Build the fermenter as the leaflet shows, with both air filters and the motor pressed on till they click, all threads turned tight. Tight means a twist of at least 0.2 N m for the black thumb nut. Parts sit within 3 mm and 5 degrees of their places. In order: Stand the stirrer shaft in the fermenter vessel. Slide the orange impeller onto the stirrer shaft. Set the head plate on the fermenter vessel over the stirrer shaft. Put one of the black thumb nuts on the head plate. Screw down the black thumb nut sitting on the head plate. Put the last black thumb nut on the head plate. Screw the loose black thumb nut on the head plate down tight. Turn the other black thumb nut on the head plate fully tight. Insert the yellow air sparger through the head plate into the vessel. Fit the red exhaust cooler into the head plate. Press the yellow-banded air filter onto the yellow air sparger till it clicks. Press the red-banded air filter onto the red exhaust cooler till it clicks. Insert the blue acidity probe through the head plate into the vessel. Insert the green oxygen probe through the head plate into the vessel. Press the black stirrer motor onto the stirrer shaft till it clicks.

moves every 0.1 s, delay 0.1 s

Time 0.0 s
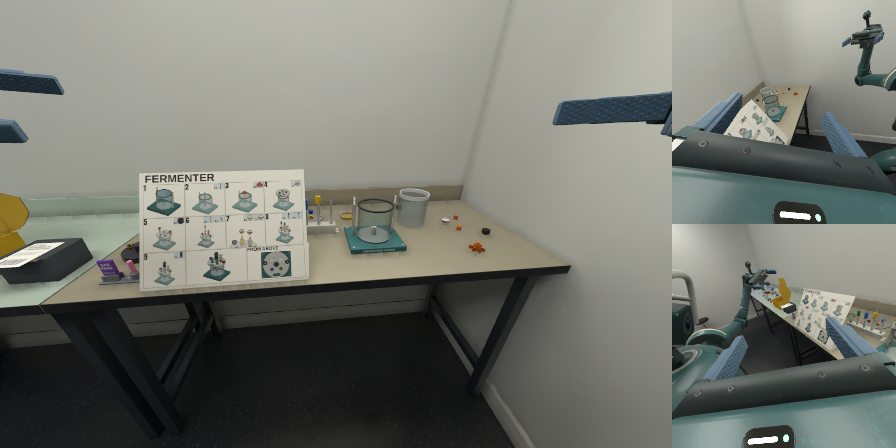C526 R548500295406507532532500595110e621569274 L416499324590507543537540416110e373557258 E492526

hold
L501501501498498501500
L503504504494495503500
L504506506490493504500
L505507507488491504500
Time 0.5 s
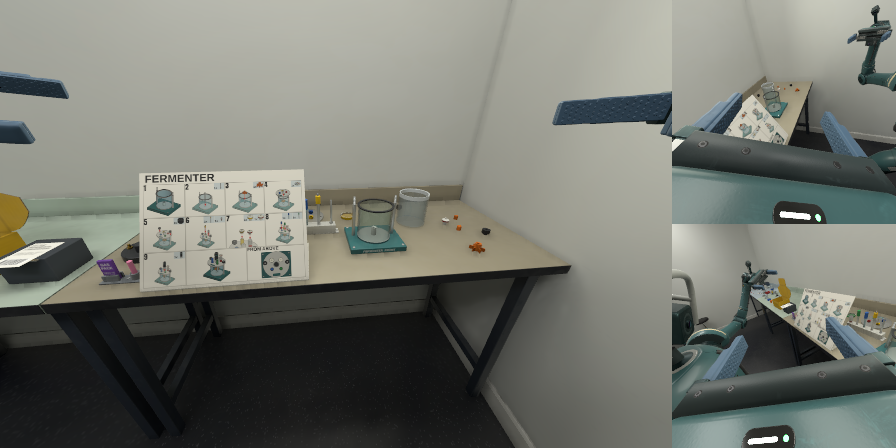C526 R548500295406507532532499595110e621569274 L416500325588512546539536415110e373556258 E492526

L505508507487490505500
L506508507487490506500
L505508507486490506500
L505508507486490505500
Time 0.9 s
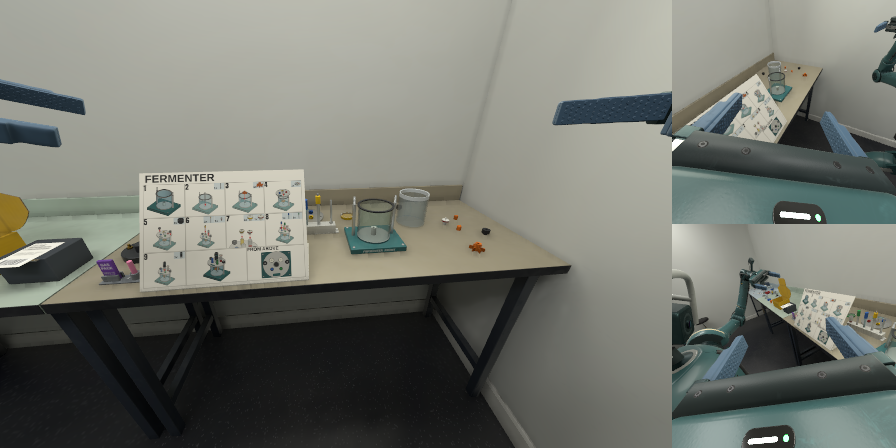C526 R548500295406507532532499595110e621569274 L419503328579528554549524416110e372551257 E492526

L505508507487490505500
L505508507487490505500
L505508506487490505500
L505508506487490506500
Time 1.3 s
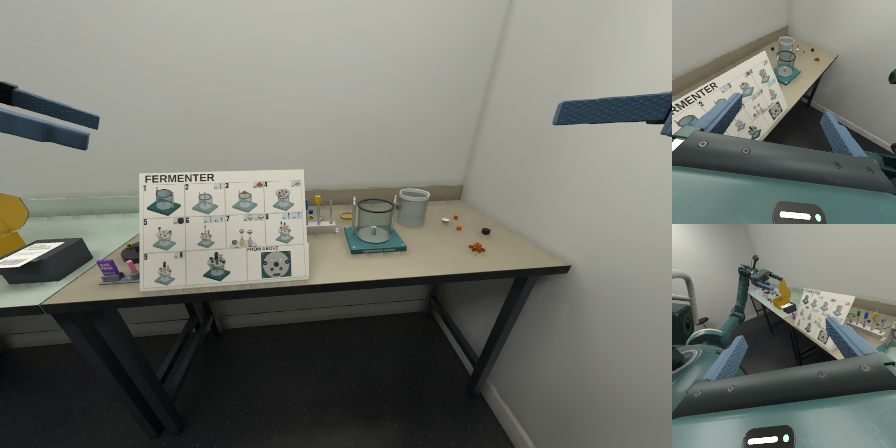C526 R548500295406507532532499595110e621569274 L421507331568545558560511421110e372545259 E492526

L505507505487490506500
L505506505488491505500
L504506504490493504500
L503506504491494503500
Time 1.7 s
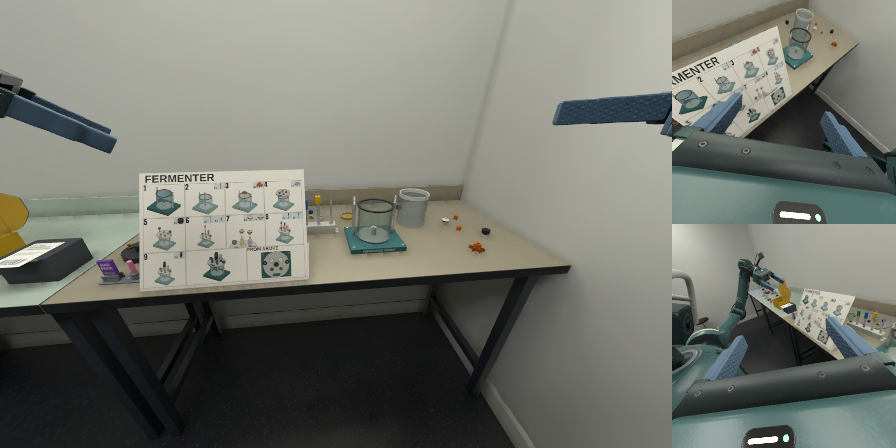C526 R548500295406507532532499595110e621569274 L423510333556561557570503428110e375539263 E492526

L502504502494495502500
hold
hold
hold
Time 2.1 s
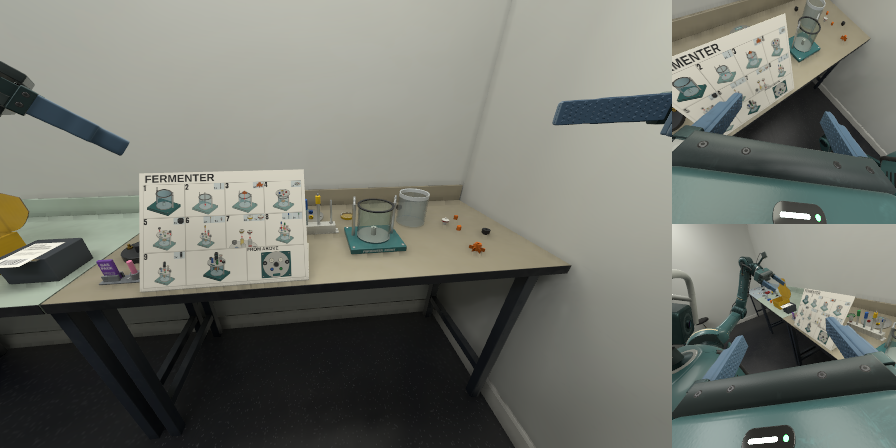C526 R548500295406507532532499595110e621569274 L424511334551566555573500432110e377537265 E492526

L500499500
R500496500e500496500 L500496500e500496500
R500489500e500489500 L500489500e500489500
R500482500e500482500 L500482500e500482500
R500477500e501477499 L500477500e501477501
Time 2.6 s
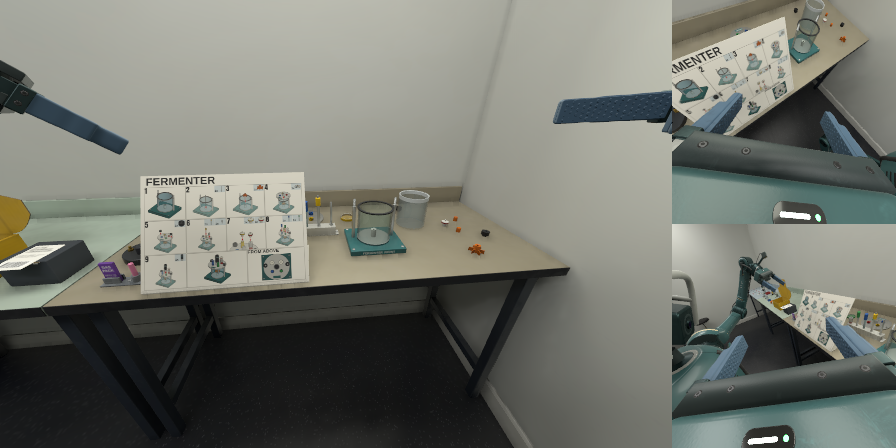C526 R548500295406507532532500595110e621569274 L424511334551566555573500432110e377537265 E492526

R500472500e503471498 L500472500e502474502
R500475500e502474499 L500474500e501475501
R500478500e500478500 L500478500e500478500
R500478500e500479501 L500479501e500479500
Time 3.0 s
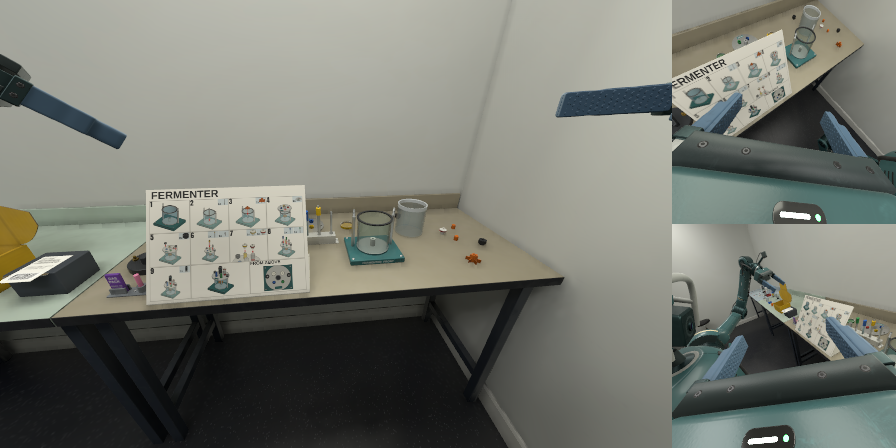C526 R548499295406507532532499595110e622567274 L424509334551566555573500432110e377536266 E492526

R500479500e500480501 L500480500e500480500
R500482500e499483500 L500482500e500482500
R500480500e500480499 L500480500e500480500
R500478500e500478500 L500478500e500478500
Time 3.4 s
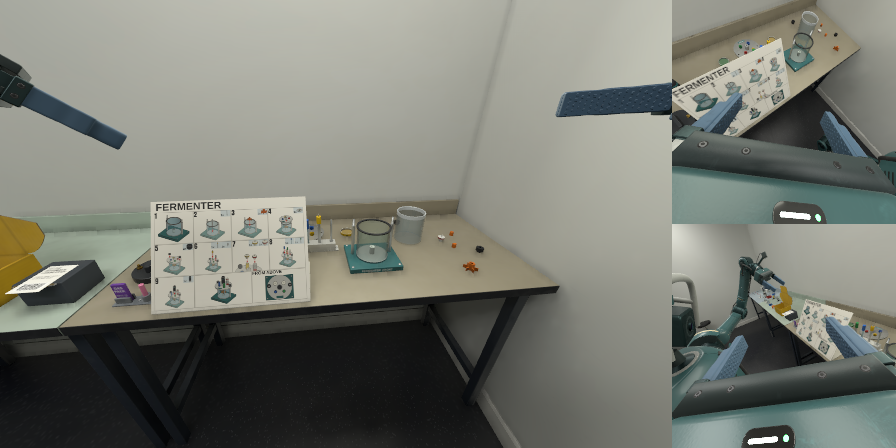C526 R548499295406507532532500595110e622568274 L424509334551566555573500432110e377537266 E492526

R500479500e500479500 L500479500e500479500
R500480500e499481501 L500481500e500480500
R500483500e498484501 L500483500e499481499
R500488500e496489502 L500487500e498485497
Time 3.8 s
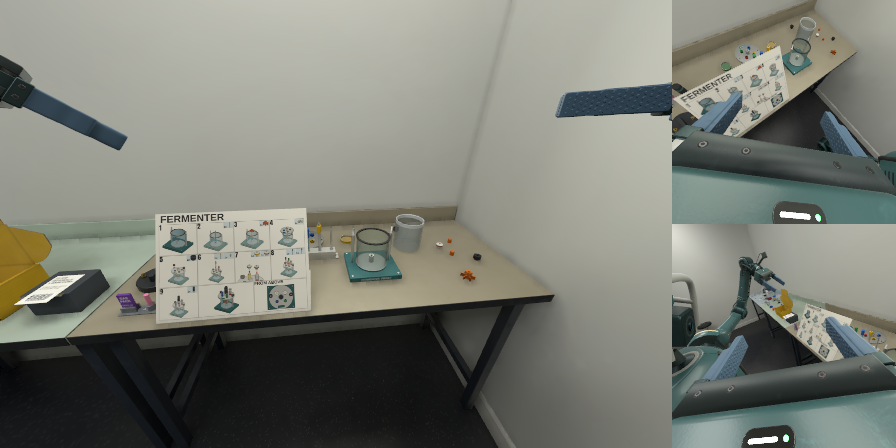C526 R548499295406507532532499595110e622568274 L424510334551566555573500432110e377537266 E492526

hold
hold
hold
hold
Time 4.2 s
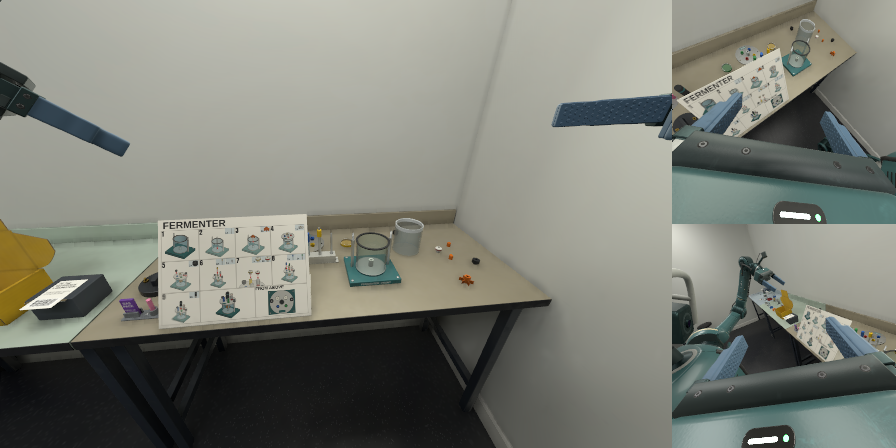C526 R548501295406507532532500595110e621569275 L424511334551566555573500432110e376537265 E492526

hold
hold
B505499497
B514498492
B526496485
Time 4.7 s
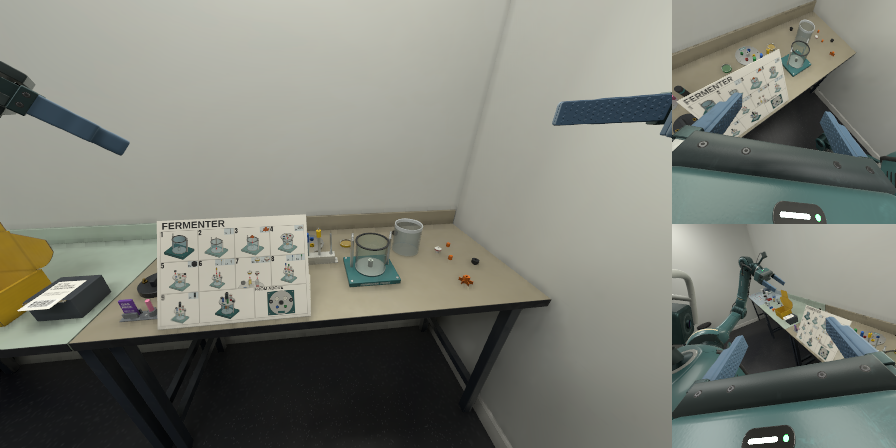C526 R548500295406507532532499595110e621569275 L424511334551566555573500432110e376537265 E492526

B536494479
L500501502 B545493474
B552491470
B558490467
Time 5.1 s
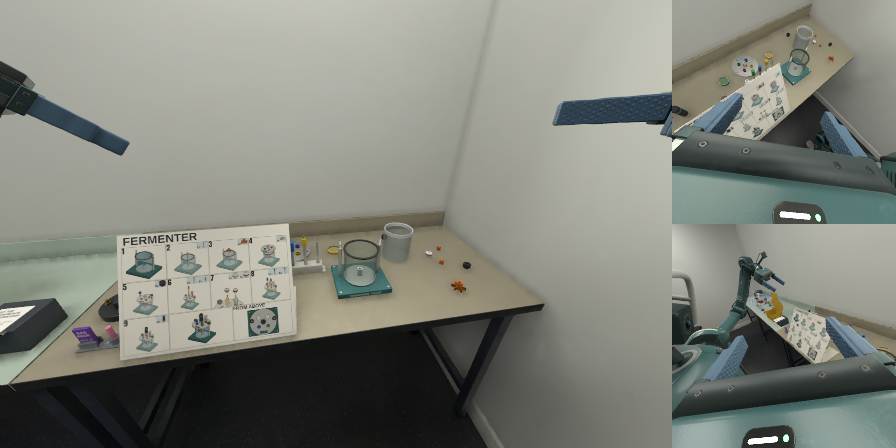C526 R548500295406507532532499595110e620569273 L424511334551566555573500432110e376537261 E492526

B563489463
B567488461
B568487460
B568487460
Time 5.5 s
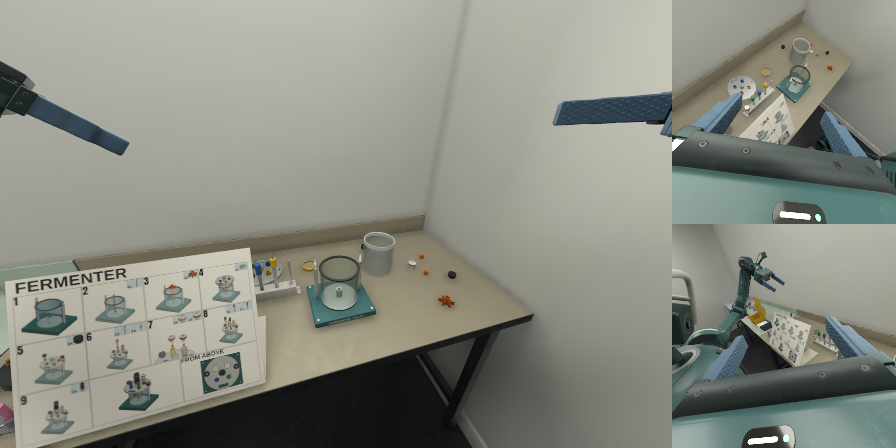C526 R548500295406507532532499595110e620569272 L424511334551566555573500432110e376537259 E492526

B567488460
B564489463
B559490466
B552491469
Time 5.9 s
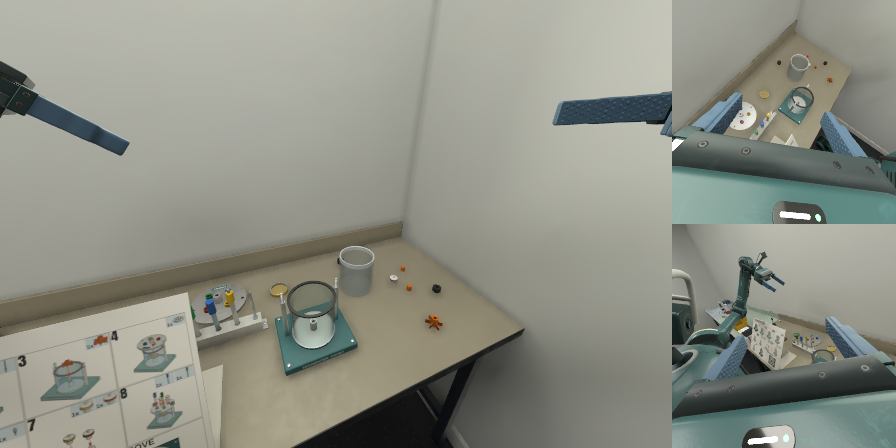C526 R548500295406507532532500595110e620569273 L424511334551566555573500432110e376537260 E492526

B544492474
B536494479
B527496484
B516498490
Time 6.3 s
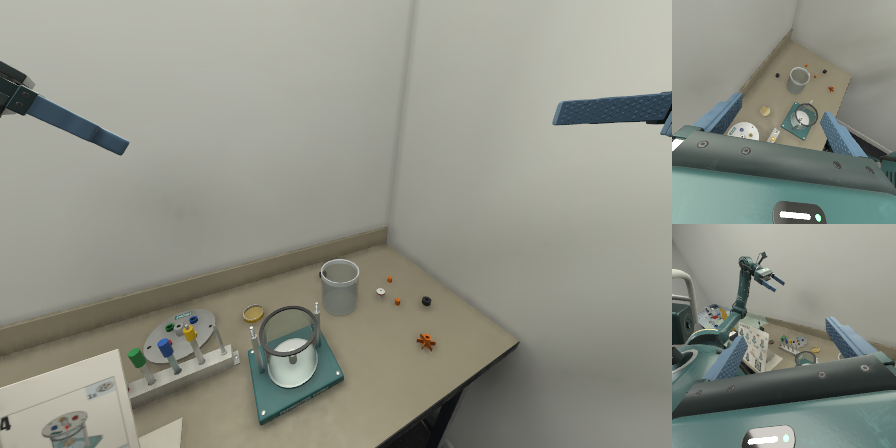C526 R548500295406507532532500595110e621569273 L424511334551566555573500432110e376537262 E492526

hold
hold
hold
hold
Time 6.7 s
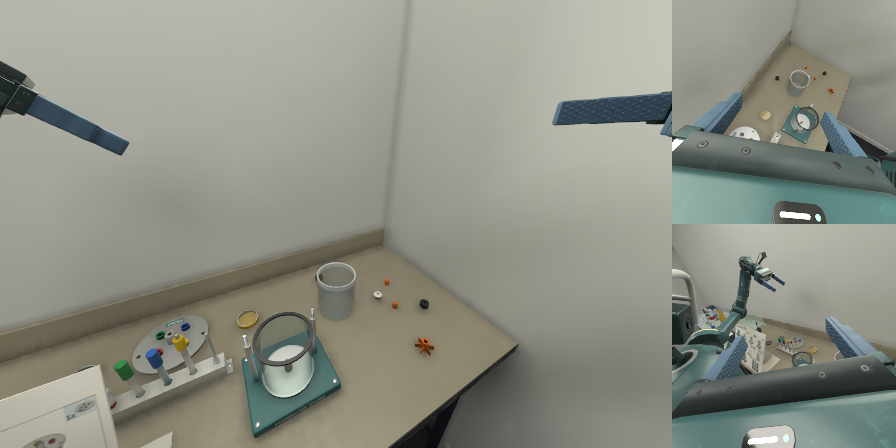C526 R548500295406507532532499595110e621569275 L424511334551566555573500432110e377537265 E492526

R500500501
hold
hold
hold
R483503505500498497500
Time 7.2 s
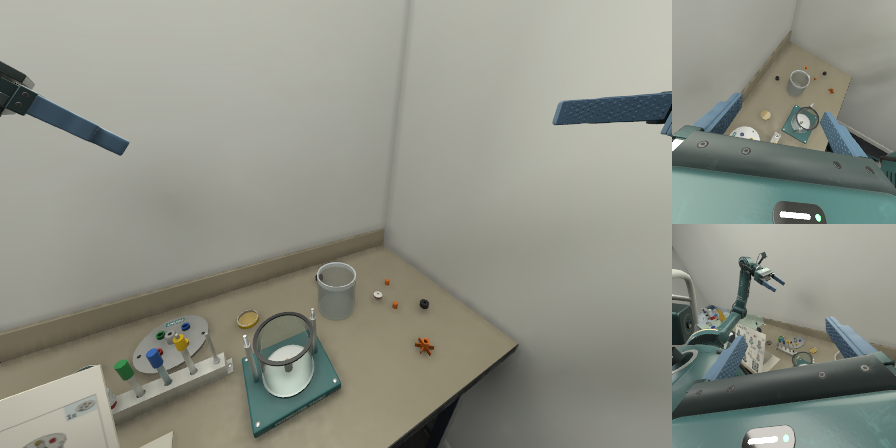C526 R548500295406507532532499595110e621569275 L424511334551566555573500432110e377537265 E492526

R466507511500497494460
R455514514499496493460
R451520515499495492460e499480512
R451527515499494491460e489487525
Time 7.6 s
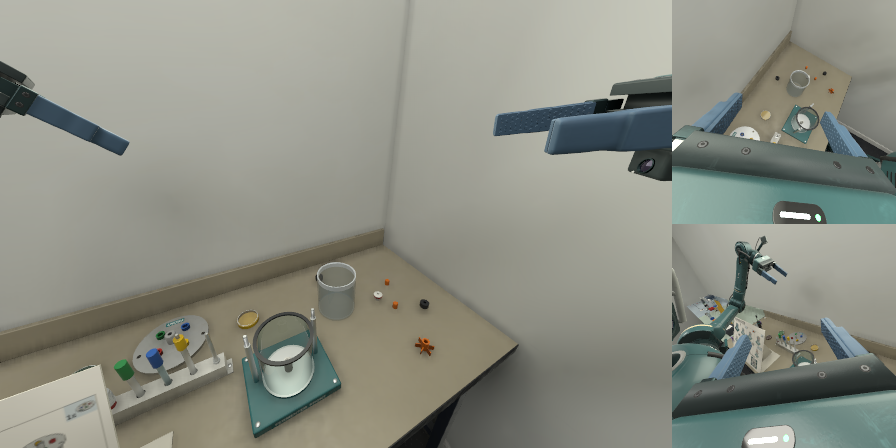C526 R534504300405515527527498596093e623562274 L424511334551566555573500432110e377537265 E492526

R453532514500494491460e484496529
R456537513500495492460e480503528
R458539512500495492460
R459540512499495491462
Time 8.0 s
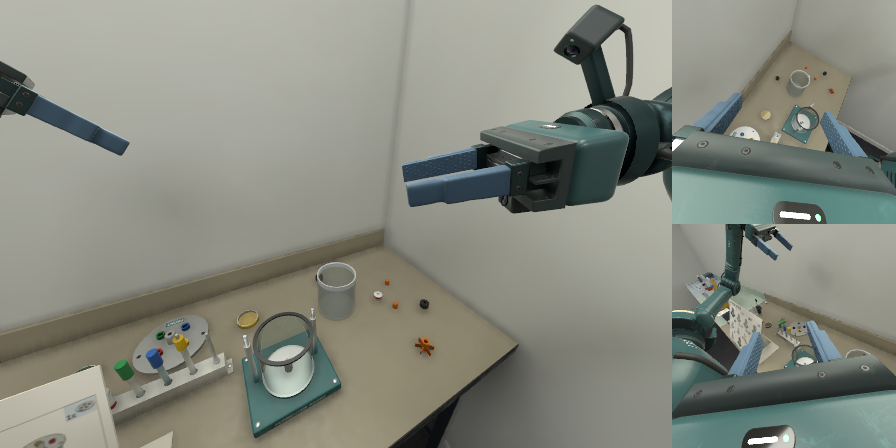C526 R515518306406527519519496598057e617559285 L424511334551566555573500432110e377537265 E492526

R459541512499495491500
R459541513500495491500
R459540512500495491500
R459540512499495491500
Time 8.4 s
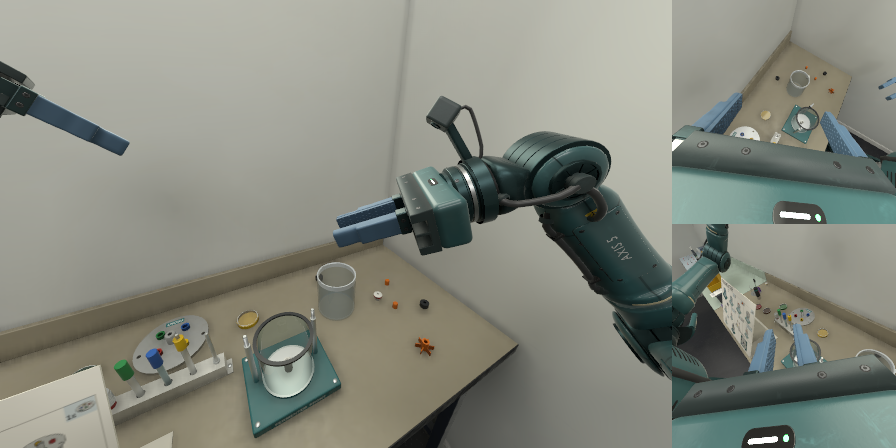C526 R498535311409539512511495599024e606563296 L424511334551566555573500432110e376537265 E492526

R458541512499495491500
R459541513500495491500
R459540513500495491500
R460540512500495492500
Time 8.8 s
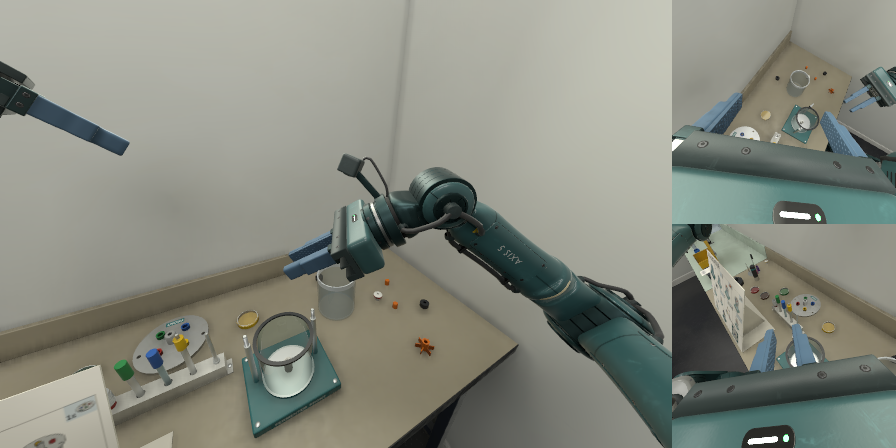C526 R481552316414551505503495600024e591566305 L424511334551566555573500432110e377537265 E492526

R460540512499495492500
R460540512499495491500
R460540513500495491500
R460540513500495491500
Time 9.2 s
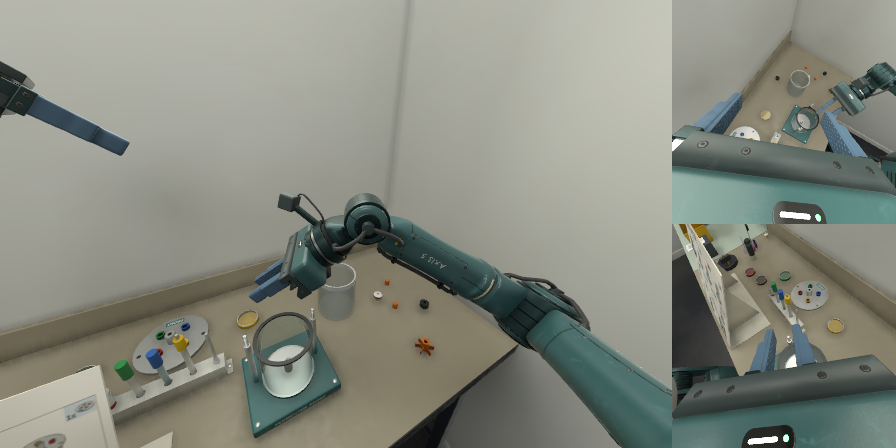C526 R464568322421561498494497600024e576570311 L424511334551566555573500432110e377537265 E492526

R460540513500495491500
R460539512500495492500
R462537511500495492500
R469531509500496493500
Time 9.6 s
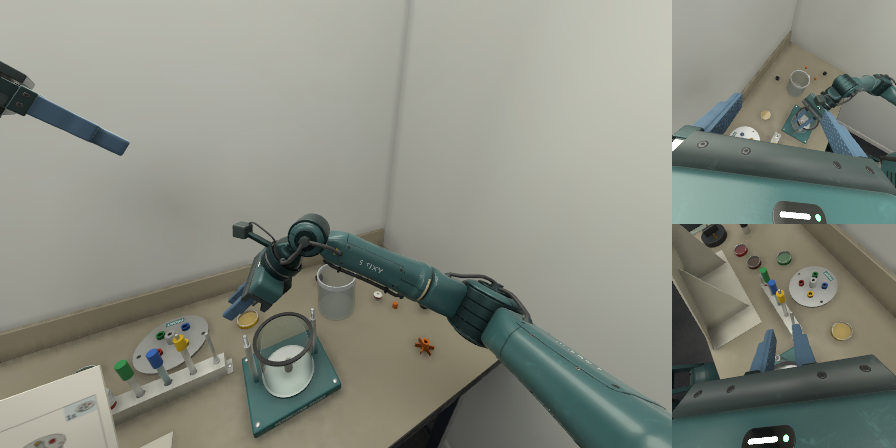C526 R448585327429570491486499599024e558571313 L424511334551566555573500432110e377537265 E492526

R477523507500498495500
R487512504500499498500
hold
R500500500500500500500
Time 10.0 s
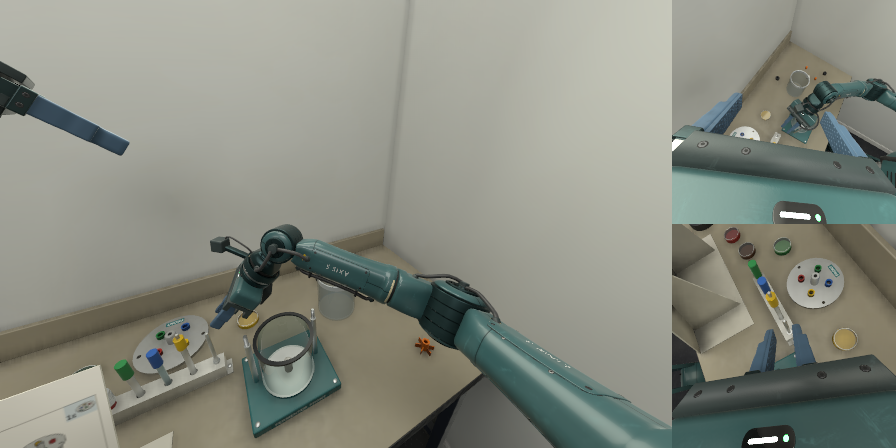C526 R440593330434574489483500599024e545570313 L424511334551566555573500432110e377537265 E492526

hold
R499501500
R494509499
R489519498
R486525498
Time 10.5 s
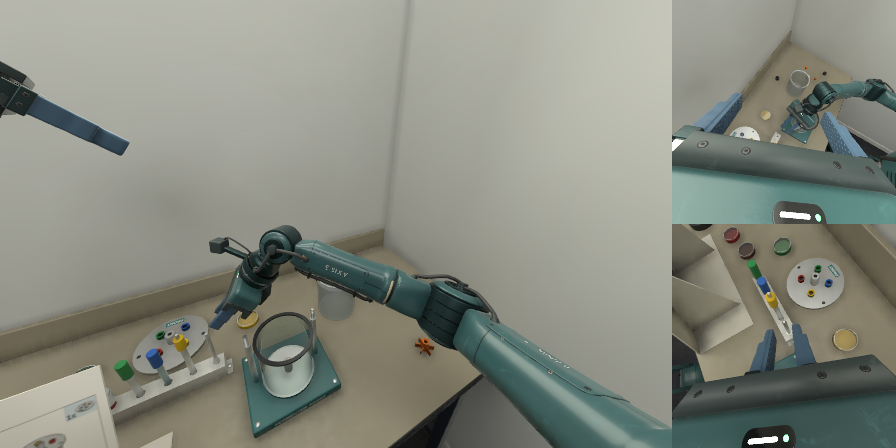C526 R439594329434574489483500599024e544571312 L424511334551566555573500432110e376537265 E492526

R485524497
R487521497
R488515498
R493509499
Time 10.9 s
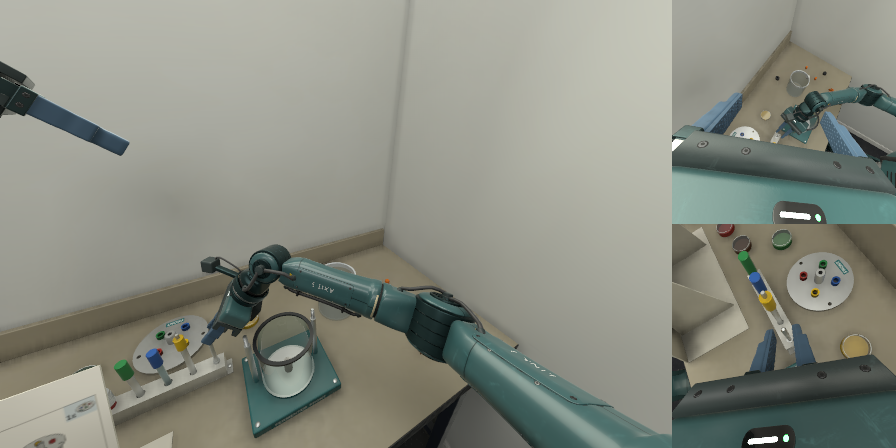C526 R433604328434574488483500599024e539575310 L424511334551566555573500432110e377537265 E492526

hold
hold
R501499500500500500476
hold
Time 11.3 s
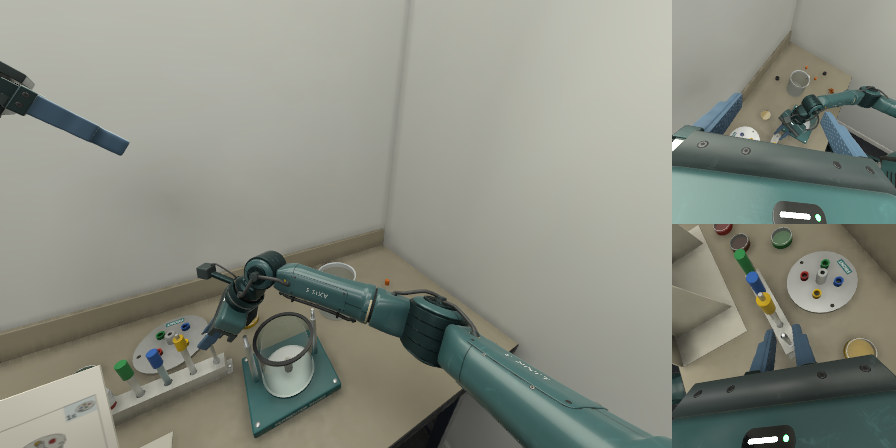C526 R431606328434574489483500599024e537575309 L424511334551566555573500432110e377537265 E492526

hold
hold
hold
hold
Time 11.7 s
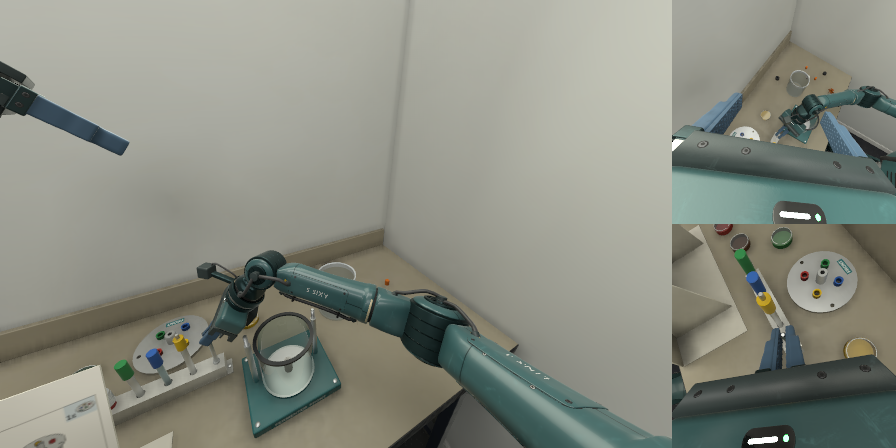C526 R431606328434574489483500599006e538575309 L424511334551566555573500432110e377537265 E492526

hold
hold
R500484500
R500467500
R503455500500502500500
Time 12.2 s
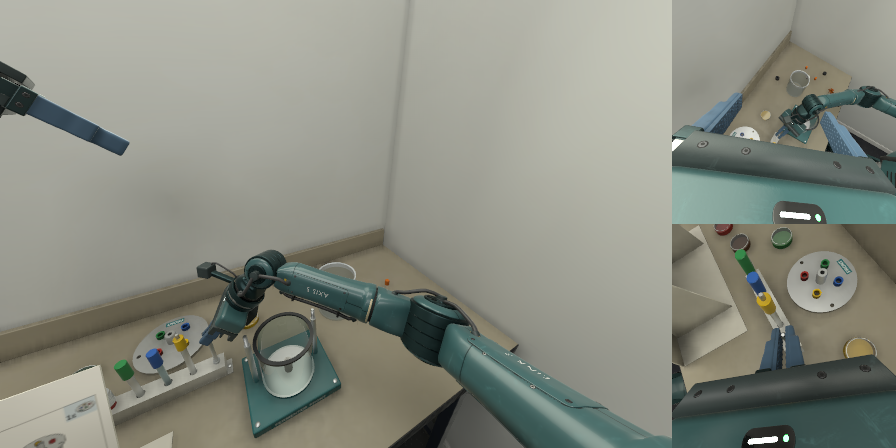C526 R431604328434574489483500599006e538574310 L424511334551566555573500432110e377537265 E492526

R508452500500504500500
R518452500500508500500
R525454499500512501500
R529456500500514501500
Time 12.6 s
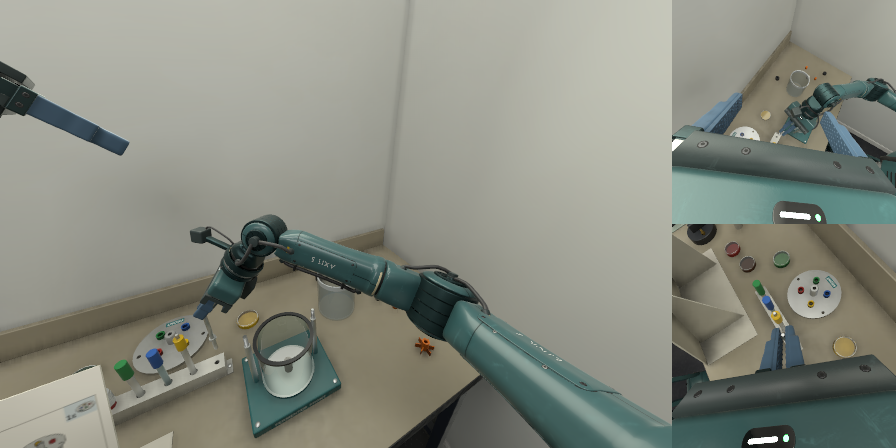C526 R435585328434575493489500599006e541565313 L424511334551566555573500432110e377537265 E492526

R531458500499514500500e525484506
R535462499499515500500
R540470498500515500500
R546483498500515500500
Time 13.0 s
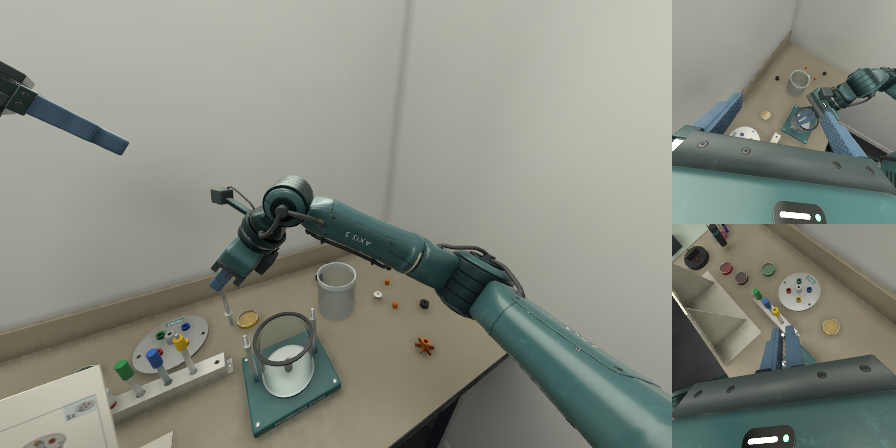C526 R448567328433574507511500599006e553558316 L424511334551566555573500432110e377537265 E492526

R549497498500515500500
R542518498499512500500
R531535499499508499500
R517546499499504499500
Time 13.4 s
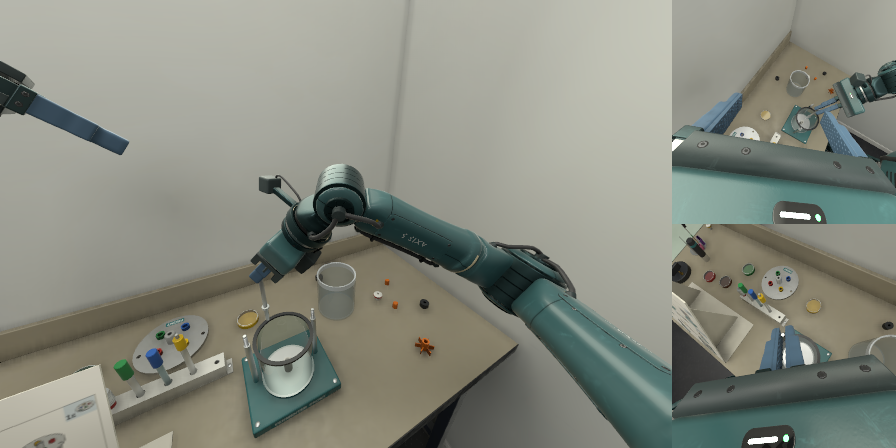C526 R467565327436574521531500595006e570558315 L424511334551566555573500432110e376537265 E492526

R506548499
R501541500
R500530500
R500516500
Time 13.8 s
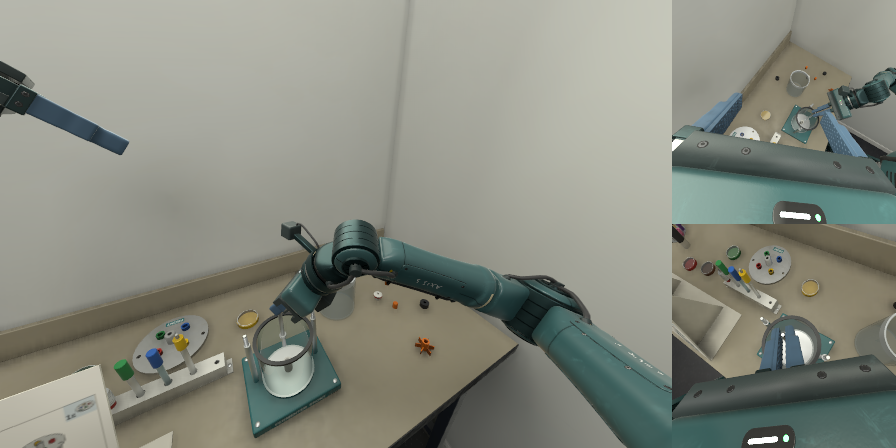C526 R472582326437574523534501594006e577569311 L424511334551566555573500432110e377537265 E492526

R500505500
hold
hold
R501506499
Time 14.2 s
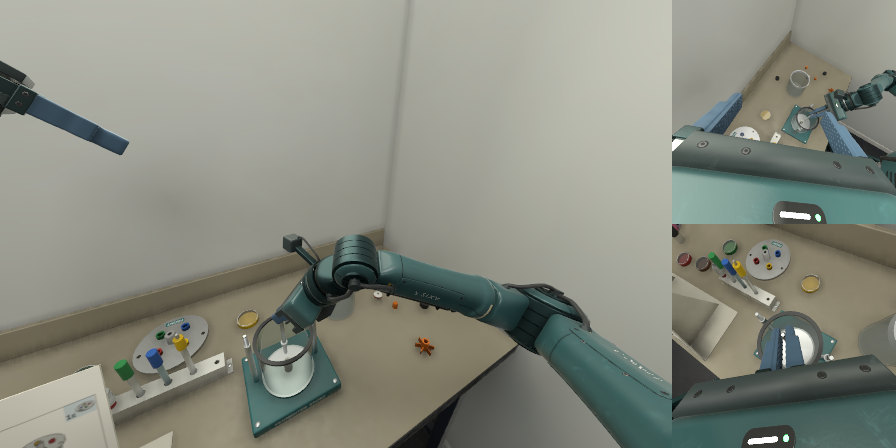C526 R472588326437574523534500594006e578571310 L424511334551566555573500432110e377537265 E492526

R501512499
R501514500
R500512500
R500511500
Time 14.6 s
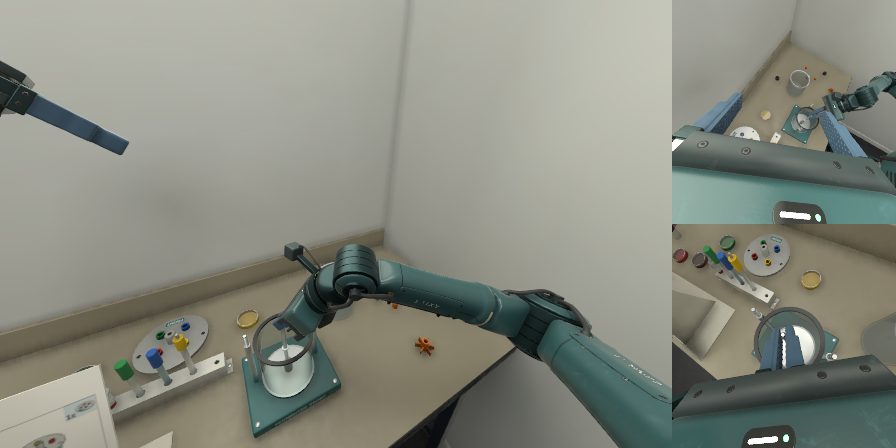C526 R472592326437574523534501594006e578573309 L424511334551566555573500432110e377537265 E492526

R500510500
hold
R500502500
hold
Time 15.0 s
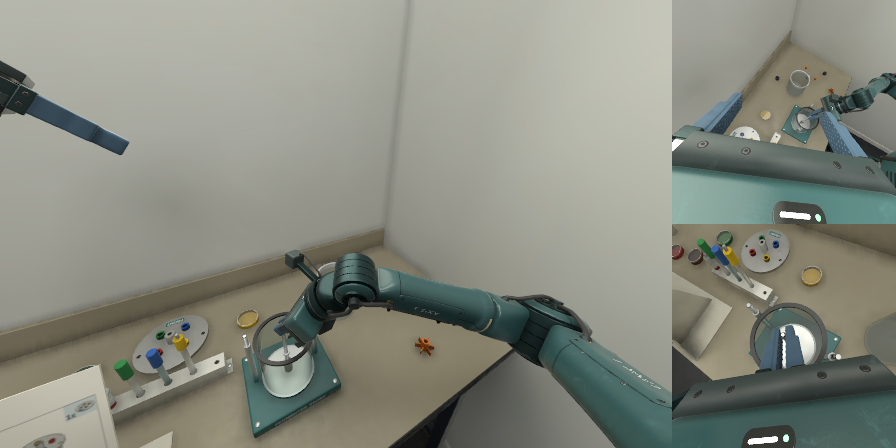C526 R472595326437574523534500594006e579575308 L424511334551566555573500432110e377537265 E492526

hold
R500507500
R500513500
R500515500
R500512500
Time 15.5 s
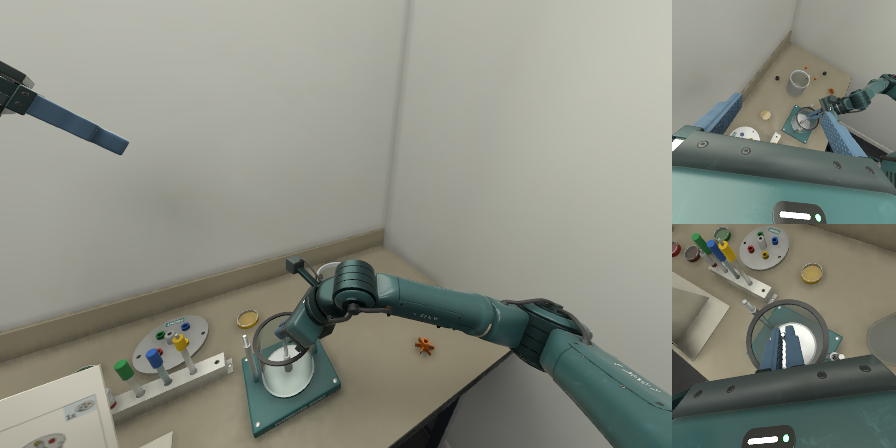C526 R472599326437574523534500594006e579576307 L424511334551566555573500432110e377537265 E492526

R500507500
R501503500
hold
hold
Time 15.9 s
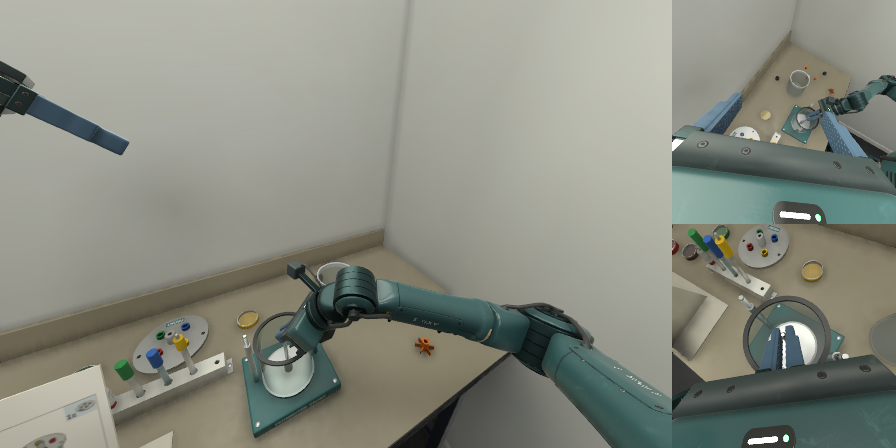C526 R472601326436574523534500594006e580578306 L424511334551566555573500432110e377537265 E492526

R500503500500500499518
hold
hold
hold
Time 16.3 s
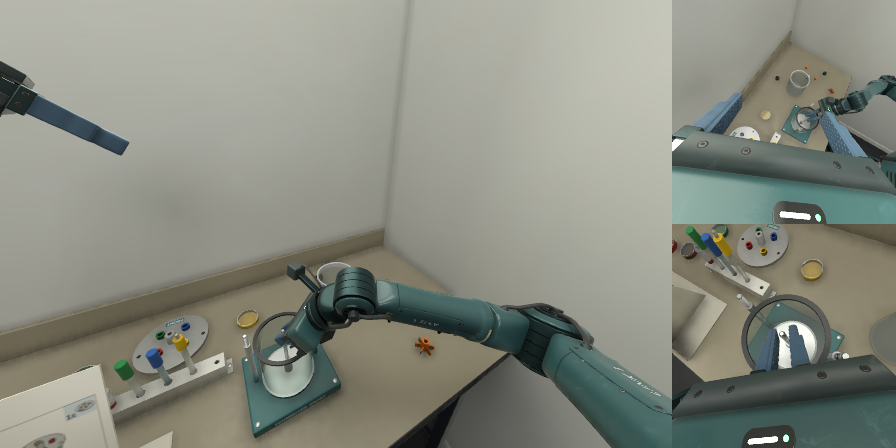C526 R472602326437574523534500594020e580578306 L424511334551566555573500432110e377537265 E492526

R500500499
hold
R505493498
R514481495
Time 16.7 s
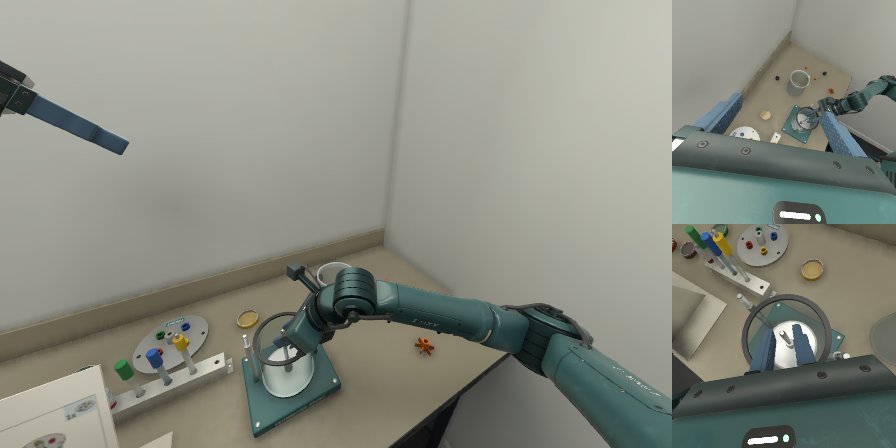C526 R472601326437574523534500594024e580578306 L424511334551566555573500432110e377537265 E492526

R526476496500502499508
R539481499499503497500
R547494503497504495500
R551508508496505493500
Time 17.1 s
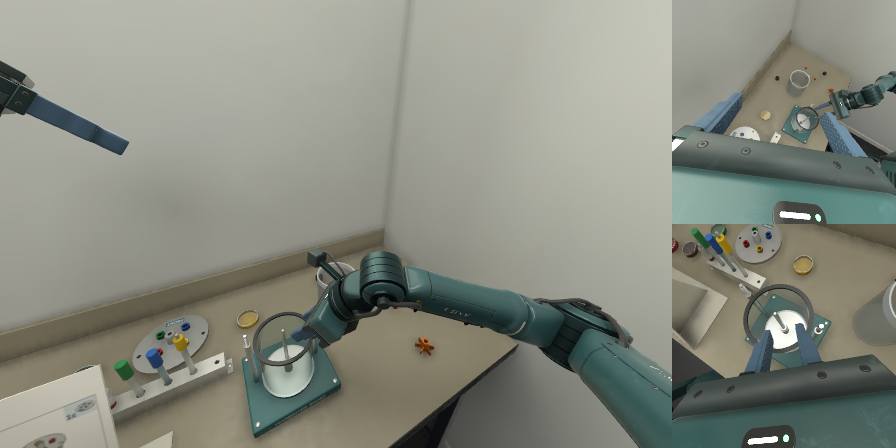C526 R485593325440576524537500593032e588573305 L424511334551566555573500432110e377537265 E492526

R552517511495507492500
R552519512495507492500
R552519511495506493500
R552518511496506492500
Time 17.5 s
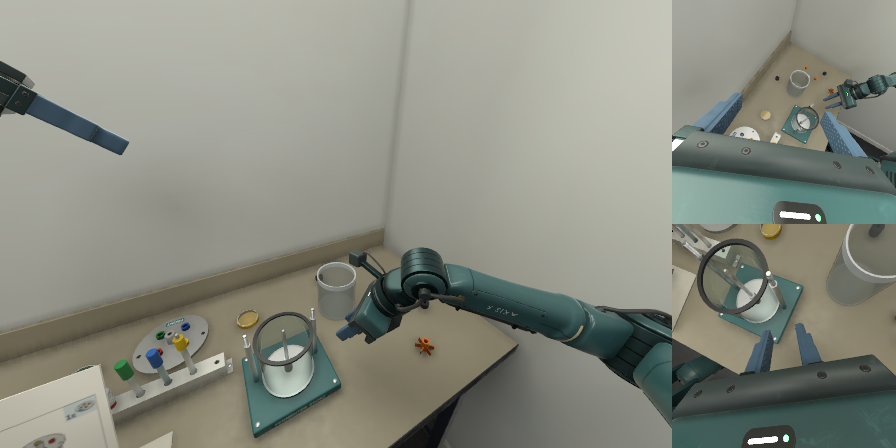C526 R507600329451584524546502589032e603570296 L424511334551566555573500432110e377537265 E492526

R551518511496507492500e525488479
R551518512496507492500
R552518511495507492500
R552519511495506492500
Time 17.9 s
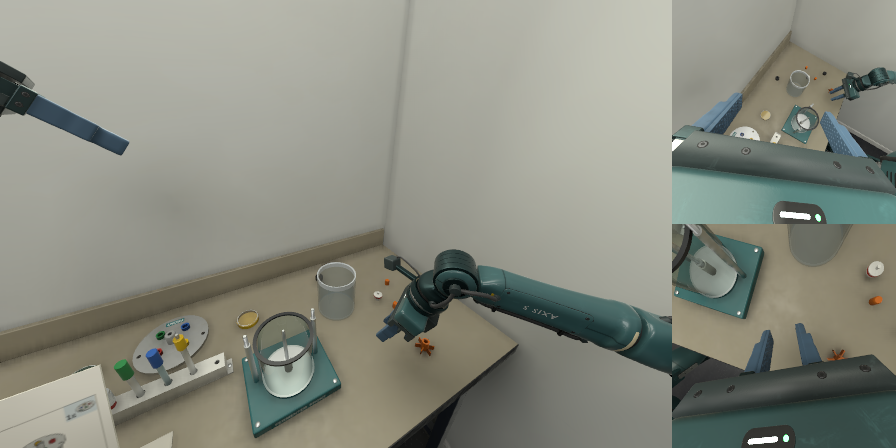C526 R529608334462590522554502584032e614566287 L424511334551566555573500432110e377537265 E492526

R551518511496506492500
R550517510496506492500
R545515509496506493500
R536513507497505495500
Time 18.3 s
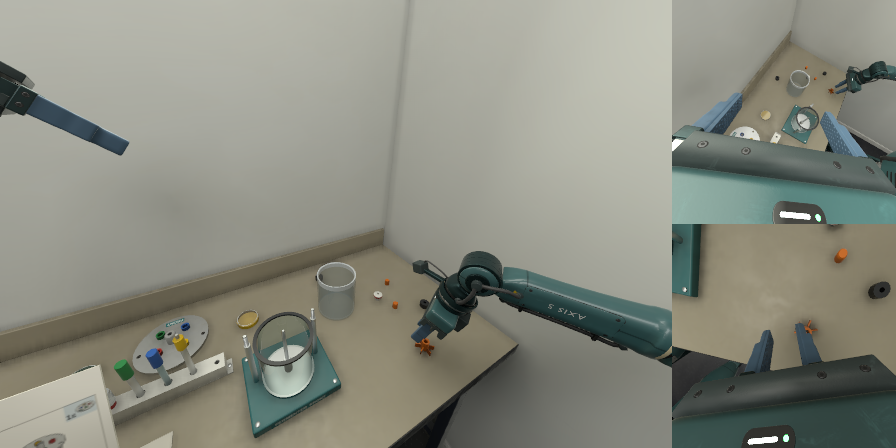C526 R550615338474595519562501579032e620563279 L424511334551566555573500432110e377537265 E492526

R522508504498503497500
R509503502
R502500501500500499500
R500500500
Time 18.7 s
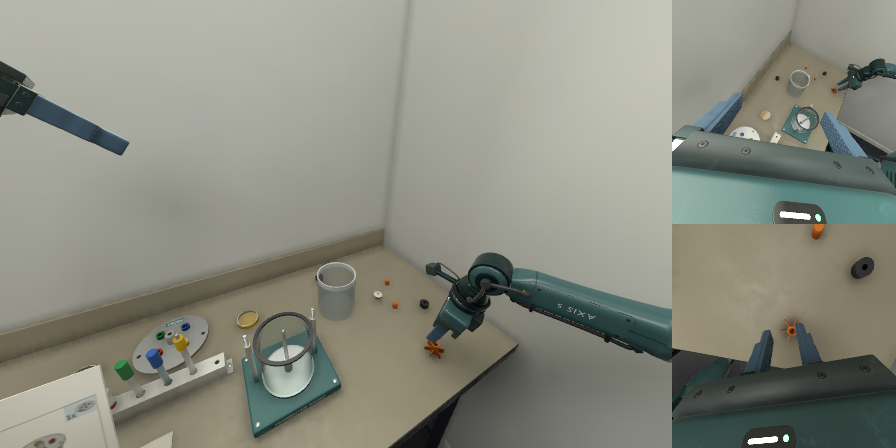C526 R558618340478596518564500576032e622561276 L424511334551566555573500432110e377537265 E492526

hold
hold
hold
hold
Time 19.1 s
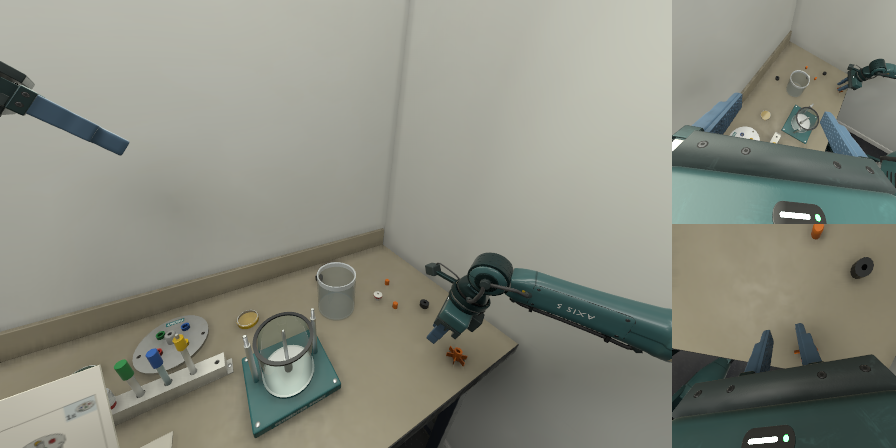C526 R558618340479596518564500576032e622561276 L424511334551566555573500432110e377537265 E492526

R505500499498496497500
R511500498496491493500
R516501497495488491500
R518501496494486490500
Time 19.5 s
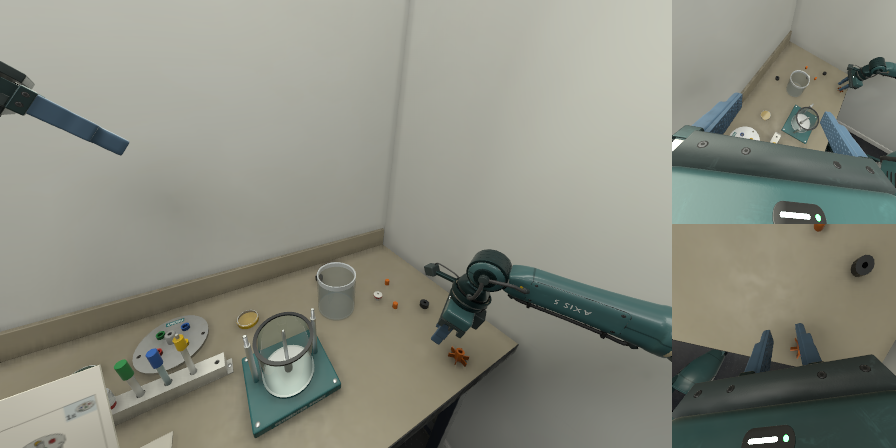C526 R561618339484598513558499582032e622561277 L424511334551566555573500432110e377537265 E492526

R518501496494485490500
R517500496494486491500
R515501497495489492500
R511500498497492494500
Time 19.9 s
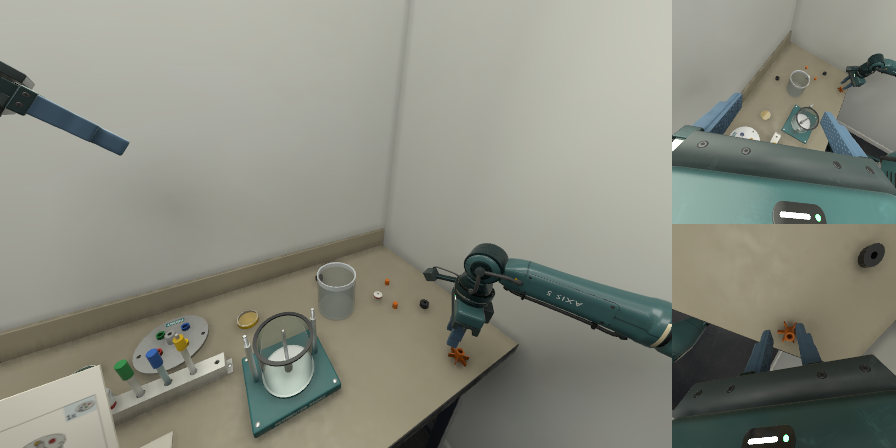C526 R568618337496600502540500592032e620561279 L424511334551566555573500432110e377537265 E492526

R506500499498496496500
hold
R500500500500500500500
hold
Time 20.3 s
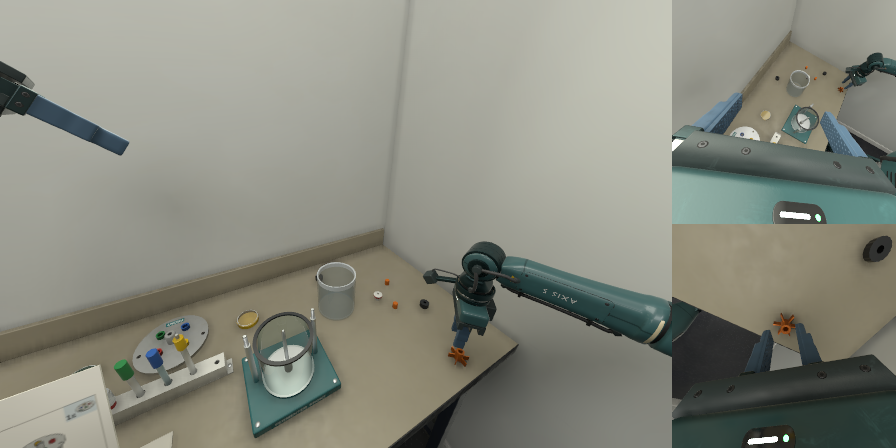C526 R571618337500600500535500594032e620561281 L424511334551566555573500432110e377537265 E492526

R501501500
R507506497
R513513495
R510521495
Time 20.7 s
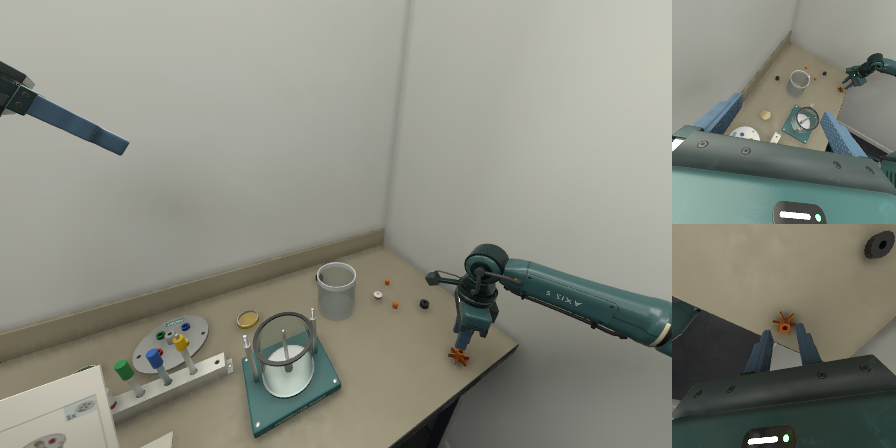C526 R572620336500600500535500594032e620561279 L424511334551566555573500432110e377537265 E492526

R504525498
R500523500
R500517500
R500510500
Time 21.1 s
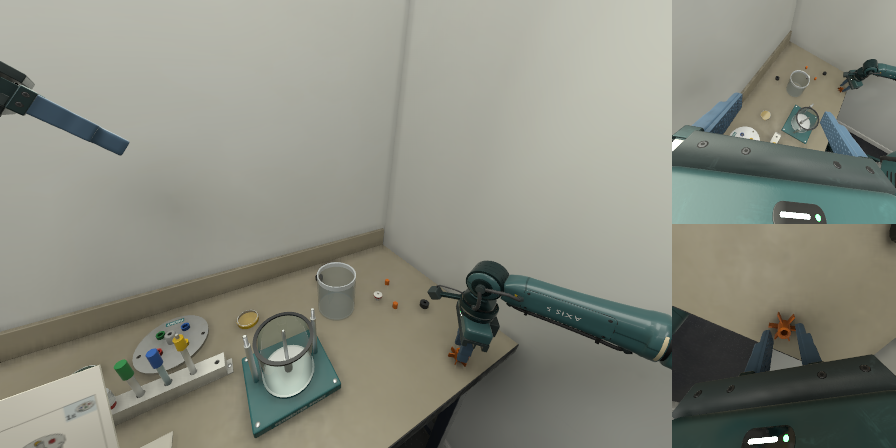C526 R574629336500600500535500594032e621563278 L424511334551566555573500432110e377537265 E492526

hold
hold
R500499500500500500468
hold
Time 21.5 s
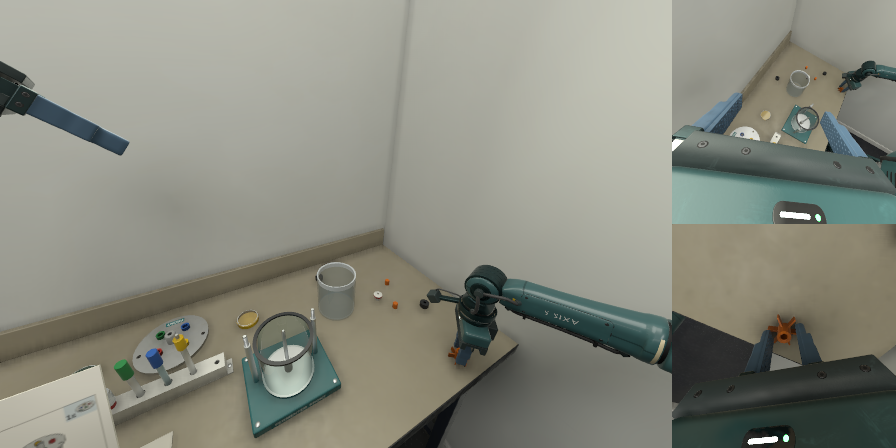C526 R574631336500600500535500594032e621564278 L424511334551566555573500432110e377537265 E492526

hold
hold
hold
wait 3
R497484499500499500500
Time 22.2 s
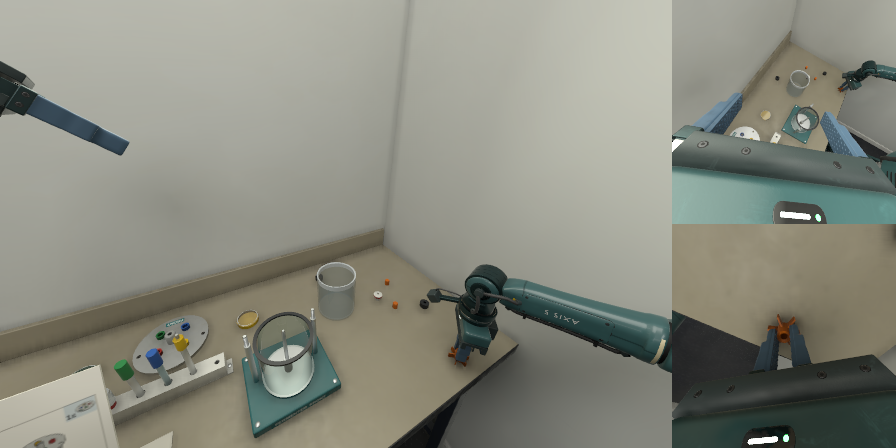C526 R574631336500600500535500594017e621564278 L424511334551566555573500432110e377537265 E492526

R492468497
R479463492500498500500
R465468487500496500500e494494512
R457472484500495500500
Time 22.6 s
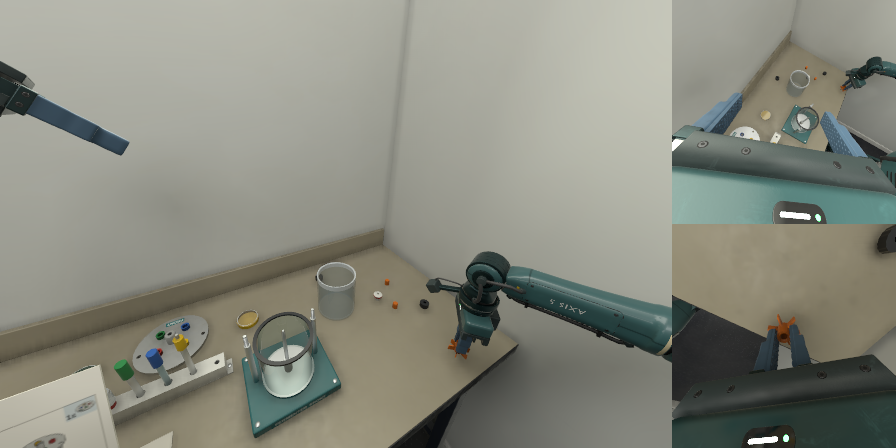C526 R570621334500600500533500594017e621561279 L424511334551566555573500432110e377537265 E492526

R455474483500495500500
R454475483500495500500
R453476484499495500500
R452476485499495501500
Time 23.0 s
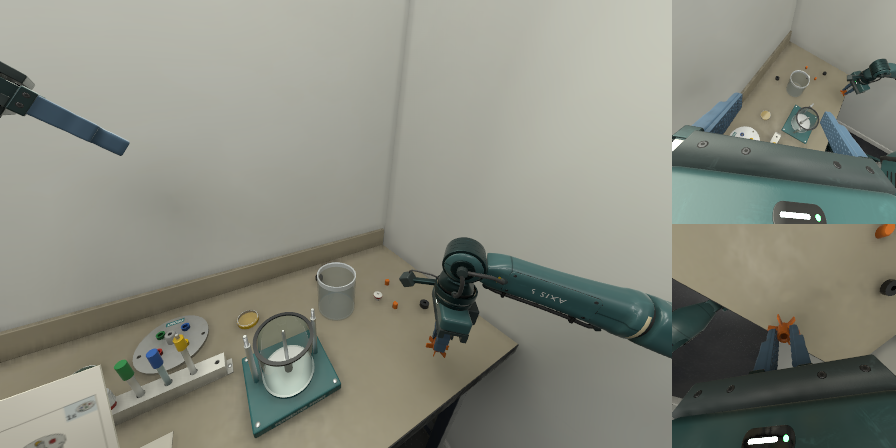C526 R552609327500600501526499596017e615561287 L424511334551566555573500432110e376537265 E492526

R452478487500495501500
R450479490500495500500e464491533
R449481493500495500500e460483533
R448482496500495500500e457477531
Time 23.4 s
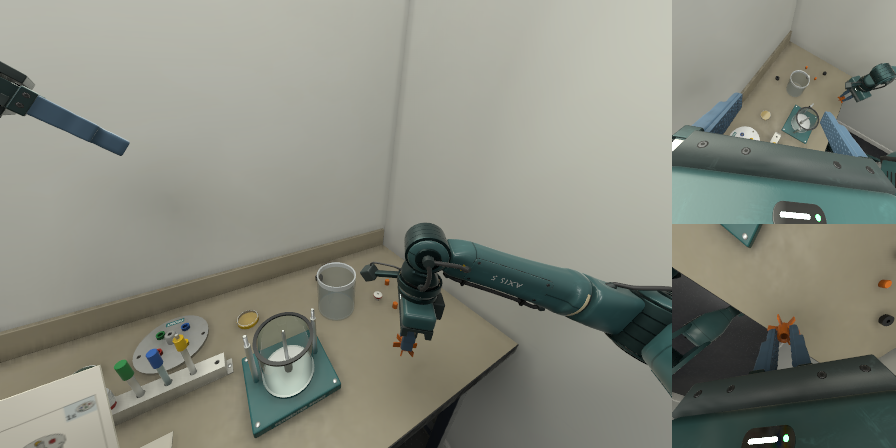C526 R531600321500600500519500598017e601561300 L424511334551566555573500432110e376537265 E492526

R448484498500495501500e456481526
R447486501500495501500e452479523
R446488503500495501500e450479519
R447490506500495500500e448483515
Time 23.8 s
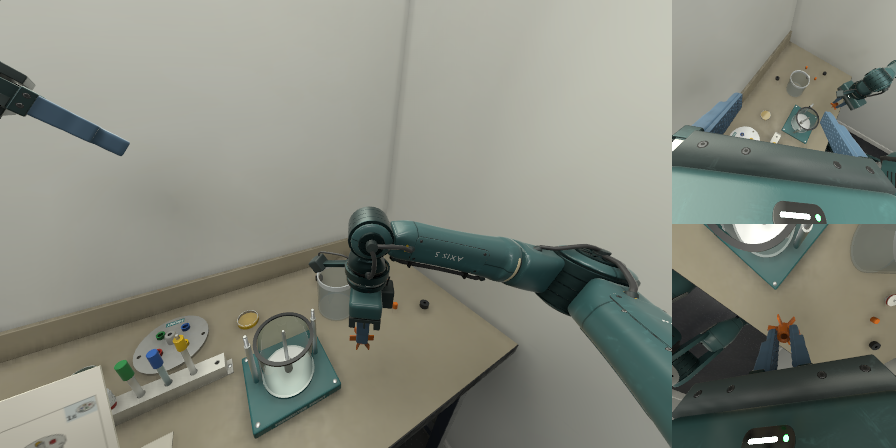C526 R509593321500600500512500599017e582552312 L424511334551566555573500432110e376537265 E492526

R446490508500495500500
R448492509500495501500
R450492509501496501500
R459494507501496501500
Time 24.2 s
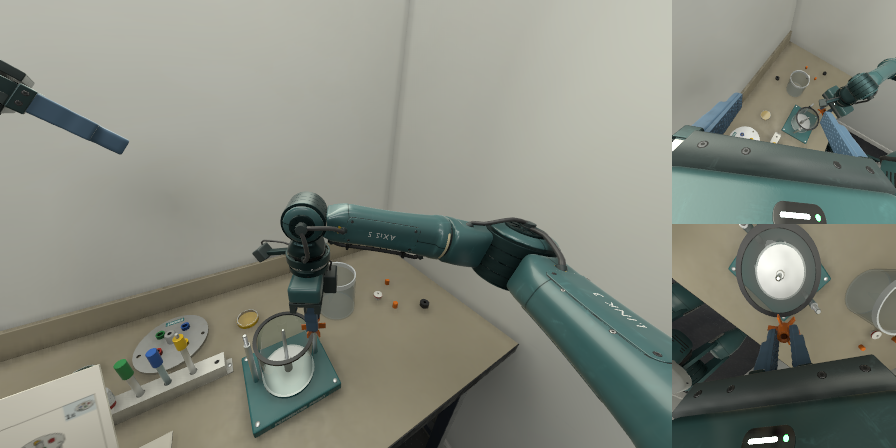C526 R487588324500600499504501600017e560546317 L424511334551566555573500432110e377536265 E492526

R470496505
R484498504
R495499502
R500500500500499500500
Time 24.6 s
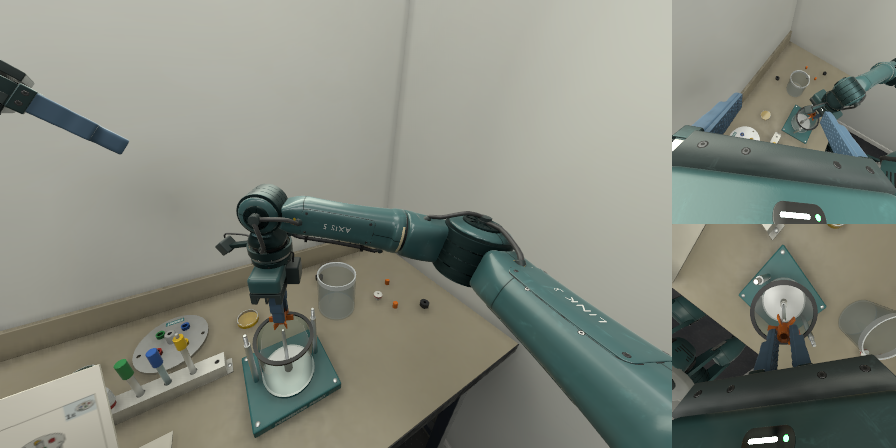C526 R473586326500600500501500600017e547544317 L424511334551566555573500432110e377536265 E492526

hold
R500500500500500500500
R500501500
R501507500
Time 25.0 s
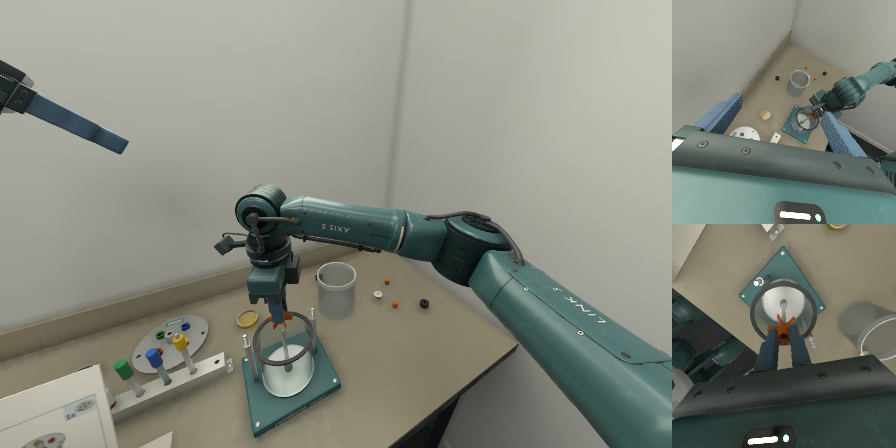C526 R473586326500600500500500600017e547544317 L424511334551566555573500432110e377536265 E492526

R501513500
R500514500
R500512500
R500510500
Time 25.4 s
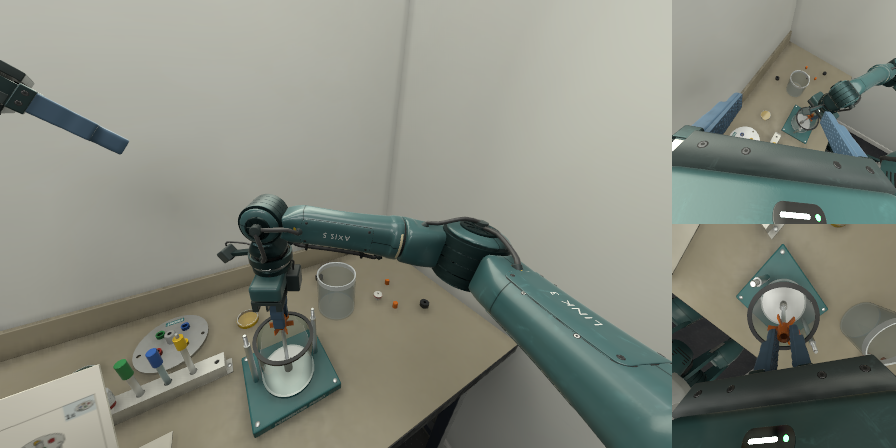C526 R473591326500600500500500600017e547546317 L424511334551566555573500432110e377536265 E492526

R500510500
hold
hold
R500500500
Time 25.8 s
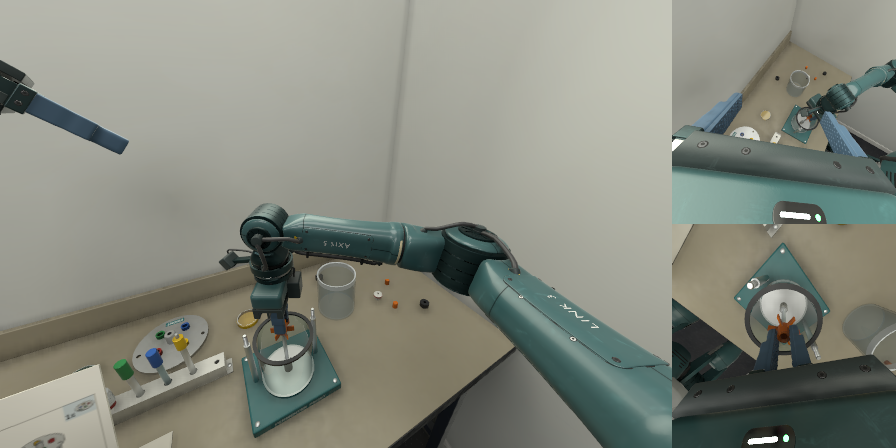C526 R473594326500600500500500600017e547548317 L424511334551566555573500432110e377536265 E492526

hold
R500503500
R500514500
R500527500
R500536500
R500538500
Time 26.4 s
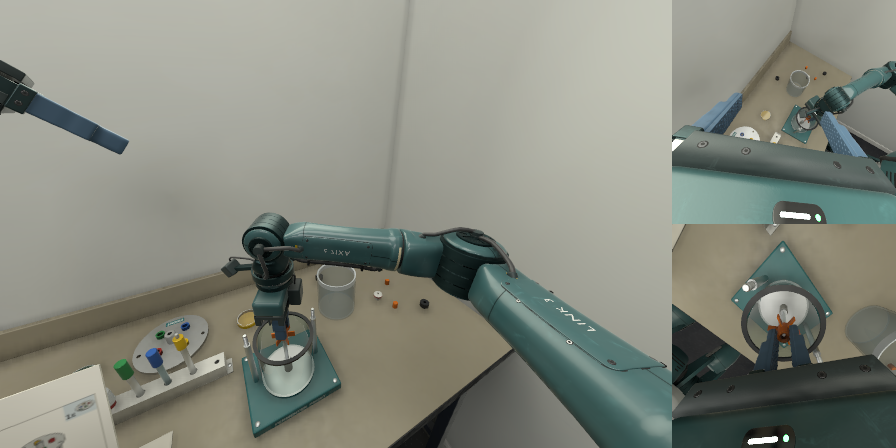C526 R473600326500600500501500600017e548551317 L424511334551566555573500432110e377536265 E492526

R500534500
R501527500
R500515500
hold
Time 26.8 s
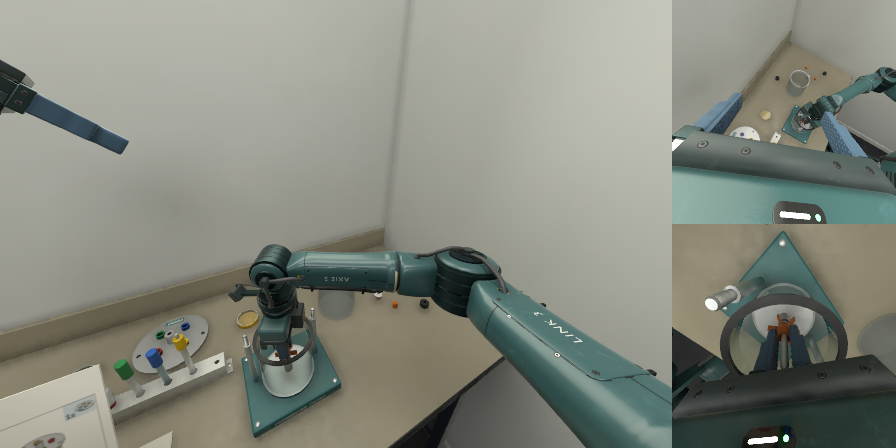C526 R473614326500600500500500600017e548558316 L424511334551566555573500432110e377536265 E492526

hold
hold
hold
L500502501499499500500
L502505504497498499500
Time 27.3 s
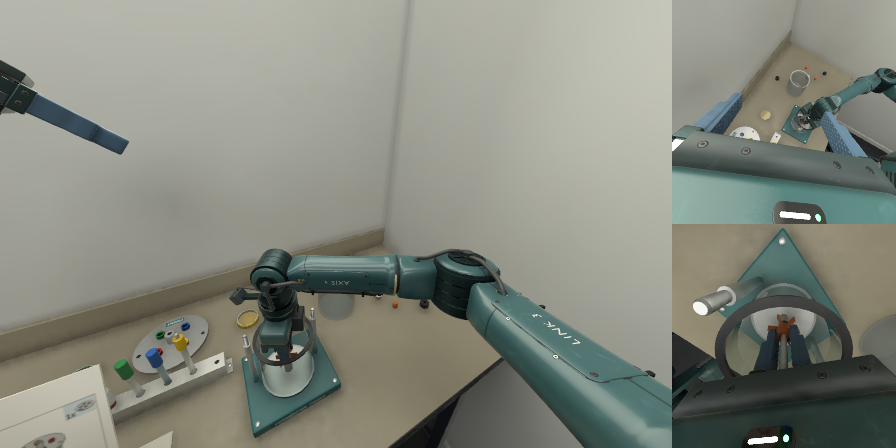C526 R473615326500600500501500600017e548558316 L424511334551566555573500432110e377536265 E492526

L505510507493495497500e502498503
L507517511489492496500e502497503
L509522514486490496500e503497504
L510528516483487495500e505497507
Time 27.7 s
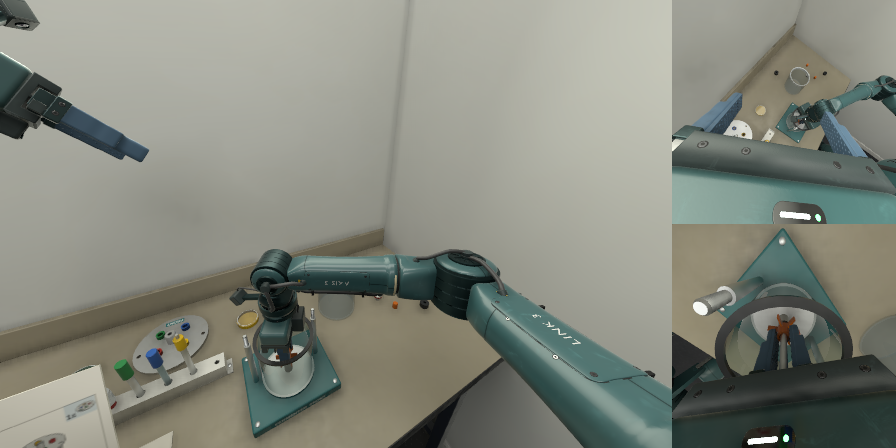C526 R473616326500600500501500600017e548558316 L426516337549570551579489439110e377536266 E492526

L511533518481483495500e506498508
L511540519479479495500e507496509
L510545519477476496500e507495508
L508549517476473497500e508495509
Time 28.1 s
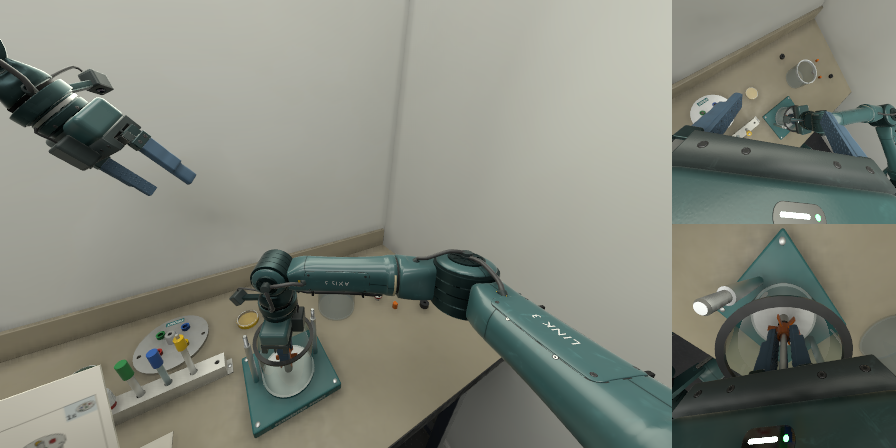C526 R473615326500600500501500600017e548558316 L431532344542581542590470468110e380535269 E492526

L505552515476470498500e510495512
L502555514477467500500e510496511
L497557511478465502500e510493510
L492557508480463504500e510494510
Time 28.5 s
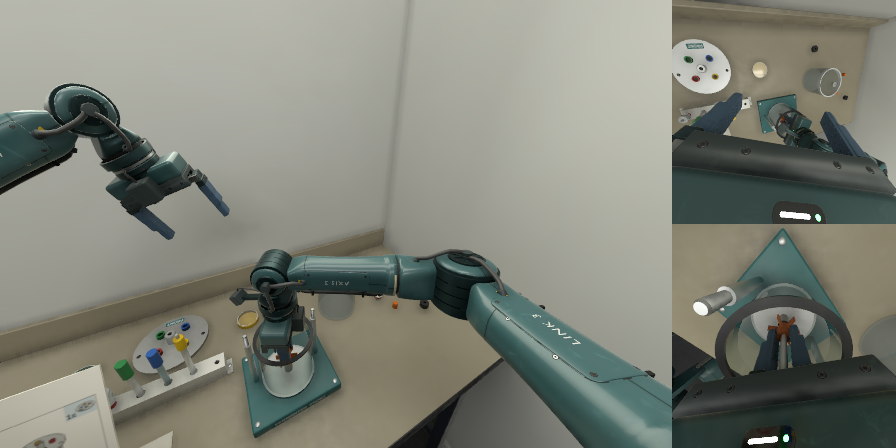C526 R473615326500600500501500600017e548558316 L432554350527592527592467522110e384533274 E492526

L487555505482462506500e510493509
L482553502485461508500e509493507
L477549500488461510500e510493508
L472545498491462511500e509494507
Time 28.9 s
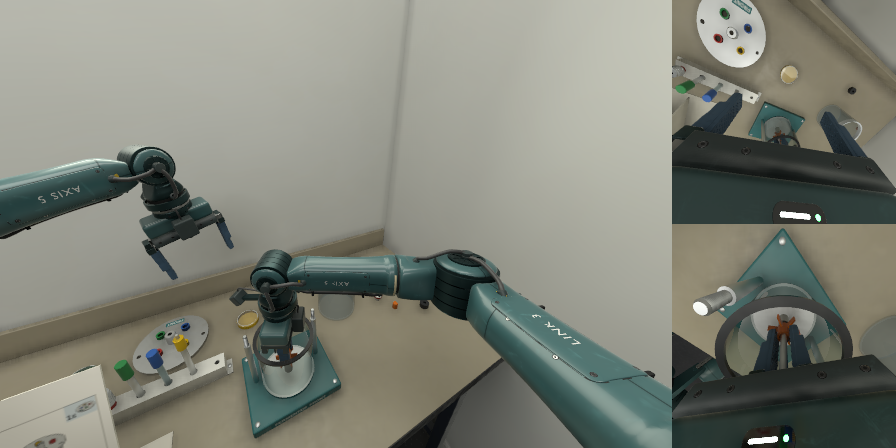C526 R473615326500600500501500600017e548558316 L426577352506599513566487574110e388530278 E492526

L470538496493465512500e508494505
L468533495496467513500e508495506
L468528495498469513500e508494505
L470522494500473512500e507493504
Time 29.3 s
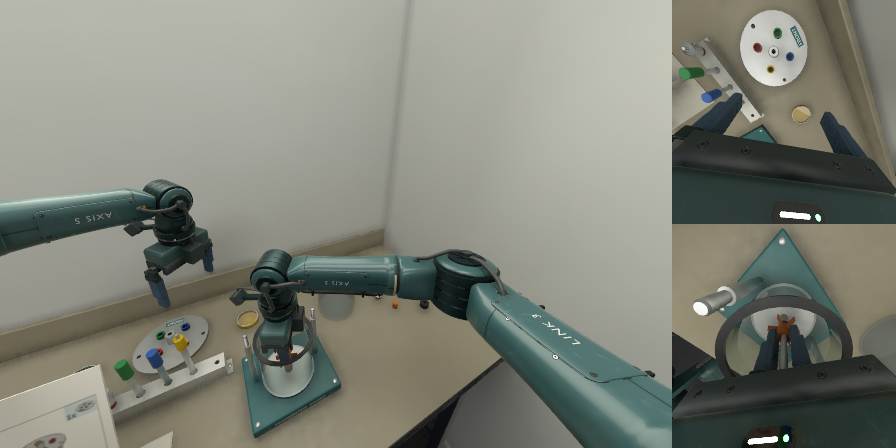C526 R473615326500600500501500600017e548558316 L413593350484599502523502597110e392528281 E492526

L473517494501477510500e506495504
L476512495501481509500e505497503
L480508496501485508500e504497502
L486506497501490506500e503498502
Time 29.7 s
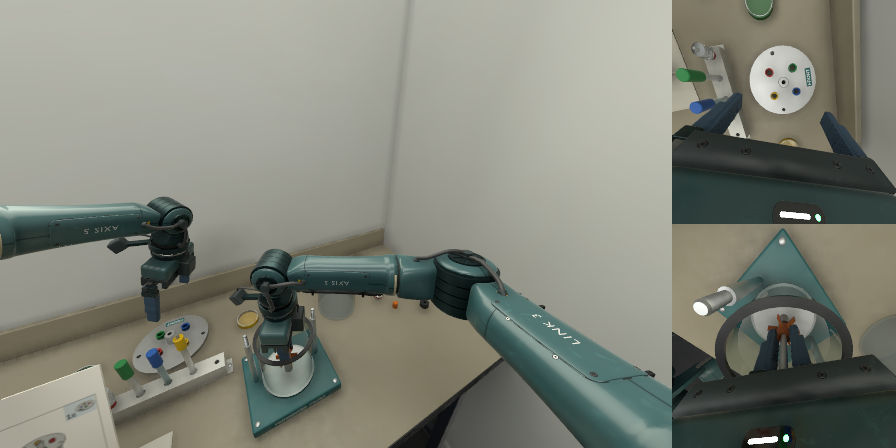C526 R473615326500600500501500600017e548558316 L402599348470595496491502600110e394526282 E492526

L492504498501494503500
L496501499
L499500500
hold
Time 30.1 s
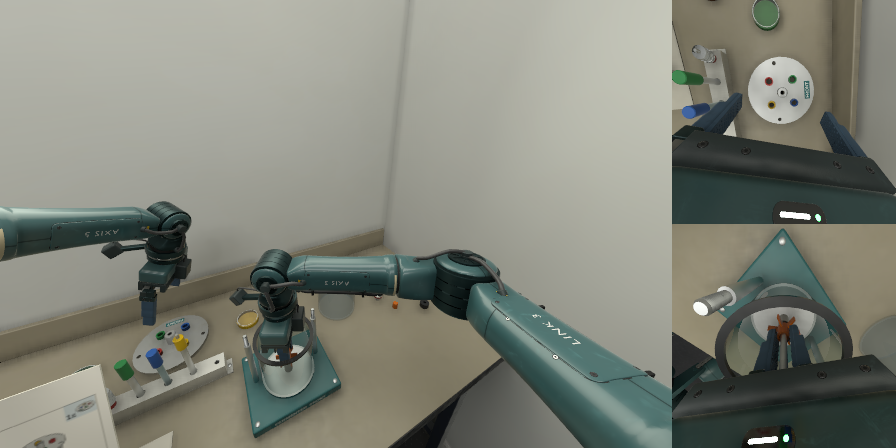C526 R473615326500600500501500600017e548558316 L399600347467594494483500599110e395525282 E492526

hold
R500501500500500500515
hold
hold
hold
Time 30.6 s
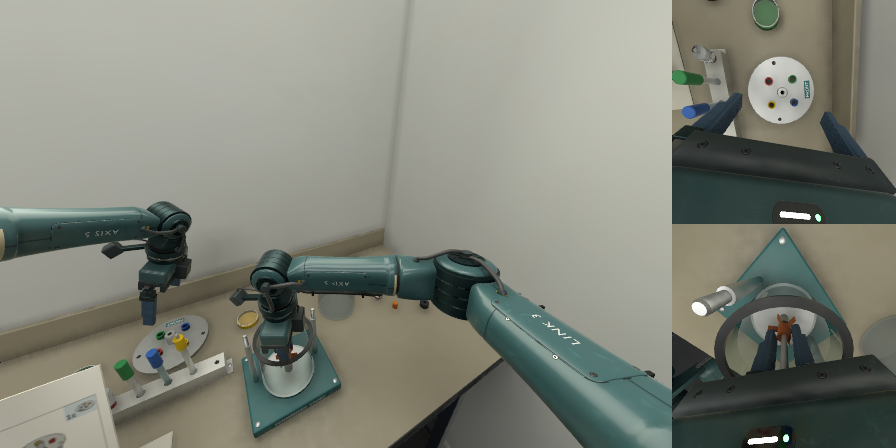C526 R473616326500600500501500600026e548558316 L399600347467594494483500599110e395525282 E492526

R500498500 L500501500
R500485500 L499510500
R500469500 L497522500500500501460e497517503
R502455501500500502500 L496531499500500501460e495524503
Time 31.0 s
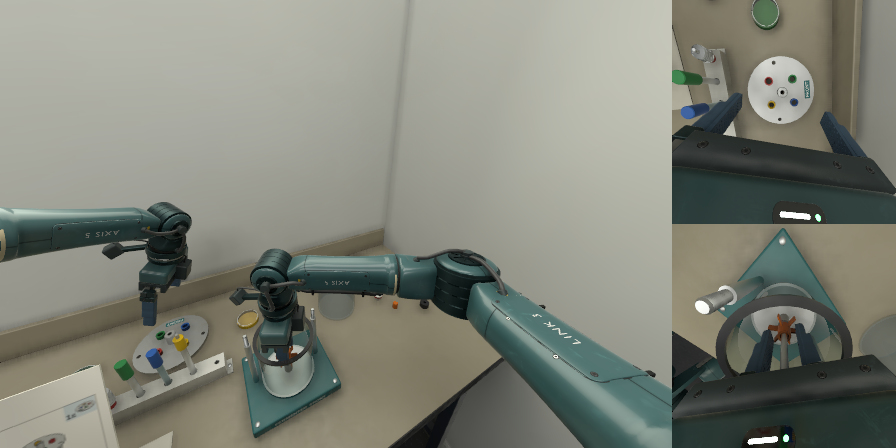C526 R473614326500600500501500600032e548557316 L399602347467594494483500599110e395526282 E492526

R506451503500501504500 L496534499500500500460e495527503
R516456507501503508500 L497529499500500500460e497521502
R525467511502505513500 L498522500500500500460
R531478514502506516500 L499511500500500500460
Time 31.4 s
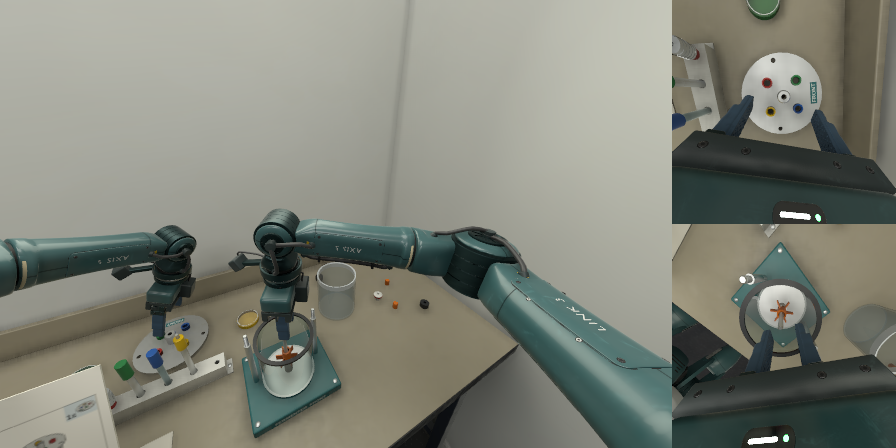C526 R476595327493600501502499600032e554549317 L397615347466594494483500599077e393536284 E492526

R533485514502506517500 L500504500500500500466
R532490513503506517500
R532494514503506517500
R532498514502506517500
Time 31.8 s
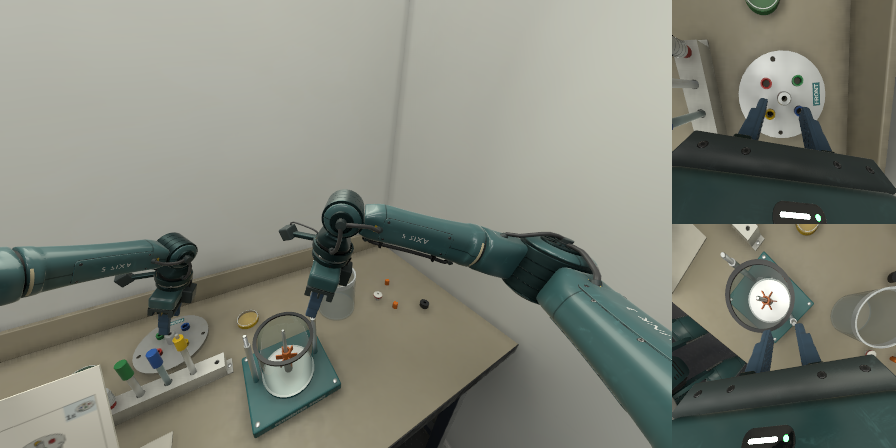C526 R490587333470595507512497599032e578551314 L397618347466594494483500599041e393538284 E492526

R532501514502506517500
R532505514503506517500
R532508514503506517500
R532510514503505517500
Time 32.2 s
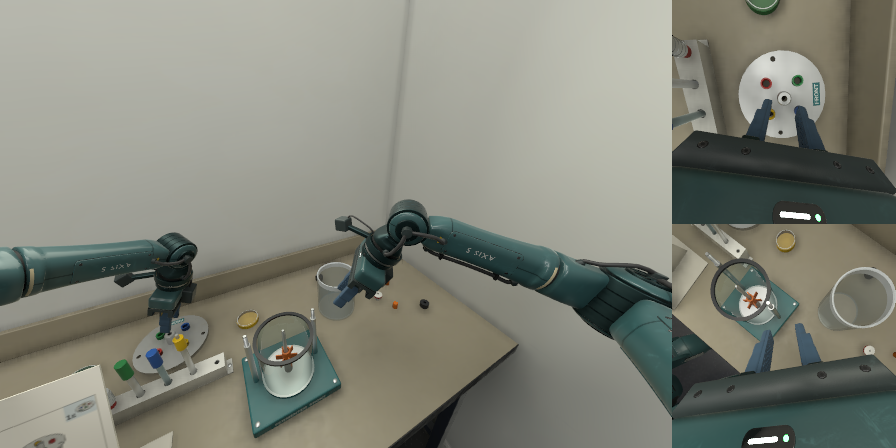C526 R503587339448584514522497598032e599558302 L397618347466594494483500599034e393538284 E492526

R531510514503505516500
R526509512502505514500
R519507509501504510500
R511504505501502506500
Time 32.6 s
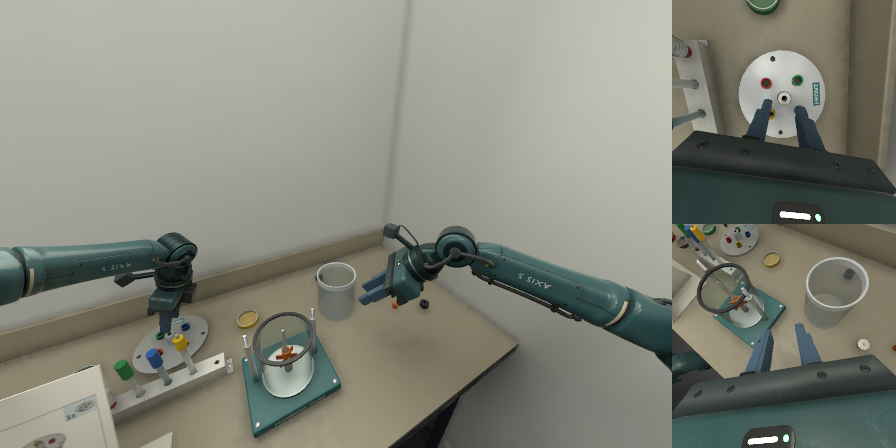C526 R516591344431569522530499596032e613563288 L397618347466594494483500599034e393538284 E492526

hold
hold
hold
hold
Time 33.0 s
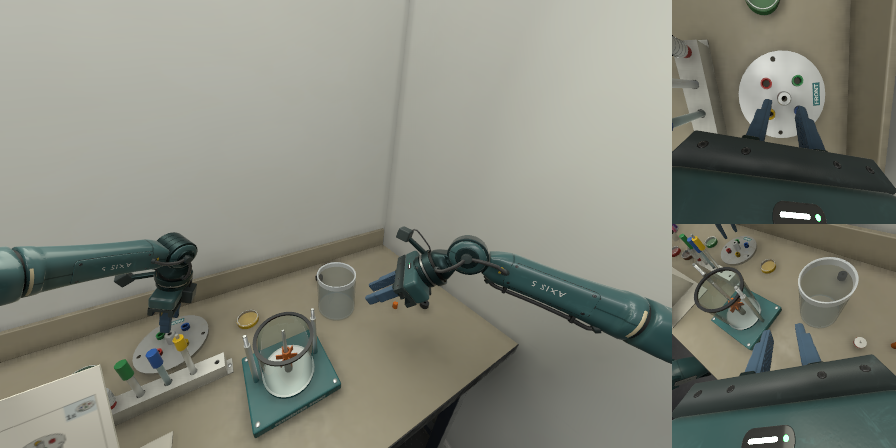C526 R519592346428565524531500595032e616564285 L397618347466594494483500599034e393538284 E492526

hold
R499500499
hold
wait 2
L496515500
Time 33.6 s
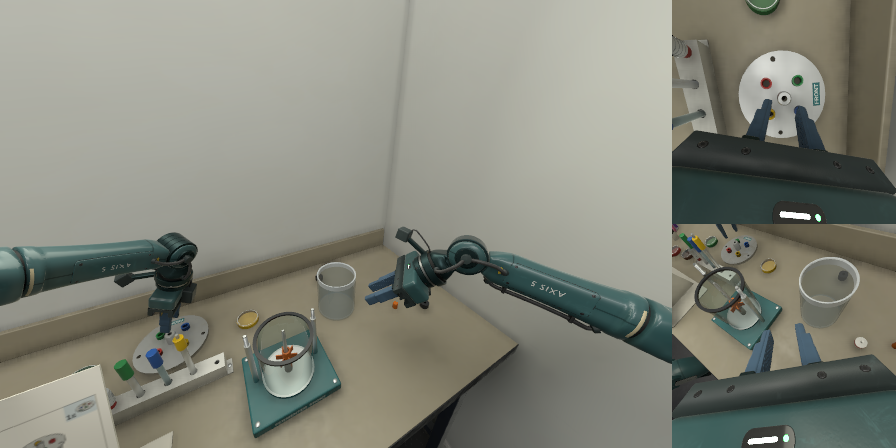C526 R518592345428565524531500595032e616564285 L397618347466594494483500599034e393538284 E492526

L492529500
L490533499
L492526499
L495515499
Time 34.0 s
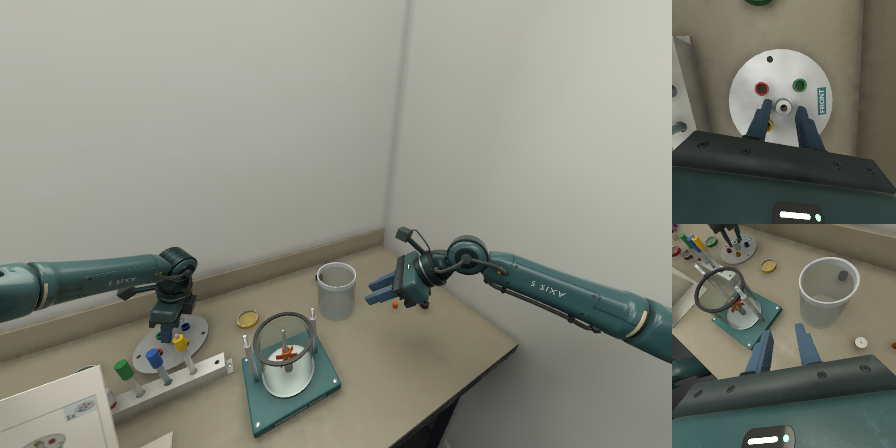C526 R518592345428565524531500595032e616564285 L394629347466594494483501599034e394543285 E492526

hold
hold
L500499500501500500466
hold
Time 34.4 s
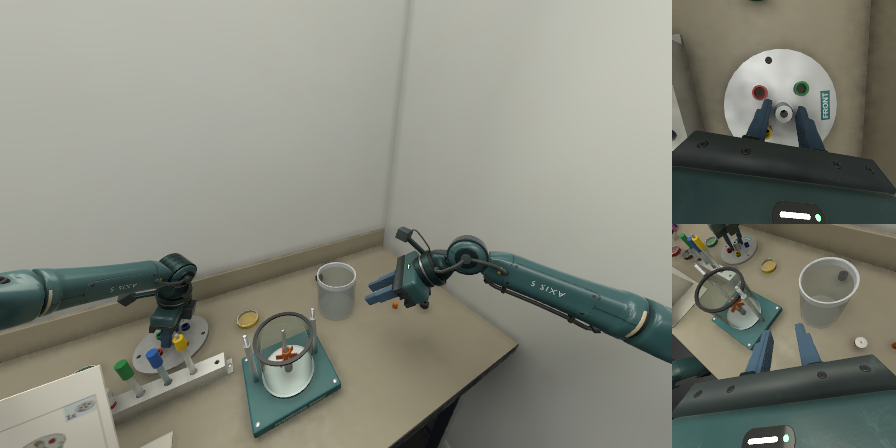C526 R518592345428565524531500595032e616564285 L393631347466594494483500599034e394545285 E492526

hold
hold
hold
hold
L502484501500502500500
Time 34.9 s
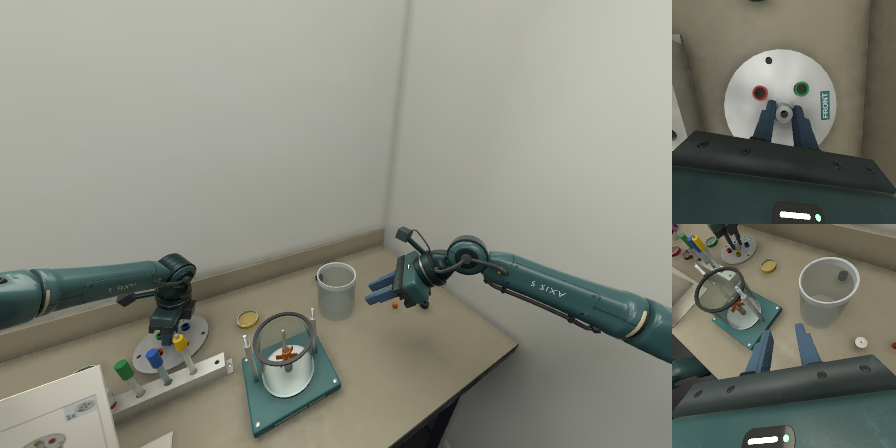C526 R518592345428565524531500595032e616564285 L393631347466594495483500599023e393545285 E492526

L505469502500506500500
L510465505500512500500
L514473506500517500500
L514481507500519500500
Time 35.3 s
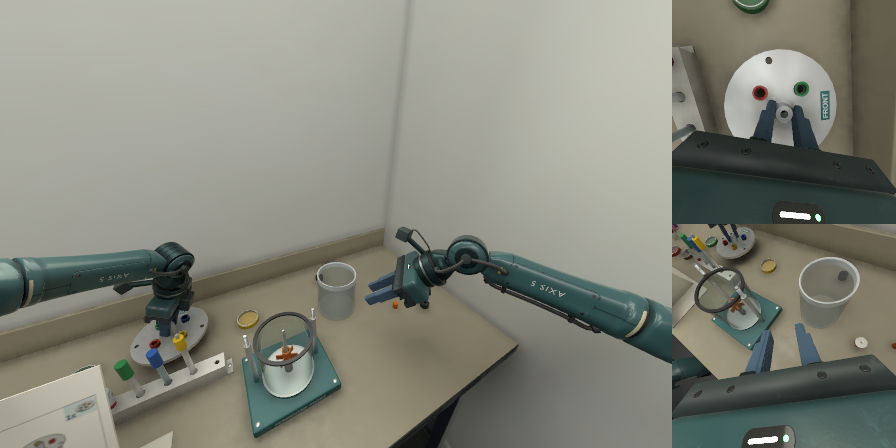C526 R518592345428565524531500595032e616564285 L395622347466594498492500600023e392540283 E492526

L514485507500519500500
L515487506500519500500
L516487507500520500500
L515487507500519501500
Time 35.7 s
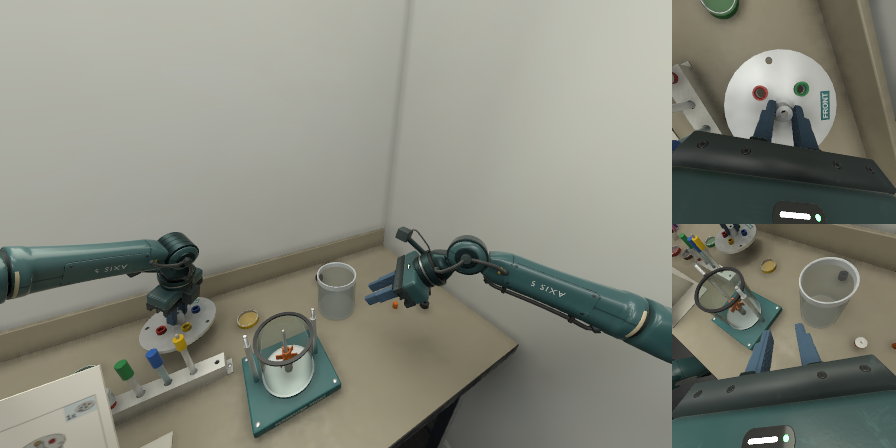C526 R518592345428565524531500595032e616564285 L401616350467594507520500598023e391536282 E492526

L515487506500519501500
L516487506500519500500e501491499
L516487506500519500500e500492498
L516487506500519500500e499493497
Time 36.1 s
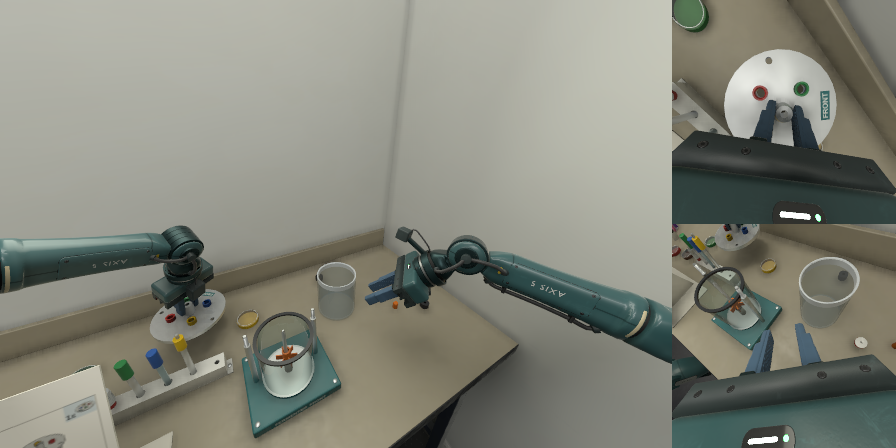C526 R518592345428565524531500595032e616564285 L408611353470594516547501588023e391533281 E492526

L516487507501520500500e500494499
L515488506500519500500e500493498
L516487506500519500500
L516487505500519500500
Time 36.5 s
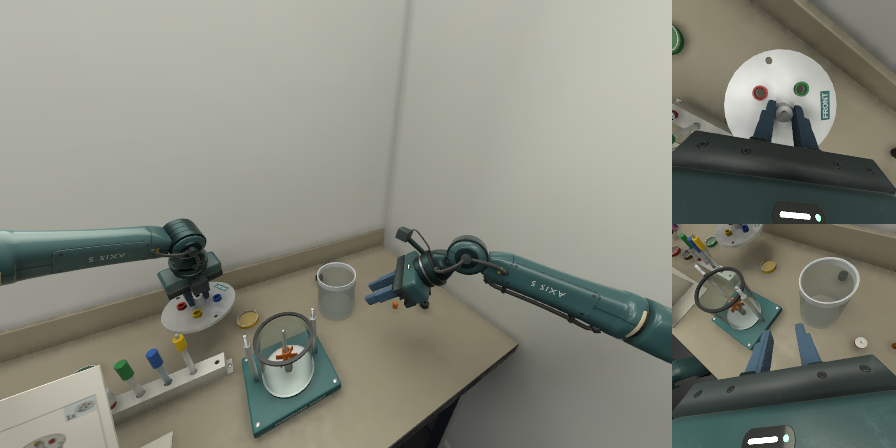C526 R518592345428565524531500595032e616564285 L414607355475594523568500573023e391530281 E492526

L516488504500520500500
L515488503500519500500
L515488503501519500500
L515488502501519500500
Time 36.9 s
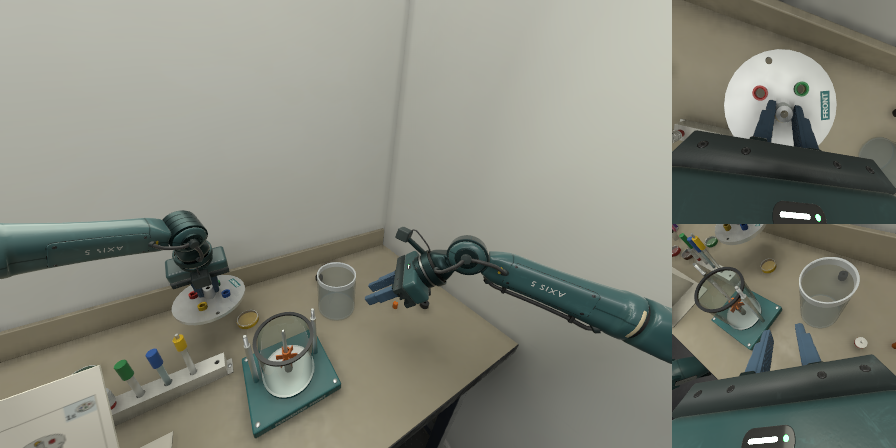C526 R518592345428565524531500595032e616564285 L421601358483594529588501548023e391529280 E492526

L515489501500519500500
L514489499500519500500
L514489499500519500500
L514489498500519500500
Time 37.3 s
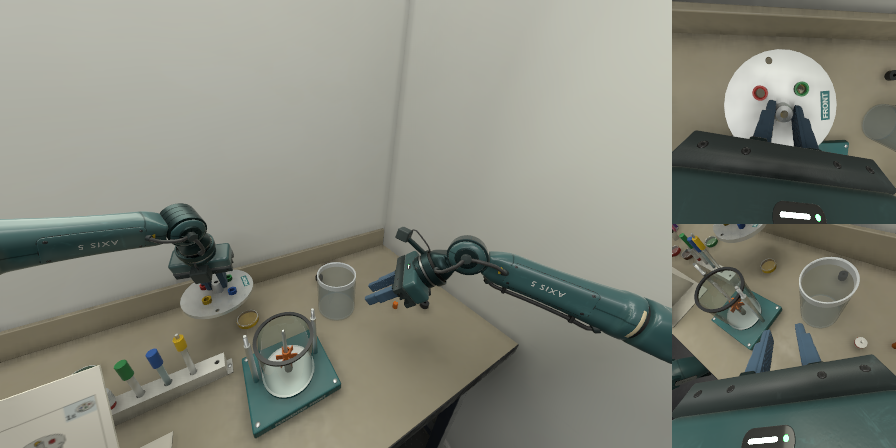C526 R518592345428565524531500595032e616564285 L427597358492594533598500522023e390528279 E492526

L514490497500519500500
L513491496500519500500
L513491495500520500500
L513491494501520500500e498497497
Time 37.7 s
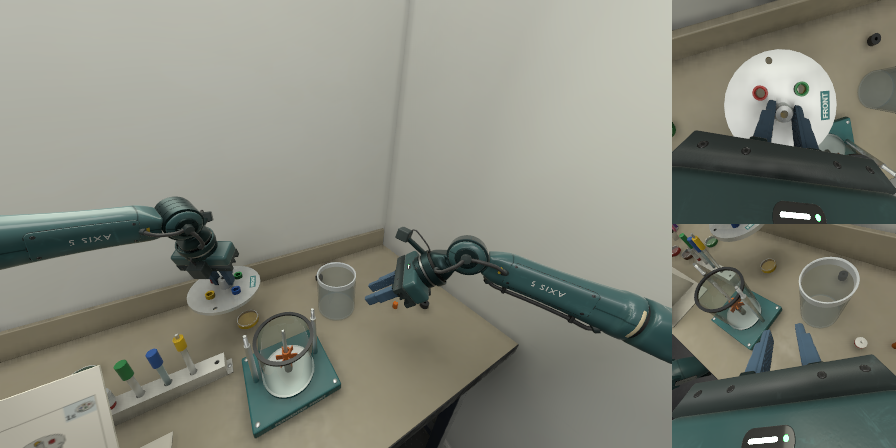C526 R518592345428565524531500595032e616564285 L433594357502594533600500494023e389528278 E492526

L512491493501519500500
L512491492500519500500
L512492492500519500500
L511493491500519500500
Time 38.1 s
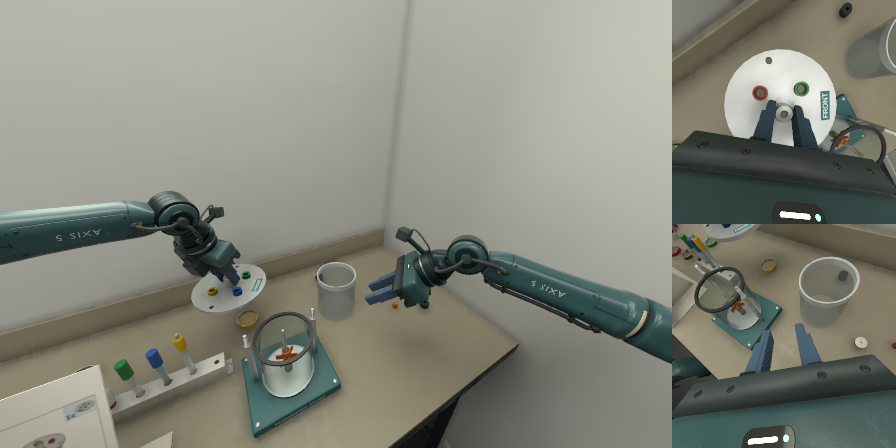C526 R518592345428565524531500595032e616564285 L438590354512594532594500465023e388528276 E492526

L511493489500519500500
L511493488500519500500
L511493488500519500500
L510493487500519500500
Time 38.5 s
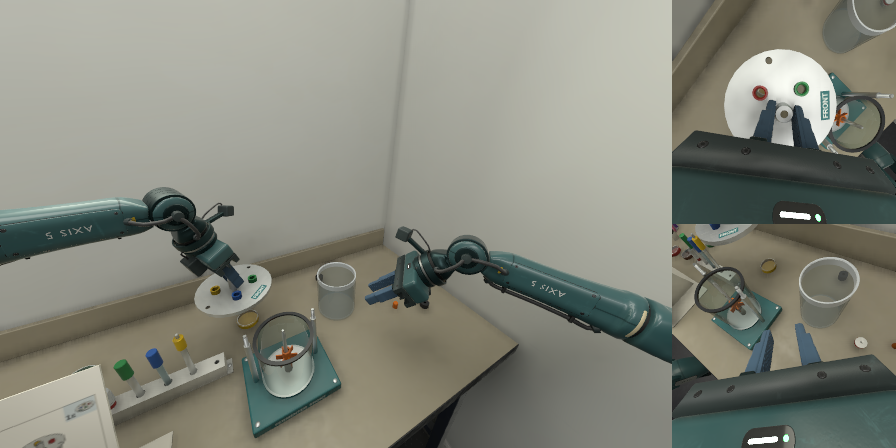C526 R518592345428565524531500595032e616564285 L443588350520594527580500440023e386529275 E492526

L510493486500520500500
L510494485500520500500
L509494485500519500500
L508495484500519500500
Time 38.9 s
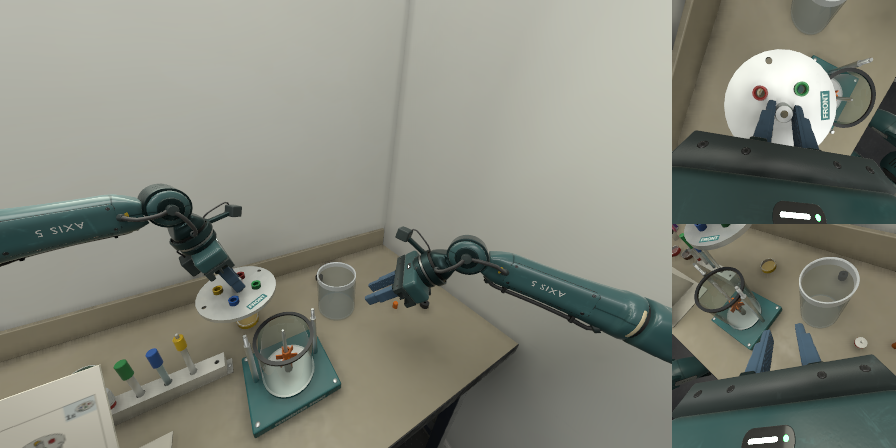C526 R518592345428565524531500595032e616564285 L447586344527594520560500420023e385530274 E492526

L508495482500519500500e498498497
L508495482500519500500
L507494483501518500500
L506496485500515500500
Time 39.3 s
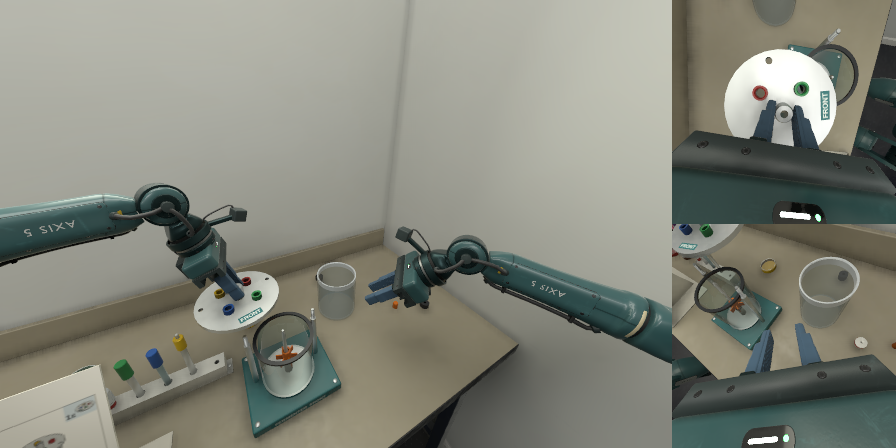C526 R518592345428565524531500595032e616564285 L451584337531594512535500406023e384530273 E492526

L504497489500511500500
L503498494500506500500
L501498498500502500500
hold
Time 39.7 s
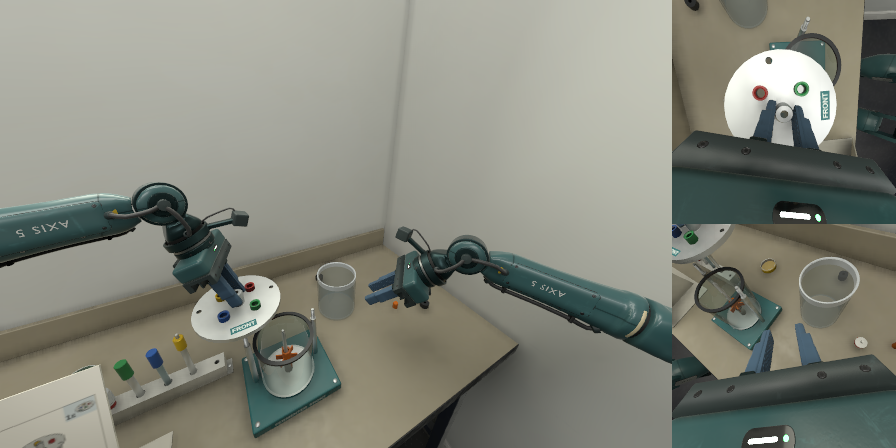C526 R518592345428565524531500595032e616564285 L453583332533594506519500402023e384531273 E492526

L500499500
L502499499
L512500496
L523500493
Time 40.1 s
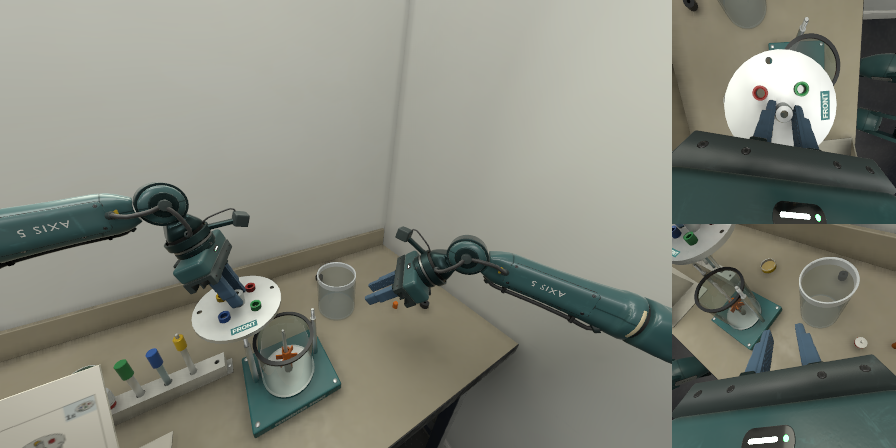C526 R518592345428565524531500595032e616564285 L453583332533594506519500402023e384531273 E492526

L530501492500501500500
L533501491
L533501491
L532502490e516493513
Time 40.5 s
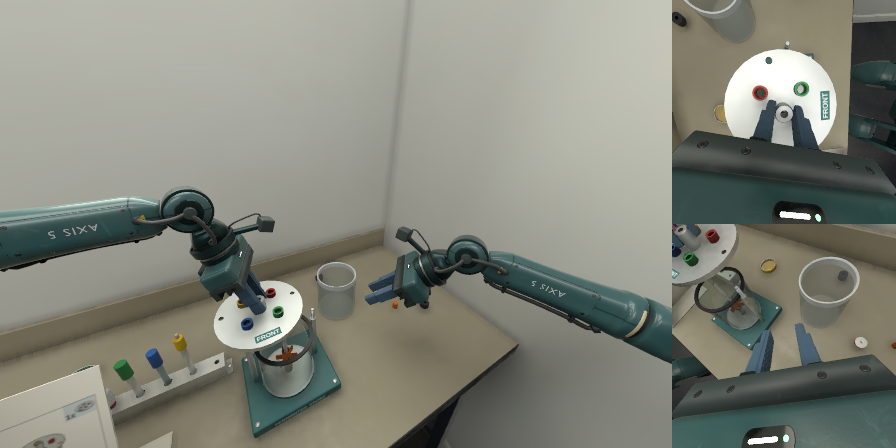C526 R518592345428565524531500595032e616564285 L466584329533594506518500402023e388530277 E492526

L524506493
L514510496
L505512498
L501511499
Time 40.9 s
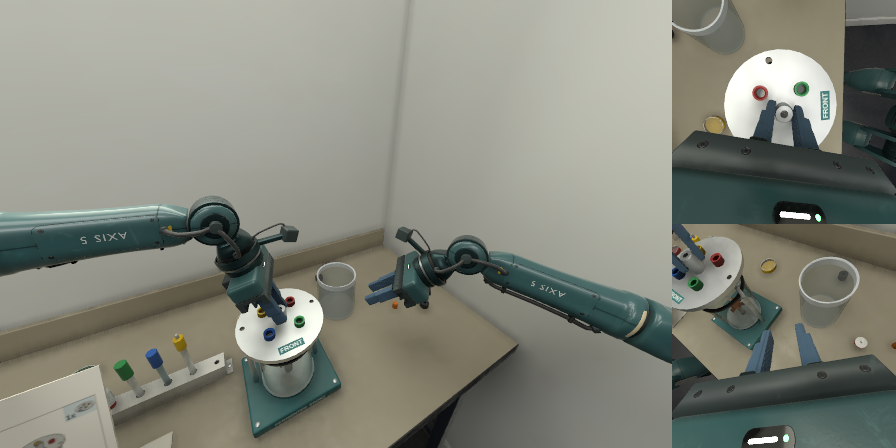C526 R518592345428565524531500595032e616564285 L475588326533594506518500402023e393529282 E492526

L500509500
L500508500
L500505500
hold
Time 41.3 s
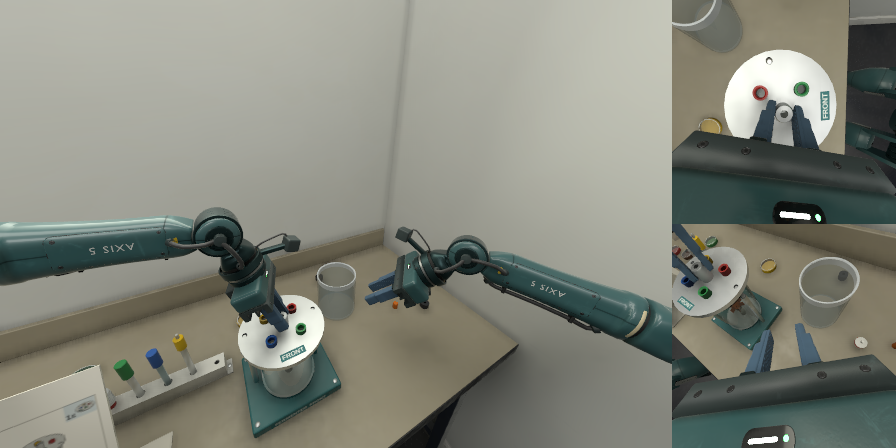C526 R518592345428565524531500595032e616564285 L475592326533594506518500402023e393531283 E492526

hold
hold
L500505500
L500511500
L499513500
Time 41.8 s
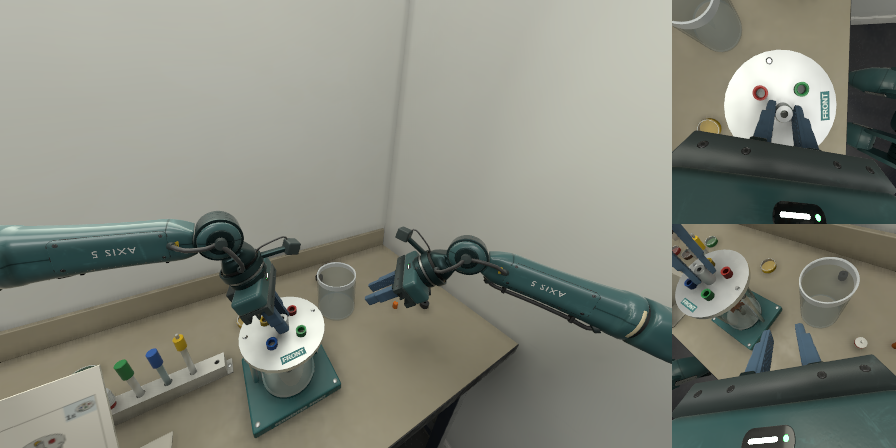C526 R518592345428565524531500595032e616564285 L475594326533594506518500402023e393531283 E492526

L499510499
L500505499
hold
hold
L500505499500501500510
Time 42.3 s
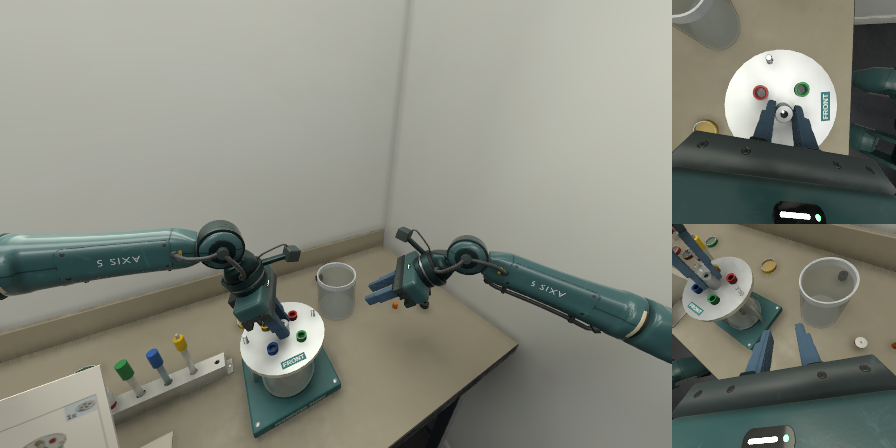C526 R518592345428565524531500595032e616564285 L475597326533594506518500402023e393533283 E492526

hold
hold
hold
R505503503500499497500 L497492500
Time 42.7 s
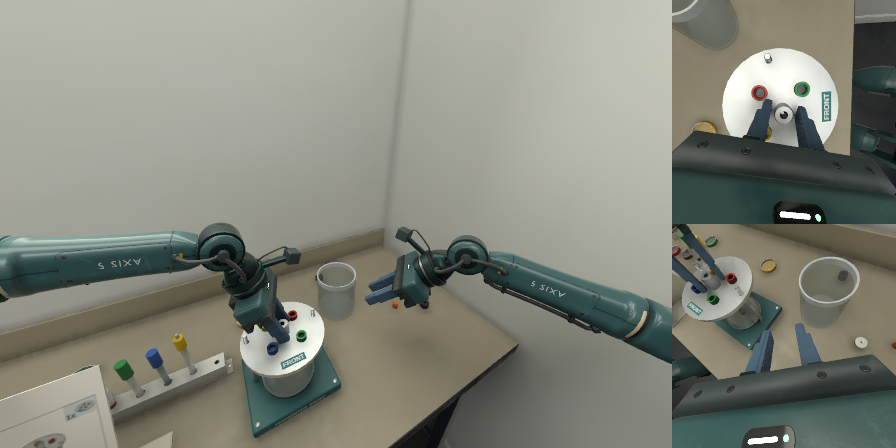C526 R518592345428565524531500595032e616564285 L475598326533594506517500401033e393534283 E492526

R514510508499496492500 L493477499
R523515513499494488500 L485467499501498499500
R528518517499492486500 L475466500502494496500e479487476
R531520519499491484508 L468473503504490493500
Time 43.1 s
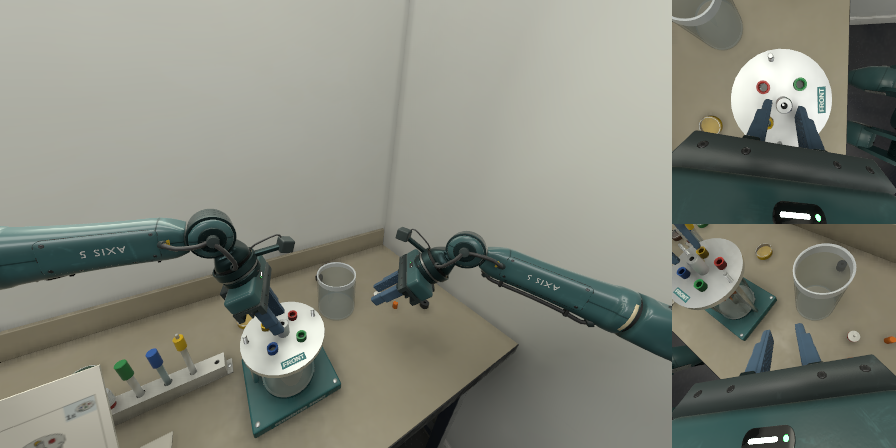C526 R522595348432571521528498596032e615563286 L473592326534594506517500402033e390531280 E492526

R532521518498491483500 L465485505505488491500
R533520519498492483500 L465493506505487490500
R533520519499492484500 L464495506505486490500
R533519519499492484500 L464495506505486490500
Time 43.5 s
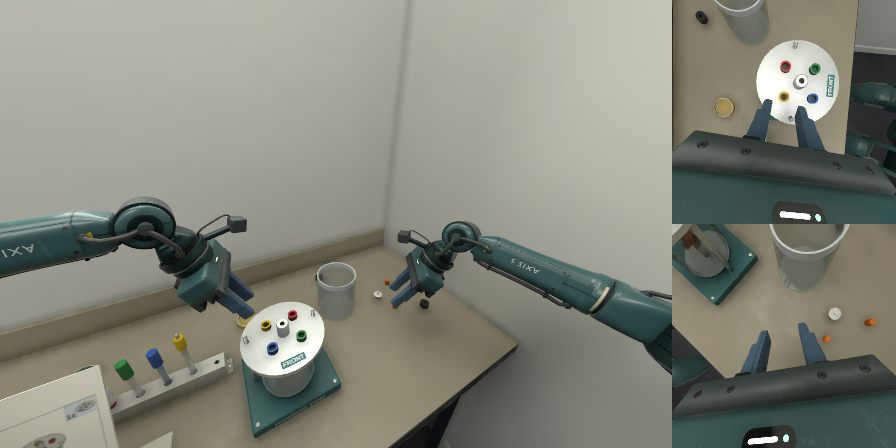C526 R537604356451586510513495599040e611563292 L458582327543588519534504406033e378532266 E492526

R533519519499491483500 L464495506505486490500
R533519520499491483500 L464494507506486490500
R533519519499492483500 L464494507506486490500
R533519519499492483500 L464494506505486490500
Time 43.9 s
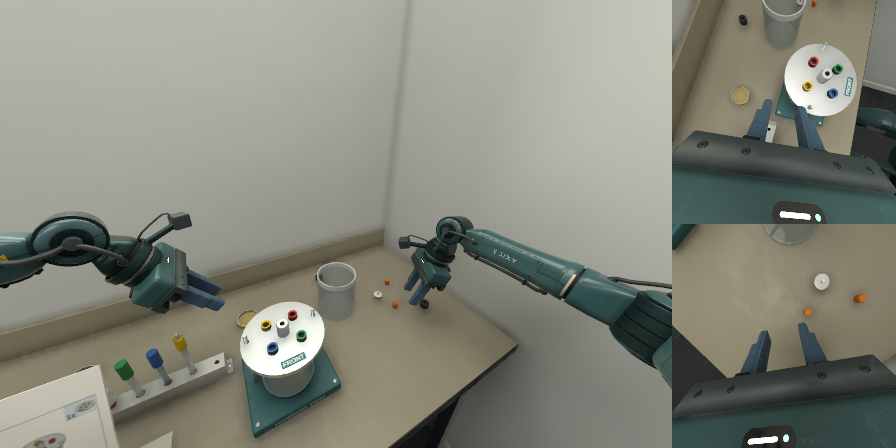C526 R551612364471596504499496600040e605562297 L443580330550579535554504416033e370538251 E492526

R532517519500492484500 L464494506505487490500
R529515517500492486500 L468495506505488492500
R523512514500494489500 L475496504504491494500
R514508509499497492500 L485498502502494496500
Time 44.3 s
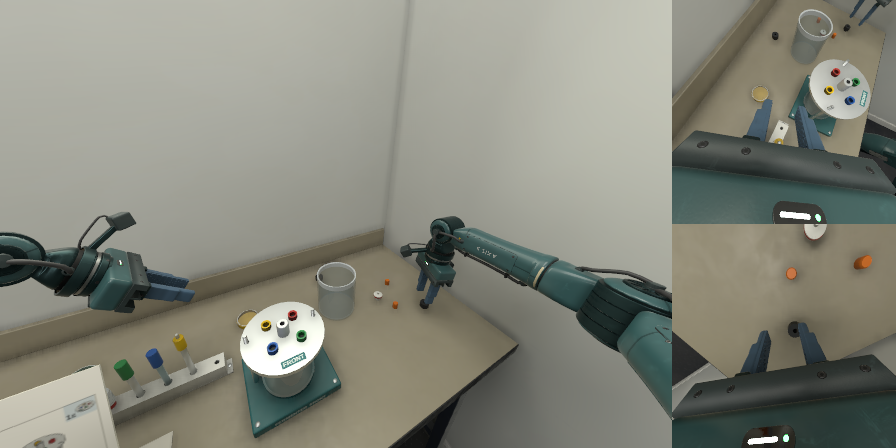C526 R565620372493600500486499599040e598561303 L428578333552569551569501428033e366542237 E492526

R506504504500499496500 L493499502
hold
hold
hold
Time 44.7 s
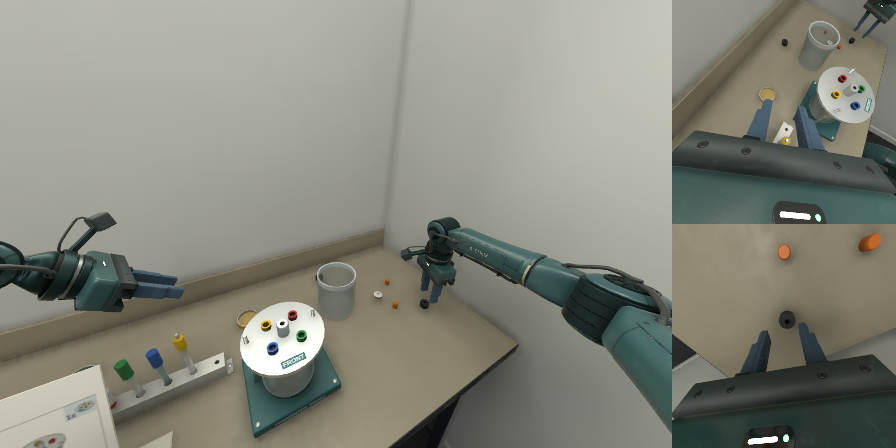C526 R568622375500600500483500599040e595561305 L424577334551566555573500432033e365543235 E492526

R499513502
R498526504
R498530503 L500500500
R499524502
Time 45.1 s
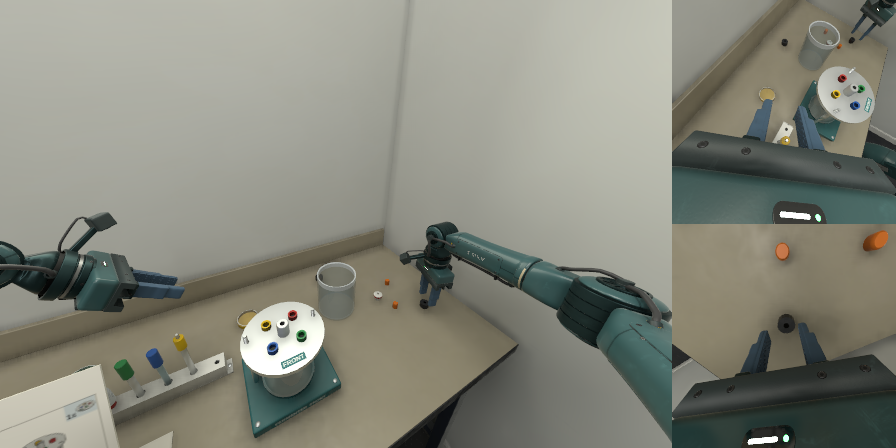C526 R568627375500600500483500599040e593563305 L424577334551566555573500432033e365543235 E492526

R499514500
R500504500500499500500
hold
R500500500500500500460
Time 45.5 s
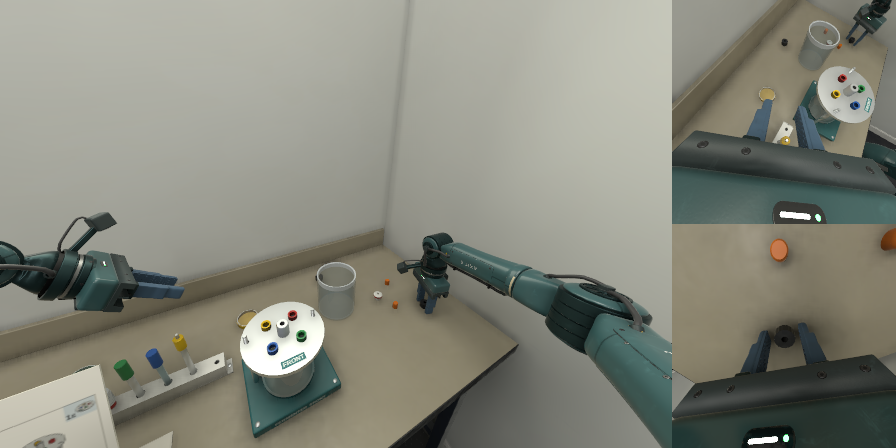C526 R567634376500600500483500599040e591566306 L424577334551566555573500432033e365543235 E492526

hold
hold
hold
hold
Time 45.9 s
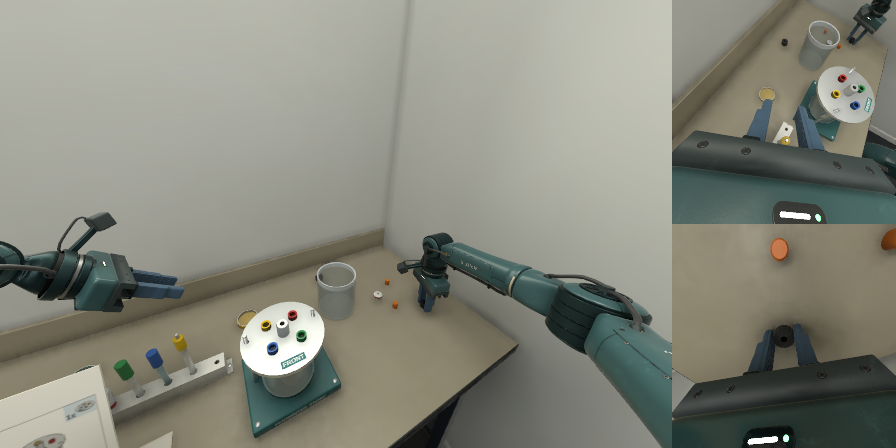C526 R567634376500600500483500599026e591566306 L424577334551566555573500432033e365543235 E492526

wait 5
R501499501
hold
hold
hold
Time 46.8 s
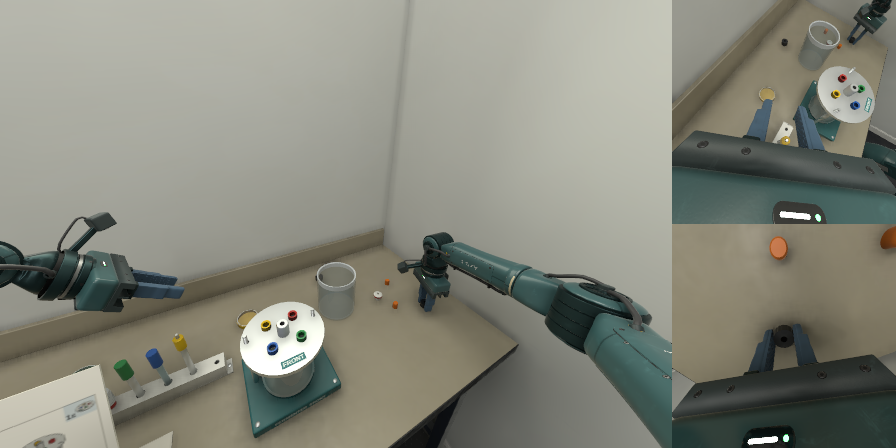C526 R568633376500600500483500599026e591566306 L424577334551566555573500432033e365543235 E492526

R497484499
R492469497500499500500
R480464491500498500500
R467469484499496500500
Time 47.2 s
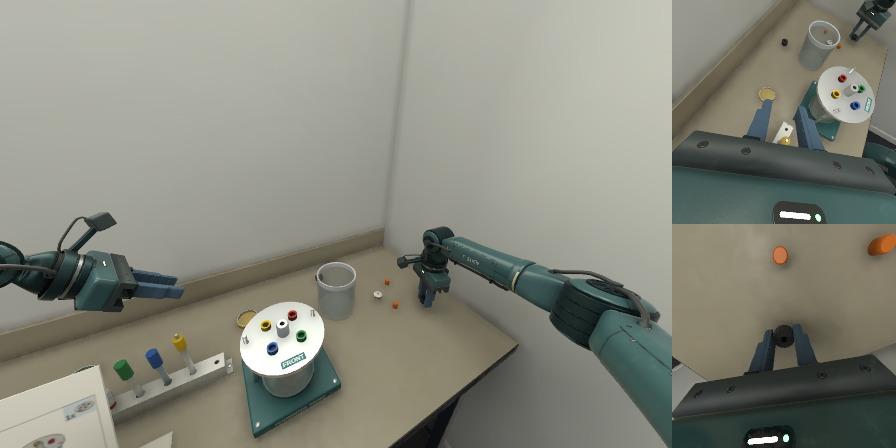C526 R566627375500600500482500598026e593563305 L424577334551566555573500432033e365543234 E492526

R459473480499495500500
R457475479500494500500
R456477479500494500500
R456477479500495501500
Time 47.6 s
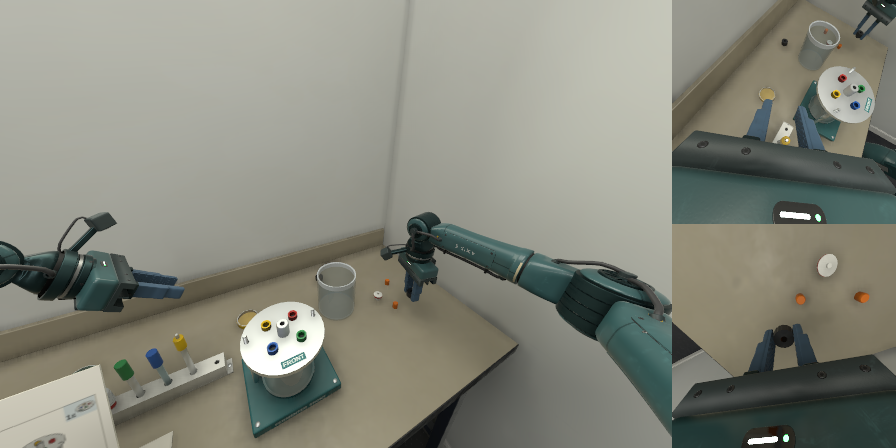C526 R551615368500600500476500597026e593559306 L424577334551566555573500432033e365543235 E492526

R455477479499495501500
R455477478499494500500
R455476479500494500500
R456476479500495500500
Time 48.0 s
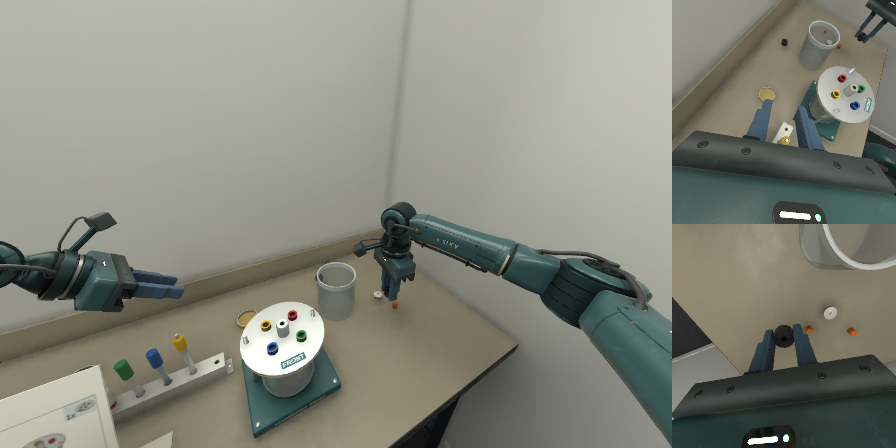C526 R532605359500600500468500595026e588557309 L424577334551566555573500432033e365543235 E492526

R456476479500495500500
R456477479500494500500
R455478479500494501500
R455481478499495501500
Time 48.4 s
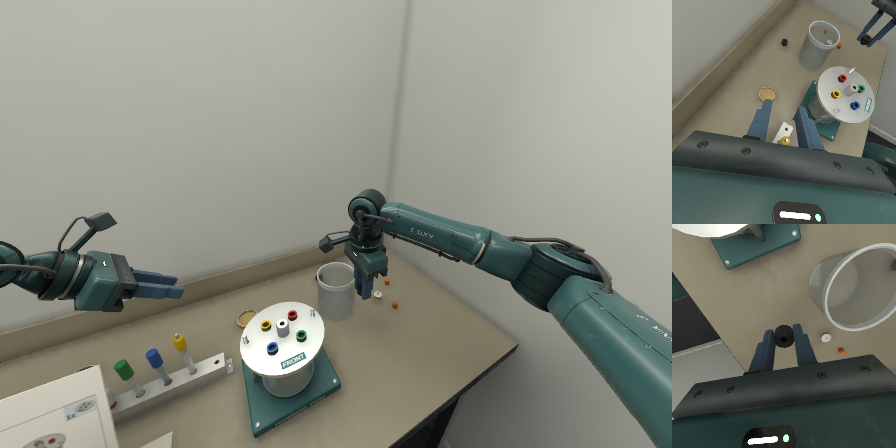C526 R513595350501600500460500592026e577553314 L424577334551566555573500432033e365543235 E492526

R455486478500495500500e468485507
R456492478500495500500e467481506
R463497482500495500500
R473500487
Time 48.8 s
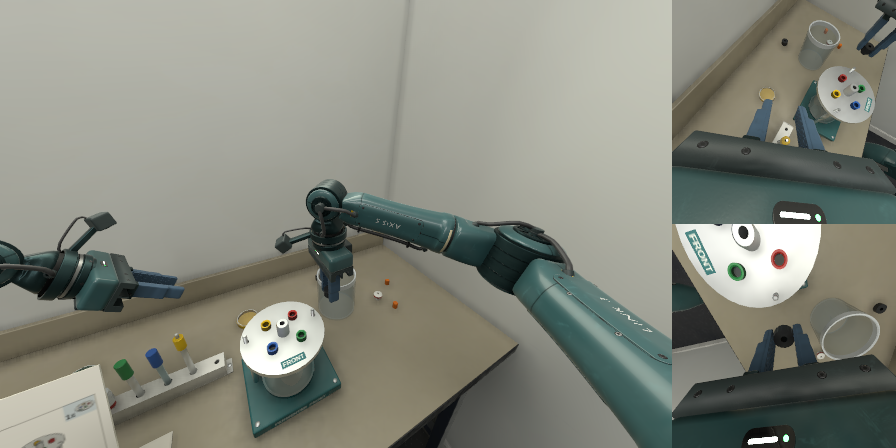C526 R494589341501600500453500588026e564547317 L424577334551566555573500432033e365543235 E492526

R485501493500498501500
hold
hold
hold
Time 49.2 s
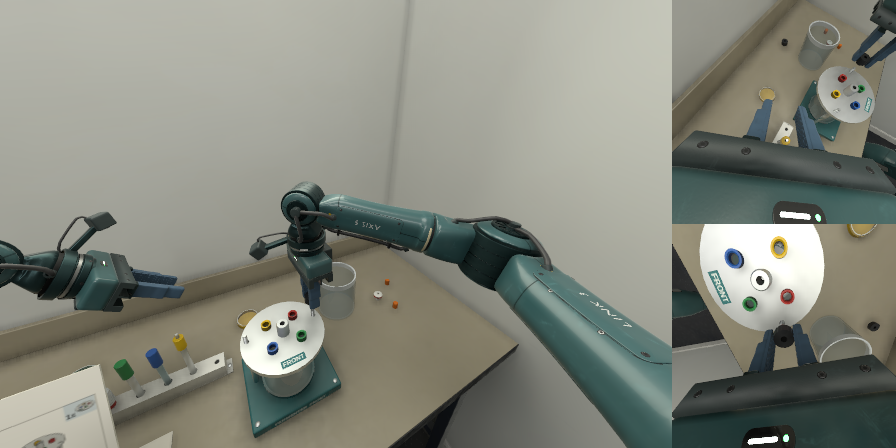C526 R487589337500600500450500587026e558546317 L424577334551566555573500432033e365543235 E492526

R502503500
R503506499
R502509499
R500510499
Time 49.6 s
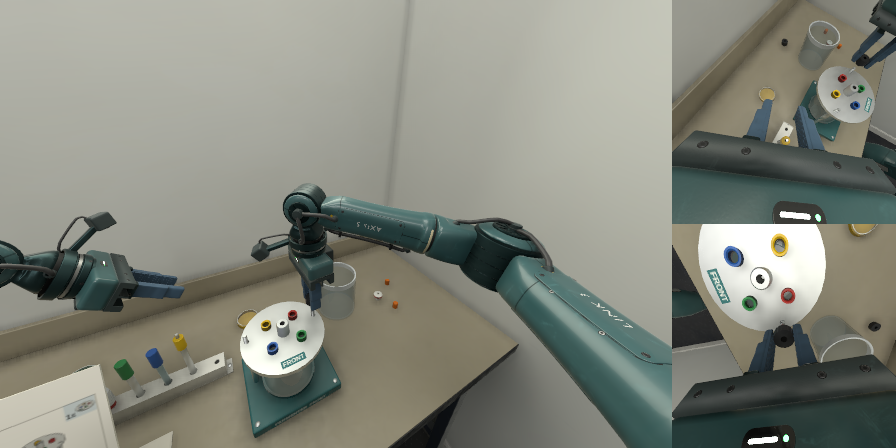C526 R487590337500600500450500587026e559547317 L424577334551566555573500432033e365543235 E492526

R500511499
R500510500
R500506500
hold
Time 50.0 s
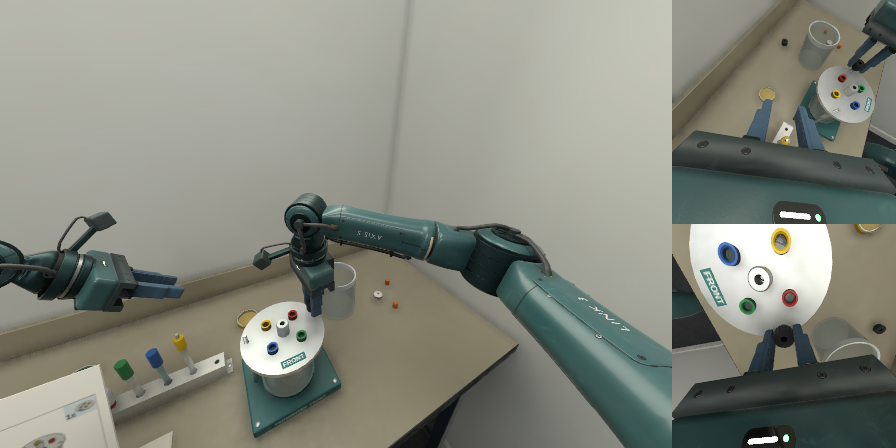C526 R487594337500600500450500587026e559549317 L424577334551566555573500432033e365543235 E492526

hold
hold
R500504500
R500508500500504500500
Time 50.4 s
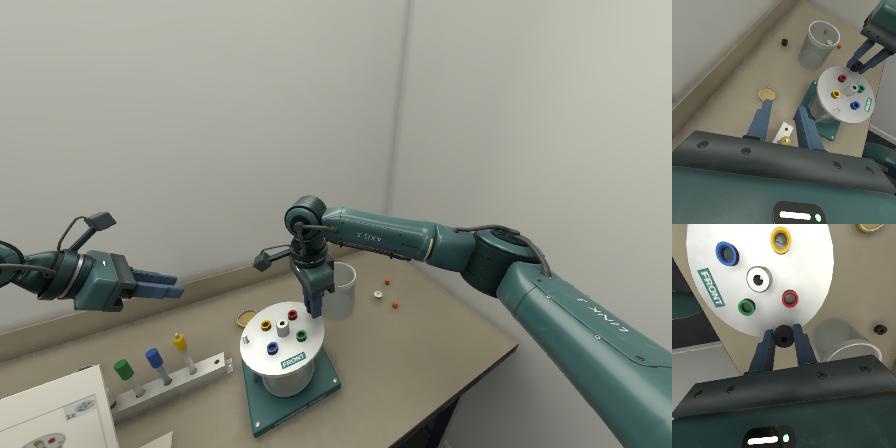C526 R487595337500600500450500587026e559549317 L424577334551566555573500432033e365543235 E492526

R500507500500523500500
R501503501500543500500
R501503501500554500500
R501503501500557500500
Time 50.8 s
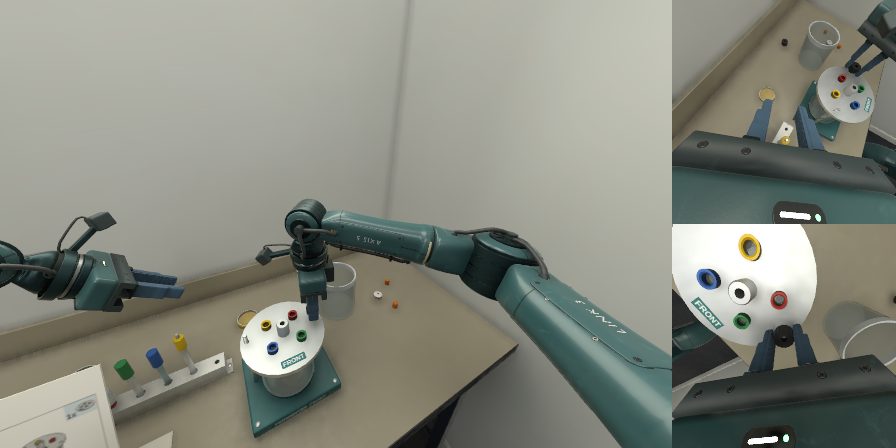C526 R487596337500600500489500599026e559551317 L424577334551566555573500432033e365543235 E492526

R501503501500557500500
R501503501500557500500
R501503501500557500500
R501503501500557500500
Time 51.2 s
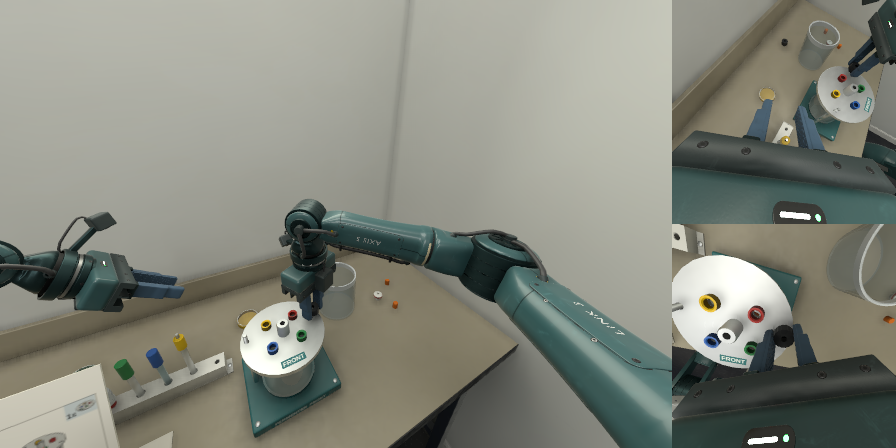C526 R487596337500600500557500582026e559551317 L424577334551566555573500432033e365543235 E492526

R501503501500557500500
R501503501500557500500
R501503501500557500500
R501503501500557500500
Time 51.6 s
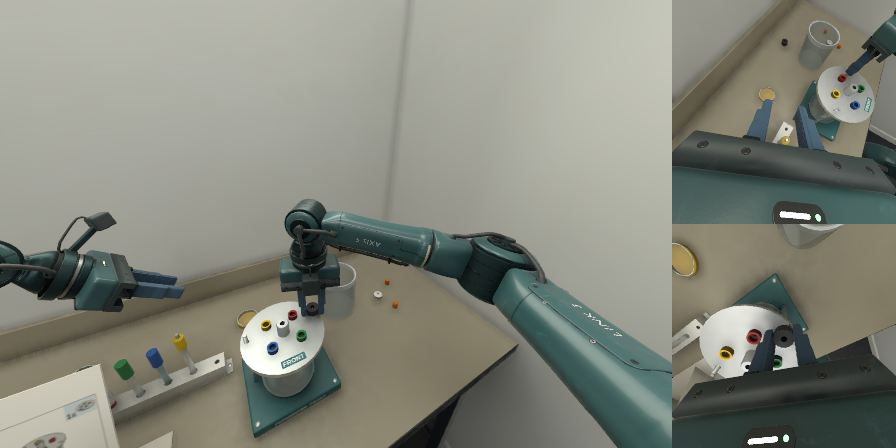C526 R487596337500600500599500515026e559553317 L424577334551566555573500432033e365543235 E492526

R501503501500557500500
R501503501500557500500
R501502501500558500500
R501502501500558500500
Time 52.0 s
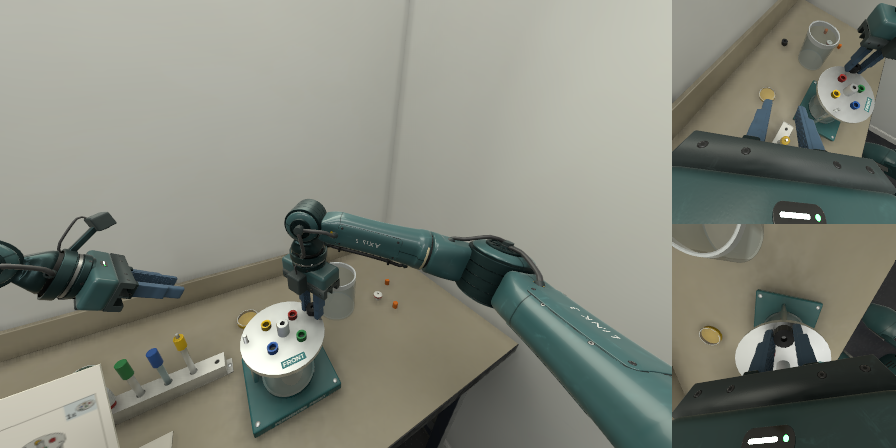C526 R487596337500600500572500431026e559554317 L424577334551566555573500432033e365543235 E492526

R501502501500557500500
R501502501500553500500
R501502501500534500500
R501502501500514500500
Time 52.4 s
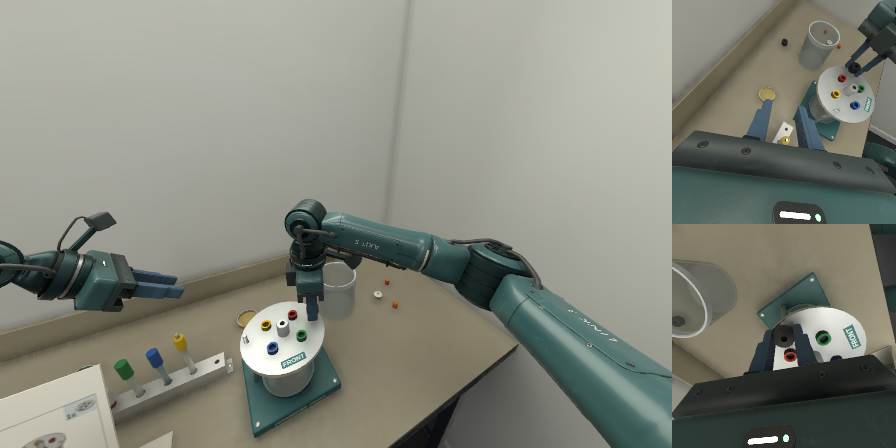C526 R487596337500600499504499400026e558555317 L424577334551566555573500432033e365543235 E492526

hold
hold
R501502501501500499511
hold
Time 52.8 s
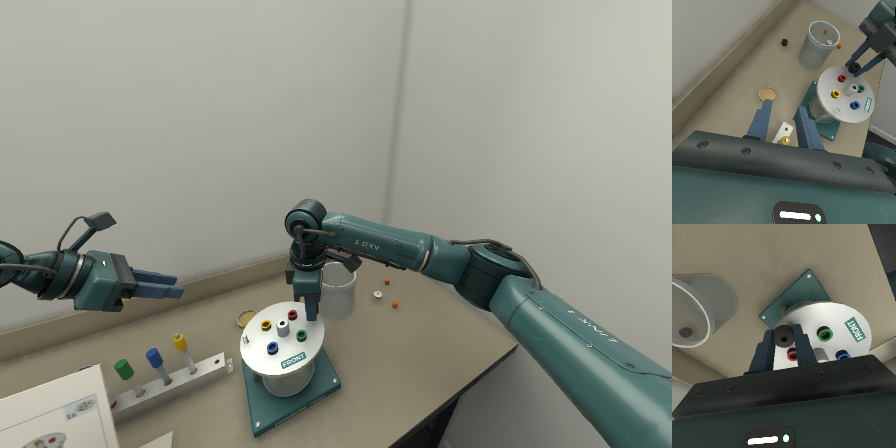C526 R487596337500600499499499400026e558556317 L424577334551566555573500432033e365543235 E492526

R500501500500500500500
hold
R500500500500497500500
R500500500500477500500
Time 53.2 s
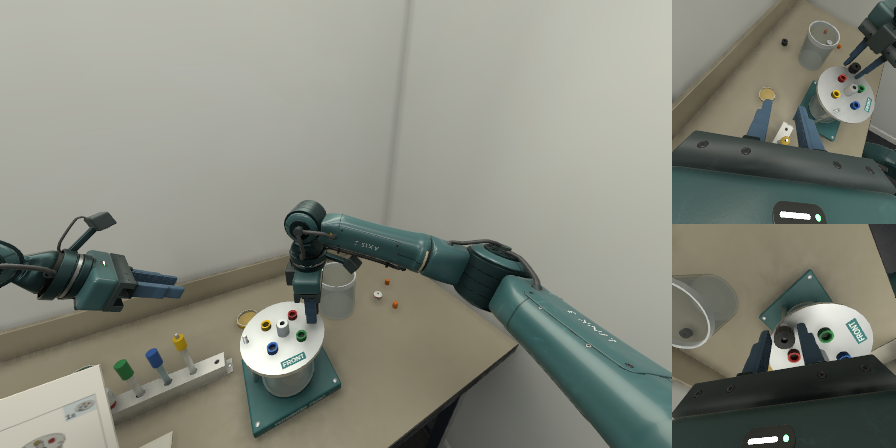C526 R487597337500600500499500400037e558556317 L424577334551566555573500432033e365543235 E492526

R500500500500456500500
R500500500500445500500
R500500500500443500500
R500500500500442500500
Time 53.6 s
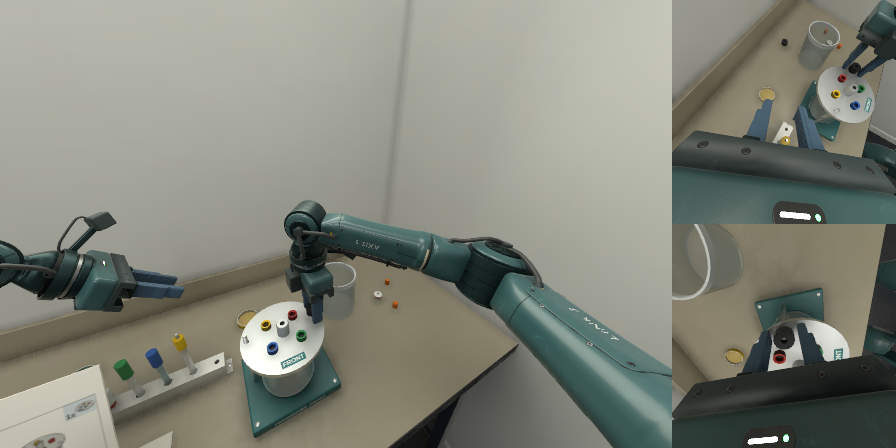C526 R487597337500600500558500419037e558555317 L424577334551566555573500432033e365543235 E492526

R500500500499442500500
R500500500499442500500
R500500500500443500500
R500500500500443500500
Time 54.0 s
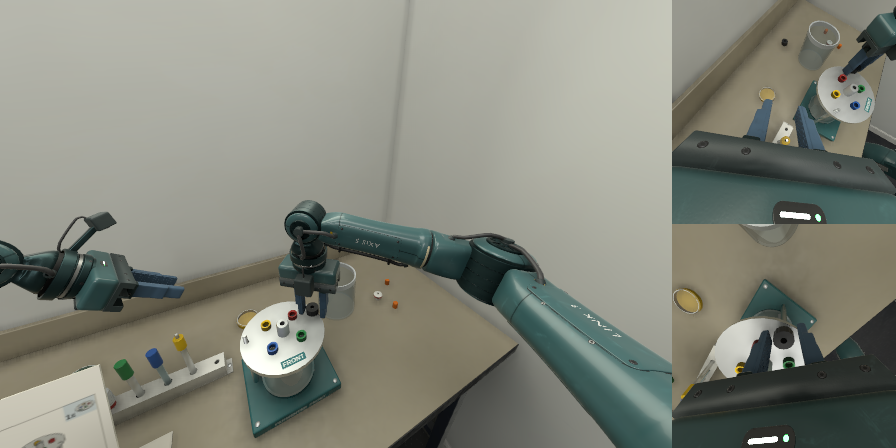C526 R487597336500600499599500488037e559553317 L424577334551566555573500432033e365543235 E492526

R500500500500442500500
R500500500500442500500
R500500500500442500500
R500500500499443500500
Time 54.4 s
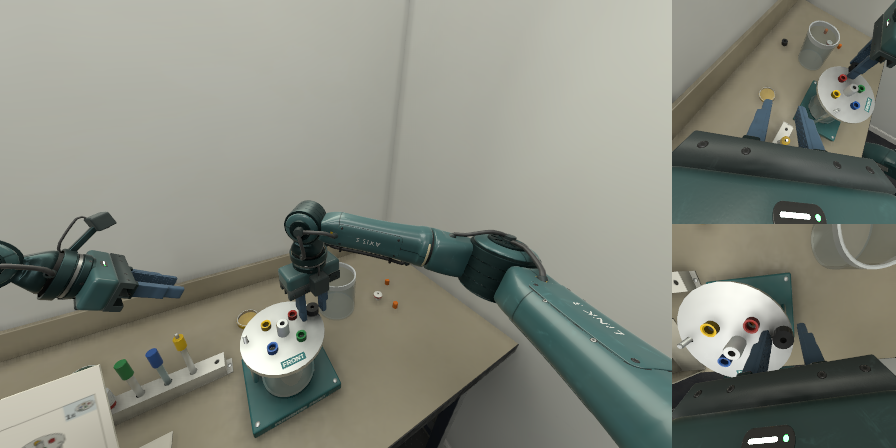C526 R487597337500600500575500566037e559552317 L424577334551566555573500432033e365543235 E492526

R500500500499443500500
R500500500500442500500
R500500500500442500500
R500499500500442500500
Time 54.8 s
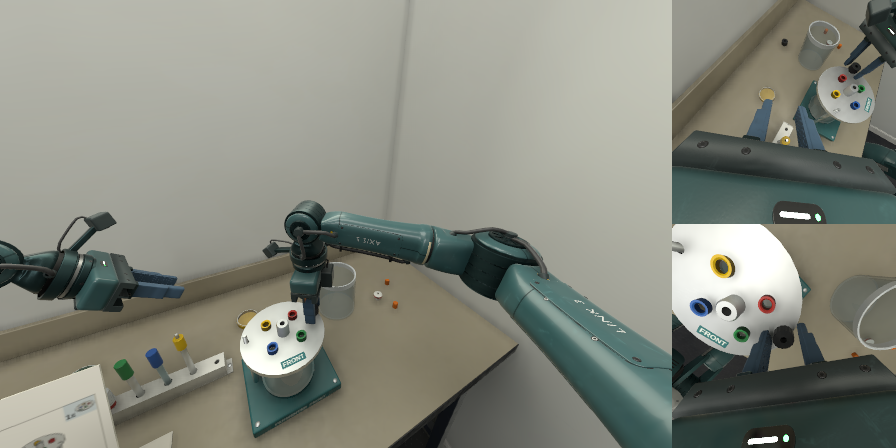C526 R487597336500600500501500600037e559550317 L424577334551566555573500432033e365543235 E492526

R500500500500443500500
R500500500499443500500
R500500500499442500500
R500500500500442500500
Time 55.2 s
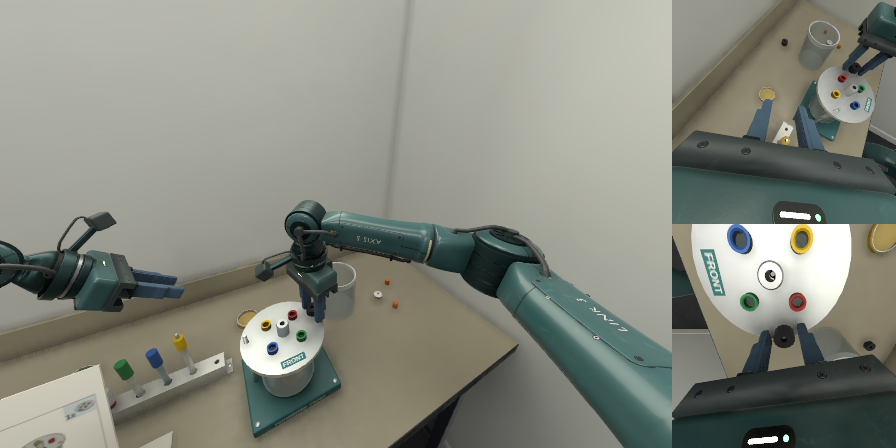C526 R487597337500600500427501568037e559549317 L424577334551566555573500432033e365543235 E492526

R500500500500442500500
R500500500500443500500
R500500500500443500500
R500500500500443500500
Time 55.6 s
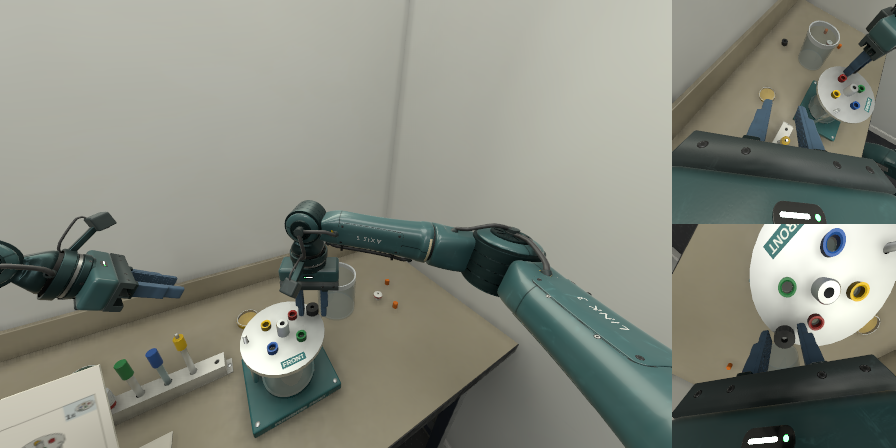C526 R487597336500600500400500492037e560549317 L424577334551566555573500432033e365543235 E492526

R500500501500443500500
R500500501500443500500
R500500500500446499500
R500500500500465499500
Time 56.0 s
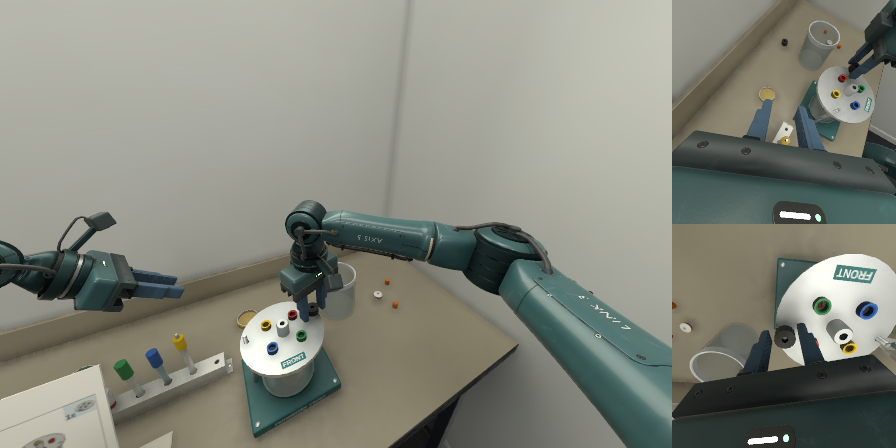C526 R487597337500600500439500421037e560548317 L424577334551566555573500432033e365543235 E492526

hold
R500500500500498500500
R500500500500500500463
hold
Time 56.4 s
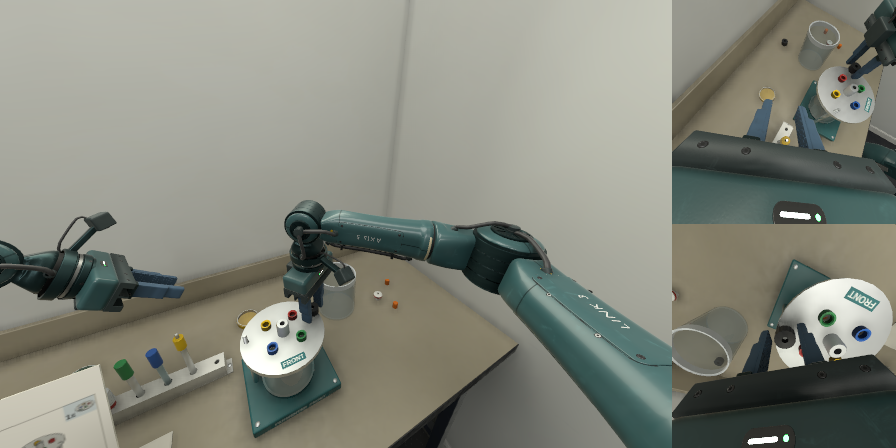C526 R487597337500600500457500410037e559548317 L424577334551566555573500432033e365543235 E492526

hold
hold
R501500501
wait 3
R501500501500523500500
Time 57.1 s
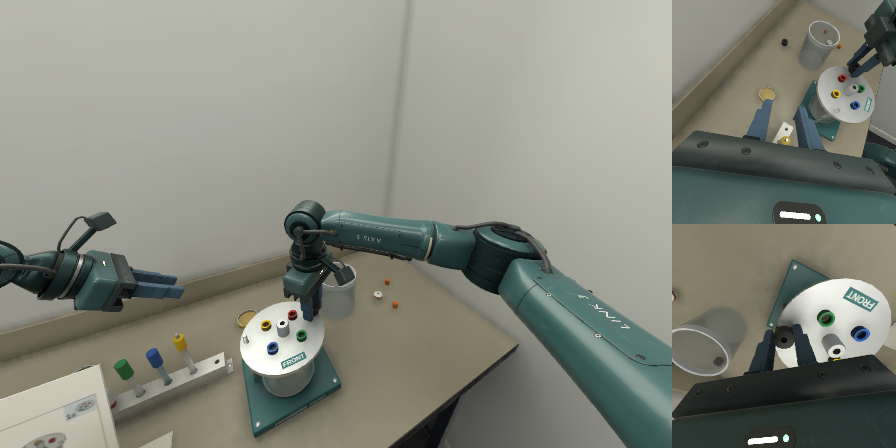C526 R487597336500600500457500410025e560548317 L424577334551566555573500432033e365543235 E492526

R501500501500547500500
R501500501500557500500
R501500501500558500500
R501500501500558500500
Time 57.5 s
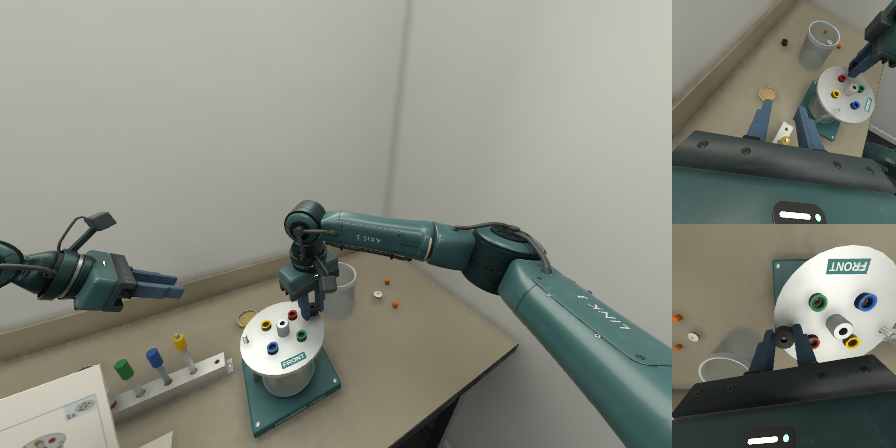C526 R487597336500600500417500444025e559548317 L424577334551566555573500432033e365543235 E492526

R501500501501559500500
R501500501501559500500
R501500501500559500500
R501500501501559500500
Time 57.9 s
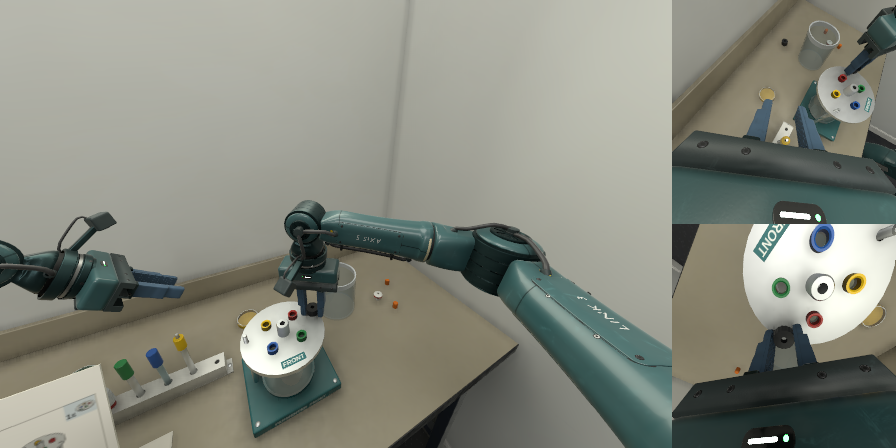C526 R487597336500600499403500523025e559549317 L424577334551566555573500432033e365543235 E492526

R501500501501558500500
R501500501500558500500e499505500
R501500501501558500500
R501500501501558500500
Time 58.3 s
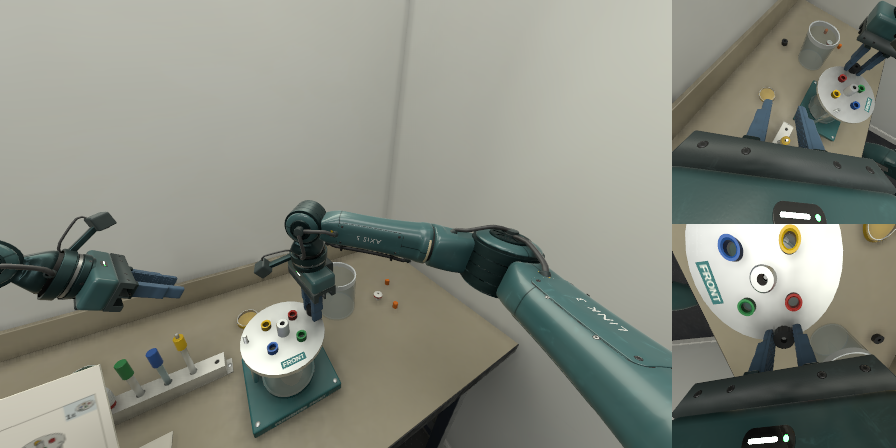C526 R487597336500600499452501588025e559550317 L424577334551566555573500432033e365543235 E492526

R501500501500558500500
R501500501500558500500
R501500501501558499500
R501500501501558499500
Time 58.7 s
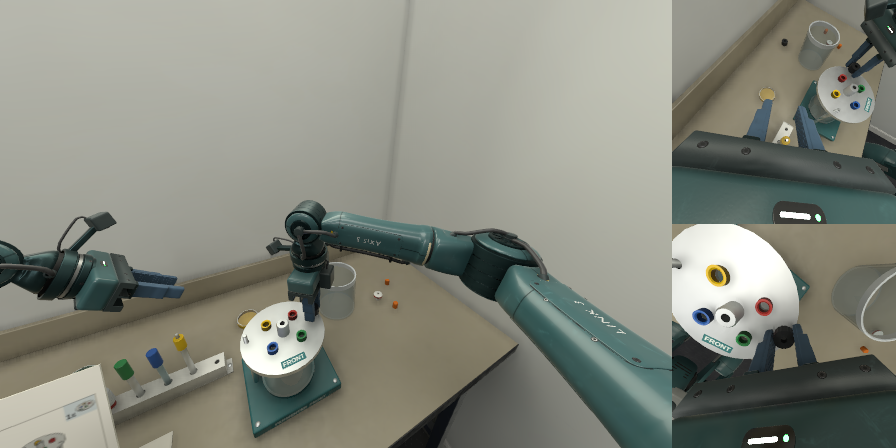C526 R487597336500600499533501594025e559551317 L424577334551566555573500432033e365543235 E492526

R501500501500558500500
R501500501501558500500
R501500501501558499500
R501500501500557500500
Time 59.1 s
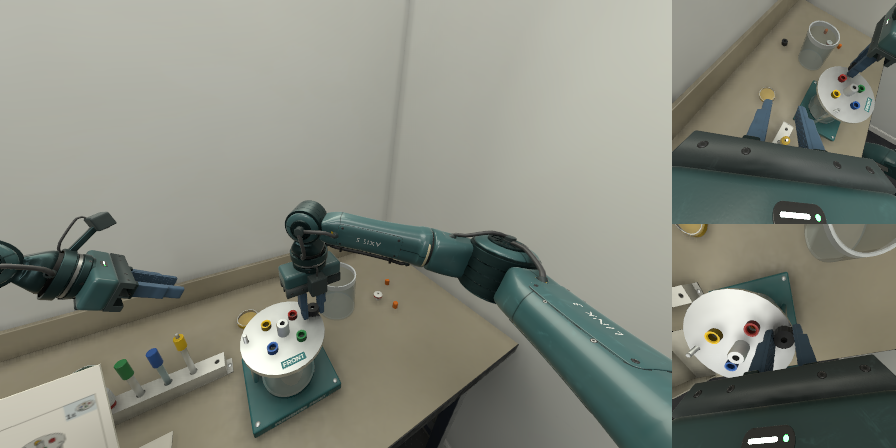C526 R487597337500600500592500538025e559552317 L424577334551566555573500432033e365543235 E492526

R501499501500558500500
R501499501500558499500
R501499501500558499500
R501499501500557499500
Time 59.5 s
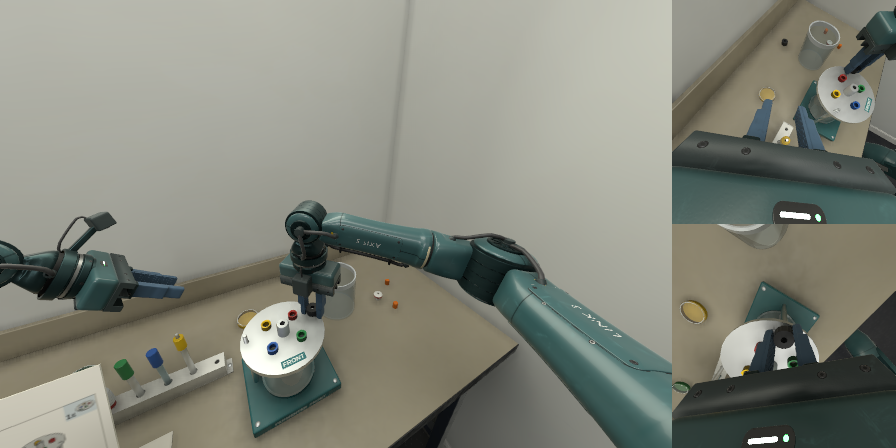C526 R487597336500600499590500457025e559553317 L424577334551566555573500432033e365543235 E492526

R501499501500557499500
R501499501500557499500
R501499501500554499500e498507499
R501499501500535499500
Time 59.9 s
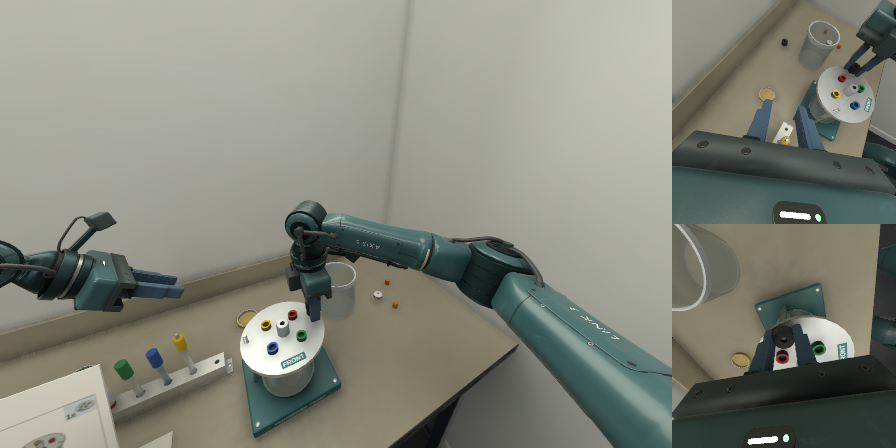C526 R487597336500600500530500404025e559555317 L424577334551566555573500432033e365543235 E492526

R501499501500513500500
hold
hold
R501499501500500500512
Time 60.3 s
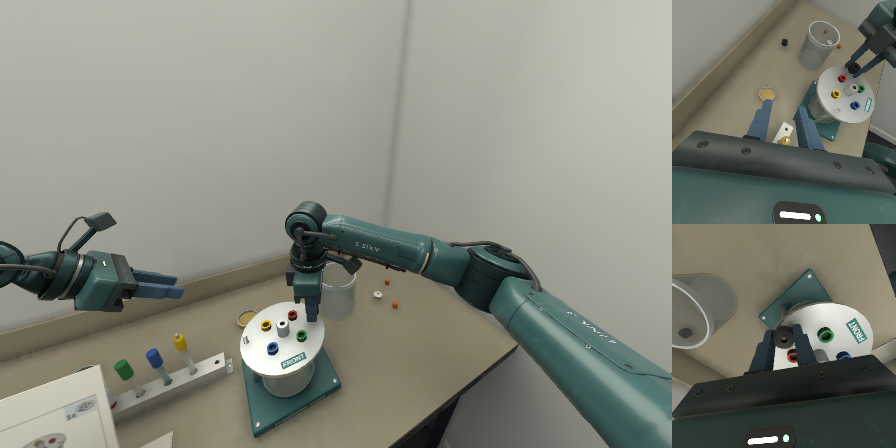C526 R487597336500600500499500400025e558556316 L424577334551566555573500432033e365543235 E492526

hold
hold
hold
R500500499500496500500
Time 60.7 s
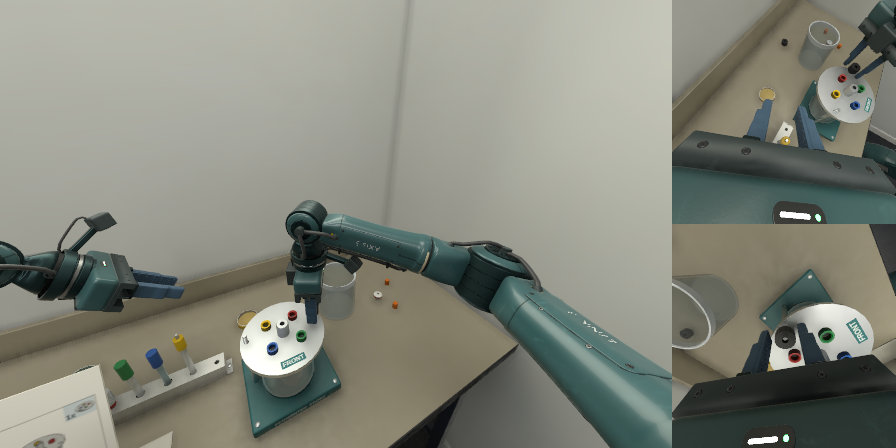C526 R487597337500600500499500400037e558556316 L424577334551566555573500432033e365543235 E492526

R500500499500477500500
R500500500500456500500
R500500500500445500500
R500500500500443500500
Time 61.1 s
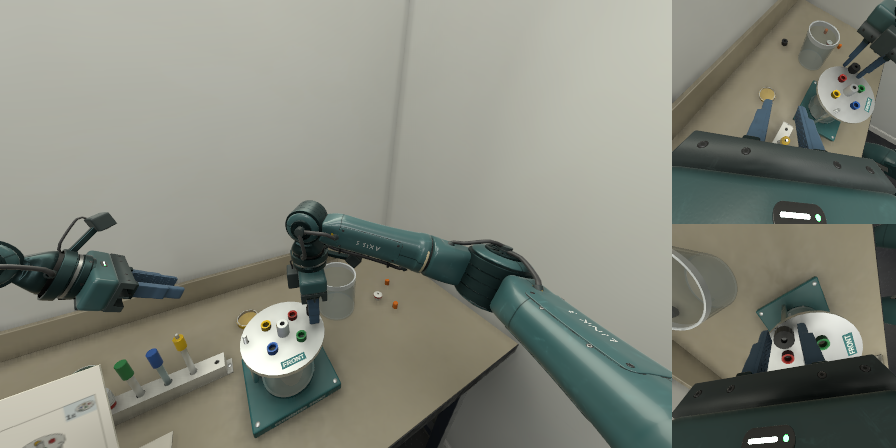C526 R487597337500600500530500405037e559556317 L424577334551566555573500432033e365543235 E492526

R500500500500442500500
R500500500500442500500
R500500500500443500500
R500500500500443500500
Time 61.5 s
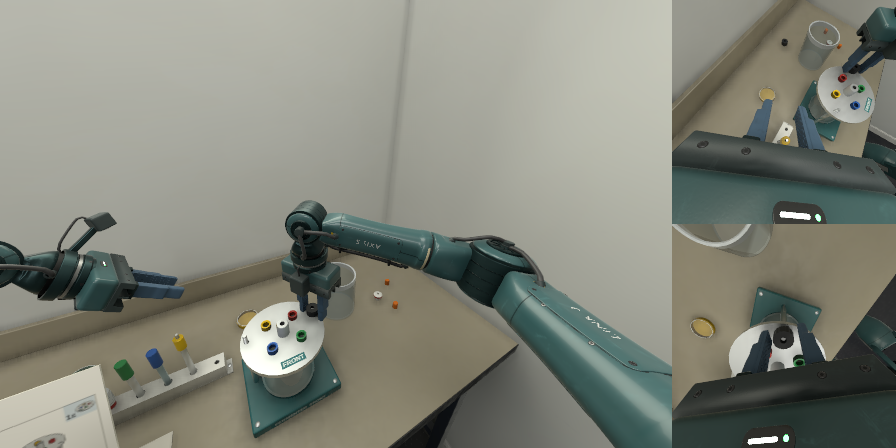C526 R487597337500600500591500459037e559554317 L424577334551566555573500432033e365543235 E492526

R500500500500442500500
R500500500500442500500
R500500500500442500500
R500500500500442500500
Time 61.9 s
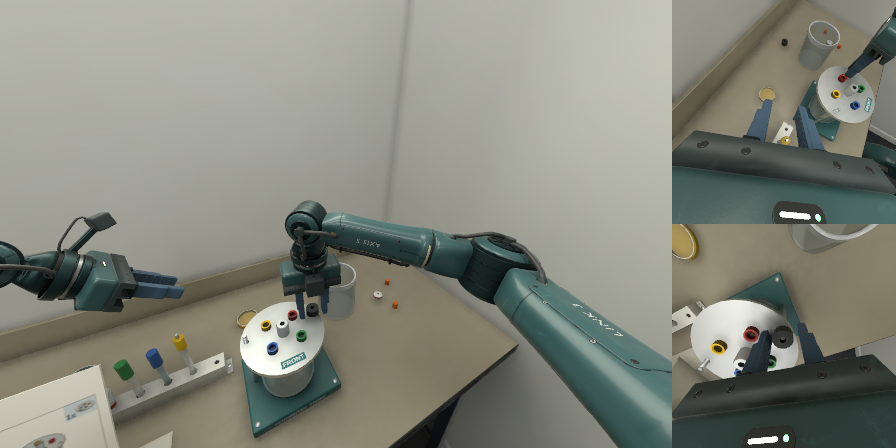C526 R487597337500600500592500539037e559552317 L424577334551566555573500432033e365543235 E492526

R500500500500443500500
R499500500500442500500
R500500500500443500500
R500500500500442500500
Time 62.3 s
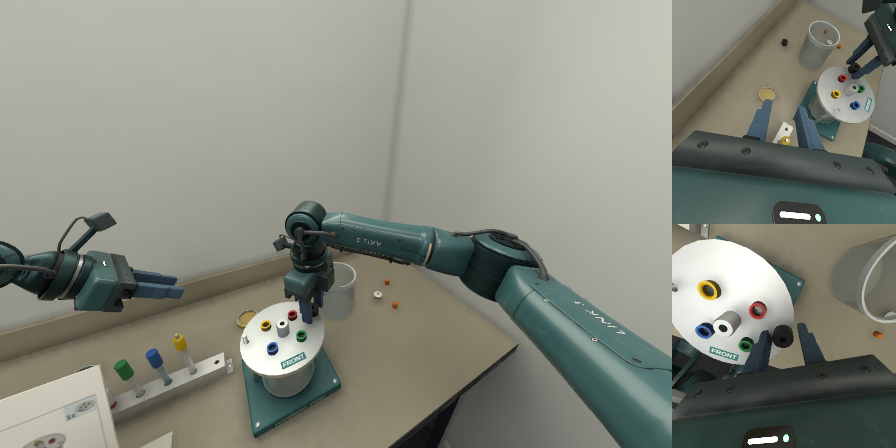C526 R487597337500600500532500595037e559551317 L424577334551566555573500432033e365543235 E492526

R500500500499443500500
R500499500499442500500
R500500500500442500500
R500500500500442500500
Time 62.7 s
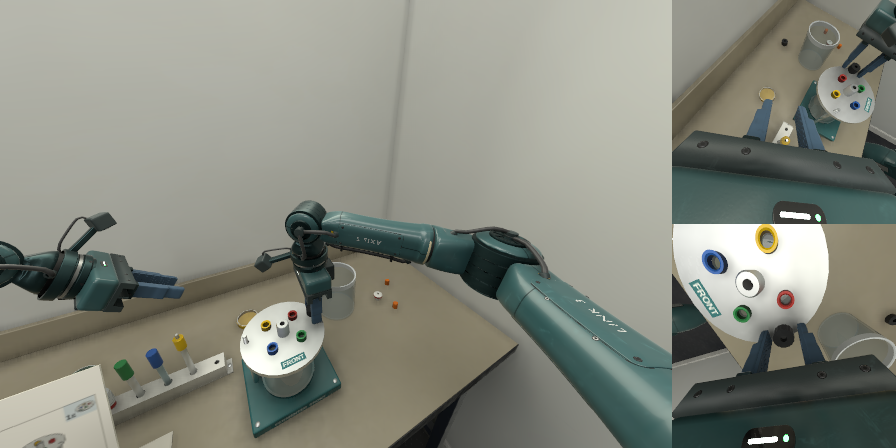C526 R487597337500600499452501588037e559550317 L424577334551566555573500432033e365543234 E492526

R500500500500443500500
R500500500500443500500
R500500500500443500500
R500500500500443500500
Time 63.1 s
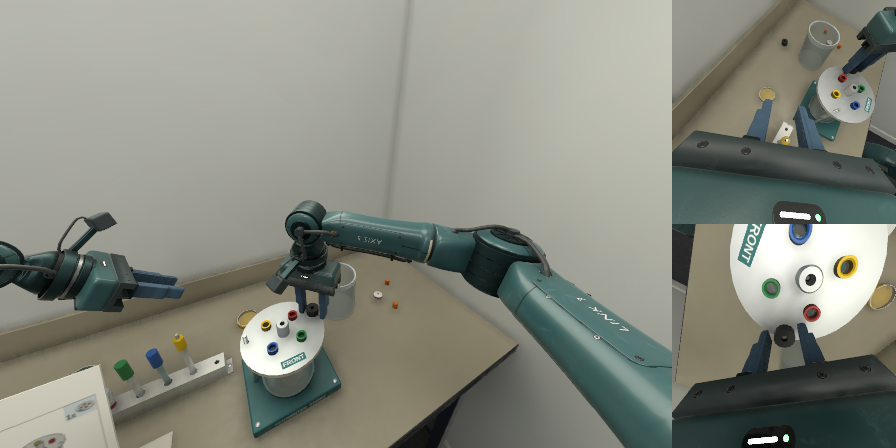C526 R487597337500600500405500532037e560549317 L424577334551566555573500432033e365543234 E492526

R500500500500442500500
R500500500500443500500
R500500501500443499500
R500500501500447499500
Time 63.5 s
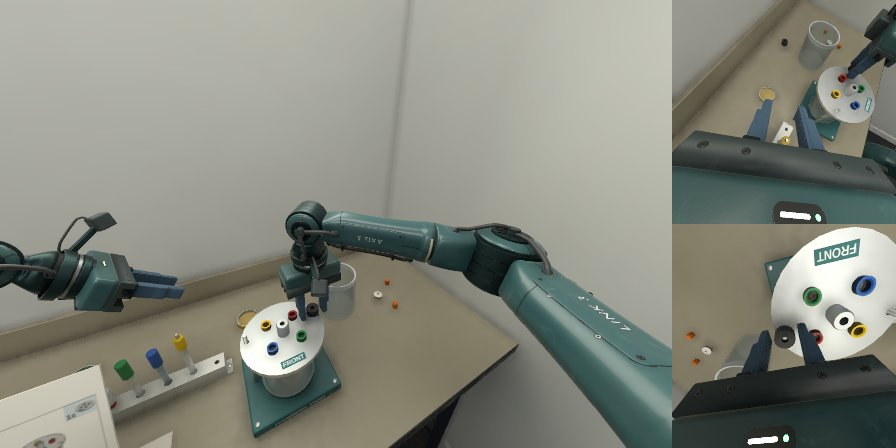C526 R487597336500600500418500443037e560548317 L424577334551566555573500432033e365543235 E492526

R500500500500466500500
R500500499500487500500
hold
R500500500500500500463
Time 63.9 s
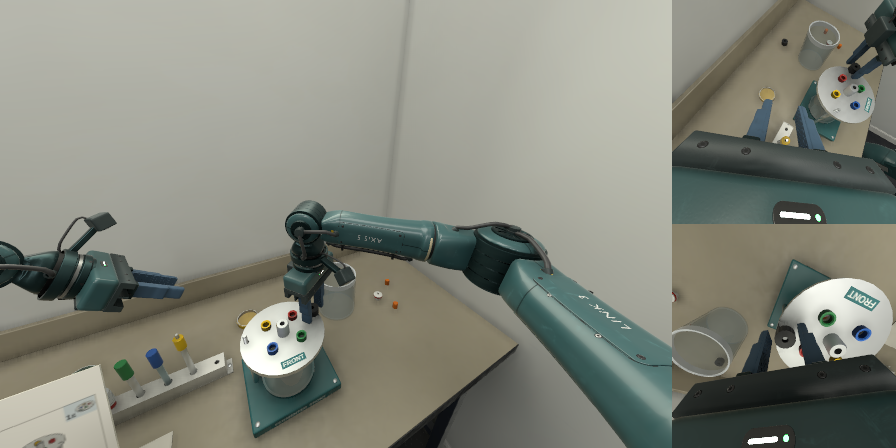C526 R487597337500600500456500410037e560548317 L424577334551566555573500432033e365543235 E492526

hold
hold
hold
R500500501500500500500
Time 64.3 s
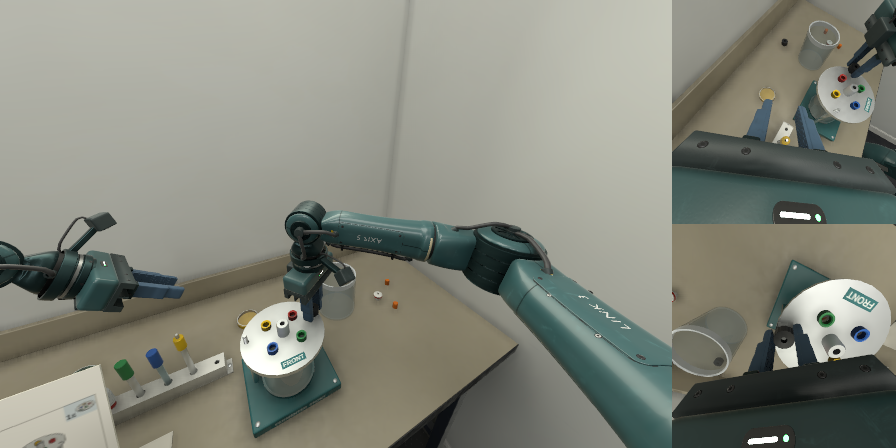C526 R487597336500600500457500410026e560548317 L424577334551566555573500432033e365543235 E492526

hold
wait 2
R500500501500523500500
R500500501500546500500
R500500501500557500500
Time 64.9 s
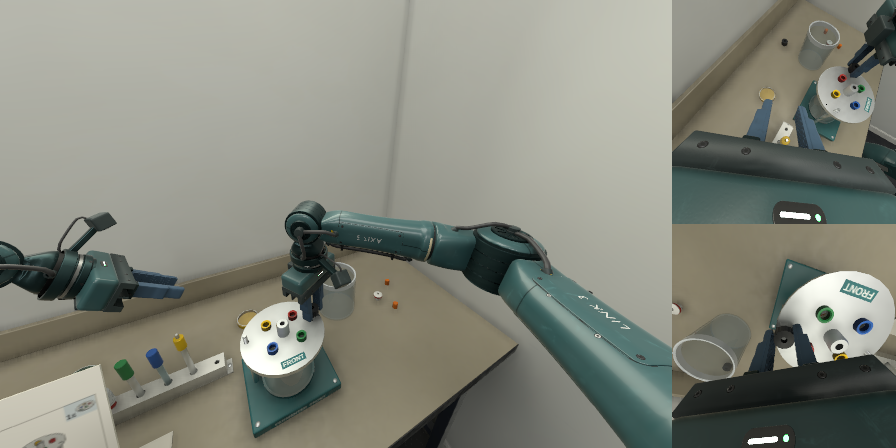C526 R487597336500600500439500421025e560548317 L424577334551566555573500432033e365543235 E492526

R500500501500558500500
R501500501500559500500
R501500501500559500500
R501500502500559500500
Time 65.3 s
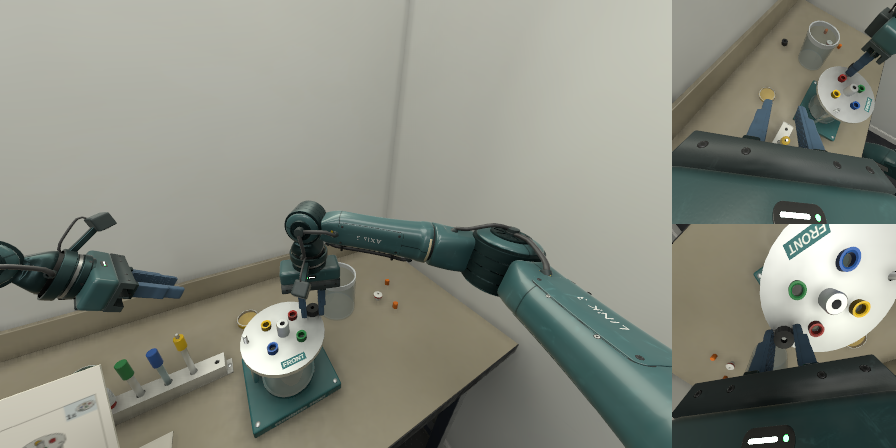C526 R487597336500600499400500492025e560549317 L424577334551566555573500432033e365543235 E492526

R501500502501558500500
R501500502501558500500
R501500501500559500500
R501500501500559500500
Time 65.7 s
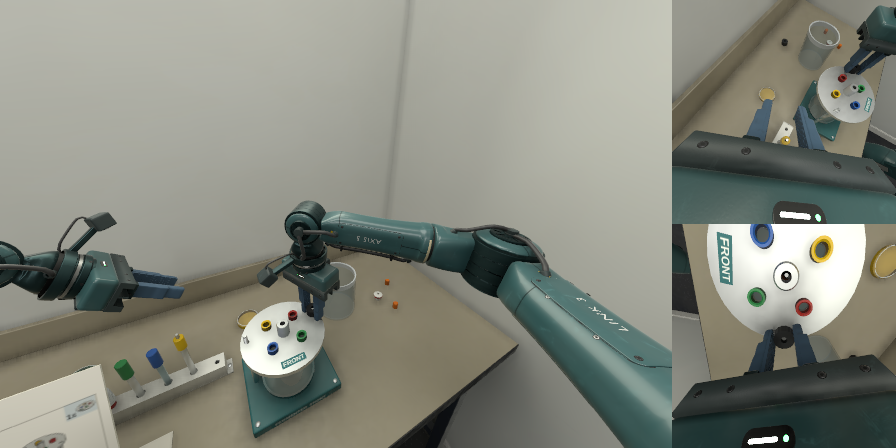C526 R487597336500600499427500568025e560549317 L424577334551566555573500432033e365543235 E492526

R502500501501559500500
R502500501501558500500e500504500
R502500501500558499500
R502500501500559499500
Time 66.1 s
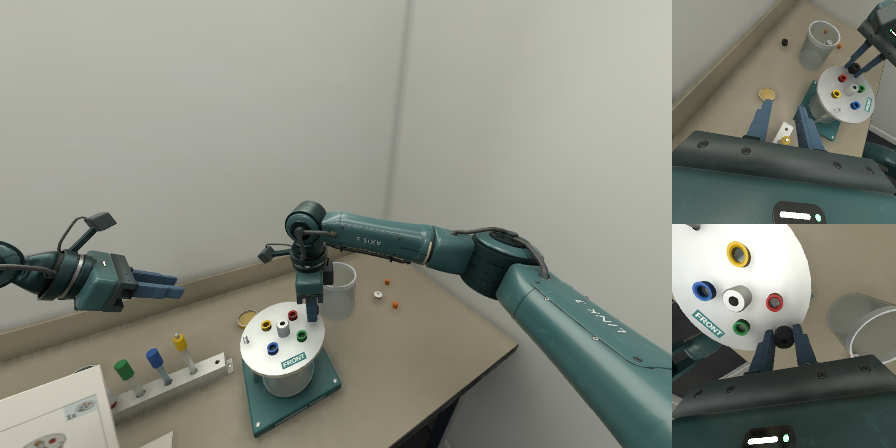C526 R487597336500600500502500600025e560550317 L424577334551566555573500432033e365543235 E492526

R502500501501559499500
R502500500500558499500
R502499500500558500500
R502499500500559499500
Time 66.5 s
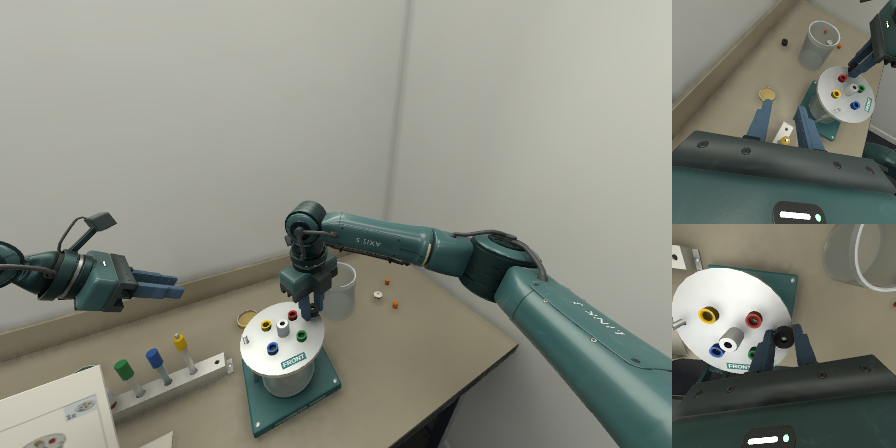C526 R487597337500600500576501565025e559551317 L424577334551566555573500432033e365543234 E492526

R502499500500558499500
R501499500500558500500
R501499500500558500500
R501499500500559499500
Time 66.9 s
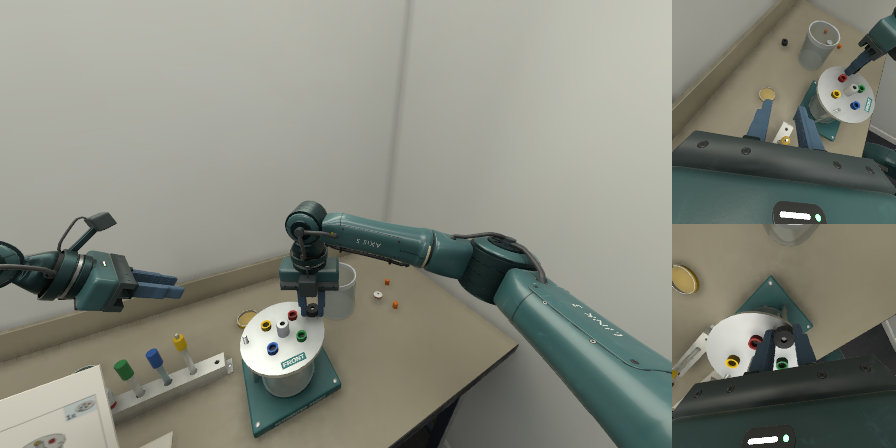C526 R487597337500600500599500488025e559553317 L424577334551566555573500432033e365543234 E492526

R501499500500558499500
R501499500500558500500
R501499500500558500500
R501499500500558500500
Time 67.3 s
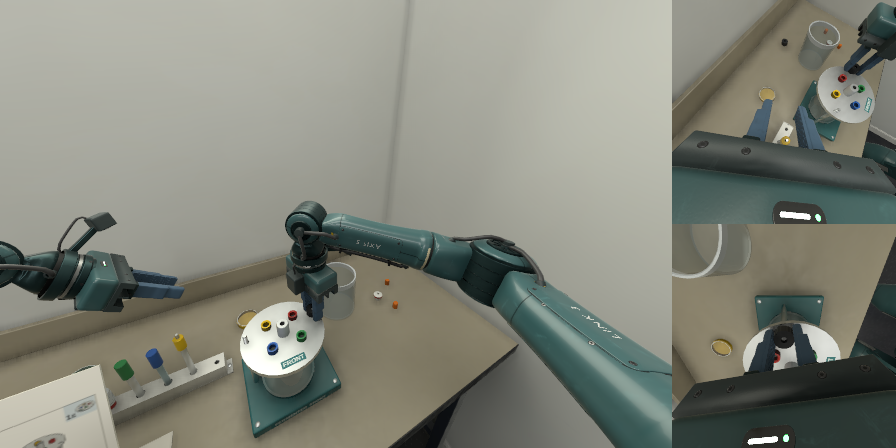C526 R487597337500600500557500418025e559554317 L424577334551566555573500432033e365543234 E492526

R500499500500554500500e499507499
R500499500500535499500
hold
R500499501500502500500
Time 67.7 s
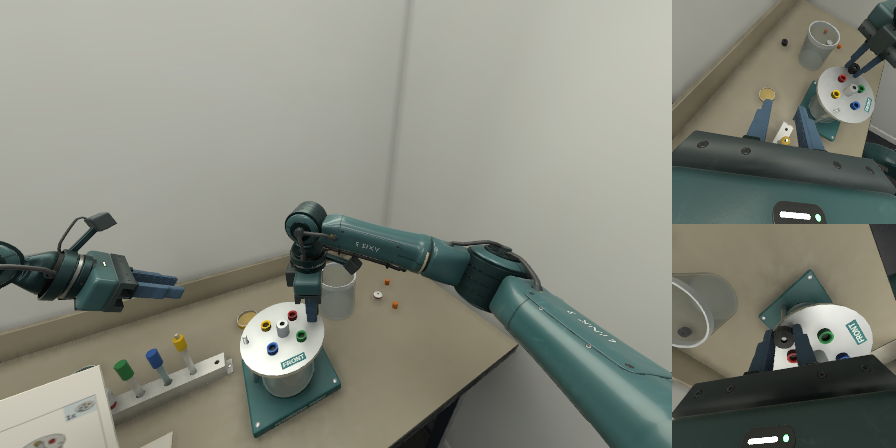C526 R487597336500600500499500400025e558556316 L424577334551566555573500432033e365543234 E492526

hold
R500499501500500500512
hold
hold
hold
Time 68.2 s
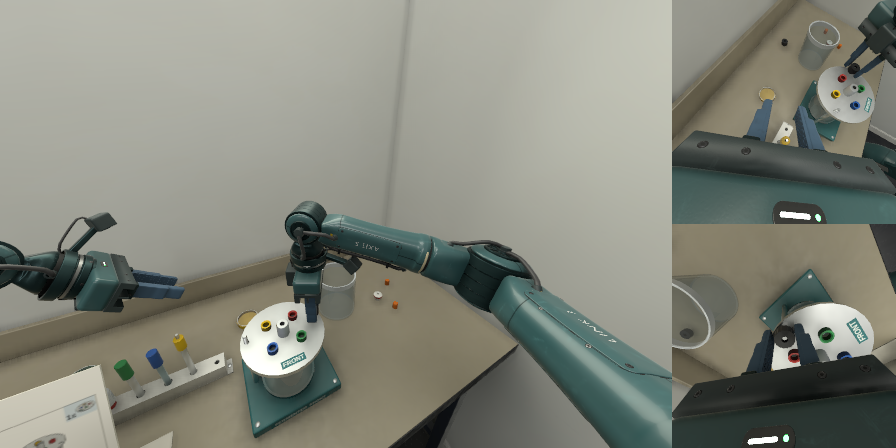C526 R487597337500600500498500400034e558556316 L424577334551566555573500432033e365543235 E492526

R500500499500496500500
R500500499500477500500
R500500500500456500500
R500500500500444500500
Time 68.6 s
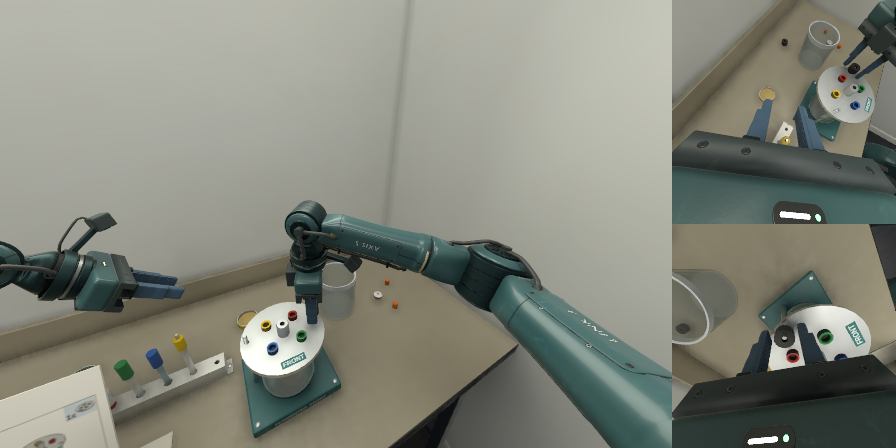C526 R487597337500600500511500401037e558556317 L424577334551566555573500432033e365543235 E492526

R500500500500442500500
R500500500500442500500
R500500500500443500500
R500500500500443500500
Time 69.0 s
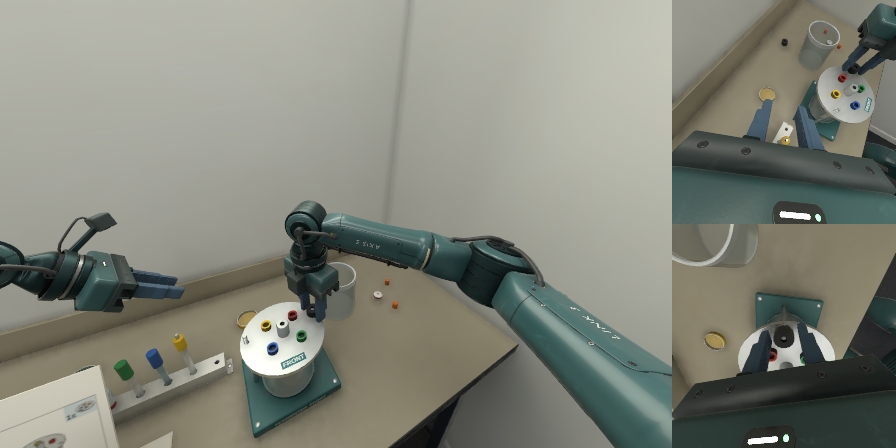C526 R487597337500600500581500441037e559554317 L424577334551566555573500432033e365543235 E492526

R500500500500443500500
R500500500500442500500
R500500500500442500500
R500500500500443500500
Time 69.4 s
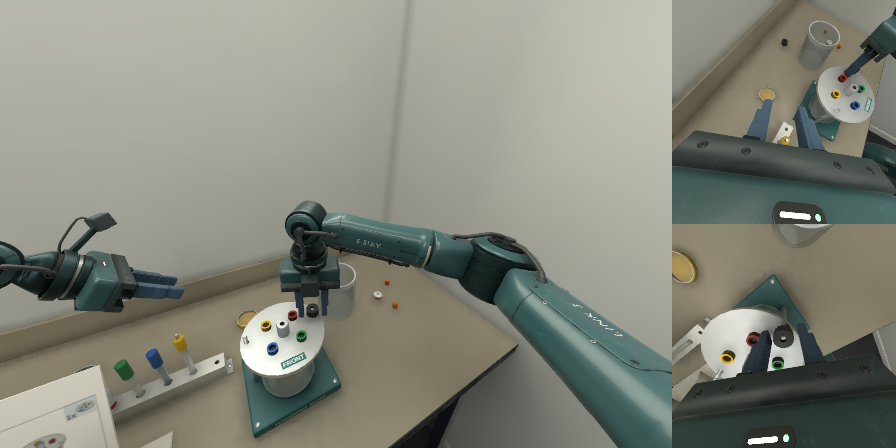C526 R487597337500600500600500509037e559552317 L424577334551566555573500432033e365543235 E492526

R500500500500443500500
R500500500500442500500
R500500500500442500500
R500500500500442499500
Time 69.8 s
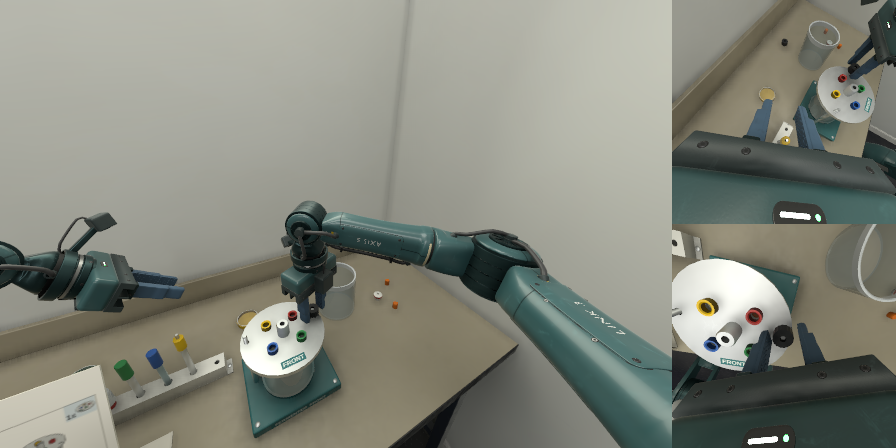C526 R487597337500600500551500586037e559551317 L424577334551566555573500432033e365543235 E492526

R500500500500443499500
R500500500500442500500
R500500500499442500500
R500500500499442500500
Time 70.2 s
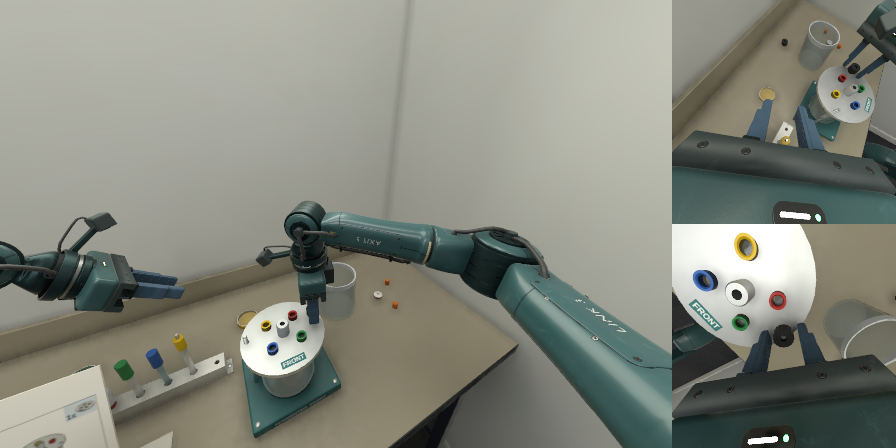C526 R487597337500600500471500596037e559550317 L424577334551566555573500432033e365543235 E492526

R500500500500443500500
R500500500500443500500
R500500500500442500500
R500500500499442500500
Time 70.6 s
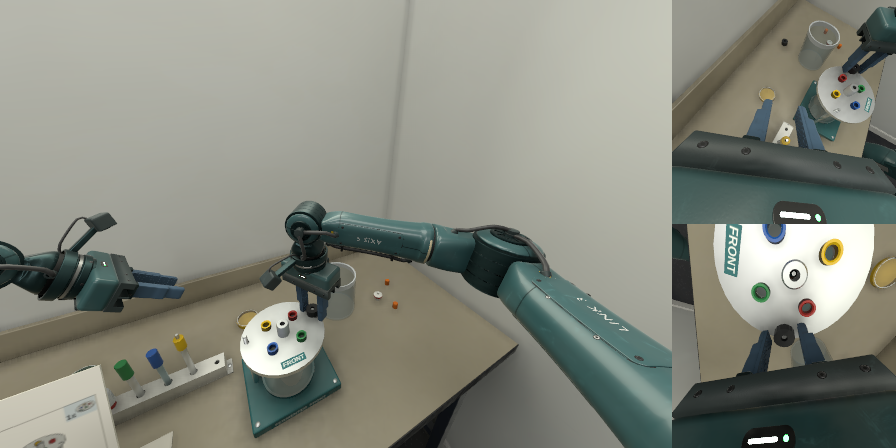C526 R487597337500600500410500543037e560549317 L424577334551566555573500432033e365543235 E492526

R500500500500442500500
R500500500500443500500
R500500500500443500500
R500500501500442500500
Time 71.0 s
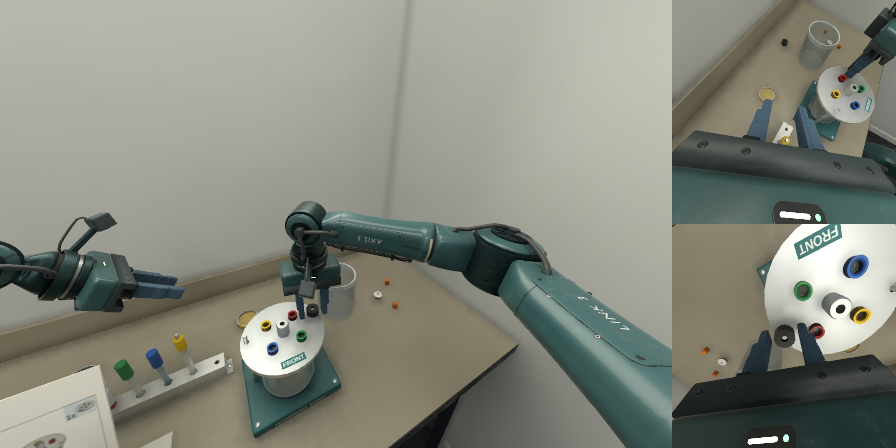C526 R487597336500600500408500461037e560549317 L424577334551566555573500432033e365543235 E492526

R500500500500447500500
R500500500500466500500
R500500500500487500500
hold
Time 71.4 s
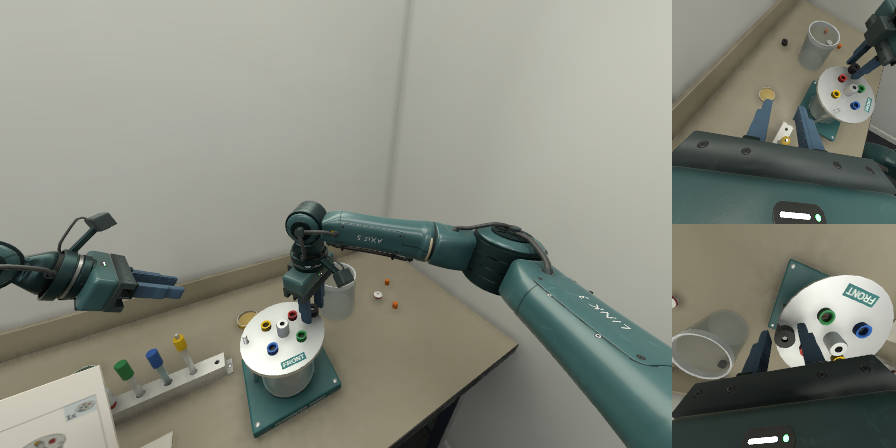C526 R487597337500600500455500411037e560548317 L424577334551566555573500432033e365543235 E492526

R500500500500500500463
hold
hold
hold
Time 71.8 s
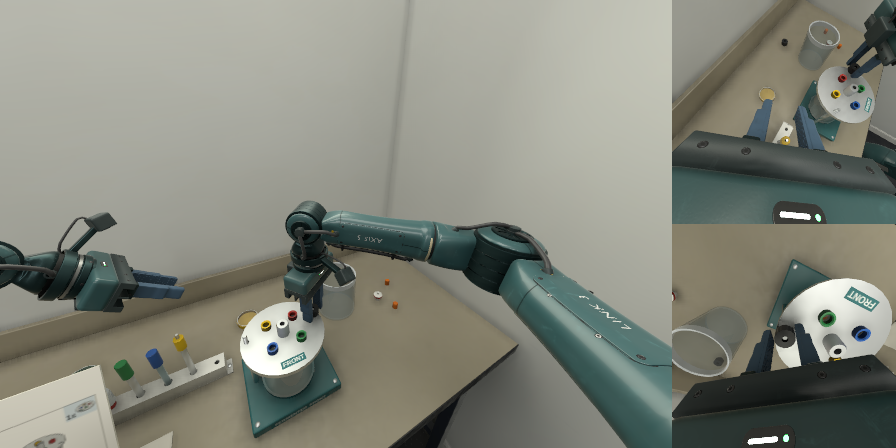C526 R487597336500600500457499410027e560548317 L424577334551566555573500432033e365543235 E492526

hold
hold
R501500501500523499500
R501500501500546500500
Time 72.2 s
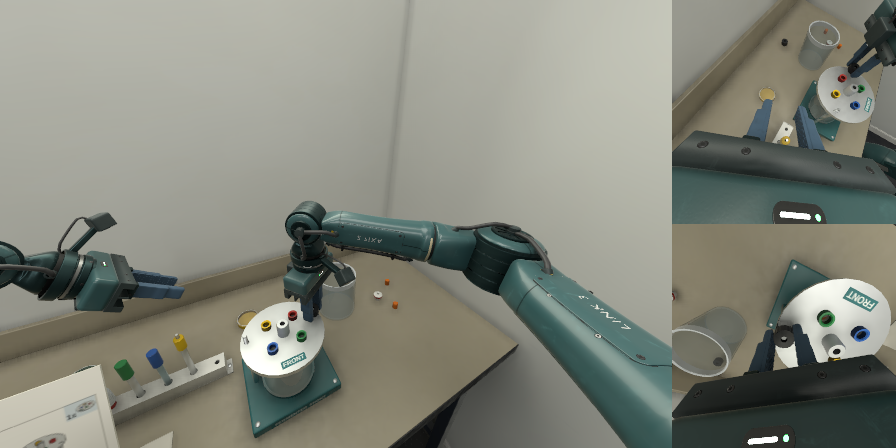C526 R487597336500600500454500411026e560548317 L424577334551566555573500432033e365543235 E492526

R501500501500558500500
R501500501500559500500
R501500501500558500500
R501500501500558500500
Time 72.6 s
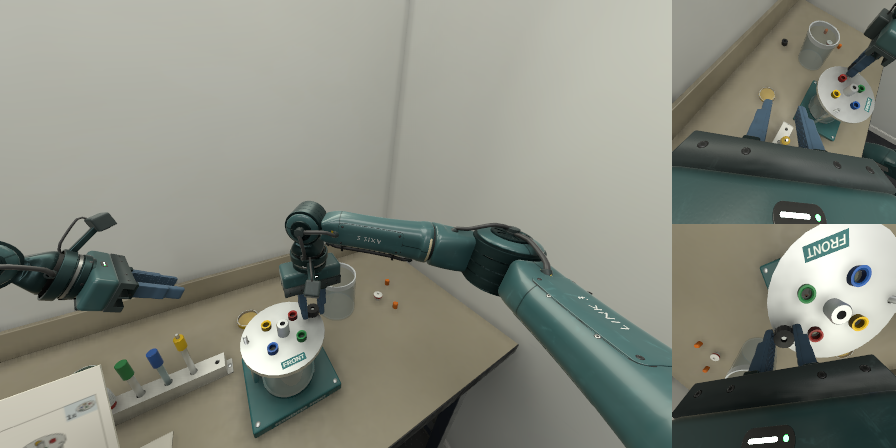C526 R487597336500600500404500472026e560548317 L424577334551566555573500432033e365543235 E492526

R501500501500558500500
R501500501500559500500
R501499501500559500500
R501499501500559500500
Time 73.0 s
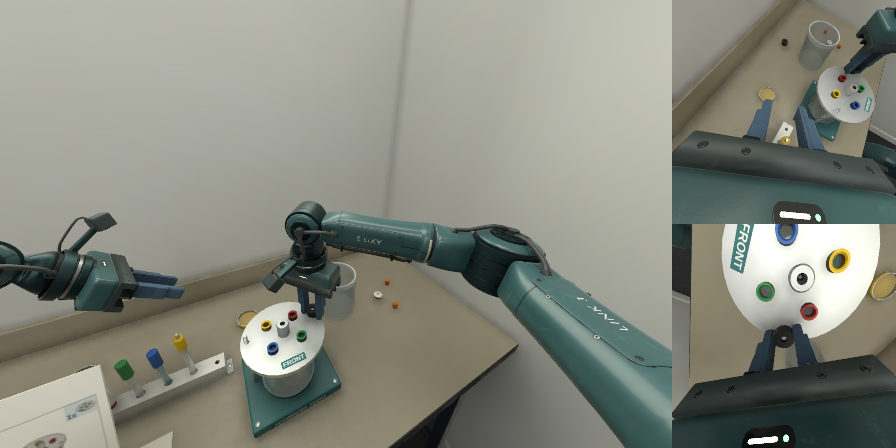C526 R487597336500600500415500552026e560549317 L424577334551566555573500432033e365543235 E492526

R501499501500558499500e498504500
R501499501500558499500
R501499501500558500500
R501499501500559500500
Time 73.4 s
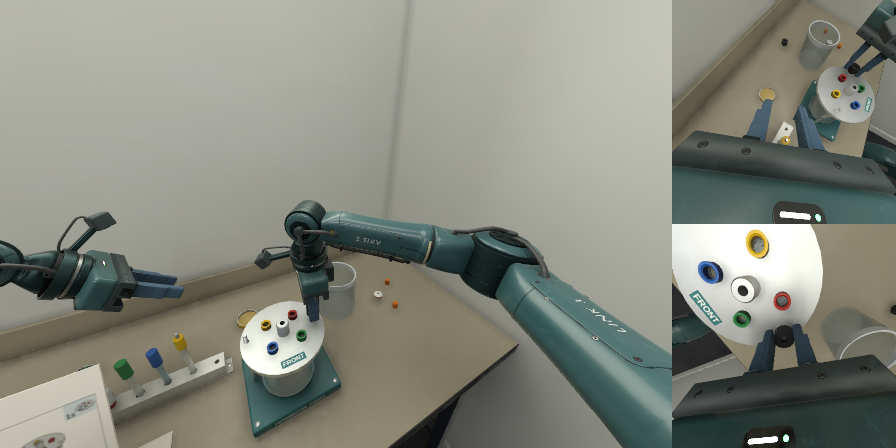C526 R487597336500600500471500596026e559550317 L424577334551566555573500432033e365543235 E492526

R501499501500559500500
R501499501500558500500
R501499501500558500500
R501499500500559500500
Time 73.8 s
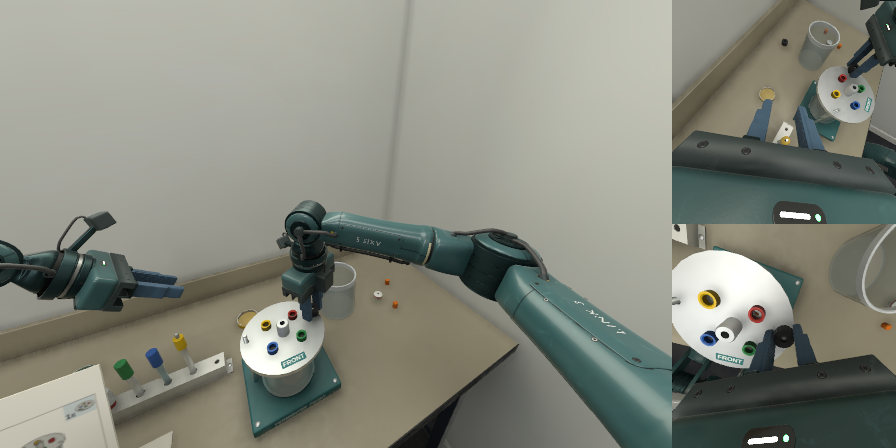C526 R487597336500600500560500580026e559551317 L424577334551566555573500432033e365543235 E492526

R501499500500559500500
R501499500500558500500
R501499500500558500500
R501499500500559500500
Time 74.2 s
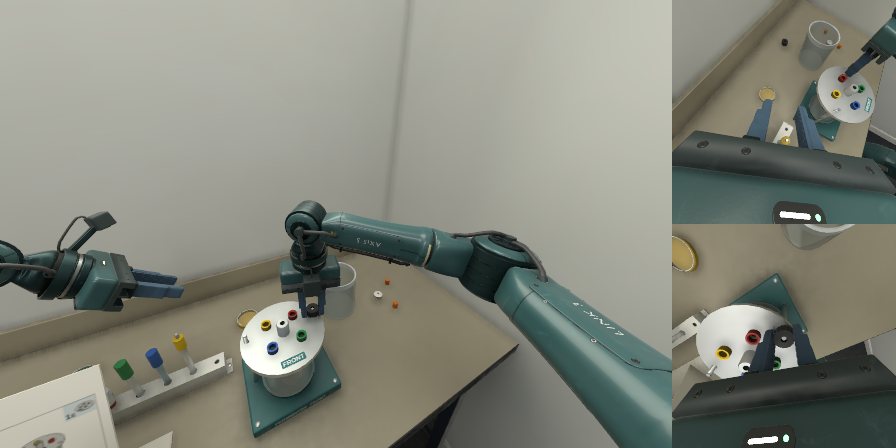C526 R487597336500600500600500509026e559552317 L424577334551566555573500432033e365543234 E492526

R501499500500558500500
R501499500500559500500
R501499500500559500500
R501499500500558500500
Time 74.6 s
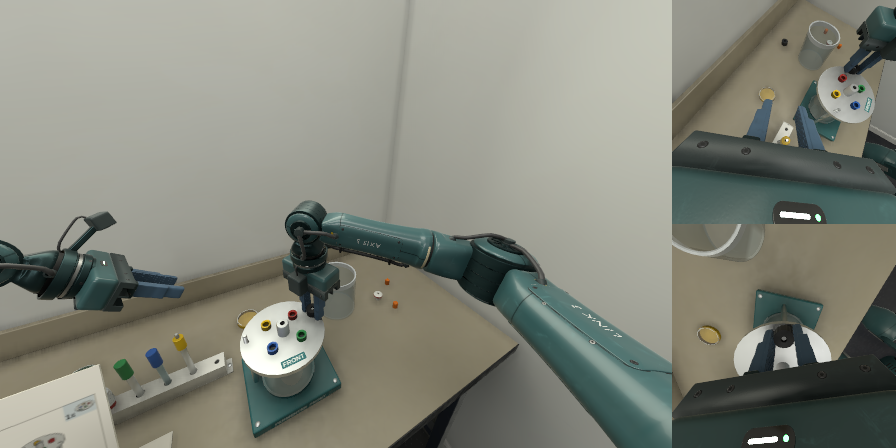C526 R487597336500600500573500432026e559553317 L424577334551566555573500432033e365543235 E492526

R501499500500558500500
R501499500500555500500e499507499
R501499500500535500500
hold
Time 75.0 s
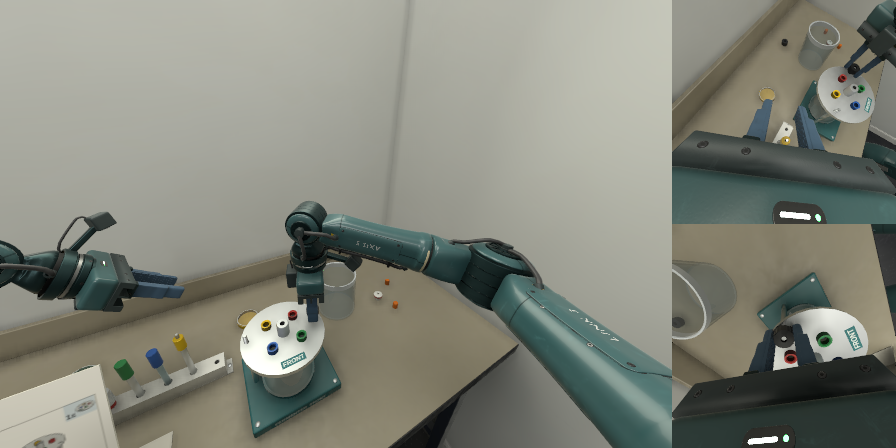C526 R487597336500600500511500401026e559555317 L424577334551566555573500432033e365543234 E492526

R501499501500502499500
hold
hold
R501499501500500500514
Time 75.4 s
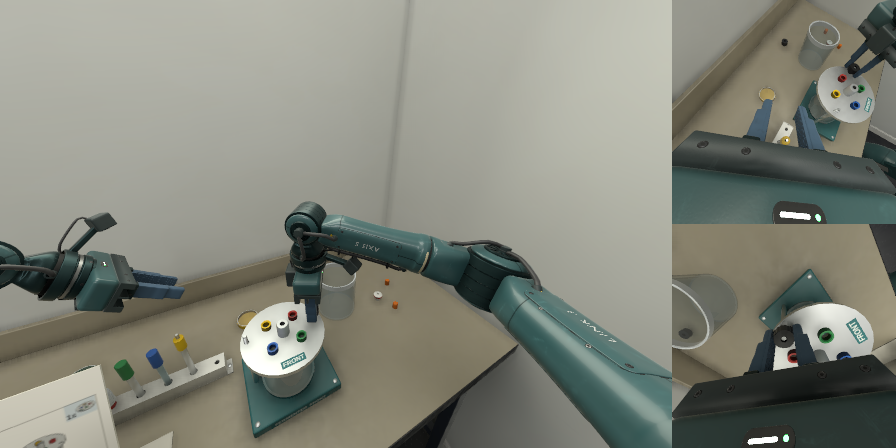C526 R487597336500600500499500400026e558556317 L424577334551566555573500432033e365543235 E492526

hold
hold
hold
R499500499500496500500
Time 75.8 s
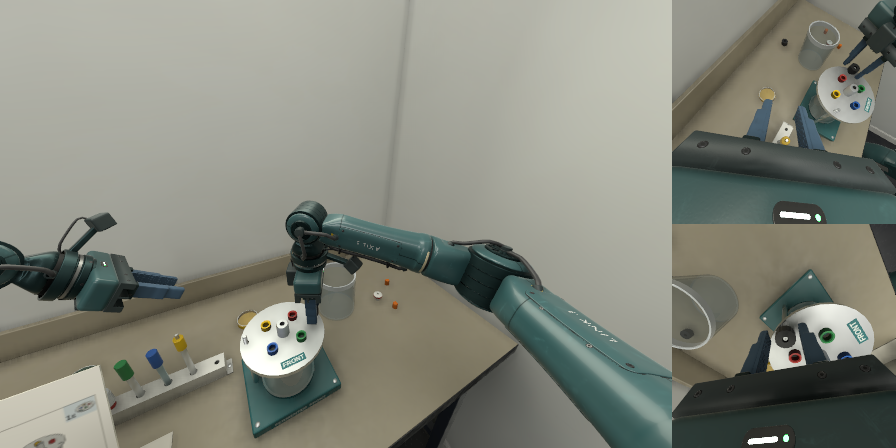C526 R487597337500600500498500400040e559556316 L424577334551566555573500432033e365543235 E492526

R499500499500478500500
R500500500500458500500
R500500500500448500500
R500500500500447500500
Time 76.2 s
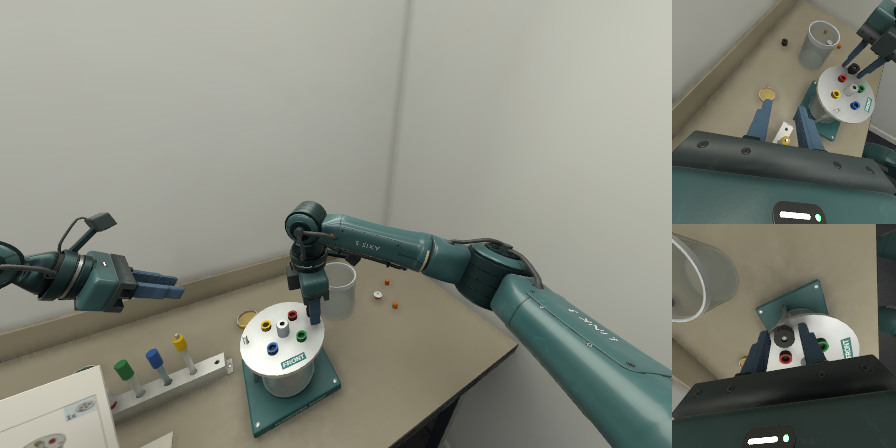C526 R487597337500600500538500408040e559555317 L424577334551566555573500432033e365543235 E492526

R500500500500446500500
R500500500500446500500
R500500500500446500500
R500497500500449500500 L502499501
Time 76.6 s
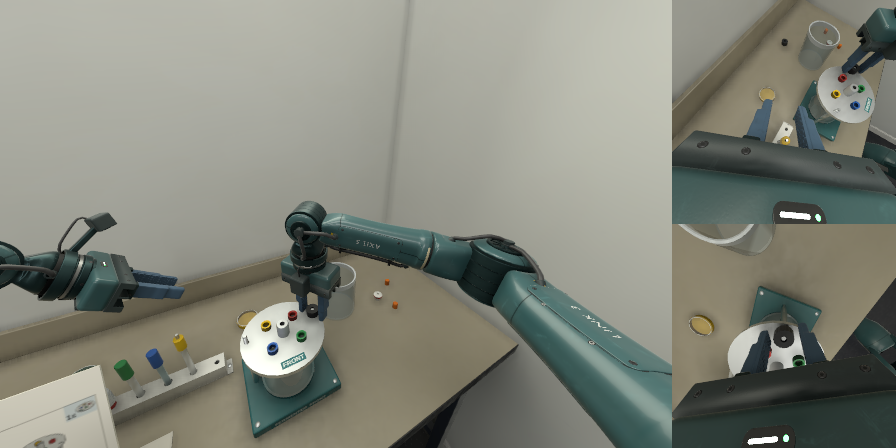C526 R487597337500600500592500461040e559554317 L424577334551566555573500432033e365543235 E492526

R500482500500468500500 L510493509501500499500
R502468501501488500500 L520486519
R510465504506496500500e512471500 L528481526501500499500e508485533
R519470508512497501500e524472498 L532479529501500499500e512484539
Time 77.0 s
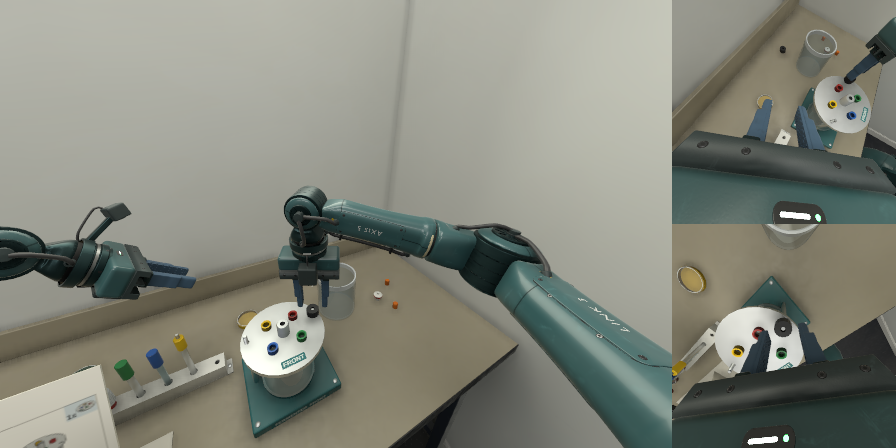C526 R488588337500600501600500499040e559549317 L429573339552565555573500432033e366542240 E492526

R524480509517497502500 L533477530e514486539
R526491510518496502500 L531479529501500499500e516487537
R526497510518495502500 L525482524
R526497510518496502500 L518488517501500499500
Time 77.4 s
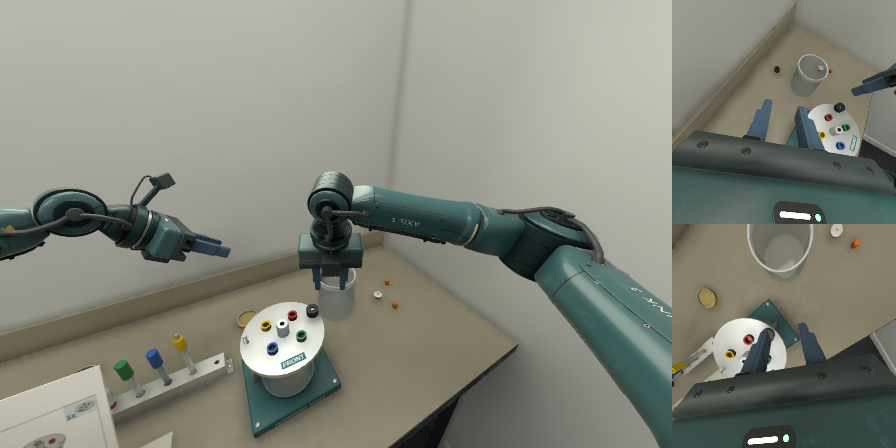C526 R498581341497597525600502505040e571541315 L443564351553564556573500431033e372535256 E492526

R526496510518496502500 L510493509
R526495510518496501500
R526495509518495501500
R526495509518495502500
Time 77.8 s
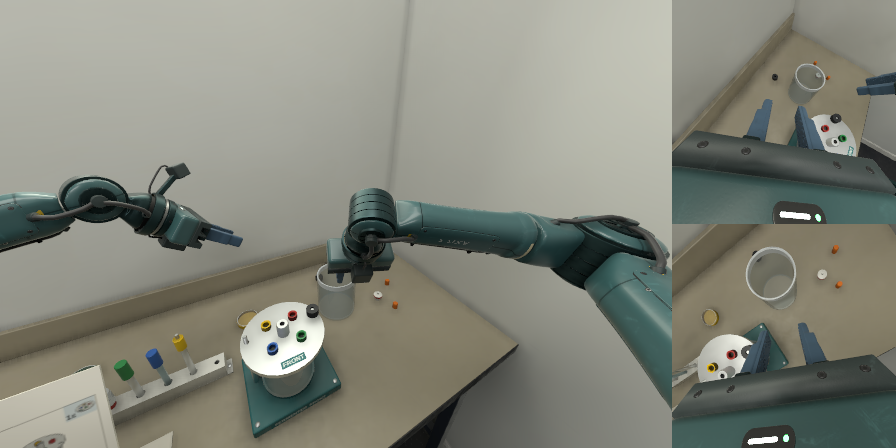C526 R509580345492586550599502512040e586542311 L446562355553563556573500431033e375533261 E492526

R526496509518496502500
R525496508517496502500
R520496506514497501500
R515496505510498501500 L500500500
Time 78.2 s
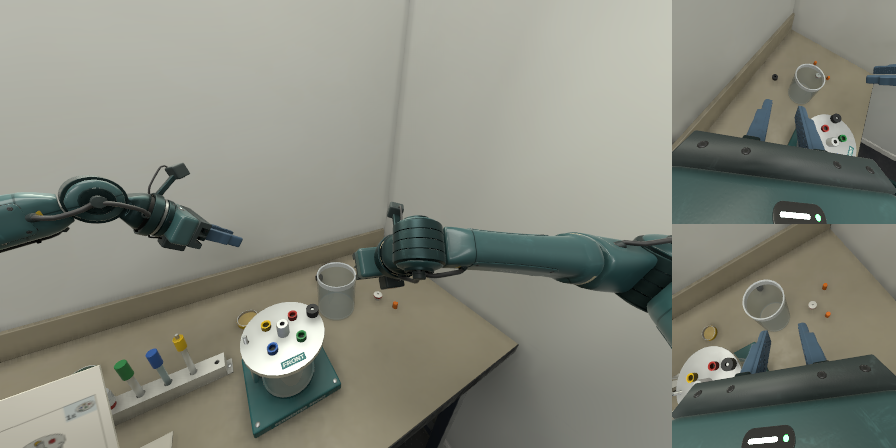C526 R520578348486571569598501519040e601544303 L446562354553563556573500431033e375533261 E492526

R508498503506499500500
hold
hold
hold
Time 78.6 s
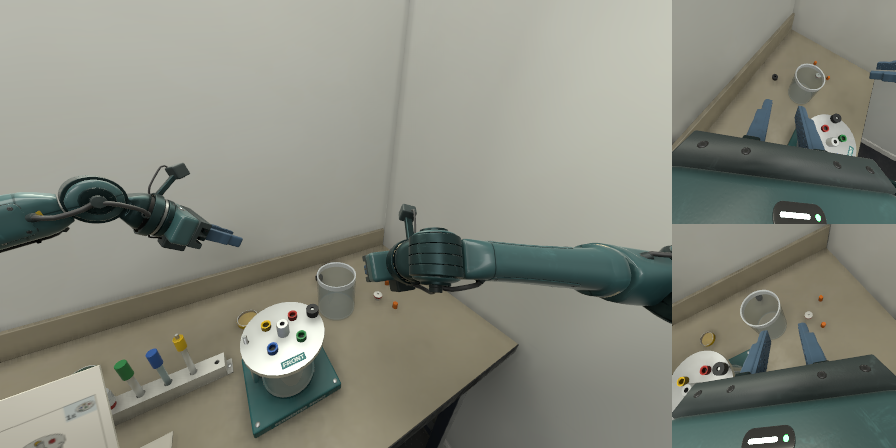C526 R523577349485565574598500520040e606546299 L446562354553563556573500431033e375533261 E492526

B500500503
B500500511
B500500523
B500500536
B500500548
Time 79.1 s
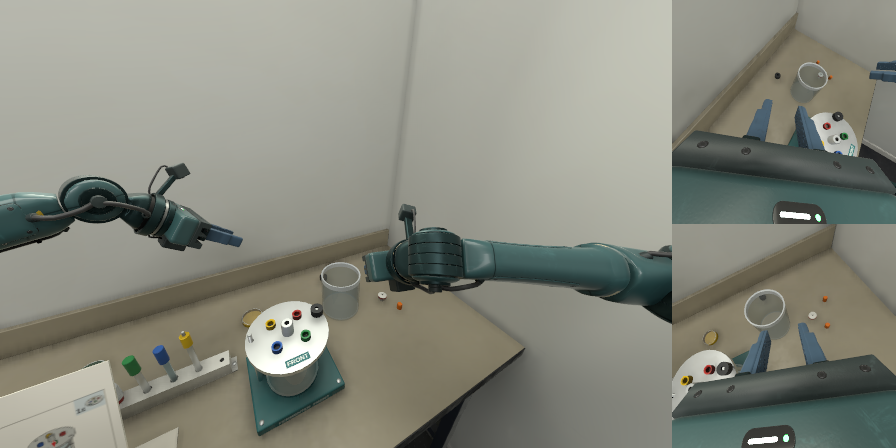C526 R523577349485565574598500520040e605546299 L446562354553563556573500431033e375533261 E492526

B501500558
B501500566
B501500572
B500500576
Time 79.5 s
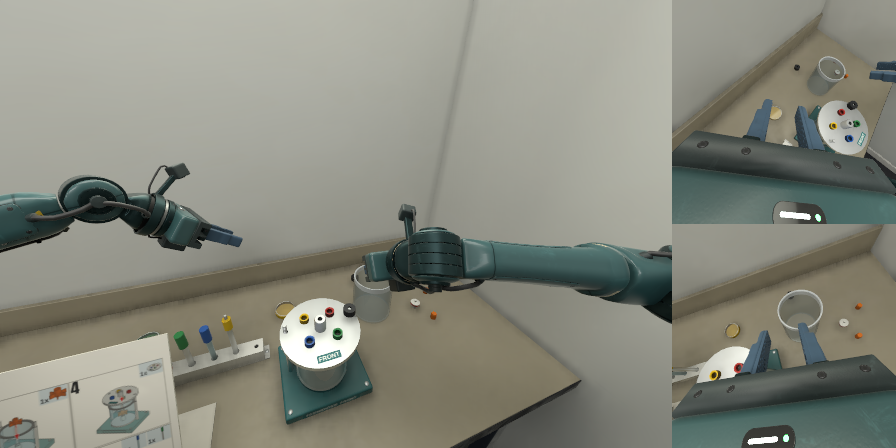C526 R523577349485566574598500520040e605546299 L446562354553563556573500431033e375533261 E492526

B500500578
B501500578
B501500577
B501500573
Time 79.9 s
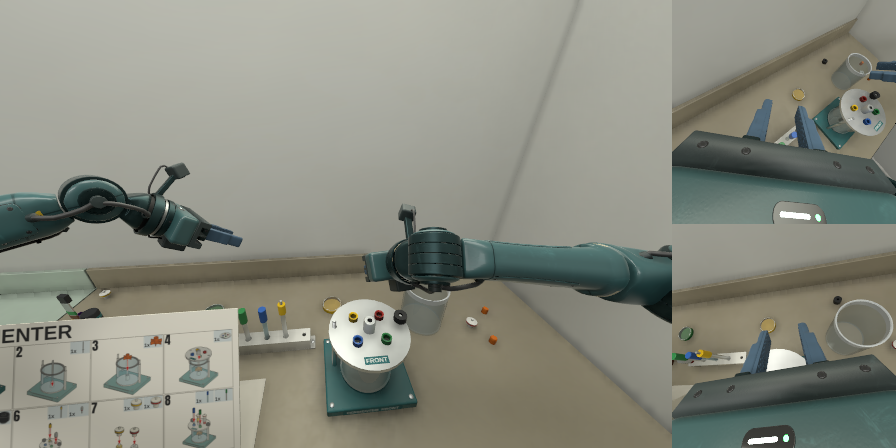C526 R523577349485566574598500520040e605546299 L446562354553563556573500431033e375533261 E492526

B500500567
B500500559
B500500549
B501500538
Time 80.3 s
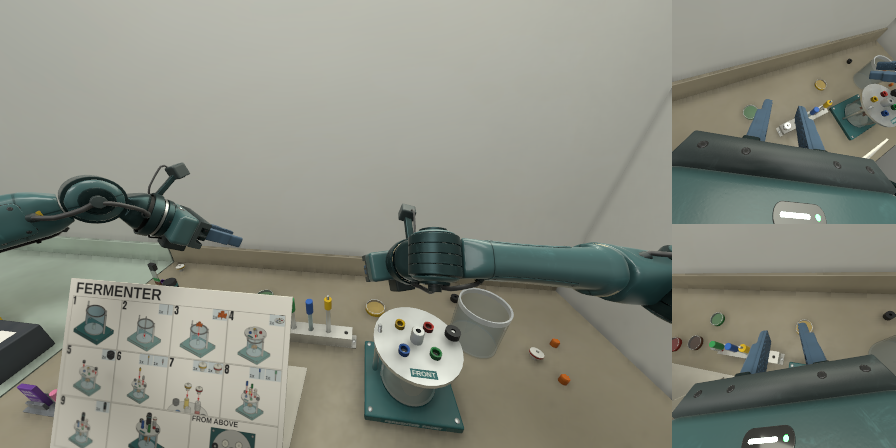C526 R523577349485566574598500520040e605546299 L446562354553563556573500431033e375533261 E492526

B501500526
B500500513
hold
hold
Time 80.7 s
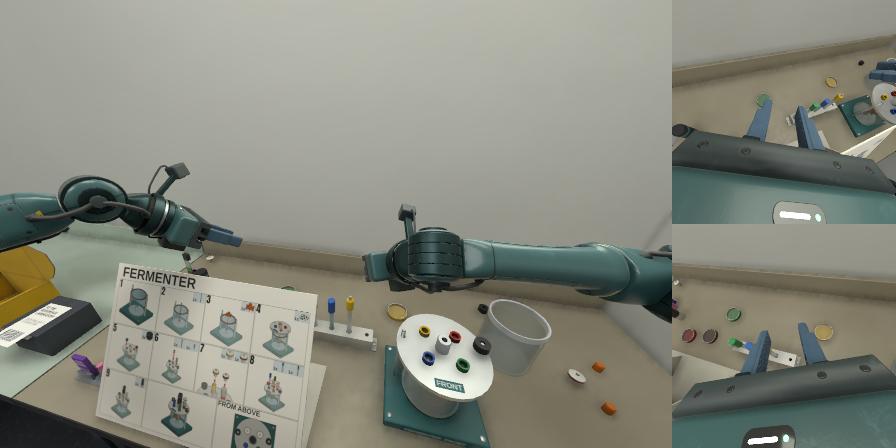C526 R523577349485566574598500520040e606546299 L446562354553563556573500431033e375533261 E492526

hold
hold
hold
R502500500500499500500
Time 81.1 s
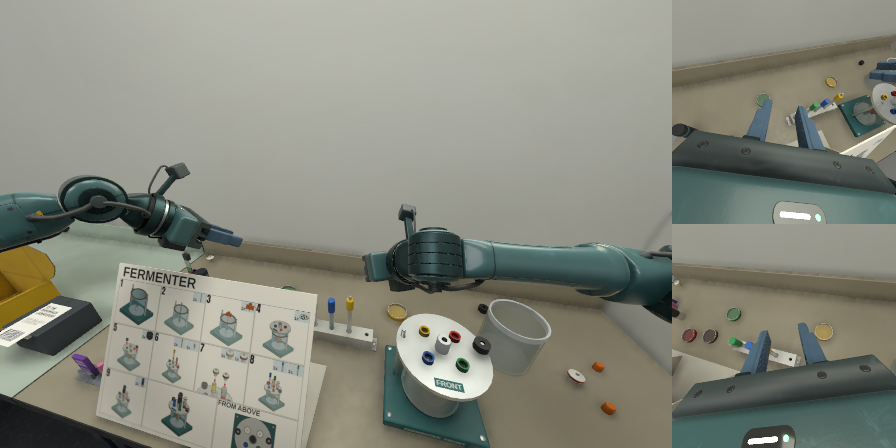C526 R523577349485565574598500520040e605546299 L446562354553563556573500431033e375533261 E492526

R513498504497496497500
R526497507495491495500
R537499510493488493500
R542505510492486492500
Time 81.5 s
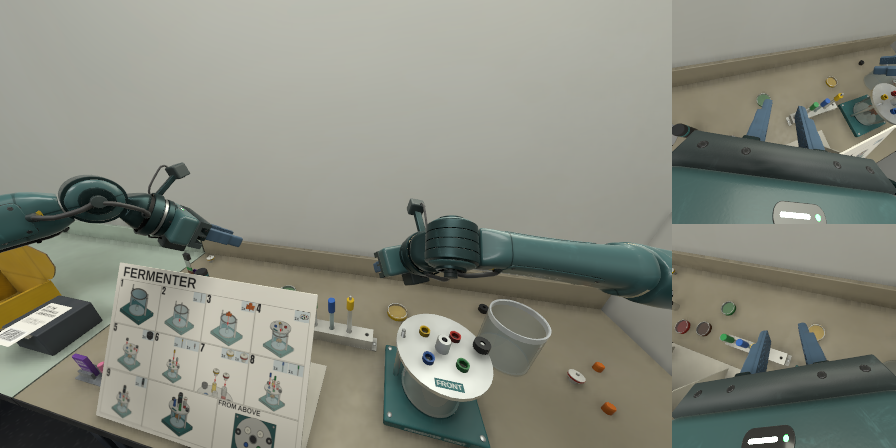C526 R530576351482570569596496529040e610545294 L446562354553563556573500431033e375533261 E492526

R542512511491485491500
R542518511491485491500
R543521510492486491500
R543522510492486491500
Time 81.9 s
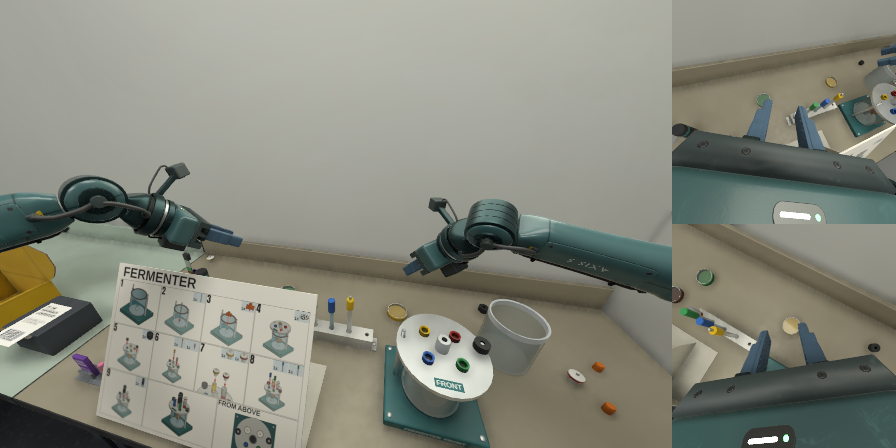C526 R548582356478580555587490549040e620545283 L446562354553563556573500431033e375533261 E492526

R543522510491485491500
R542522510491485491500
R543522510492485491500
R544522509492485491500e500500502
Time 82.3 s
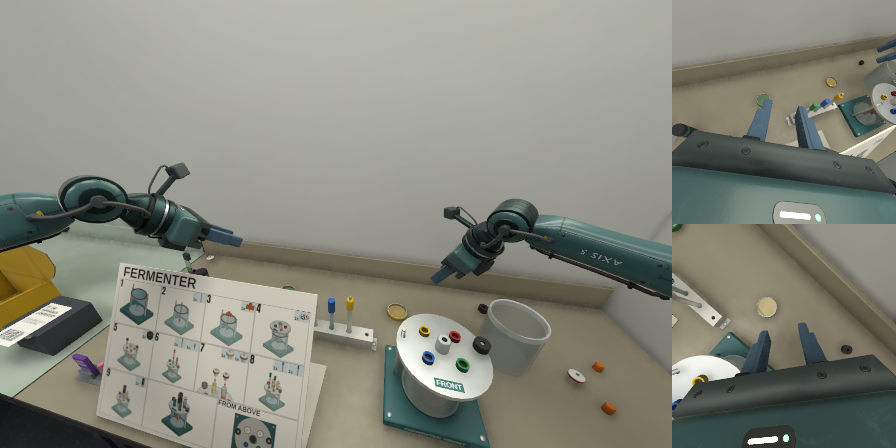C526 R566591360479589540573487567040e623546278 L446562354553563556573500431033e375533261 E492526

R543521510492485491500e497499506
R543521510492485491500e494500511
R543522510491485491500
R543523509491485491500
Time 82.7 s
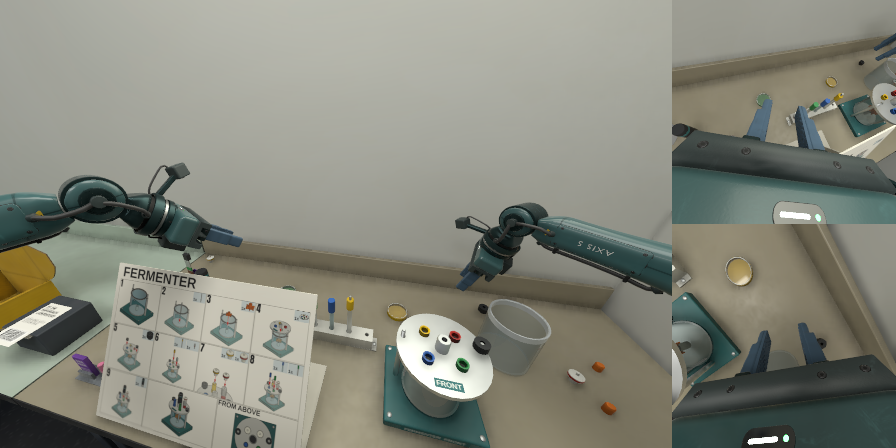C526 R584600364483595525555489583040e622547280 L446562354553563556573500431033e375533261 E492526

R541525509492485491500
R539527509492486491500
R537529508492486491500
R534529507492486491500
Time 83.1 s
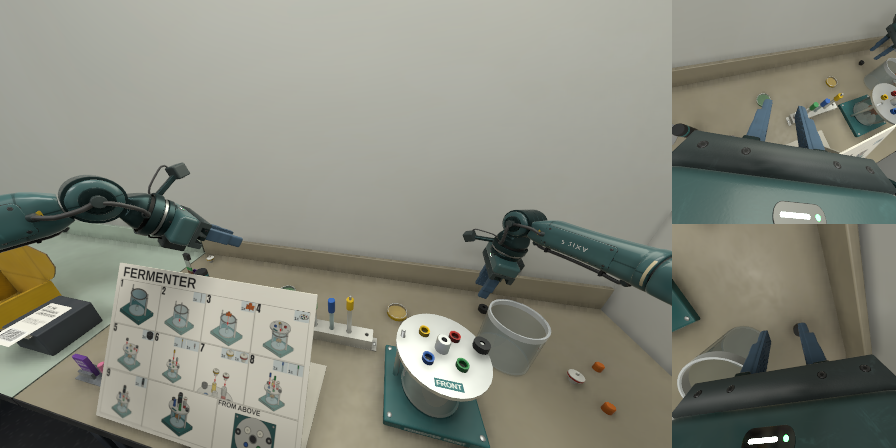C526 R601611368491599509535495593040e616549287 L446562354553563556573500431033e375533261 E492526

R528526506494488492500
R519520504496492494500
R511511502498496497500
hold
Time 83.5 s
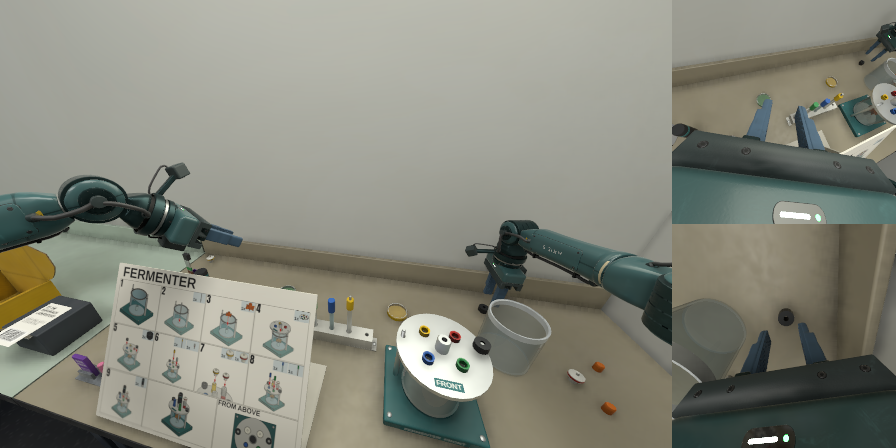C526 R611621370500600500520500598040e609553295 L446562354553563556573500431033e375533261 E492526

hold
hold
R496512503
R492525505
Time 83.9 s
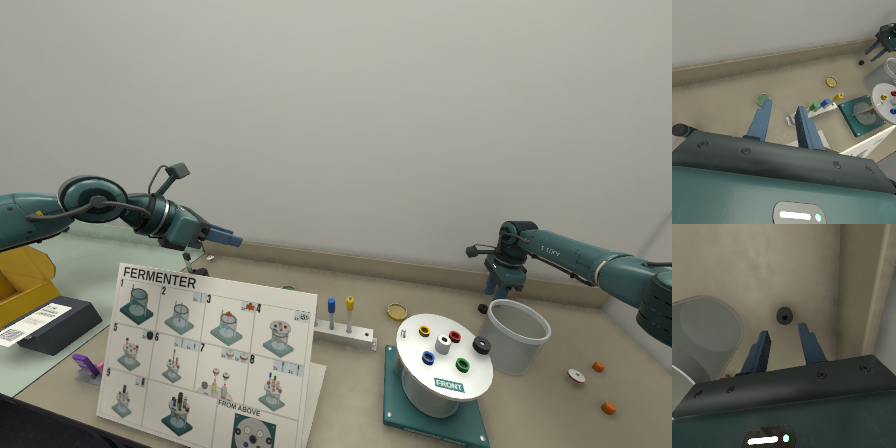C526 R612622370500600500520500598040e608553296 L446562354553563556573500431033e375533261 E492526

R493530503
R498525501
R500515500
hold
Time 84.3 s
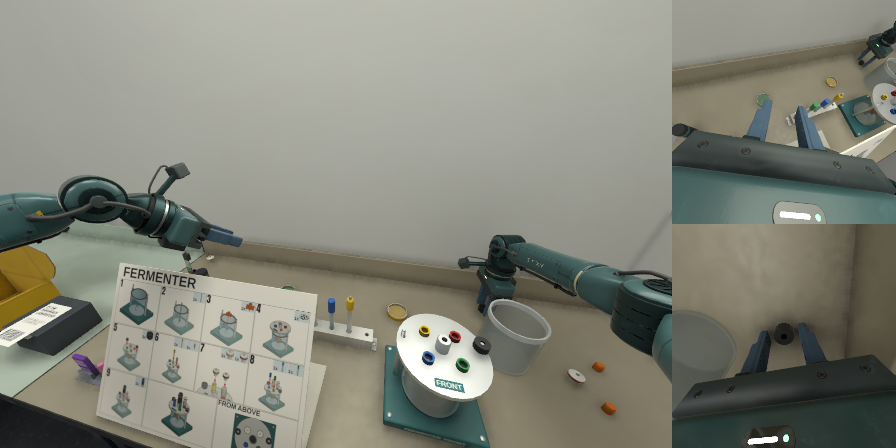C526 R610633371500600500520500598040e604558299 L446562354553563556573500431033e375533261 E492526

hold
R501500500500500500460
R501500500
hold
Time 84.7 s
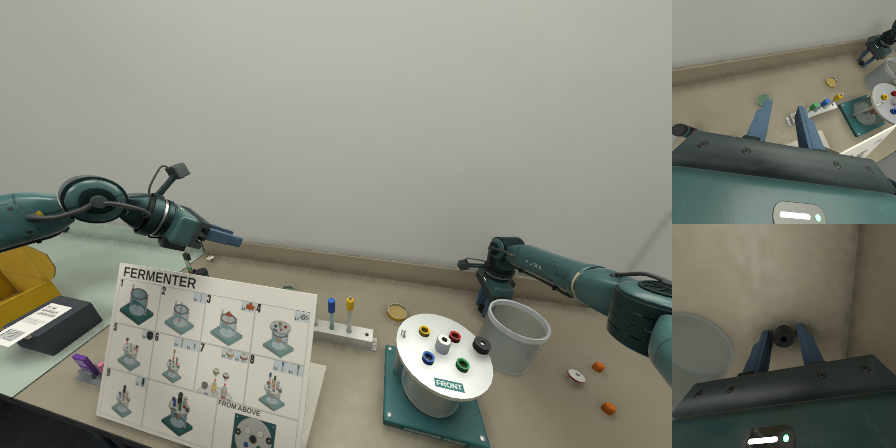C526 R610633371500600500520500598031e604559299 L446562354553563556573500431033e375533261 E492526

hold
hold
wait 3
R497483500
R491467501500499500500
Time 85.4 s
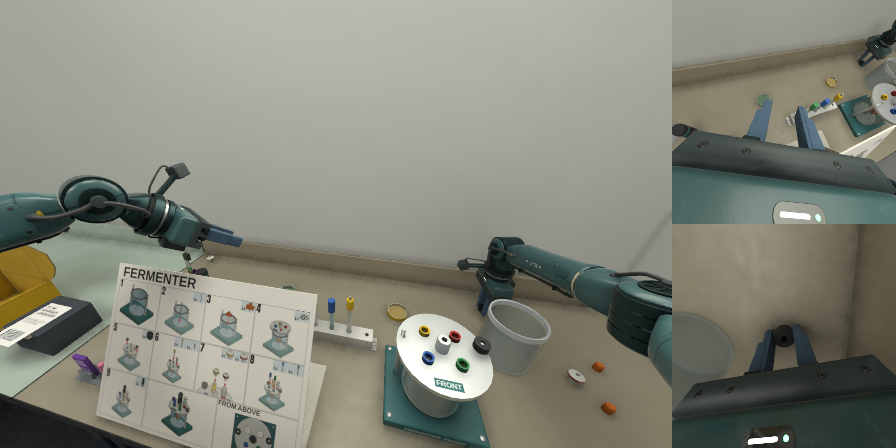C526 R610633371500600500520500598025e604559299 L446562354553563556573500431033e375533261 E492526

R475462504500497500500
R460468505500495500500
R451473507499495500500
R450475506499495500500
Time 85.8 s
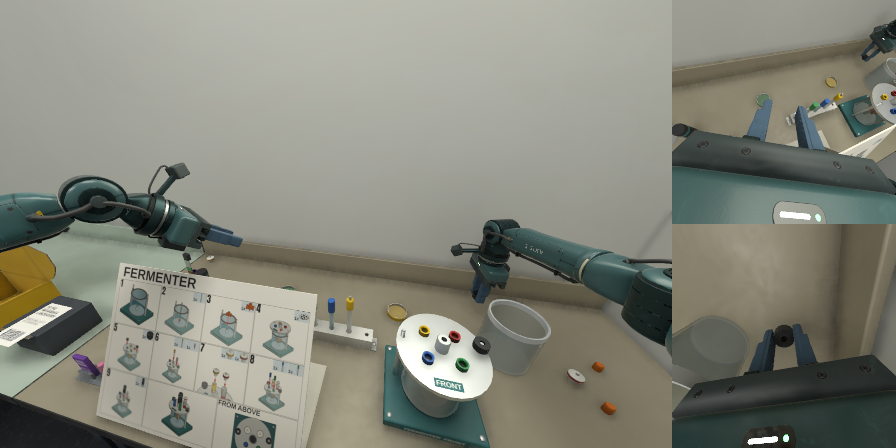C526 R600620373500600500516500599025e605553298 L446562354553563556573500431033e375533261 E492526

R449476502500495500500
R449475497500494500500e493485505
R451475489500494500500
R453476481500494501500
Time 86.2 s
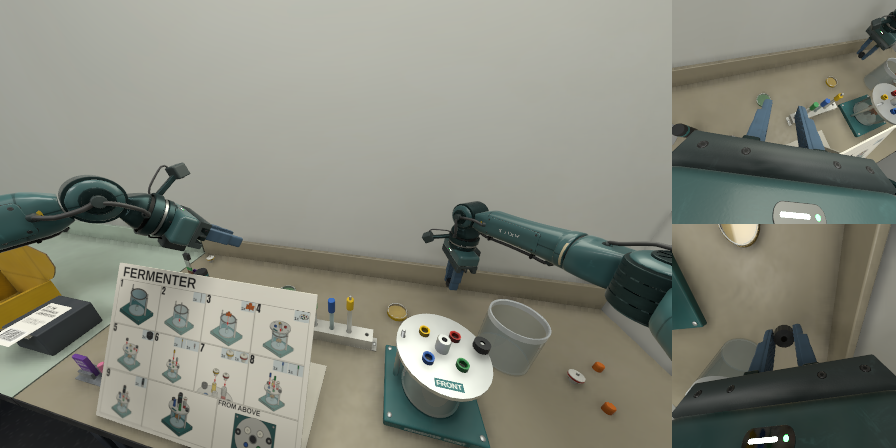C526 R579609374500600500508500600025e601548302 L446562354553563556573500431033e375533261 E492526

R458478472500494501500
R463479465500494501500
R466480459499494500500
R469482456499495500500
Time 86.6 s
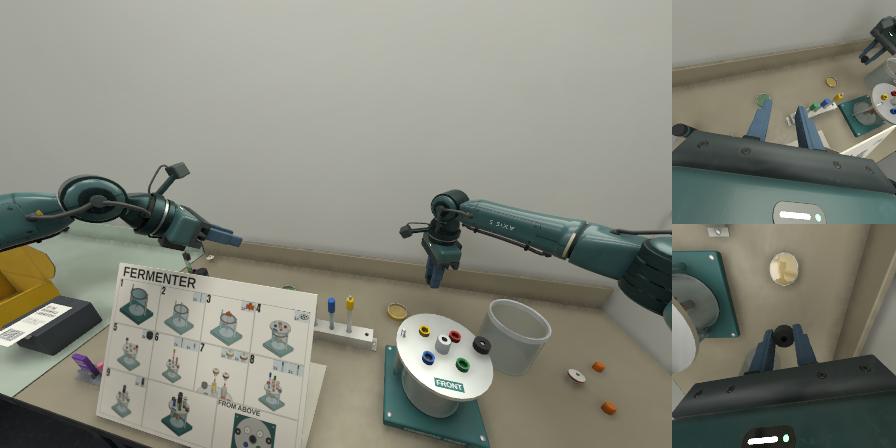C526 R561599363500600501499499600025e604544300 L446562354553563556573500431033e375533261 E492526

R470483455499495501500
R471483456499495501500
R470482456499495500500
R471483457499495500500
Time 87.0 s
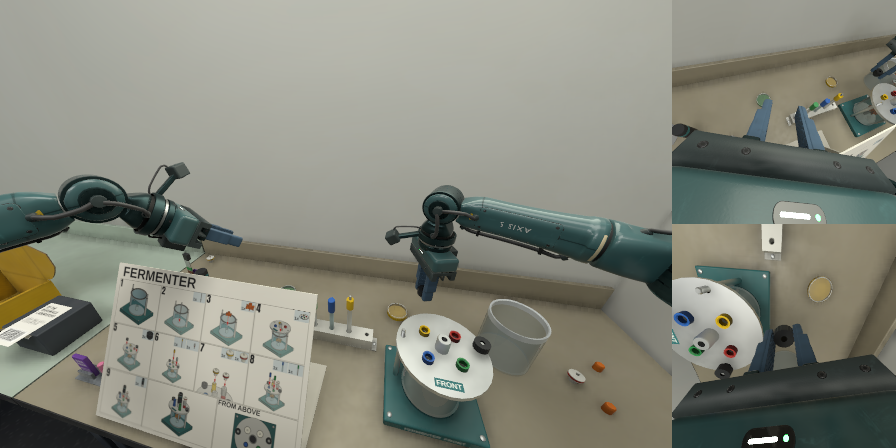C526 R548592344500600500491500600025e607541297 L446562354553563556573500431033e375533261 E492526

R476486464499496500500
R483490474499497501500
R491495486
hold
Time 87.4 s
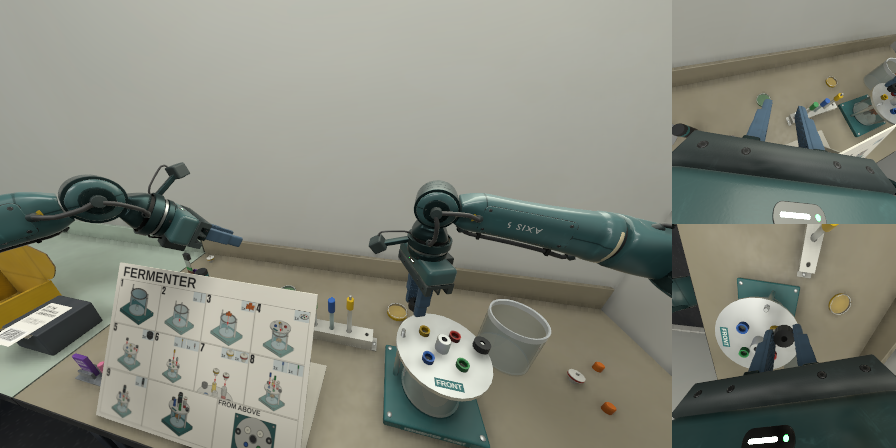C526 R538586329500600500486500599025e606539298 L446562354553563556573500431033e375533261 E492526

R499500500
hold
hold
hold
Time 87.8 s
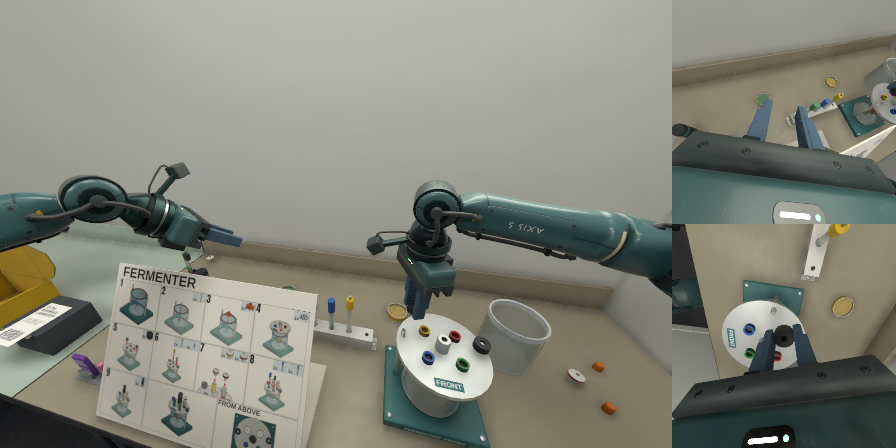C526 R537586328500600499485501599025e606538298 L446562354553563556573500431033e375533261 E492526

R494503494e497497502
R488507488
R488510489
R492513493
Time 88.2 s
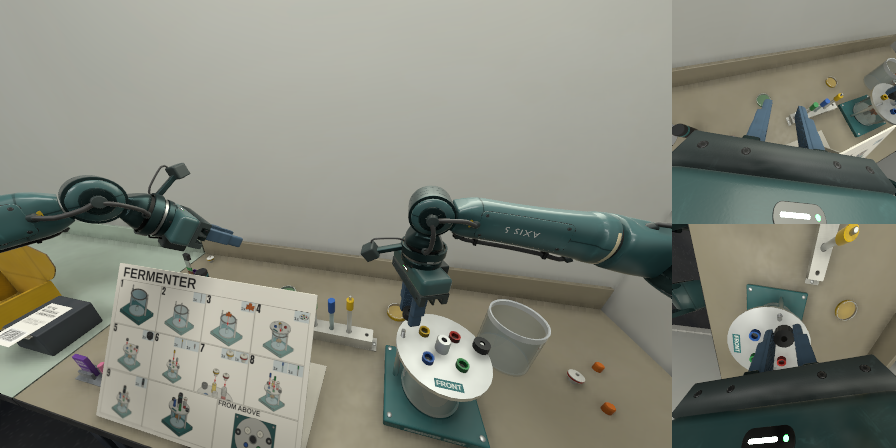C526 R534588325500600500485500599025e605538299 L446562354553563556573500431033e375533261 E492526

R497513497
R499512499500499500500
R500510500
R500510500
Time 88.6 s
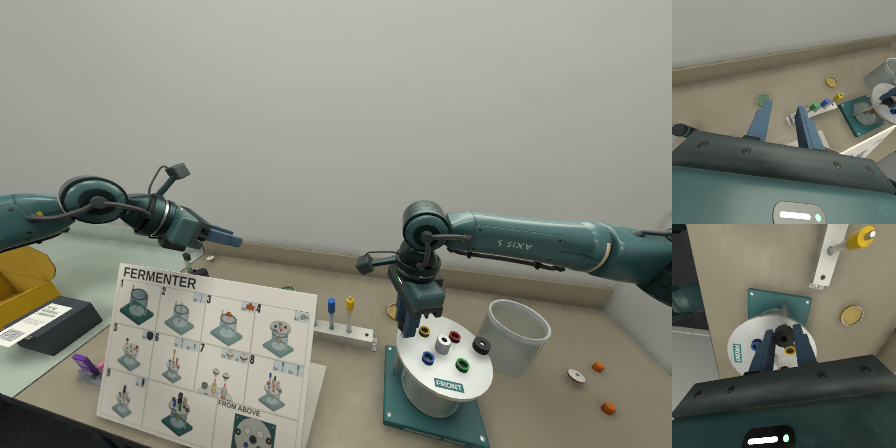C526 R533593324500600500484500599025e604540300 L446562354553563556573500431033e375533261 E492526

hold
hold
R500500500
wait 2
R500504500
R500508500500504500500
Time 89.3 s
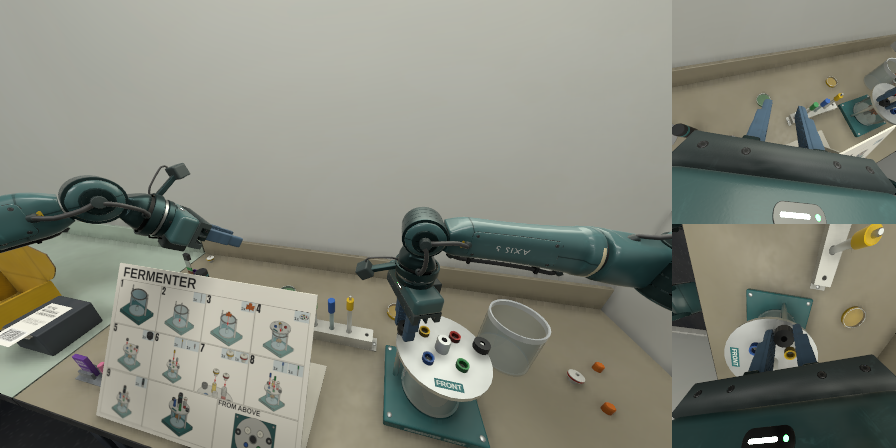C526 R533595324500600500484500599025e604541300 L446562354553563556573500431033e375533261 E492526

R500506500500521500500
R500503499500539500500
R500503499500550500500e499497500
R500503499500552500500
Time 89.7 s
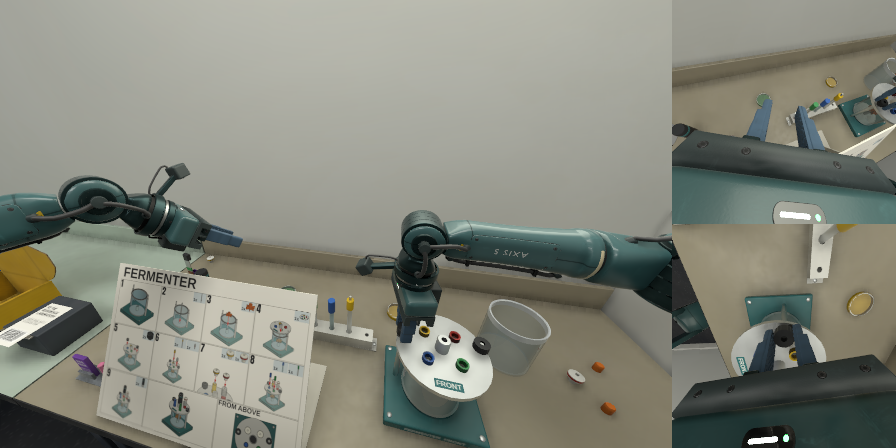C526 R533596324500600500513500599025e604542300 L446562354553563556573500431033e375533261 E492526

R500503499500552500500
R500503499500552500500
R500503499500552500500
R500503499500552500500
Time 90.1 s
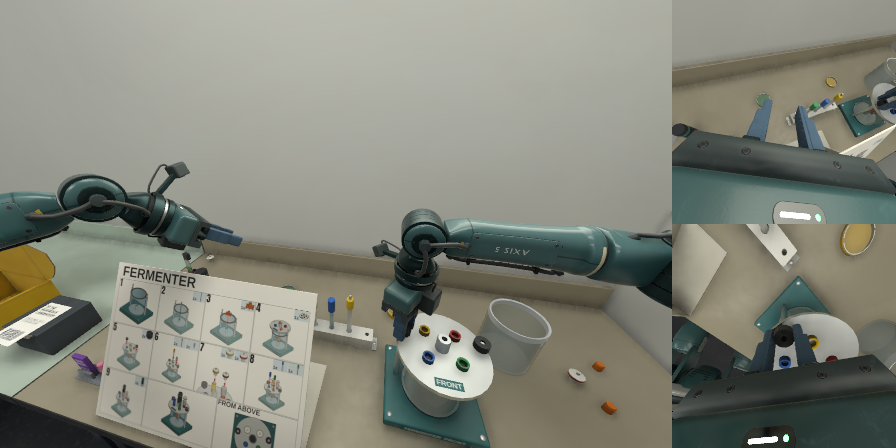C526 R533596324500600500577500564025e604541300 L446562354553563556573500431033e375533261 E492526

R500503499500552500500e500499500
R500503499500552500500
R500503499500552500500
R500503499500551500500e499497500
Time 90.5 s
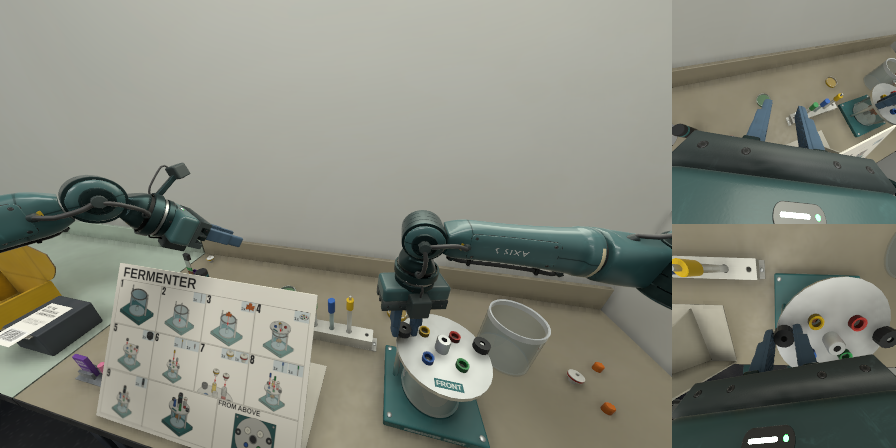C526 R533597324500600500600500494025e604541300 L446562354553563556573500431033e375533261 E492526

R500503499500551500500
R500503499500552500500
R500503499500553500500
R500503499500552500500
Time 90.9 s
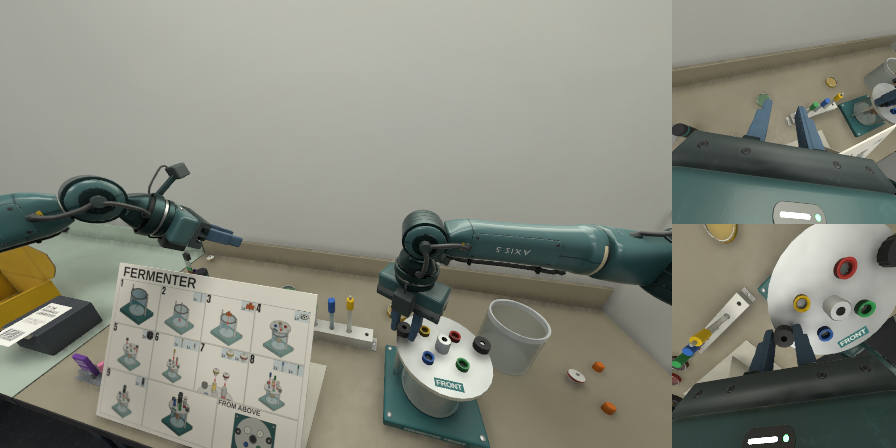C526 R533596324500600500570500428025e604540300 L446562354553563556573500431033e375533261 E492526

R500503499500552500500
R500503499500548500500e500499500
R500503499500531500500
R500503499500512500500
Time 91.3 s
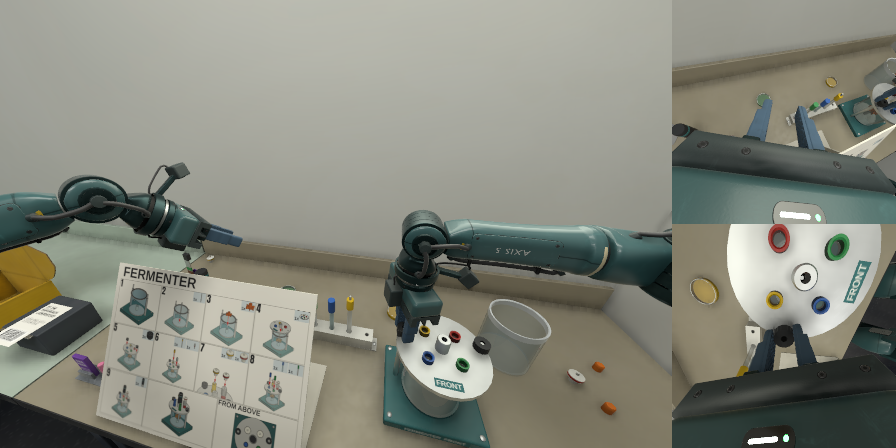C526 R533596324500600500504500400025e604540300 L446562354553563556573500431033e375533261 E492526

R500503499500503500500
hold
hold
R500503499500500500512
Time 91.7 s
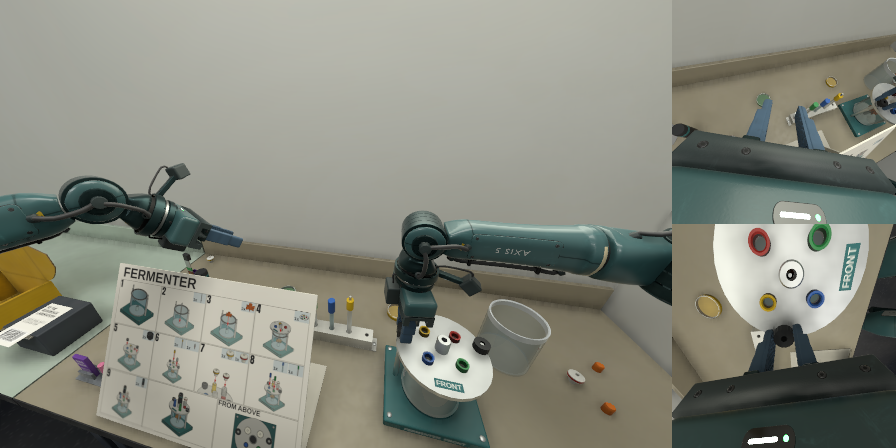C526 R533597324500600500493500400025e604540300 L446562354553563556573500431033e375533261 E492526

hold
hold
hold
R500499501500496500500
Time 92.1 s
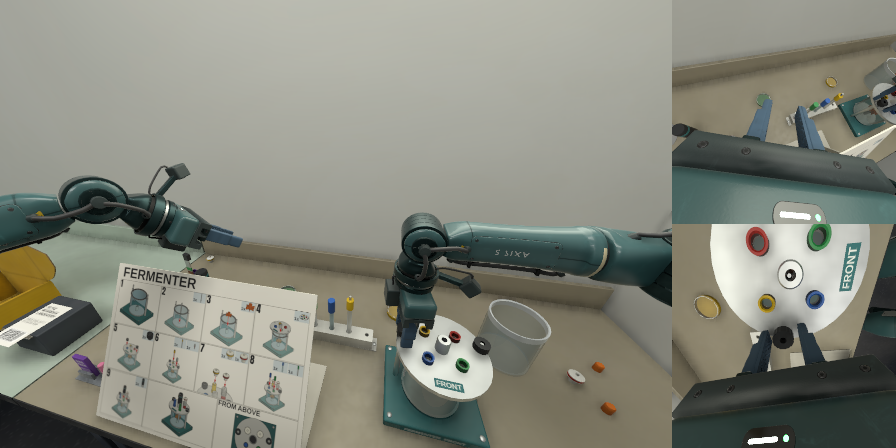C526 R533597323500600500493500400037e604540300 L446562354553563556573500431033e375533261 E492526

R500500501500477500500
R500500500500456500500
R500500500500445500500
R500500500500442500500e500500500
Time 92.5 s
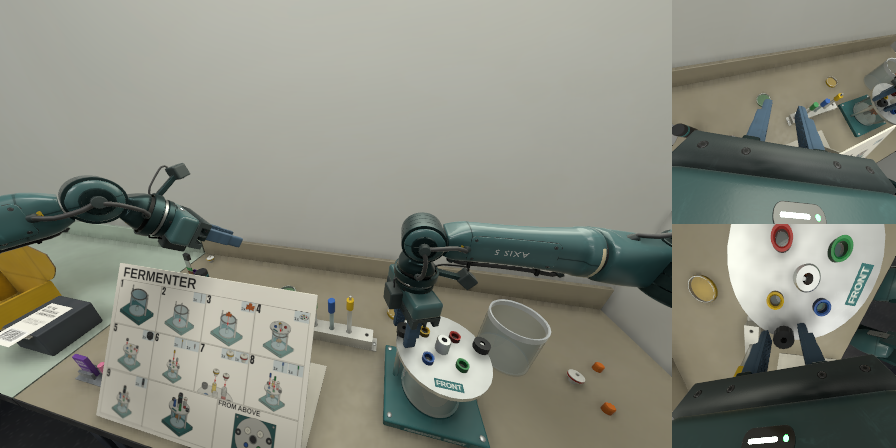C526 R533597324500600500525500403037e604541300 L446562354553563556573500431033e375533261 E492526

R500500500500442500500
R500500500500442500500
R500500500500443500500
R500500500500443500500e499498500
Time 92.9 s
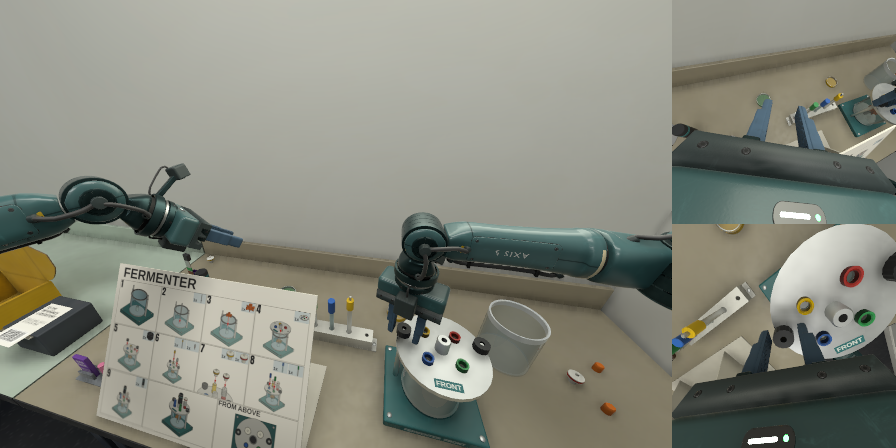C526 R533597324500600500589500454037e604541300 L446562354553563556573500431033e375533261 E492526

R500500500500443500500
R499500500500443500500
R500500500500443500500
R500500500500442500500
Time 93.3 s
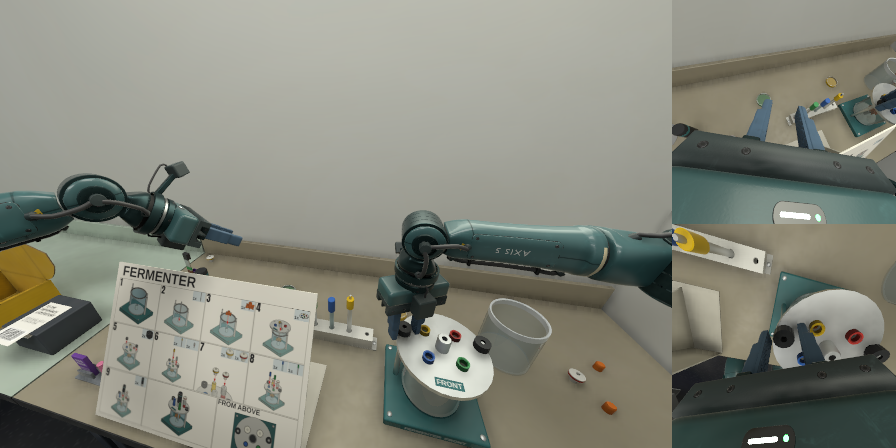C526 R533596324500600500594500534037e604541300 L446561354553563556573500431033e375533261 E492526

R500500500500442500500e500499500
R500500500500442500500
R500500500500443500500
R500501500500443500500
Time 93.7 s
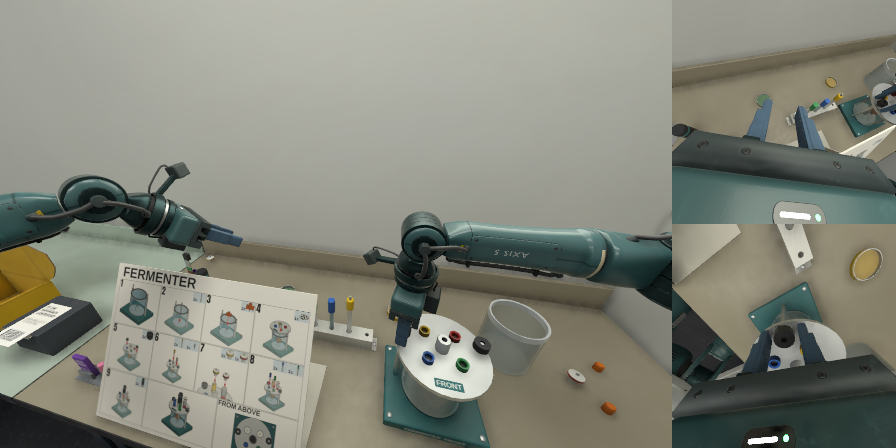C526 R533597324500600500537500593037e604542300 L446562354553563556573500431033e375533261 E492526

R500500500500443500500
R500500500500443500500e500500500
R500500500500443500500
R500500500500443500500
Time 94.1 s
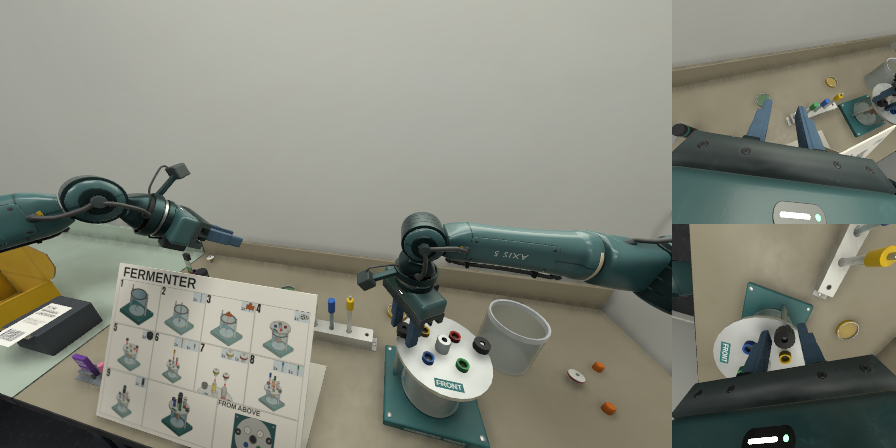C526 R533597324500600500457500590037e604543300 L446562354553563556573500431033e375533261 E492526

R500500500500442500500
R500500500500442500500e500500500
R500500500500443500500
R500500500500442500500
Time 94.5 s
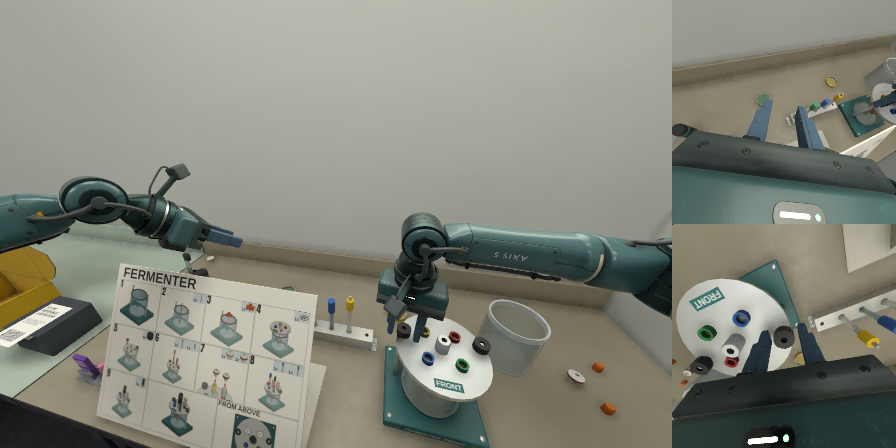C526 R533598324500600500404500528037e604544300 L446562354553563556573500431033e375533261 E492526

R500500500500442500500
R500500500500443499500e501500500
R500500500500443499500
R500500500500446500500
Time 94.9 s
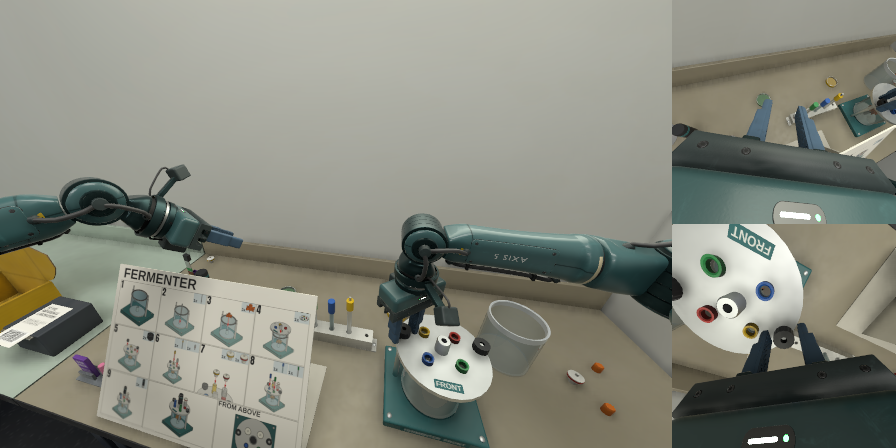C526 R533598324500600500414500448037e604544300 L446563354553563556573500431033e375533261 E492526

R500500500500465500500
R500500500
R500500500500498500500
R500500500500500500463
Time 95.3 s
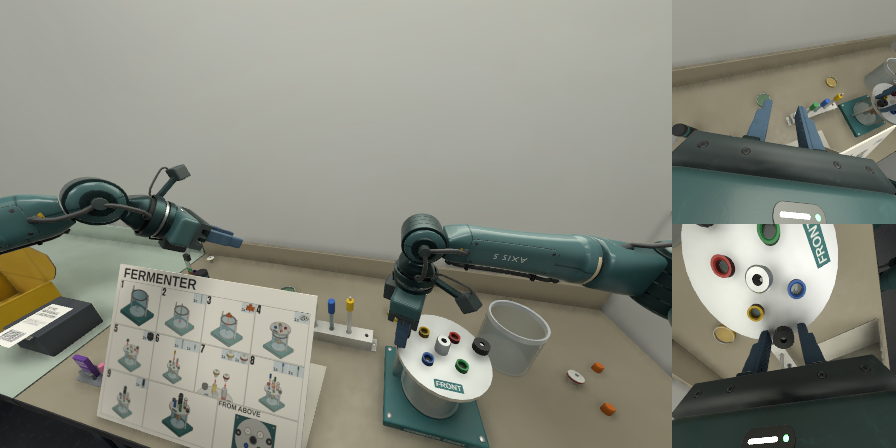C526 R533598324500600500452500412037e604545300 L446563354553563556573500431033e375533261 E492526

hold
hold
hold
hold
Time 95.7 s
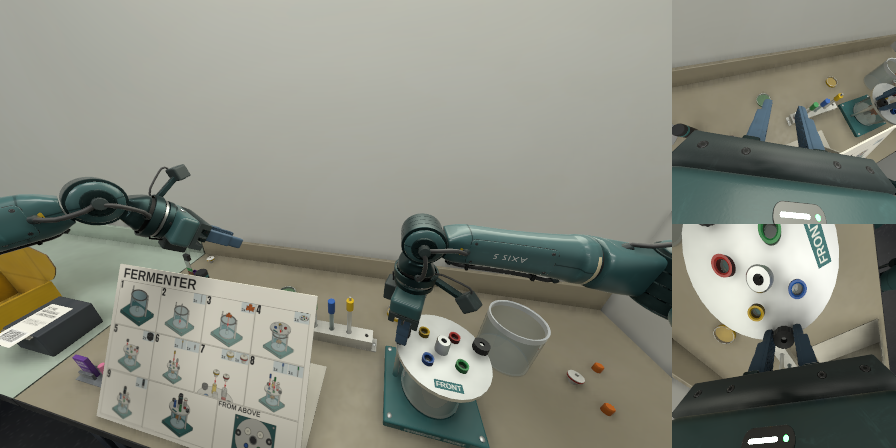C526 R533598324500600500452500412026e604545300 L446563354553563556573500431033e375533261 E492526

hold
R500500500500523500500e499496500
R500500500500547500500
R500500500500557500500
R500500500500557500500
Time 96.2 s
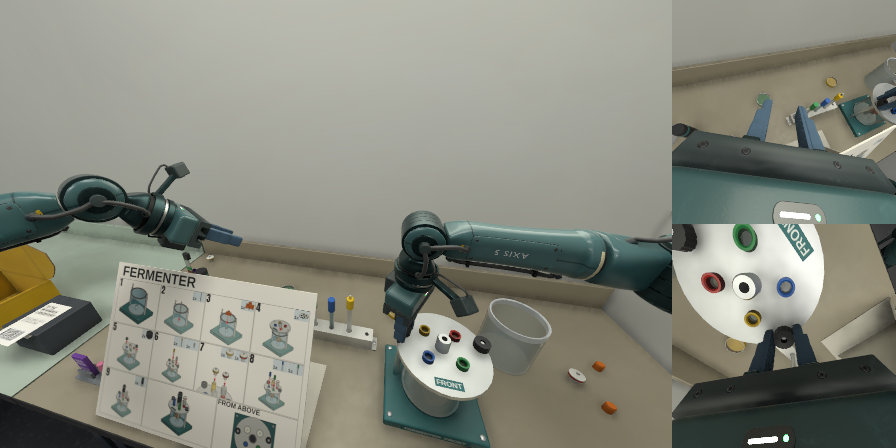C526 R533597324500600500434500425025e604543300 L446562354553563556573500431033e375533261 E492526

R500500500500557500500
R500500500500557500500e500497500
R500500500500558500500
R500500500500558500500
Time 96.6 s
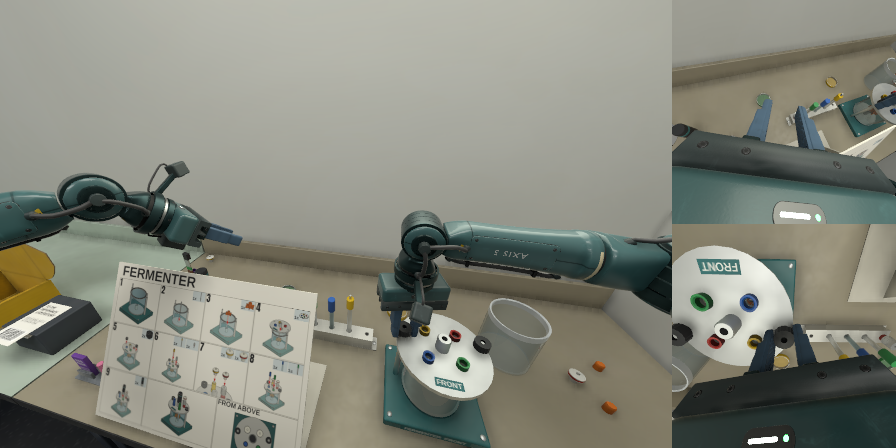C526 R533597324500600500400500508025e604543300 L446562354553563556573500431033e375533261 E492526

R500500500500557500500
R500500500500557500500e502498499
R500500500501558500500
R500500500501558500500
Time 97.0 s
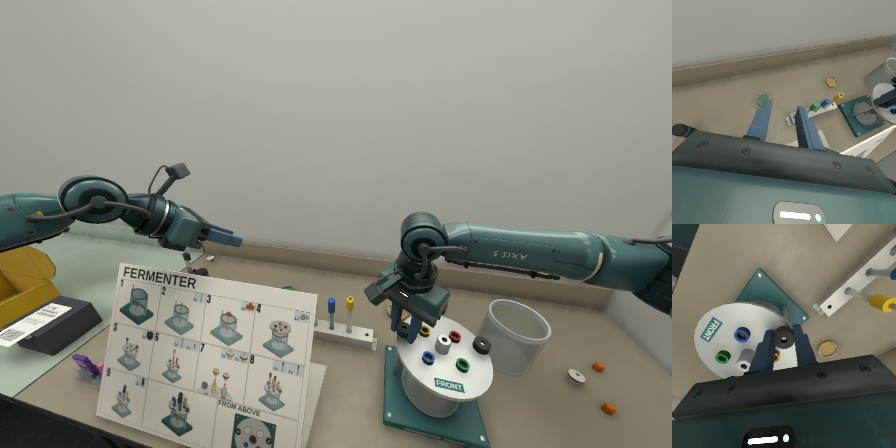C526 R533597324500600499439500579025e604543300 L446562354553563556573500431033e375533261 E492526

R500500500500558500500
R500500500500558500500e502498499
R500499499501558500500
R500499499501557500500
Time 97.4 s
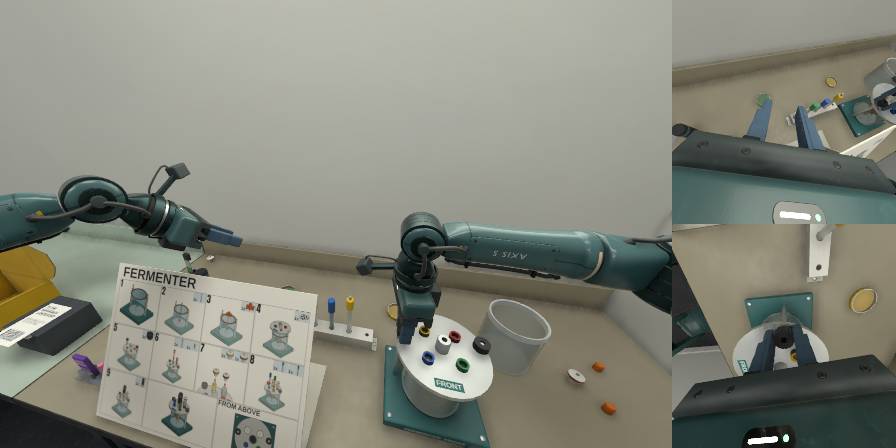C526 R533597324500600499519500598025e604542300 L446562354553563556573500431033e375533261 E492526

R500499499500557500500e502498499
R500499499500557500500
R500499499500558500500
R500499499500558500500e499496500
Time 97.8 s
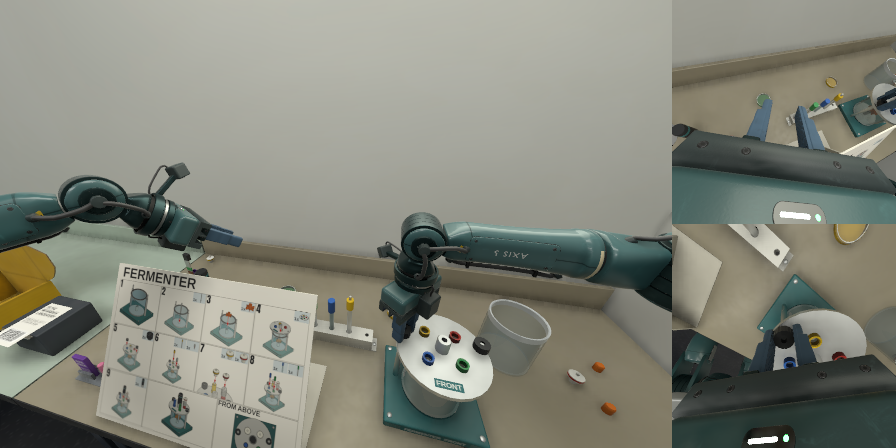C526 R533597324500600500585500552025e604542300 L446562354553563556573500431033e375533261 E492526

R500499499500557500500
R500499499500557500500
R500499499500557500500
R500499499500558500500
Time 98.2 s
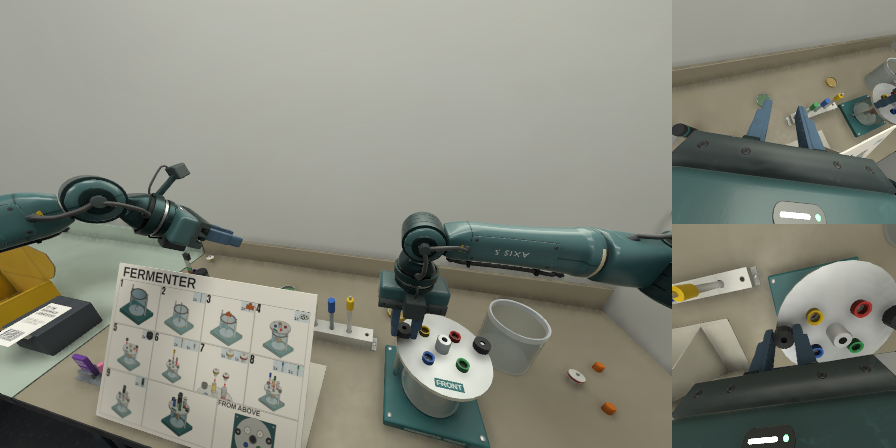C526 R533597324500600500596500472025e604541300 L446562354553563556573500431033e375533261 E492526

R500499499500558500500e499496500
R500499499500558500500
R500499499500557500500
R500499499500553500500
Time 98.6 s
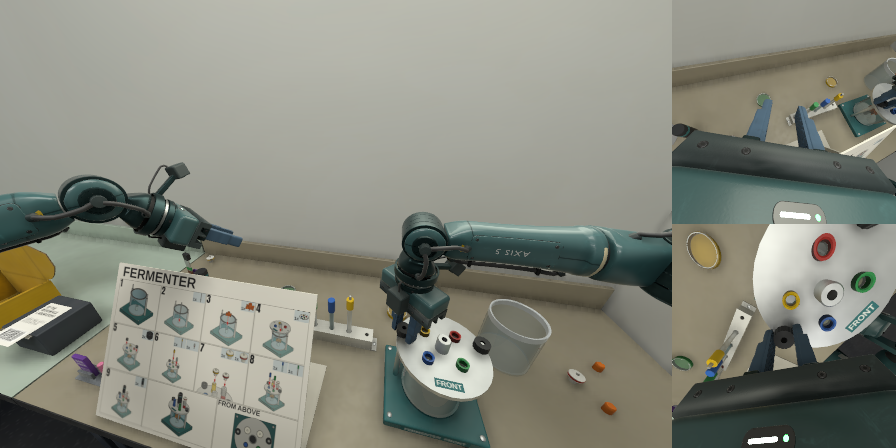C526 R533597324500600500543500410025e604540300 L446562354553563556573500431033e375533261 E492526

R500499499500534500500
R500499499500514500500
hold
hold
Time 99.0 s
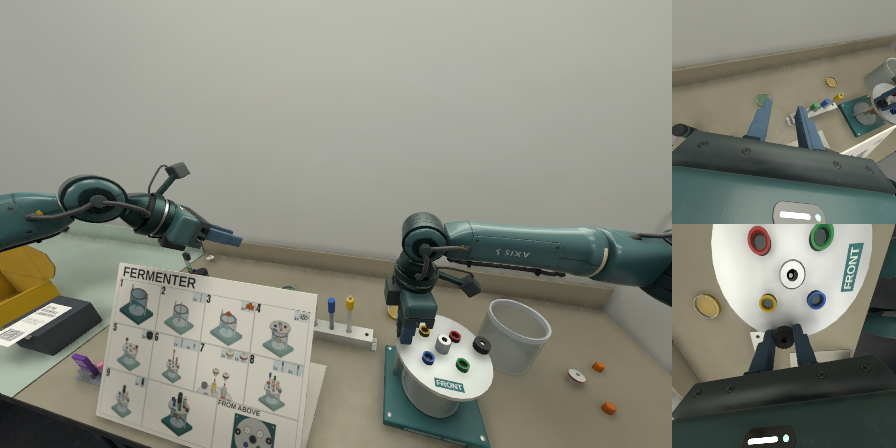C526 R533597324500600500493500400025e604540300 L446562354553563556573500431033e375533261 E492526

R500499500500499500512
hold
hold
hold
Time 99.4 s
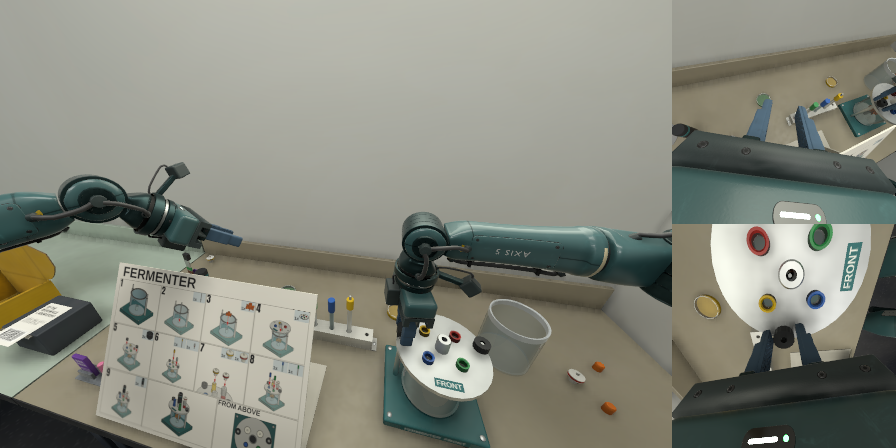C526 R533597324500600500493500400037e604540300 L446562354553563556573500431033e375533261 E492526

R500500500500496500500
R500500500500477500500
R500500500500456500500e499497500
R500500500500445500500
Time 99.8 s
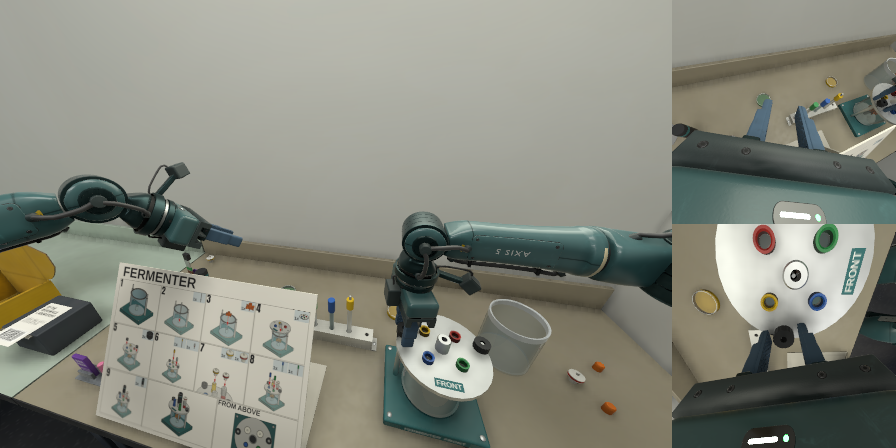C526 R533597324500600500506500400037e604540300 L446562354553563556573500431033e375533261 E492526

R500500500500443500500
R500500500500443499500
R500500500500442499500
R499500500500442500500
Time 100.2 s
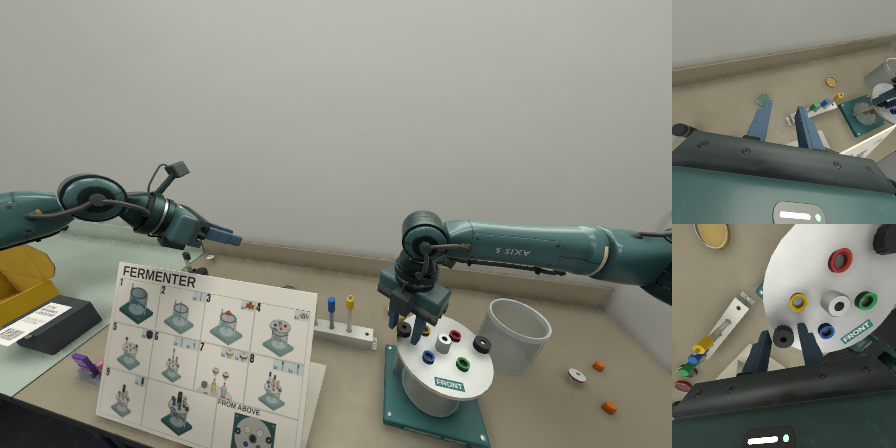C526 R533597324500600500577500436037e604540300 L446561354553563556573500431033e375533261 E492526

R500500500500443501500e501499499
R501500500500443500500
R500500500500442500500
R499500500500442500500
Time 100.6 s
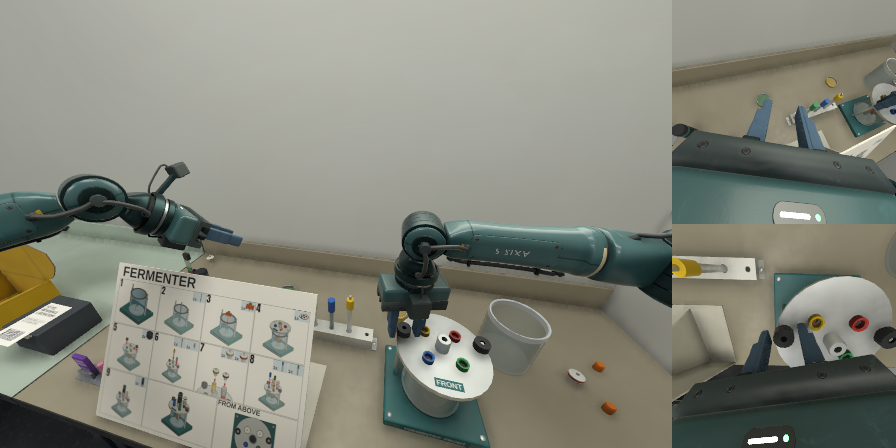C526 R533597324500600500599500514037e604541300 L446562354553563556573500431033e375533261 E492526

R500500500500443500500
R500500500500442500500e500500500
R500500500500442500500
R500500500500443500500
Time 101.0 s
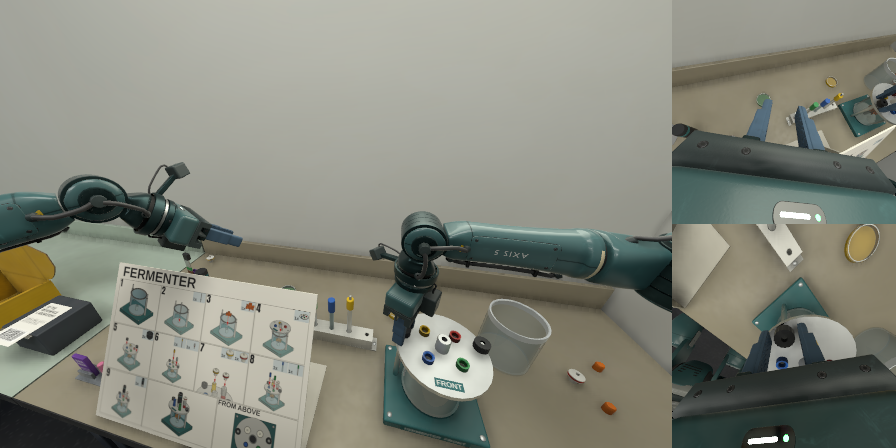C526 R533597324500600500556500583037e604542300 L446562354553563556573500431033e375533261 E492526

R500500500500443500500
R501500500500442500500e499500500
R500500500500442500500
R500500500500443500500
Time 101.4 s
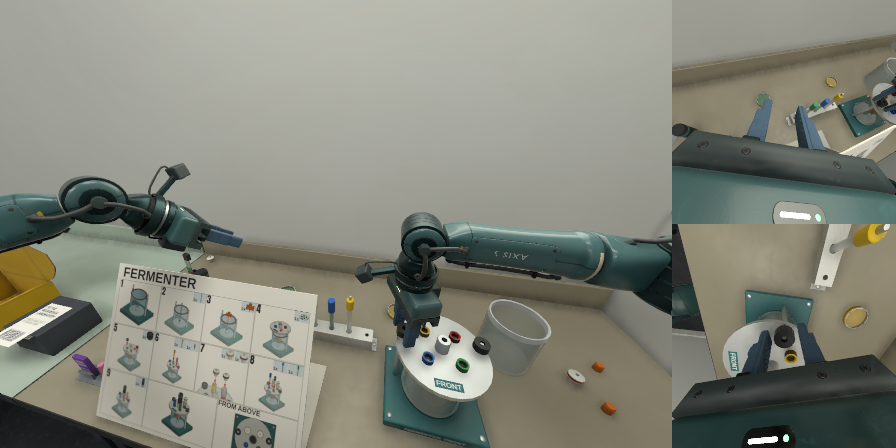C526 R533597324500600500476500597037e604542300 L446562354553563556573500431033e375533261 E492526

R500500500500442500500
R500500500500442500500e500500500
R500500500500443500500
R500500500500443500500
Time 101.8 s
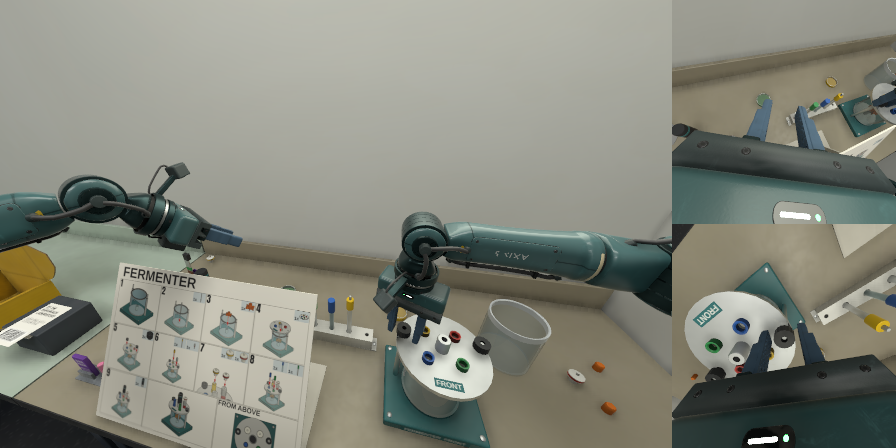C526 R533597324500600500412500547037e604543300 L446562354553563556573500431033e375533261 E492526

R500500500500442500500
R500500500500442500500e499497500
R500500500500443499500
R500500500500443499500
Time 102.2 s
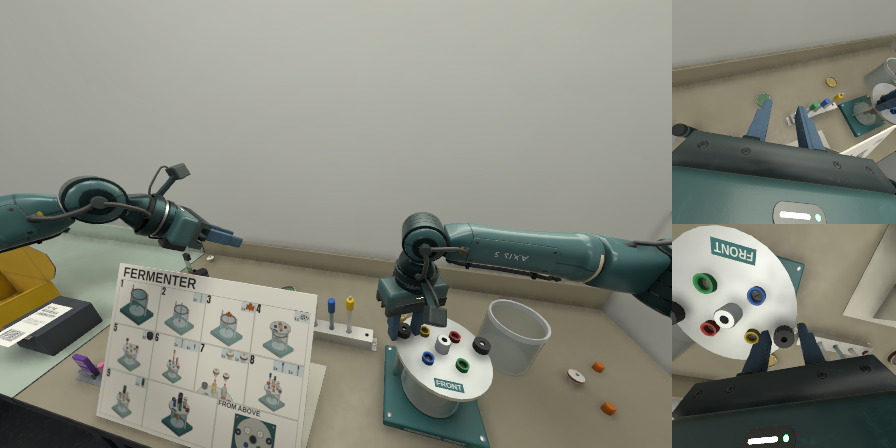C526 R533597324499600500406499467037e604543300 L446562354553563556573500431033e375533261 E492526

R500500500500446500500
R500500500500465500500
hold
R500500500500498500500
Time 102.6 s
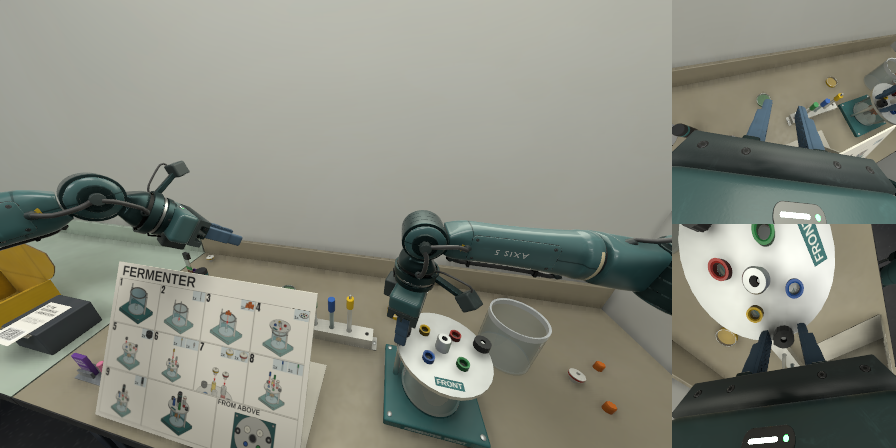C526 R533596324500600500450500413037e604543300 L446561354553563556573500431033e375533261 E492526

R500500500500500500463
hold
hold
hold
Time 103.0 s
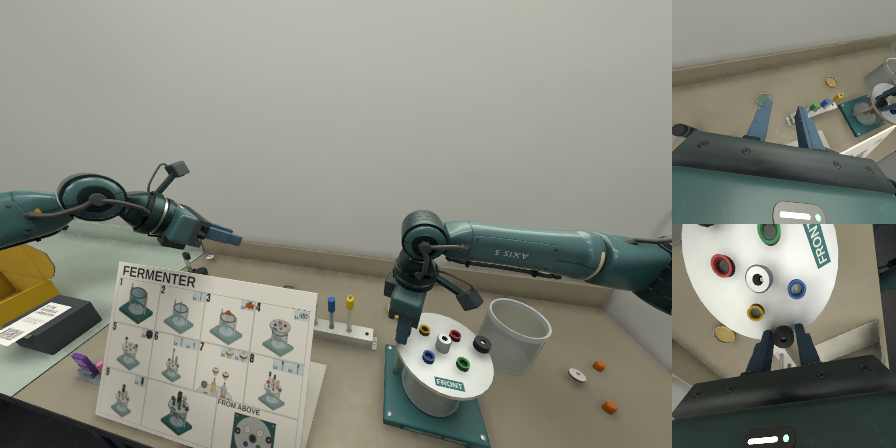C526 R533596324500600500452500412027e604543300 L446561354553563556573500431033e375533261 E492526

hold
hold
R500500500500523500500
R500500500500546500500
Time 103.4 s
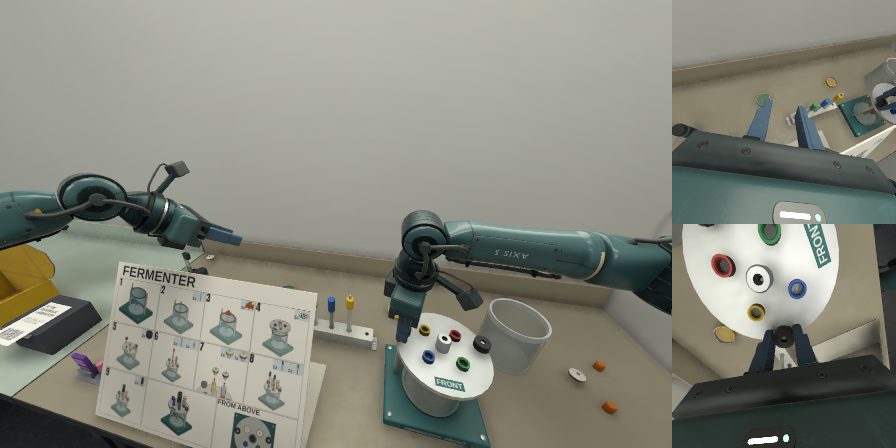C526 R533596324500600500449500414025e604543300 L446561354553563556573500431033e375533261 E492526

R500500500500557500500e500496500
R500500500500558500500
R500500500500558500500
R500500500500557501500
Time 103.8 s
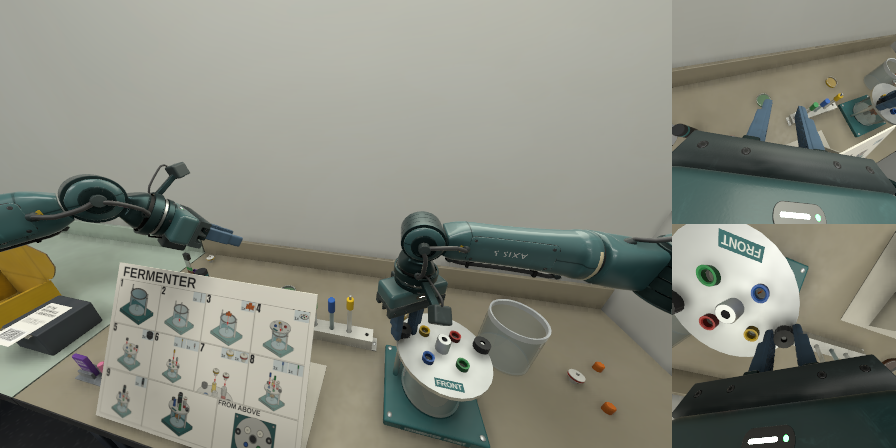C526 R533597324500600500402500478025e604542300 L446562354553563556573500431033e375533261 E492526

R500500500500557500500
R500500500500557500500e500498500
R500500500501558500500
R500500500500558500500
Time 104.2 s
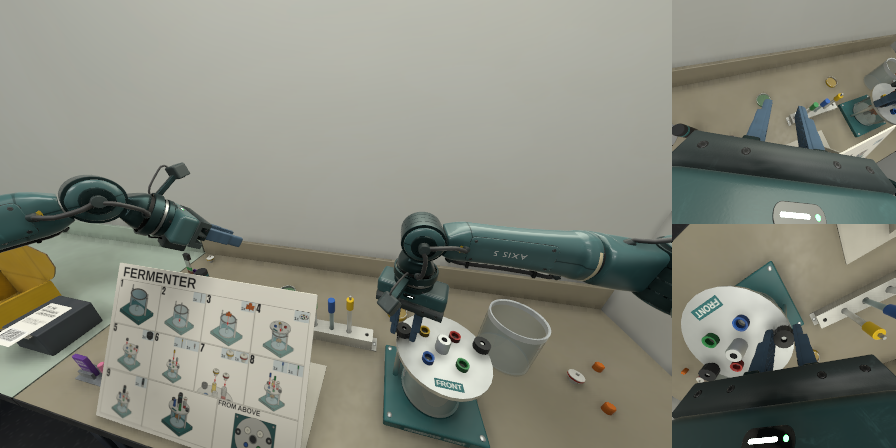C526 R533597324500600500418500557025e604543300 L446562354553563556573500431033e375533261 E492526

R500500500500557500500
R500500500501558500500e501495499
R500500500500558500500
R500500500500557500500
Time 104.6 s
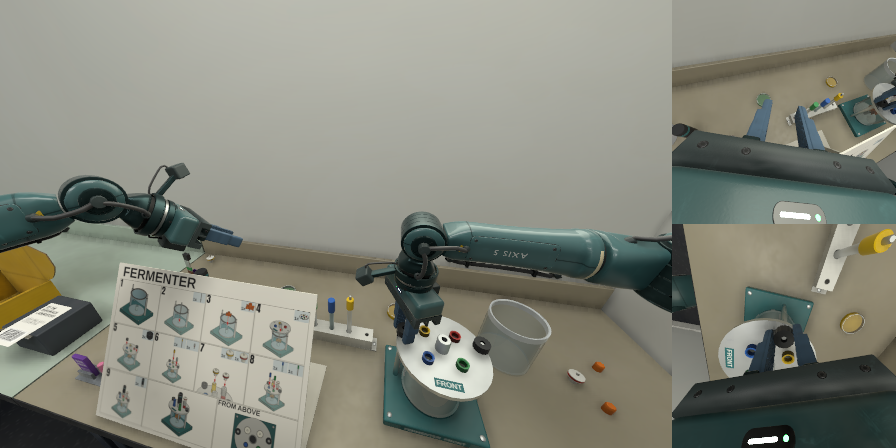C526 R533597324500600500477500597025e604542300 L446562354553563556573500431033e375533261 E492526

R500500499501557500500
R500500499500558500500
R500499499500558500500
R500499499500558500500e499495500
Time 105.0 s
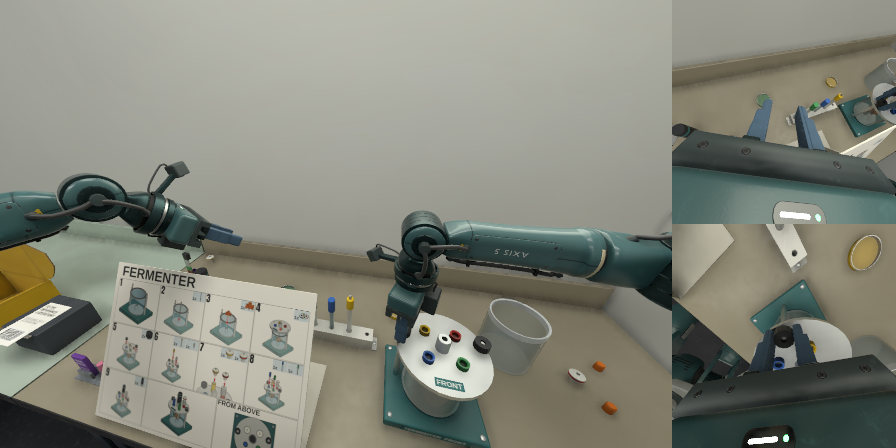C526 R533597324500600500566500576025e604541300 L446561354553563556573500431033e375533261 E492526

R500499499500557500500
R500499499500557500500
R500499499500558500500
R500499499500558500500
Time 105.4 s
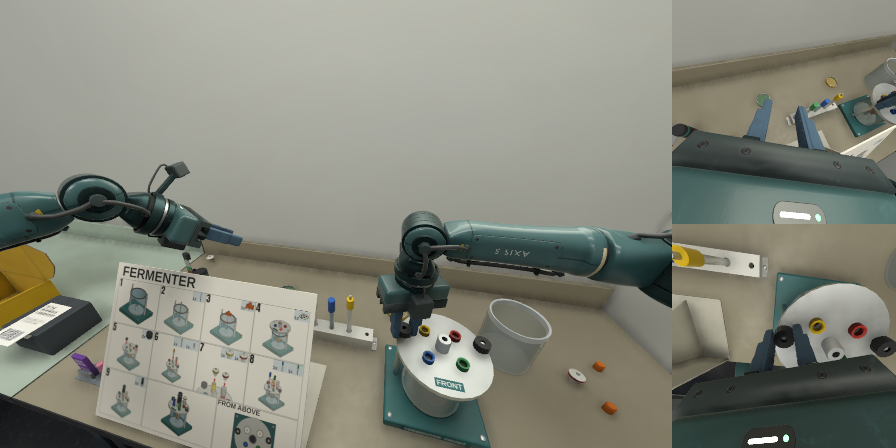C526 R533597324500600500599500513025e604541300 L446562354553563556573500431033e375533261 E492526

R500499499500557500500
R500499499500557500500e500497500
R500499499500557500500
R500499499500558500500
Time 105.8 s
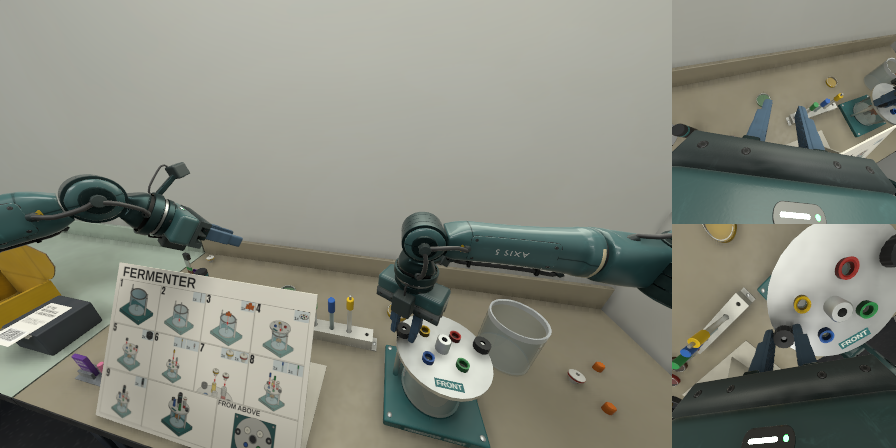C526 R533597324500600500569500428025e604541300 L446562354553563556573500431033e375533261 E492526

R500499499500558500500e499496500
R500499499500554500500
R500499499500534500500
R500499499500513500500
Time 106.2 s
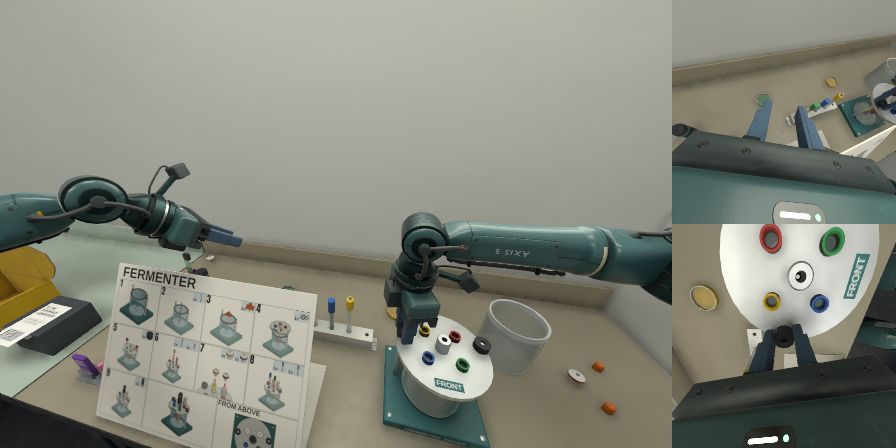C526 R533597324500600500498500400025e604540300 L446562354553563556573500431033e375533261 E492526

hold
hold
R500499500500500500511
hold
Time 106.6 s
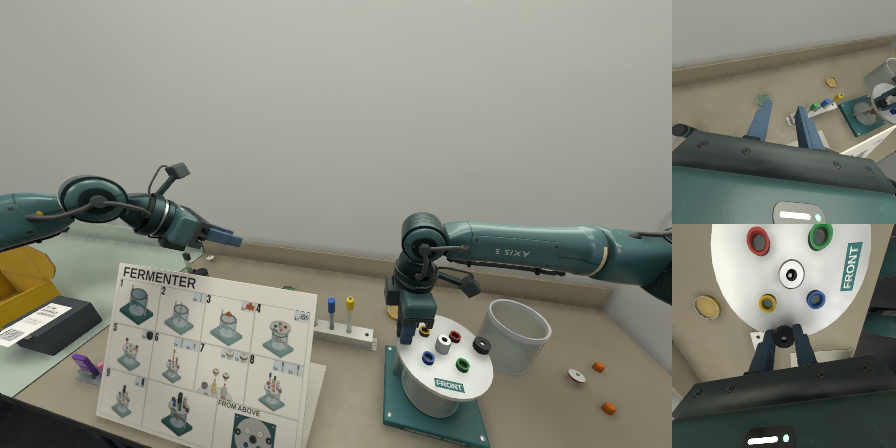C526 R533597324500600500493500400025e604540300 L446562354553563556573500431033e375533261 E492526

hold
hold
R500500500500496500500
R500500500500476500500
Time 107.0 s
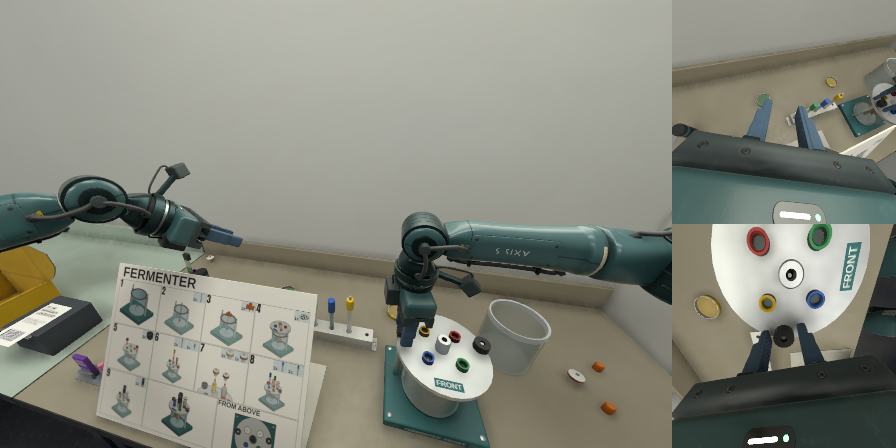C526 R533597324500600500493500400036e604540300 L446562354553563556573500431033e375533261 E492526

R500500500500455500500
R500500500500445500500
R500500500500443500500
R500500500500443500500e500500500
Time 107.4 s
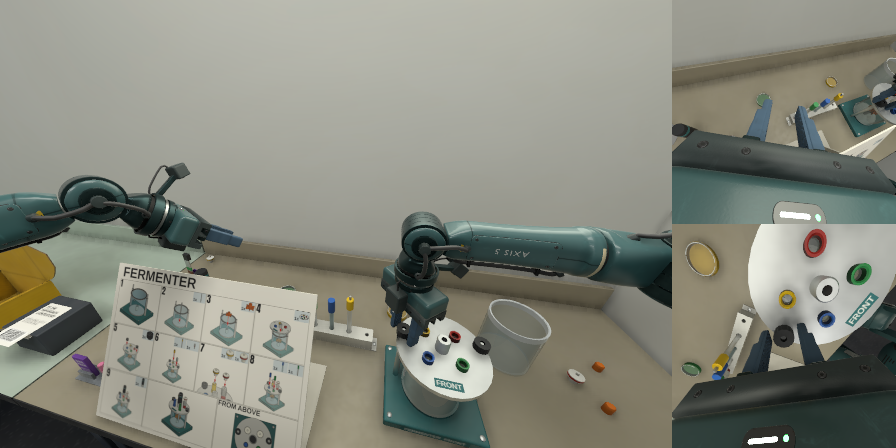C526 R533597324500600500554500416036e604541300 L446562354553563556573500431033e375533261 E492526

R500500500500443500500
R500500500500442500500
R500501500500443500500
R500500500500443500500e500500500
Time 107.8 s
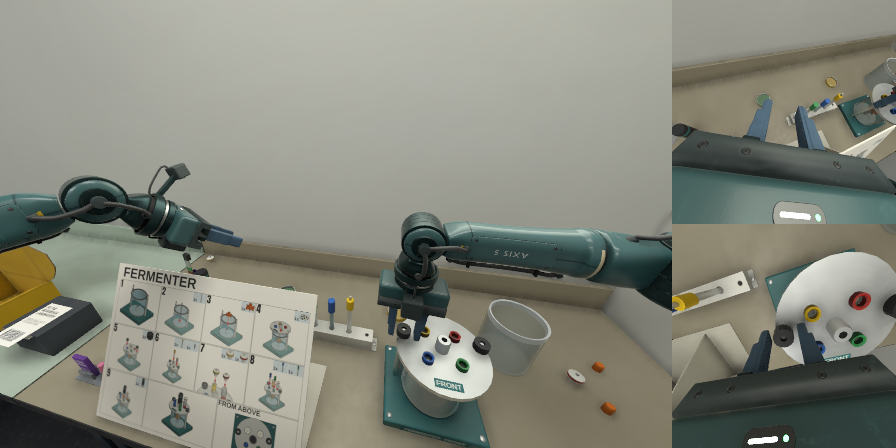C526 R533597324500600500596500473036e604541300 L446562354553563556573500431033e375533261 E492526

R500499500500442500500
R500499500500442500500
R500500500500443500500
R500501500500443500500e499498500
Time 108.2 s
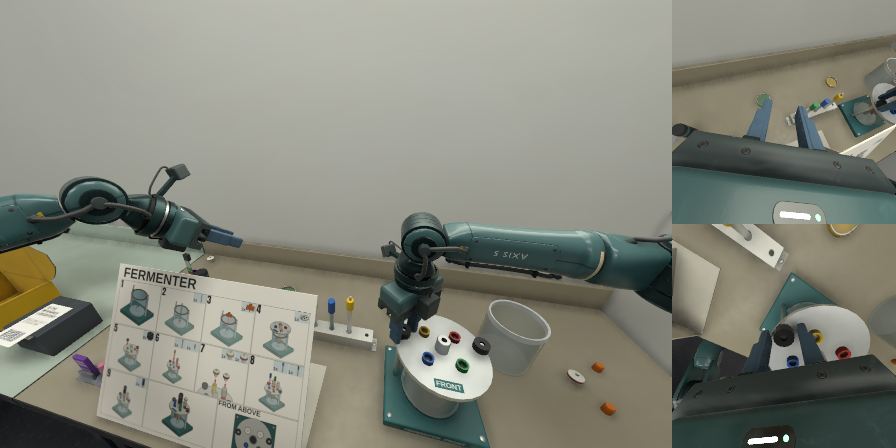C526 R533597324500600500579500562036e604542300 L446562354553563556573500431033e375533261 E492526

R500501500500442500500
R500499500500442500500
R500499500500443500500
R500500500500443500500
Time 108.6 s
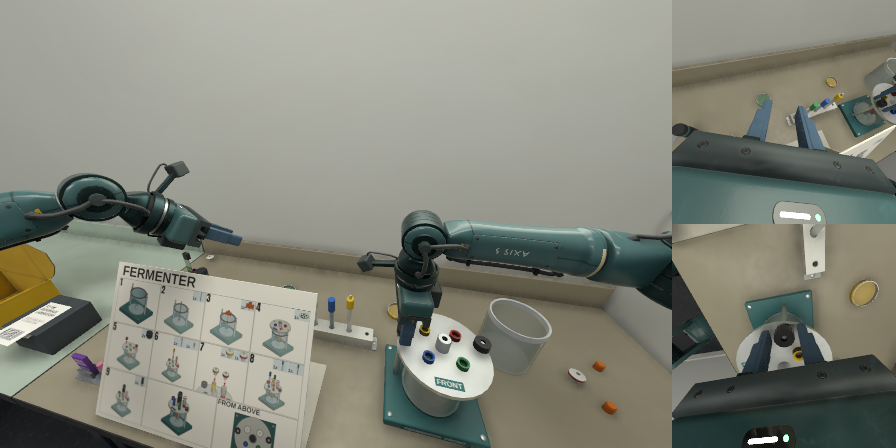C526 R533596324500600500517500599036e604541300 L446561354553563556573500431033e375533261 E492526

R500501500500442500500e500500500
R500500500500442500500
R500500500500442500500
R500500500500442500500
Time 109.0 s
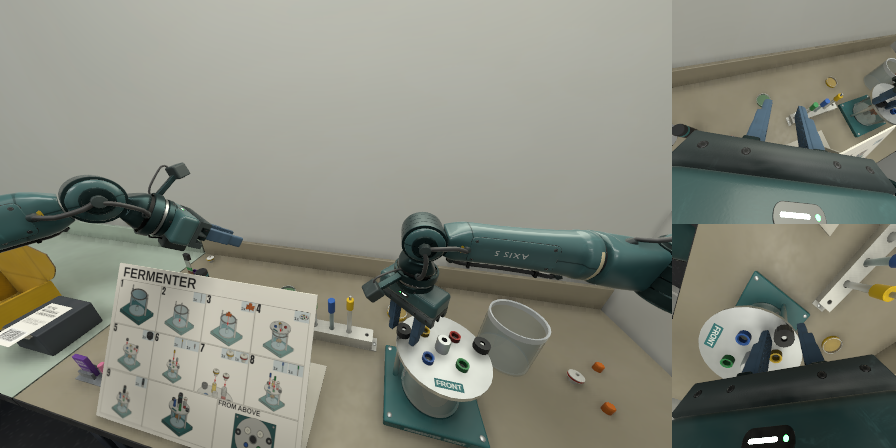C526 R533597324500600500431500572036e604542300 L446562354553563556573500431033e375533261 E492526

R500500500500443500500
R500500500500443500500e500500500
R500500500500443499500
R500500500500443499500
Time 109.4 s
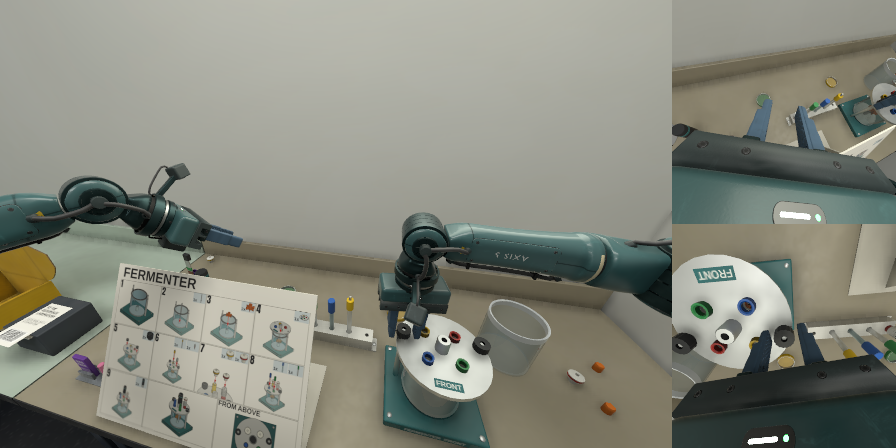C526 R533597324500600500400500497036e604544300 L446562354553563556573500431033e375533261 E492526

R500501500500443500500
R500500500500442500500e499499500
R500500500500446500500
R499499500500466500500
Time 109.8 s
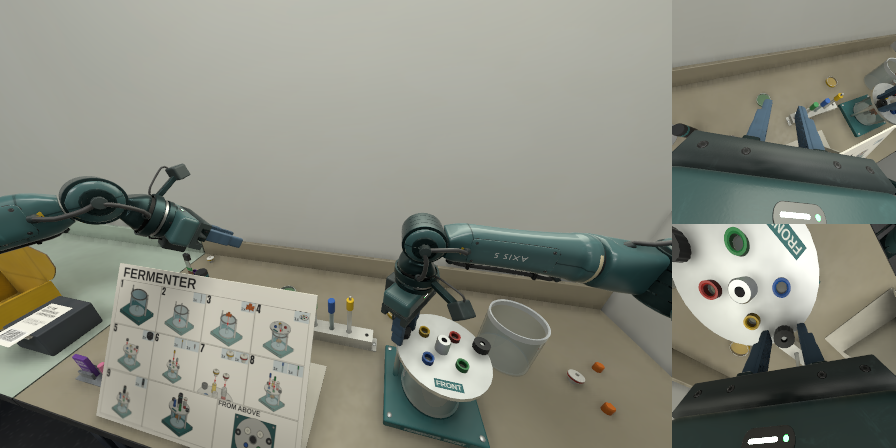C526 R533597324500600500435500424036e604544300 L446562354553563556573500431033e375533261 E492526

R500500500500487500500
hold
R500500500500500500463
R500500500
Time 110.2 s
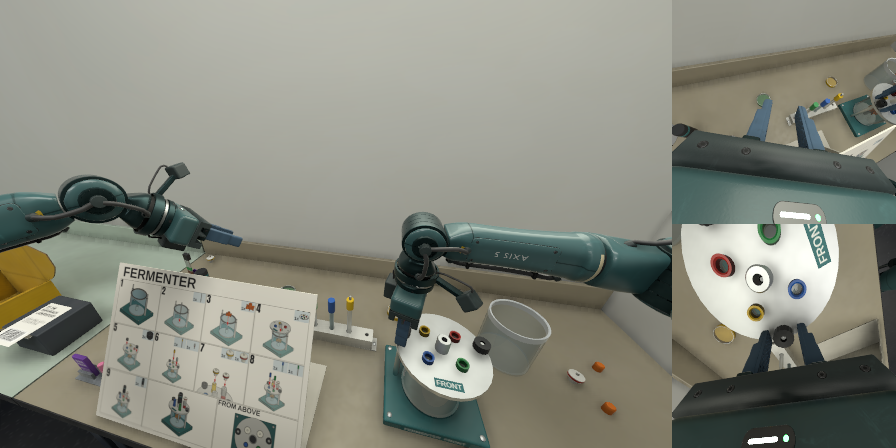C526 R533597324500600500452500412036e604544300 L446562354553563556573500431033e375533261 E492526

hold
hold
hold
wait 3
R500500499500523500500
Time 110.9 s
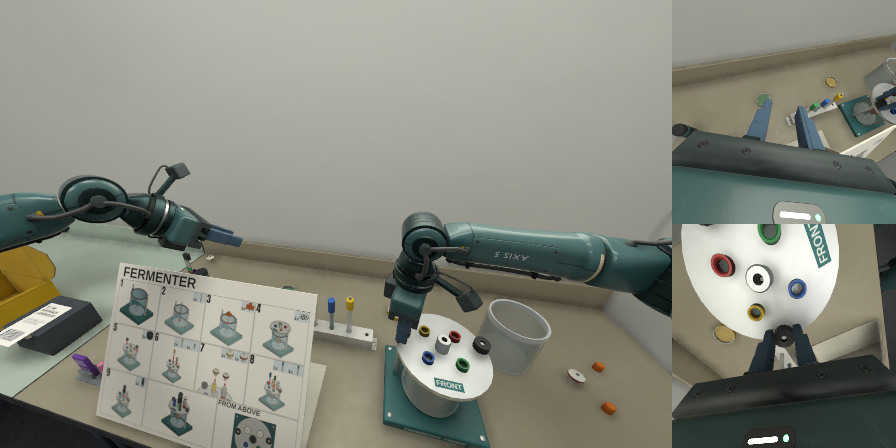C526 R533597324500600500452500412025e604544300 L446562354553563556573500431033e375533261 E492526

R500500499500546500500
R500500499500557500500e500498500
R500500500500558500500
R500500500500558500500
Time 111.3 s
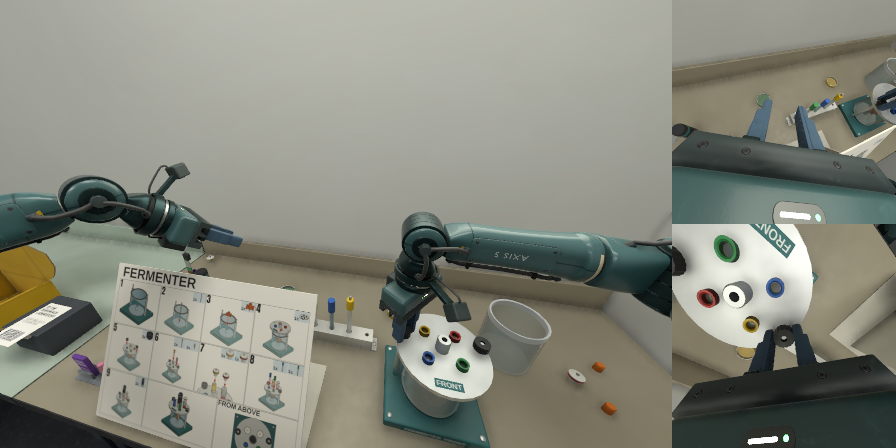C526 R533597324500600500414500449025e604543300 L446562354553563556573500431033e375533261 E492526

R500500500500557500500e500497500
R500500500500558500500
R500500500500558500500
R500500500500557501500
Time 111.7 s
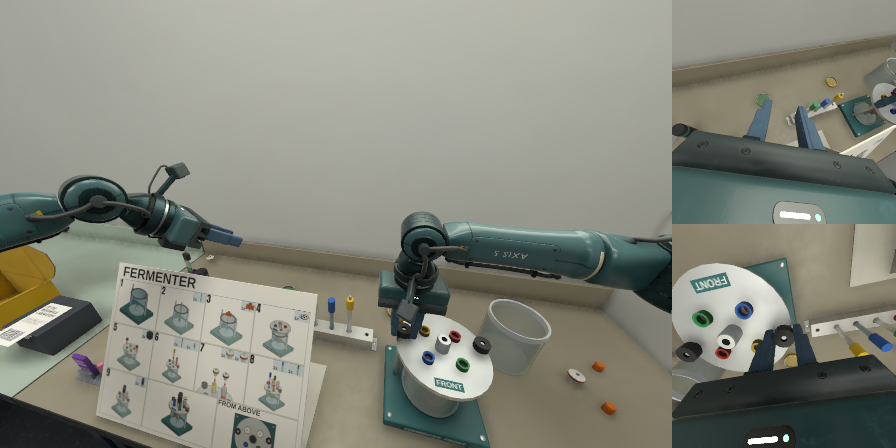C526 R533597324500600500404500529025e604542300 L446562354553563556573500431033e375533261 E492526

R500500500500557501500
R500500500500558500500e502496499
R500500500500558500500
R500500500500558500500
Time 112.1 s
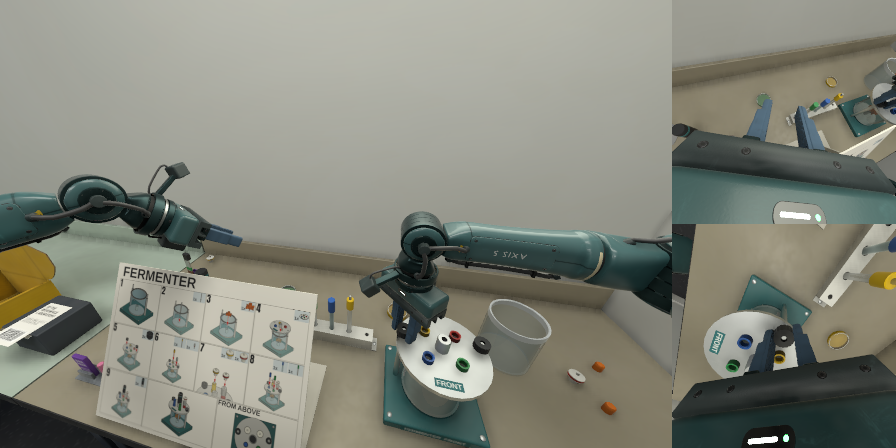C526 R533597324500600500448500586025e604542300 L446562354553563556573500431033e375533261 E492526

R500500499501558500500
R500499499501557500500
R500499499500557500500e502498499
R500499499500558500500
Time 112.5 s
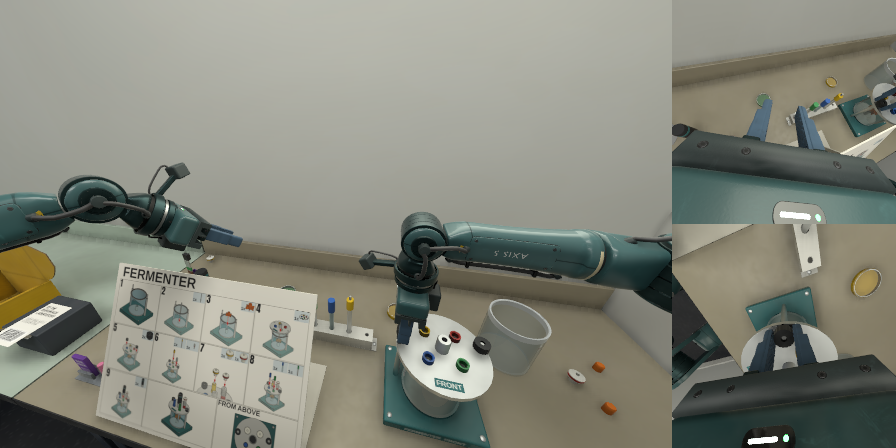C526 R533597324500600500529500596025e604542300 L446562354553563556573500431033e375533261 E492526

R500499499500558500500
R500499499500558500500e499497500
R500499499500557500500
R500499499500558500500
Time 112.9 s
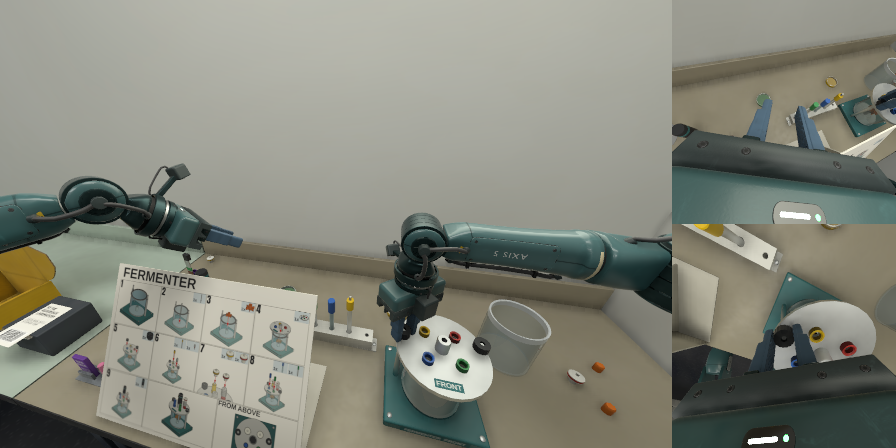C526 R533597324500600500594500533025e604542300 L446562354553563556573500431033e375533261 E492526

R500499499500558500500
R500499499500558500500e499495500
R500499499500557500500
R500499499500557500500
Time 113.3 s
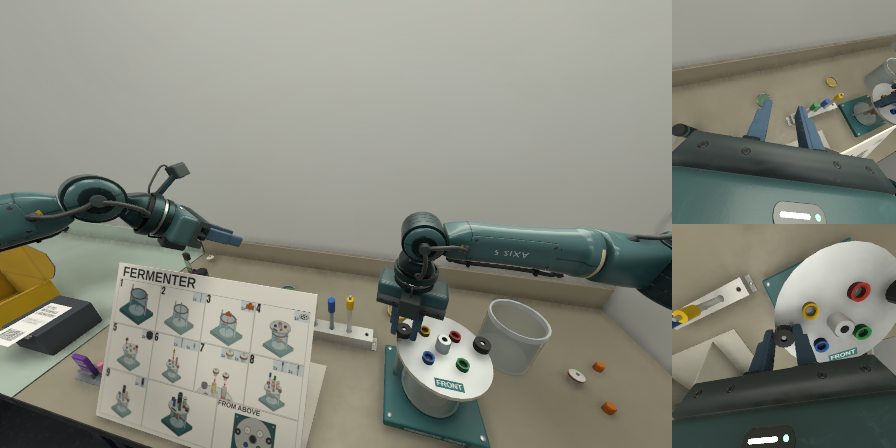C526 R533597324500600500588500452025e604541300 L446562354553563556573500431033e375533261 E492526

R500499499500558500500
R500499499500557500500
R500499499500553500500
R500499499500534500500
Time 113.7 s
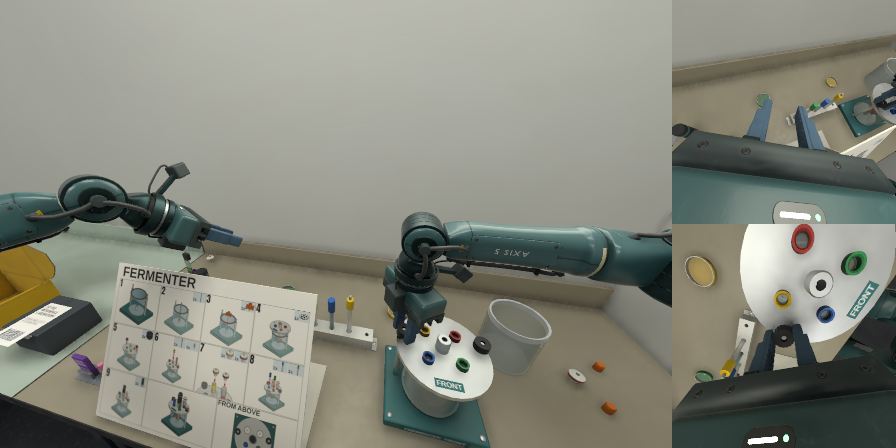C526 R533597324500600500533500406025e604540300 L446562354553563556573500431033e375533261 E492526

R500499499500514500500
hold
hold
R500499500500499500512
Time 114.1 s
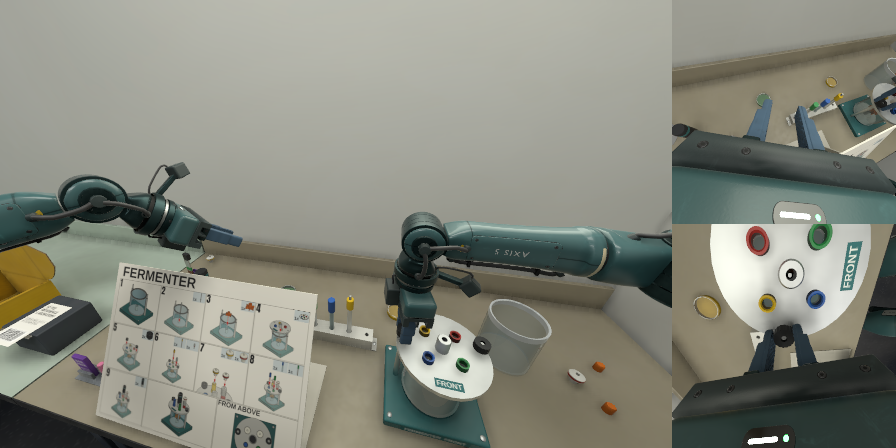C526 R533597324500600500492500400025e604541300 L446562354553563556573500431033e375533261 E492526

hold
R500499500
hold
R500500500500496500500
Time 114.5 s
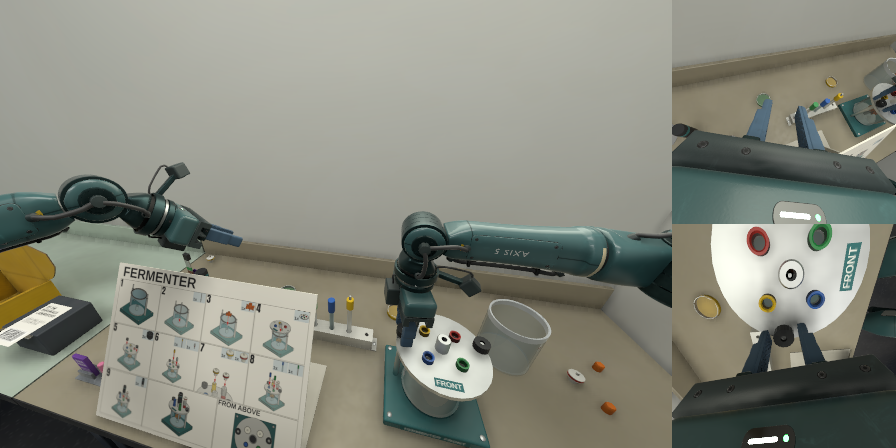C526 R533597324500600500493500400037e604541300 L446562354553563556573500431033e375533261 E492526

R500500500500477500500e500498500
R500500500500456500500
R500500500500445500500
R500500500500442500500
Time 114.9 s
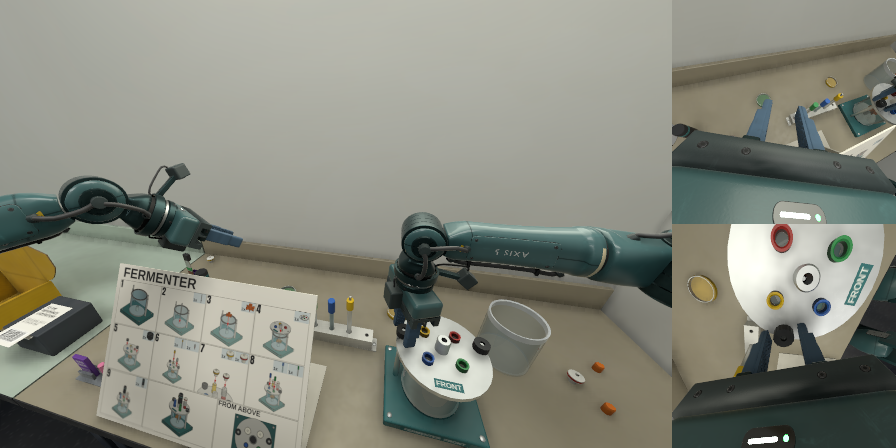C526 R533597324500600500525500403037e604541300 L446562354553563556573500431033e375533261 E492526

R500500500500442500500e500500500
R500500500500443500500
R500500500500443500500
R500501500500443500500
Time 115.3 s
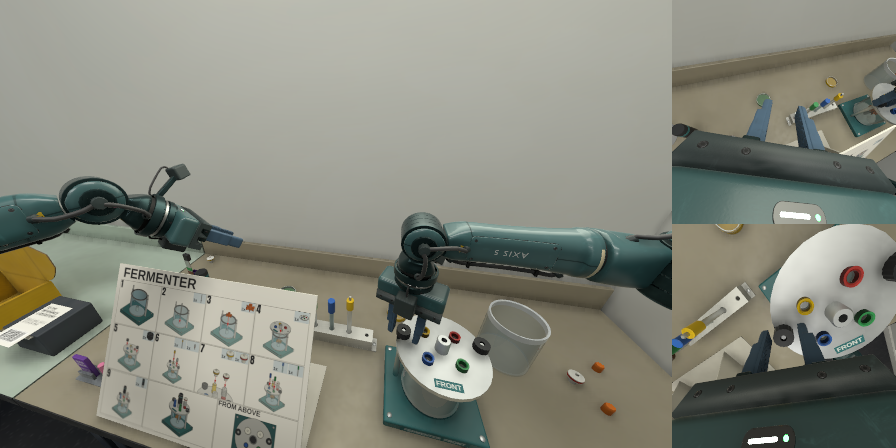C526 R533597324500600500588500453037e604541300 L446562354553563556573500431033e375533261 E492526

R500500500500443500500e500500500
R500500500500443500500
R500500500500442500500
R500500500500442500500
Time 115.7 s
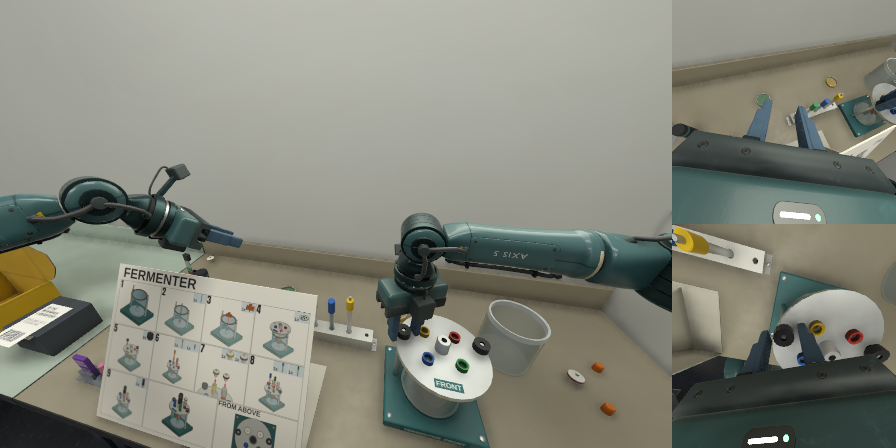C526 R533598324500600500594500534037e604542300 L446562354553563556573500431033e375533261 E492526

R500500500500443500500e502500499
R500500500500442500500
R500500500500443500500
R500500500500442500500
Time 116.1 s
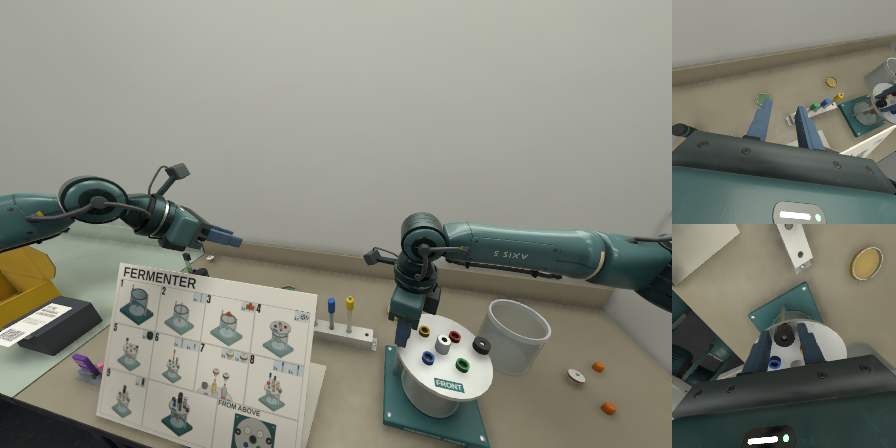C526 R533597324500600500538500593037e604542300 L446562354553563556573500431033e375533261 E492526

R500500500500442500500e499498500
R500500500500443500500
R500499500500443500500
R500500500499442500500
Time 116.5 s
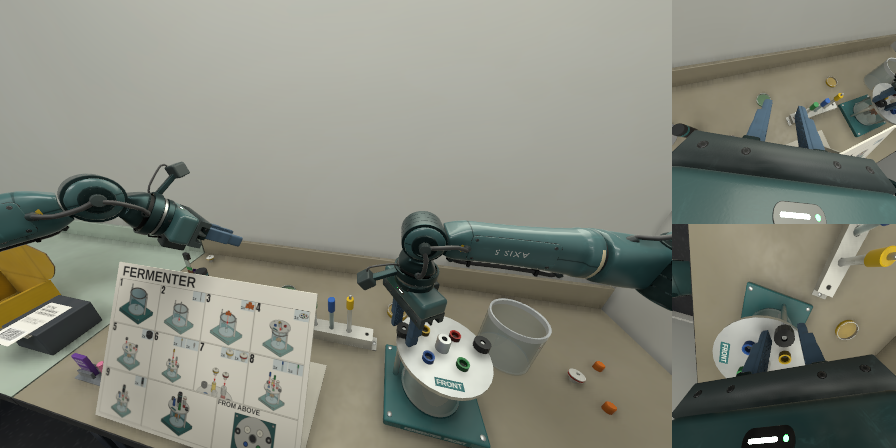C526 R533597324500600500457500590037e604541300 L446562354553563556573500431033e375533261 E492526

R500500500500443500500
R500500500500443500500e500499500
R500500500500443500500
R500500500500442500500
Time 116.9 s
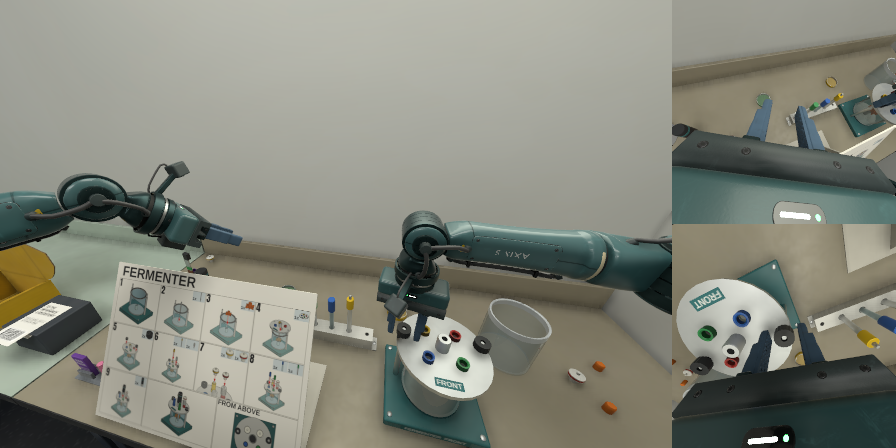C526 R533597323500600500404500528037e604543300 L446562354553563556573500431033e375533261 E492526

R500501500500442500500
R500500500500442500500
R500500500500443499500e499499501
R500500500500446499500
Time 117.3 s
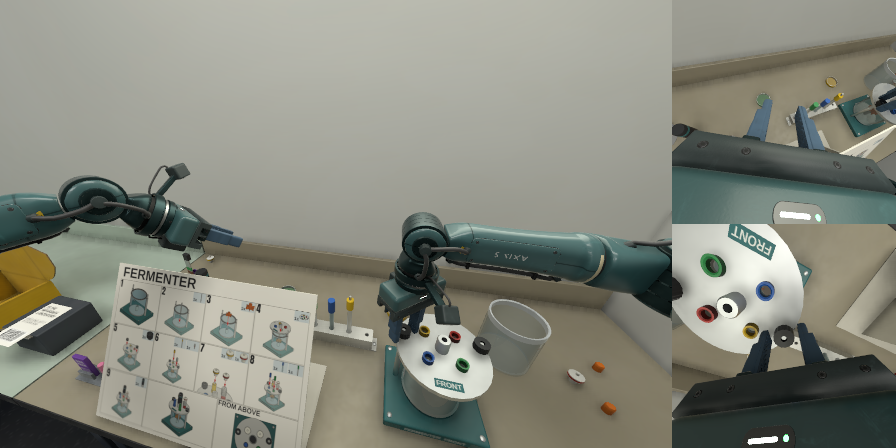C526 R533597324500600500415499448037e604544300 L446562354553563556573500431033e375533261 E492526

R500500500500465500500
hold
hold
R500500500500500500463
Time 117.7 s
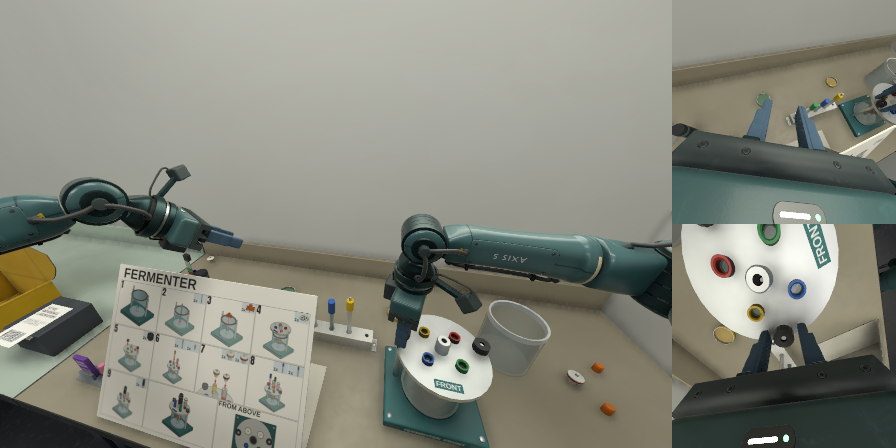C526 R533598324500600500452500412037e604544300 L446563354553563556573500431033e375533261 E492526

hold
hold
hold
hold
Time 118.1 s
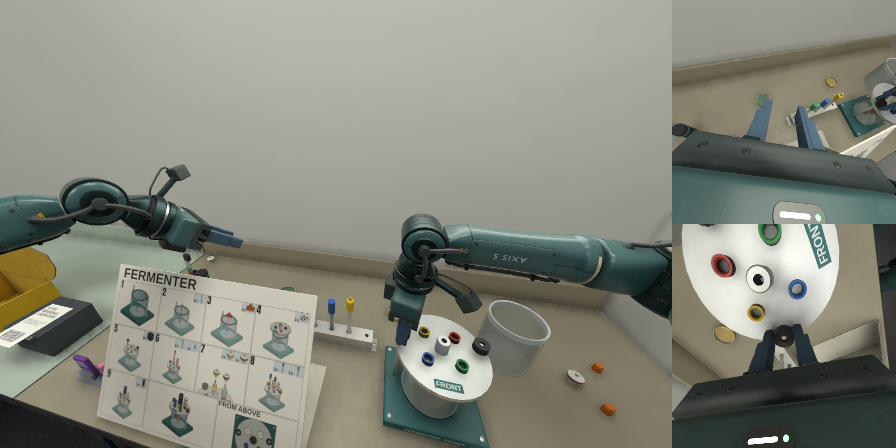C526 R533598324500600500452500412026e604544300 L446563354553563556573500431033e375533261 E492526

hold
R500500500500523500500
R500500500500546500500
R500500500500556500500e499496500
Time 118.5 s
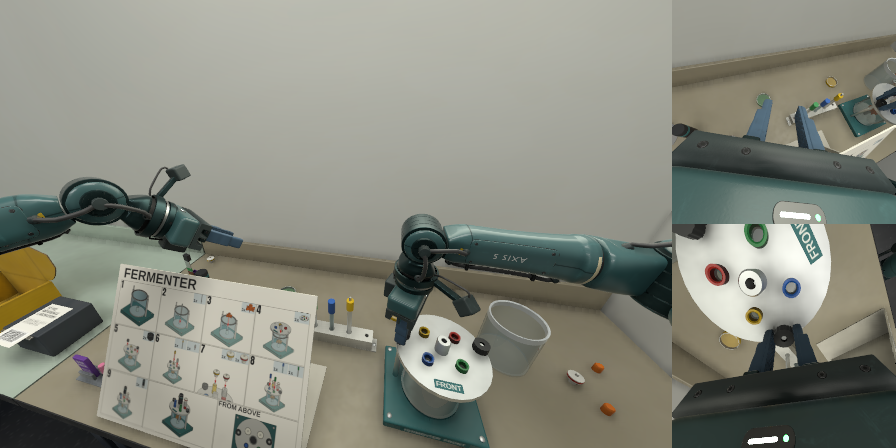C526 R533598324500600500434500425026e604544300 L446563354553563556573500431033e375533261 E492526

R500500500500557500500
R500500500500558500500
R500499500500558500500
R500499500500557500500
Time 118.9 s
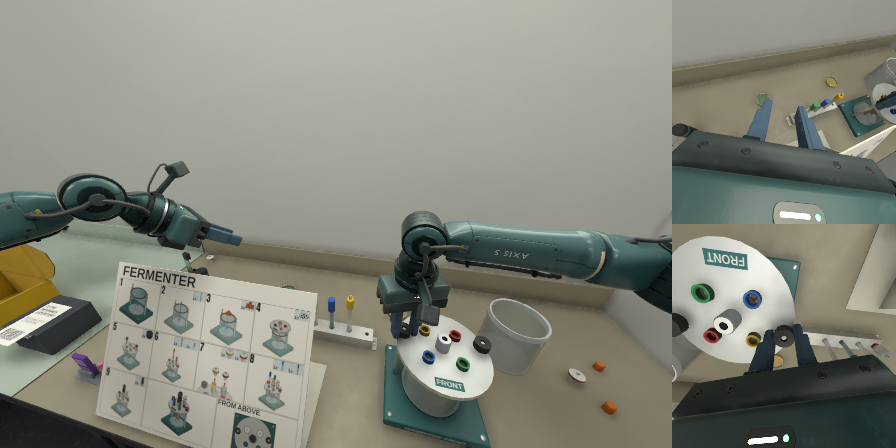C526 R533597324500600500401500487026e604542300 L446561354553563556573500431033e375533261 E492526

R500499500500557500500e500497500
R500499500500557500500
R500499500500557500500
R500499500500557500500
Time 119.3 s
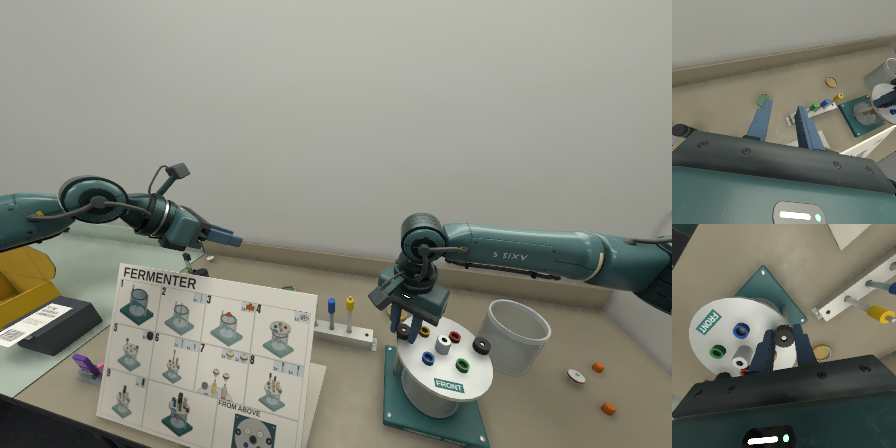C526 R533598324500600500431500572026e604543300 L446562354553563556573500431033e375533261 E492526

R501499500500557500500e501497499
R501499500500557500500
R501499500500557500500
R501499499500557500500
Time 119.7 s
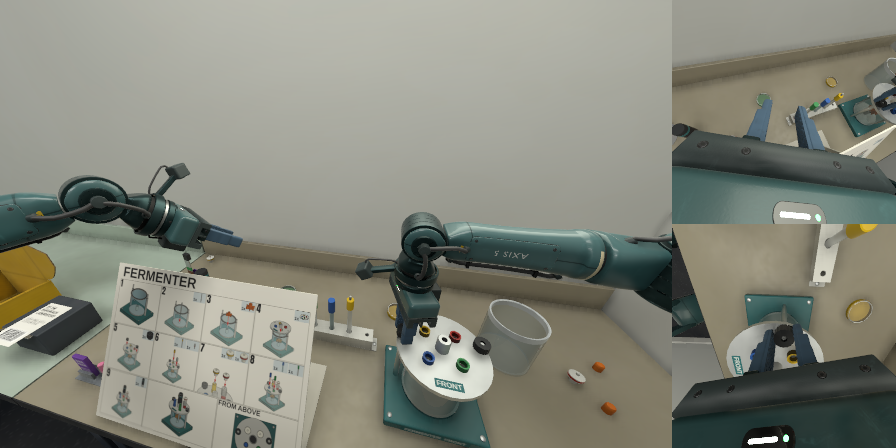C526 R533597324500600500506500600026e604542300 L446562354553563556573500431033e375533261 E492526

R501499499500558500500e501497499
R501499499500558500500
R500499499500557500500
R500499499500557500500
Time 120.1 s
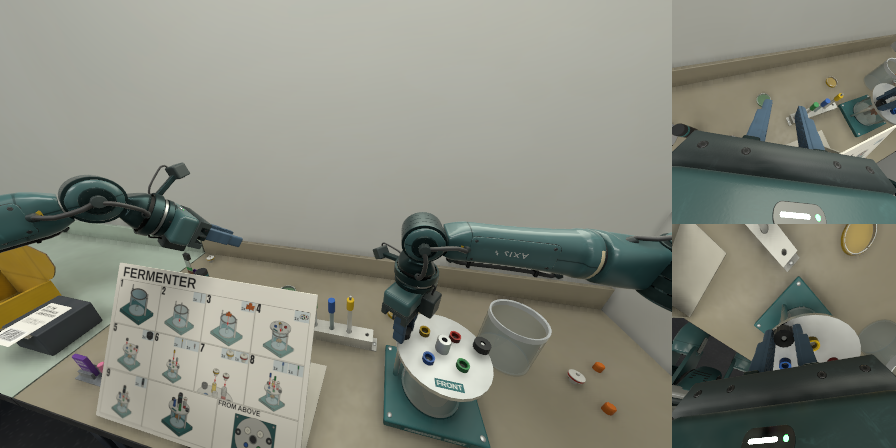C526 R533597324500600500578500563026e604542300 L446562354553563556573500431033e375533261 E492526

R500499499500557500500e499495500
R500499499500556500500
R500499499500556500500
R500499499500557500500
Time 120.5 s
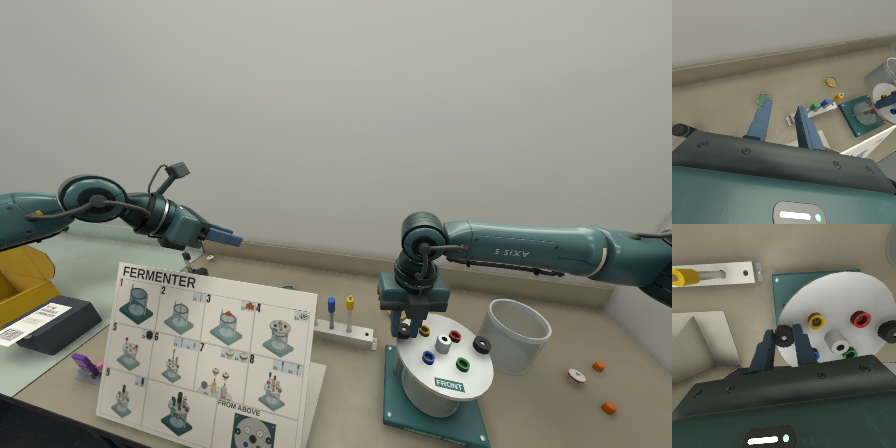C526 R533597324500600500599500486026e604540300 L446562354553563556573500431033e375533261 E492526

R500499499500558500500
R500499499500558500500
R500499500500558500500e500497500
R500499500500559500500
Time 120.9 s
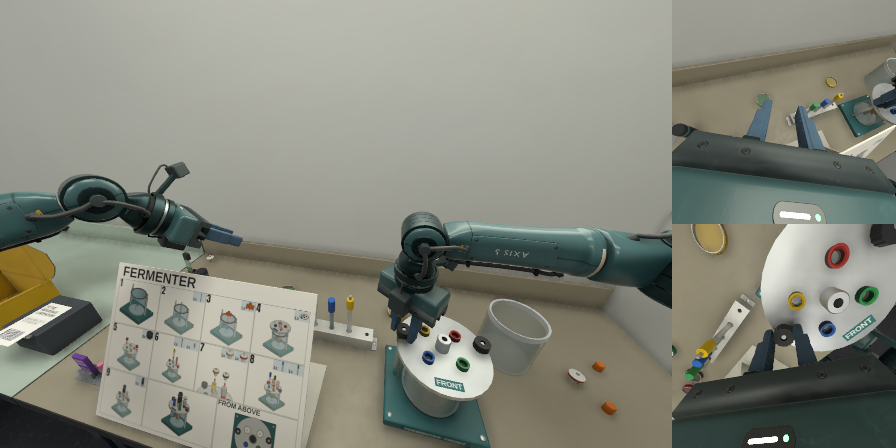C526 R533597324500600500558500418026e604541300 L446562354553563556573500431033e375533261 E492526

R500499500500555500500
R500499500500535500500
R501500499500515500500
hold
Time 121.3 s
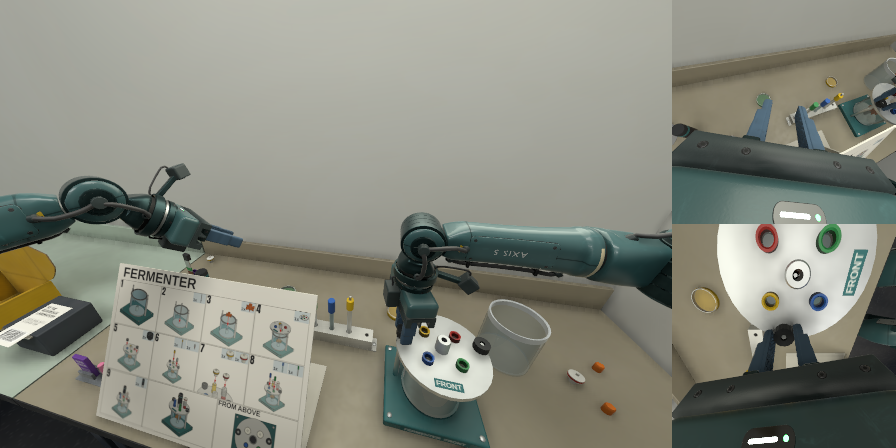C526 R533597324500600500499500400026e604541300 L446562354553563556573500431033e375533261 E492526

hold
R500500499500500500514
hold
hold
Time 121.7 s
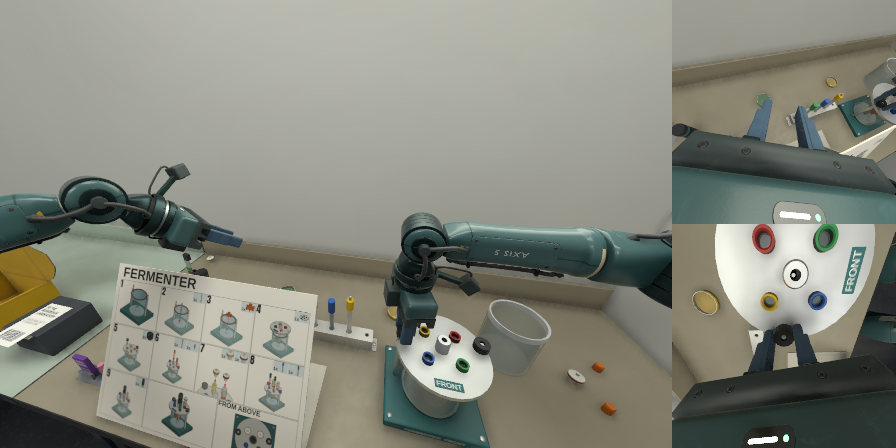C526 R533597324500600500498500400031e604541300 L446562354553563556573500431033e375533261 E492526

hold
hold
hold
R500500500500479500497
R500500501500457500500e499497500
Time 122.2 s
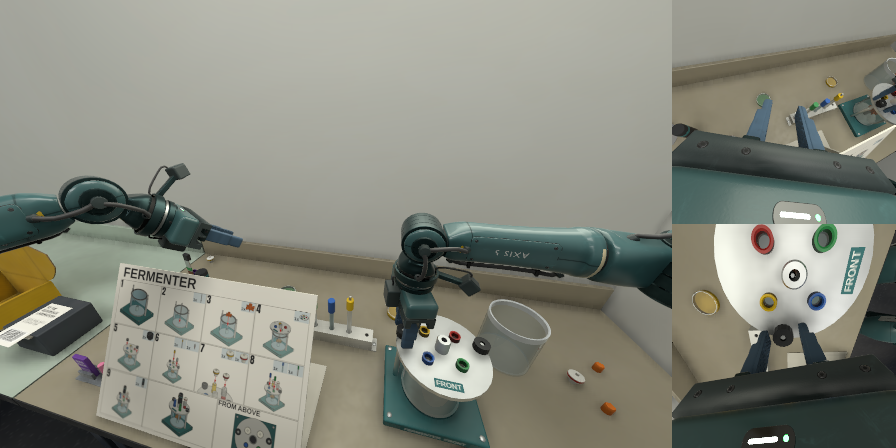C526 R533597323500600500501500400040e604541300 L446562354553563556573500431033e375533261 E492526

R500500501500447500500
R500499500500446500500
R501500499500446500500
R501500500500446500500
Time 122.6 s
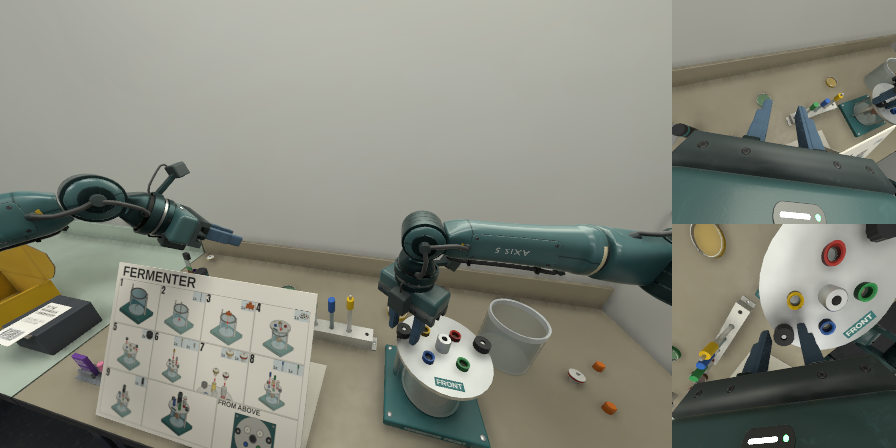C526 R533597324500600500570500428037e604540300 L446562354553563556573500431033e375533261 E492526

R500500500500446500500
R499500500500446500500e498498501
R499500500500446500500
R500500500500446500500
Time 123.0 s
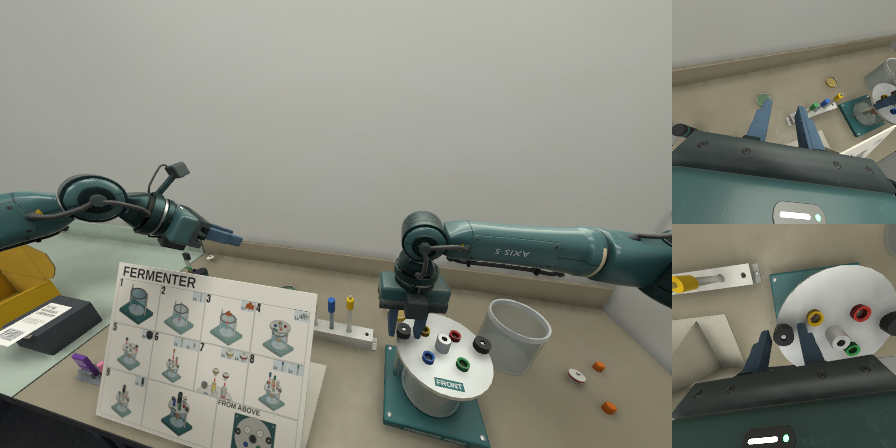C526 R533597324500600500600500499037e604541300 L446562354553563556573500431033e375533261 E492526

R500500500500446500500
R500500500500446500500
R500500500500446500500
R500500500500446500500e500500500
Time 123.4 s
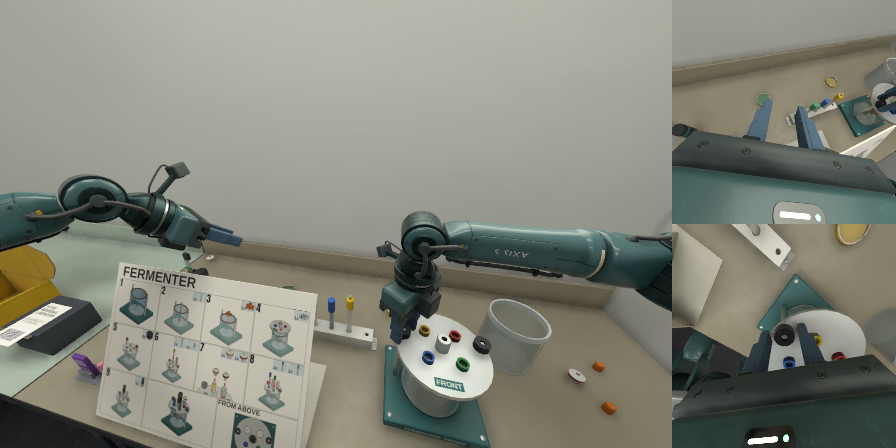C526 R533597324500600500572500570037e604542300 L446562354553563556573500431033e375533261 E492526

R500500500500446500500
R500500500500446500500
R500500500500446500500
R500500500500446500500e502499499
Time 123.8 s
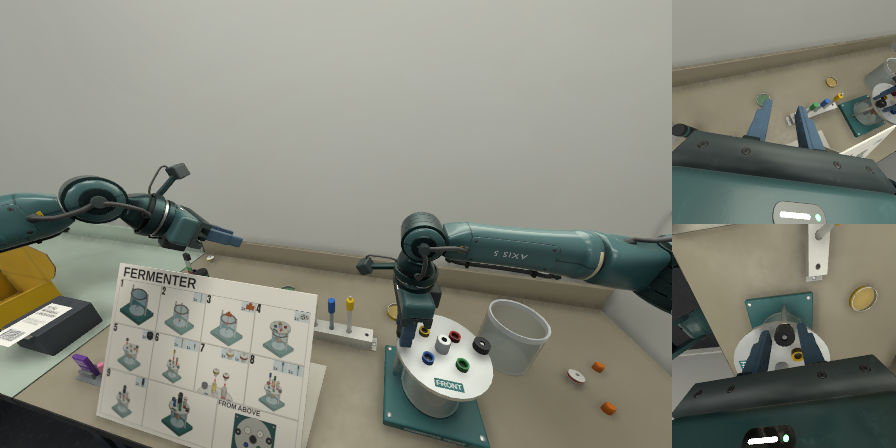C526 R533597324500600500501500600037e604542300 L446562354553563556573500431033e375533261 E492526

R500500500500446500500
R500500500500450500500
R500500500500468500500
hold
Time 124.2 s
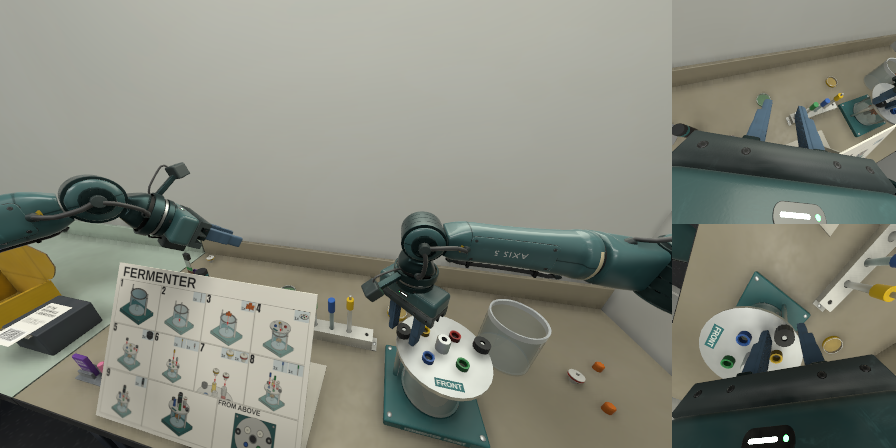C526 R533597324500600500434500575037e604542300 L446562354553563556573500431033e375533261 E492526

R500500500500498500500
R500500500500500500463
hold
hold
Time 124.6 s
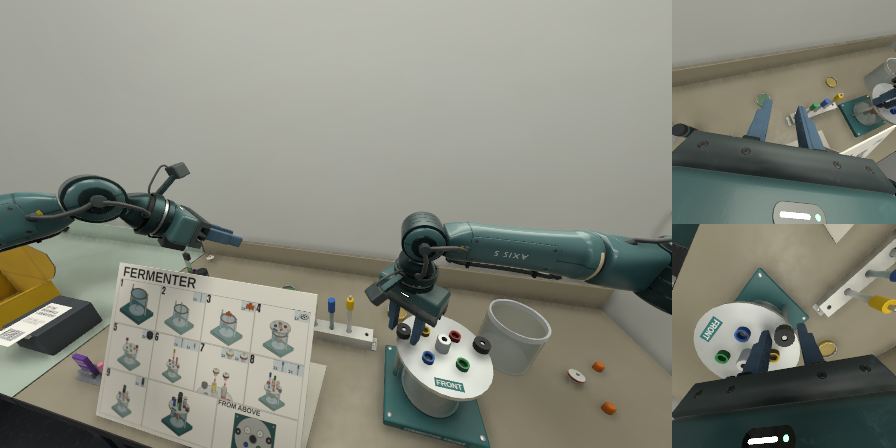C526 R533597324500600500431500572032e604543300 L446562354553563556573500431033e375533261 E492526

hold
hold
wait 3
R501500500500523500500
R501500500500545500500e499496500
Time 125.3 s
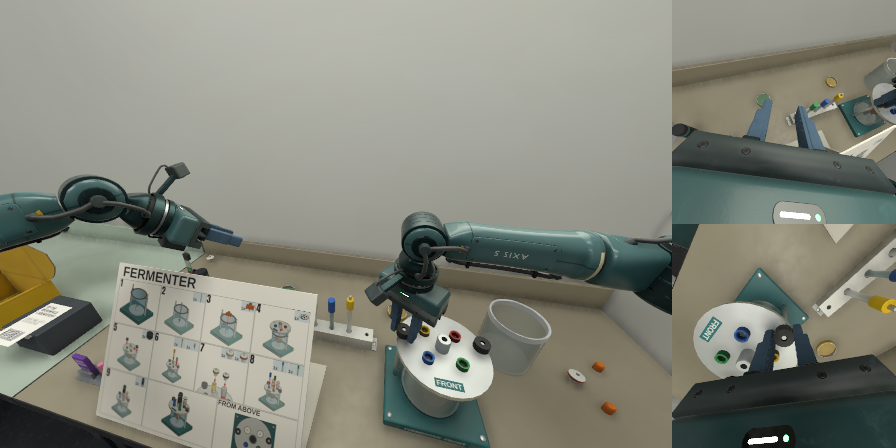C526 R533597324500600500431500572026e604543300 L446562354553563556573500431033e375533261 E492526

R501500500500556500500
R500500500500558500500
R500500499500558500500
R500500499500558500500
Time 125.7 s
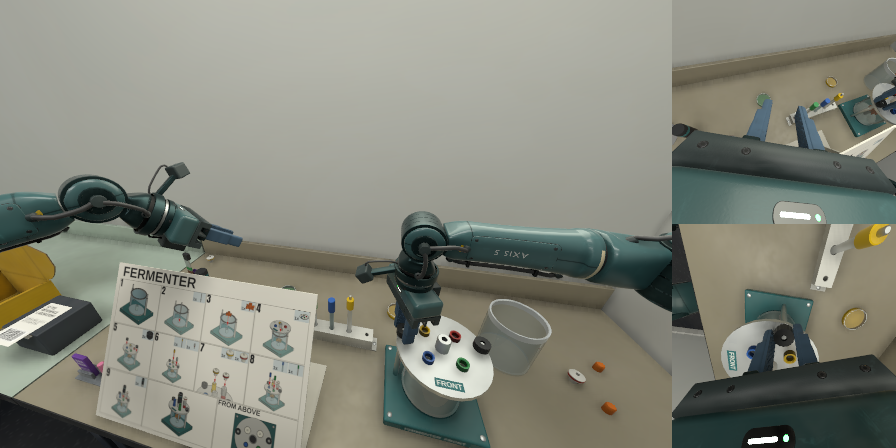C526 R533597324500600500494500600027e604542300 L446562354553563556573500431033e375533261 E492526

R501500499500557500500e501496499
R501500499500557500500
R500500499500557500500
R499500500500558500500
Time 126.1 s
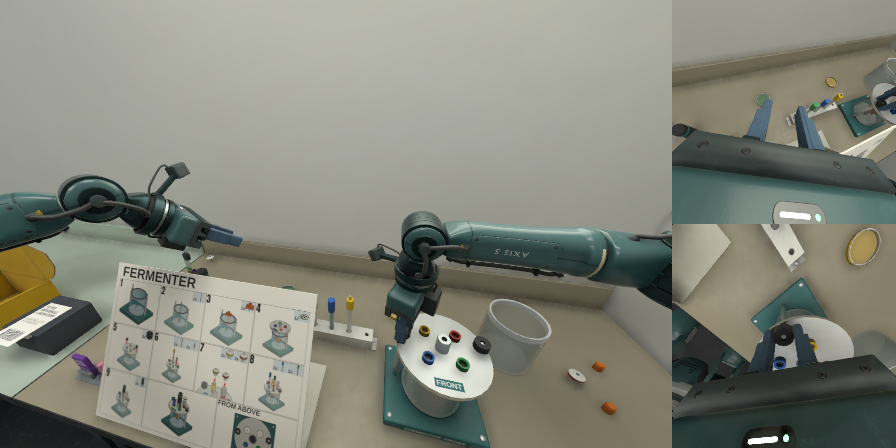C526 R533597324500600500568500573027e604541300 L446562354553563556573500431033e375533261 E492526

R500500500500557500500
R500500500500554500500
R500500500500535500500
R500500501500515500500
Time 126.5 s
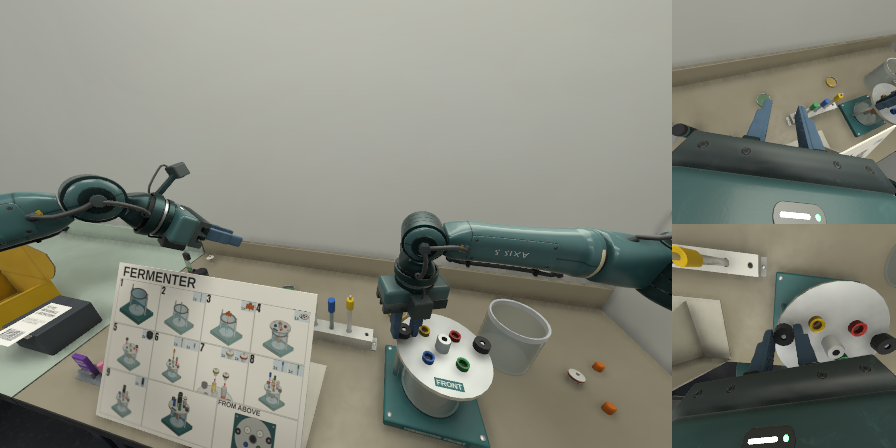C526 R533597323500600500600500502027e604541300 L446562354553563556573500431033e375533261 E492526

hold
hold
R500500500501500500514
hold
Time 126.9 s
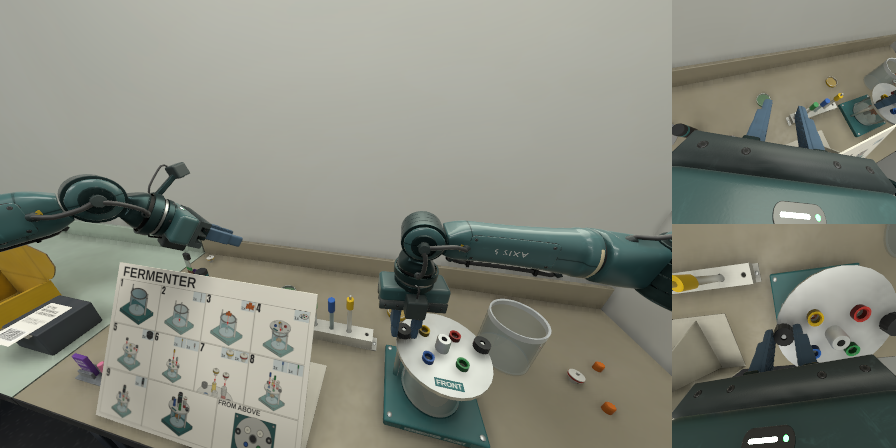C526 R533597324500600499599500489026e604541300 L446562354553563556573500431033e375533261 E492526

R500500500500500500500
hold
hold
hold
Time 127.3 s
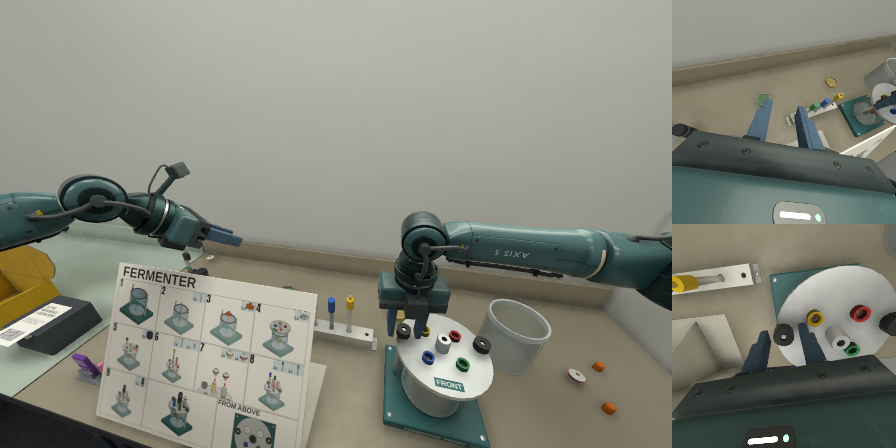C526 R533597324500600500599500489040e604541300 L446562354553563556573500431033e375533261 E492526

R500500500500478500497e500498500
R500500500500455500500
R500500500500445500500
R500500500500444500500
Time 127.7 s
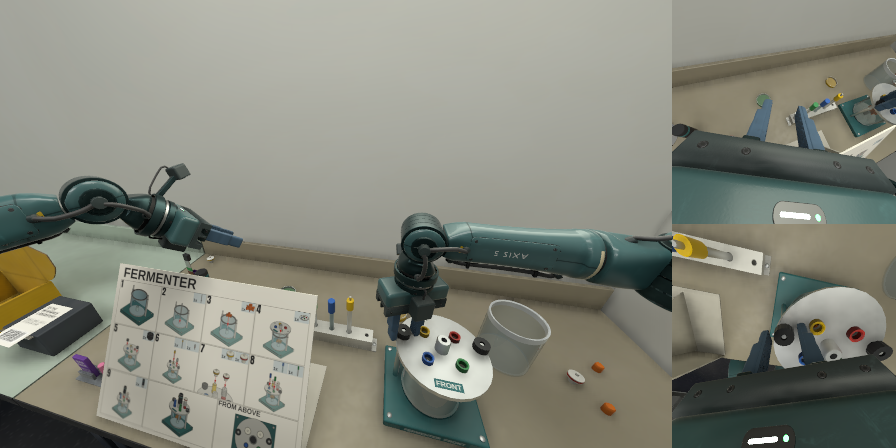C526 R533598324500600500595500530037e604542300 L446562354553563556573500431033e375533261 E492526

R500500500500445500500e499498500
R500500500500444500500
R500500500500444500500
R500500500500444500500
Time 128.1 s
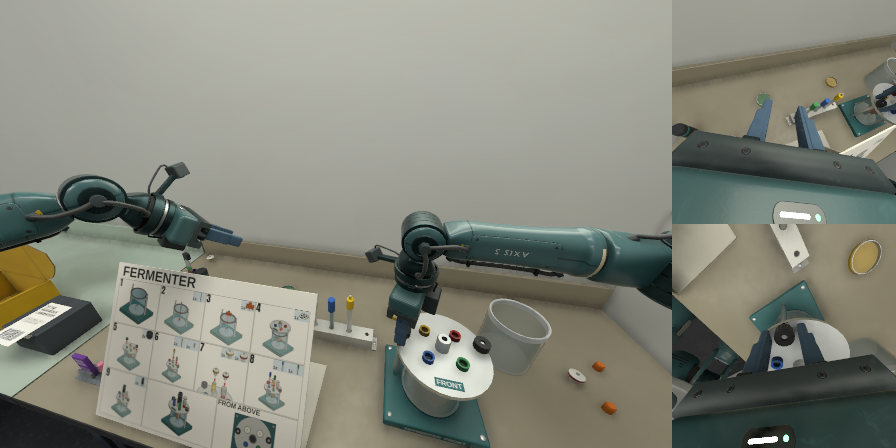C526 R533597324500600500544500590037e604541300 L446562354553563556573500431033e375533261 E492526

R500500500500444500500
R500500500500444500500
R500500500500445500500e500500500
R500500500500448500500
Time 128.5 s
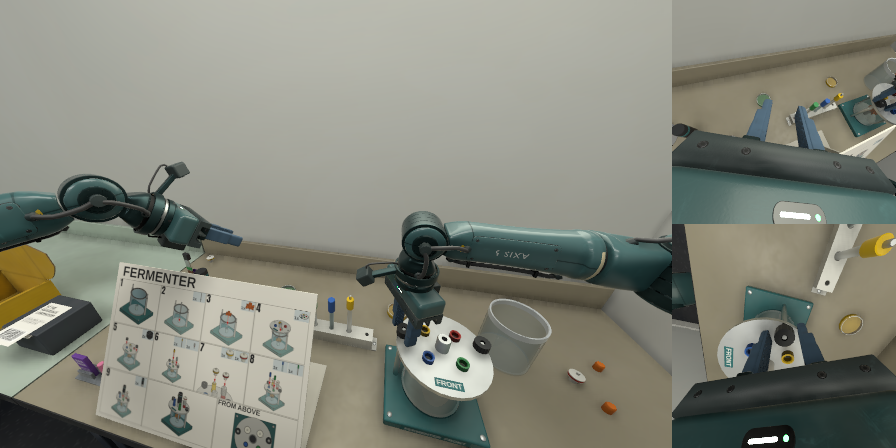C526 R533597324500600500466500594037e604543300 L446562354553563556573500431033e375533261 E492526

R500500500500466500500
hold
hold
R500500500500500500463
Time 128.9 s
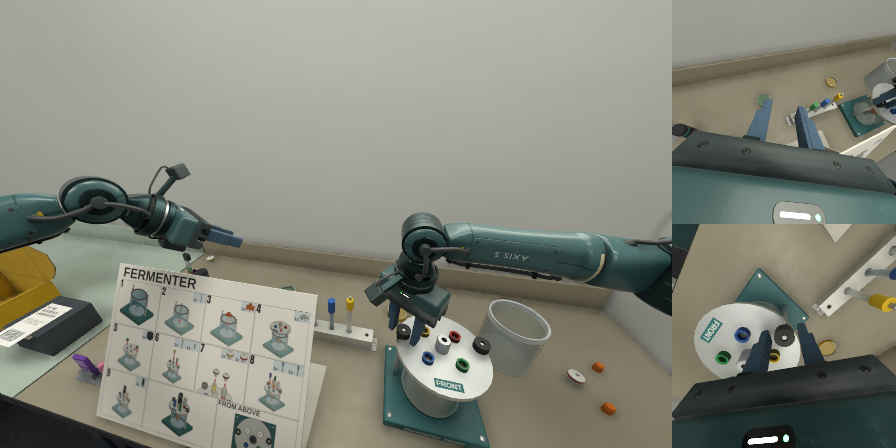C526 R533597324500600500432500573037e604543300 L446562354553563556573500431033e375533261 E492526

hold
hold
hold
hold
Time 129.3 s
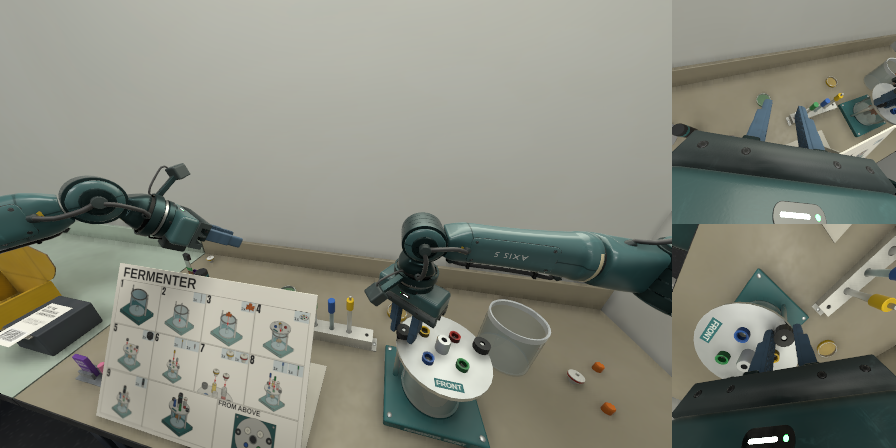C526 R533597324499600500432500573026e604543300 L446562354553563556573500431033e375533261 E492526

hold
R501500500500523500500
R501500500500546500500e499497500
R501500500500557500500
R500500500500557500500
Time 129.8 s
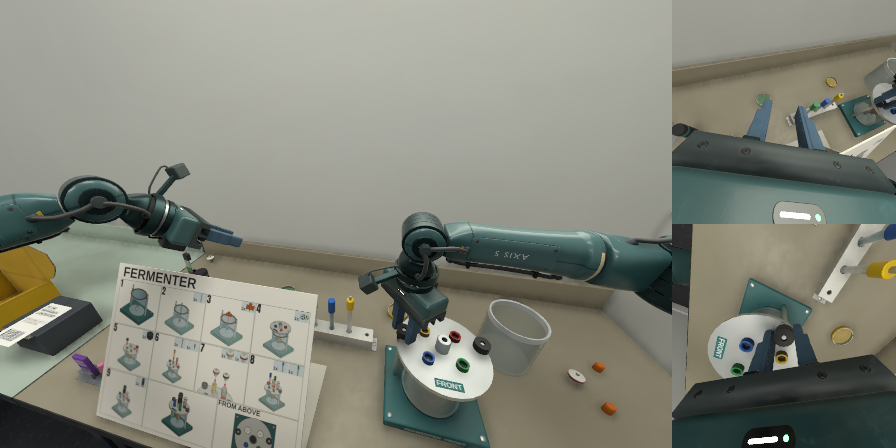C526 R533597324500600500466500594026e604542300 L446562354553563556573500431033e375533261 E492526

R500500499500557500500
R500500499500558500500e500498500
R500500499500557500500
R500500499500558500500
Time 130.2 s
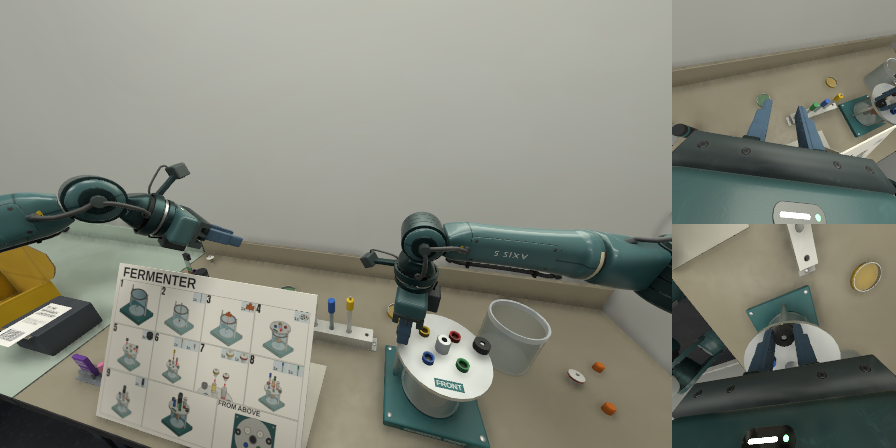C526 R533597324500600500545500589026e604542300 L446562354553563556573500431033e375533261 E492526

R500500499500557500500e499496500
R500500500500557500500
R500500500500557500500
R500500500500554500500
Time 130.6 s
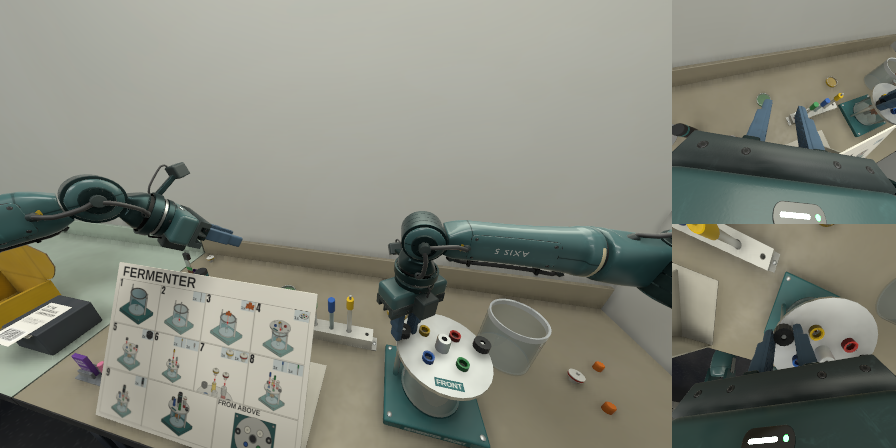C526 R533597324500600500596500529026e604541300 L446562354553563556573500431033e375533261 E492526

R500500500500535500500
R500500500500514500500
hold
R500500500500501500500
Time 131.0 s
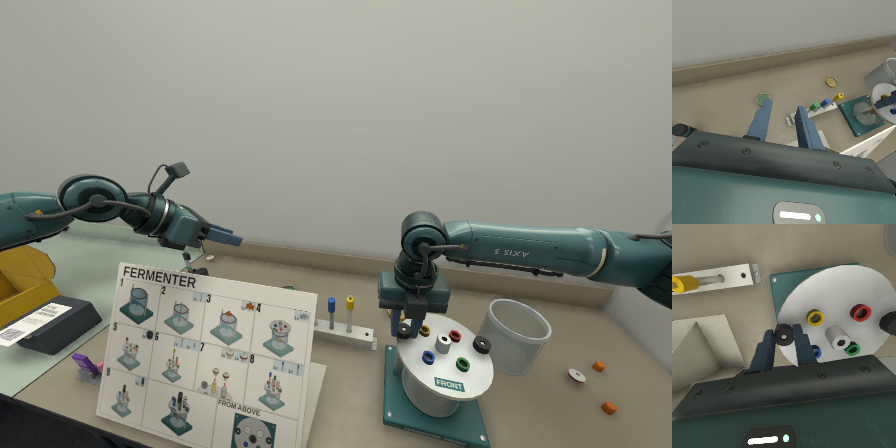C526 R533597324500600500599500488026e604541300 L446562354553563556573500431033e375533261 E492526

hold
R500500500500501500514
hold
hold
hold
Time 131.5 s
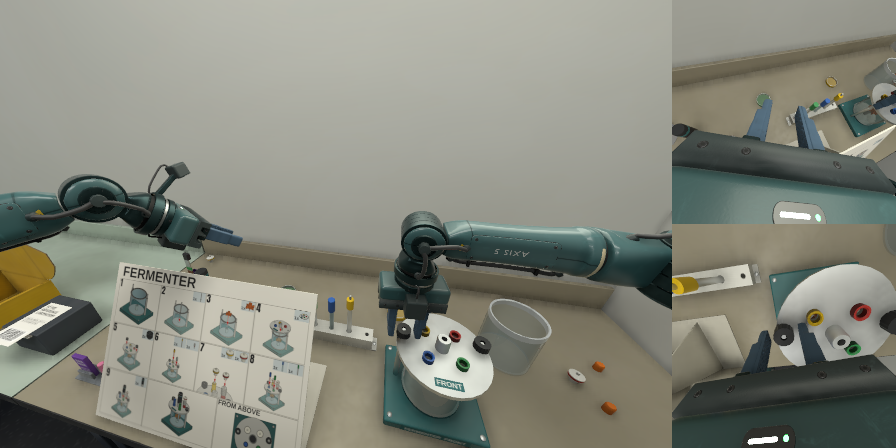C526 R533597324500600500599500488040e604541300 L446562354553563556573500431033e375533261 E492526

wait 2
R500500500500479500500
R500500500500457500500
R500500500500448500500e500500500
R500500500500448500500
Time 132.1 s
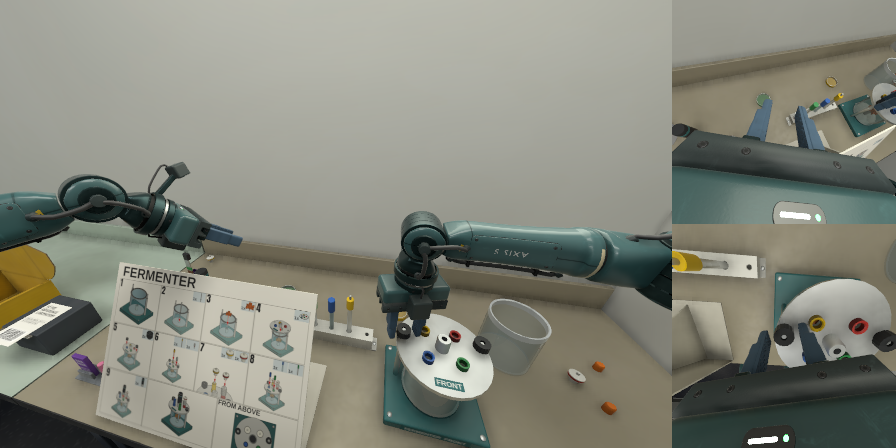C526 R533597324500600500598500517040e604541300 L446562354553563556573500431033e375533261 E492526

R500500500500448500500
R500500500500448500500
R500500500500448500500e502499499
R500500500500448500500
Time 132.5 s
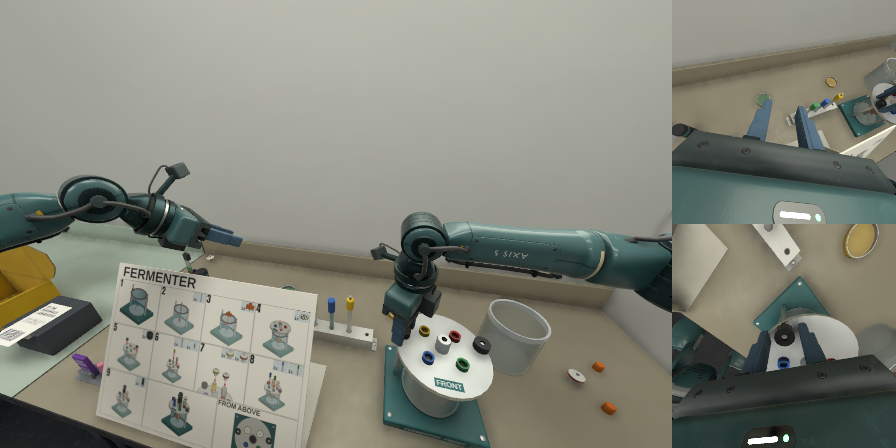C526 R533597324500600500560500580040e604542300 L446562354553563556573500431033e375533261 E492526

R500500500500448500500
R500500500500448500500
R501500500500447500500
R500500500500447500500e500500500
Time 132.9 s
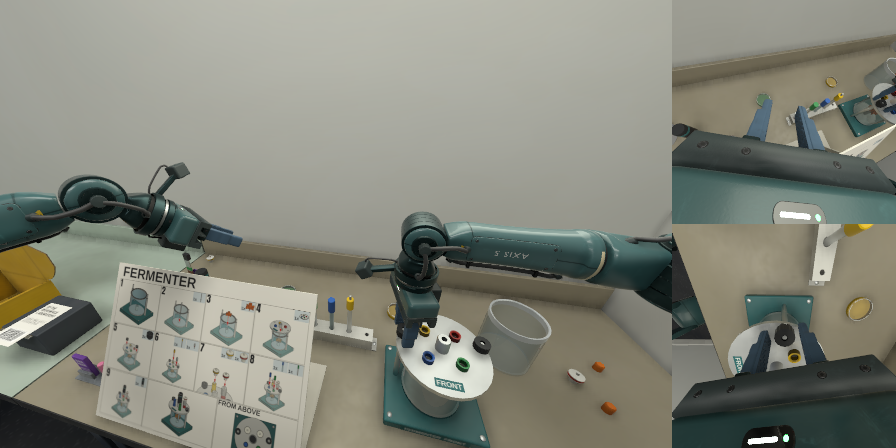C526 R533597324500600500498500600040e604542300 L446562354553563556573500431033e375533261 E492526

R500500500500448500500
R500500500500448500500
R500500500500448500500
R500500500500448500500e499497500
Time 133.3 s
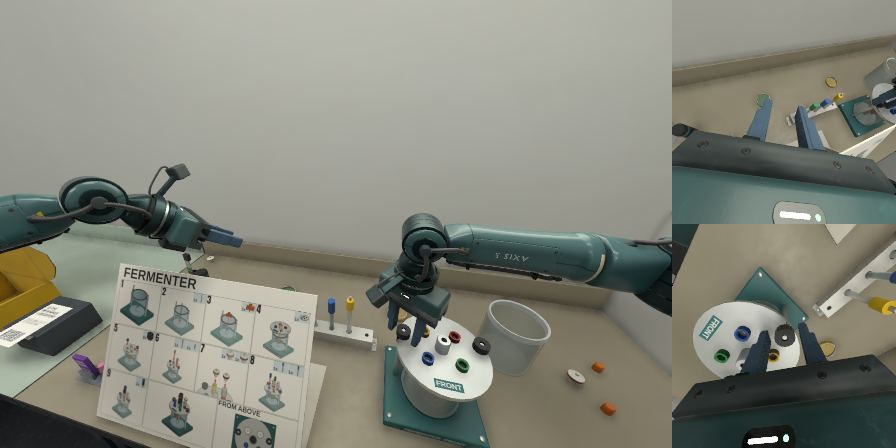C526 R533597323500600500423500564040e604543300 L446562354553563556573500431033e375533261 E492526

R500500500500448499500
R500500501500447499500
R500500500500448500500
R500500500500448500500
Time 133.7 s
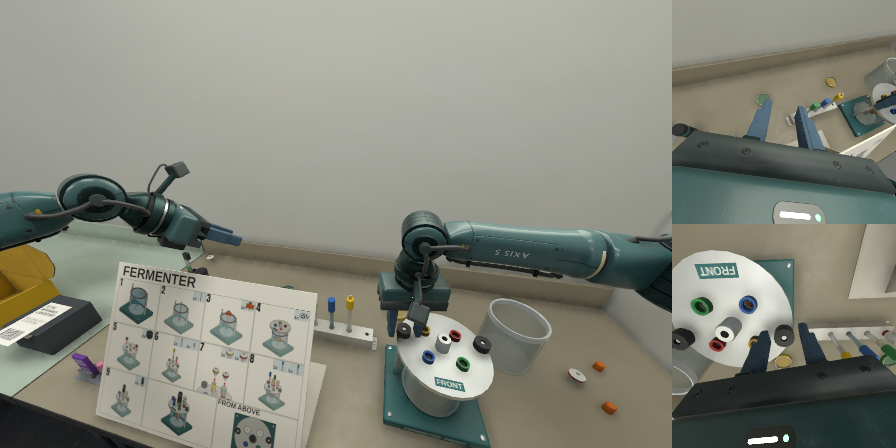C526 R533597324500600500400500493040e604542300 L446561354553563556573500431033e375533261 E492526

R500500500500447500500
R500498500500451500500
R500484500500468500500e499491500
R502470499
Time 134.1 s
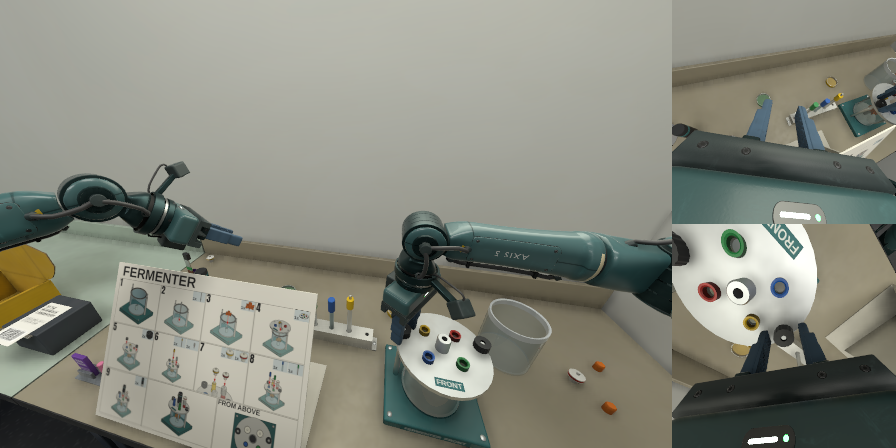C526 R533596324500600500431500427040e604543300 L446562354553563556573500431033e375533261 E492526

R513466497500501500500
R528473494500506500500
R541485492500509500500
R549497489499510499500
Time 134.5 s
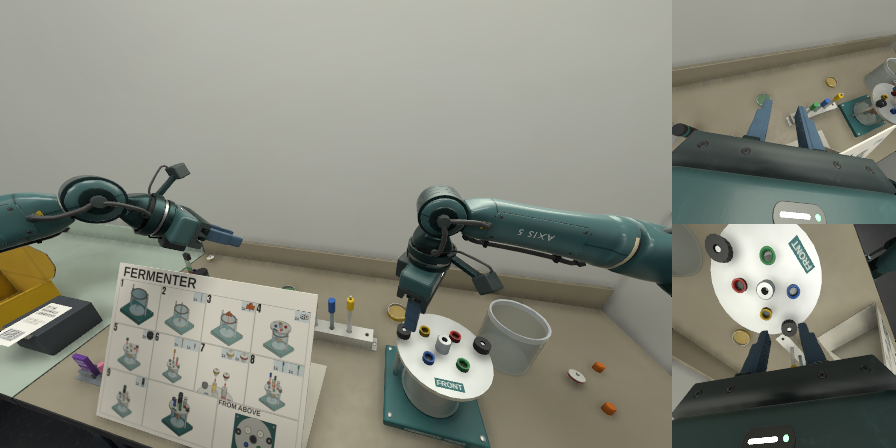C526 R538585322500600500437500423040e609539296 L446562354553563556573500431033e375533261 E492526

R551503488499511499500
R547504489500510500500
R539504491500508500500
R528503494500506499500
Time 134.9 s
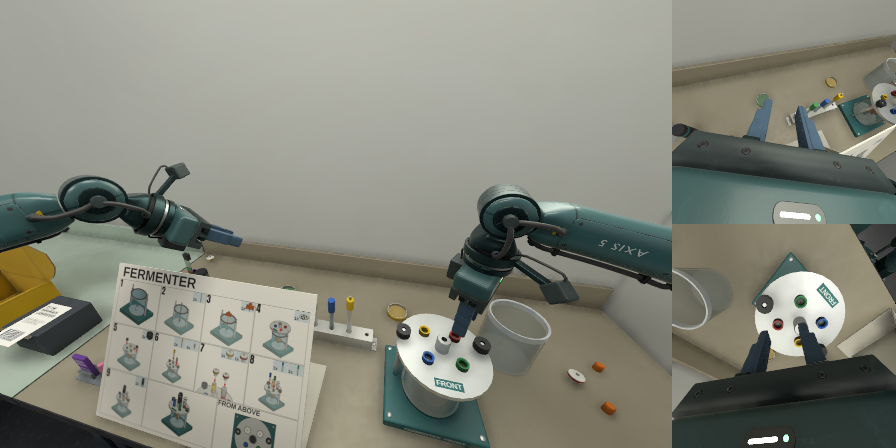C526 R559584318500600500426500433040e622541279 L446562354553563556573500431033e375533261 E492526

R515501497
R505500499
hold
hold
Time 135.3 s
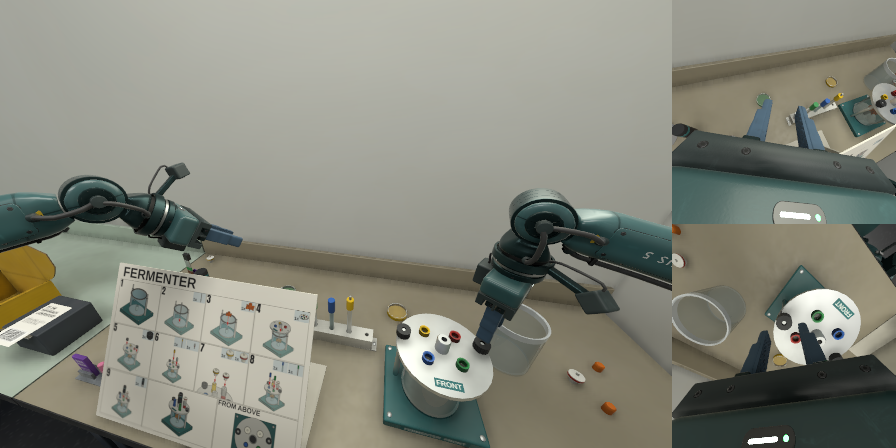C526 R566585316500600500422500437040e626543272 L446562354553563556573500431033e375533261 E492526

R500514501
R501527501
R501531500
R500525500
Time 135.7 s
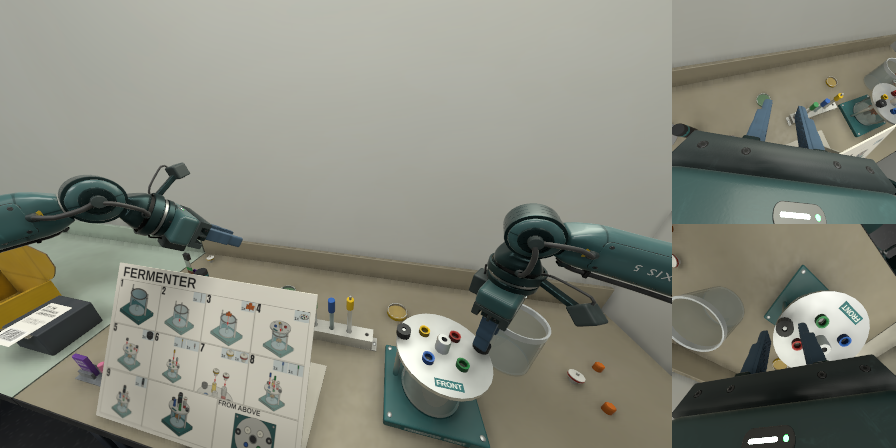C526 R567592316501600500422500437040e626544272 L446562354553563556573500431033e375533261 E492526

R500515499
hold
hold
R499499500500500500460
hold
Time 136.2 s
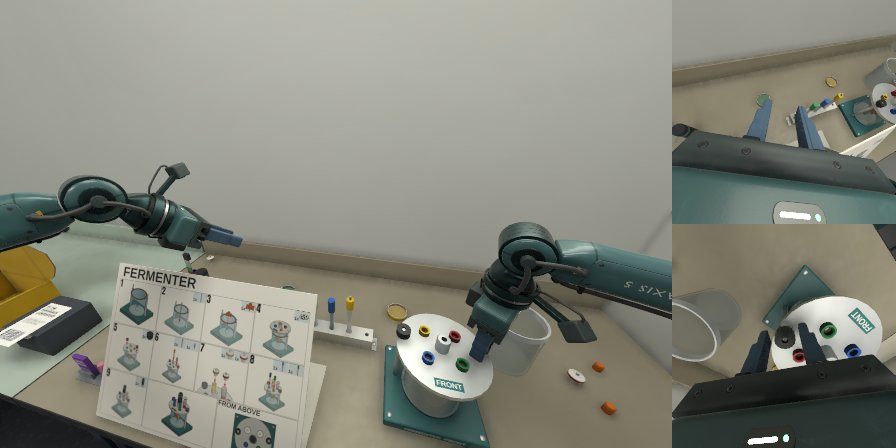C526 R567598316501600500422501437040e626546271 L446562354553563556573500431033e375533261 E492526

hold
hold
hold
hold
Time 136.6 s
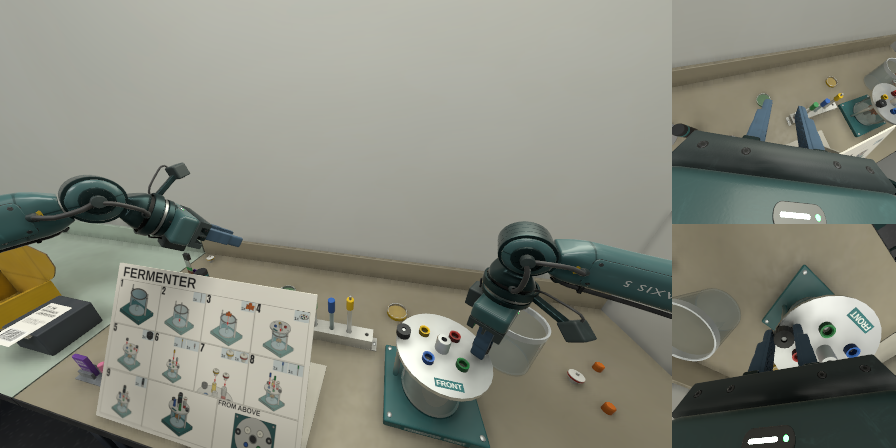C526 R566597316501600500422500437026e626545271 L446562354553563556573500431033e375533261 E492526

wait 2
R500500501500522500500
R500500501500544500500e500497500
R501500501500554500500
R501500501501554500500
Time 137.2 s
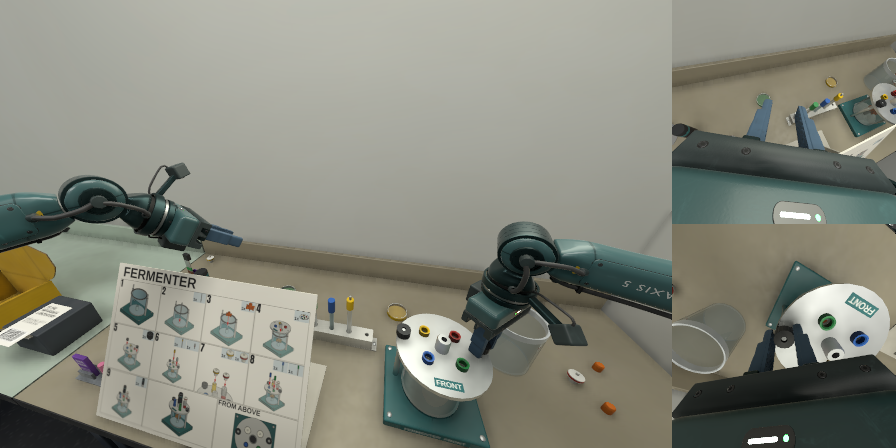C526 R566598316501600500407500463026e626546271 L446562354553563556573500431033e375533261 E492526

R501500501501555500500
R501500501501555500500
R501500501501555500500
R502500501501555500500
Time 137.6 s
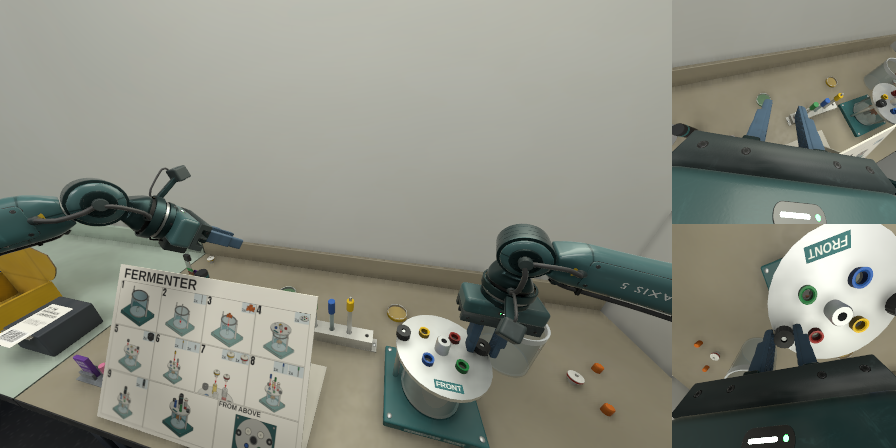C526 R566598316500600499408501539026e626546271 L446563354553563556573500431033e375533261 E492526

R502500501501555500500e501497499 Le501500500
R502500501501555500500
R502500501501555500500
R502500500501555499500
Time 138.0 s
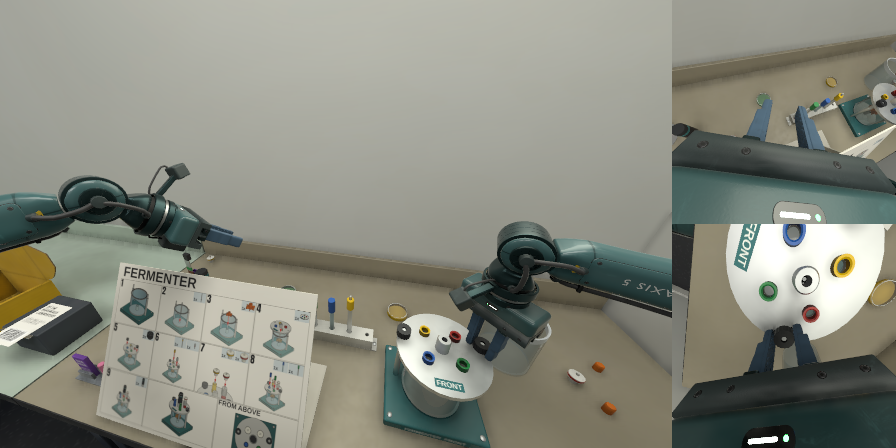C526 R566597316500600499462500593026e626545271 L446562354553563556573500431033e375532261 E492526

R502500500501555499500
R502500500501555499500
R502500500500555500500
R502500500500555500500e500498499
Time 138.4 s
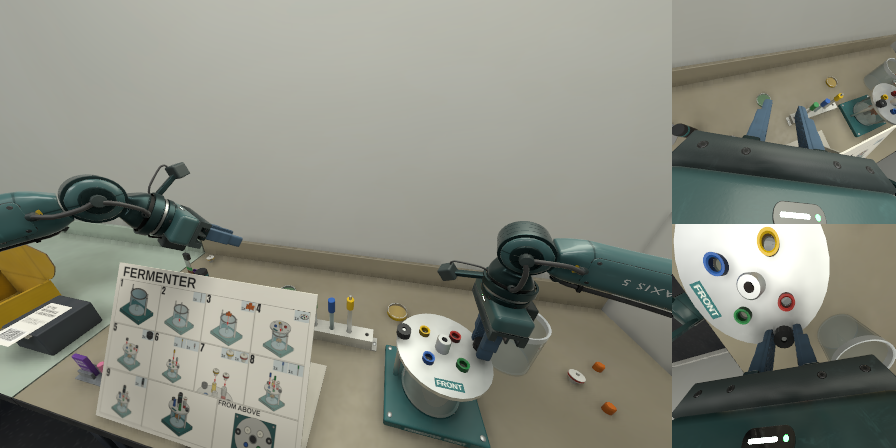C526 R566597316500600500539500592026e626545271 L446562354553563556573500431033e375532261 E492526

R502500499500554499500 Le500503501
R502500499500554499500
R502500499500555499500e500499498
R502500499500555499500
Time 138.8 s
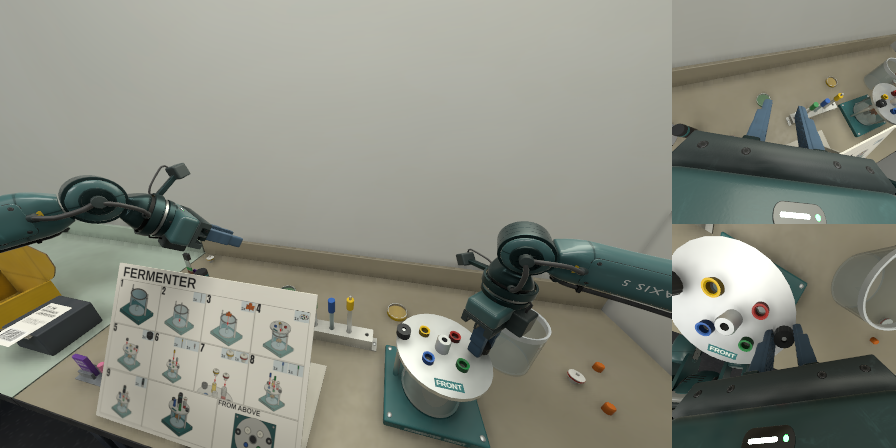C526 R566597316500600500592500538026e626545271 L446562354553563556573500431033e375533261 E492526

R501500499500555499500
R501499499500555500500
R501499499500555500500
R501500500500555500500
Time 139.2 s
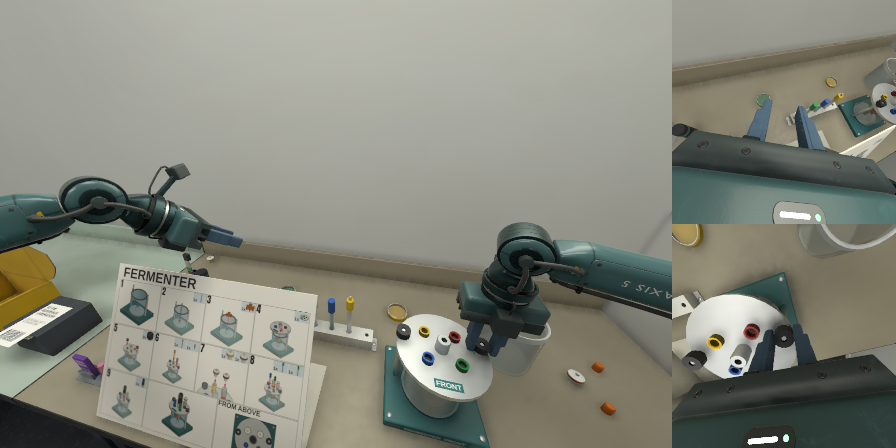C526 R566598316500600500592500462026e626545271 L446562354553563556573500431033e375533261 E492526

R501500500500556499500e500497500 Le500501500
R501500500500555500500
R501500500500556500500
R500500499500552500500
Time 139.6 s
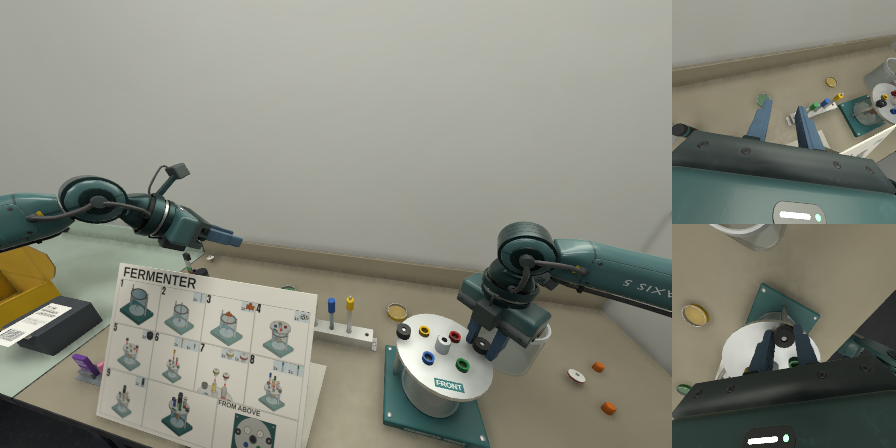C526 R566598316500600500539500408027e626545271 L446562354553563556573500431033e375533261 E492526

R500500500500533500500
R500500500500513500500
hold
hold
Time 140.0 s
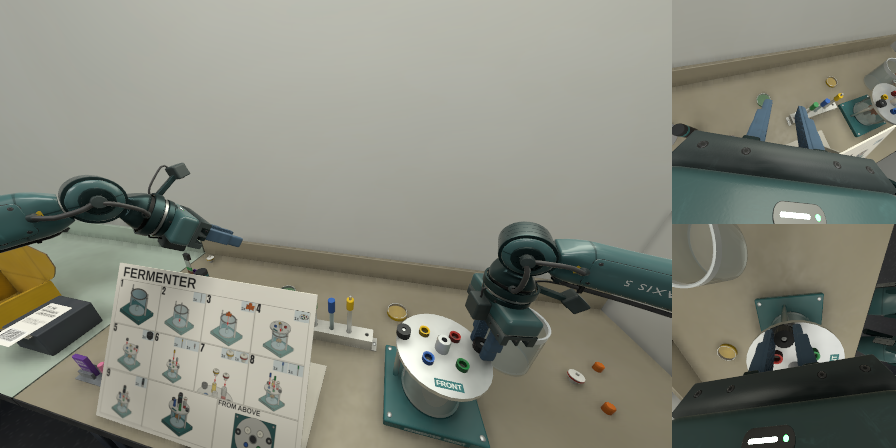C526 R567598316500600500491500400025e626545271 L446562354553563556573500431033e375533261 E492526

R500500500500501500515
hold
hold
hold
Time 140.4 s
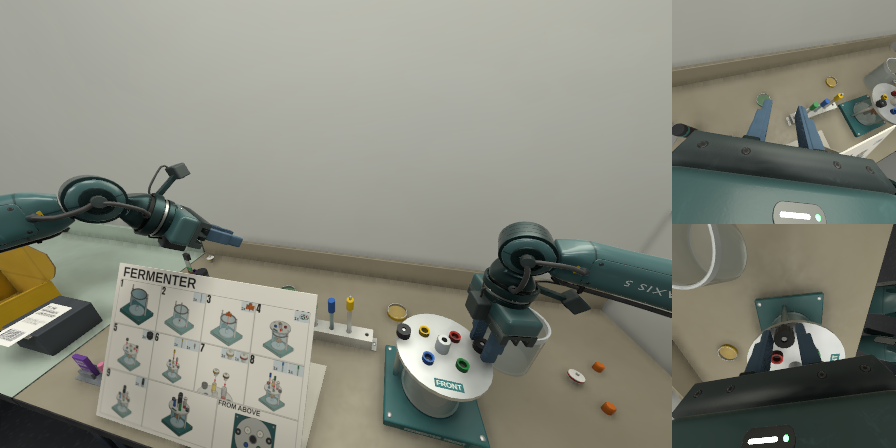C526 R567598316500600500491500400032e626545271 L446562354553563556573500431033e375533261 E492526

hold
hold
R500500500500482500500
R500500500500463500500
R500500500500455500500
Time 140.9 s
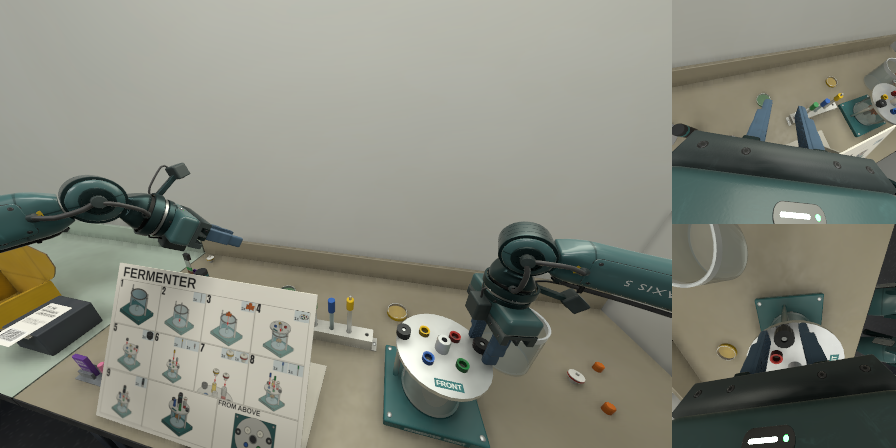C526 R567598316500600500492500400040e626545271 L446562354553563556573500431033e375533261 E492526

R500500500500455500500
R500500500500455500500e500497500 Le500500500
R500500500500454500500
R500499500500454500500
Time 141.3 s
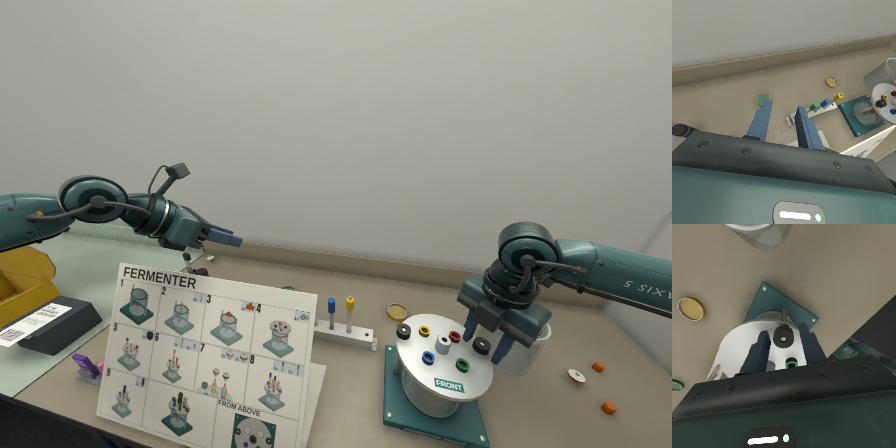C526 R567598316500600500561500420040e626545271 L446562354553563556573500431033e375533261 E492526

R500497500500457500500
R500483500500473500500
R499468502501490499500
R495464511507496498500
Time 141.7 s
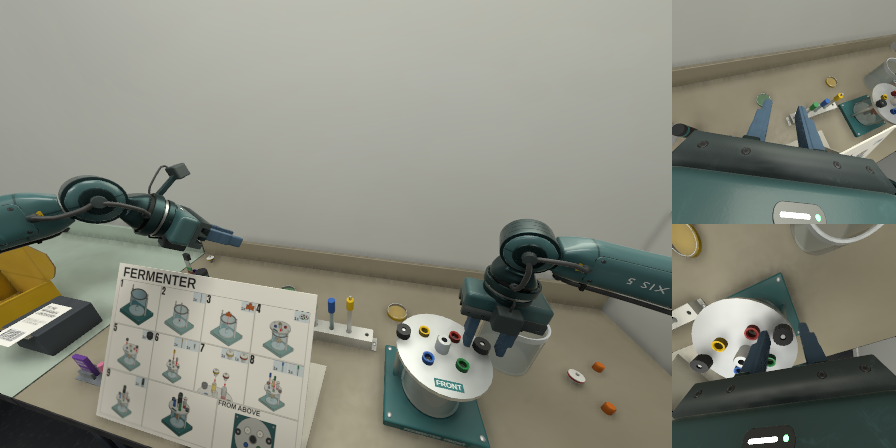C526 R567595316500600500594500465040e626544271 L446562354553563556573500431033e375533261 E492526

R491470520512496498500
R488482525516494497500
R487491527518494497500
R487496527518494497500e496496508
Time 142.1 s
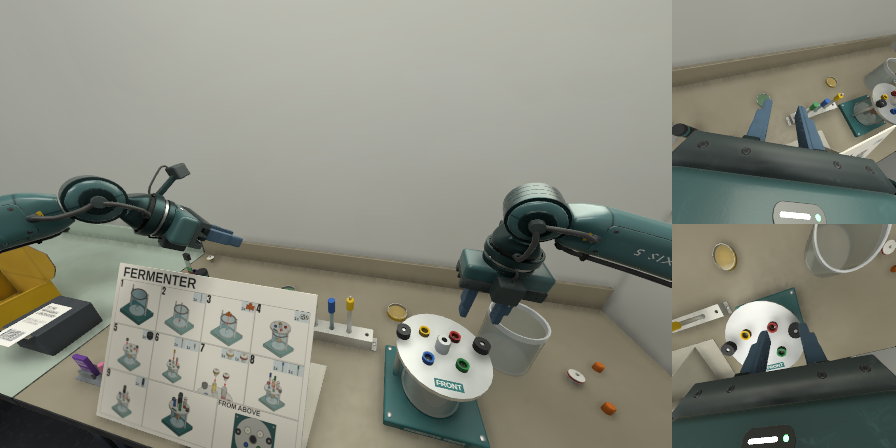C526 R563583323503599515596502472040e624542275 L446562354553563556573500431033e375533261 E492526

R487496528518494497500
R487496528518493497500
R487496527518493497500
R487496527518493497500
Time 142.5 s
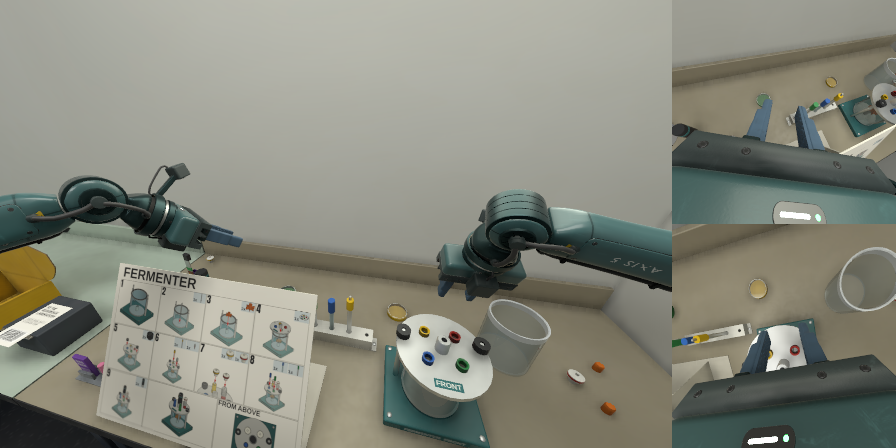C526 R558581335505591541598503482040e622541279 L446562354553563556573500431033e375533261 E492526

R486495526518494497500
R486495526518494497500
R487495525517494497500
R490496520514495497500
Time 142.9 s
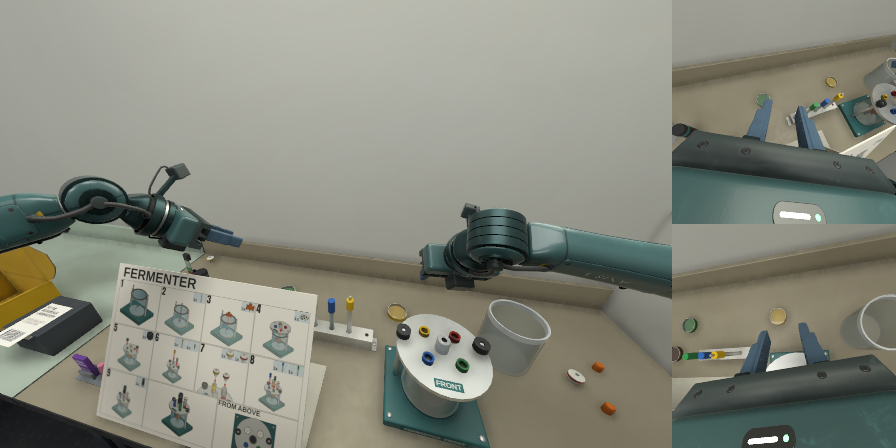C526 R552579346504577563600502492040e620542283 L446562354553563556573500431033e375533261 E492526

R492497514511496498500
R495498508
R499499503502499500500
hold
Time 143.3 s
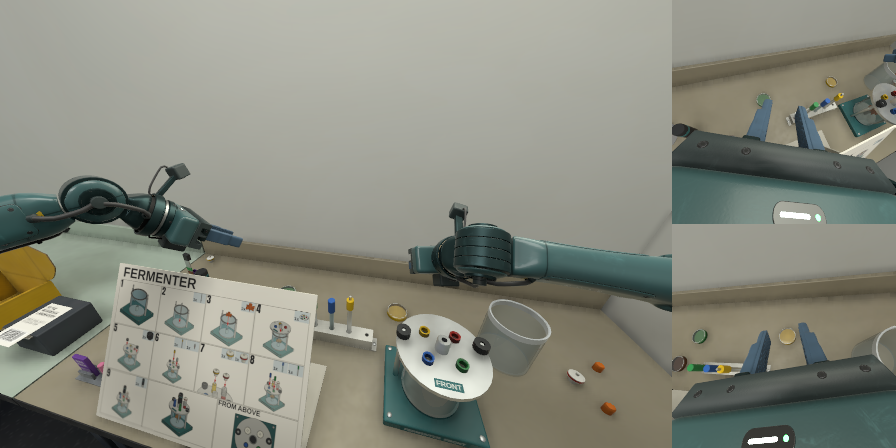C526 R549578353502566575600500498040e618544285 L446562354553563556573500431033e375533261 E492526

hold
hold
B500502497
B499505491
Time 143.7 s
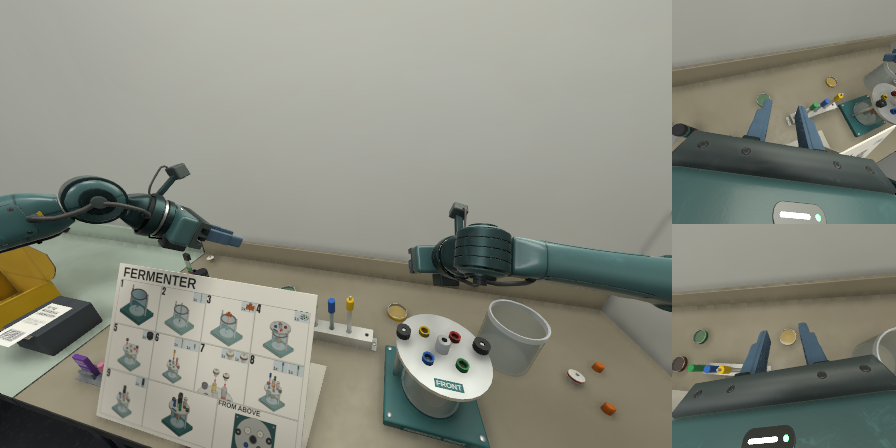C526 R549577353501566575600500498040e618544285 L446562354553563556573500431033e375533261 E492526

B498509483
B497513477
B497516471
B497519465
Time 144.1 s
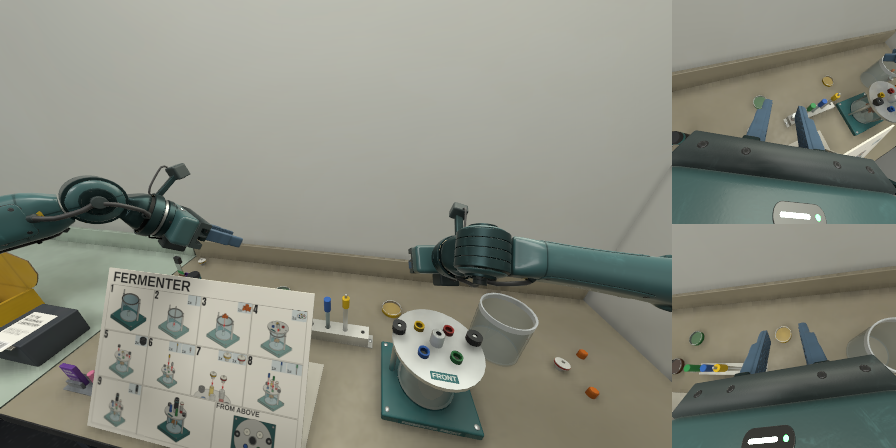C526 R549577353501566575600500498040e618544287 L446562354553563556573500431033e375533260 E492526

B497523458
B496526452
B495529448
B495531444
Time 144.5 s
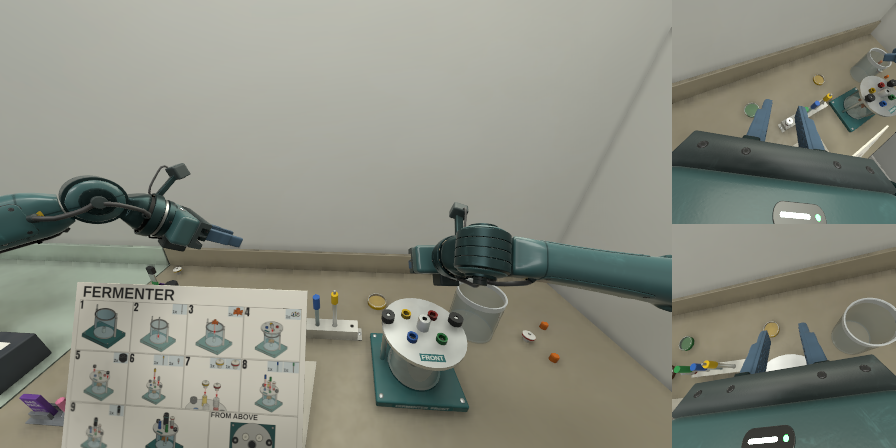C526 R549577353501566575600500498040e618544288 L446562354553563556573500431033e375533259 E492526

B495533440
B495535436
B495537433
B495539430
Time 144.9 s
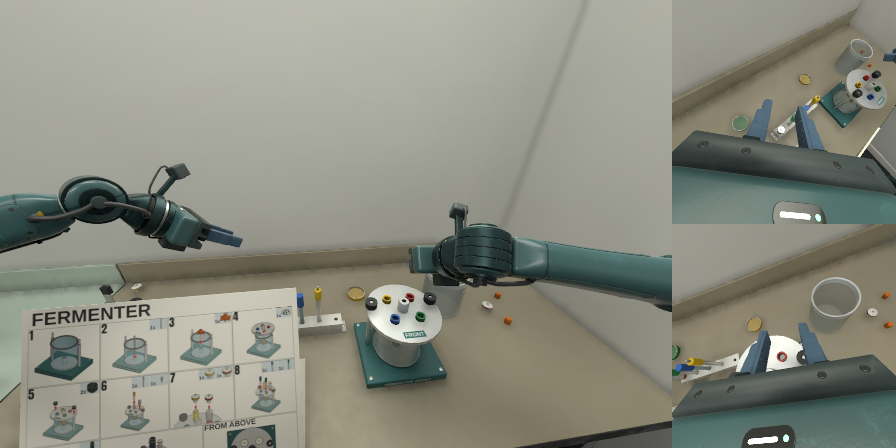C526 R549577353501566575600500498040e618544289 L446562354553563556573500431033e376533259 E492526

B495540428
B495540427
B495540426
B495540427
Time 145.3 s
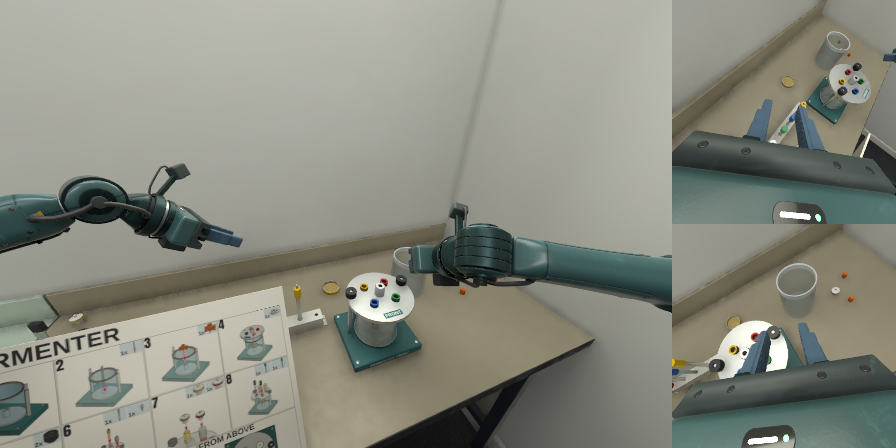C526 R549577353501566575600500498040e619544289 L446562354553563556573500431033e376533258 E492526

B494540428
B494540429
B495539430
B495537433
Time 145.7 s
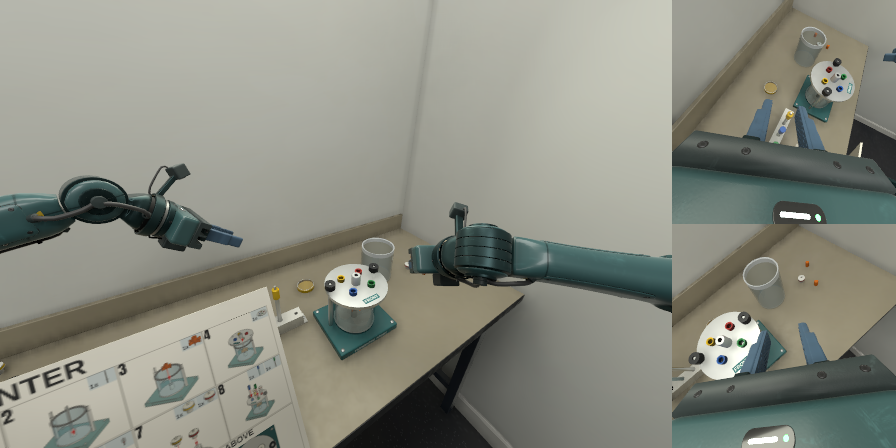C526 R549577353501566575600500498040e619544289 L446562354553563556573500431033e376533259 E492526

B495534437
B495532441
B496530445
B496528450
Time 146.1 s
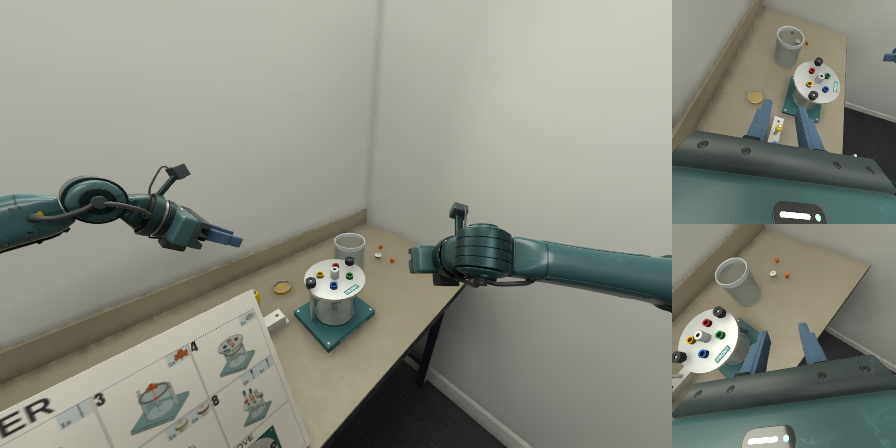C526 R549577353501566575600500498040e618544288 L446562354553563556573500431033e375533259 E492526

B496525455
B496522460
B497518466
B498515473
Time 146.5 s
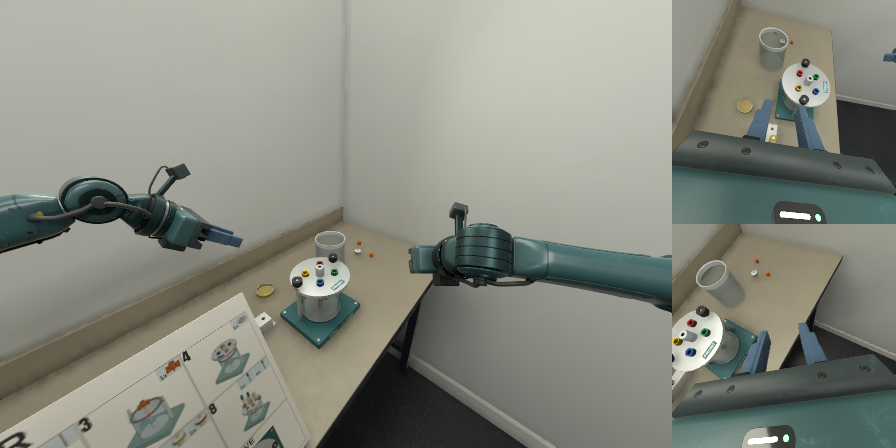C526 R549577353501566575600500498040e618544287 L446562354553563556573500431033e375533260 E492526

B498511479
B498508486
B499504493
hold
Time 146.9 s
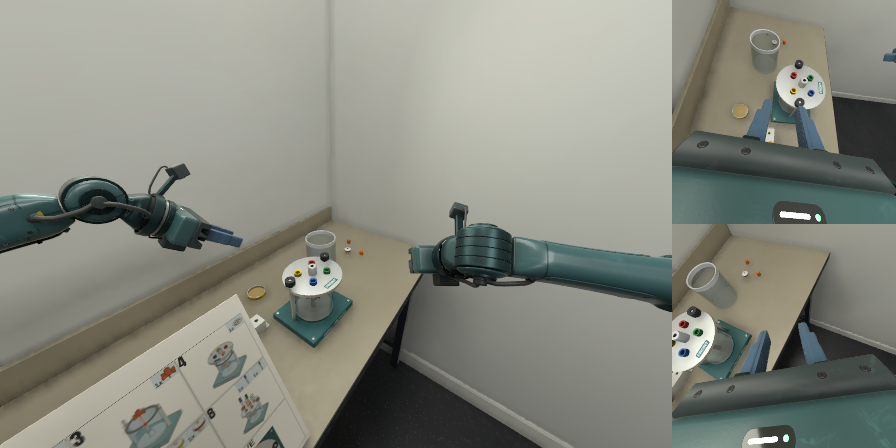C526 R549577353501566575600500498040e618544286 L446562354553563556573500431033e375533261 E492526

hold
hold
hold
hold
hold
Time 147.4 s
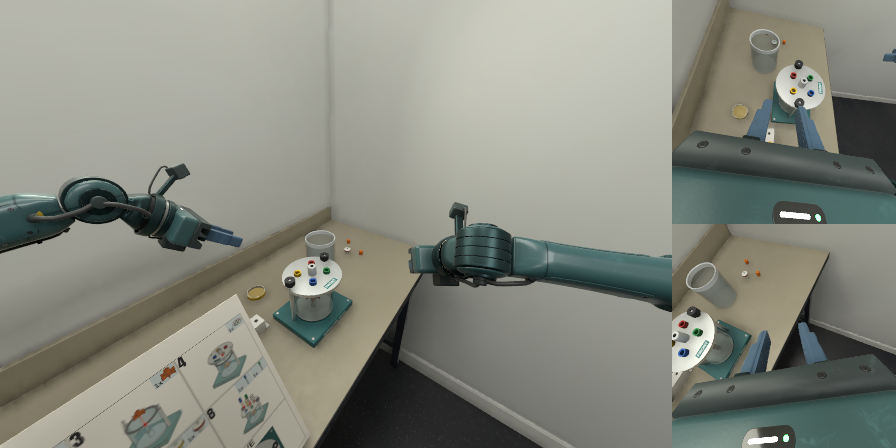C526 R549577353501566575600500498040e618544285 L446562354553563556573500431033e375533261 E492526

L494514494499498501500
L488528488498496501497
L483539484498494502500
L482543482498493502500
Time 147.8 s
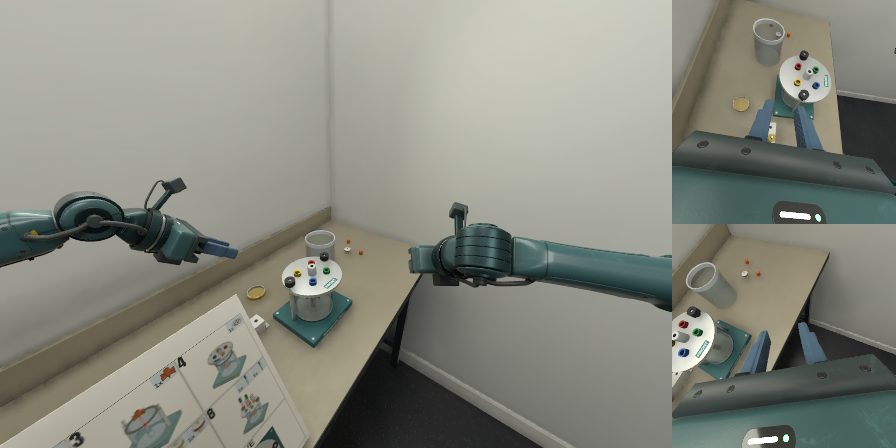C526 R549577353501566575600500498040e618544285 L443570351550565557575500434030e373535258 E492526

L482545481497493502500
L482543481497493502500
L485535485497495502500
L490525489498496502500
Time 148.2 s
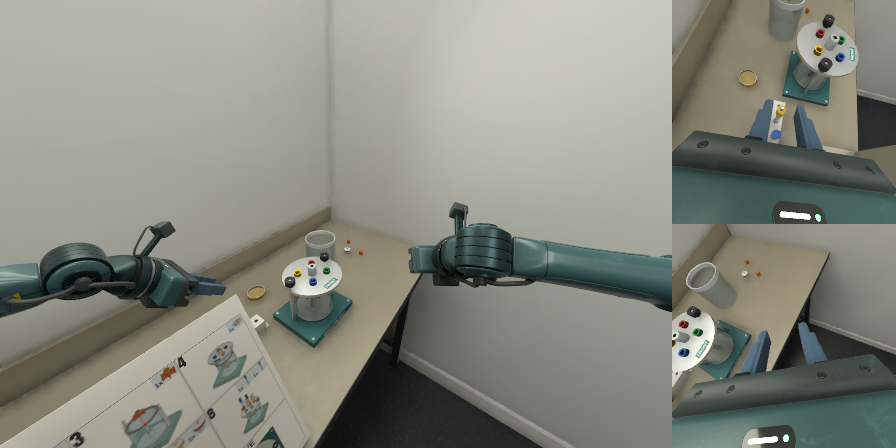C526 R549577353501566575600500498040e618544285 L436586344543568560581500442030e369541250 E492526

L495514494499498501500
hold
hold
hold
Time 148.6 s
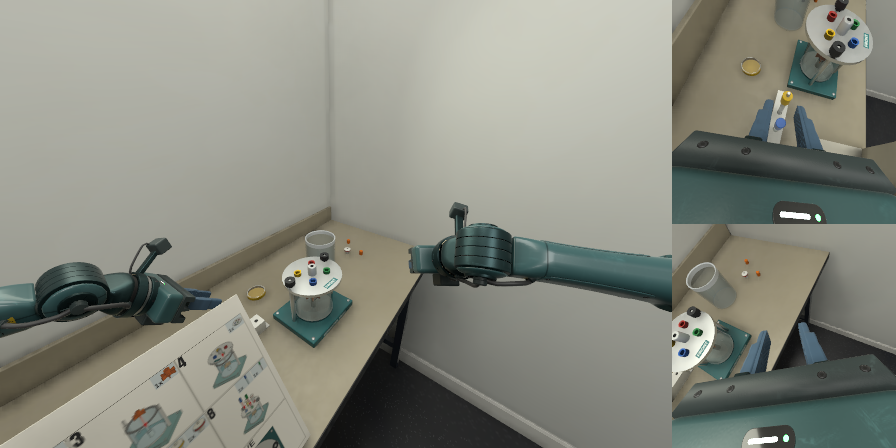C526 R549577353501566575600500498040e618544285 L433593341540569560583500444030e368543248 E492526

L505508505e504497510
L510516510
L512520513499500500500
L512521513
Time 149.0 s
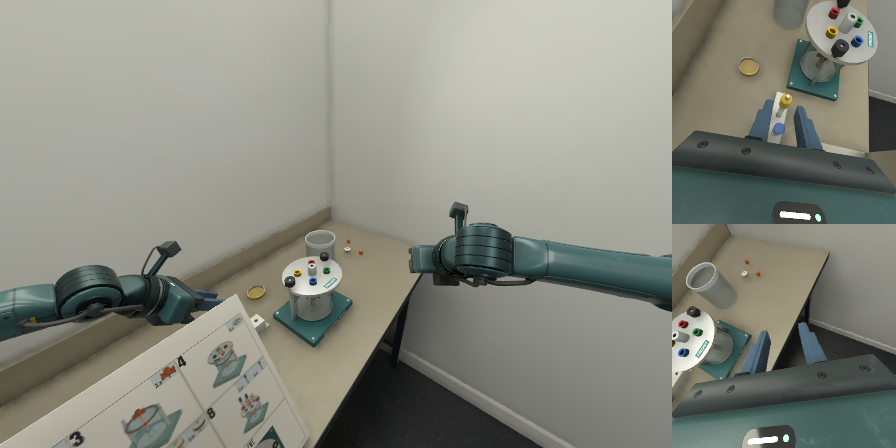C526 R549577353502566575600500498040e618544285 L436597344540569560583500444030e369542251 E492526

L510517512
L507513510
L504507506
hold
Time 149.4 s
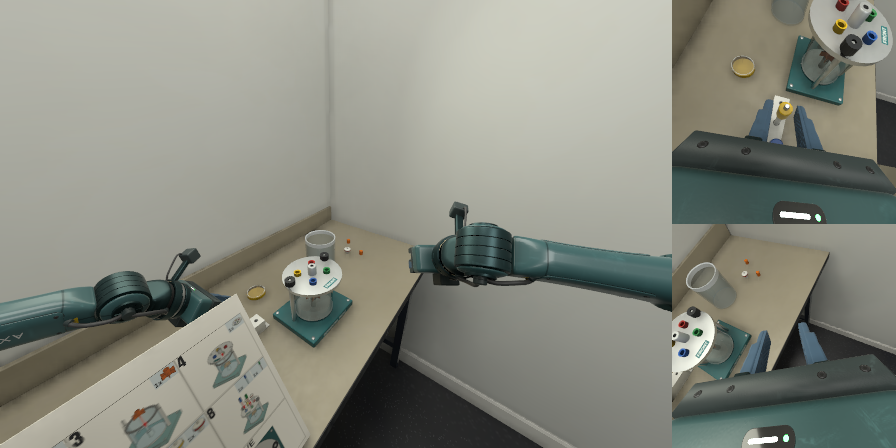C526 R549577353501566575600500498040e618544285 L440604348540570559583499444030e372544259 E492526

hold
L500500500500500500470
hold
L500500500
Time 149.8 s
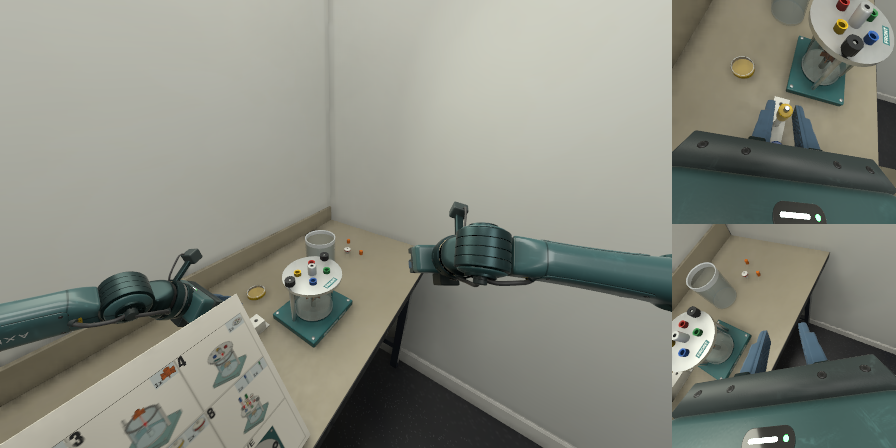C526 R549577353501566575600500498040e618544285 L440604349540570559583500444021e373544259 E492526

hold
hold
hold
L500483500
L501465500500501500500
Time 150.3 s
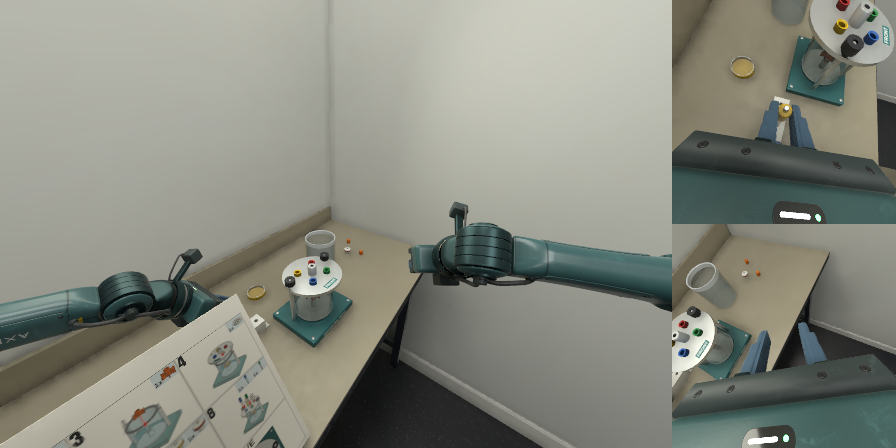C526 R549577353501566575600500498040e618544285 L440604349540570559583500444016e373544259 E492526

L505452503500502500500
L511451507500504500500e504481505
L521453514500508500500
L529457519500511500500
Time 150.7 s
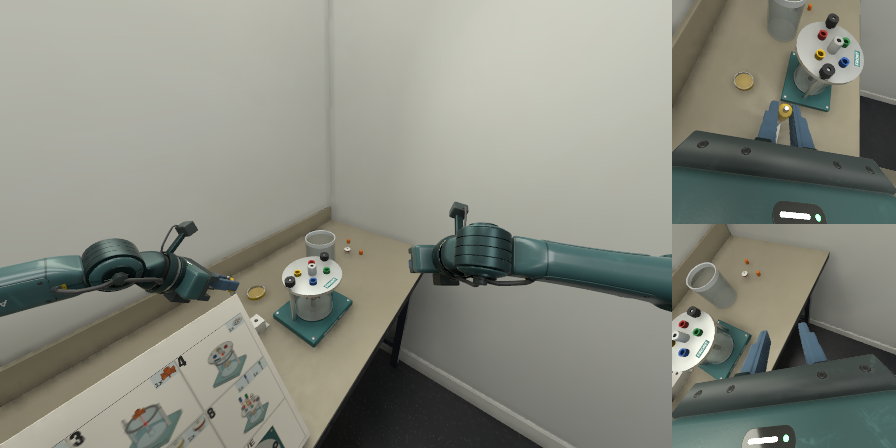C526 R549577353501566575600500498040e618544285 L441589350541570558582499443016e373538259 E492526

L533460522500512500500
L534461522501512500500
L533462521501512500500
L532465521500511500500
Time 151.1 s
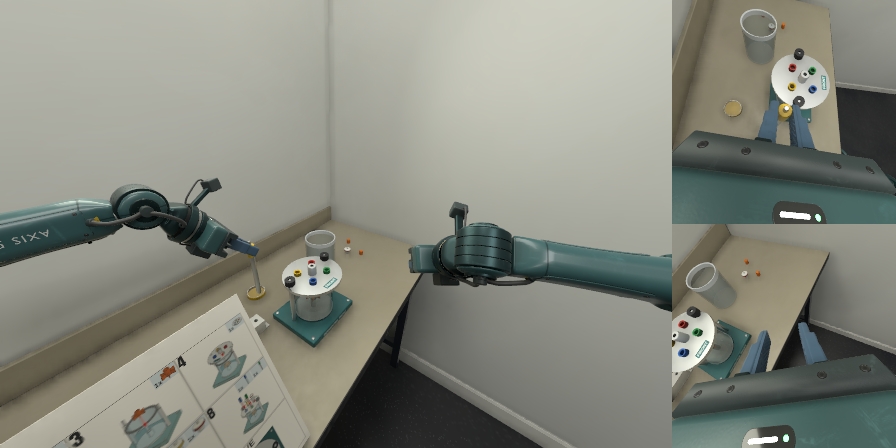C526 R549577353502566575600500498040e618544285 L455569359551570550570500429016e381533271 E492526

L529476519500509500500
L524488516500507500500
L513497509
L504499503501501499500
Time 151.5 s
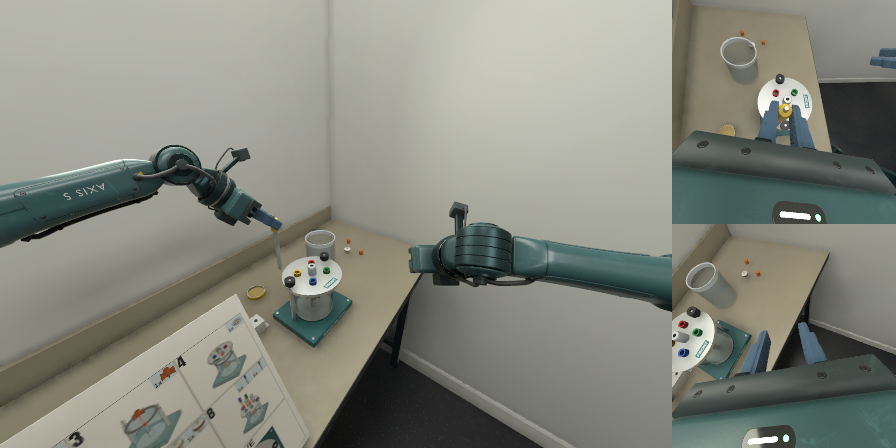C526 R549577353502566575600500498040e618544285 L468559366557570542560499420016e393530282 E492526

hold
L499500500500500500500
hold
hold
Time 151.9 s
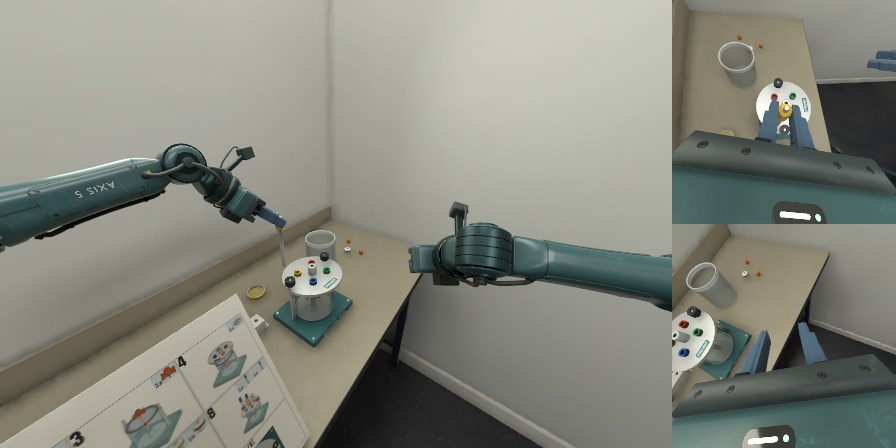C526 R549577353501566575600500498040e618544285 L469559367558570542559500419016e394531283 E492526

L510503506
L518507512
L518512512
L511514509
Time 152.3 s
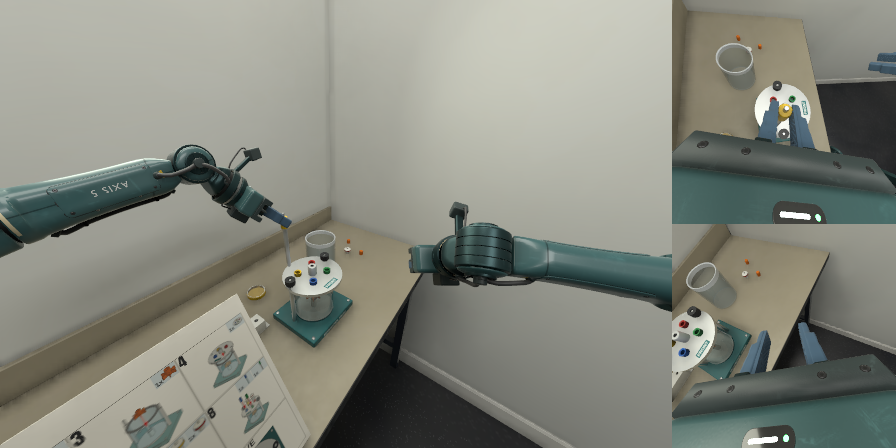C526 R549577353502566575600500498040e618544285 L472560370558570542559499419016e397531286 E492526

L504513504
L501512501e500500500
L500511500e499501500
L500509500
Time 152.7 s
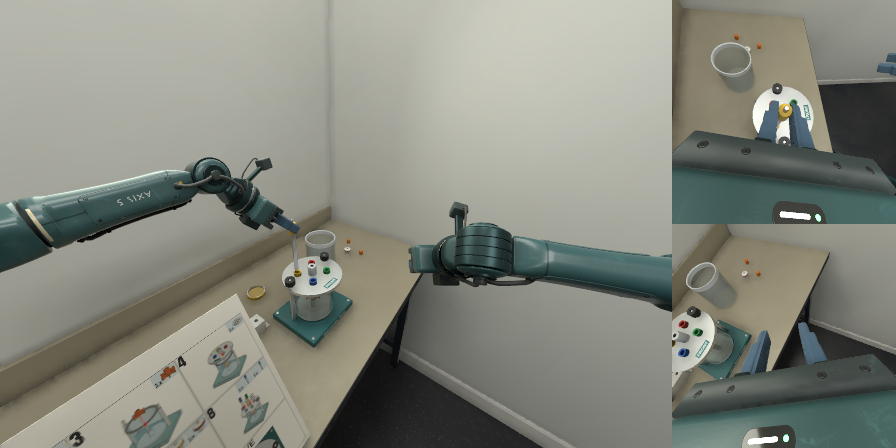C526 R549577353501566575600500498040e618544285 L475566372558570542559499419016e399533288 E492526

L500506500
L500502500
hold
hold
L499512500
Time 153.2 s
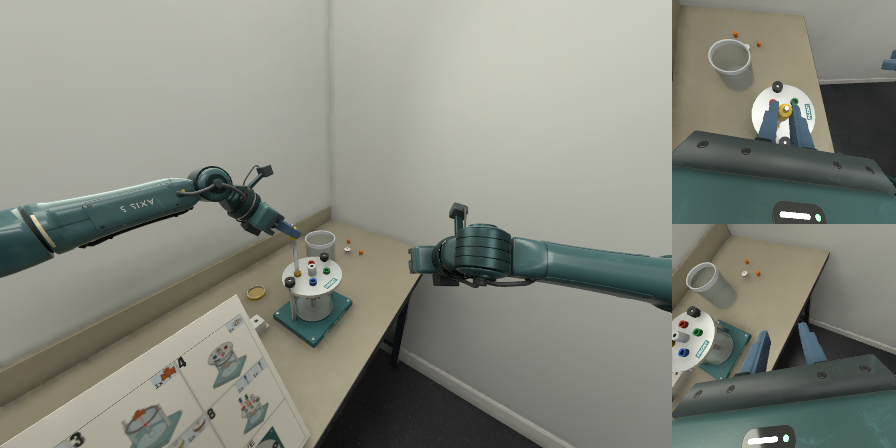C526 R549578353501566575600500498040e618544285 L475568372558570542559499419016e399534288 E492526

L499525500
L499535500
L499536501
L499538501
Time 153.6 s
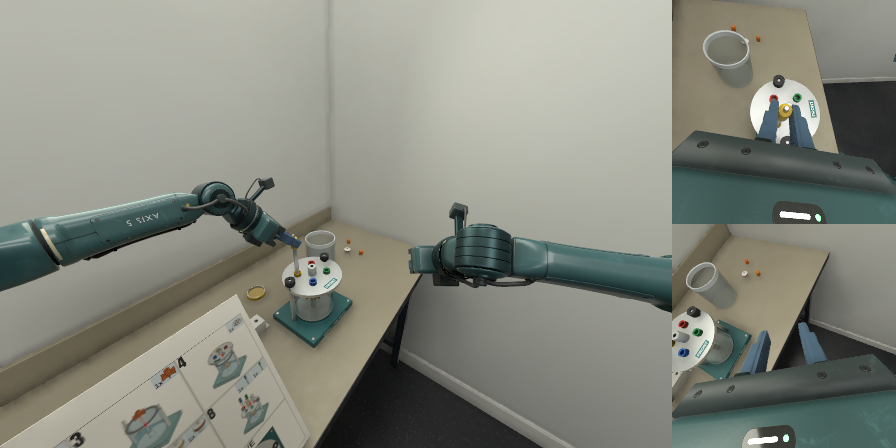C526 R549578353501566575600500498040e618544285 L475577372558569542559499419016e398538288 E492526

L499538501
L499533501
L499524501
L499513501
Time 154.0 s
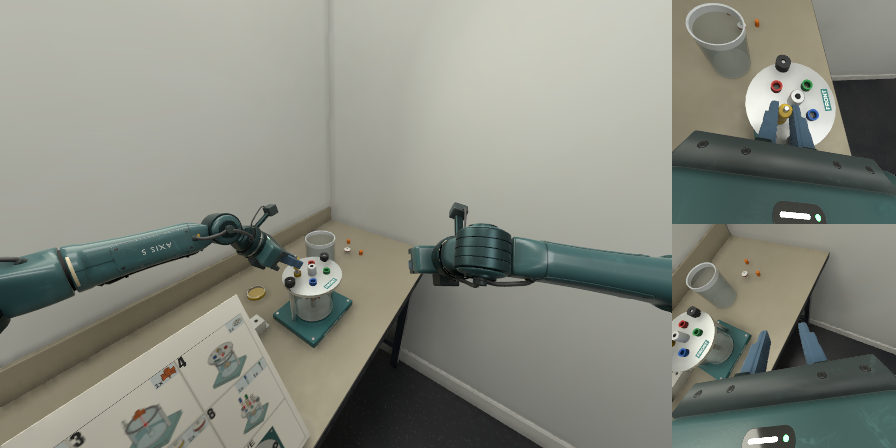C526 R549578353501566575600500498040e618544285 L476592372559570542559499419016e399546289 E492526

hold
L498503501
hold
L498503501499500501515
hold
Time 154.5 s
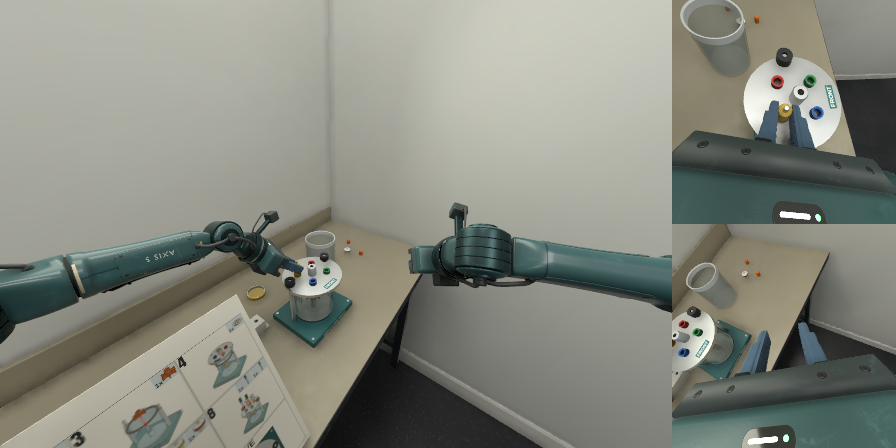C526 R549578353501566575600500498040e618544285 L476595372559569542559499419016e399547289 E492526

hold
hold
L499496499
L492487493
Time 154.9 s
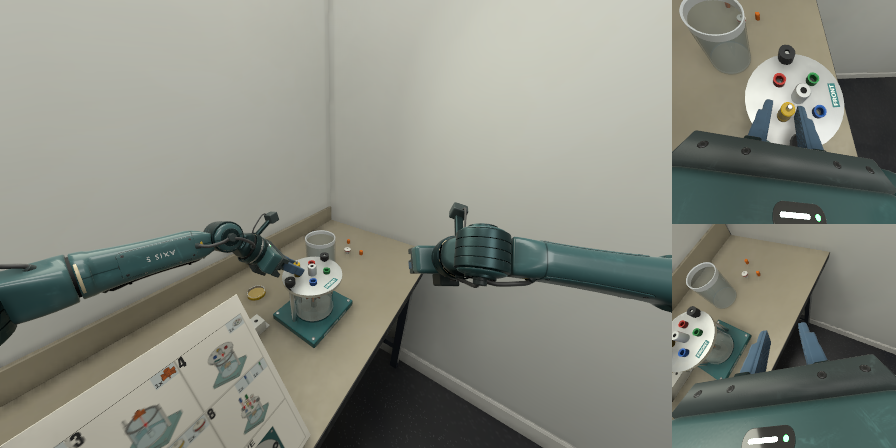C526 R549578353501566575600500498040e618544285 L475596372558570541559499419031e399547289 E492526

L482476486500500500504
L472475477
L466482471e467488470
L462494466500500501500
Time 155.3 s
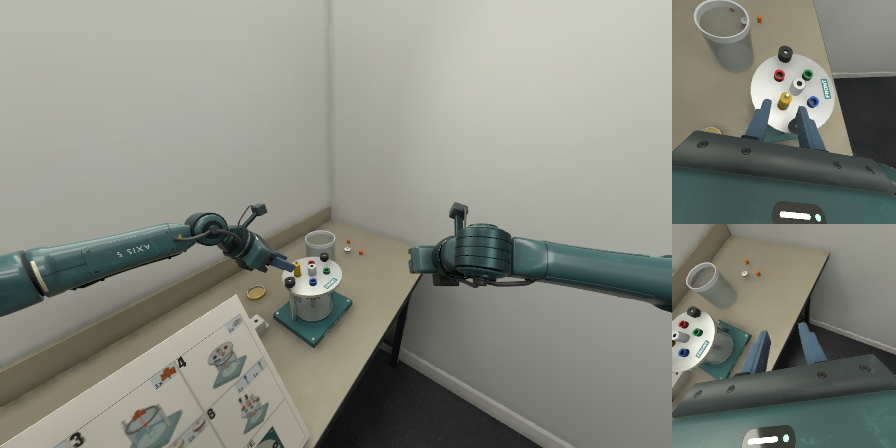C526 R549578353501566575600500498040e618544285 L468588367558570542559500419035e391543283 E492526

L461501464499500501500
L460507462
L461507462499500501500
L461507462
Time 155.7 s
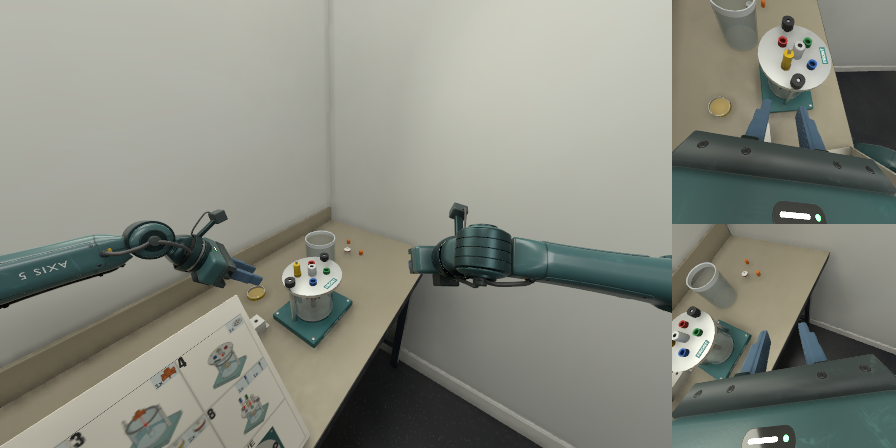C526 R549578353501566575600500498040e618544285 L452587352557571542559500419035e377542267 E492526

L460507463499501501500
L460510463499501501500
L462513464499500502500
L463519465
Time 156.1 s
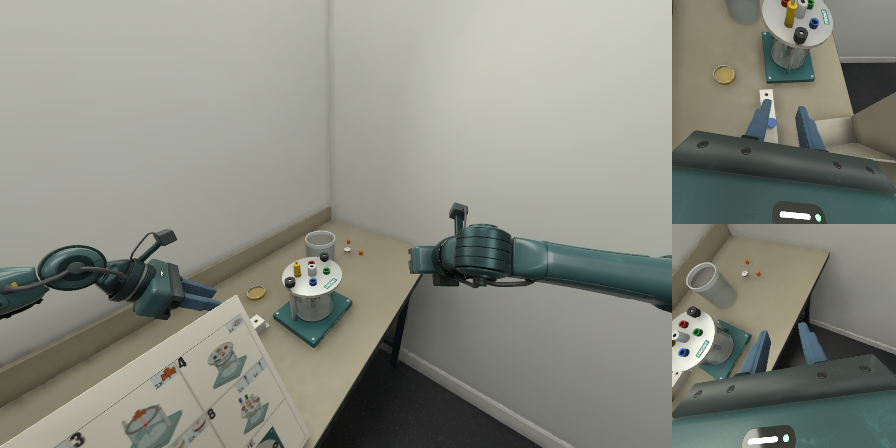C526 R549578353501566575600500498040e618544285 L435590336556572541559500419035e368545247 E492526

L465525467499500501500
L468532471498500501500
L473535475
L480532482499500501500
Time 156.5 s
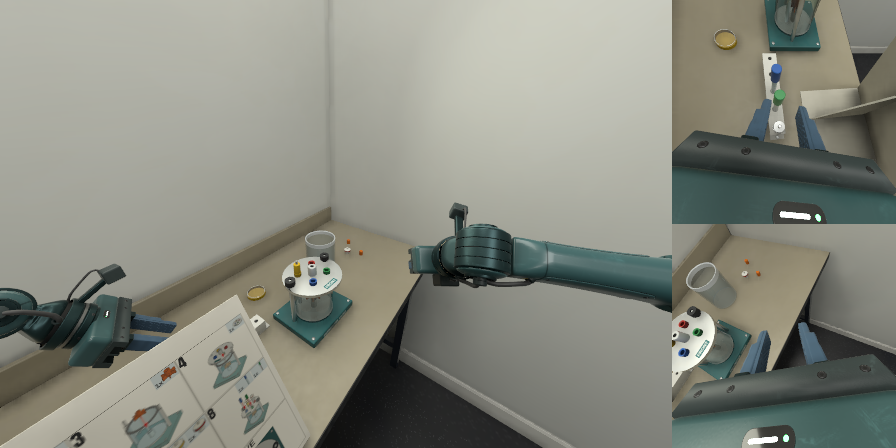C526 R549578353501566575600500498040e618544285 L420600322555573540559500419035e365547230 E492526

L486525488
L493514494
hold
hold
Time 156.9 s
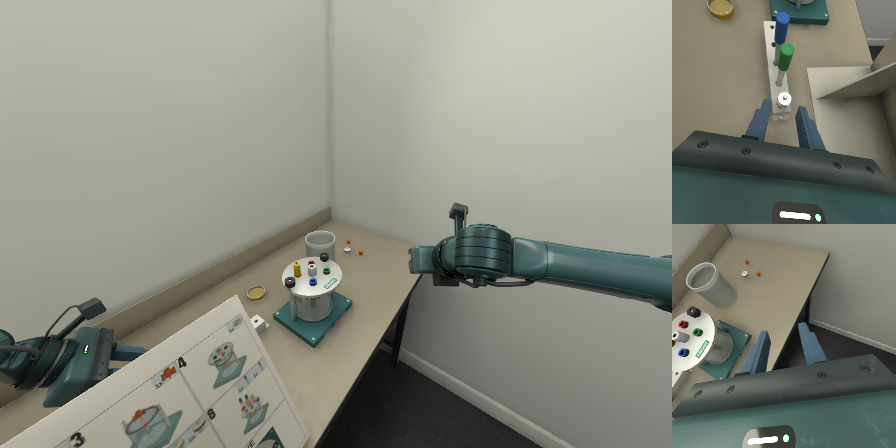C526 R549578353501566575600500498040e618544285 L414611316554574540559500419035e364548225 E492526

hold
hold
L507511505
L514522510500501500500
L516526511
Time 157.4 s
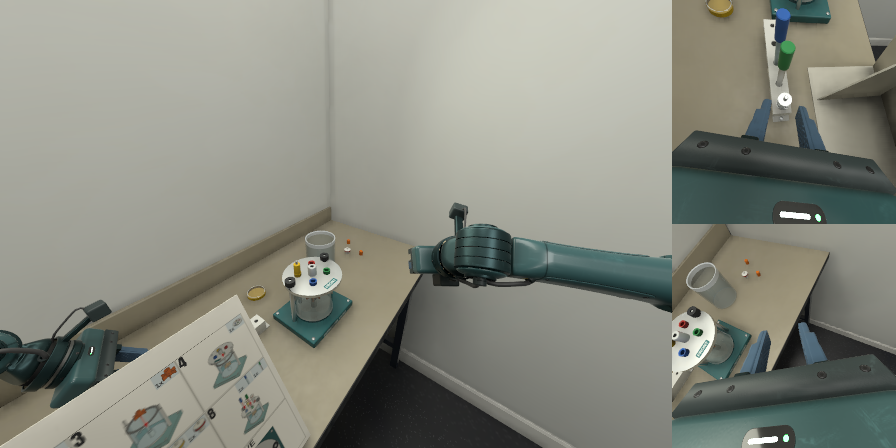C526 R549578353501566575600500498040e618544285 L416614318554574539559500419035e364549226 E492526

L513520509
L508511505e501501512
Le501498507
hold
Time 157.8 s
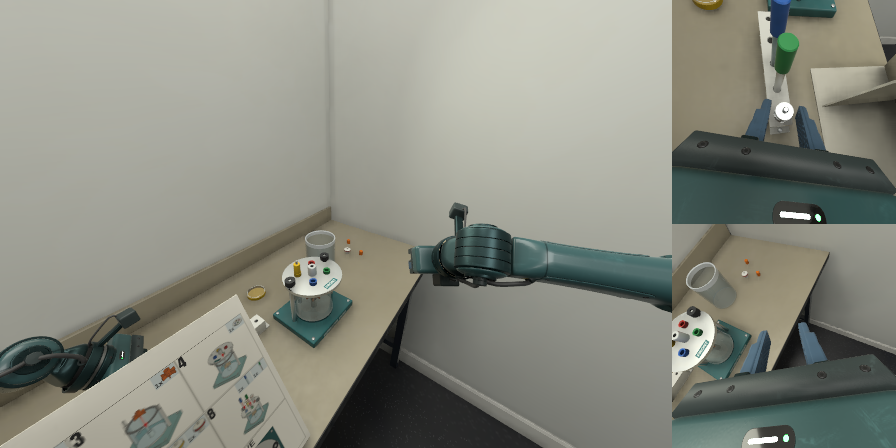C526 R549578353501566575600500498040e618544285 L420621320554574539558500419035e365551234 E492526

L500500500500500500465
L500500500
hold
hold
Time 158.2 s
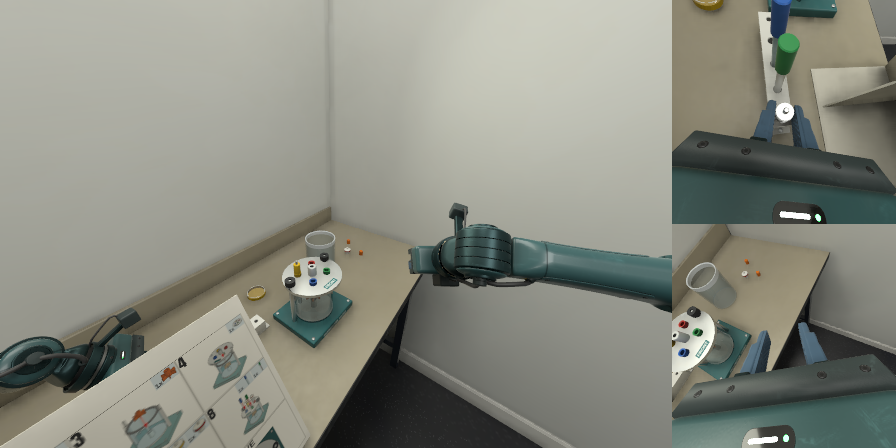C526 R549578353501566575600500498040e618544285 L420621321554574539558500419021e365551234 E492526

hold
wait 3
L500484500
L500466500
L500453500
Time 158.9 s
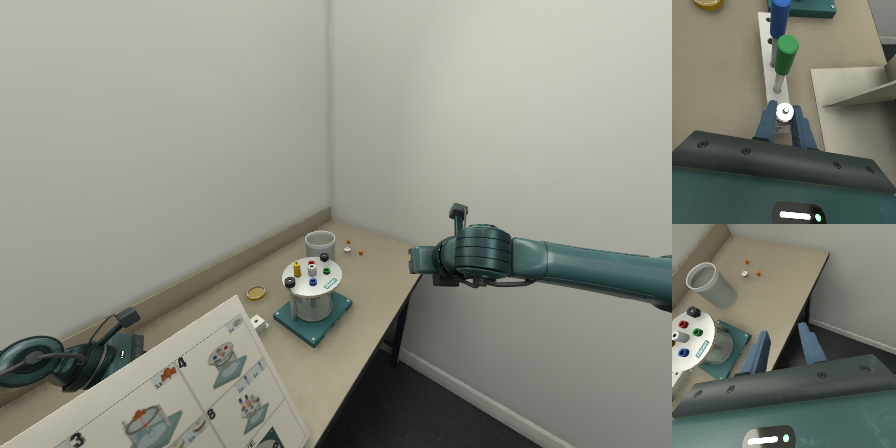C526 R549578353501566575600500498040e618544285 L420619320555574539558500419020e365550234 E492526

L501449499
L503447501500499500500
L507448504500498500500
L516452509499496500500
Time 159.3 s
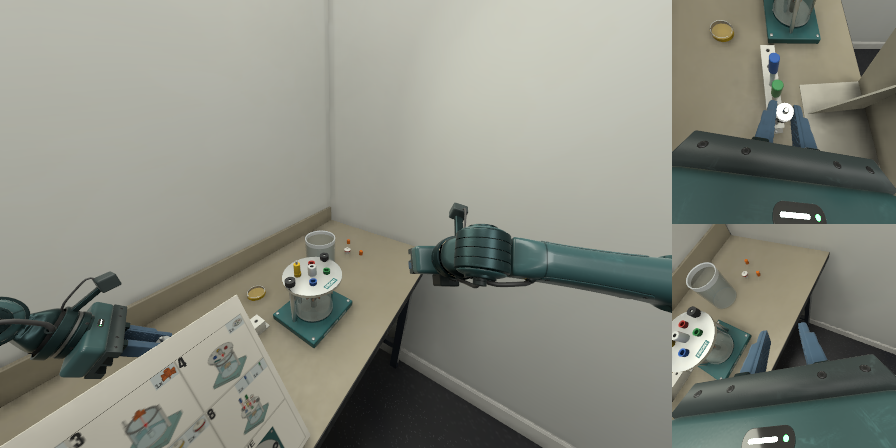C526 R549578353501566575600500498040e618544285 L420601321554574539559500419020e364547229 E492526

L525457514500494500500
L533465518500492500500e504487527
L538472522500490499500
L540479527500488499500
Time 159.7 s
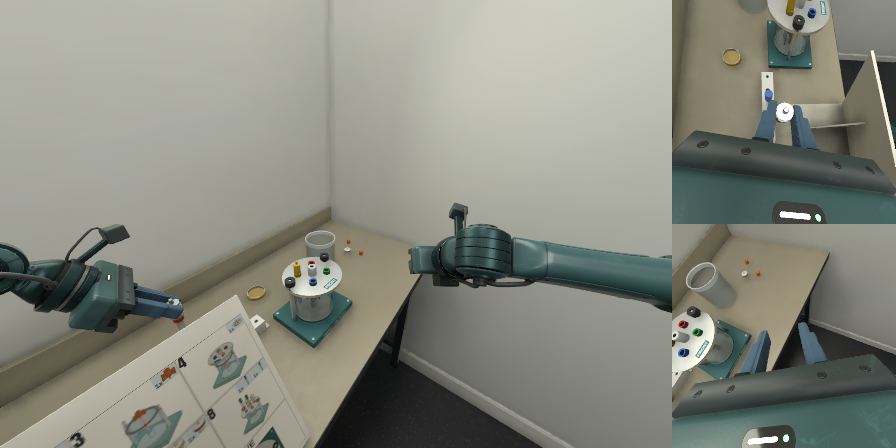C526 R549578353502566575600500498040e618544285 L430580326550575543566500424020e365543236 E492526

L540484532500488500500
L538488536500488500500
L535492539500488499500
L532496542501488499500
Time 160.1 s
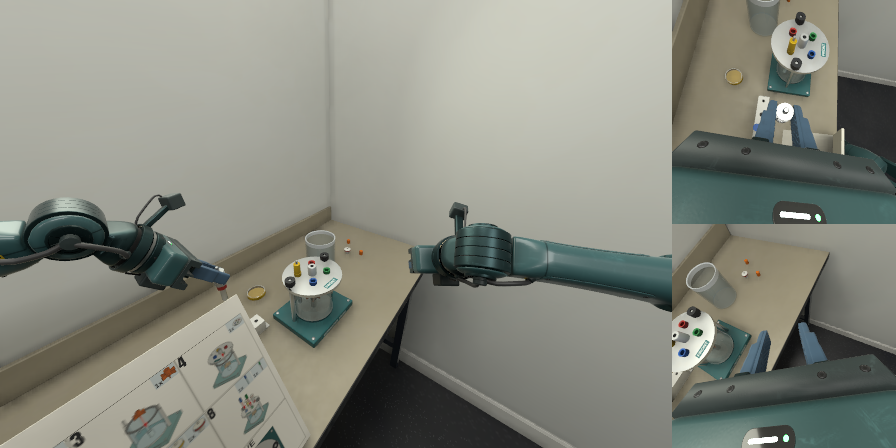C526 R549577353502566575600500498040e618544285 L445573337543575550576500435020e372536256 E492526

L529499544501488500500e532487544
L527501545500488500500e535490542
L525501542500489499500e536491537
L521502534500491499500e531496529
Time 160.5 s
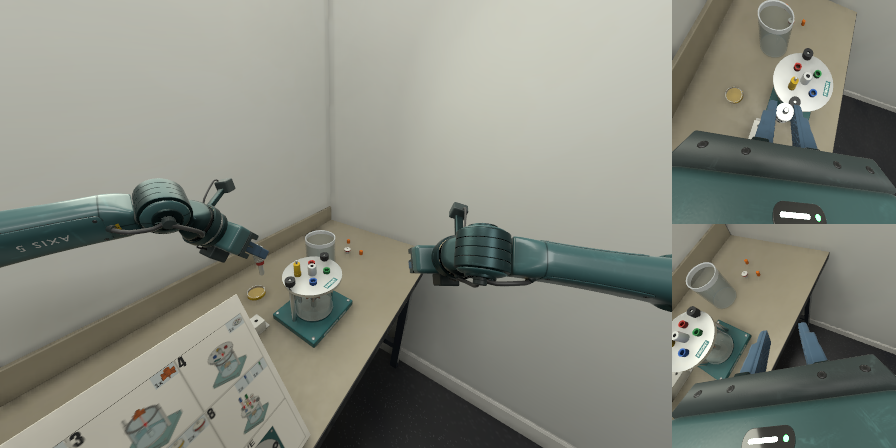C526 R549577353502566575600500498040e618544285 L460571357533575558587500450020e385531275 E492526

L515501525500493500500
L507500514500496500500
hold
hold
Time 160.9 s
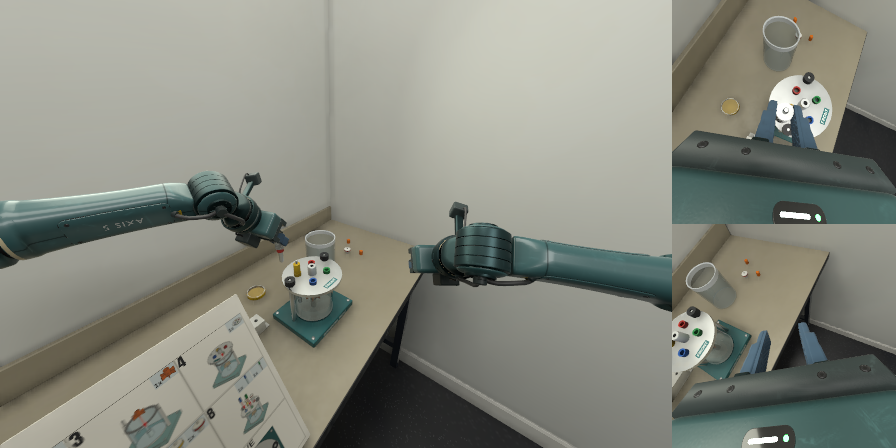C526 R549577353502566575600500498040e618544285 L467572368527575561591500459020e396530284 E492526

hold
L509501509
L520500518
L527500524
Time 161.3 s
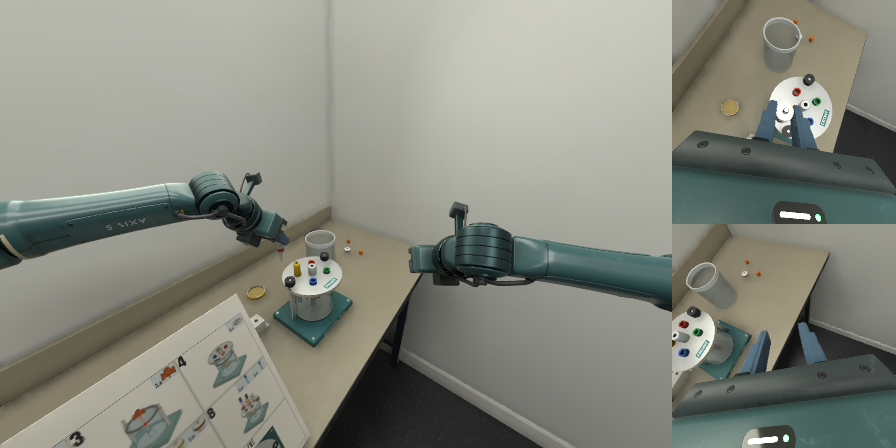C526 R549577353502566575600500498040e618544285 L468572370527575561591500460020e397530286 E492526

L527501525
L525508524
L522515521
L514520514
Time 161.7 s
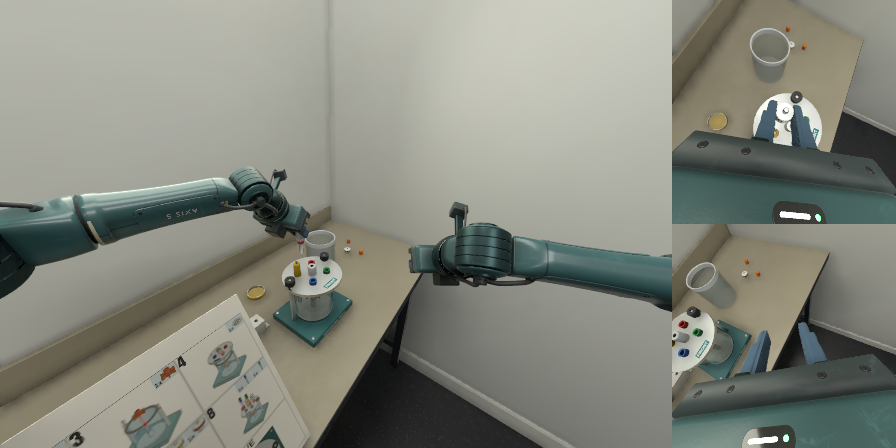C526 R549577353502566575600500498040e618544285 L479573380527575560591499459020e410531294 E492526

L506521507
L501517502
L500513500
L501510500
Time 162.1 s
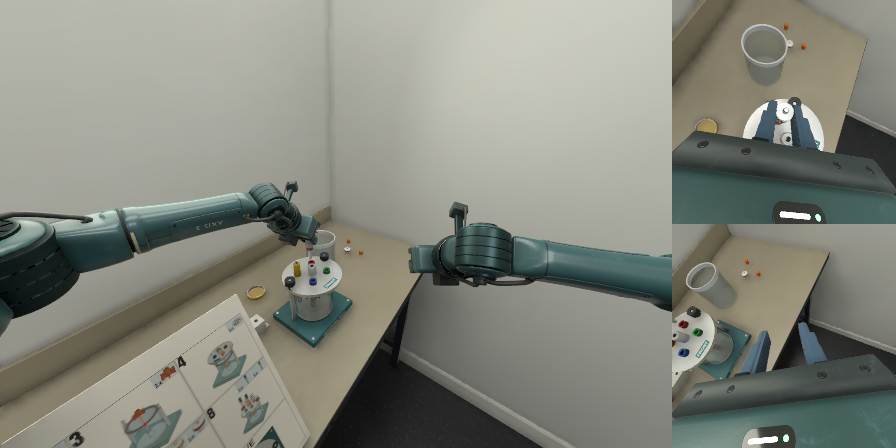C526 R549577353501566575600500498040e618544285 L483581383527575561591500460020e415536296 E492526

L500510500
L500506499
hold
L499500500
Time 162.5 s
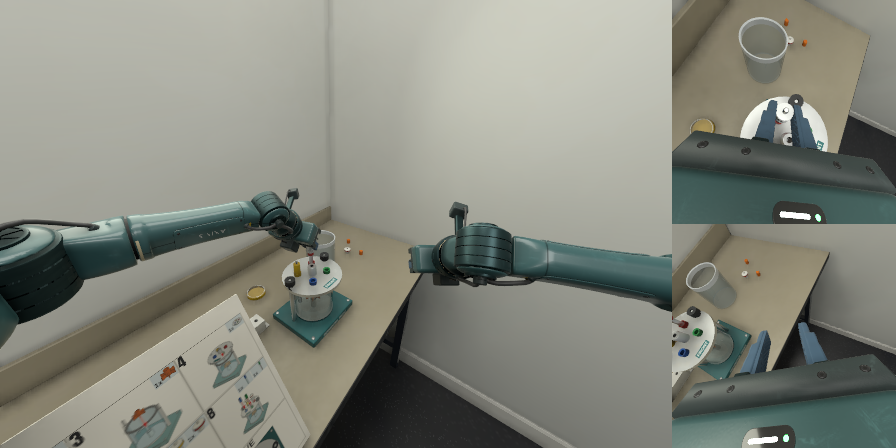C526 R549577353501566575600500498040e618544285 L483585383527575561591499459020e415538297 E492526

hold
L499501500
L499508500
L500516500
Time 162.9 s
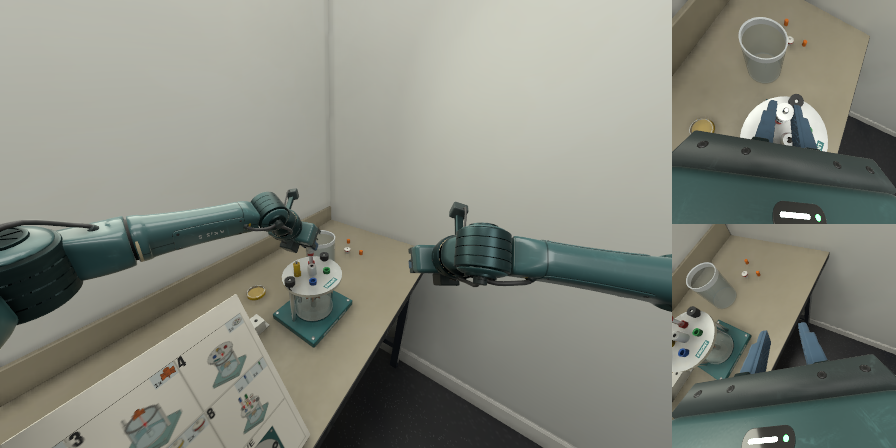C526 R549577353501566575600500498040e618544285 L483585383528574561591499459020e415538297 E492526

L500518500
L500515500
L499508500
hold
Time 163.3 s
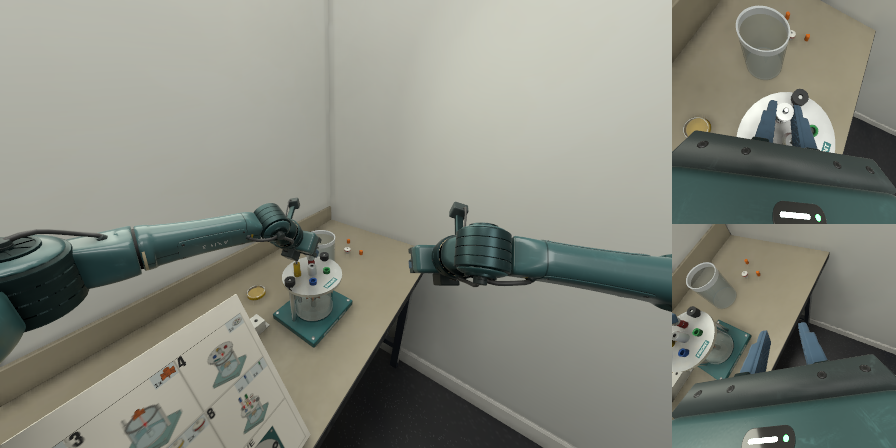C526 R549577353501566575600500498040e618544285 L484591383527574561591500459020e415541297 E492526

hold
E502500
E518504
E546510
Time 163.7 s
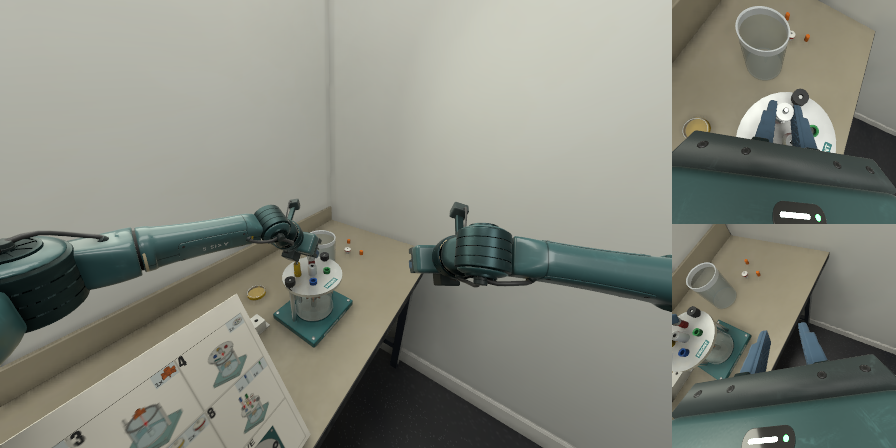C526 R549577353502566575600500498040e618544285 L484591384528574561591500459020e416541297 E492526

E581518
E610525
E626528
L499503500 E626528
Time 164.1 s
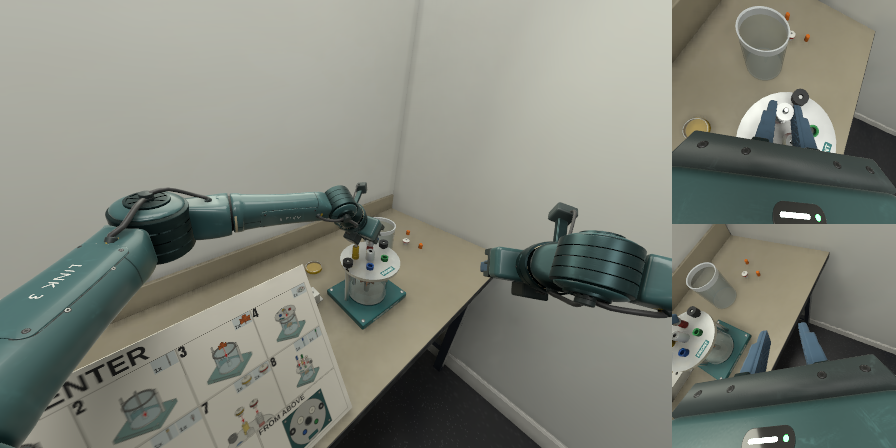C530 R588575330526566570594500465040e631542243 L537590380547574548572500431020e443539321 E511531

E609524
E577517
hold
hold
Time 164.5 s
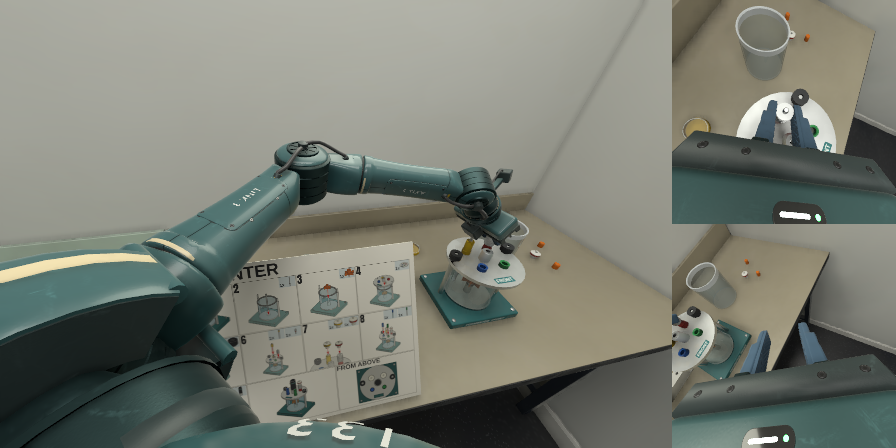C536 R623573283554566552570500428040e625540186 L598588350563574524536500407020e489537337 E537536

hold
hold
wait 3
L499503500500500501515
hold
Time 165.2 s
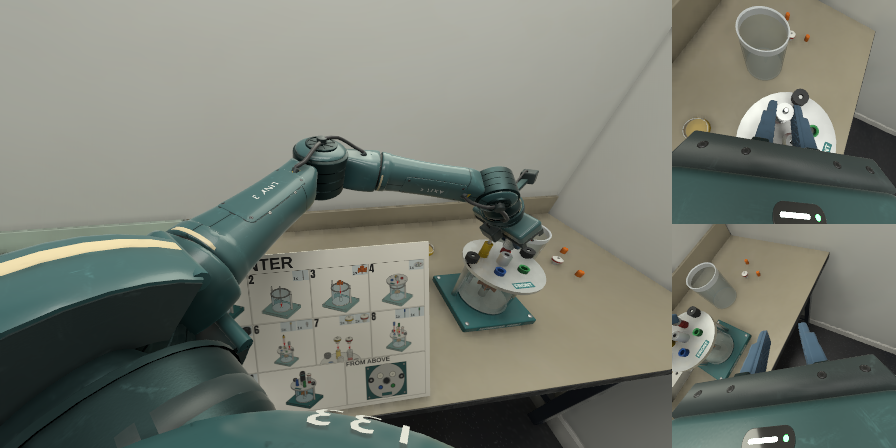C536 R625573278556566550567500426040e623539181 L603587347564574522533500405020e493537337 E539537

hold
hold
hold
hold
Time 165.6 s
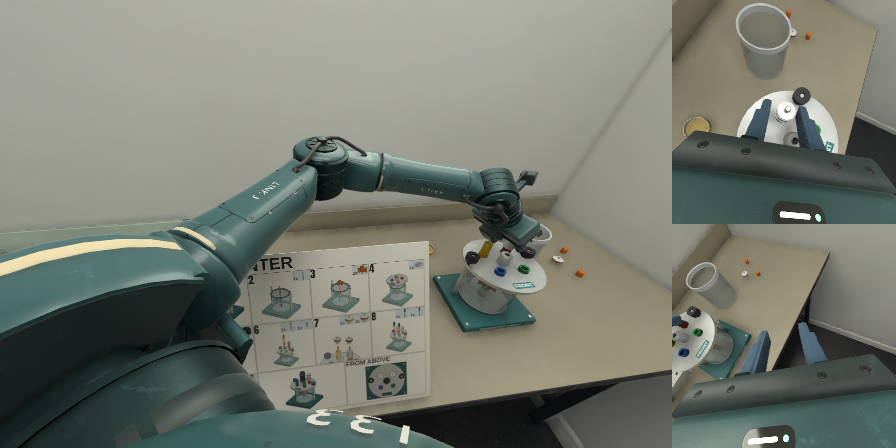C536 R625573278556566550567500426040e623539181 L603588347563575522533500405035e493537337 E539537

L495492498e494492502
L485479495e486482505
L472470496500496500505e473479509
L460470501500491500500e466478510
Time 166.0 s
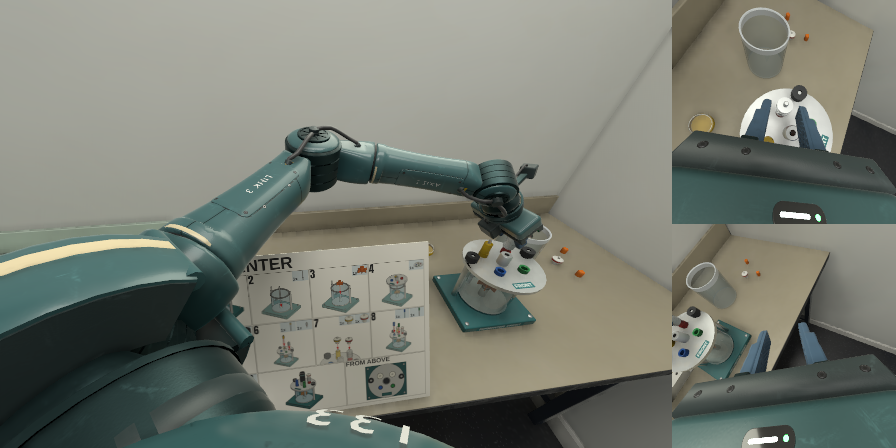C536 R625573278556566550567500426040e623539181 L599582345563574522533500406035e491533338 E539537

L454475507500486500500
L451484512500483500500
L451492515501481500500
L450498516501480501500
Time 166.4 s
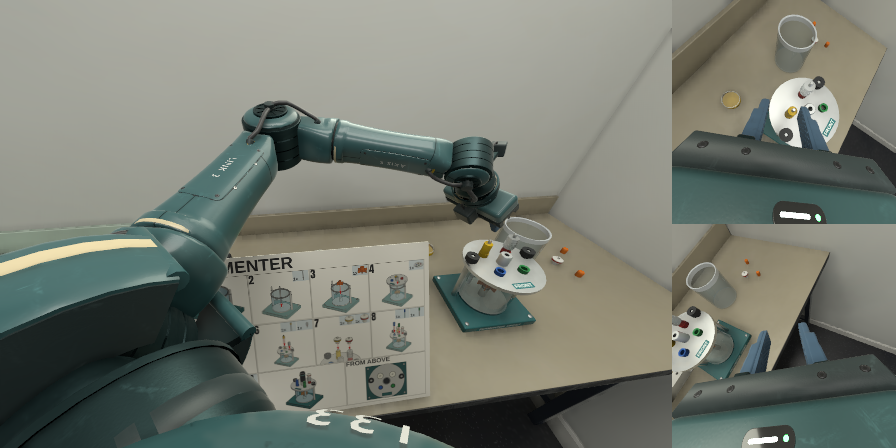C536 R625573278556566550567500426040e623539181 L579573349557574535552500414040e476526342 E539537

L449502516500480501500
L449507516500480500500e470498502
L449510516501480500500
L449511515501480501500
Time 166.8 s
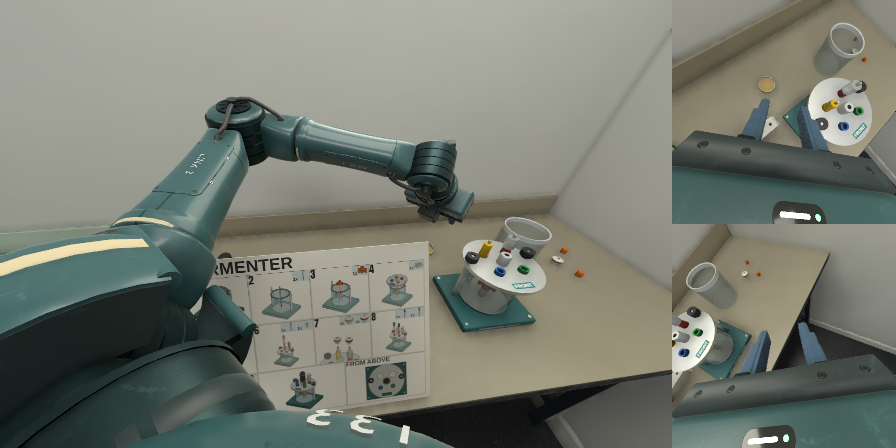C536 R625573278556566550567500426040e623540181 L558575355545574551574501433040e462525344 E539537

L449512514500480501500
L449512514500480501500
L449513514501480501500e474505498
L450512514501480500500e473506497
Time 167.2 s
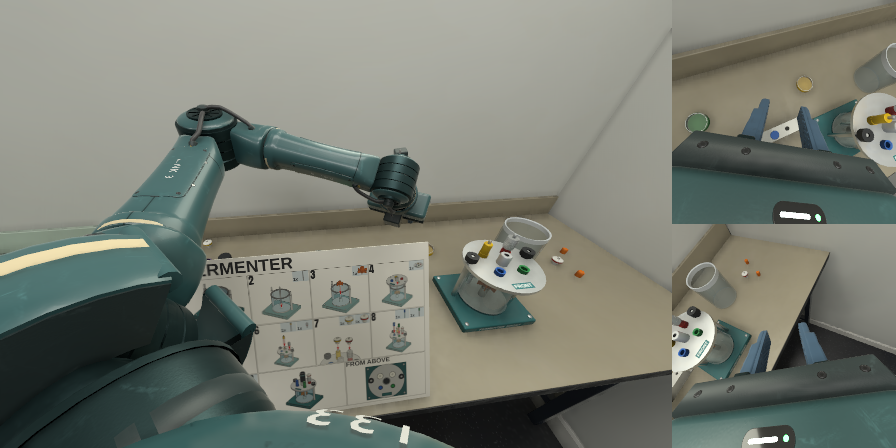C536 R625573278556566550567500426040e623540181 L537579362528573562590502457040e450527344 E539537

L449511514501480500500e473507496
L449512514500480501500e474507495
L449512513500480501500e474507494
L449512512501480500500e473510493
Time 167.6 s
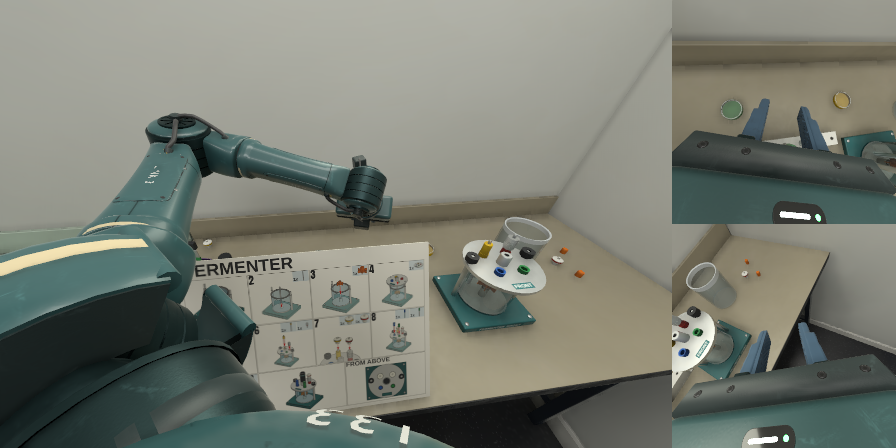C536 R625573278556566550567500426040e623539181 L515584368509573568599502484040e438530342 E539537

L448511512501480500500e473509491
L448512512501481501500e473507490
L449511512501481501500
L450510512501480500500
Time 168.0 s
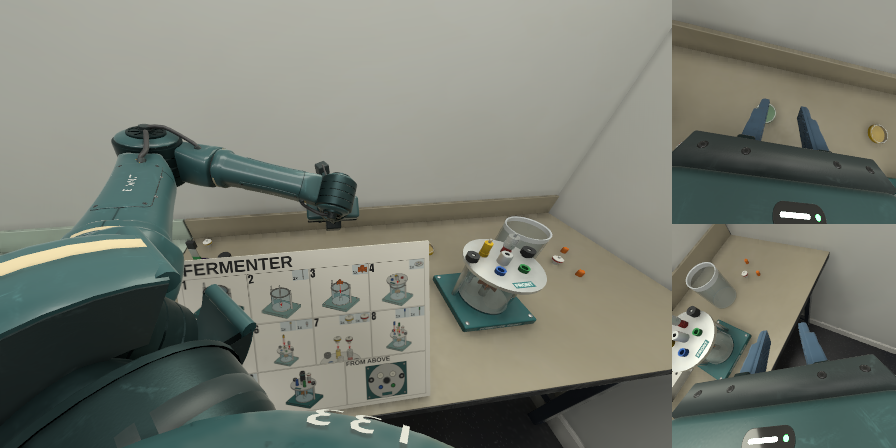C536 R625573278556566550567500426040e623539181 L493589373490572569599502512040e427533338 E539537

L449512512500480500500
L449512512500480500500
L449511511501481501500
L448511510501480501500
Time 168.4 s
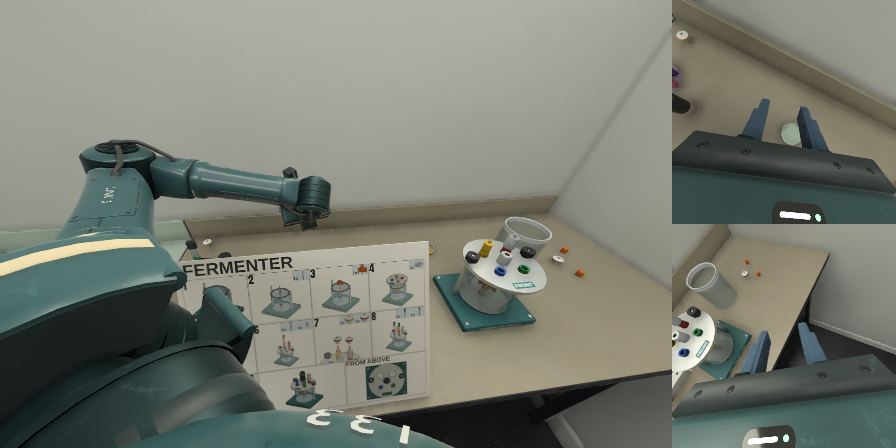C536 R625573278556566550567500426040e623539181 L472593378470571564591502541040e416538333 E539537

L450511510500480500500
L450511511501480500500
L450512510501481500500
L451514509501481500500
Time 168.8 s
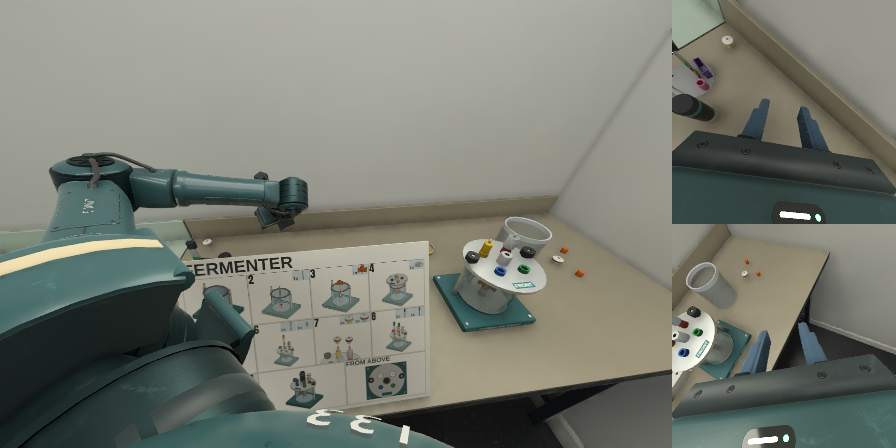C536 R625573278556566550567500426040e623539181 L450598383453570553576502565040e409541328 E539537

L452516509500480500500
L454517509500481500500
L454518508501481500500
L454520508501480500500
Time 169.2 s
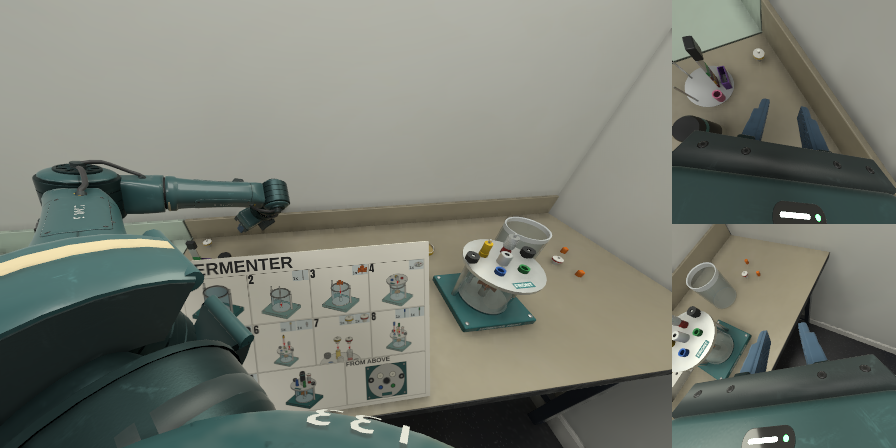C536 R625573278556566550567500426040e623539181 L430605387440570538555501584040e405543324 E539537

L457522508501481500500
L459524508501481501500e507499508
L463522506501483501500e509499509
L472517505501487500500e509500508
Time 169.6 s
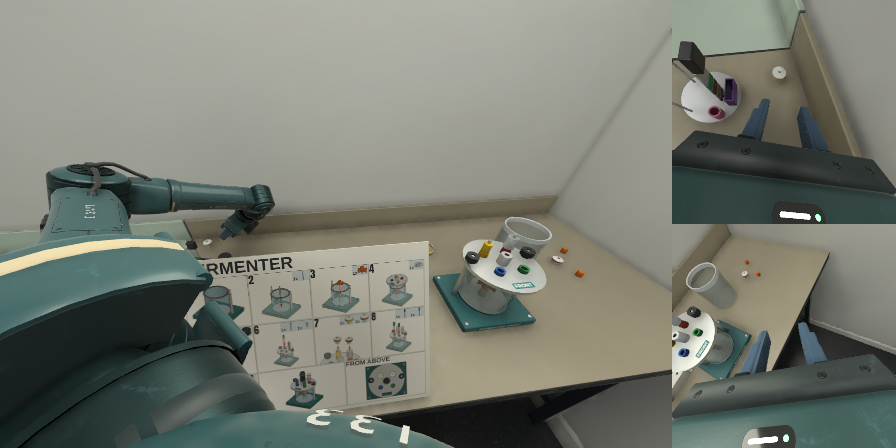C536 R625573278556566550567500426040e623540181 L412615390431569521529500596040e406544326 E539537

L482512503500492499500
hold
L499501500500499500500
hold
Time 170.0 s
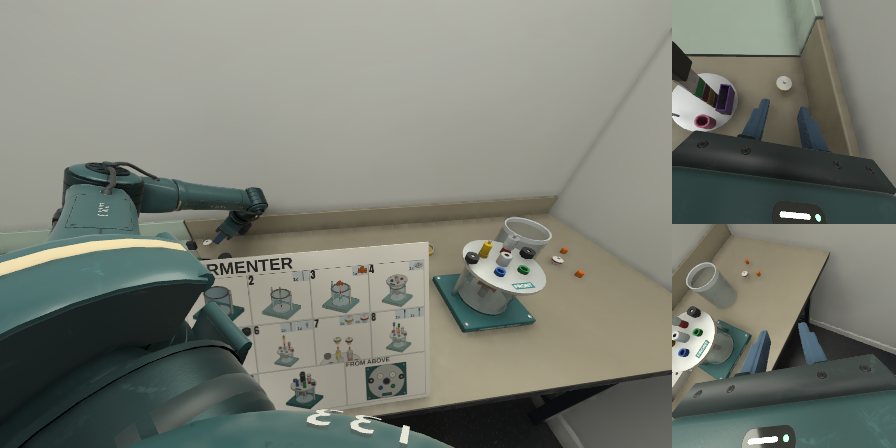C536 R625573278556566550567500426040e623540181 L405619391430570514519500598040e409544328 E539537

hold
L487503501
L474506502500501500500
L468513503
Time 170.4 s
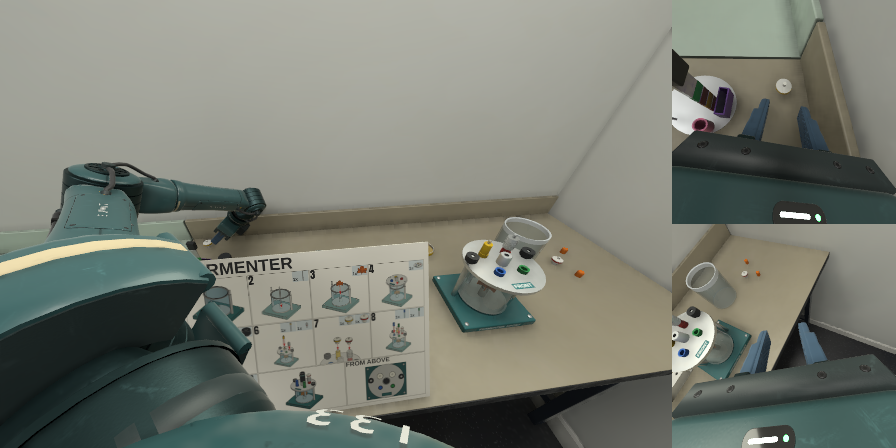C536 R625574278556566550567500426040e623540181 L402620391429569513519500598040e408544328 E539537

L473519505
L478520504
L485516503
L492508501
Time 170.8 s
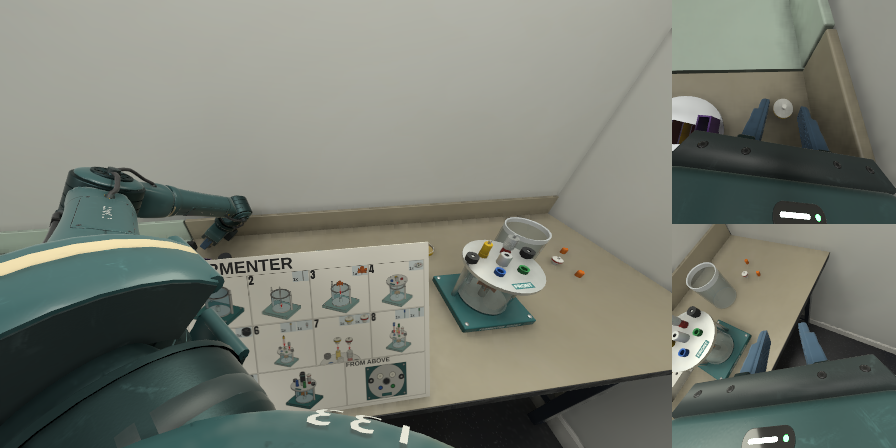C536 R625573278556566550567500426040e623540181 L391627393429569514519500598040e408545327 E539537

L497502501
hold
L500500500500500500460
hold
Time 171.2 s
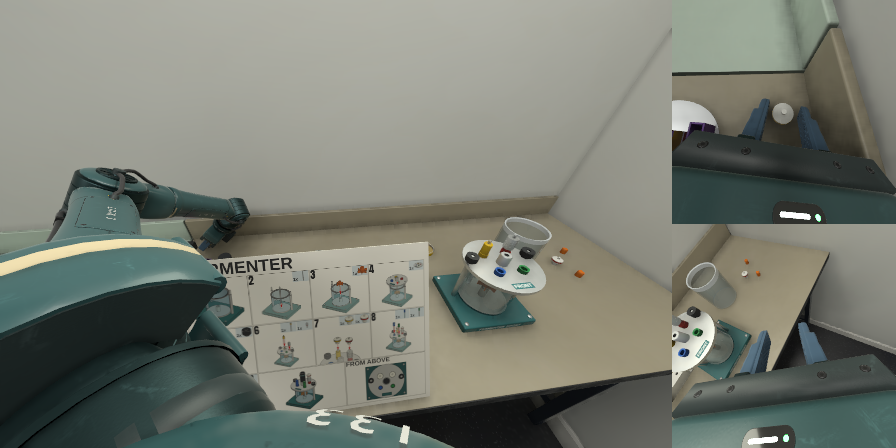C536 R625573278556566550567500426040e623540181 L390629393429569514519500598040e409546328 E539537

hold
hold
hold
hold
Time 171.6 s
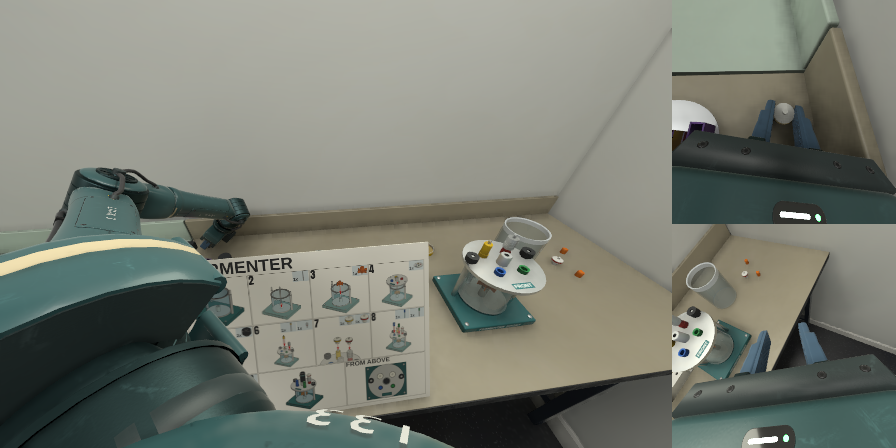C536 R625573278556566550567500426040e623540181 L390629393429569514519500598025e409546328 E539537

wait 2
L504484500500501500500
L510470499500503500500
L526469499500507500500
L542478500500512500500
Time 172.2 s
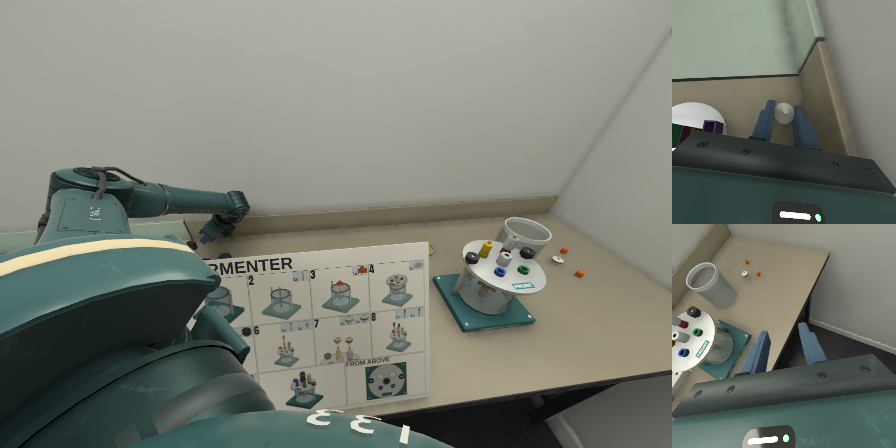C536 R625573278556566550567500426040e623540181 L393621393430570516522500597025e406545325 E539537

L553484500500515500500
L555487500500515500500
L556488500500515500500
L556488500500516500500
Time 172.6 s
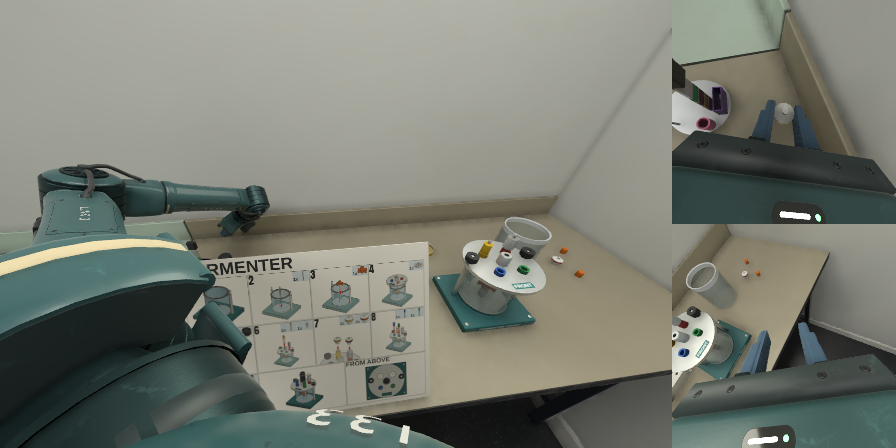C536 R625573278556566550567500426040e623540181 L415614393435570531542500591025e405544324 E539537

L555488499500516500500
L555488499500516500500
L555489499500515500500
L556489499500515500500
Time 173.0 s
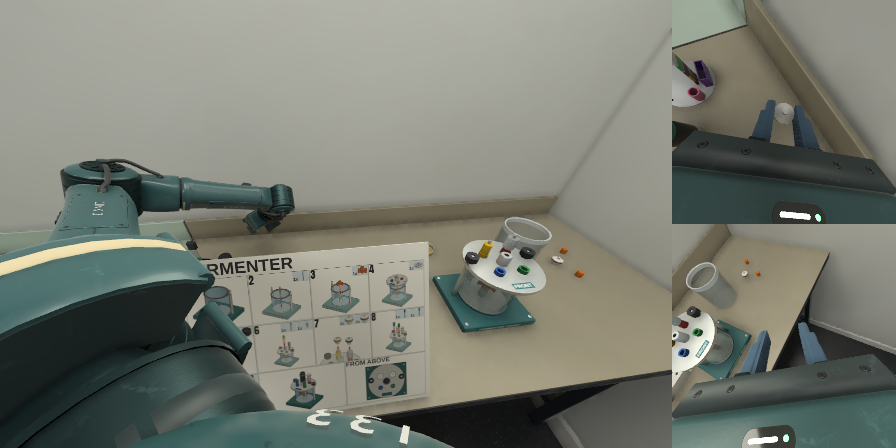C536 R625573278556566550567500426040e623540181 L438609392444570545562500578025e409543328 E539537

Re499500500 L555488498500515500500e521494515
L555488497500516500500e523494515
L556487496500516500500e524493514
L555488494500516500500
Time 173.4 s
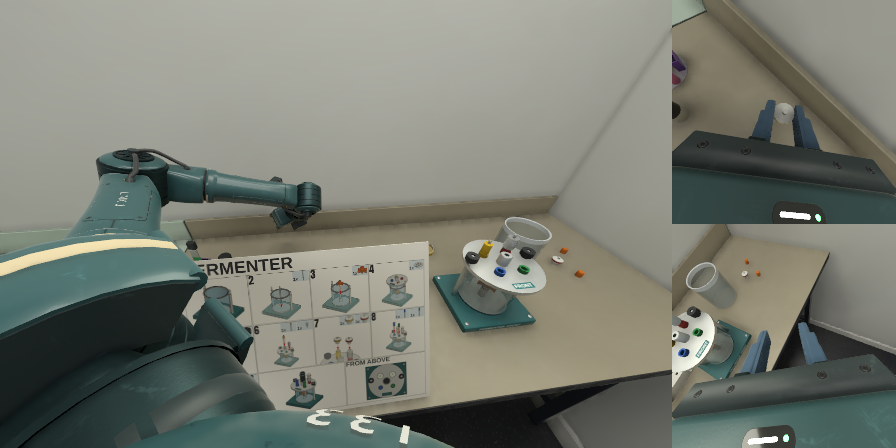C536 R625573278556566550567500426040e623539181 L462604391455569556578500562025e418541335 E539537

L555487492500516500500
L555487491500516500500
L555487490500516500500
L555487489500516500500e529492510
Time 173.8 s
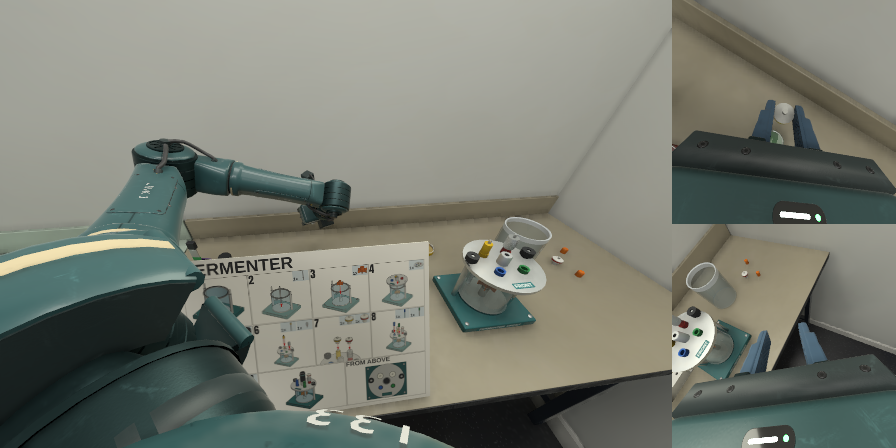C536 R625573278556566550567500426040e623539181 L485598387469569565591500542025e429539340 E539537

L555487487500516500500e530491509
L554487485500516499500e529491507
L553487484500516499500
L553486482500516500500
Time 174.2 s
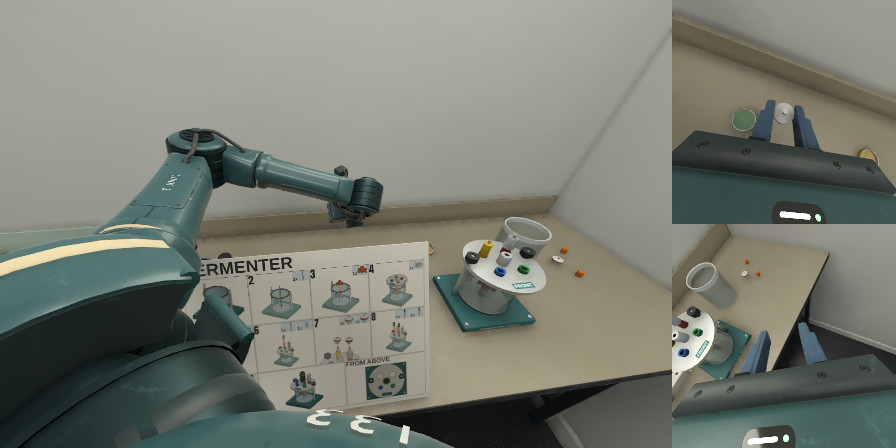C536 R625573278556566550567500426040e623539181 L508593381486569571598500520025e441536344 E539537

L553486481500516500500
L553486480500516500500
L552486479500516500500e533489500
L551486478500515500500
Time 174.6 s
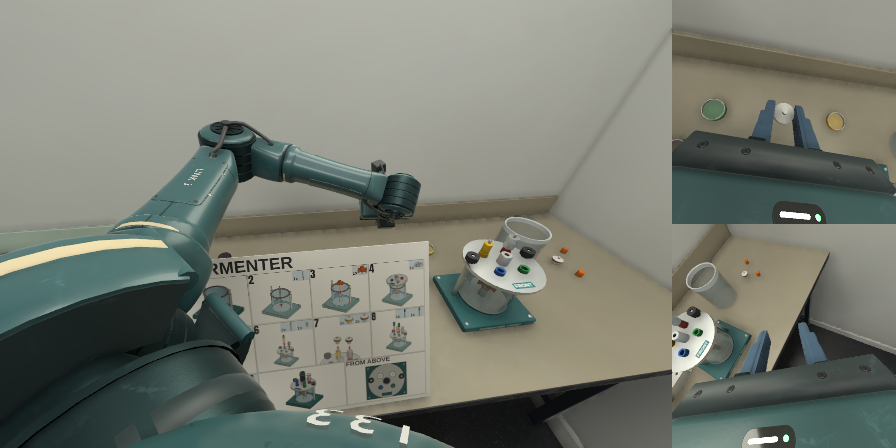C536 R625573278556566550567500426040e623539181 L531587373502569572600500497025e455533345 E539537

L551486476500516500500
L550486475500516500500
L550486474500516499500
L550485474500515499500
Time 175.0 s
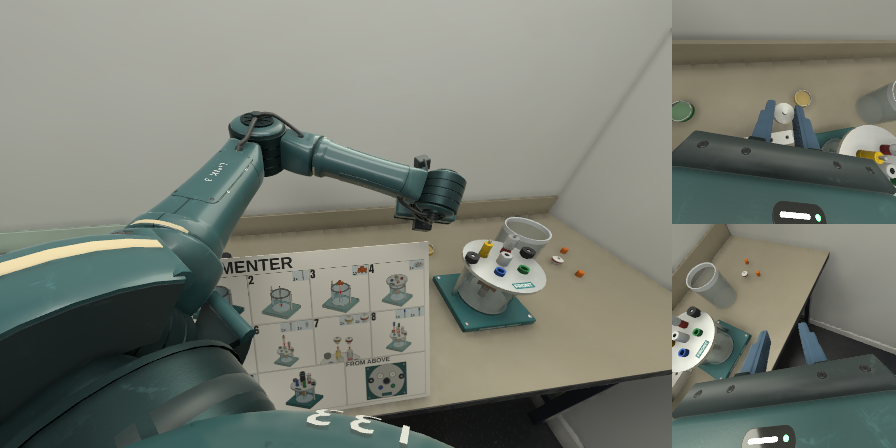C536 R625573278556566550567500426040e623539181 L552581363518570570597500474025e468530344 E539537

L549486474500515500500e530492492
L546487476500515500500e528492491
L539489480500513500500e522494492
L529492485500509500500
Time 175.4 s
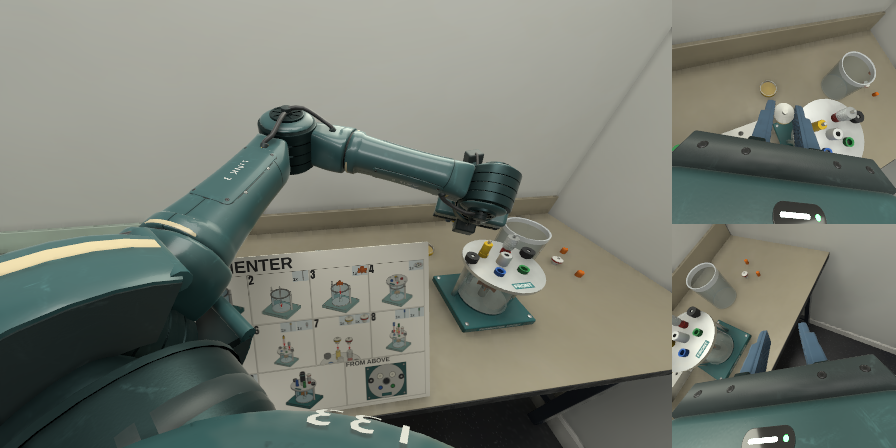C536 R625573278556566550567500426040e623539181 L572575352533570564589500454025e481527341 E539537

L515495492500505499500
hold
L499500500
hold
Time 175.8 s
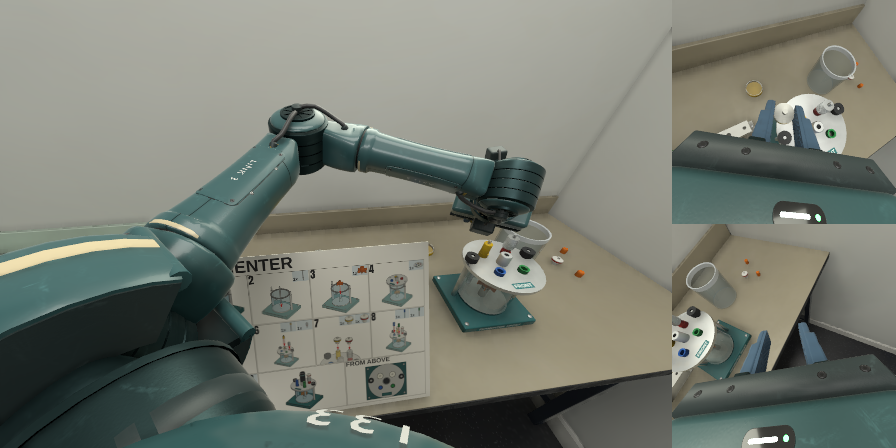C536 R625573278556566550567500426040e623539181 L578574349537569562586500449025e486526339 E539537

L502501499
L514502497
L527504494
L528509493
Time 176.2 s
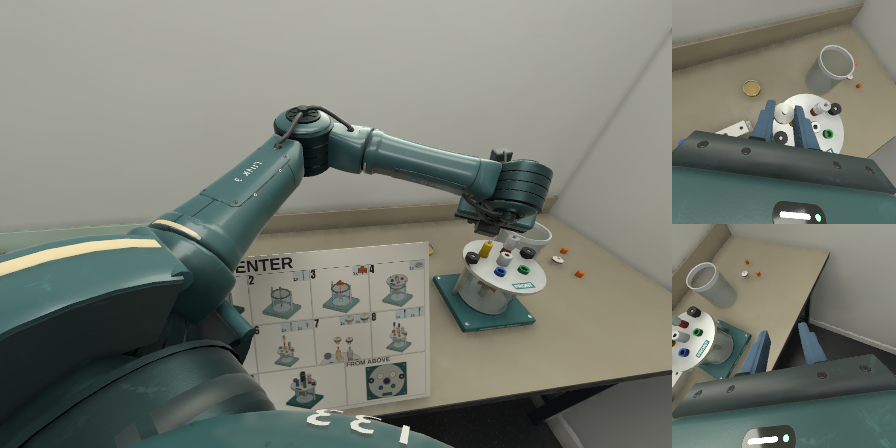C536 R625573278556566550567500426040e623539181 L581574348537569562586500449025e488527338 E539537

L520513495500500500500
L509514498
L503512499
L500514500
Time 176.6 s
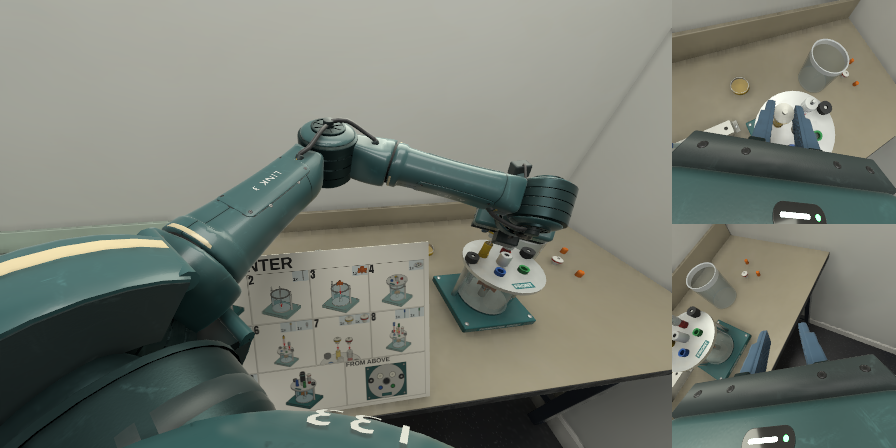C536 R625573278556566550567500426040e623539181 L588579346537570562586500449025e497530335 E539537

L500515500
L500510500
hold
hold
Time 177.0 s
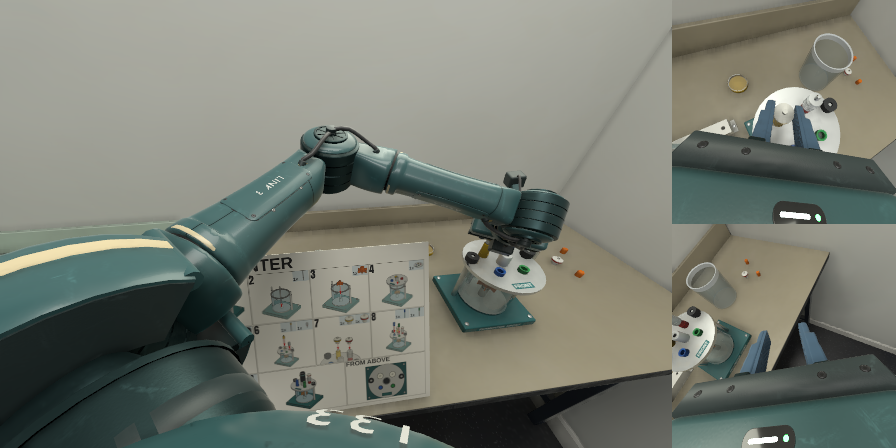C536 R625573278556566550567500426040e623539181 L589583346537569562586499449025e497532335 E539537

L500506501
L500509501
L500512501
L501515502
L501518502
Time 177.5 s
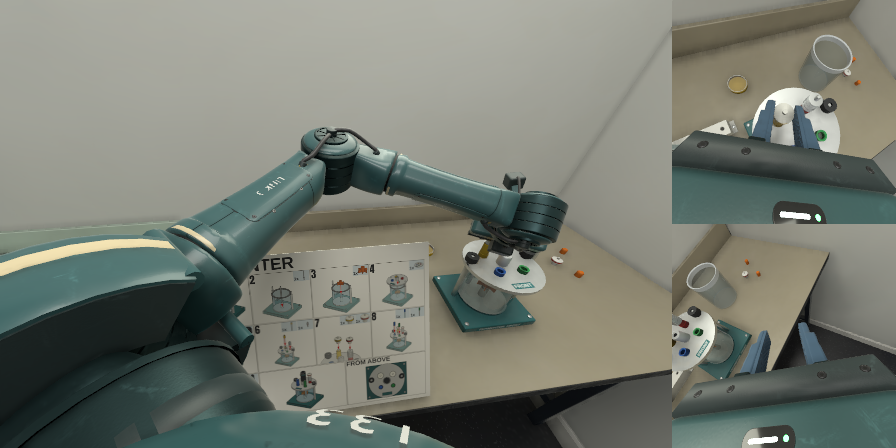C536 R625573278556566550567500426040e624540181 L589584347538568563586499449025e497533335 E539537

L501519502498500502500
L501520502
hold
hold
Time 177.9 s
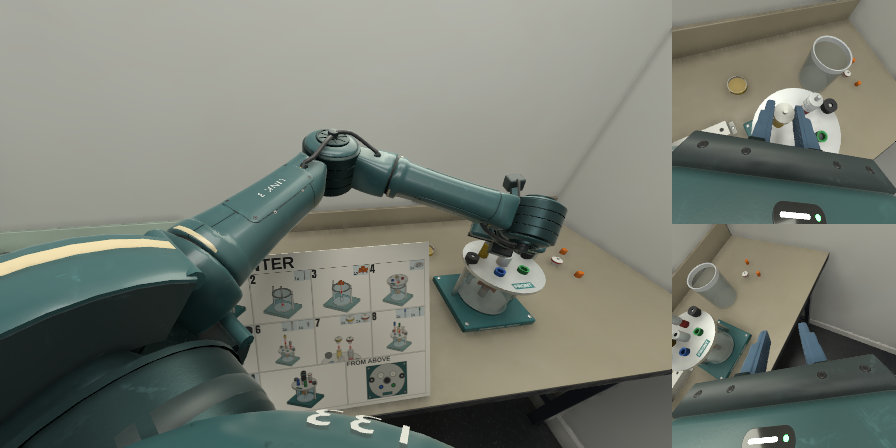C536 R625573278556566550567500426040e624540182 L589584347538567563586499449026e498534335 E539537

hold
L500513501
L499509500
L499505499
L499502499498500502515e500494499
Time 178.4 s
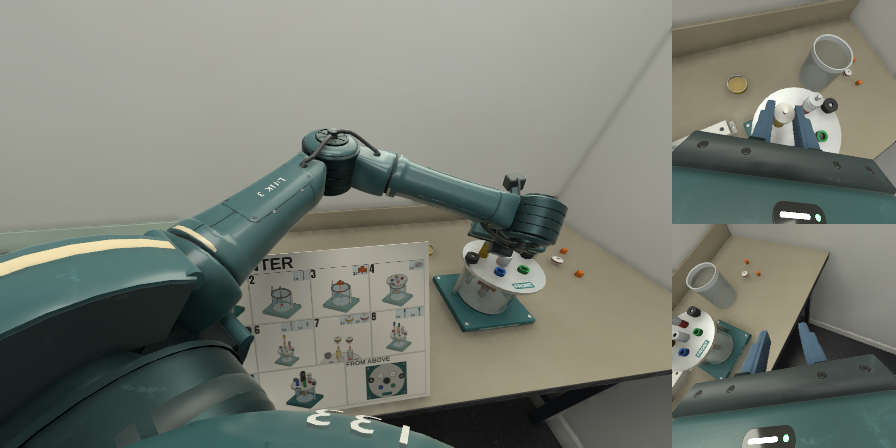C536 R625573278556566550567500426040e623539181 L589584347538568563586500449025e498533335 E539537

L499501499e500494499
Le499497500
hold
R502500498 L499497499
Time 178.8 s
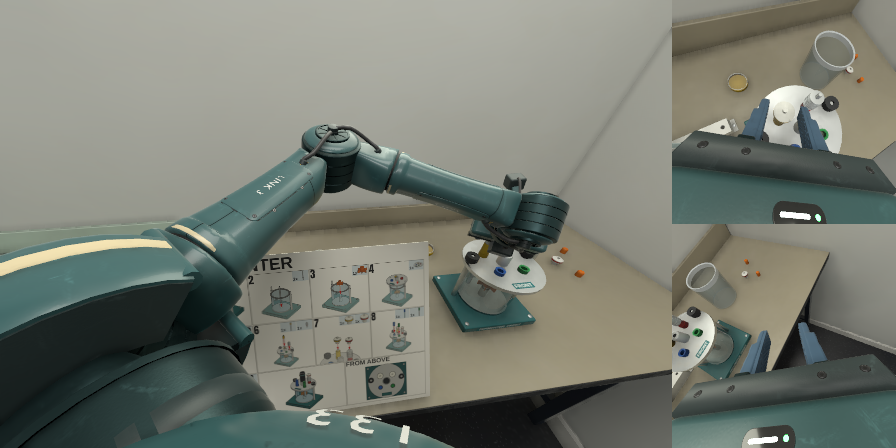C536 R625573278556566550567500426040e623539181 L589584346537570562586500449040e498532334 E539537

R512501489 L494486491
R524502479 L487473483
R533502471 L475467489501503499500
R536501469501500499500 L465468502502505498500
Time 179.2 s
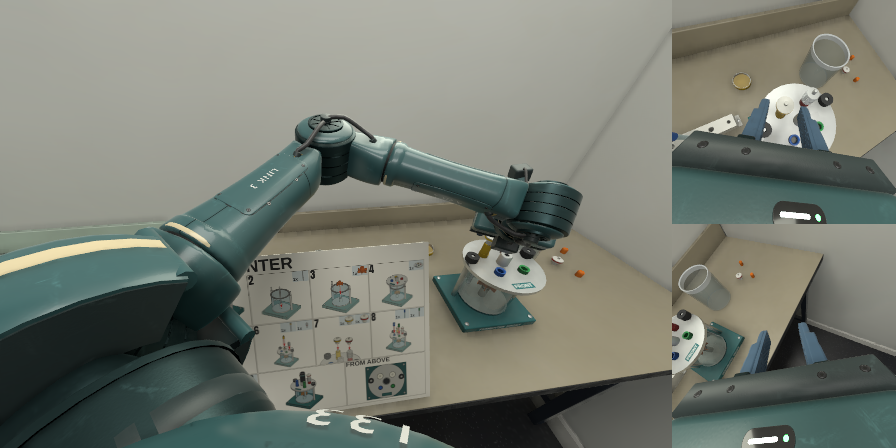C536 R630574274556566550567500426040e622540174 L586579342537570562586500449040e496529335 E539537

R531501473 L458473517502507498500
R523501480 L457476524503508498500
R512500489 L457479528503508498500
R504500497 L459481527503508499500e439496506
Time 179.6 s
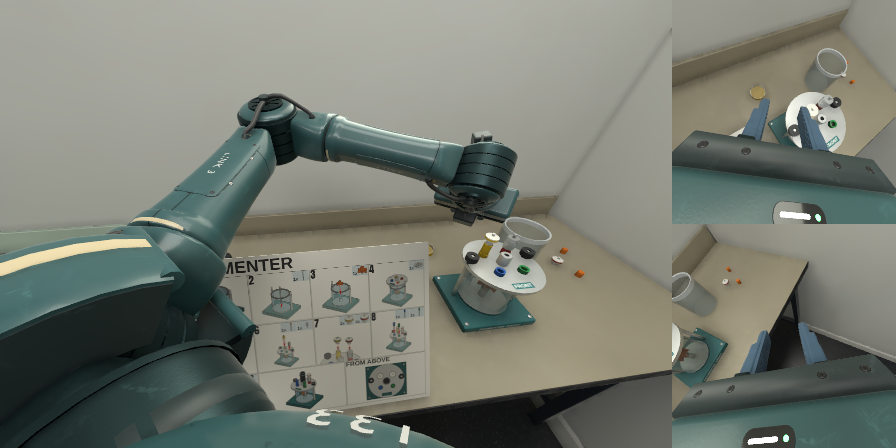C536 R644574262556565551567500426040e616541160 L568565349546566560580499440040e475524342 E539537

L465484522503506499500
L474488516502504499500
L487493509
L496498503500501500500
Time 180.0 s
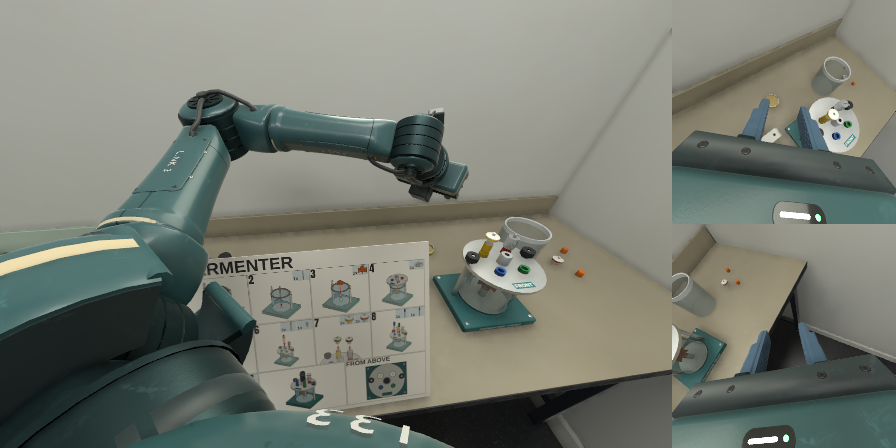C536 R644574262556565551567500426040e615541159 L554559357552563558575500433040e454523343 E539537

hold
hold
hold
B500497506
B501493516
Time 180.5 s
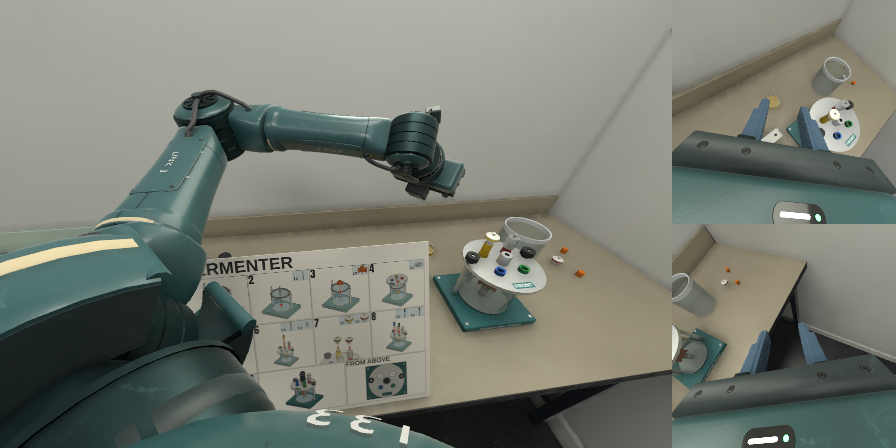C536 R644574262557565551567500426040e615541159 L554559358552563558574500433040e452523343 E539537

B503487528
B504483539
B505478549
B505474558
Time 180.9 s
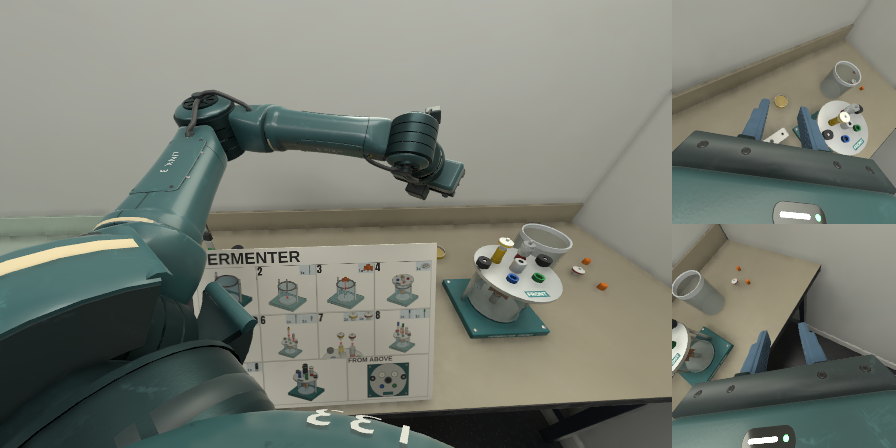C536 R644574262556565551567500426040e613541157 L554559358552563558574500433040e453523345 E539537

B506471565
B507468572
B508466576
B508465579
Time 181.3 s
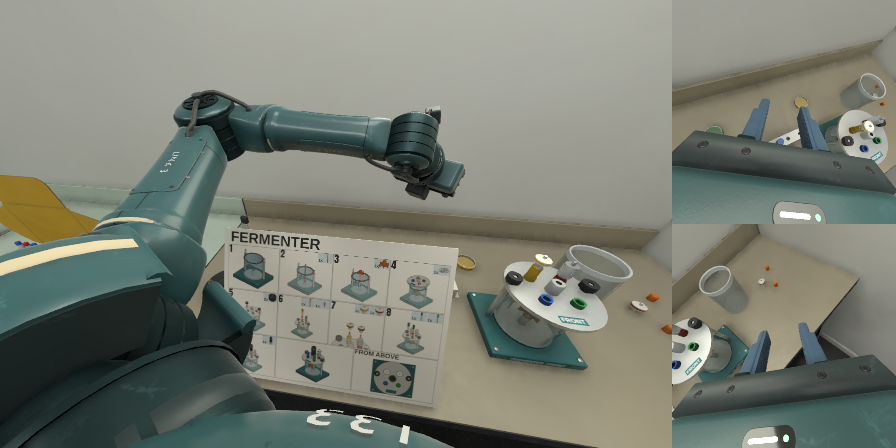C536 R644574262557565551567500426040e612541156 L554559358552563558574500433040e454523345 E539537

B509464581
B509464581
B508465579
B508467574
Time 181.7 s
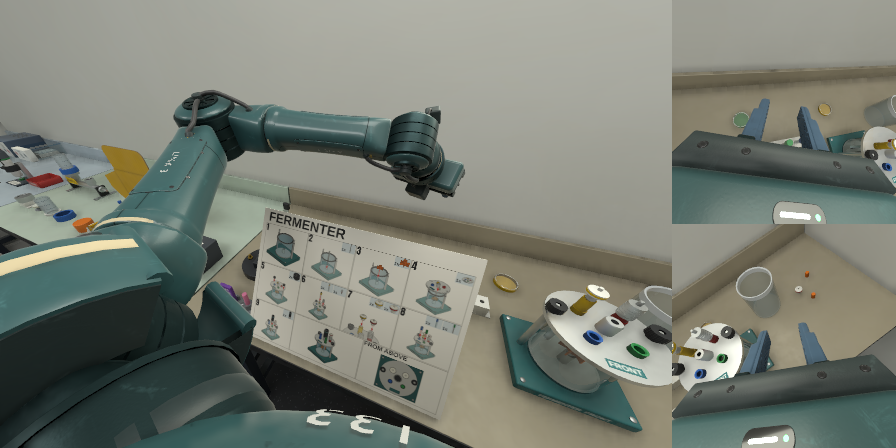C536 R644574262556565551567500426040e612541156 L554559358552563558574500433040e454523345 E539537

B507470569
B506473561
L500500501 B505477553
B504481543
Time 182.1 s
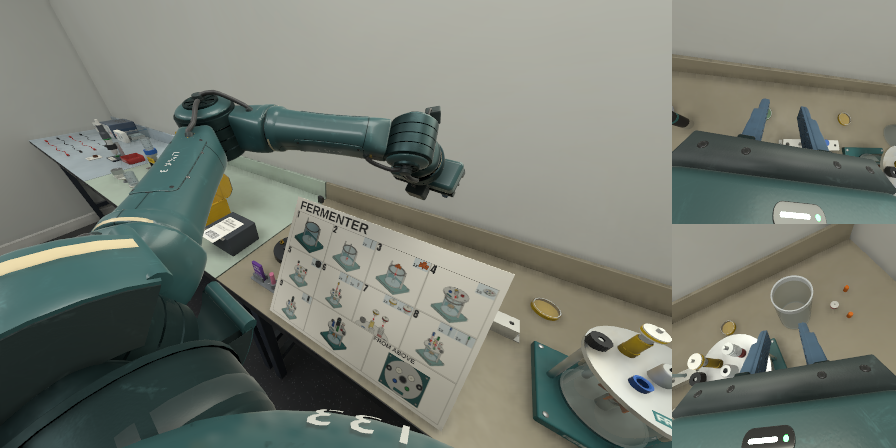C536 R644574262556565551567500426040e613541157 L554559358552563558574500433040e453523345 E539537

B503486533
B502490522
B501495510
hold
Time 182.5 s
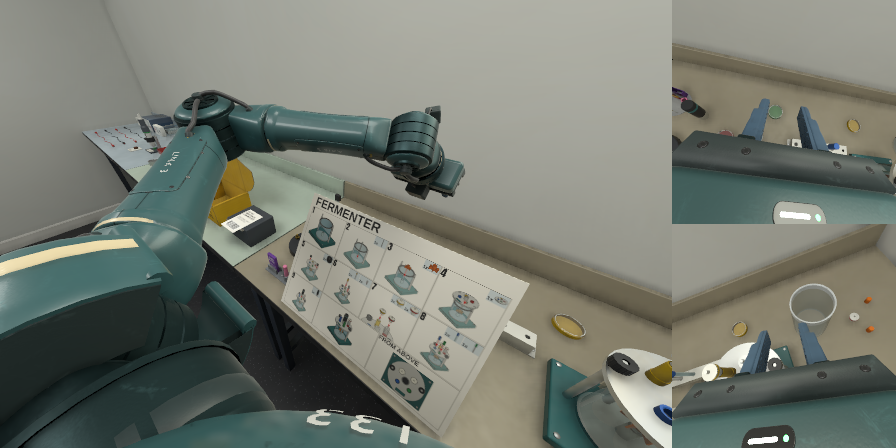C536 R644574262556565551567500426040e615541158 L554559358552563558574500433040e452523343 E539537

hold
hold
hold
hold
E487501
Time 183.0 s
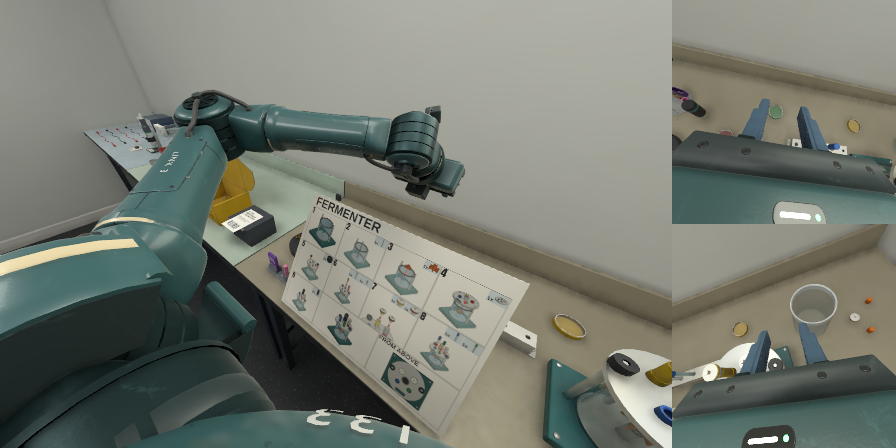C536 R644574262556565551567500426040e615541159 L554559358552563558574500433040e452523343 E539537

E461504
E426507
E395510
E373512
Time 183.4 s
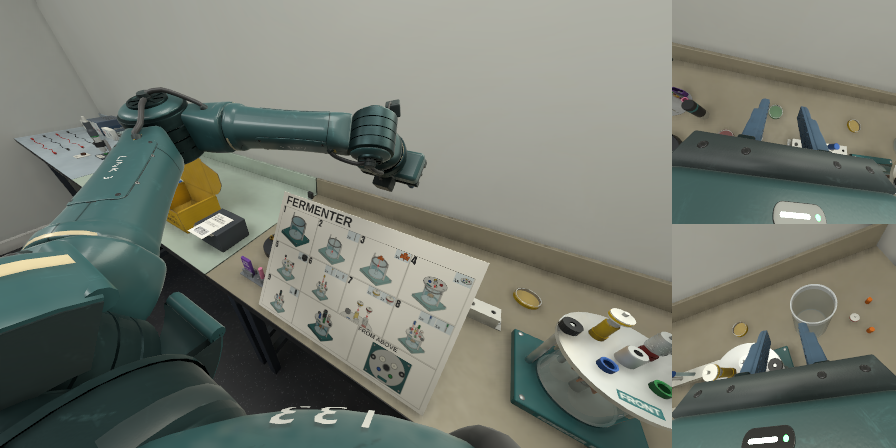C537 R636573287546565560579500439040e626541181 L530558366541563566585500448040e432523333 E529538

E367512
E378511
E403509
E438506
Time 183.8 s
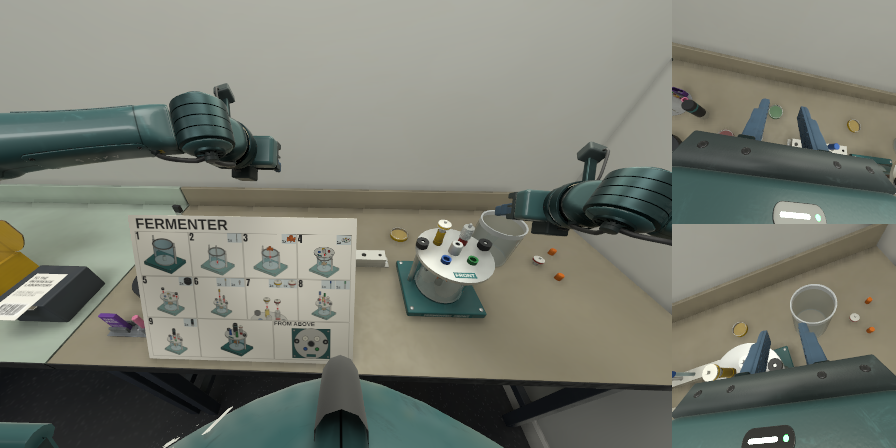C540 R586572349509565575599500488040e632540253 L455557362501563578600500499040e388522284 E498541

hold
hold
hold
hold
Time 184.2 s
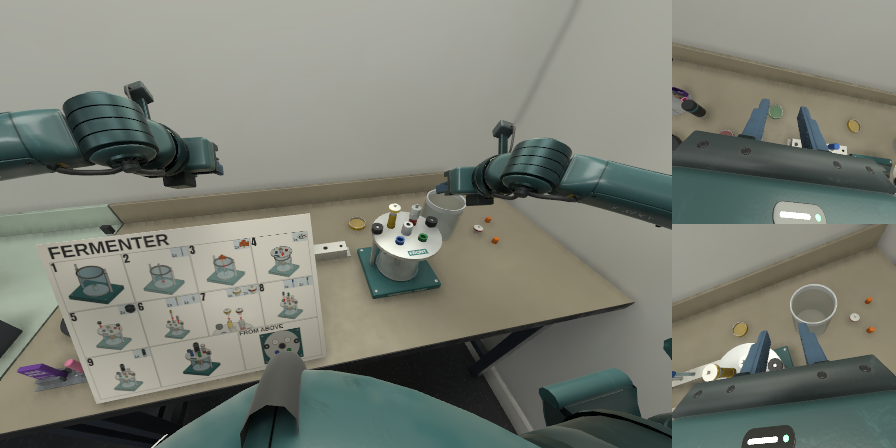C541 R566572361497565576600500504040e627540273 L435557354489563577599500514040e380521266 E489542

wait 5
R499500501
R499500502500499500500
R499500502
R500500503499498499500e499504501 Le500500500
R499500503499498499500e499505501
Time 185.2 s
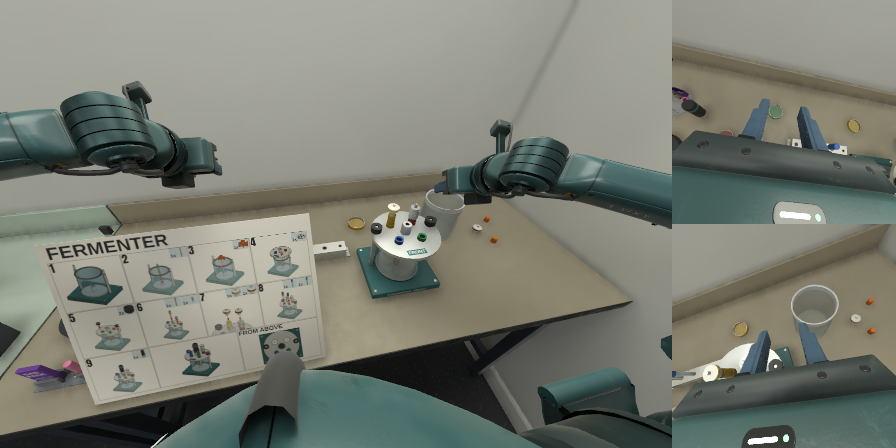C541 R565572362496565576600500505040e626540274 L434557354489563577599500515040e380521266 E489542

R499501503499498500500e499504501
R499500504500498500500e499505502 Le500500500
R499500505499497500500e498506502
R500501505499497500500e498507501
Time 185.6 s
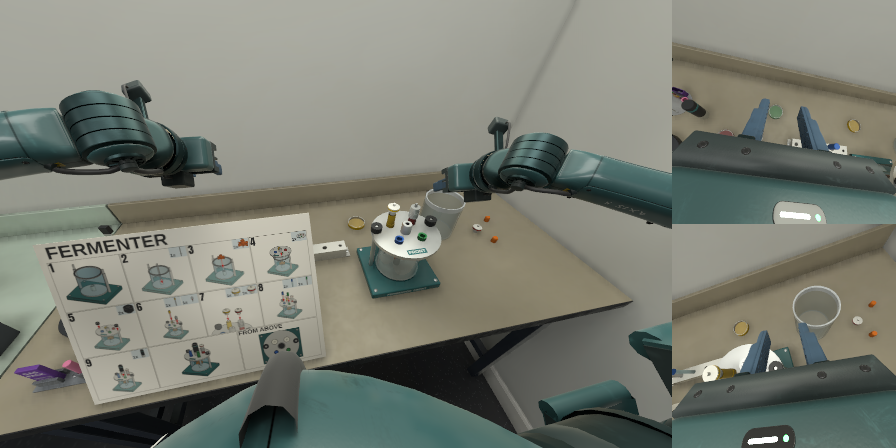C541 R565572364494566575600500508040e626541275 L434557354489563577599500515040e380521266 E489542

R500500505499497500500e499507501
R501501504499498500500e499507501
R502501505499498501500e499509500
R503502505499498501500e499509500
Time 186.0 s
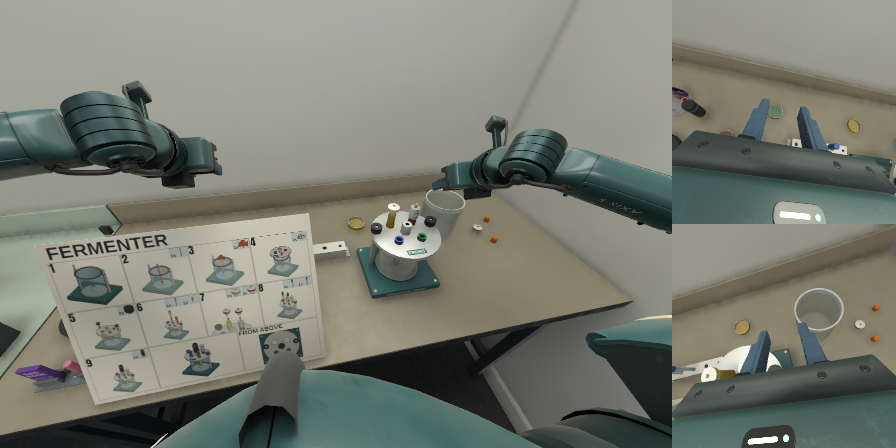C541 R565572366491567574599500512040e626544276 L434557354489563577599500515040e380521266 E489542

R505503505499498501500e500510498
R506502505499498501500e500510498
R508503505499498501500e500511497
R510503504500498501500e500512495
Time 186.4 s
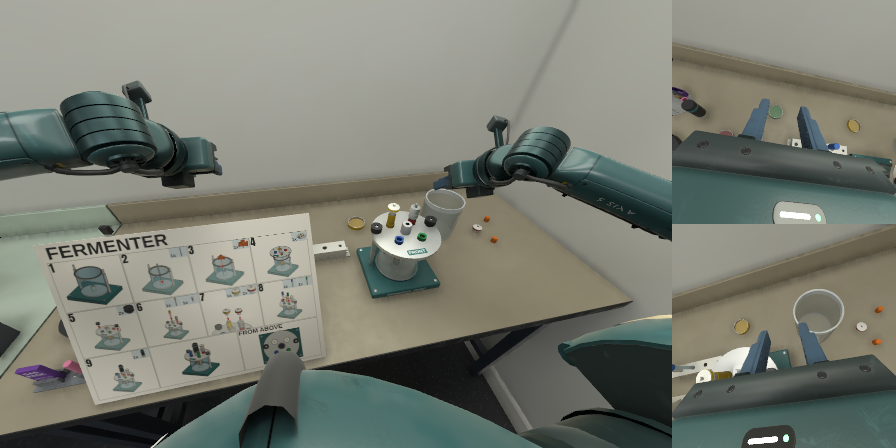C541 R567573368488568572599502515040e625548275 L434557354489563577599500514040e380521266 E489542

R513504504499499502500e501512493
R516504503e500511494
R518504503499500501500e501511492
R520505502499501501500e502511490
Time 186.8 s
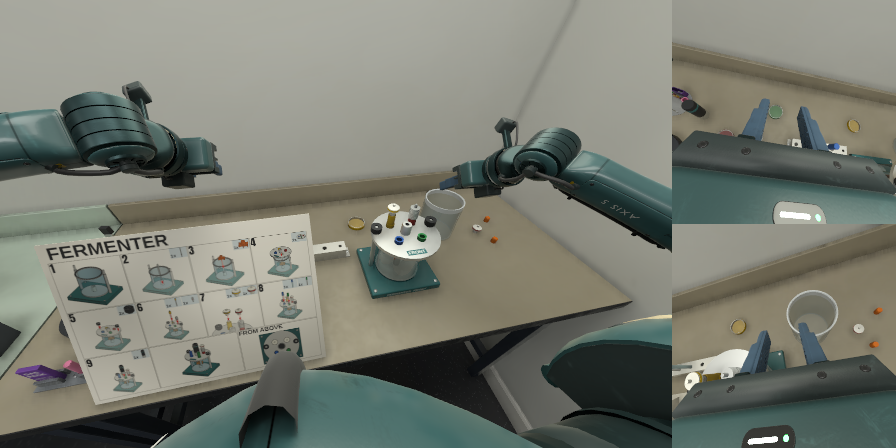C541 R572575370485569571599504517040e626554273 L434557354489563577599500514040e380521266 E489542

R523504501e502510489
R525505500500501501500e502509488
R526504499500502501500e502508487
R528504498e502507487
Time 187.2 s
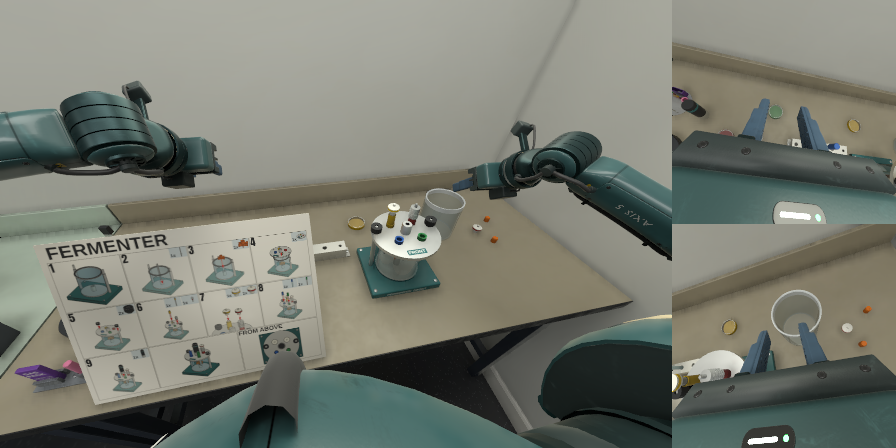C541 R582576370485569571599505516040e626558268 L434557354489563577599500514040e380521266 E489542

R529503497500502500500e502506487
R529503496500503499500e502504487
R529502496500503499500e502502488
R529502495500503499500e502501489
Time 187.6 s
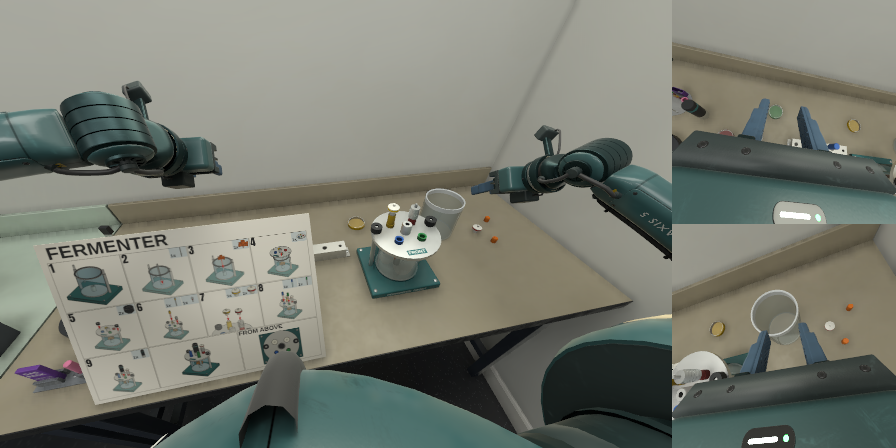C541 R593578369487569571599506513040e627560262 L434557354489563577599500514040e380521266 E489542

R528501494500503498500e503500487
R527500494500503498500e503499487
R525499494500502498500e502499489
R523499494500502498500e502499490
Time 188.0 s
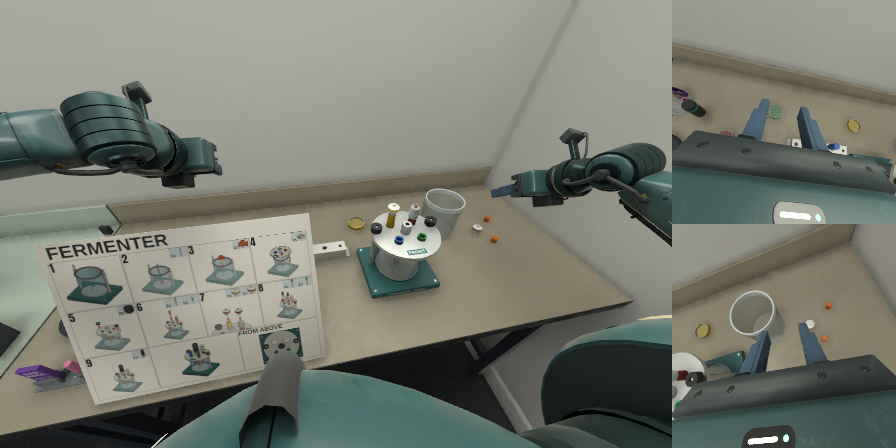C541 R605578366491569572600504509040e628561257 L434557354489563577599500514040e380521266 E489542

R521499494e502498491
R518499494500502499500e501499493
R515498495500502499500e501498494
R513499496500502498500e501498495
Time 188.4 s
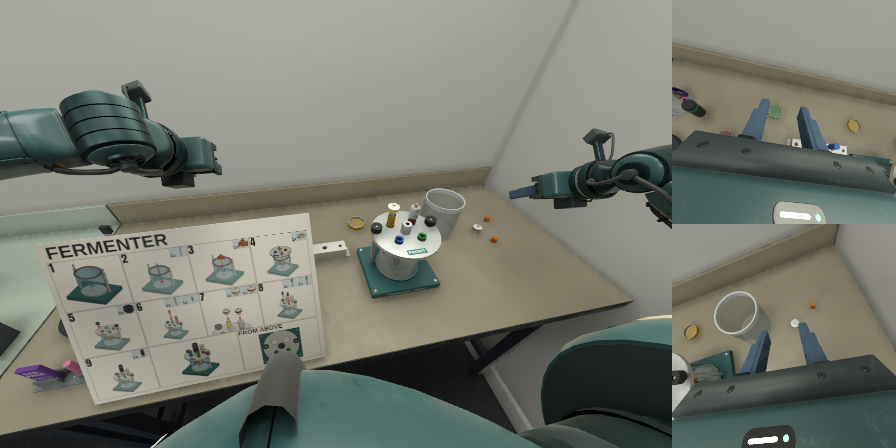C541 R614578364494569572600502506040e629560253 L434557354489563577599500515040e380521266 E489542

R510499497e501498496
R506499498e500500498
R503500499e500499499
hold
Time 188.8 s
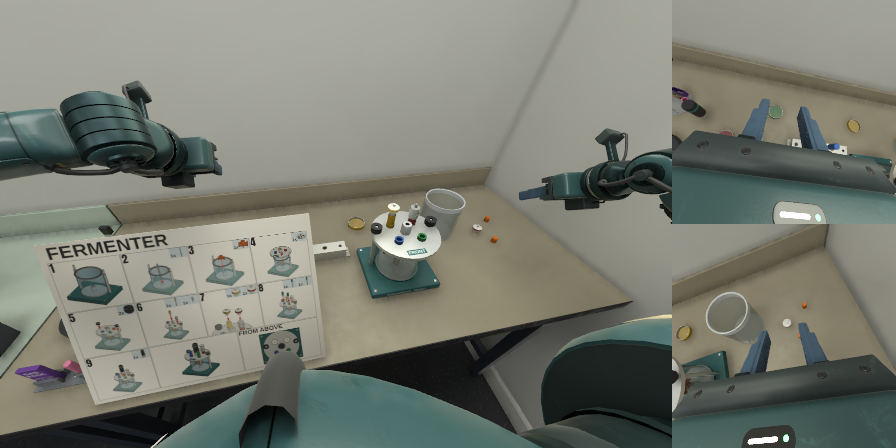C541 R619577362497569572600500505040e629560251 L434557354489563577599500515040e380521266 E489542

hold
R500513503500499500500
R501527506500497500500
R502539508500495500500
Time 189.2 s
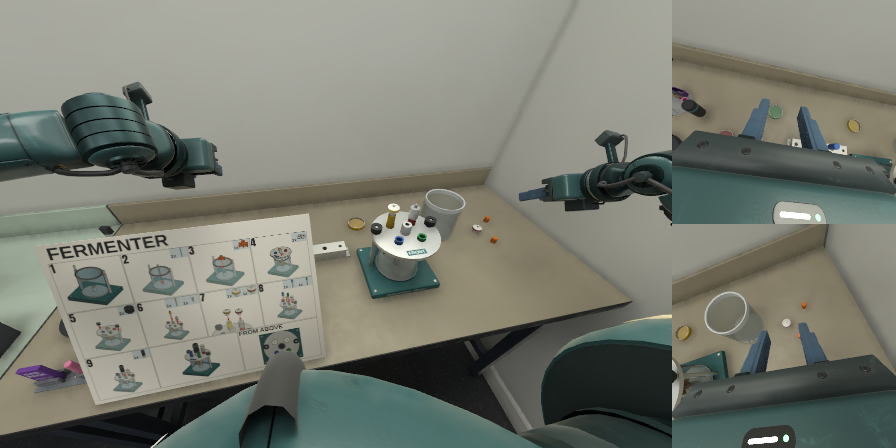C541 R619579363496569572600500505040e629560251 L434557354489563577599500514040e380521266 E489542

R502543510500494500500
R502545510500494500500
R502546510500494500500e501491511
R501545510500494500500
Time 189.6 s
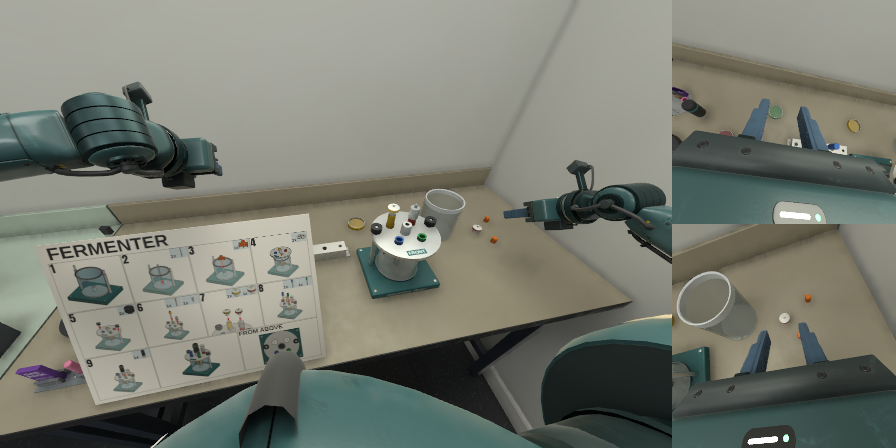C541 R620597367490570571599500513040e629560253 L434557354489563577599500515040e380521266 E489542

R502542509500495499500
R503533507500496499500
R502523504500497500500
R500513502
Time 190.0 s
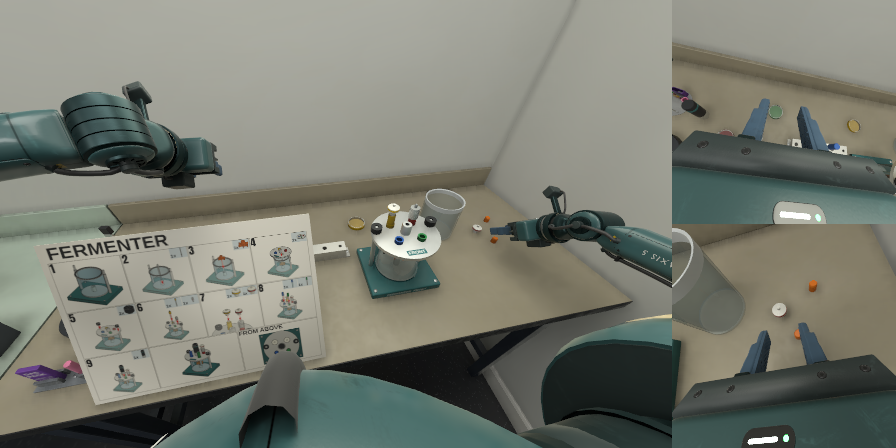C541 R621614371486570570598499520040e629557259 L434557354489563577599500515040e380521266 E489542

hold
hold
hold
R495500512e494513508
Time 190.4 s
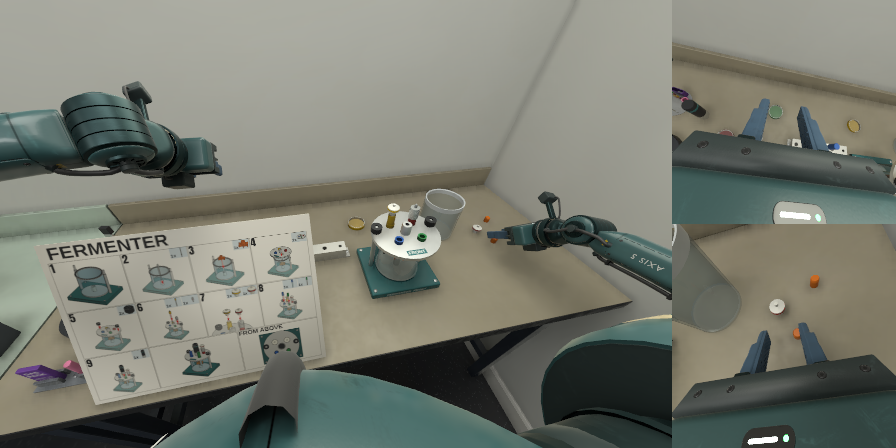C541 R621617371485570570598500522040e628560260 L434557354489563577599500515040e380521266 E489542

R490501524e488524518
R488509529
R491518527
R493519522
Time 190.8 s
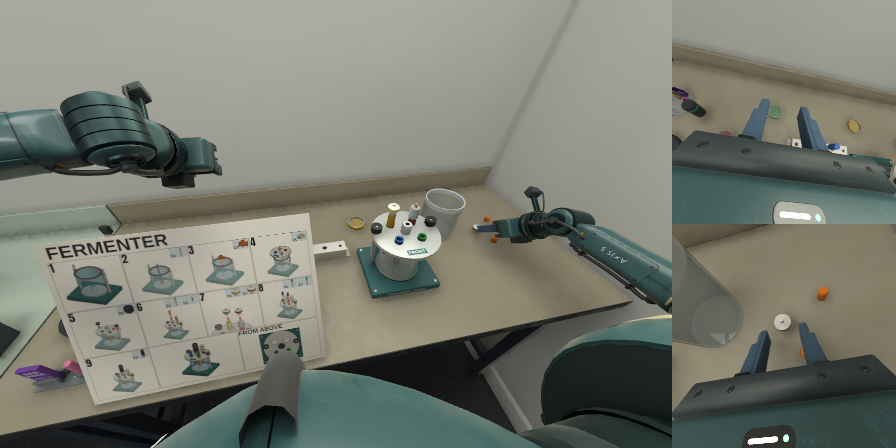C541 R618618379484570570598500522040e624568266 L434557354489563577599500515040e380521266 E489542

R495516517
R498509509
hold
hold
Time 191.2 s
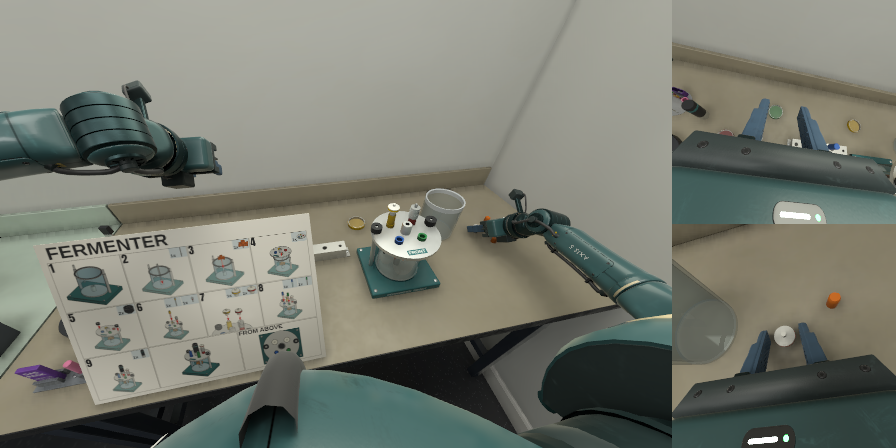C541 R615625387484570570598500522040e617576274 L434557354489563577599500515040e380521266 E489542

R500500500500500500460
hold
hold
hold
hold
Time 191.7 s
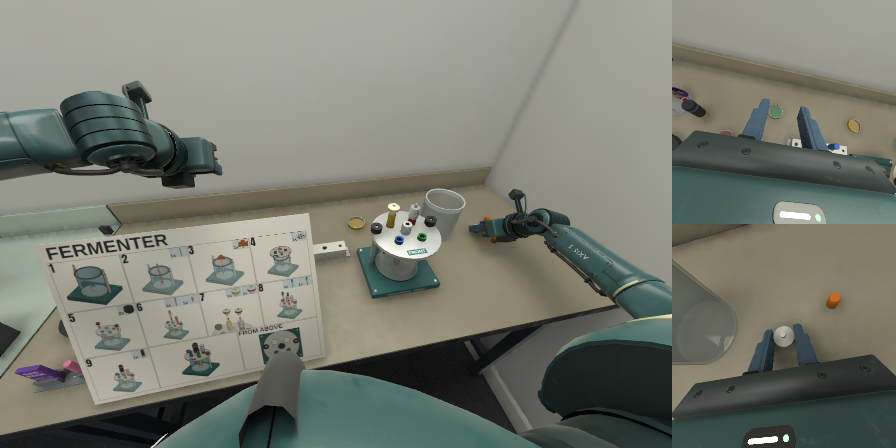C541 R615625387484570570598500522026e617576274 L434557354489563577599500515040e380521266 E489542

hold
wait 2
R500483500
R498465499500499500500
R493451497500497500500
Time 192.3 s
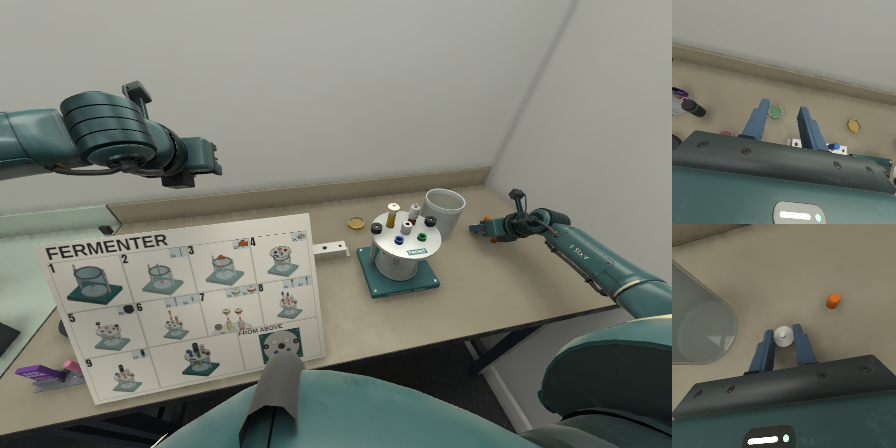C541 R615623386484570570598500522025e618575274 L434557354489563577599500515040e380521266 E489542

R487449495500495501500
R480450492500493501500
R474452490500491500500
R468455487500488500500
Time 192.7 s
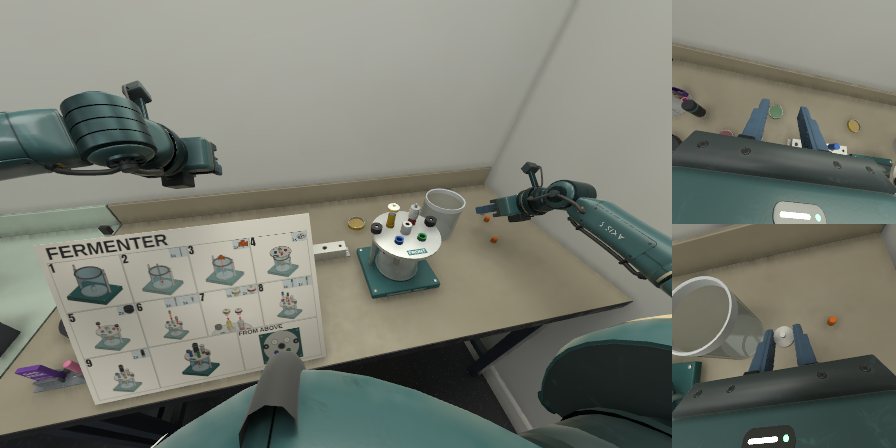C541 R610602384480569569596500528025e623564271 L434557354489563577599500515040e380521266 E489542

R464457486500486500500
R461461484500486501500
R458464483500486501500
R456468481500485500500
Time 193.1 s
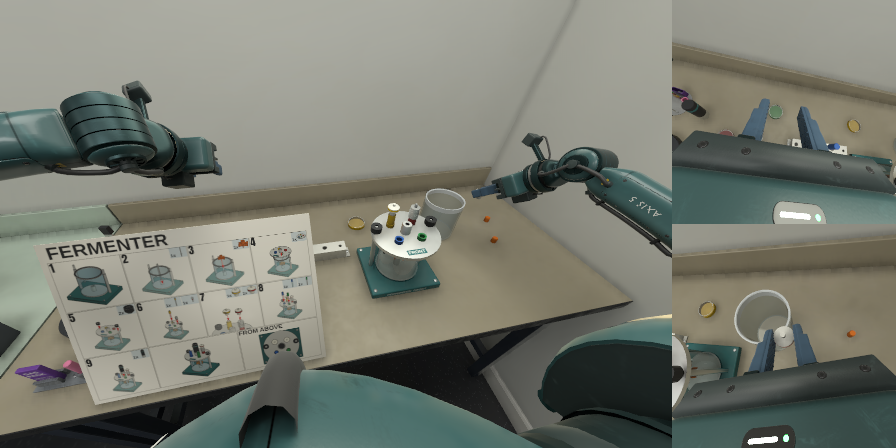C541 R595584378468570564589500545025e626556270 L434557354489563577599500515040e380521266 E489542

R453471480500484500500
R451477480500485501500
R449482479500485501500
R449487478500486500500
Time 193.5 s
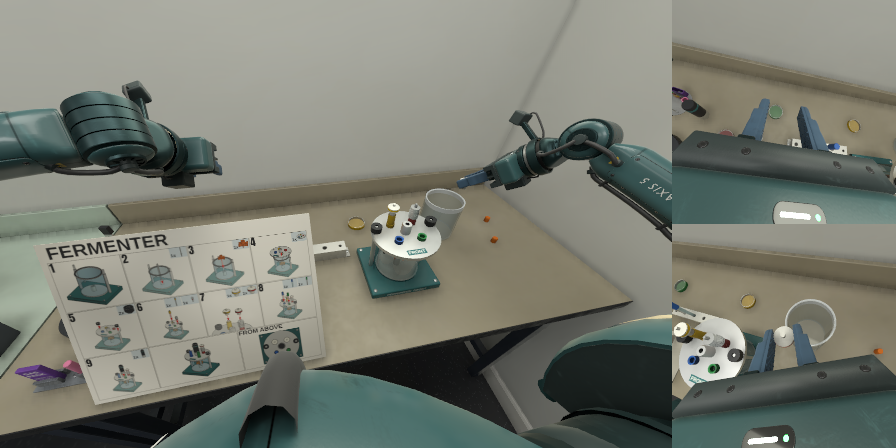C541 R576572370455569556578500563025e626555272 L434557354489563577599500515040e380521266 E489542

R451490479500486500500
R459493482499489501500
R469495487499492501500
R483498493500495500500
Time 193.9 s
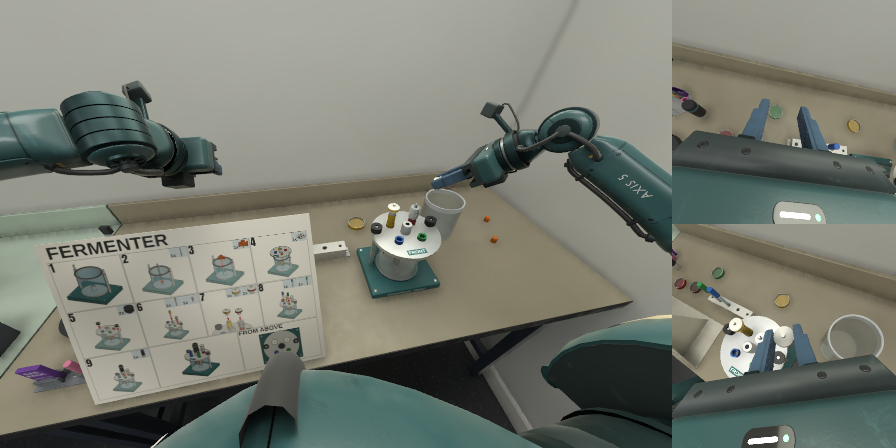C541 R556567361445570546564500577025e623559277 L434557354489563577599500515040e380521266 E489542

hold
hold
R501500500
R499500499
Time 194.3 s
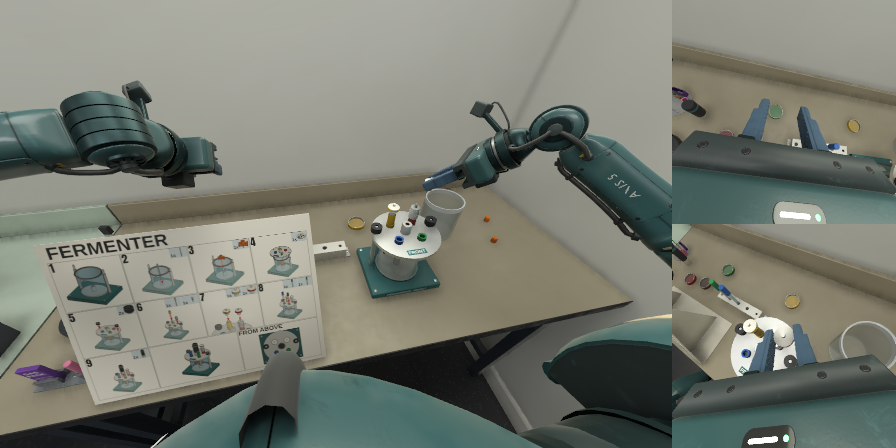C541 R552567360443570543561500580025e621560279 L434557354489563577599500515040e380521266 E489542

R491503495
R483506491
R484510491
R490513494
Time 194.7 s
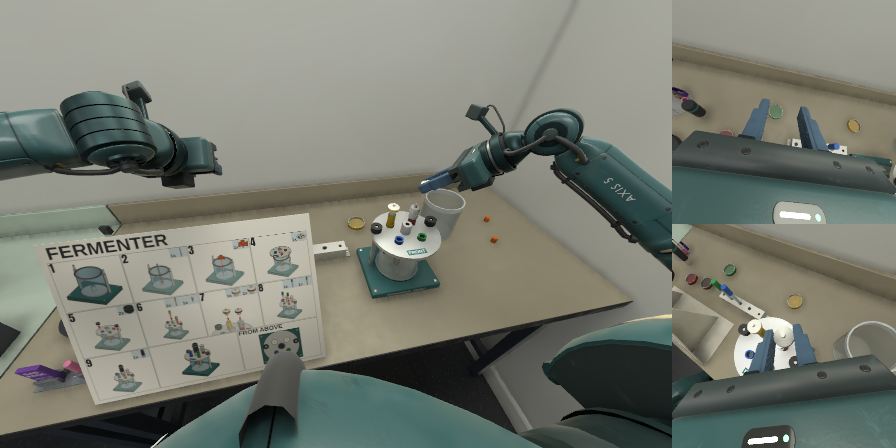C541 R548568358443570544561500579025e621561279 L434557354489563577599500515040e380521266 E489542

R496513497
R499512499
R500513500e501505495
R500515500e501505495
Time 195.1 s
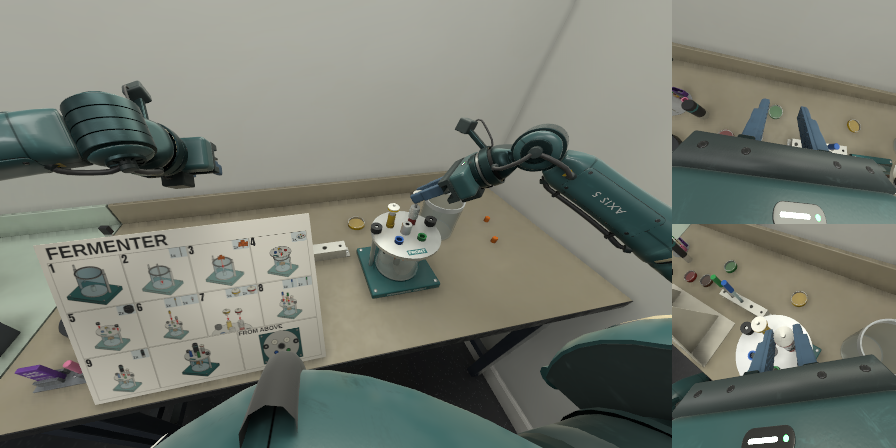C541 R545573356443570544561500579025e621562278 L434557354489563577599500515040e380521266 E489542

R500510500e501503496
Re501501498
hold
hold
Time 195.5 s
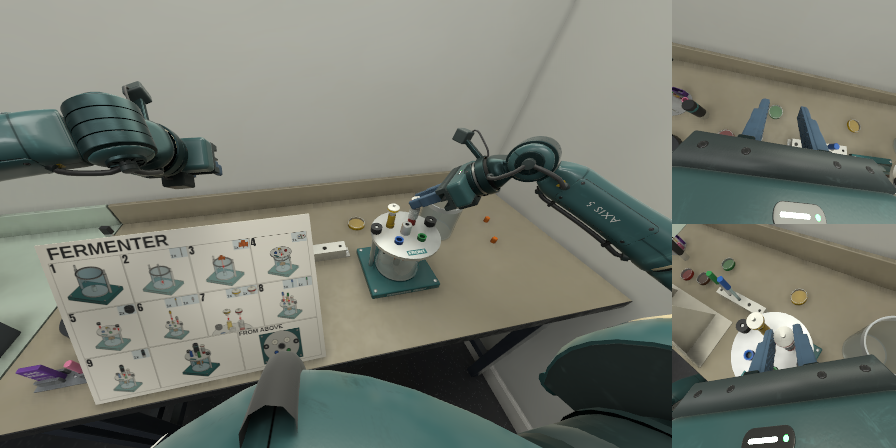C541 R546577356443569544561500579025e622563276 L434557354489563577599500515040e380521266 E489542

R500506500
R500509501
R499511501
R499514501
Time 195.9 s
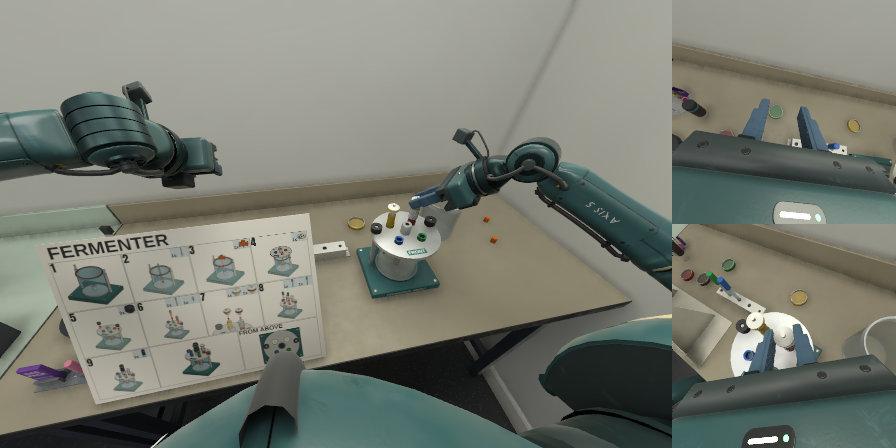C541 R546577357442568545561499579025e622563277 L434557354489563577599500515040e380521266 E489542

R499517501
R499519501
hold
hold
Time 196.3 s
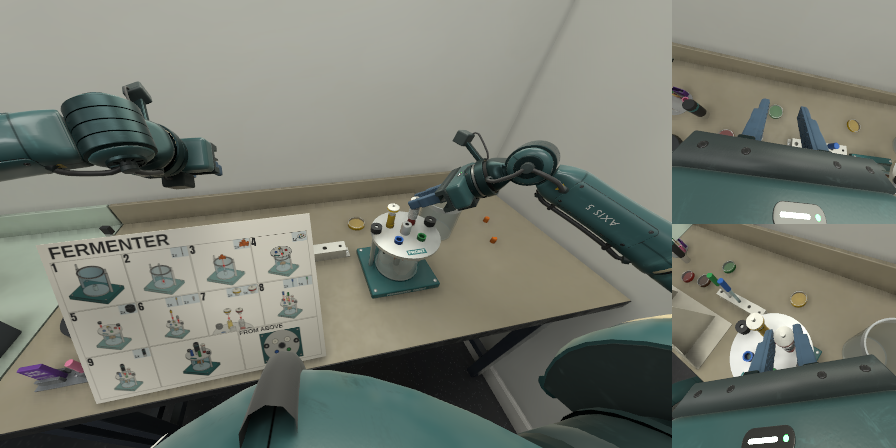C541 R545577357442567546561499579025e622563276 L434557354489563577599500515040e380521267 E489542

R500514500
R500509500
R501504499
R501501499497500499515
R501500499498500499500
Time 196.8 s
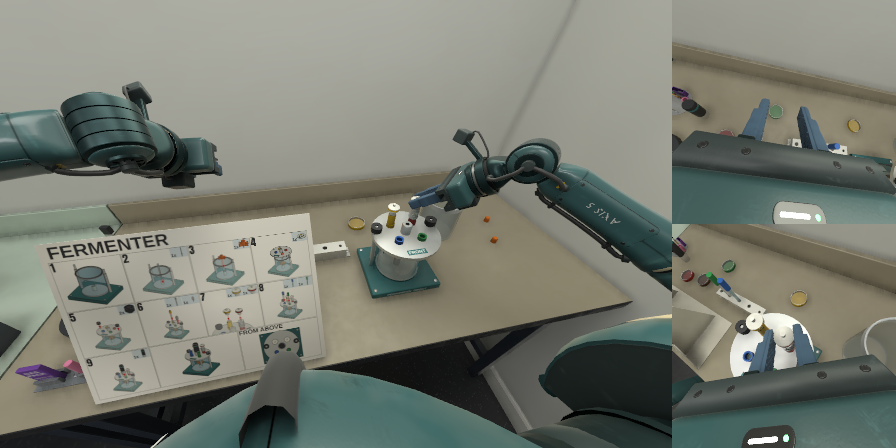C541 R546577356442568545561500579025e622563276 L434557354489563577599500515040e380521266 E489542

hold
hold
R501498499
R508488493
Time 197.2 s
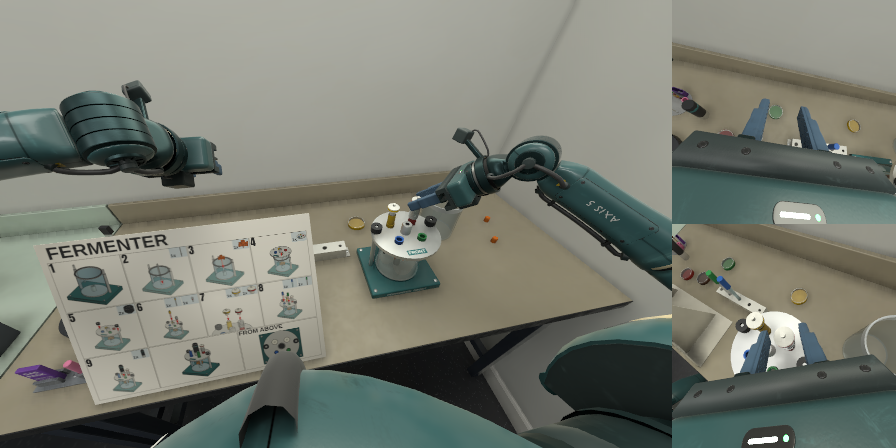C541 R546577356443569544561500579040e622563277 L434557354489563577599500515040e380521266 E489542

R512477488
R497475488500499499500
R476483492499497499491
R457494498499496499500
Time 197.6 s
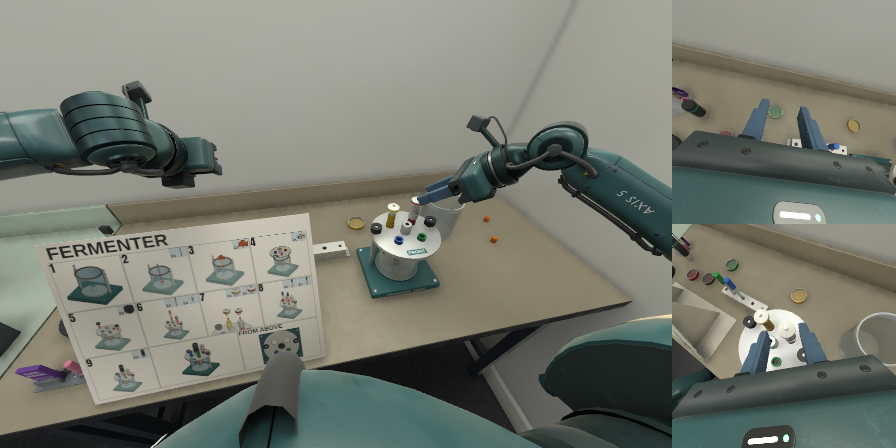C541 R547570352443570543561500580040e624558275 L434557354489563577599500514040e380521266 E489542

R449502502499496499500
R446508503500496499500
R447512503500497499500
R449517503499497499500
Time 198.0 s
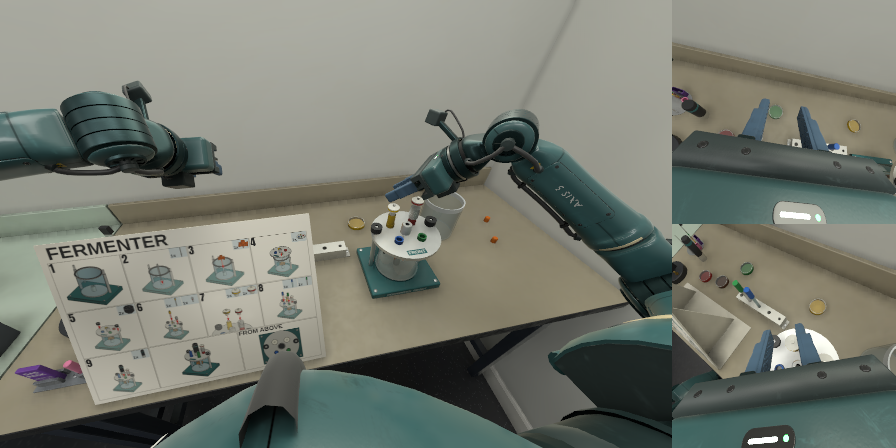C541 R530569352442571540556500583031e611567290 L434557354489563577599500515040e380521266 E489542

R450521503499496499500
R452525503499496499500
R454527503500496499500
R455528502500496499500
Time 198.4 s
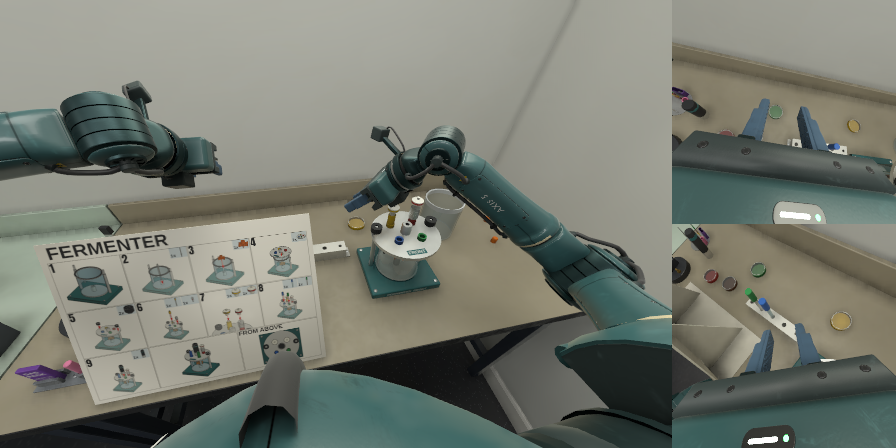C541 R509576353441573535552500585031e596574301 L434557354489563577599500515040e380521266 E489542

R458528502500497499500
R466523502499498499500
R475517501499498499500
R486508501
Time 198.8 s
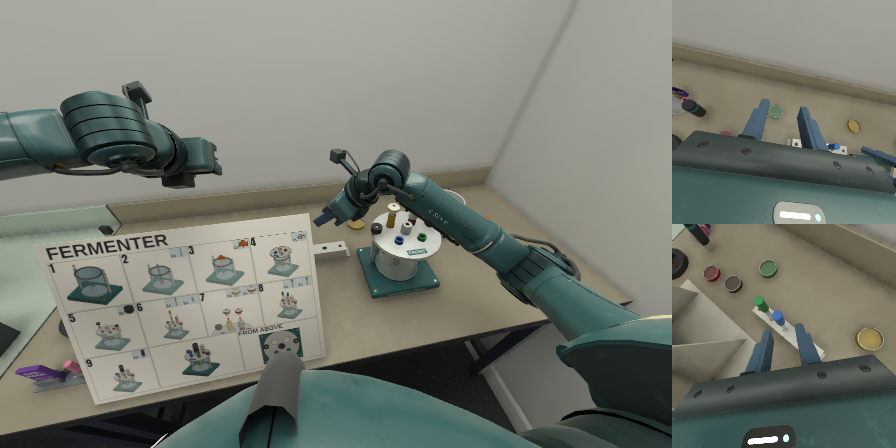C541 R489589355441574532547500588031e582579306 L434557354489563577599500515040e380521266 E489542

hold
R500500500
hold
R499502500
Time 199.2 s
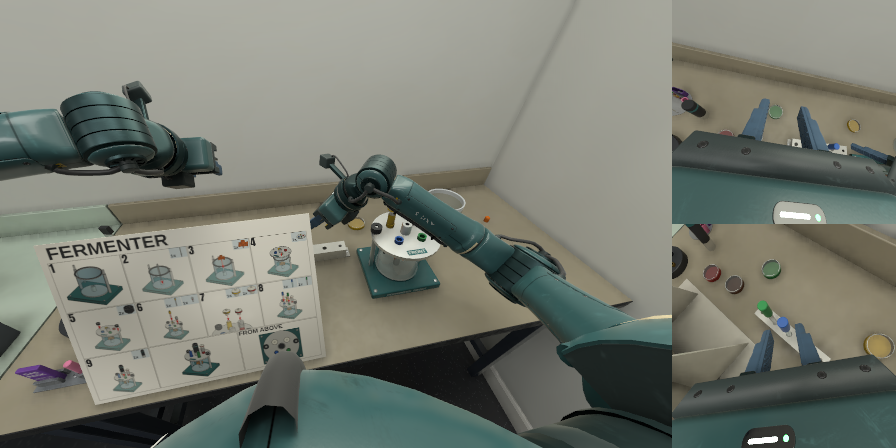C541 R485591355441575531546500589031e579580307 L434557354489563577599500515040e380521266 E489542

R494510503
R487519505
R485522506
R487518506
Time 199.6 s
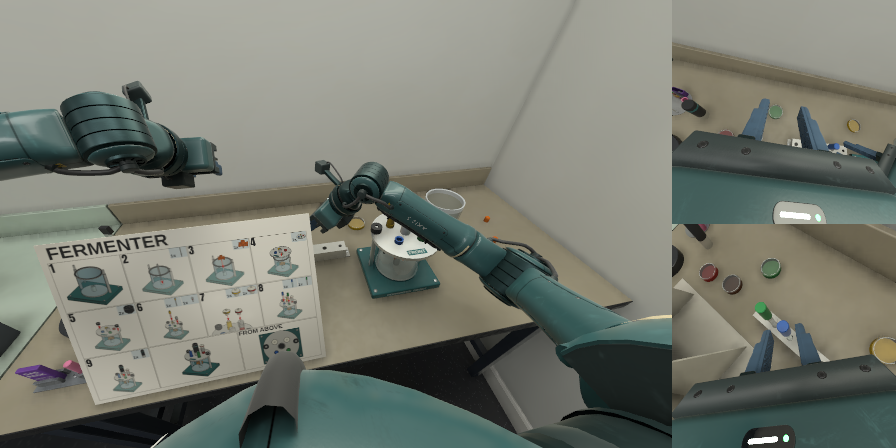C541 R482596357441575531546500589031e577581306 L434557354489563577599500515040e380521266 E489542

R492510504
hold
hold
R501500500500500500469
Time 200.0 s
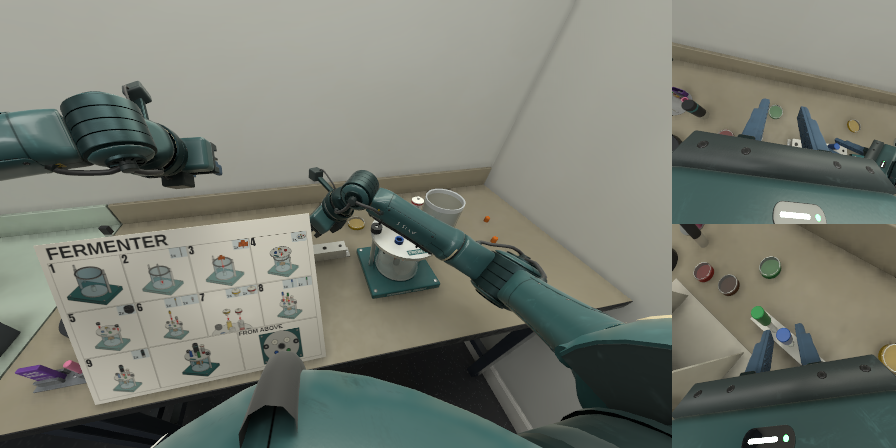C541 R479600358441575531546500589031e574583306 L434557354489563577599500515040e380521266 E489542

hold
hold
hold
hold
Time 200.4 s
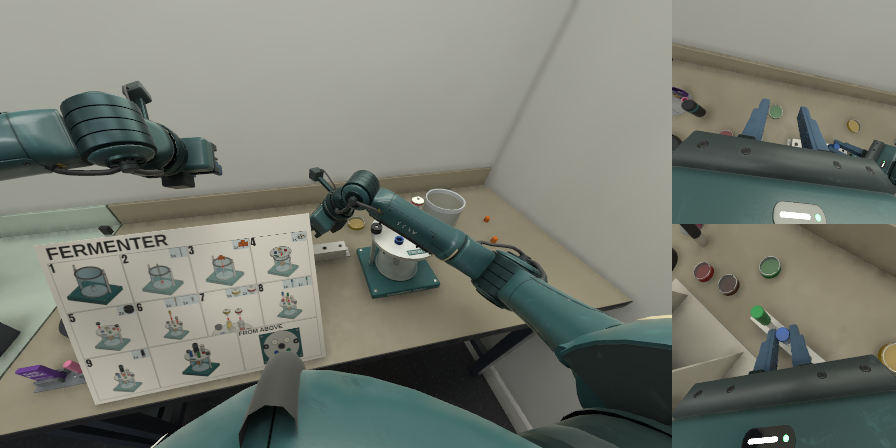C541 R479600358441575531546500589017e574583306 L434557354489563577599500515040e380521266 E489542

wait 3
R500483500
R500465500
R500451500
R500447500500501500500
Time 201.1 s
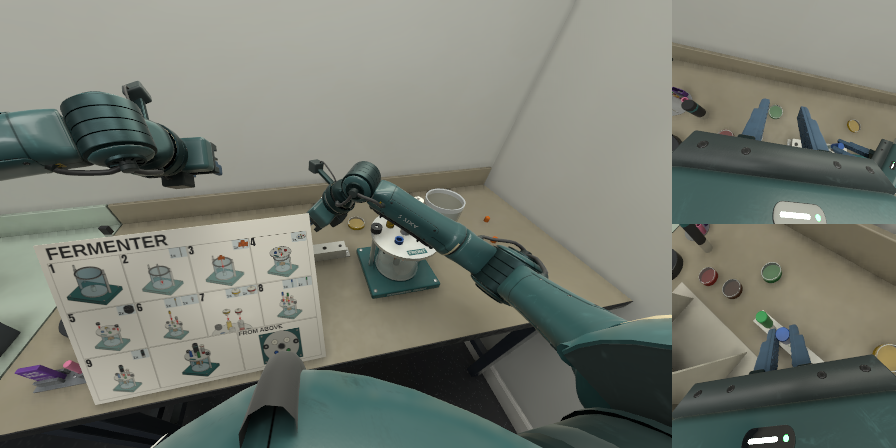C541 R479593358441574531546500589016e573580308 L434557354489563577599500515040e380521266 E489542

R504446500500506500500
R507449499500512501500e493481511
R510458498500516501500
R512467499500518500500
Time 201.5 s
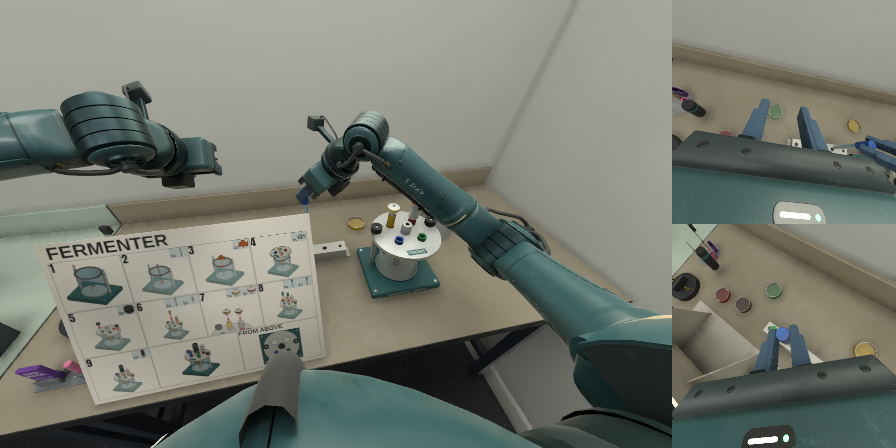C541 R481574358443574534551500586016e571571314 L434557354489563577599500515040e380521266 E489542

R514474499500519500500
R516479497500519500500
R518483496500519500500
R520486495500519500500
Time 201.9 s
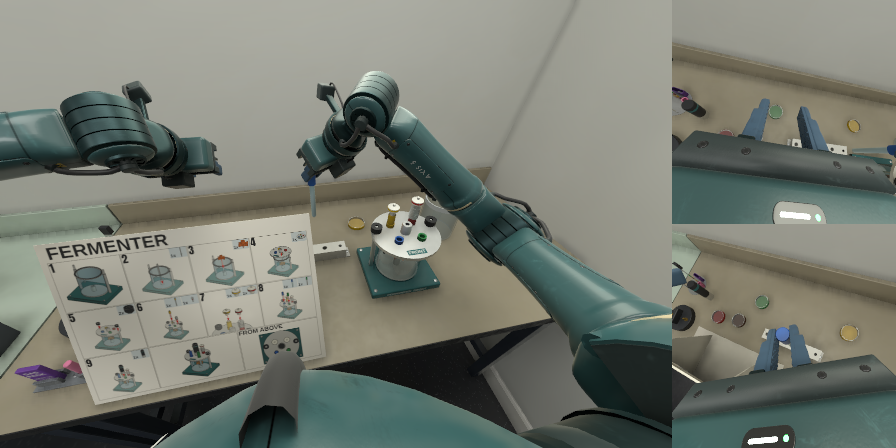C541 R487559357455574550574501567016e569565317 L434557354489563577599500515040e380521266 E489542

R522490494500519500500e506489502
R524494493500519499500e512484502
R526498492500519499500e515483501
R528500492500519500500e517484500
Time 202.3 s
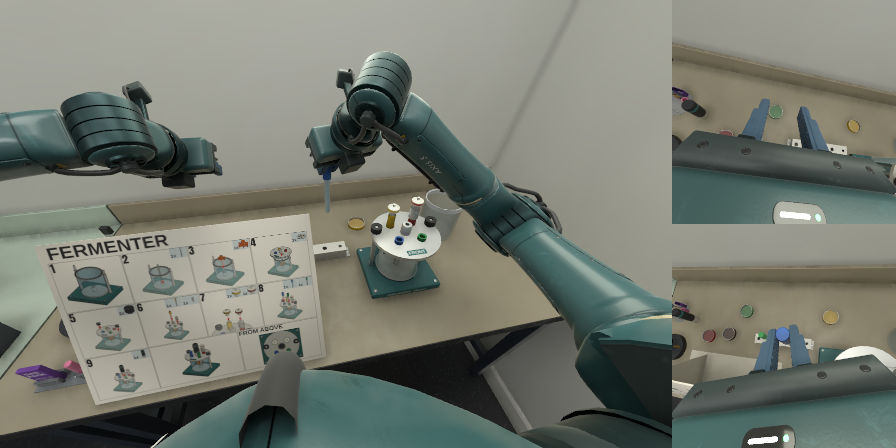C541 R496555354470574560590500544016e572560318 L434557354489563577599500514040e380521266 E489542

R528500491500519500500e516484499
R528500491500519500500e514483499
R528500490500519500500e513483499
R529501490499519500500e515481498
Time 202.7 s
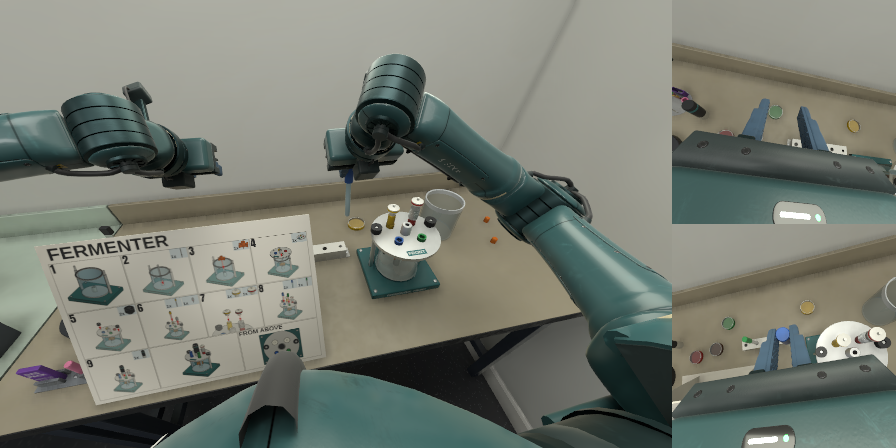C541 R508555350488574567599500517016e578553318 L434557354489563577599500515040e380521266 E489542

R529500490499518500500e518473496
R529500489499519500500e520464494 Le500499500
R529501489500519500500e519462492
R528500490500519500500e518461490
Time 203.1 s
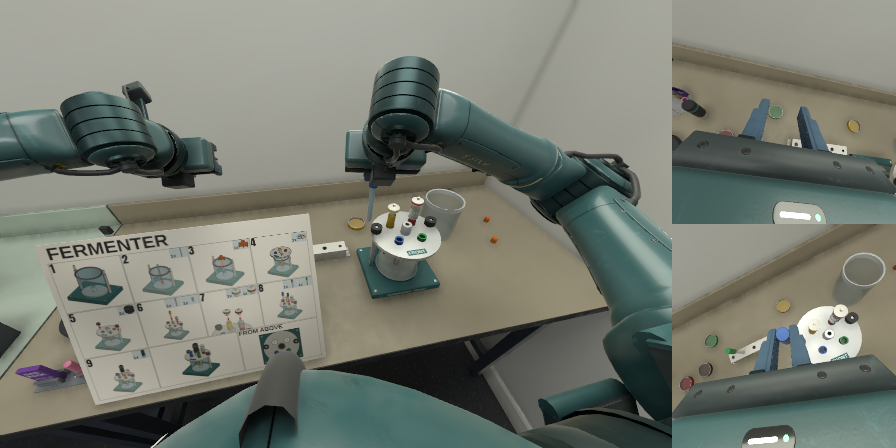C541 R520555346507574567599500490016e586542316 L434557354489563577599500515040e380521266 E489542

R528500489500519500500e516463489
R527500489499518500500e512469489
R522500491499515500500e509477491
R516500494500511500500e506484493
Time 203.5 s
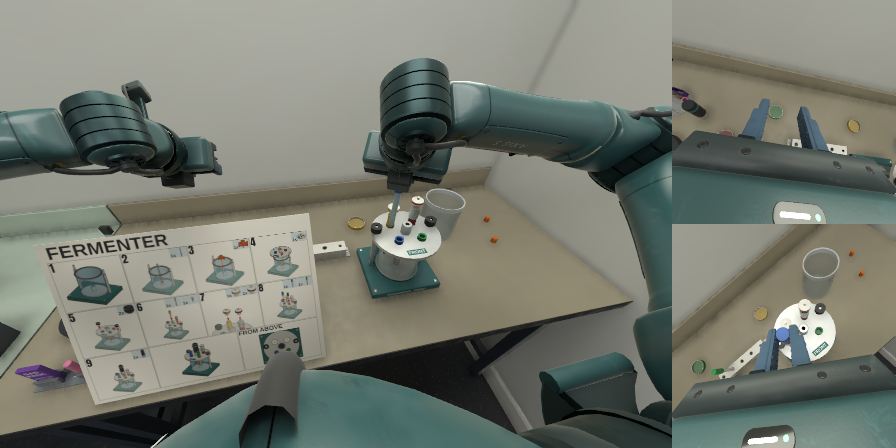C541 R532555341524574563593500463016e592527311 L434557354489563577599500515040e380521266 E489542

R509500497500506500500e503491496
hold
hold
R499500500
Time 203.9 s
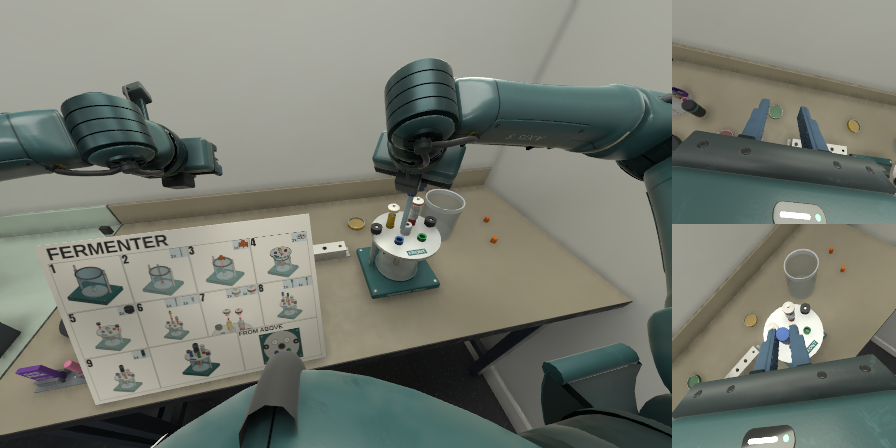C541 R536555340531574559589500454016e594523309 L434557354489563577599500514040e380521266 E489542

hold
hold
R501509500e502499498
R501517500e503497497
R501517500e503498498
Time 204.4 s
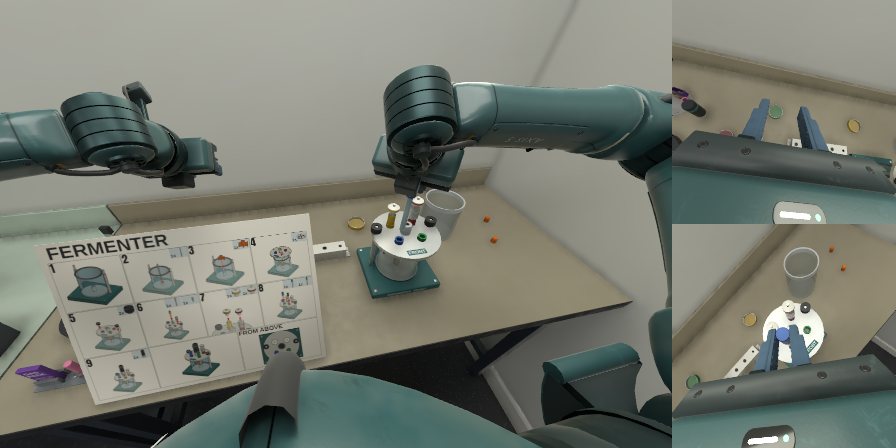C541 R537558340531574559589500454016e594522309 L434557354489563577599500515040e380521266 E489542

R500512500e501497499
R500511500e501497499
R500510500e500497499
hold
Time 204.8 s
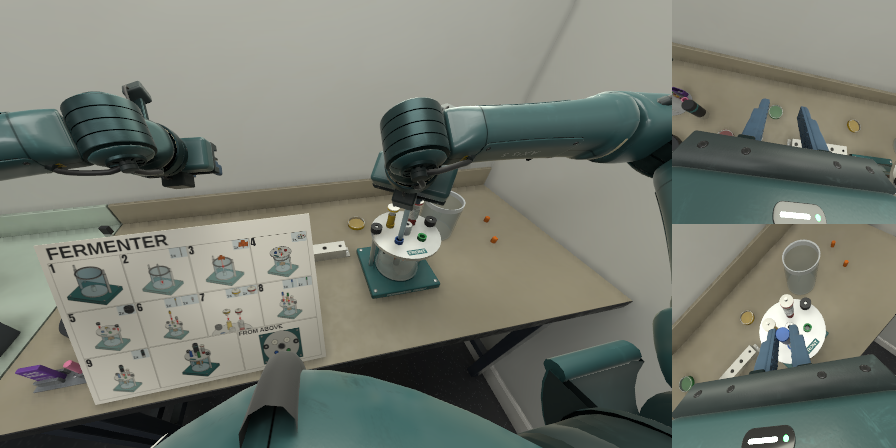C541 R537563340531574559589500454016e595521308 L434557354489563577599500515040e380521266 E489542

hold
hold
R500515500e499498500
R500530500e496496501
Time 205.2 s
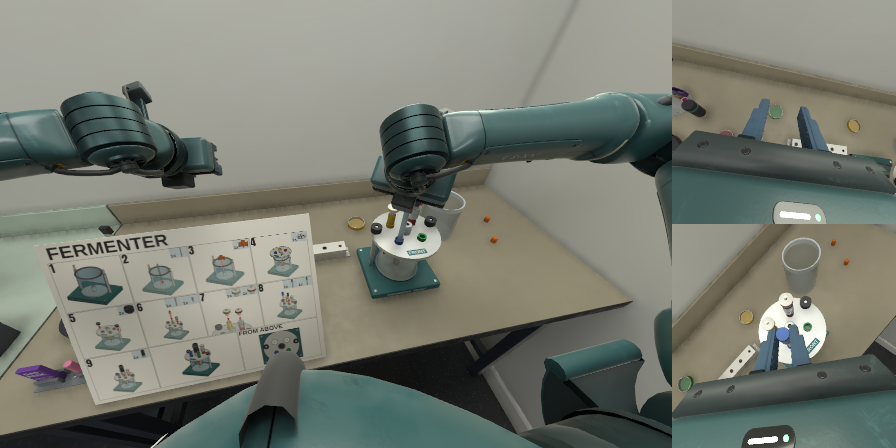C541 R537565340530574559589501454016e595521308 L434557354489563577599500515040e380521266 E489542

R500539500e495499503
R500540500e494507506
R500536500e495513507
R500528500e497514506
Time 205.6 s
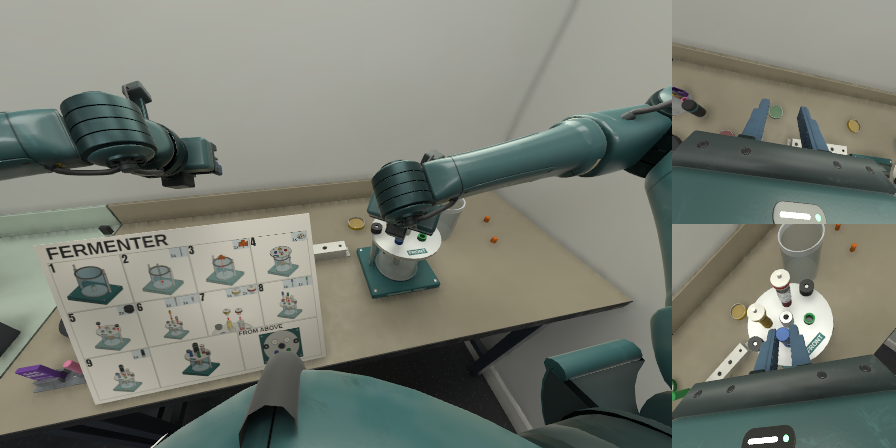C541 R537581340531574559589500454016e593521310 L434557354489563577599500515040e380521266 E489542

R500516500e498508503
hold
hold
hold
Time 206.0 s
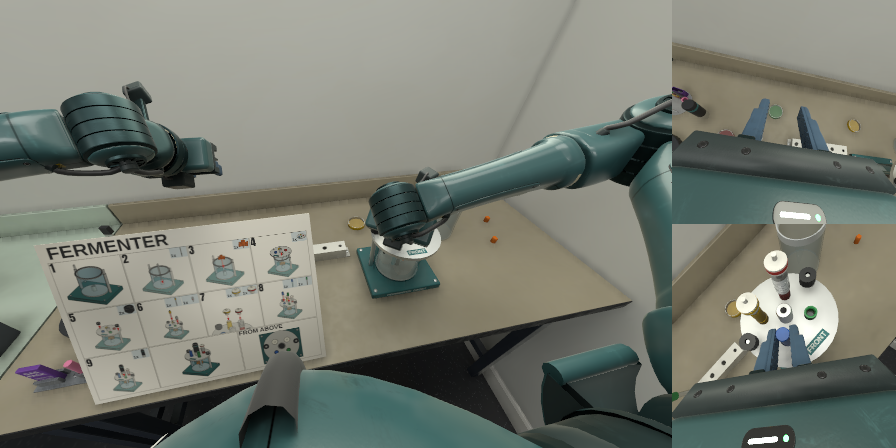C541 R537586340531574560589500454016e592525311 L434557354489563577599500515040e380521266 E489542

R501502499500500500515
hold
R500501500
hold
R499497499
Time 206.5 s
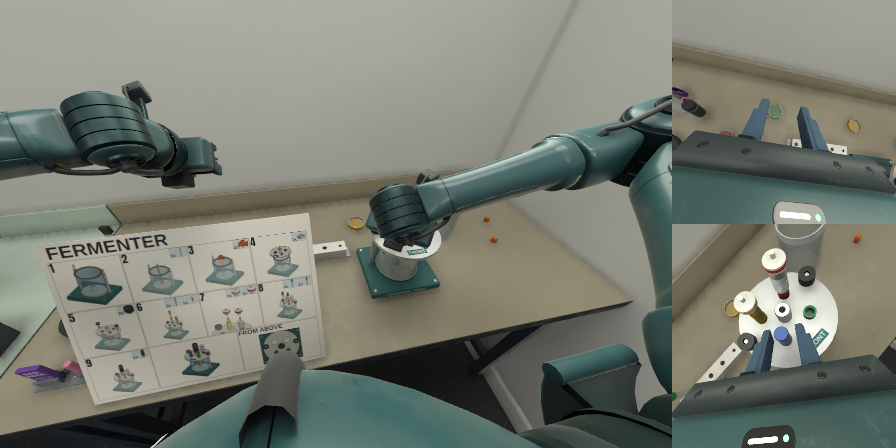C541 R537586340531574560589500454031e592525311 L434557354489563577599500515040e380521266 E489542

R497484494
R493470489500499500500
R488462489500496500500
R483463492500491500500
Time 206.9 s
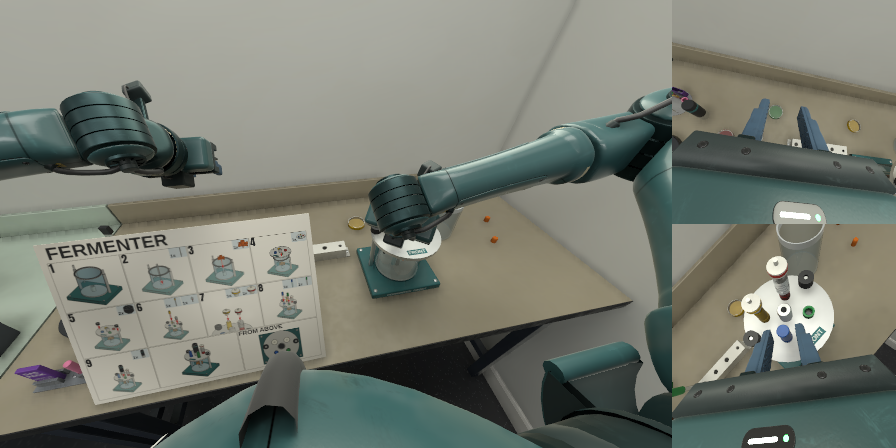C541 R535580337530574560589500454031e591522311 L434557354489563577599500515040e380521266 E489542

R481476500500486500500
R480490508500483500500e502493497
R481500513501482500500
R482504514501482501500
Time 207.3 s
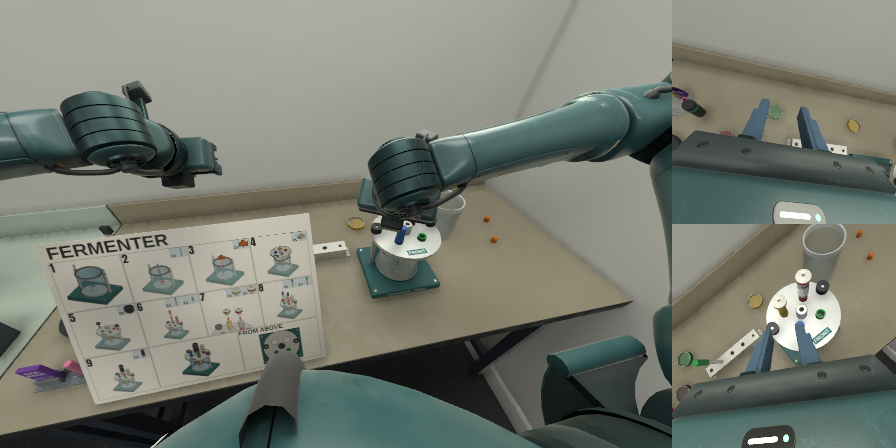C541 R528570337519574565596500471031e591517309 L434557354489563577599500515040e380521266 E489542

R482506514501481501500
R482506514501481501500
R481507514501481500500
R481507514501482500500
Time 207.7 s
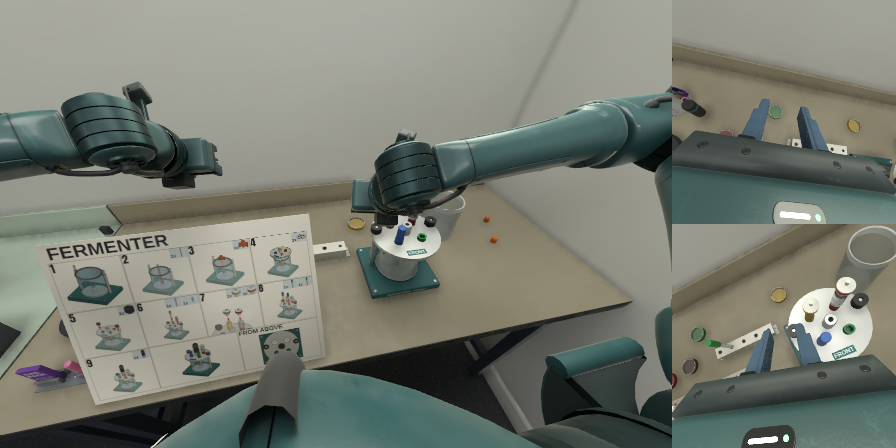C541 R520572343500573568600502498031e594520309 L434557354489563577599500514040e380521266 E489542

R481507513501482500500
R482507512501481501500e506505497
R482507511501481501500
R481506510501481501500
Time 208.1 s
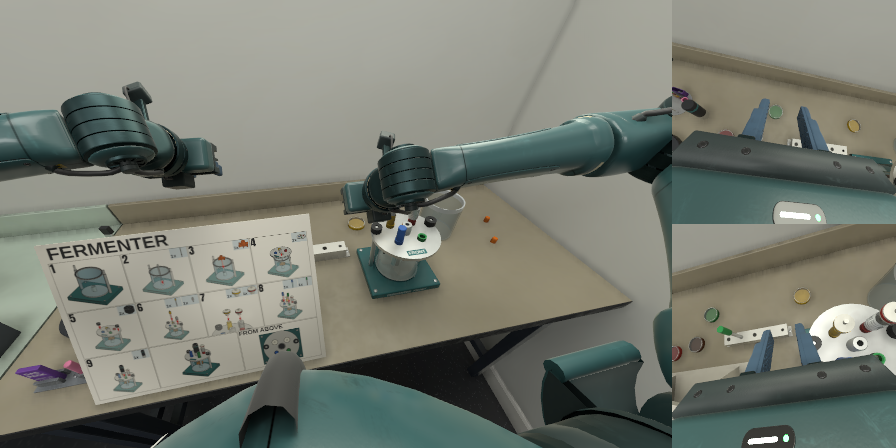C541 R512575348482572567597501525031e596523308 L434557354489563577599500515040e380521266 E489542

R480507509500482500500
R481508508500482500500
R481508507501481500500
R481508506501481501500
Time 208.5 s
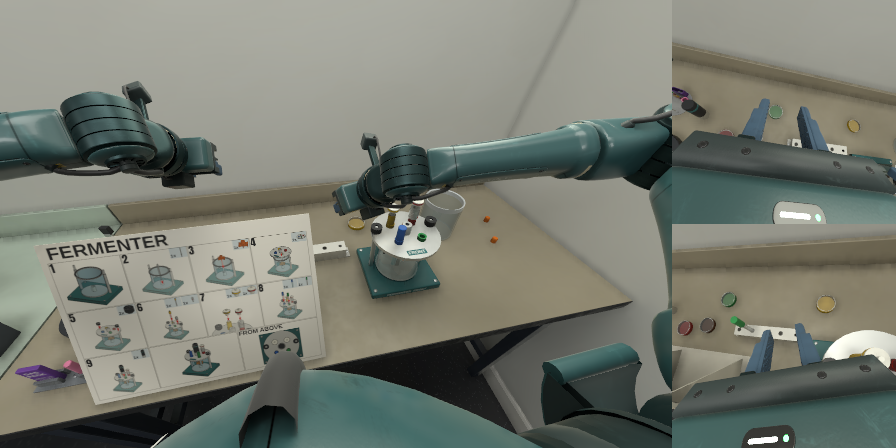C541 R504578352464572560587502550031e596525309 L434557354489563577599500515040e380521266 E489542

R480509505500481501500
R480509504500481500500e494499504
R480509503501482500500e492499505
R480508502501482500500e490500506
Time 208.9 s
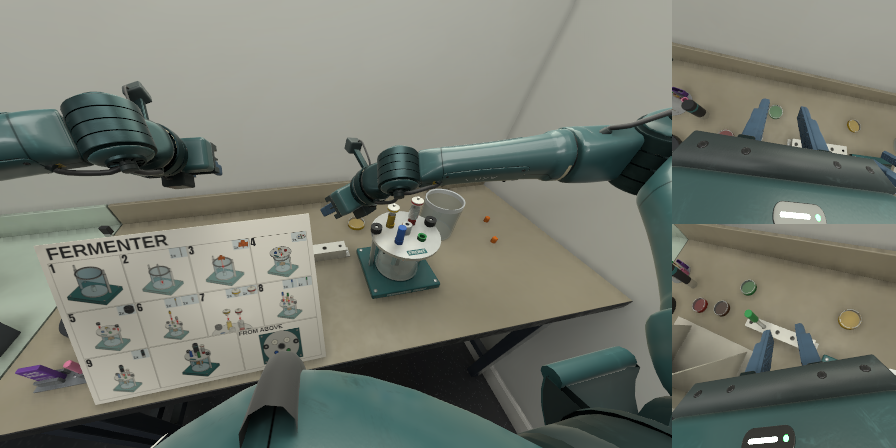C541 R495582355449571548569502572031e595527310 L434557354489563577599500515040e380521266 E489542

R480510501501481500500e488502507
R481509501501481500500e488503507
R481510500501481500500e486506508
R480509499501481501500
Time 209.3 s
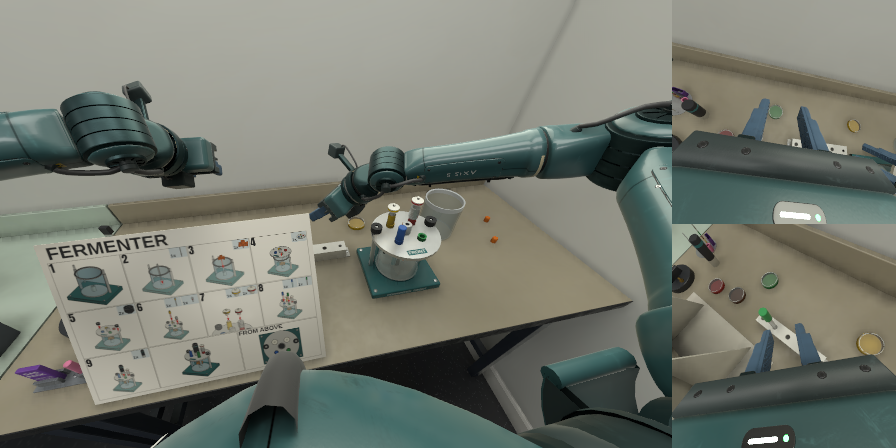C541 R487585355438571533548501588031e590527313 L434557354489563577599500515040e380521266 E489542

R480510498501482501500
R482509497501483500500
R485508498501485500500
R489506498501489500500
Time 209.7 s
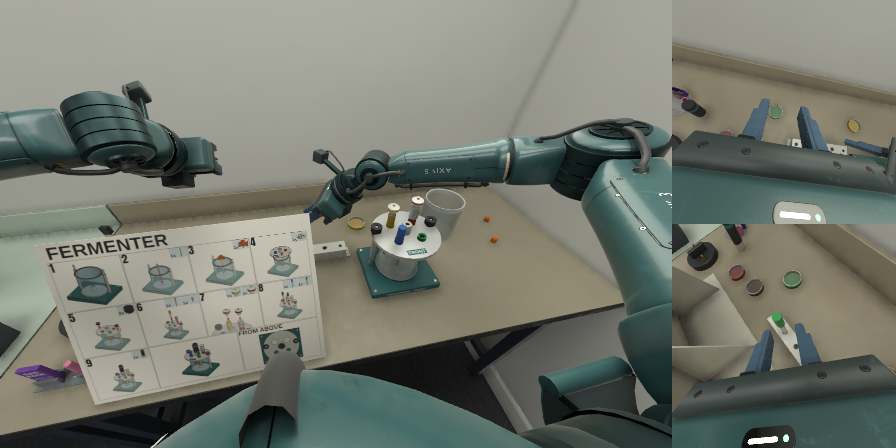C541 R479589355430570517524500597031e584534316 L434557354489563577599500515040e380521266 E489542

R494503499500494500500
hold
R500500500
hold
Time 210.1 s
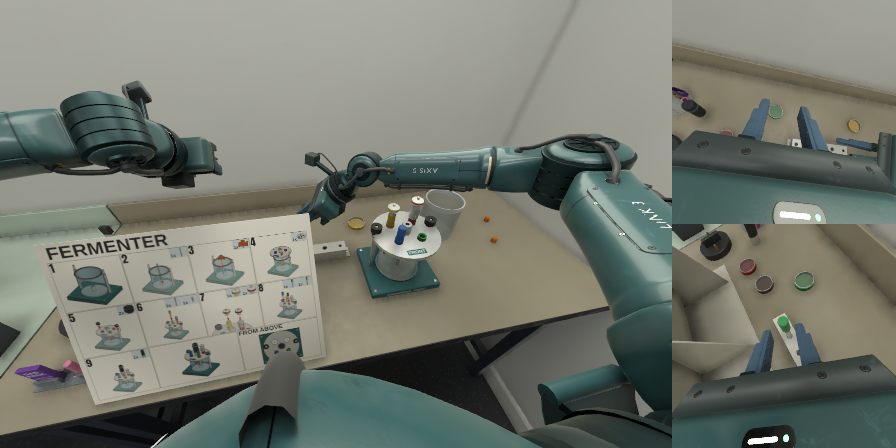C541 R476591354429570509513500599031e581538318 L434557354489563577599500515040e380521266 E489542

hold
hold
R491510501
R483520502
R480524501
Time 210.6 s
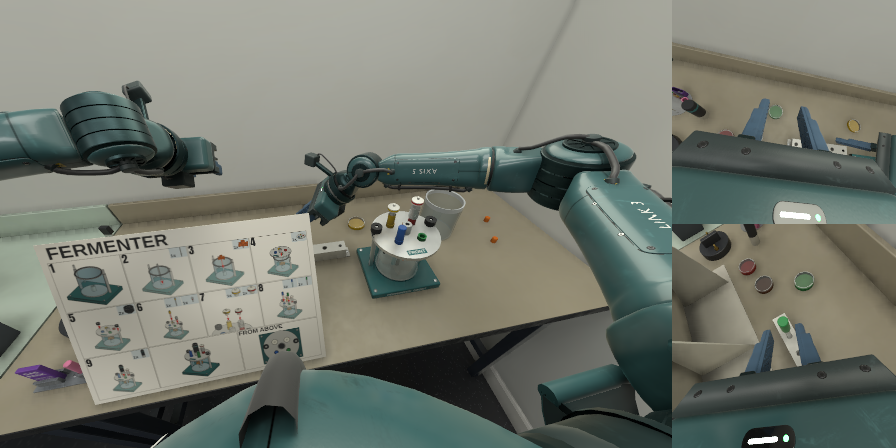C541 R474592355429570510513500599031e580539318 L434557354489563577599500515040e380521266 E489542

R483518502
R490510501
hold
hold
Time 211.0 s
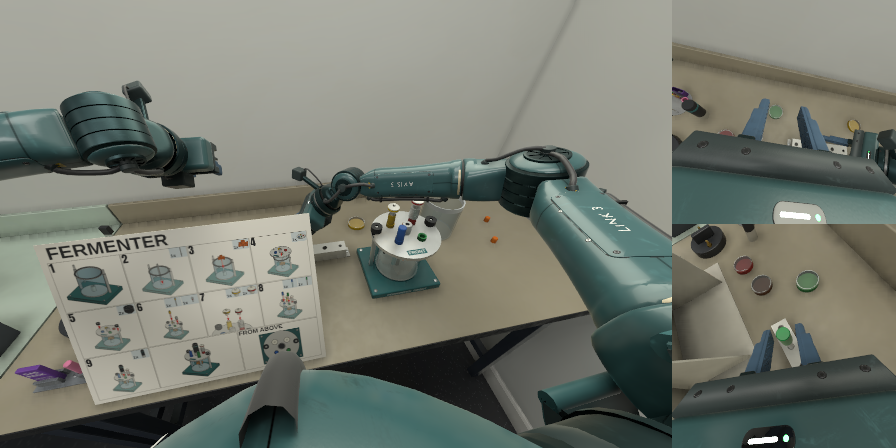C541 R468600355429570509513500599031e573543320 L434557354489563577599500515040e380521266 E489542

R500500500500500500469
hold
hold
hold
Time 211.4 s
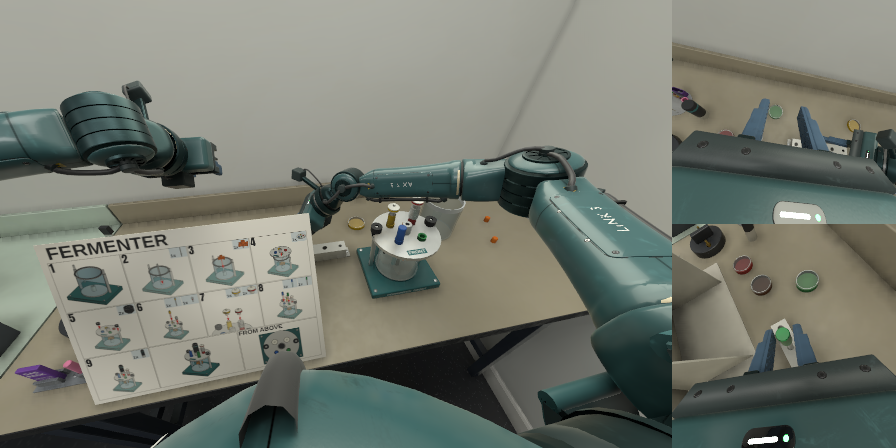C541 R467600355429570509513500599021e573543320 L434557354489563577599500515040e380521266 E489542

hold
hold
hold
hold
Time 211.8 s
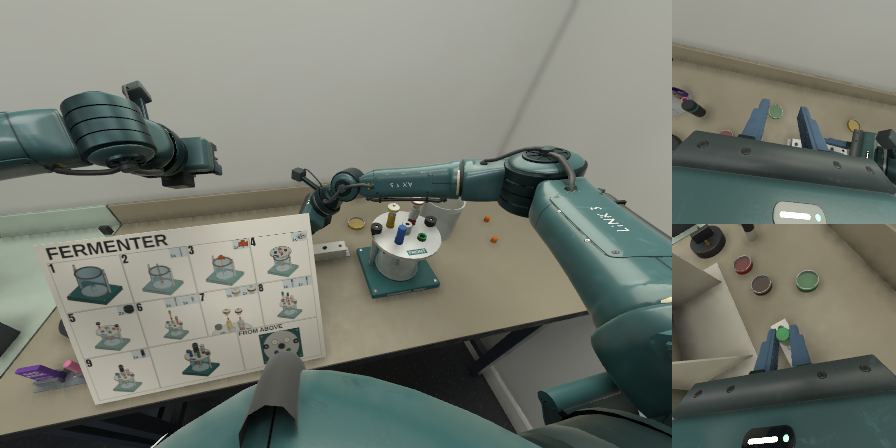C541 R467600355429570509513500599016e573543320 L434557354489563577599500515040e380521266 E489542

R500484500
R501466500
R502452499e506474498
R505450497e509472496
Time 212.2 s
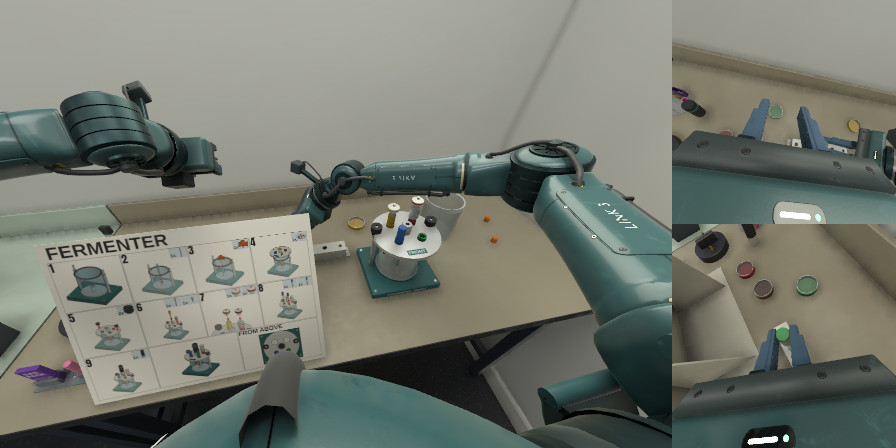C541 R468593355429570510513500599016e574539320 L434557354489563577599500515040e380521266 E489542

R511449495500499500500e516475493
R519451491e521480491
R527457487500498501500e529484487
R532462484500497501500e532485484
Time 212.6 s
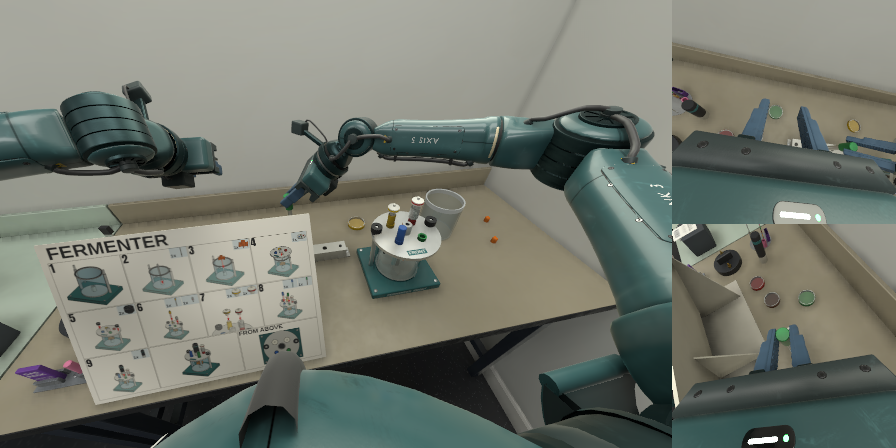C541 R472572353429570509513500599016e580529317 L434557354489563577599500514040e380521266 E489542

R537467482500497500500e535489481
R539470480
R541472480499497500500
R542473481499497500500
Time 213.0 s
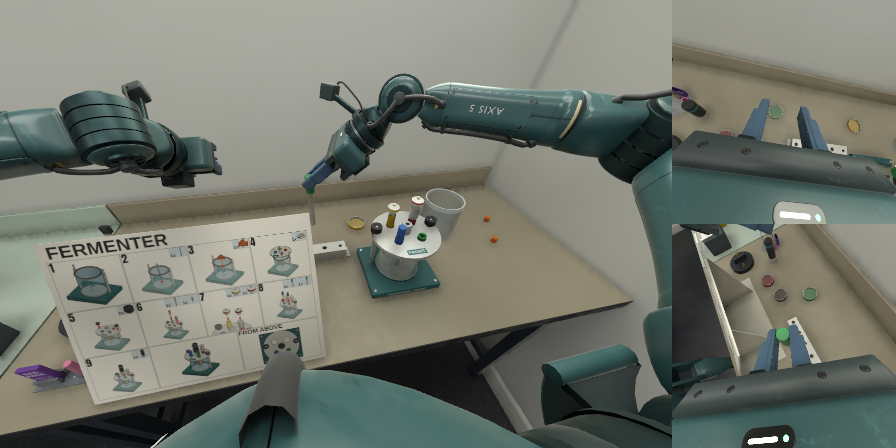C541 R487557345428569507510499600016e594524309 L434557354489563577599500514040e380521266 E489542

R544476483499497500500
R547480486500497500500
R551485490500497500500
R552491493500497500500
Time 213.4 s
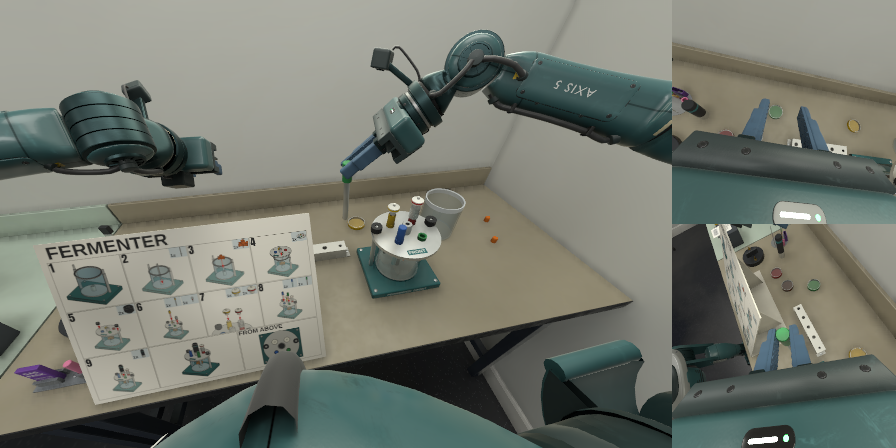C541 R503548339428569504506500600016e609525298 L434557354489563577599500514040e380521266 E489542

R553497498499496500500e524509472
R553503502499496499500
R552509506500497499500
R551515509500498500500
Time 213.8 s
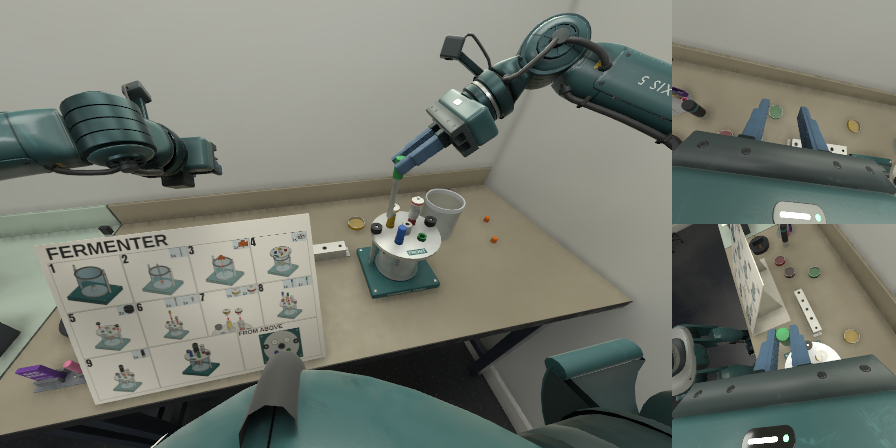C541 R525545336428569501501500600016e619529286 L434557354489563577599500514040e380521266 E489542

R549518512500498500500
R546519513499497500500
R537516511
R527512508500499499500
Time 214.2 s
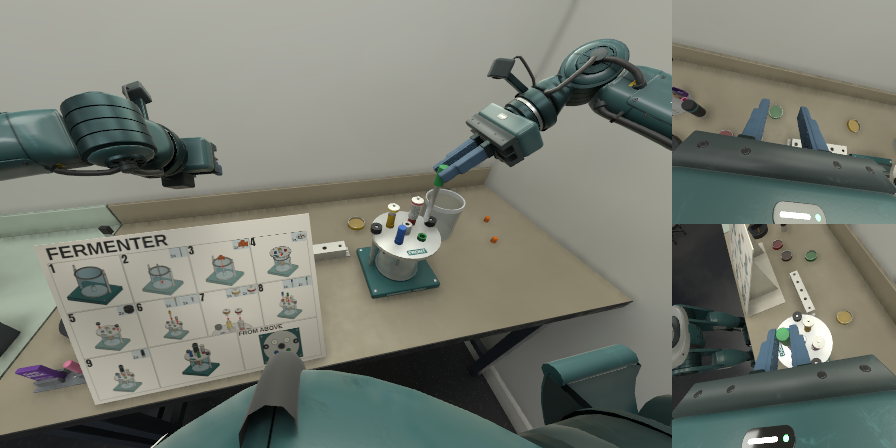C541 R548552341428569498497500600016e624534279 L434557354489563577599500514040e380521266 E489542

R514506504
R504502501
hold
hold
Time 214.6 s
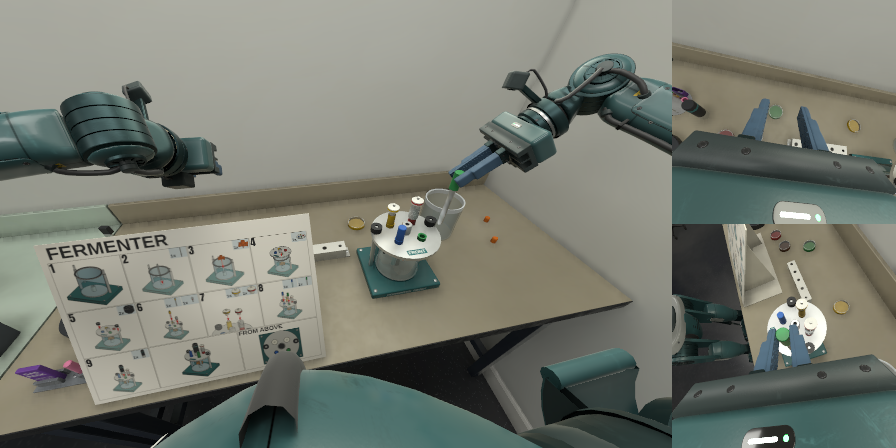C541 R556555343428570497496500600016e625535278 L434557354489563577599500515040e380521266 E489542

R489502498
R478504496
R478509495
R487513497
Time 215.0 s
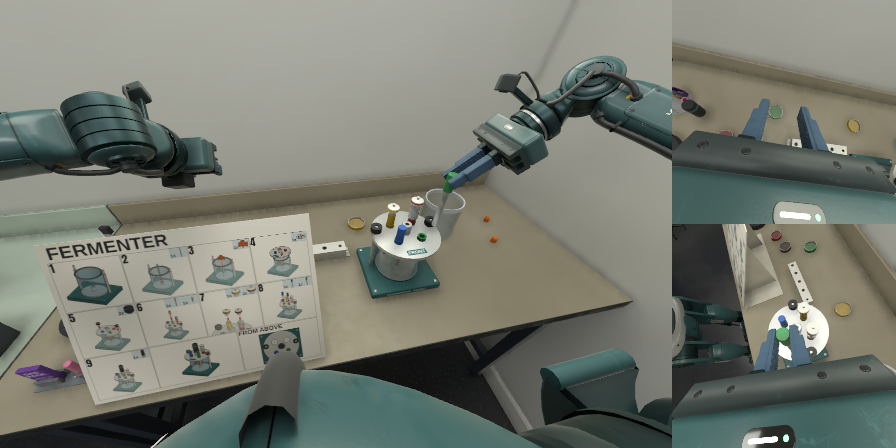C541 R551556342428570497496500600016e624535279 L434557354489563577599500515040e380521266 E489542

R495514498
R499511500
R500510500
R500510500
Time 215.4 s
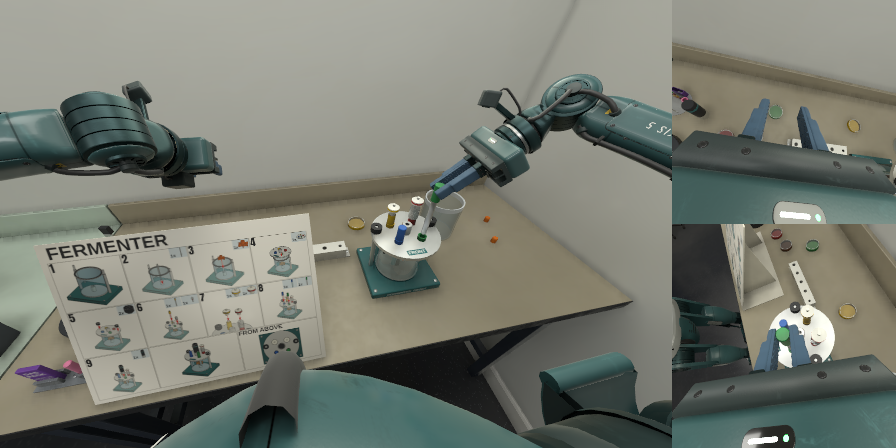C541 R548561341428570497496500600016e624536279 L434557354489563577599500515040e380521266 E489542

hold
R500502500
hold
hold
R500515500
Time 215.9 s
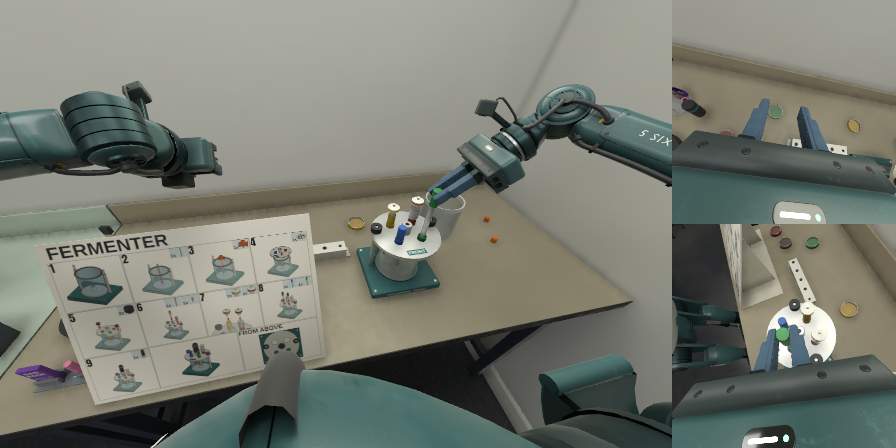C541 R548564341428570497496500600016e624537278 L434557354489563577599500515040e380521266 E489542

R500529500
R500539500
R500540500e500503499
R501536500
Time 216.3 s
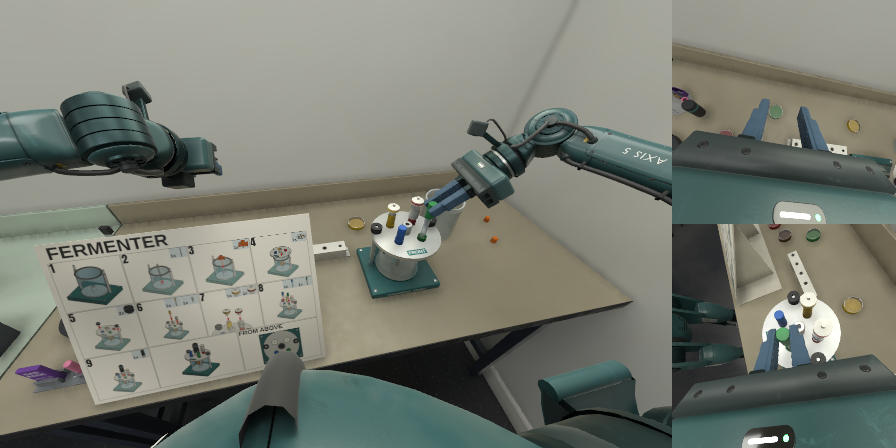C541 R548574341428570497496500600016e625539278 L434557354489563577599500515040e380521266 E489542

R501528500
R500517500
hold
R500502500
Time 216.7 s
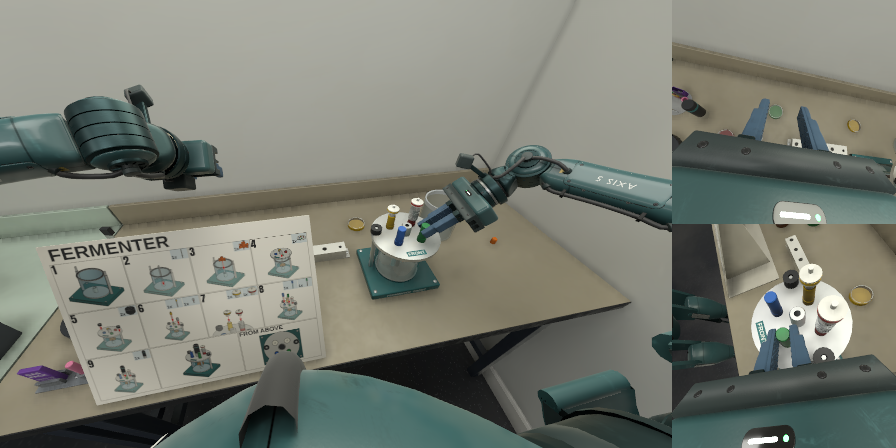C541 R548586341428569497496500600016e625541278 L434558354489563577599500515040e380522266 E489542

hold
R500502500500499500515
hold
hold
hold
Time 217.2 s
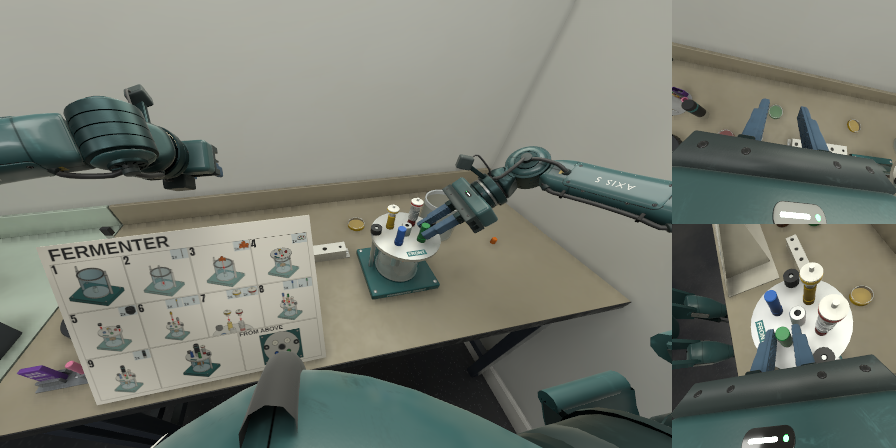C541 R548587341428569497495500600027e625541278 L434558354489563577599500515040e380522266 E489542

R502497500 L498500501
R511486501 L487502508500503500500
R522475503500502500500 L474504515500506500507
R528473512500507500500 L463507519501508500500
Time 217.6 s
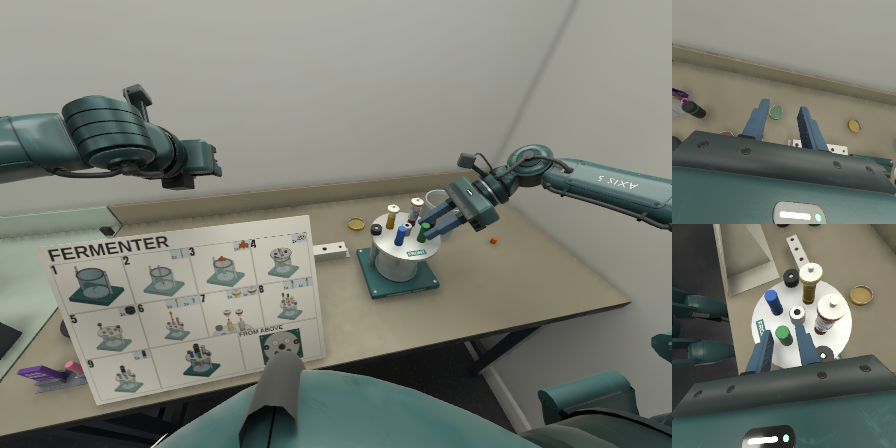C541 R549585341428569497495500600031e625541277 L432558355490563577599500513040e379522265 E489542

R529478522500513501500 L457509519501509500500
R526487529501517502500 L454513517501511500500
R521494530501519502500 L455516514501511500500
R519498531501519502500 L455519509502511500500
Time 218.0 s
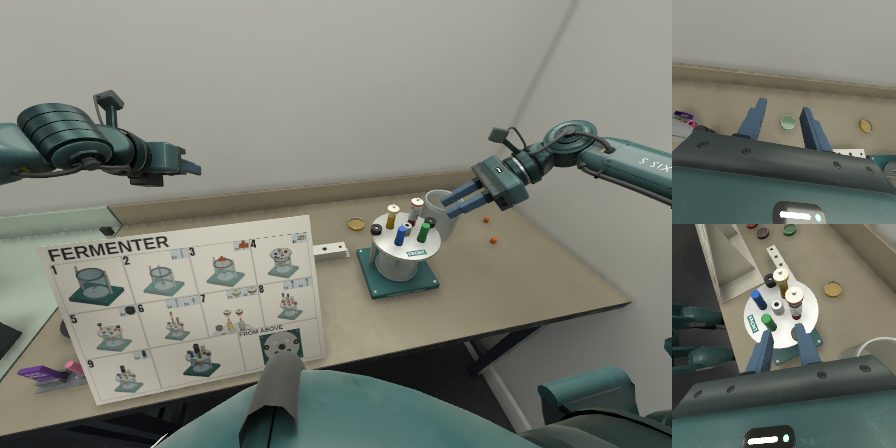C541 R561576349427568509512499599031e627540274 L415562363500563578600500500047e373528257 E489542

R519498532501519503500 L456522504502512500500
R519498531501519503500 L458525498501512500500
R519497531501520502500 L460528493501512500500
R519497531502519502500 L463530488501511500500
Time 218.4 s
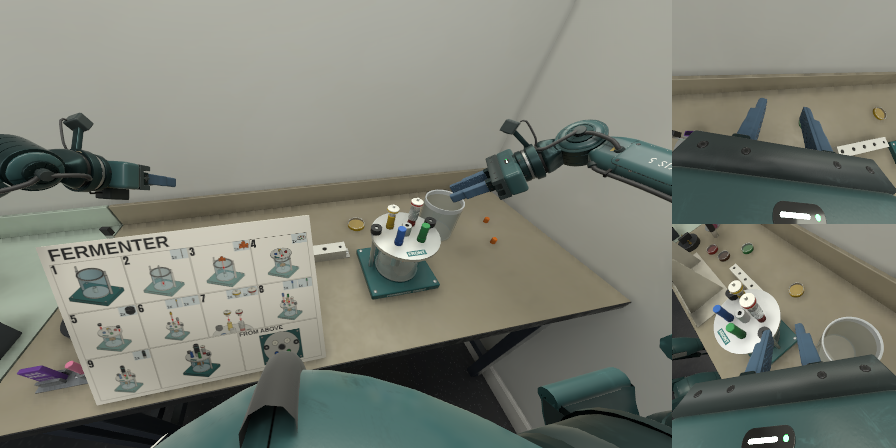C541 R569574362430565530539499592031e627540273 L397571365514561578599499483047e369534249 E489542

R520498530502519502500 L465533484501511500500
R520498530501519502500 L468534480501511501500
R519498529501518502500 L471534477501511501500
R516498524501515501500 L475534475501510500500
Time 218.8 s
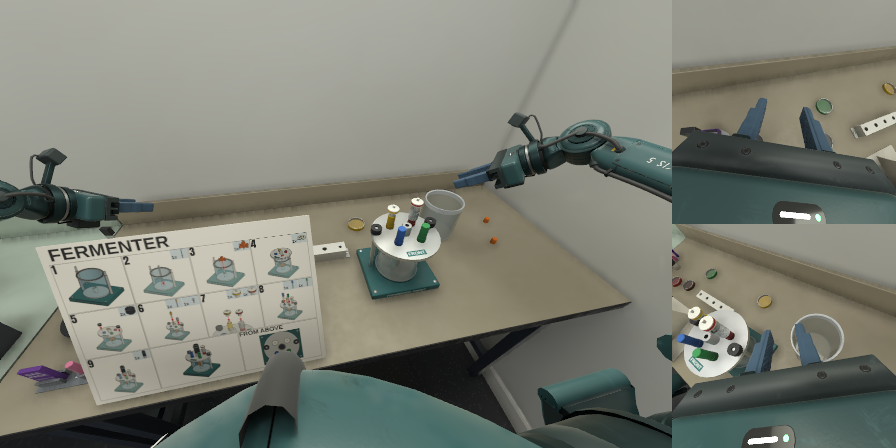C541 R578573375439563549563500578031e626540275 L382585359526560576595499468047e367542242 E489542

R512499517501512501500 L478533474501509500500
R506499509 L482526478501507500500
L487519485501506500500
L493510492
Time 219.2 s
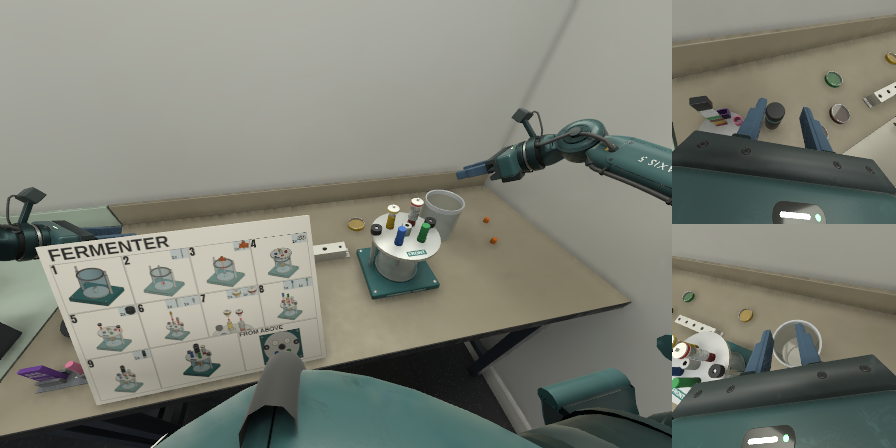C541 R583573383447561559575500566031e626540277 L372598348536559572590499456047e366548236 E489542

hold
L500500500500500501500
hold
hold
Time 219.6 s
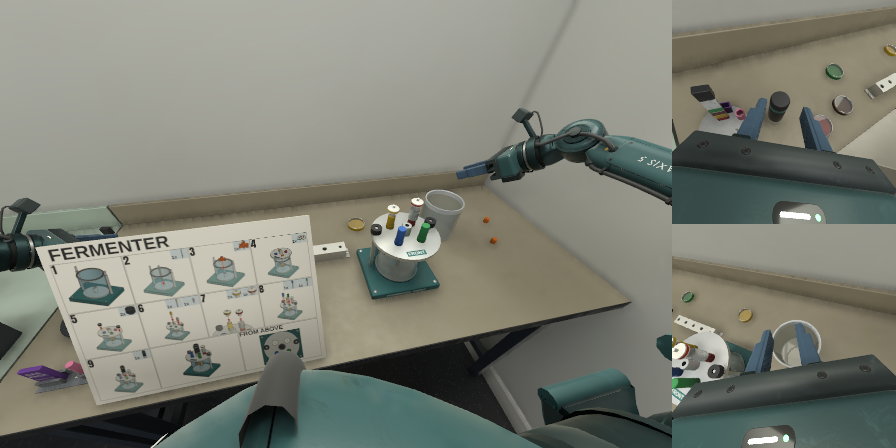C541 R583573383447561559575500566031e625540277 L370601346538559572589500454047e366550236 E489542

L503511509
L505521517
L507523520
L506517517
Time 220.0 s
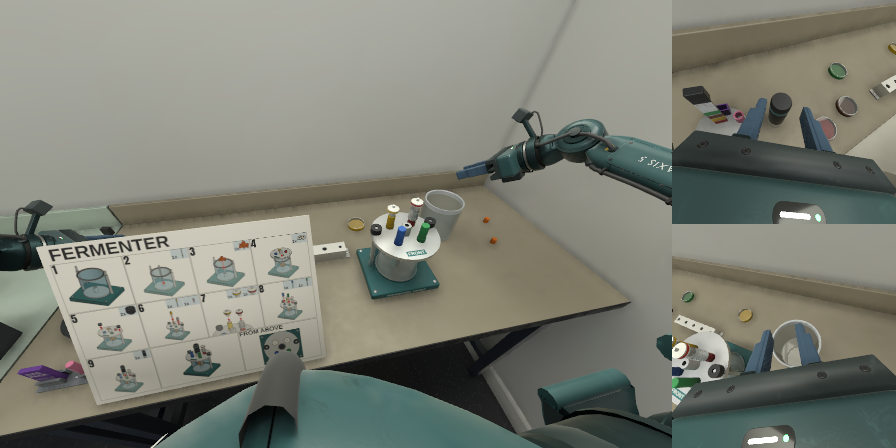C541 R583573383447561559575500566031e625540277 L371605350538559572589500454047e367552240 E489542

L504509510500500500500
L502504504
hold
L500500500500500500460
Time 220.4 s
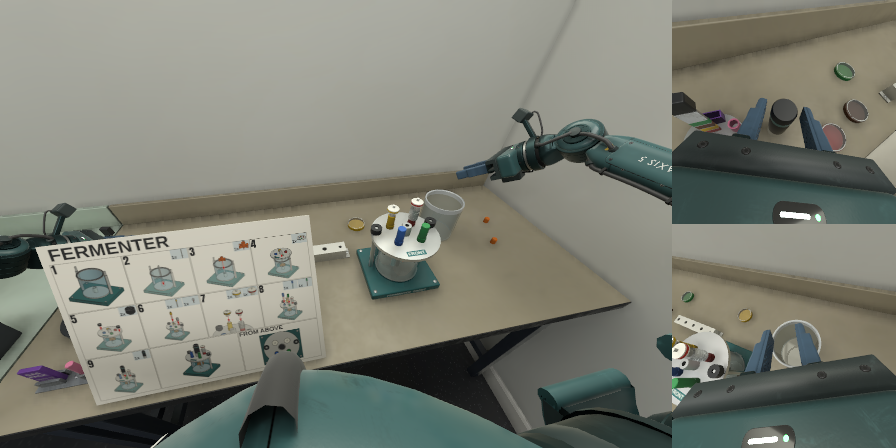C541 R583573383447561559575500566031e625540276 L373610354538559572589500454047e369555245 E489542

L500499500500500500460
L500499500500500500460
hold
hold
L500500500500500500460
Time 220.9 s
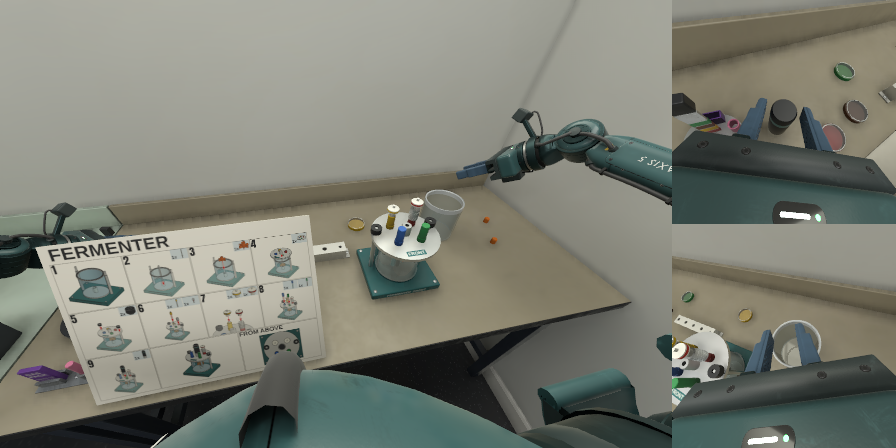C541 R583573383447561559575500566031e625540276 L373610354538559571589500453044e369555245 E489542

L500500500500500500465
hold
hold
hold
L500484500
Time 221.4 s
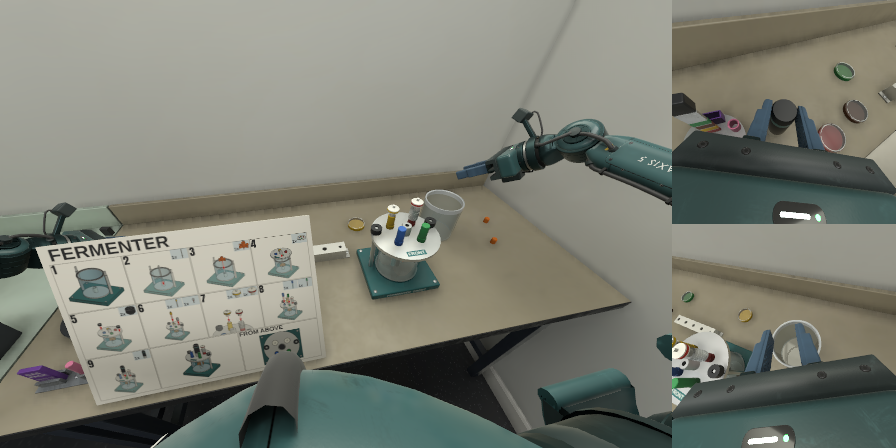C541 R583573383447561559575500566031e625540276 L373610354538559571589500453033e369555245 E489542

L501467500
L505451500
L511448499500501500500
L518448500
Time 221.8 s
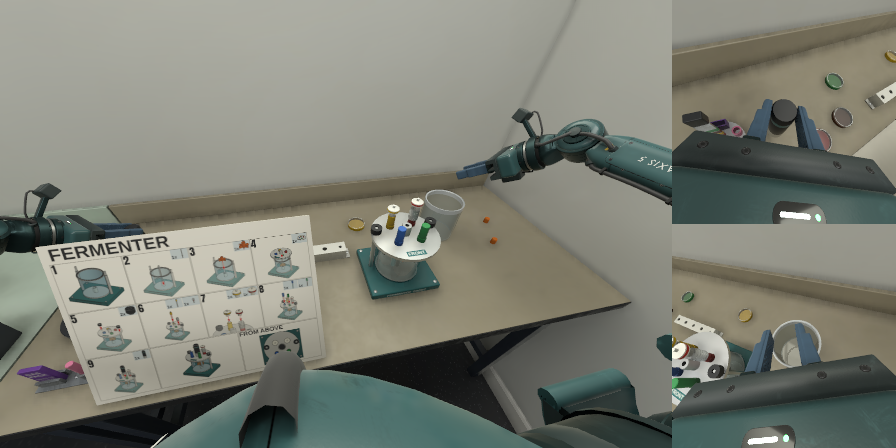C541 R583573383447561559575500566031e626540276 L375595354538559571588500453033e368550243 E489542

L525453500500502500500
L534458500500503500500
L541465500500503499500
L547473500500503499500e500488502
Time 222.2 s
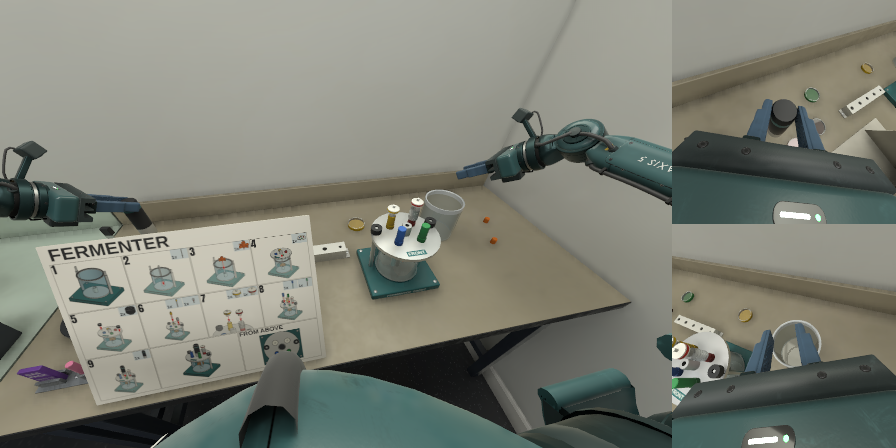C541 R583573383447561559575500566031e626540276 L386577354540560570587500451033e367543241 E489542

Re500498500 L550480500501503500500e501489505
L553486500501503500500e503491509
L554491500500503500500e503494511
L554493500500504499500e505493516
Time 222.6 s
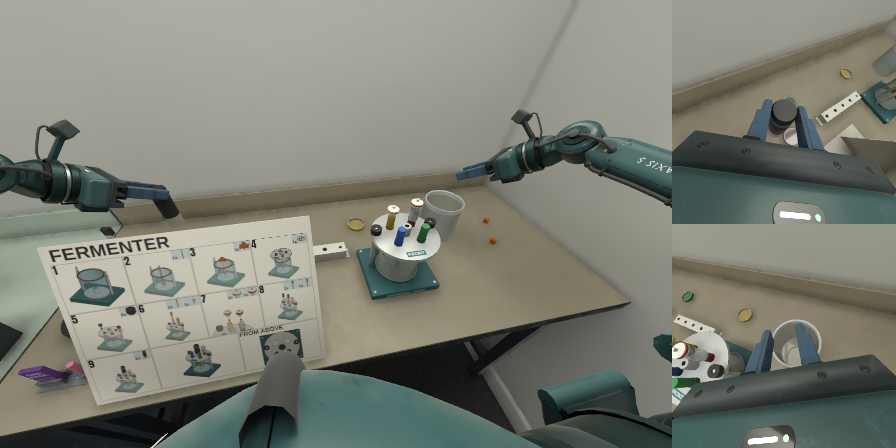C541 R583573383447561559575500566031e626540276 L408569354542559569585500447033e367538242 E489542

L554494500500504499500
L554495500500503500500
L555494500500503500500
L555494500500504500500
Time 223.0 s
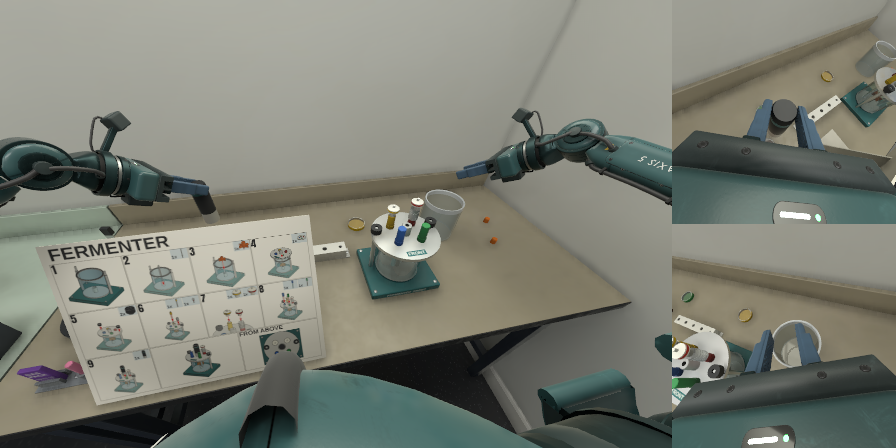C541 R583573383447561559575500566031e626540276 L430567354546559566582500443033e370535250 E489542

L554495500500504499500
L554495500500503499500
L554494500500503500500e518489529
L555494500500504500500e521487530
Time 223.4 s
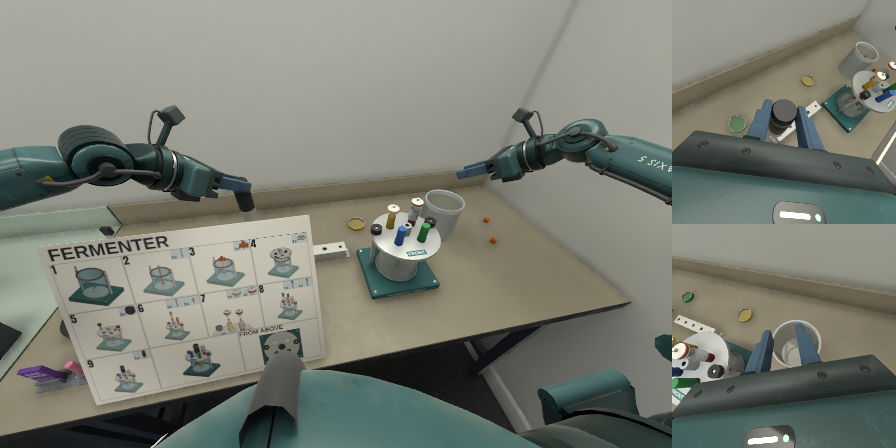C541 R583573383447561559575500566031e626540276 L451565354549559564580499440033e375533261 E489542

L555494500500504500500
L553494500500503500500
L553494500501503500500
L554494499501503500500
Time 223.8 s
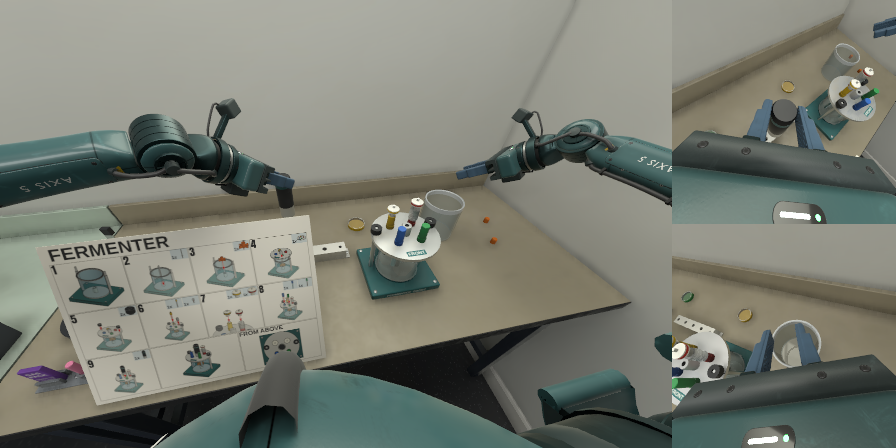C541 R583573383448561559575500566031e626540276 L476563354552560561576500435033e385528274 E489542

L554495497500503499500e533493527
L553495491500503499500e533491523
L552495485500504500500
L549495477500504500500
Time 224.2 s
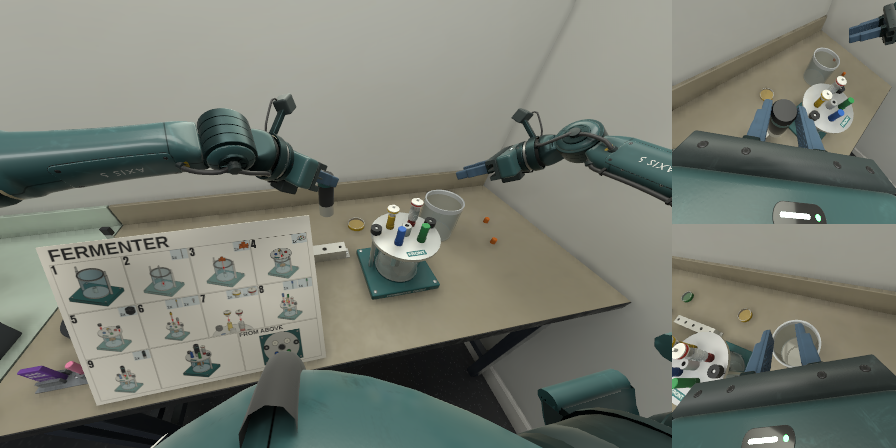C541 R583573383447561559575500566031e625540276 L496561353555559559574500432033e399526285 E489542

L544495471500504500500
L541496466500504500500
L538497466500503500500
L532499473500502499500e522495508
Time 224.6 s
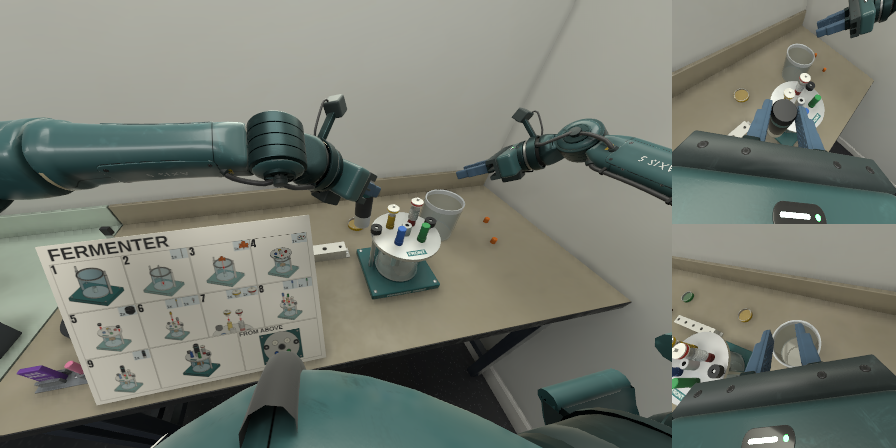C541 R583573383447561559575500566031e625540276 L518559339558559556569500428033e411524292 E489542

L524500483500502499500
L512500493
L504500498
hold
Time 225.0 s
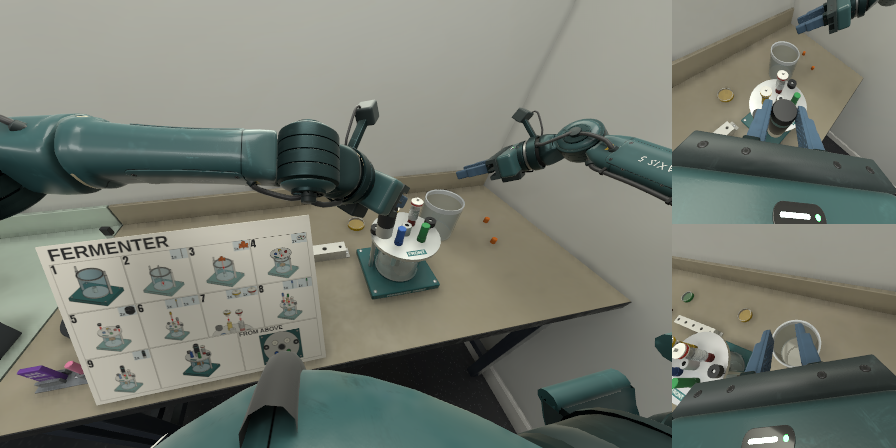C541 R583573383447561559575500566031e625540276 L526559333560559554568499426033e418522294 E489542

hold
L509499508
L518499517
L525500522
L526500523501500500500
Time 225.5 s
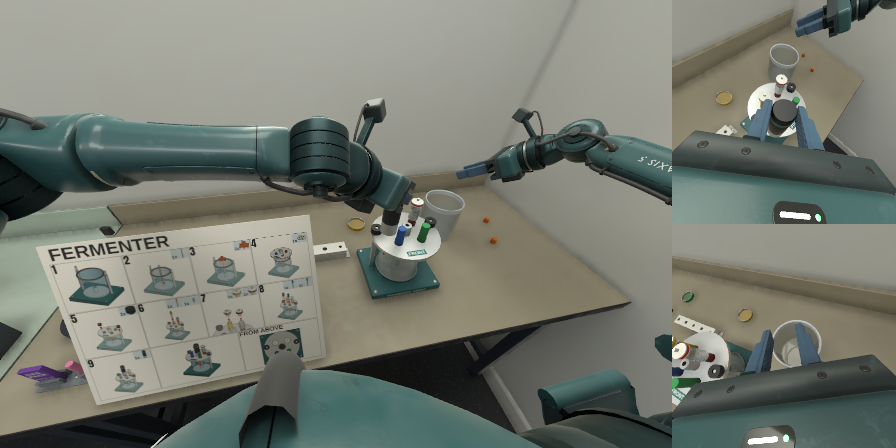C541 R583573383447561559575500566031e626540276 L530559336560559554568499426033e423523296 E489542

L526501523
L524503521
L518509515e521503503
L510514508e512505502
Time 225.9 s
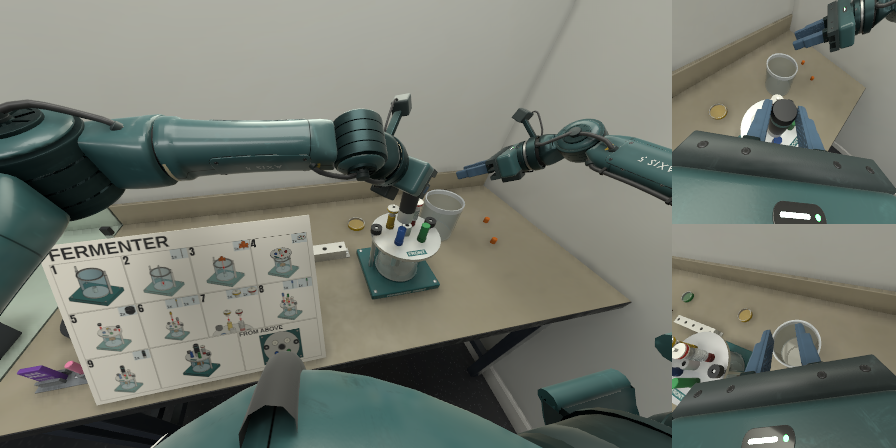C541 R583573383447561559575500566031e625540276 L540560345560559554568500426033e435525298 E489542

L503514503
L500512500
L499510500
L499510500
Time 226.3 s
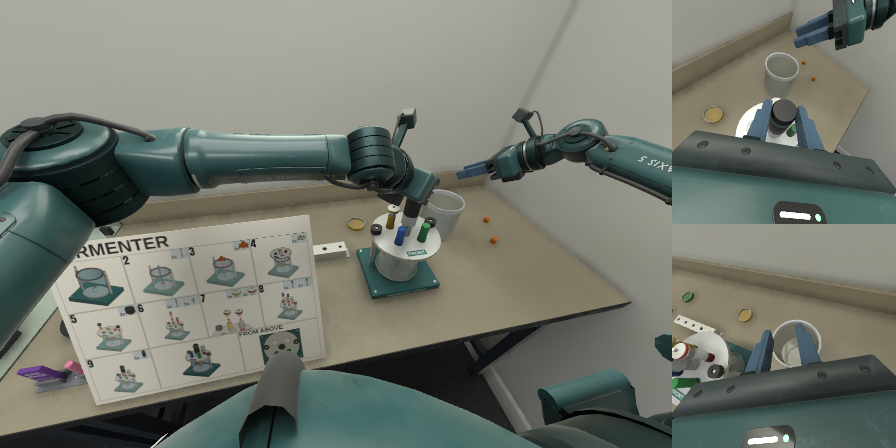C541 R583573383447561559575500566031e625540276 L544566348560559555568500426033e438527299 E489542

hold
hold
hold
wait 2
L500507500
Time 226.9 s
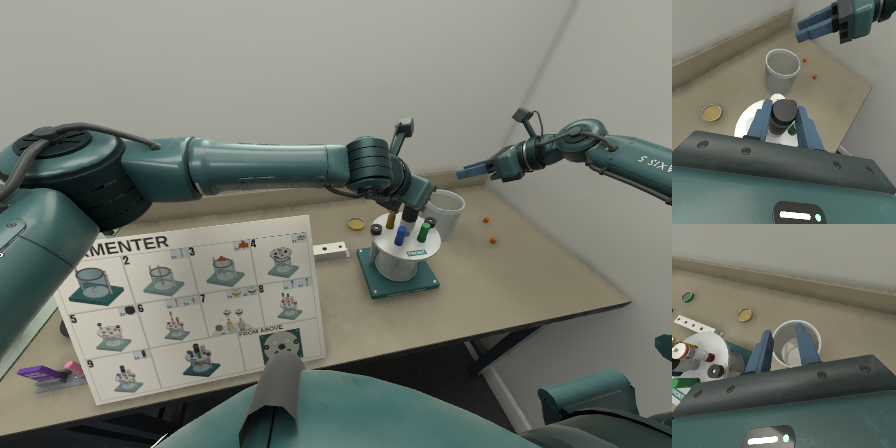C541 R583573383447561559575500566031e625540276 L543568348560559555568500426033e438529299 E489542

L500515500
L500517500
L500513500
L500510501
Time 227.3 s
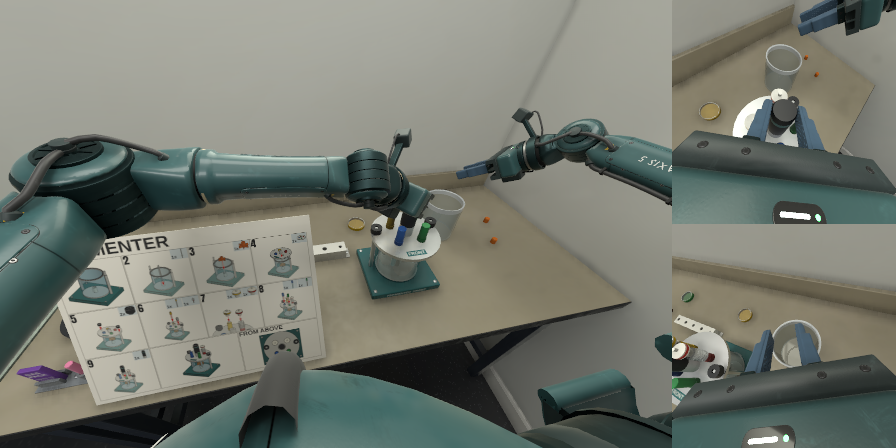C541 R583573383447561559575500566031e625540276 L544573348560559555568500426033e438532300 E489542

L501513501499500501500
L501517502
L501520502
hold
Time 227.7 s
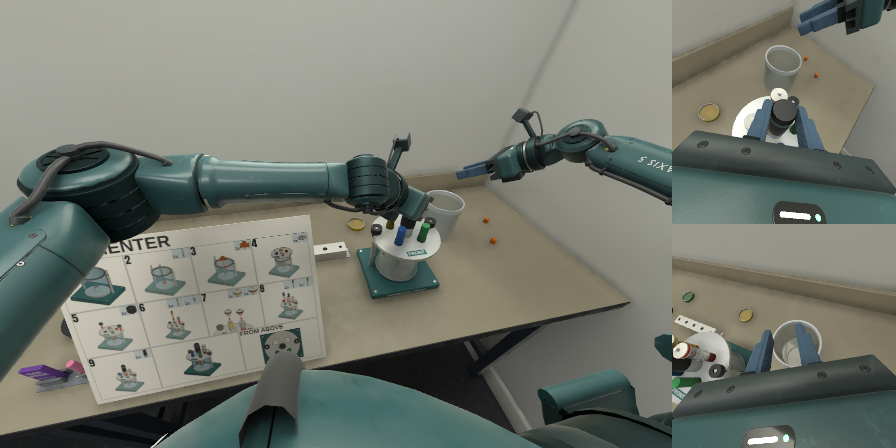C541 R583573383447561559575500566031e626540277 L544573348561557555567500426033e438534300 E489542

hold
L502519503
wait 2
L501513502
L500507501
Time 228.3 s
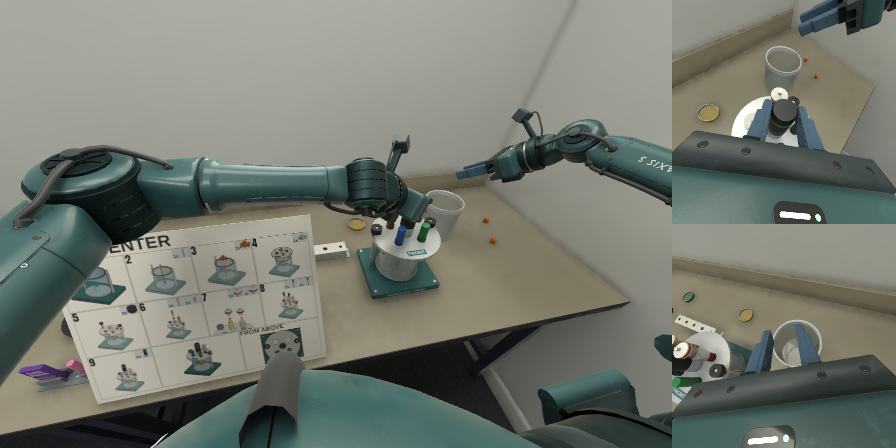C541 R583572383448561560575500566031e626540277 L544574349561556556568500426033e438535301 E489542

L500502500
L500497500
L500496500
Le500492499
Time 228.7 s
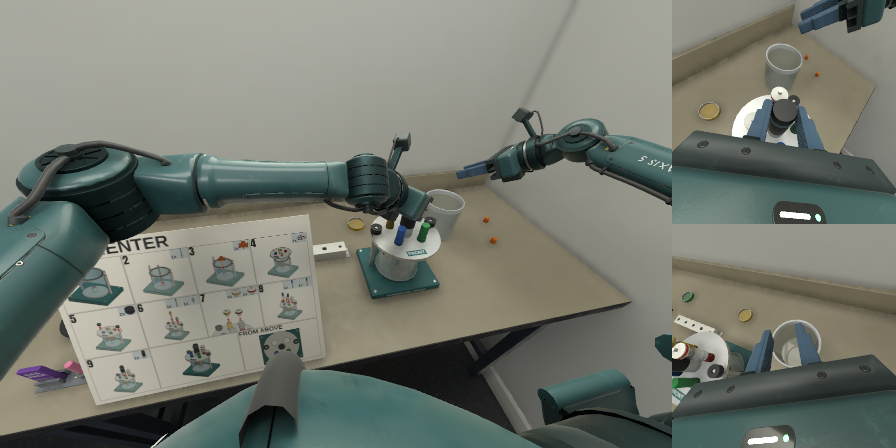C541 R583573383447561559575500566031e625540276 L544574348560559555568500426033e438533300 E489542

hold
hold
L500497500
L500499500500500499514
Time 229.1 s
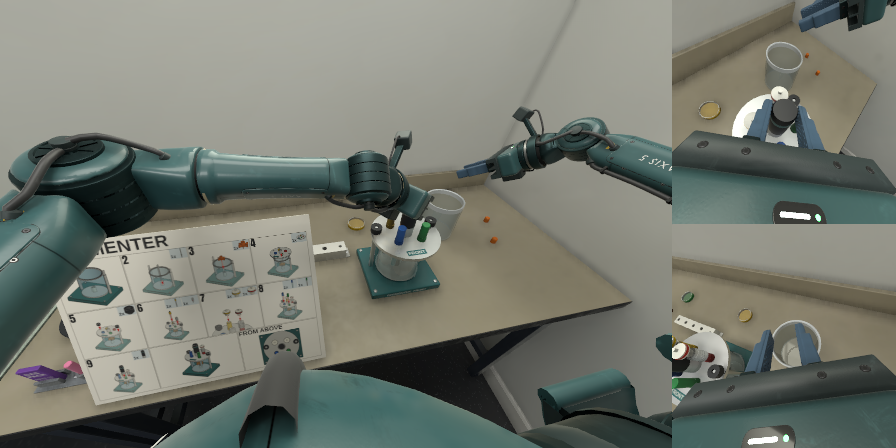C541 R583572383447561559575500566031e625540276 L544573348559559555568500426033e438531300 E489542

hold
L499501500500500500500
hold
L498500498
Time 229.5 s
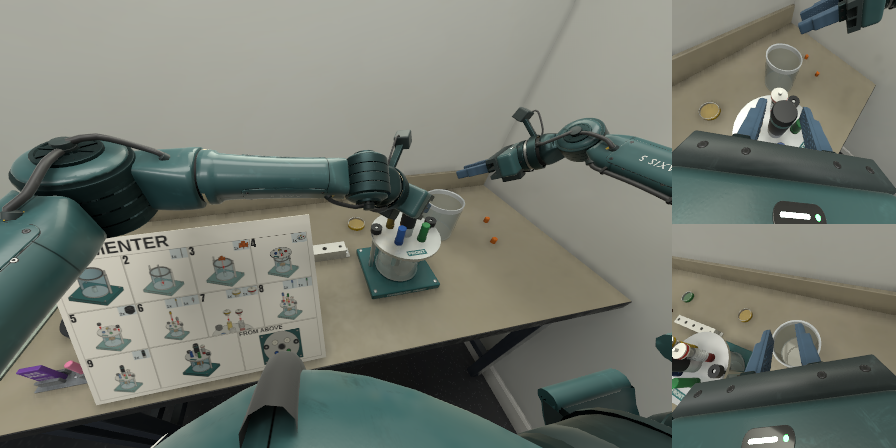C541 R583572383447561559575500566031e625540276 L544573348560559555568500426047e438532300 E489542

L491489491
L480478485
L466475486
L454480494
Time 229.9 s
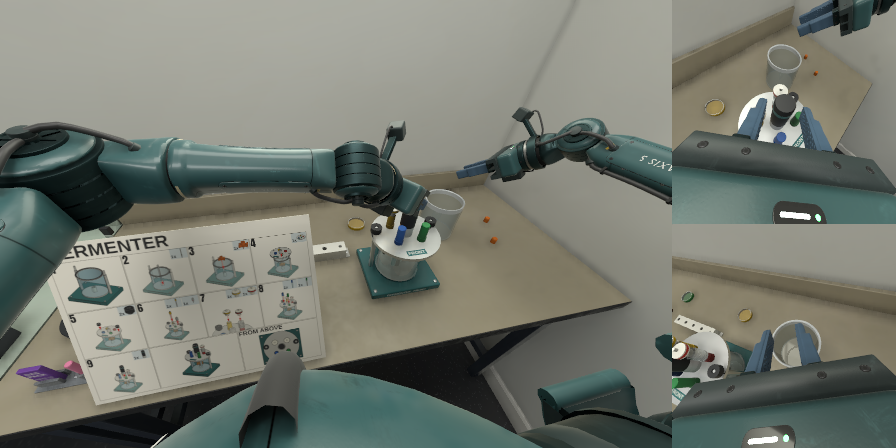C541 R583572383447561559575500566031e625540276 L538567344560559555568500426047e433529299 E489542

L448487503499500501500e453490486
L445493509e454491483
L445496512e456495481
L445497512499500501500e458499479
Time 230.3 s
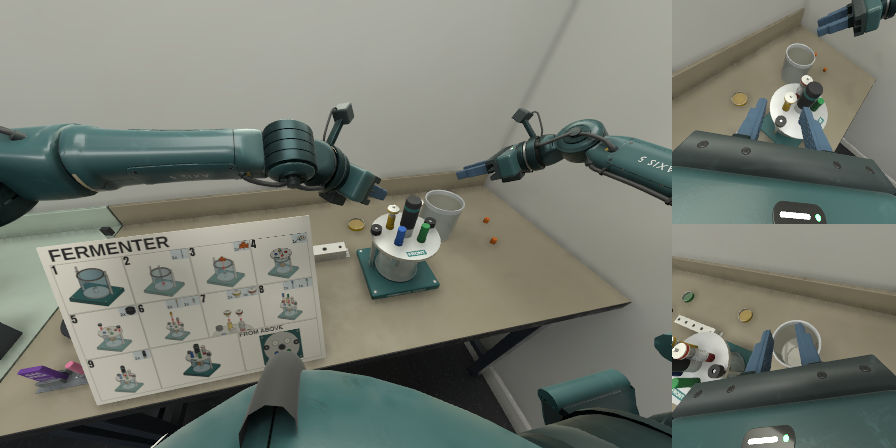C541 R583573383447561559575500566031e625540276 L516563346559560555568500427047e414525293 E489542

L444496512e461500477
L445496512e464501476
L444496513499500501500
L445496513
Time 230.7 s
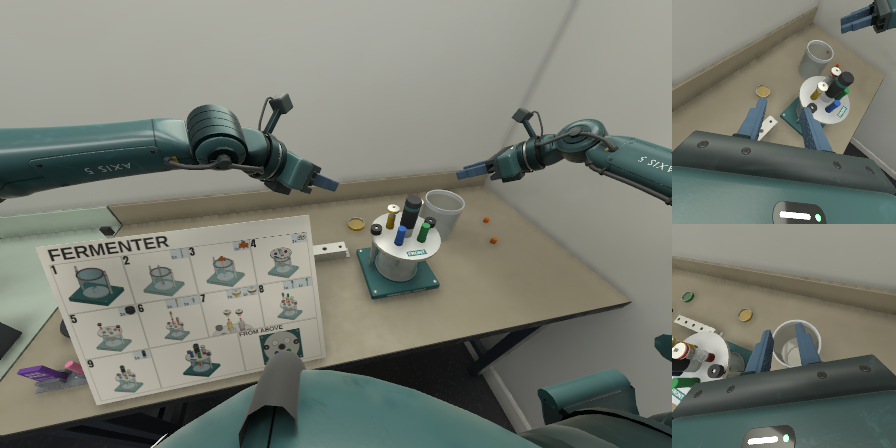C541 R583573383447561559575500566031e625540276 L492561351559560554568500426047e397525284 E489542

L445496512
L448496511
L457496509
L469498507499501501500
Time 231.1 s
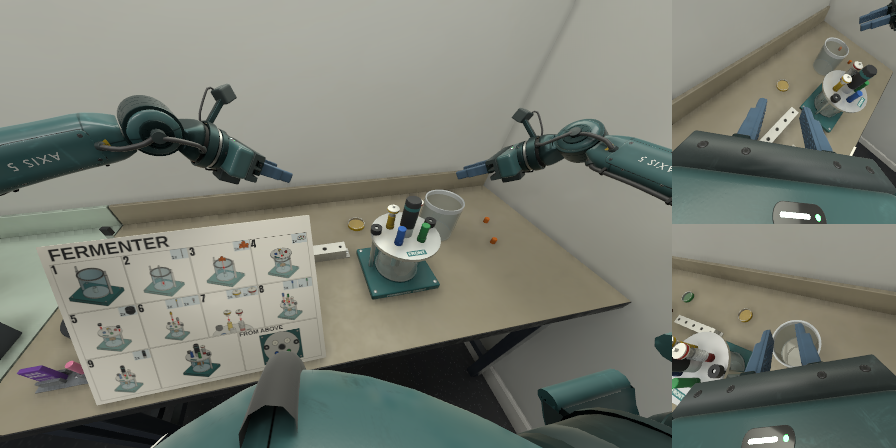C541 R583573383447561559575500566031e626540276 L470559356558561554568500427047e385529274 E489542

L483499504
hold
hold
hold
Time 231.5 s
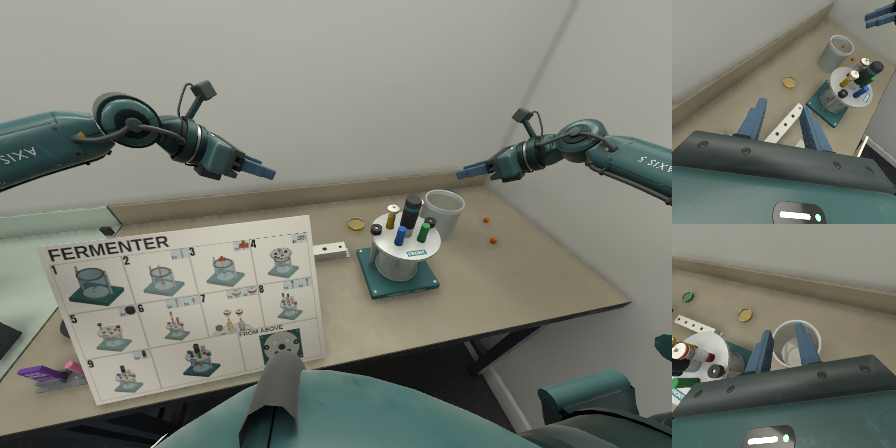C541 R583573383447561559575500566031e625540276 L464558357558562552567500426047e383531271 E489542

hold
hold
hold
hold
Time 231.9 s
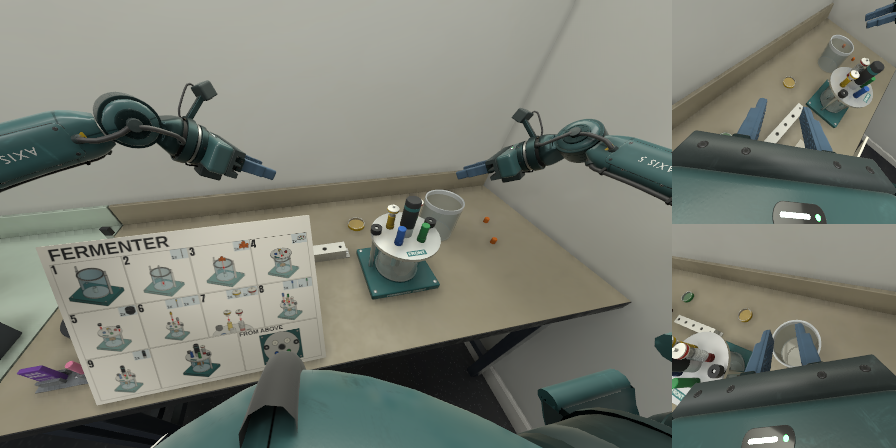C541 R583573383447561559575500566031e625540276 L464558357558562553567500426047e383530272 E489542

hold
hold
hold
hold
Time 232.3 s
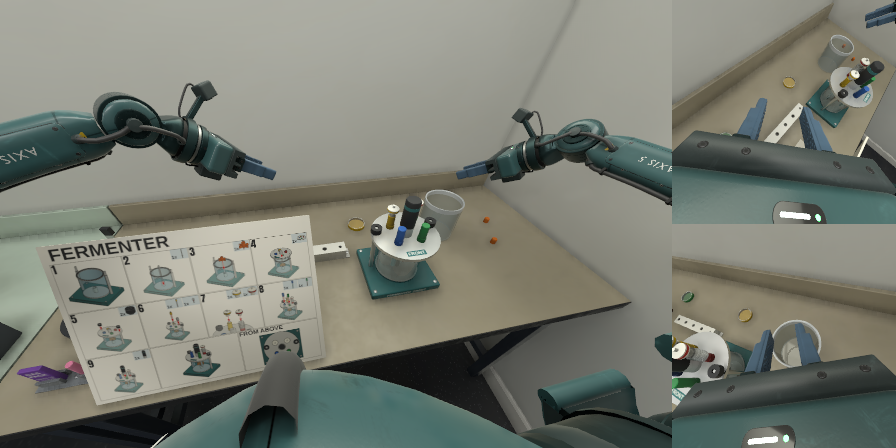C541 R583573383447561559575500566031e625540276 L464558357558562553567500426047e383530272 E489542

done
